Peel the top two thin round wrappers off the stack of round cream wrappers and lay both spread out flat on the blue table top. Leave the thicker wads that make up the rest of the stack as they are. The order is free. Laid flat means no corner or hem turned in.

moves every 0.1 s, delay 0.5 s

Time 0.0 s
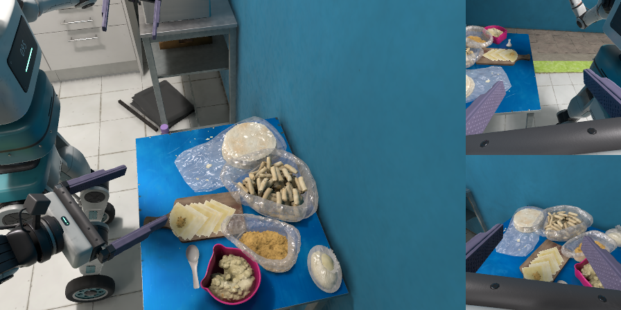C552 R453653341563540567567518428128e360681305 L421648475499544410404473488128e360658553

hold
L502502498500498500500
L506506494501496500493
L511512489503492501500
L517517484504488501494
L521522480504485501500
L522524478505483501494
L523525478505482501500
L524525478505482500494
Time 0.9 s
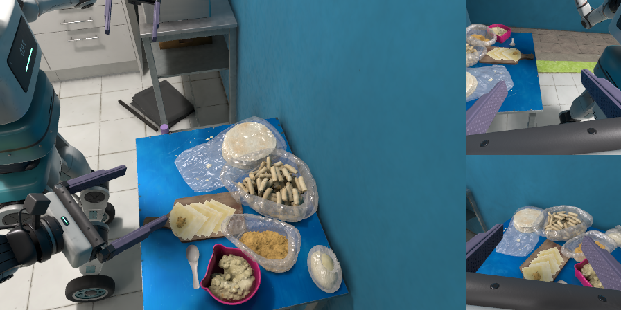C552 R453653341563540567567518428128e360681305 L423650473503545411405473484121e360659553

L524525478505482500500
L524524477505482501494
L524524477505482501500
L524524478505483500494
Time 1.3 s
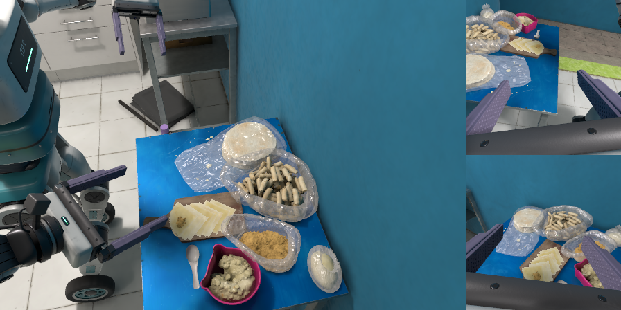C552 R453653341563540567567518428128e360681305 L432660464522552417412473460109e359660553

L523525478505483500500
L523525477505482501495
L524524477505482501500
L524524478506482501494
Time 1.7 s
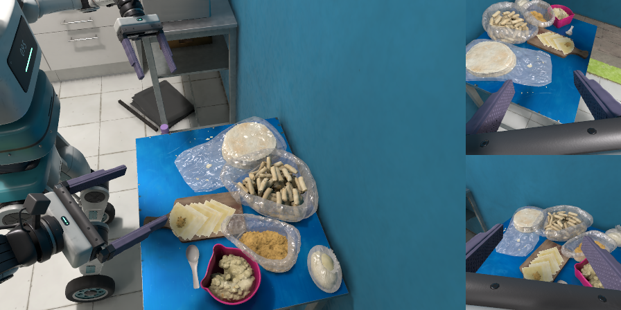C552 R453653341563540567567518427128e360681305 L442671454542558430427476436097e364661550

L524525479506482501500
L524525478505482501494
L523525478505482500500
L522525478506482500494
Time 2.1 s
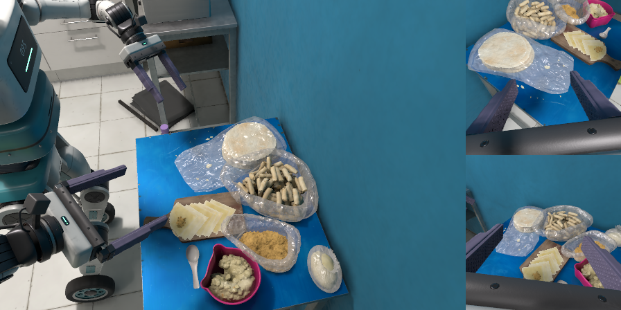C552 R453653341563540567567518427128e360681305 L453682444557564448446481418086e376666540

L522525478506482501500e521497450
L523525478505482501496e523482452
L521523480505484501500e521476455
L519521483504486501500e516477456
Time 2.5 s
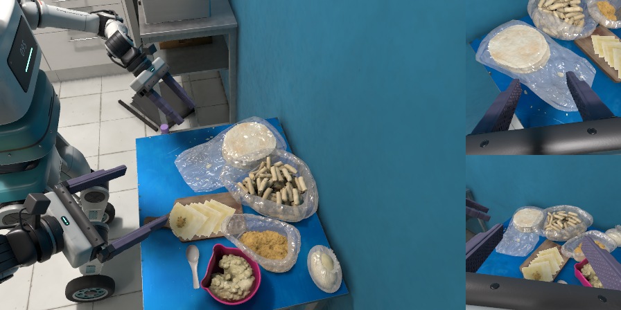C552 R453653341563540567566518427128e360681305 L464693434567568470471487405074e389671522

L515516487503489501500e510481463
L510510492502492501500e505488473
L505506496501496500500e502494485
L502502499501499500497
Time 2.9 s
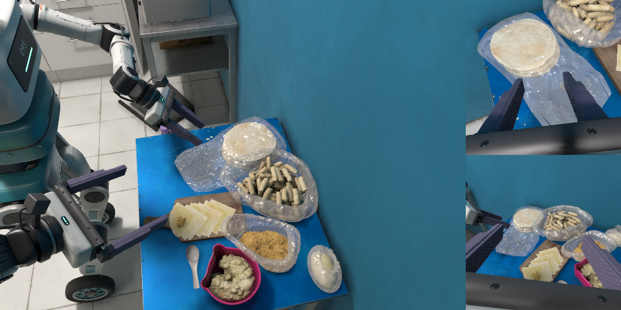C552 R453653341563540567566518427128e360681305 L474704424571570495497495400064e399669500

L500500500500500500497
L499501500500500500497
L500501500500500500497
L500500500500500500497
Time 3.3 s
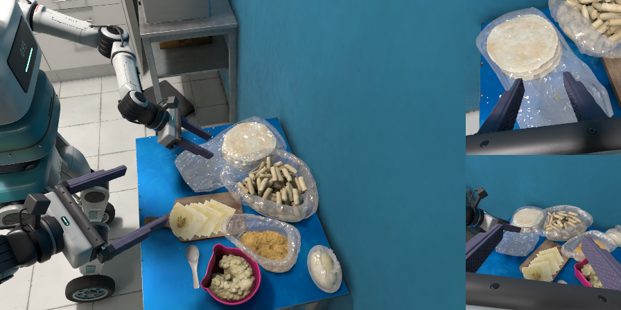C552 R453653340563540567567518427128e360681305 L479710419570571509513500401064e404661483

hold
hold
L501501501
L504508501e500499500
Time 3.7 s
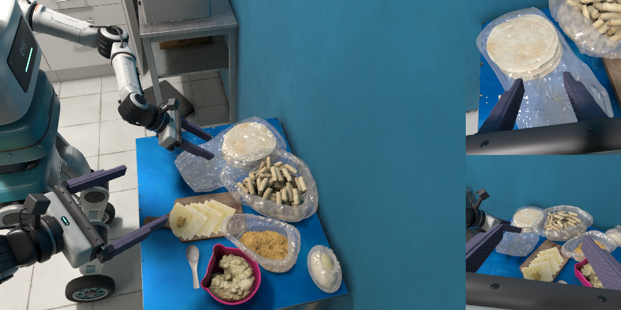C552 R453653340563540567567518428128e360681305 L480710419570570510513500401062e404661482

L507517501500501501500e502494499
L509521501e502494497
L510523501e500497495
L509521501499500500500e500497494
L507517501e501496494
L504509500e501497496
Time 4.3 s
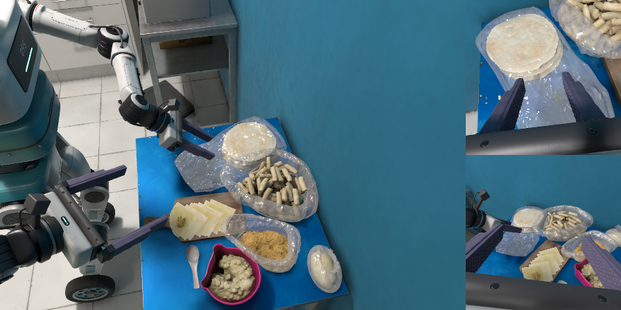C552 R453653341563540567567518428128e360681305 L480712419570570510513500401061e404661482

hold
hold
L500500501500500500490
L500500501500500500490
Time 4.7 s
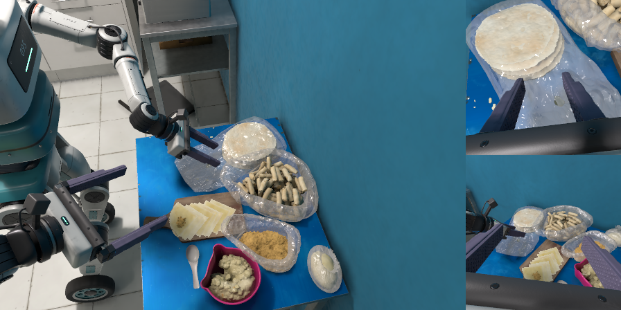C552 R453653340563540567567518428128e360681305 L484721419570571509513500401061e404659479

L500500500500500500490
hold
L500500500500500500490
L500500500500500500490
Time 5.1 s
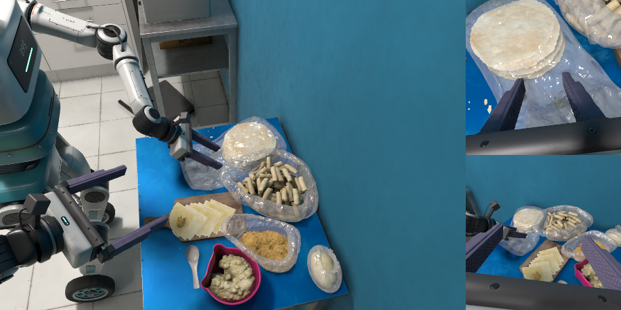C552 R453653341563540567567518428128e360681305 L485724419570571509512500401061e404658478

L500500500500500500490
L500500500500500500490
L500500500500500500490
hold
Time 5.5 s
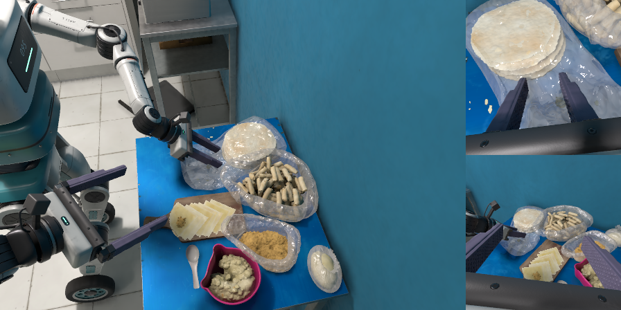C552 R453653341563540567567518428128e360681305 L485724420570571509513500401051e404658478

hold
L500500500500500500490
L500500500500500500490
L500500500500500500490
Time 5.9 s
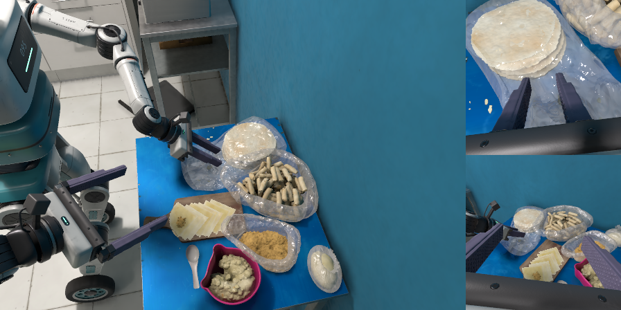C552 R453653341563540567567518428128e360681305 L485724420570571509513500401041e404658478

L500500500500500500490
L500500500500500500490
hold
L500501500500500500494
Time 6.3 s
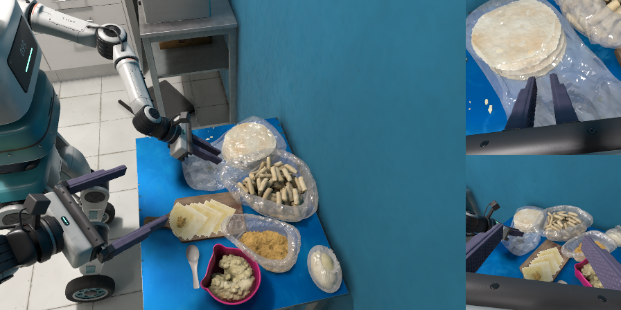C552 R453653341563540567567518428128e360681305 L485724420570571509513500401021e404658478

L500501500500500500494
L500500500500500500494
hold
hold
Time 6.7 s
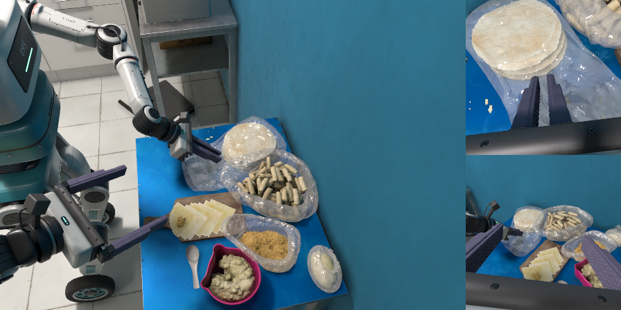C552 R453653341563540567567518428128e360681305 L485724420570571509513500401011e404658478

hold
hold
hold
hold
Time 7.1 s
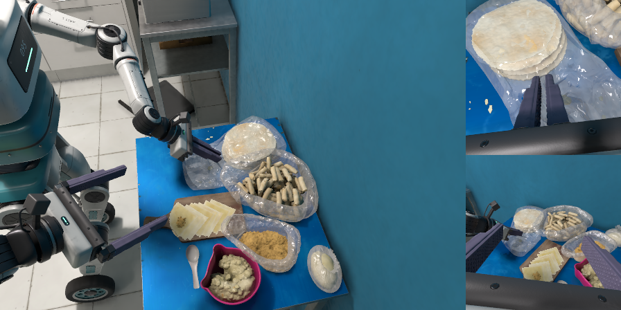C552 R453653341563540567567518428128e360681305 L485723420570571509513500401003e404658478

hold
hold
hold
hold
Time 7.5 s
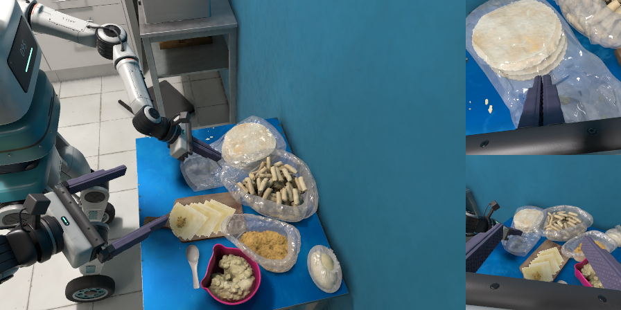C552 R453653341563540567567518428128e360681305 L485724420570571509513500401002e404658479

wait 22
R500503504502501501496 L501494499
R500507508504503503486 L501489499
R500513512506505505500 L501489500498500501500
R499517516509507507478 L502492501495501502500
R499519520510508508500 L502493501492502502500
R499521522511509509489 L502493501488503503500
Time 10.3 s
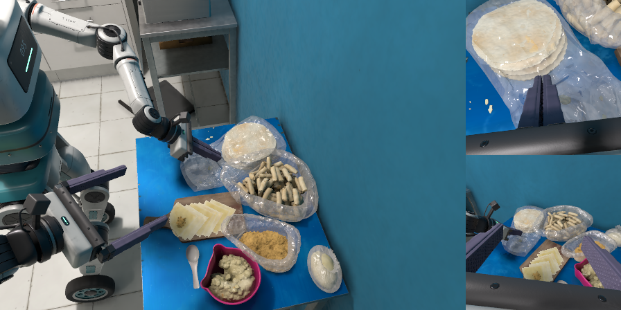C552 R453653341563540567567518428128e360681305 L485724420570571509513500401002e404658478

R499522522512509510500 L502494501485503504500
R499522522512509510488 L502493501484504505500
R499522522511509509500 L502493501484504505500
R499522523511509509489 L502493501483504504500
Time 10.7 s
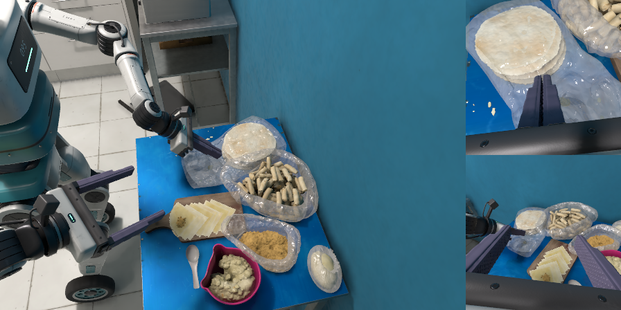C552 R453658346565538566559530425103e357686308 L486719420569572506512497401002e405656481

R499523522511509509500 L502493500483504504500
R499523522512509509488 L502493501484504505500
R498522522512509509500 L502493500484504505500
R498522522511509509489 L502493501484504504500
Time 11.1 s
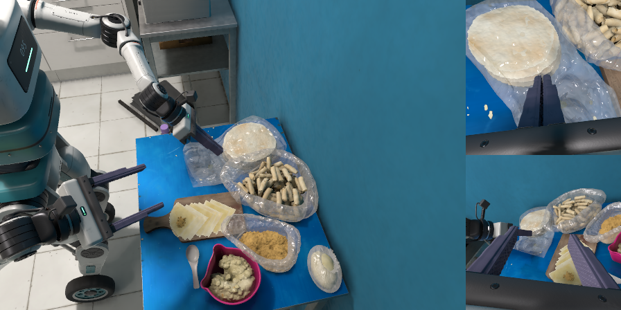C552 R452668355568536563543551425080e349692315 L487716420565575487508476403002e405656493

R499523522511509509500 L502494501485503504500
R499523522511509510488 L502495500487503504500
R498523522511509510500 L501496500490502502500
R498523522511509509489 L501497501494501501500
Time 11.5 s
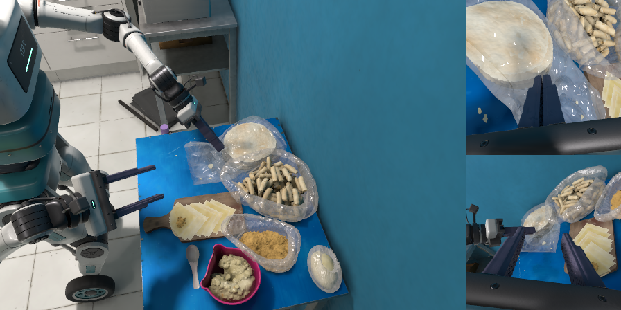C552 R452678366572535560524568431057e342698323 L488713420558573464505453412002e402659503

R498523523512509509500 L500499500497501501500
R498523523512509510489
R497523522511509510500
R497522522511509509495
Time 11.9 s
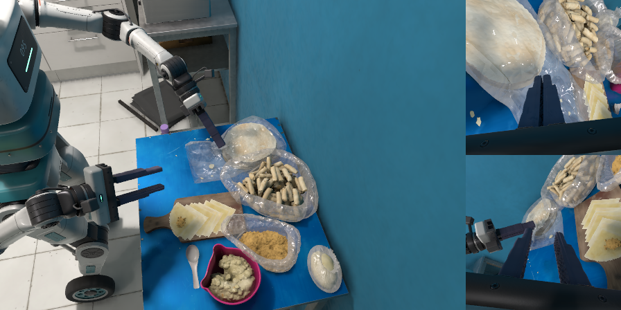C552 R451688376575536555504581442034e337703334 L488710420551566446504435424002e399662509

R498520520510508508500e489499530
R499518517508507507495e491497516
R499513512506505505500e494498507
R499508507504503503500e497499502
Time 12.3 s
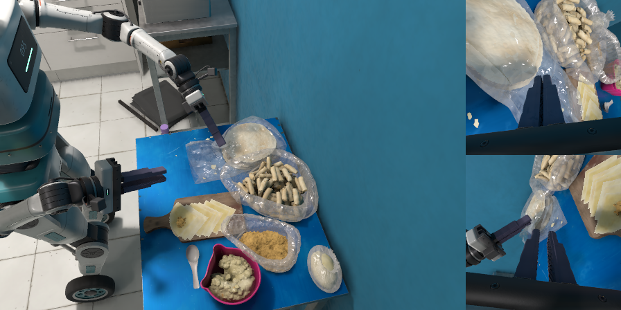C552 R450698386577537551484590459012e331707350 L489709421550563441504430428002e398664510

R499504503502501502500e499499500
hold
hold
hold
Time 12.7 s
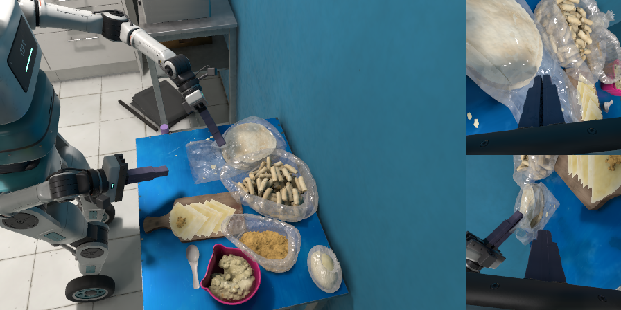C552 R450707395579540547468592475000e326707363 L489709421550563441504430428002e398664510

hold
L500498499501497500500
L500496499501495501500
L499494498502493501500
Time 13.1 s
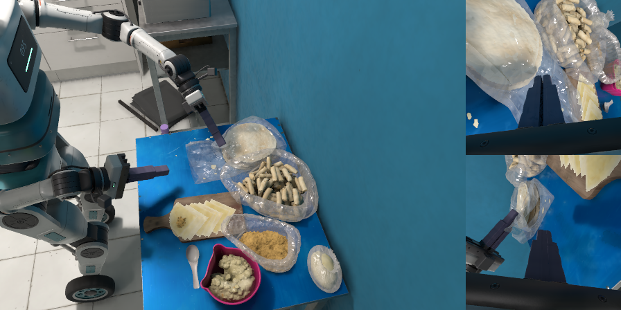C552 R449709397579541546465591480000e325706364 L489709421550563441504430428002e398663510

L499495498503491501500
L500494497502489501500
L500493498502489501500e505492494
L500492498503490501500e506492491
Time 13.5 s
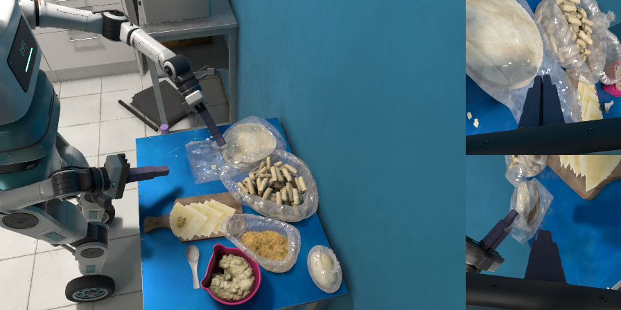C552 R449709397579541546465591480000e325706364 L489709421551564442505431428002e399663510

L500493498503490501500e505495489
L500494498502492501500
L500496499501495501500
hold
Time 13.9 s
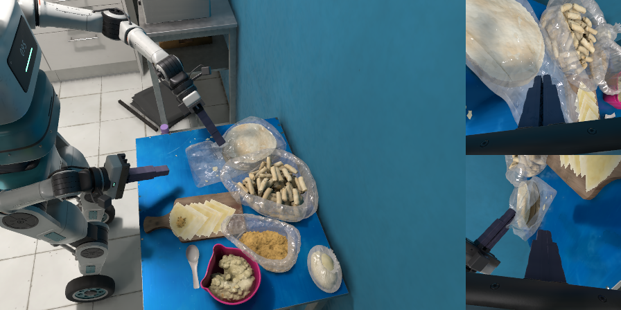C552 R449709397579541546465591480000e325706364 L489707420557566452516433427002e400661508

L500500500500499500500
hold
hold
hold
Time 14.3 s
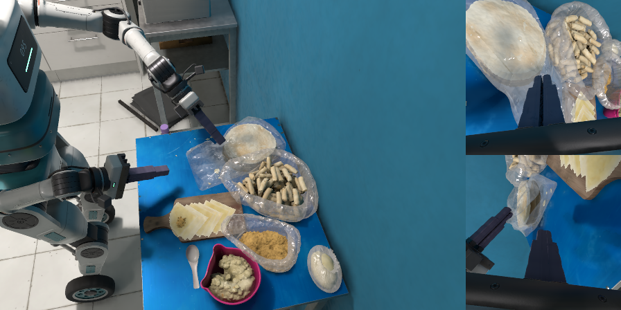C552 R449709396579541546465591480000e325706364 L489704419562569463528436428002e402659504

hold
hold
R507500501502500502500
R514501502505500504500
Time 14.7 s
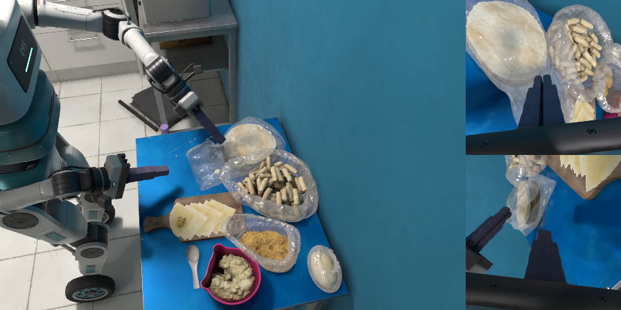C552 R449709397579541546465591480000e325706364 L489703419563569465530437429002e402658504

R520503502508500505500 L500500500
R523502502509500506500
R521501503509500506500
R518502503507500505500
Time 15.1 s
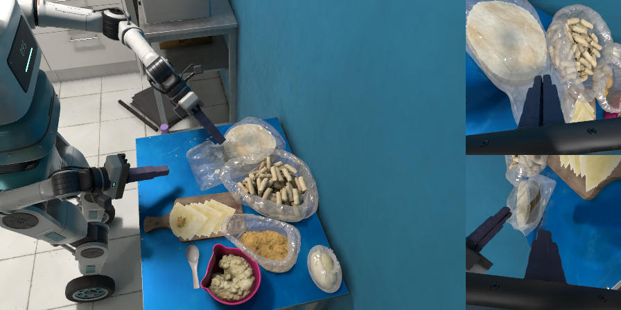C552 R449709397579541546465591480000e325706364 L489703419563569465530437429002e402658504

R514503503504500503500
R510503504
R508503505
R507504506
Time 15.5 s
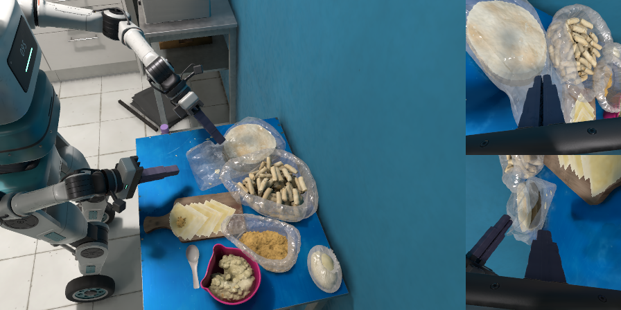C552 R457710397576541551458590489000e337711364 L489703419563569465530437429002e402658504

R508504506
R508505505
R507505505
R506505505
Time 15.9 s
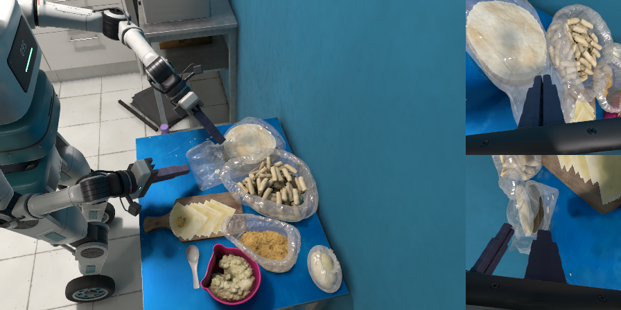C552 R464711399573541554454588496000e345712365 L489703419563569465530437429002e402658504

R505505504
R505507503
R505507503
R504506503
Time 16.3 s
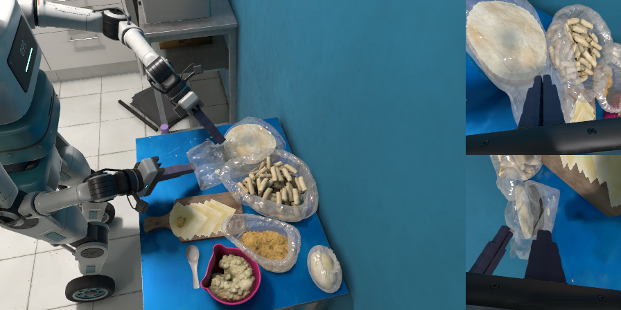C552 R467713402574541554454589496000e348713367 L489703419563569465530437429002e402658504

R502503502
hold
R500500500
hold
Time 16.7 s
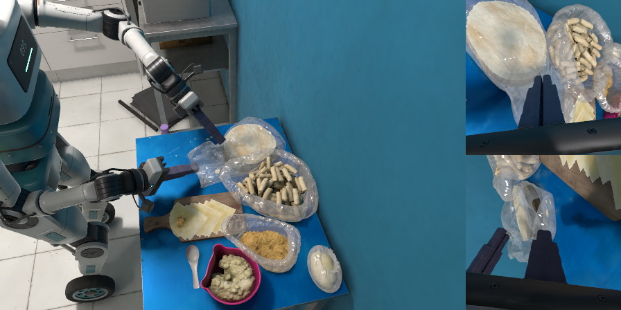C552 R470716404574541554454589496000e349713368 L489703419563569465530437429002e402658504

hold
hold
hold
hold
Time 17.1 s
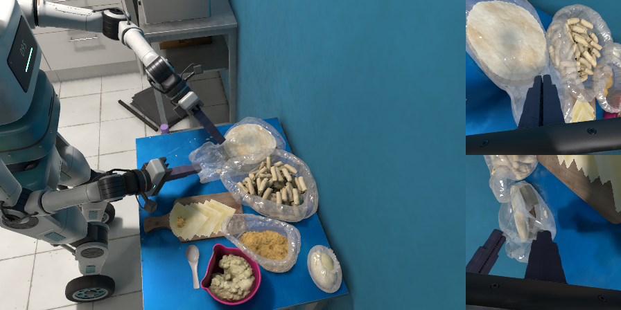C552 R471717404574541554454589496000e350713369 L489703419563569465530437429002e402658504

R500500500487493490500
R500500500474485481500
R500501499470483478500
R500501500469483478500e505494458
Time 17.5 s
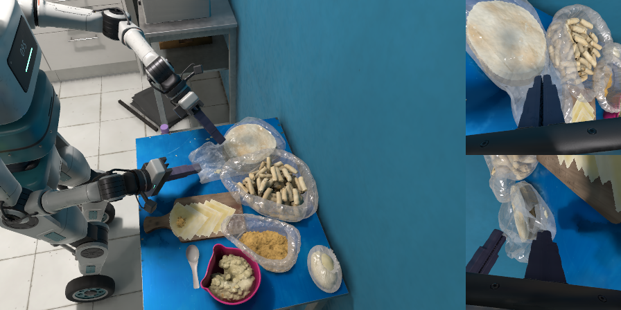C552 R471717404574541554454589496000e350713369 L489703419563569465530437429002e402658504

R500500501469483478500
R500499500470483478500
R500500500470483478500
R500500500469482478500
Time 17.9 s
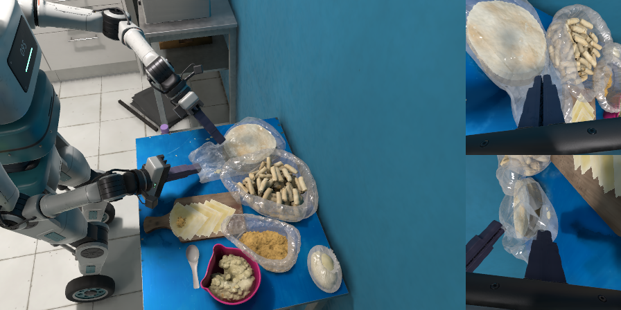C552 R471717404574541554469591474000e350713362 L489703419563569464530437429002e402658504

R500500500470482478500
R500500500472484479500
R502500502483490484500
R504499504496496490500
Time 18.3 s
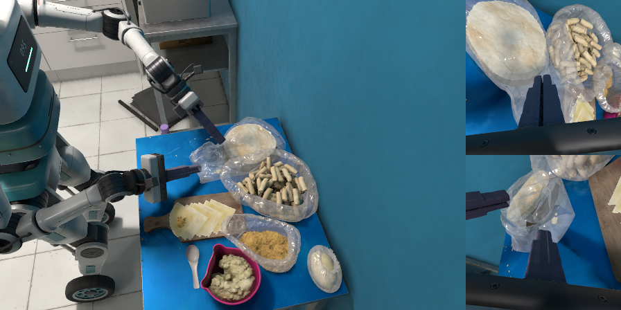C552 R471717404574541554511571431000e353709344 L489703419563569464530437429002e402658504

R505499505501498492500
R506499506502499491500
R508499506502499493500
R509499506501499496500
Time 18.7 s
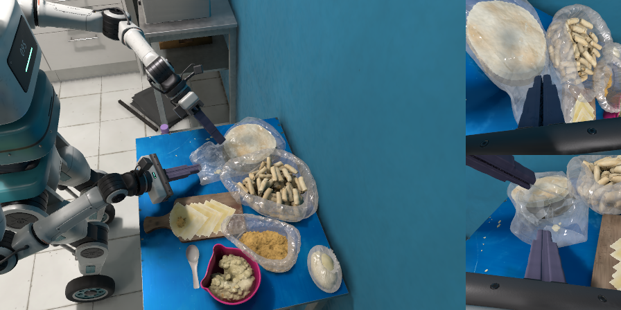C552 R471718404573541554548525416000e358703330 L489703419563569465530437429002e402658504

R510499507500499497500
R510499508500500497500
R510499508500500497500e506506511
R510499508500500497500e507505511
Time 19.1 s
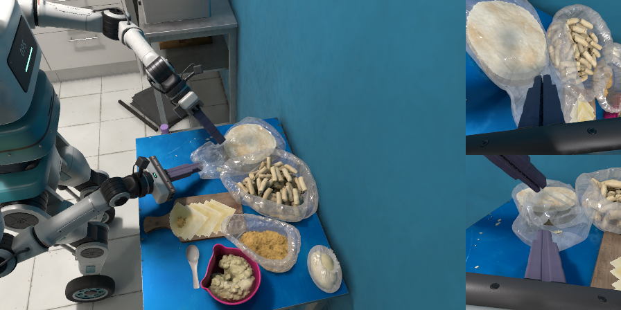C552 R473717407576531556555514418000e358703329 L489703419563569465530437429002e402658504

R510499507500500497500e508503508
R510499506500499497500e508502505
R506500504e506501503
Re502500501
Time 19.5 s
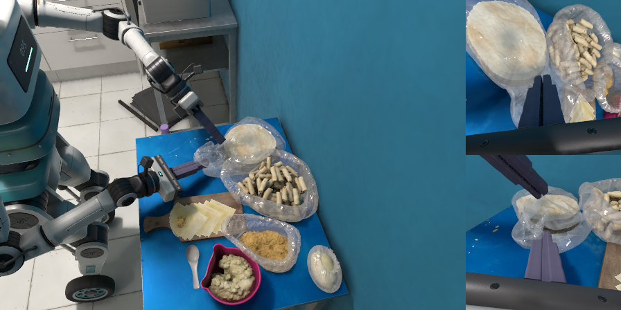C552 R477717410578527557557511418000e362704331 L489703419563569465530437429002e402658504

hold
hold
hold
R499499499502501502500
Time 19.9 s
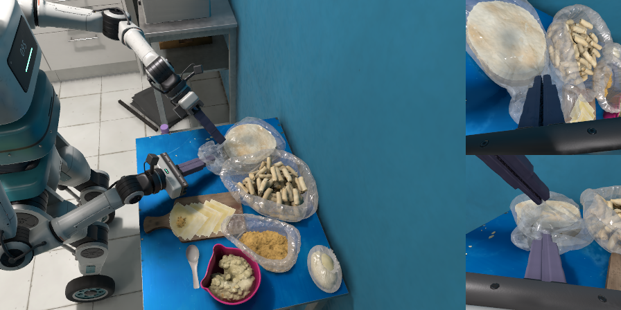C552 R482717413578523558558508419000e365705335 L489703419563569465530437429002e402658504

R499499499505502505500
R498499499509503508500
R498498498511504510500
R497498498512505511500
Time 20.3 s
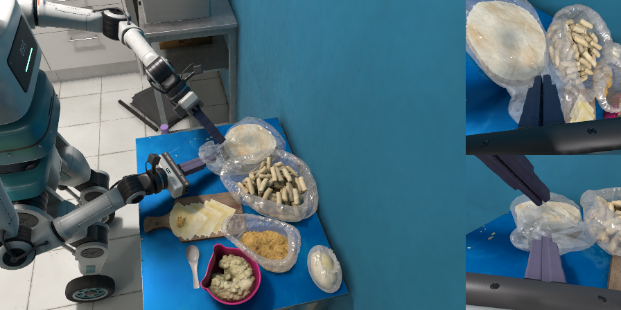C552 R482716413578523558558508419000e366705335 L489703419563569465530437429002e402658504

R497498498513505511500
R497498498513505512500
R497498498513505512500
R497499498513505512500
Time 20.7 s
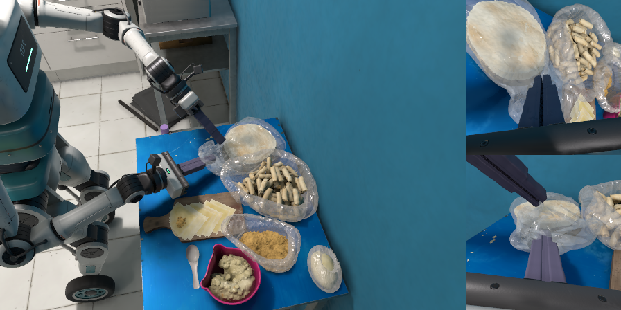C552 R482716413578524558555519418000e364706337 L489703419563569465530437429002e402658504

R497499498513505512500e495504513
R497499498513505512500
R497499498512505511510
R496499498509504509509
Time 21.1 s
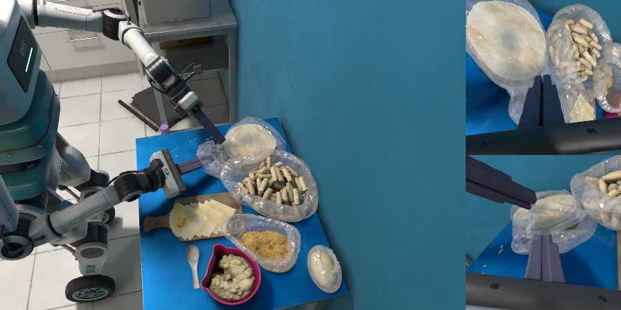C552 R480715412578527557543543421000e360709343 L489703419563569465530437429002e402658504

R496498497506503507524
R495498496505503507500
R493498496505503507528
R493498496504502506500
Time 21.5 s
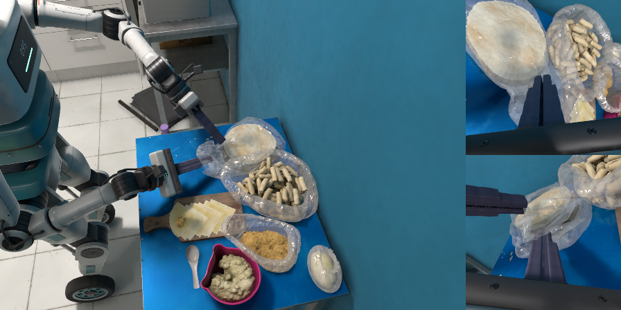C552 R479715411577530557527565429000e358711349 L489703419563569465530437429002e402658504

R494499496503502505500
hold
hold
R500500500
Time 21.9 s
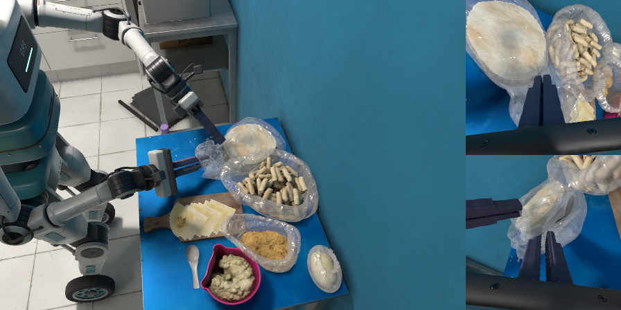C552 R477714410576533556514576436008e356712353 L489703419563569465530437429002e402658504

hold
hold
hold
R501499500500500500490
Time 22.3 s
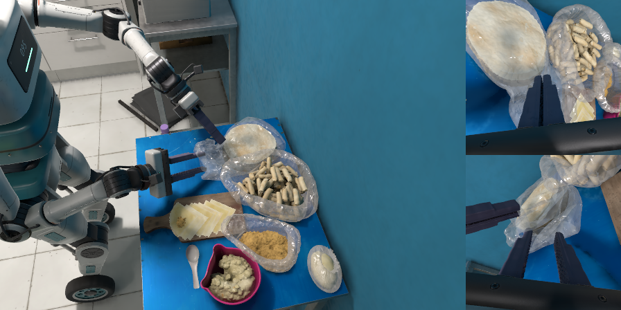C552 R475713408575536555507579439036e354712355 L489703419563569465530437429002e402658504

R502497500500500500490
R502496499500500500490
R502496499
R502498500500500500474
R501499500
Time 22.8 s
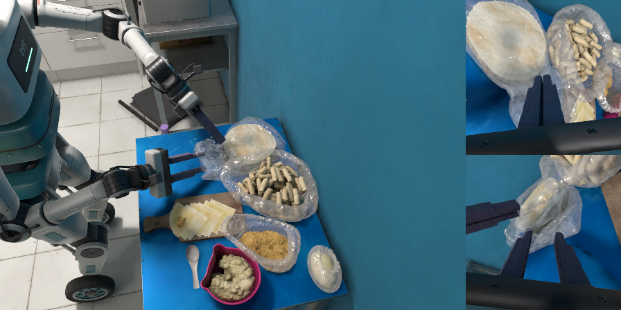C552 R475713408575536555507579439036e354712355 L489703419563569465530437429002e402658504

hold
hold
R502501502
R505501503
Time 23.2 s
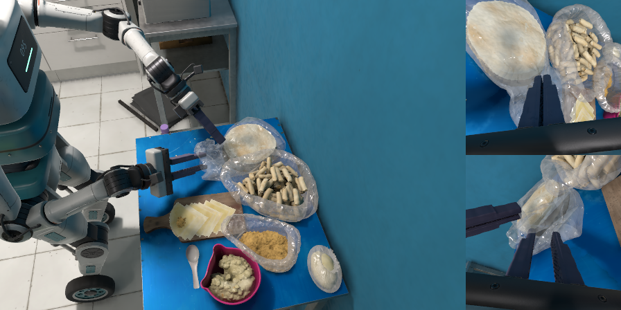C552 R475712408575536555507579439026e355712355 L489703419563569465530437429002e402658504

R506501504
R505501504
R505501504
R505501504
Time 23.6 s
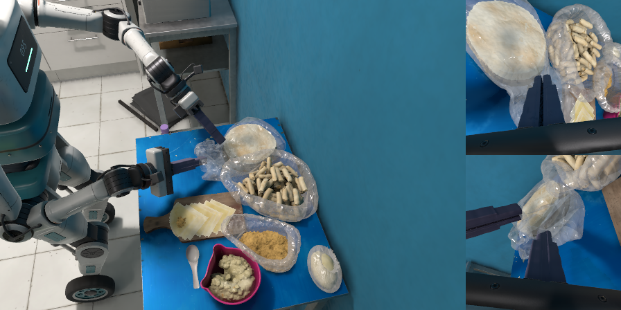C552 R476712408575536555507579439000e356712355 L489703419563569464530437429002e402658504

R503501502
hold
hold
hold
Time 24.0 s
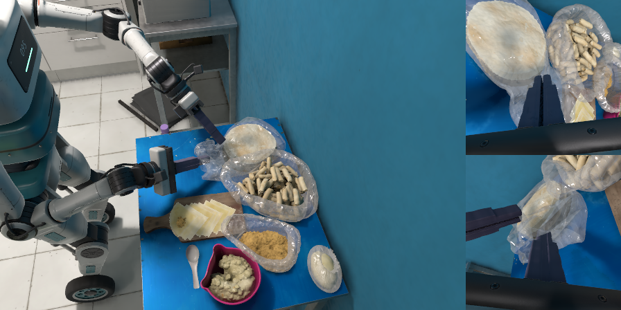C552 R478712410575536555507579439000e358712356 L489703419563569465530437429002e402658504

R500500500503501502500
R500499500506503504510
R500499500509504506507
R500499500511505507509
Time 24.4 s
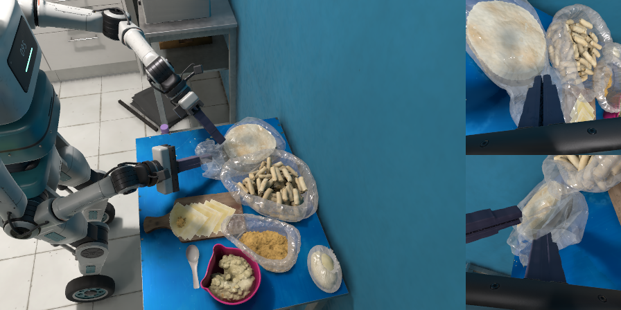C552 R479713411575536555507579439000e359712357 L489703419563569465530437429002e402658504

R500499500512506508500
R499499500513506508510
R500498501511505507500
R500499500508504505529
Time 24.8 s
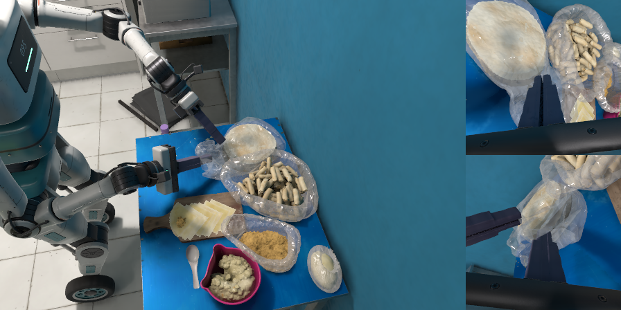C552 R479712411575536555503582443000e359713359 L489703419563569465530437429002e402658504

R499499500505503502500
R498498500503502501527
R499498500503502501500
R499498500503502500528
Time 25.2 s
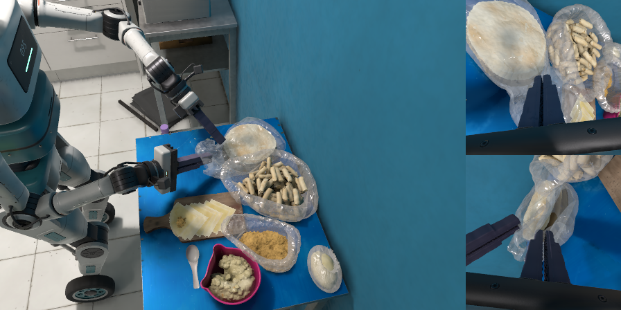C552 R479712411576535556489591459004e357713365 L489703419563569465530437429002e402658504

R498498500503503500500
R498498500503503500506
R496498498 L501501501
R494499497 L503502503
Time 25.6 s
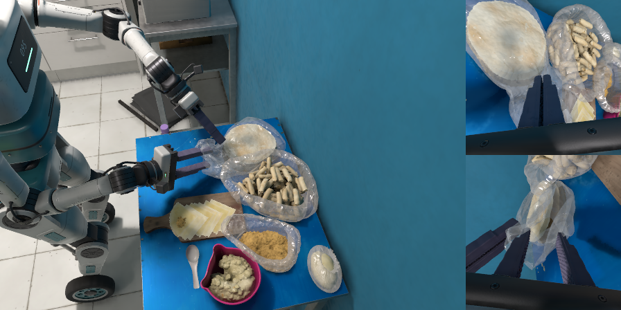C552 R479711411577533555482593468053e356713368 L489703419563569465530437429002e402658504

R493499496 L504502504
R493499496 L504502505
R493499496 L504502505
R492500496 L504502504
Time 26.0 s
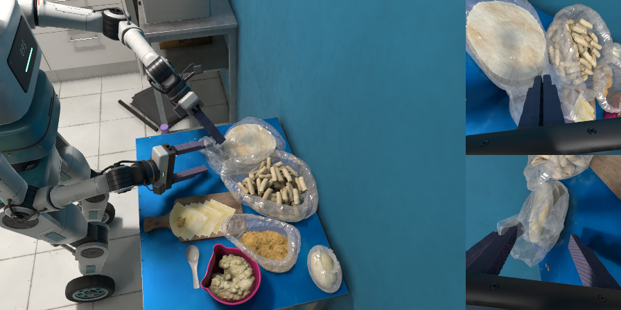C552 R478710411579531553481594473085e354713371 L489703419563569465530437429002e402658504

R492500496 L503502504
R493500496 L503502504
R496500497
hold
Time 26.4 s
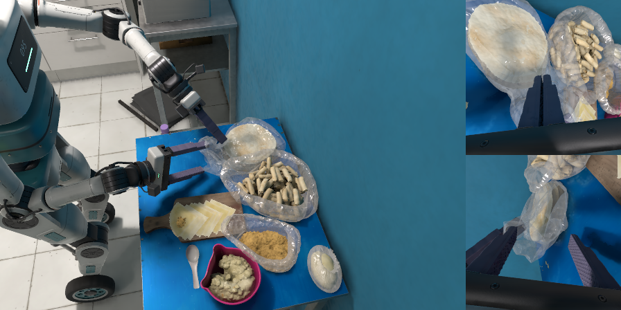C552 R475710409579531553481595474085e351713370 L490704420563569464529437429002e402659504

L501500501
hold
hold
L500500500
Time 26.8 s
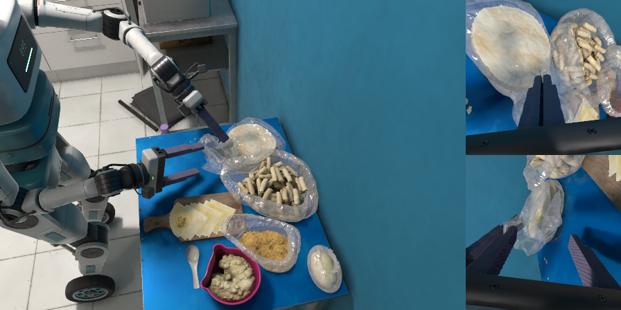C552 R472710407579531553481595474085e347713369 L491705422563569464529437429002e402659504

hold
hold
R497497499500501503493
R494495498498501506479e504500502
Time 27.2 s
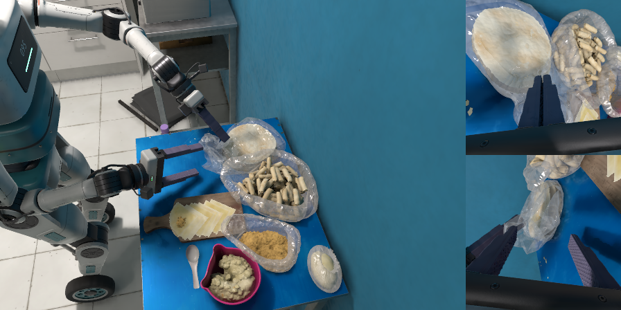C552 R471710407579531553481595474085e347713368 L492705422563569464530437429002e402659504

R491492497496502509500e510501497
R490489496496503512467e517502495
R493488498495504514500e529501502
R497487500494504515482
R499487502494503514500
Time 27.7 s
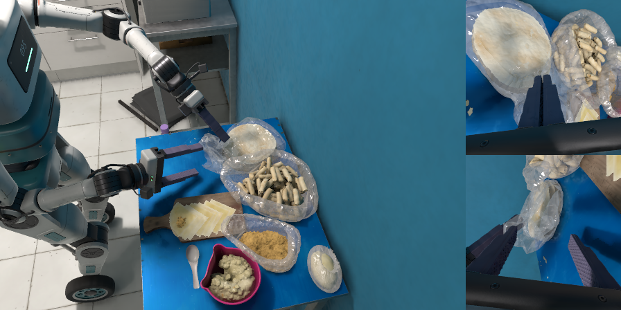C552 R471709407579532553479594474085e347713369 L492705422563569464530437429002e402659505

R501488503495502512497e546495491
R501491503496502509500e539494481
R501495500497502506500e527494487
R500497501
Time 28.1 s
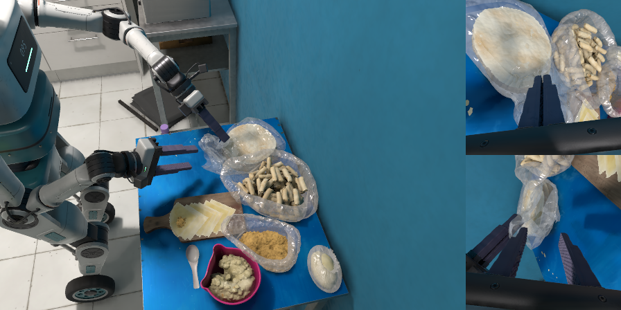C552 R467705405574549547462587469052e355713369 L492705422563569464530437429002e402659505

R500499501500500501500
hold
R500500500
hold
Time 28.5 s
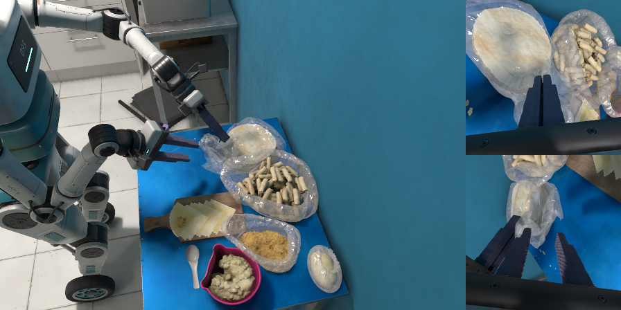C552 R467700406566565539446576465041e374711367 L492705422563569464530437429002e402659504

hold
hold
hold
hold
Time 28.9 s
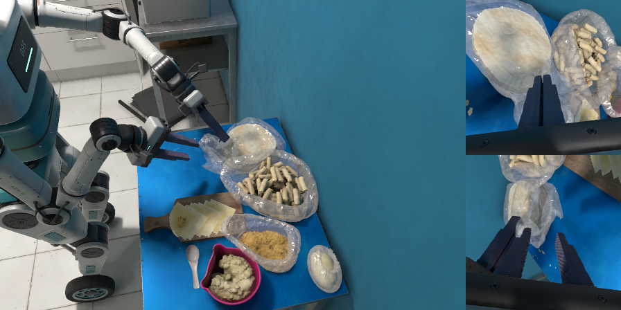C552 R467699406564567538443574464041e377710366 L492705422563569464530437429002e402659504

R500499500498497500500e504498492
R500498500496495499500e509496484
R501497499493493498500e513495476
R501497500491490497503e517492471
R501496500490488497500e519488468
R501495500490488497504e520485468
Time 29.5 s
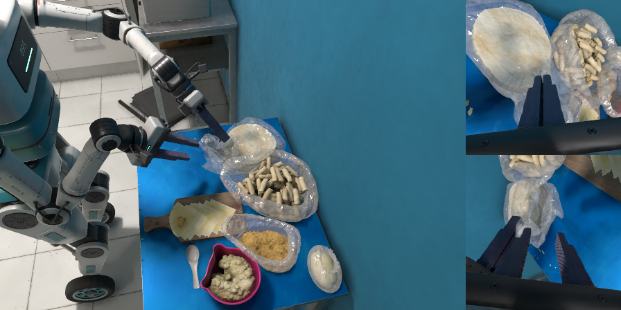C552 R467699406564567538444574464041e377710366 L492705422563569464530437429002e402659504

R501496499489487497500e520483470
R501496499489487497506e519482473
R501496500489487497500e517482479
R501496500489487497500e516482482
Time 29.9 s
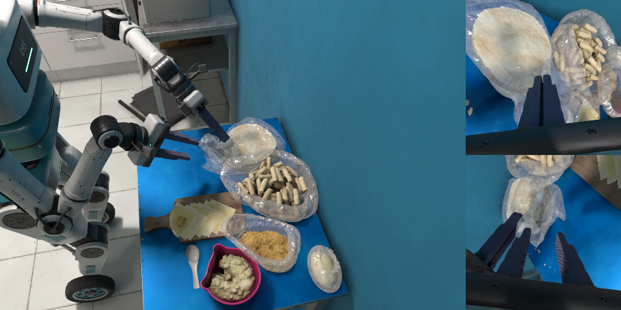C552 R468698406562569538450572451041e383708356 L492705422563569464530437429002e402659504

R501496500489487497500e515484486
R500495500489487497500
R500495501489487497500
R501496501489487497504
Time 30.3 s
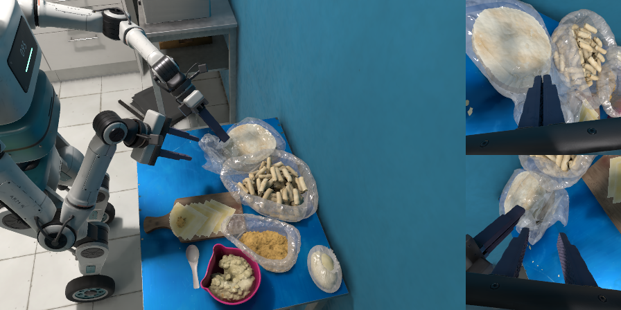C552 R468696406558572537465564431047e392700343 L492705422563569464530437429002e402659505

R501496500489487496500e513483489
R500496500489487496505e513479485
R500496500489487497500e512482491
R500496500489487497500
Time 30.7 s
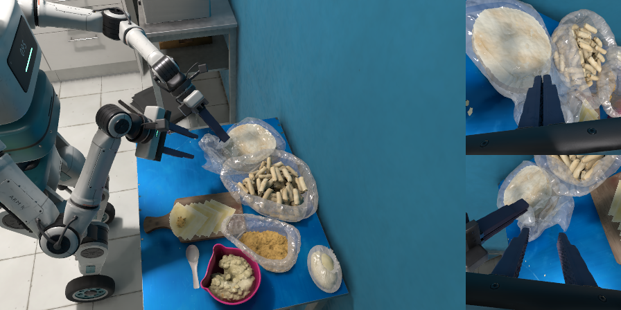C552 R468694406554576536484551416047e398693337 L492705422563569464530437429002e402659504

R500496500489487497500
R500496500489487497503
R500497501489487497500
R499497501489488497500
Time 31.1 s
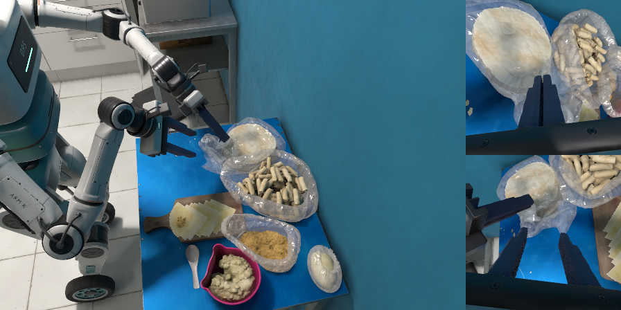C552 R469692406552579533504536407052e404686333 L492705422563569464530437429002e402659504

R499497500490489497500
R500497500492490498500e507488496
R500498500495493499500e506487494
R500499500497496499500
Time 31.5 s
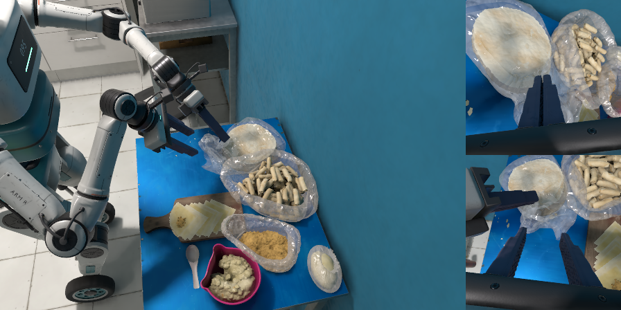C552 R469690406550582529525519405055e409680332 L492705422563569464530437429002e402659504

R500500500498498499500e502494497
hold
hold
R505503505501499499505
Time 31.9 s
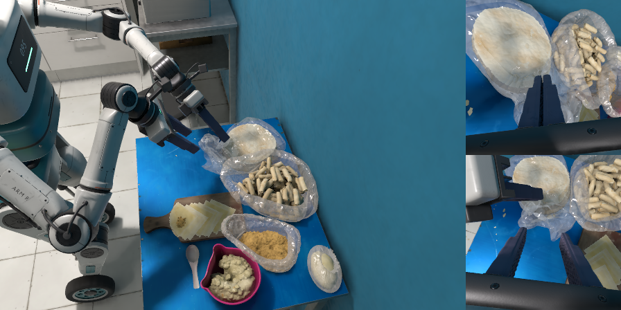C552 R468689406549584525541503409055e413675332 L492705422563569464530437429002e402659504

R511507509502499498509
R514509511502499498500
R515509511502498497500
R512509510
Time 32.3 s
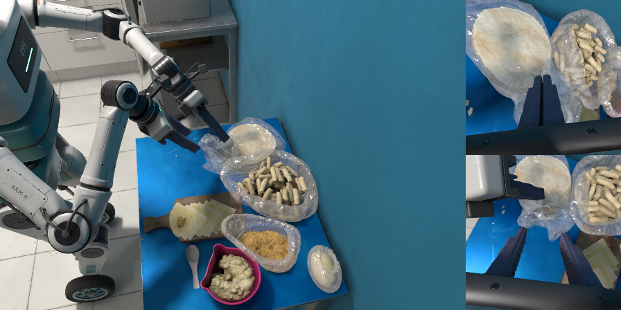C552 R468689406549584524545499411055e414672331 L492705422563569464530437429002e402659504

R509509506501500499500
R507509505
R506510504
R505510504
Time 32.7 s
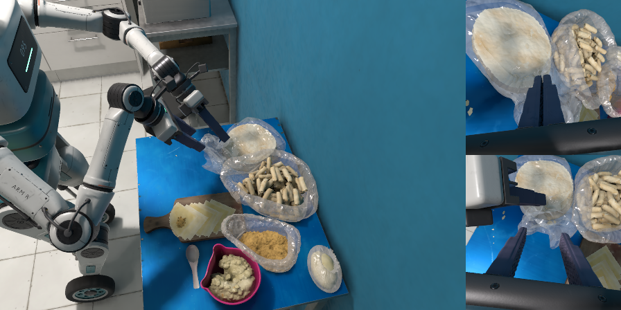C552 R472691409550583526546500411055e414674332 L492705422563569464530437429002e402659505

R505510503
R503506502
hold
hold
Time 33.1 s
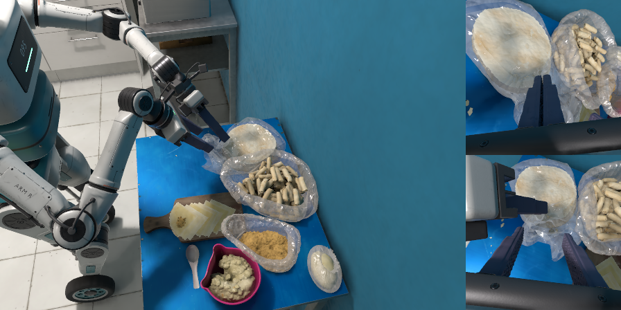C552 R477695413551581528547500412064e414676334 L492705422563569464530437429002e402659504

R500500500500500500460
R500500499500500500460
R500500500500500500460
hold
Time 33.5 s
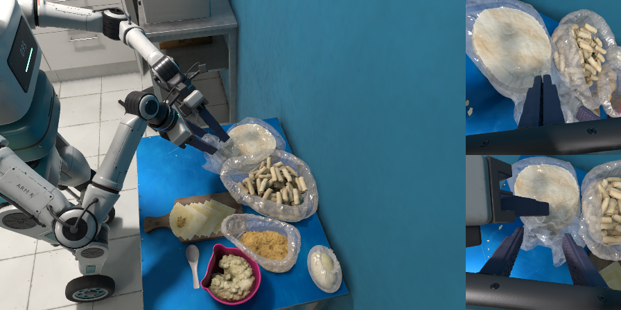C552 R479699414551581528547500412064e413677335 L492705422563569464530437429002e402659504

R500500500
R500500499500500500460
R500500500500500500490
R500500500500500500490
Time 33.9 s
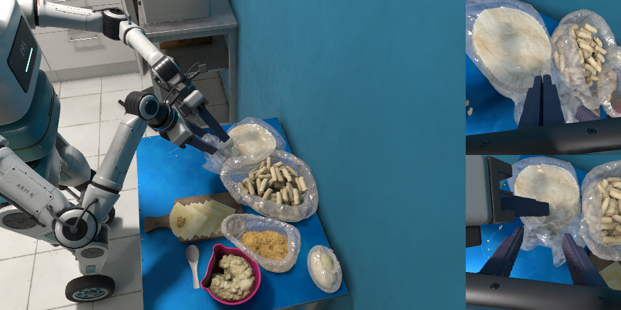C552 R479699414551581528547500412064e413677335 L492705422563569464530437429002e402659504

R500500500500500500490
hold
R500500500500500500493
R500500500500500500493
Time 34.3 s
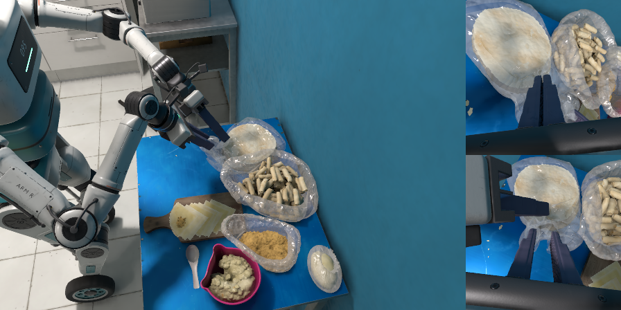C552 R479699414551581528547500412024e413677335 L492705422563569464530437429002e402659504

R500500500500500500493
hold
R500500500500500500495
hold
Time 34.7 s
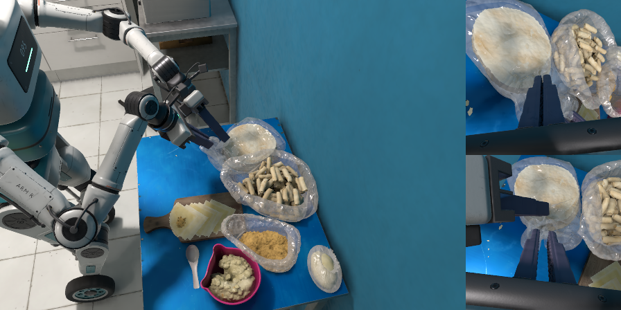C552 R479699414551581528547500412014e413677335 L492705422563569464530437429002e402659504

hold
hold
hold
hold
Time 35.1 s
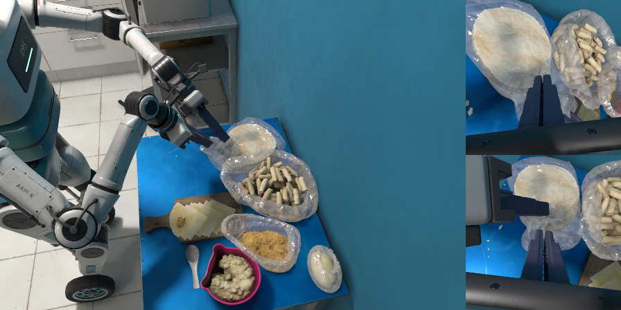C552 R479699414551581528547500412004e413677335 L492705422563569464530437429002e402659504

R497503498501499498500 L499502500
R493506496502499496500 L498504499
R491507496503499496500 L497504498
R491506496502499496500 L497504499
R491507496502499496500 L498504499
R492507495502500496500 L498504499
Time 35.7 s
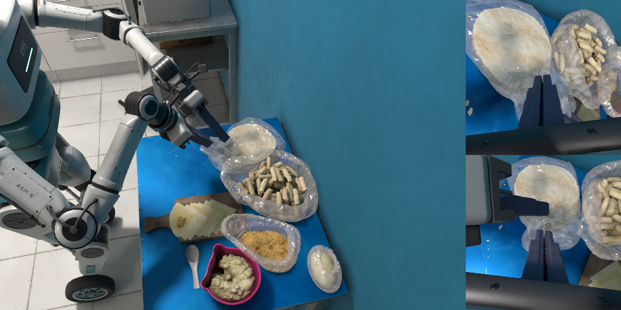C552 R479699414551581528547500412002e413677335 L492705422563569464530437429002e402659505

R492507495502500496500 L497504499
R491507496502499496500 L497505499
R491507496502499496500 L498505499
R491507496502499496500 L498504499
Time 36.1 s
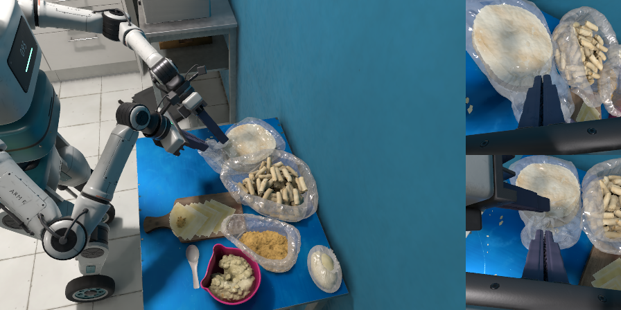C552 R475702412556577531549500413002e407679329 L491707422563569464530437429002e401660505

R491507495502499496500 L498503499
R491507495502499496500 L498503499
R492507496502500497500 L499502500
R493506496502500497500 L500501500
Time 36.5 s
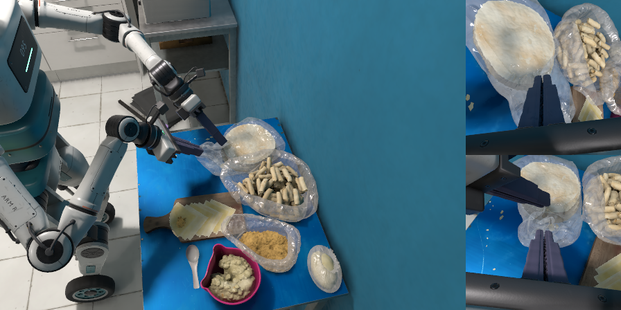C552 R472705410560572534549500413002e401681323 L490708421563569465530437429002e401661505

R495504498
hold
hold
hold
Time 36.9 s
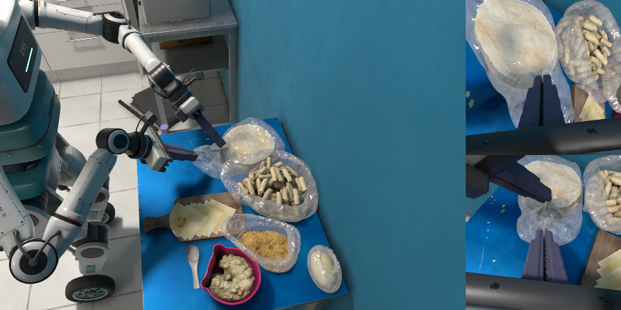C552 R468708408564567537551500414002e393681317 L488710421563569464530437429002e401662505

L500500500500500500540
L500500500500500500540
L500500500500500500540
L500500500500500500540
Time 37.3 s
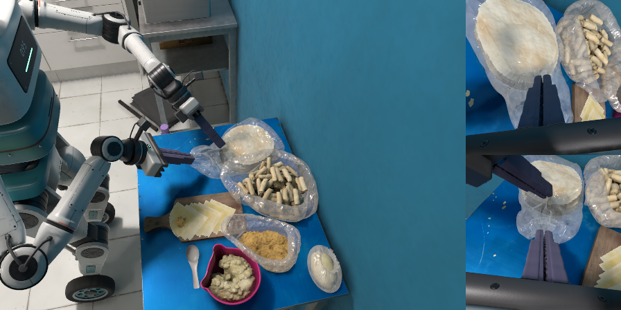C552 R466710407566564539550500414002e390682314 L488710421563569464530437429002e401662505

L500500500500500500540
L500500500500500500519
hold
hold
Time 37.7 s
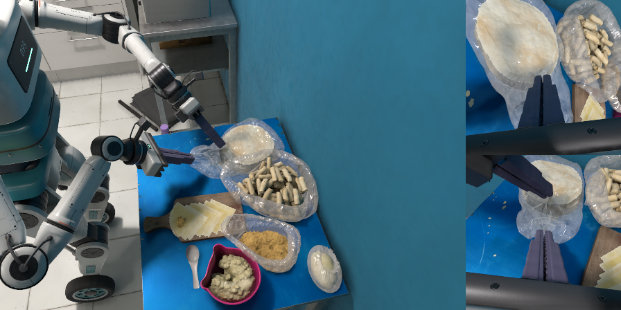C552 R466710407566564539551500414002e390682314 L488710421563569464530437429002e401662505

hold
hold
hold
L497497502
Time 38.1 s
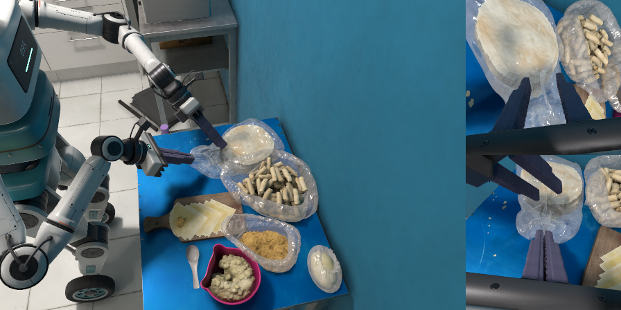C552 R466710407566565539551500414002e390682315 L488710421563569464530437429043e401662505

L492492505
R500497499 L489488506
R499493499 L488487505
R499491499 L486489501499501502500
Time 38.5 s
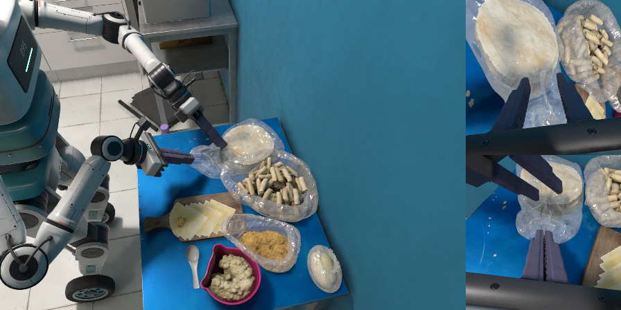C552 R466710407566564539551500414002e390682314 L488710421563569464530437429044e401662505

R499490500 L484491498498502505500
R499490500 L482492494498502508500e502490503
R499491499500499500500 L480492491497502509500
R499493499 L479493489496502510500
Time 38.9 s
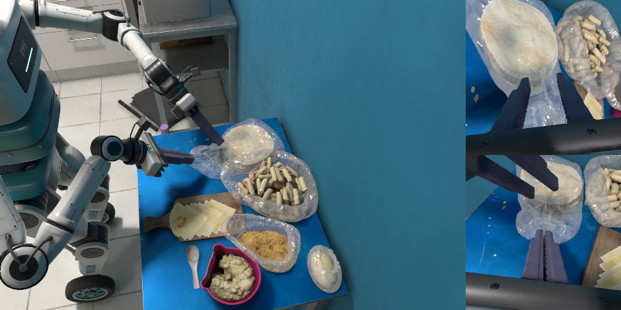C552 R466710407566564539551500414002e390681314 L485707423563569464529437429044e400662508

L479494490497503510500
L482494490497503508500
L487495492498502506500
L492498496499501504500
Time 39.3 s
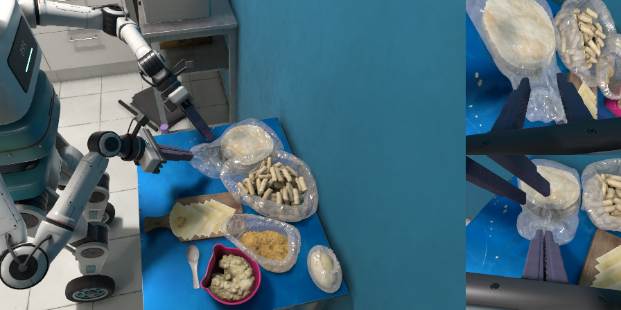C552 R465706407566565539551500414002e391680314 L478703422557572462532437429044e400659511

L497499499
hold
hold
L502500498503500502500
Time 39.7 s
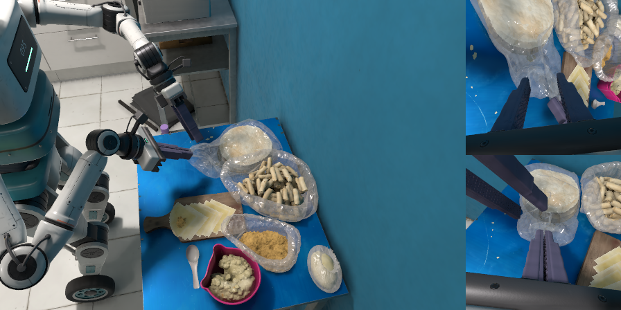C552 R465704407566565539551500414002e392679314 L470700417546577456538438432044e400657511

L503500496506500504500
L504499493509500506500
L505500491512500508500
L505499490514501509500
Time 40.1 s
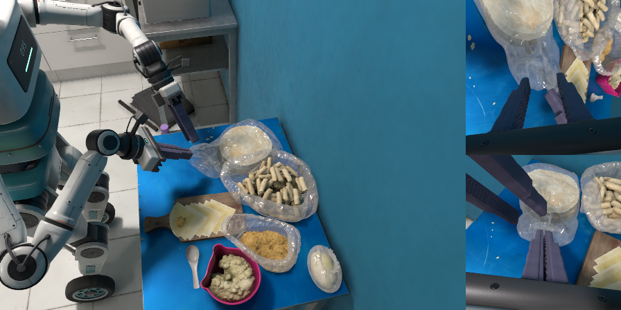C552 R465704407566564539551500414002e392679314 L468699416542578454540439432044e400657511

L505500491514501509500
L504501493511500507500
L503503494508500505500
L503508495
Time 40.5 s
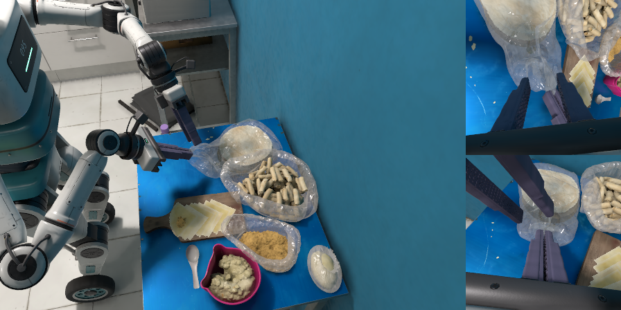C552 R465704407566565539551500414002e392679314 L469699414536586463544449426044e404653504

L503514496
L503516497
L503514497
L502508497
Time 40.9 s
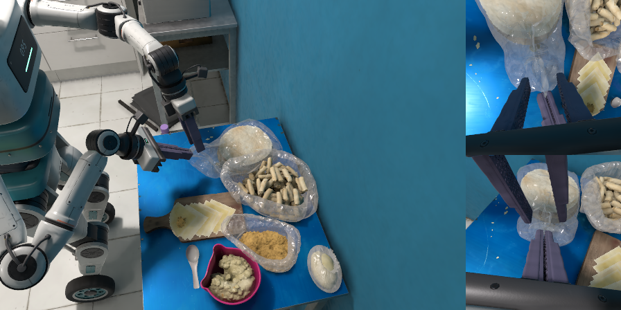C552 R465704407566564539551500414002e392679314 L471699410524595479548470418044e408644484

hold
hold
L500500500500500500460
L500500500500500500460
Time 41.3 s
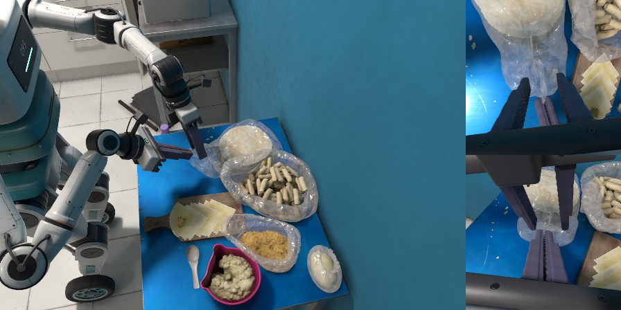C552 R465704407566565539551500414002e392679314 L472705408523596481549472417044e407645478

L500500500500500500460
L500500500
R500500500 L500500500500500500468
hold
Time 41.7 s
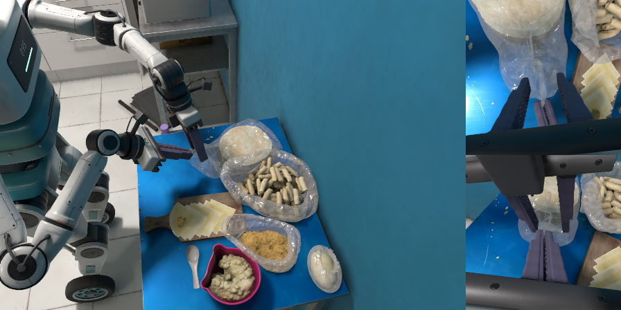C552 R465704407566565539551500414002e392679314 L472706408523595481549472417044e407645477

hold
hold
hold
hold
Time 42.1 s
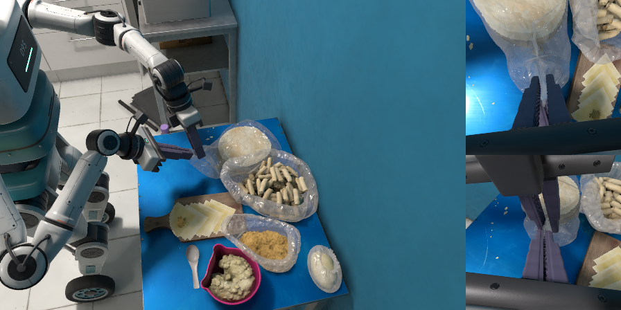C552 R465704406566564538551499414002e392679314 L472707409523596482549473417003e407645477

hold
R499500502501500500520
hold
hold
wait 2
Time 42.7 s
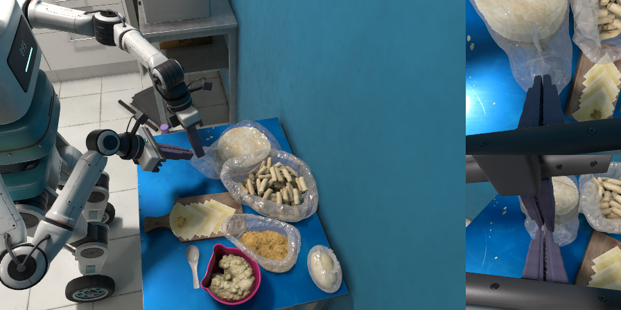C552 R465704406566564538551499414002e392679314 L472707409523596482549473417002e407645477

hold
R498500499
R492498495
R486496491
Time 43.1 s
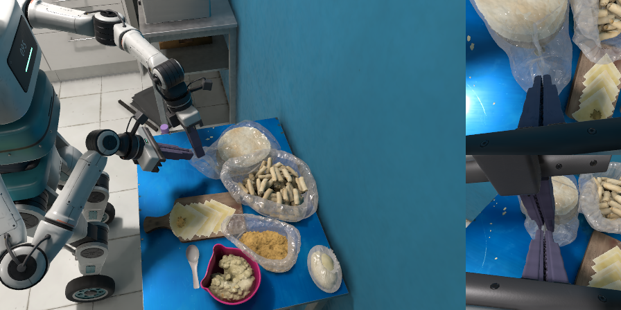C552 R465704406567564538550500414010e391679314 L472706408523596482549472417002e407645477

R484499490502500497500
R486504493504499494500e472496483
R489505499505498493500e459523499
R492505499505499493500e444548520
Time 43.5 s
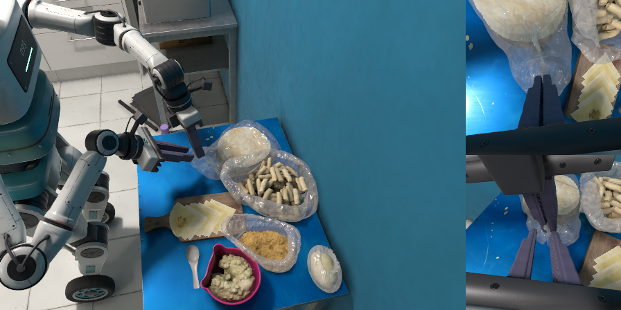C552 R464704406566564539551500414022e391679313 L473706408523596481549472417002e407645477

R494507495504501493500e433556536
R495509492503502494500e436543538
R495509493503501494500e445524531
R492511493505500491500e443511524
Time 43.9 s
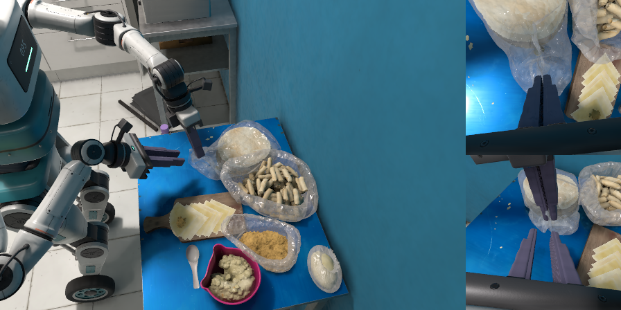C552 R458704403569558542552500414022e383676307 L472706408523596481549472417002e407646477

R489514493507501488500e442501518
R490512494506501489500e456495511
R493507495504500493500e474494506
R497504497502500496500e488497503
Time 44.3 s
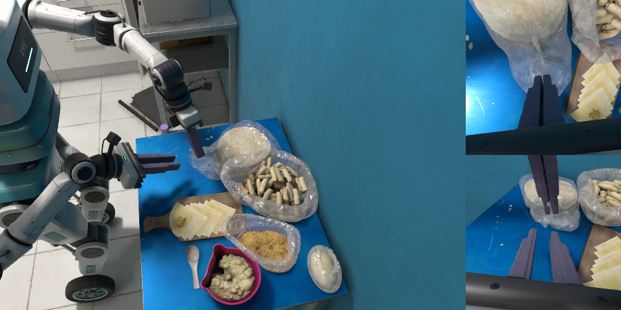C552 R455707401575549546552501414022e357696319 L472706408523596481549472417002e407646477

Re496500501
hold
hold
hold
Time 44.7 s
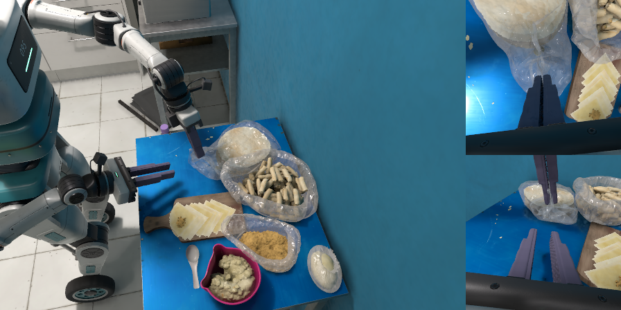C552 R451712398581533549551501414022e334697326 L472706408523595481549472417002e407646477

hold
R500500500502501502510
R500500500514506509500e490508521
R500500500527510516500e483513537
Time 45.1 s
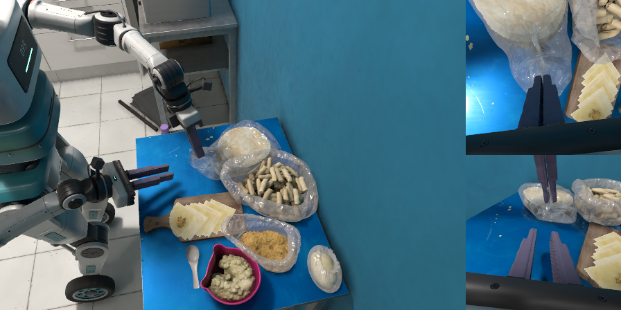C552 R451713398582530549551500414022e331697327 L472706408523596481549472417002e407646477

R500500500533512519500
R500500500534513519500
R500500500533513519500
R500500500533512520500e494507531
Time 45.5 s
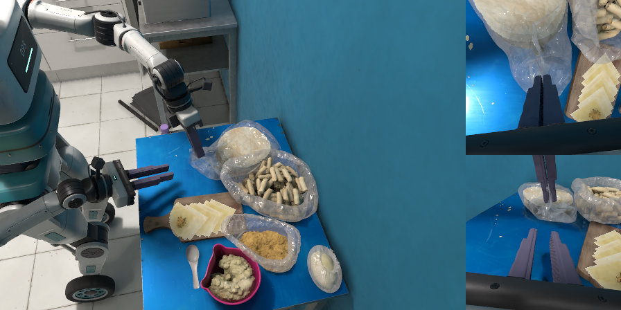C552 R451713398582531549550506413022e331697327 L472706408523596481549472417002e407646477

R500500500533512520500
R500500500533512519500
R500499500533512519500e498503531
R501500500530511518500e501502518
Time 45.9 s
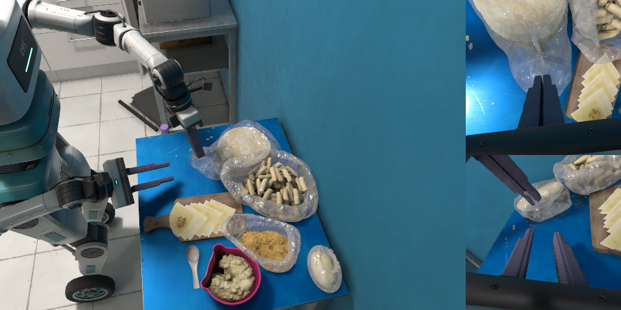C552 R451712398582530549524559423032e324702343 L472706408523596481549472417002e407646477

R508498499518505512500
R516496497506499504500e523509489
R524493495500495500500e535510473
R529492494499493500500e543509467
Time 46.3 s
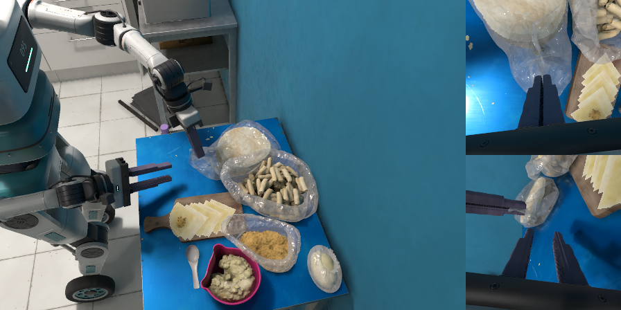C552 R451712398582530549489592462032e322705358 L472706408523596481549472417002e407646477

R527493496499493500500
R523495499500495500500
R518499504
R515502508
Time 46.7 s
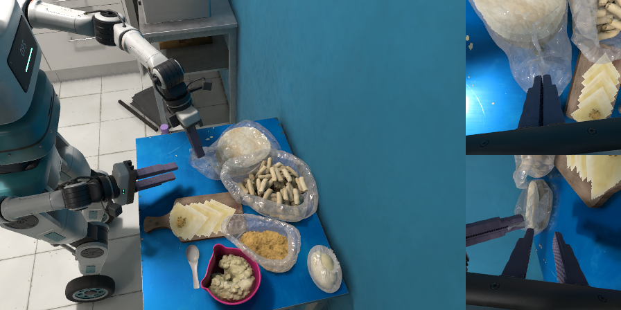C552 R456711397580531552474595484032e327707360 L472706408523595481549472417002e407646477

R513503510499500500500
R511503508
R506502505500500500500
hold
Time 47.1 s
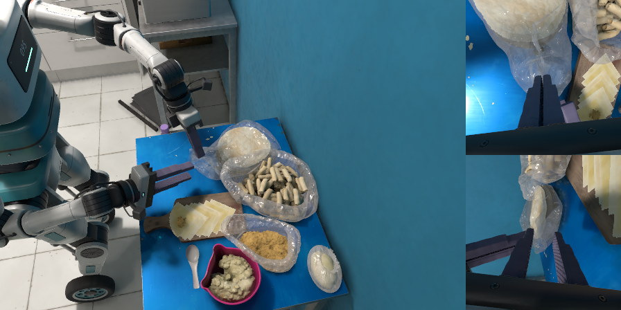C552 R467708396575531559475595482032e344710350 L472706408523595481549472417002e407645477

R500500500
R500500500500500500468
hold
hold
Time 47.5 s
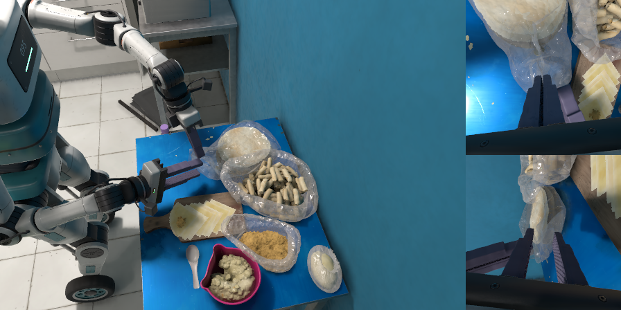C552 R472710400574531559475595481032e351711352 L472706408523596481549472417002e407645477

hold
hold
hold
hold
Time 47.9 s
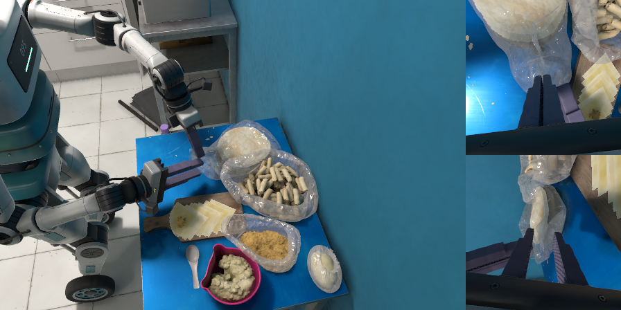C552 R473710400574531559475595481032e351711353 L472706408523596481549472417002e407645477

hold
hold
hold
hold
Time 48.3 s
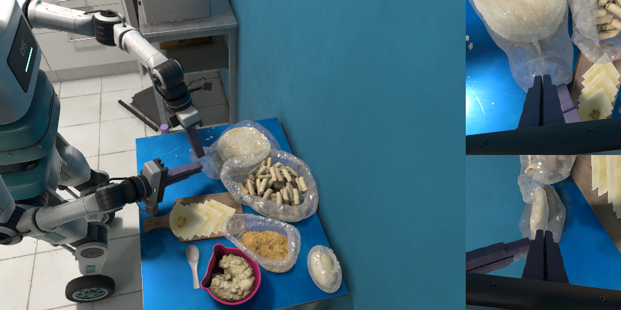C552 R473710400574531559475595481002e351711353 L472706408523596481549472417002e407645477

L500500500500500500522
hold
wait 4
L500499500
L498492501
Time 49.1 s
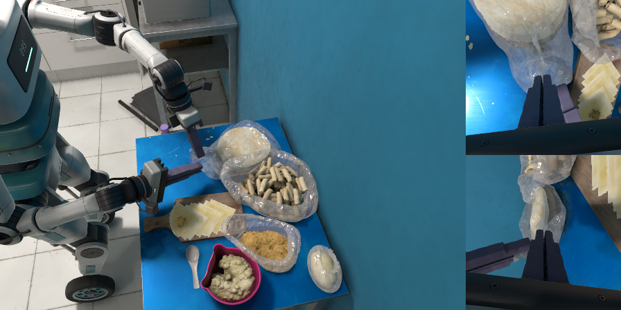C552 R473710400574531559475595481002e351711353 L472706408523596481549472417002e407645477

L496484503
L493480505501502498500
L490481506502504495504
L490489507504506492500
L491497506505509489506
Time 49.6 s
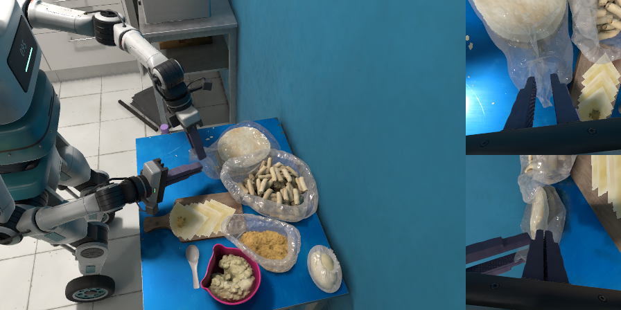C552 R473710400574531559475595481002e351711353 L472706408523596481549472417024e407645477

L491501504505510488500
L491502505506510488509
L490503505506510488500
L490503504505510488500
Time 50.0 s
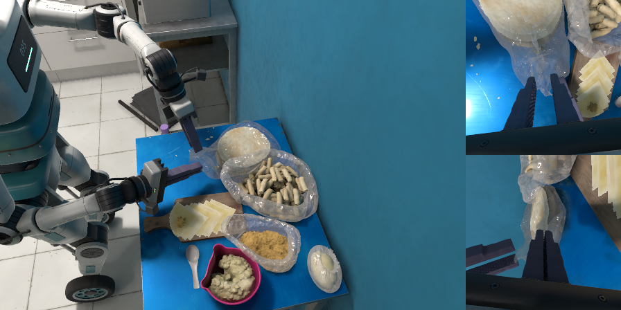C552 R473710400574531559475595481002e351711353 L469698410526595482545471415024e408642482

L490503504505510488500
L490503505506510488505
L489503505506510488500
L489503505505510488500
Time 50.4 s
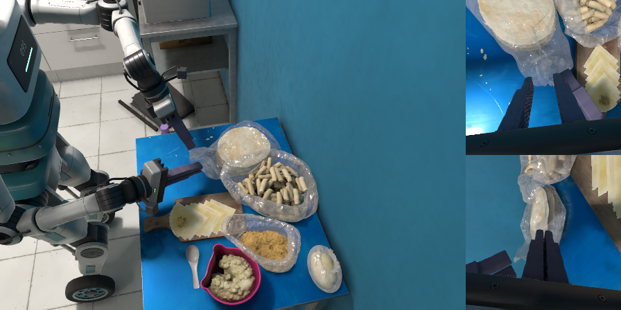C552 R473710400574531559475595481002e351711353 L465698412541590485527472408033e407642491

L490503505505510487500
L489503504506510487505
L489503504506510488500
L490503505505510488500e498497508
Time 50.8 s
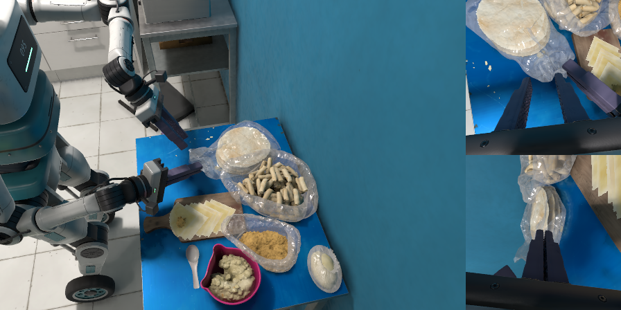C552 R473710400574531559475595481002e351711353 L461699414555582485507477403038e407642498

L490503504505509489500e498500509
L491502503504508491500e498502506
L493502503503505493500e499500504
L496501502502503495503e499501503
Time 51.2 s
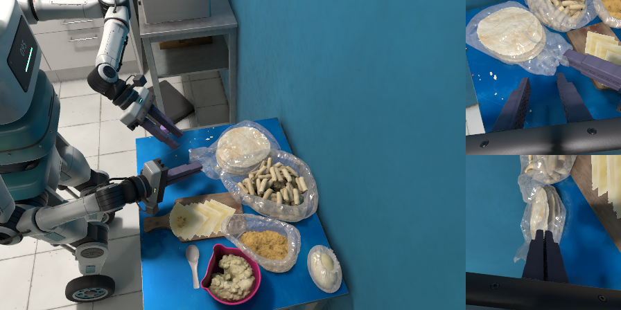C552 R473710400574531559475595481002e351711353 L456700416568571482488486402043e406643503

L498501501501502498500
hold
hold
hold
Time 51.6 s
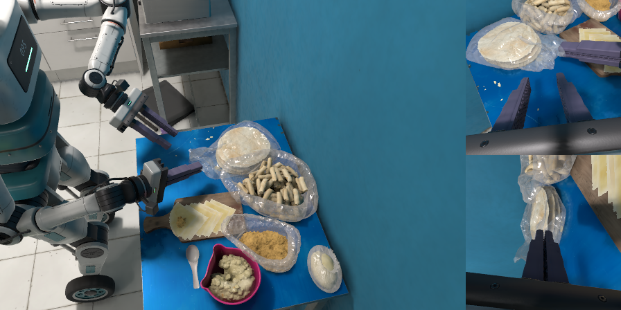C552 R472710400574531559475595481002e351712353 L451702418576560477473497404043e405643507

hold
hold
hold
R499502495 L501500499499498502500
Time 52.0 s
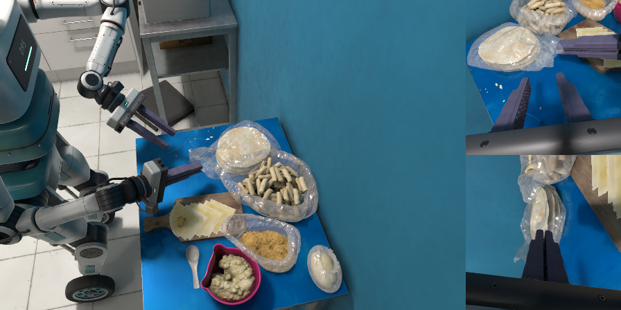C552 R473710400574531559475595481002e351711353 L450702419578557475470500405046e404643508

R497505491499501501500 L501500498497495504497
R497506489499502501500 L500501497495491506500
R497506489499502501500 L500501497493489507500
R497506489499502501500 L500502497492488508500
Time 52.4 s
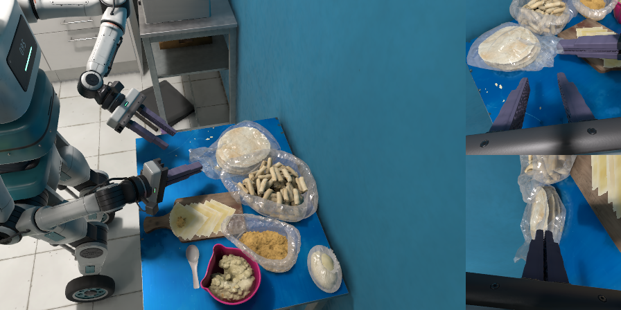C552 R473710400574531559475595481002e351711353 L450702419578557475470500405046e404643508

R498505491499502501500 L500502497492486509497
R499503495 L500501496492486509500
R499501498 L500501496492487509500e502504489
L500502497491487509500
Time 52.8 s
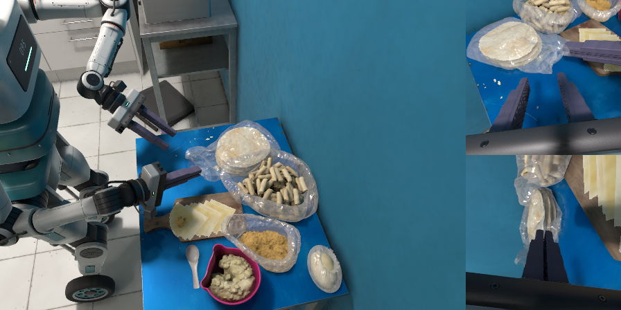C552 R472711397575532558474595481002e349710351 L451702418577561478477494403046e405645506

L500502497491486509496
L500502496492486510500
L500502496492486510500
L501503495491487509500
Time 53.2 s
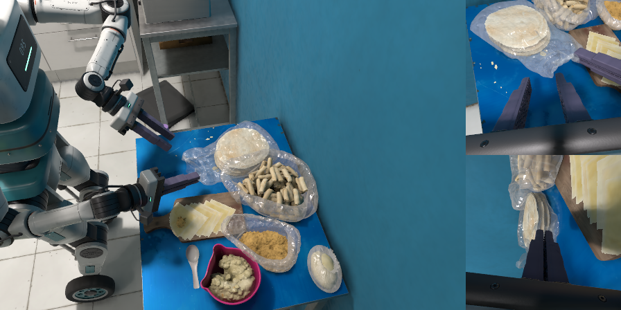C552 R471713393576534556473594480002e347710350 L451703416572568485499480402040e405649501

L502504494491487509500
L504506491492487509500
L505508488492487509500
L506507488492487508500
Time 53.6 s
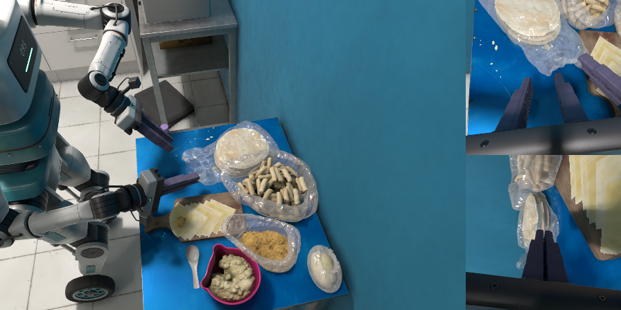C552 R471713393576534556473594480002e347711350 L451704415563577490523469408036e405652497

L506507489493488507500
L504506492495492506500
L503503495496495504500
L502501498
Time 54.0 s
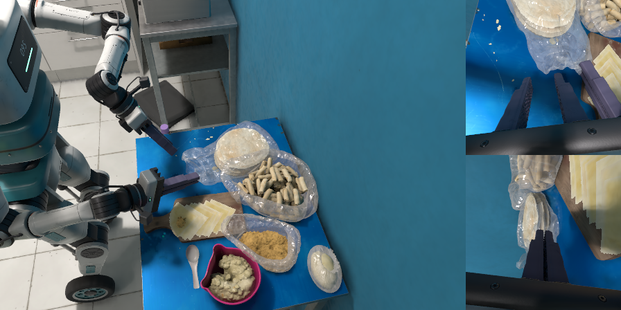C552 R471713393576534556473594480002e347711350 L452706412554584492546462420036e405655492

L500500499499499500500
L500500499
hold
hold
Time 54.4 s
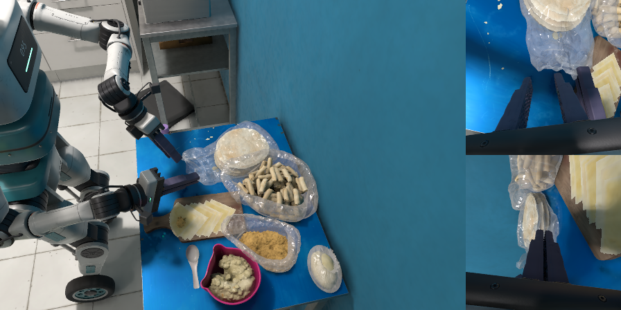C552 R471713393576534556473594480002e347711350 L454709407545589491564461433036e405658485

L499500502498501498500
L498500504495502496500
L497500506492503494500
L496500506490504492500
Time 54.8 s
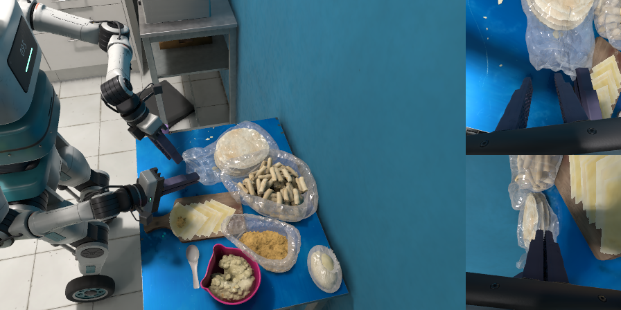C552 R471713393576534556473594480002e347711350 L454709407544589490566461436036e405659485

L495501507489505491500
L494501508488505490500
L494500508487505490500
L495500508487505490500e479516537
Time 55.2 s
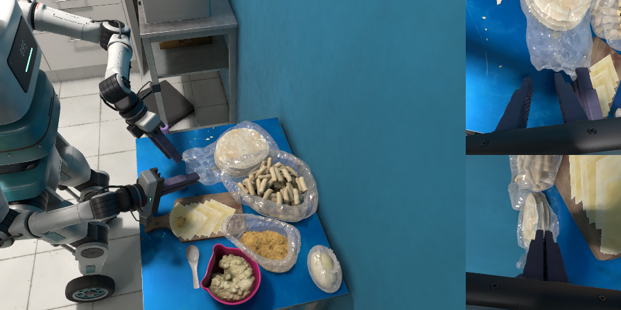C552 R471713393576534556473594480002e347711350 L454709408547587485563455437036e404660489

L497500508487505490500e477514534
L500500508488505490500
L502501508490504492500
L503500504491504494500e475520515
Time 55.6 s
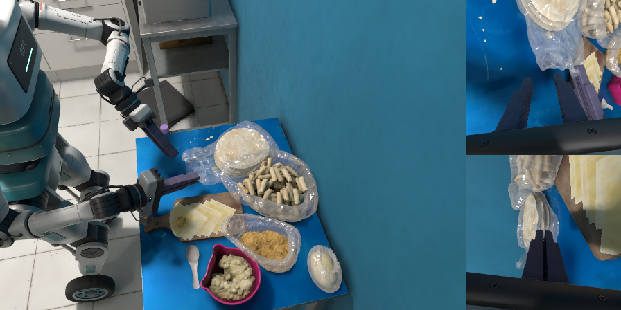C552 R471713393576534556473594480002e347711350 L451709411558575467550436442036e399667504

L504498503492504494500e461543502
L507501509492503493500e452549496
L510503511491502493500e460532500
L512503507492502493500e477515500
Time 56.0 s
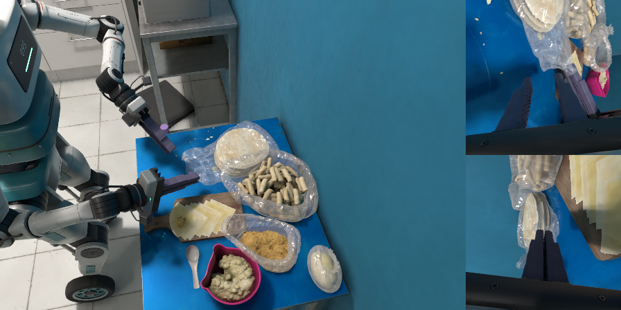C552 R471713393576534556473594480002e347711350 L451709415565557450535419453036e388674519

L511504501495501495500e490509496
L511505495e498508490
L512505490e502509483
L512506488500500500500e502510480
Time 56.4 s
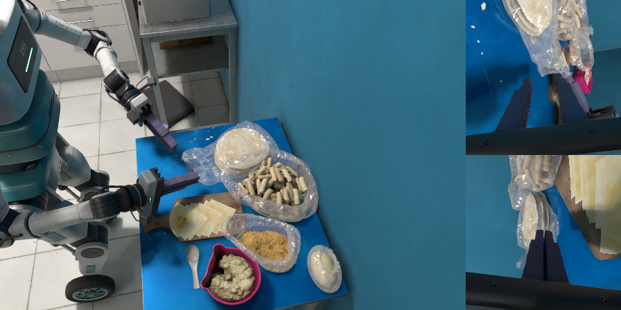C552 R471713393576534556473594480002e347711350 L453709418567544440525411462036e372689522

L511506489e501509481
L508504493e500507486
L503502497e499503493
L501500499e499501498
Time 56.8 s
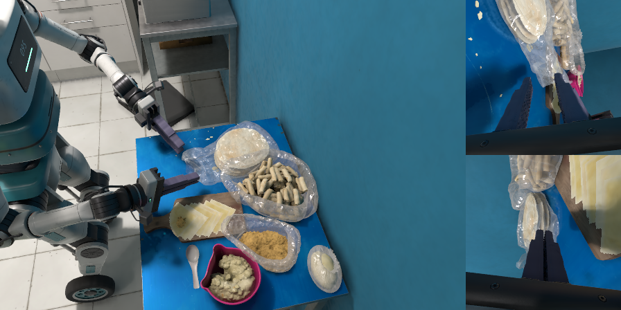C552 R471713393576534556473594480002e347711350 L458711417568536436519407467036e367694521

hold
L500501500500500500490
L500500500500500500490
L500500500500500500490
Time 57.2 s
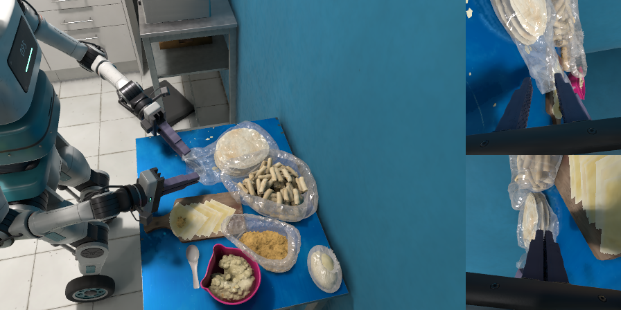C552 R471713393576534556473594480002e347711350 L462714413568536436519407467036e367698513

hold
hold
L500500500500500500490
L500500500500500500490
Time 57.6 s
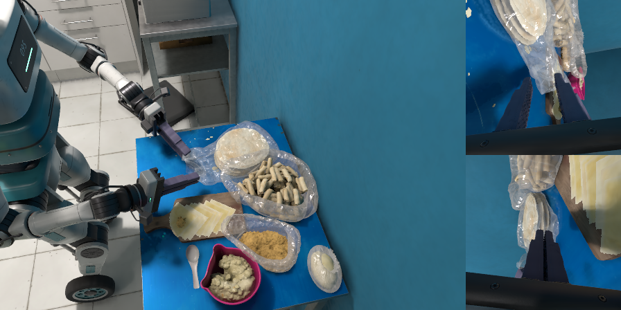C552 R471713393576534556473594480002e347711350 L462714413568536436519407467036e367698512

L500500500500500500490
hold
hold
L500500500500500500492
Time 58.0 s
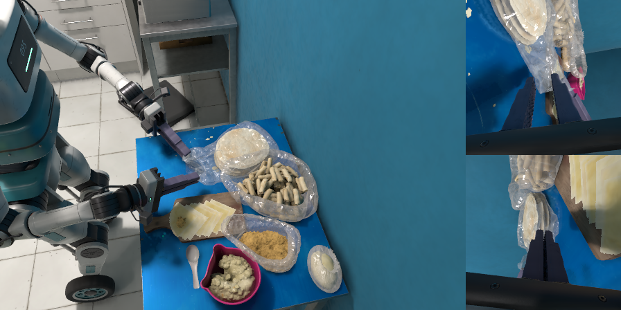C552 R471713393576534556473594480002e347711350 L462714413568536436519407467026e367698512

L500500500500500500492
L500500500500500500492
hold
hold
L500500500500500500495
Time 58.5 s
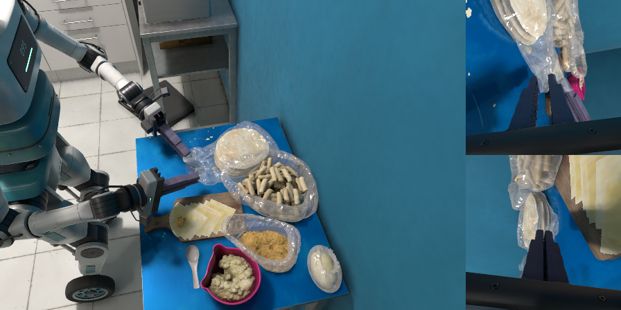C552 R471713393576534556473594480002e347711350 L462714413568536436519407467016e367698512

hold
hold
hold
hold
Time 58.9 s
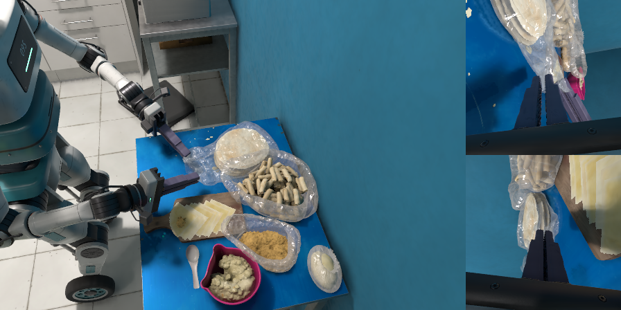C552 R471713393576534556473594480002e347711350 L462714413568536436519407467007e367698512

hold
R501500499499497501500 L498500501499503501500
R501500499498494501500 L497500503499505502500
R501500499497490502500 L497501504499507503500
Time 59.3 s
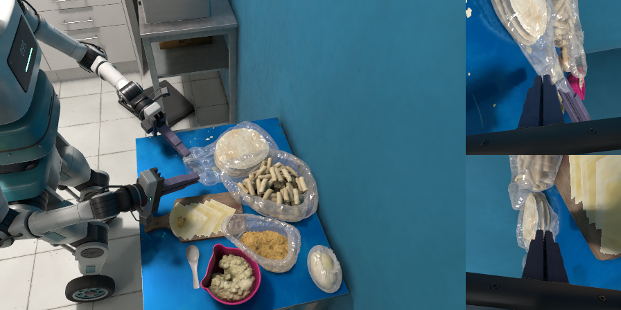C552 R471713393576534556473594480002e347711350 L462714413568536436519407467002e367698512

R501500499497487503500 L496501504498509503500
R502501498496486504500 L495500504498510503500
R502501498496485503500 L495500504498510503500
R502500498497486503500 L495500504498509504500
R501500498497489503500 L495501504499508504500
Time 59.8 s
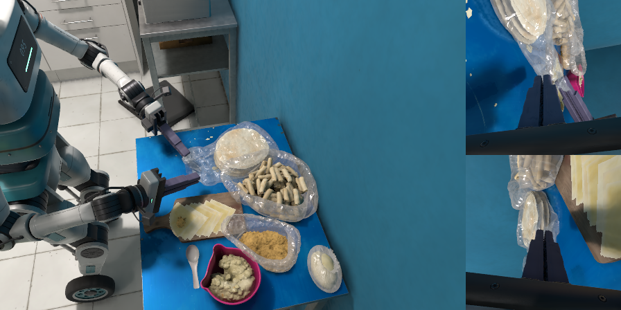C552 R471713393573536559473593477002e350710347 L462714414565536433519407468002e369696515

R501500499497491502500 L496501504499506503500e514473509
R501500499498493501500 L497500504499505502500e505489504
R500500499499496501500 L498499502499504502500e500498501
hold
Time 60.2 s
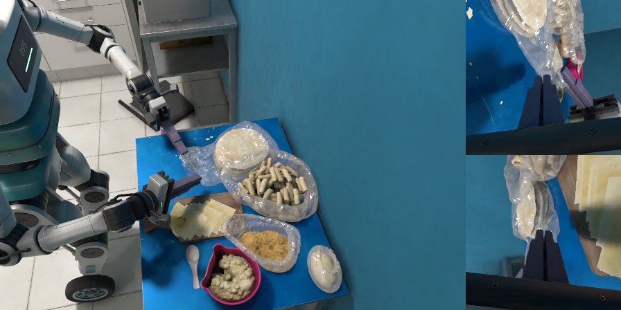C552 R472714392557542570474591467002e361706336 L460714415553537424518407468002e377683525

L498500499500501500500
R500500501500500500500
hold
R500500500
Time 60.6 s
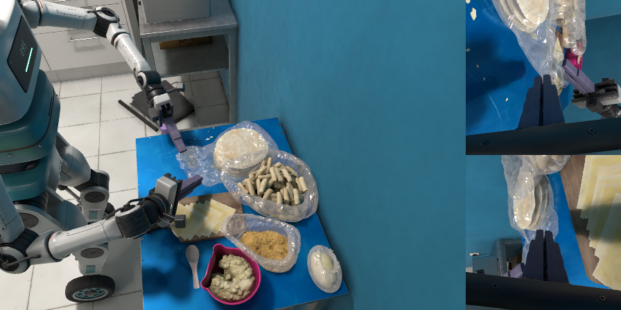C552 R472714392545547576477588460002e370703331 L458714417544537419519407468002e383672529

R500500500 L500499499
R500500502 L502499498
R500500505 L504500496
R500500507 L505500495
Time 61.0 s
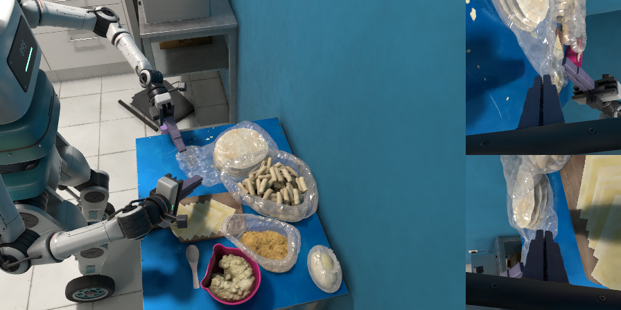C552 R472714392544547576477588459002e371702331 L458714417542538418519407467002e383672529

R499500506500499500500 L505500495
R499500503 L504500495
L504500496499500500500
L503500497
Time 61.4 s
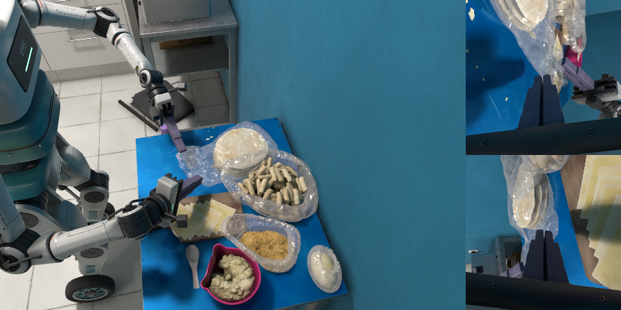C552 R472714392544547576477588459002e371703331 L458714417542538418519407467002e383672529

L501500499500500500500
hold
hold
L500500500500500500522
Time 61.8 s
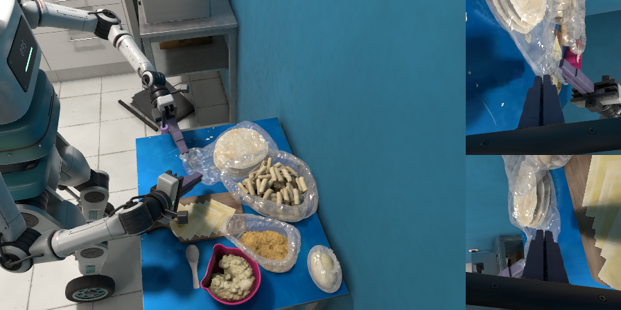C552 R472714394543547577477588459002e371703332 L460714415542538417519407468002e384673526

hold
hold
hold
hold
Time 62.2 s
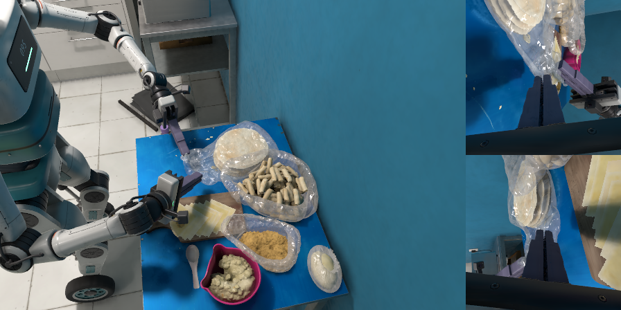C552 R472714394543547577477588459002e371703332 L461714414542537417519407468002e385673525

hold
L499499502
L495496509
L492492514501500500503
L492490512505500502500
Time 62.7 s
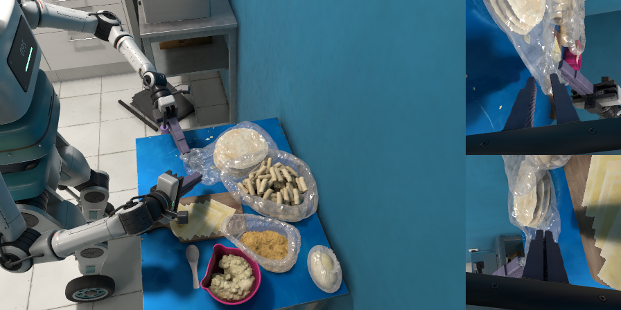C552 R472714394543547577477588459002e371703332 L461714414542537417519407468024e385673525

L493489506509499505506
L495489500513499507500e524448499
L497489497516498507509e522458490
L499490496517497507500e519467485
L499490495517498508504e519472479
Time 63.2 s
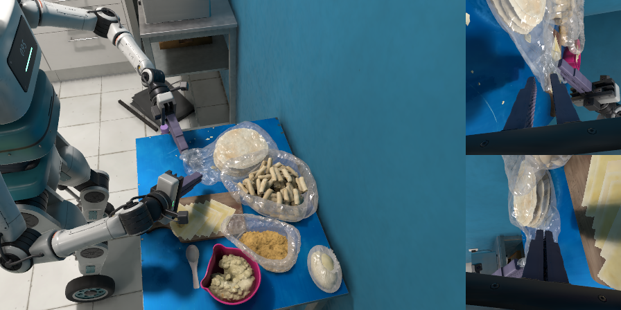C552 R472714394543547577477588459002e371703332 L459712417542538418519407467024e383671529

L499491493517498508500e519471475
L501491491516498507503
L503493489516498507500
L504493486516498507503
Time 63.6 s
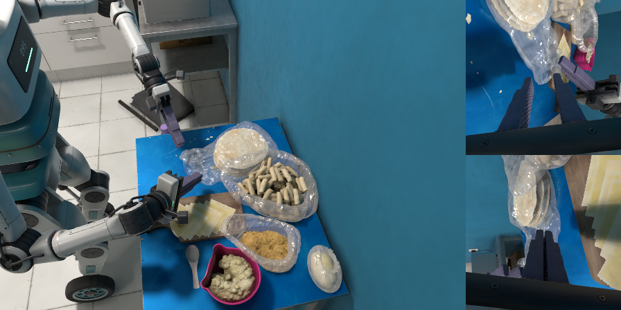C552 R472714394543547577477588459002e371703332 L457707418540556427527417451033e392651530

L505495485516498507500
L505496485514498506500
L504497489510499504500
L503498493506499502500
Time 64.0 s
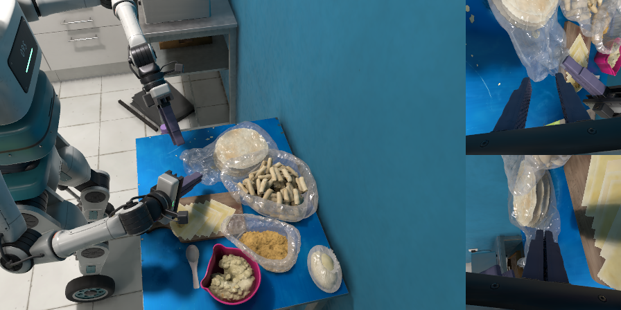C552 R472714394543547577477588459002e371703332 L457703415534576445537435434040e400639519

L502499497503499501500
hold
hold
L500501499
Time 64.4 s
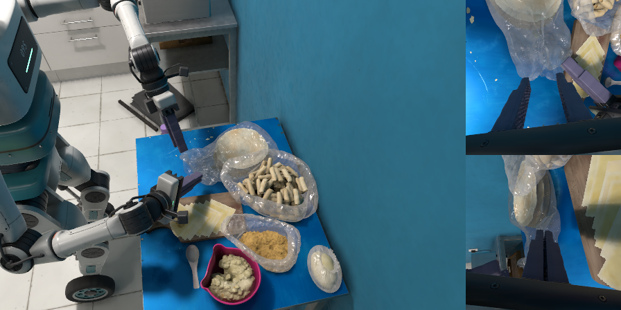C552 R472714394543547577477588459002e371703332 L459700409527590466545457422043e407631498

L502505496502500501500
L503510493505500503500
L504513492507500503500
L504514492507500503500
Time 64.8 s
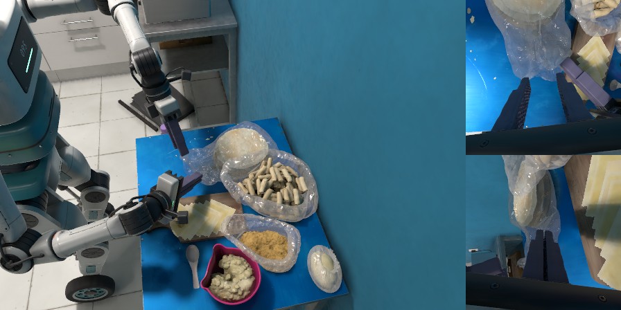C552 R472714394543547577477588459002e371703332 L460700407524593472547463420043e407629492

L503515494
L503516496
L503515497
L502513497
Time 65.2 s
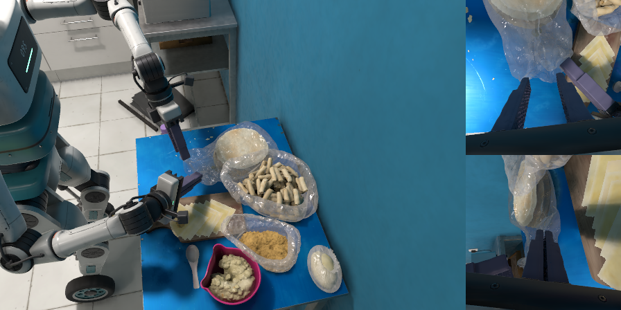C552 R472714394543547577477588459002e371703332 L461703405522595476548468418043e408630487

L501508499
L500503500500500500497
L500500500500500500496
L500500500500500500490
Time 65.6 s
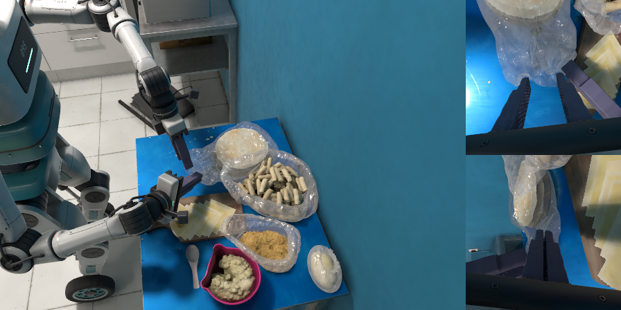C552 R472714394543547577477588459002e371703332 L462710403520596481549473417043e408634478

L500500500
hold
L500500500500500500467
hold
hold
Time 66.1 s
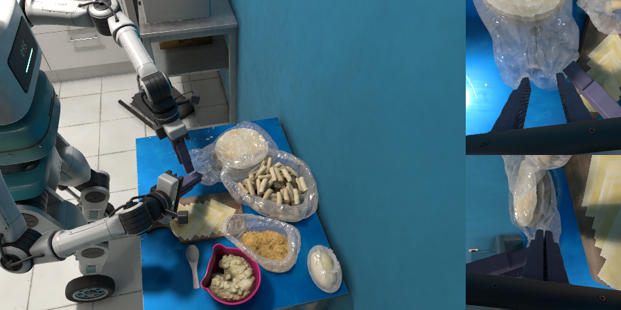C552 R472714394543547577477588459002e371703332 L462713402520596481549473417043e408636477

hold
hold
hold
hold
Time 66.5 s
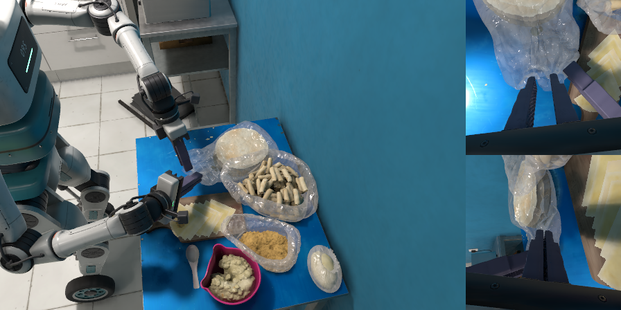C552 R472714394543547577477588459002e371703332 L462713402520596481549473417012e408636477

R500500500500500500520
hold
hold
hold
hold
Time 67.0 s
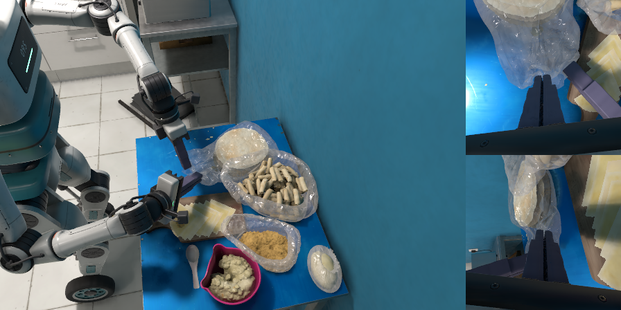C552 R472714394543547577477588459002e371703332 L462713402520596481549473417001e408636477

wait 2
R497497495
R493492488
R489492487501503499500
R485494491502508499500
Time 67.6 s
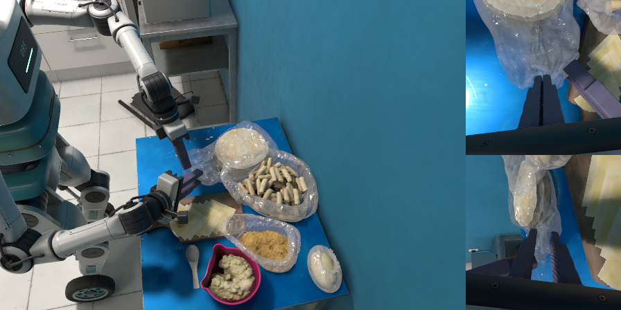C552 R472714394543547577477588459022e371703332 L462713402520596481549473417001e408636477

R483498498503512498500 L500497500499501500500
R482502505503516497500 L501494501496501500500
R482504508503518496500 L501491501495501500500
R482503509504518496500 L501490501494501500500
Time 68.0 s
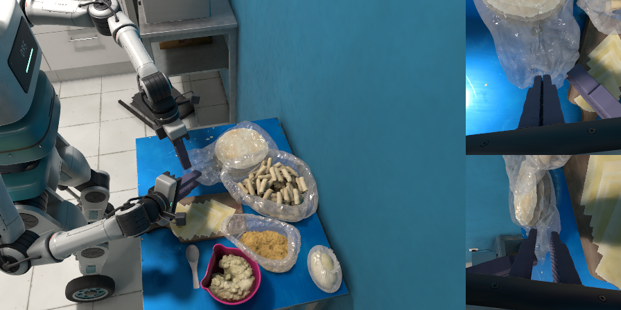C552 R470712392543547577477588459022e370703330 L462713402520596481549473417001e408636477

R482503508504517497500 L501490500494501499500
R483503508503515497500 L502490501494501499500
R487502507502512498500 L502490501495501499500
R491502504502509498500 L501491501495501500500
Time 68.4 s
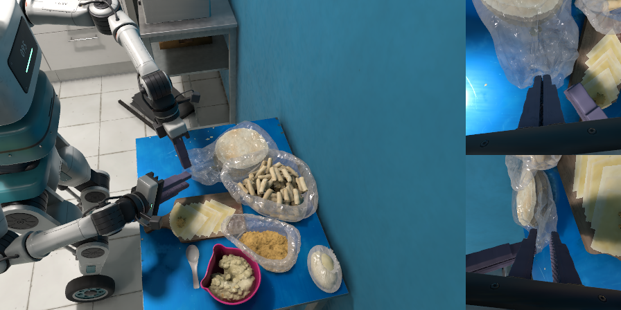C552 R463711390558543569473590466022e353706333 L463711402520596478548471417001e408636479

R495502502492501494500 L501494501496500500500
R498500501478492487500
R500500500470487482500
R500501500467486481500 L500500499
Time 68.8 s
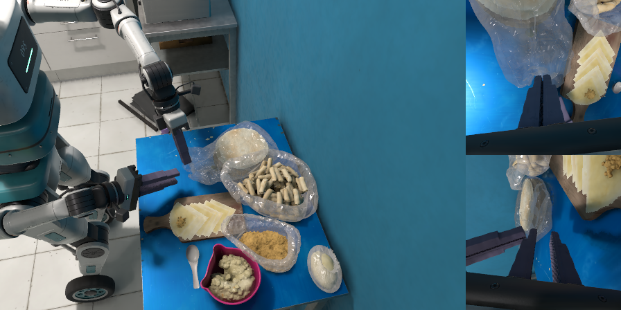C552 R455713394576536554471593479022e331708351 L463707403520593470547464419001e408635485

R500501500466486481500e507490464
R500500501467486481500
R500500500468486481500
R500500500467486481500e505495484
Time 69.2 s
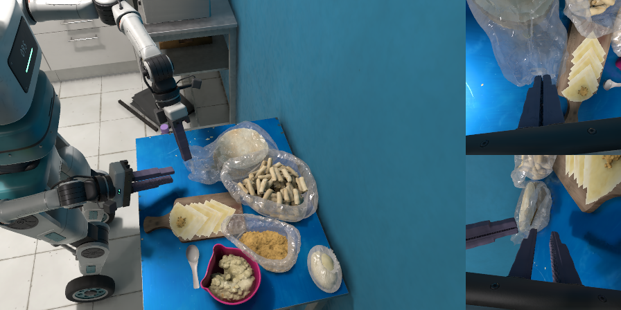C552 R452713395581534547481592466022e325706354 L464704403521591465546459421001e408635489

R500500500467486481500e501500498
R500499501468486481500e501500499
R500500500476490486500
R500500500489496494500e501499499
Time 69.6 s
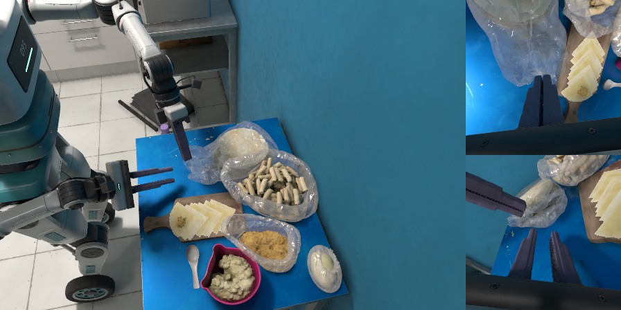C552 R452713395581534547518563425022e327702339 L464704403520591465546459421001e408635489

hold
hold
R501500500501500500491
R505500503502500498500e501503504
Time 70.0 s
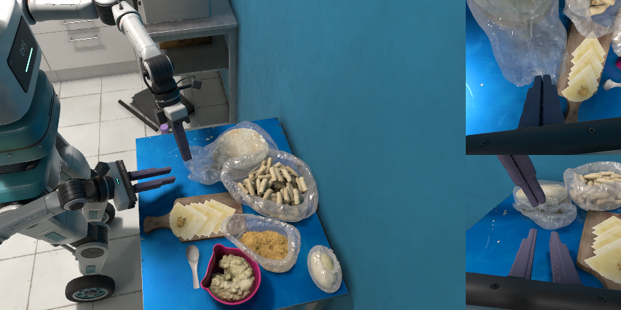C552 R452713395581534548547511413022e329700335 L464704403520591465546459421001e408635489

R509500506503500495478e503505507
R511499508505500493500e505504505
R513499508505500493500e507505504
R515499509503500495500e511508508
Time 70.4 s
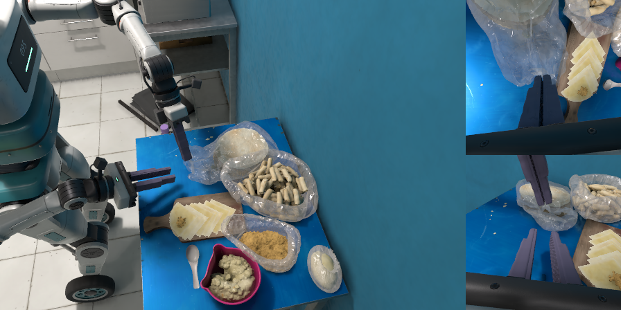C552 R452713395581534547551500414022e329700334 L464704403520591465546459421001e408635489

R516500509e514509511
R516500510e516510512
R517501510500500500500
R518501510
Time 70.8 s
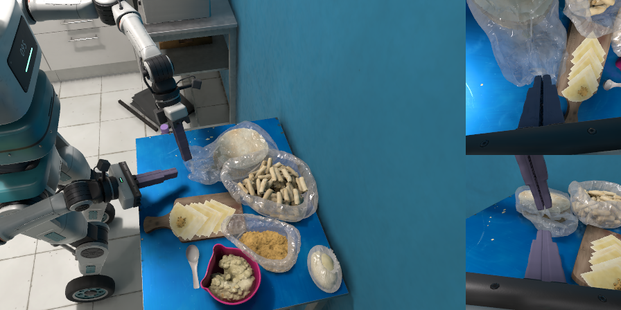C552 R456713398583526549551501414000e330702336 L464704403520591465546459421001e408635489

R517501510
R515500509
R514500508
R509500504
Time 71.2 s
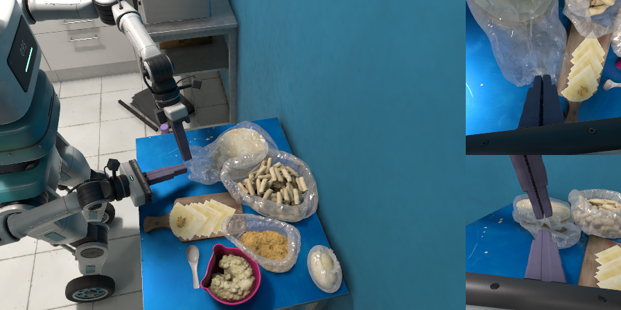C552 R463713402584521550551501414000e336706340 L464704403520591465546459421001e408635489

hold
hold
hold
R500500500
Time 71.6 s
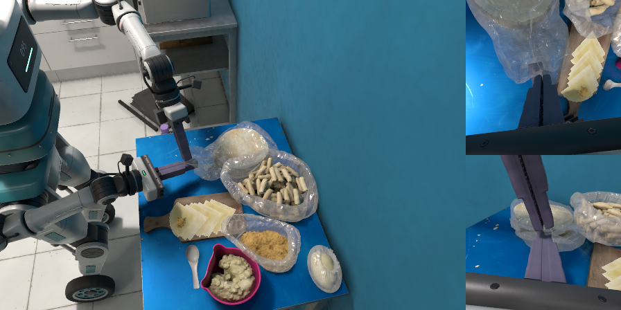C552 R470713406584521550551501414000e344709346 L464704403521591465546459421001e408635489

hold
R497500499
R495500497
R494500496
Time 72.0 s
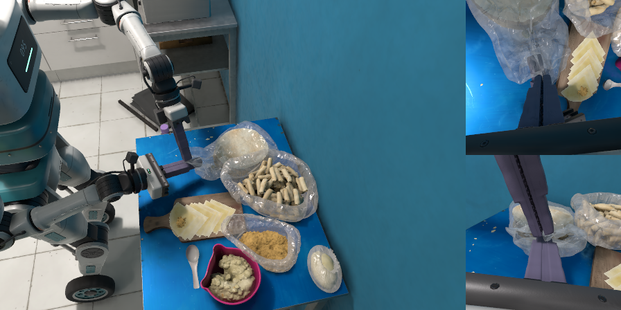C552 R472713407584521550551501414000e346710347 L464704403520591465546459421001e408635489

R495500497500500500534
R497500498
hold
hold
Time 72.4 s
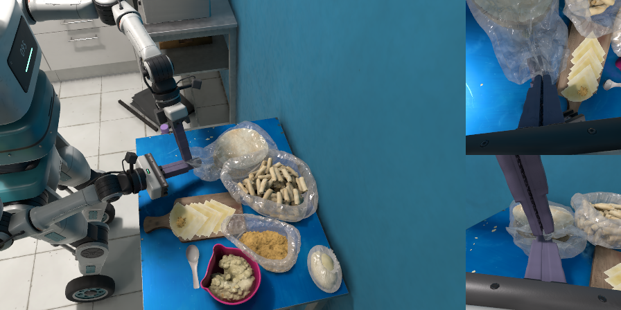C552 R471713407584521550551501414000e345710347 L464704403520591465546459421001e408635489

hold
hold
hold
R502500502
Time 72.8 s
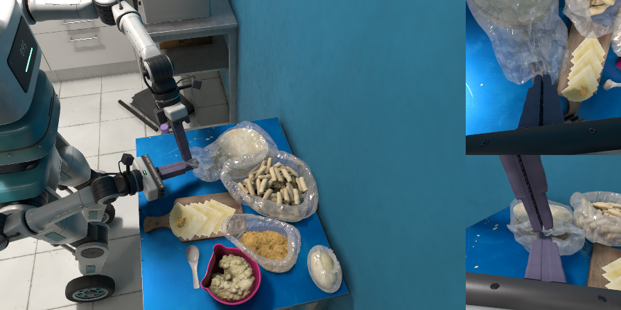C552 R470713406584521550551501414000e343709346 L464704403520591465546459421001e408635489

R506500504
R507501504
R506501504
R504500502
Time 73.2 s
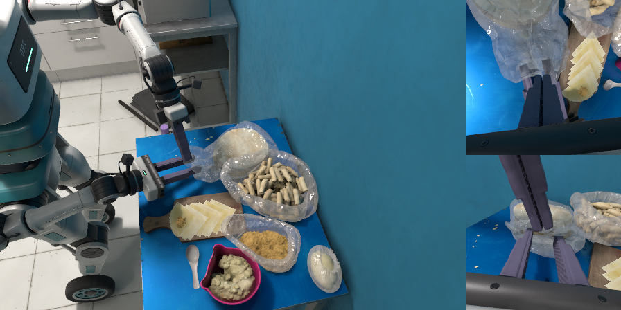C552 R470713406584521550551501414034e343709346 L464704403520591465546459421001e408635489

R502500501
hold
R500500500500500500490
R500500500500500500490
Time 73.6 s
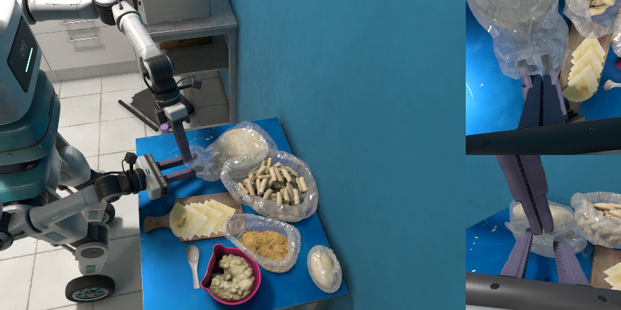C552 R472713407584521550551501414034e345710347 L464704403521591465546459421001e408635489

R500500500500500500490
R500500500500500500490
R500500500500500500490
R500500500500500500490
R500500500500500500490
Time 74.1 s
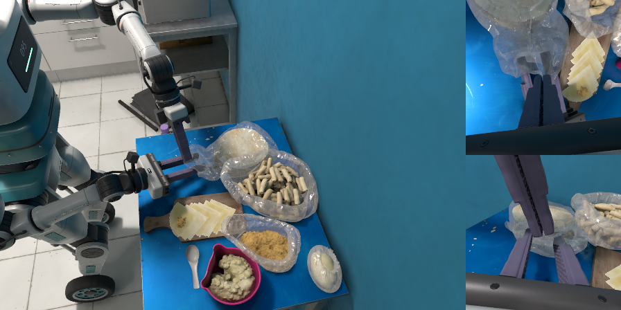C552 R473713408584521550551501414034e346710348 L464704403521591465546459421001e408635489

R500500500500500500493
R500500500500500500495
hold
hold
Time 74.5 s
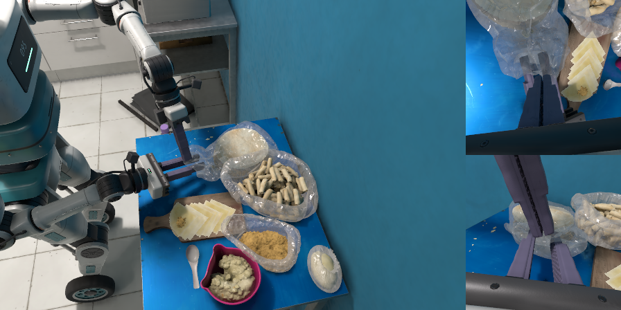C552 R473713408584521550551501414021e346710348 L464704403520591465546459421001e408635489

R500500500500500500495
hold
hold
hold
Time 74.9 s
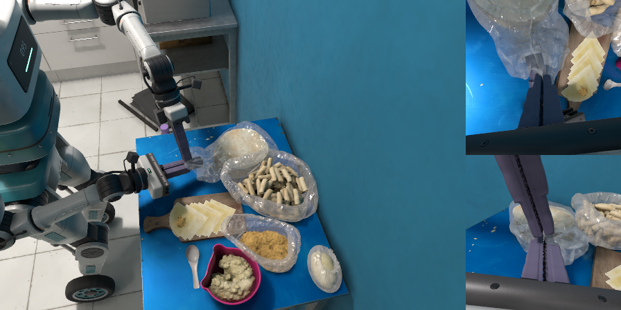C552 R473713408584521550551501414003e346710348 L464704403520591465546459421001e408635489

hold
R496502498 L499501500
R492503496 L499503499
R491503495 L499503499
R491503494 L499503499
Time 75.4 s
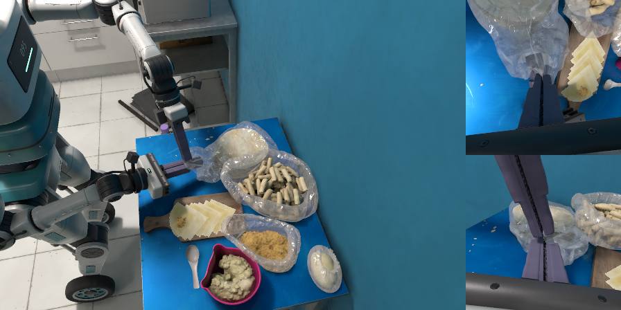C552 R473713408584521550551501414002e346710348 L464704403520591465546459421001e408635489

R491503494 L499503500
R492503496 L499503500
R495502498
hold
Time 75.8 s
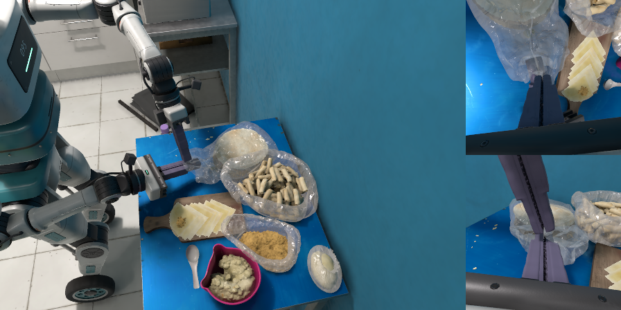C552 R471714407584521550551501414002e345710347 L463705403520591465546459421001e408635489

L500500500
hold
R500500500500500500506 L500500500500500500506
R500501500 L501498500
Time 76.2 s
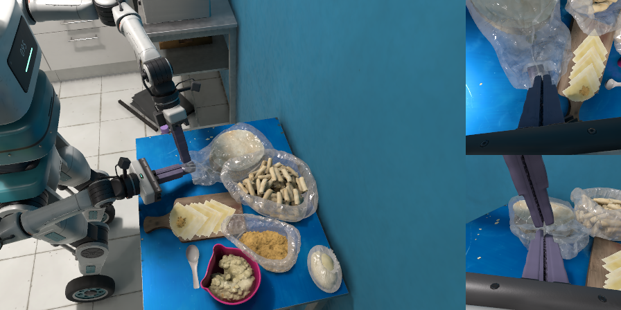C552 R467716404584521550551501414002e341708344 L463706402520591465546459421001e408636489

R500503500 L502495501
R500503500 L502494501
R501503500 L502494501
R501503500 L503494501
R500504500 L503494501
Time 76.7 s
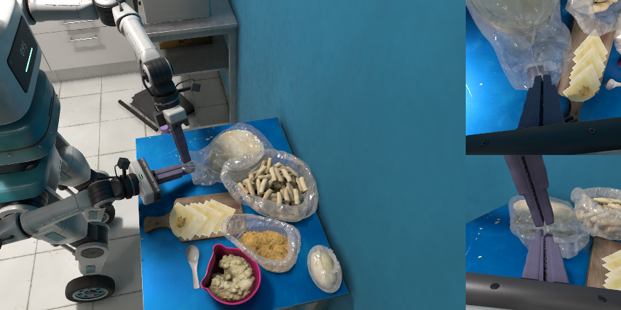C552 R467716404584521550551501414002e340708343 L463706403520591465546459421001e408636489

R500504500 L502493501
R500505500 L502493501
L502495501
hold
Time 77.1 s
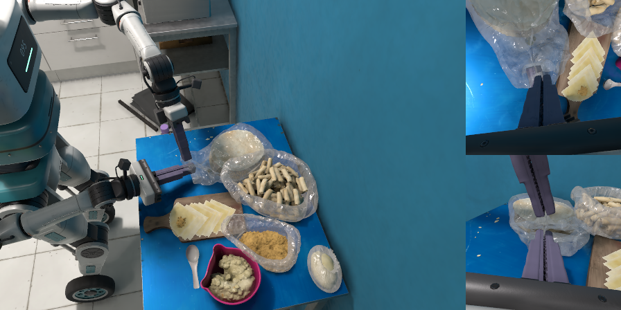C552 R467717404584521550551501414002e341708343 L464704403520591465546459421002e408635489

hold
hold
R500506501498500503490 L500501500500500500490
R501509501497500505500 L501505501
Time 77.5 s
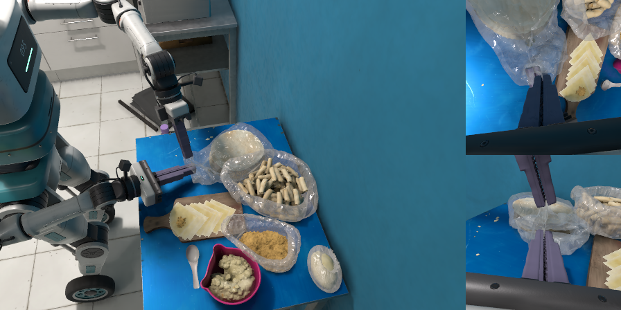C552 R468717404584520550551501414002e341708343 L465702404520591465546460421002e408634489

R501511501497500506500 L502506501
R501512501496500507500 L502506501
R502513501496500507500 L501506500
R502513501496500507500 L501506500
R501512501496500507500 L502506500
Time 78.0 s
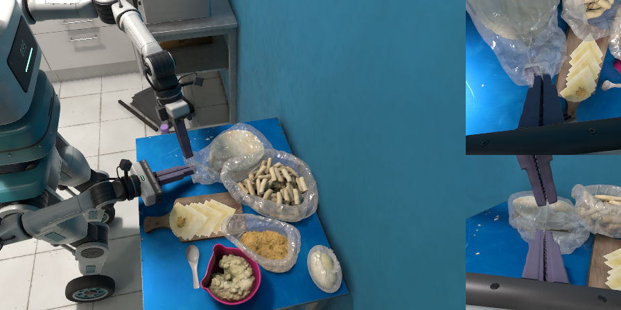C552 R468718405584522549551500414002e341708343 L465702404520592465546460421002e408634488

R500511501497500506514 L501505501
L500501501
hold
R500506500499500502500
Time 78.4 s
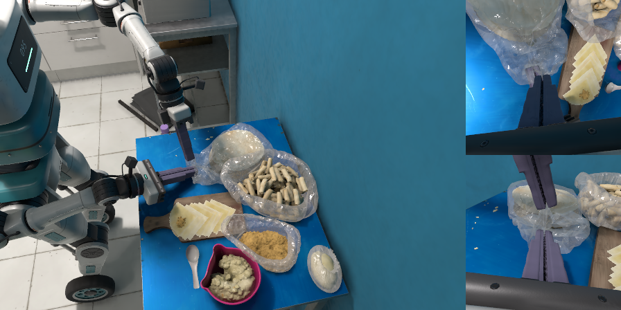C552 R469722405582531548551500414002e343709347 L465706404520592465546460421002e408636488

hold
L502496501
L503491501
L503489501
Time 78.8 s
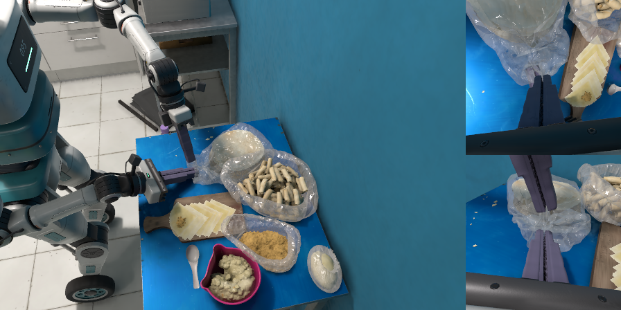C552 R469723405580536547550500414011e344710350 L466707404520591465546459421002e408637488

L503488501
L504486501
R498507501 L504485500
L503485500
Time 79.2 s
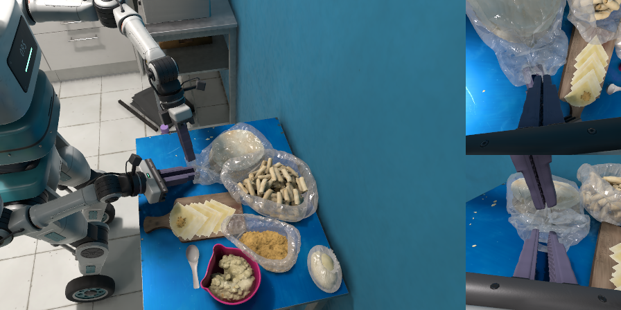C552 R469723405580536547550500414015e344710350 L466706405520592465546460421001e408637488

L503486501
L503485501
L503487501
L503491500
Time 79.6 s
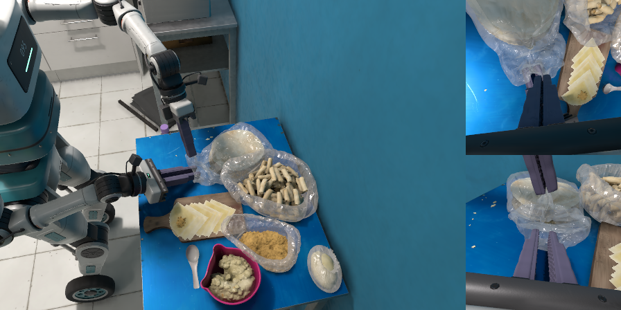C552 R469723405581536547550500414015e344710350 L467702405520592465547460421001e408635488

hold
L500498501
hold
hold
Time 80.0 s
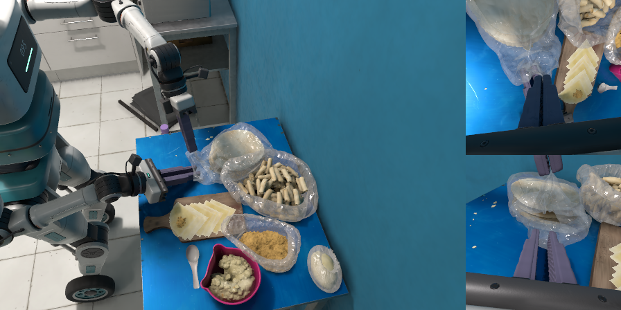C552 R469723405581536547550500414015e344710350 L468697406519592465547460421001e408633488

hold
hold
L499503500
L498508499
L497511499
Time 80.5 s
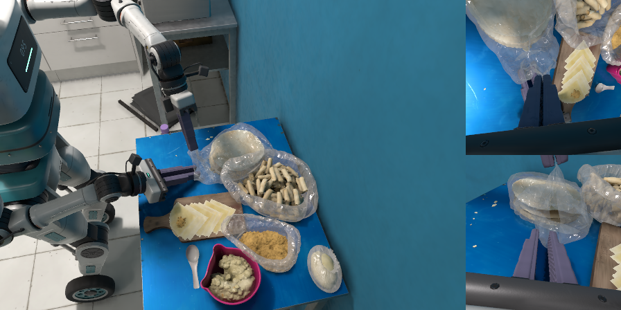C552 R469723405581536547551500414016e344710350 L468696406520591465546460421001e408632488

L497513499
L497513498
L498511498
L499509498
hold
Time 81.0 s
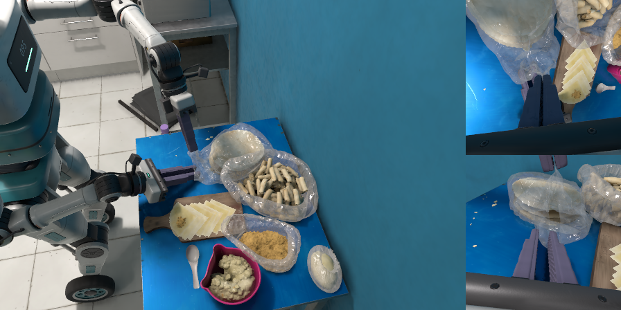C552 R469723405581536547551500414016e344710350 L468697405520591465546459421001e408633488

hold
hold
R498505504499500503511
R496503509499500503518
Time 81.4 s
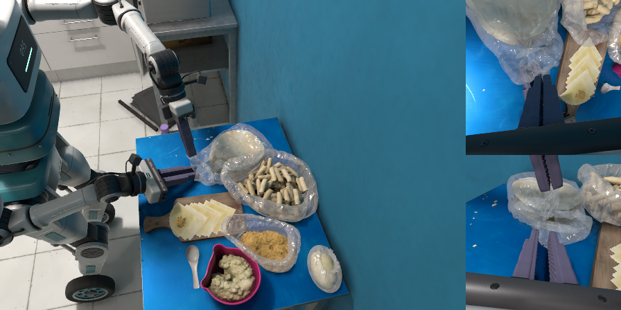C552 R469724405580536547550500414016e344710350 L467702405520591465546459421001e408635488

R495502511
R496501512
R496501512
R496501511
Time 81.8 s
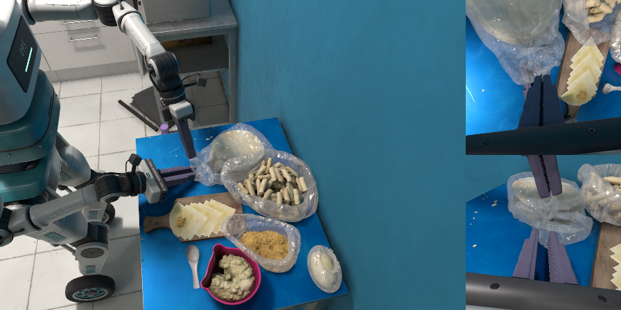C552 R469724405580536547550500414016e344710350 L467703404520591465546459421001e408636488

R496501511500500501500
R496501510
R498501506
hold
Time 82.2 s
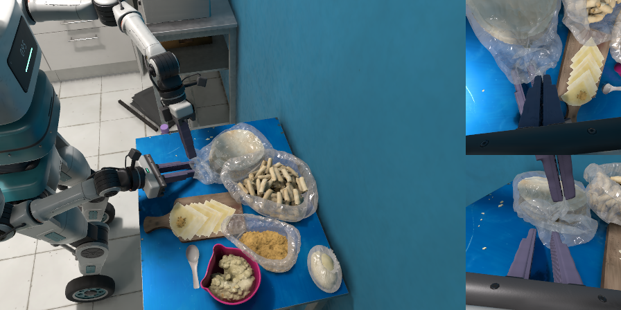C552 R467723409580538547551500414034e343711355 L467703404520591465546460421001e408636488

R500501501
hold
hold
hold
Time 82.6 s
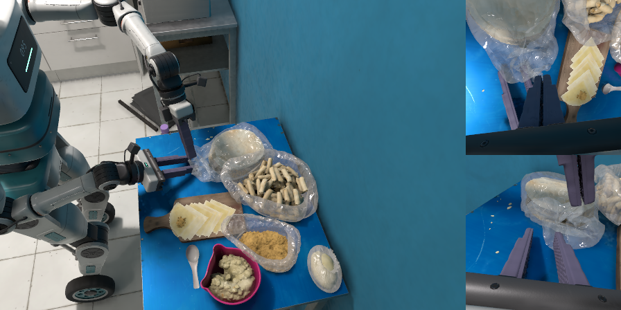C552 R466723414580539546550500414034e342711360 L467703404520591465546460421001e408636488

R500498500500500501504e503500496
R500495499500500501518e503500496
R502495498e503500498
R503497497500500500532e503500497
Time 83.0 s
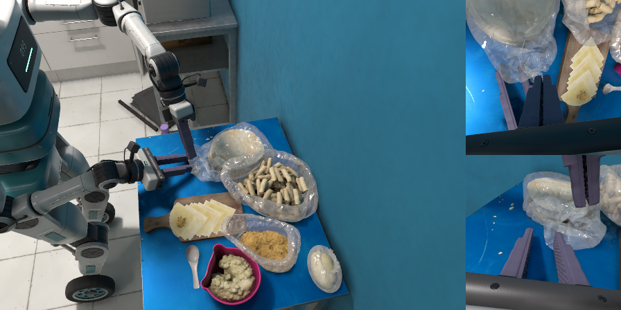C552 R465723415580539546550500414034e341711360 L467703404520591465546460421001e408636488

R504499494e503500495
R504500493500500500506e503500494
R504500494e503500493
R503500494e503500494
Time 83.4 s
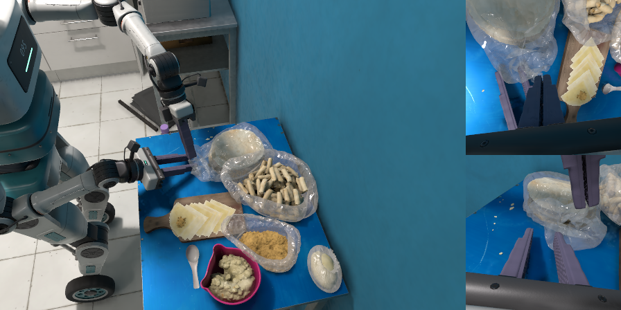C552 R465723415579540546550500414034e342711360 L467703404520591465546460421001e408635488

R502500496e501500496
R501500498e501500498
R501500499e500500499
hold
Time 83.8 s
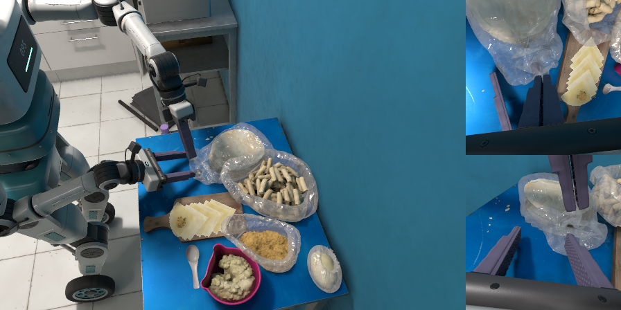C552 R467722412579540546550500414072e344711358 L467703404520591465546459421001e408635488

hold
R493498496500500500494
R486495493500500500478
R486495493
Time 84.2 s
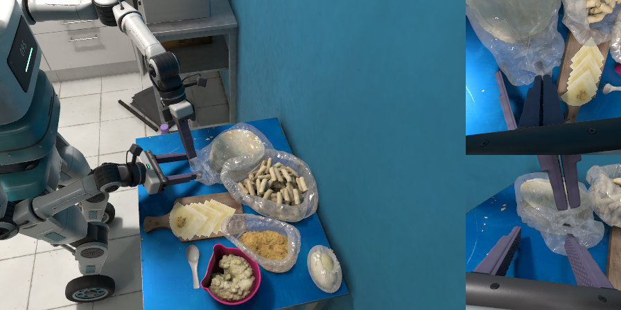C552 R468722411579540546550501414072e345711356 L467703404520591465546460421001e408635488

R489496494500500500460
R495497495500500500460
R500499496500500500460
R503500496500500499478
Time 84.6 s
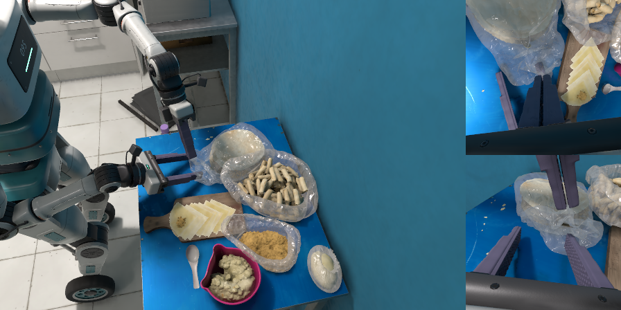C552 R467722410579540546550501414072e344711355 L467703404520591465546460421001e408635488

R504500494500500499468
R504500493
R504499494
R504497496
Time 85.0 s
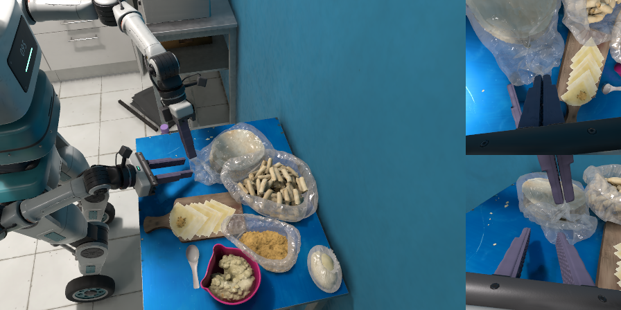C552 R462720407579540546550501414032e339710353 L467703404520591465546460421001e408635488

R504496498
R502497499
R501499500
hold
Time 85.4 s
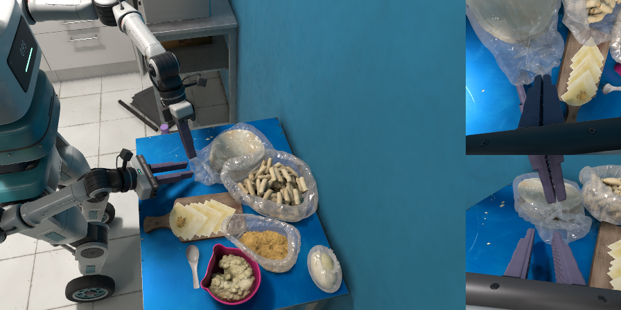C552 R463720405580539546550500414018e340709350 L467703404520591465546460421001e408635488

hold
R504501501
R509502502
R511502504
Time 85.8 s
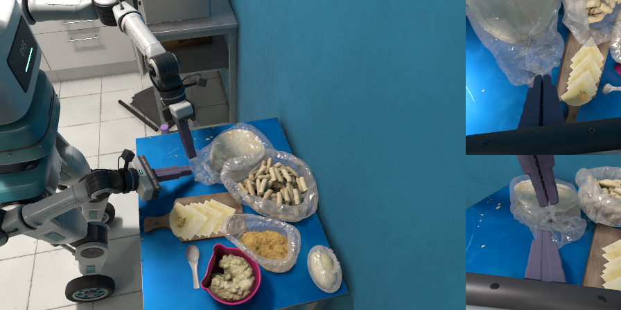C552 R465718403580539546550500414000e342710349 L467703404520591465546460421001e408635488

R511502506500500501510
R510501506500500500508 L500499500
R509501505500500500524 L500498500
R505501503 L500496500
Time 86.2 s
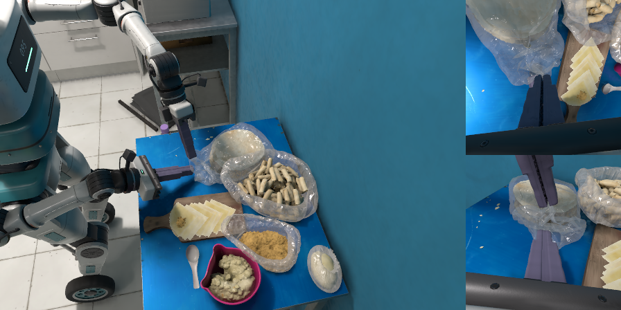C552 R466719404580539546550500414000e343710349 L467703404520591465546460421001e408635488

R501501501500500500540 L501495500
R499500501 L501494499
L500493499
L500493500
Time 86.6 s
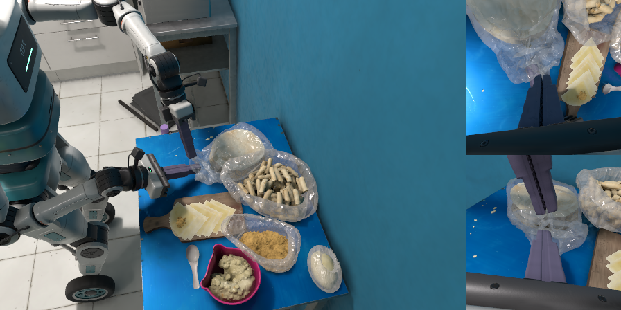C552 R471720406579539546550500414000e348711352 L467703404520591465546460421001e408635488

L500493500
L500493499
L500495499
hold
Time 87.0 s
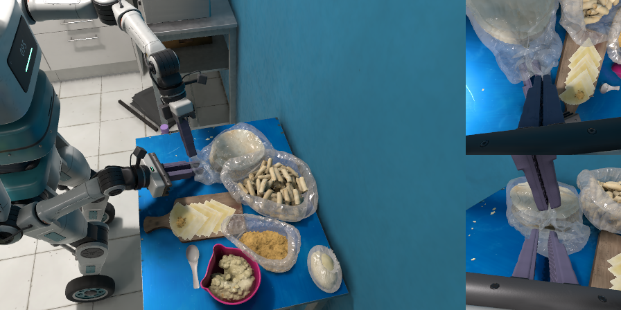C552 R472720407579539546550500414027e349711353 L467701404520591465546460421001e408634487

hold
hold
hold
hold
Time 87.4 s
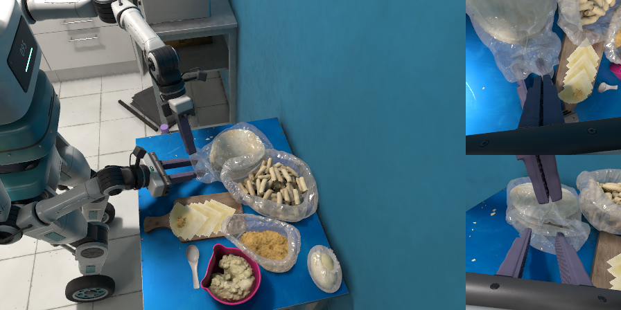C552 R472719407580539547550500414040e349711353 L467699404520592465546460421001e408633487

R500500501500500499490 L500498500
R501497501501499497500
R503497502502499496500
R506499503502500496500
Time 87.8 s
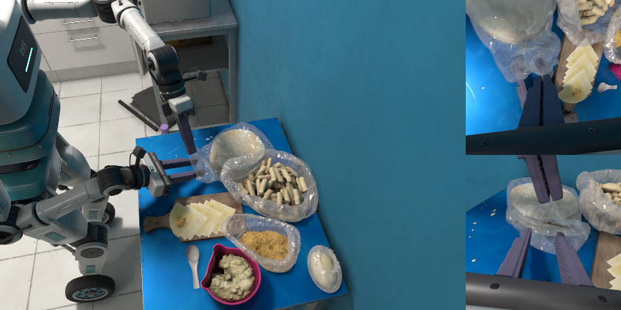C552 R472719407580539547550500414039e349711353 L467698404520592465546460421001e408633487

R506496504 L500498501
R504494503501500499503 L499496500
R502492501 L499493500
R501492500500500499505 L500492500
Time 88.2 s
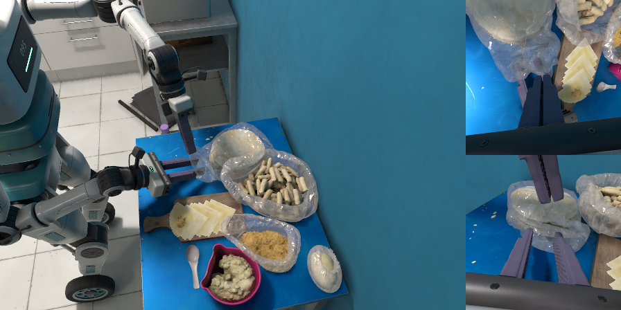C552 R472718407580536548551500414029e348711352 L467698404520591465546459421001e408633487

R500492500 L501490500
R500493501 L500490500
R500496500 L499492500
R500499500 L499494500
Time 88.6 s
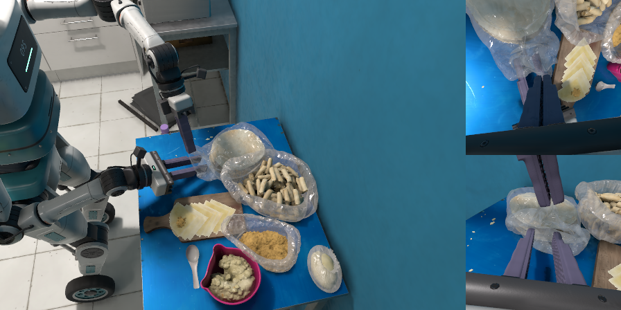C552 R474716408582532548551500414029e349711353 L467697404520591465546460421001e408632488

hold
L500498499
hold
hold
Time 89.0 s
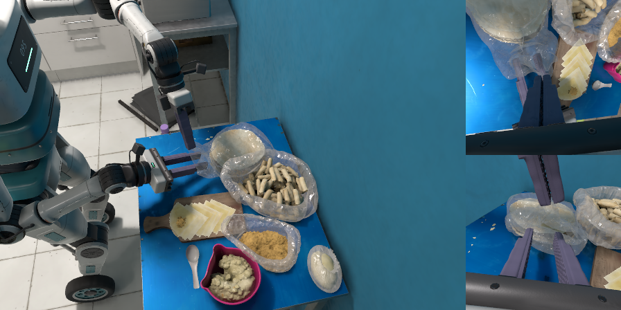C552 R474713409582531548551500414034e350712353 L467693404520592465546460421001e408630488

hold
R500502500500500501490 L500500500
R500501500500500501490 L500501500
R501500499500500500490 L500502500
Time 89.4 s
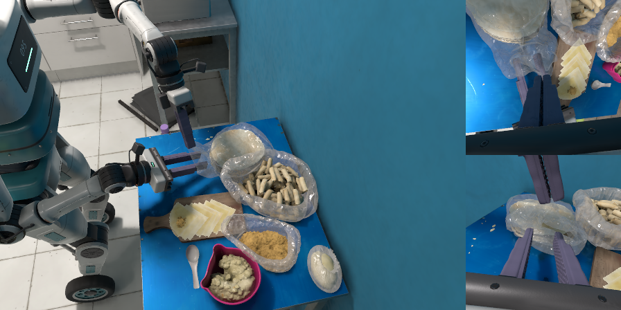C552 R474712408582531548551500414034e350712353 L467692404520592465546460421001e408629488

R503500496 L499502500
R504500494
R505499494500500500476
R506501497501500499500
R508503500502500498500
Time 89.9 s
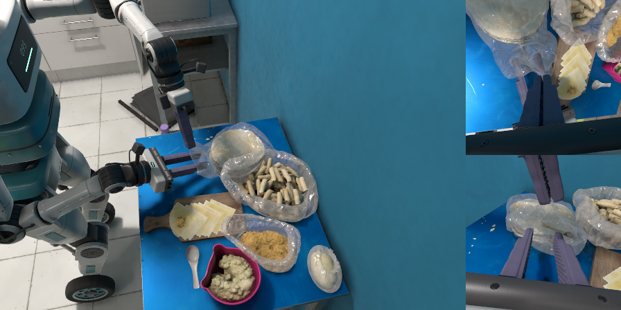C552 R474712408582531548551500414034e350712353 L467692404520591465546460421001e408630487

R510504503501500498500
R511503505
R510502506
R510502507
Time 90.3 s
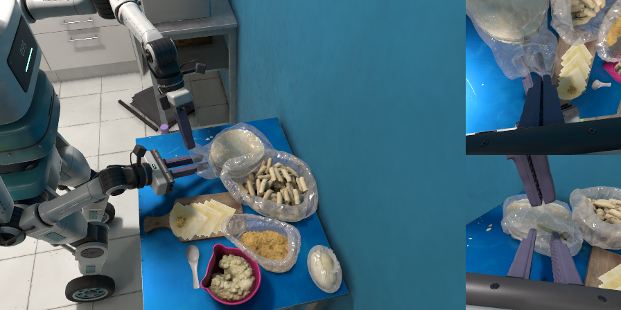C552 R476712406582531548551500414024e352711351 L467693404520591465546459421001e408630488

R510504507500500500500
R509503506
R506503503
hold
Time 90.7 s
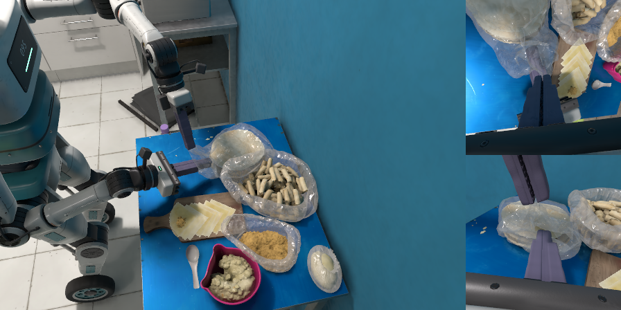C552 R480714407583529549551500414000e355711352 L467693404520591465546460421001e408630488

R501503500 L499498499499501500500
hold
hold
hold
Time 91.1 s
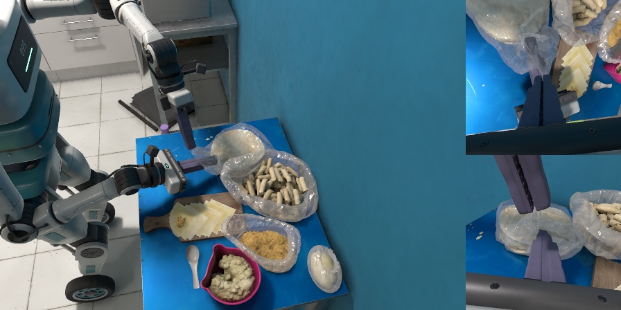C552 R484714410583528549551500414000e359712354 L467693405520592465546460421001e408630488

hold
L502500500
L505502502
R502502498 L508504503
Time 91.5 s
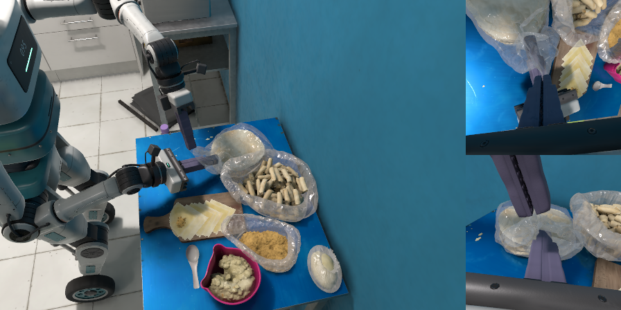C552 R484714411583528549551500414000e359712355 L468693405521591465546459421001e408630488

R503501497 L510505504
R504500498 L509504504
R505499500 L507503504
R506499502 L505502503
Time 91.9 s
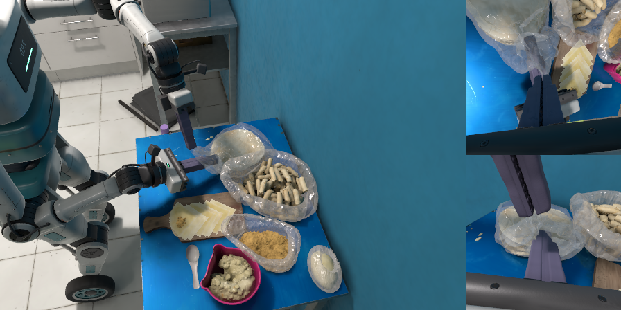C552 R484714411583528549551500414000e359712355 L468694405520591465546459421001e408631488

R506499503500500500514 L503501502
hold
R500500502500500500526
R498500502
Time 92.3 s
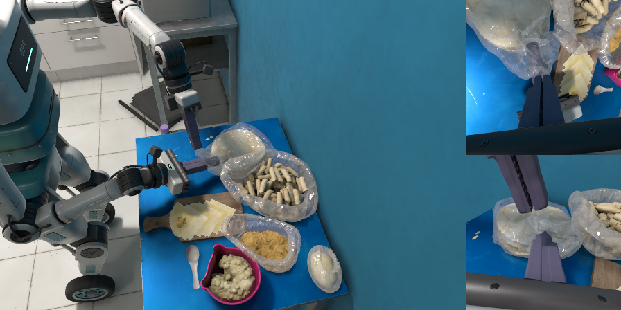C552 R486715410583529549551500414000e360712354 L472695406520591464546459421001e408632486

R498500503
R498500504
R498500504
hold
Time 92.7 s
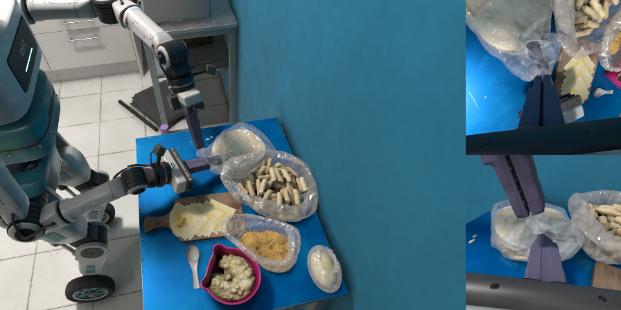C552 R488715411583529549551500414008e362712355 L473696407520591464546459421001e408633486

hold
R500501501
hold
hold
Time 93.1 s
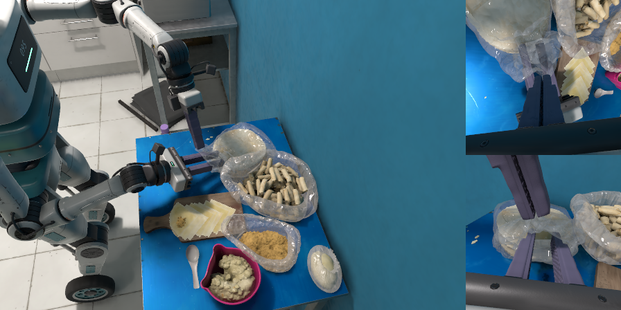C552 R487714412583528549551500414026e362712356 L473696407520591464546459421001e408633486

hold
hold
R500498500500500500486 L500501500
R500496500
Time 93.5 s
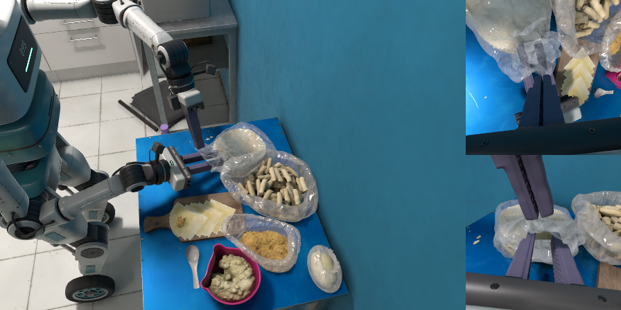C552 R487714412583528549551500414026e361712357 L473696407520591464546459421001e408633486

R501495500 L500502500
R501495501
R504497502
R506499503
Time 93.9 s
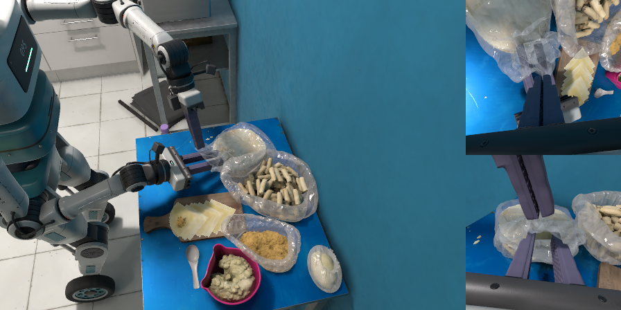C552 R487714413583528549551500414026e361712357 L473696407520591464546459421001e408633486

R508500504 L501500501
R508501505 L502500501
R507501505 L503500501
R506501504 L502500501
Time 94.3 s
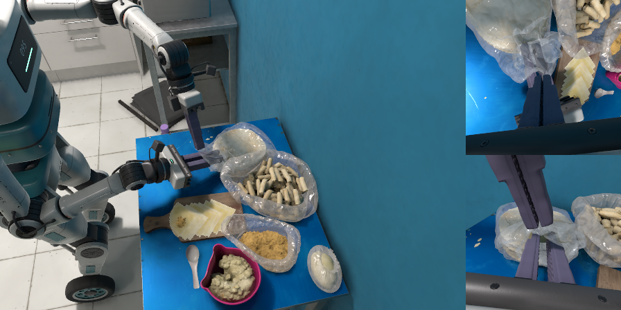C552 R487713413583529549551500414012e362712357 L473696407520591464546459421001e408633486

R504501502 L501500501
hold
hold
L501501500
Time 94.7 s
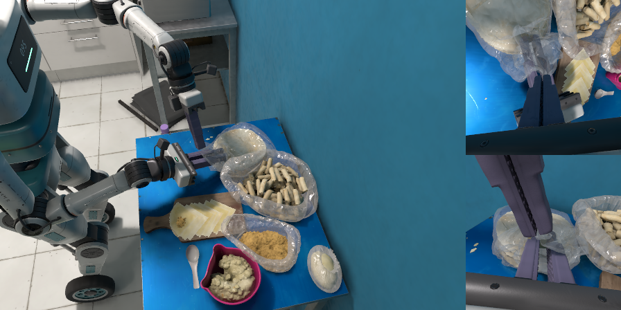C552 R490713415583528549551500414012e365712359 L474696408520591464546459421001e408633486

hold
hold
R500503500 L501501500
R500505500500500500503 L502502501
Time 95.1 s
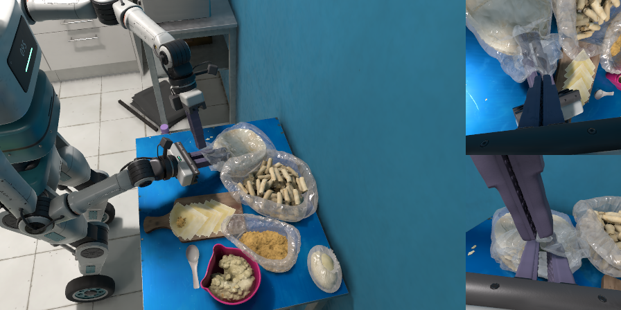C552 R492713415583528549551500414012e367712360 L474696408520591464546459421001e408633486

R500505501
R501503502500500500516 L501501501
R500501503 L502500501
R500500503500500500521
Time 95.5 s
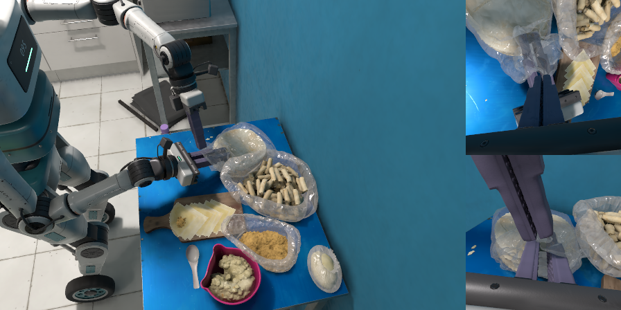C552 R492713415583528549551500414012e367712360 L474697408520591464546459421001e408634485

R499500503
R499501502
R499502501
R500503501
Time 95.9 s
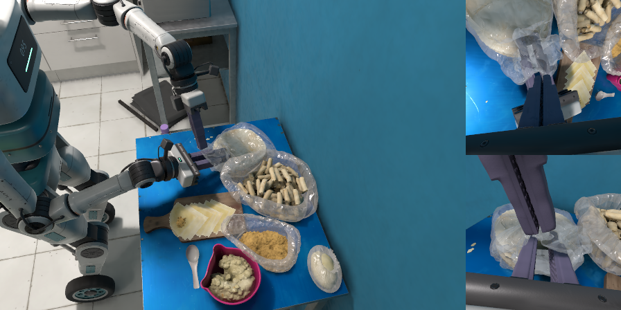C552 R492715416583528549551500414027e366712360 L475697408520591464546459421001e408634485

R500504500
R500505500
R500506500
hold
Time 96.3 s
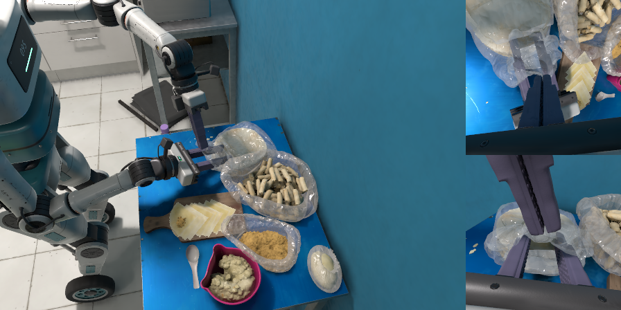C552 R492715417583528549551500414038e366712361 L475697409520591465546459421001e408634485

R500505500
hold
hold
hold
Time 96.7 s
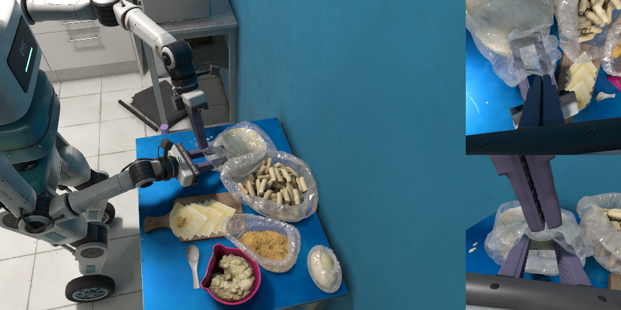C552 R492716417583528549551500414037e366712361 L475698409520591465546459421001e408634485

L500502500
L500504500
R499505500 L499503499
R498504499 L497502498
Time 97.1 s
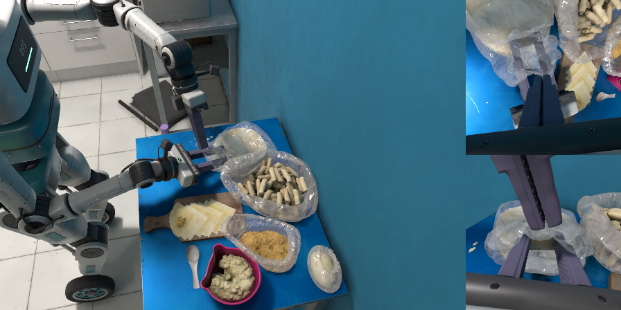C552 R492716417583528549551500414037e366712361 L475698409520591465546459421001e408634485

R497504498 L494501497
R495504497 L493500496
R494504497 L492499496
R495504497 L492499495
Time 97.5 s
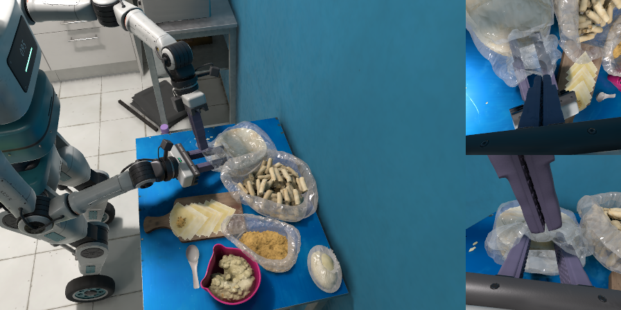C552 R492716417583528549551500414038e366712361 L475699408520591464546459421001e408635485

R496504498 L494499496
R497505498 L496498497
hold
hold
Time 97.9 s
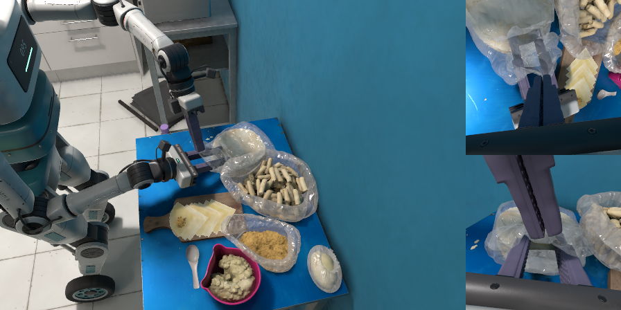C552 R490716416583527549551500414037e365712360 L473699407520591465546459421001e408634486

L499499499
hold
R500504500 L500499499
R500502500 L503498501
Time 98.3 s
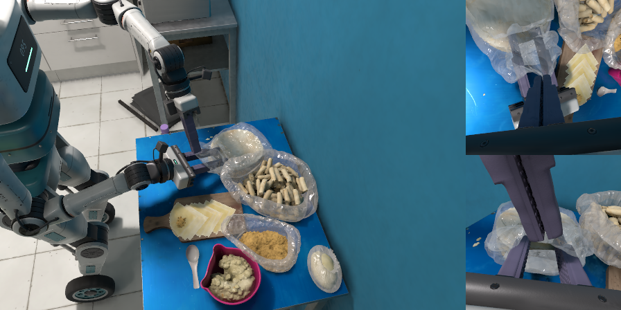C552 R489716415583527549551500414037e363712359 L470699406520591465546459421001e408634487

R500500500 L505498502
R500497500 L507497504
R501493500 L508497505
R501491501 L508496505
R501491501500500500497 L507497504
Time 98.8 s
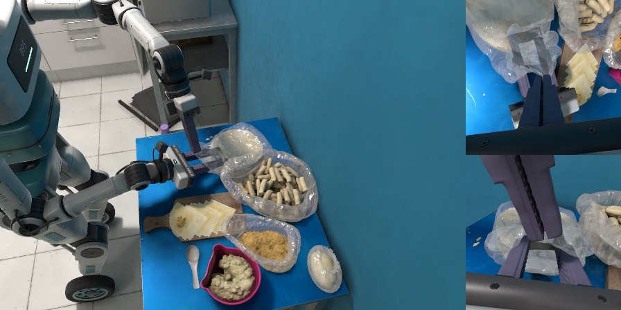C552 R489716415583528549551500414037e363712359 L471699406520591465546459421001e408634487

R501492500 L505497503
R501494500 L504498502
R500496500500500499509 L502499501
hold
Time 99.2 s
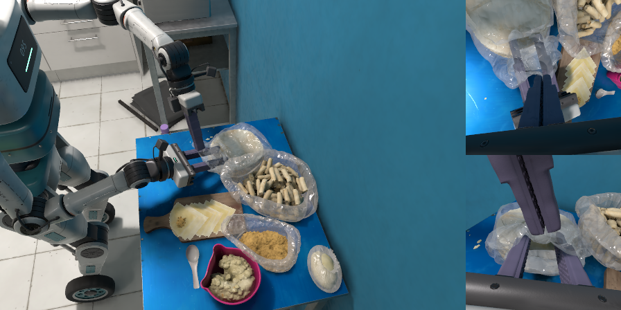C552 R489714415583528549551500414038e363712360 L474697407520591464546459421001e408634486

hold
hold
hold
hold
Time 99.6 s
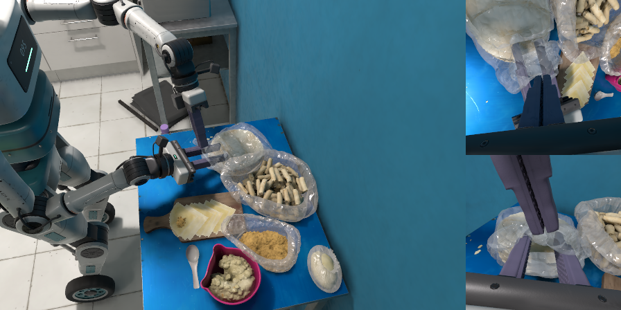C552 R489711416582529549551500414035e364712361 L476696409520591464546459421001e408634485

R500500500500500500494
hold
R500500500500500500493
hold
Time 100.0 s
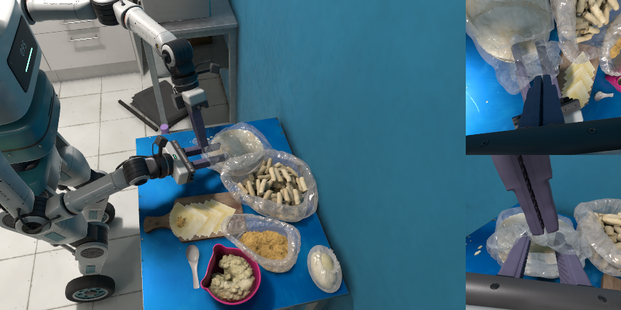C552 R489711416583528549551500414037e364712360 L476696409520591464546459421001e408634485

hold
hold
hold
R500503500499500502500
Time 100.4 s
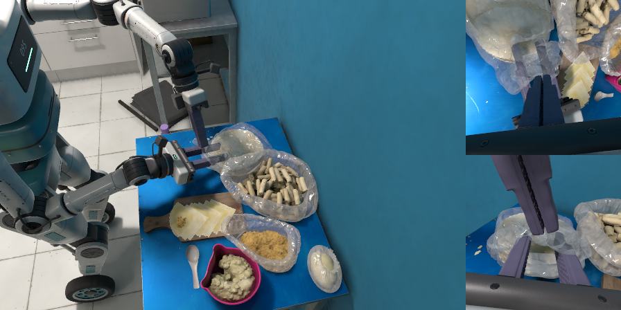C552 R489711416583528549551500414030e364712360 L476696409520591464546459421001e408634485

R500507500498500505500
R500509500497501506500
R500510501497501505500
R501510501497500505500
R501509500497500505500
R501507500498500503500
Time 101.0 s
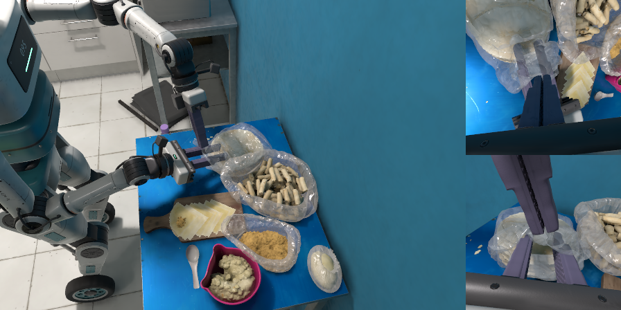C552 R489712416582529549551500414030e365712361 L476696409520591464546459421001e408634485

hold
hold
hold
hold
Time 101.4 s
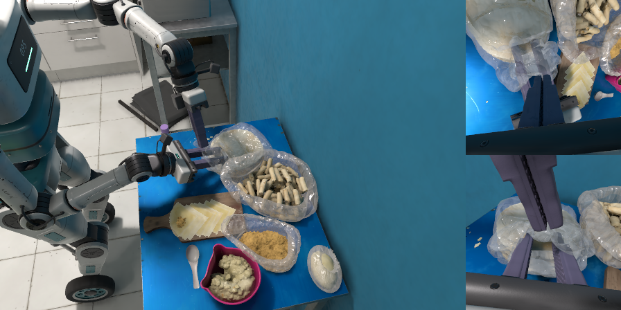C552 R489716416580538547550500414030e367712363 L476696409520591464546459421001e408634485

hold
R499505500 L500501500
R499506500499500501490
R499506500499500501490 L501501500
R499505500500500501490 L501501500
hold
R499505500499500501492
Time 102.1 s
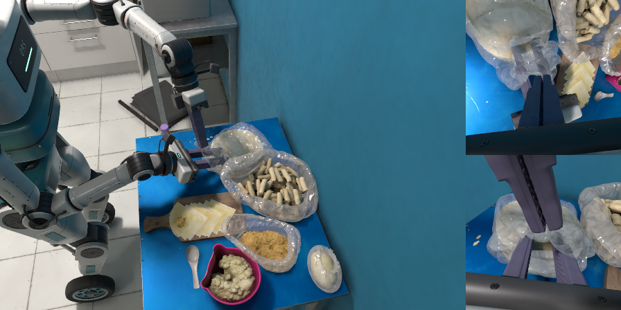C552 R489716416579540546550500414030e368712364 L475696409520591464546459421001e408634485

L501499500
R499505500499500501495 L500497500
L500496500
L501496500
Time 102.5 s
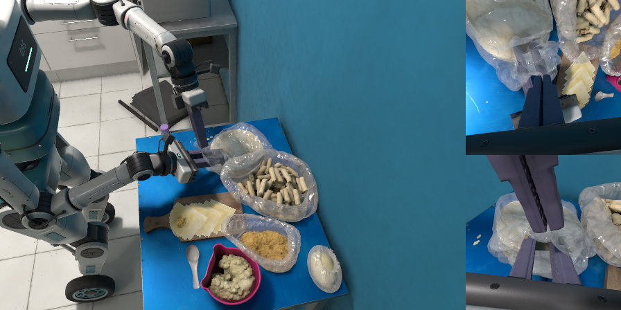C552 R489717416579540546550500414021e367712364 L475696409520591464546459421001e408634485

L501496500
L500496500
hold
hold
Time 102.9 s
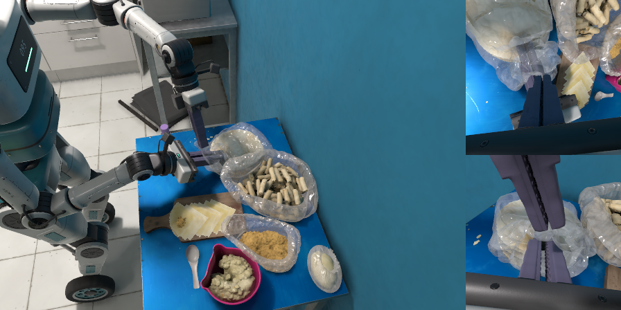C552 R489717416579540546550500413007e367712364 L475696409520591464546459421001e408633485

hold
R500501499 L500502500
R500497499500499502523 L500504500
R499497500 L501507500
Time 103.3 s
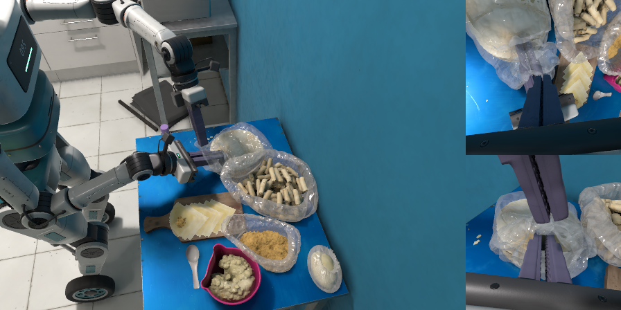C552 R489717416579540546550500413007e367712364 L476694409520591464546459421001e408632485

R499498500500500500540 L501509500
R498499501500500500540 L501509500
R498500501500500500540 L501508501
R499501500 L502508501
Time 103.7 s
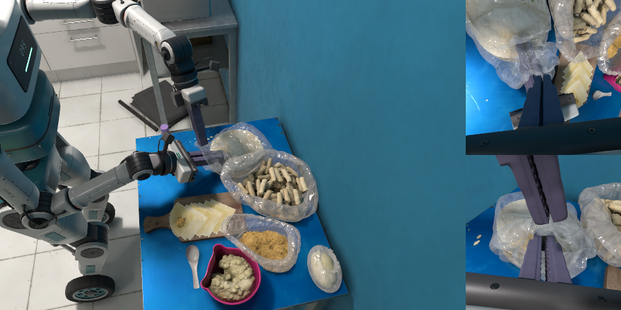C552 R489716416579540546550500414007e367712364 L475694409520591464546459421001e408632485

R500502500 L502506501
R500505500 L501504500
R500507500 L501503500
R500508500
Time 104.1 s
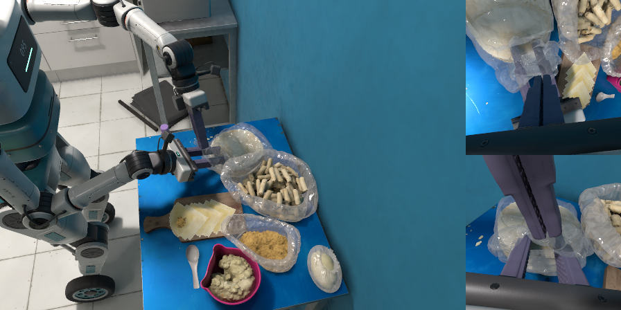C552 R488715416579541546551500414043e368712364 L476698409520591464546459421001e408634485

R500509500
hold
R499508501499500501490
hold
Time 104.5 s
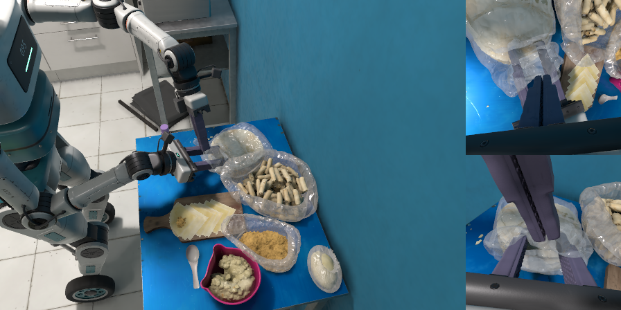C552 R488716416579541546551500414046e367712364 L476700409520591464546459421001e408636484

hold
hold
R500507500499500502490 L500500500
R500507500499500502490 L500499500
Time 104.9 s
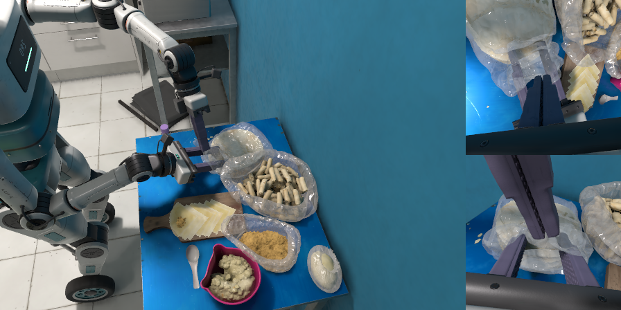C552 R488717416579539546550500414050e366712363 L476701409520591465546459421001e408636484

R501508499499500502490 L501497501
R501508499499500502490 L501495500
R500508499499500502490 L501494500
R500508499499500502490 L501494500
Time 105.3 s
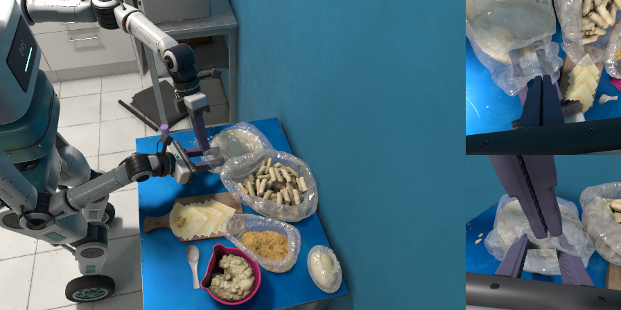C552 R488717416579539547551500414033e366712363 L476700409520591464546459421001e408636484

R500508500499500502491 L500494500
L500494500
L501495500
hold
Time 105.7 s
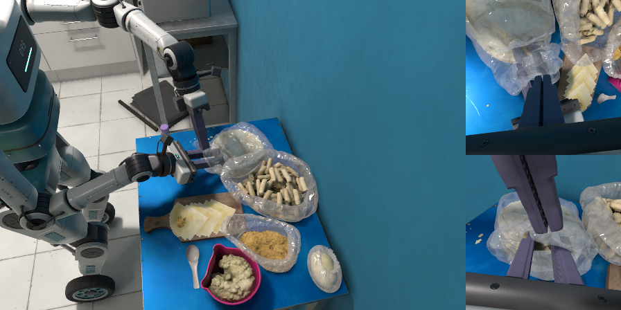C552 R488717416579539547551500414019e366712363 L476699409520591464546459421001e408635485

R500508500499500502494
hold
hold
hold
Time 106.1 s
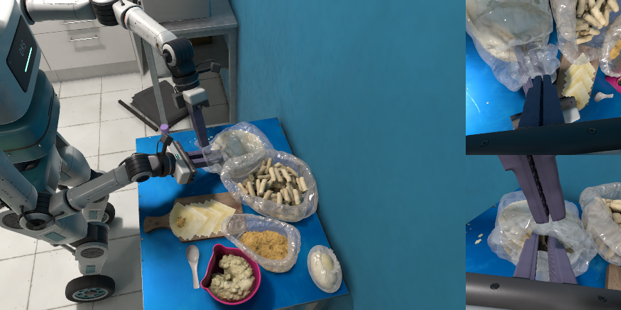C552 R488717416580539547551500414015e366712363 L476696409520591464546459421001e408634485

R500508500498500503495
L502501500
R500508500499500502500
hold
hold
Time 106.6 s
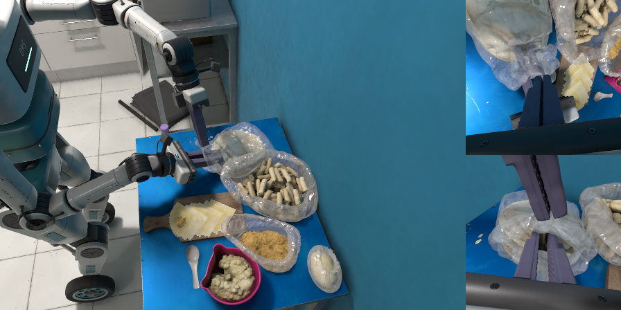C552 R488717416580539547551500414014e366712363 L476695409520591464546459421001e408633485

R500507500
R500505500
R500503500
R501501499
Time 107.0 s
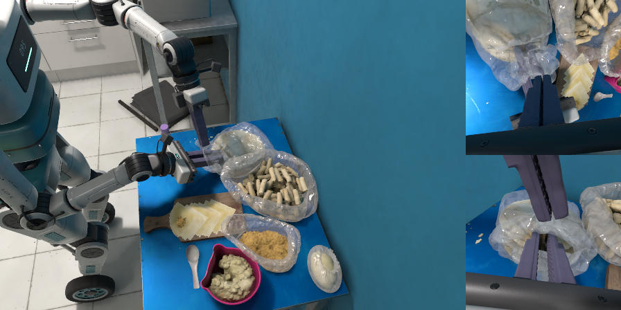C552 R488717416579539547551500414013e366712363 L476695409520591464546459421001e408633484

R501501499
R501500500
hold
hold
hold
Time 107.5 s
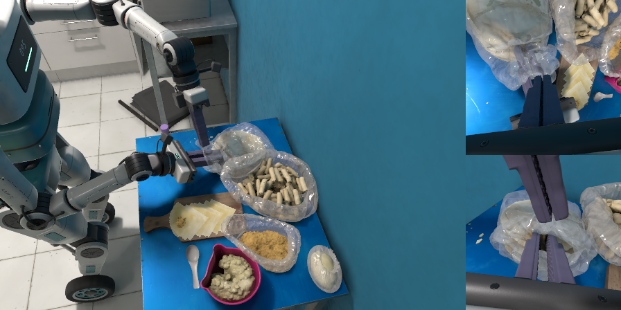C552 R488717416579540547551500414012e367712363 L476695409520591464546459421001e408633484

R500500499 L501501501
R500497499 L503501501
R500495499 L504500502
R500493499 L503499502
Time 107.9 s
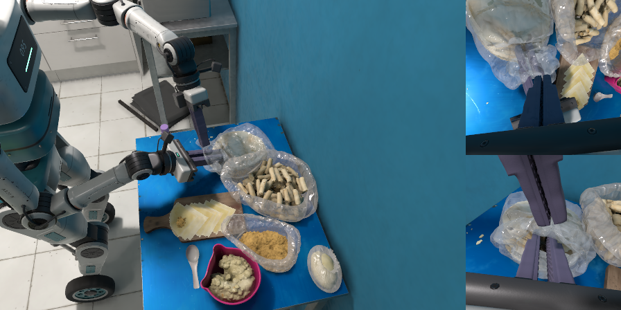C552 R488716416579541547551500414011e367712363 L477695409520591464546459421001e408633484

R499492499 L504499502
R498491499 L504499502
R497493498 L503499501
R497494498 L502500501
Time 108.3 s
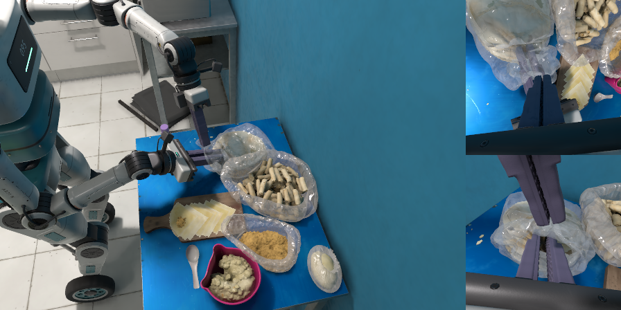C552 R488715416579541546551500414011e367712363 L477696410520591464546459421001e408634484

hold
L500500500
hold
hold
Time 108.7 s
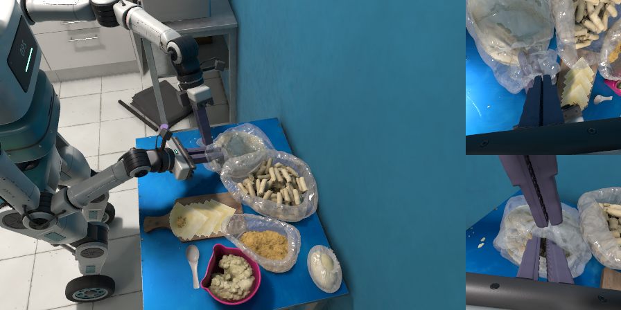C552 R488712416578541546551500414010e368712364 L479695410520591464546459421001e408634483

hold
hold
L500499500
hold
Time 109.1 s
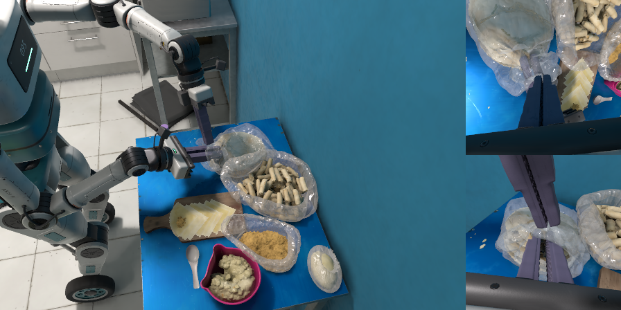C552 R487711415579541546551500414010e368712363 L479695411520591464546459421001e408634483

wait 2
R497495499500501500497 L501499501
R494491497 L502498502
R493490497 L503496502
R493490496 L504496502
R492490496501500499500 L504497502
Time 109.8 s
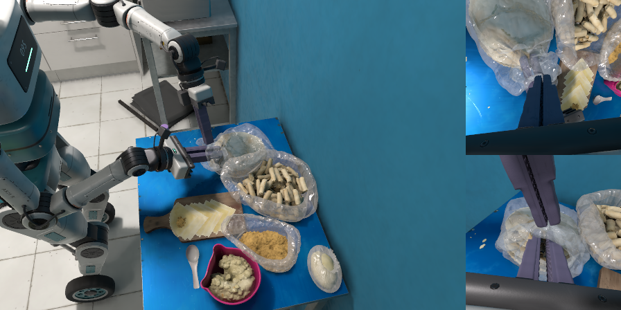C552 R487711415579541546551500414010e368712363 L479695411520591464546459421001e408633483

R490491496 L503497502
R489492495 L503497502
R489492494 L504497503
R489492494 L504497503
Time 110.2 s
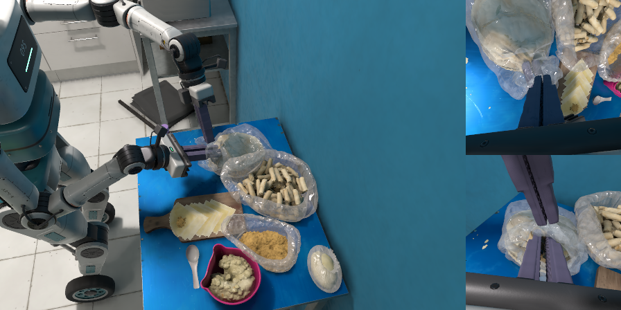C552 R485708414579541546550500413008e367712364 L480694411520591464546459421001e408633482

R489493495 L504497502
R489493495 L503497502
R490494495 L503497502
R494496497 L502498501
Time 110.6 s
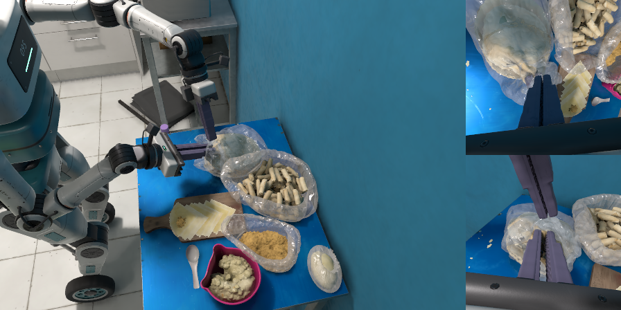C552 R481704412579540546550500413008e364712362 L482692412520591464546459421001e408633481

hold
hold
hold
R499500500
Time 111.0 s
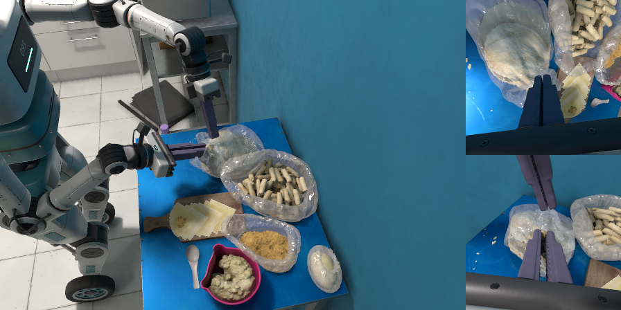C552 R476701410579540546550500413008e361713360 L483691413520591464546459421001e408632480

hold
hold
hold
hold
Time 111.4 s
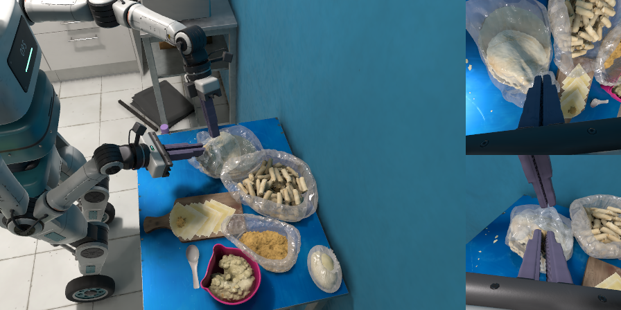C552 R475700409579540546550500413008e360713359 L484691414520591464546459421001e408632479

R496498498499499501500 L504502502499499497500
R491497496499497502500 L507505504498498495500
R489497495499497502500 L508506506498497494500
R489497495498497502500 L508506506497497493500
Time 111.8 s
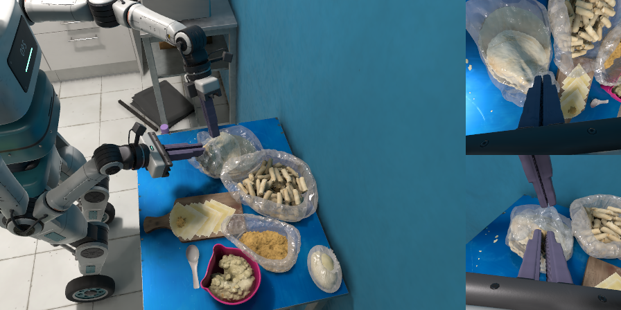C552 R474700409579540546550500413008e360713359 L484691414520591464546459421001e408632479

R489497495498497503500 L509506506497497492500
R489497495499497503500 L510506507497497492500
R489497495499497503500 L511507507497497493500
R488498495498497503500 L511506508497497493500
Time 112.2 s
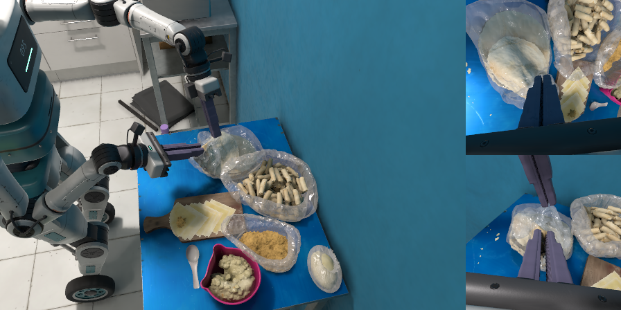C552 R473700408578542547552500414008e360712357 L485692414524590463545456422001e408633483

R488498494498497503500 L511505508498497492500
R488499494498497503500 L512503509499497493500
R490499496 L511501510500497495500
R493501497499499502500
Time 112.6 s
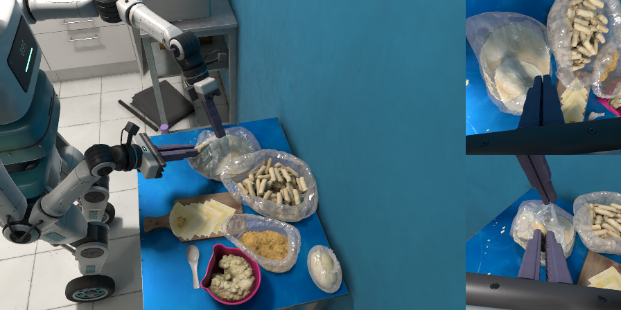C552 R468698406574546549555500417008e361712353 L488695417534585461544449426001e408635492

hold
L511499509
hold
R494501497
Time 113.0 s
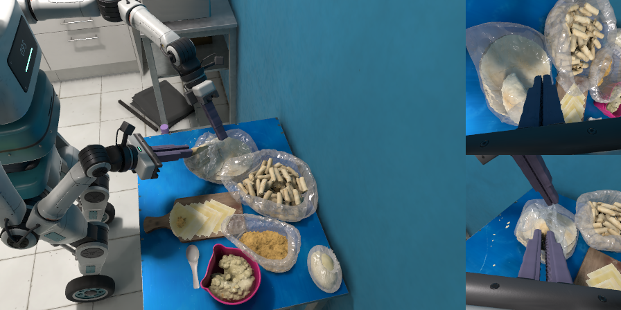C552 R465697404571548551559500419008e362711349 L490698417541581458541442429001e407638497

hold
hold
hold
hold
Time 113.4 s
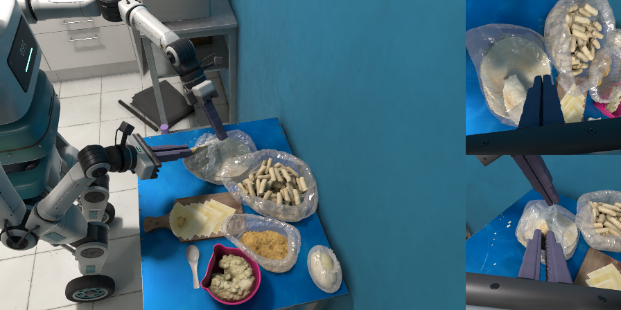C552 R465697404571548552559500419008e362711349 L490698417541580457541442430001e407638497

hold
hold
hold
hold
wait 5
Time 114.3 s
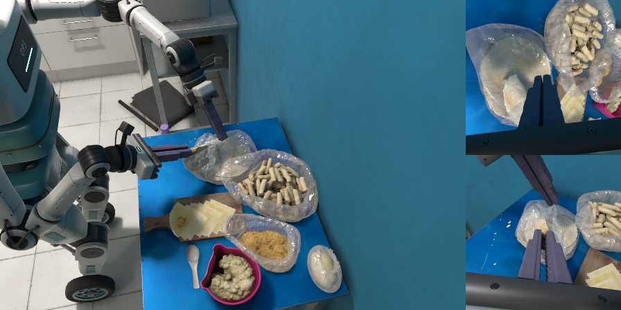C552 R465697404571548552559500419008e362711349 L490698417541580457541442430001e407638497

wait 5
R499500500501500499500 L507501506
R503500502503500496500 L503505503
R505498503505499494500 L500508500
R507496504507499491500 L498511498
R506495504509498488500 L498513497
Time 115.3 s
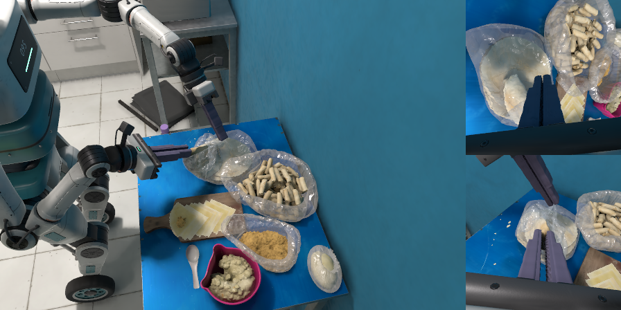C552 R465697404571548552559500419008e362711349 L490698417541580457541442430001e407638497

R504494503511498487500 L500514498
R504494501510499487500 L501514498
R504495501509499488500 L501515499
R503496501507499490500 L501514499
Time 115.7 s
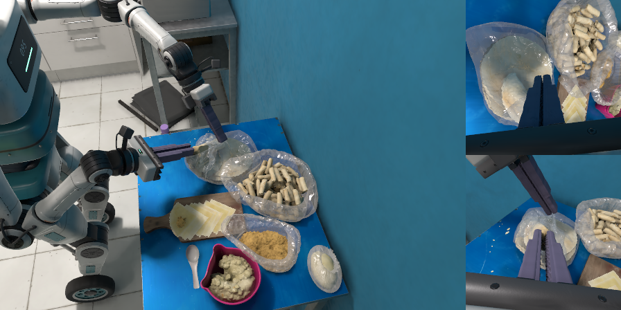C552 R467696406574540555560500420008e358711350 L489701417544580459541441430001e407638498

R502497500505500494496 L502513500
R501498500503500497500 L501509501
L501505501
R499499500500500499510
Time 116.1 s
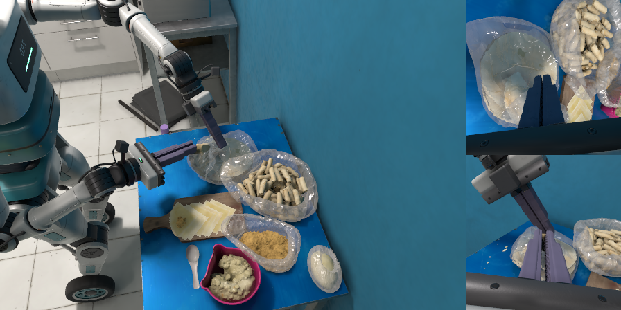C552 R469694407578517561562500421006e350710347 L489706416544580459541441430001e407641497

R499499500500500500505
hold
hold
hold
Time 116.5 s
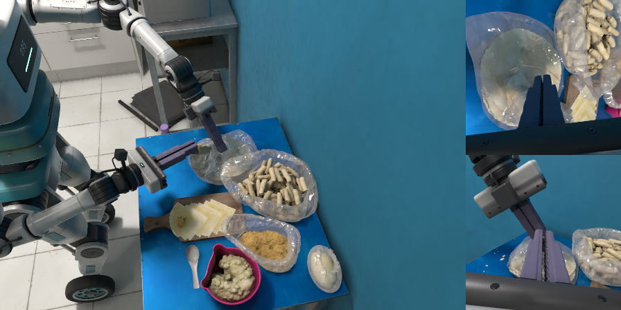C552 R470693407578507562562500422004e348709343 L489710416544580459541441430001e407643496

R500500500 L500500500
hold
R500500500499500501512
R499500500497500503500
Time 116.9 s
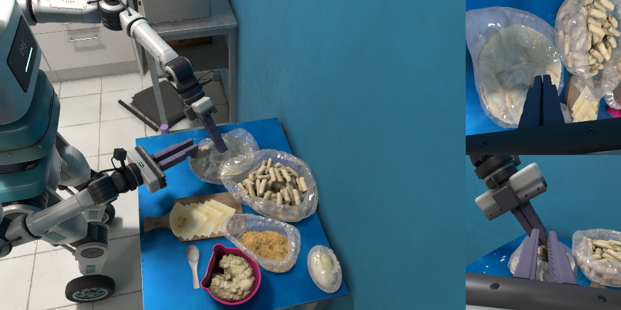C552 R470693407578507562562500422012e348709343 L489710416544580459541441430001e407644495

R498499500495500507524
R498499499493501510500
R498500498491502513524
R497501498489501514500
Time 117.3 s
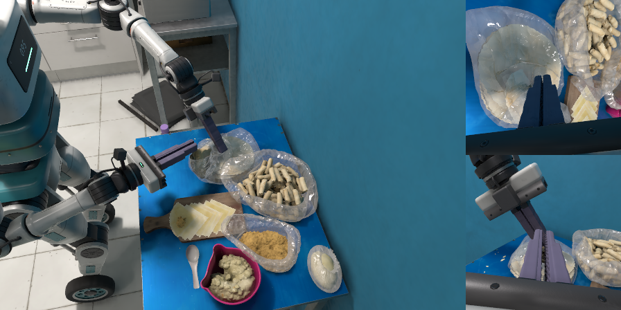C552 R470693407578507562562500422006e348709343 L489710416544580459541442430001e407644495

R497500498489501514511
R496500498490501513500
R497501498492501511505
R498501498494501509500
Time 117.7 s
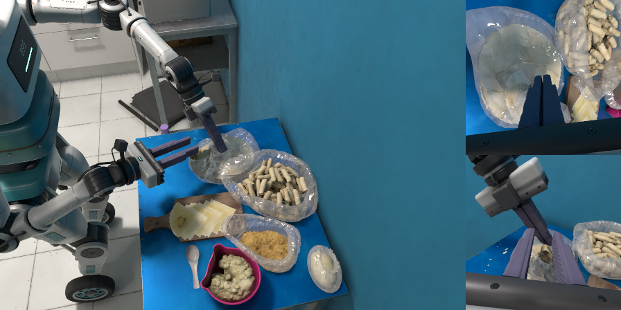C552 R469693407577522560561500421040e351710347 L489710416544580459541442430001e407644495

R498501499496500506500
R499500500498500502500
hold
hold
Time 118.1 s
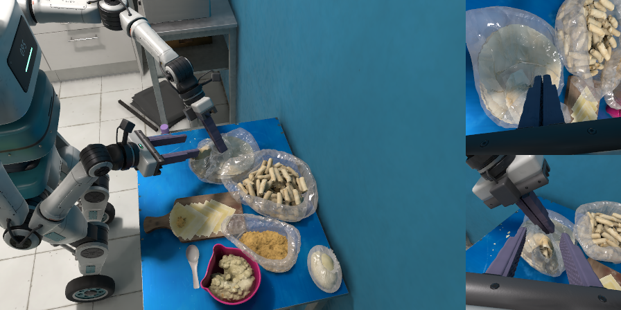C552 R467693406571546553560500420060e364711349 L489710416544580459541441430001e407644495

R502500501502499498495
R504500501504498495486
R506501501507496491500
R508501501509495489477
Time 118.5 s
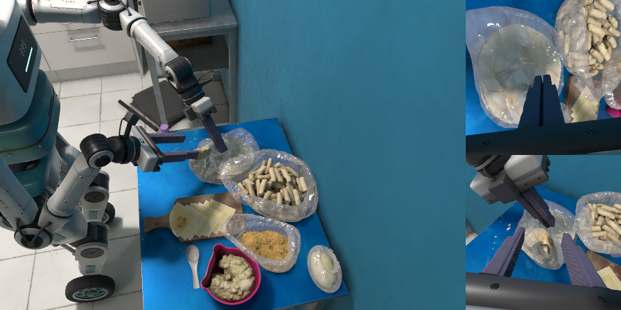C552 R467693405568553550559500419060e371709349 L489710416544580459541441430001e407644495

R508500500509495488500
R508500501509496488495
R506501501508497490500
R504502500506498493500
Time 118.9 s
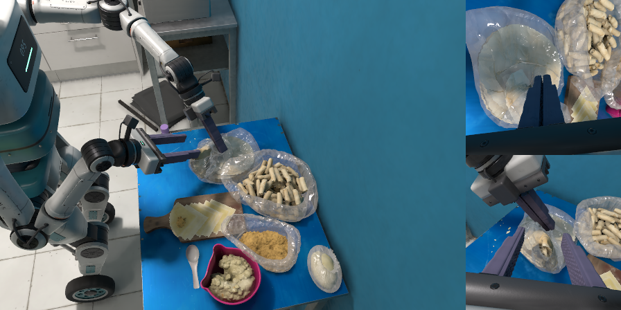C552 R468693406570547554561500421057e369710349 L489710416544580459541441430001e407644495

R504505500
R504509502
R503510503
R502509503500500500497
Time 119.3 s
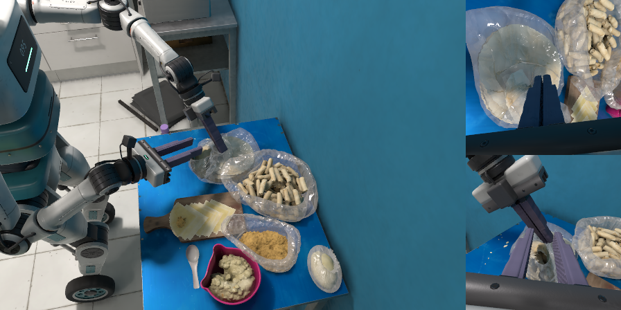C552 R471693406572527564566500425032e359710345 L489710416544580459541441430001e407644495

R501506502
R501503500500500500497
R500500500500500500497
R500500500500500500489
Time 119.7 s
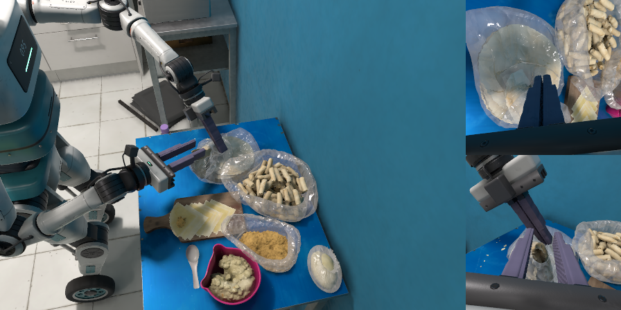C552 R473696407572521566567500426032e357710344 L489710416544580459541441430001e407644495

hold
R500500500500500500491
hold
R500499501500500500495
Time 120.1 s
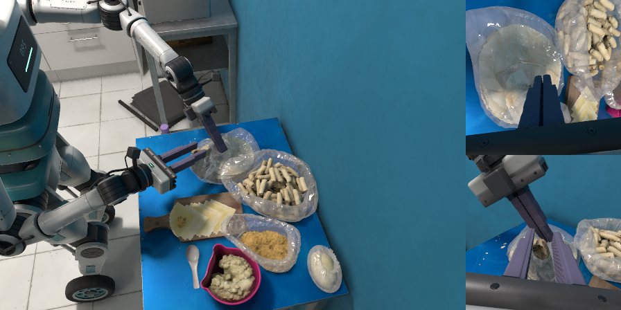C552 R473698407572521566567500426029e356710345 L489710416544580459541441430001e407644495

hold
hold
R499500500
hold
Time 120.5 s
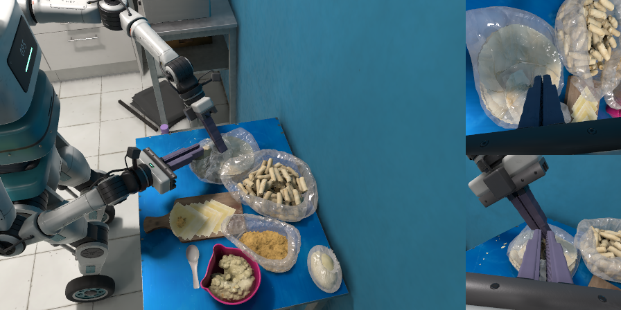C552 R473698407572521566567500426009e356710345 L489710416544580459541441430001e407644495

R500500500500500500490
hold
hold
hold
R503496502499501501500
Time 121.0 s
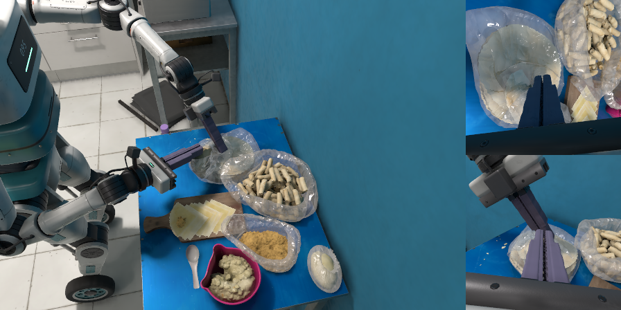C552 R473698408572521566568500426003e356710345 L489710416544580459541441430001e407644495

R505492503499502502500
R506491504499502502500
R506491504498502501500
R506490504498502501500
R506489504499502502500
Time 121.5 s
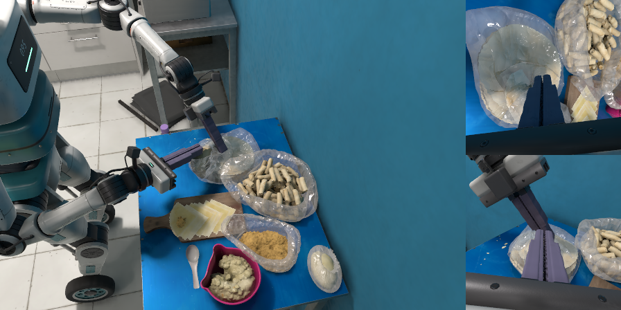C552 R473698408572521566568500426003e356710345 L489710416544580459541441430001e407644495

R506489503499502502500
R506490503499502501500
R506490504499502501500
R506490504499502501500
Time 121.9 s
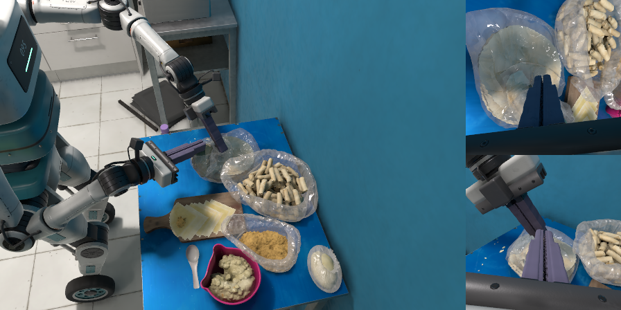C552 R475695409573525563566500425003e361711348 L490710416545580459541441430001e407644495

R504493502
hold
hold
R500497500
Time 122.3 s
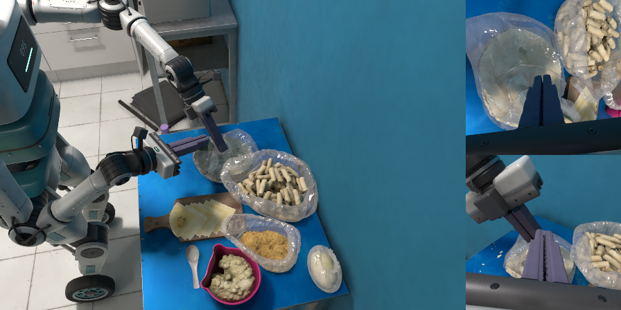C552 R478691411574529561563500423003e367711352 L490710416545580459541441430001e407643496

hold
hold
hold
hold
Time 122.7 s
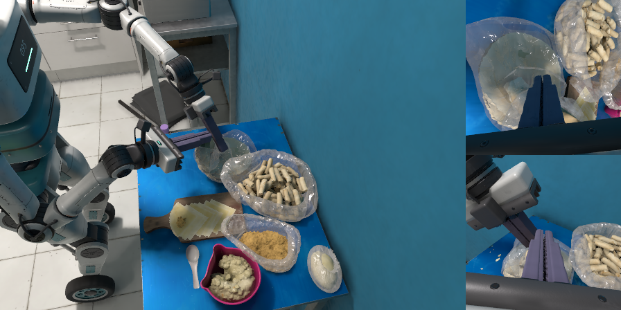C552 R480689412574532559562500422003e370711354 L490710416545579459541441430001e407643496

hold
hold
hold
hold
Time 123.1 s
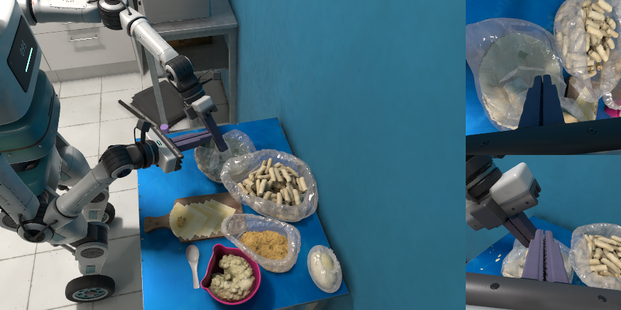C552 R480689412574532559562500422003e370711354 L490709416545579459541441430001e407643496

hold
hold
hold
hold
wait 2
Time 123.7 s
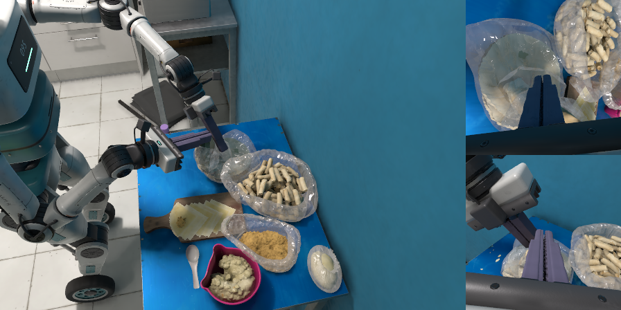C552 R480689412574531559562500422003e370711354 L490709416545579459541441430001e407643496

hold
hold
hold
hold
hold
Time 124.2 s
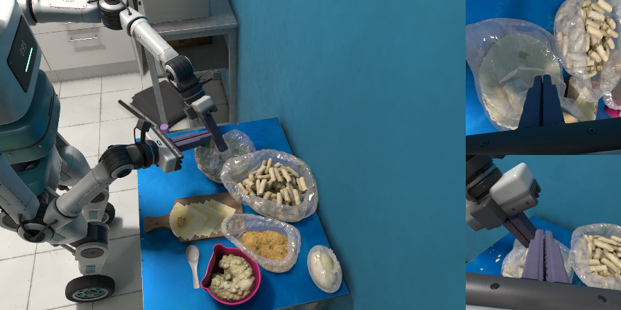C552 R480689412574531559562500422003e370711354 L490709416545579459541441430001e407643496

hold
R495502497 L496503498
R491506494 L494502497500500501500
R489508494 L492501496500501502500
R489510494 L491500495501501503500
R489511493 L489498493501502504500
R489512493501500500500 L487497492501503506500
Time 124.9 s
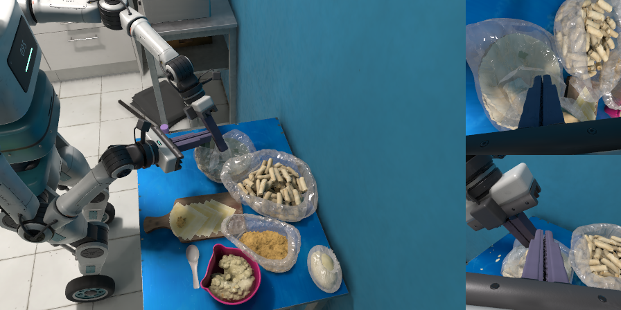C552 R479689412574531559562500422003e370711354 L490709416545579459541441430001e407643496

R489512494 L487496492501503506500
R490512495 L487497493501503506500
R490513495 L487497493501503506500
R491513494 L489497494501503506500
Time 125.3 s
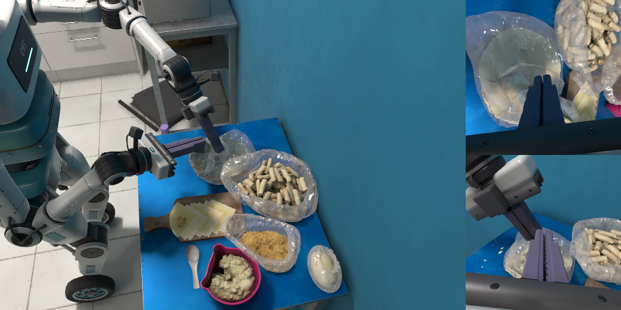C552 R475692409575530559562500422003e364711351 L486709414542581459542443429001e407643496

R491513494 L494498497
R491514495
R491513495
R491513494
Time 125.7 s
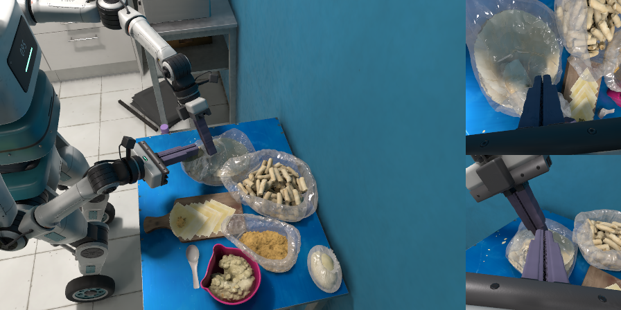C552 R470697406575530559562500422003e355711348 L481708411532585459543448426001e407642493

R491512495
R492510496
R495507497
hold
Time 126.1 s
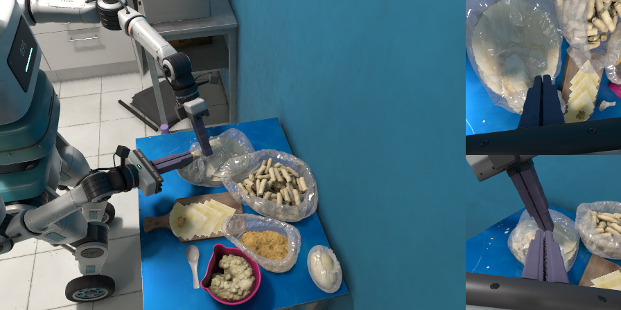C552 R466703403575530559562500422003e348710346 L478707410528587459544450425001e408641491

hold
hold
hold
hold
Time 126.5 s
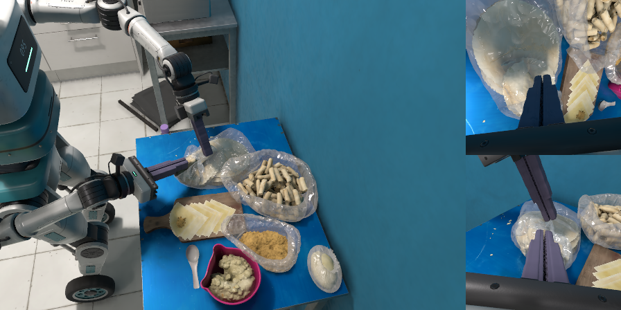C552 R462707401575529559562500422003e342708343 L478707410528587459544450425001e408641491

hold
hold
hold
hold
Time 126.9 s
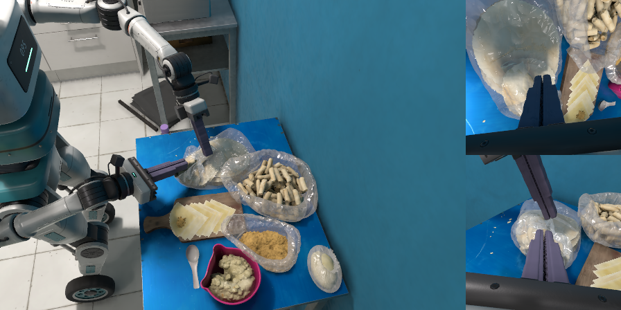C552 R462708401575529559562500422003e341708343 L478707410528587459544450425001e408641491

hold
hold
hold
hold
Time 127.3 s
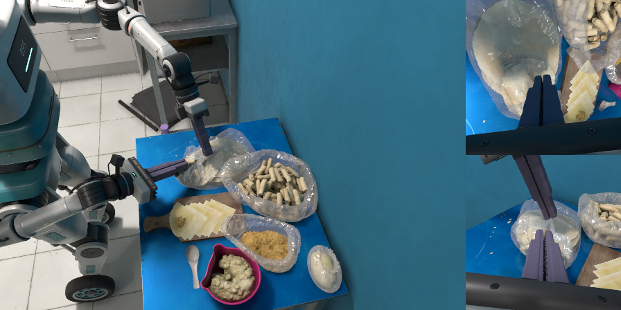C552 R462708401575530559562500422003e341708343 L478707410528587459544450425001e408641491

hold
hold
hold
hold
hold
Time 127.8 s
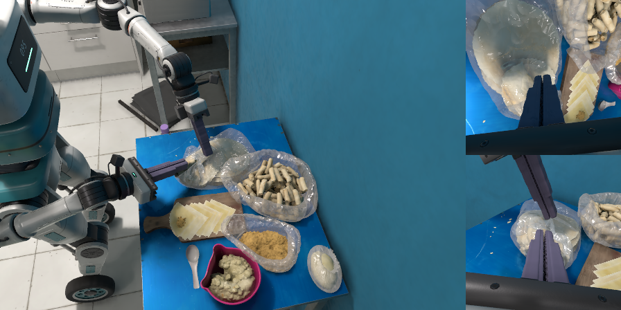C552 R462708401575530559562500422003e341708343 L478707410528587459544450425001e408641491

hold
hold
hold
hold
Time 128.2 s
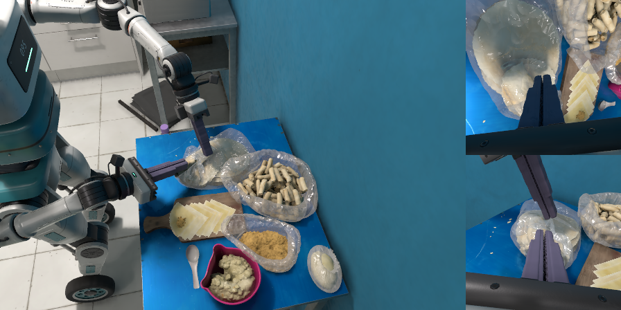C552 R462708401575530559562500422003e341708343 L478707410528587459544450425001e408641491

hold
hold
hold
hold
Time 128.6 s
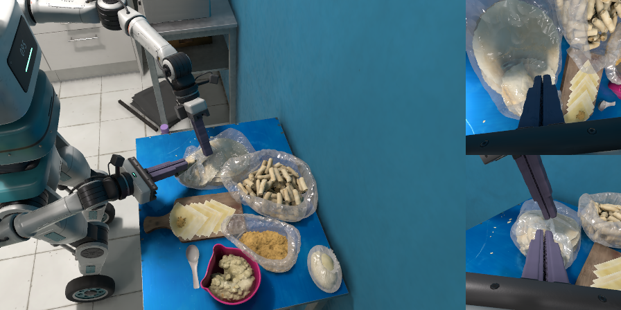C552 R462708401575530559562500422003e341708343 L478707410528587459544450425001e408641491

hold
hold
hold
hold
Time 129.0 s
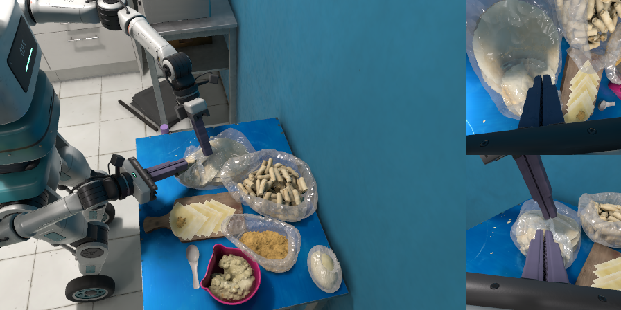C552 R462708401575530559562500422003e341708343 L478707410528587459544450425001e408641491

hold
hold
hold
hold
hold
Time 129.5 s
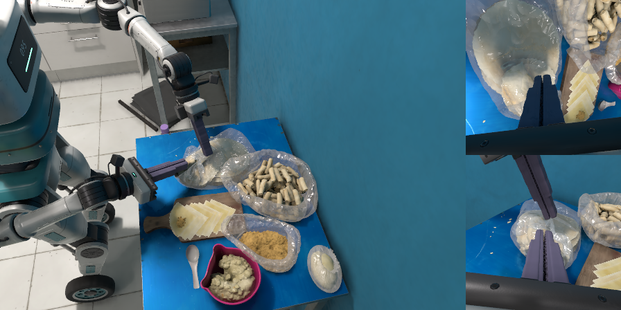C552 R462708401575530559562500422003e341708343 L478707410528587459544450425001e408641491

hold
hold
hold
hold
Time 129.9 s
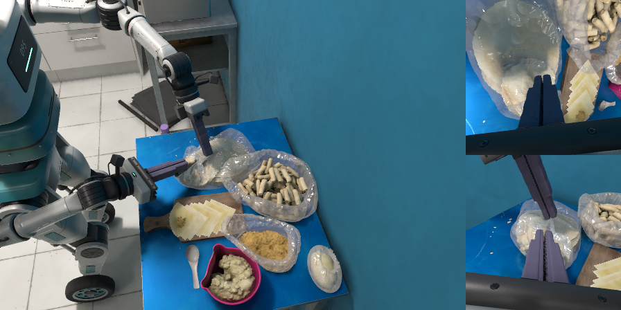C552 R462708401575530559562500422003e341708343 L478707410528587459544450425001e408641491

hold
hold
hold
hold
hold
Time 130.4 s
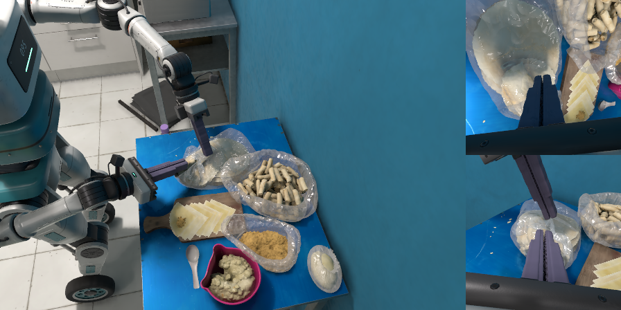C552 R462708401575530559562500422003e341708343 L478707410528587459544450425001e408641491

hold
hold
hold
hold
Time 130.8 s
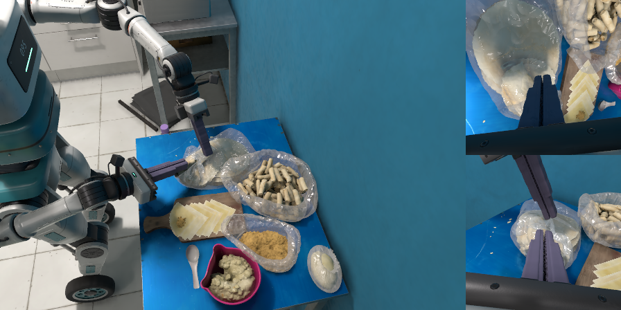C552 R462708401575530559562500422003e341708343 L478707410528587459544450425001e408641491

hold
hold
hold
hold
hold
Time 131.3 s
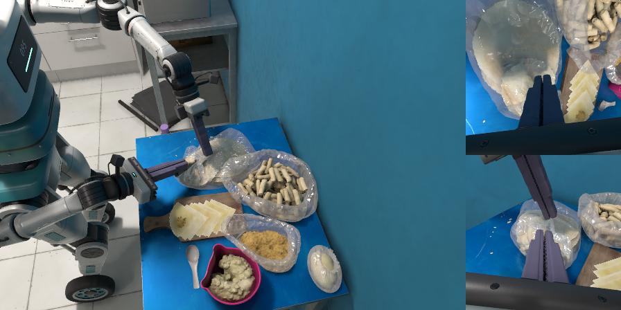C552 R462708401575530559562500422003e341708343 L478707410528587459544450425001e408641491

hold
hold
hold
hold
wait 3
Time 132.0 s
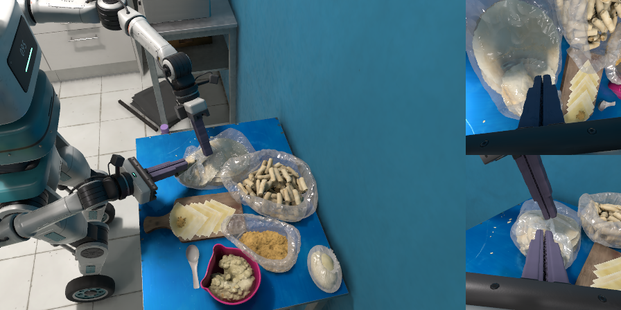C552 R462708401575530559562500422003e341708343 L478707410528587459544450425001e408641491

hold
hold
hold
hold
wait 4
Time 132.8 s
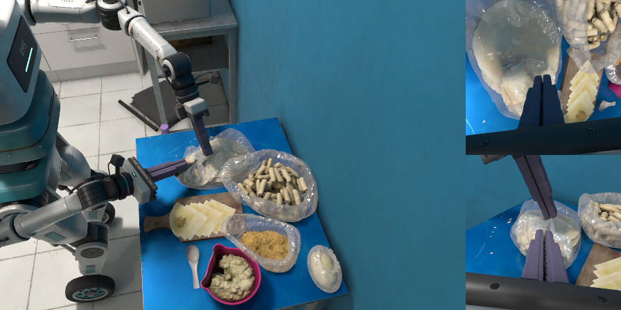C552 R462708401575530559562500422003e341708343 L478707410528587459544450425001e408641491

hold
hold
hold
hold
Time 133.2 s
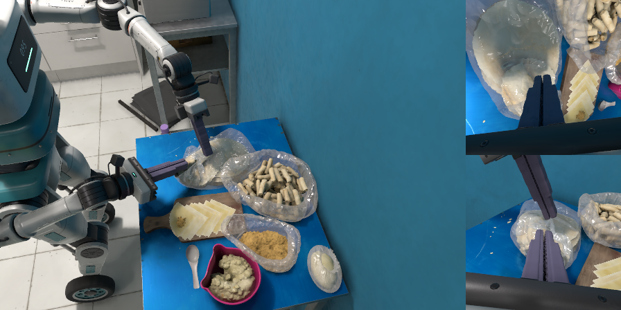C552 R462708401575530559562500422003e341708343 L478707410528587459544450425001e408641491

hold
hold
hold
hold
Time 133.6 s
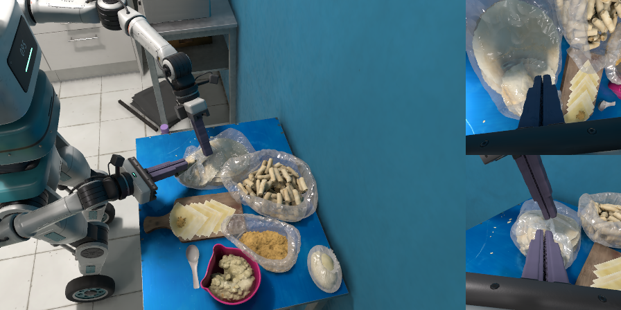C552 R462708401575530559562500422003e341708343 L478707410528587459544450425001e408641491

hold
hold
hold
hold
hold
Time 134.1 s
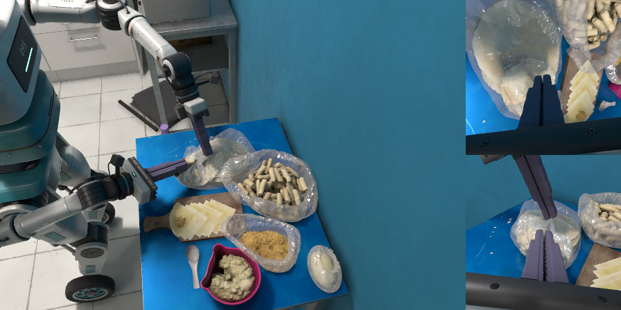C552 R462708401575530559562500422003e341708343 L478707410528587459544450425001e408641491

hold
hold
hold
hold
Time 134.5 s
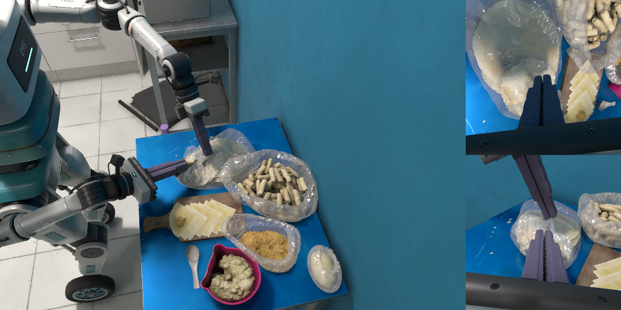C552 R462708401575530559562500422003e341708343 L478707410528587459544450425001e408641491

hold
hold
hold
hold
hold
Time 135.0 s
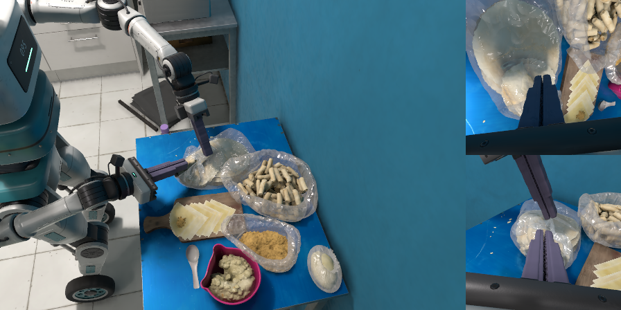C552 R462708401575530559562500422003e341708343 L478707410528587459544450425001e408641491

hold
hold
hold
hold
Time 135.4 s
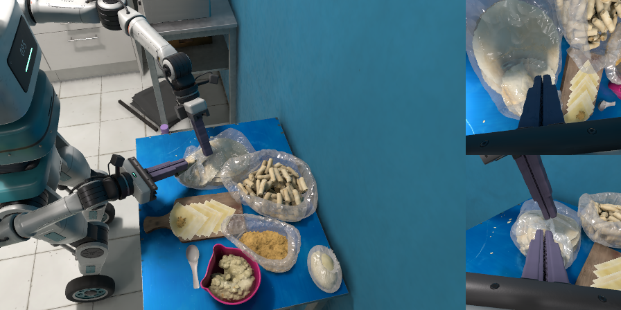C552 R462708401575530559562500422003e341708343 L478707410528587459544450425001e408641491

hold
hold
hold
hold
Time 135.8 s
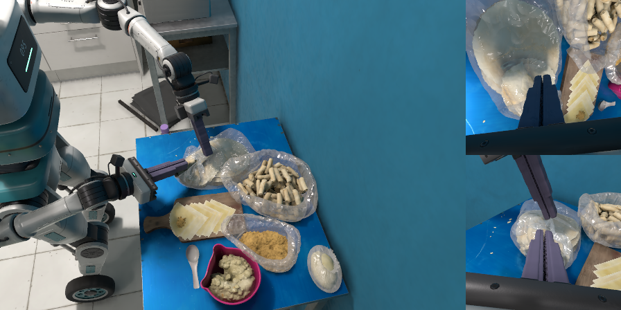C552 R462708401575530559562500422003e341708343 L478707410528587459544450425001e408641491

hold
hold
hold
hold
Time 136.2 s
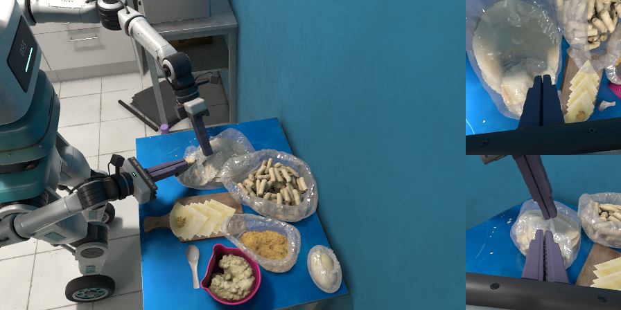C552 R462708401575530559562500422003e341708343 L478707410528587459544450425001e408641491

hold
hold
hold
hold
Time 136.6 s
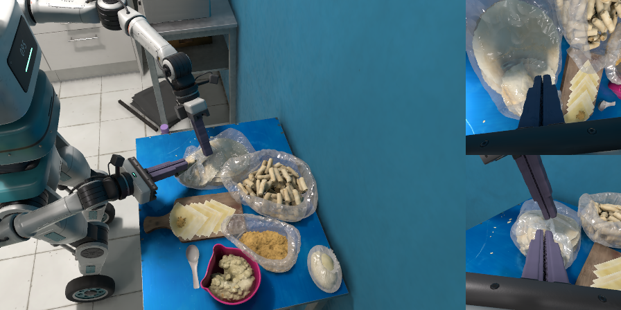C552 R462708401575530559562500422003e341708343 L478707410528587459544450425001e408641491

hold
hold
hold
hold
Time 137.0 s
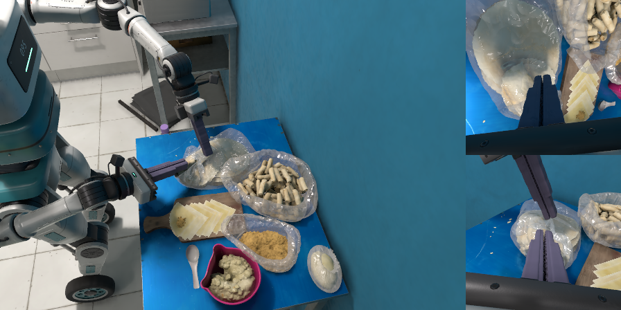C552 R462708401575530559562500422003e341708343 L478707410528587459544450425001e408641491

hold
hold
hold
hold
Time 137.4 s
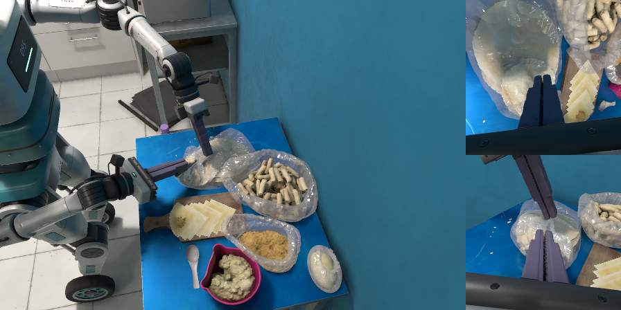C552 R462708401575530559562500422003e341708343 L478707410528587459544450425001e408641491

hold
hold
hold
hold
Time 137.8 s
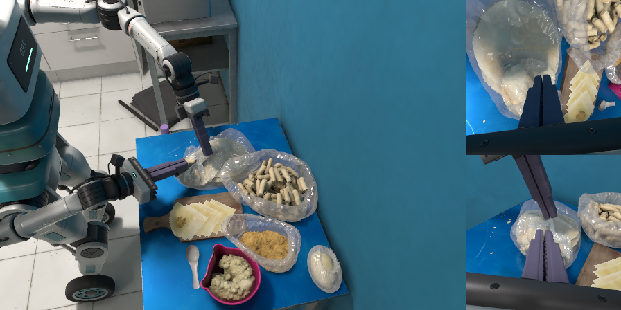C552 R462708401575530559562500422003e341708343 L478707410528587459544450425001e408641491

hold
hold
hold
hold
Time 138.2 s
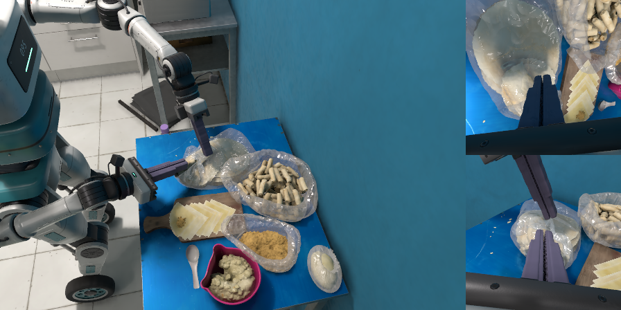C552 R462708401575530559562500422003e341708343 L478707410528587459544450425001e408641491

hold
hold
hold
hold
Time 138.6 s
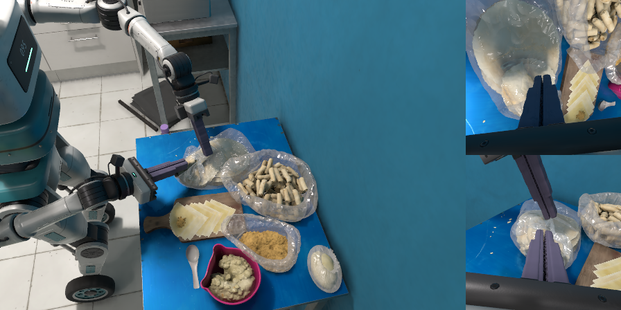C552 R462708401575530559562500422003e341708343 L478707410528587459544450425001e408641491

hold
hold
hold
hold
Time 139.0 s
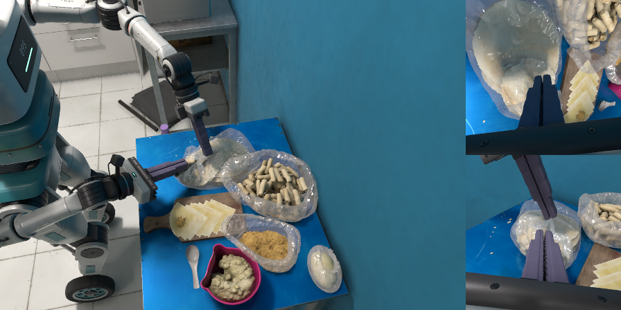C552 R462708401575530559562500422003e341708343 L478707410528587459544450425001e408641491

hold
hold
hold
hold
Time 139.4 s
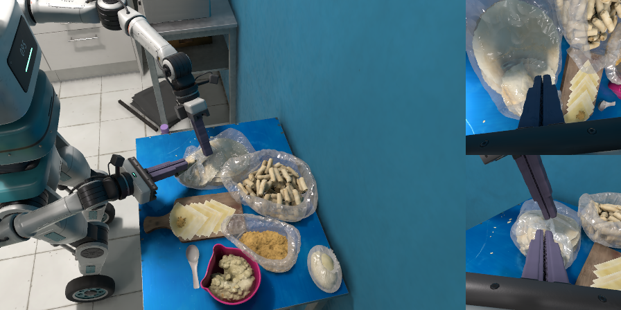C552 R462708401575530559562500422003e341708343 L478707410528587459544450425001e408641491

hold
hold
hold
hold
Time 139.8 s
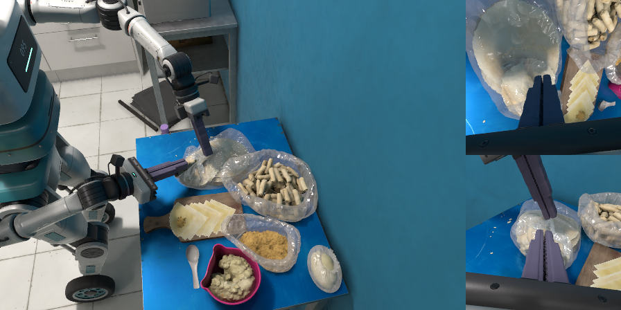C552 R462708401575530559562500422003e341708343 L478707410528587459544450425001e408641491

hold
hold
hold
hold
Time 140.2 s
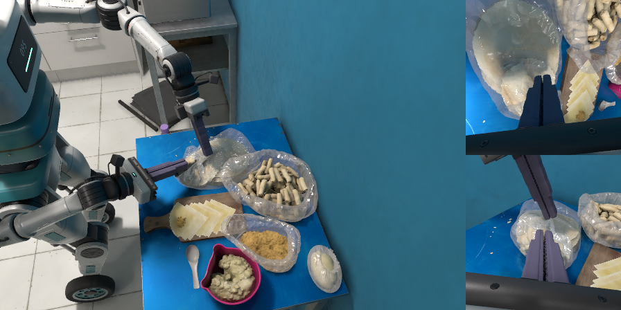C552 R462708401575530559562500422003e341708343 L478707410528587459544450425001e408641491

hold
hold
hold
hold
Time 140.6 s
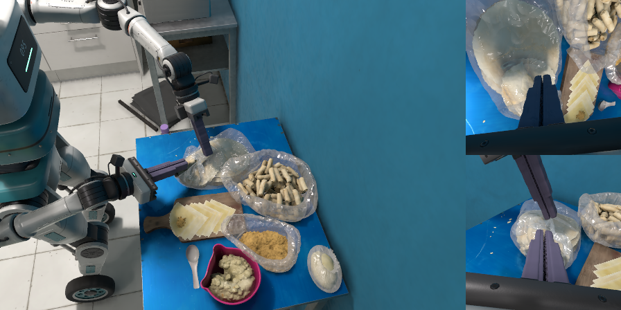C552 R462708401575530559562500422003e341708343 L478707410528587459544450425001e408641491

hold
hold
hold
hold
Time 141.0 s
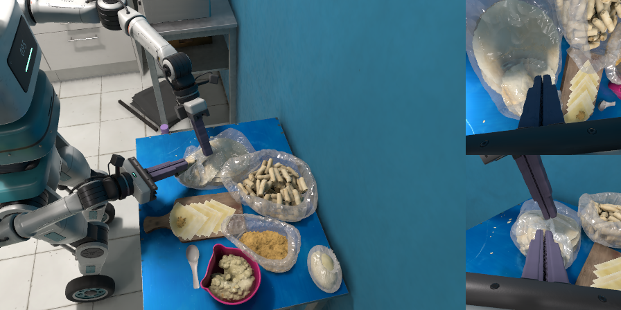C552 R462708401575530559562500422003e341708343 L478707410528587459544450425001e408641491

hold
hold
hold
hold
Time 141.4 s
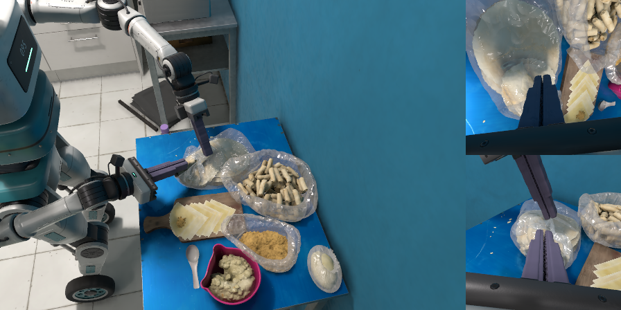C552 R462708401575530559562500422003e341708343 L478707410528587459544450425001e408641491

hold
hold
hold
hold
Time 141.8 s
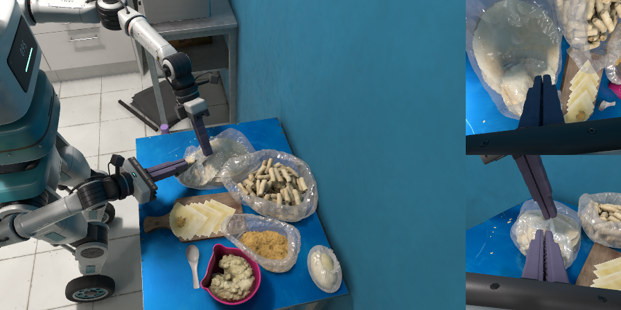C552 R462708401575530559562500422003e341708343 L478707410528587459544450425001e408641491

hold
hold
hold
hold
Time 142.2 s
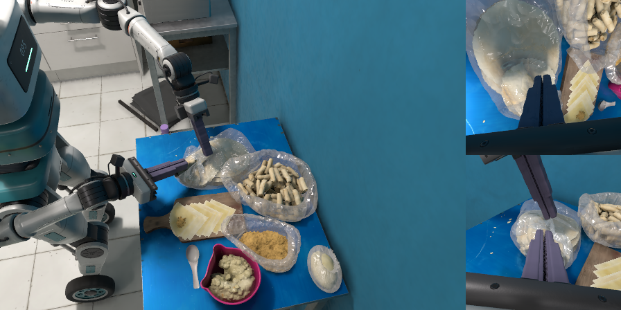C552 R462708401575530559562500422003e341708343 L478707410528587459544450425001e408641491

hold
hold
hold
hold
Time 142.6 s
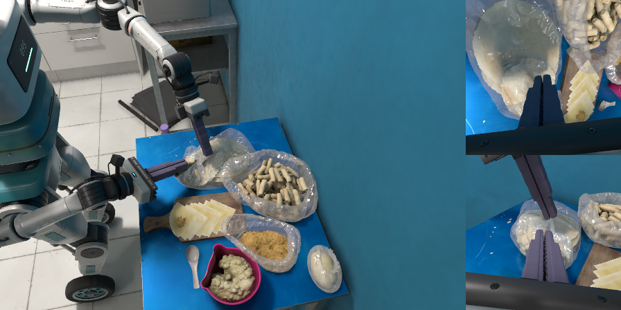C552 R462708401575530559562500422003e341708343 L478707410528587459544450425001e408641491

hold
hold
hold
hold
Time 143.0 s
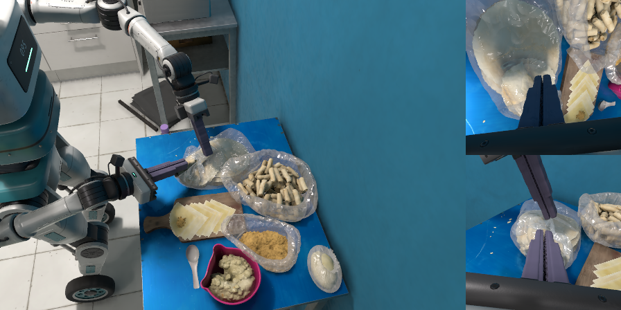C552 R462708401575530559562500422003e341708343 L478707410528587459544450425001e408641491

hold
hold
hold
hold
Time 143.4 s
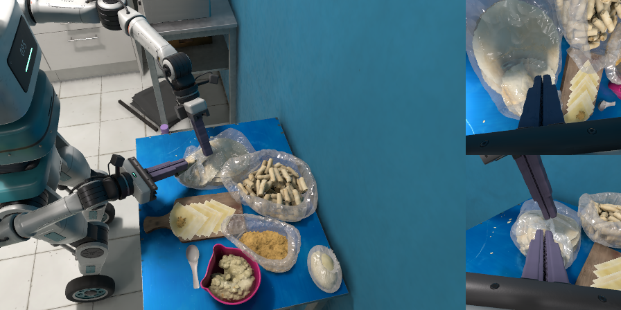C552 R462708401575530559562500422003e341708343 L478707410528587459544450425001e408641491

hold
hold
hold
hold
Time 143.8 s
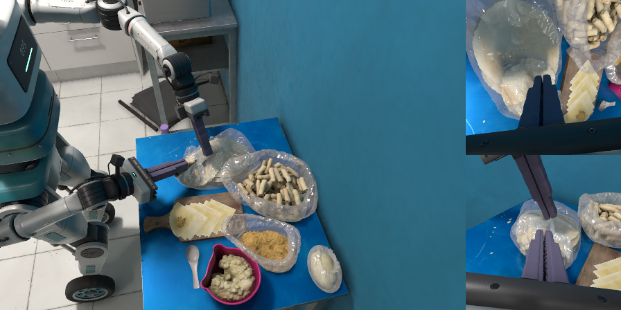C552 R462708401575530559562500422003e341708343 L478707410528587459544450425001e408641491

hold
hold
hold
hold
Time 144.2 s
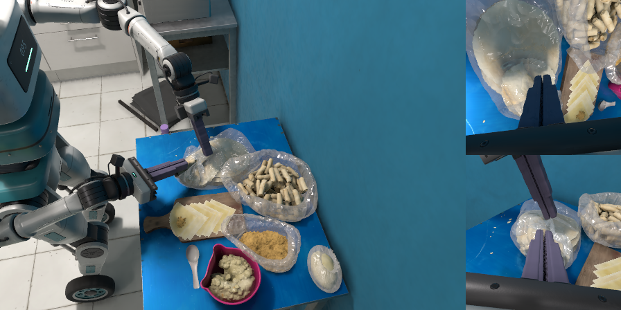C552 R462708401575530559562500422003e341708343 L478707410528587459544450425001e408641491

hold
hold
hold
hold
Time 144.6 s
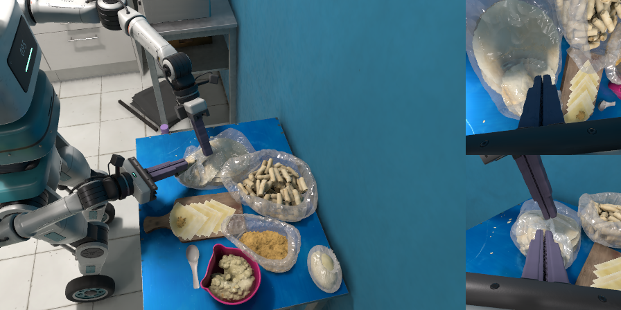C552 R462708401575530559562500422003e341708343 L478707410528587459544450425001e408641491

hold
hold
hold
hold
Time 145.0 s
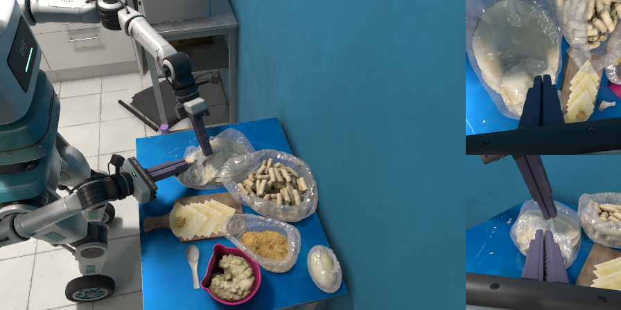C552 R462708401575530559562500422003e341708343 L478707410528587459544450425001e408641491

hold
hold
hold
hold
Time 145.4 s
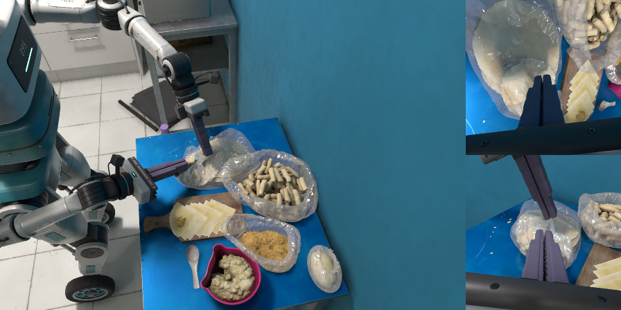C552 R462708401575530559562500422003e341708343 L478707410528587459544450425001e408641491

hold
hold
hold
hold
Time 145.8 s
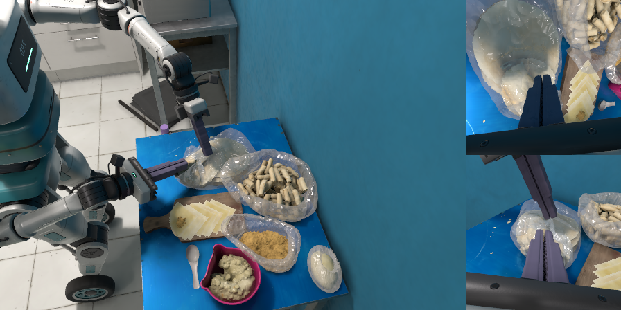C552 R462708401575530559562500422003e341708343 L478707410528587459544450425001e408641491

hold
hold
hold
hold
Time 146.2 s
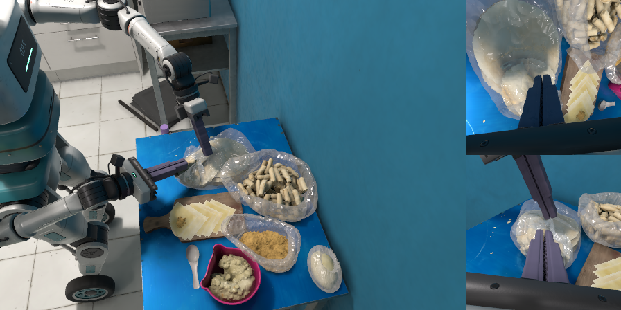C552 R462708401575530559562500422003e341708343 L478707410528587459544450425001e408641491

hold
hold
hold
hold
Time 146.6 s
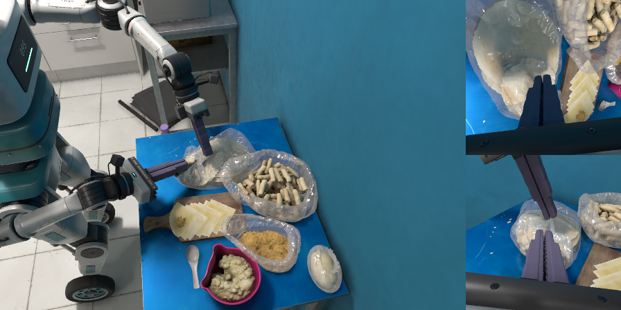C552 R462708401575530559562500422003e341708343 L478707410528587459544450425001e408641491

hold
hold
hold
hold
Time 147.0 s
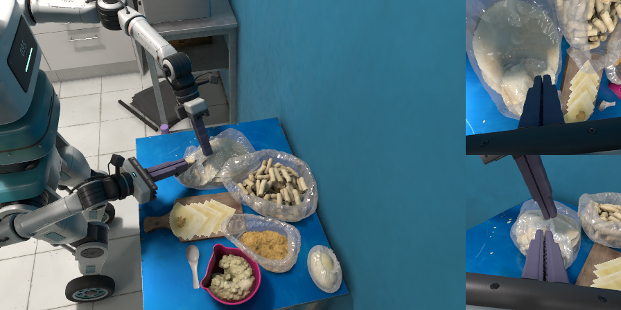C552 R462708401575530559562500422003e341708343 L478707410528587459544450425001e408641491

hold
hold
hold
hold
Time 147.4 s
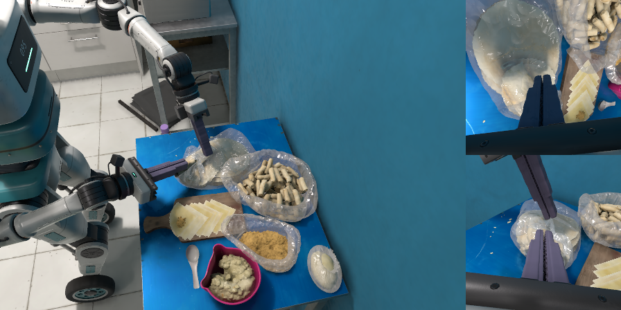C552 R462708401575530559562500422003e341708343 L478707410528587459544450425001e408641491

hold
hold
hold
hold
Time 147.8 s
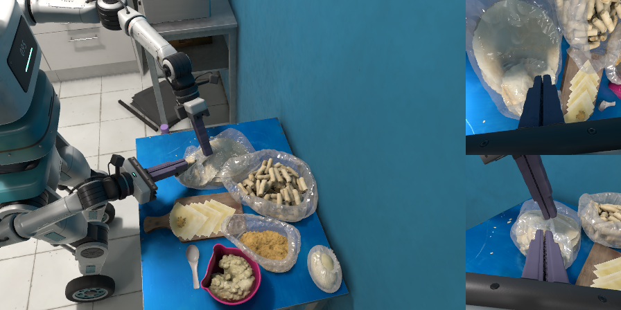C552 R462708401575530559562500422003e341708343 L478707410528587459544450425001e408641491

hold
hold
hold
hold
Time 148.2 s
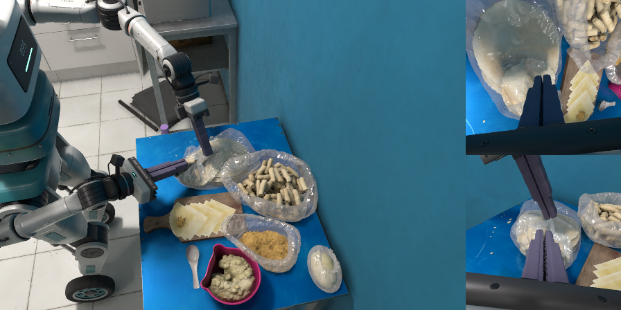C552 R462708401575530559562500422003e341708343 L478707410528587459544450425001e408641491

hold
hold
hold
hold
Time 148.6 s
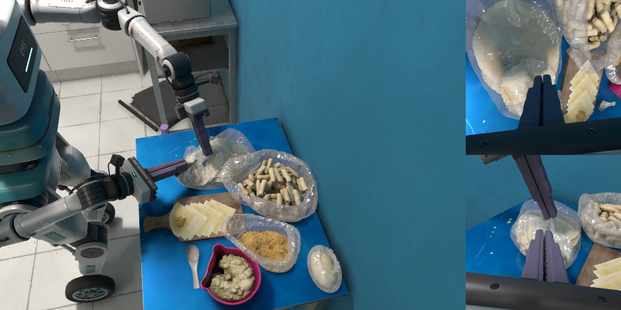C552 R462708401575530559562500422003e341708343 L478707410528587459544450425001e408641491

hold
hold
hold
hold
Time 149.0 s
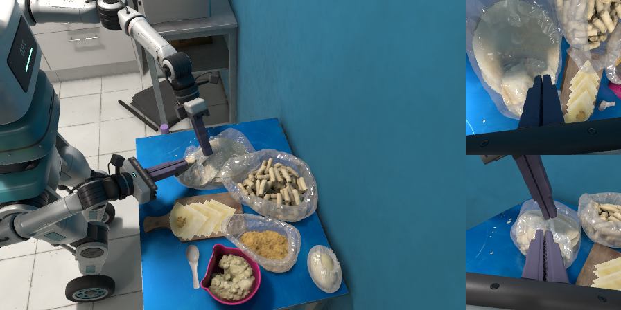C552 R462708401575530559562500422003e341708343 L478707410528587459544450425001e408641491

hold
hold
hold
hold
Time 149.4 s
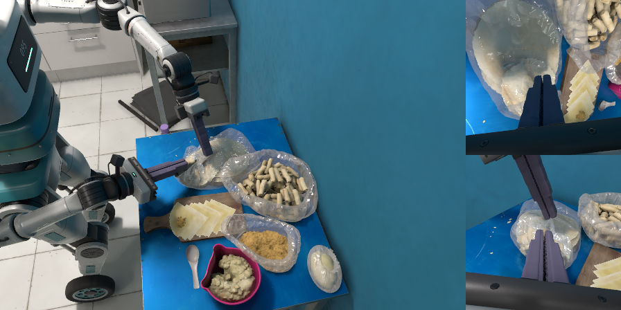C552 R462708401575530559562500422003e341708343 L478707410528587459544450425001e408641491

L500500500500500500524
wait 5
L499496501
L497489505
L495484509
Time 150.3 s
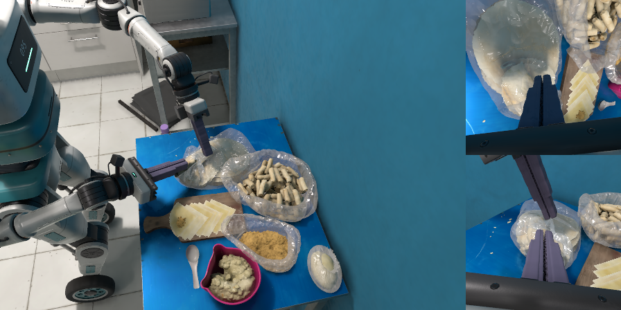C552 R462708401575530559562500422003e341708343 L478707410528587459544450425011e408641491

L495484513499499499500
L498489518497497498503
L502499524494493495500
L505506529492490493504
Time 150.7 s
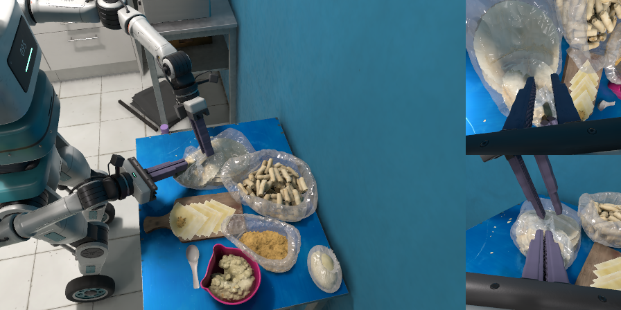C552 R462708401575530559562500422003e341708343 L478706410528587459544450425025e408641492

L507510533491489493500
L508511535490489492504
L508511535490489491500
L507511535490489492500
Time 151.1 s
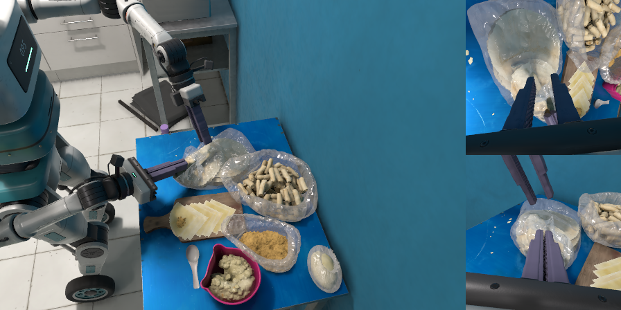C552 R462708401575530560562500422003e341708343 L477700417532584457545446429025e406637501

L508511535490488492500
L508511532490489492503
L507511527491490493500
L507512520494492494500e482527510
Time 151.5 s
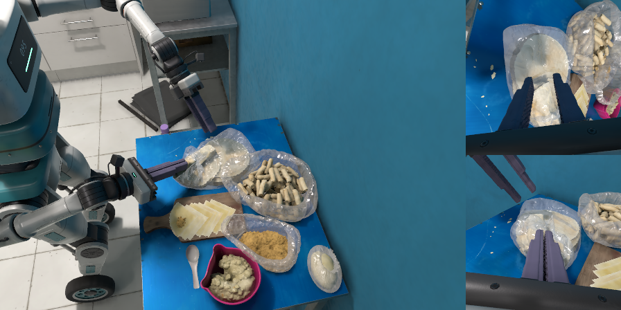C552 R462708401575530560562500422003e341708343 L480705432550573453548432445032e400641519

L507514511497496496500e492518501
L507516504e498512496
Re499501505 L506516500500499500500e501510493
L504513498e502508493
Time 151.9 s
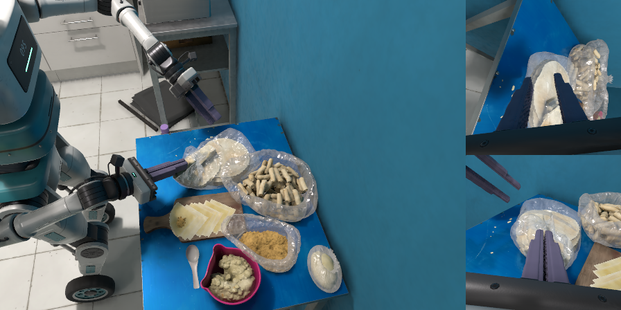C552 R462708401575530559562500422003e341708343 L483709447566558453547419465035e390652532

L502506498e501504496
Le500501499
hold
hold
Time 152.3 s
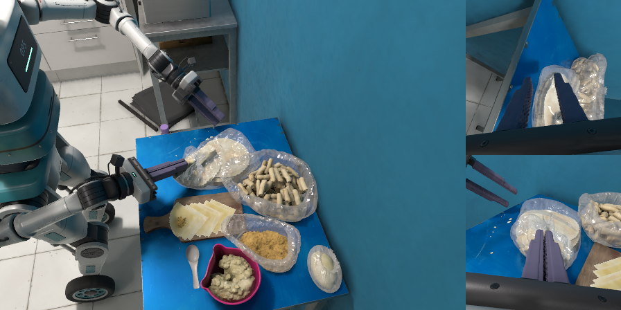C552 R462708401575530559562500422003e341708343 L486716451571553454545415471035e385661533

L504500497500500500511
L508500494
L510501493
L510501493500500499500
L510501492
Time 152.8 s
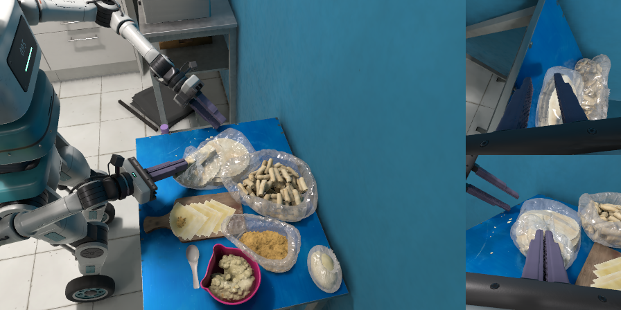C552 R462708401575530559562500422003e341708344 L487718451571553455545415471035e386663532

L511501491
L512500490
L512500491e512492487
L512501492e511492487
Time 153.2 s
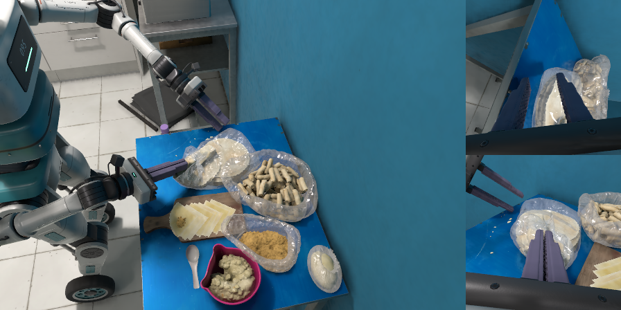C552 R462708401575530559562500422003e341708344 L490718449571553455545415471046e388663529

L510500492e508496488
L506500495e505498493
Le501501498
L500500500500500500497
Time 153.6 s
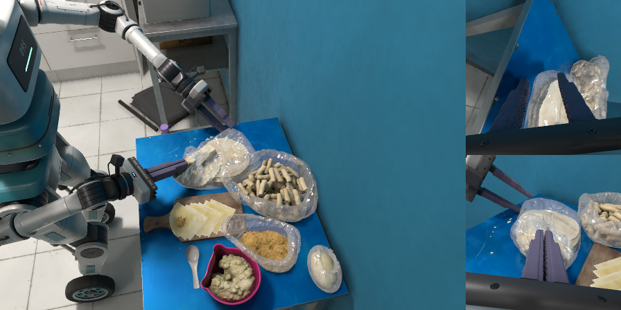C552 R462708401575530559562500422003e341708344 L494719445572553454544415471046e392663523

L500500500500500500490
L500501500500500500490
L500500500500500500490
L500500500500500500490
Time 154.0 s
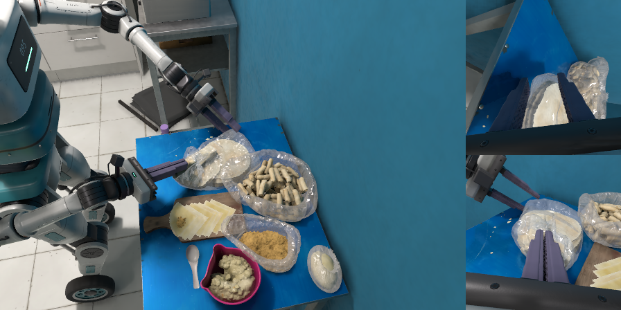C552 R462708401575530559562500422003e341708344 L499719442572553454544415471046e395661519

L500500500500500500464
L500500500
hold
hold
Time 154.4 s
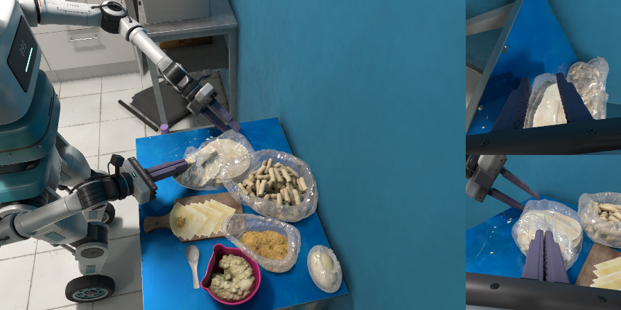C552 R462708401575530559562500422003e341708344 L499719442572553454544415471036e395661519

hold
hold
hold
hold
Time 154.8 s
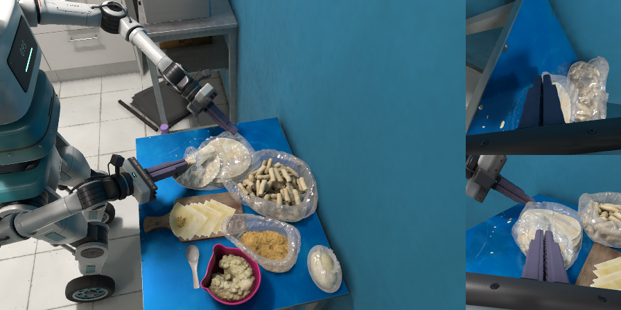C552 R462708401575530559562500422003e341708344 L499719442572553454544415471002e395661519

hold
hold
hold
hold
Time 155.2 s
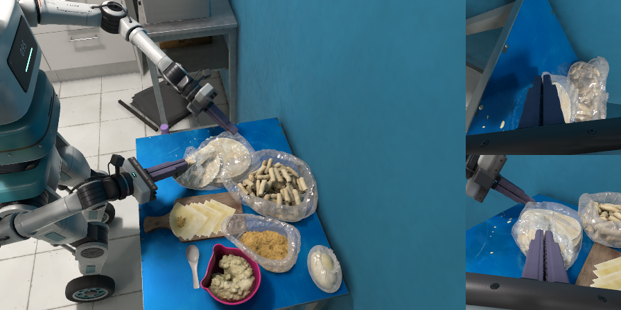C552 R462708401575530559562500422003e341708344 L499719442572553454544415471002e395661519

hold
hold
hold
hold
hold
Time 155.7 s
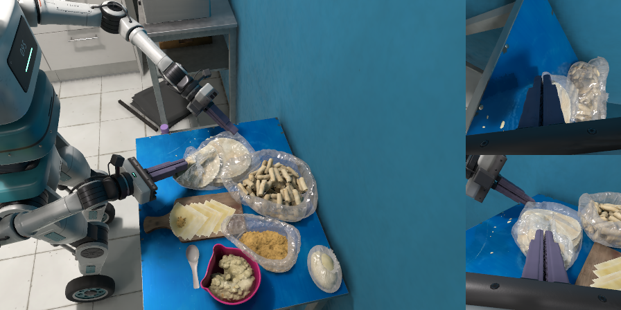C552 R462708401575530559562500422003e341708344 L499719442572553454544415471002e395661519

hold
hold
hold
hold
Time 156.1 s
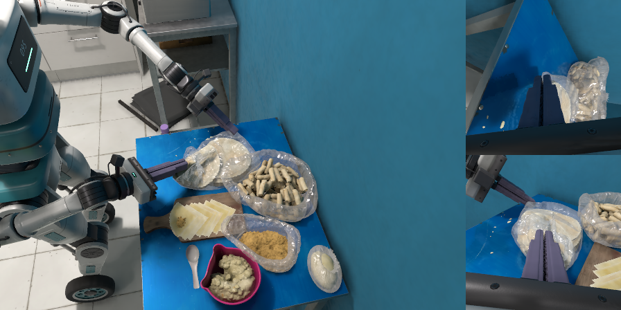C552 R462708401575530559562500422003e341708344 L499719442572553454544415471002e395661519

hold
hold
hold
hold
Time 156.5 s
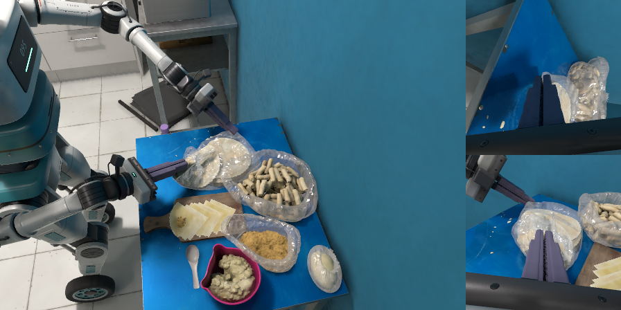C552 R462708401575530559562500422003e341708344 L499719442572553454544415471002e395661519

hold
hold
hold
R499501500500501500500 L506500504
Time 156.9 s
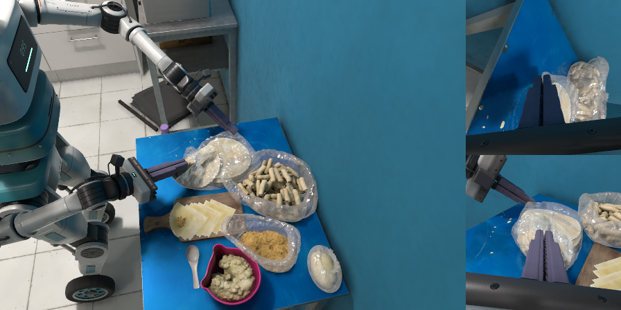C552 R462708401575530559562500422003e341708344 L499719442572553454544415471002e395661519

R499503500 L512501507500498500500
R499504500 L515501509500497500500
R498504500499501500500 L516500510500497500500
R498504499 L516501510
R498504499 L515502509500498500500
R499504500 L516501509500497500500
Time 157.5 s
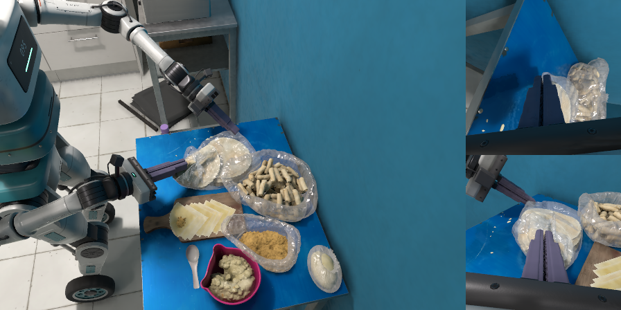C552 R462708401575529559561500421003e341708344 L500719443572553454544415472002e396661518

R498504500500501501500 L516501510500497500500e508489487
R498504500 L516501510500497500500
R498503500 L516501510501497500500
R498504499499501501500 L517501510501497500500e503504487
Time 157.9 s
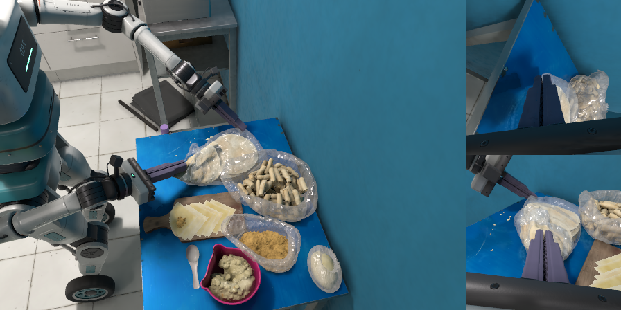C552 R461710401576530558561500421003e339708345 L507720447573553457546415473002e398658515

R498504499 L518500511500497500500
R498504500 L517501511500497500500
R498504500 L515502509500497499500
L508502505
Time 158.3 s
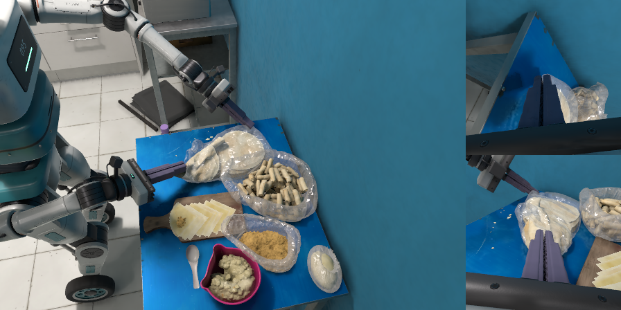C552 R461711401576530557560500420003e338708346 L513720450574553459547415475002e402653510

L503501502500499500500
hold
hold
hold
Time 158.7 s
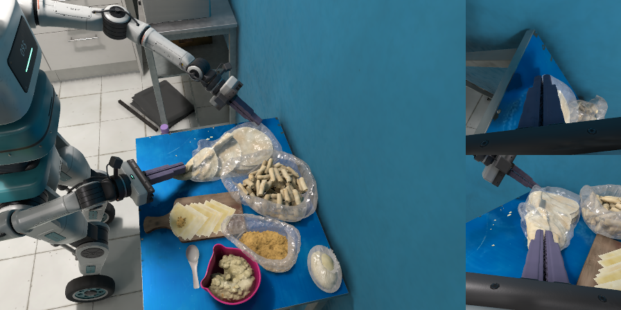C552 R460713401577531556559500420003e337708347 L520720454576553462548415477002e402657505

hold
hold
R494499497499498500500
R488497494498494501500
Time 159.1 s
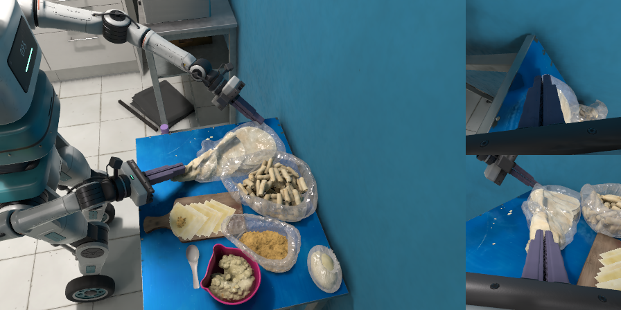C552 R460713401576531557559500420003e337708347 L521721455576553463548415477002e402660502

R483496492498490502500
R480495491498488502500
R477494491498487502500
R476494490497486503500
R476494490497485503500
R477494491498485502500
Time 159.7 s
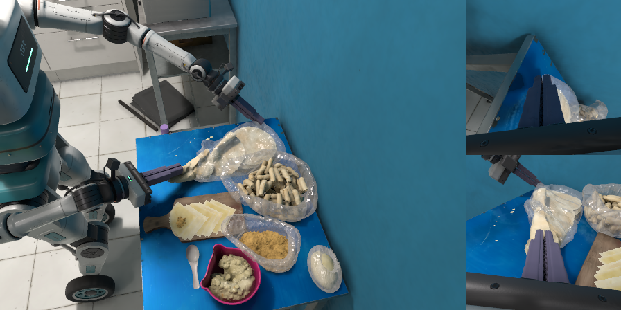C552 R457712400574532559563499422003e336706342 L521721455576553463548415477002e402660502

R480492495498486502500
R484490500497487503500
R493485510496493503500
R502481520496500502500
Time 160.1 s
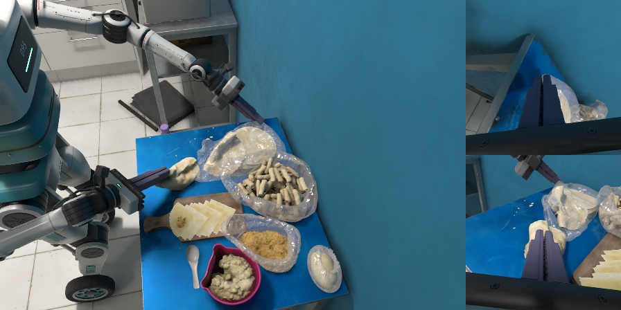C552 R447710396560537571577499436003e337697324 L521721455576553463548415477002e402660502

R508480526496503502500
R511480527497503502500
R511481526497502502500
R511481526497502502500
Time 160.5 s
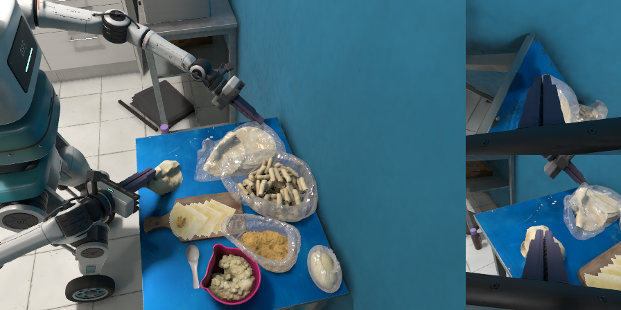C552 R438706393542542580589500454003e340690314 L521721455576553463548415477002e402660502

R512480526497503502500
R511481525497503502500
R509485520497502502500
R506489515498501501500
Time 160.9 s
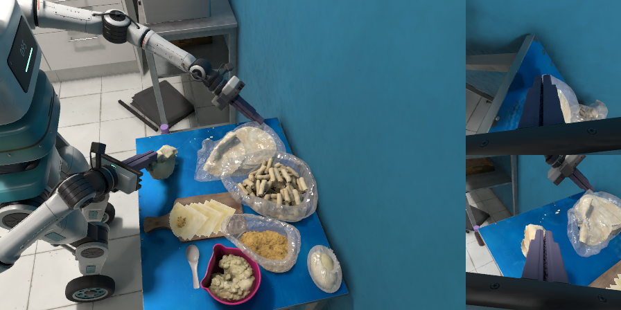C552 R441698404542549576588500452003e354689311 L521721455576553463548415477002e402659502

R503494508
hold
hold
hold
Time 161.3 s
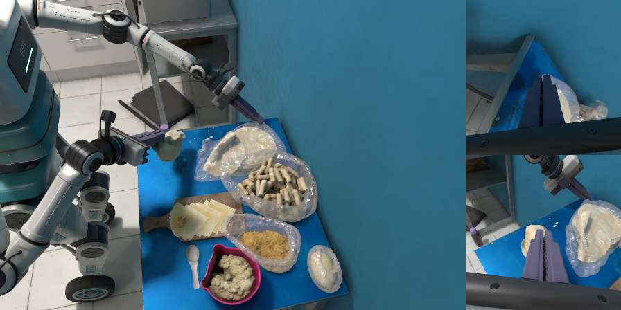C552 R446690415544554572586500448003e375691316 L521721455576553463548415477002e402659502

hold
hold
hold
hold
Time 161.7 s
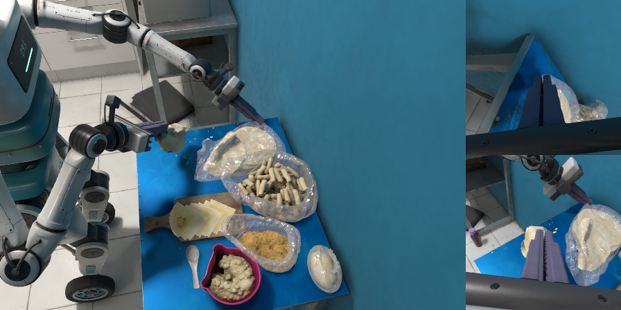C552 R448687419544556570585499447003e383691321 L521721455576553463548415477002e402660502

hold
hold
hold
hold
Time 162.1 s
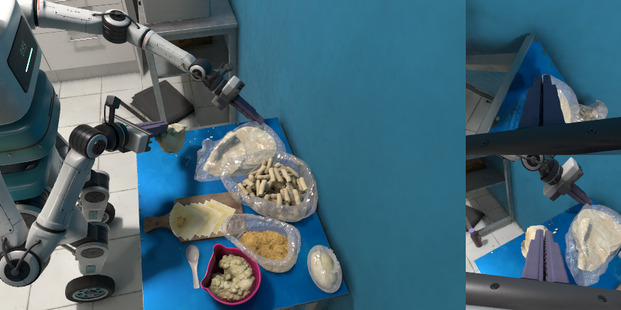C552 R448687419544556570585499447003e383691320 L521721455576553463548415477002e402660502

hold
hold
hold
hold
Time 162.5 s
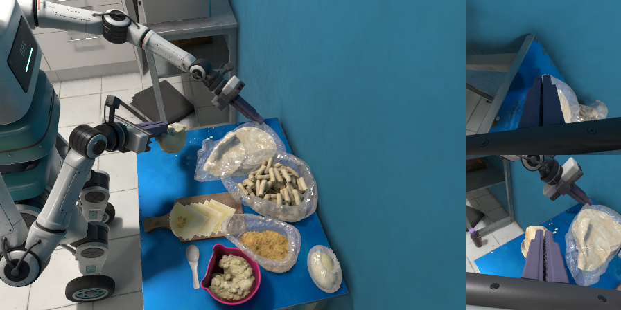C552 R448687419544556570585499447003e383691320 L521721455576553463548415477002e402660502

hold
hold
hold
hold
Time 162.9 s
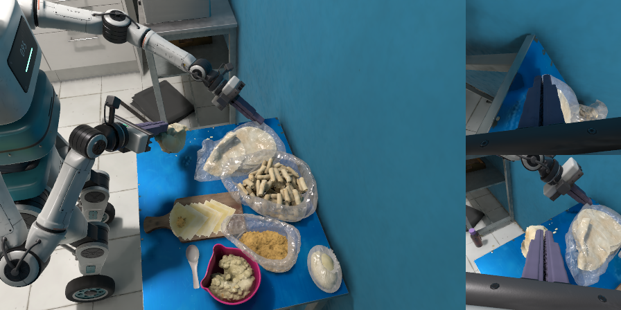C552 R448687419544556570585499447003e383691320 L521721455576553463548415477002e402660502

R500500500500497500500
R499500500500494500500
R499501500500490500500
R499501501500486500500
R499501500500483500500
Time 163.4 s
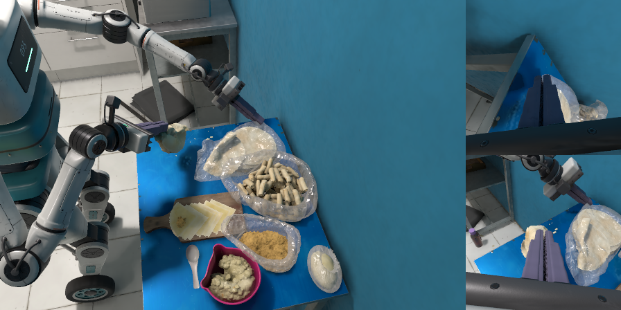C552 R448687419544556570585499447003e383691320 L521721455576553463548415477002e402660502

R498501500500482501500
R498501500500482501500
R498501500500482500500
R498501500500482500500
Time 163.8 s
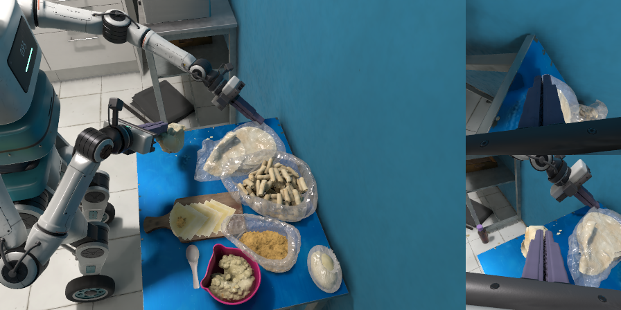C552 R447687419535556575591499458003e384690319 L521721455576553463548415477002e402660502

R498502500500482500500
R498501500500482500500
R498501500500482500500
R498501500500482500500
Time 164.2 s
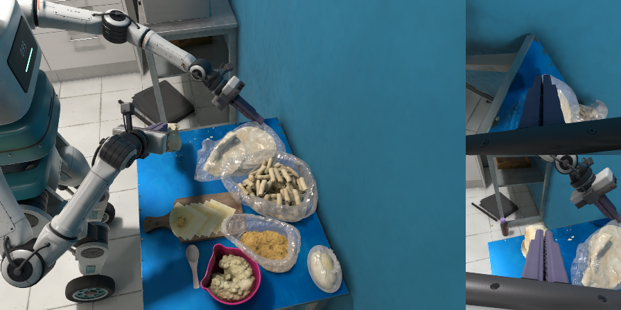C552 R447688419514556582599500484003e389686318 L521721455576553463548415477002e402660502

R498502500500482500500
R498502500500482499500
R498501499500482499500
R498501499499482500500
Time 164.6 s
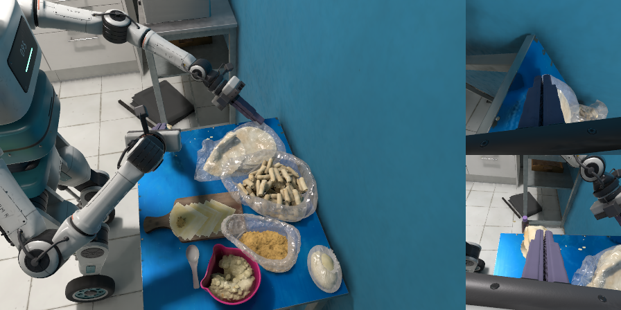C552 R446688419490556582599500511003e397684323 L521721455576553463548415477002e402660502

R498501500499483500500
R499501500500484500500e519484515
R499501499500486500500e517482509
R499501499500490500500
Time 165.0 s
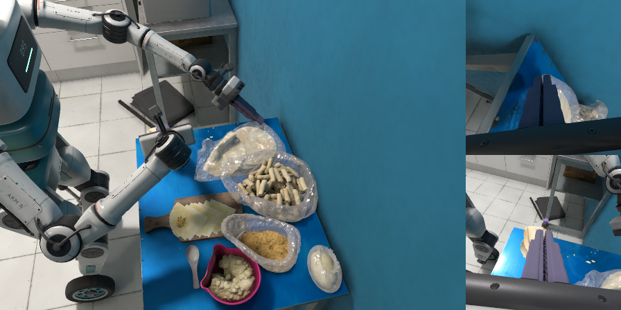C552 R445689419468555577592500539002e406682330 L521721455576553463548415477002e402659502

R499500499500494500500e507491504
hold
hold
hold
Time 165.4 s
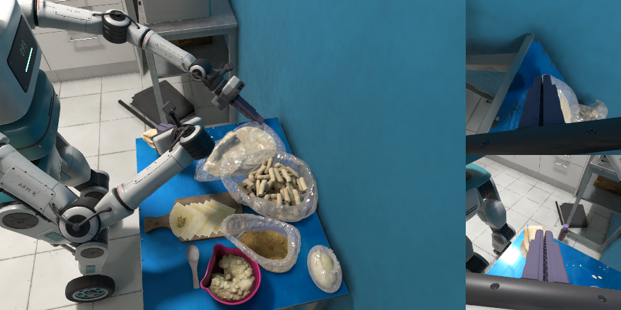C552 R444689419449555566579500561002e415676339 L521721455576553463548415477002e402659502

hold
R500500500500499500500
hold
hold
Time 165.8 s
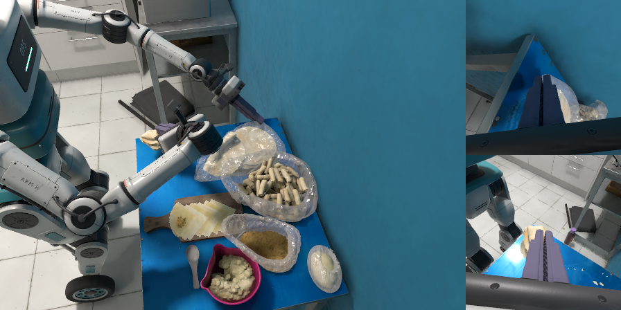C552 R444689418444555562574500567002e419672340 L521721455576553463548415477002e402659502

hold
hold
hold
hold
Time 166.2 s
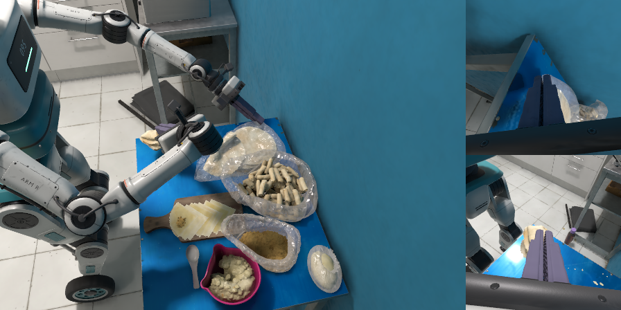C552 R444689418444555561574500567002e419672341 L521721455576553463548415477002e402660502

hold
hold
hold
hold
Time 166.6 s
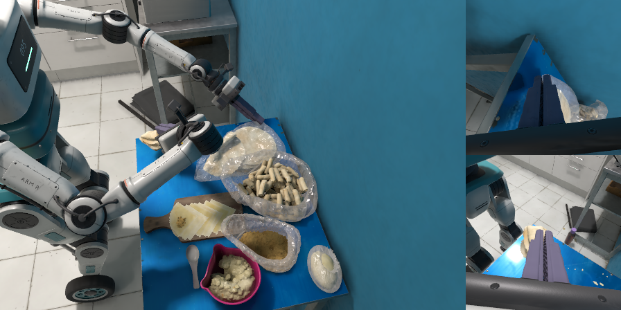C552 R444689418444556561574500567002e419672341 L521721455576553463548415477002e402660502

hold
hold
R500501500499500500500
R501503499498502501500
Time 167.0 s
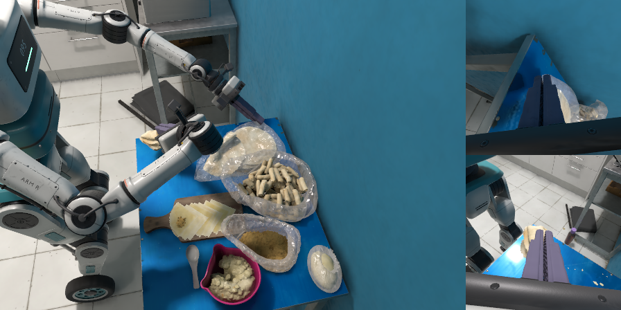C552 R444689418444556561574500567002e419672341 L521721455576553463548415477002e402659502

R503505498496504503500e500495494
R504508496493507505500e501492491
R506510494491509507500e500494492
R506513493490510508500
R506514493490510508500
R505514493489511508500
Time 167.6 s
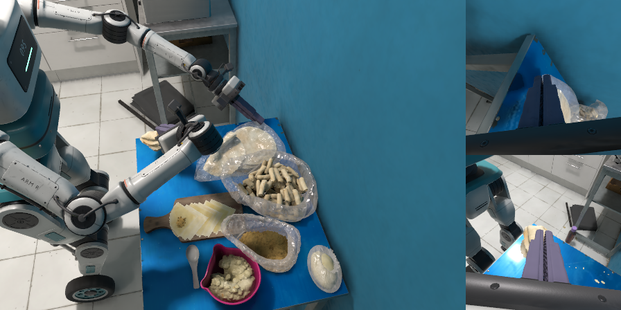C552 R444690418444556561575503566002e419672340 L521721455576553463548415477002e402659502

R504514491489511508500
R501515487490510507500
R497518484491510506500
R494519482492510506500
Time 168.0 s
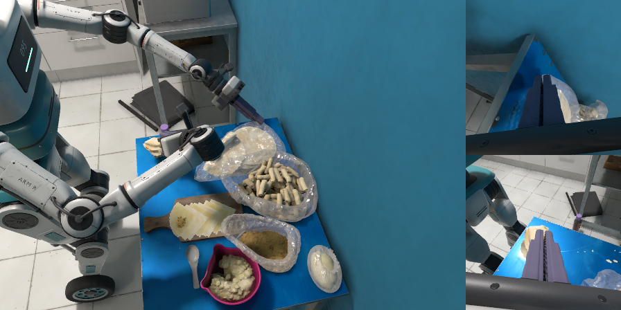C552 R447695415447559561582520553002e419670337 L521721455576553463548415477002e402660502

R493518481492509506500
R494517480492509506500
R494518480492508505500
R496517482495504501500
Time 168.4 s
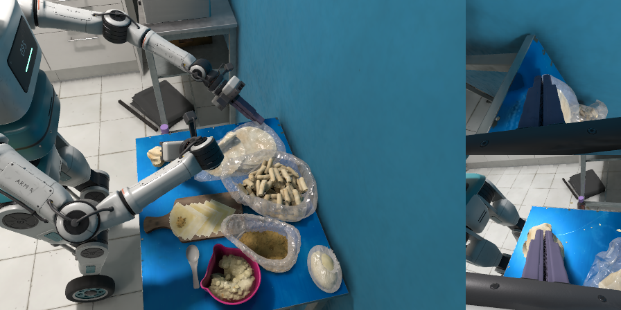C552 R448702411450563560586536535002e418670334 L521721455576553463548415477002e402660502

R499517484498499496500
R501516485500496493500
R502515486501495492500
R502514487501495492500
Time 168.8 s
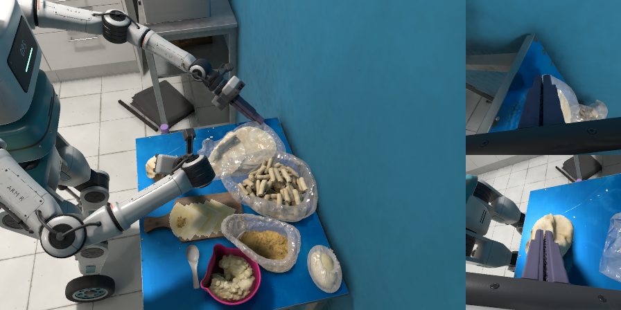C552 R445710402453566559587547517002e412671327 L521721455576553463548415477002e402660502

R501511490501496494500
R501506495
hold
hold
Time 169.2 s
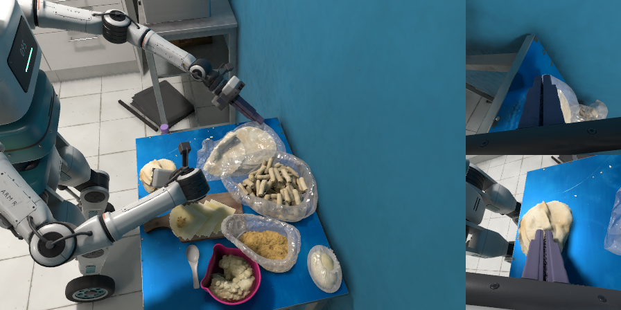C552 R445717395456570557589542518002e408671322 L521721455576553463548415477002e402660502

hold
hold
R501499501502498498500
R503497502504496496500
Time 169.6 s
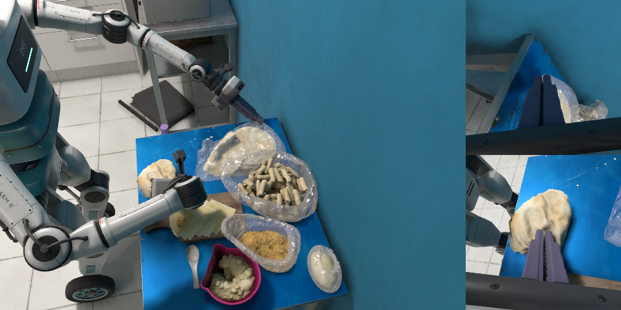C552 R445721391458572556591535523002e406671320 L521721455576553463548415477002e402660502

R504494502506493494500
R505492503508491492500
R506491504510490491500
R507490504511489491500
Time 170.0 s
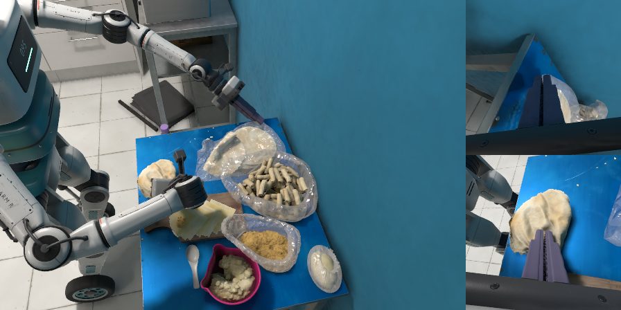C552 R445721392458572556591535523002e406671320 L521721455576553463548415477002e402660502

R507490504511489490500
R506491503511489490500
R506491503510489490500
R507490503510489490500
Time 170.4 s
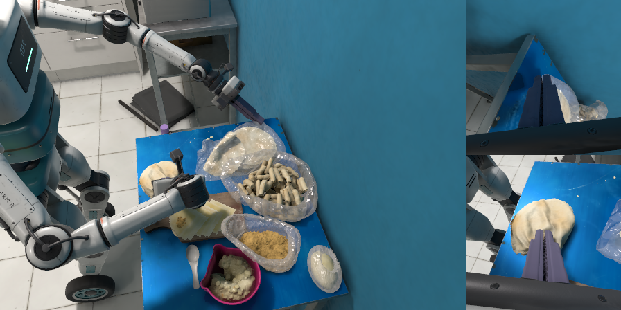C552 R447718393459570558590523537002e407671321 L521721455576553463548415477002e402660502

R506490504511489491500
R506491503511489491500
R507491503510488490500
R506492503510489490500
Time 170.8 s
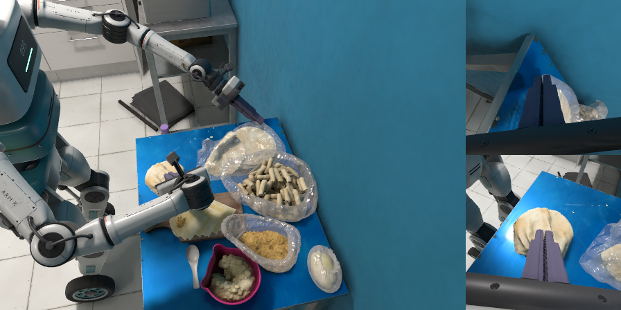C552 R450714394458566563584502554002e408672323 L521721455576553463548415477002e402660502

R504494502510490491500
R502495501508492493500 L500500500
R500498500501499501500
R497501500495507509500
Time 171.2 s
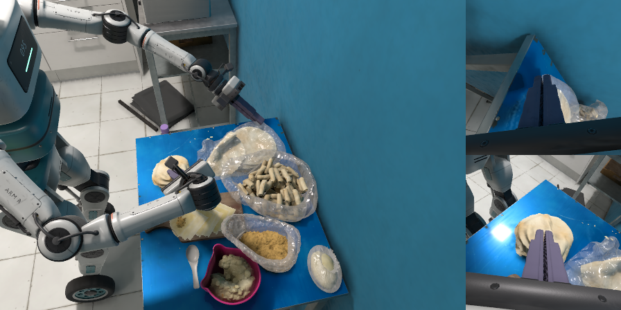C552 R453709395456561566573480566002e411672326 L521721455576553463548415477002e402660502

R495503499492510512500
R494504497491510512500
R493504497492511512500
R493505498492511512500
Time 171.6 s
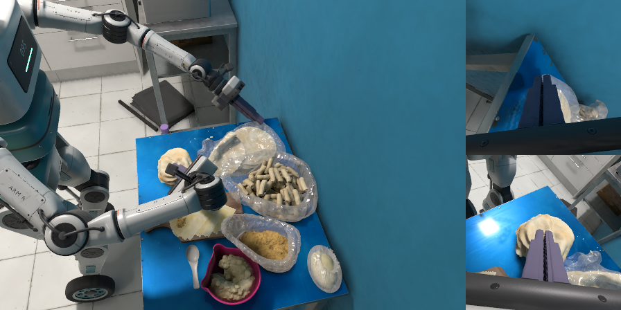C552 R454707396454558568561464571002e413672329 L521721455576553463548415477002e402660502

R494505497492510512500
R494505497492510512500
R493505497491511512500
R493505497491511513500
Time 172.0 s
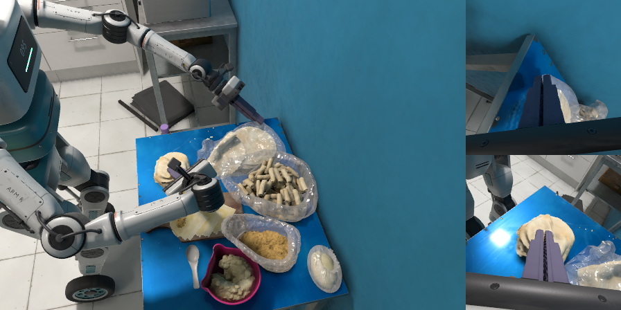C552 R452708396454558567575485564002e412672327 L521721455576553463548415477002e402660502

R493506497492510513500
R494506497492510512500
R494505497492511512500
R493505497492511512500
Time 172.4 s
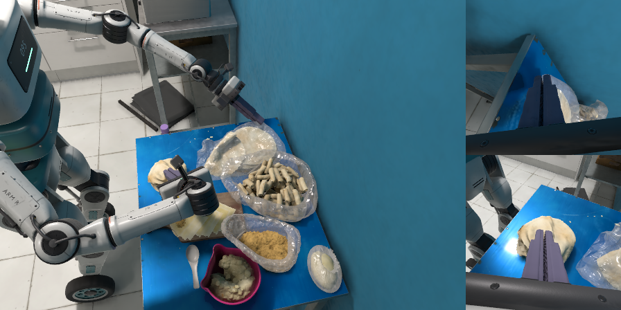C552 R449710394455558567586507551002e409672324 L521721455576553463548415477002e402660502

R493506497492510512500
R495508497491510511500
R494512497490507505500
R492514497489504499500
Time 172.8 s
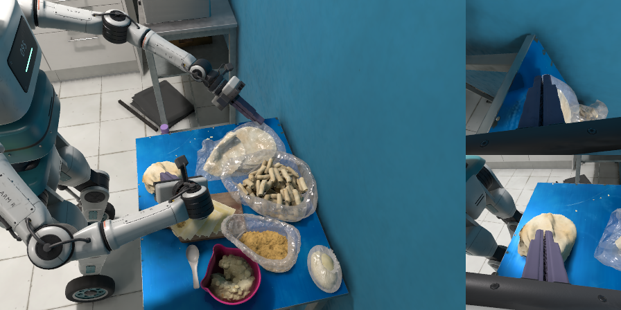C552 R446713393455559567589530534002e407672322 L521721455576553463548415477002e402660502

R493513497491503497500
R495510498494502498500
R498506499496501499500
hold
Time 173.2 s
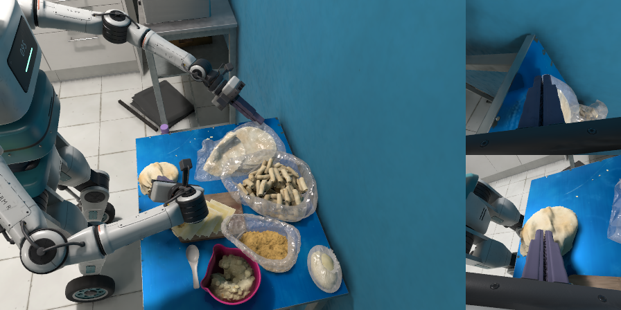C552 R444716392455560566587548515002e405672319 L521721455576553463548415477002e402660502

R500501500
hold
hold
hold
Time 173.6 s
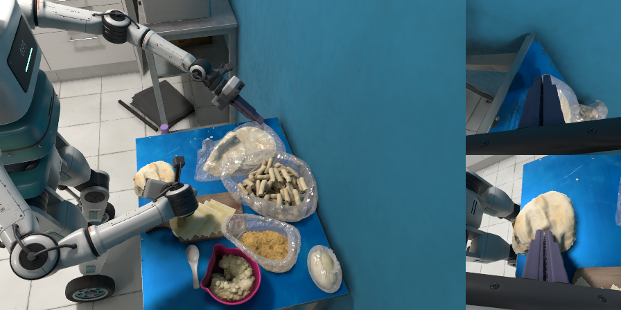C552 R441721391460569560588546507002e402671315 L521721455576553463548415477002e402660502

R500499500
hold
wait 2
R500501500500500500528
hold
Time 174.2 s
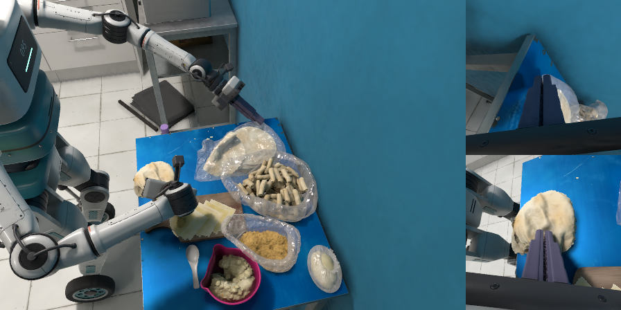C552 R441721391460570560589546506002e402670315 L521721455576553463548415477002e402660502

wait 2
R500501500
hold
R500500500
R501494498
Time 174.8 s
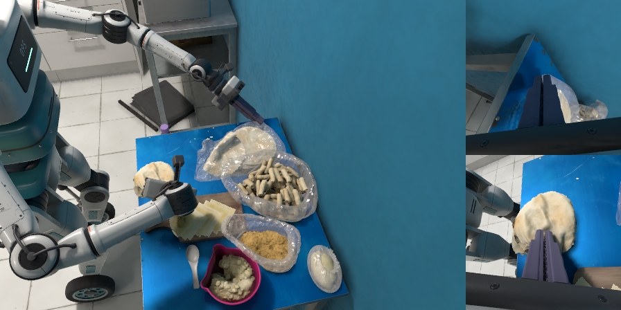C552 R441721391460569560589546506003e402670315 L521721455576553463548415477002e402660502

R503486496
R504482497
R504481498501501498500
R505483500502504495500
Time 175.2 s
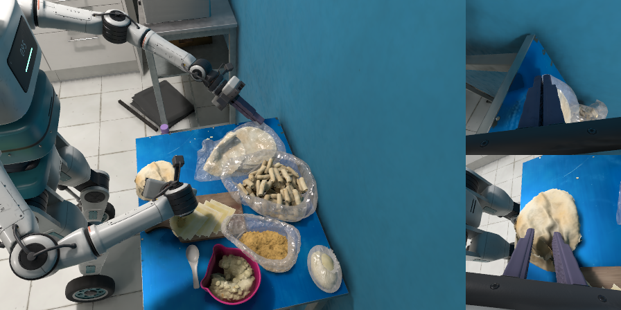C552 R441721391460570560589546506030e402670315 L521721455576553463548415477002e402660502

R505487501503507491500
R506489503504509489500
R507488505505510488500
R507487505505510487500
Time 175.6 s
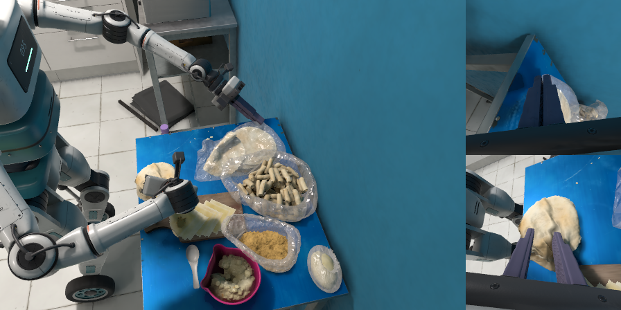C552 R442715390460570560589545506030e403669315 L521721455576553463548415477002e402660502

R507487505505510487500
R507487505505510488500
R506487505505509488500
R506489505505509488500
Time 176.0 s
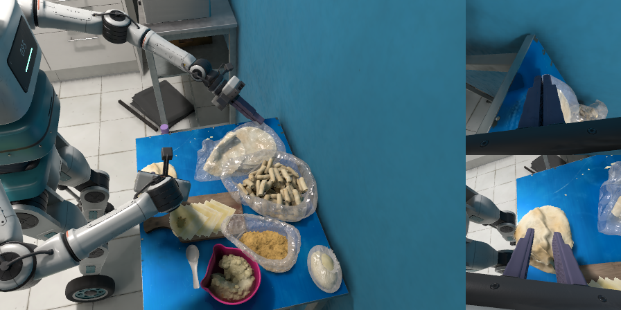C552 R445709390478571567595532498030e397665308 L521721455576553463548415477002e402660502

R505490504504508490500
R504492503503506493500
R503494502502504495500
R501497501501502497500
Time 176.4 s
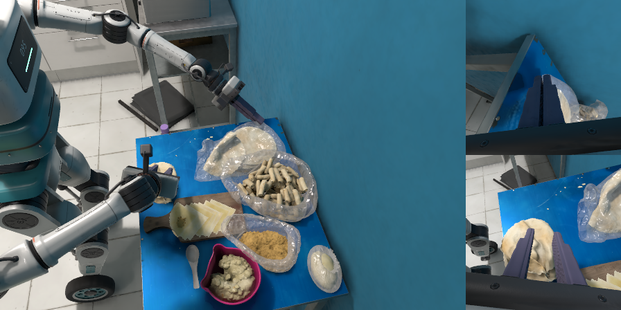C552 R448703393502568573598514484030e387657299 L521721455576553463548415477002e402660502

hold
hold
hold
hold
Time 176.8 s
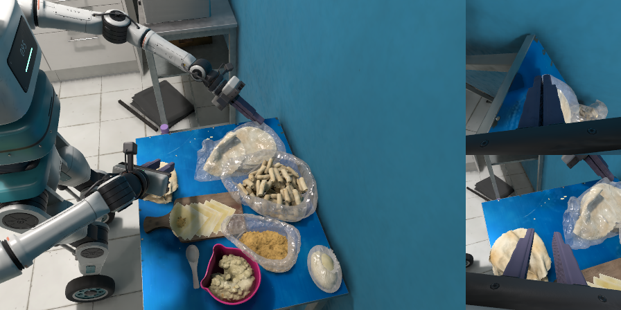C552 R450699394519563576597502474030e381648295 L521721455576553463548415477002e402660502

R502502501502502499500 L500500500500500500520
R503503501503505498503 L499499501
R504504500504508498500 L494495505
R506505500505511497504 L489492510
R507506501506513496500 L484491512e500473526
R507506500506513496500 L482491511
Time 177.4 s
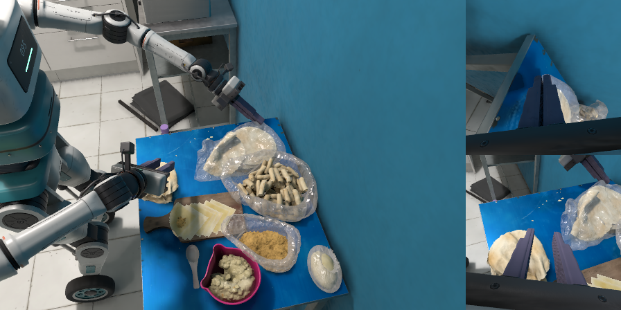C552 R450699394521562576596500473030e380646294 L521721455576553463548415477002e402660502

R504504500504508497500 L487494506e493491520
R501501501502503499500 L495497502
Re498503500 Le500499501
L500500499
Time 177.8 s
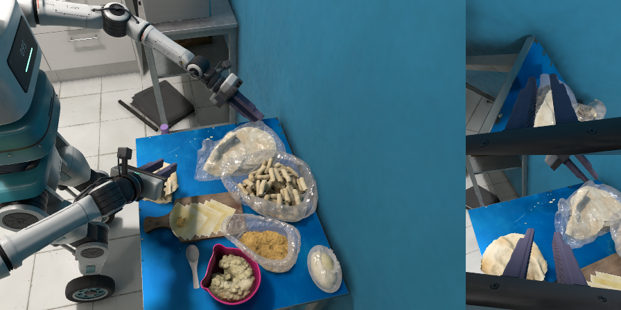C552 R452701395532556576593499462034e378642293 L519719457576553463548415477022e402655508

Re497507500
Re495509499
Re494510499
Re492516500
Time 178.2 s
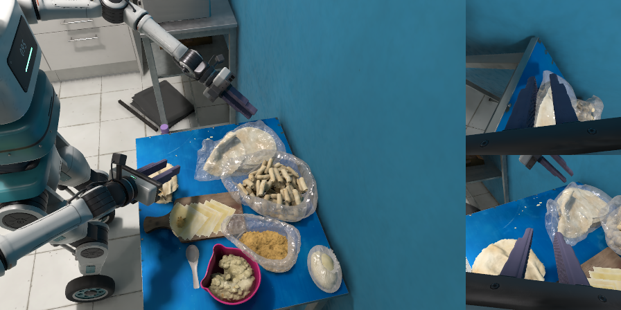C552 R454702395544550575587498450034e377641293 L514716461576553463548415477022e400649515

Re490521501
R500500500500501500503e489523502
R503503500502505498500e489520502 L494495499501502501500
R505506500505511497504 L486488498503505503500
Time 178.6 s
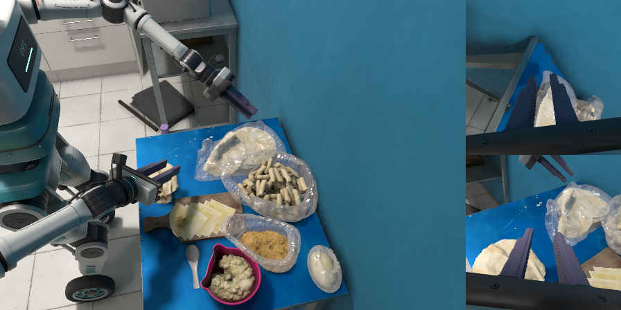C552 R454703395544550575587498450034e376644293 L513716460576553463548415477022e400650515

R505506502507514496500 L480482492504508506500e499477511
R506505502508514495500 L476479484505512508503e495485512
R507506500507513495500 L474478477506514509500e498489506
R506507500505512496500 L474478476507514509500
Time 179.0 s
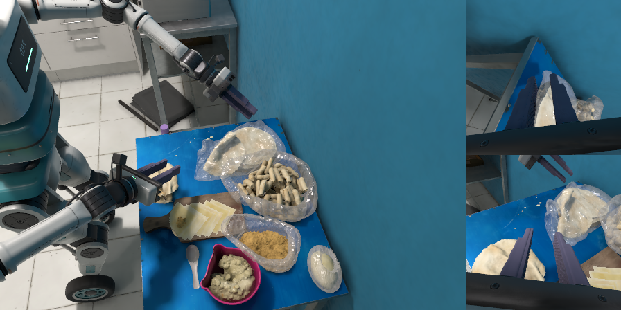C552 R454702395544550575587498450034e372652293 L514716460576553463548415477022e400649515

R507510501504511497500 L473482472507514508500
R508514503503509497503 L471485469506512507500
R508514504502507497500 L470490467507510506500
R506512503502506498500 L470494465507509505500
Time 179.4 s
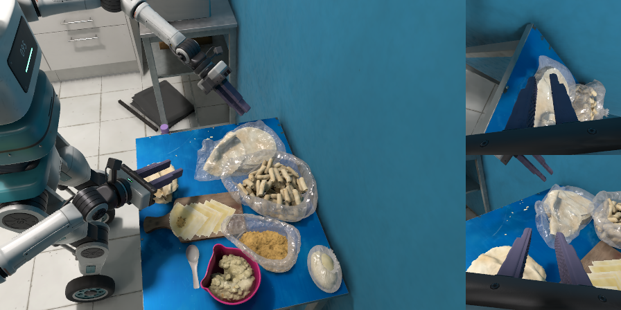C552 R456705396560540569576499435038e361670298 L506709456567561458551421467022e399641520

R504507502 L470496463507509504500
L470496464507509505500
L472496466507508505500
L473497468506508504500
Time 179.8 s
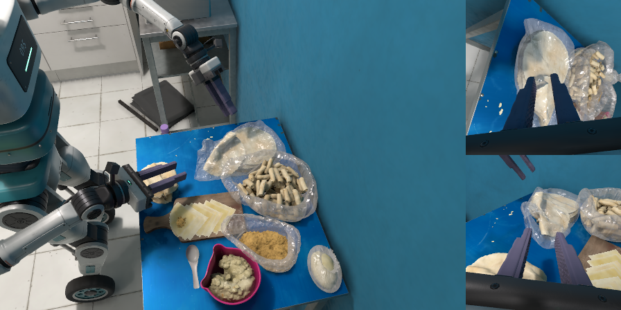C552 R459710396573532561564500423038e348689312 L493701444550573453552431449025e400635519

L479498475505507503500
L486498483504504502500
L493498491502502501500
L497500497500501501500
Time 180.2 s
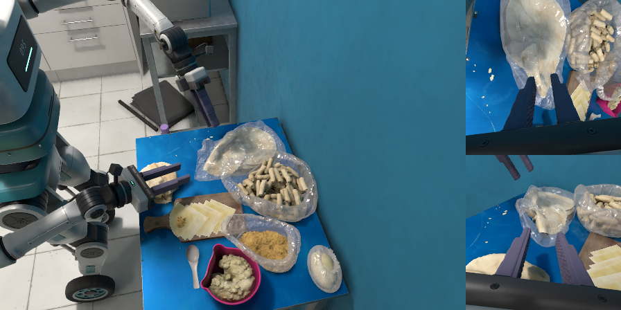C552 R461713397577529557560500420041e345695319 L480698428538581455548442434025e403628511

hold
L500500500
L500500499500500500511
L503504495501500499500
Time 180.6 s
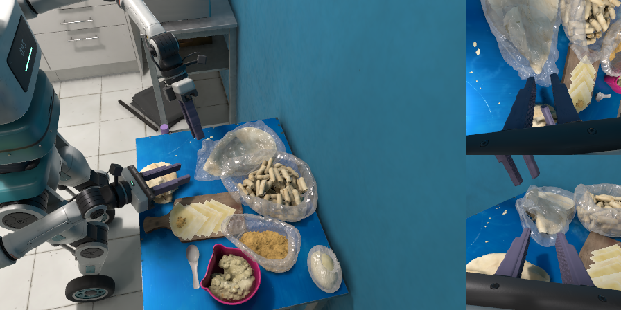C552 R461713397577529557560500420041e346695319 L471697417530586459544450426025e405624502

L506511489503499499500
L508517483504498499500
L511519479505497498500
R500500500 L511520479505497497500
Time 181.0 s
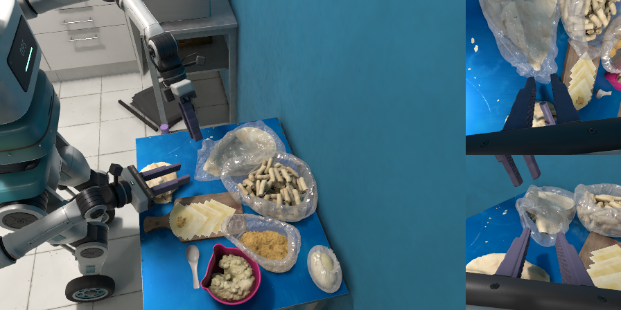C552 R461713397577529557560500420041e346695319 L470697416528587459544450425025e405624502

L510520481504498497500
L509517485503499498500
L507515490
L506514494
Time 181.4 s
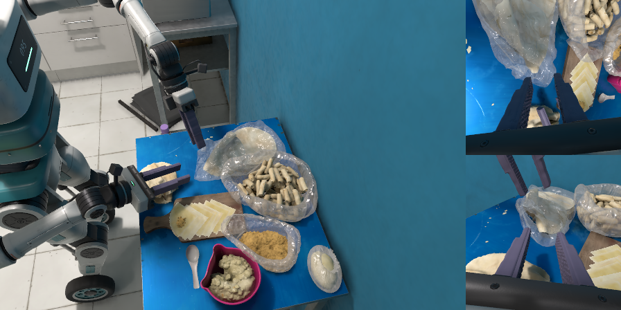C552 R461713397577529557560500420041e346695319 L472701412530588462544452424036e407626495

L506515495
L506514495
L505513495
L503508496
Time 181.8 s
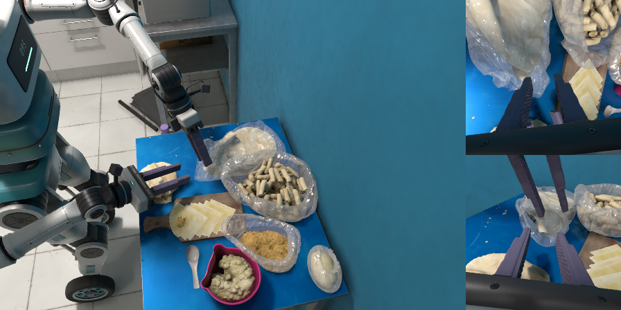C552 R461713397577529557560500420041e346695319 L477710403533589469545456422036e408631480

hold
L500500500
L500500500500500500464
hold
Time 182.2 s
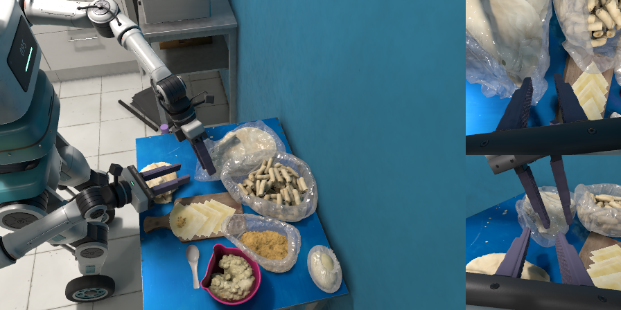C552 R461713397577529557560500420041e345695319 L480716401533589469545456422036e407637475

hold
hold
hold
hold
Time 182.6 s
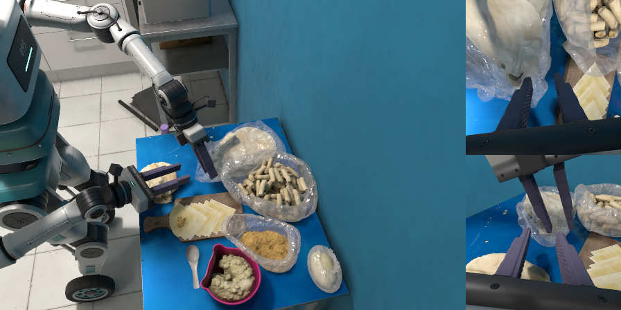C552 R461713397577529557560500420041e346695319 L480718400534589469545456422036e407639473

hold
hold
hold
R500500500500501500497
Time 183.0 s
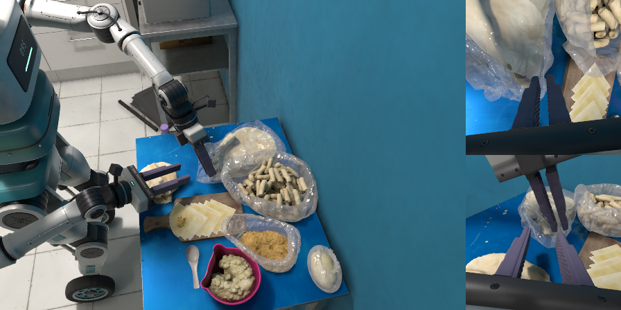C552 R461713397577529557560500420041e346695319 L480718400534589469545456422002e407639473

R502501500499502500500 L498496502498500500500
R504502501499503501500 L495492503497501501500
R506502502499503502500e501511514 L495490504497501502500
R506501501498504502500e502511514 L494489504496502502500
R505501501498504502500e501510514 L495489504496502502500
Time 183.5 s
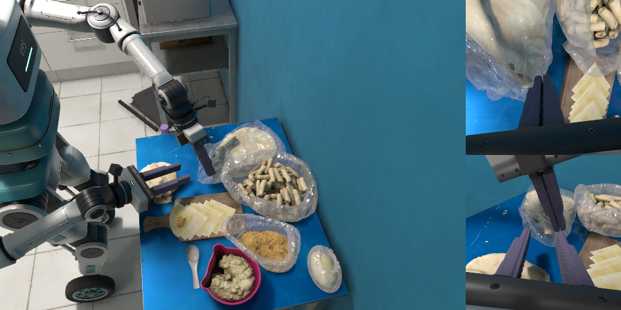C552 R461713397577529557560500420041e346695319 L480718400534589469545456422002e407639473

R504501502499503502500e500509514 L495489504496502502500
R503501501499501501497e500505508 L494490504497501502500
L495491503497501501500
L497494501
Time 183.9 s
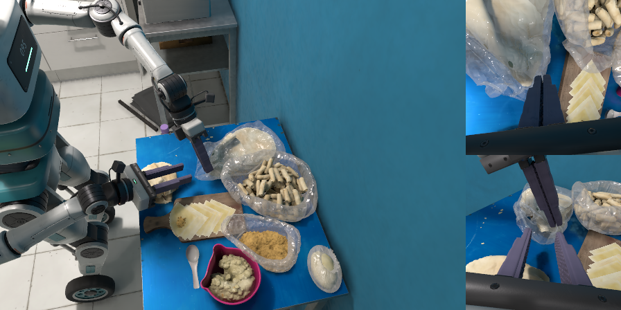C552 R463714398579532553556500417038e345699324 L479715401532588465545454424002e408637477

hold
hold
hold
hold
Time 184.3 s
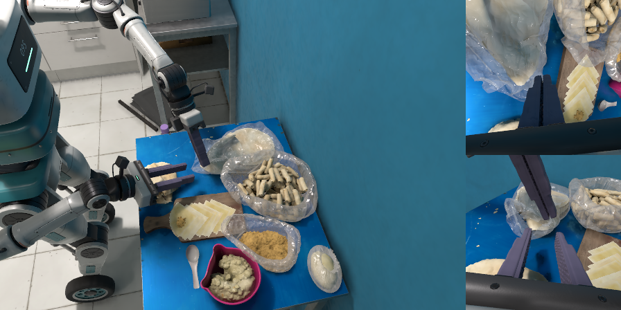C552 R465714398580534550553499415038e345702329 L476710403529587460544451425002e408635484

hold
hold
hold
R498499501499500502495 L501506495500500499500
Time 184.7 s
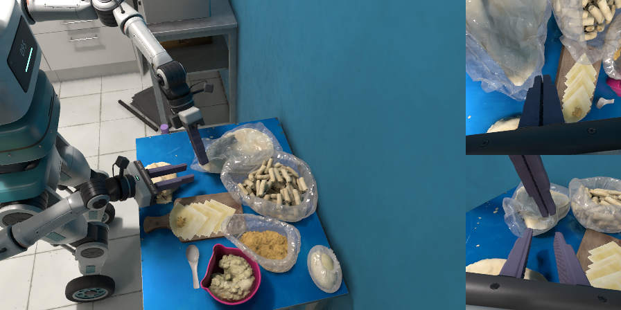C552 R465714398580534550553499415035e345702329 L476709403529586459544450426002e408635486

R497498501497500505482 L503511490501499498500
R496497502495500509500 L504514487502498498500
R494496502493500511473 L504514486501498498500
R494496503493500512500 L503515487501499497500
R494497503493500512494 L503514489501499497500
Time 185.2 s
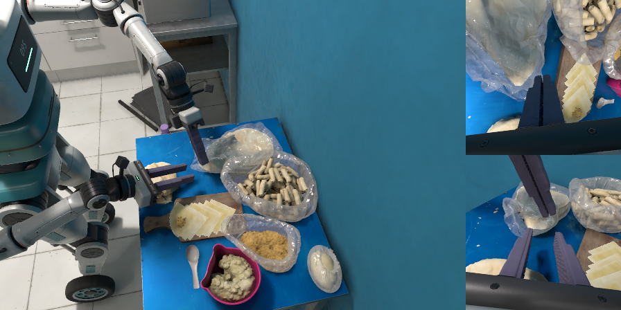C552 R464714398579535550553499415035e345702329 L476710403529586459544450426002e408635486

R495498501495500509500 L503513491
R497499500497500506500 L502512495500500500518
R498499501498500503500 L501507497
hold
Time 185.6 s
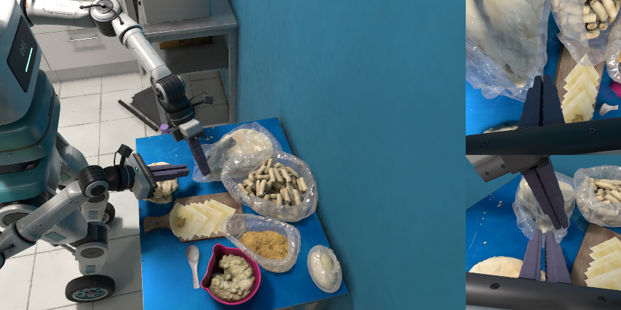C552 R462713399574549546553500415006e350704331 L477716397532586461544450425002e408638479

hold
hold
hold
L500499501
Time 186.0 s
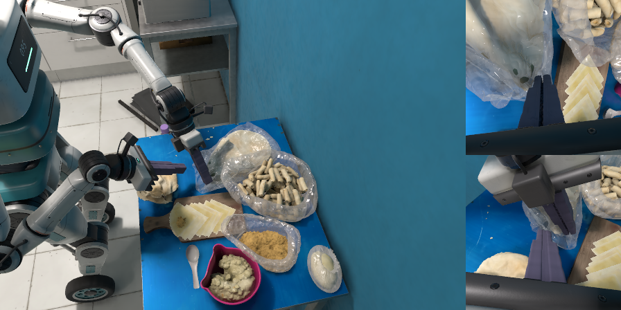C552 R460711400567561542553500415000e360705332 L478721394534586462544450425002e407642473

L499494504
L498487508
L497482510
L496481511
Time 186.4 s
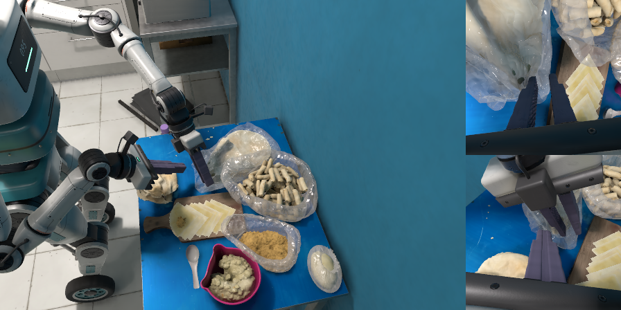C552 R460711400567561542553500415000e361705333 L478721394534586462544450425019e407643473

L496481515
L496480518500501501503
L497479522499501502500
L497479524498501503504
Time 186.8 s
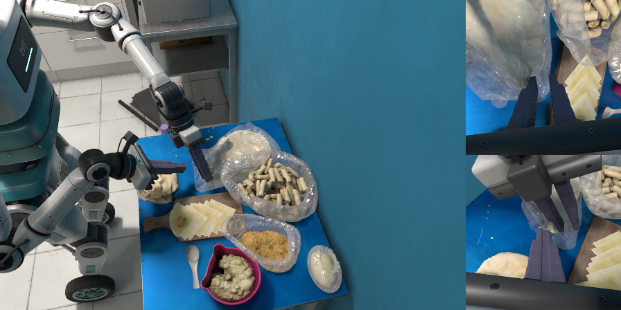C552 R460711400567561542553500415000e361705333 L478717396534586462544450425020e407640476

L497479525499502503500
L498480524499502503500
L498485519
L498490513499501501500
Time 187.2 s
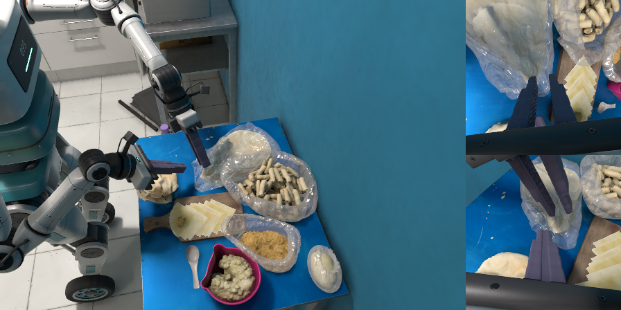C552 R460711400567561542553500415000e361705333 L476708403533586462543450425020e408633484

L499494507
hold
hold
hold
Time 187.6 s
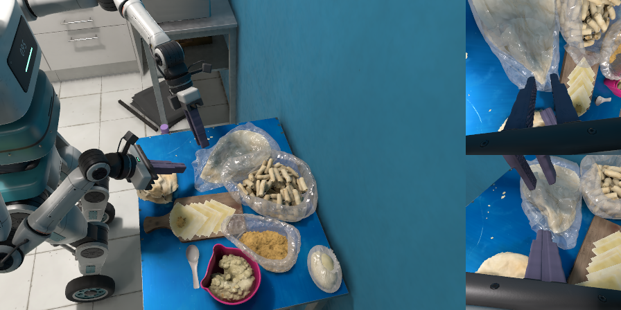C552 R460711400567561542553500415000e361705333 L475699414529586459544450426024e407628496

R507502499498499503500
R515505498497498505500
R519506498496497506500
R518507498496497506500
R513509499497498505500
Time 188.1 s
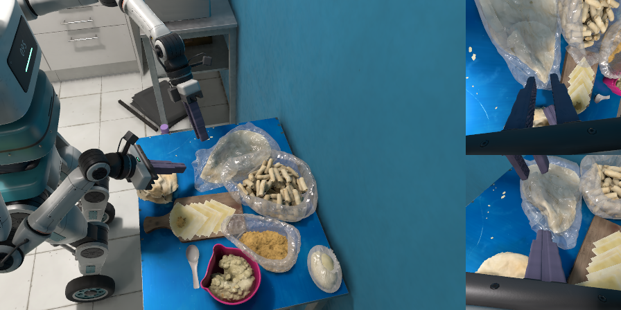C552 R460711400567561542553500415000e361705333 L475697416529586458543450425024e406627500

R507511499
R503513500499500501500
R499515500
R496513501
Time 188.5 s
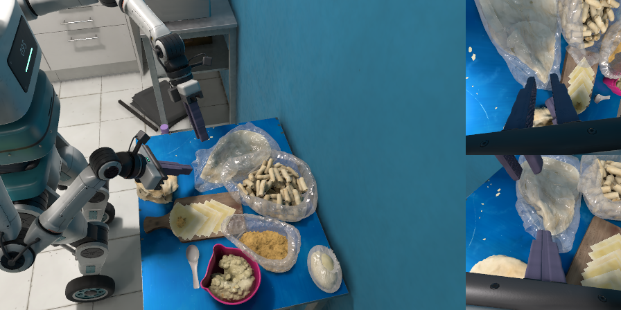C552 R466713399562567541555500417000e370704333 L475697416529586458544450425024e406627500

R495511502
R499507506
R504504510
R508502512501500499500
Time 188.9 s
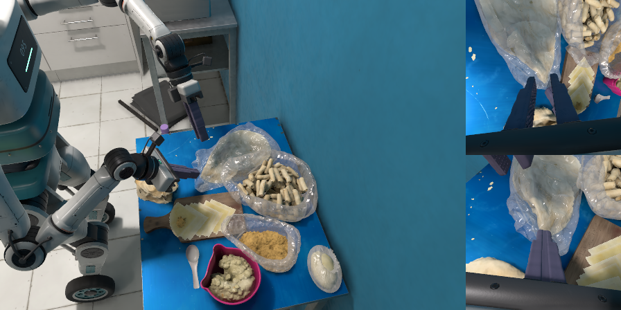C552 R470718399558571540557500418000e375703333 L475697416529586458543450425024e406627500

R510501512
R511500512501500498500
R512498510502500497500
R509497507504500495500
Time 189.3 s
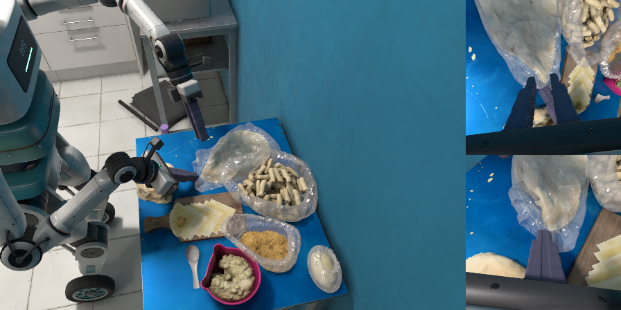C552 R468723400558571540557500418000e372704334 L475697416529586458544450425024e406627500

R505494504505501493500
R502491501506501490500
R501488499508501487500
R500487498509502486500
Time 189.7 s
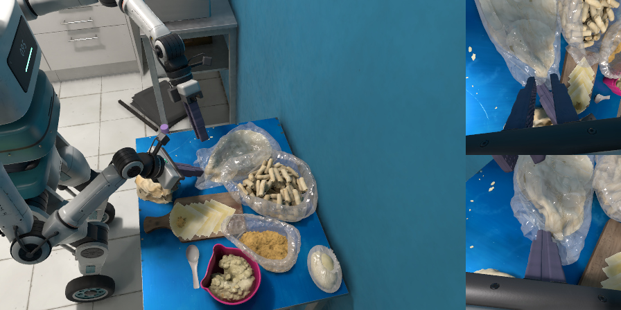C552 R472723405559570541557500418000e375705338 L475697416529586458544450425024e406627500

R500488498508502487500
R500491499506501490500
R500494500504501494500
R500497500503501497500
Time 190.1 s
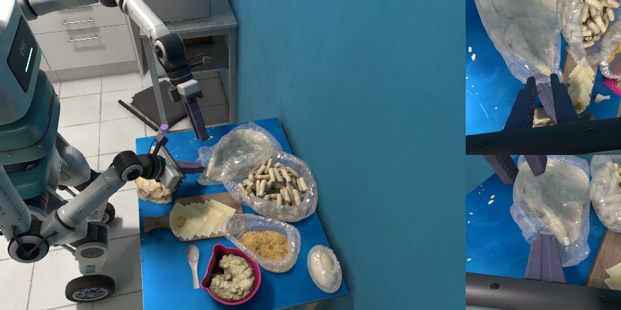C552 R475721408566560545556500417000e371706339 L475697416529586458543450425024e406627500

hold
hold
hold
hold
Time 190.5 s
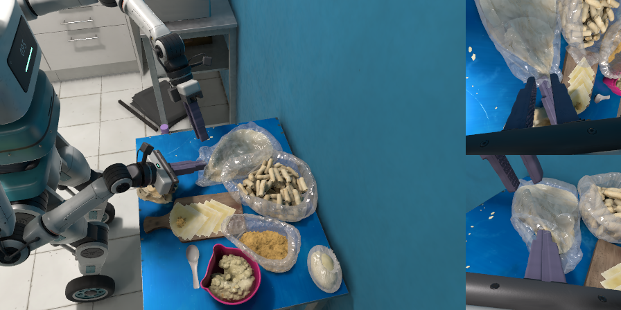C552 R475716407577541549554500416000e360707337 L475697416529586458544450425024e406627500

R501497500501500498500 L502501498503500501505
R501493500502500495500 L503503496506499502512
R501492501504500493500 L504504494507499503500
R501491502505499493500e492501503 L505504494508499503506
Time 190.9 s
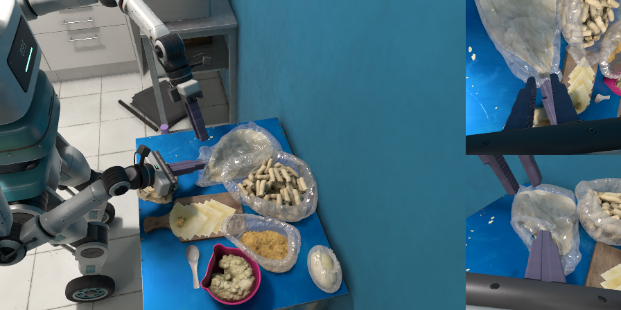C552 R475715407578538550554500416000e359707338 L475697416529586458544450425024e406627500

R501492501504500494500e493502505 L504503495508499503500
R502494500503500495500e495502504 L503502496506500502500
R501496500501500497500e497501502
hold
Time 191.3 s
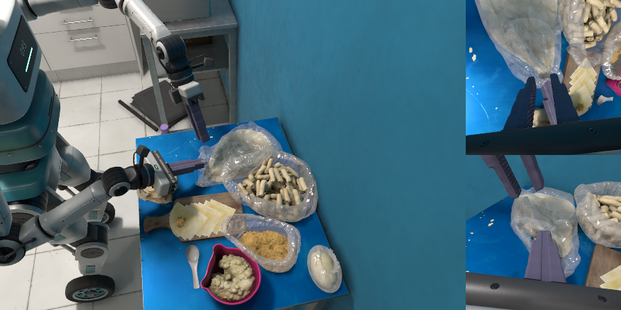C552 R475714407579534550554500416000e358707337 L475698415527588462545454424034e407627496

hold
hold
L499507497500499499505
L499515493500499499506
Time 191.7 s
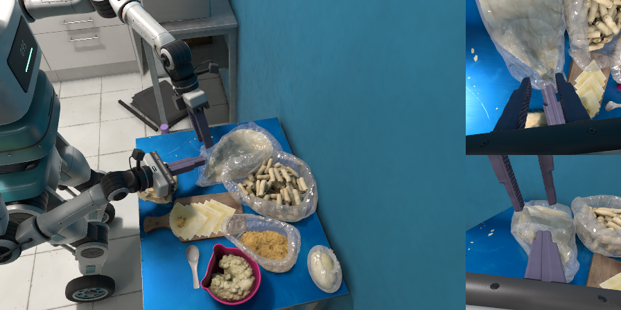C552 R476710407582524552554500416000e355708339 L477699413523593472547464419040e408627484

L499517492
L501515494
L502514495
L503513496
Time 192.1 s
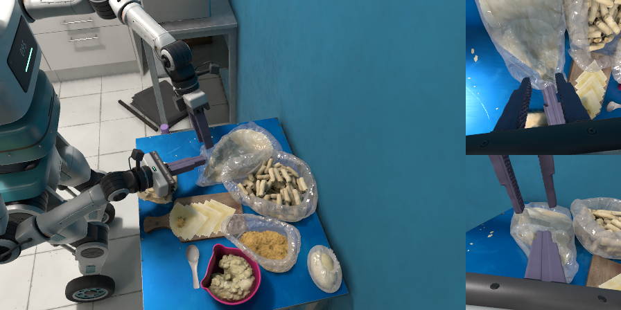C552 R476710407582523552554499416000e354708339 L477699413523593472547464419040e408627483

R499500499 L503513496
R497500499e495501503 L503512497
R496500498e493502505 L502507498
R496500498e493501503
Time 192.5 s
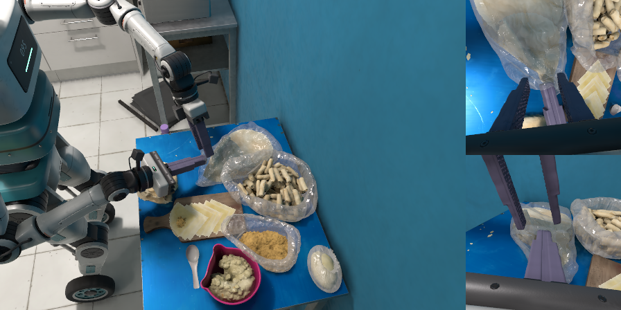C552 R476710407582523552554499416000e354708339 L477706410524593473547464420046e408631481

Re496500501
R499500499
hold
R500500500 L500500500500500500460
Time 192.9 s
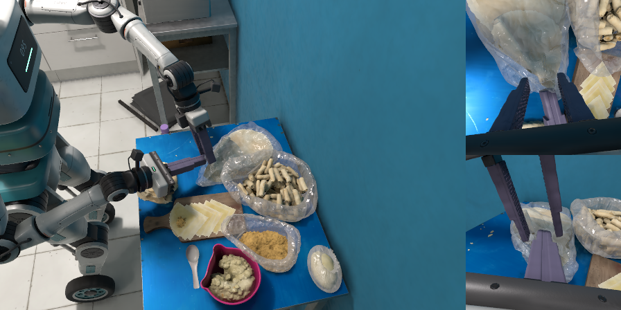C552 R475710407582523552554499416000e354708339 L478712409524593473548464420046e408635477

L500500500500500500460
L500500500500500500460
hold
L500500500500500500466
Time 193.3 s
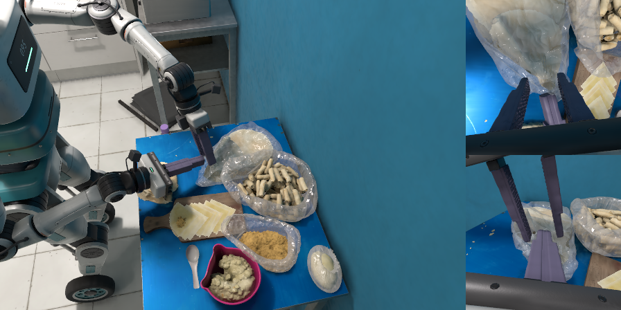C552 R474710406582523552554499416000e352708340 L478712408524593473547464420046e408635477

hold
hold
hold
hold
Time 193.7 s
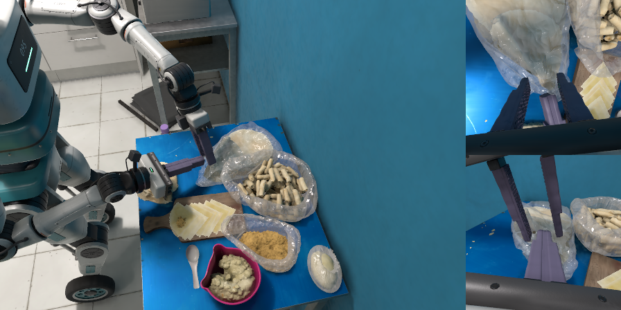C552 R474710406582523552554499416000e352708340 L478712409524593473547464420033e408635477

hold
hold
hold
hold
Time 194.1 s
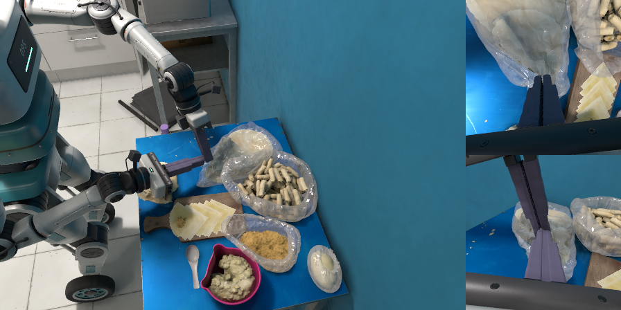C552 R474710406582523552554499416000e352708340 L478712408524593473547464420002e408635477

hold
hold
hold
hold
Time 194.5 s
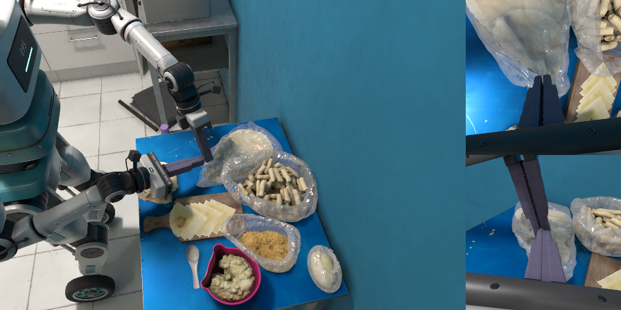C552 R474710406582523552554499416000e352708340 L478712408524593473547464420002e408635477

hold
hold
R496501496500500502510
R491503491499500503511 L500499500
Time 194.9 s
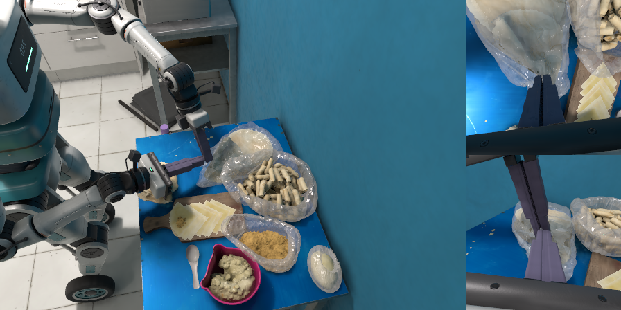C552 R474710406582523552554499416000e352708340 L478712409524593473547464420002e408635477

R489505489498500504500 L501496498
R491506489497500504520 L501493496
R494509488497500505500 L501491495
R497510489497500505514 L501491496
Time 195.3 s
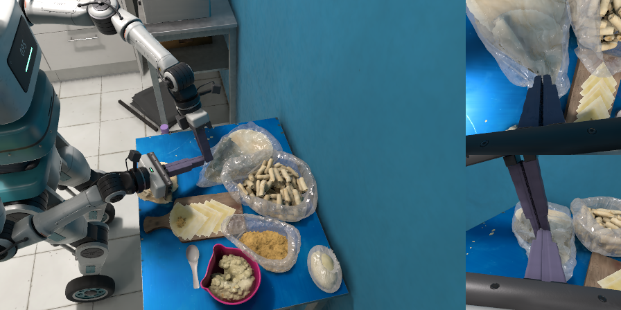C552 R474710406582523552554499416000e352708340 L478712409524593473547464420002e408635477

R499510490497501504500 L501491495
R499509492498501504500 L501492495
R499505495 L501495498
R500502498
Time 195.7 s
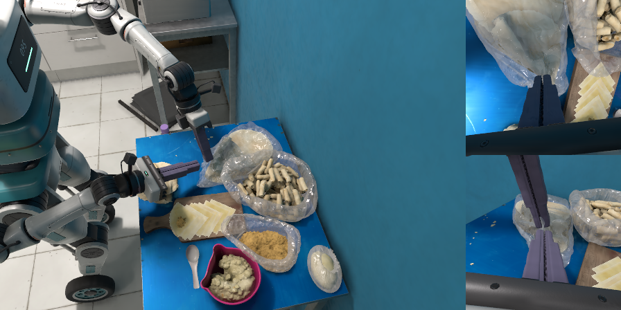C552 R470712402581529551554500416012e349706337 L479711408524593473547464420002e407635476

L500500500
hold
R500500501499499500486
R501500502499498500500
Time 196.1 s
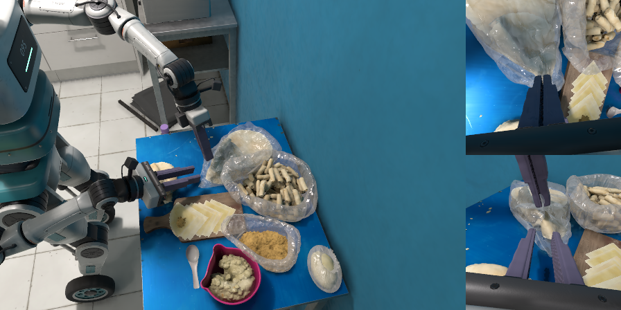C552 R469716397579536550553500415026e348705334 L479707406524593473548464420002e407633474

R503501502499498501500
R506501503500498501500
R507501505500498500500
R508501506
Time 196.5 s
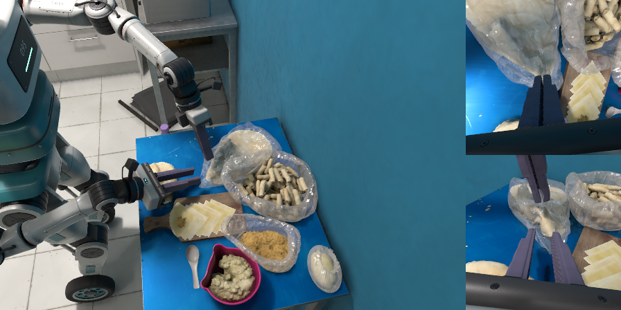C552 R469717397579537549553500415026e348705334 L479706406524593473547464420002e407633473

R509500505500499500508
R508499504 L501500498498501499500
R508499502500500500519 L501500496496501497500
R507499500 L501501496494500497500
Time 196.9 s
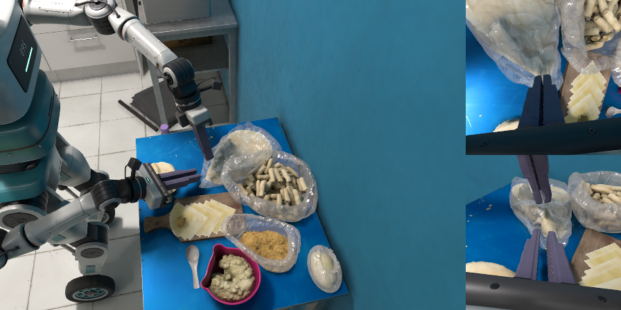C552 R471717398577538551556500417012e352705332 L479706406524593473547464420002e407633473

R507499499 L500500495494500497500
R508500498 L500500495494500497500
R508501499499500501500 L500500496495500498500
R507503501498500502500 L500501498497500499500
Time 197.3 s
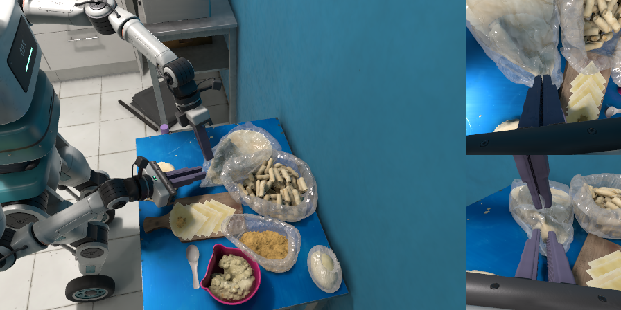C552 R474717400576538553557500418012e356705333 L479706405525593472547463420002e407633474

R507505503499500502500
R506506503
R505507503
hold
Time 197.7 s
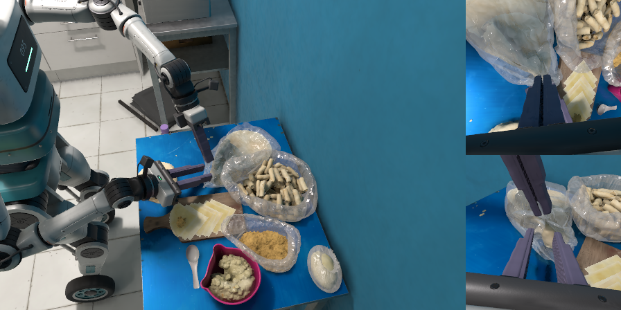C552 R478717400576538553557500418031e359705334 L480706403530589464545454423002e408633480

R501502501
hold
hold
L500499500
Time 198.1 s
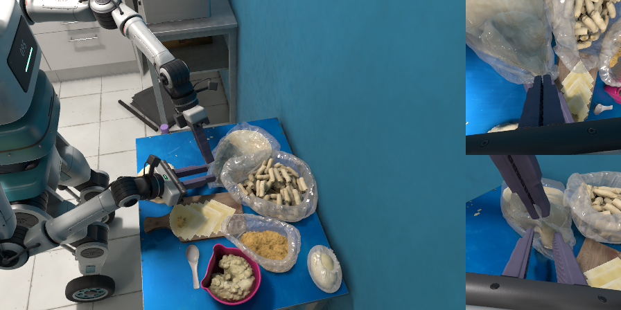C552 R481718401575540552557500418031e363706335 L480707403531587462544452425002e408634482

hold
hold
hold
hold
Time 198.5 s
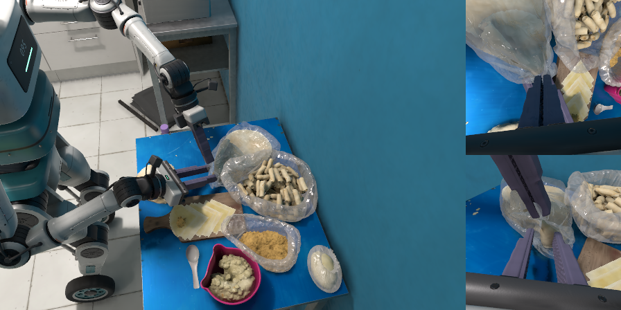C552 R481719401575540552557500418031e363706336 L480707403531587462544452424002e408634482

hold
hold
hold
hold
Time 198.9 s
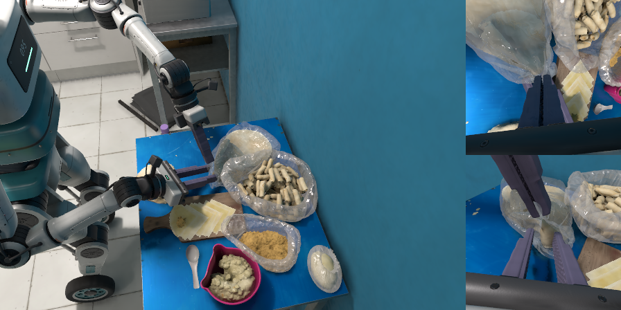C552 R481719401575540552557500418031e363706336 L480707403530587462544452424002e408634482

hold
hold
hold
hold
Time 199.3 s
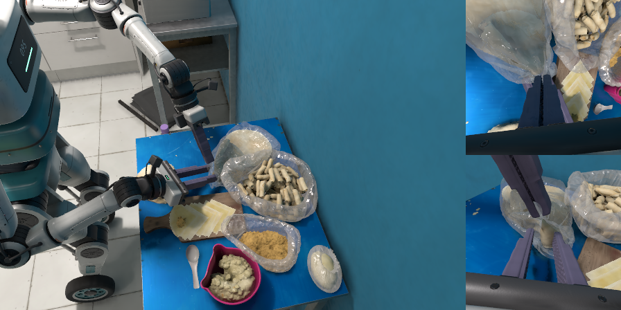C552 R481719401575540552557500418031e363706336 L480707403530587462544452424002e408634482

R500500498500500500490 L498499497498501499500
R500499496500501499490 L497499495497501498500
R500499496501501498490 L497499494497500498500
R499499498 L497498494496500498500
L497498494496500499500
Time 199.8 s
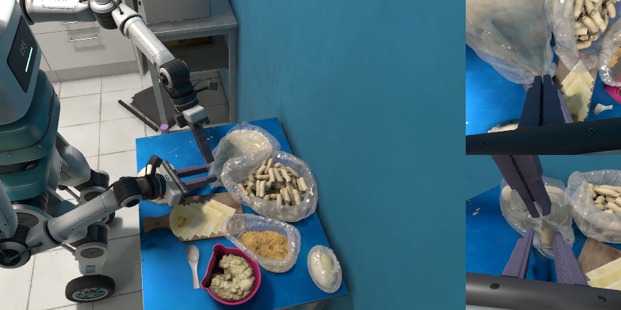C552 R481719401575540552557500418031e363706336 L480707403530587462544452424002e408634482

R500499500 L497498495496500499500
L497499494496500498500
R500500500501499500503 L497499494497500498500
L498499496498501499500
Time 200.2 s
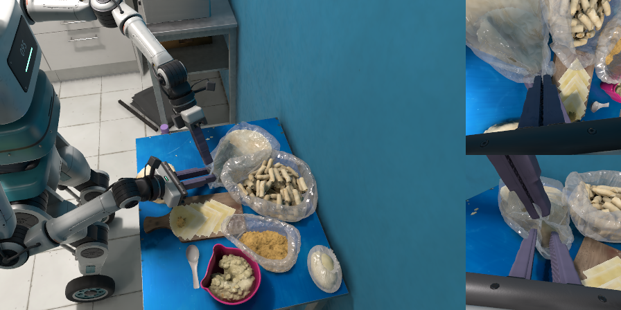C552 R481719400576539552556500417022e362706335 L479706401532585459543448426002e408634484

R500501500500500500500 L499499498
L499499499499500500500
R500500501500500500497
hold
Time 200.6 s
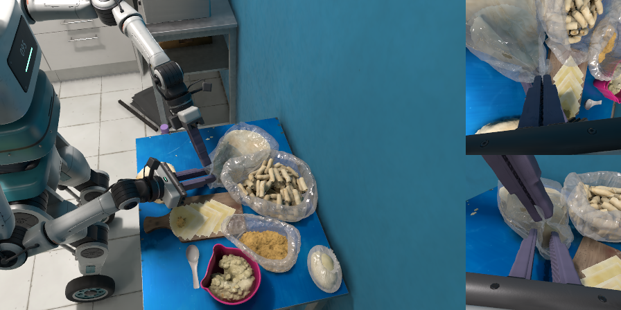C552 R481719400576539552556500417022e362706335 L478706399535582454541443429002e408634486

L500500500
R500500500500500500508
hold
hold
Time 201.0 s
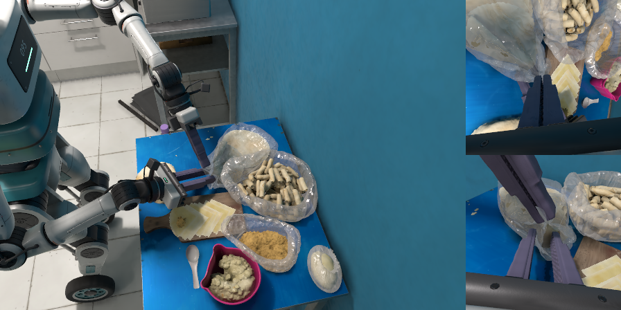C552 R481719400576538552556500417025e362705334 L477705398536581453540441430002e408634487

hold
hold
hold
hold
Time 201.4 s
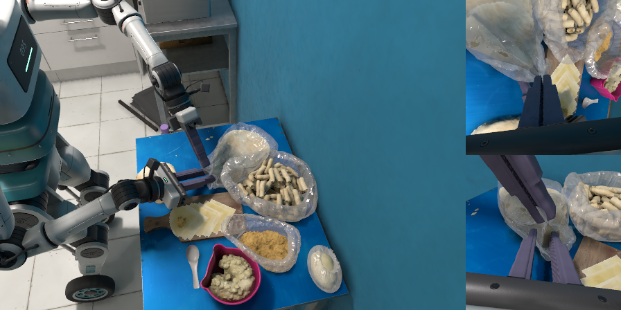C552 R481719400576538552556500417022e362706334 L477705398536581453540441430002e408633487

R497500499
R493499497499499500500 L500500500
R491499495499499501500 L500501503501500501500
R492499494499500502500 L501503506
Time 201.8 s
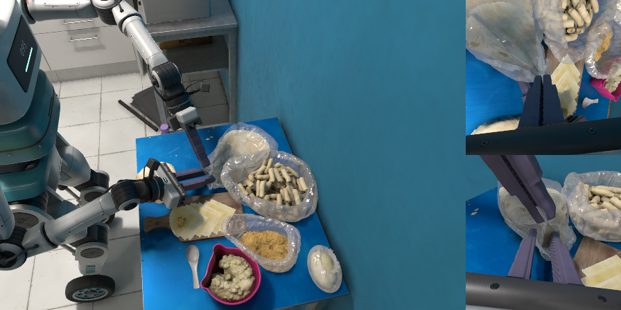C552 R481719400576538552556500417023e362706334 L477705398536581453541441430002e408634487

R493499495499500502500 L501504508502500501500
R493499496498500502490 L501504509502500501500
R492499495498500502500 L502504508502499501500
R492500495499500502500 L501504507502499501500
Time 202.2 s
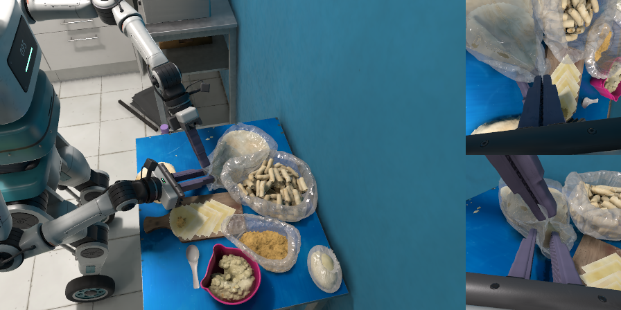C552 R479719399576539552557500418023e360705333 L477705398535581453541441430002e408634487

R493500495499500502500 L501503504
R494500495499500502486 L501501502
R494500496499500502500
R493500496499500502500
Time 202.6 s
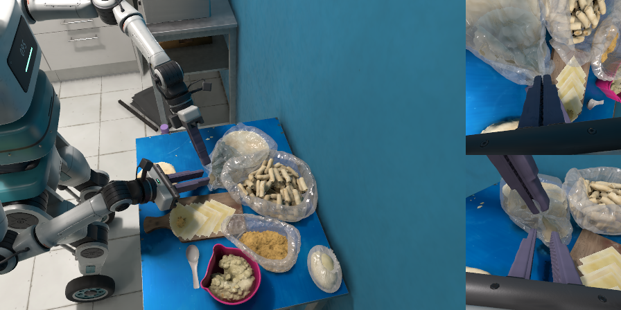C552 R475718397575542551557500418023e358704331 L478707401534583455542444428002e408634488

hold
hold
R500500500
hold
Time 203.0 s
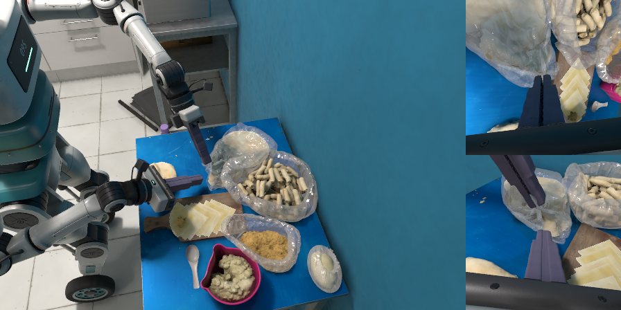C552 R472718394573545551557500418000e356703329 L478708403534583456543445428002e408634488

hold
R502499499500497500540
R505498498500493499540
R508496496501490499540
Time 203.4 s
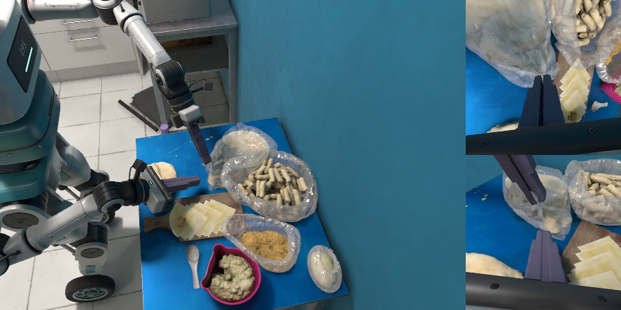C552 R471718393573547550557500418000e355703328 L478708403534583456542445428002e408634488

R509495495501487499540
R509495494501486499529
R510495494501487499500
R509497498501490499500
R508500502501494499500
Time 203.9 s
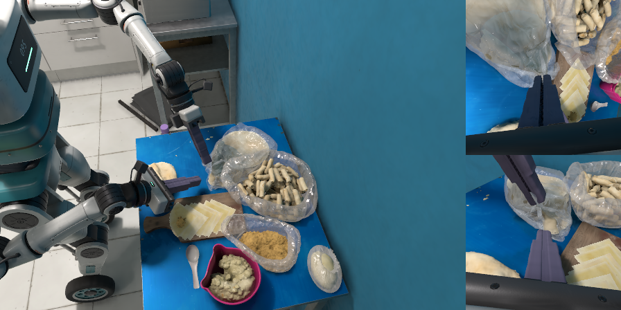C552 R472718393570546554561500421006e358700324 L478708403534583456542445428002e408634488

R507503507500497500500
R508506510
R509507510
R508506511
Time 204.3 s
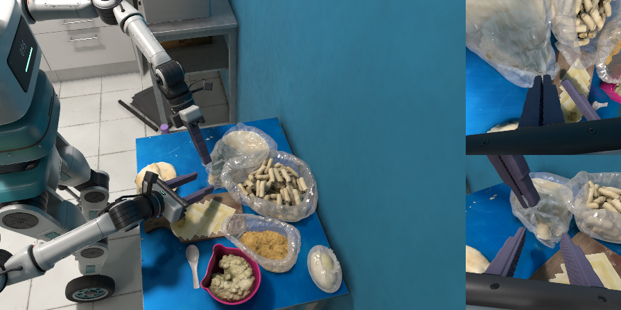C552 R476716391559545567575500434057e368690313 L478708403534583456542445428002e408634488

R508506511
R507506510500500500496
R505505506
R503502503
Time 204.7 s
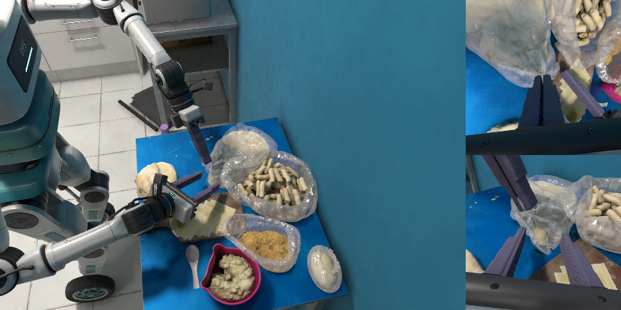C552 R480717393555544571579500439057e374690315 L478708403534583456542445428002e408634488

R501501502
R501501502500500500496
hold
R500501501500500500496
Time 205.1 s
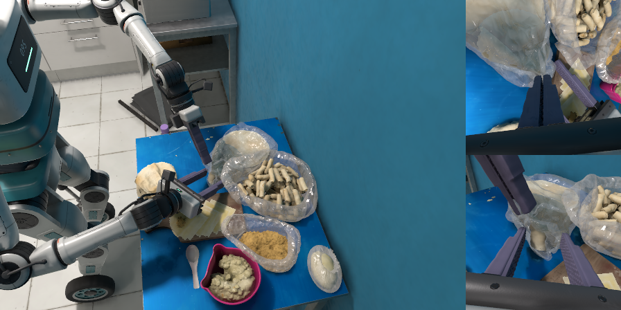C552 R483720398555544571579500439057e377693319 L478708403534583457543445428002e408634488

R500500500
R500500500500500500496
hold
R500500500500500500496
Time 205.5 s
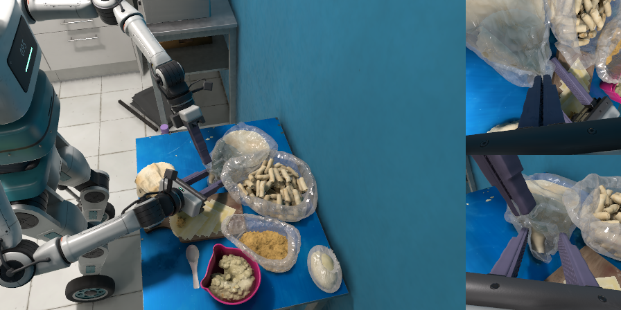C552 R484720399555544571579500439049e378693321 L478708403534583457542445428002e408634488

hold
R500500500500500500496
hold
R501500500500500500496
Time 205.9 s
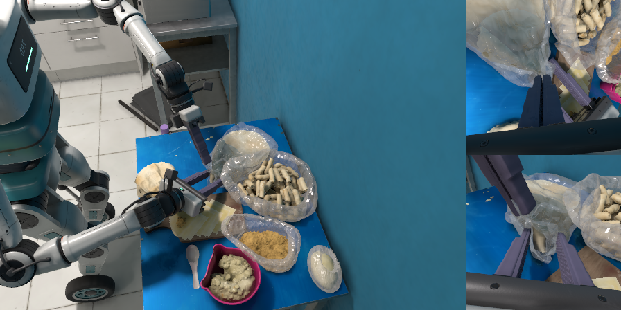C552 R484720399555544571579500439042e378693321 L478708403534583456542445428002e408634488

R501500500500500500490
R500500500500500500490
R500500500500500500490
R500500500500500500490
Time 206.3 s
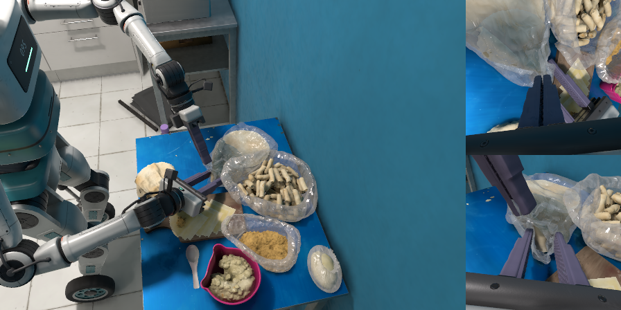C552 R484720399555544571579499439035e378693321 L478708403534583456542445428002e408634488

R500500500500500500491
hold
hold
hold
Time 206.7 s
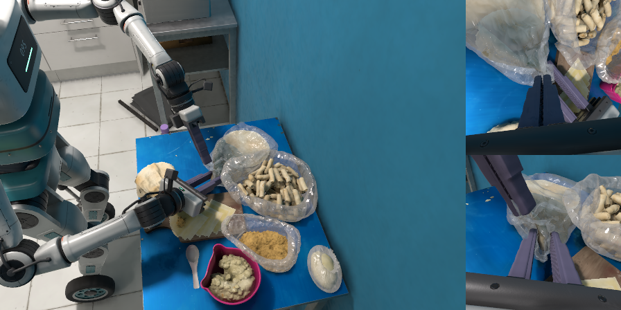C552 R484720399555544571579499439022e378693321 L478708403534583457542445428002e408634488

R500500500501501500496
hold
L500499500
R501496501502500499500 L500496501
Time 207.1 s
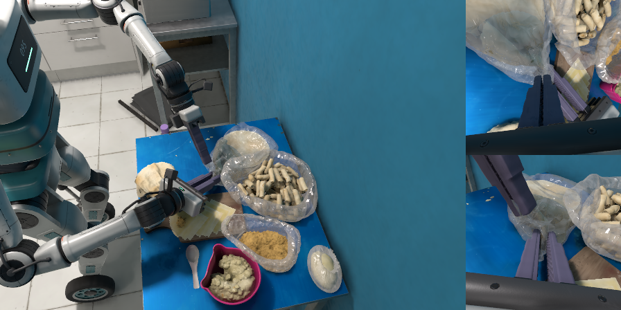C552 R484720399555544571579499439012e378693321 L478708403534583456542445428002e408634488

R501491502504501497500 L500493503
R502490504505501497500 L501492505499501500500
R503491505505501497500 L502493506
R505493506503502497500 L503496507499500500500
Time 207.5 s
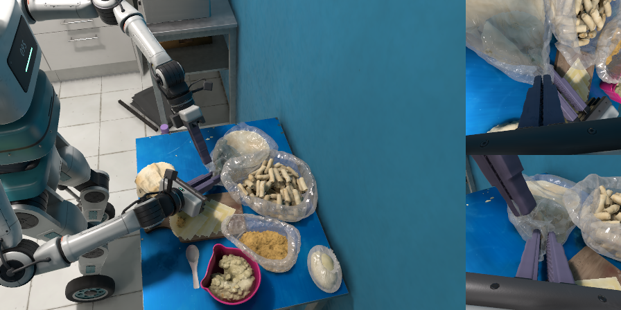C552 R484720399555543571579500439011e378694321 L478708403534583456542445428002e408634488

R506495507502503498500 L504497508499500499500
R506496509502503498500 L506498509499500499500
R506498509502502498500 L506499508499500499500
R507499509502502498500 L505499508498500499500
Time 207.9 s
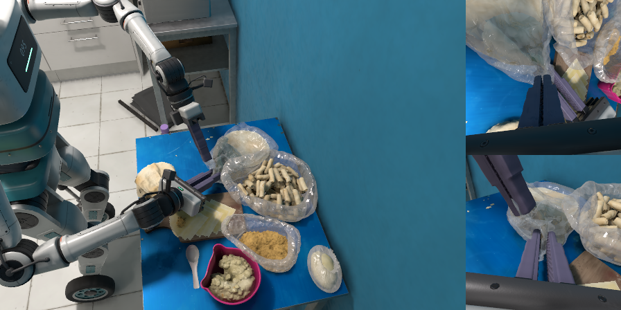C552 R485718400557538573579500438011e377695322 L478705404534583456542445428002e408633490

R506498508502502498500 L505498508
R504498505502502499500 L503499505
hold
hold
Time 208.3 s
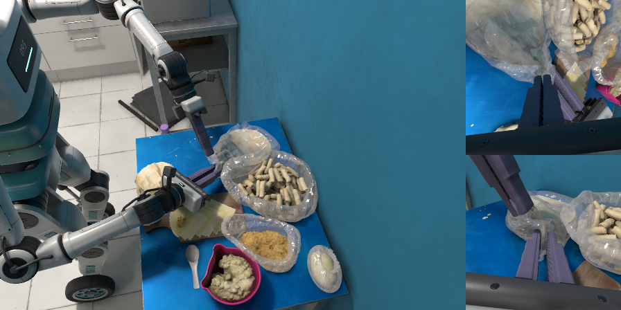C552 R487715403561534572577500436011e377696324 L480704407534582455541443429002e408633493

hold
hold
hold
L500500500500500500522
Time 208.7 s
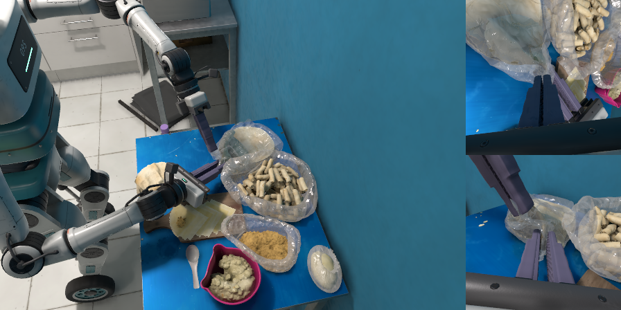C552 R489715406563531571575500434011e378698327 L482703410535581453541442430002e407634495

hold
hold
hold
hold
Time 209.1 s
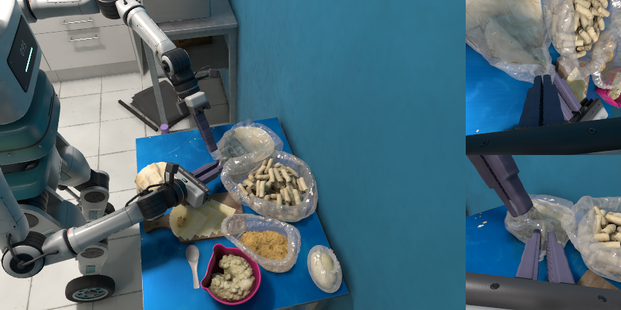C552 R489715406563531571575500434011e378698328 L482703410535581453541442430002e407634495

hold
hold
hold
L499497501
L496491505
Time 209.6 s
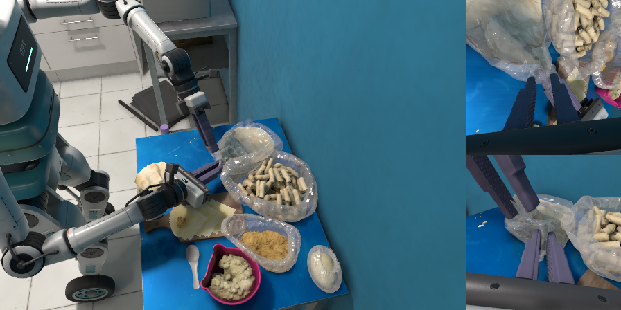C552 R489715406563531571575500434011e378698328 L482703410535581453541442430024e407634495

L494485509
L495483512
L498486513502502498497
R500500500 L503490512505504494497
L508494513507506491500
L513496515508508489500
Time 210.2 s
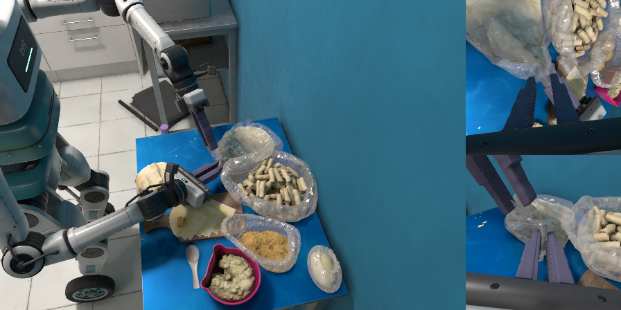C552 R489715406563531571575500434011e378698328 L481701412535581453541442430024e407633497

L515496517509508487500
L516496517509508487496
L515496517509508487493
L516496517509508487500
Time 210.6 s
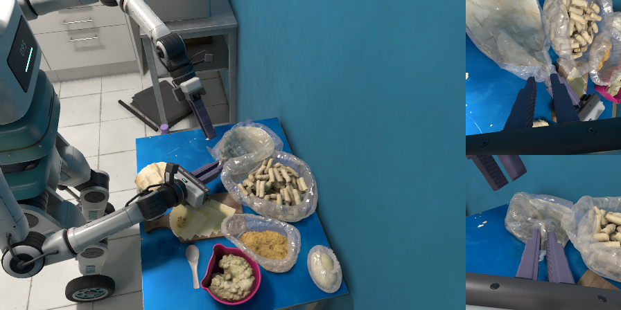C552 R489715406563531571575500434011e378698328 L481695417539581456534443425024e406628502

L515497517510508487500
L515498516510508487500
L516500515509508487496
L519503515509508487500
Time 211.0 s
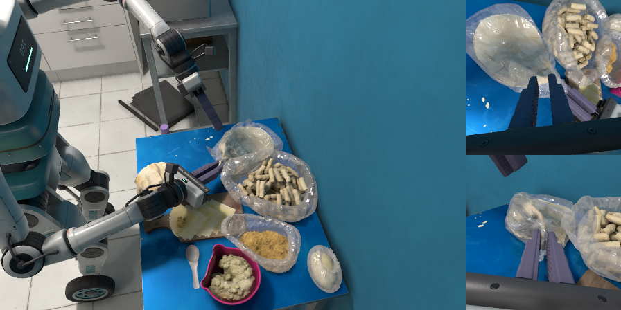C552 R489715406563531571575500434011e378698328 L488693425548578461514449415014e405625504

L522509514509507487500e501503497
L526515513509505487500e504511492
L529520511508503487497e506520488
L530523510508503487500
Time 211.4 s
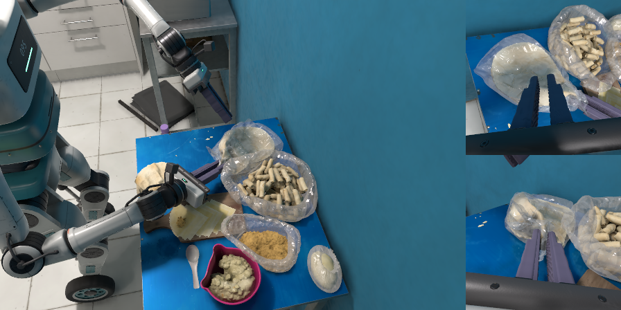C552 R489715406563531571575500434011e378698328 L494692432559573466493462408010e404624507

L529523509508503487495
L528523508507502488500
L524521507506502489500
L518516506505502492500
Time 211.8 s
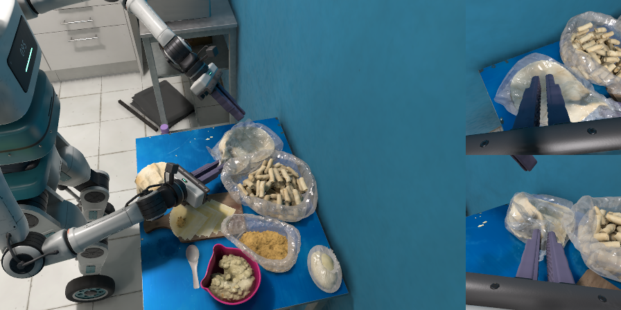C552 R489715406563531571575500434011e378698328 L505697438570565469478478405004e405626506

L512510504503501495500
L506504501501500497500
hold
hold
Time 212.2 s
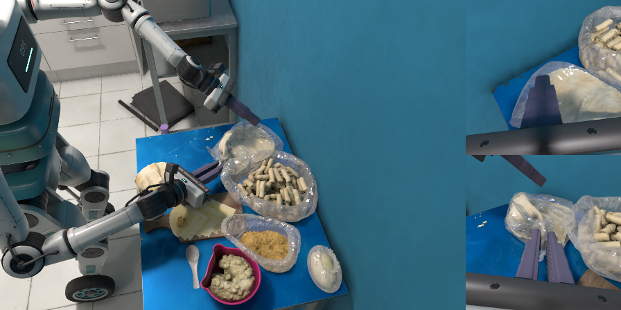C552 R489715406563531571575500434011e378698327 L517708442579555473471494404000e407639500

hold
L500501500
L501503500
L501504500
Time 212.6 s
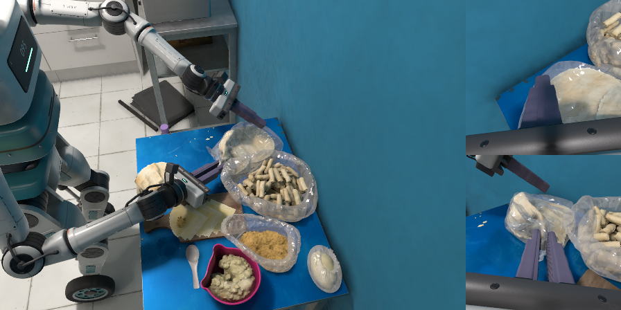C552 R489715406563531571575500434011e378698327 L522711443582550474469500405000e406647496

L501505500
L501505500
L501506500
L501506500
L501505500
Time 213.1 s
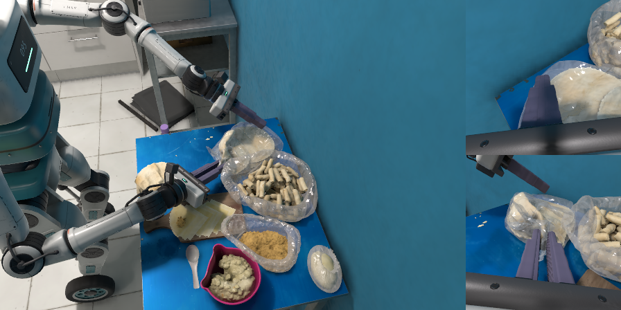C552 R489715406563531571575500434011e378698327 L522712444583550474470500405000e406648495

L501505501
L500506500
L500505500
L500504500
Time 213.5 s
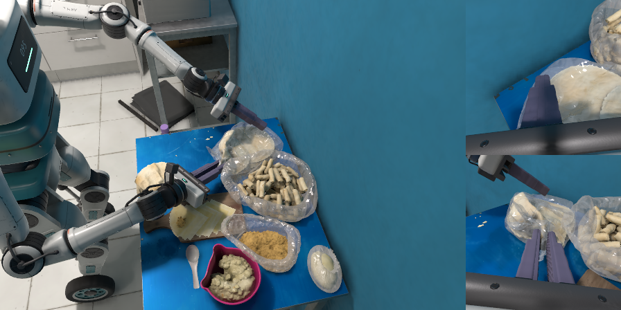C552 R489715406563531571575500434011e378698327 L522714444583550474470500405000e406650494

L500504500
L500503500
L500503500
L500503500
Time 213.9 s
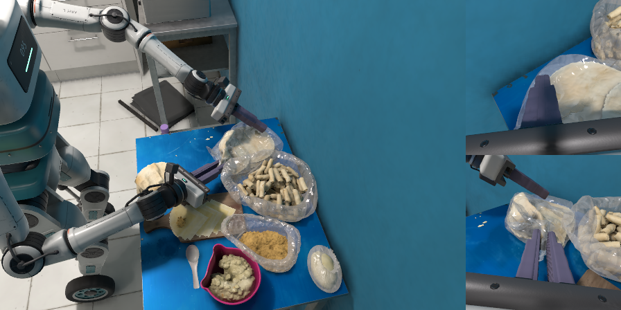C552 R489715406563531571575500434011e378698327 L523717444582550474470500405000e406652492

L500503500
L500504500
hold
L500500500
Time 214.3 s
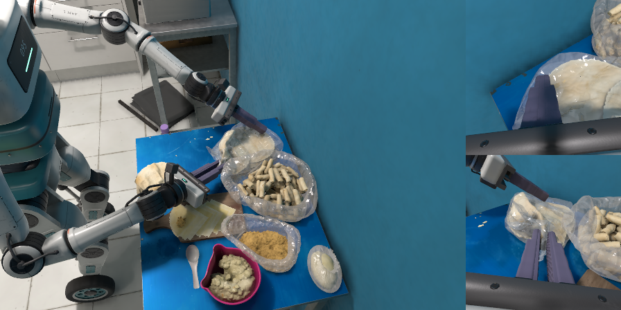C552 R489715406563531571575500434011e378698327 L523718444583550474470500405000e406653492

hold
hold
hold
hold
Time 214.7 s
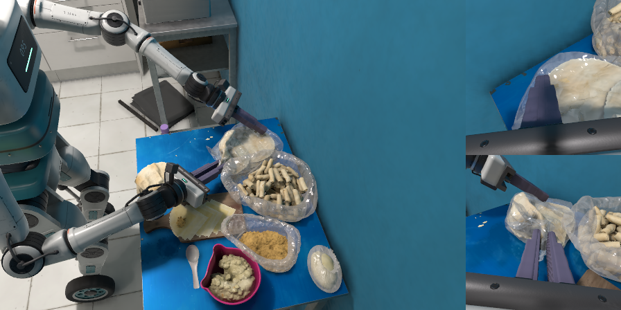C552 R489715406563531571575500434011e378698327 L523719444583550474470500405000e405654491

hold
hold
L499502500
hold
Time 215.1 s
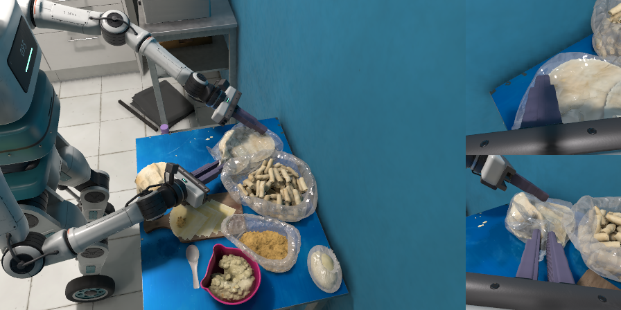C552 R489715406563531571575500434011e378698327 L523719444583550474470500405000e406654491

R503500502501502499500
R505500505501505499500 L500502500
R506500507501506499500
R506499507501506499500 L499502500
R506500506501506499500
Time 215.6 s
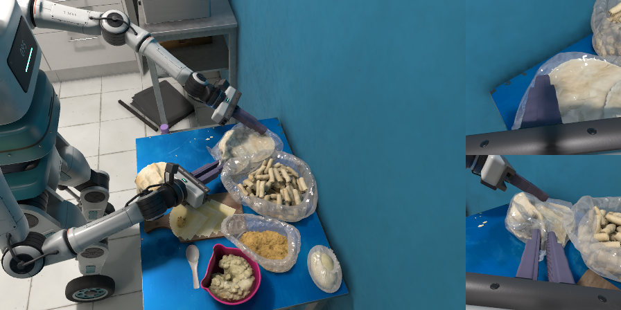C552 R489715406563531571575500434011e378698327 L523719444583550474470500405000e405654491

R507500506501506498500
R507499507501506498500
R506500507501506499500
R506500507501505499500
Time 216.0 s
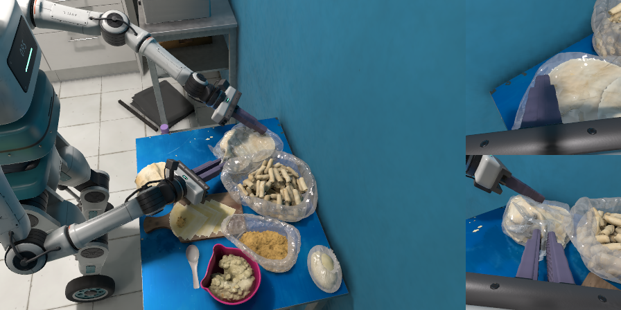C552 R491715408568529567570500429011e378700330 L523719444583550474470500405000e405654491

R506500507501505499500
R506500506501505499500
R505501506501505499500
R504502504501503500500
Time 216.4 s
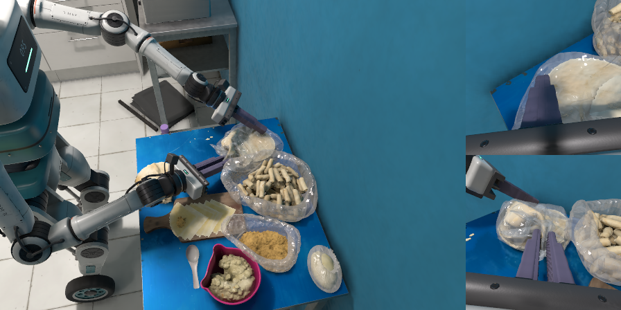C552 R494714411574526561564500423011e376704338 L523719444583550474470500405000e405654491

hold
hold
hold
hold
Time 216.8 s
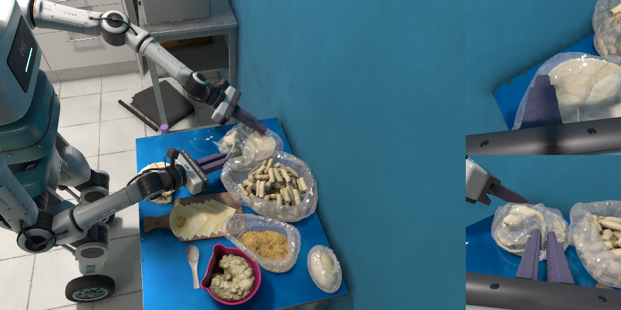C552 R496714413579524556558500418011e374708346 L523719444583550474470500405000e405654491

hold
hold
hold
hold
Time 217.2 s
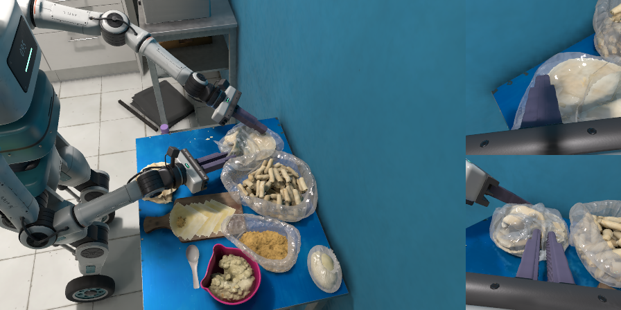C552 R496714414580524555556500417011e373709349 L523719445583550474470500404000e405654491

hold
hold
hold
hold
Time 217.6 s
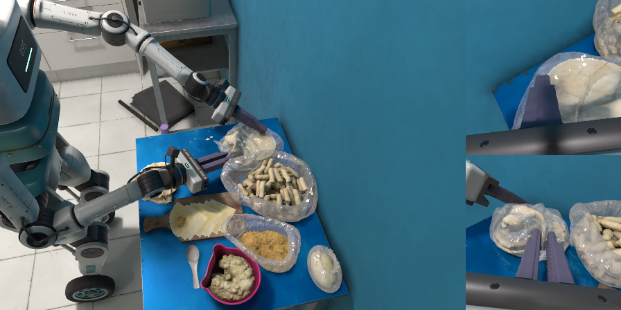C552 R497714414580524555556500417011e373709349 L523719445583550474470500404000e405654491

hold
hold
R496503498499500501500
R491504494498499503500
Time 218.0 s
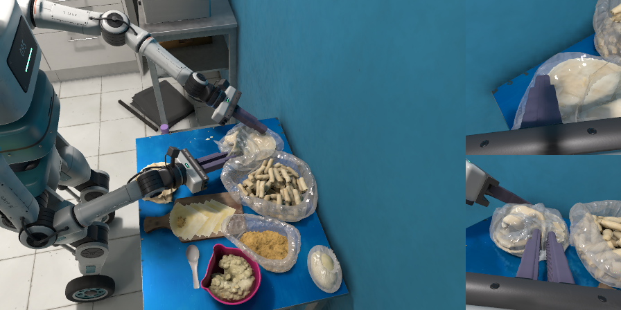C552 R497714414580524555556500417011e373709349 L523719445583550474470500404000e405654491

R489505492498498503500
R489506491498498503500
R489505491498499503500
R489506492498499503500
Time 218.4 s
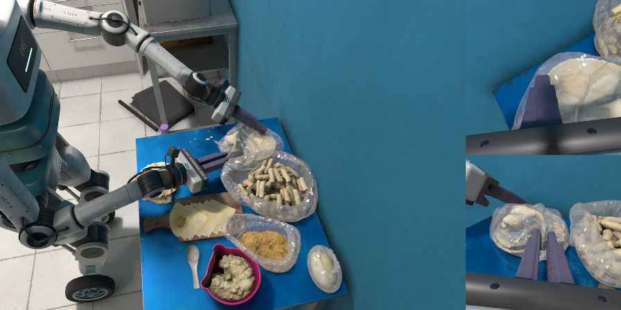C552 R496714414580524555556500417011e373709349 L523719445583550474470500404000e405654491

R490506493498499503500
R491507493498500504500
R492507493498500504500e496498492
R492507494498500503500
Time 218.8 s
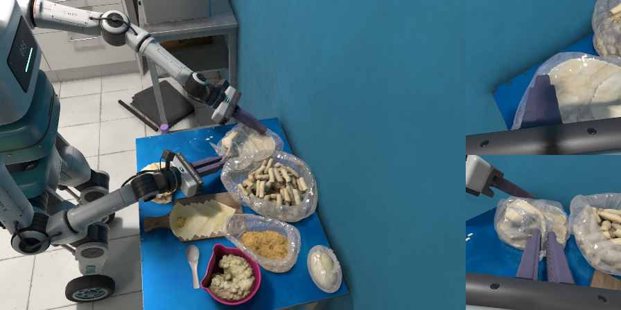C552 R491716410578529556558500419011e371709345 L523719444583550474470500405000e405654491

R494505497498500502500
hold
hold
hold
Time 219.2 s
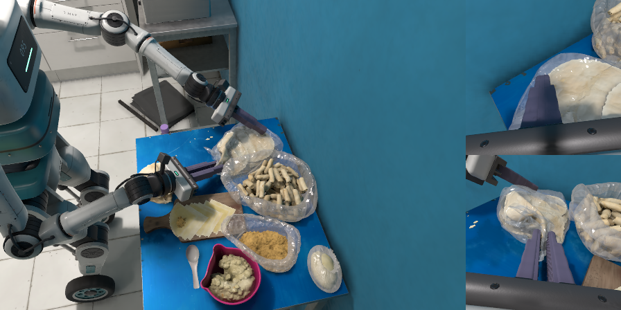C552 R487718407576535555559500419011e368708342 L523719444583550474470500405000e405654491

hold
hold
hold
hold
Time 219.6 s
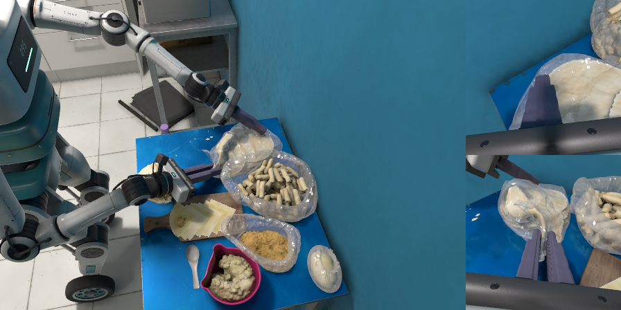C552 R485720406575537555559499419011e367708340 L523719444583550473470500405000e405654491

hold
hold
hold
hold
hold
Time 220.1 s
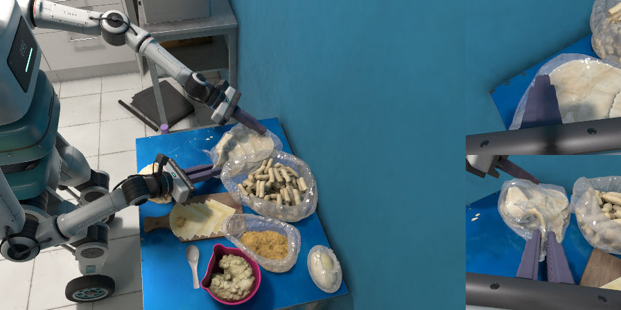C552 R485720406575538555559500420011e367708340 L523719444583550473470500405000e405654491

hold
hold
hold
hold
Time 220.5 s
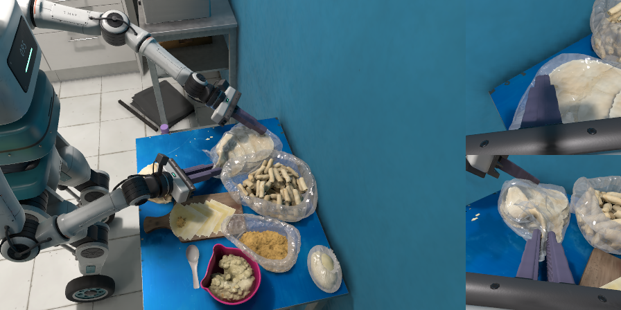C552 R485720406575538555559500420011e367708340 L523719444583550473470500405000e405654491

hold
hold
hold
hold
hold
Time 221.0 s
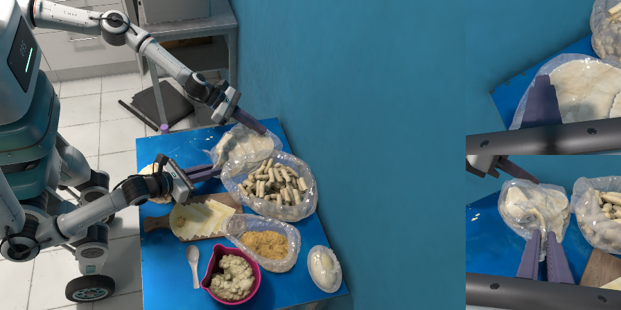C552 R485720406575538555559500420011e367708340 L523719444583550473470500405000e405654491

hold
hold
hold
hold
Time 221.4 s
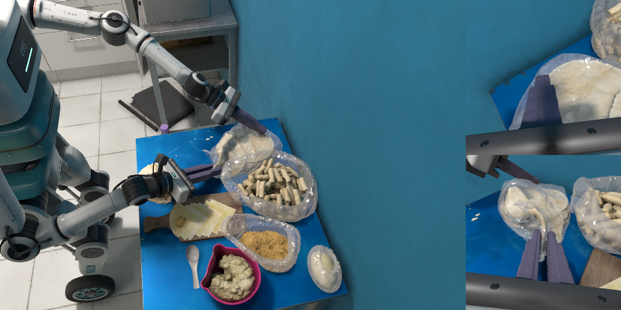C552 R485720406575538555559500420011e367708340 L523719444583550473470500405000e405654491

hold
hold
hold
hold
hold
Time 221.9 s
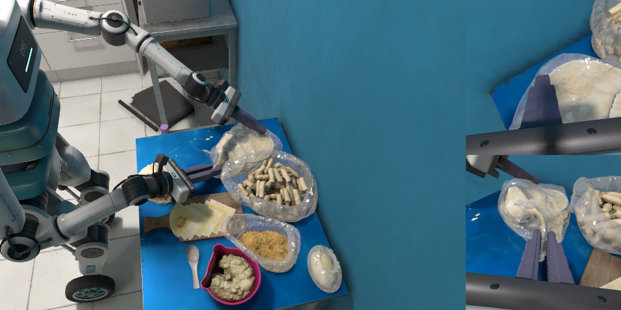C552 R485720406575538555559500420011e367708340 L523719444583550473470500405000e405654491

hold
hold
hold
R500501499500500501531
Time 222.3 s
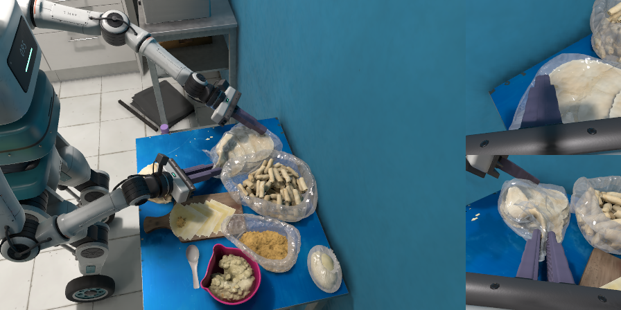C552 R485720406575538555559500420011e367708340 L523719444583550473470500405000e405654491

R500502499
R501504500
R500504500
R500503500
hold
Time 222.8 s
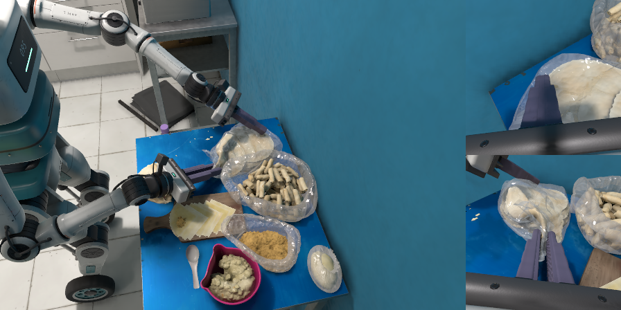C552 R485720406575538555559500420011e367708340 L523719444583550473470500405000e405654491

R500500500
R496497497
R491495494
R487494491
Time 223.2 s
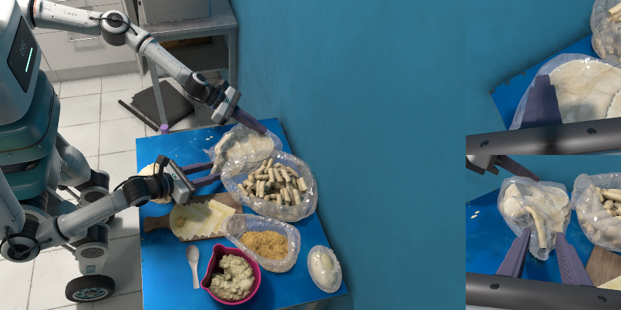C552 R485721406574538555559500420042e367708340 L523719444583550473470500405000e405654491

R485493488
R484492488
R484492489
R487493490
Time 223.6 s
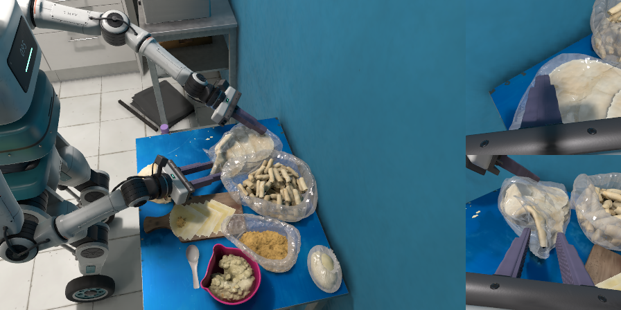C552 R484721405574538555559500419042e366708340 L523719444583550473470500405000e405654491

R490495492
R495497496
hold
hold
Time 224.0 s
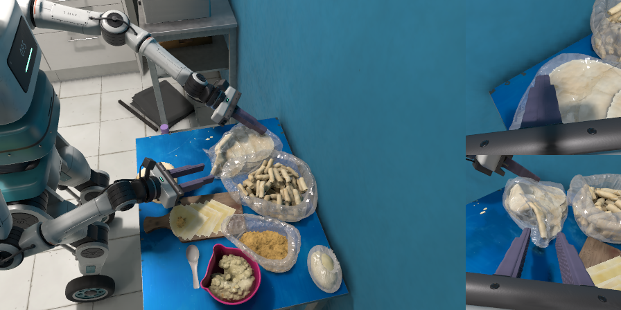C552 R477717400574538555559500419042e360706335 L523719444583550473470500405000e405654491

hold
hold
hold
hold
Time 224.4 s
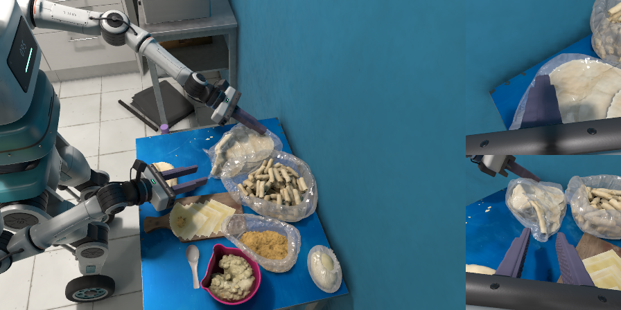C552 R473715397574538555559500419042e355704331 L523719444583550473470500405000e405654491

R501501500
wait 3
R502500501501497499494 L501499500500503500500
R503499502501493499500 L501496500500506499500
R505497503501489499500 L501497499500508498500
R507496503502486498500 L501499499499510498500
R508496502503484498500 L501499499499509498500
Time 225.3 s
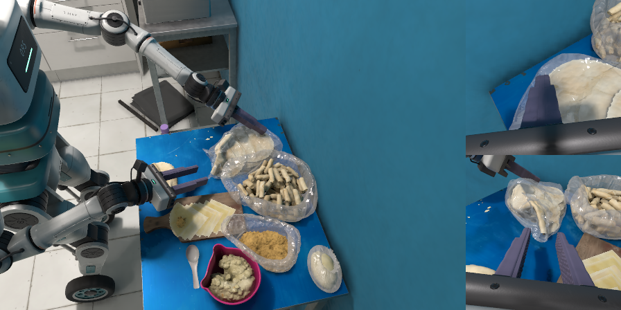C552 R473715397574538555559500420042e355704331 L523719444583550474470500405000e405654491

R509496502503485498500 L501499500499507498500
R508496504502488498500 L500501499499505499500
R507497507501492498500 L500504500
R508500511501496499500 L500505499500501500500
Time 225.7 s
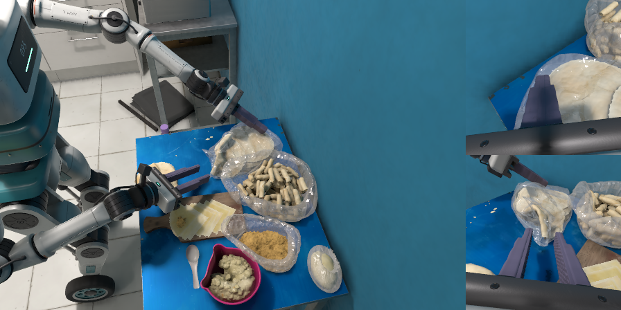C552 R475714398567536565569500428036e361700324 L523718443581548465460500408000e406653492

R509502515 L500506499
R510504515
R510504514
R509505512
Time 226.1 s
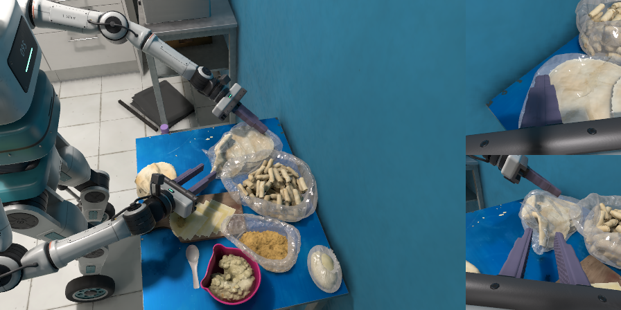C552 R479713399554532578582500443036e372694318 L523718443578546457452500412000e406652489

R507505511
R507504510
R506504509
R504502505
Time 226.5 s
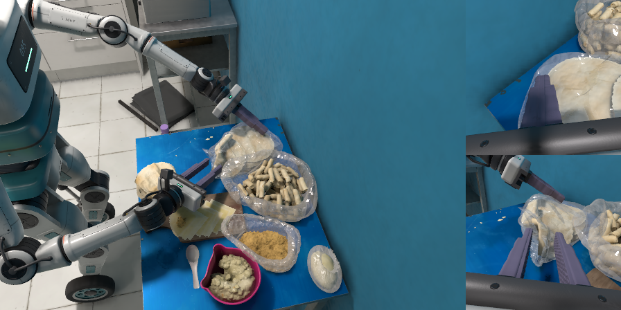C552 R483714406552531579583500445036e378696323 L523719443578545456451500413000e406655487

hold
hold
R500501501500500500490
R501501501500500500490
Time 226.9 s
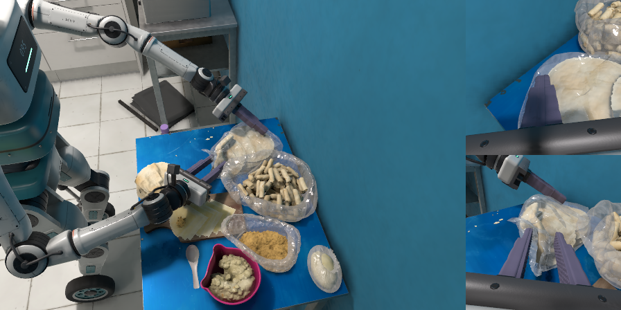C552 R486716410553531579583500445036e381697327 L524719443578545456451500413000e406655487

R501501500500500500490
R500500500
R500500500500500500490
R500500500500500500490
R500501500500500500492
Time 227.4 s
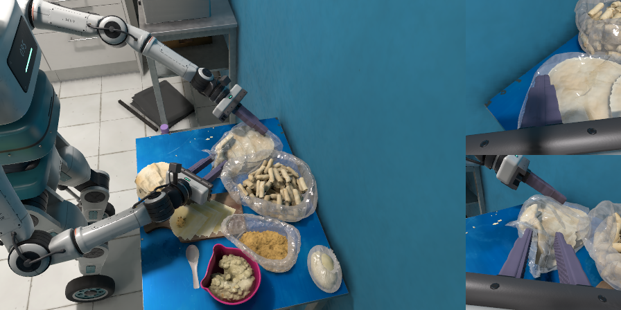C552 R487716411553531579583500445036e382697328 L524719443578545456451500413000e406655487

hold
R501501500500500501495
hold
R500500500500500500500
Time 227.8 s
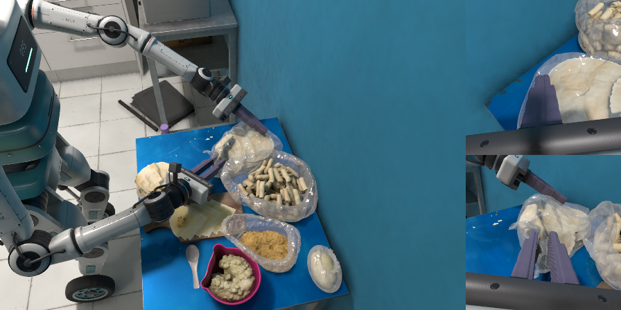C552 R487716411553531579583500445017e382697328 L524719443578545456451500413000e406655487

R500500500
hold
R501500500500500500504
hold
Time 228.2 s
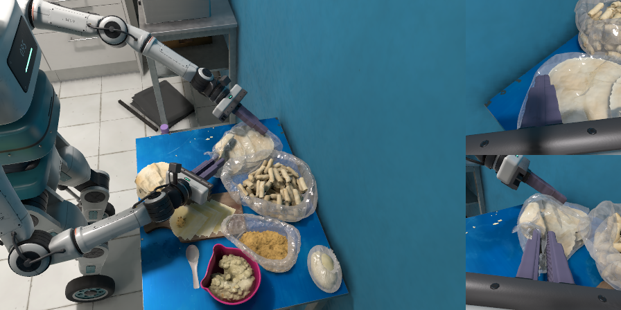C552 R487716411553531579583500445010e382697328 L524719443578545456451500413000e406655487

hold
hold
hold
hold
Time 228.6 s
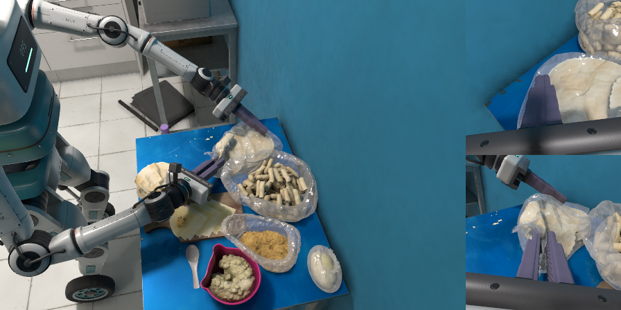C552 R487716411553531579583500445010e382697328 L524719443578545456451500413000e406655487

hold
hold
hold
hold
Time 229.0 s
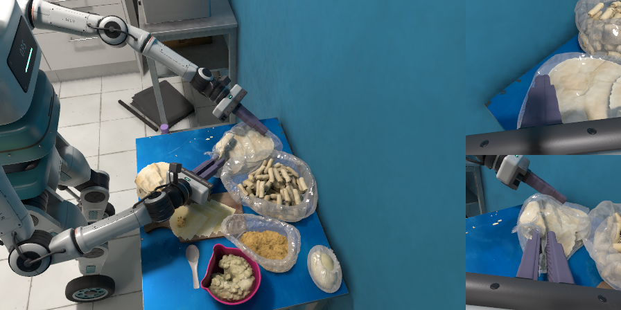C552 R487716411553531579583500445011e382697328 L524719443578545456451500413000e406655487

hold
hold
hold
hold
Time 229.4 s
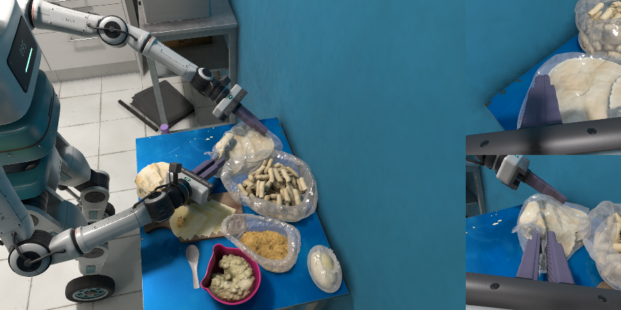C552 R487716411553531579583500445011e382697328 L524719443578545456451500413000e406655487

hold
hold
hold
hold
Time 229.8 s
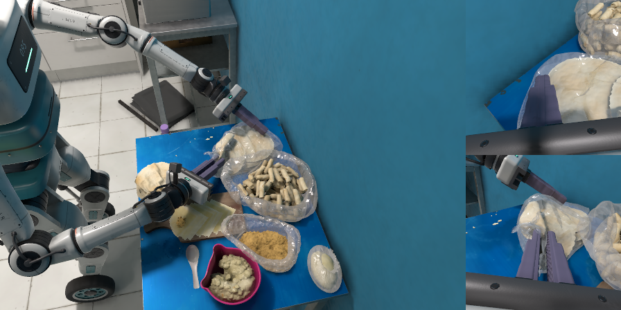C552 R487716411553531579583500445011e382697328 L524719443578545456451500413000e406655487

hold
R500497501501502499500
R500492501503503498500
R500490502504504497500
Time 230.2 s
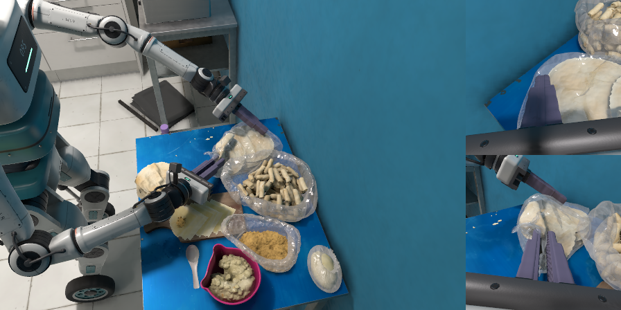C552 R487716411553531579583500445011e382697328 L524719443578545456451500413000e406655487

R500489503505505497500
R501491504504507497500
R502492505503508497500
R502495506503508498500
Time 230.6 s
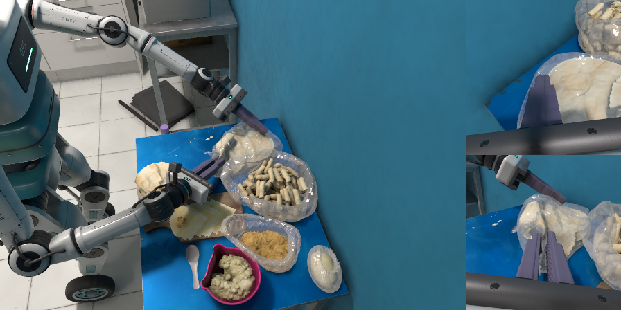C552 R487716412554530579583500444011e382697328 L524719443578545456451500413000e406655487

R502495506503508498500
R502495506503507498500e493507510
R502497504502505498500
R501499502501503499500
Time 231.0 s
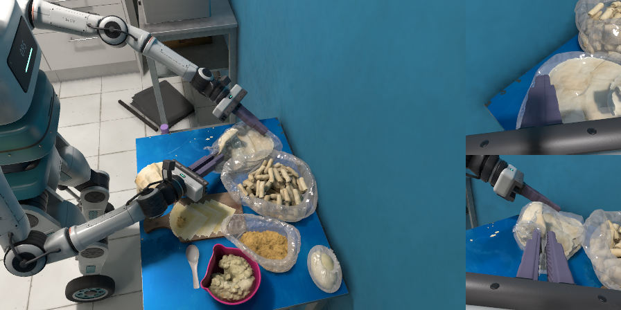C552 R487711413561523576578500437010e378699329 L524719443578545456451500413000e406655487

hold
hold
hold
hold
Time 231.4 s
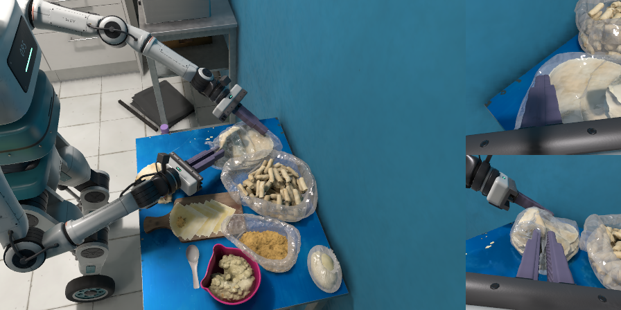C552 R487709415570518569570500429010e375703333 L524719443578545456451500413000e406655486

R505500502500501500500
R508500504500503500500
R509500504500504500500
R509501505500504500500
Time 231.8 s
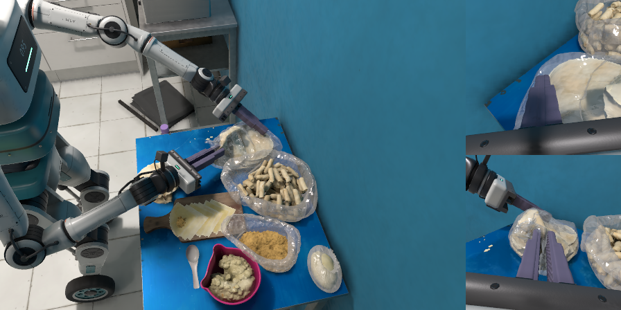C552 R488709416572517567568500427010e373704335 L524719443578545456451500413000e406655486

R510501505500504500500
R510501504500504500500 L499504500
R510502504500504500500
R509502505500503500500 L499504499501501501500
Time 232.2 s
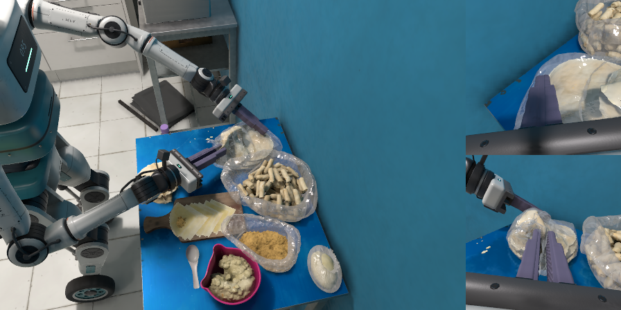C552 R489709417573517566567500426010e374705337 L524719443578545456451500413000e406655486

R506501503
hold
hold
hold
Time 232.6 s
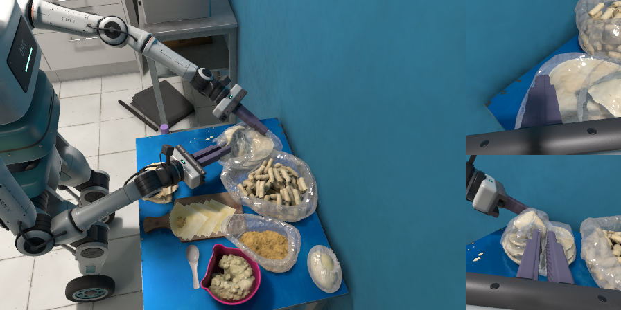C552 R493709419576517562563500422010e374708345 L524719443578545456451500413000e406655486

hold
hold
R500501501499501503500
R500501500497502506500
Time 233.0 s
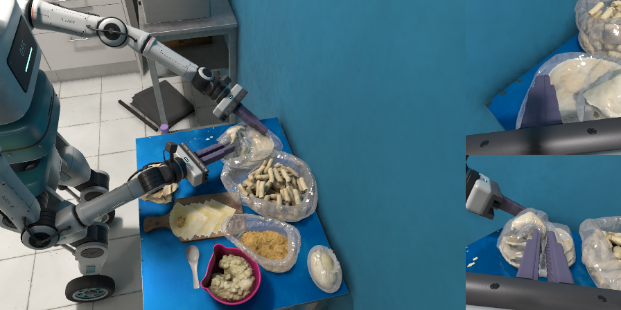C552 R495709420578517560561500421010e375708349 L524719443578545456451500413000e405655486

R500500500494503508500
R499500499492503511500
R499500499491503513500
R500501499491504514500
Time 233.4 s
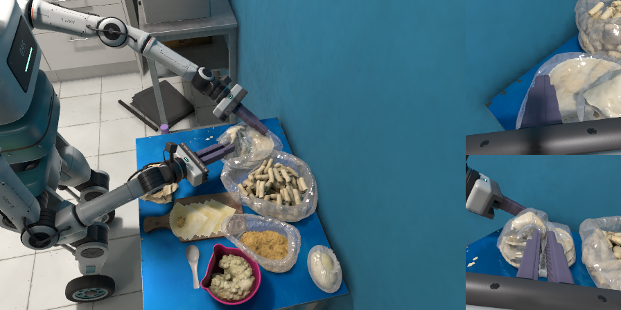C552 R495709420578517560561500421010e375708349 L524719443578545456451500413000e405655486

R502501501492504513500
R504501502493503511500
R505501503495503508500
R505501503497502505500
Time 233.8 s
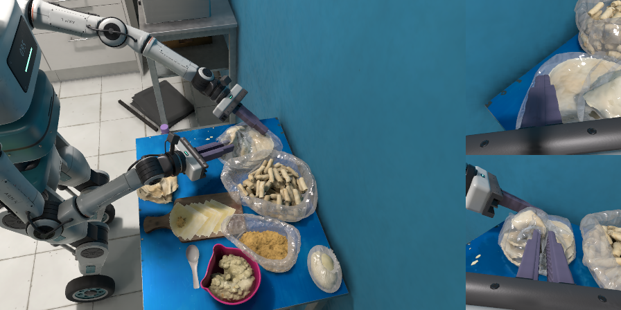C552 R495709420577531556559500419010e376710356 L524719443578545456451500413000e406655485

R506502504498501502500
R508503505
R509503506
R509503505
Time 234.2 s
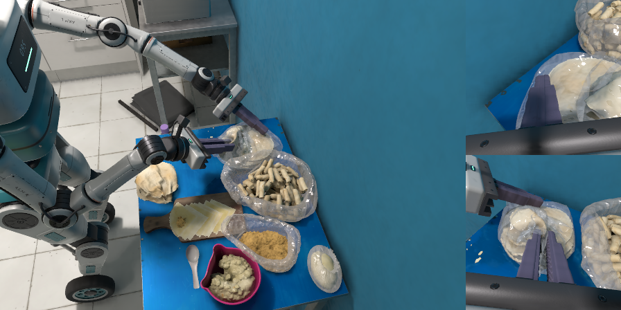C552 R495709420572551547555501416010e384708363 L524719443578545456451500413000e406655485

R509503505
R508504505
R506503503
hold
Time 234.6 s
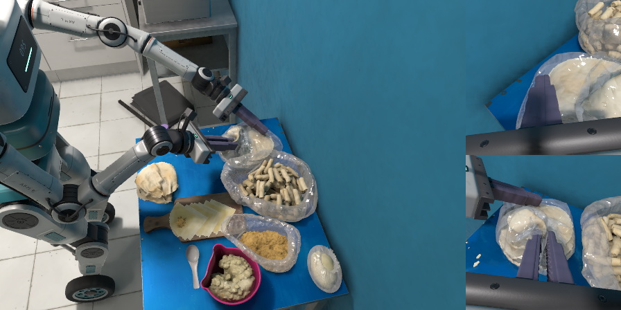C552 R498709421570556544553500415010e389706366 L524719443578545456451500413000e406655485

L498504499
hold
R501503501
hold
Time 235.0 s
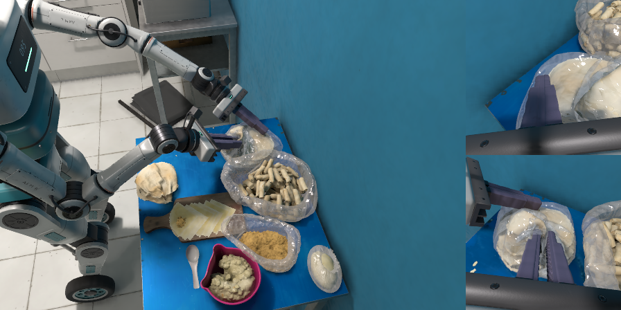C552 R501709424570556544553500415010e391705368 L524719443578545456451500413000e406655485

hold
hold
hold
hold
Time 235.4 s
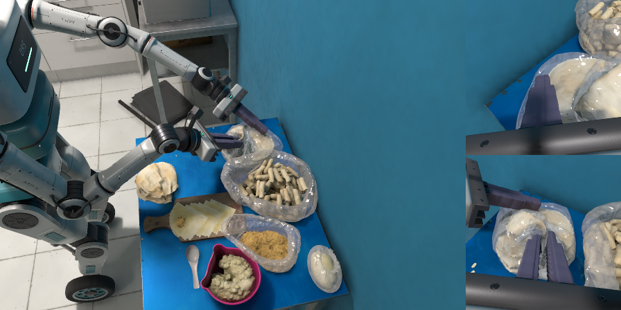C552 R501709424570556544553500415010e391705368 L524719443578545456451500413000e406655486

hold
hold
R496503497501500499500
R490503494502499497500
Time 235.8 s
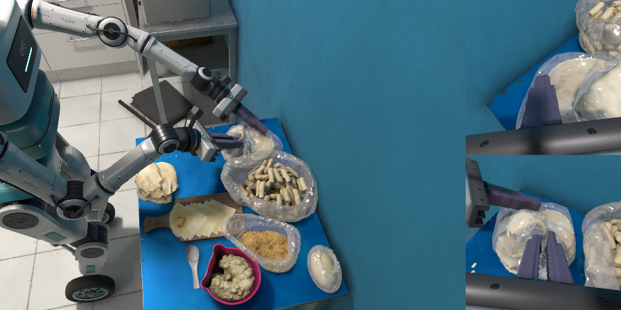C552 R501710424571555544553500415010e391705368 L524719443578545456451500413000e406655486

R488503492503498496500
R487504490503498496500
R487505490503498496500
R487506491503498496500
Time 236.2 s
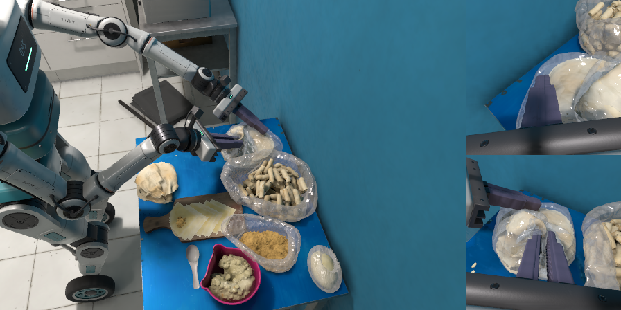C552 R501709424571555544553500415010e391705368 L524719443578545456451500413000e406655486

R488508491503497496500
R489509490502497497500
R489510490502497497500
R489510492503497496500
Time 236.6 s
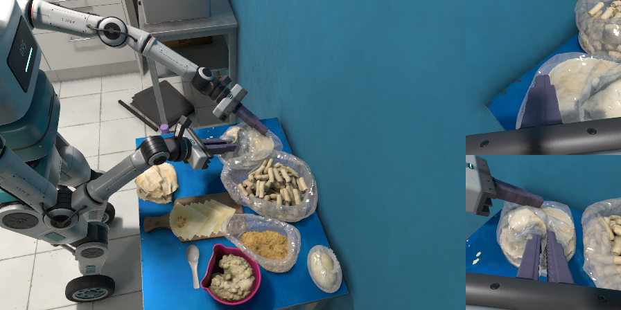C552 R495710420573548549556500417010e384708362 L524719443578545456451500413000e406655486

R489508492503497497500
R489508492502497498500
R489507493e488499489
R489505494500498499500e489499491
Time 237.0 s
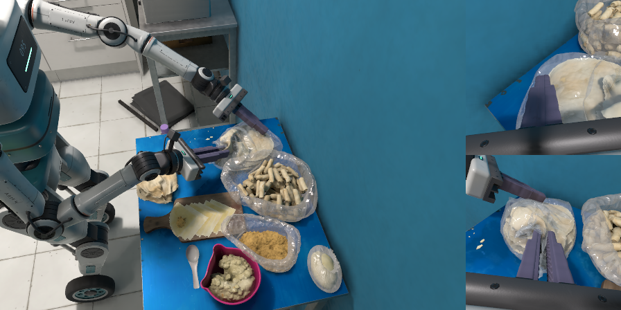C552 R490713416573542554559500419010e376710355 L524719443578545456451500413000e406655486

R489505494500498500500
R491505494501498500500
R494503496
hold
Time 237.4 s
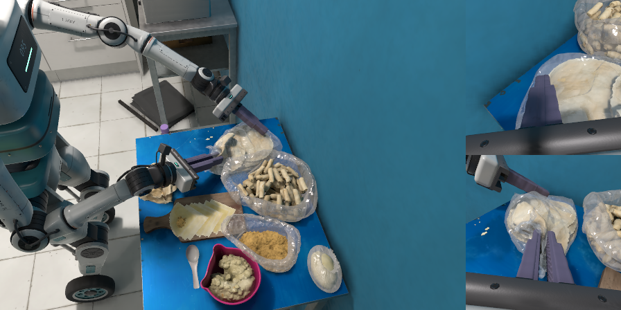C552 R486716413573536558562500422010e369709347 L524719443577545456450500413000e406655486

R499502499499500501500
hold
hold
hold
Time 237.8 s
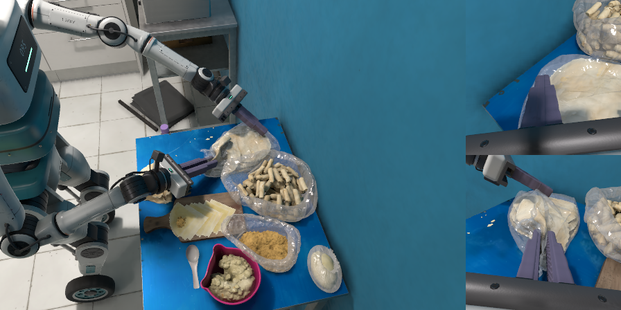C552 R482718411572534561564500424010e365709343 L523719442577545455450500413000e406655486

hold
hold
hold
hold
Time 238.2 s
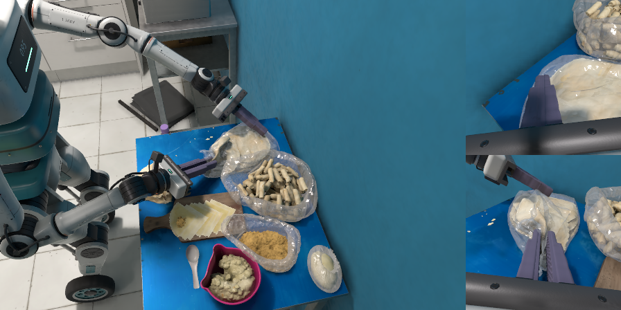C552 R482718411572534561565500424010e364709343 L523719442577545455450500413000e406655486

hold
hold
hold
hold
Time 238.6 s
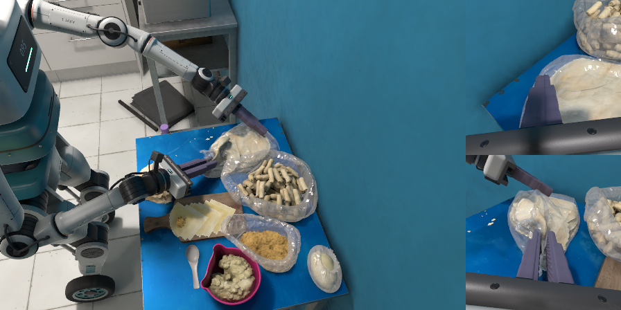C552 R482718411572534561565500424010e364709343 L523719442577546455450500413000e406655486

hold
hold
hold
hold
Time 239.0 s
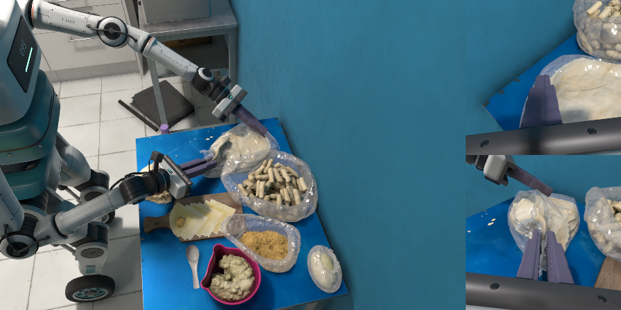C552 R482718411572534561565500424010e364709343 L523719442577546455450500413000e406655486

hold
hold
hold
hold
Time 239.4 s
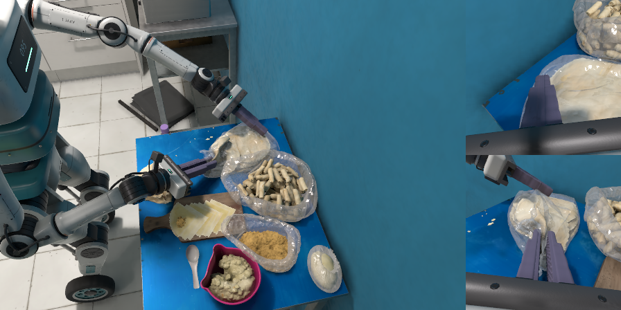C552 R482718411572534561565500424010e364709343 L523719442577546455450500413000e406655486

hold
hold
hold
hold
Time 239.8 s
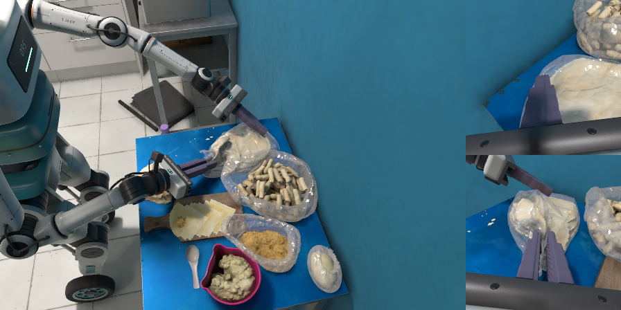C552 R482718411572534561565500424010e364709343 L523719442577546455450500413000e406655486

hold
hold
hold
R501502500499500501520
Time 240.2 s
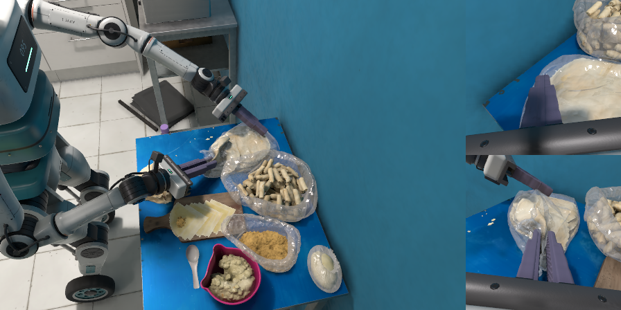C552 R482718411572534561565500424010e364709343 L523719442577546455450500413000e406655486

R502502501
hold
R501501501
hold
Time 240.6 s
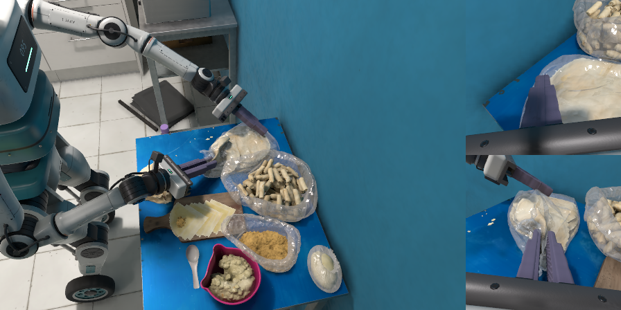C552 R482718411572534561565500424010e364709343 L523719442577546455450500413000e406655486

R500500500
R496496496 L500499501
R491492491 L500496501
R486491488 L497495501
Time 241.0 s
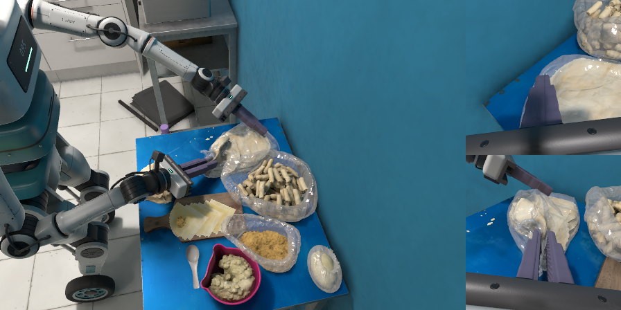C552 R482718411572535560564500424010e365709343 L523719443577546456450500413000e406655486

R484491487 L494496499
R482491485 L494499498
R481491484 L496502498
R482493485 L497504499
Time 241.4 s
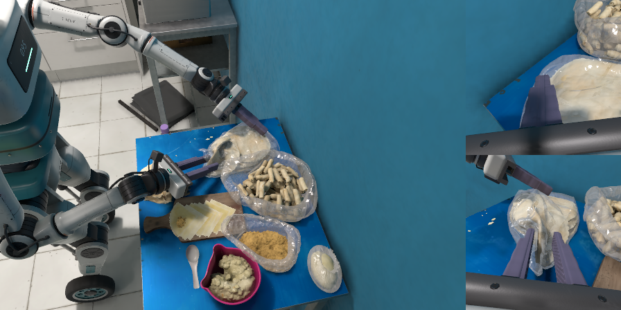C552 R481717410572535560564500424030e364709342 L523719443577546456450500413000e406654486

R483496486 L499505500
R486500488 L499506500
R490503491 L499506500
R495502496
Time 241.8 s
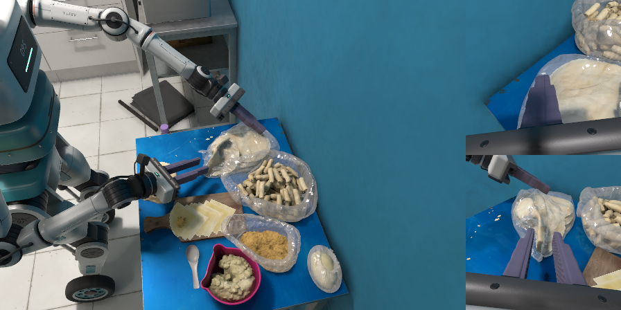C552 R473713403572535560564500423030e358707337 L521718442577546456451500413000e406651491

R499501499
R501501500
hold
hold
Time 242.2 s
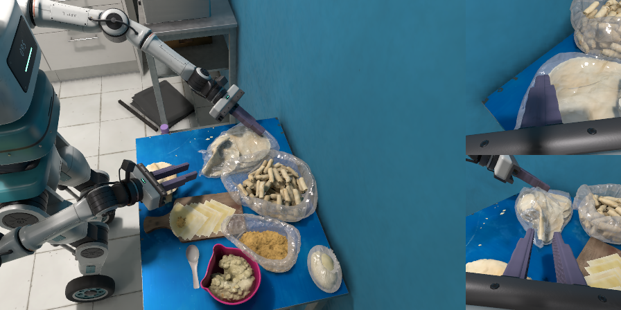C552 R466712397572535560564500424030e350704330 L521719442577545456451500413000e406653492

R505500506498499503497
R510499512496498505494
R516498517494498507500
R518498520493499509491
R517498519493499509500
R514499516494499507500
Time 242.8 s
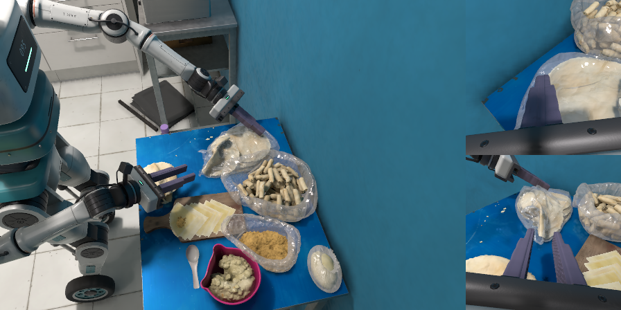C552 R465712397572535560565500424030e348703329 L521719442577545456450500413000e406653492

R510501510496499505500
R506504506
R504505503
R504506502
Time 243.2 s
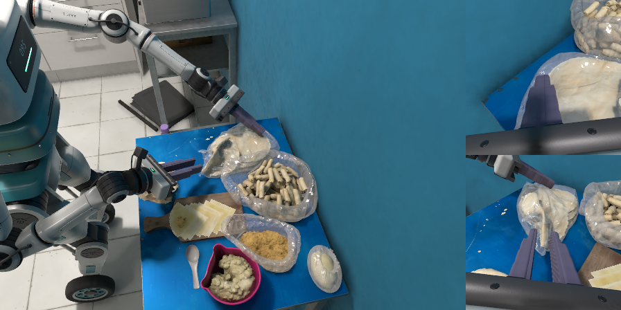C552 R471711404566547559566500425021e363706335 L521719442578545456450500413000e406653492

R503507502
R503507503
R503507503
R503507502
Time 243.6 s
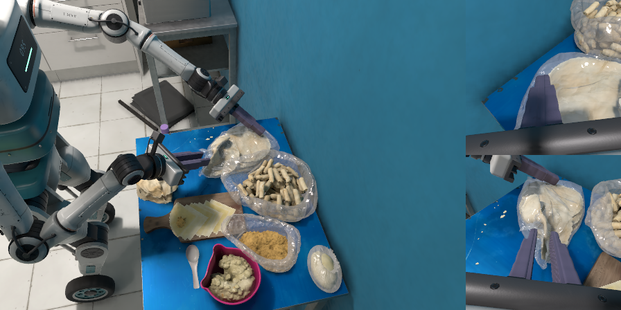C552 R476711409561556556567501426021e374705339 L521719442577545456450500413000e406653492

R503507502
R503507502
R503505501
hold
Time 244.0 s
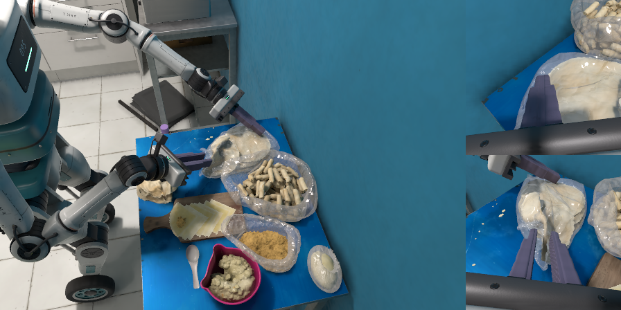C552 R477714410561555556567501426021e374706340 L521719442577545456450500413000e406653492

hold
hold
R502500499499500500490
R503500497499500500490
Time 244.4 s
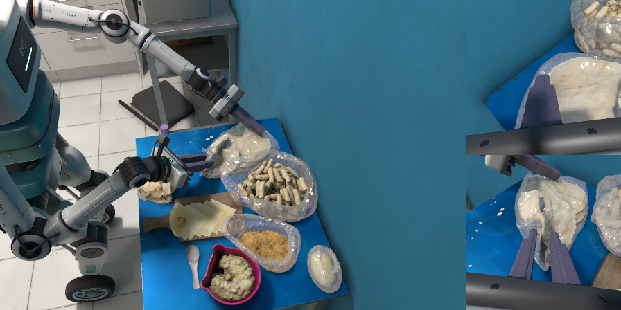C552 R478717411561555556567501426021e374706341 L521719442578545456450500413000e406653492

R504500496500500501490
R504500497
hold
R501500499500500500494
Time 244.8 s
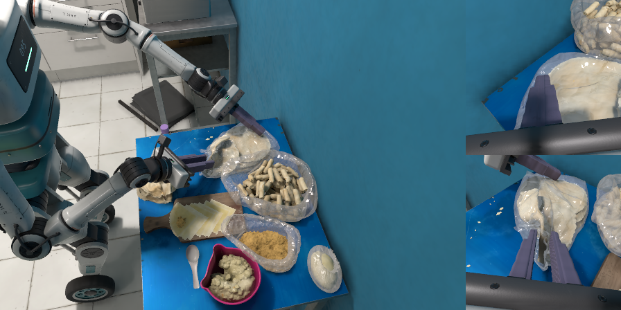C552 R478717411561555556567501426021e374706341 L521719442578545456450500413000e406653492

R501501499500500500494
R501501500
hold
hold
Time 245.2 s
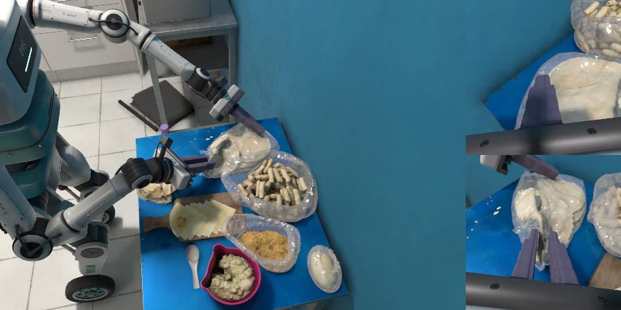C552 R479717410561556556568501426012e376706340 L521719442578545456450500413000e406653492

hold
hold
R497499497500500499500
R494498493501500498500
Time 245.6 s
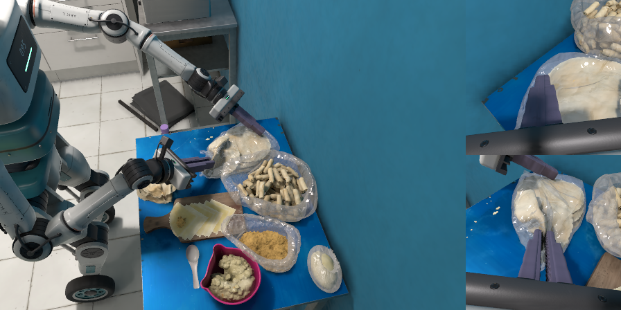C552 R480717410561556556568501426008e376706340 L521719442578545456450500413000e406653492

R493497491
R493497491501500499500
R493497492502500499500
R493496492502500499500 L499505500
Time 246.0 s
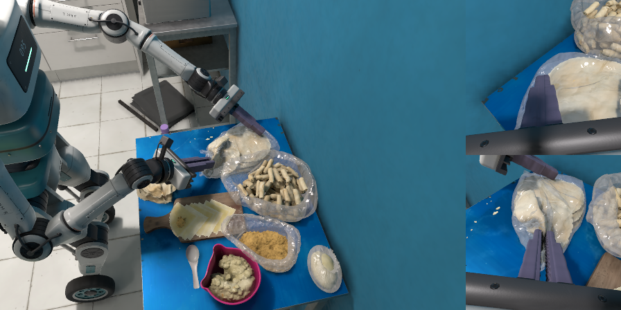C552 R479717410561556556567500426008e376706340 L521719442578545456450500413000e406653492

R492497491501500499500
R493497491501500498500
R492497492
R492496491501500499500
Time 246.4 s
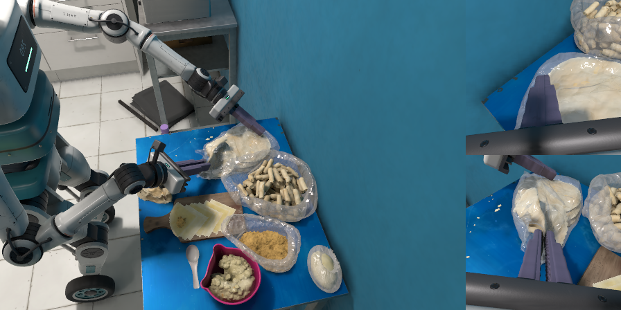C552 R476715406563553557567500426008e371705337 L521719442577545456450500413000e406653492

R492496491501500499500
R492497491501500499500
R492496491501500499500
R493496492501500499500
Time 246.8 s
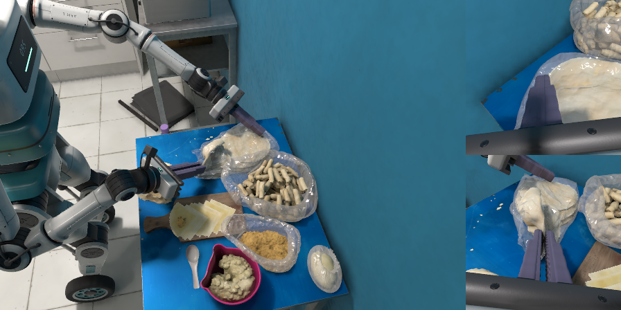C552 R473714402564550558567500426008e366705333 L521719442577545455450500413000e406653492

R496498495501500499500
R498499498
hold
hold
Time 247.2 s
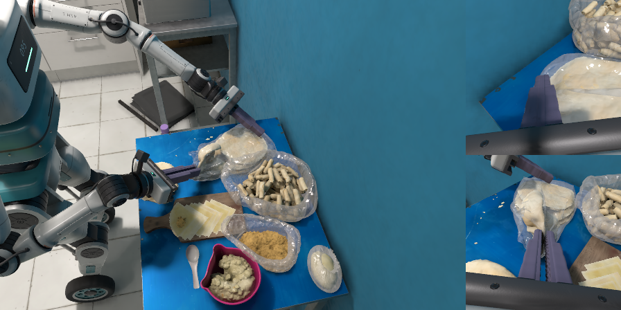C552 R470712399565548559567500426007e361703330 L521720442577545455450500413000e406653491

hold
hold
hold
hold
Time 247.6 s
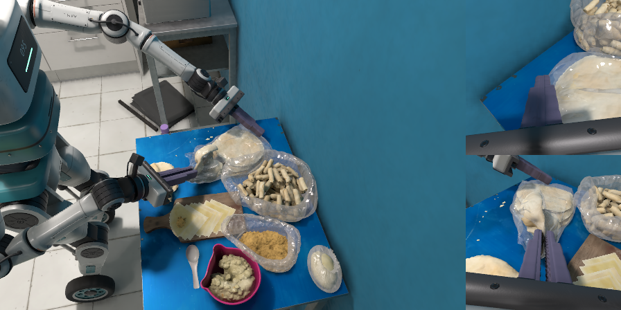C552 R468711397566547559567500426007e358702328 L521720442577546456450500413000e406653491

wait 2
R500500500
hold
L500494501
L501486502
L499480505
L495477507500500500514
L486479511
L477482514500500500525e488496550
L474483516e483499549
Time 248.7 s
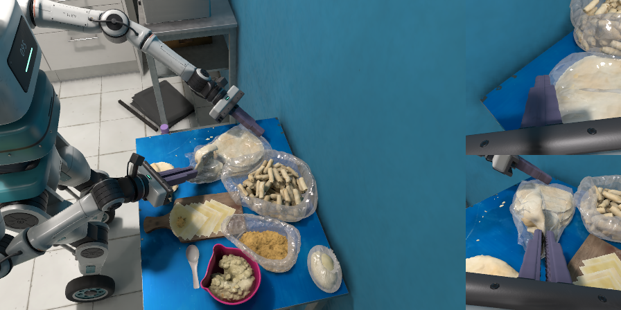C552 R468711397566547559567500426007e358702328 L521719442577546456450500413000e406652492

L474485515499500500530
L478490512
L485494508500501500500
L492497504
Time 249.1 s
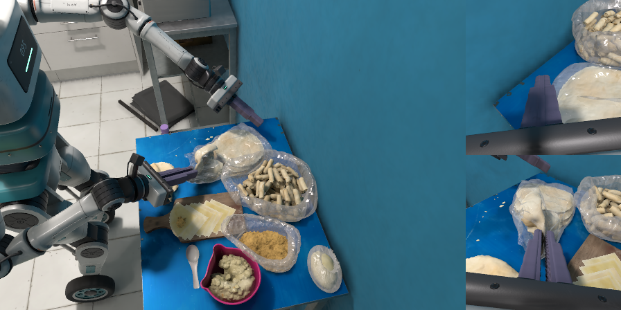C552 R468711397565547559567500426007e358702328 L518710446577546456451500413000e405646504

Le497504504
hold
hold
hold
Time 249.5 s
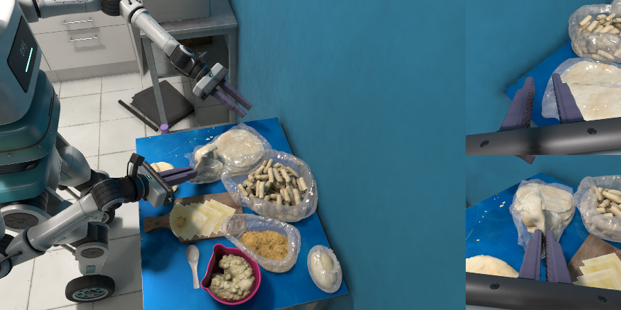C552 R468711397565547559567500426007e358702328 L507704452578546457451500413030e398646522

L499500499
L496500495499501500500
L492501488498504500500
L489501480497506501500
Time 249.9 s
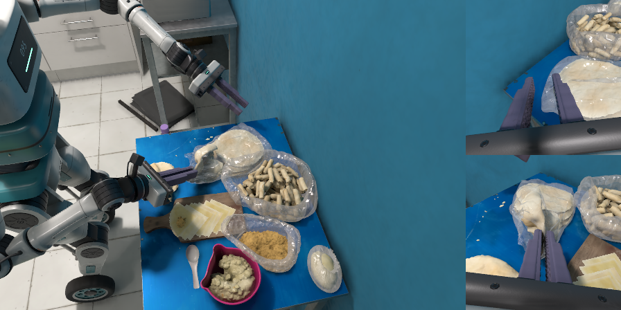C552 R468711397565547559567500426007e358702328 L505703453577546456451500413030e396647525

L485499474496508501500e501501498
L480497468495510500500e500504499
L476494464494511499500e500504499
L473491459492512499500e500504498
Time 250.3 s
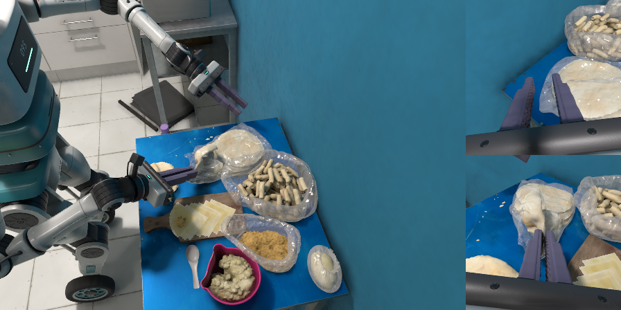C552 R468711397566547559567500426007e358702328 L504703452577545454449499414030e396647525

L471486457490512498500
L469481457489512496500
L468477459488511495500e501504497
L470472462486509494500e501502497
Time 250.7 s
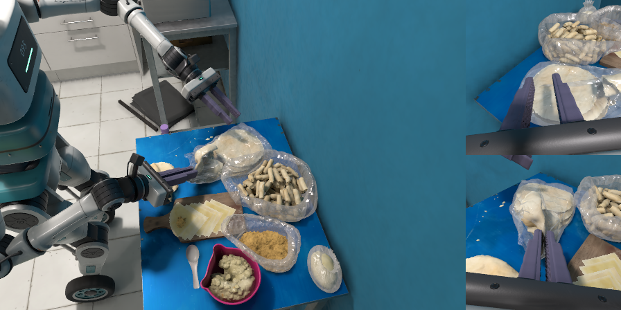C552 R468711397565547559567500426007e358703328 L497702439570542442438494422030e396648525

L472469467485507494500e501504497
L475467472485504493500e500504498
L480466478486500493500e500506497
L485469485487496494500e499507498
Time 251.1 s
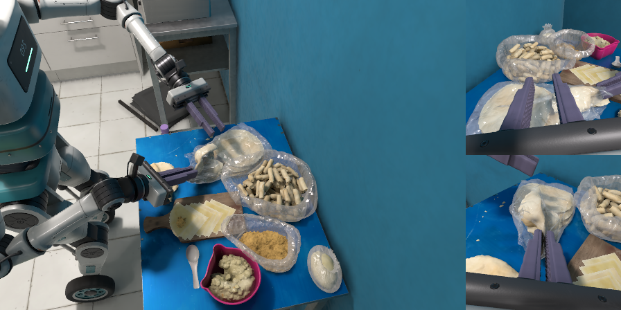C552 R468711397566547559567500426007e358702328 L484695420559529425425486436030e396651524

L490473491489493495500e500507496
L494480497491490497500e499508497
L497488502494488499500e499509497
L500498506498487501500e499509497
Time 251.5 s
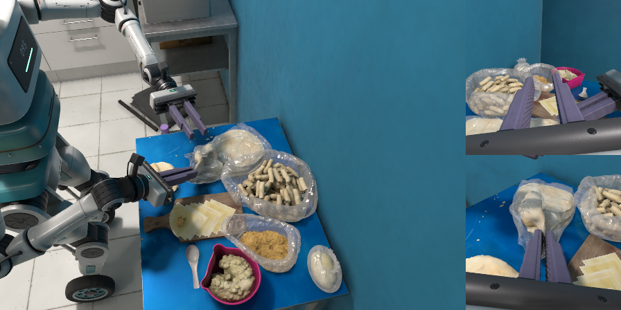C552 R468711397565547559567500426007e358703328 L472681406554506416418481446030e396653522

L500507508502487503500e499508497
L498515509505487505500e499507497
L496522509508488507500e499507496
L493528509511490509500e499506497
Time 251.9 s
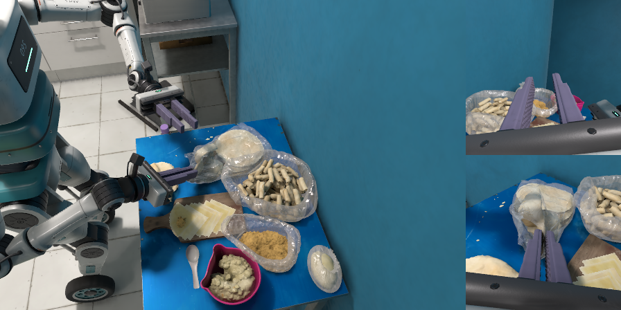C552 R468711397566547559567500426007e358702328 L468671403564490424424477439030e396656521

L489532508513492510500e499507497
L485534507515494510500e499507497
L481534506515496510500e499506497
L480532506515499510500e499504497
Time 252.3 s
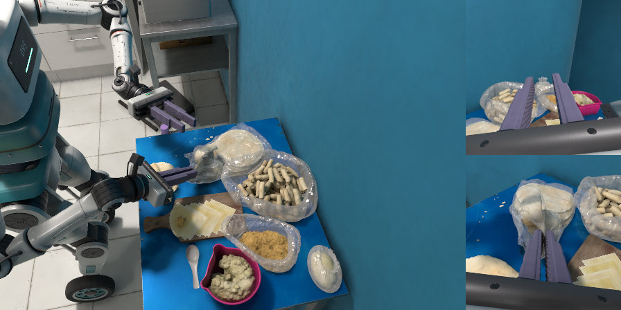C552 R468711397566547559567500426007e358703328 L468675407579497438439476424030e396660520

L479530505514500510500e500503498
L480526505512501508500e500503498
L481521503511502507500e500502498
L484517503509502506500e500501499
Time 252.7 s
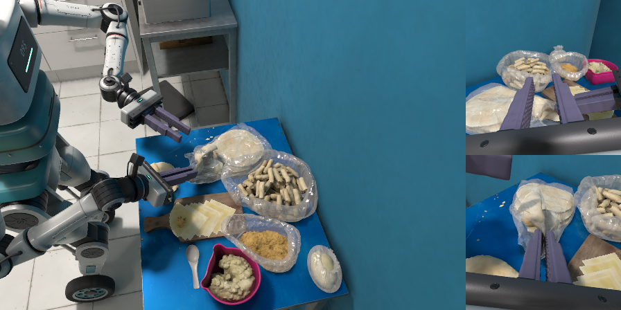C552 R468711397566547559567500426007e358703328 L462689410584521449452484414030e395663518

L488512502506502504500e500501499
L493508501504501503500e500501499
L497503500
hold
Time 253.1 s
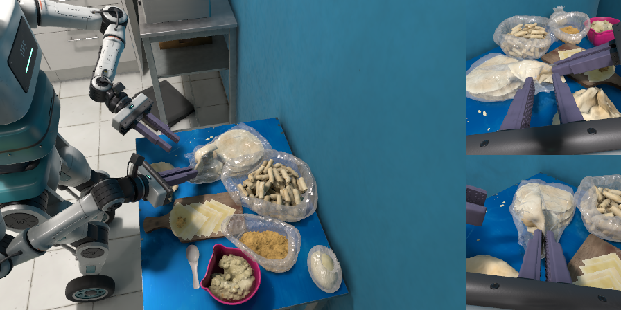C552 R468711397566547559567500426007e358703328 L453702413579541455453495412030e395665517

hold
hold
hold
hold
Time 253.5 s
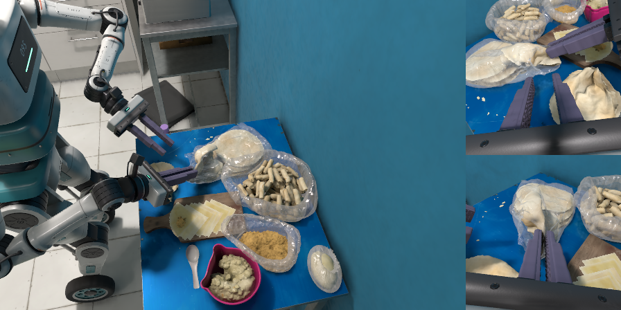C552 R468711397566547559567500426007e358702328 L448706413575550457451500413030e394665517

hold
hold
hold
L500500500498499501500
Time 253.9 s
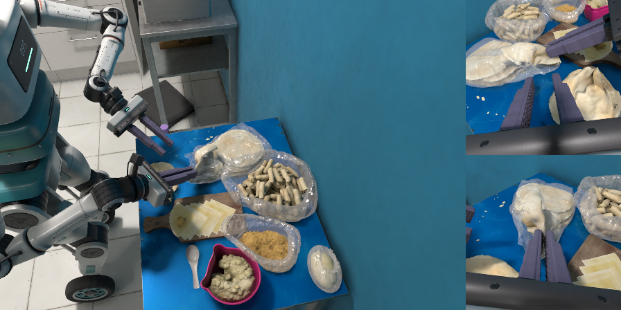C552 R468711397566547559567500426007e358702328 L448706413575550457451500413030e394666517

L501501500495497503500
L503501499492494504500
L504501498490493505500
L505501498487492506500
L505502498486490506500
L504502498486490506500
L504502498486491506500
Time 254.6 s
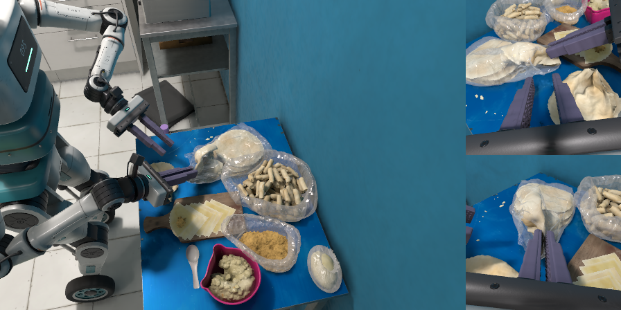C552 R468711397566547559567500426007e358702328 L449706413575550457453496412030e394667517

L505503498486490507500
L505502498486490507500
L504502498486490506500
L504503498486491506497
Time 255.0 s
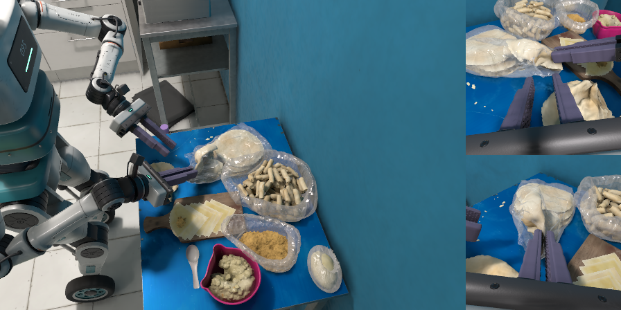C552 R468711397566547559567500426007e358702328 L451707412577549458466475409030e391673516

L504503498486491506500
L504502498486490507500
L504502498486490507500
L504503497486490506500
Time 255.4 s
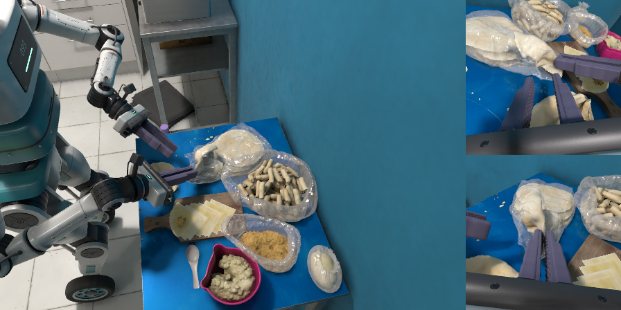C552 R468711397566547559567500426007e358702328 L453708412578547459483453413030e388680513

L503503497486491506500
L504503498486491506500
L504503498486490507500
L503503497486490507500
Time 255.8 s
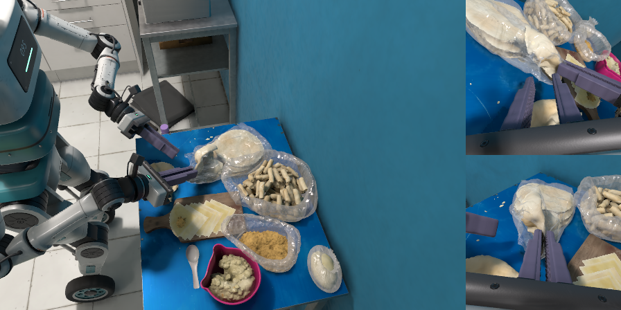C552 R468711397566547559567500426007e358702328 L455709411579547460501434425027e383686510

L503503497486490506500
L504503497487490506500
L504503498487491506500
L503503497488492506500
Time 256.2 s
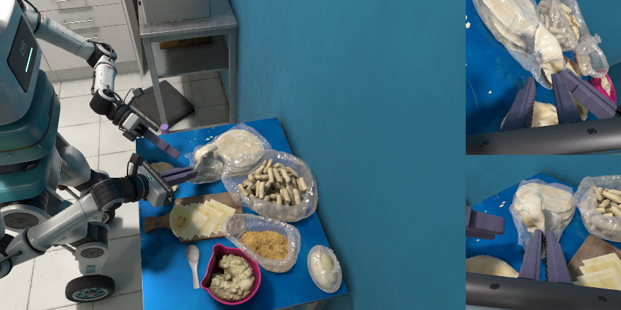C552 R468711397566547559567500426007e358702328 L456711410580546462518420442027e379692506

L504503497491494504500
L506502496494496503500
L510503495497498501500
L514504494
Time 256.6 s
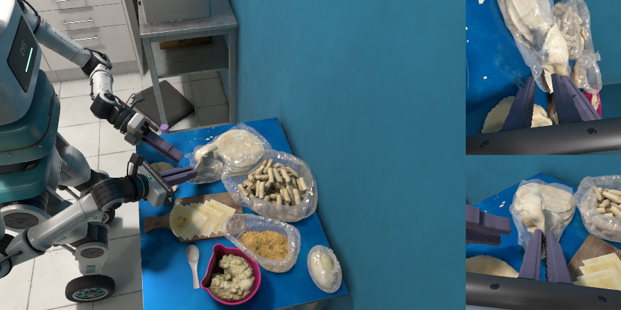C552 R468711397566547559567500426007e358702328 L458712408581546465534413464027e375698500

L513503494500500500500
L511503495
L510502496
L509502496
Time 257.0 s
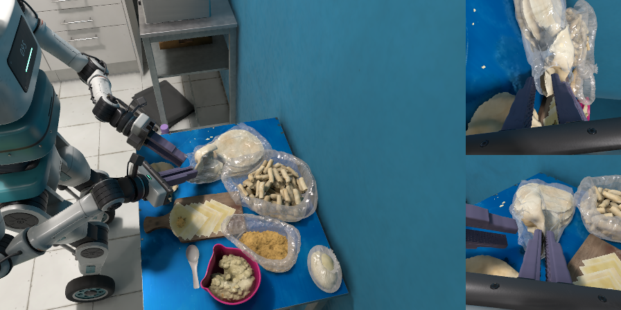C552 R468711397566547559567500426007e358702328 L460713407581547466543412481027e372700495

L509502496
L508502497
L505501499
hold
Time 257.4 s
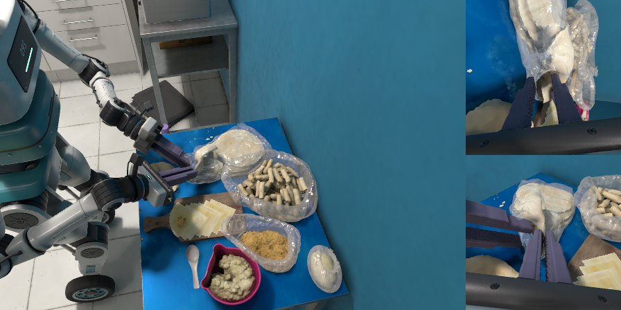C552 R468711397566547559567500426007e358702328 L466715405581547466543412482027e375699492

L502500500
hold
hold
hold
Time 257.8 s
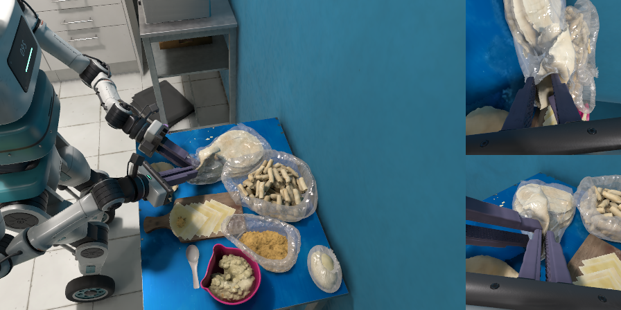C552 R468711397566547559567499426007e358702328 L469716403581547466543412482027e377698490

L495499503
L489497506
L484496507
L482495508500500500497
L482492510
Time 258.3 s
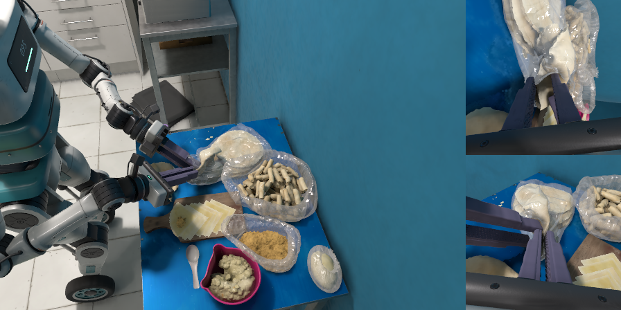C552 R469711396566547559567499426007e358703328 L470716403581547465543412482027e377697489

L481489511
R501501500501501503500 L480487513
R502503499502502506500 L480486514
R503505499504503509500 L484487511
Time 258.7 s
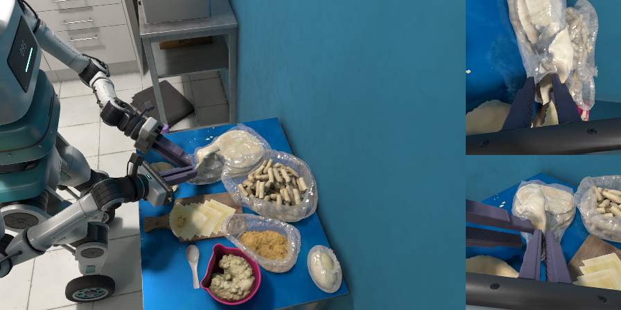C552 R468711397566547559567500426007e358702328 L464714405581547466543412482027e375699492

R503506498505504512500 L489491508
R504506497506505514500 L494496504
R505507498506506514500e514504509 L498499501500500500503
R505508498506506515500
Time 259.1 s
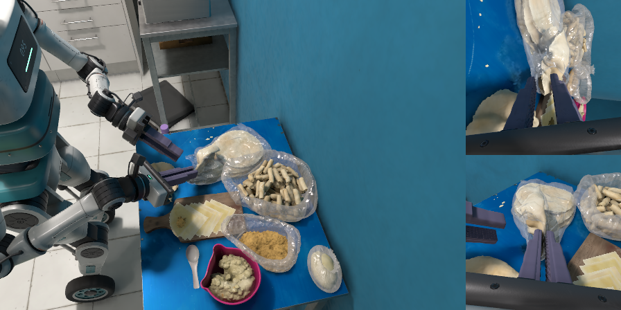C552 R469712397565548559566502425007e359703328 L456709410581546465543411482024e371700498

R504508498506506515500
R504508497506506514500
R503507498505505512500
R503506499503504509500
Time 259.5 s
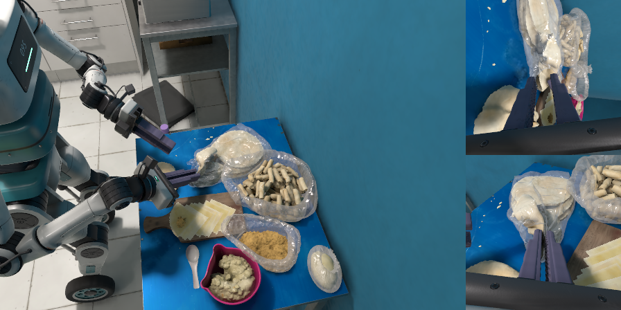C552 R470714396559555559559520422007e364703330 L451706413581547465543412482024e369701501

R502505499502502507500
R501504500501501504500
hold
hold
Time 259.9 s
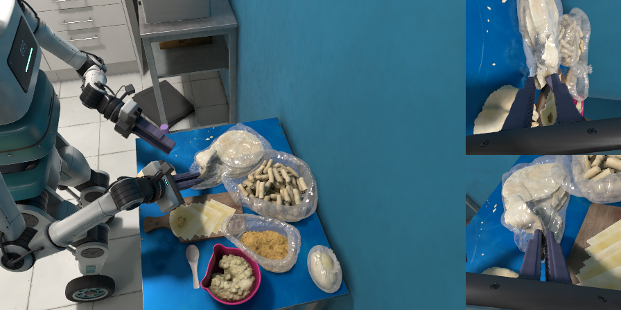C552 R472717395552561559546539420007e370704333 L451706413581547465543411482027e369701501

hold
hold
R499500500500500500513
R500499500500500500515
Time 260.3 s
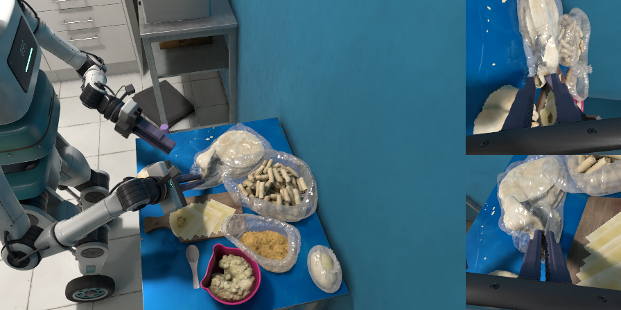C552 R473718395549564560540545420007e373704334 L451706413581546465543411482027e369701501

R500498499
R500496498
R501490495
R502487491
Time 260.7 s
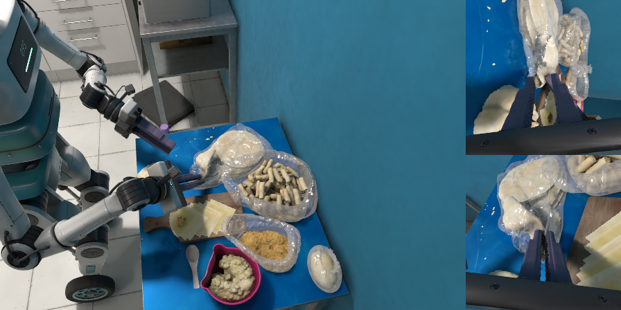C552 R473718395549564560540545420007e373704334 L451706413581546465543411482027e369701501

R500489491498498498500
R498492494497496496500
R496494496496493492500
R495495497495490489500
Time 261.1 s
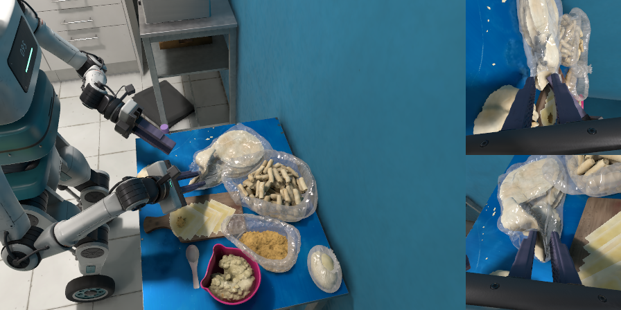C552 R473717394548564560540545420022e374703333 L451706413581547465543411482027e369701501

R495496497493489488500
R494496498493488488500
R493497498493488488500e491497493
R493497497493489488500
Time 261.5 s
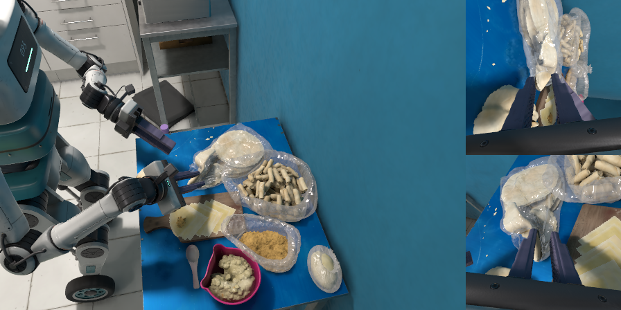C552 R472712391549563560545540421022e375701330 L451706413581547465543411482027e369701501

R494497498494489489500
R495497498495490490500
R496499498496493492500
R497499499497495495500
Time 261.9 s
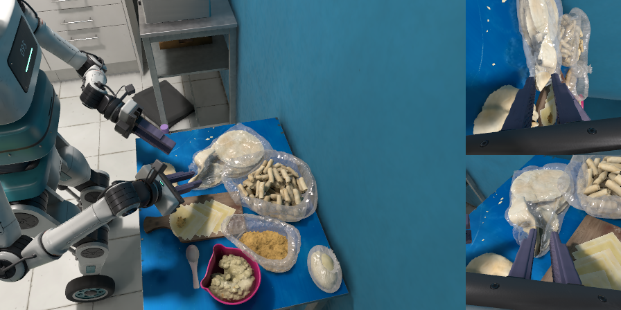C552 R470710389549560562565522427022e371699326 L451706413581547465543411482027e369701501

hold
hold
R500500500500500500500
hold
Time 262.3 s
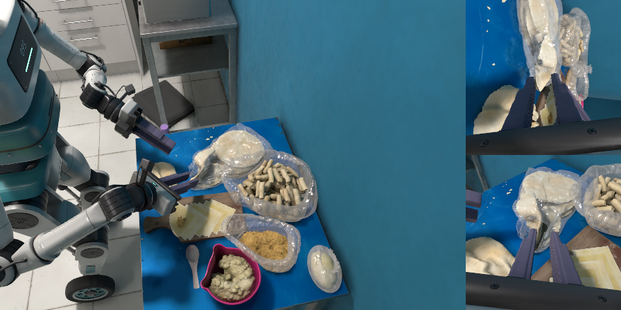C552 R467709388549558565578504437022e368698323 L451706413581547465543411482027e369701501

L501500501500500500496
L508500504501501501500
L516500509502501503488
R499502500502503501500 L526500515502503505500
R498504501504506502500 L534500520503504507485
R498505503505509503500 L539499523504504507500
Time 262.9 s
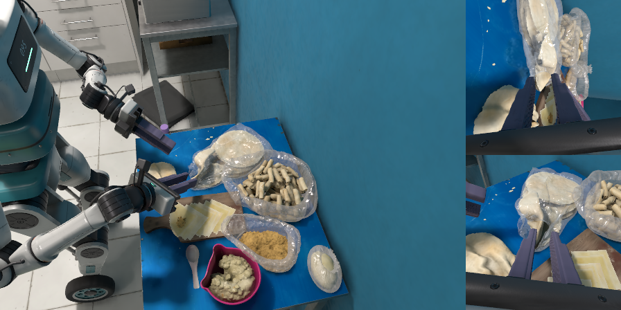C552 R467709388549558565580500440022e367697322 L451706413581547465543411482027e369701501

R498507503506512503497 L541500523504505507492
R498507503507512503500 L542502520504505508500
R498507503507511504500 L542506515503504507500
R499506503505508503500 L540512505
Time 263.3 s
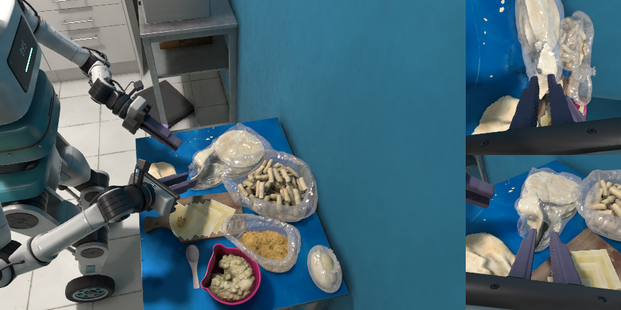C552 R467709388550557565579502438022e366698322 L458706417579551465546414479015e374697504

R501505504503505502500 L536517498501501501500
R503506504 L531518494
R504507505 L525517493
R504506505 L516515494
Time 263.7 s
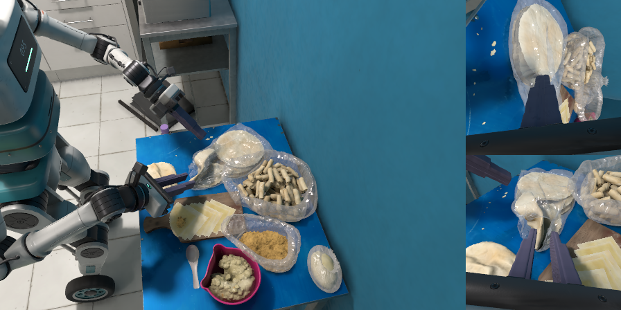C552 R465712389558554562567511427022e359702327 L476706427570562463554421470000e385685509

R505505505 L508512496
R506506505 L503511498
R505506505 L501511499
R503503503 L500511499
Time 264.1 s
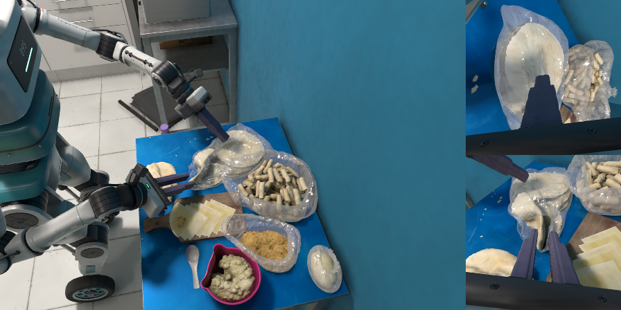C552 R466715391561553559560518422019e357704331 L493712428566565462556424468000e392679502

L500512500
L499512501
hold
L499511501
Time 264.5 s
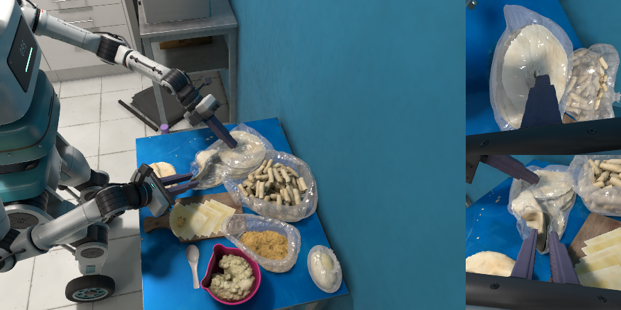C552 R468717393561553559561517422019e359705333 L498718426566565462556424468000e394678498

hold
R501501500
R502502501
R503502502500500500481
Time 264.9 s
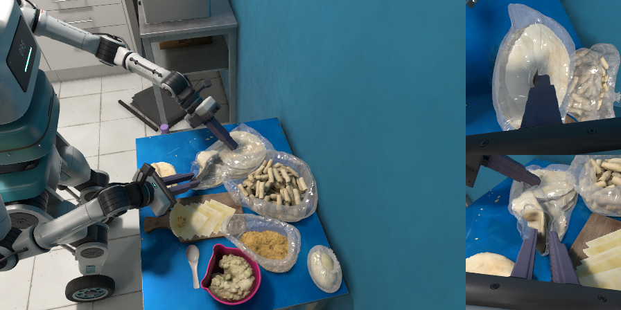C552 R469718394561553559561517422019e359705334 L498719426568563462554422468000e393679497

R503502502
hold
hold
hold
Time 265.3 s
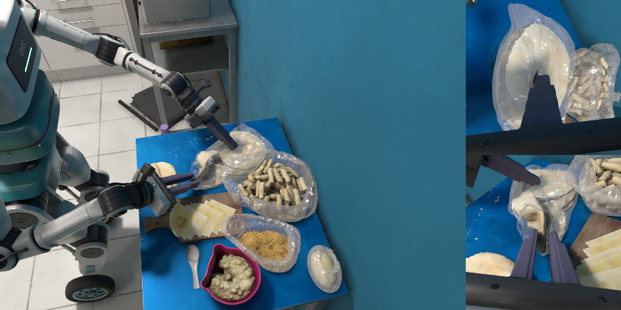C552 R469718394561553559561517422019e359705334 L498719426568563462554422468000e393679497

hold
hold
hold
hold
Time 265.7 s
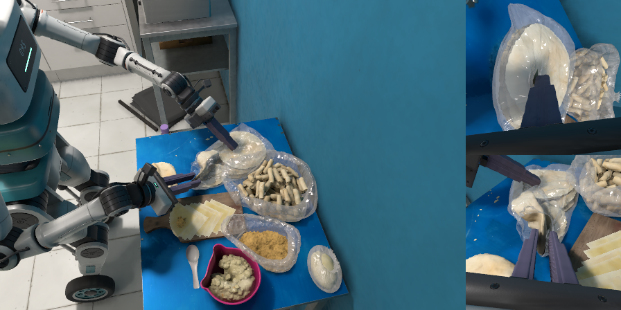C552 R469718395561553559561517422009e360706334 L498719426568563462554422468000e393679497

hold
R497498497500498499500
R493495494500496498500
R492494493499495498500
R492493492499495498500
R490493492500494498500
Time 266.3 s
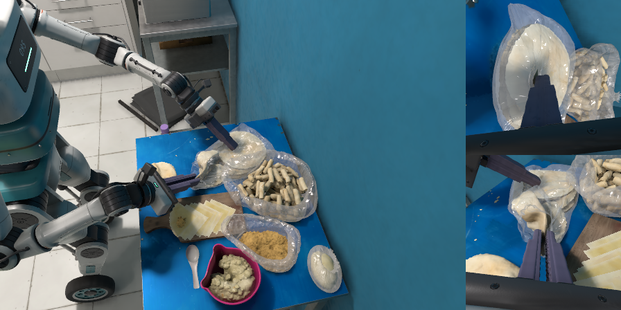C552 R469718395561553559561517422008e360706334 L498719426568563462554422468000e393679497

R490493492500494498500
R490494492499494498500
R490493491499494498500
R489493491499495498500
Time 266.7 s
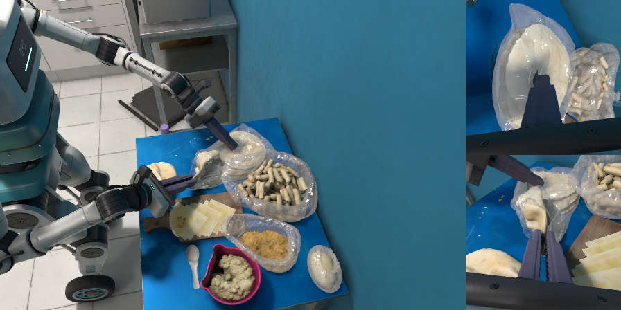C552 R467716393560551562565515425008e358704331 L498719426568563461554422468000e393679497

R490493491499495498500
R490494491499494498500
R491494491499495498500
R494496493499497499500
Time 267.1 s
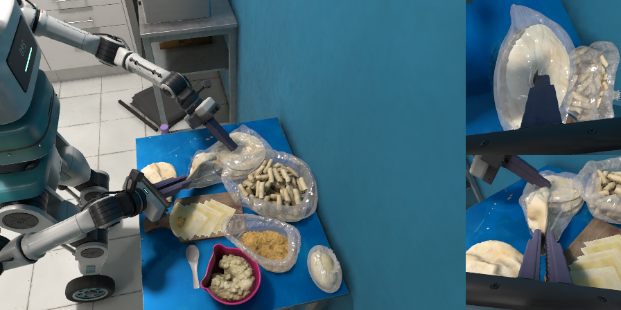C552 R463713390556549567571512431008e355701326 L498719425567563461554422468000e393679497

hold
R498500497
hold
hold
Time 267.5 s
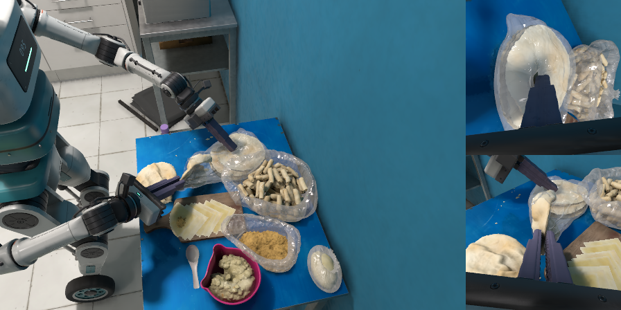C552 R459710387553547571577509436008e353699322 L498719424567563460554422469000e393679497

R499500497499499501508
hold
hold
hold
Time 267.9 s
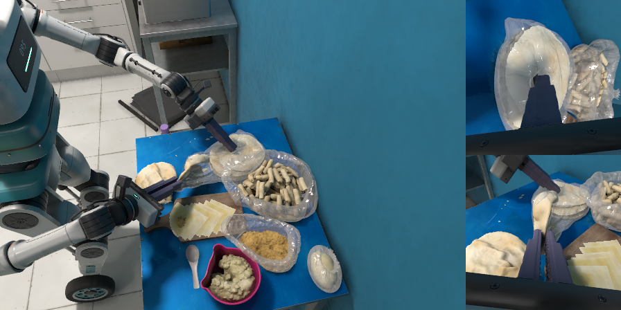C552 R458709386552546572578508438008e352698321 L498719424567563460554422469000e393679497

R499500498500500500497
hold
hold
hold
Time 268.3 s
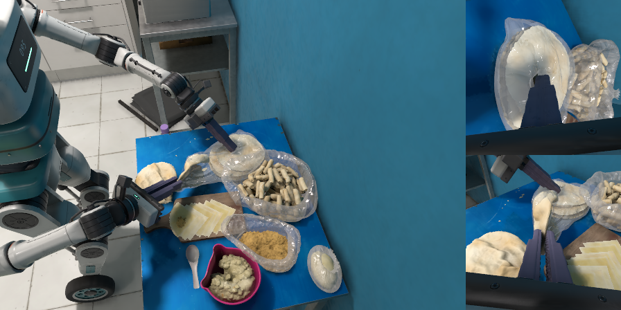C552 R458709386552547572579508439008e353698321 L498719424567563460554422469000e393679497

hold
L501501500500500500500
hold
hold
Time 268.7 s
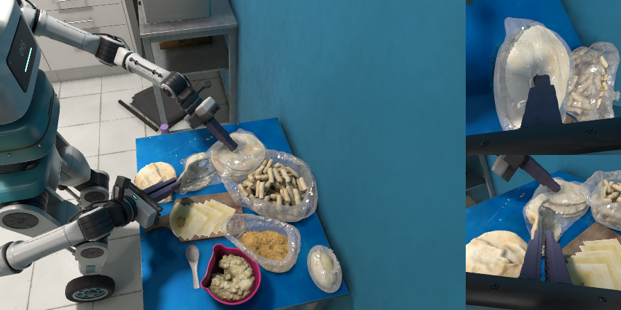C552 R457709385551547572579508439003e352698321 L498719425567563461554422468000e393679497

hold
hold
hold
hold
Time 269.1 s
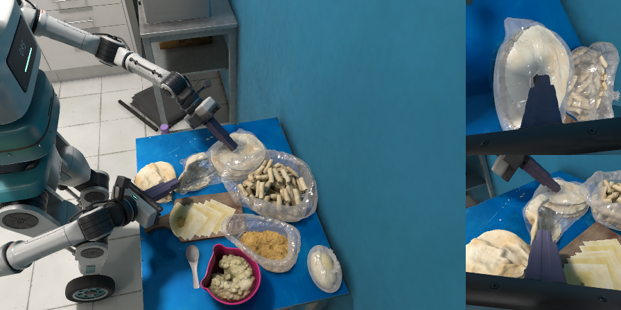C552 R457709385551547572579508439000e352698321 L498718425568562461554422469000e393679497

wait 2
R499500501499502499526 L502504502
R499499501498503498500 L504506504
R498498502498504497500 L505506506
R498497502497506497500 L507505508
R498497502497505497500 L508505509
R499498502498503498500 L508505509
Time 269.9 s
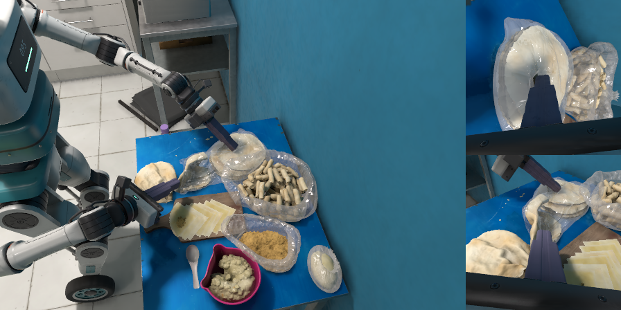C552 R457709386551547572579508439000e352698321 L498718425568562461554422469000e393679497

R500500501 L507505508
R500500500500501500500 L508505509
L508505509
L507505508
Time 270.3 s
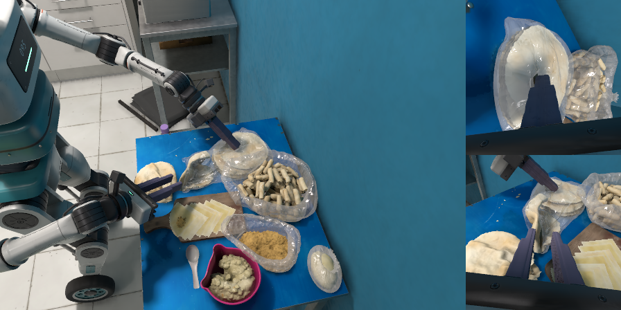C552 R456708386558547567574502433026e348698323 L501718427568562460553421469000e394678497

L504505505
hold
hold
R503504504500497501500 L500507502
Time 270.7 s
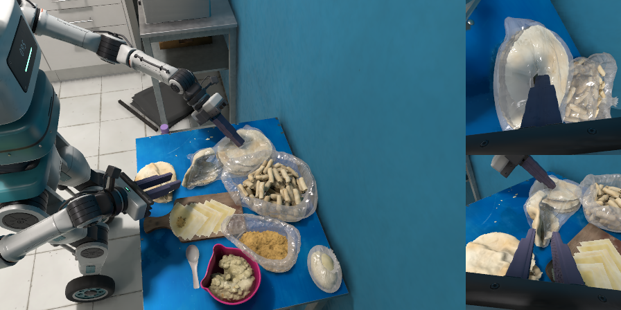C552 R456708387561547564572500431026e346699324 L504718430568562460553421469000e395677497

R506507508499494501496 L500508502
R509509512498491502500 L500509502
R510511515497489502494 L500510502
R509511513497490502500
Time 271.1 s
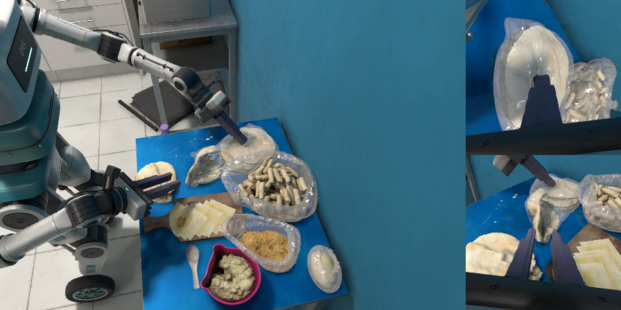C552 R456708387561547564572500431026e346699324 L506718432568562460553421469000e396676497

R508509511498492502500
R506507508498495502500
R505505506499498501500
R504505506500499500500
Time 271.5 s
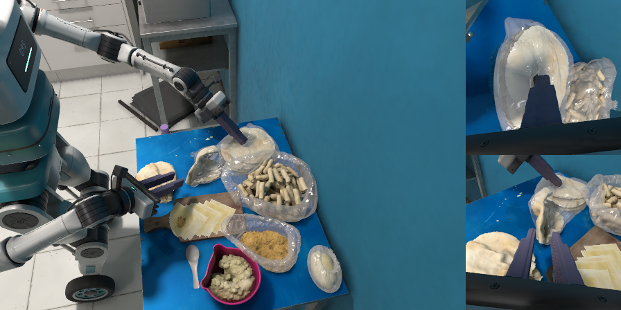C552 R458710390555549568578500437022e353699322 L506719432568561460553421469000e396676497

R504506507
R505506506
R505506506
R505506506
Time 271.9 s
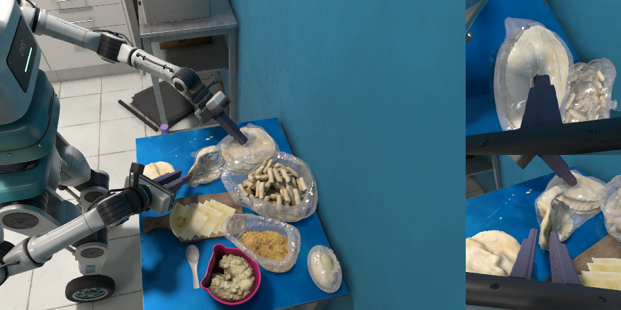C552 R461714395545553572585500447020e363698321 L506719432568561460553421469000e396676497

R504505505
R503504503
hold
hold
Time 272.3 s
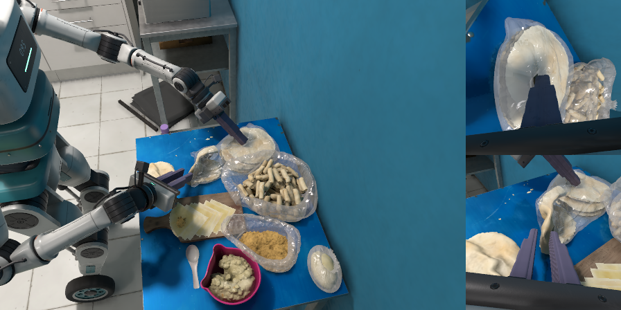C552 R463716398544553573586500448020e365699323 L506719432568561460553421469000e396676497

hold
R500500499500500500494
R500500499500500500480
hold
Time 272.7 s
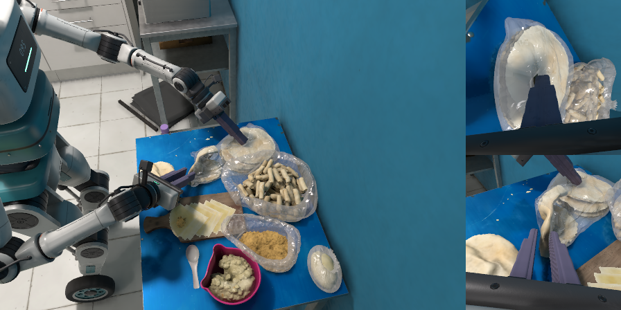C552 R464718400544553573585500448020e366700325 L506719432568561460553421469000e396676497

hold
hold
hold
hold
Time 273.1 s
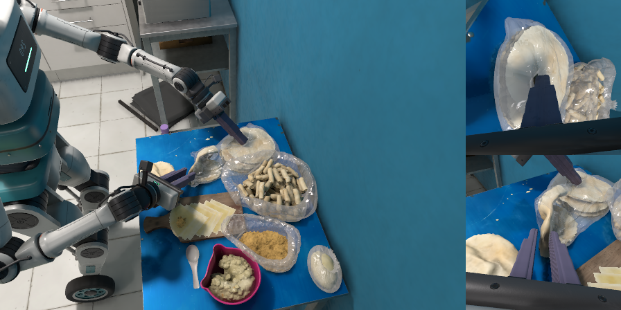C552 R464718400544553573585500448020e366700325 L506719432568561460553421469000e396676497

hold
hold
R500500499
R498499497
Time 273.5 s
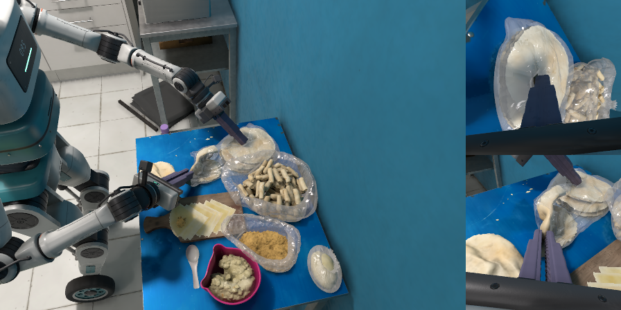C552 R464718400544553573585500448007e366700325 L506719432568561460553421469000e396676497

R496498495
R495497494
R495497493
R495497493
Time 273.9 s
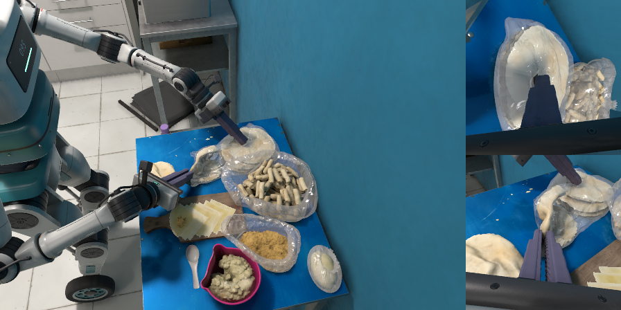C552 R464718400544553573585500448007e366700325 L506719432568561460553421469000e396676497

R495497494
R495497494
R495497493
R495497493
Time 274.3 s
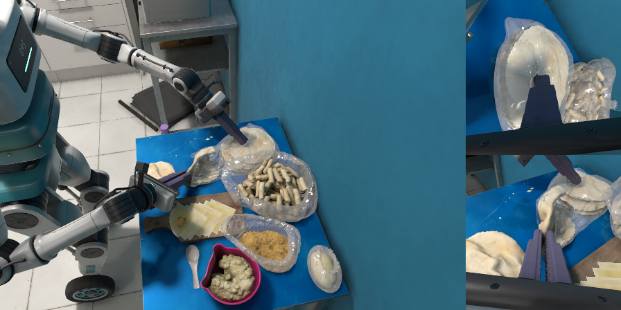C552 R462717397544553573585500448007e364699323 L506719432568561460553421469000e396676497

R496497494
hold
R500500499
hold
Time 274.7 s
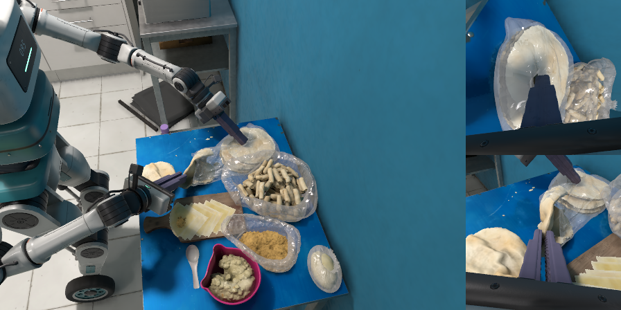C552 R459715394544553573585500448007e362698321 L506719432568561460553421469000e396676497

hold
R498495497501499499500
R495490494502499499500
R494489494503499499500
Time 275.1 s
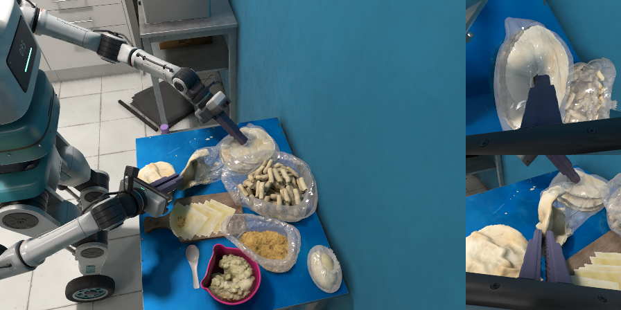C552 R458714392544553573585500448007e359696319 L506719432568561460553421469000e396676497

R494489494503498498500
R494488494503498498500
R494488494502498498500
R494488494502498498500
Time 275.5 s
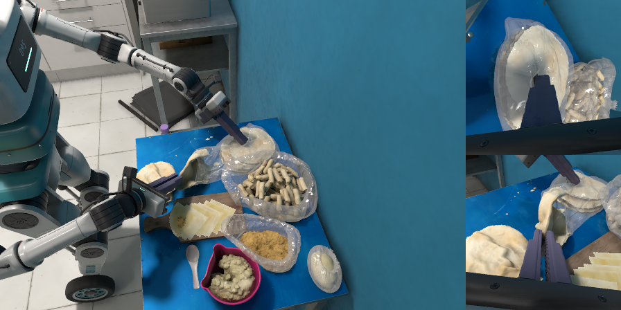C552 R457712391544552573586500449007e359696319 L506719432568561460553421469000e396676497

R494488494503498499500
R494488494503498499500
R494489494503498498500
R495489494503498498500
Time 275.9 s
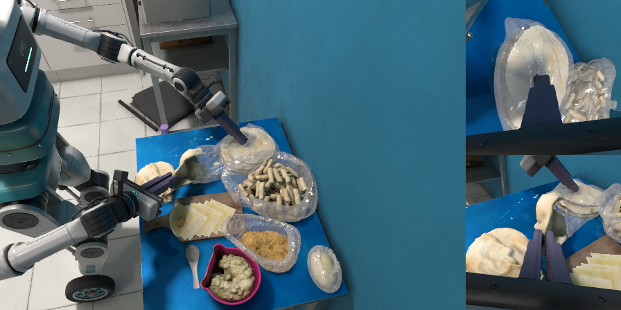C552 R454707389544548576587500450007e355695317 L506719432568561460553421469000e396676497

R495490495
R497494497501499499500
hold
hold
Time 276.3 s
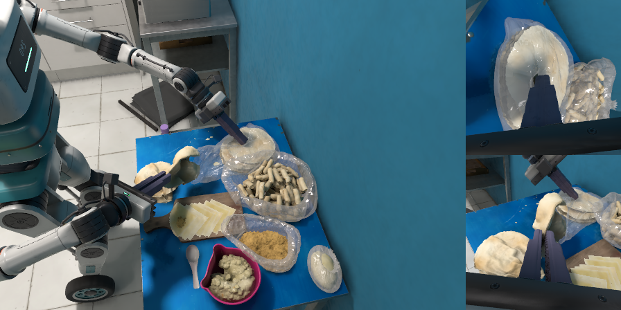C552 R451701386543544579588500452007e352694316 L506719432568561460553421469000e396676497

hold
hold
hold
R502501501
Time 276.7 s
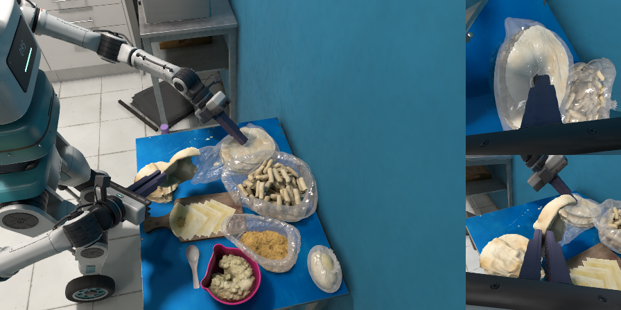C552 R449698384543541581588500453007e350693316 L506719432568561460553421469000e396676497

hold
R501501500
hold
hold
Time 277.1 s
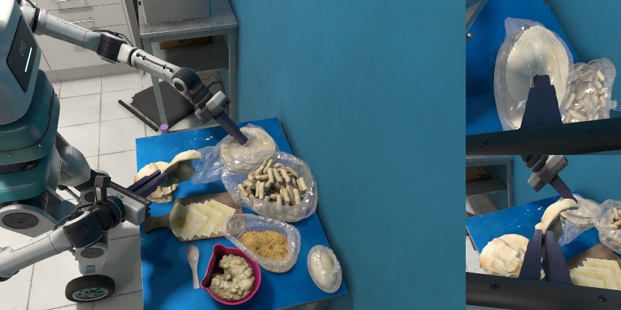C552 R449698384543541581589500453007e350693316 L506719432568561460553421469000e396676497

hold
hold
hold
hold
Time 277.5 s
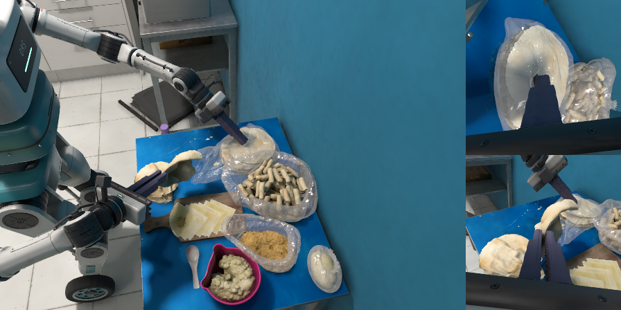C552 R449698384543541581589500453007e350693316 L506719432568561460553421469000e396676497

hold
L498501503
L497492505
L497482505
L495473504500500501510
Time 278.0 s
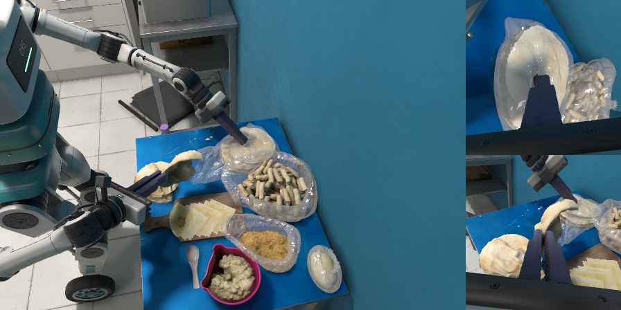C552 R449698384543541581588500453007e350693316 L506719432568561460553421469000e396676497

L487474505500500500507
L478479505500500500513
L467484506
L458486506500500500518
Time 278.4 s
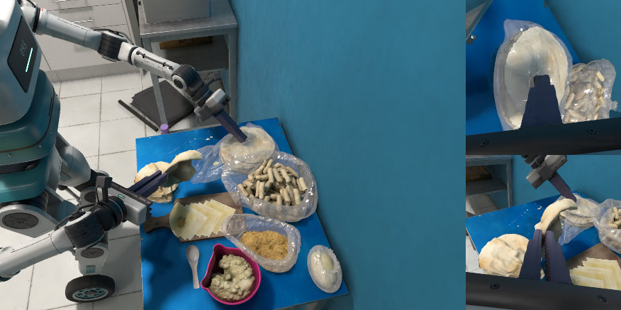C552 R449698384543541581589500453007e350693316 L505716433568562461554422469000e396675498

L454487506
L453488504500501500504
L454491497498502498500
L456495489496503496500
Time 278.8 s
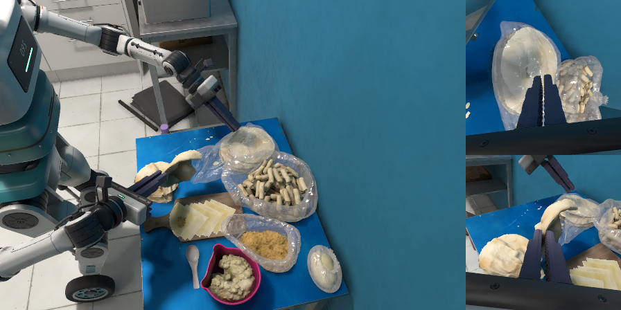C552 R449698384542541581589500454007e350693316 L498705435568563461554422469004e394674505

L459500481495505494500
L462503475494506492500
L465504474494506492500
L469503476495505493500
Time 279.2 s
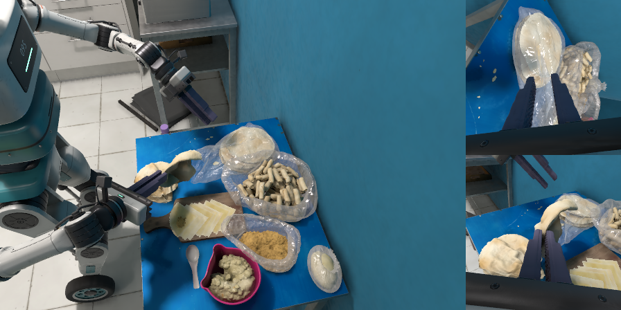C552 R449698384542541581589500454007e350693316 L478699437568562461553421469026e386679517

L477502481496504495500
L484502487497503496500
L492502494
hold
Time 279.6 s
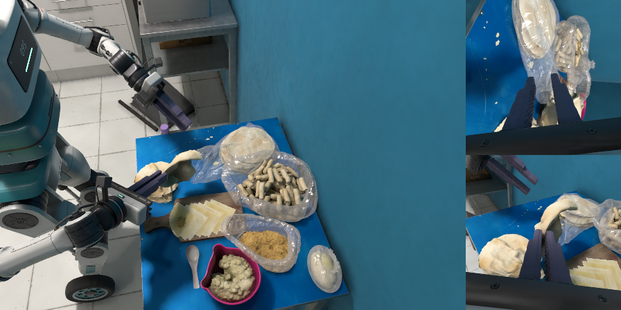C552 R449698384543541581589500453007e350693316 L460700428571551451542414472026e375687522

hold
hold
L500500500
L501499498499502499500
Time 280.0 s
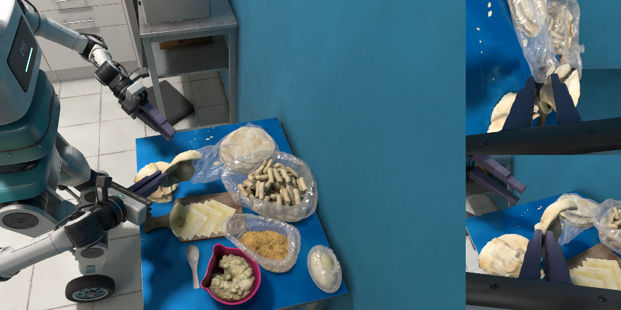C552 R449698384543541581589500453007e350693316 L451701421572543445534410474026e368693521

L503498494498504498500
L506497490496507496500
L509495485494510494500
L511494482493512494500
L511493481493513493500
L509494483494511493500
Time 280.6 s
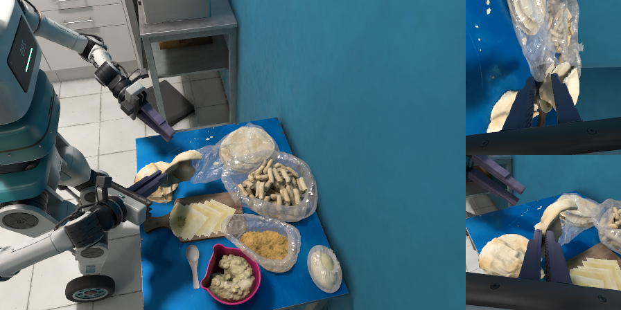C552 R449698384543541581588500453007e350693316 L451700420572542444533409474026e367694521

L507495488495508495500
L506497490496505497500
L507499490
L507500489500501500500
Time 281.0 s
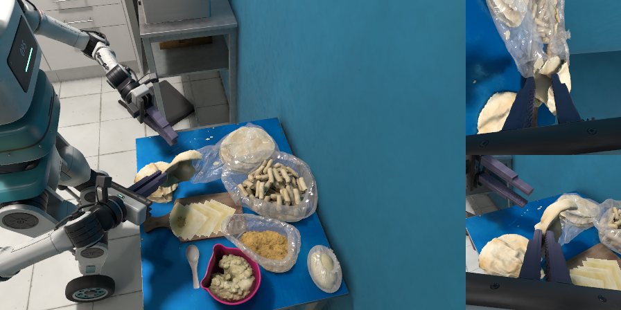C552 R449698384543541581588500453007e350693316 L455698414566532431523405478026e371690523

L507500489
L508501490
L507501490
L505501493
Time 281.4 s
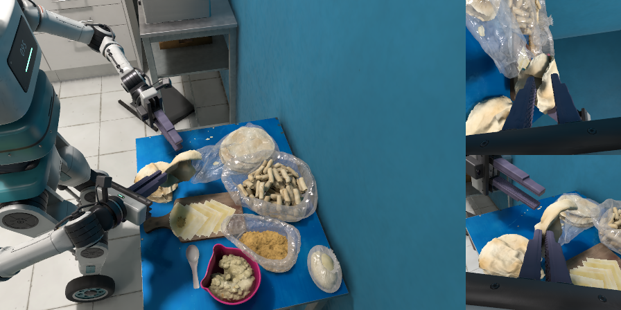C552 R449698384543541581588500453007e350693316 L459696408558521421512402483026e377684523

hold
hold
L500500500500500500474
hold
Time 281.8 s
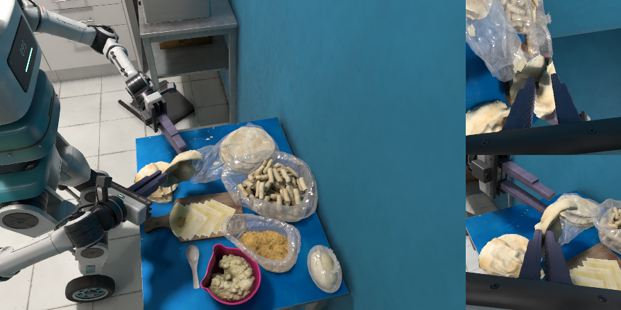C552 R449698384543541581588500453007e350693316 L462696403558520421512402483026e381683519

hold
hold
hold
hold
hold
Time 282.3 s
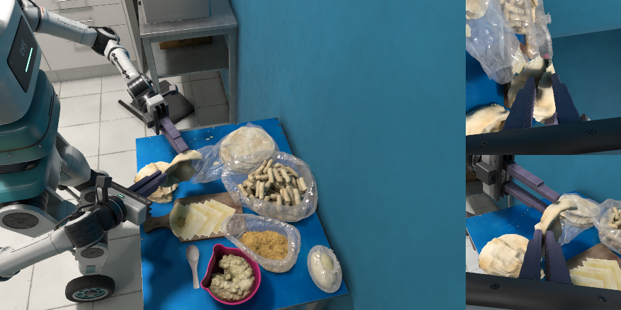C552 R449698384543541581589500453007e350693316 L463697402558521421512402483026e382683517

hold
hold
hold
hold
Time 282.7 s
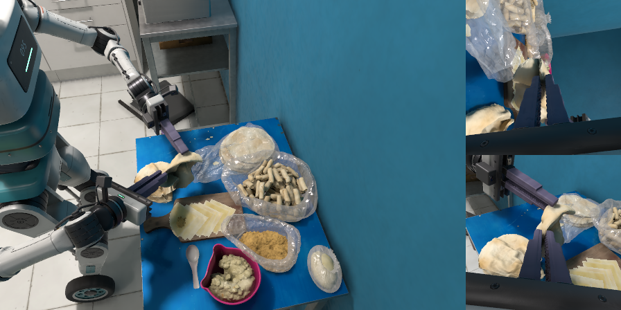C552 R449698384543541581588500453007e350693316 L463697401558521421512402483008e383683517

hold
hold
hold
hold
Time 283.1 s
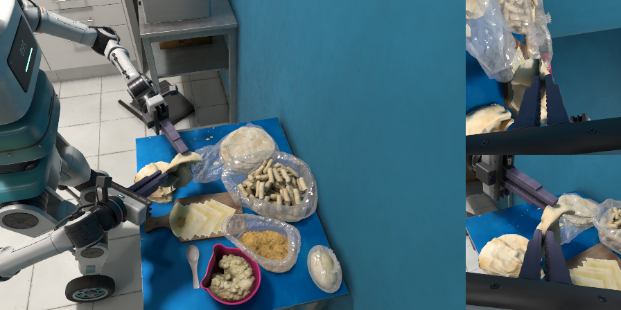C552 R449698384543541581588500453007e350693316 L463697401557521421512402483008e383683517

R500500500500500500521
hold
hold
hold
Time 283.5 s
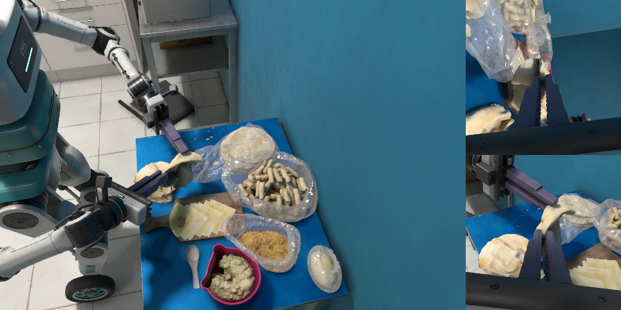C552 R449698384543541581588500453007e350693316 L463697401557521421512402483008e383683517

hold
hold
L500499500
R501496498 L501493503
R501491494 L502486507
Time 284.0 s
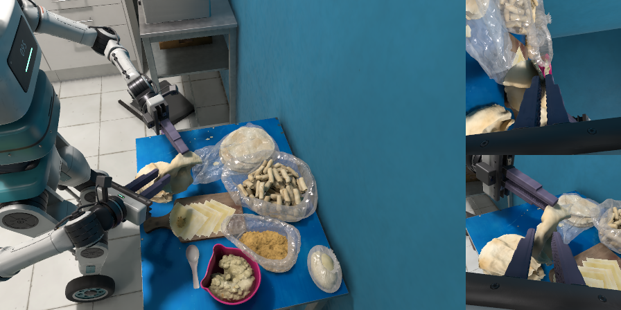C552 R449698384543541581588500453028e350693316 L464697402558521421512402483008e383683517

R502488492 L503480510
R502486491 L503476513e504485513
R502487491 L505475519
R502490493 L506478525
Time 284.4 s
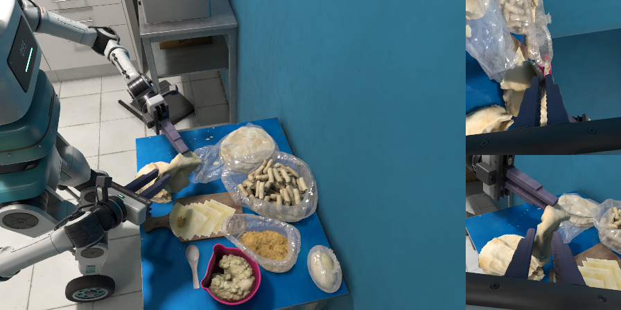C552 R449698384543541581588500453028e350693316 L464697401558521421512402483008e383683517

R501494496 L507481529
L507482531
L506486526
L504491518
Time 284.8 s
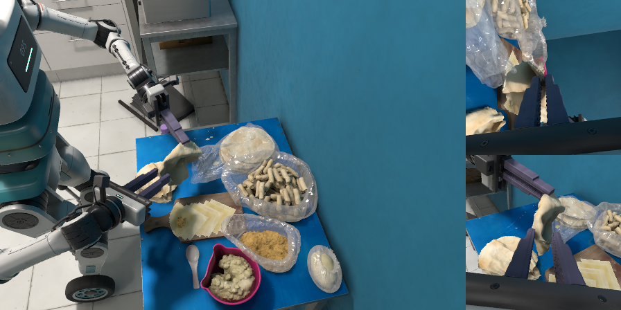C552 R450693381543541581588500453028e352692314 L465688406558521421512402483008e384678522

L502495510
hold
hold
hold
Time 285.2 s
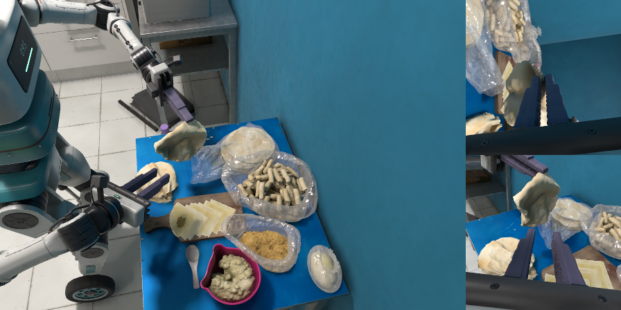C552 R451690379543541581588500453028e353690312 L467679418558520421512402483008e385664533

hold
hold
hold
R499499499
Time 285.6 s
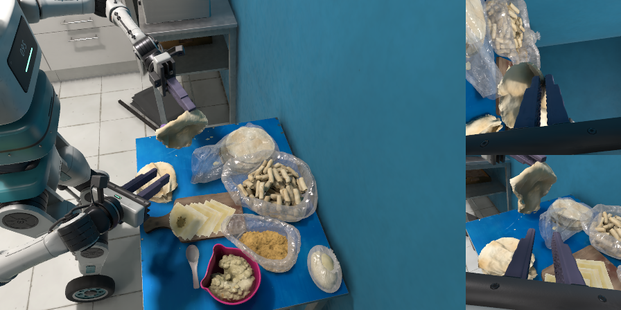C552 R450690379543541581588500453028e353691313 L468677423558521421512402483008e384657537

hold
hold
hold
hold
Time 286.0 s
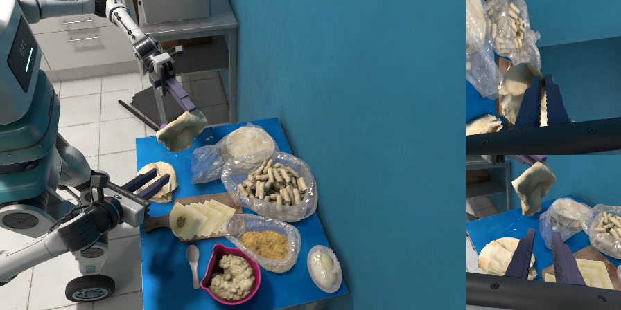C552 R450690379543541581588500453028e353691313 L468677423558521421512402483008e384657536

hold
hold
hold
hold
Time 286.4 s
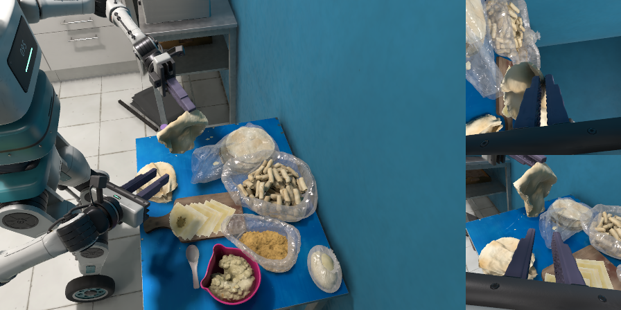C552 R450690379543541581588500453028e353690312 L468677423558521421512402483008e384657536

hold
hold
hold
hold
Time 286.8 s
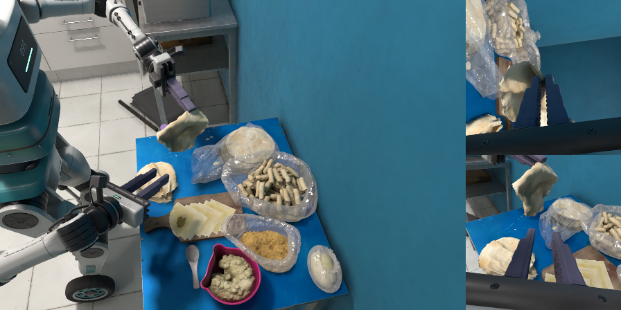C552 R450690379543541581588500453028e353690312 L468677423558521421512402483008e384657536

hold
hold
hold
hold
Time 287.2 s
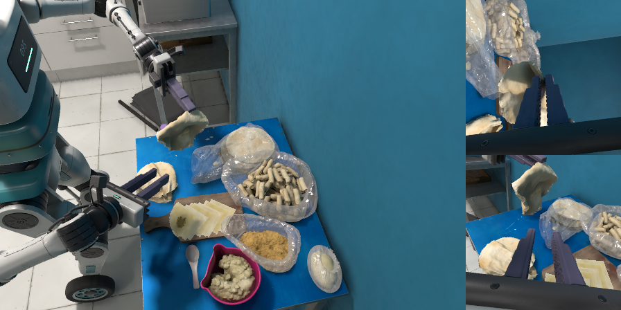C552 R450690379543541581588500453028e353690312 L468677423558521421512402483008e384657536

hold
hold
hold
hold
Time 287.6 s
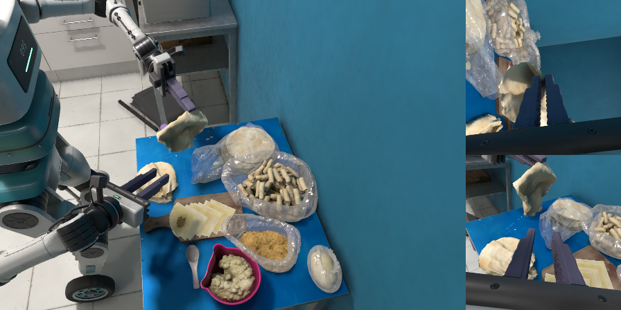C552 R450690379543541581588500453028e353690312 L468677423558521421512402483008e384657536

hold
hold
hold
hold
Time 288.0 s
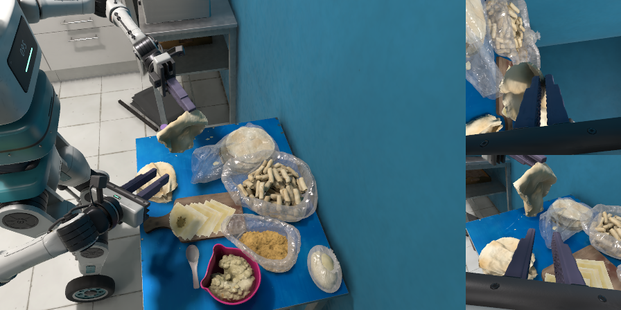C552 R450690379543541581588500453028e353690312 L468677423558521421512402483008e384657536

hold
hold
hold
hold
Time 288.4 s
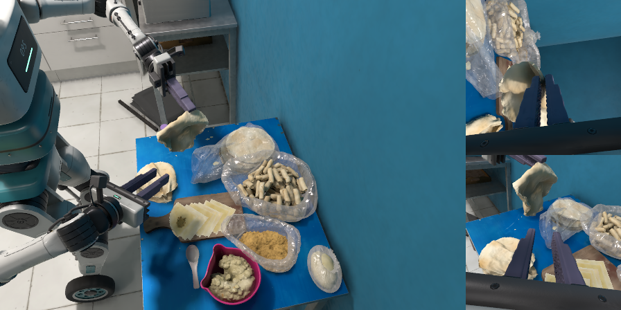C552 R450690379543541581588500453028e353690312 L468677423558521421512402483008e384657536

hold
hold
hold
hold
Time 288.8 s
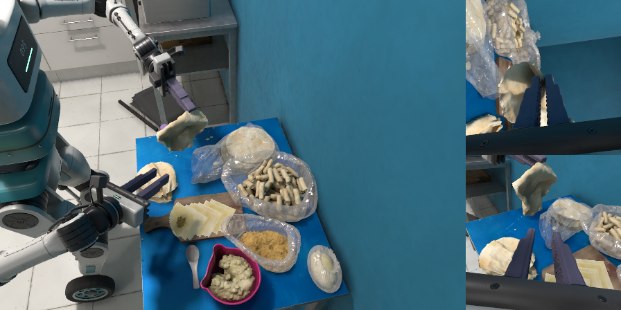C552 R450690379543541581588500453028e353690312 L468677423558521421512402483008e384657536

hold
hold
hold
hold
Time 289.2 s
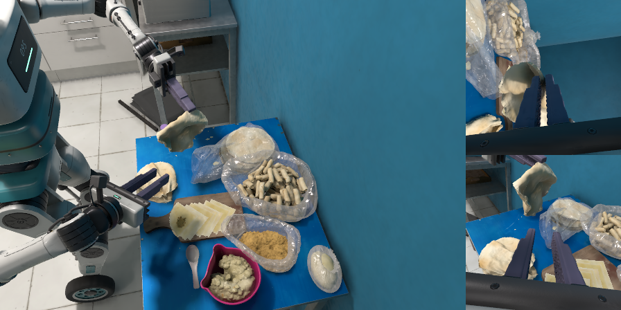C552 R450690379543541581588500453028e353690312 L468677423558521421512402483008e384657536

hold
hold
hold
hold
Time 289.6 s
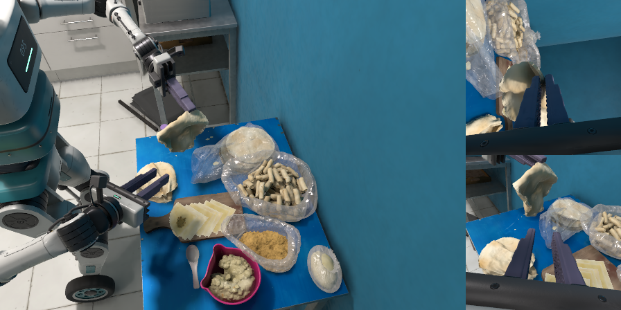C552 R450690379543541581588500453028e353690312 L468677423558521421512402483008e384657536

hold
hold
hold
hold
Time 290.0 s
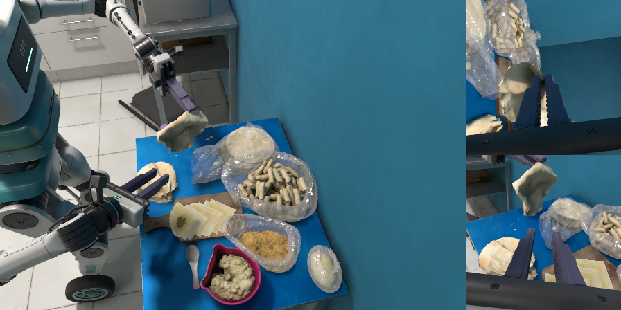C552 R450690379543541581588500453028e353690312 L468677423558521421512402483008e384657536

hold
hold
hold
hold
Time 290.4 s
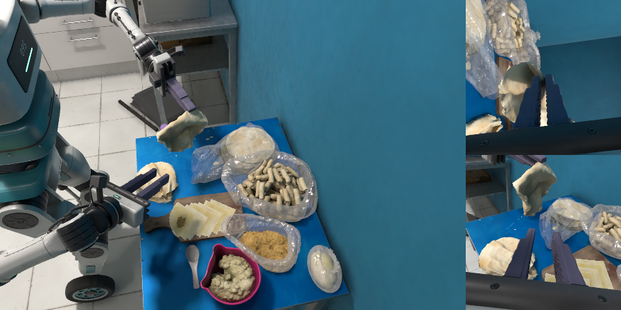C552 R450690379543541581588500453028e353690312 L468677423558521421512402483008e384657536

hold
hold
hold
hold
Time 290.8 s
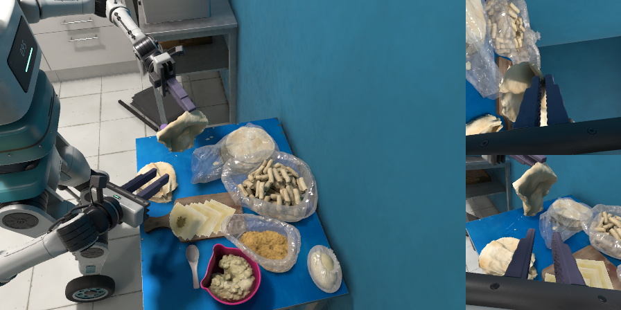C552 R450690379543541581588500453028e353690312 L468677423558521421512402483008e384657536

hold
hold
hold
L509501502500498501500
L520503503500497501500
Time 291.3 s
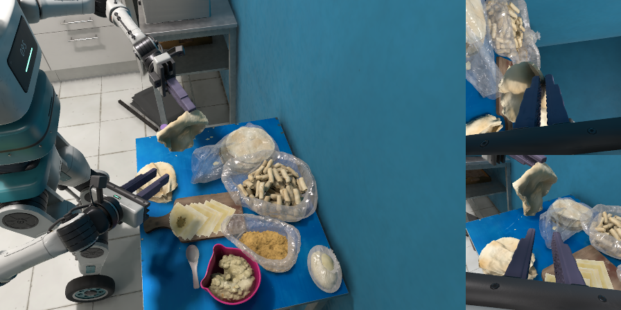C552 R450690379543541581588500453028e353690312 L468677423558521421512402483008e384657536

L529504505500496501500
L534504506500495500500
L536505507500494501500
L537506507500494501500
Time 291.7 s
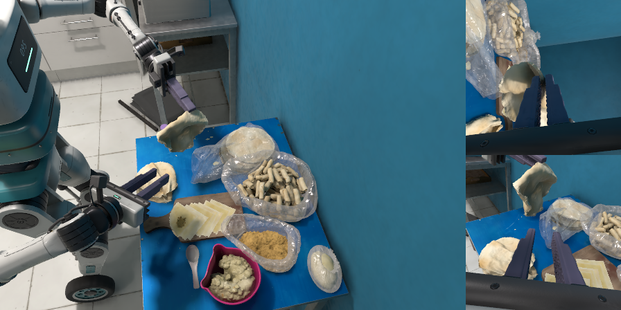C552 R450690379543541581588500453028e353690312 L468677423558521421512402483008e384657536

L537505507501495501500
L537505508501495501500
L537505508500494501500
L537505507500494501500
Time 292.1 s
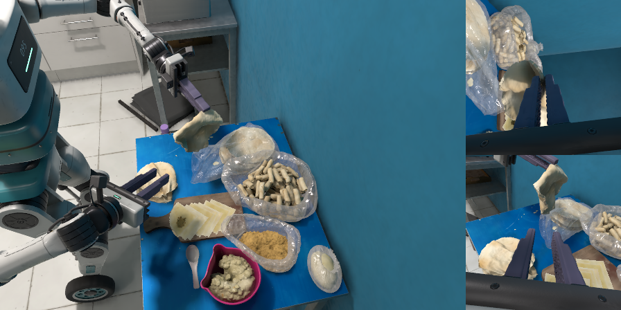C552 R450690379543541581588500453028e353690312 L480678425562521424513402484008e389654532

L537505508501494501500e516484469
Re501503503 L537505508501494501500e514487465
L537505508500494501500e512494463
L536506507500494500500e509502461
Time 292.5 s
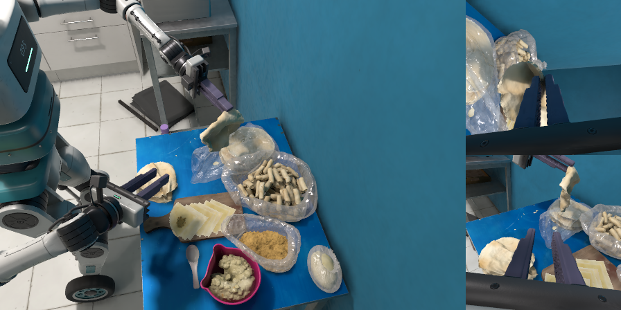C552 R450690379543541581588500453028e353690312 L496681428567523429516403484008e397645524

L530507506500495500500e506511465
L521510504500496500500
L512513503500497500500
L505514501
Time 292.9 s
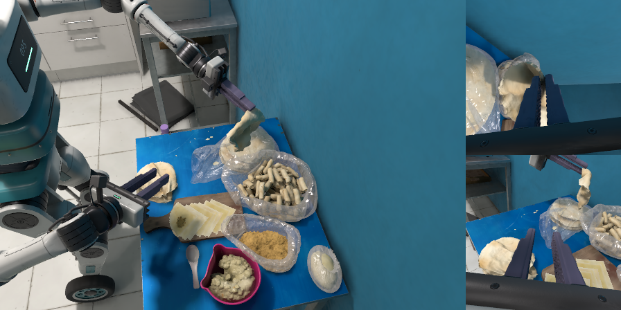C552 R450690379543541581588500453028e353691313 L512683432572524435518403485008e404638510

L502515501e498518494
L500515501e498517497
L496512505501499502500e499504508
L490508507503500504500
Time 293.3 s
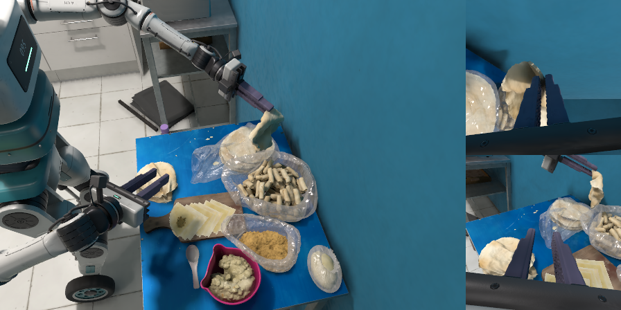C552 R450690379543541581588500453028e353691313 L525686434576524440519403485008e407641495

L487505510503500505500
L486506511503500506500
L486506511504500505500
L485509511504501504500
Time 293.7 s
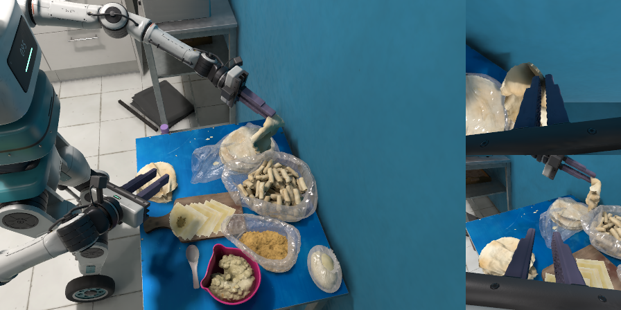C552 R450690379543541581588500453028e353691313 L526693435577524441519403485008e407649491

L486510511503501504500
L487512511502500504500
L488513509502500504500
L488514508502500503500
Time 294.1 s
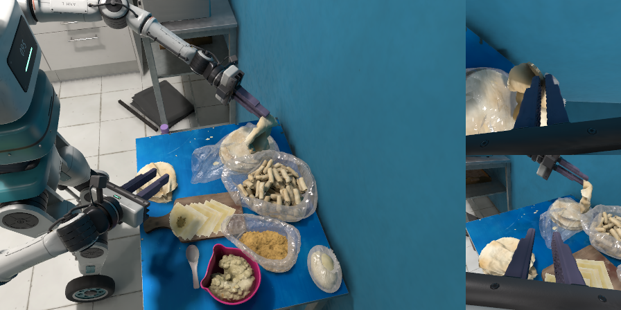C552 R450690379543541581588500453028e353691313 L522696438575532443526405481008e406644500

L490515508502500502500
L490516507501500502500
L492516506501500502500
L494515505
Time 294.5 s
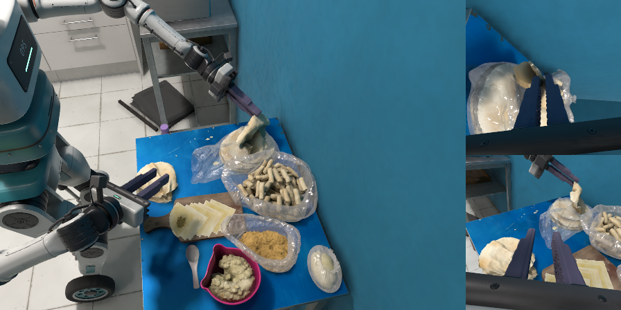C552 R450690379543541581588500453028e353691313 L515700443573539444531408477008e404640508

L495514504
L495514504
L495514503
L496512503
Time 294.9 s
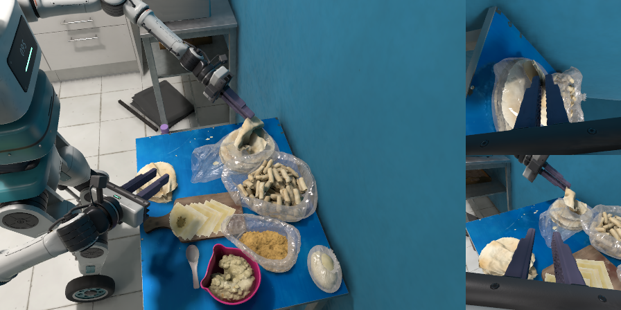C552 R450690379543541581588500453028e353691313 L511707447572543445534410474008e403642512

L498508502
hold
L500502500
hold
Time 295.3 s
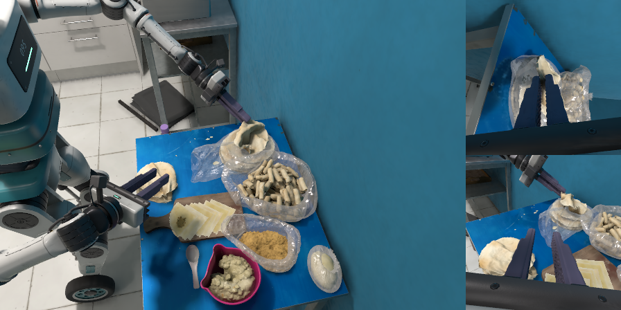C552 R450690379543541581588500453028e353691313 L508713449571544445535410474008e401646514

hold
hold
hold
hold
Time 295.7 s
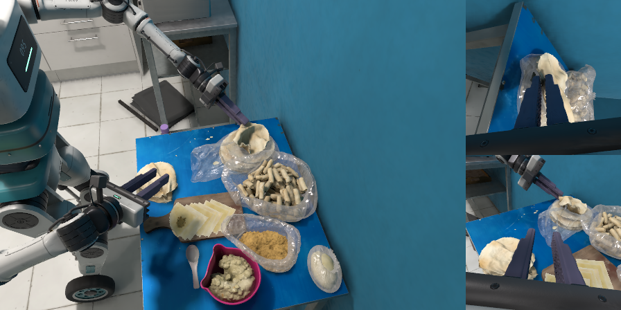C552 R450690379543541581588500453028e353691313 L507716449571543445535410474008e401649515

hold
hold
R507501506498502500497
R515501514496505501493 L500500500
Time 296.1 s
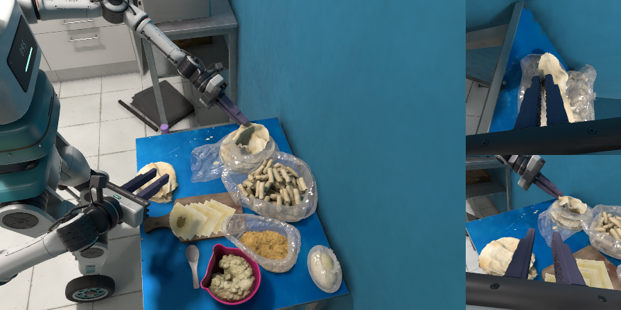C552 R450690379543541581588500453028e353691313 L507717449571544445535410474008e401649515

R524502523494508502500
R531503529492511502487
R535503532490512502500e548496503
R537503533490513502495e556503517
R539502534490514501500e559508531
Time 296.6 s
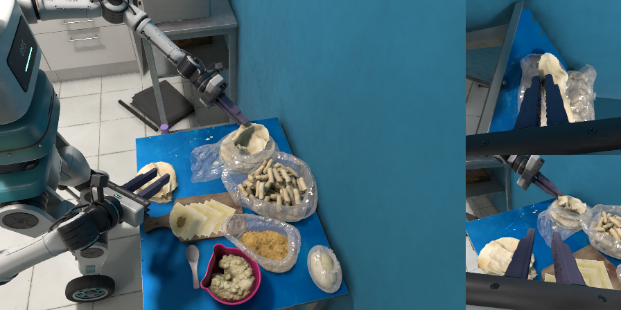C552 R451690380544542580588499452028e354691313 L507717449571544445535410474008e401649515

R539502535490514501491e558509543
R538503535490514502500e556506552
R538504534490513502500e550501555
R536507531492510501500
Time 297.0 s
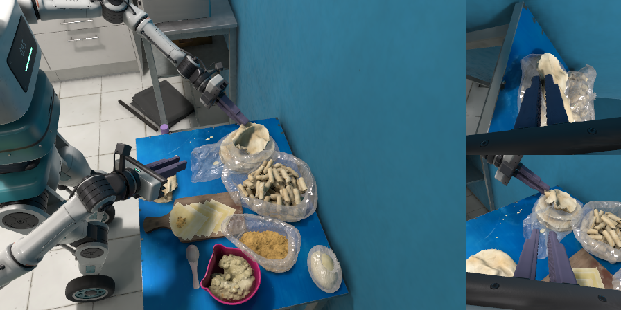C552 R464692392553552567580495440015e370688312 L507716449571544445535410474008e401649515

R534511528495507501500
R533515525
R533518523
R532520522500500500500
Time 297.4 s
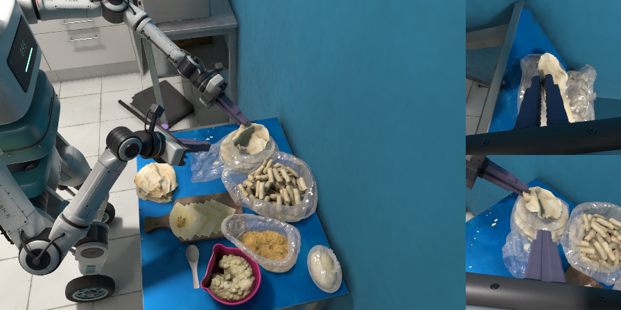C552 R481693407563563546566487426000e395691330 L507716449571544445535410474008e401649515

R530519521
R523518517
R516517512
R509516507e504496501
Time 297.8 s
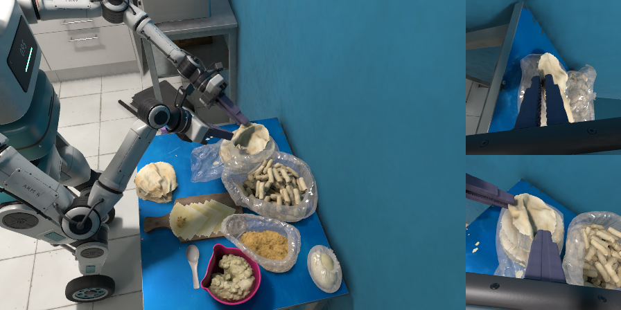C552 R496697420566567533558481421000e409689348 L507716449571544445535410474008e401649515

R504516503e502498496
R502515500
R500515500
R499514500
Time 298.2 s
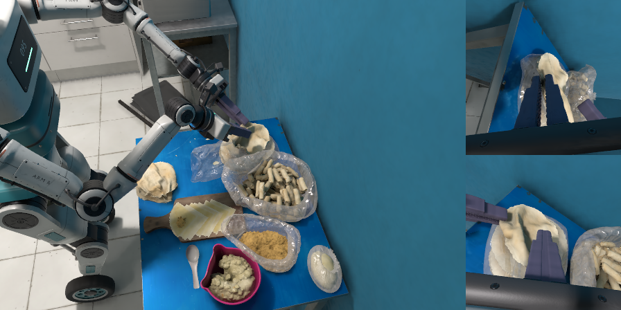C552 R509706428566567533558481421000e413687358 L507716449571544445535410474008e401649515

R499513499
R497508496
R495503493
R494502491
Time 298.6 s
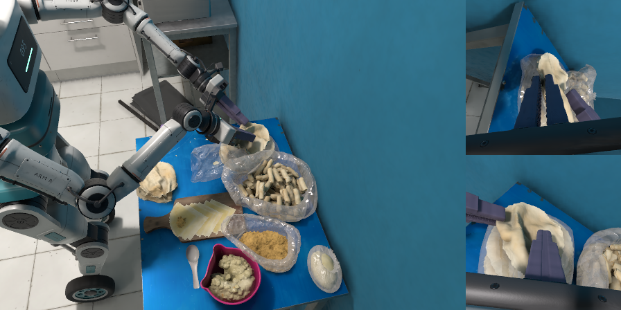C552 R512712430567567533558481421000e414687358 L507716449571544445535410474008e401649515

R495503490
R495502490
R494502490
R494503490
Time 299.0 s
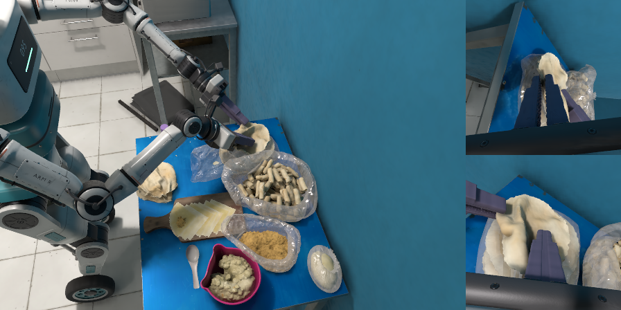C552 R511717430567567533558481421000e412688358 L507716449571544445535410474008e401649515

R495503492
R496503494
R498503496
hold
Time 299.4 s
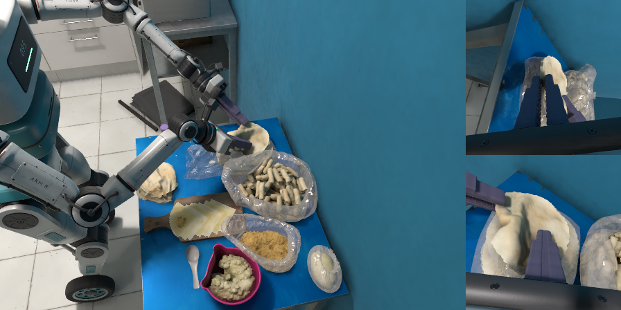C552 R509717426567566534558481421000e410690354 L507716449571544445535410474008e401649515

hold
L501499501501500500512
L501498501
L500498500
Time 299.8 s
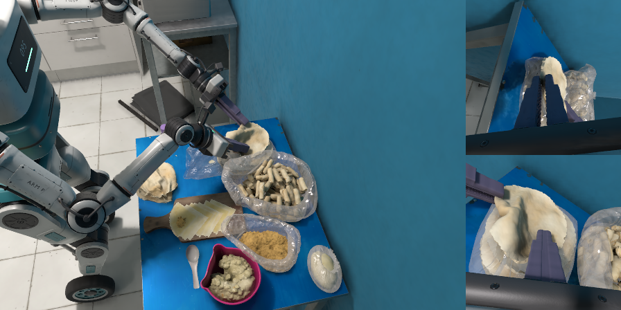C552 R507717423567566534558481421000e409690351 L507716449571544445535410474008e401649515

L499499501
L495498505
L489497507
L486496508
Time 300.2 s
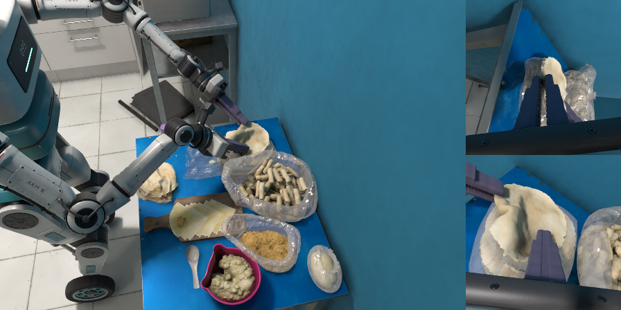C552 R507717423567566534558481421000e409690350 L507716449571544445535410473008e401649515

L486494507500501501500
L486489500502502503500
L486484493505504506500
L486480489507506508500
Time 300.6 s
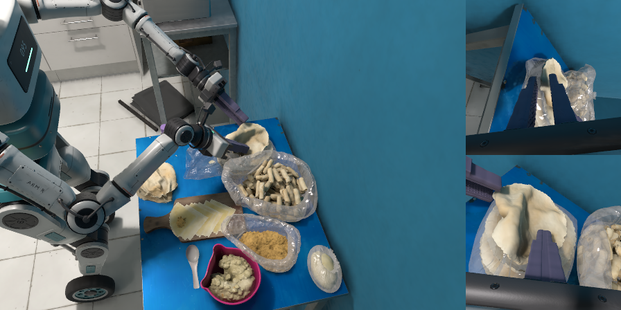C552 R507717423567566534558481421000e409690350 L505715451571544445535410473020e400648517

L487479490508506509500
L489482493507504508500
L492487496505503505500
L496495498503502503500
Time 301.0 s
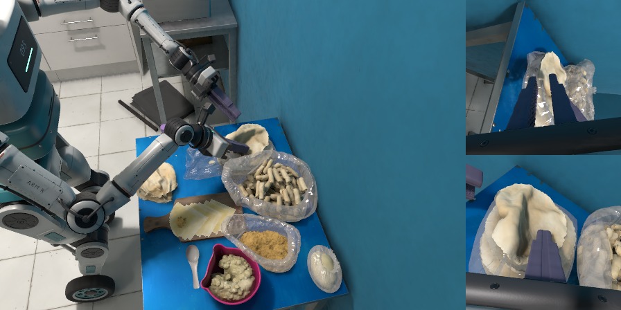C552 R507717423567566533558481421000e409690350 L499711452569547445537412470020e397645524

hold
hold
hold
hold
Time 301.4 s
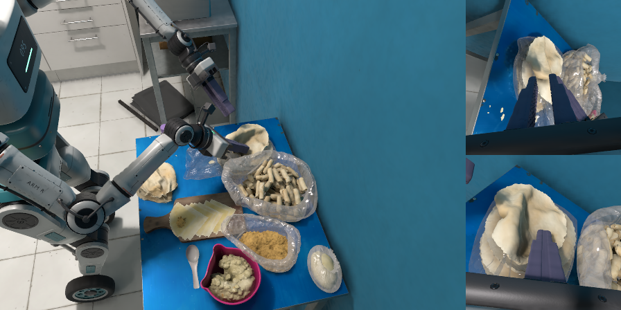C552 R507717423567566533558481421000e409690350 L494703448559560446544420459020e401618512

hold
hold
L500501499
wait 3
R500503500 L505503493500500500480e503507497
R500504500 L510507485e507514491
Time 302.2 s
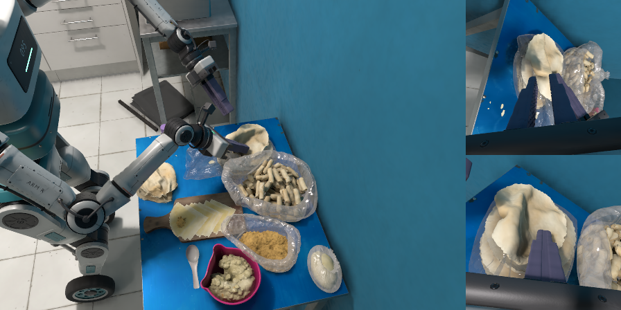C552 R507717423567566533558481421000e409690350 L493702448557562446545422457020e401613508

L514511478
R500504499 L516513476
L514513479e507520482
L511512484
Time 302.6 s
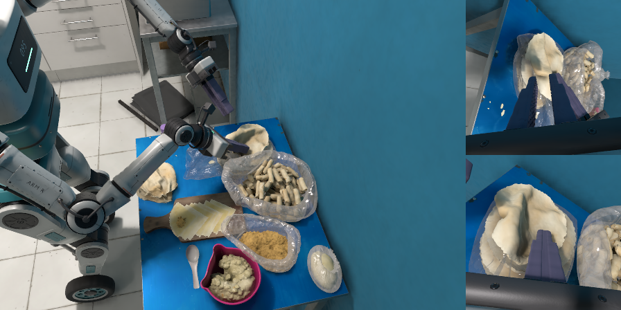C552 R507717423567566533558481421000e409690350 L493702448557562446545422457020e401613508

L507513491
L503515496
L501515499e500517506
L500516501e499516507
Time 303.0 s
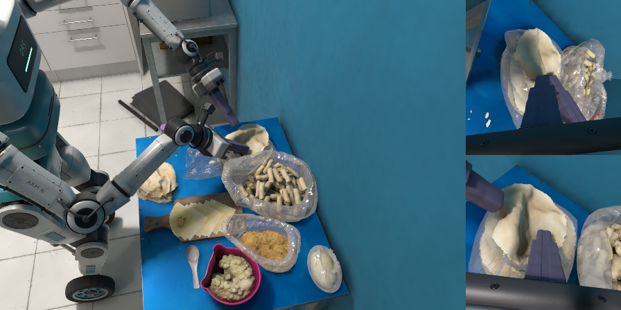C552 R507717423567566534558481421000e409690350 L499707438556562446545422457000e405620500

L499511504e500510506
L496506506e500503507
L495506509e497499510
L495505509e498500510
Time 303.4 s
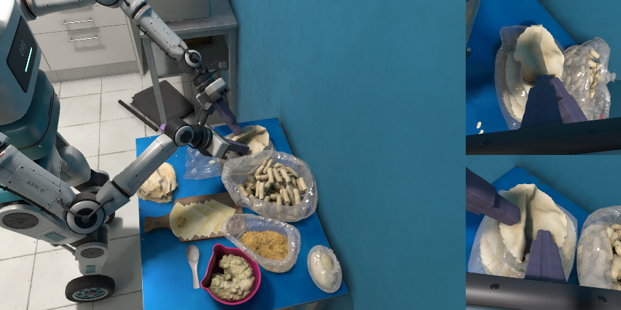C552 R507717423567566534558481421000e409690350 L502713434557562446545422457000e407628496

L494504510e498498510
R500504500 L495503509
R502504502 L498502508
R503504505 L502501507
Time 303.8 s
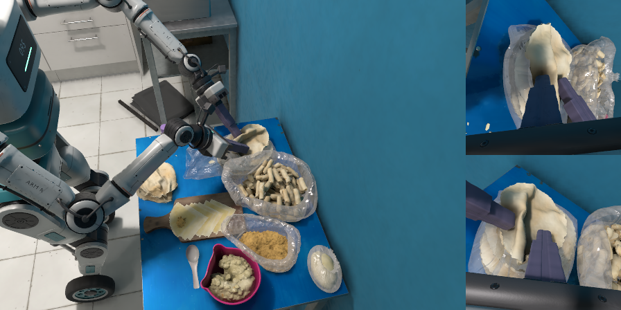C552 R507717423567566534558481421000e408690350 L501716436557562446544421457000e407632499

R504504506 L505501507
R504503506 L505501507
R503503504
hold
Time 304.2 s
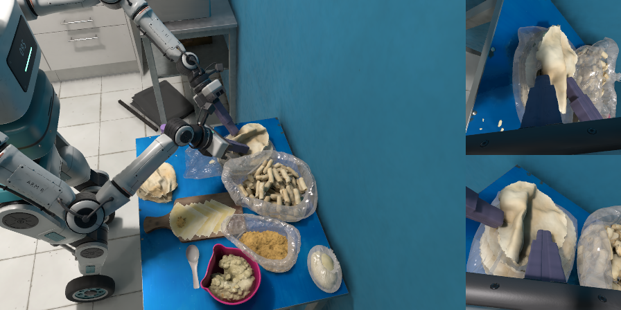C552 R507717423567566533558481421000e408690350 L499717439557562446545421457000e406632503

hold
hold
hold
hold
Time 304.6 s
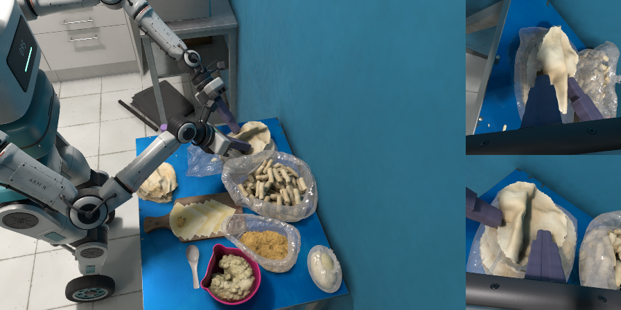C552 R509717425567566533558481421000e410690353 L500717442557562446545422457000e406632504

hold
hold
hold
hold
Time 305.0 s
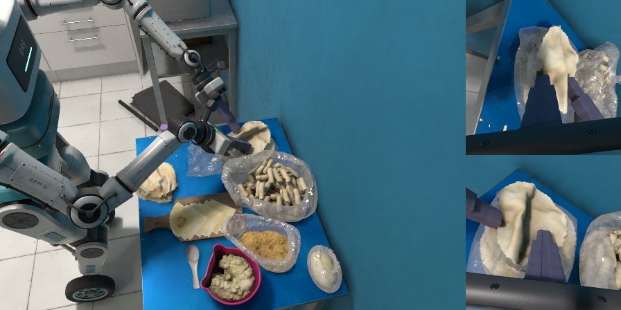C552 R509717425567567533558481421000e410689353 L500717442557562446545422457000e406632504

hold
hold
hold
hold
hold
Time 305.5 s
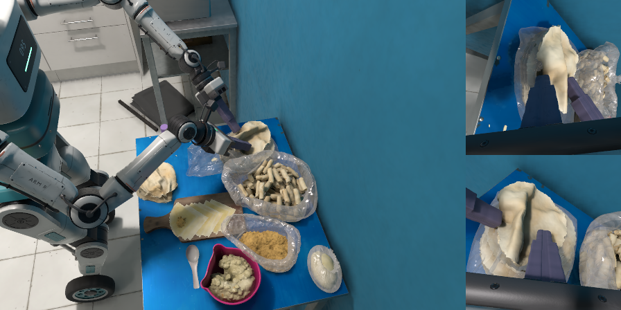C552 R509717425567567533558481421000e410689353 L500717442557562446545422457000e406632504

hold
hold
hold
hold
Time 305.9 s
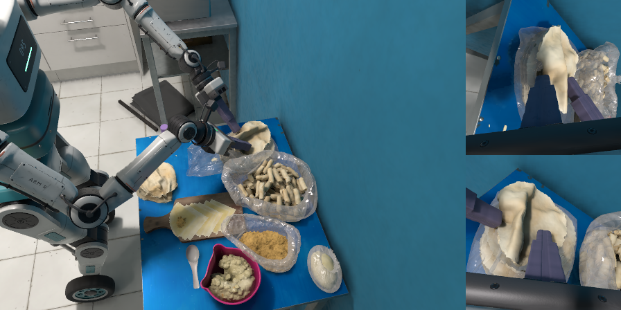C552 R509717425567567533558481421000e410689353 L500717442557562446545422457000e406632504

hold
hold
hold
hold
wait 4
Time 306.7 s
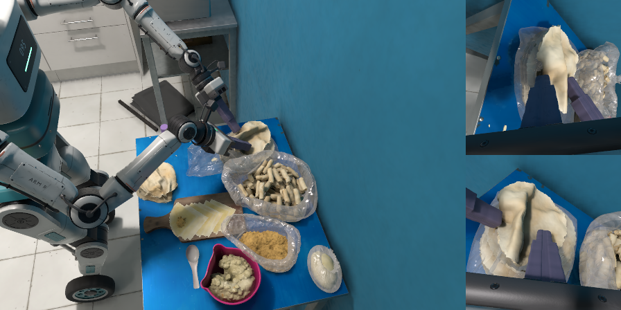C552 R509717425567567533558481421000e410689353 L500717442557562446545422457000e406632504

hold
hold
hold
hold
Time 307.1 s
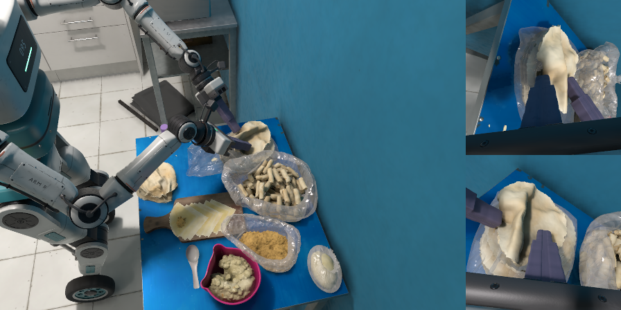C552 R509717425567567533558481421000e410689353 L500717442557562446545422457000e406632504

hold
hold
hold
hold
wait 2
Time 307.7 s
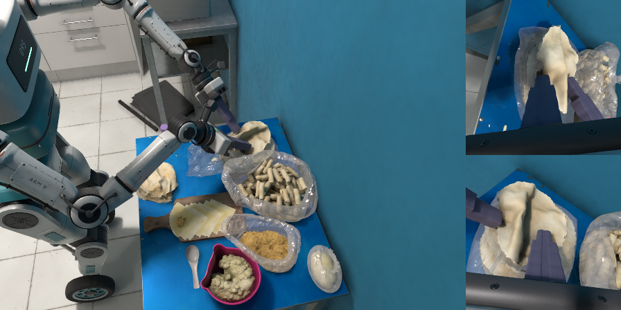C552 R509717425567567533558481421000e410689353 L500717442557562446545422457000e406632504

hold
hold
hold
hold
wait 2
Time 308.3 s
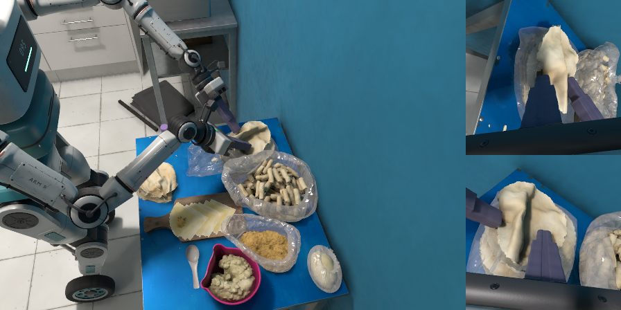C552 R509717425567567533558481421000e410689353 L500717442557562446545422457000e406632504

hold
hold
hold
hold
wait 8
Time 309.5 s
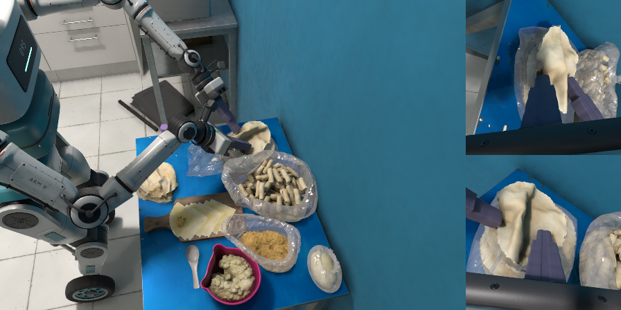C552 R509717425567567533558481421000e410689353 L500717442557562446545422457000e406632504

hold
hold
hold
hold
hold
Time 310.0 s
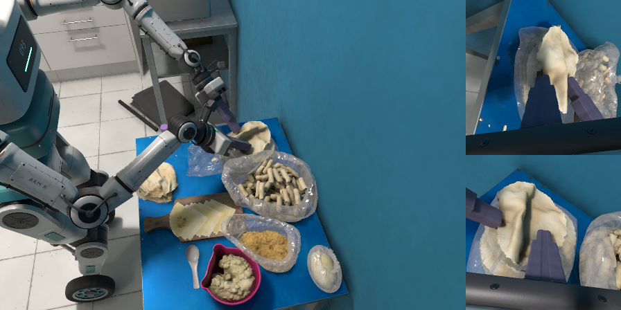C552 R509717425567567533558481421000e410689353 L500717442557562446545422457000e406632504

hold
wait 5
R499495499 L499493503
R497485498 L496485506
R495477497 L493480509
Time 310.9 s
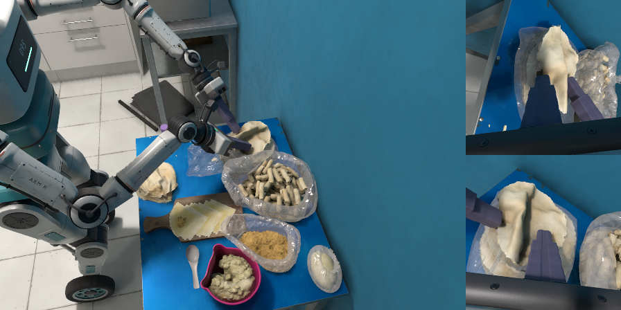C552 R509717425567567533558481421000e410689353 L500717442557562446545422457000e406632504

R492474496 L488479509499500499510
R488475493501499500500 L477482508497501498509
R483477489503498501500 L467485507495503496516
R474480482505497502500 L460485508495503495500
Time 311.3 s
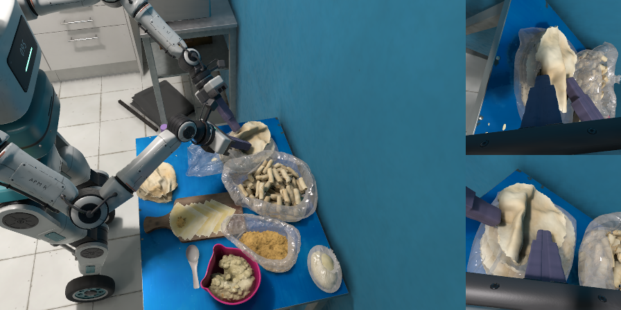C552 R508716425567567533558481421000e410689353 L500715443557562446545422457000e405631504

R466482477507496502500 L456485507494503495514
R461483474508495502500e474503461 L453486503494504495500
R460483473508495503500 L452490498495506496500
R463487471508494503500 L453495490498508498500
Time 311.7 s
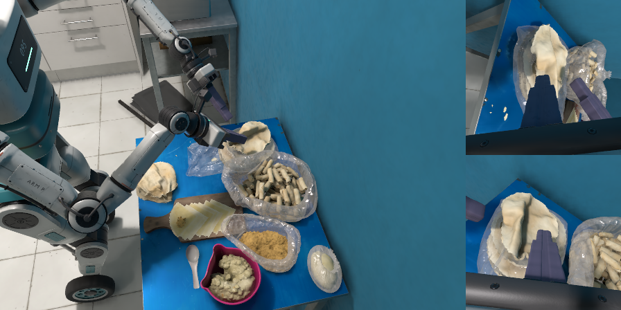C552 R504705422566566535559482421000e411687350 L492707447558559444542419459001e401624514

R466492471507491502510 L454500483501510501500
R470497473504487501508 L454505478503511503500
R474500476502484501511 L456507476504511503500
R476503476501482500500e476484473 L460507477503510503500
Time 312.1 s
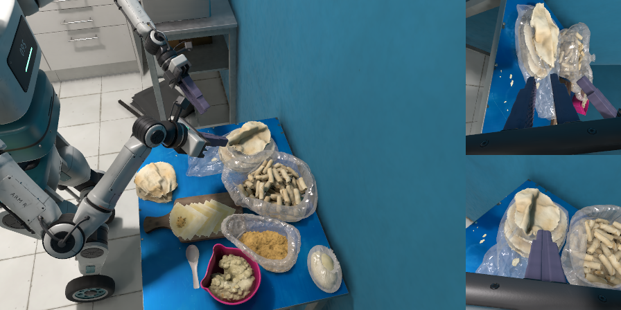C552 R488696412562564546564492424000e403688335 L472700449559550437534413464024e388630537

R477505475501482500514 L466506480502509502500
R477505475501482500500 L474505485502507502500
R478505475501482500514 L483503491502504501500
R478506475501482500500 L492502495501502501500
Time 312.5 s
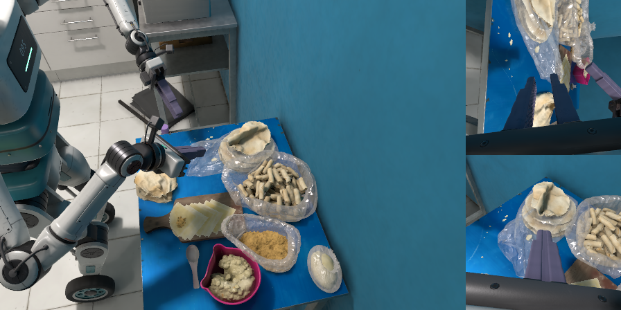C552 R474693400552561560576500435000e389683316 L451701441549552430529414457024e382629543

R477506475501482500505
R476506475501482500500 L500500500
R477505475501482500504
R479505477500484500500
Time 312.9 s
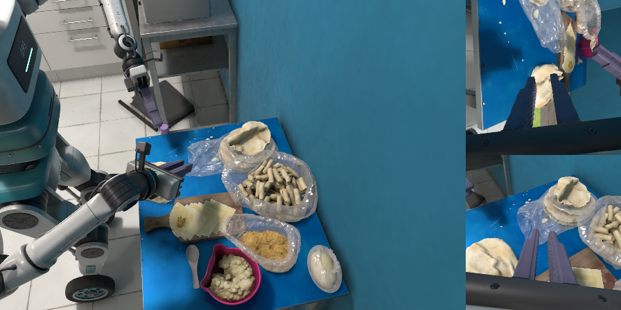C552 R464695388534560572591500457020e379677305 L438703433539555427526417451024e384626541

R481505480500486500500
R486504486500489500500
R491502491500493500500
R495502495500496500500
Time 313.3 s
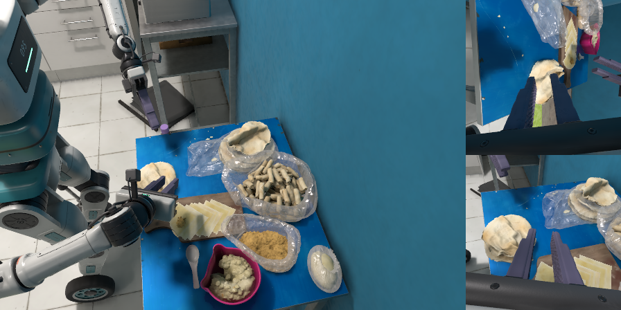C552 R454697377513558580599500483029e374675303 L437703433538556426526417450024e384625540

hold
hold
hold
hold
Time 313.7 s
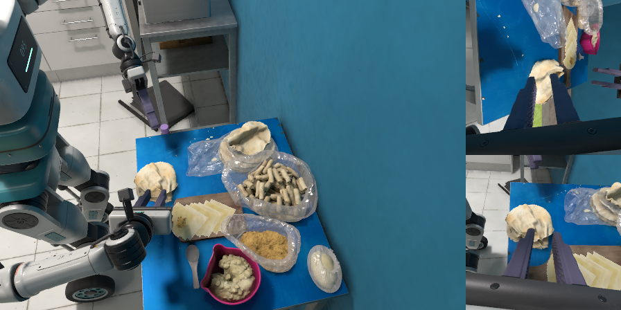C552 R447699369498558582600500502029e375673302 L437703433538556426526417450024e384625540

L499501498501502498500
L499501495503504496500
L498502491504505493500
L498502489506507491500
L496502487507509490500
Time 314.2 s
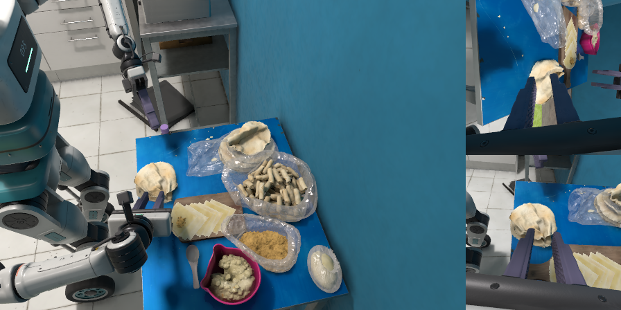C552 R446699368496557582600500504029e375673302 L437703433538556426526417450024e384625540

L496503486508510489500
L496503485508511488500
L496503485508511488500
L496503485508510488500
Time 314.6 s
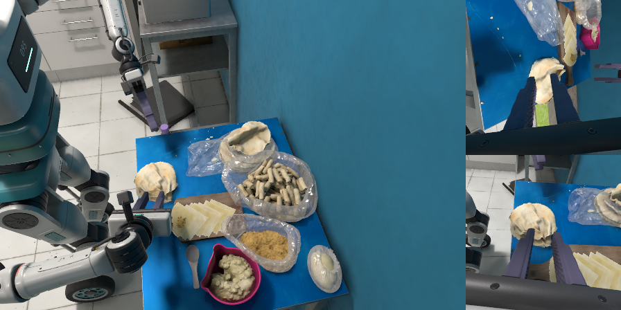C552 R446699368497558582600500504029e375673302 L436704430538557427516418445024e386625538

L496503485508510488500
L496503485508510489500
R500500501500500500497 L496503485508510489497
R499504503500501500500 L496503485508511488497
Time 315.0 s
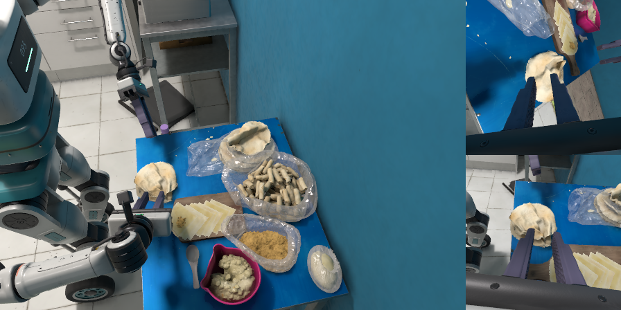C552 R446699368497558582600500504029e375673302 L434705423536559428492425435024e391622532

R498508505 L495504485508511488500
R498510506500501500500 L495504485507510488500e508495479
R498511506499501500493 L495503485507510488500e507494478
R497510507499502500500 L495503485508510489500e506491475
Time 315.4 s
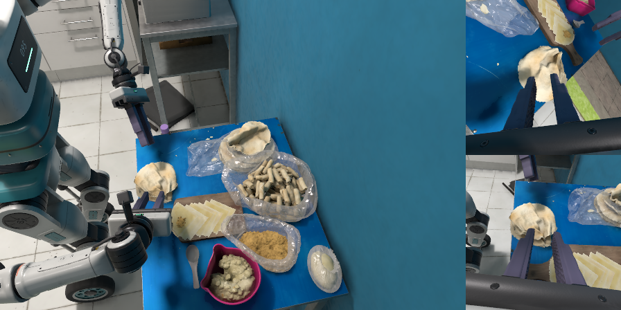C552 R446699368497558582600500504029e375673302 L433706417536562430469437429024e396619523

R497510507500502500496 L496503485508510489500e505490472
R498510506 L495504485508510488500
R497510506500501500496 L495504486508510488500
R497510506 L495504485508510488500
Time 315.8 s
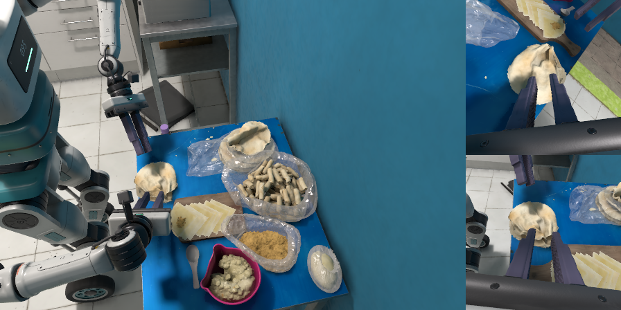C552 R445703371498558582600500503019e374674302 L431708410536563431447453429021e400615513

R498510506499501500500 L495504485508511488500
R498510507 L494504485508511489500
R497510507500501500496 L495504486508510489500e498495473
R497510506500502500500 L496504488507509490500e499500480
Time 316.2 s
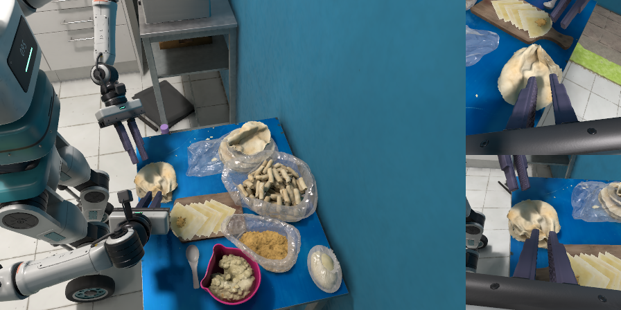C552 R444707374500558581600500501011e371677303 L428710403537565434429473434021e402611500

R498510506500502500495 L496503489505507491500e500501485
R498509506 L497502492504505494500e500501489
R498509506500501500500 L497502495503504496500e501502496
R499505504
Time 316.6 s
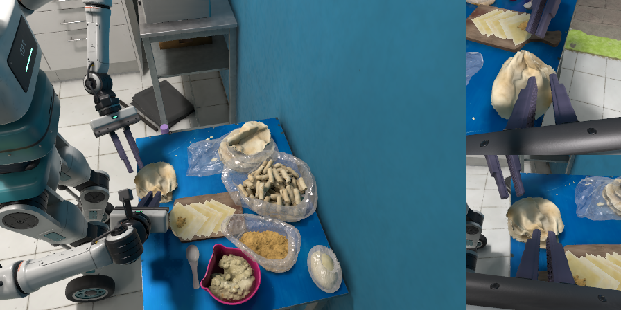C552 R443712377501559581600500500004e370678304 L426711396538567436416495445021e403607487

R499502501
hold
hold
hold
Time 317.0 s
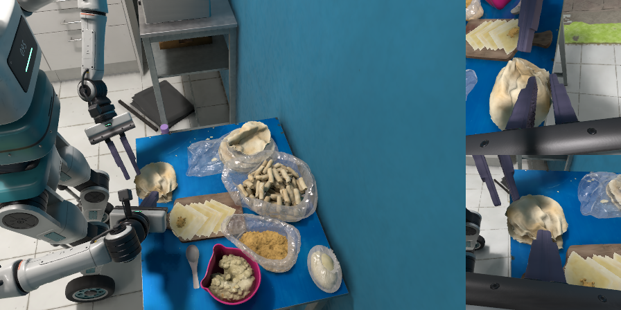C552 R442716379502559581600500497000e368681305 L425713392540567437412509454021e402607479

hold
hold
L500499500
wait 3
R498506502 L503506498500500500495e504511503
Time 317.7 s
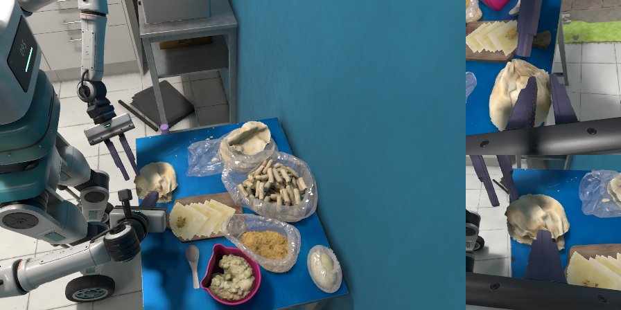C552 R441717380503559581600500497000e367681306 L424713392540567437411510455021e403607479

R496511504500499501500 L505513495500500500493e507520503
R497512505 L505515494e508523505
R498509503e498506505 L504514495e507522505
R498508503 L502512498e505519505
R499508502 L501510499e503515503
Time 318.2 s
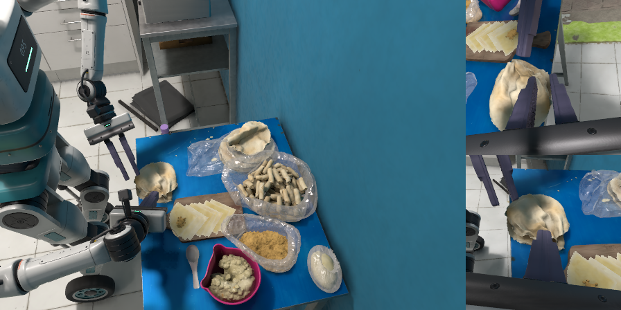C552 R441717380503559581600500497000e367681305 L424713392540567437411510455021e403607479

R500505501 L501509499e503514504
L502509499e503514505
L501506500e501507501
Le500502499
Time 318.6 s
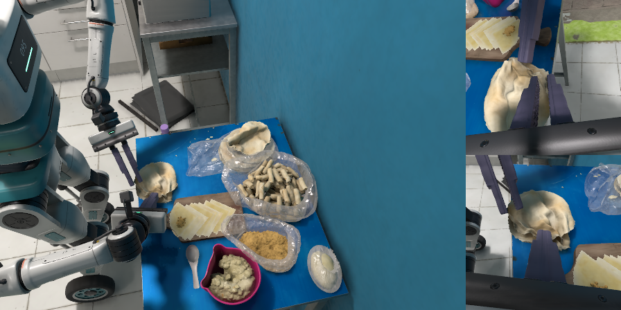C552 R440721381502559581600501498000e366683307 L427718390540567437411510455014e406617481

hold
hold
hold
hold
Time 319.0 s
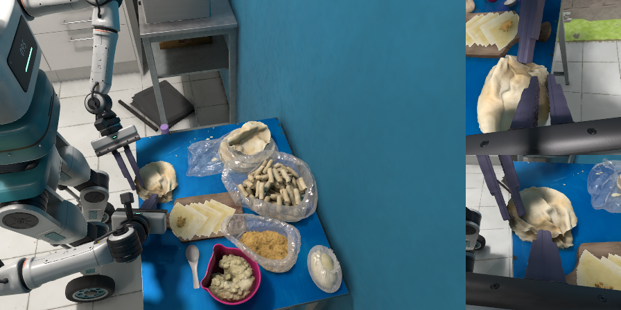C552 R440724382502559581600501498000e366684308 L427723389540567437411510455014e407623483

hold
R500501500 L500500500500500500493
L499500500500500500493e501505505
L499500500500500500493
L500500500
hold
L500500500500500500495
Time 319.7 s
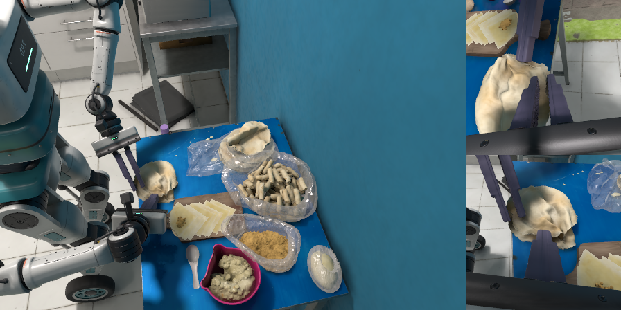C552 R440724382502559581600501498000e366684308 L427723389540567437411510455014e407624483

L500500500
L501499500
L501495500
L501490501e499493505
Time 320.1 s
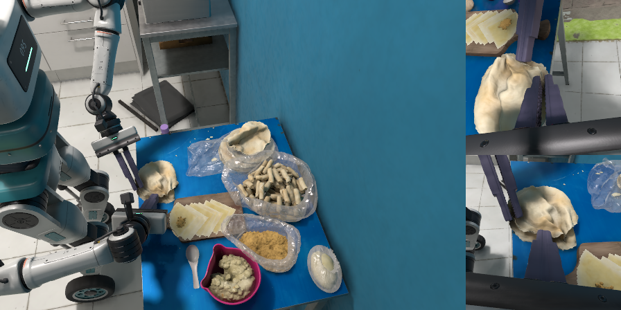C552 R440724382502559581600501498000e366684308 L427723389540567437411510455005e407625484

L502486501e498490505
L502485502
L503483503
L504481505
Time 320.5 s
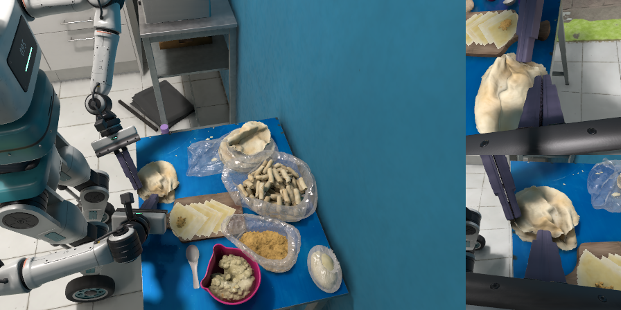C552 R440724382502559581600501498000e366684308 L427723389540567437411510455001e407625484

L504479507
L504479508
L504482506
L503486505
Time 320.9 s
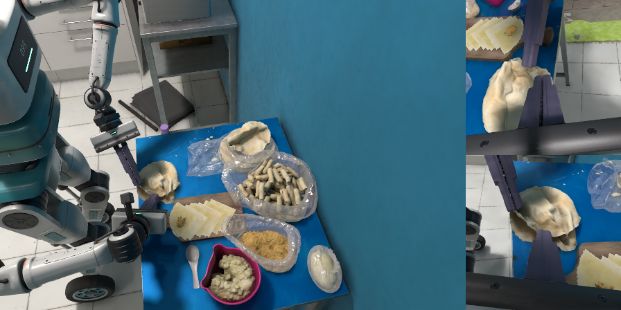C552 R440724382502559581600501498000e366685308 L428717390540567437411510455001e406620486

L501493502
L501498500
L501500500
hold
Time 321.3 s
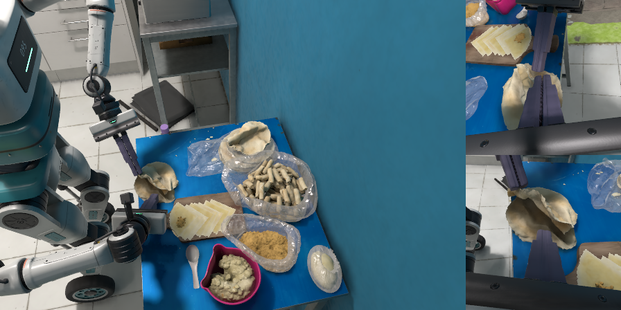C552 R440724382502559581600501498000e366685308 L429708393540567437411510455001e404611489

hold
hold
hold
hold
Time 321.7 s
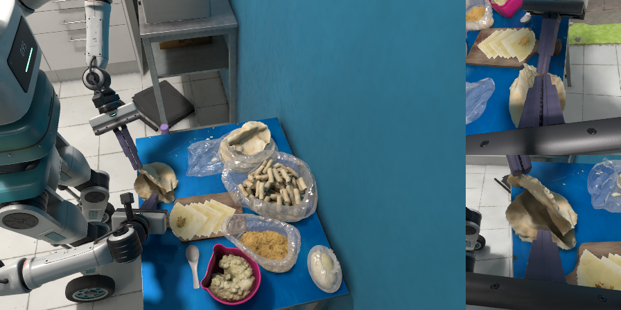C552 R440724382502559581600501498000e366685308 L430705394540567437411510455001e402607490

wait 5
L503492502
L506483504
L509476506
L511472508
L512471511
L513472514
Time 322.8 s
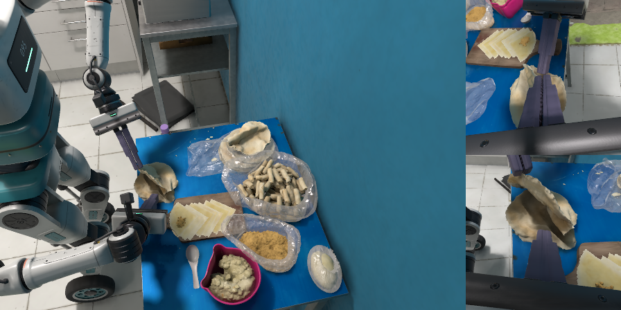C552 R440724382502559581600501498000e366685308 L430704394540567437411510455001e402607490

L513477519
L513483524
L511490529499501499500
L510494531499502499500
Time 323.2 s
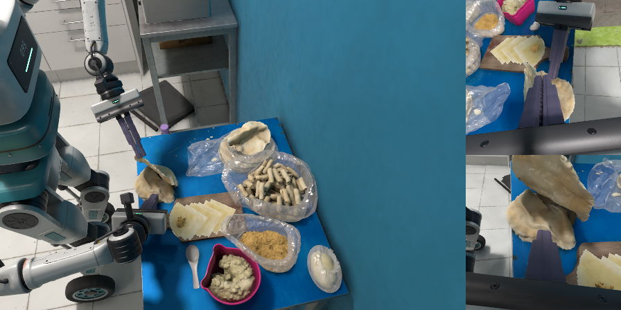C552 R440724382502559581600501498000e366685308 L434693397540567437411510455001e398597492

L510497531499502500500
L510497529
L508498524499501500500
L506498517499501499500
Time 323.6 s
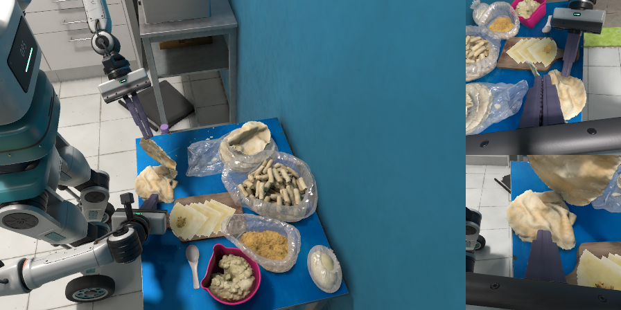C552 R440724382502559581600501498000e366685308 L440684407540566437411511455001e391589499

L503499509
hold
L500500500
hold
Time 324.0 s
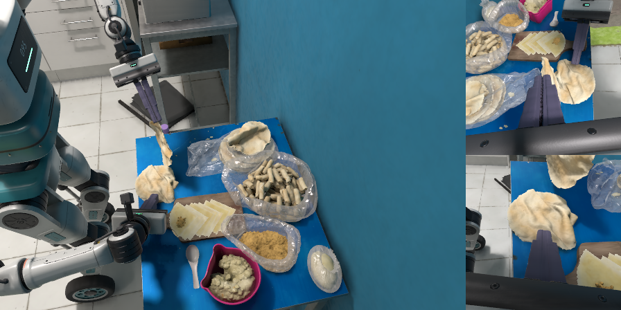C552 R440724382502559581600501498000e366685308 L444682420539565435410510457001e387590512

hold
hold
hold
hold
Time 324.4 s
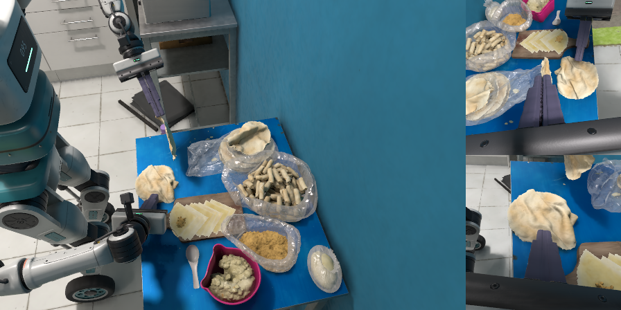C552 R440724382502559581600501498000e366685308 L445682423539564434410511458001e386592517

hold
hold
hold
hold
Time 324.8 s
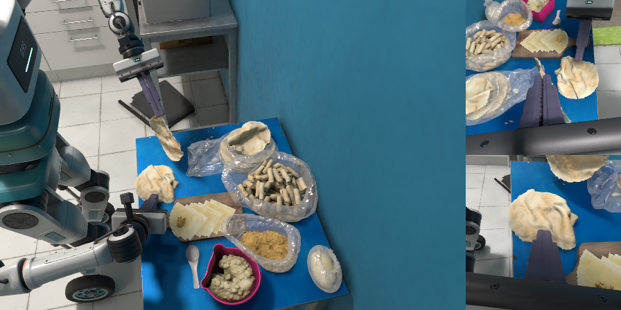C552 R440724382502559581600501498000e366685308 L445682424539564434410511458001e386591517

hold
hold
hold
hold
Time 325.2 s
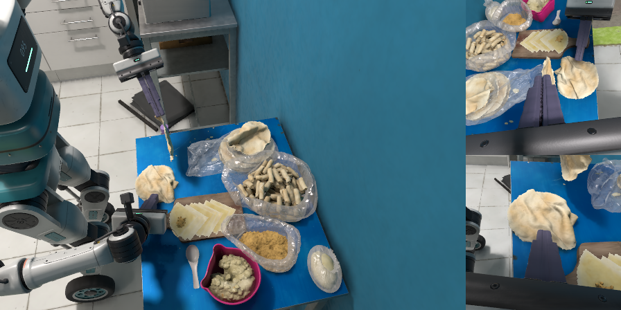C552 R440724382502559581600501498000e366685308 L445682424539564434410511458001e386591517

hold
hold
hold
hold
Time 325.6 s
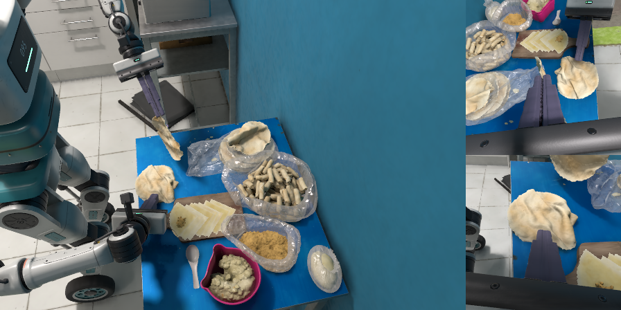C552 R440724382502559581600501498000e366685308 L445682424539564434410511458001e386591517

hold
hold
hold
hold
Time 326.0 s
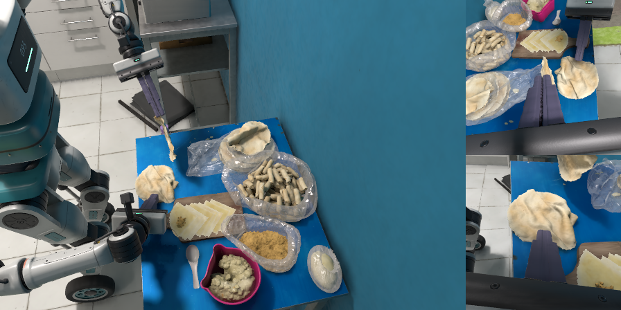C552 R440724382502559581600501498000e366685308 L445682424539564434410511458001e386591517

hold
hold
hold
hold
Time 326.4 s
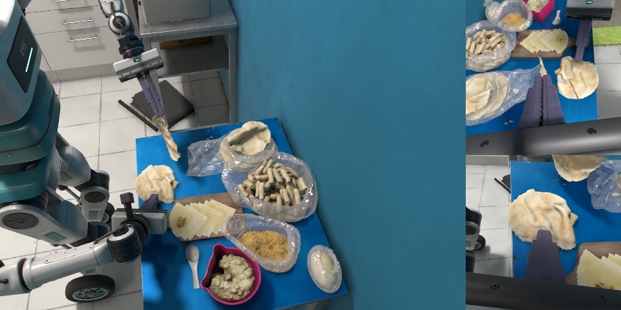C552 R440724382502559581600501498000e366685308 L445682424539564434410511458001e386591517

hold
hold
hold
hold
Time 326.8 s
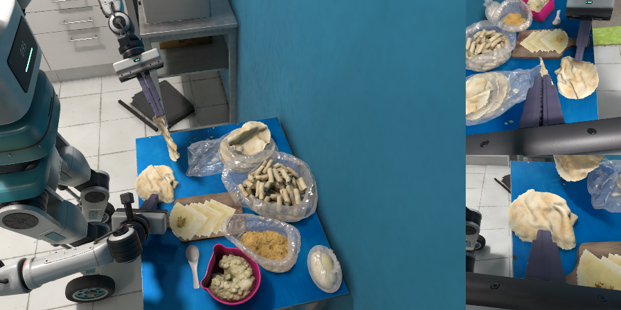C552 R440724382502559581600501498000e366685308 L445682424539564434410511458001e386591517

hold
hold
hold
hold
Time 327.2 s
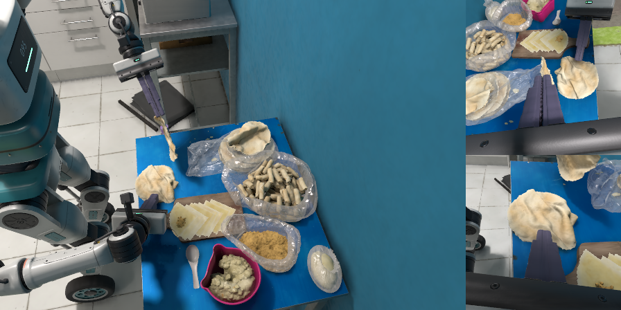C552 R440724382502559581600501498000e366685308 L445682424539564434410511458001e386591517

hold
hold
hold
hold
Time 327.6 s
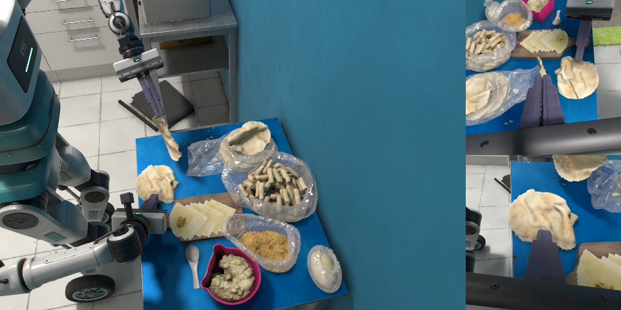C552 R440724382502559581600501498000e366685308 L445682424539564434410511458001e386591517

hold
hold
hold
hold
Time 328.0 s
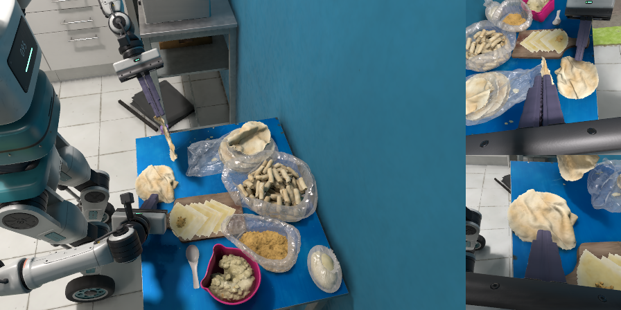C552 R440724382502559581600501498000e366685308 L445682424539564434410511458001e386591517

hold
hold
hold
hold
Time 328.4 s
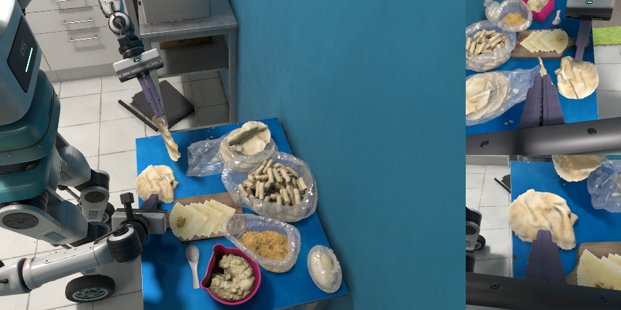C552 R440724382502559581600501498000e366685308 L445682424539564434410511458001e386591517

hold
hold
hold
hold
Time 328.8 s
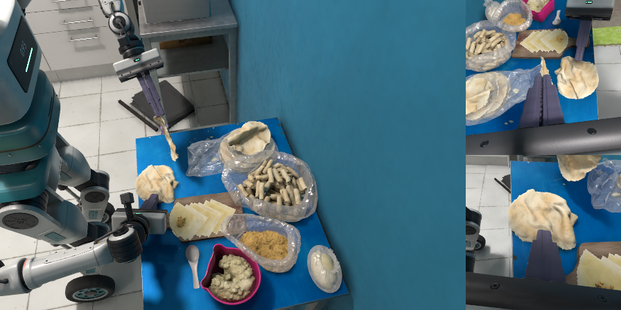C552 R440724382502559581600501498000e366685308 L445682424539564434410511458001e386591517

hold
hold
hold
hold
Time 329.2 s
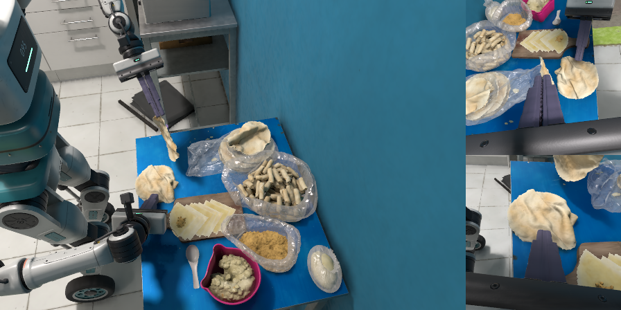C552 R440724382502559581600501498000e366685308 L445682424539564434410511458001e386591517

hold
hold
hold
hold
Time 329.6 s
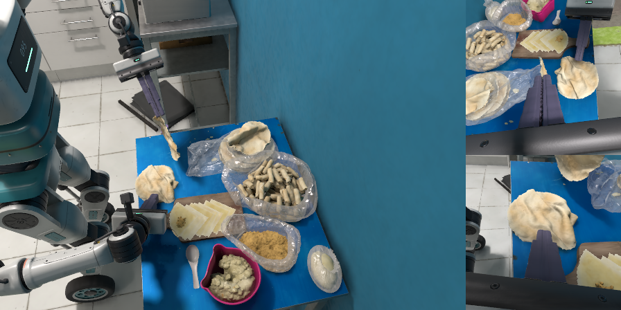C552 R440724382502559581600501498000e366685308 L445682424539564434410511458001e386591517

hold
hold
hold
hold
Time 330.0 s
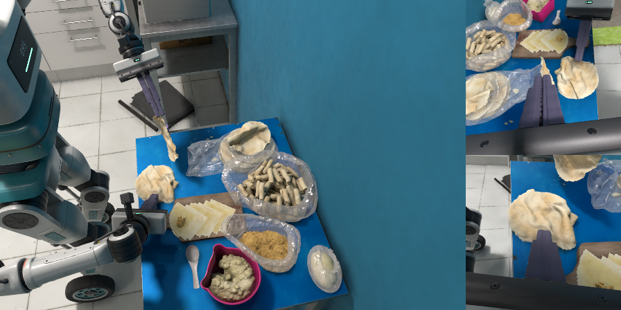C552 R440724382502559581600501498000e366685308 L445682424539564434410511458001e386591517

hold
hold
hold
hold
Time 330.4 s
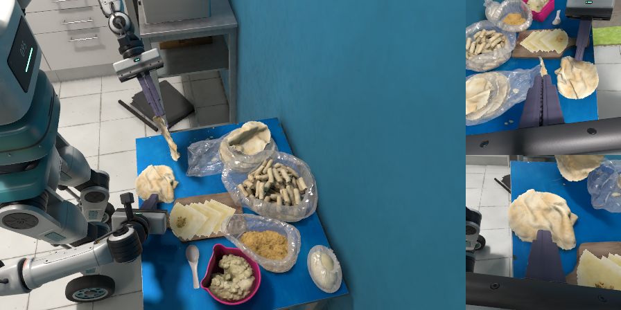C552 R440724382502559581600501498000e366685308 L445682424539564434410511458001e386591517

hold
hold
hold
hold
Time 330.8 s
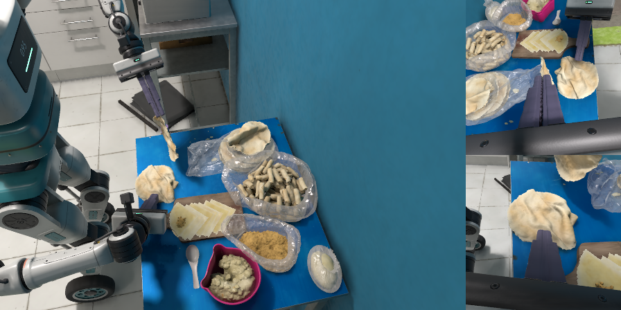C552 R440724382502559581600501498000e366685308 L445682424539564434410511458001e386591517

hold
hold
hold
hold
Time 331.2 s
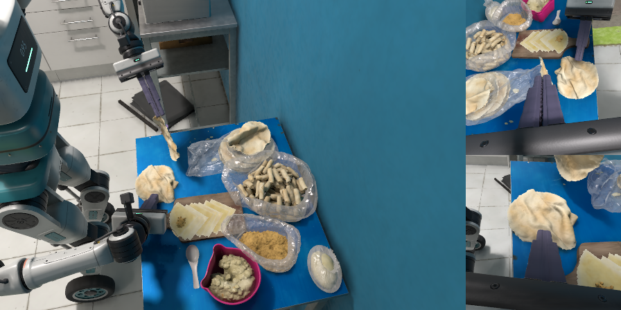C552 R440724382502559581600501498000e366685308 L445682424539564434410511458001e386591517

hold
hold
hold
hold
hold
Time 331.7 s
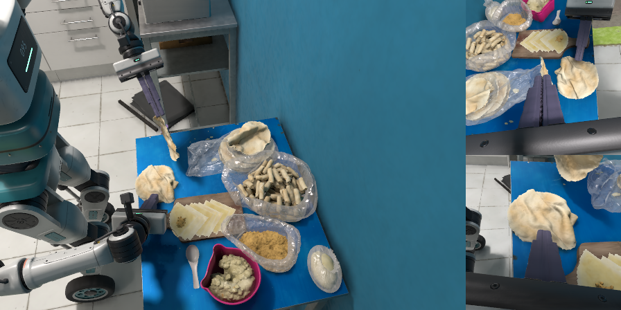C552 R440724382502559581600501498000e366685308 L445682424539564434410511458001e386591517

hold
hold
hold
hold
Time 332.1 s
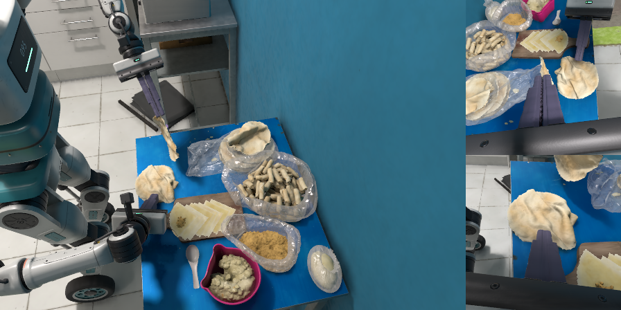C552 R440724382502559581600501498000e366685308 L445682424539564434410511458001e386591517

hold
hold
hold
R501494499 L504501509500497499500
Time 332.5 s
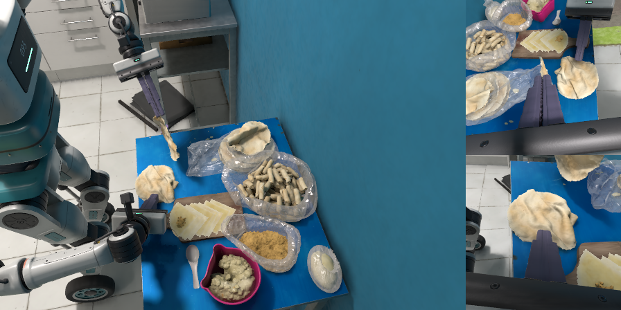C552 R440724382502559581600501498000e366685308 L445682424539564434410511458001e386591517

R501487498499500499500 L508503520501493498500
R502483497 L511504528501491498500
R502483494500499500500 L513505531502489498500
R505481490500497500500 L514506532502489497500
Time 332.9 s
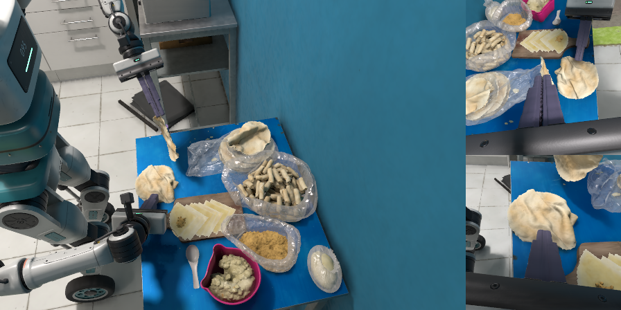C552 R440724382502559581600501498000e366685308 L445682424539564434410511458001e386591517

R506480488500496500500 L514506532502489497500
R505483489500496500500 L513506533502488497500
R504487491500497500500 L511506530502489497500e496505511
R502493495 L503508515504493495500e502507505
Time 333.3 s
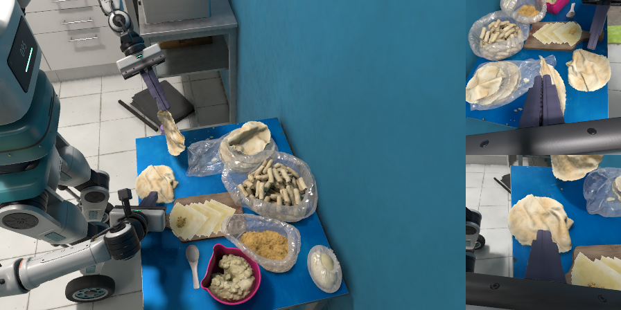C552 R440718381502559580600500498000e367683306 L449683433548564440416514448001e384592520

R501498499 L494511500506496494500e509508497
L488512490507498493500e514511493
L487512487507500493500e516515493
L487513487506500494500e517519494
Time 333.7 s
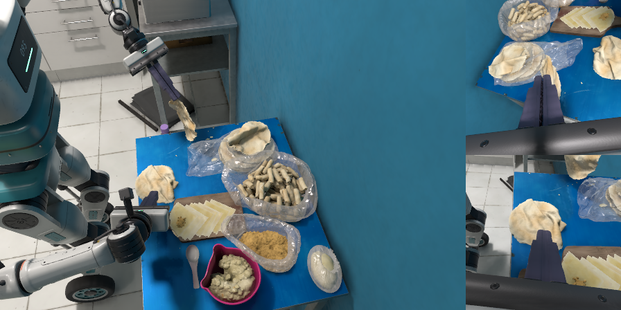C552 R443710376498560580600500503000e371679304 L455686447560563451427519435001e381593525

L487514487506500494500e518523493
L488515487506500494500e519527492
L489515488505500493500e519528490
L489515488505500493500e519525484
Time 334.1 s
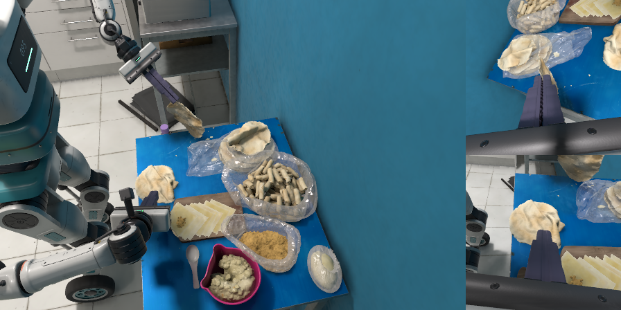C552 R443709375497559580600500504000e372678304 L452690447568561460432532433001e384597526

L489515488506500494500e518521477
L490516487506500494500
L490516487506500494500
L491516488506500494500
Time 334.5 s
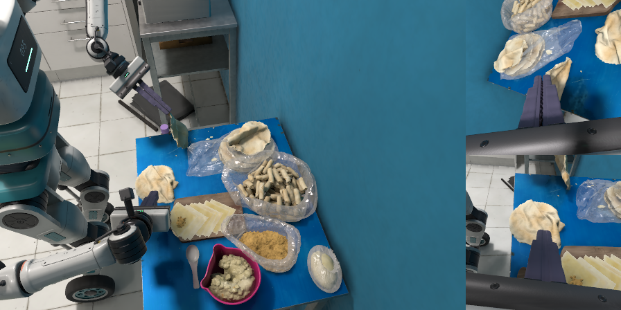C552 R443709375497559580600500504000e372678304 L446697441574558465436544437001e392607522

L492516488505500494500
L493515488504500495500
L494514489504500496500
L496513489504500496500
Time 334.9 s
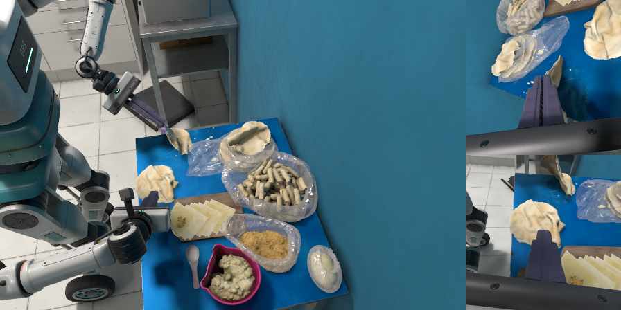C552 R443709375497559580600500504000e372678304 L442704436579554470440555441001e400617513

L496514488504500496500
Re500499500 L496514488504500496500e502525482
L496513488504500496500e500531490
L497513489504500496500e499530494
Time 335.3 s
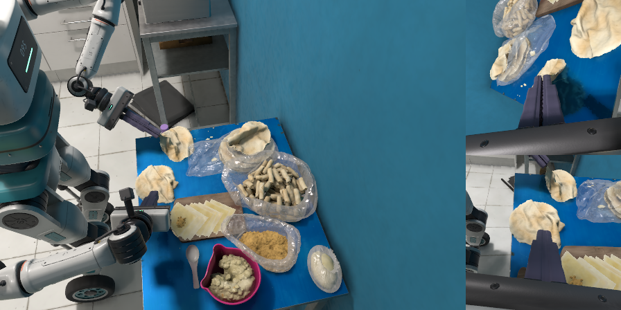C552 R443709375497560580600500504000e372678304 L438711430583549474445564446001e406627500

L497512490503500497500e497529496
L498507494502500498500e498517498
hold
hold
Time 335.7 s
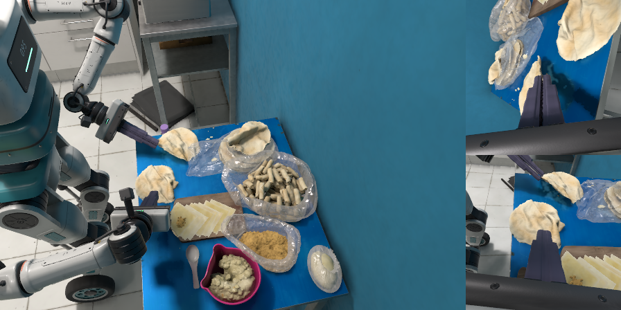C552 R443709375497559580600500504000e372678304 L436717425586545477450570450001e408636491

hold
hold
hold
hold
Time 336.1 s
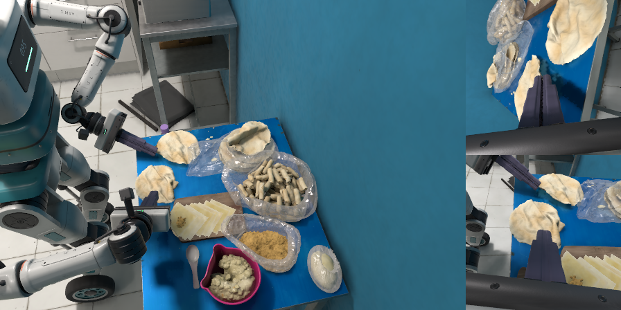C552 R443709375497559580600500504000e372678304 L436721422588543479453575453001e407648489

hold
L500500496e499505499
L500500492500500500513e499507499
L500500494e499506500
L500500498
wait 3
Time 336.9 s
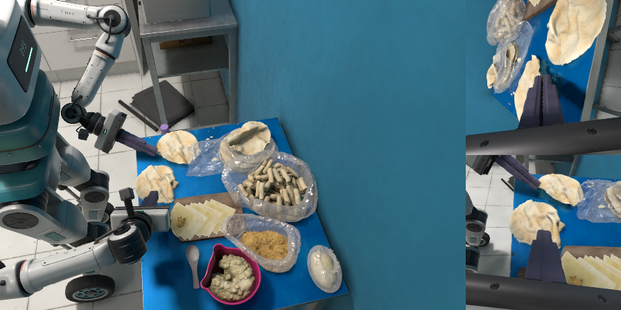C552 R443709375497559580600500504000e372678304 L436721421588543479453574453001e407648489

R500501501
R498504507
R496507514 L499500500
R494510519501499500500 L497499500499503500500
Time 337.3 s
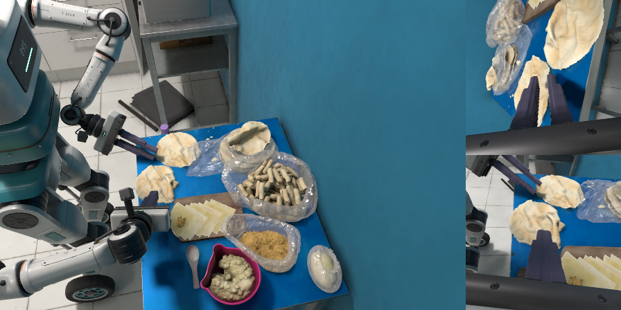C552 R443709375497559580600500504000e372678304 L435721420588543479452574453014e407650489

R493511522 L493498499498506501500
R494512522 L490498499497509501500e500495519
R494512519 L487497498497512501504e497500527
R496512513 L484497495497515500500e495503529
R498511507 L483497492497516499509e494504528
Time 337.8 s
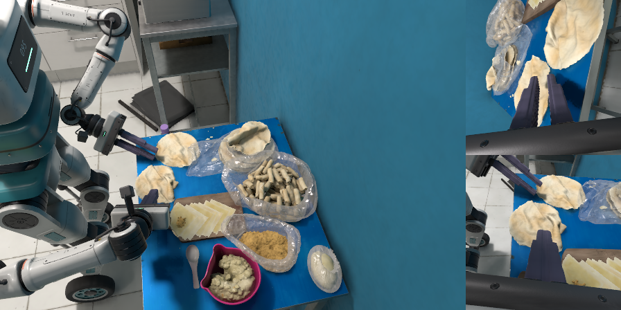C552 R442711378497560580600500504000e372679305 L435721420588543479452574453014e407650489

R498511504 L483497490497516498500e493505526
R499511503 L484497489497516498500e493502525
R500511502 L486499489497515499503e492504523
R499510501 L488500488497513499500e492507520
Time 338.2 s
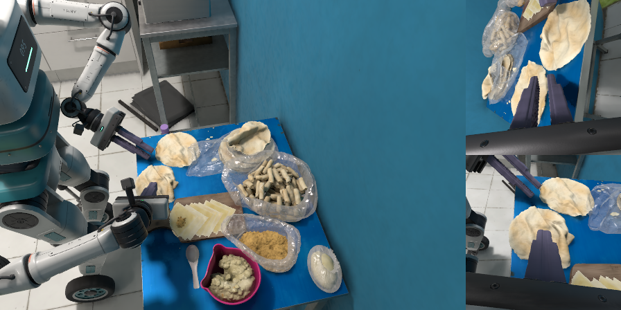C552 R439716387496559581600500505000e371683308 L431720419584543466445572457014e406649496

R496506500 L489500484498511498500e493511513
R494502499 L490501479499509498500e494516503
R493500498 L491504476499509498500e494519500
R493500498 L493504476499508498500e495518498
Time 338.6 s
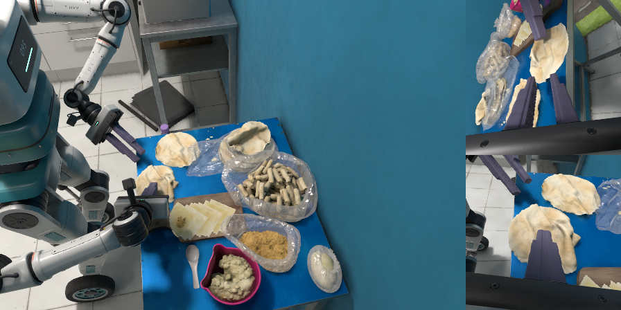C552 R438721390496559581600500505000e371685309 L424718415574539445438572468023e403650508

R495500499 L495503480499507498500e495515501
L496502484499506499500e494514501
L498502491e496509502
Le499503500
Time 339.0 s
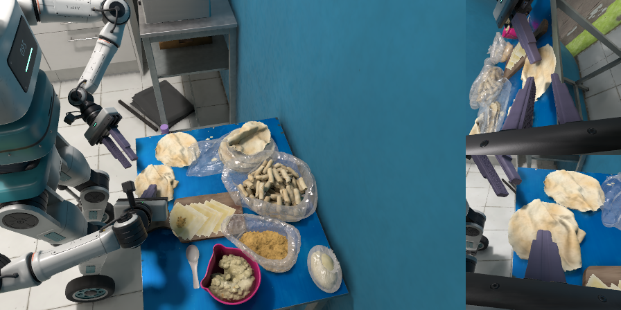C552 R437724390497559581600500504000e369686309 L419718407564536432435572477026e400655513

hold
hold
hold
L502503493500501499500
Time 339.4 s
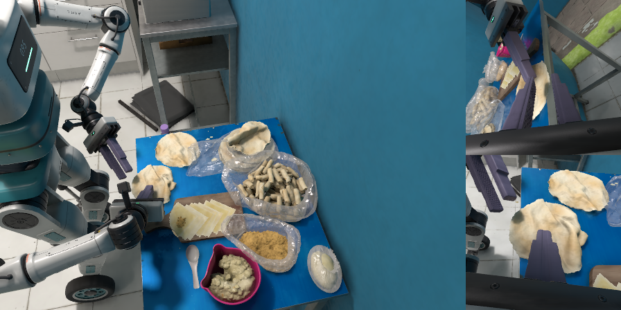C552 R435724390497559581600500504000e367685308 L416720398557533425435574483026e398663513

L505507486
L508507485
L511505489499500500497
L513503493
L512502496
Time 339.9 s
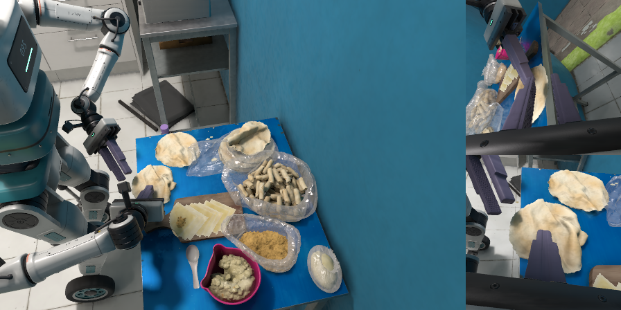C552 R435724390497559581600500505000e367685308 L416720398556533424435574484026e397663513

L508500499
hold
hold
L500500500500499500477
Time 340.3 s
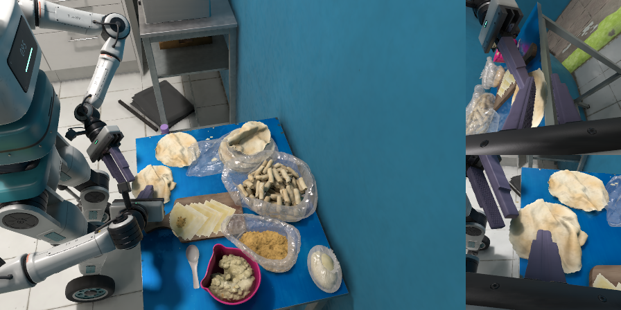C552 R435724390497559581600500505000e367685308 L420723392556532424435574484026e398666508

hold
hold
hold
hold
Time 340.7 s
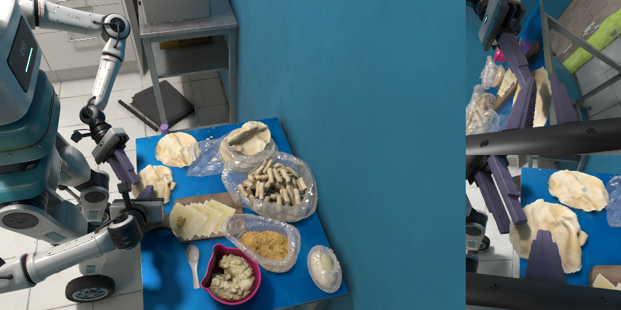C552 R435724390497559581600500505000e367685308 L423723391556532423435574484023e399665507

hold
R500499500
R501493498
R502485495
R503482490
R506481485500500501500 L500499500
R510482479 L501493500500500503500
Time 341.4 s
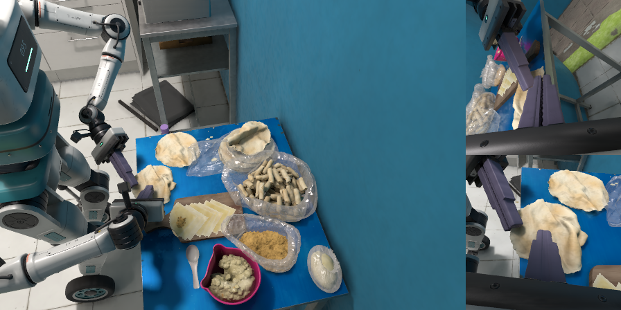C552 R435724390497559581600500505000e367685308 L423723391557532424435574483001e399666507

R513482473 L503485501499499506500
R513483471 L505481501499498509500
R513484474 L505479501498498510500
R510487480 L506477501498498510500
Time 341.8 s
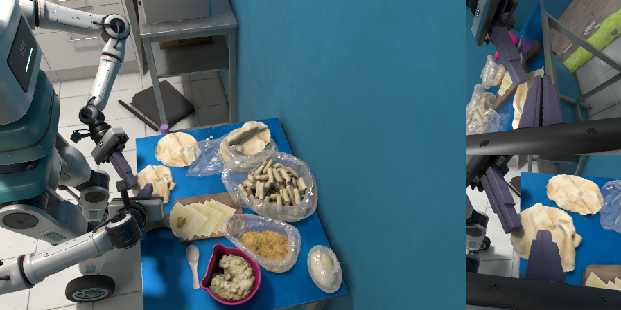C552 R436718387497559581600500504000e368683307 L423723391556532424435574483001e399666507

R507492486 L508477502498497510500
R504496492 L510475502497498512500
L513472503496498514500
L515470504496498515500
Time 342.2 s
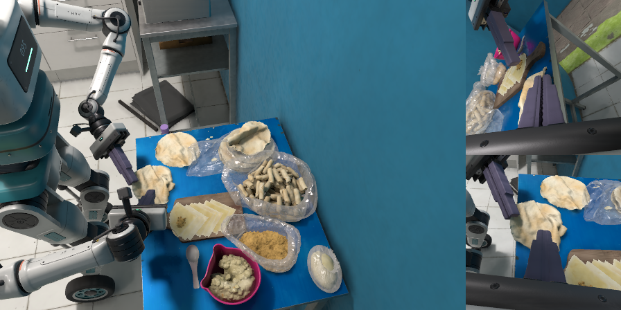C552 R441711376496559581600501504000e371677304 L424718391555536424430568481001e400660508

L516470503496497516500
L518472504496497516500
L518475504496498514500
L518479504497498511500
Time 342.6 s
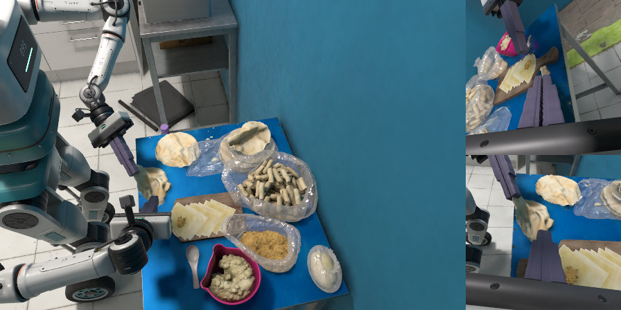C552 R444706369496559581600501504000e373675302 L428707392551542425420555476001e403648510

L518483504498498509500
L519485504498499507500
L520486505498499506500
L519488505499499506500
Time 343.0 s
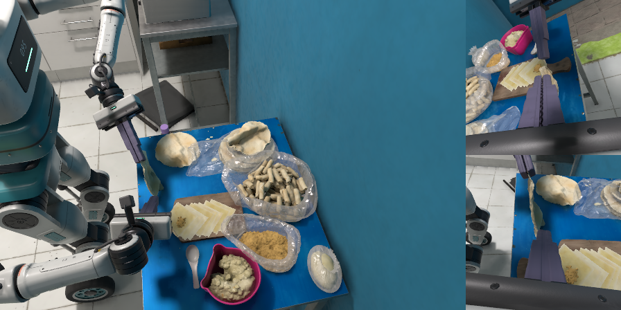C552 R444706369496559581600501504000e373675302 L435694394543548424410533470001e402630513

L516490504500499505500
L509494502
hold
L500501500499500500500
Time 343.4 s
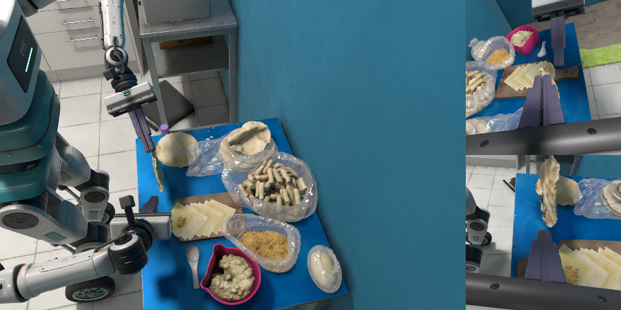C552 R444706369496559581600501504000e373675302 L443686395538551422407518467001e401617513

hold
L500500500
hold
hold
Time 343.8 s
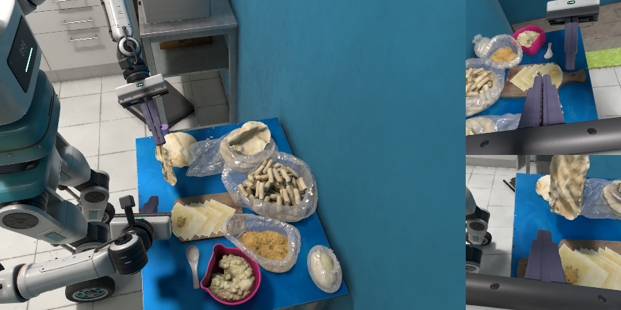C552 R444706369496559581600501504000e373675302 L449681397535552422407511466001e399608509

hold
hold
hold
hold
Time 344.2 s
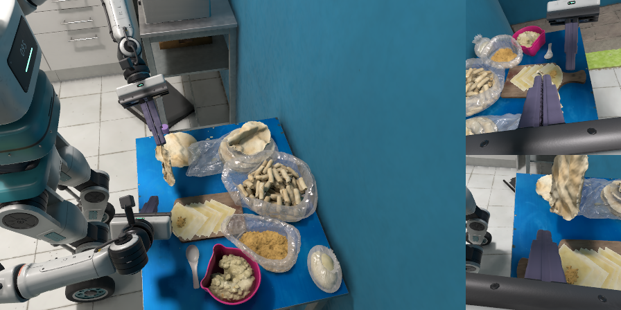C552 R444706369496559581600501504000e373675302 L449681397535552422407511466001e399610510

hold
L500500500500500501500
hold
L500500500
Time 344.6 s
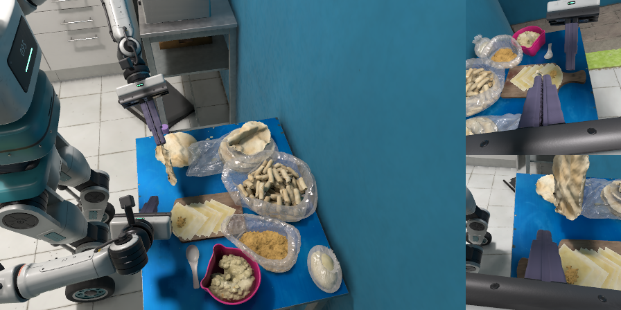C552 R444706369496559581600501504000e373675302 L449681397535552422407511466001e399609510

hold
hold
hold
hold
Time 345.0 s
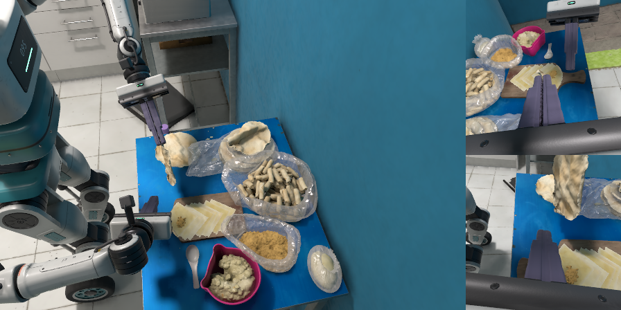C552 R444706369496559581600501504000e373675302 L449681397535552422407511466001e399609510

hold
hold
hold
hold
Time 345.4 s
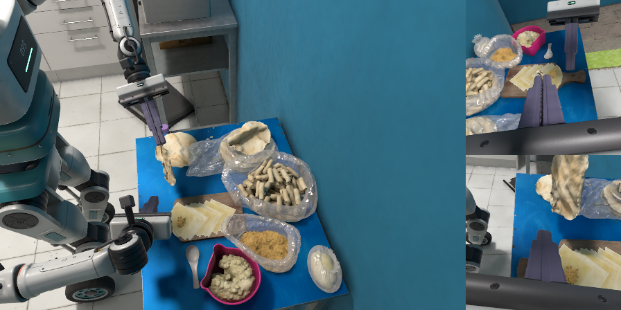C552 R444706369496559581600501504000e373675302 L449681397535552422407510466001e399609509

hold
hold
hold
hold
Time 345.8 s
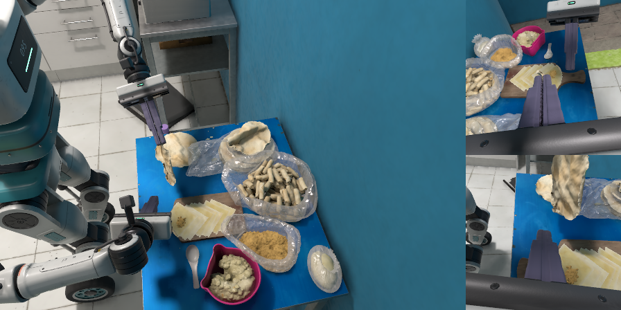C552 R444706369496559581600501504000e373675302 L449681397535552422407510466001e399609509

hold
hold
hold
hold
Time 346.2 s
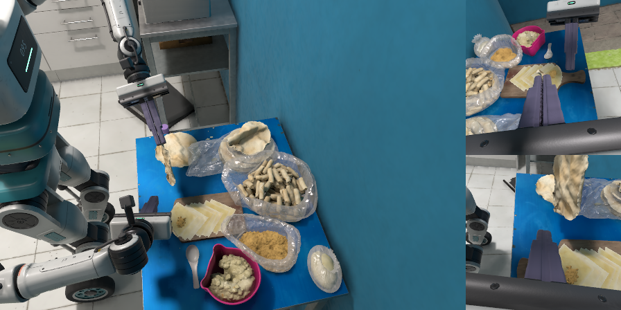C552 R444706369496559581600501504000e373675302 L449681397535552422407510466001e399609509

hold
hold
hold
hold
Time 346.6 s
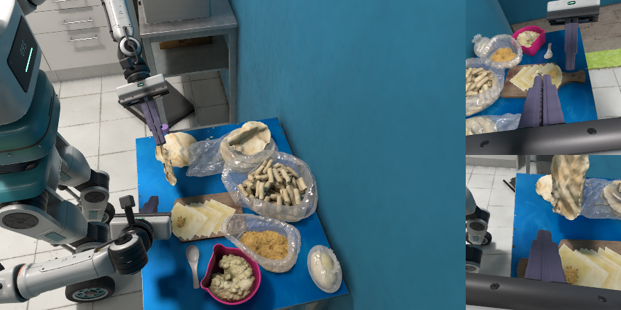C552 R444706369496559581600501504000e373675302 L449681397535552422407510466001e399609509

hold
hold
hold
hold
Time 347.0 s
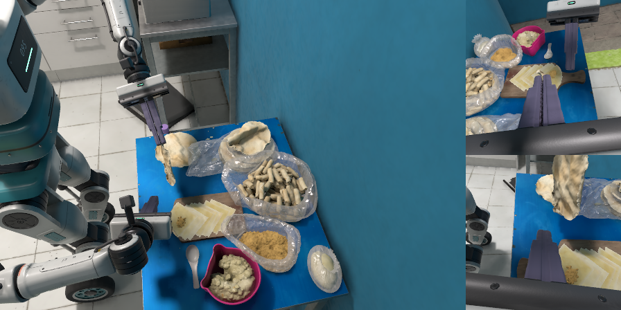C552 R444706369496559581600501504000e373675302 L449681397535552422407510466001e399609509

hold
hold
hold
L503501500501500497500
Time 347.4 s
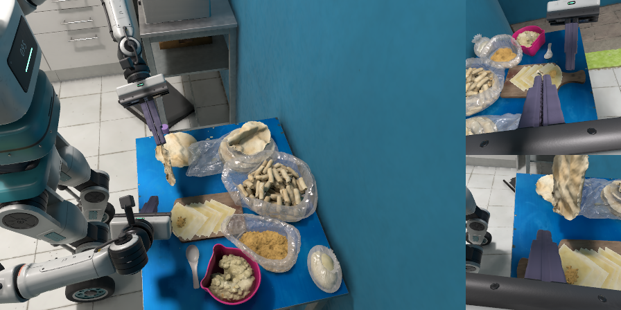C552 R444706369496559581600501504000e373675302 L449681397535552422407510466001e399609509

L505503501502501493500
L508505501504501488500
L510506501505501485500
L509507501505502484500
L507509500505502483500
L498513498505502484500
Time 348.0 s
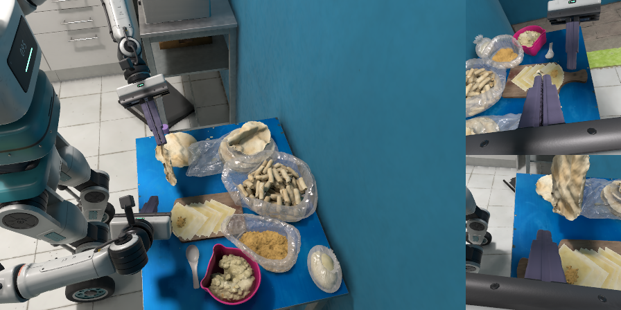C552 R444706369496559581600501504000e373675302 L450682397536552422407514466001e399609509

L488516495504501487500
L482517493503501488500e504533501
L479518493503501488500
L480518494503501491500
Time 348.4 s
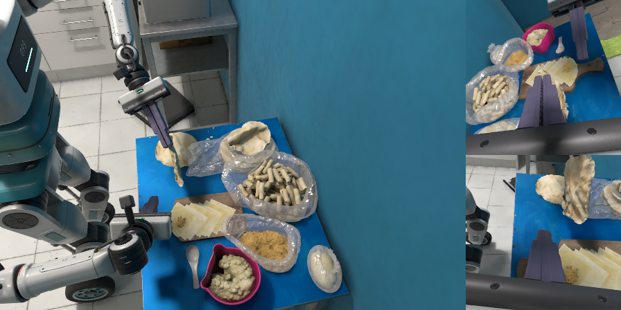C552 R444706369496559581600501504000e373675302 L454685398546548425412537470001e401616511

L483518494502501493500
L485518495501501494500
L486519496501501495500
L486519496501502496500
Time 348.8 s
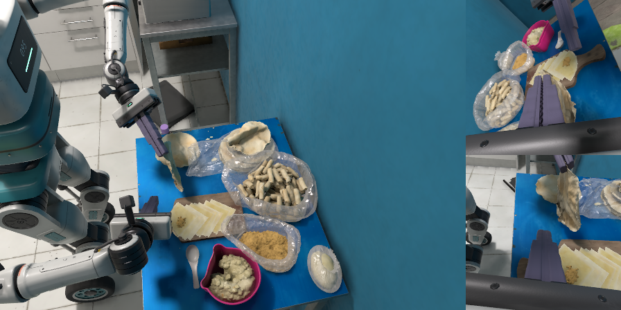C552 R444707369496559581600501504000e373675302 L449692395554543427421556475001e403628512

L486519496501502496500
L487519496501501496500
L489519496501500496500
L490518497501500497500
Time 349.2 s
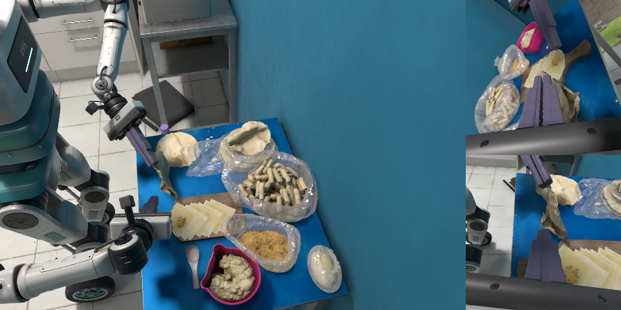C552 R444706369496559581600501504000e373675302 L441700393557539428428565477001e404640510

L490517498500500498500
L490517497500500498500
L490517497501500498500
L491516498501500498500
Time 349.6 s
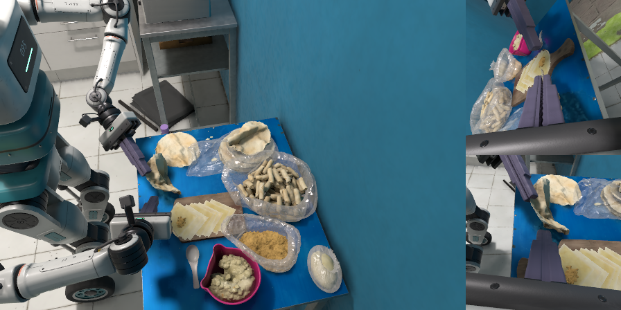C552 R444706369496559581600501504000e373675302 L435708391558536427431570480001e403650508

L492514498501500498500
L496508499
L499503499
hold
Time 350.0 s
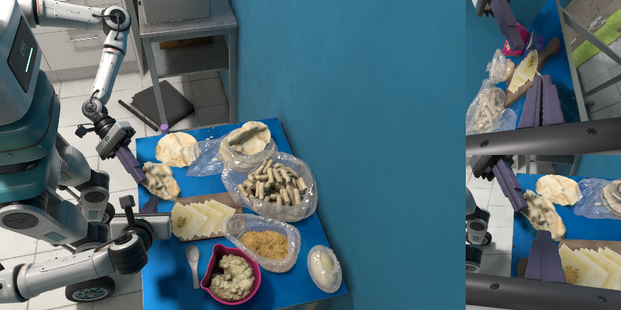C552 R444706369496559581600501504000e373675302 L431716390559534427434572480001e402658505

hold
hold
hold
L502492501499500503500
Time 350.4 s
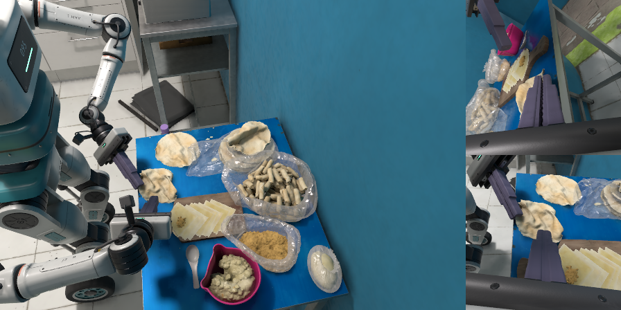C552 R444706369496559581600501504000e373675302 L428721389560534428436574481001e400664503

L505483503498501506500
L507475504497501509500
L508470503496500511500
L510468503496500512500
L511468504497500513500
L513469505497500513500
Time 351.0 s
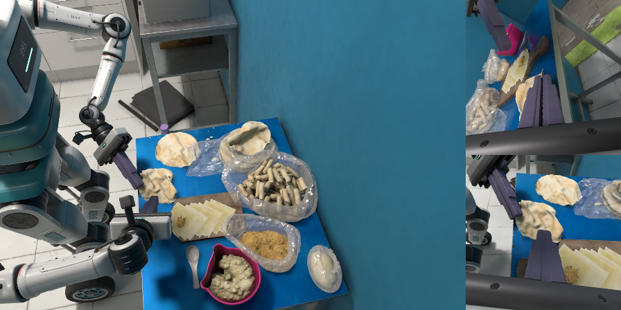C552 R444706369496559581600501504000e373675302 L428720389560535428434573480001e401662504

R500501501 L516470505496499513500
R499506506501498500500 L518472505497499513500
R498513512501496500500 L519473505497499512500
R497520516501494499500 L519477505497499512500
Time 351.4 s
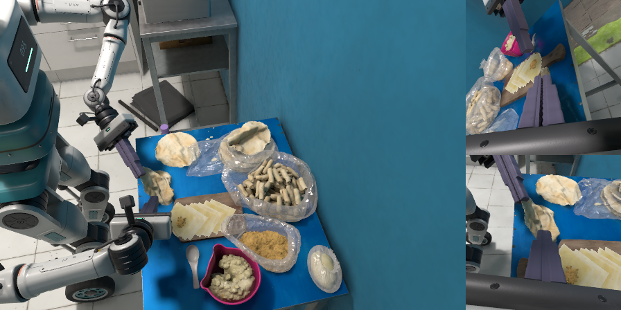C552 R444706369496559581600501504000e373675302 L432707391553540425423560477001e403649509

R496523520501493499500 L518482505497499511500
R496522524500494500500 L517490504498499508500
R496518526500495500500e508515515 L517497504499500506500
R497513527 L516502504499500505500
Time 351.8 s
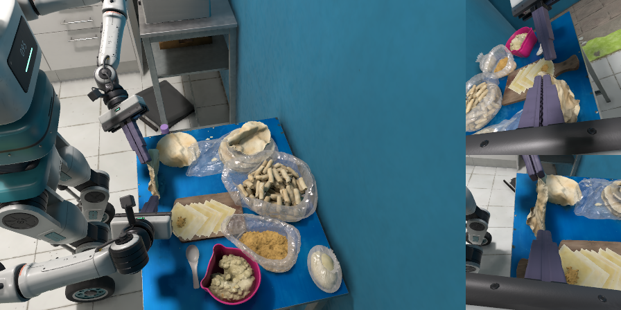C552 R444708371495558581600501506000e374676303 L439694393545546423413542474001e403631512

R497509527 L514504504499500504500
R496507528 L508503502
R497506528
R504505521
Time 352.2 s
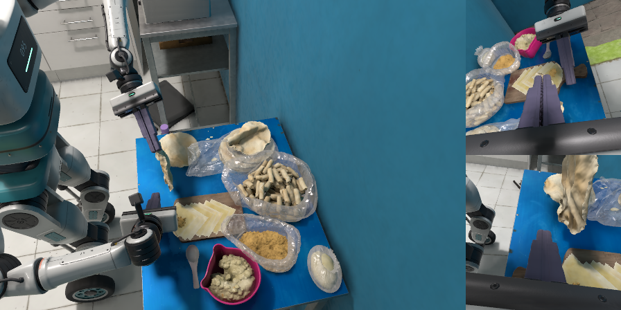C552 R442717379487557581599500515000e378681308 L447686395539549422408527471001e401618512

R512503514
R517501509
R518500505 L499500500
R519500504 L496503499500500497500
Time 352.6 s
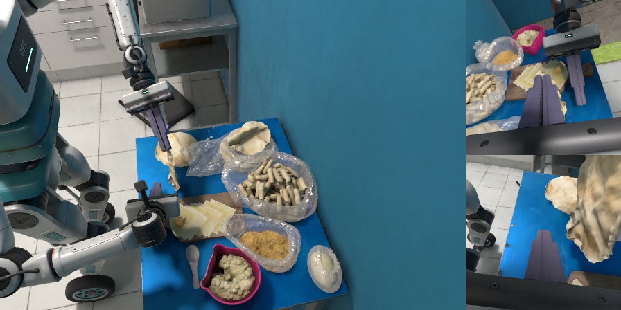C552 R441722392486557581598500518000e379686313 L452687396535550421406521471001e401617510

R519500504 L492505498501500494500
R518500504 L488508497503500491500
R515500503 L485509496504500488500
R509500501 L484511496504500487500
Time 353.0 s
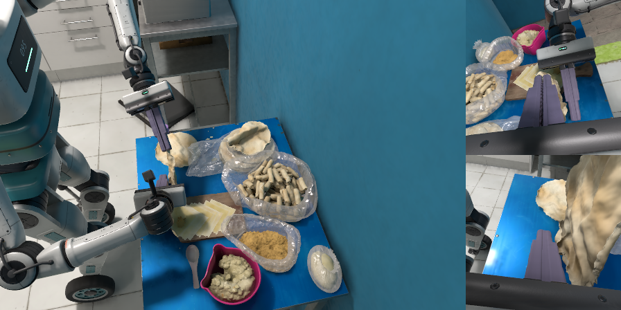C552 R445723399486557581598500518000e384689318 L452687396536550421407521471001e402617510

L485512497503500488500
L485513496502501489500
Re498500499 L485514496502501490500e501528500
L486515496502501490500e500528500
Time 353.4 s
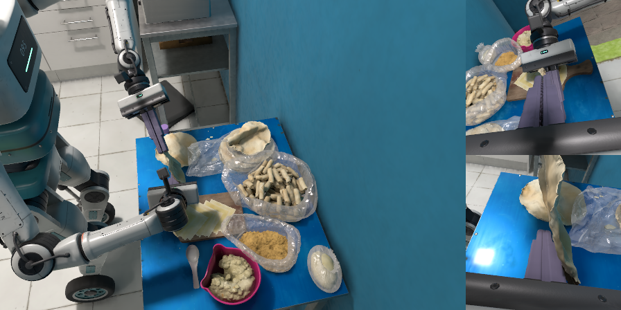C552 R453723401485557581598500518000e392689323 L449689396540549422409530472001e402621512

Re500502502 L486515497502501490500e500526497
L487516497503501490500e500523496
L489516497502501491500
L490515497502501494500
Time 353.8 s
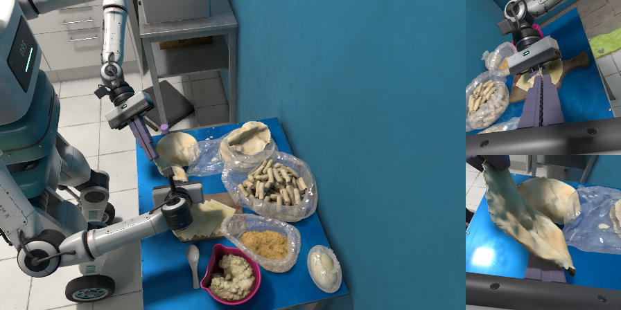C552 R455723401486557581598500518000e393689325 L442694394548545425416547474001e403632513

L491516498501500496500
L493517498501500496500
L493517499501500496500
L493517499501500496500
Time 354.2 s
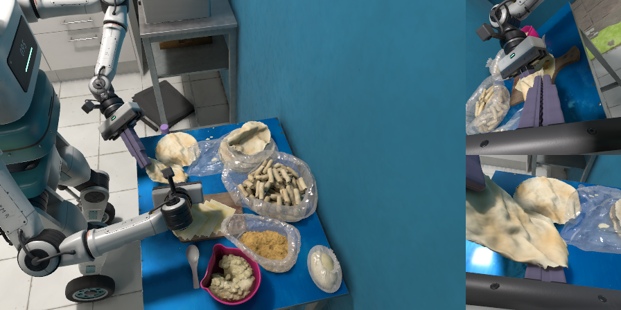C552 R455723401486557581598500517000e393689325 L436701393554540426424561477001e403644511

L493517498501500497500
L494517498501500497500
L494517499502500496500
L494515499501500497500
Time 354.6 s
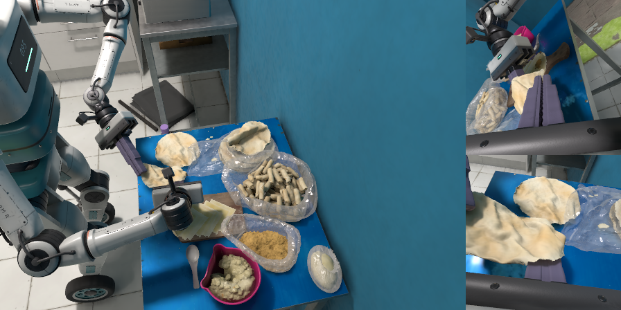C552 R455723401486557581598500517000e393689325 L432708391557537426429567479001e402653509

L495513499501500497500
L497508499
hold
hold
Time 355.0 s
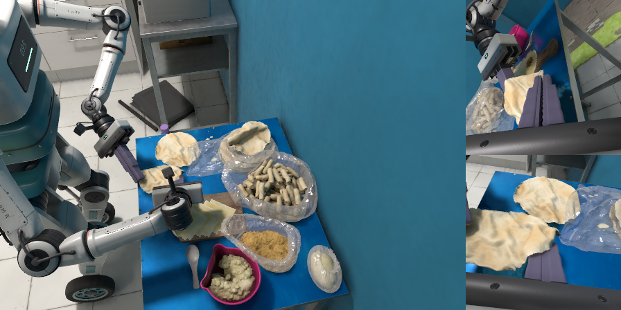C552 R455723401486557581598500517000e393689325 L429716391558535427433571480001e400660507

L500500500
hold
hold
R506500498
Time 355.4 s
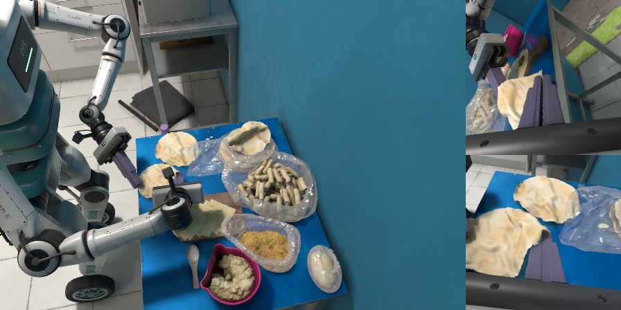C552 R455723401486557581598500517000e393689325 L427721390560533427436575481001e399666506

R511500496
R513500496
R513500496
R514498494
R515497493
R515497492
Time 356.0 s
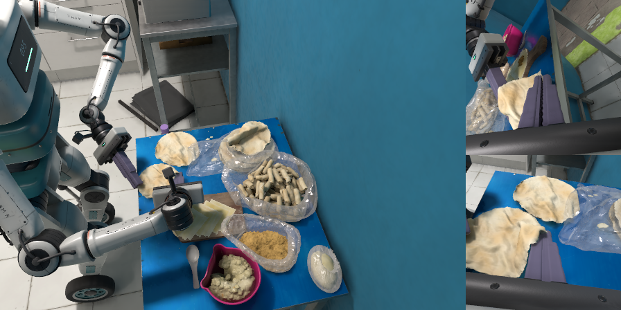C552 R456723401486557581598500517000e394689325 L427721390560533427436574481001e399666506

R514495492
R511490491
R507484490
R502478489
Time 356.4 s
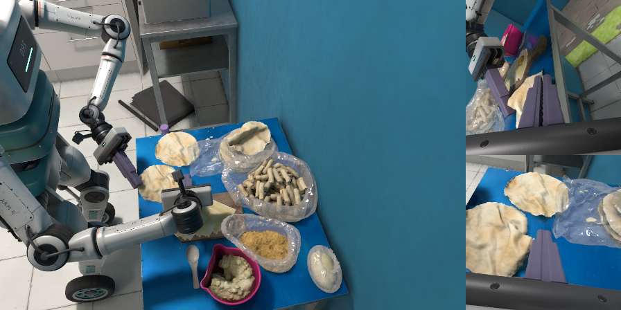C552 R462723399486557581598500518000e399687328 L427721390560533427436574481001e399666506

R497476489
R490480489500499500500
R486486489
R485491490
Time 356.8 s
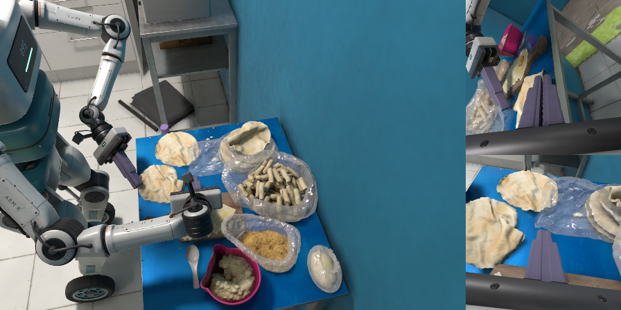C552 R468720395486557581598500518000e404684329 L427721390560533427436574481001e399666506

R486494492
R492498496
R497500499
hold
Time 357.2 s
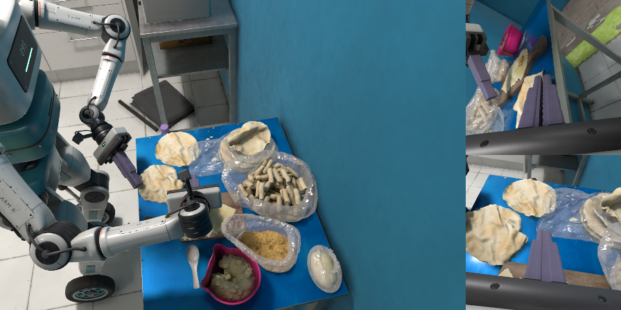C552 R467711390486557581598500518000e403681325 L427721390560533427436574481001e399666506

L500500500
R500500500500501500500
R496502502500504500500
R491505504500507500500
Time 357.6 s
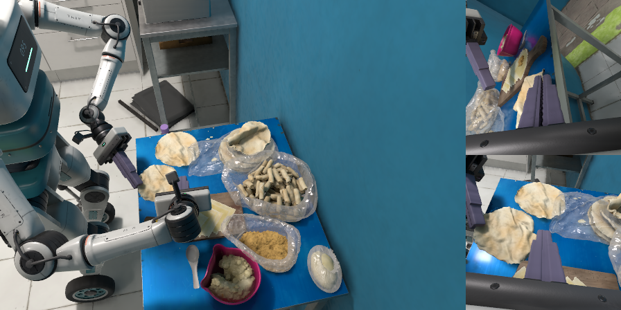C552 R462708387485557581598500518000e398680320 L427721390560533427436574481001e399666506

R485508507500511500500e469510487
R481509509499515500500e459510484
R478510510499517500500
R478510510500518500500
R480510509500516501500
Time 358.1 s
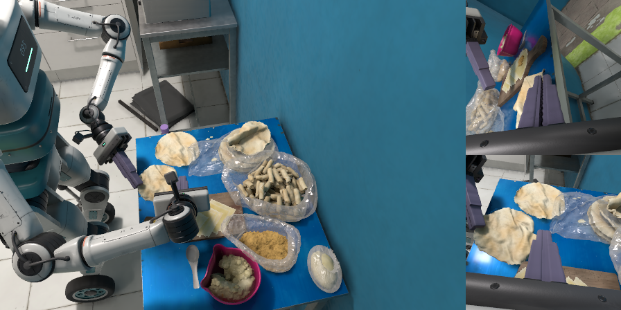C552 R461708387488557581599500515000e396681319 L427721390560533427436574481001e399666506

R484510507500513501500
R488510505500508500500
R491511504500504500500
R495513504
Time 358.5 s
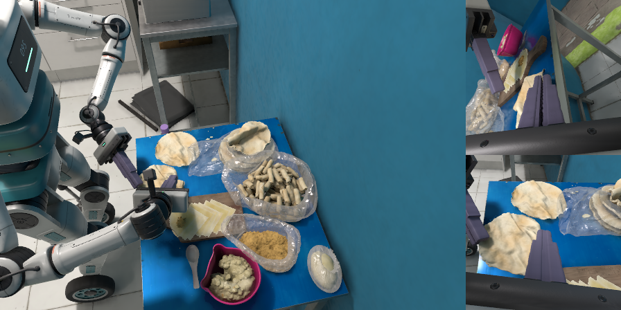C552 R453712391505559581600500494000e379684312 L427721390560533427436574481001e399666506

R497515503
R500513502
R503510502
R508506502
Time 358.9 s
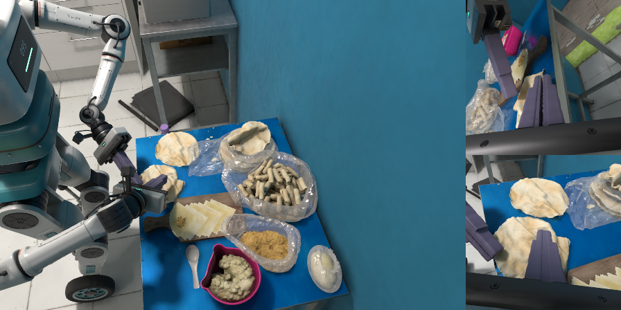C552 R446717394521559578597500474000e364685308 L427721390560533427436574481001e399666506

R512502501
R513500501
R513500502
R513500502
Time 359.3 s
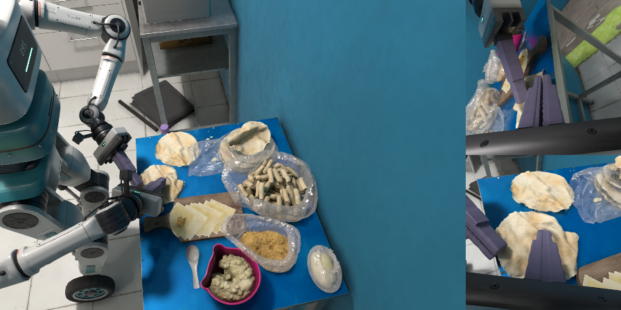C552 R444722395522559578596500473000e362687309 L427721390560533427436574481001e399666506

R512500501
R507500500
hold
hold
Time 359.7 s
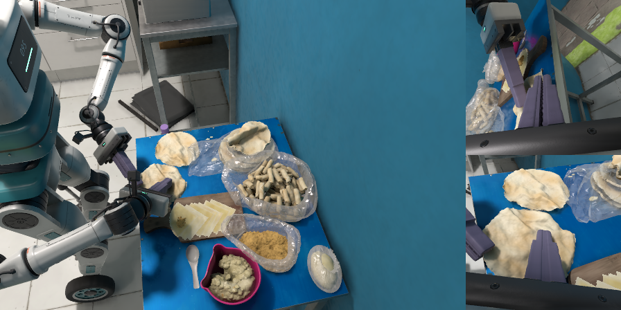C552 R449724396522559578596500473000e366688311 L427721390560533427436574481001e399666506

hold
hold
hold
hold
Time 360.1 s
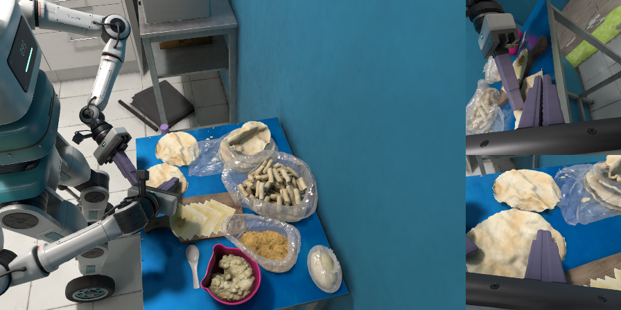C552 R453724397522559578596500473000e371689313 L427721390560533427436574481001e399666506

R504500500
R507499500
R507495500
R504491499
R502488497500499500500
R500486495500496500500
R500483491500492500500
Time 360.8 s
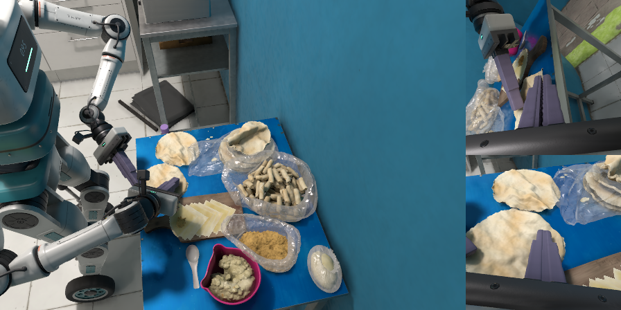C552 R454724396522559578596500473000e371689313 L427721390560533427436574481001e399666506

R500481487500490500500
R500483488500490500500
R500487491500492500500
R500493495
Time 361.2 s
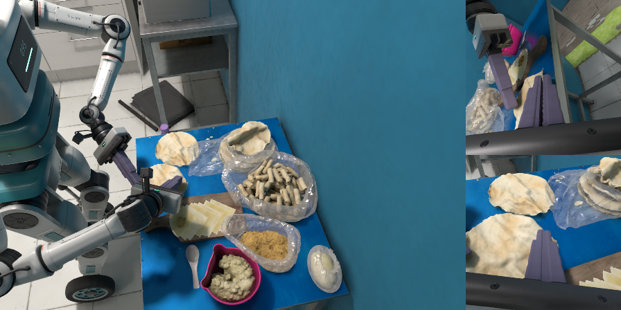C552 R456720396521559578596500473000e374688313 L427721390560533427436574481001e399666506

hold
hold
hold
R497503504500503500500
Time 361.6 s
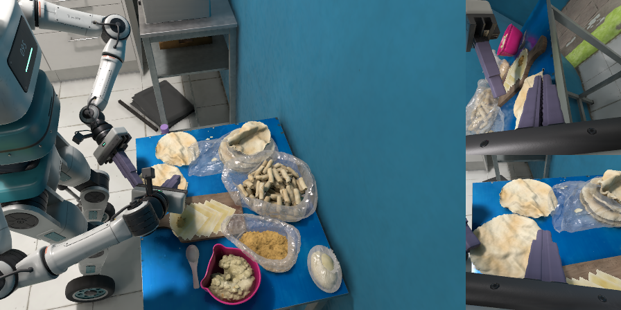C552 R456712391511559580599500487000e379684311 L427721390560533427436574481001e399666506

R493506509500507500500
R490509514500511500500e476508499
R488512516500514500500
R488512516500514500500
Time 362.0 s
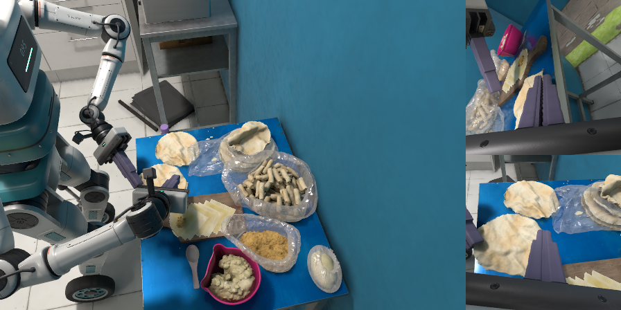C552 R456711390508559580599500490000e381683311 L427721390560533427436574481001e399666506

R489511515500512500500
R492510511501508500500
R494510508501504500500
R496512506500502500500
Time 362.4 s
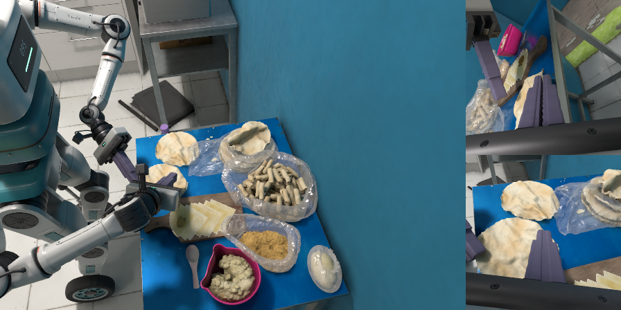C552 R453714394518559579597500477000e375685310 L427721390560533427436574481001e399665506

R497513505
R502510505
R506506505
R509503506
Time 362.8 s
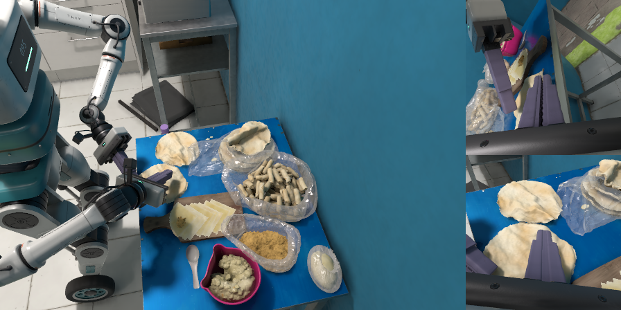C552 R449719400530559575593500462000e365688311 L427721390560533427436574481001e399666506

R510501507
R511500506
R510500505
R506500503
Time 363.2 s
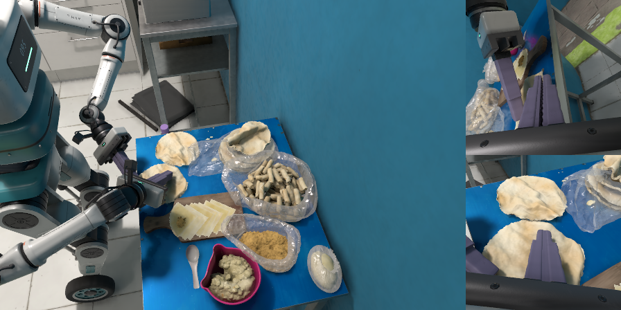C552 R449723403531559575592500461000e363690313 L427721390560533427436574481001e399666506

hold
hold
hold
hold
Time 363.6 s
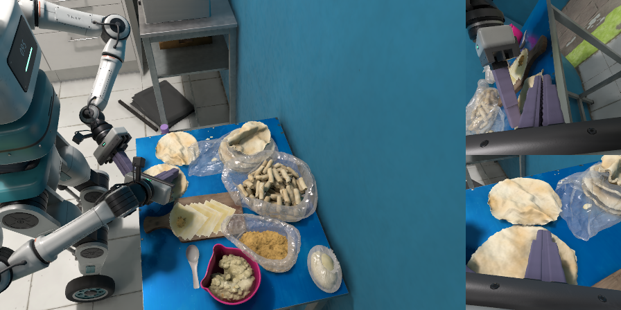C552 R453724405531559575592500461000e368692316 L427721390560533427436574481001e399666506

hold
R500492499
R501484497500499499510
R501483494501498499506
R500485490503496498510
R500487484506491497500
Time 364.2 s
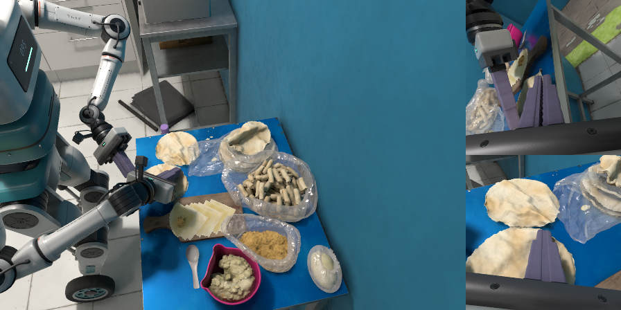C552 R454724406531559575592500461000e369692316 L427721390560533427436574481001e399666506

R500487479507488496518 L501499500
R500486477508487496500 L503492500499500503500
R500486476509487495521 L505483501498500507500
R500486476509486495500 L508474502497500510500
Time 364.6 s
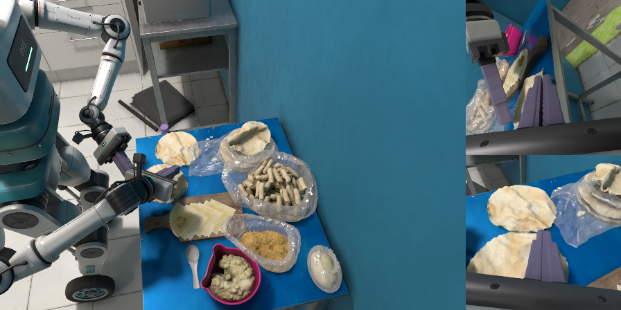C552 R454718404530557576593499463000e370691315 L427721390560533427436574481001e399666506

R500486476509486495508 L510469502497500512500
R500486477509486495500 L511467502497500512500
R500487479509486495500 L511467502496500512500
R501488482509486496500 L513468503496500513500
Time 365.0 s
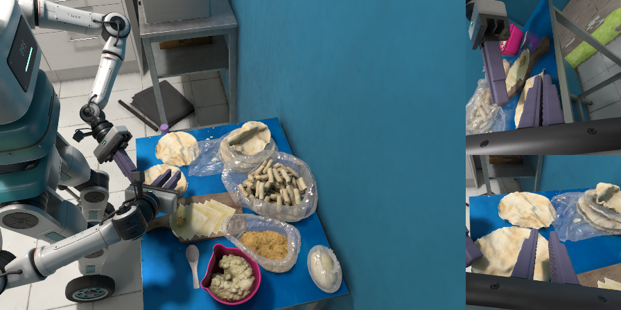C552 R454712394519547586598497480026e370688312 L428719390559535427433572480001e399664506

R501489485508486497500 L515469504497500514500
R500490487508486498500 L516470504497499514500
R500490487509486498500 L517470505497499514500
R501491489508487498500e532487511 L516471505497499513500
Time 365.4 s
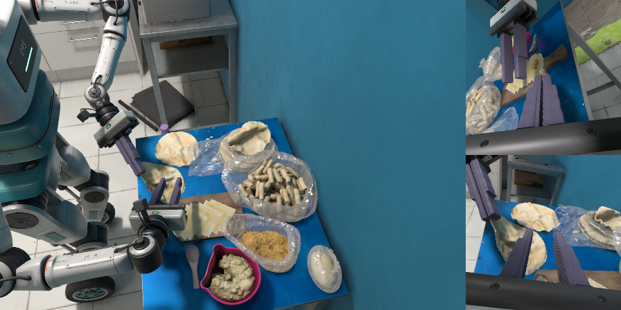C552 R454705384502533595600491501034e376687313 L432705391552541425422558477001e402650510

R501492491507489498500e528484508 L515473504497499513500
R500494492505492499500e521484505 L513475503497499510500
R500496495503495499500e515486502 L511476502498499508500
Re507493499 L509477502498500507500
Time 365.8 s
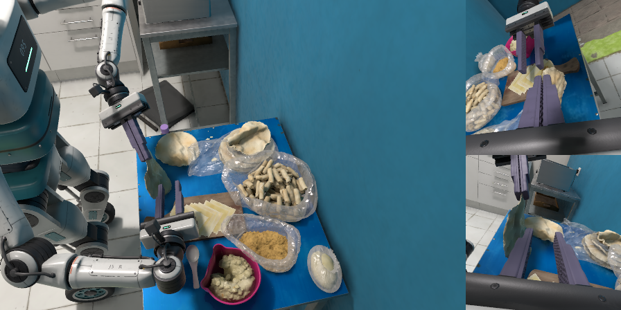C552 R454700377483519597597485520034e389685318 L439691393543547423412539474001e403631513

R500500499500499500500 L509477502498500506500
L508479502498500505500
L507483502499500505500
L504491501
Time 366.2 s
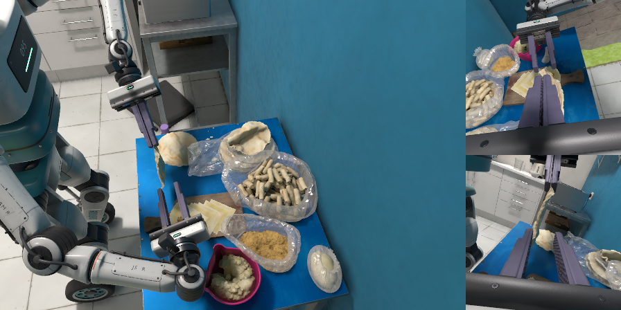C552 R455697373469510594592480533034e402679322 L445679395536550421407522471001e400613512

L502497501
hold
hold
hold
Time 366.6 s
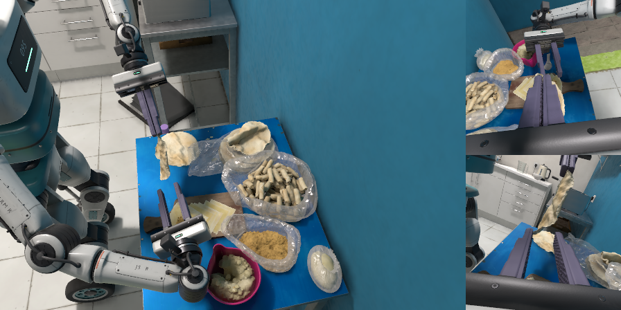C552 R455697373467510594592479534034e404677322 L449670396531551420405512471001e396600507

hold
hold
L499501499
hold
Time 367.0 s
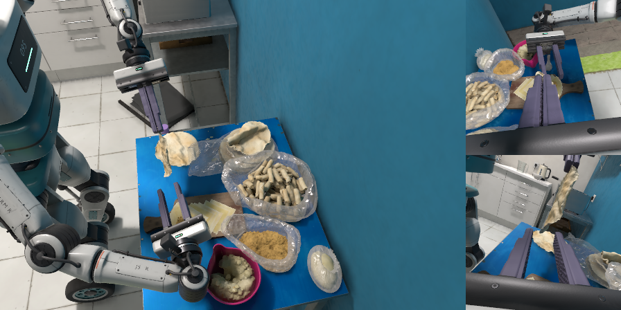C552 R455697373467510594592479534034e404677322 L450668396531551420405511471001e394596506

hold
hold
hold
hold
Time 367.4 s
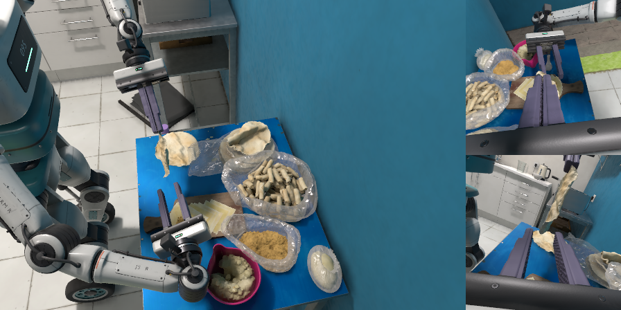C552 R455697373467510594592479534034e404677322 L450668396531551420405511471001e394596506

hold
hold
hold
hold
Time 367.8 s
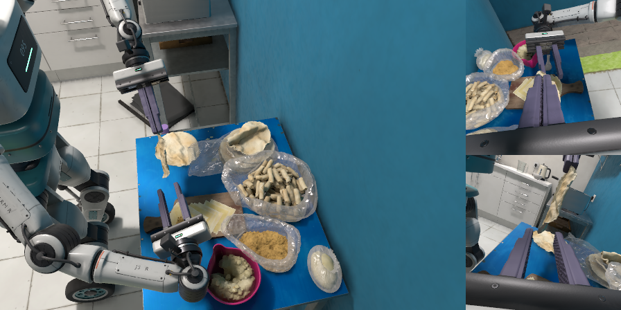C552 R455697373467510594592479534034e404677322 L449668396531551420405511471001e394597506

hold
hold
hold
hold
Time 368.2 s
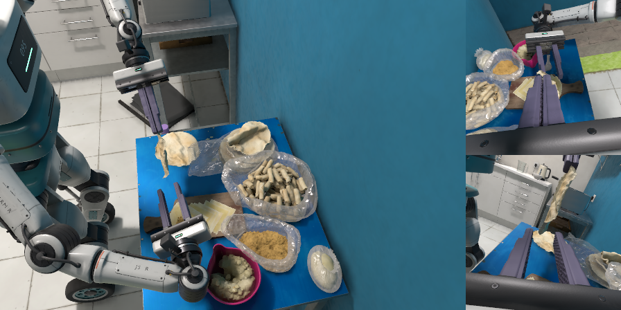C552 R455697373467510594592479534034e404677322 L449668396531551420405511471001e394597506

hold
hold
hold
hold
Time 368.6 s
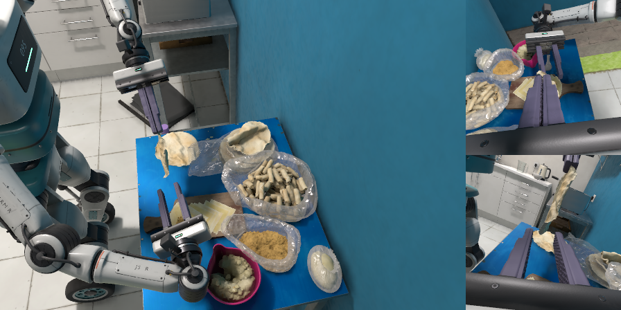C552 R455697373467510594592479534034e404677322 L449668396531551420405511471001e394597506

hold
hold
hold
hold
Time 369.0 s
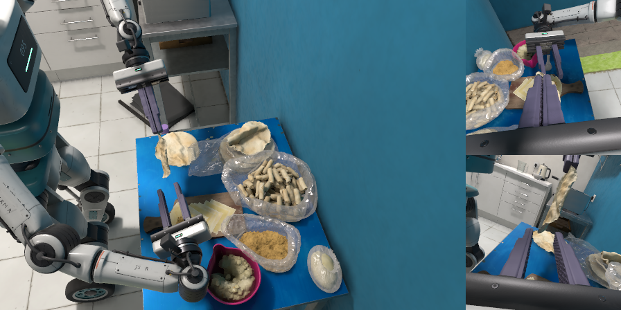C552 R455697373467510594592479534034e404677322 L449668396531551420405511471001e394597506

hold
hold
hold
hold
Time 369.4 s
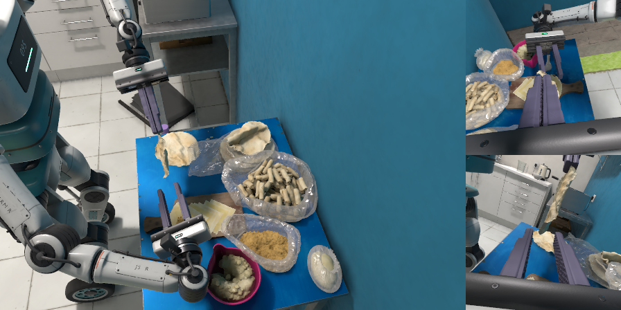C552 R455697373467510594592479534034e404677322 L449668396531551420405511471001e394597506

hold
R500499508501499498507
R500499516502498496512e502500501
R499499520503497495500e501501502
R497499522503498495500e498505503
R492500527503499495500
R488500530502499495497
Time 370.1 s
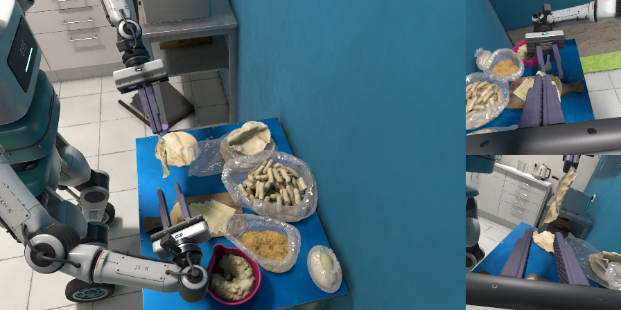C552 R455697373467510594592479534034e404677322 L449668396531551420405511471001e394597506

R487500531502499496500
R487500532502500496500
R486500532502500495500
R487500530502500495500
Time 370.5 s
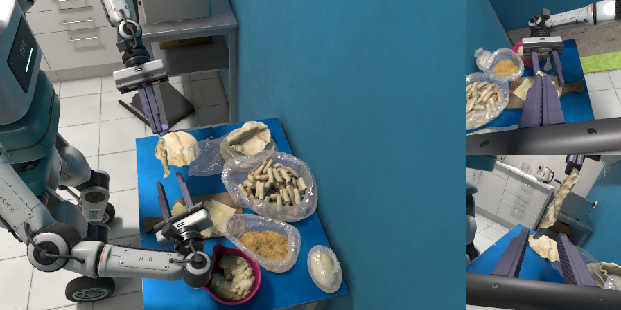C552 R454696381465509593589471536046e404678324 L449668396531551420405511471001e394597506

R490500524502500496500
R493500517
R496500509501500499500
hold
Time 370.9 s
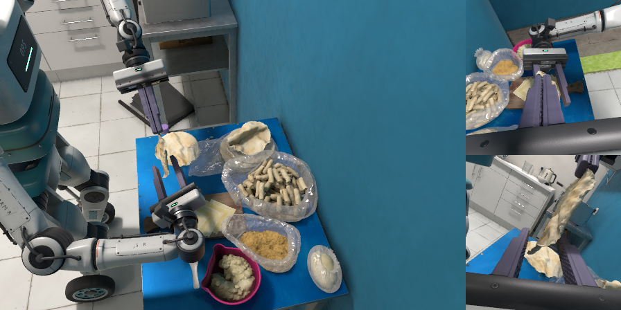C552 R448696395464508593586464536046e398683323 L449668396531551420405511471001e395597506

hold
R500500499500500500464
hold
R500500500
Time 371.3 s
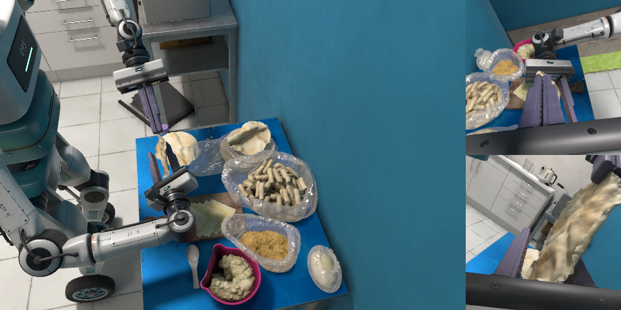C552 R444696406464508593584458536043e395687324 L449668396531551420405511471001e395597506

hold
hold
hold
R500500500500499500497
hold
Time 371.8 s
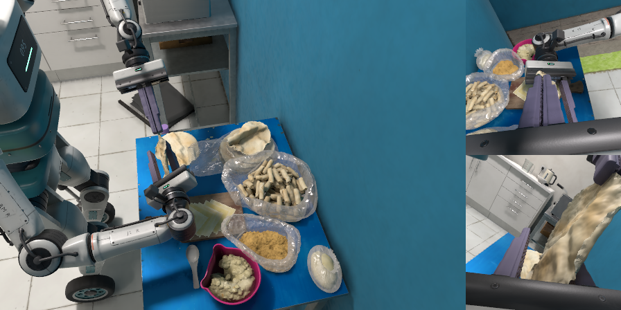C552 R443696406465508593583458535043e395687324 L449668396531551420405511471001e395597506

R500500500500500500505
hold
hold
hold
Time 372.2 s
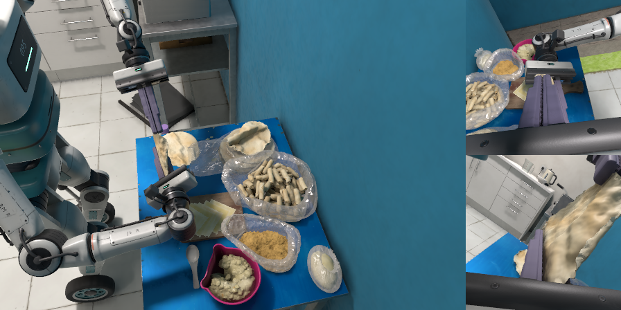C552 R443696407464508593583458535002e395687324 L449668396531551420405511471001e395597506

hold
hold
L500499500
R500501500 L500494501
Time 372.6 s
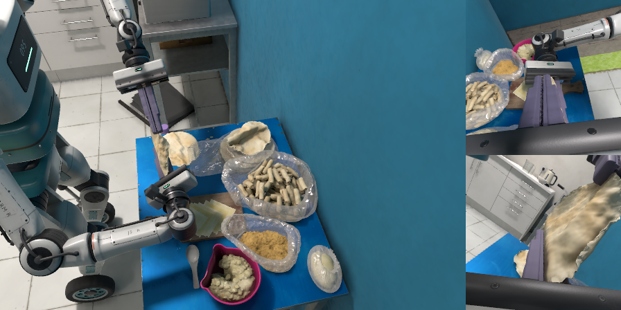C552 R443696407464508593583458536004e395687325 L449668396531551420405511471001e395597506

R500503500 L500489501
R499503500 L500487500
R499503500 L500487500500500501500
R500503500 L500487500
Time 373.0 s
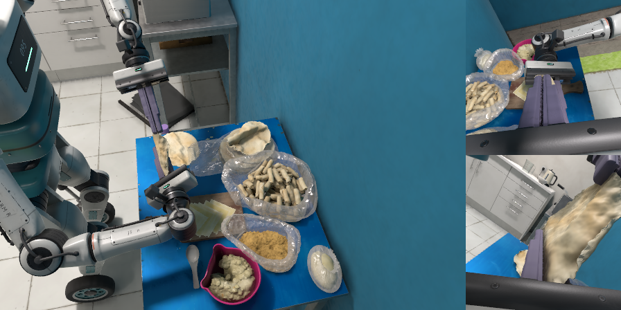C552 R443696407464508593583458536004e395687325 L449668396531551420405511471001e395597506

R500503500 L501487500
R499503500 L501487500
R499503500 L500488500
R500502500 L500492500
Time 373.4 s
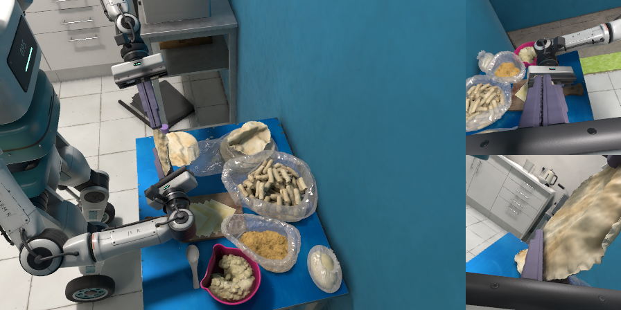C552 R443697407464508593583458536004e395687325 L449663396530551420405511471001e392593505

R500502500
R500502500
hold
hold
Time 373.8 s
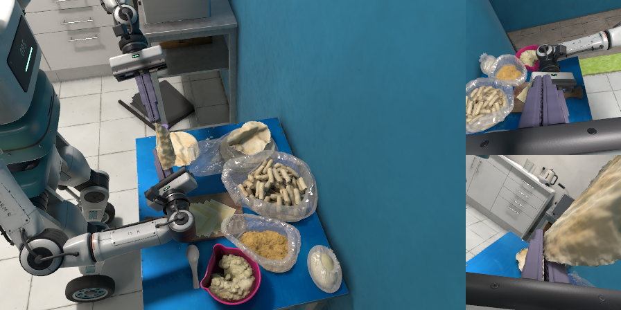C552 R443699406464508593583458536004e395688325 L449658396530551420405510471001e389588503

hold
hold
hold
hold
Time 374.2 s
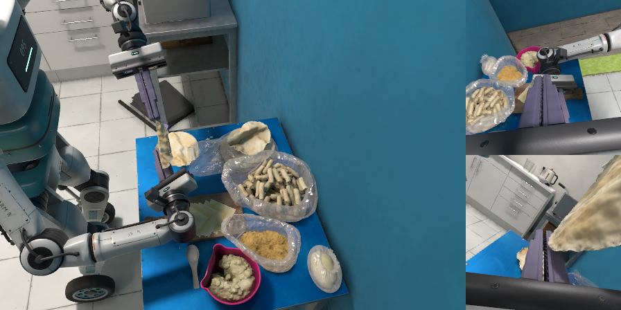C552 R443700406464508593583458536004e395688325 L450656396530551420405510471001e388586502

hold
hold
hold
hold
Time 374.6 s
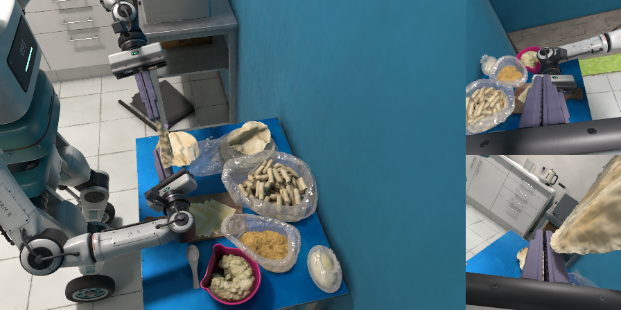C552 R443700406464508593583458536004e395688325 L450656396530551420405510471001e388586502

hold
hold
hold
hold
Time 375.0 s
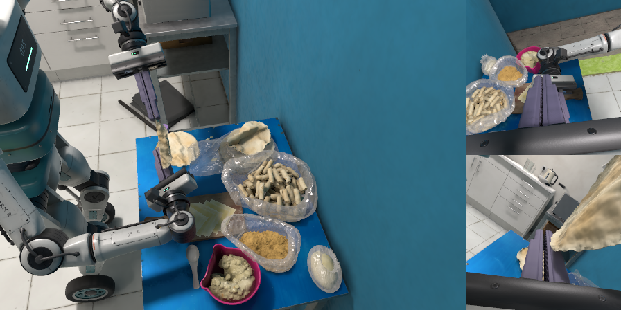C552 R443700406464508593583458536004e395688325 L450656396530551420405510471001e388586502

hold
hold
hold
R500501499497502501500
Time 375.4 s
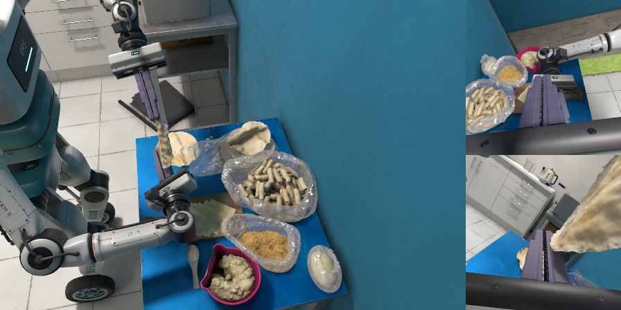C552 R443700406464508593583458536004e395688325 L450656396530551420405510471001e388586502

R499503498494503502495
R499504496492505504500
R499506494490506505500 L501501500
R499507493488507505500 L504502501500500499500
R499508494486508506500 L507504501500500497500
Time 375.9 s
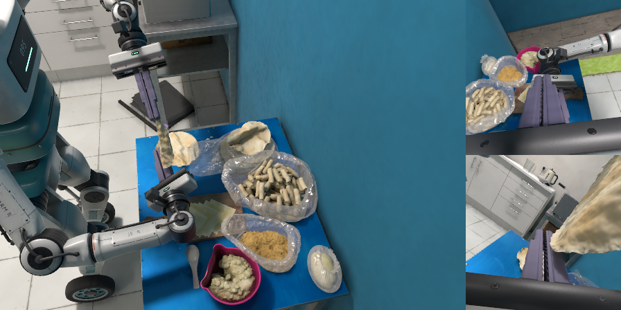C552 R443700406464508593583458536004e395688325 L450656396530551420405510471001e388586502

R499508494486508506500 L509505501501500497500
R500510494486508506500 L508507501501501497500
R501515493486508506500 L505512501501501497500
R502522493486507506500 L503518501500500497500
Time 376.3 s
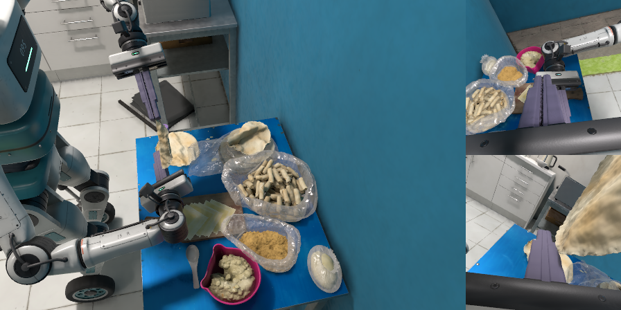C552 R442702404471519594588468534000e391685319 L450657396530551420405510471001e388587502

R503529493487507506500 L501523500500500497500
R504532494488506506500 L500527500501500498500
R507528496489505505500 L499529500501500498500
R512520499492504503500 L499529500501500497500
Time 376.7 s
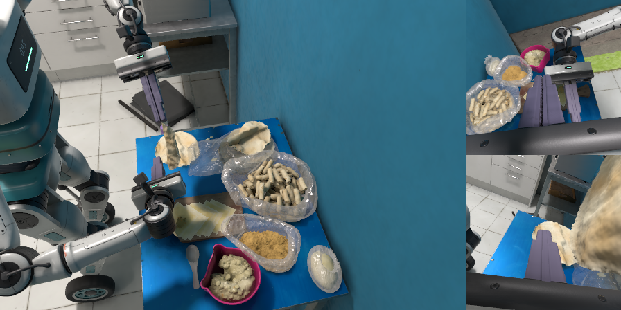C552 R442706402480538590595483528000e387679311 L453660396532551420405515472001e391590503

R517511502496502502500 L500528500501500497500
R521504504 L499528500501500497500
R521501504 L495524499501500495500
R518501504 L489519497502500492500e505532511
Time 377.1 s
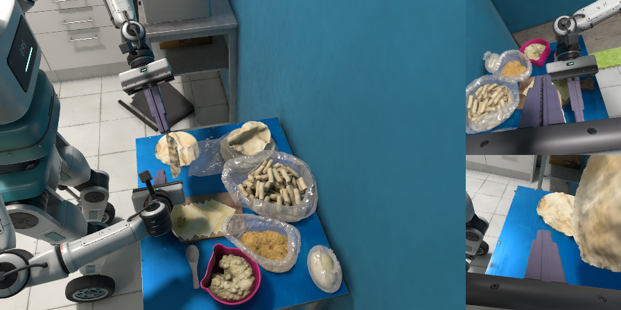C552 R444719399484553583598497520000e387676309 L454670396534550421406519472001e396599506

R509500502 L486515497503500491500e503530510
R503500501 L484513496503500490500e502528508
L484513496503500489500
L484513496503501489500
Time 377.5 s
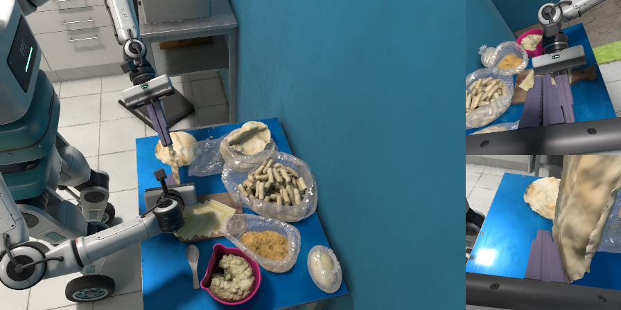C552 R452723400485557581598501518000e392679314 L453683396537550421407525472001e400612509

L484515496502501489500
L483518495502501489500
L484519496502501489500
L485519496502502489500
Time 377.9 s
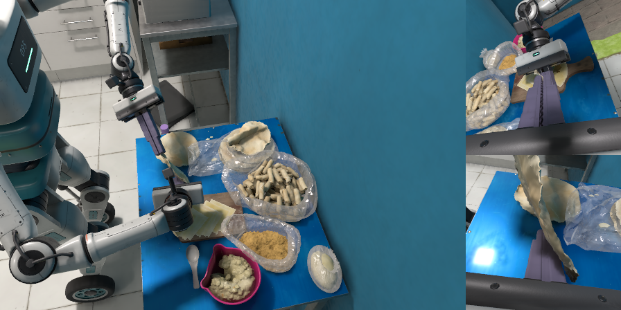C552 R455723401485557581598500518000e396680317 L447689395544547423412539474001e402625513

L486519496502501491500
L488519497502501493500
L490519498501500494500
L491519498501500495500
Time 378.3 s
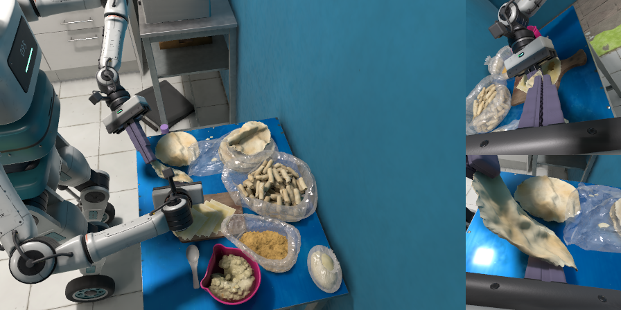C552 R455723401485557581598500518000e396680317 L440697393551542425420555477001e403638514

L492520498501500496500
L492520498501500496500
L492520498501500496500
R501500500 L493520498502500496500
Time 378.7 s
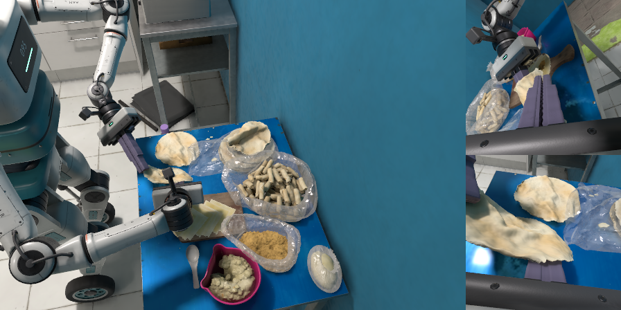C552 R455723401485557581598500518000e396680317 L434705392555537425427565480001e402651512

R507500498 L493518498502500496500
R513500496 L494515499501500497500
R516499495 L497509499
R517498494
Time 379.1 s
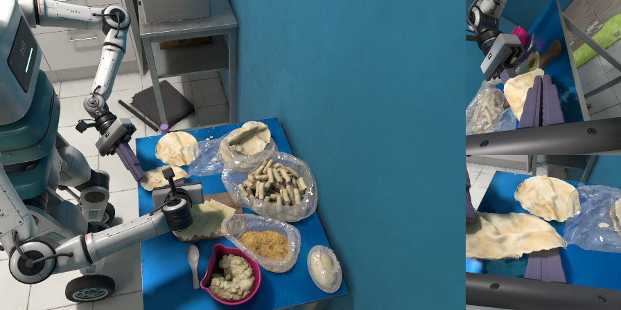C552 R455723401485557581598500518000e396680317 L430714391557535426432570480001e399661510

R518498492
R518496491 L500500500
R516492491
R512487489
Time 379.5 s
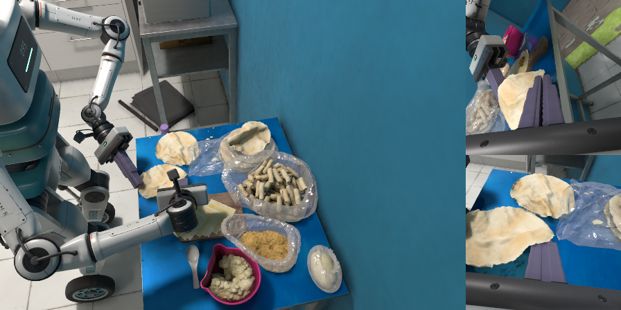C552 R459723400485557581598500518000e398680319 L428721390559533426435574482001e397668508

R503480489
R494475489499501499500
R485481491499505500500
R480490493499509500500
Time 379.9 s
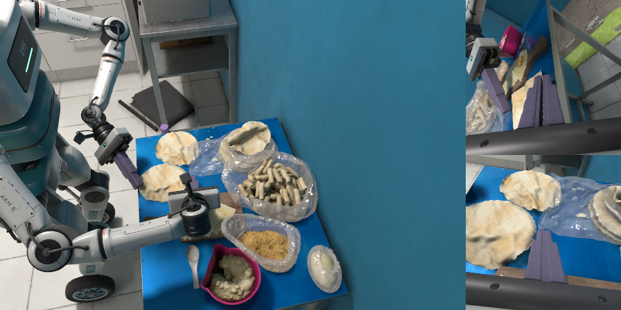C552 R467721396485557581598500518000e404678323 L428722390559533426435574482001e397669508

R480496495499509500500
R483497497500507500500
R491499499
hold
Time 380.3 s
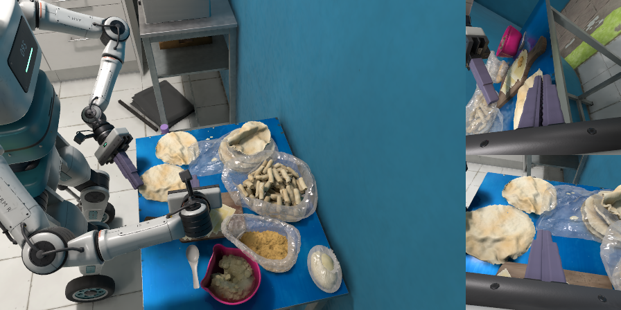C552 R467712391487558580599500516000e404674320 L428722390559533426435574482001e397669508

R500500500
hold
R498500500500501500500
R491503500500503500500
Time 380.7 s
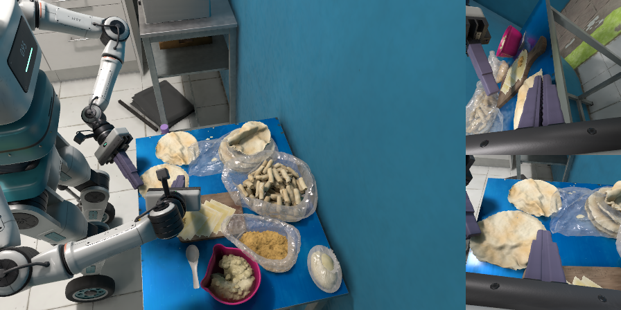C552 R459711389497559580600500504000e392671308 L428722390559533426435574482001e397669508

R482507500500505500500
R473509500500507500500
R469510500500508500500
R470511501500508500500
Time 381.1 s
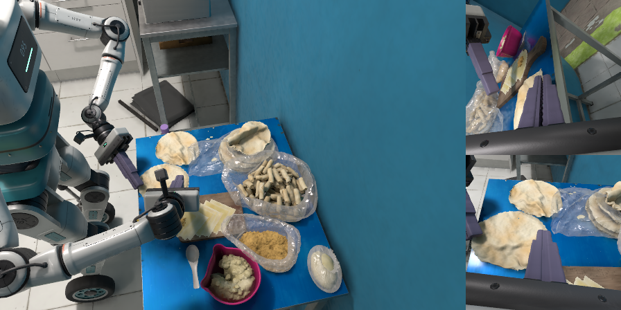C552 R459710389497559581600500504000e391671308 L428722390559533426435574482001e397669508

R474511501501507500500
R482512501
R490514502500501501500
R494514503
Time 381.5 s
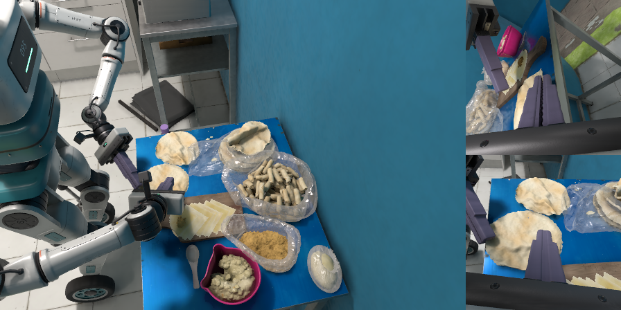C552 R450714389504559581600500495000e383667301 L428722390559533426435574482001e397669508

R497514503
R504510502
R512504503
R515501503
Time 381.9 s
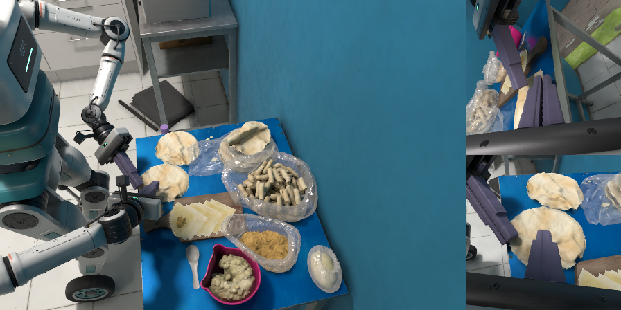C552 R440719390511559580599500487000e374657295 L428722390559533426435574482001e397669508

R515500503
R515500504
R516500505
R515500505
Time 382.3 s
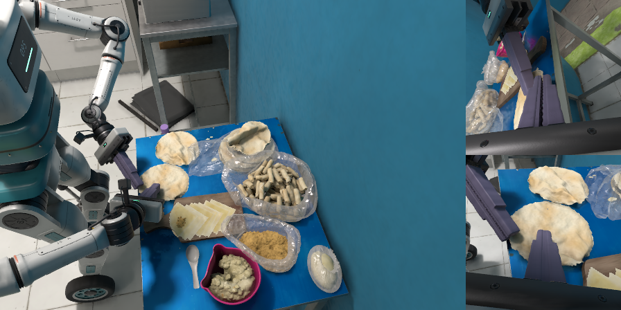C552 R441724391511559580599500486000e374661296 L428722390559533426435574482001e397669508

R514499505
R513497504
R511494502
R506488499
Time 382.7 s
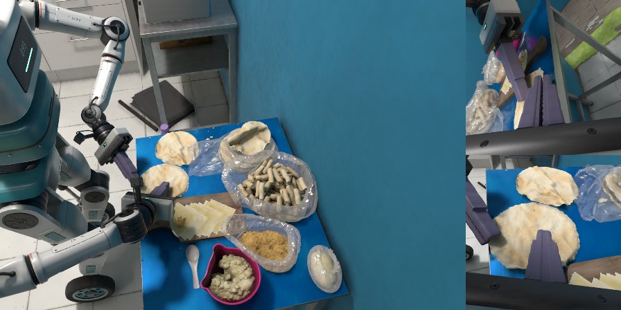C552 R447724393510559580599501487000e377667300 L428722390559533426435574482001e397669508

R502483495500499500500
R499482487501496499500
R496483480503493500500
R494484475504490500500
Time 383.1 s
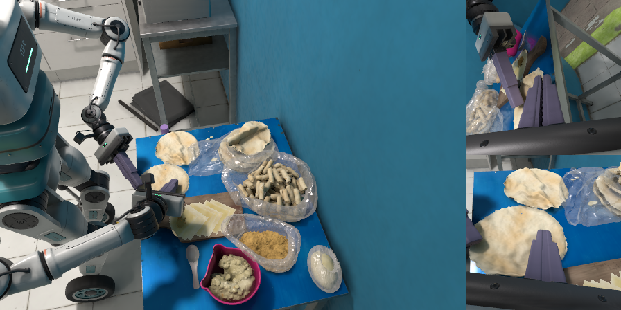C552 R454723395511559580599500487000e382672303 L428722390559533426435574482001e397669508

R494485473504489500500
R496487476503491500500
R497490482502493500500
R498494491501496500500
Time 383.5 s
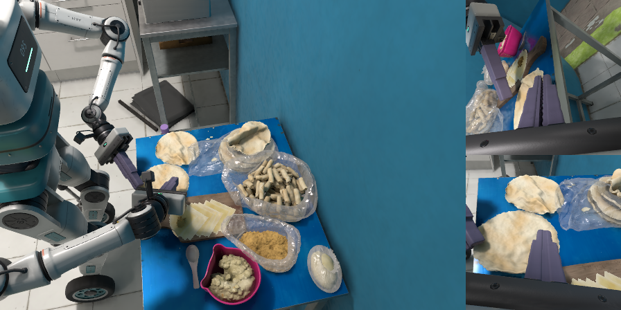C552 R454716391508558581600500491000e383669302 L428722390559533426435574482001e397669508

R499498498
hold
hold
hold
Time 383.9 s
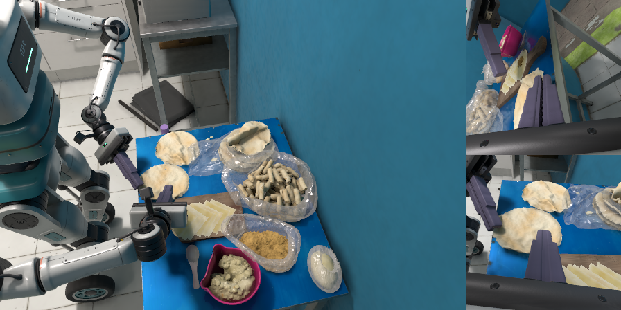C552 R452710380496554584600500505000e383666301 L428722390559533426435574482001e397669508

R494505505499501500500
R489510510498502500500
R485513513497503500500
R483514515496503500500
R485514514497503499500
R488514511498502500500
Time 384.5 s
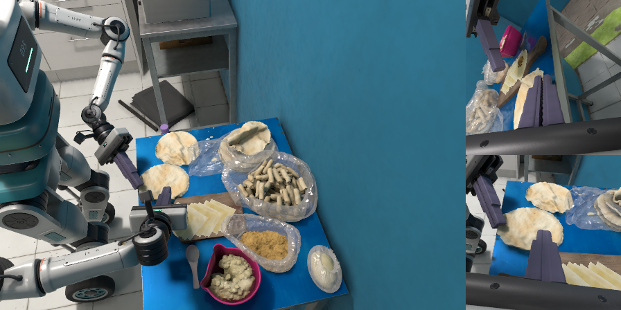C552 R451709379494553584600500507000e384666301 L428722390559533426435574482001e397669508

R491513507499501500500
R494513505
R496513504
R498513503 L500500500500500500512
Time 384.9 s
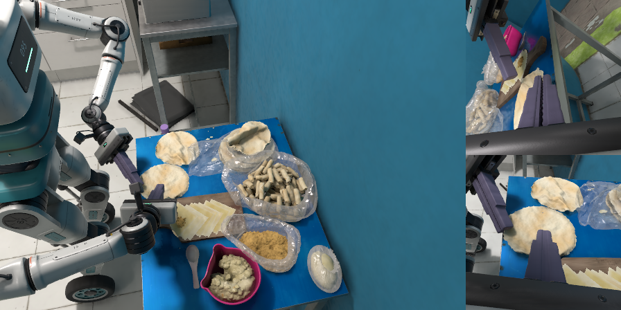C552 R444715385498557582600500503000e379664299 L428722390559533426435574482001e397669508

R499509499 L500498500
R500504494 L500496500
R501501491
R502500492 L500499500
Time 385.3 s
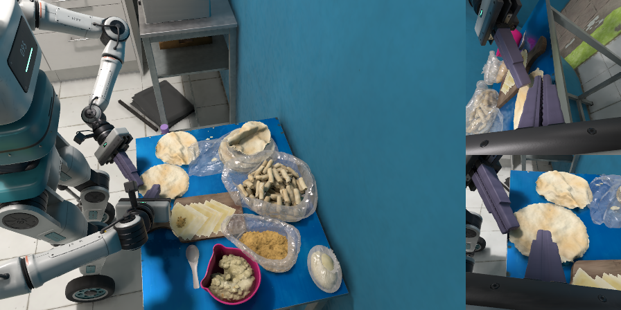C552 R441721388499558581600500501000e377664298 L428722390559533426435574482001e397669508

R501500495
L499500500
L494500500
L490501499
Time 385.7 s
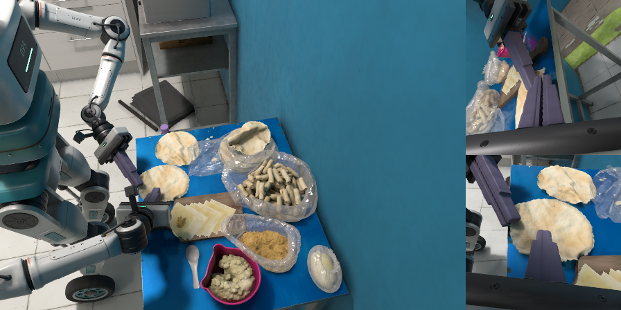C552 R441724387499558581600500501000e377666299 L428721390559533426435574482009e397668508

L488500499500501500500
L488498501499502502500
L490495506498503505500
L492492511497504507496
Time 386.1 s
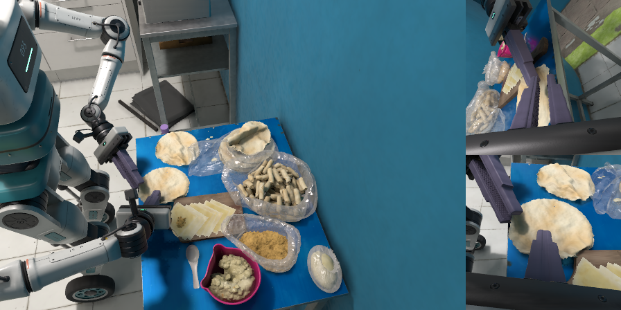C552 R441724385499558581600500501000e376665298 L427720390559533426435574482013e397668508

L497487517495503509500
L502483522495501511495
L506484524495501512500
R500499500 L511486524494501511500
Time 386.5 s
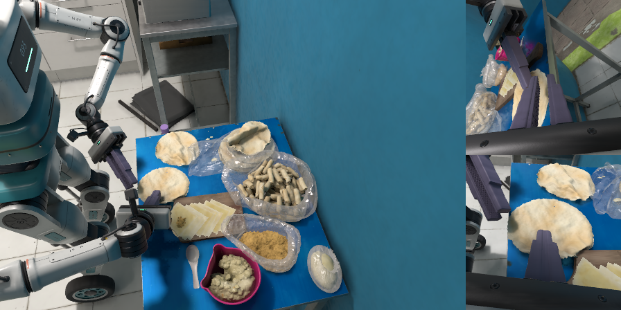C552 R441724385499558581600500501000e376665298 L422720390556534425433572482013e396669508

R500493500 L518490526491501511500
R500485501 L525495527488500511500
R501482505499501500500 L530500529487500511500
R502484511500502500500 L533504529487500511493
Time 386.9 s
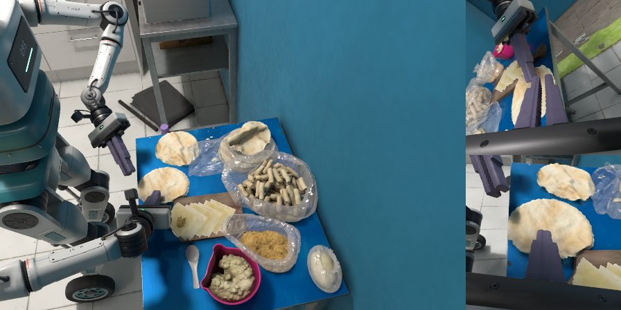C552 R441724385499558581600500501000e376665298 L421714398549536421423560480007e395662519

R505488521500505500500 L534506530487500511500
R508492531500507500500 L533505530487500511500e476530499
R509494537500508500500 L532504529487500511500e488521493
R509495539500508500500 L532503525488500510500
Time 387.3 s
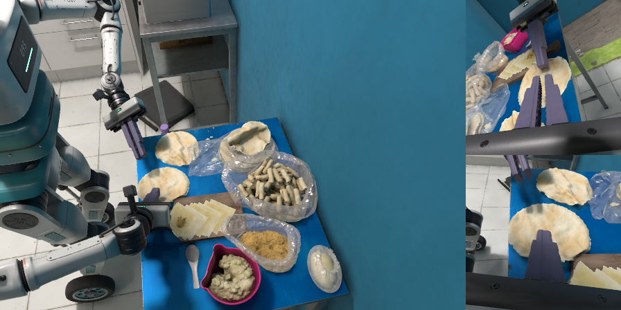C552 R441719385499559581600500501000e376663297 L430710410542532415414542473007e385661534

R508496538501507500500 L527505516490499508500
R507498536501505500500 L523507507491499506500
R504501534 L520509499493498504500
R503504532500501500500 L519511495494498502500
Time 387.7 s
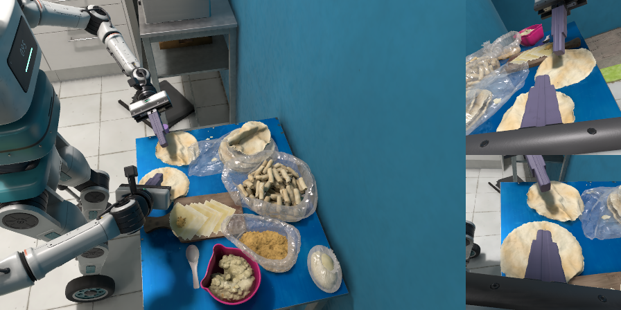C552 R443715396506559580600500493000e378663298 L445712424537521410408521467000e372675538

R503505531 L517510494495498501500
R503506530 L514509494496498502500
R502505525 L508505496498499501500
R501503518 L502502498499499500500
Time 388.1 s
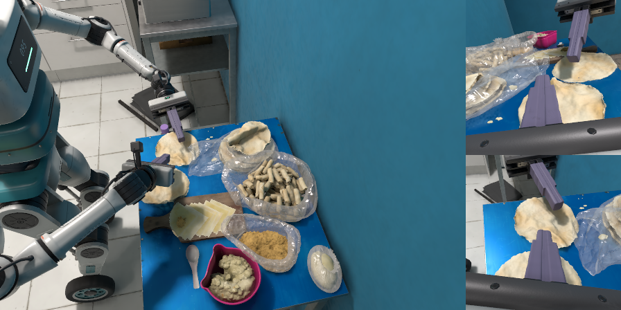C552 R447713413513559580599500484000e385671304 L457715430536511407407505464000e372682531

R500502509 L500500500
hold
hold
hold
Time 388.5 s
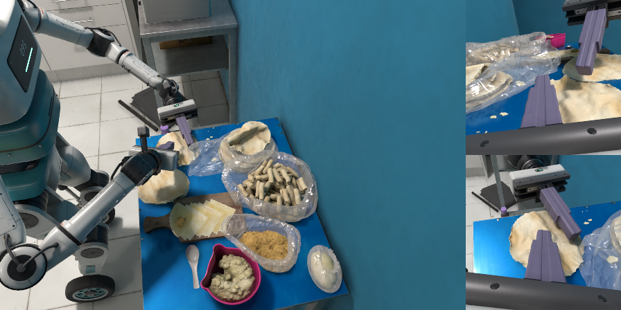C552 R448716427513559580599500484000e391679314 L464719428538505408407500462000e375687522

hold
hold
hold
hold
hold
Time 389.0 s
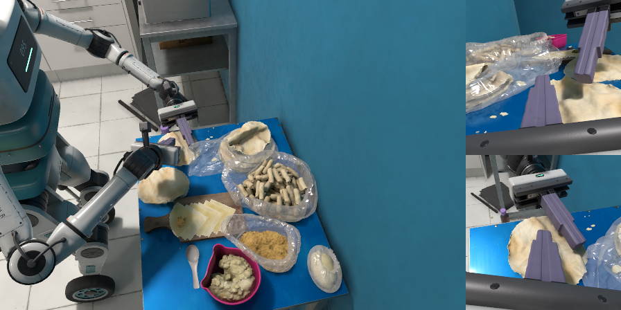C552 R448717430513559580599500484000e393682317 L464719428538505408408500461000e375688521

R500505501
R500509503
R500511504 L501500501
R500512503
R500511503
R500509502 L499500499
R499505501 L499502499
R497502500 L499504500
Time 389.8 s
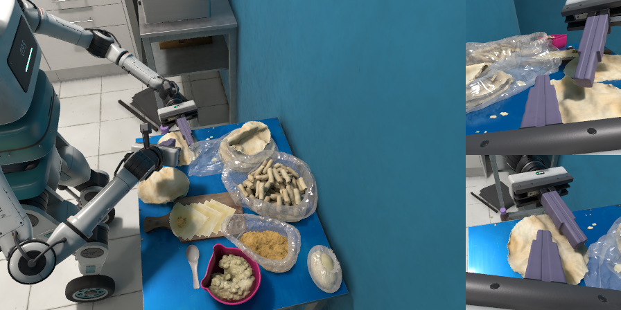C552 R448719431513559580599500484000e393683318 L464719428538505408408500461000e375688521

R496500500 L498504500
R496500500 L498504499
R496500499 L498505499501501500500
R497500499 L498505499
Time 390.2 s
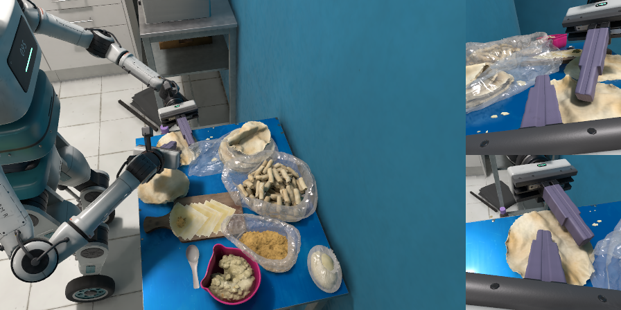C552 R448723432513559580599500484000e392685319 L464719428538505408408500461000e375688521

hold
R499500500
hold
R500500500
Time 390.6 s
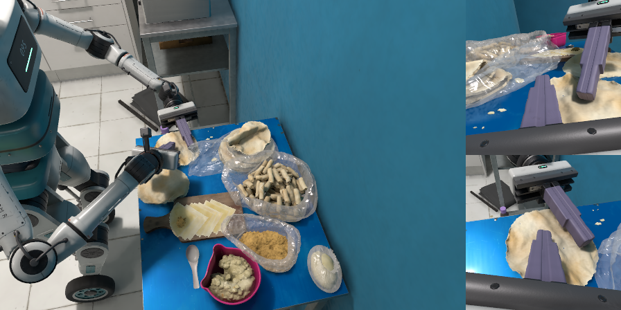C552 R446724432513559580599500484000e391685319 L463721428539505408408500461000e375688520

hold
R500500500 L503500501
R499500500 L506501501
R498500500 L507501501499500500500
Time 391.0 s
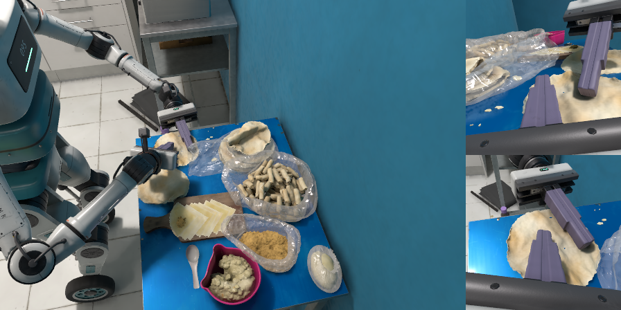C552 R445724432513559580599500484000e391685318 L463722427538506408407500462000e375689520

L506500502
R499500499500501500500 L506500502
R498500499 L506500501
L506500501
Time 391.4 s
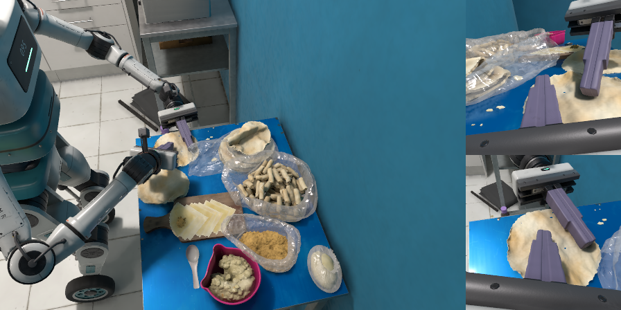C552 R445724432513559580599500484000e391685318 L464722428538506408407500462000e375688519

R499500500 L506500502
R499500500 L503498502
R500500500 L500496502
R503500501 L498495502
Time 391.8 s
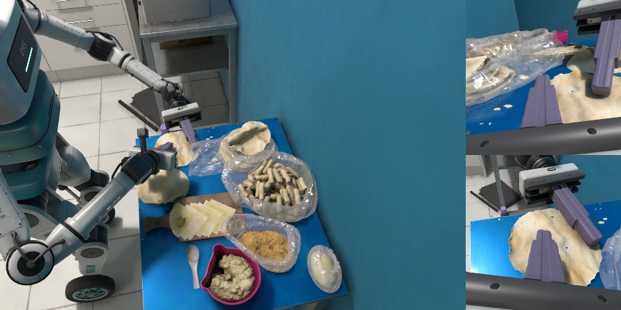C552 R445724431514559580598500483000e390685318 L466723428538505407407500462000e377688517

R507500502 L498496502
R508500502 L499498502
R508500501
R509500501
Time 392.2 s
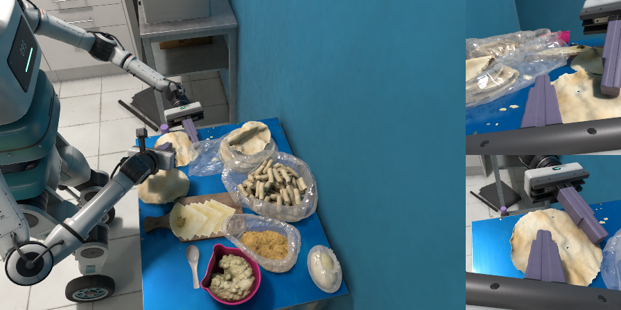C552 R444724431514559580598500483000e390684317 L468722429538505408407500462000e379688516

R509500501
R508500501
R507500501
R505500501
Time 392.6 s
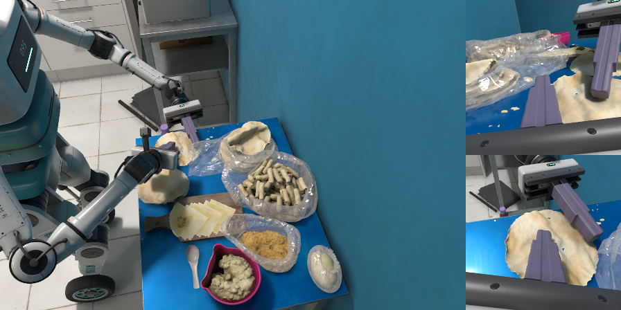C552 R447724432514559580599500483000e391685319 L467721430538505408407500462000e378687518

hold
R500500500
hold
hold
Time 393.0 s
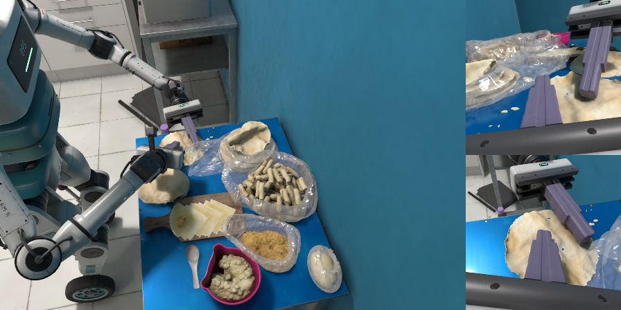C552 R451724433514559580599500483000e393685321 L467721430538505408407500462000e378687518

hold
R499496500500503500500 L498500500503500501500
R497492501500507500510 L496500501507501502500
R494494502499511499507 L494500501510502503500
R491497504500514500508 L494500501512502504500
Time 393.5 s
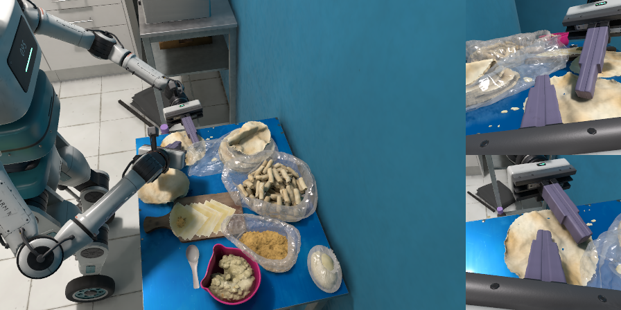C552 R451724433514559580598500483000e394686321 L467721430538505408407500462000e378687518

R489499506501515500500 L494501502511501504500
R490499506500515500509 L496501502508501503500
R493499504500512500500 L497503501
R496500502500508500500 L498505501
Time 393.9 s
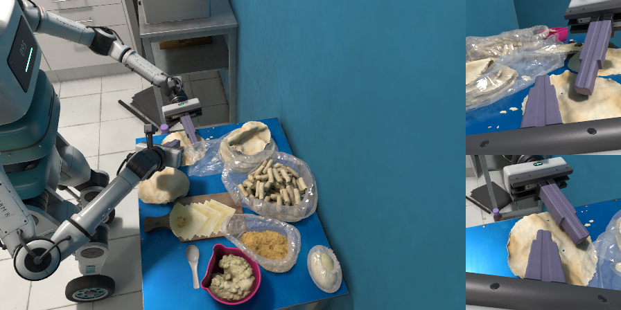C552 R451722433520559578597500476000e393685320 L466721430537512408407500463000e378685521

L498506500501500500500
R500500500500501500500 L498505500
R500500500 L499503500
hold
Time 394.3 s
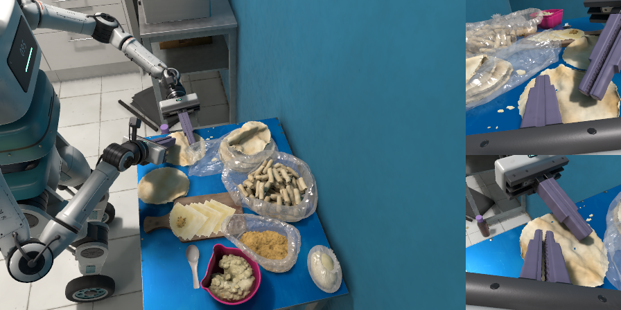C552 R446721435536559572589500455008e385691322 L464721430534527410406501465000e381676527

L500501500
hold
R500501500500499500500
R498505501500494500500
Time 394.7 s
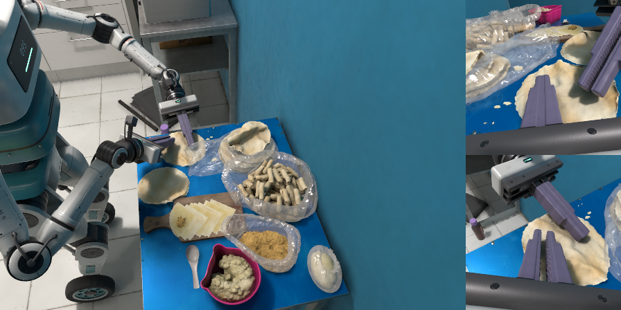C552 R445721435540559570587500450008e382694324 L463723431534528410406501465000e381677527

R495509501500490500500
R491506501500493500500
R486502501
R485500501
R487500501
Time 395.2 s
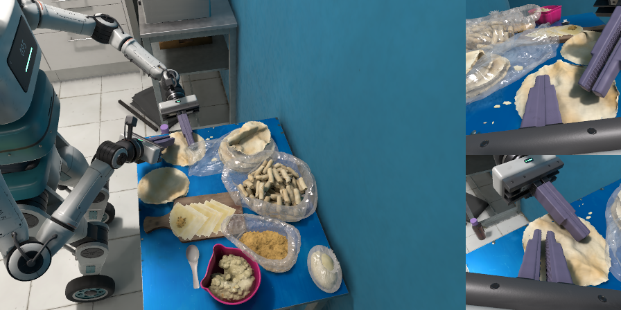C552 R445721436539559571588500452008e382694324 L463723431534527410406501465000e380677527

R490500501
R491499501
R495494501
R500490498
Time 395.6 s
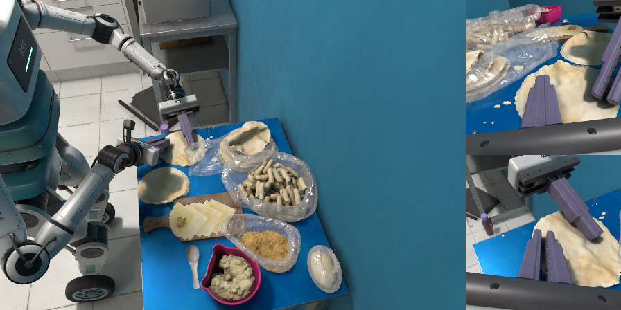C552 R440724436533559574591500460008e383692321 L463723431534527410406501465000e380677527

R517494486500499500500
R532501476
R525506481
R506508493
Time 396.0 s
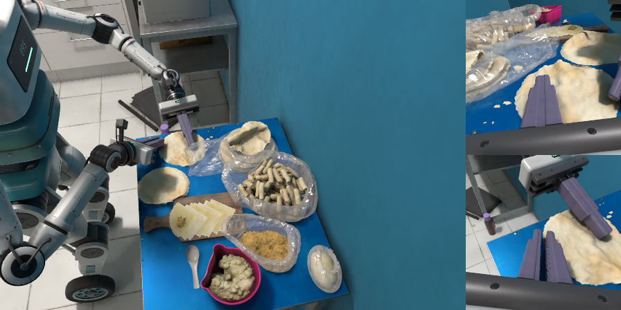C552 R436723437533559574591500459008e380692320 L463723431534527410406501465000e380677527

R492506498
R486503497
R485500497
R487500497
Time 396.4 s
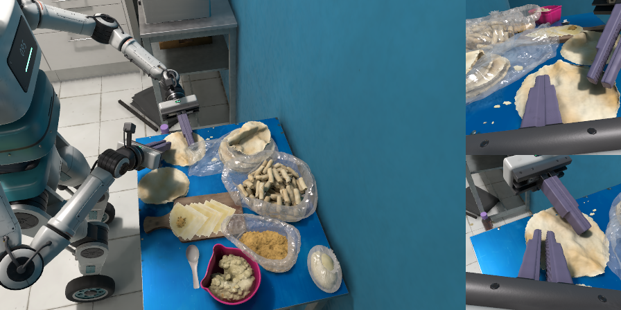C552 R444722430533559574592499460008e383687316 L463723430534527410406501465000e380677527

R490500498e495496494
R492499499e497496495
R494494499
R501490498
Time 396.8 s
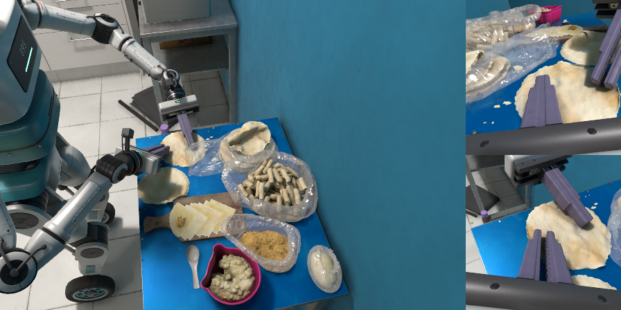C552 R440724428532559574592500460008e381686314 L463723431534527410406501465000e380677527

R522494495
R540501491
R530506492
R508509495
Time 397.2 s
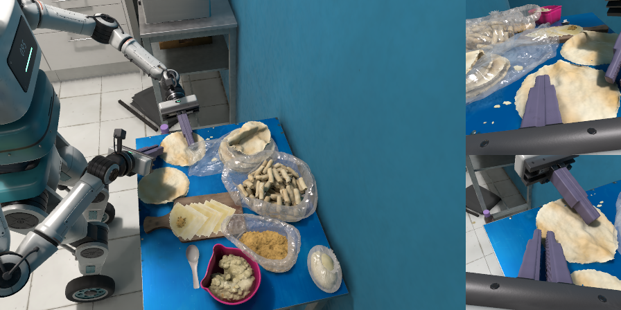C552 R436723428532559574592499460008e379685312 L463723431534527410406501465000e380677527

R494506494
R490503491
R490500491
R491500492
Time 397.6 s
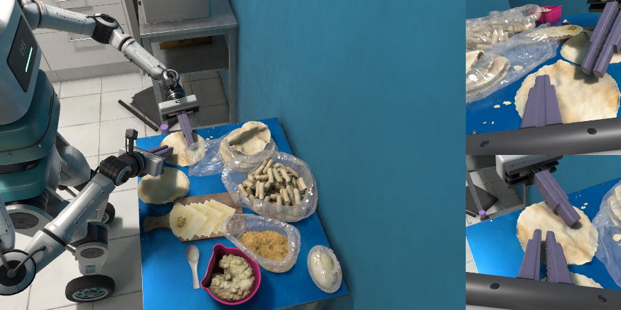C552 R447722425532559574592499460008e384682312 L463723430534527410406501465000e380677527

R492500494
R494499496
R497494497
R502490499
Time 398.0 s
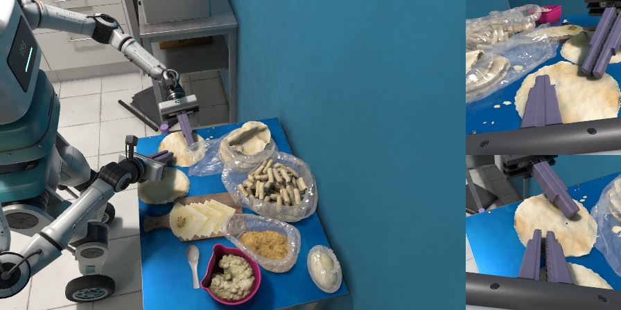C552 R445724422532559574592499460008e382680310 L463723431534527410406501465000e380677527

R521494504500495501500
R538501509500490500500
R528506507500492500500
R508508501
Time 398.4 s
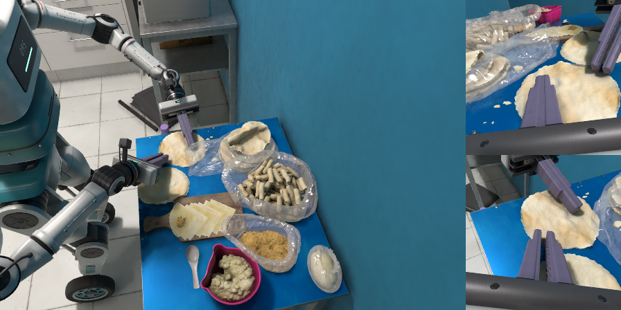C552 R442723419532559574592499460008e380677306 L463723431534527410406501465000e380677527

R497506494
R495503489
R496501488500500500500
R496500490
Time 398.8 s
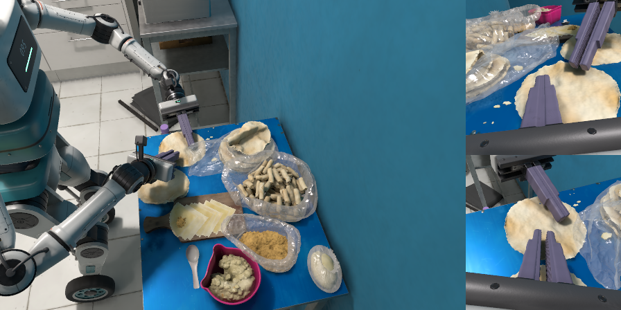C552 R452722421526559577595500468008e387677310 L463723430534527410406501465000e380677527

R497500493
R498499494
R498494496
R501490499500499500500
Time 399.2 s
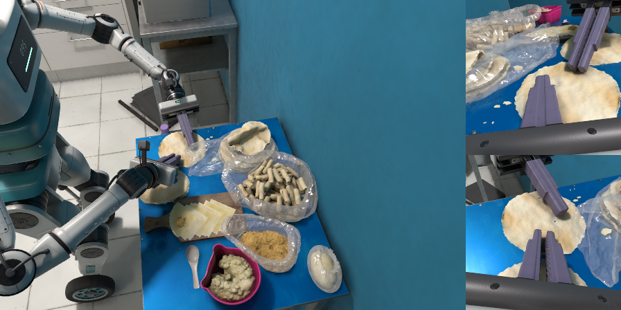C552 R451724418525559577595500470008e387677309 L463723431534527410406501465000e380677527

R514494512500493500500
R525501524500488500500
R519506518500491500500
R506508503
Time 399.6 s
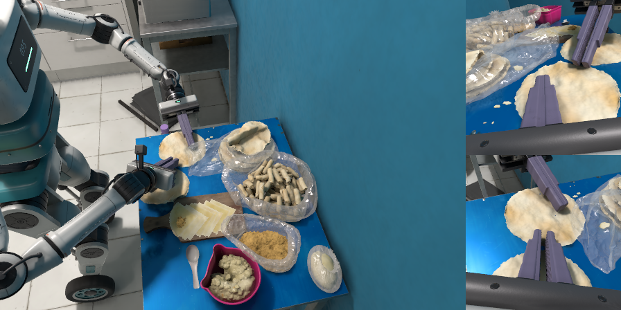C552 R450723415525559577595500470008e385674307 L463723431534527410406501465000e380677527

R500506492
R501503487
R502501486
R501500487
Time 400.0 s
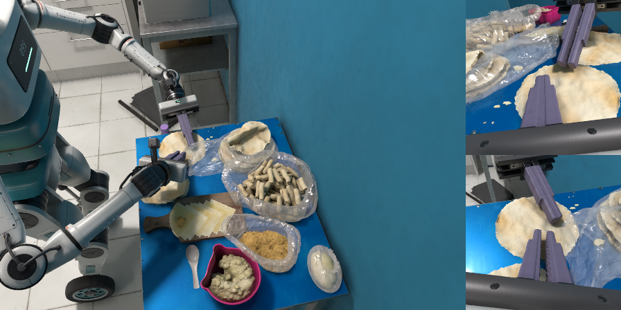C552 R457722422516559579598500481008e392678313 L463723430534527410406501465000e380677527

R501500489
R501499492
R501494495
R500489496
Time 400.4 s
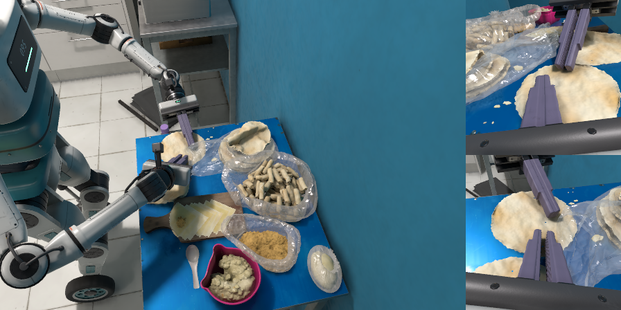C552 R457724418515559579598500482008e392679314 L463723431534527410406501465000e380677527

R498486494500498500500
R496486490501497500500
R495483485501496500500
R493481481500495500500
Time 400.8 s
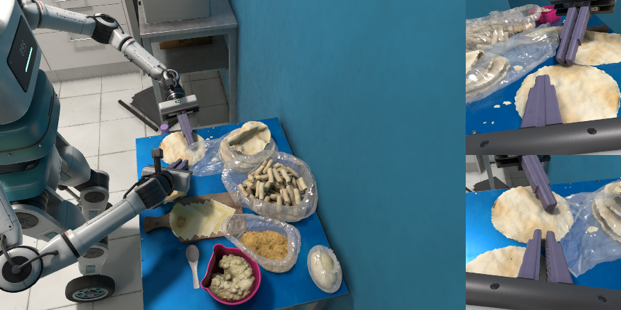C552 R458723414515559579598500481008e391677311 L463723431534527410406501465000e380677527

R493479480501495500500
R492480481501495500500
R494484485501496500500
R496488489500497500500
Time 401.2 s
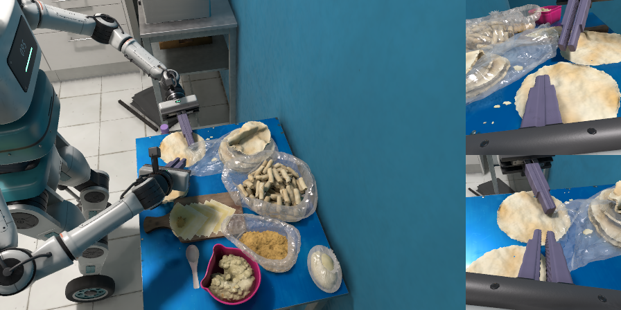C552 R456717410513558580599500484008e390674309 L463723430534527410406501465000e380677527

R498494494500498501500
R500498499
hold
hold
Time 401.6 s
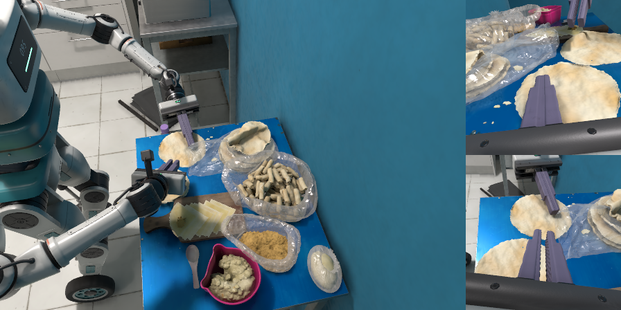C552 R453708401507558581600499492008e387667303 L463723431534527410406501465000e380677527

R495502492500499500500 L499494502500500501500
R491504484500498500503 L496486502e502486511
R487505478500498499503 L491483498503500501500e503479515
R485506475500498500492 L485486493505500502500
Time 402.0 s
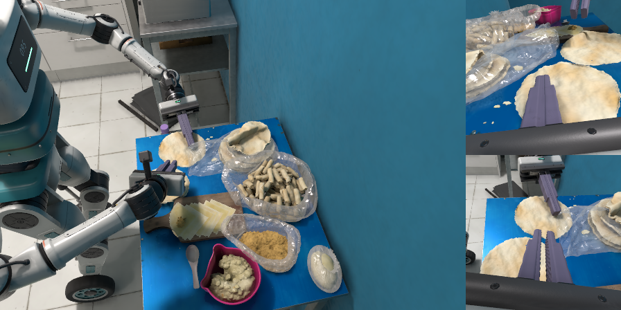C552 R453706399505557582600500494008e387665302 L463723430534527410406501465000e380677527

R484506474500497500500 L480488487507500503500
R485506474500497500500 L477490482508499503500
R487505478500498500500 L479493478508499503500
R490504484500498500500 L481496475508499504500
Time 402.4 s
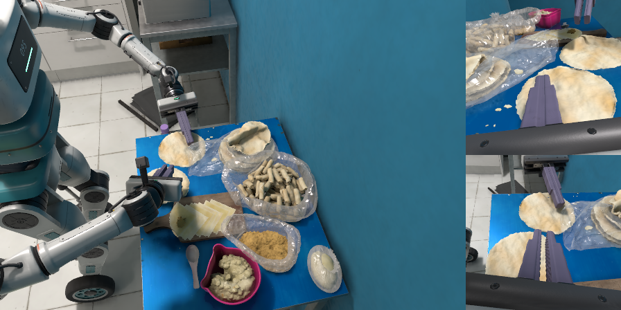C552 R450707395504557582600500496008e385663300 L462720431534528410406500465000e381674530

R495502491 L485498472508499504500
L488500472507500503500
L490501476506500502500
L492501482505499502500
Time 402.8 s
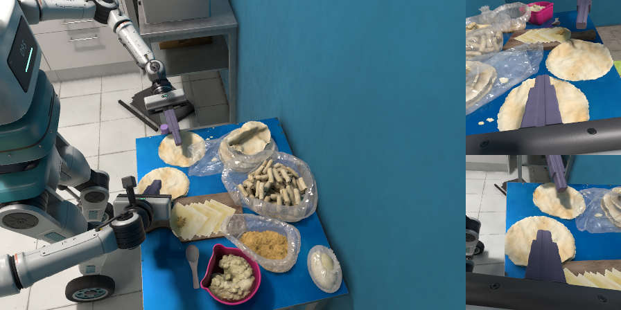C552 R443709383501557582600500499000e378653295 L453715424534539414407500463000e384662535

L496500490
L499500497501500500500
hold
hold
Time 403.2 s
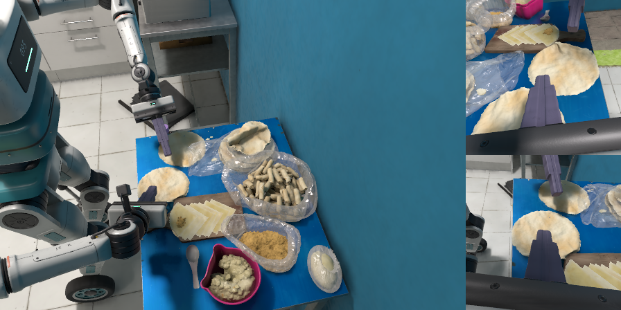C552 R441710380500557582600500501000e377648294 L447714412532550420407499462000e396644526

L500504492502500501500
L501508485503499501500
L501510482504498501500
L501511483504498501500
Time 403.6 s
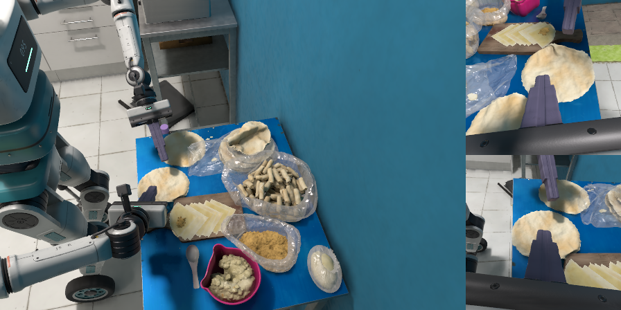C552 R441710380500557582600500501000e377648294 L445714409532553422408500462000e400636519

L501510487503499501500
L500509492501499501500
L500509496
L500510498
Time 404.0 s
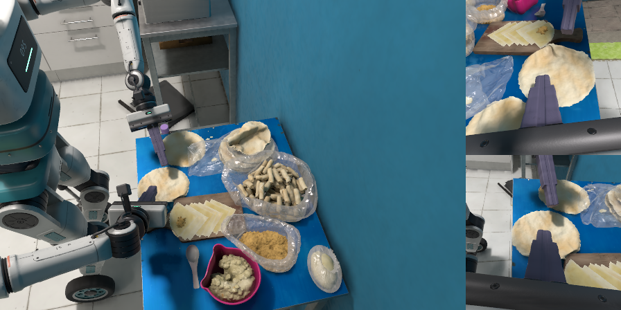C552 R441710380500557582600500501000e377648294 L445717404532556424408500461000e402635514

L500508500
L499505501
L498503503
L497502505
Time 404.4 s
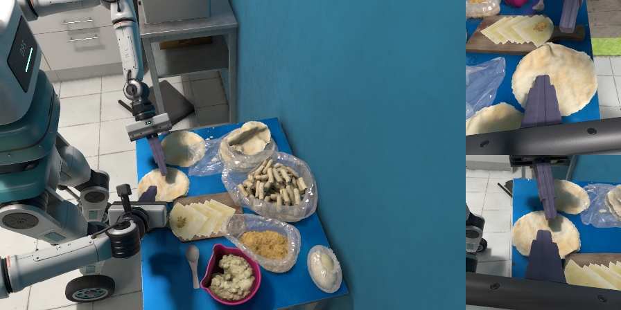C552 R441710380500557582600500501000e377648294 L446721399533559426409500459000e405633505

L496502505
L496502505
hold
hold
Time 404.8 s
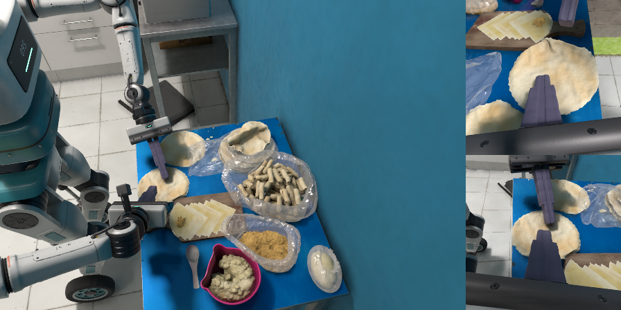C552 R441710380500557582600500501000e377648294 L446724399533559426409500459000e406636504

hold
hold
hold
R502501501499503500500
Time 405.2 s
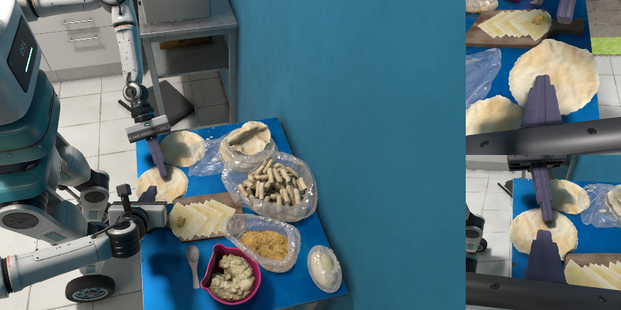C552 R441710380500557582600500501000e377648294 L444724401533558426409500459000e405636506

R503503502499506501500
R505504503499509501500
R507505503498512501500
R508505504498514501500
R509506505498516501500
R509506505498517501500
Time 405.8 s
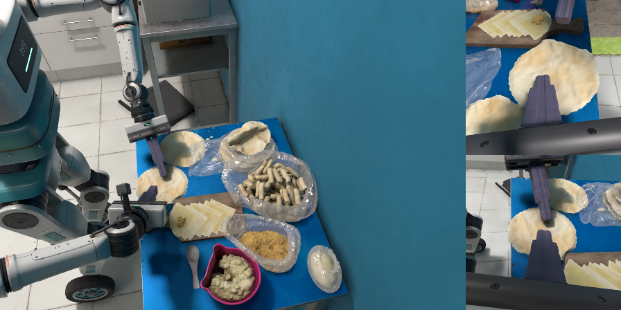C552 R442710380502558581600500497000e377647293 L444724401533558426409500459000e405636506

R509506504497516501500
R509506504497515501500
R508505504498514501500
R507504504499512501500
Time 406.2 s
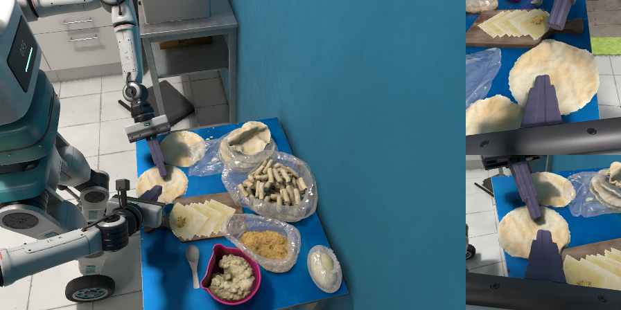C552 R445712382517560578598501478000e377640293 L444724401533558426409500459000e405636507

R506504504499511501500
R506504504499511501500
R507503503498511501500
R507504502498512501500e489536503
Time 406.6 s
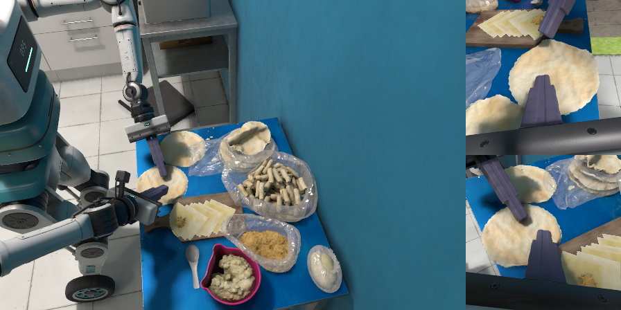C552 R449715384533564569590501456000e377636293 L444724401533558426409500459000e405636507

R508504501498511500500e488539505
R506504500499509500500
R504503501499505500500
R501506501
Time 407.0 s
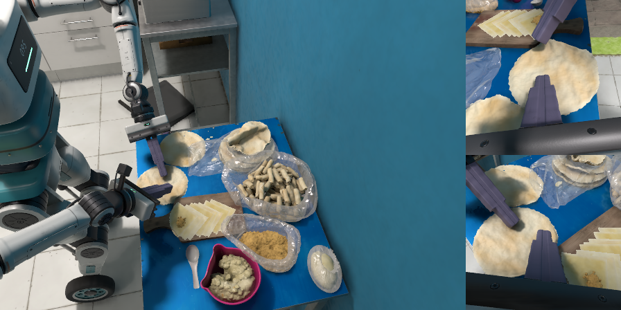C552 R451717386544565562581501442000e376642292 L444724401533558426409500459000e405636507

R500508500 L499502501
R500507499
R500505500 L498502501
R500504500
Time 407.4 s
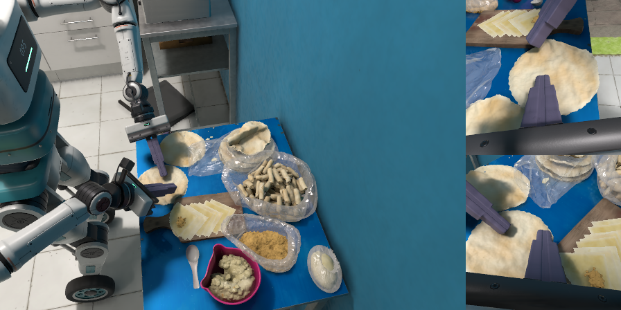C552 R454718387552567554572501430000e372657294 L444724401533558426409500459000e405636506

R500503500 L498502501
R500503500 L498502501
R501503500 L498502502
R501502500 L498502502
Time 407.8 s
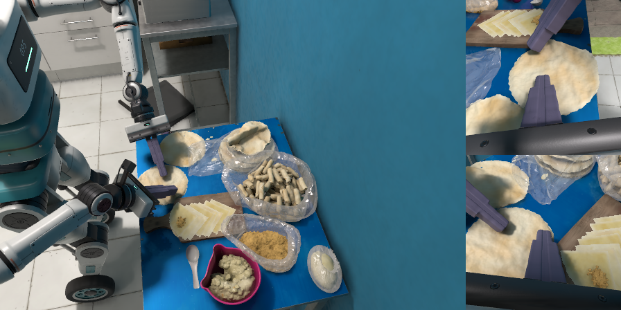C552 R454721387552567553571500430000e371660295 L444724401533558426409500459000e405636507

R500502500 L498502501
hold
R500502500 L498502501
hold
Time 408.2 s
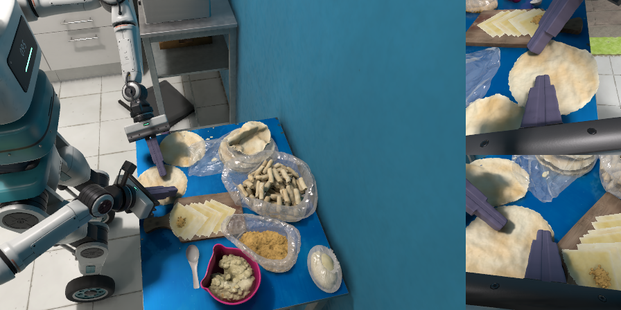C552 R454722387552567553571500430000e370662296 L444724401534558426409500459000e405636507

R500501500 L498502500
R500501500
R500502500
hold
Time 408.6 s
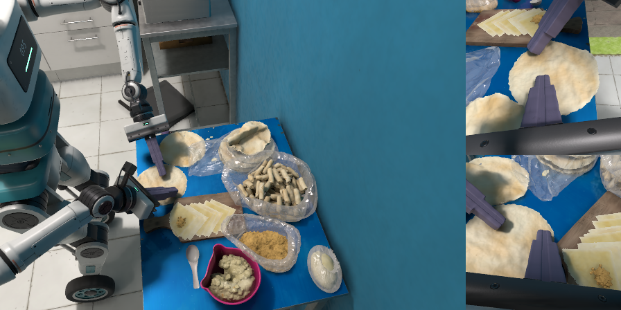C552 R454723387552567553571500430000e370662296 L443724402534558426409500459000e405636507

hold
hold
hold
hold
hold
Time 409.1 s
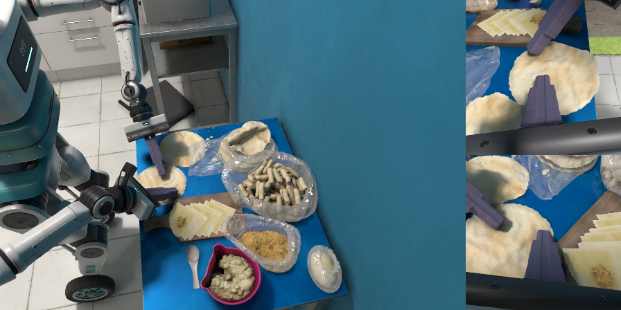C552 R454724387552567553571500430000e370663296 L443724402534558426409500459000e405636507

R500497500
R498493500500497500500
R495492499501490499500
R493493497501485499500
R494495494501485500500
R494498494501486500500
R493500496501485499500
R492503497501484499500
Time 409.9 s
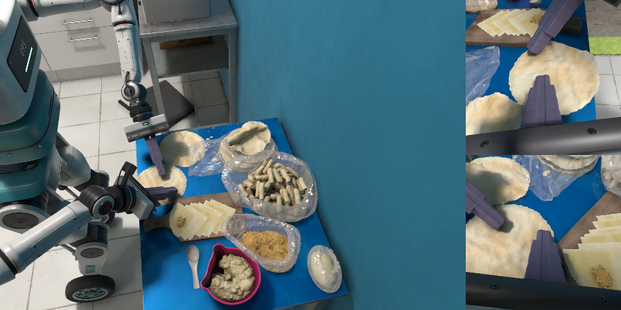C552 R453723387551567554573500431000e371661295 L443724402534558426409500459000e405636507

R493504498502485499500
R495504499501489500500e496521503
R497504499500494500500
R499505500
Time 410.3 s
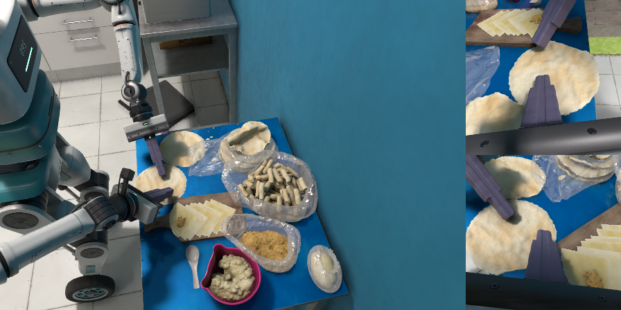C552 R451720385538566565586500449000e376646293 L443724402534558426409500459000e405636507

R500504500
R500503500
hold
R500502500
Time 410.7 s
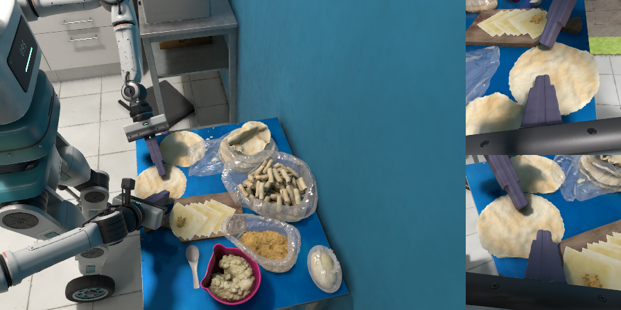C552 R448722383525564572595500468000e374651293 L443724402534558426409500459000e405636507

hold
hold
R500498500
R499495500
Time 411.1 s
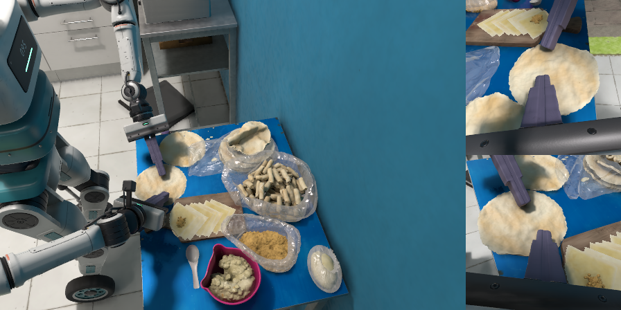C552 R448724383524564573595500469000e374654294 L443724402534558426409500459000e405636507

R497493500500498500500
R494492499500497500500
R492493499500497500500
R491496499501496500500
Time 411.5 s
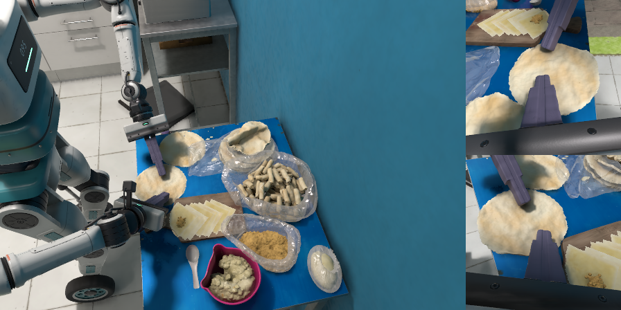C552 R448724383524564573595500469000e374654294 L443724402534558426409500459000e405636507

R492500499501496500500
R492503499500496500500
R493504499500496500500
R496505499
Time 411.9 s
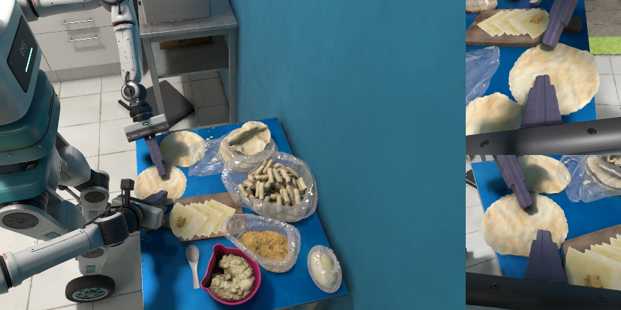C552 R446721383522564573596500471000e374651293 L443724402534558426409500459000e405636507

R497506499500499500500
R499505500
R500504500
R500503500
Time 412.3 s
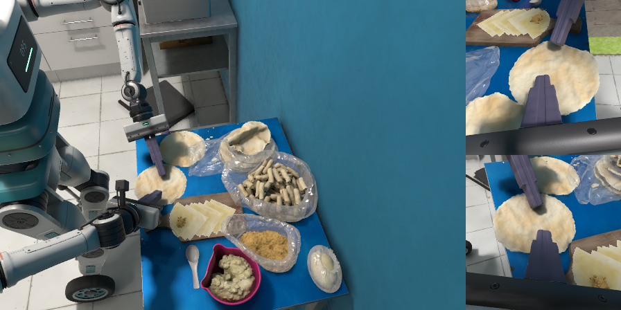C552 R442721383518564575597500477000e374648293 L443724402534558426409500459000e405636507

R500502500
R501502500
hold
hold
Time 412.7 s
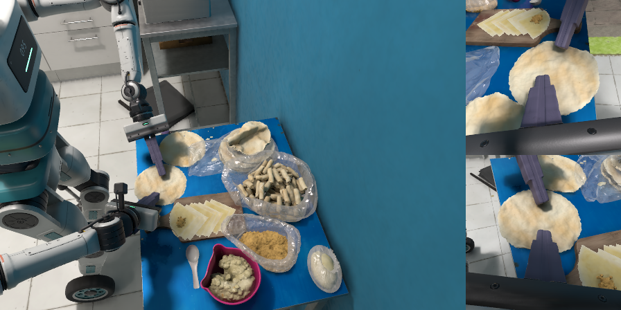C552 R441723382516564575598500479000e373650293 L443724402534558426409500459000e405636507

R499498500
R499495500500501500500
R497490502501502500500e507472497
R494489502501504500500e517450499
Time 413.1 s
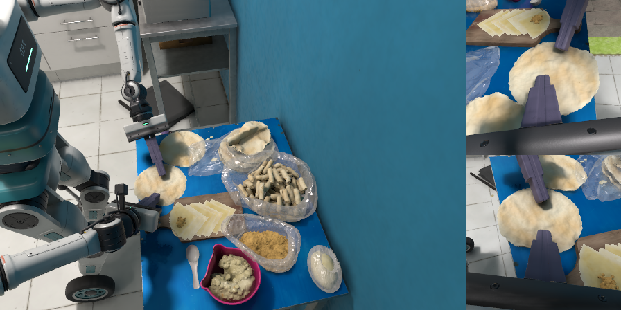C552 R441724382516564575598500479000e373651293 L443724402534558426409500459000e405636507

R494495503500507500500e521448503
R494499502499508500500e511466504
R492501502499507501500
R494502501500507500500
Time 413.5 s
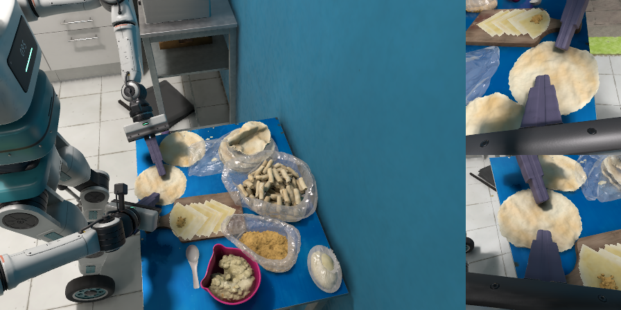C552 R441723382516564575598500479000e373649293 L443724402534558426409500459000e405636507

R494505501500506500500
R496505501500504500500
R498505501
R499505501
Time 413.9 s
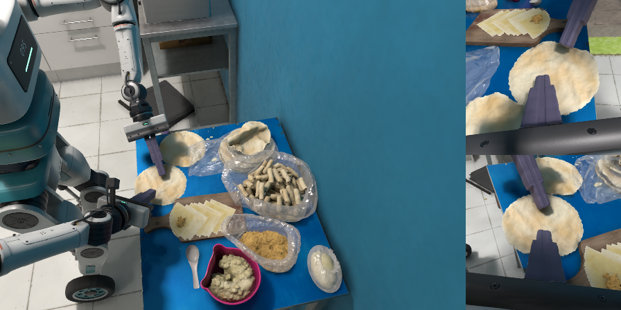C552 R438720384523564573595500470000e380630293 L443724402533558426409500459000e405636507

R500504500
R500503500
R500502500
R501502500
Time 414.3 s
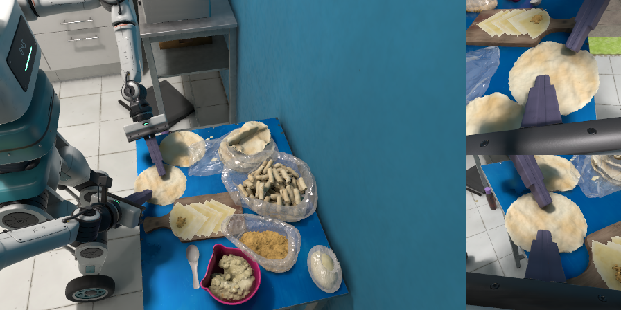C552 R436722384530564571592500462000e379629293 L443724402534558426409500459000e405636507

hold
hold
R500498499
R500493499
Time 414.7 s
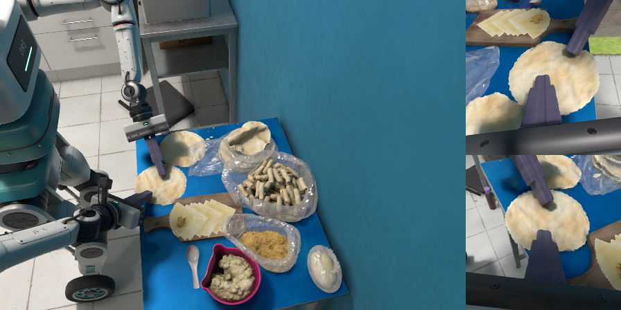C552 R435724384530564571592500462000e379631293 L443724402534558426409500459000e405636507

R500488496501498500500
R500482491502494500500
R501477486503491499500
R502475481504490499500
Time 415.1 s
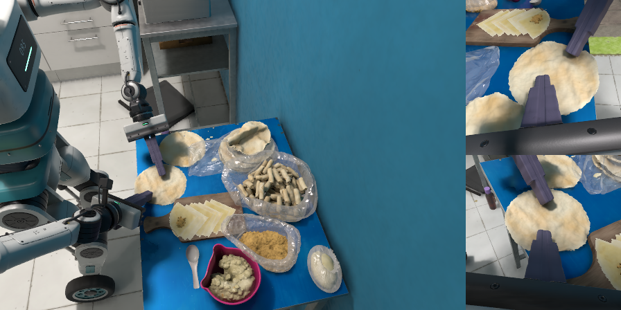C552 R435724384530564571592500462000e379631293 L443724402534558426409500459000e405636507

R502477480504491499500
R502481482503493499500
R501488488
R501495495500498500500
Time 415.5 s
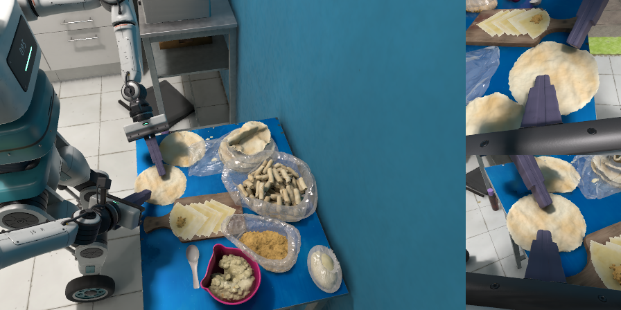C552 R435719382527563573594500465000e378626293 L443724402534558426409500459000e405636507

hold
hold
hold
hold
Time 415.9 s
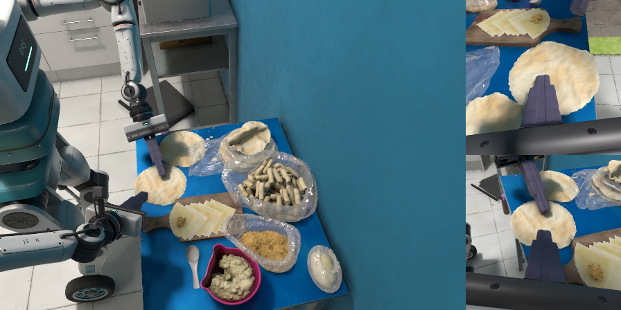C552 R436709374518559579598500478000e374620293 L443724402534558426409500459000e405636507

R500501501
hold
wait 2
L498502500501500501500
L497502499502501501500
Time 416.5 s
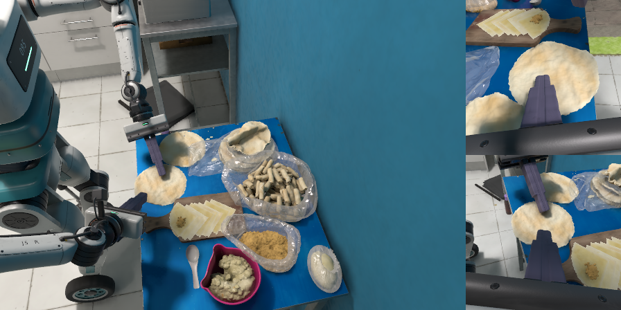C552 R436707373517559579598500480000e374619293 L443724402534558426409500459000e405636507

L497502499502502501500
L497502499502502501500
L497502499502505501500
L498502498502508501500
L499502498502509501500
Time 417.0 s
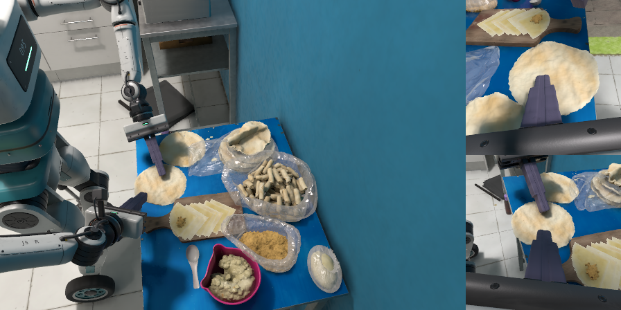C552 R436707373517559579598500480000e374619293 L443724402533559426409500459000e405636507

L498502499502509501500
L498502499501508501500
L499502499501508501500
L499502499502509501500
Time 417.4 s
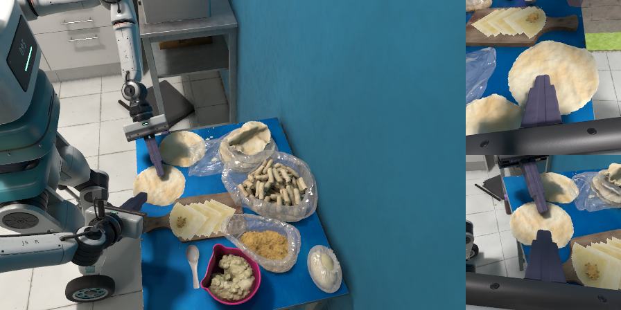C552 R436707373517559579598500480000e374619293 L442724401530561426407501463000e405634506

L499502498502508501500
L499502499501505500500
hold
hold
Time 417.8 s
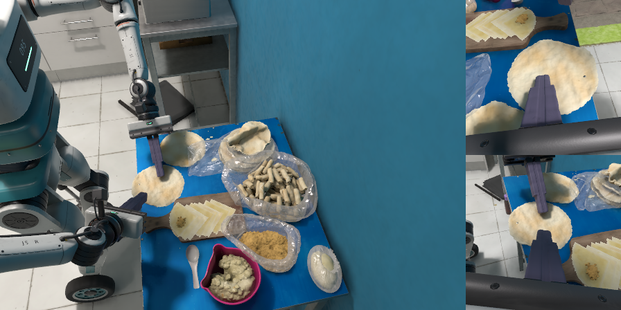C552 R436707373517559579598500480000e374619293 L442724401520562424403500475000e405636507

L499502499501504501500
L498502498502507501500
L498502498502508500500
L498502498502509500500
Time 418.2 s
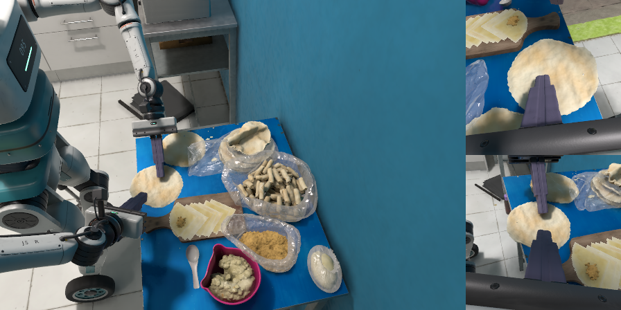C552 R436707373517559579598500480000e374619293 L442724400512564424401500485000e405638506

L498502498502509500500
L498502498502509500500
L499502498502509500500
L500502498502508500500
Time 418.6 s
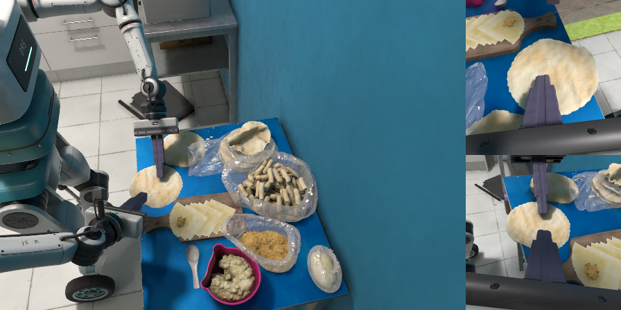C552 R436707373517559579598500480000e374619293 L441724400507565424400500490000e405639506

L500502498502508500500
L500502498502509500500
L501502498502509500500
L501502498502508500500
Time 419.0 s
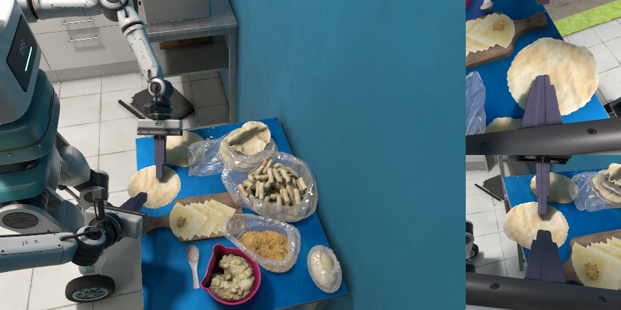C552 R436707373517559579598500480000e374619293 L441724399498566425400500503000e406641503

L501502498501508500500
L501502499501509499500
L501502499502509499500
L501502498502508499500
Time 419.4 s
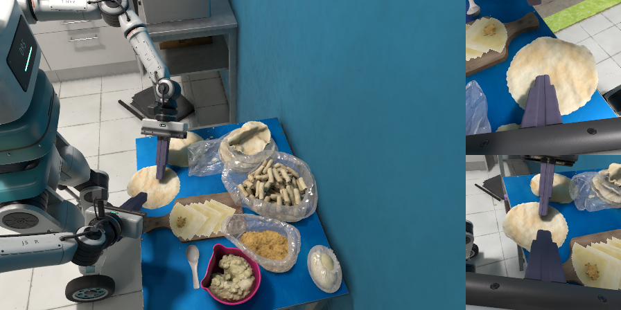C552 R436707373517559579598500480000e374619293 L441724398488568428401500516000e406643498

hold
hold
hold
hold
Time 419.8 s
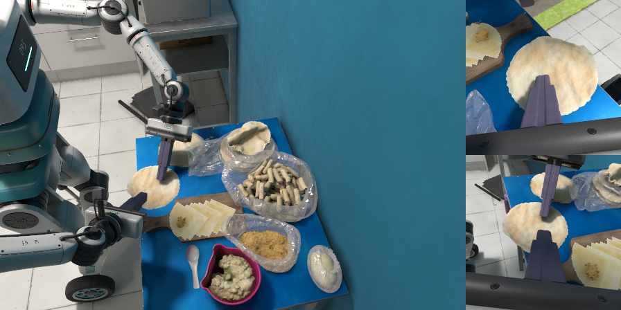C552 R436707373517559579598500480000e374619293 L442724398480569431404500529000e407646492

R500501501499502501500 L499502500501502500500
R499502502497505503500 L499502500501504500500
R498503503495507505500 L498502500500504500500
R497504503493509507510 L498502500500503500500
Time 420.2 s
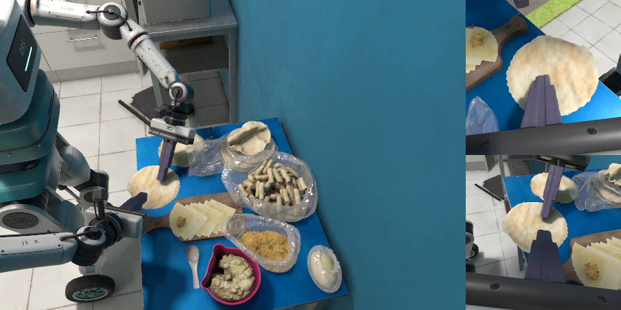C552 R436707373517559579598500480000e374619293 L442724397475571434406500535000e407647488

R497505504491512508507 L498502499500503500500
R497505504491513508500 L498502499500504500500
R497505504491512508500 L498502499501504500500
R497505504491512509500 L498502500501504501500
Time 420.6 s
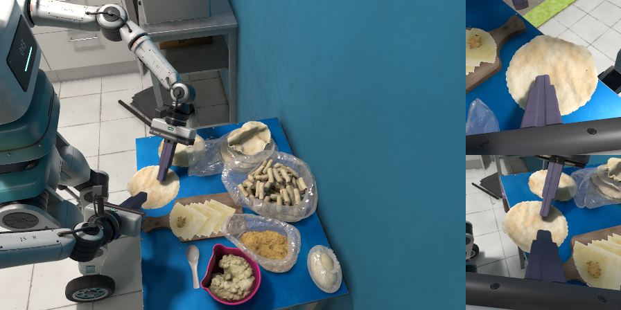C552 R436708373519562576597502475000e374617294 L442724397473571435408500538000e407647486

R496505505491513509500 L498502500
R496505505491513508505
R496505504491512508500
R496506503491512509500
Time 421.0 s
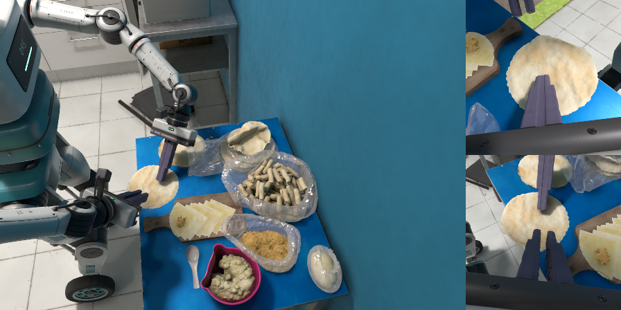C552 R435710375523574564590509457010e378607298 L441724397470571436410501543000e407648484

R496505503492511508500
R497504504493510506500
R498503503495508505500e511491527
R499502501
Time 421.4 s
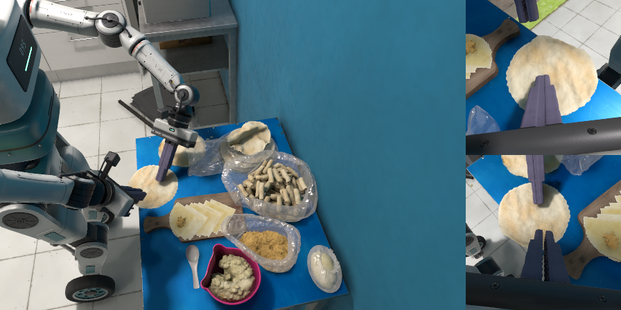C552 R433712377524585548578512439005e390593311 L441724397468571437411500545000e407649482

hold
R500500499500500500500e499501497
R500500500e499501497
Re499502496
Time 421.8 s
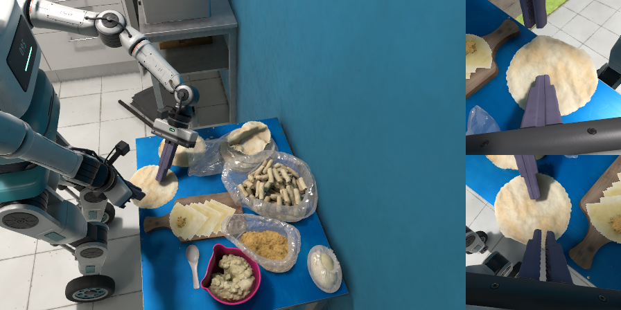C552 R431715379520592533566512426008e401584330 L441724397468571437411500545000e407649482

Re498502495
Re498502495
Re498503494
Re498503493
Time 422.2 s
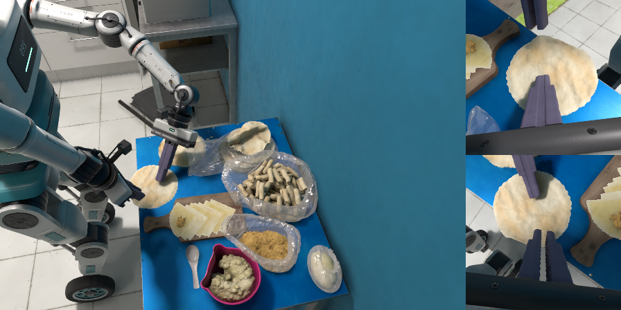C552 R431715379519593531564512424008e402583332 L441724397468571437411500545000e407649482

Re498504492
Re497506489
R501500500e496508485
Re494511482
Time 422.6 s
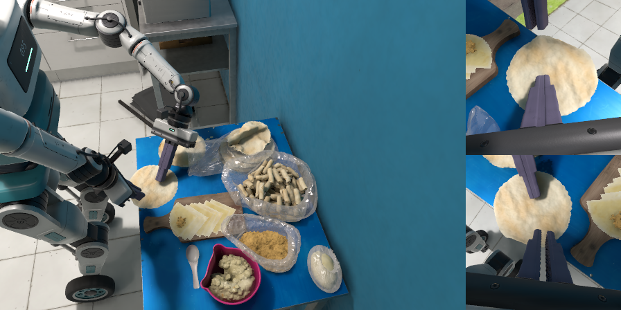C552 R431715379520593532564512424008e401584330 L441724397468571437411500545000e407649482

Re492516477
Re490521472
Re488526470
R499501500498502501505e493524478
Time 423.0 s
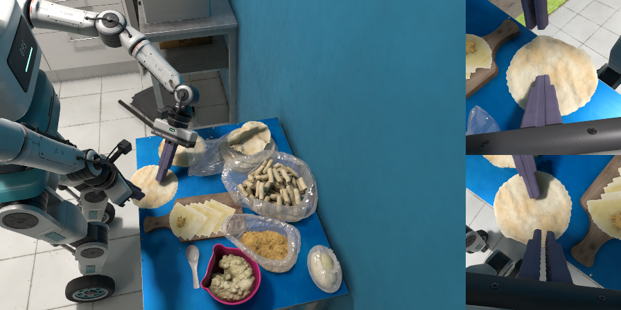C552 R431715379519593532564512424008e400586326 L441724397468571437411500545000e407649482

R498503502495507505500e508511499
R497505503492511508504
R496506504490512509500e526495525
R496506504491513508505e524500521
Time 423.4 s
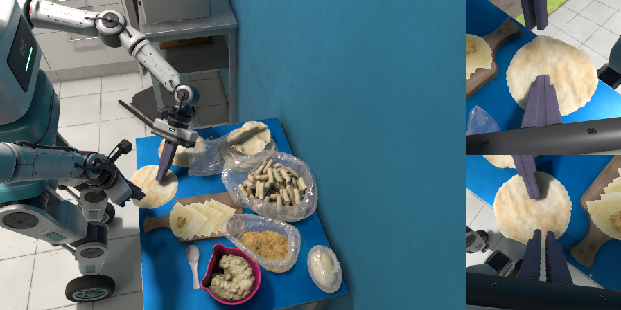C552 R431715379519593532564512424008e397593316 L441724397468571437411500545000e407649482

R496506503491513508500e522504519
R496505503491512508500e521507517
R497505503493510507500e517510513
R497505502495508506500e513509510
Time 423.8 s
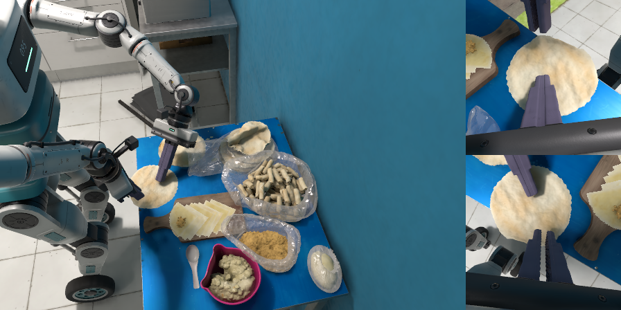C552 R430716380515597521554510416013e399598315 L441724397468571437411500545000e407649482

R497507501496505504500e511507509
R499508502
R500510502500501500500
R500511501
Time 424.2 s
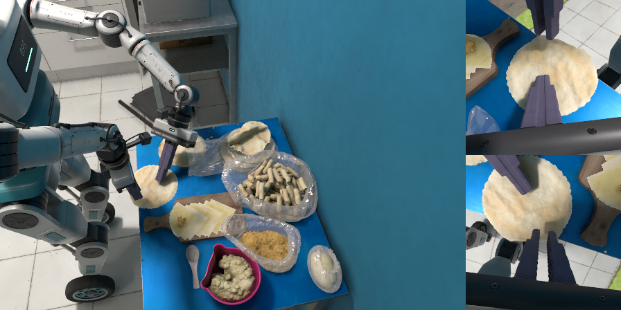C552 R428719381505600505536503407013e410600324 L441724397468571437411500545000e407649482

R500508500
R500505500
R500503500
R500503500
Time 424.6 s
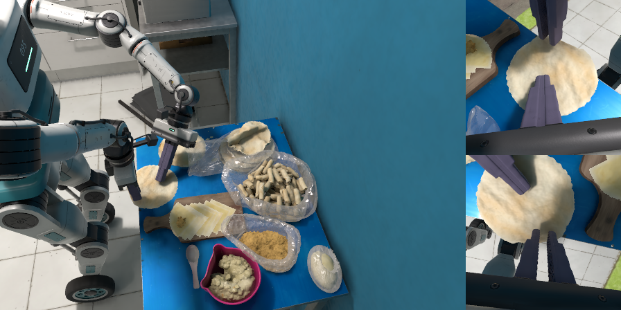C552 R427722382500600500530500405013e415603328 L441724397468571437411500545000e407649482

hold
R500501500
hold
hold
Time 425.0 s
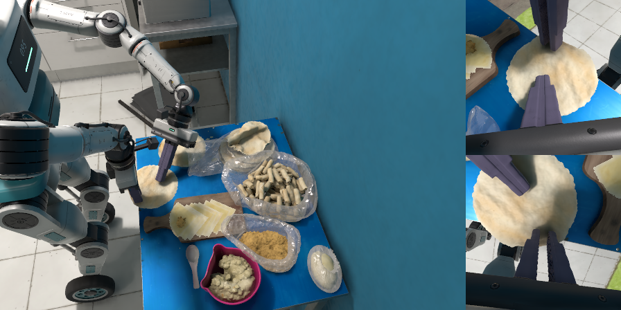C552 R427725382500600500529500404013e417604330 L441724397468571437411500545000e407649482

L500502501
R500500501 L501502501
L502502501
R500501502 L503502501
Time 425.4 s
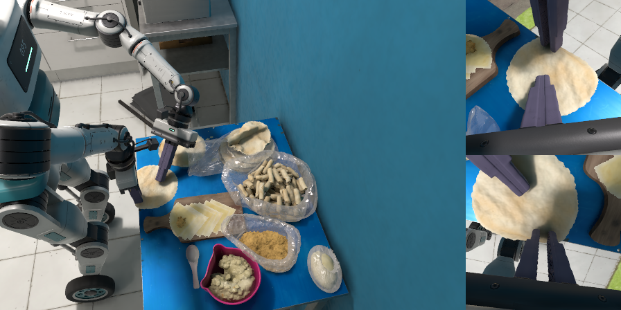C552 R427726382501600500529500404013e417605330 L441724397468571437411500545000e407649482

L504502501
R500500501 L503502501
R500500501 L502502501
R500500502 L503502501
R500500502 L503502501
Re500505496 L503502500
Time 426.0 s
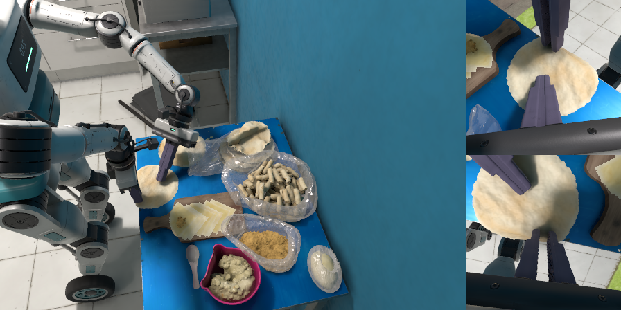C552 R427726383501600500529500404013e418605331 L442724397468570437411499545000e407650481

R499500501e500509494 L503502501
Re500507495 L502502501
R500500501 L502502501
hold
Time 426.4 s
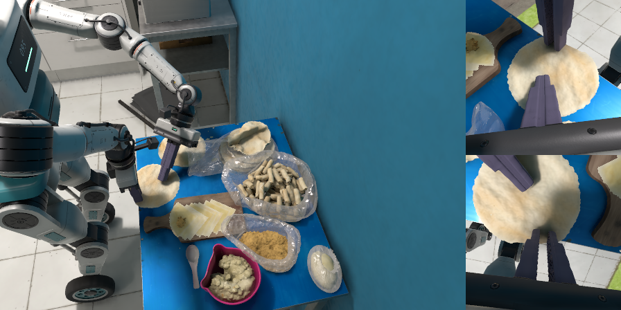C552 R427726383501600500529500404013e418605331 L443724398468570437411499545000e406650480

hold
hold
R500500501 L501502500
L502502500500499499500
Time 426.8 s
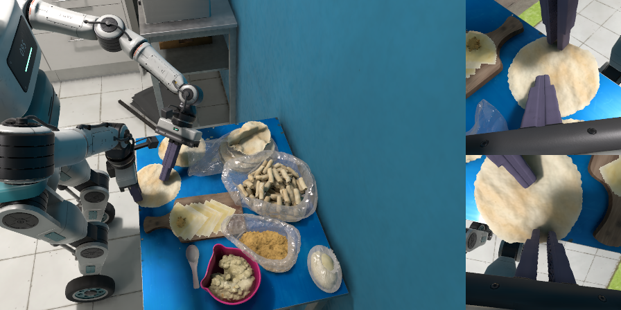C552 R427726384500600500529500404013e418607329 L444724398468570437411499545000e406651478

R500501502 L502502500
R500501502 L502502501501499500500
R500500502 L502502501501499500500
R500500502 L502502501
L502502501500499500500
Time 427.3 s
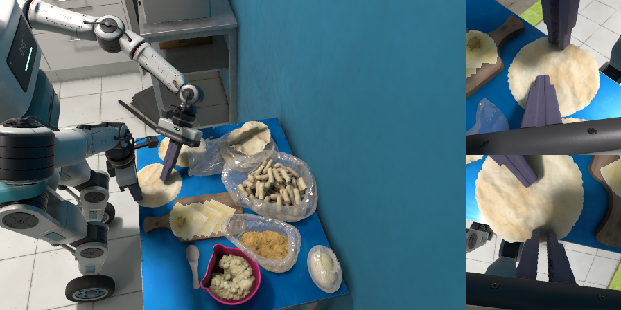C552 R427726384501600500529500404013e418607330 L444724398468570437411500545000e406651478

R500500502 L502502501500499500500
R500500502 L502502501
R500500502 L502502501500499500500
R500500502 L502502500501498500500
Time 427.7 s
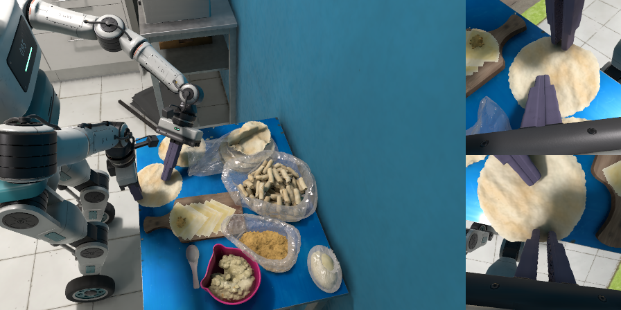C552 R426726385501600500529500404013e419607330 L445724398469571436410500544000e406651478

L502502501
R500501502 L502502501
L503502501500499499500
R500500501
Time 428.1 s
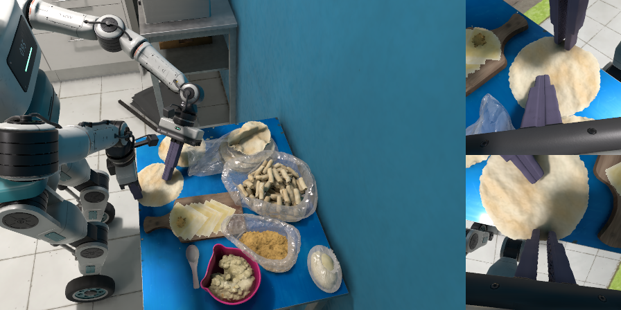C552 R426726386501600500529500404013e419607331 L446724398470570436410500543000e406651478

hold
hold
L501502500
L502502500
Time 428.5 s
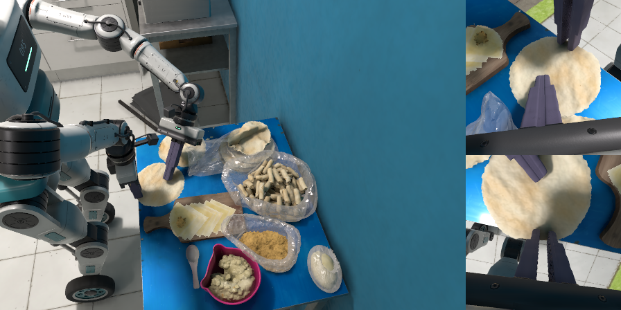C552 R426726387501600500530500404013e419607332 L447724398471571436409500541000e406651479

L502502499
L502502499500499500500
L502502500500496500500
L501502501500494500500
L501502502500493500500e503492517
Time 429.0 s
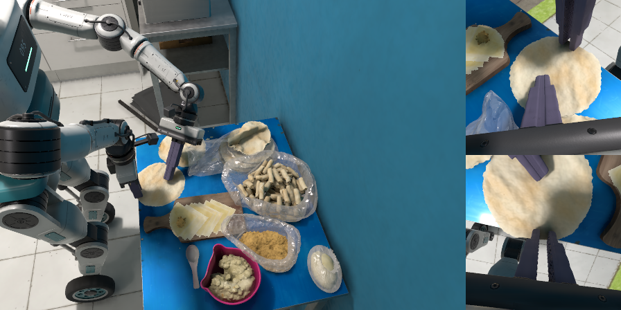C552 R426726387501600500529500404013e420607332 L447724398472571435409500540000e406651479

L501502502500492501500
L500502502500492501500
R500500499 L500502502499493500500
L499502503499493500500
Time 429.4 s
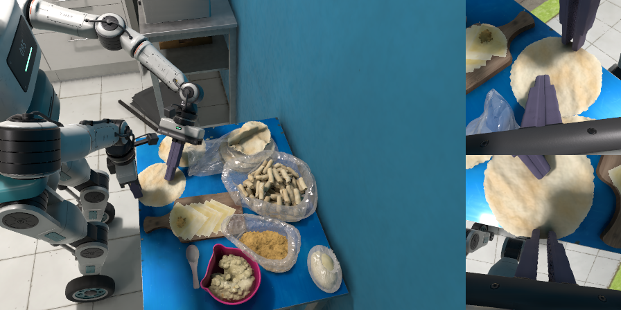C552 R426726387501600500529500404013e420607332 L448724398474570434407500537000e406651480

L499502503500492500500
L498502502500492500500
R501500499 L498502502500493500500
L498502502500493501500
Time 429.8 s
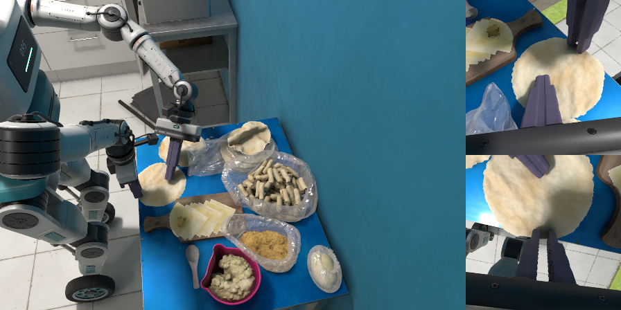C552 R426726387500600500529500404013e419607332 L448724398481570431403500526000e407647487

L498502502499493501500
R500500499 L498502502499493500500
L498502502500492500500
L498502502500492500500
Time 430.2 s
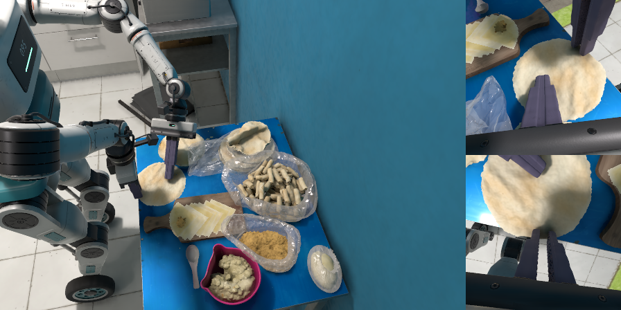C552 R426726387500600500530500404013e419607332 L448724399490569428401500515000e407645495

L498502502500493501500
L498502502500496501500
R500500499
hold
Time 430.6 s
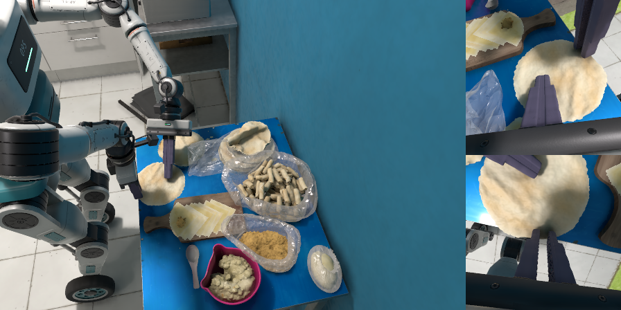C552 R426726386500600500529500404013e419607331 L447724400498567426400500504000e406643499

hold
L501502499
R501501501 L502502498
L502502498
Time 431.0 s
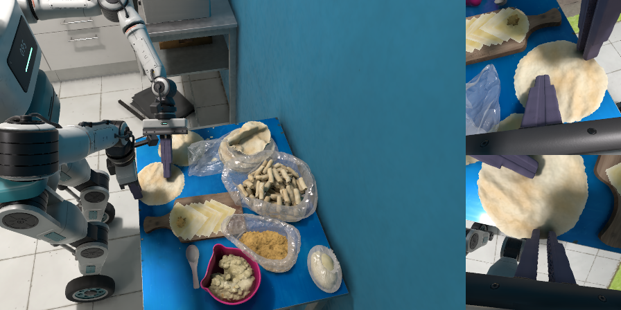C552 R426726386500600500529500404013e419607331 L447724400504567426400500495000e406641502

R500500501 L502502497
L502502497
L502502497
L503502497
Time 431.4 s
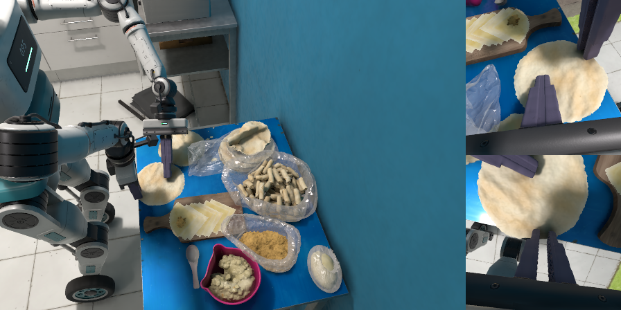C552 R426726386501600500529500404013e419607331 L447724400503567426400500495000e406641502

L503502497
R500500501 L502502497
L502502497
L502502498
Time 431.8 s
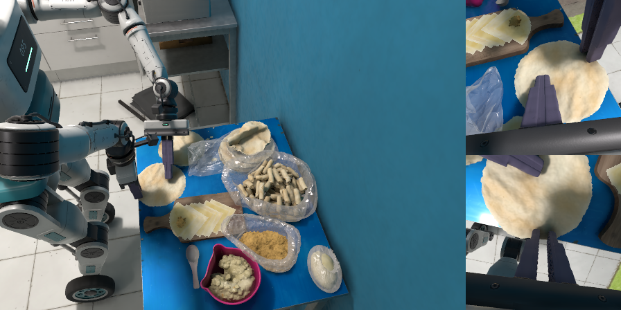C552 R426726386501600500529500404013e419607331 L448724399503567426400500495000e406641501

L502502498
R500501501 L502502499
L502502500
hold
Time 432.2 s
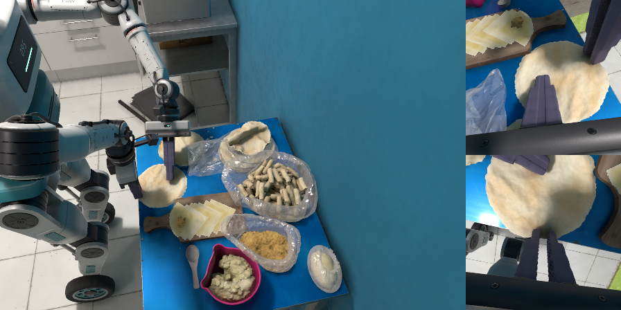C552 R426726386501600500529500404013e419607332 L449724398503567426400500495000e406642499

R500500500 L501502501
L501502501
hold
hold
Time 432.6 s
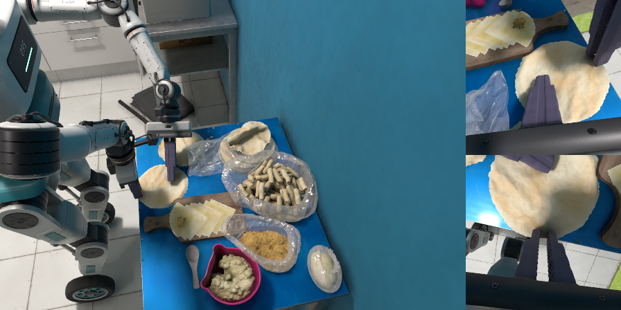C552 R426726387500600500529500404013e419607332 L450724397503567426400500495000e407642498

hold
L500502501
L501502502
L501502503
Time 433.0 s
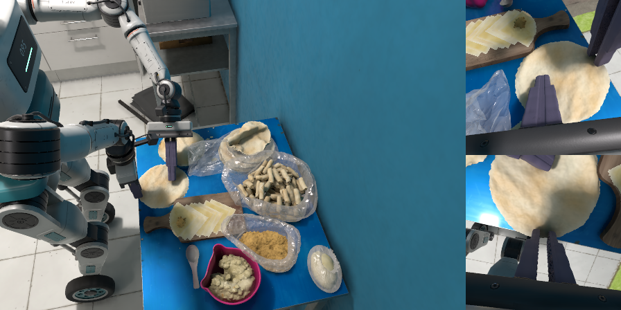C552 R426726387501600500529500404013e419607332 L451724397503567426400500495000e407643498

L500502503
hold
L500502502
L500502503
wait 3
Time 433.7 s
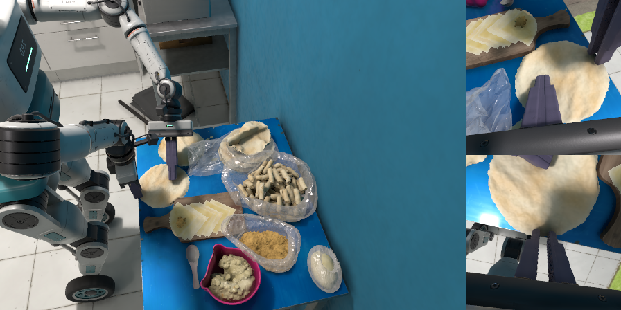C552 R426726387501600500529500404013e419607332 L451724398503567426400500495000e406643499

hold
R500501500
hold
hold
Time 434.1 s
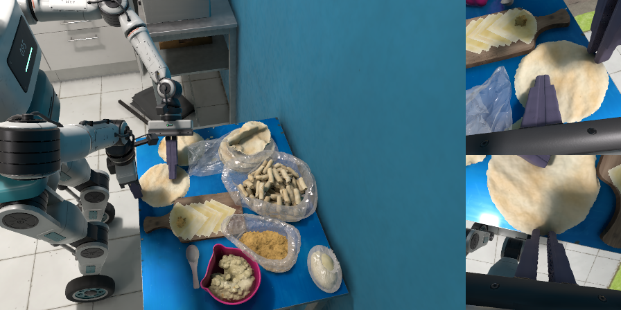C552 R426726387501600500529500404013e419607332 L451724399503567426400500495000e406643499

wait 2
R500497500
R501492500
R502486500
R503482499500499500500
R507483497501497498500
R511488496503495494497
R515493494505493490500
R518495493506492487500
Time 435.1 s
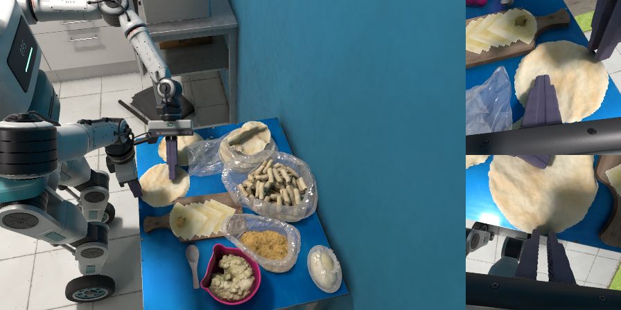C552 R426724387501600500529500404013e419606331 L451724399503567426400500495000e406643499

R520495493507491486500e478511469
R520495494507490486497e476517467
R519495493507490486500e473520467
R519495494507491486495
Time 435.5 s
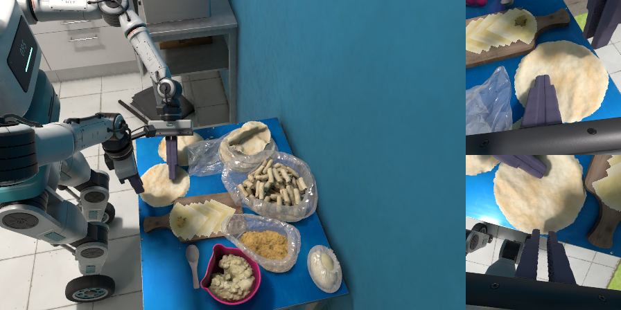C552 R430717385507600504535501406013e414603326 L451724399503567426400500495000e406643499

R518496495507491485500
R518498497507491486500
R516500501509491486500
R515502505510492487500
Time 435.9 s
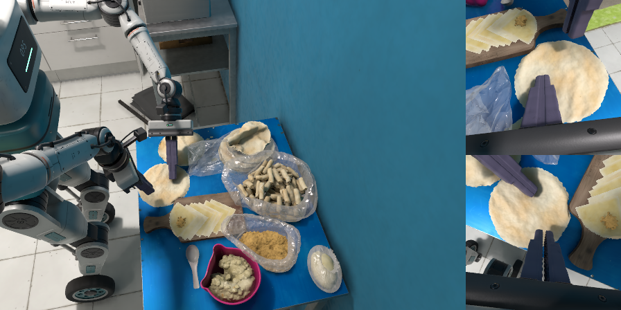C552 R439715383526595517549502413004e404608313 L451724399503567426400500495000e406643499

R514504507510493488500
R511505508509493490500
R508504507507495492500
R505503505505497494500
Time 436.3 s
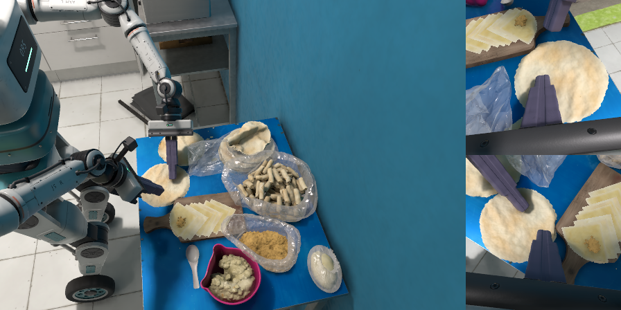C552 R447713381542585533561500421000e392619300 L451724399503567426400500495000e406643499

hold
R501500501
R501499500500500500500
hold
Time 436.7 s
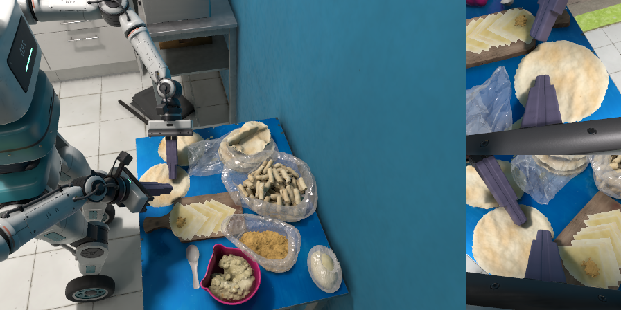C552 R452715384551571549570500428000e383631295 L451724399503567426400500495000e406643499

hold
R502505501 L499502500
R504510504 L498502500
R503511505 L497502500
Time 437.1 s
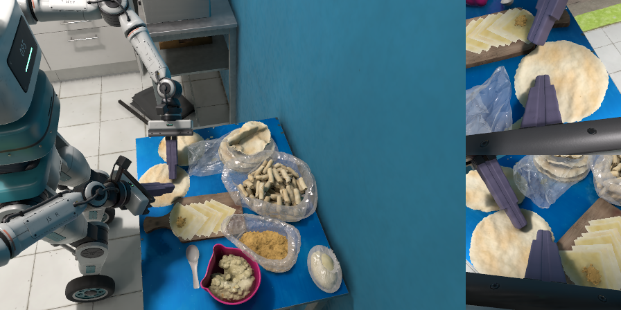C552 R453716385552567553571500429000e383633294 L451724399503567426400500495000e406643499

R501508504
R501506501 L497502500
R501505500 L497502500
R500504501 L497502500
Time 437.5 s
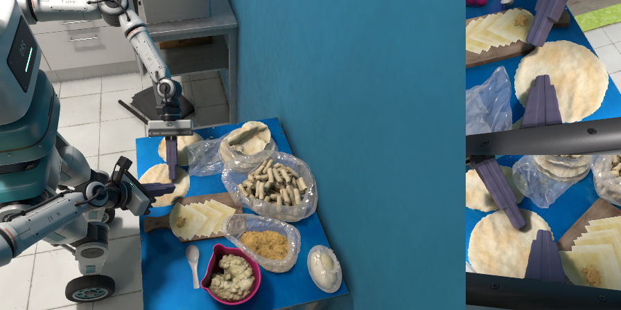C552 R453717386552567553571500430000e384633295 L451724399503567426400500495000e406643499

R500503500 L496502500
R500503500
R500503500 L497502500
R500502500 L497502500
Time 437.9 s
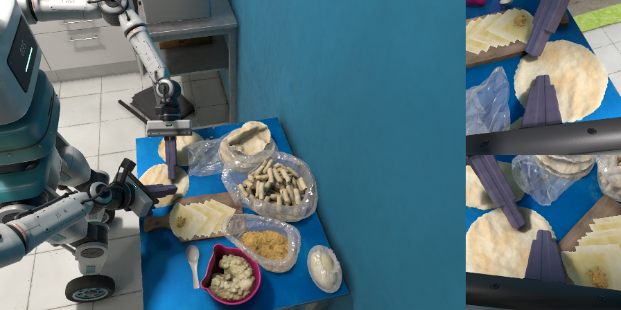C552 R454720387552567553571500430000e389633297 L450724399504567426400500495000e406642500

R500502500 L497502500
R500502500 L497502500
R500503500 L497502500
hold
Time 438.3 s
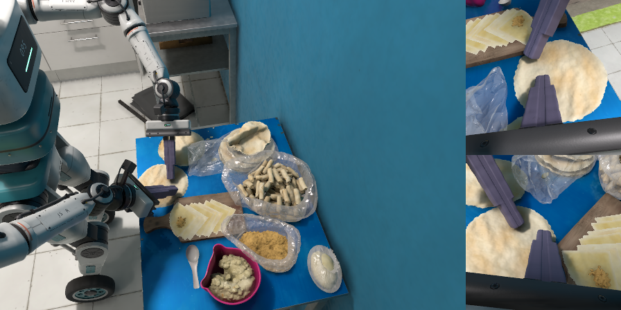C552 R454722387552567553571500430000e390633297 L449724399504567426400500495000e406642500

R500502500
Re504496502
R501501500
R501502500
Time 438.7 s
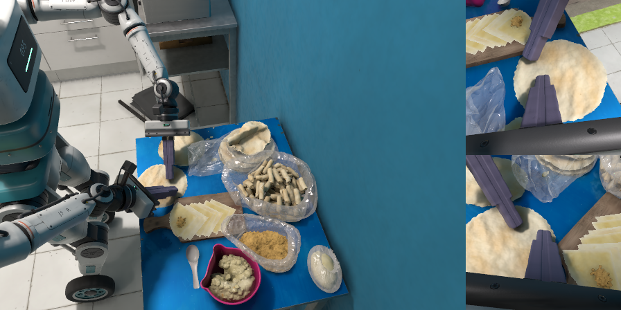C552 R454723387552567553571500430000e391632298 L449724399504567426400500495000e406642500

hold
hold
R499501500
hold
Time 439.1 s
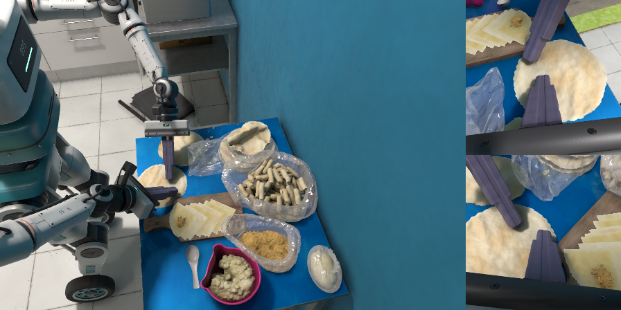C552 R454723387552567553571500430000e393631299 L448724399504567426400500495000e406641500

R500500500
R500497500
R500492499
R498486497
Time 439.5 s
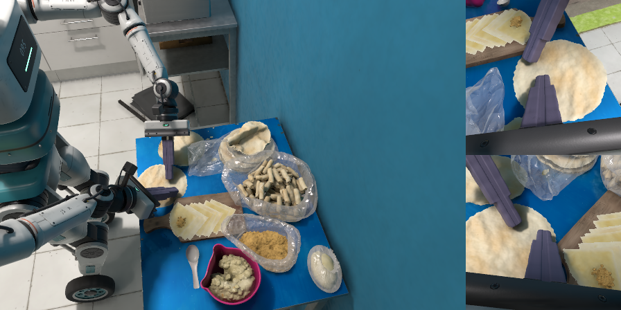C552 R454724387552567553571500430000e393631299 L448724399504567426400500495000e406641500

R496481494500499500500
R496483490501496500500
R496487486501494499500
R496488482501492499500
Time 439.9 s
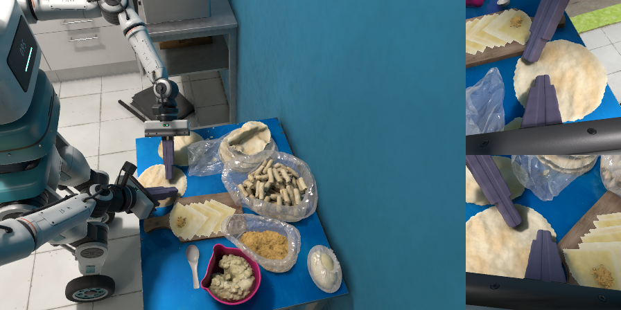C552 R454723387552567553571500430000e393631299 L448724399504567426400500495000e406641500

R496487479501491499500
R495486478502490499500
R494483475502488498500
R493482471502487498500e479485498
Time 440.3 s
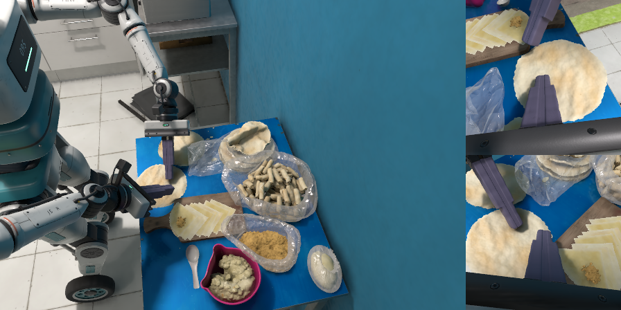C552 R452716384550566555574501432000e388625297 L448724399504567426400500495000e406642500

R493485475501489499500
R495489483501493500500
R498494492501496500500
hold
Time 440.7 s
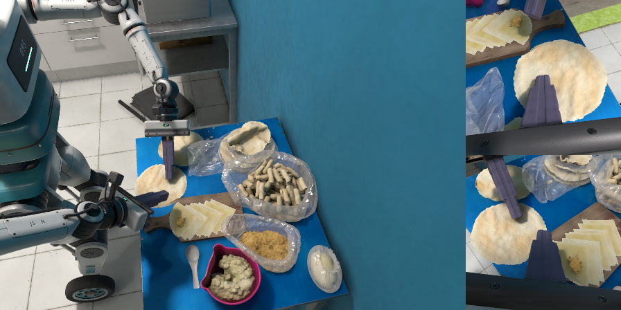C552 R450710374543564564583501444000e380617295 L448724399503567426400500495000e406642500

hold
hold
R502494493500502500517 L499495500
R505486486499503500540 L499487500500500500510
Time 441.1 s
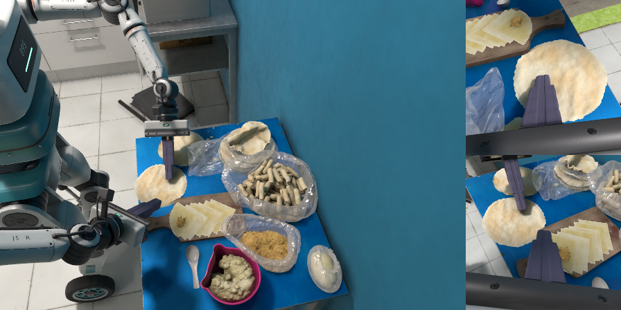C552 R448703365534562571590500456000e373612295 L448724399503567426400500495000e406642500

R507478479499505500540 L499481502500499500506
R509472474499507501540 L497480505500498500517
R509470471499507501540 L494478512499494500500e495472517
R509470471499507501540 L490475520498491500526e491464524
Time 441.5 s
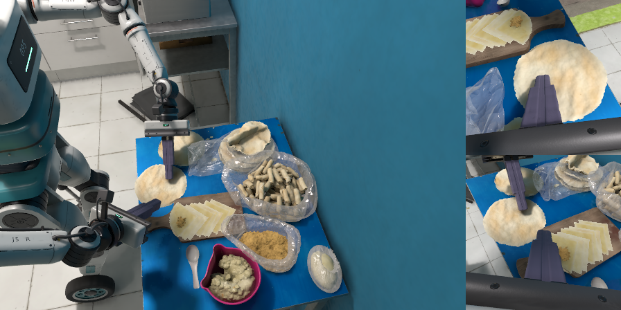C552 R448703364534561571590500457000e373612295 L448724399503567426400500495000e406642500

R510470472499507500540 L487472526498488499500e487461527
R509473474499506500540 L486470529498487500522
R507479479499505501540 L486473534499487500500
R505486485500504501524 L486477539499488500524
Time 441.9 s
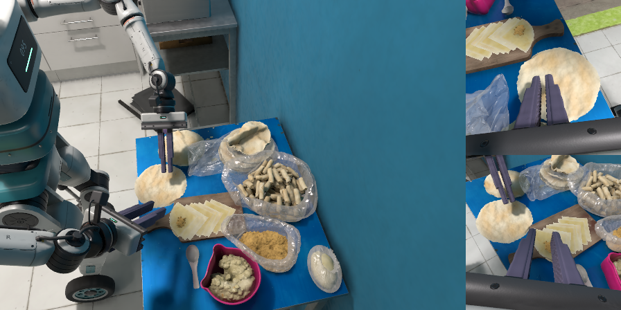C552 R451692354540563567586500449036e368603298 L447716400506567426400500492010e406635503

R502493493500502500500 L487481544500489501500
L488484546500489501525
R500500500 L488485547500489500500
L488486545500490500521
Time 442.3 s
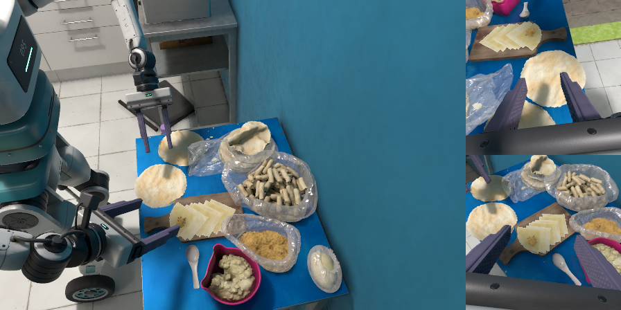C552 R455680342546564562581500441114e363594302 L442703412520565426404500474056e400618514

L491490531500493501500
L495495517501496501500
L498498510501498500500
L499498510501498500500
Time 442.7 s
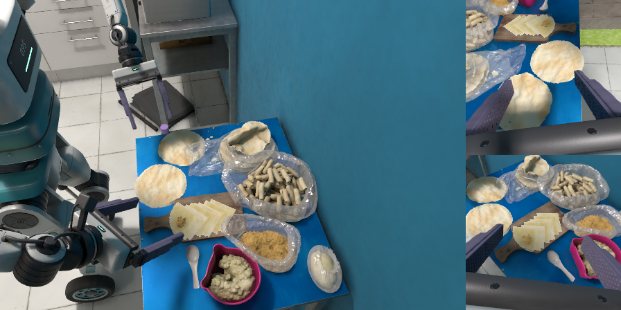C552 R456677339547564560579500439128e362592303 L436694432534564431410500456102e387604527

L498497511500498500500
R500500500 L498497511500497500500e489501509
L497497510500497500507e489503511
L497497510500498500500e488504512
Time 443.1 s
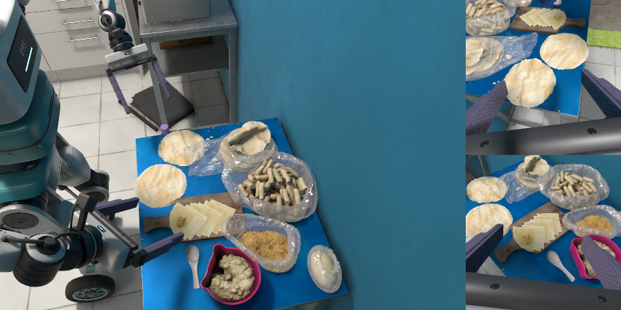C552 R456677339547564560579500439128e362592303 L432690444540564435415500447120e375598536

L497496512501498500500e486505512
L497496511501498500500e486505512
L497498507
hold
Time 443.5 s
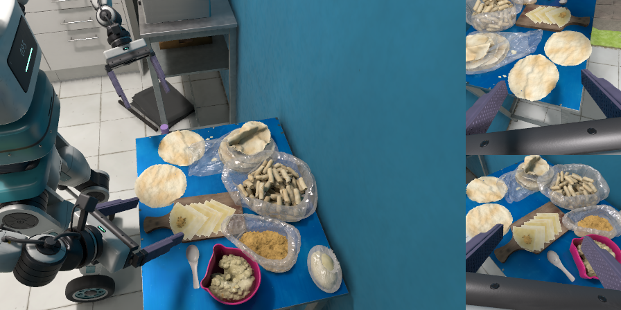C552 R456677339547564560579500439128e362592303 L431689449543564437417500444120e371597539

L500501500500500501500
hold
hold
hold
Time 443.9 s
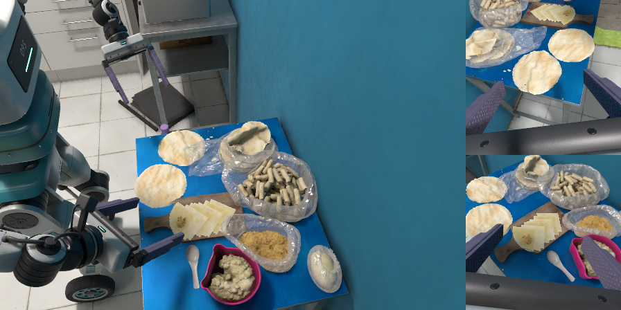C552 R456677339547564560579500439128e362592303 L430687453545564438419500441127e365599544

hold
R499504508500498500460 L506507498500501500460
R498508518499496500460 L513516495500502500460
R498513528498494501460e512500501 L520525492500504500460
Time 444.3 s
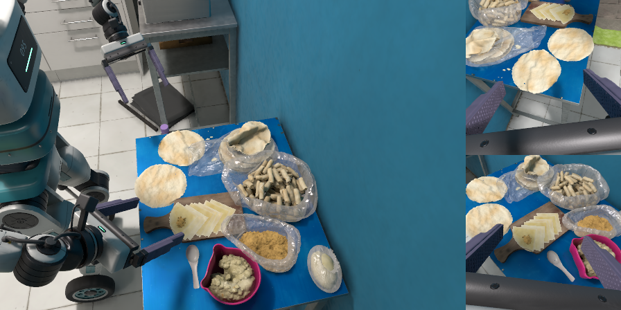C552 R456677339547564560579500439128e362592303 L430688454545565438419500441127e365599544

R496516537498493501460e518501502 L524531490500505499500
R495519543498492501460 L527534489499506499460
R494521546497491501460 L527534489499506500460
R494521547497490501460 L525532490500505500460
R495521547498490501460 L522529491500504499460
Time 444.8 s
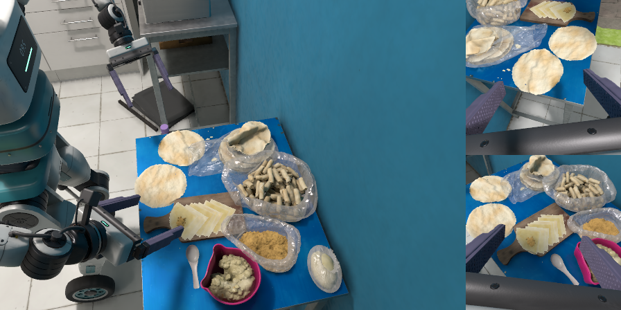C552 R455680345544565562582499442112e363593303 L434692452543565437418500443127e369602544

R495520546498491502460 L517525492500502499460
R494520546498491501460e538505514 L512522494500501500460
R494521546497490501460e540505518 L509519495500500500460
R495521546497490501471e541508521 L507516496500499499460
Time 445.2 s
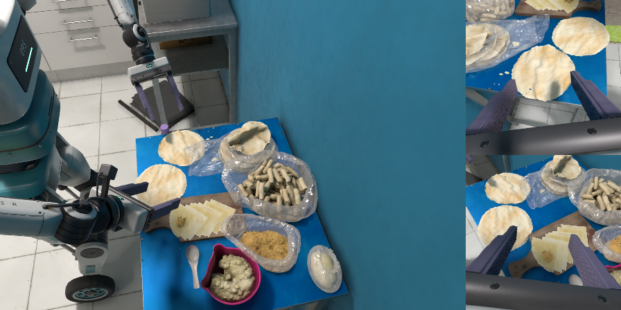C552 R453688364535569564588499453074e372594304 L445707447537564433413500451080e383612537

R496519543498491501500e538509523 L504511497500499499469
R497518538499493501500e534509523 L502507500500500500500
R500516531499496500500e527510519 L500504500
R502514525e522513516 L500504500
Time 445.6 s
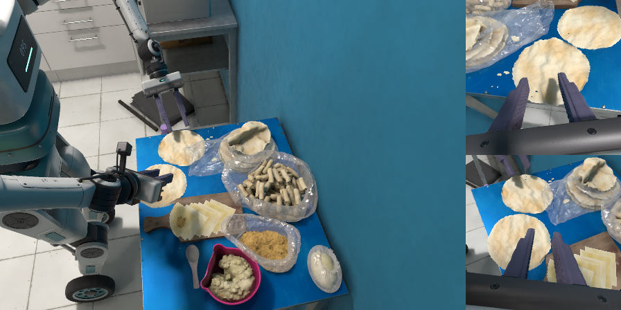C552 R450698385523572566594499467019e388597308 L452718444535564432411500454042e392622530

R503514522500499500500 L500503500
R505515522 L500502500
R506515521
R505515521
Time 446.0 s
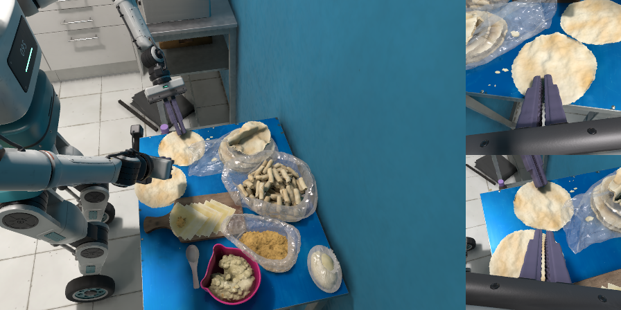C552 R448706403514574565598500479000e405601318 L454723443536564432411500454005e394627529

R503513519
R503511515
R502511509
R501512503
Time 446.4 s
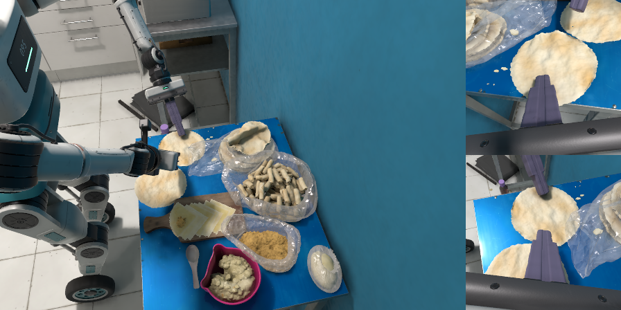C552 R450713414513575565598500480000e415606325 L454724443536564432411500454000e394629529

R500510501e504508503
R500507500e503502505
R500506500e503499506
R501505499e503499506
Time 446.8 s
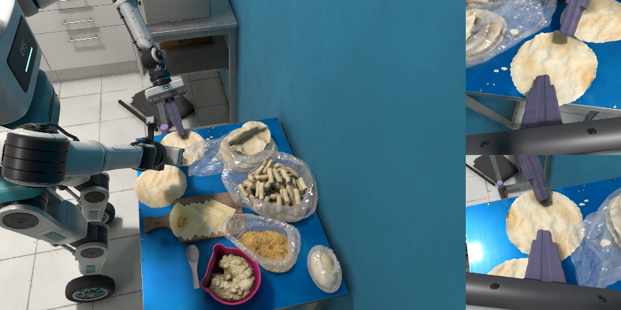C552 R451719421513575565598500480000e421612331 L454724443536564432411500454000e394629530

R501503498e501499502
R500501497e500499501
R499501496e499499498
R498501495e498500496
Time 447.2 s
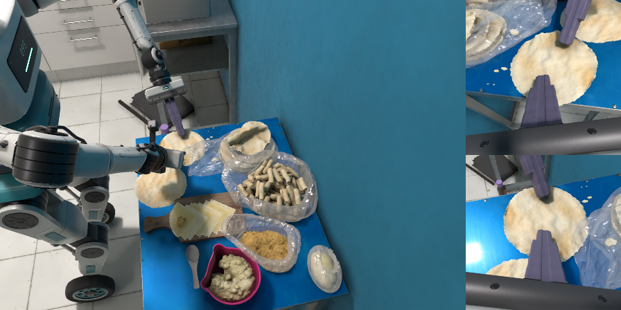C552 R451723422513575565598500480000e423615333 L454724443536564432411500454000e394629530

R499500494e497499495
R500500495e498498497
R499500496e498498497
R499500497e499499499
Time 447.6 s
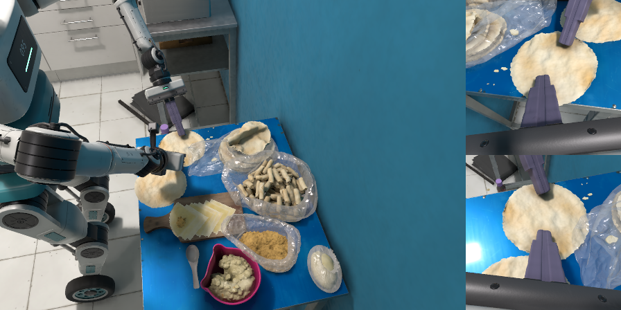C552 R451724421513574565598500480000e423615334 L454724443536564432411500454000e394629530

R500500497e499499499
R500500497e499499498
R499500497e499499499
R499500497e499500499
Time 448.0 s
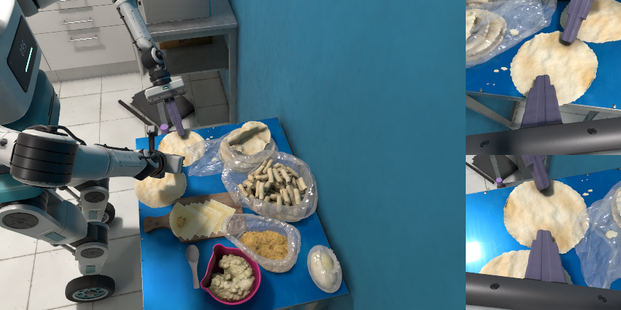C552 R451724419513575565598500480000e423614333 L454724443536564432411500454000e394629530

R499500497e499500499
R500500497e499499498
Re499500498
R500501500
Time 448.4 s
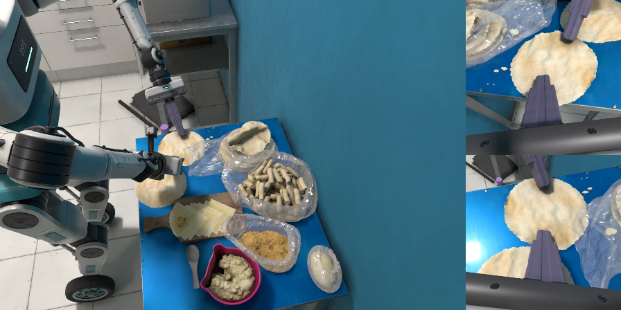C552 R451724417513574565598500480000e422614332 L454724443536564432411500454000e394629530

hold
hold
R500498500e500497501
R500494499e499493503
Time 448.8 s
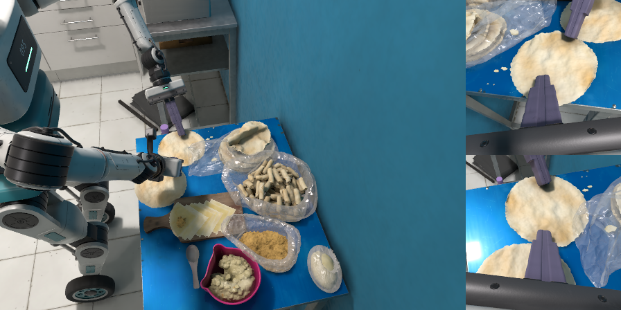C552 R450724416513574565598500480000e421614331 L454724443536564432411500454000e394629530

R499487497e495485502
R498480493e491477501
R498475487e487471499
R496474481e482471495
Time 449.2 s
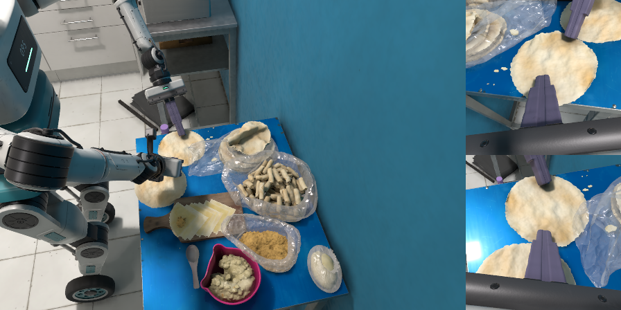C552 R450724416513575565598500480000e421614331 L454724443536564432411500454000e394629530

R494479476e480476492
R495485474
R496490477
R496494481
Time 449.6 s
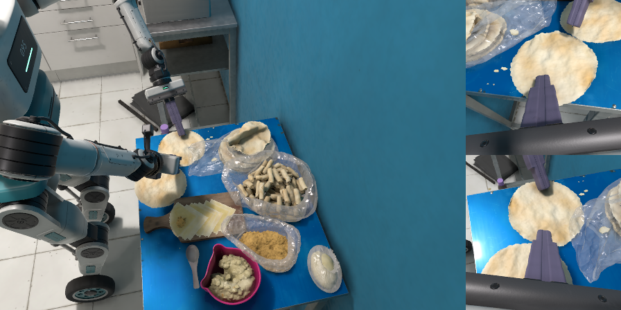C552 R450717413513574565598500480000e419608331 L454724443536564432411500454000e394629530

R497498488500500500500
R499500496
R500500500
hold
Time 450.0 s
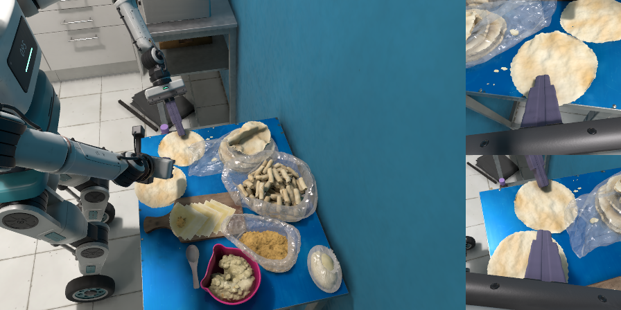C552 R448708403514574566598500480000e411597328 L454724443536564432411500454000e394629530

R501500500500500500510
R501498495500501500509 L500496500
R502494487501503500525 L500489500500500500510
R503489478502505500500 L500483500500500500506
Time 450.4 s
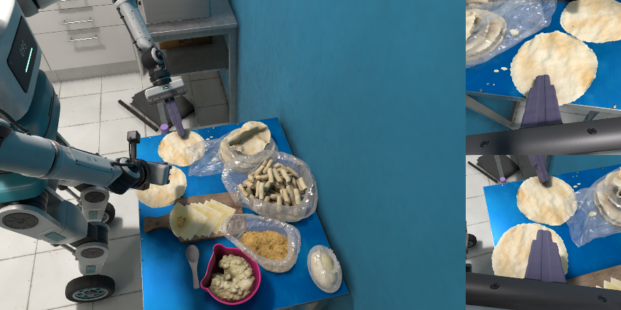C552 R447707399514574566598500480000e407595325 L454724443536564432411500454000e394629530

R505485469502506499540 L498482502500499500528
R506482462502507499536 L494481507500498500500
R506479459502509499538 L490478513500497500540
R506478457502510499500 L487474518500496500540
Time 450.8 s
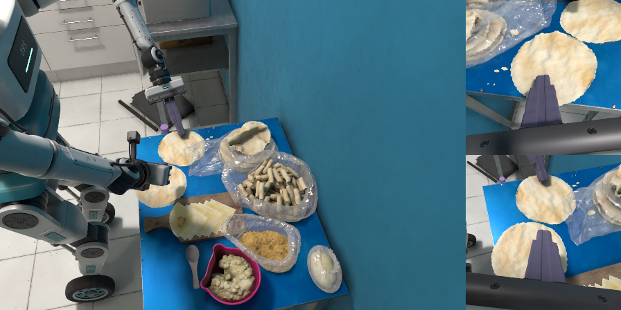C552 R447707397514574565598500479000e407594325 L454722443536564432411500454000e394628530

R507479456502509499521e473487494 L485472520500496501540
R507479456502509499500e477488497 L484472521500496501540
R507479456502509499521e479489499 L484472521500495500540
R506483465502508499500e484493499 L487478516500496500532
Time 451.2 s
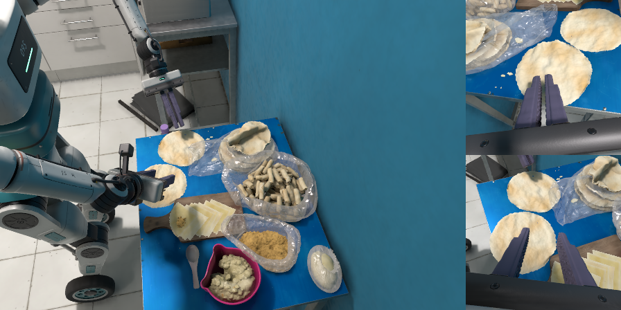C552 R449699382522572566595500469056e397591319 L452714445537564433412500452012e391621531

R504489477501505499500e490496500 L491486510e484489507
R504493483501503500500 L495491507501499501500e488495507
R503493484501503500500 L496492507e488497507
R502492485501504499500e489501495 L495490507500498500500e486498508
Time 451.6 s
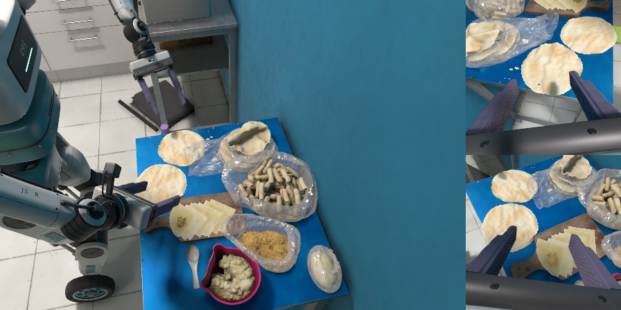C552 R452690363533569565589499455096e384585315 L445702454542564435416500446094e381610539

R502492484501504499515e487502493 L494490507500498500512e486499509
R504489477501505500500e489500496 L494489507500498500500e485499509
R505487472501506500522e491498499 L495490508e485499508
R504488476501505499500e493498500 L497494505500499501500e491500505
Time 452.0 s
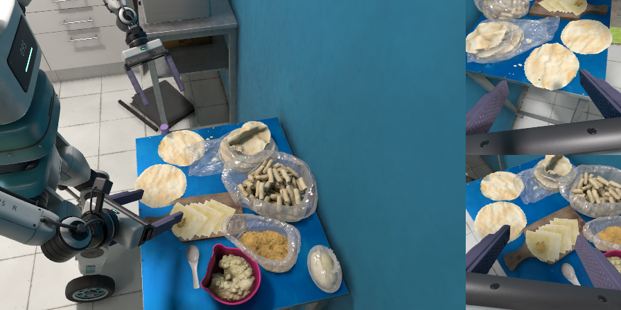C552 R454684352538567564586500449107e379583315 L441696459543565437418500443116e372605543

R502492484501503499500
R502497492
R501499497
hold
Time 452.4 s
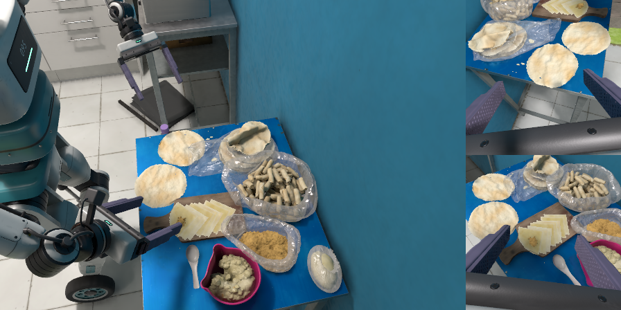C552 R456680343544566562582500442107e374583313 L439691462545564439419501441128e366604547

hold
hold
hold
hold
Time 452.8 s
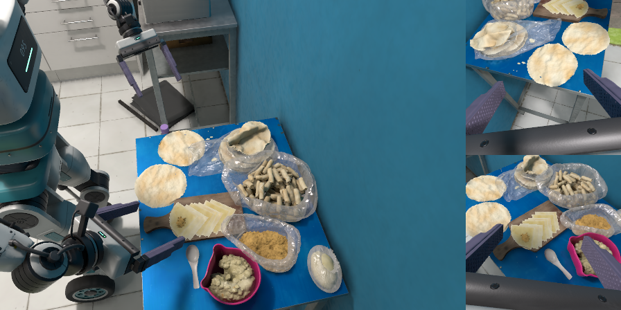C552 R457677337546564561579500439128e372583312 L438690463545565439420500440128e363604548

hold
hold
hold
hold
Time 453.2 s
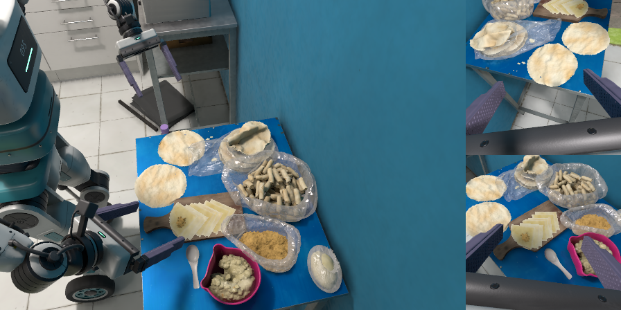C552 R457677337546564561579500439128e372583312 L438690463545565439420500441128e363604548

hold
hold
hold
hold
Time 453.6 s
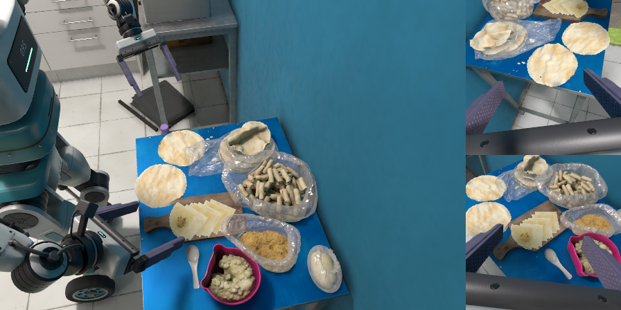C552 R457677337546564561579500439128e372583312 L438690463545565439420500441128e363604548

done
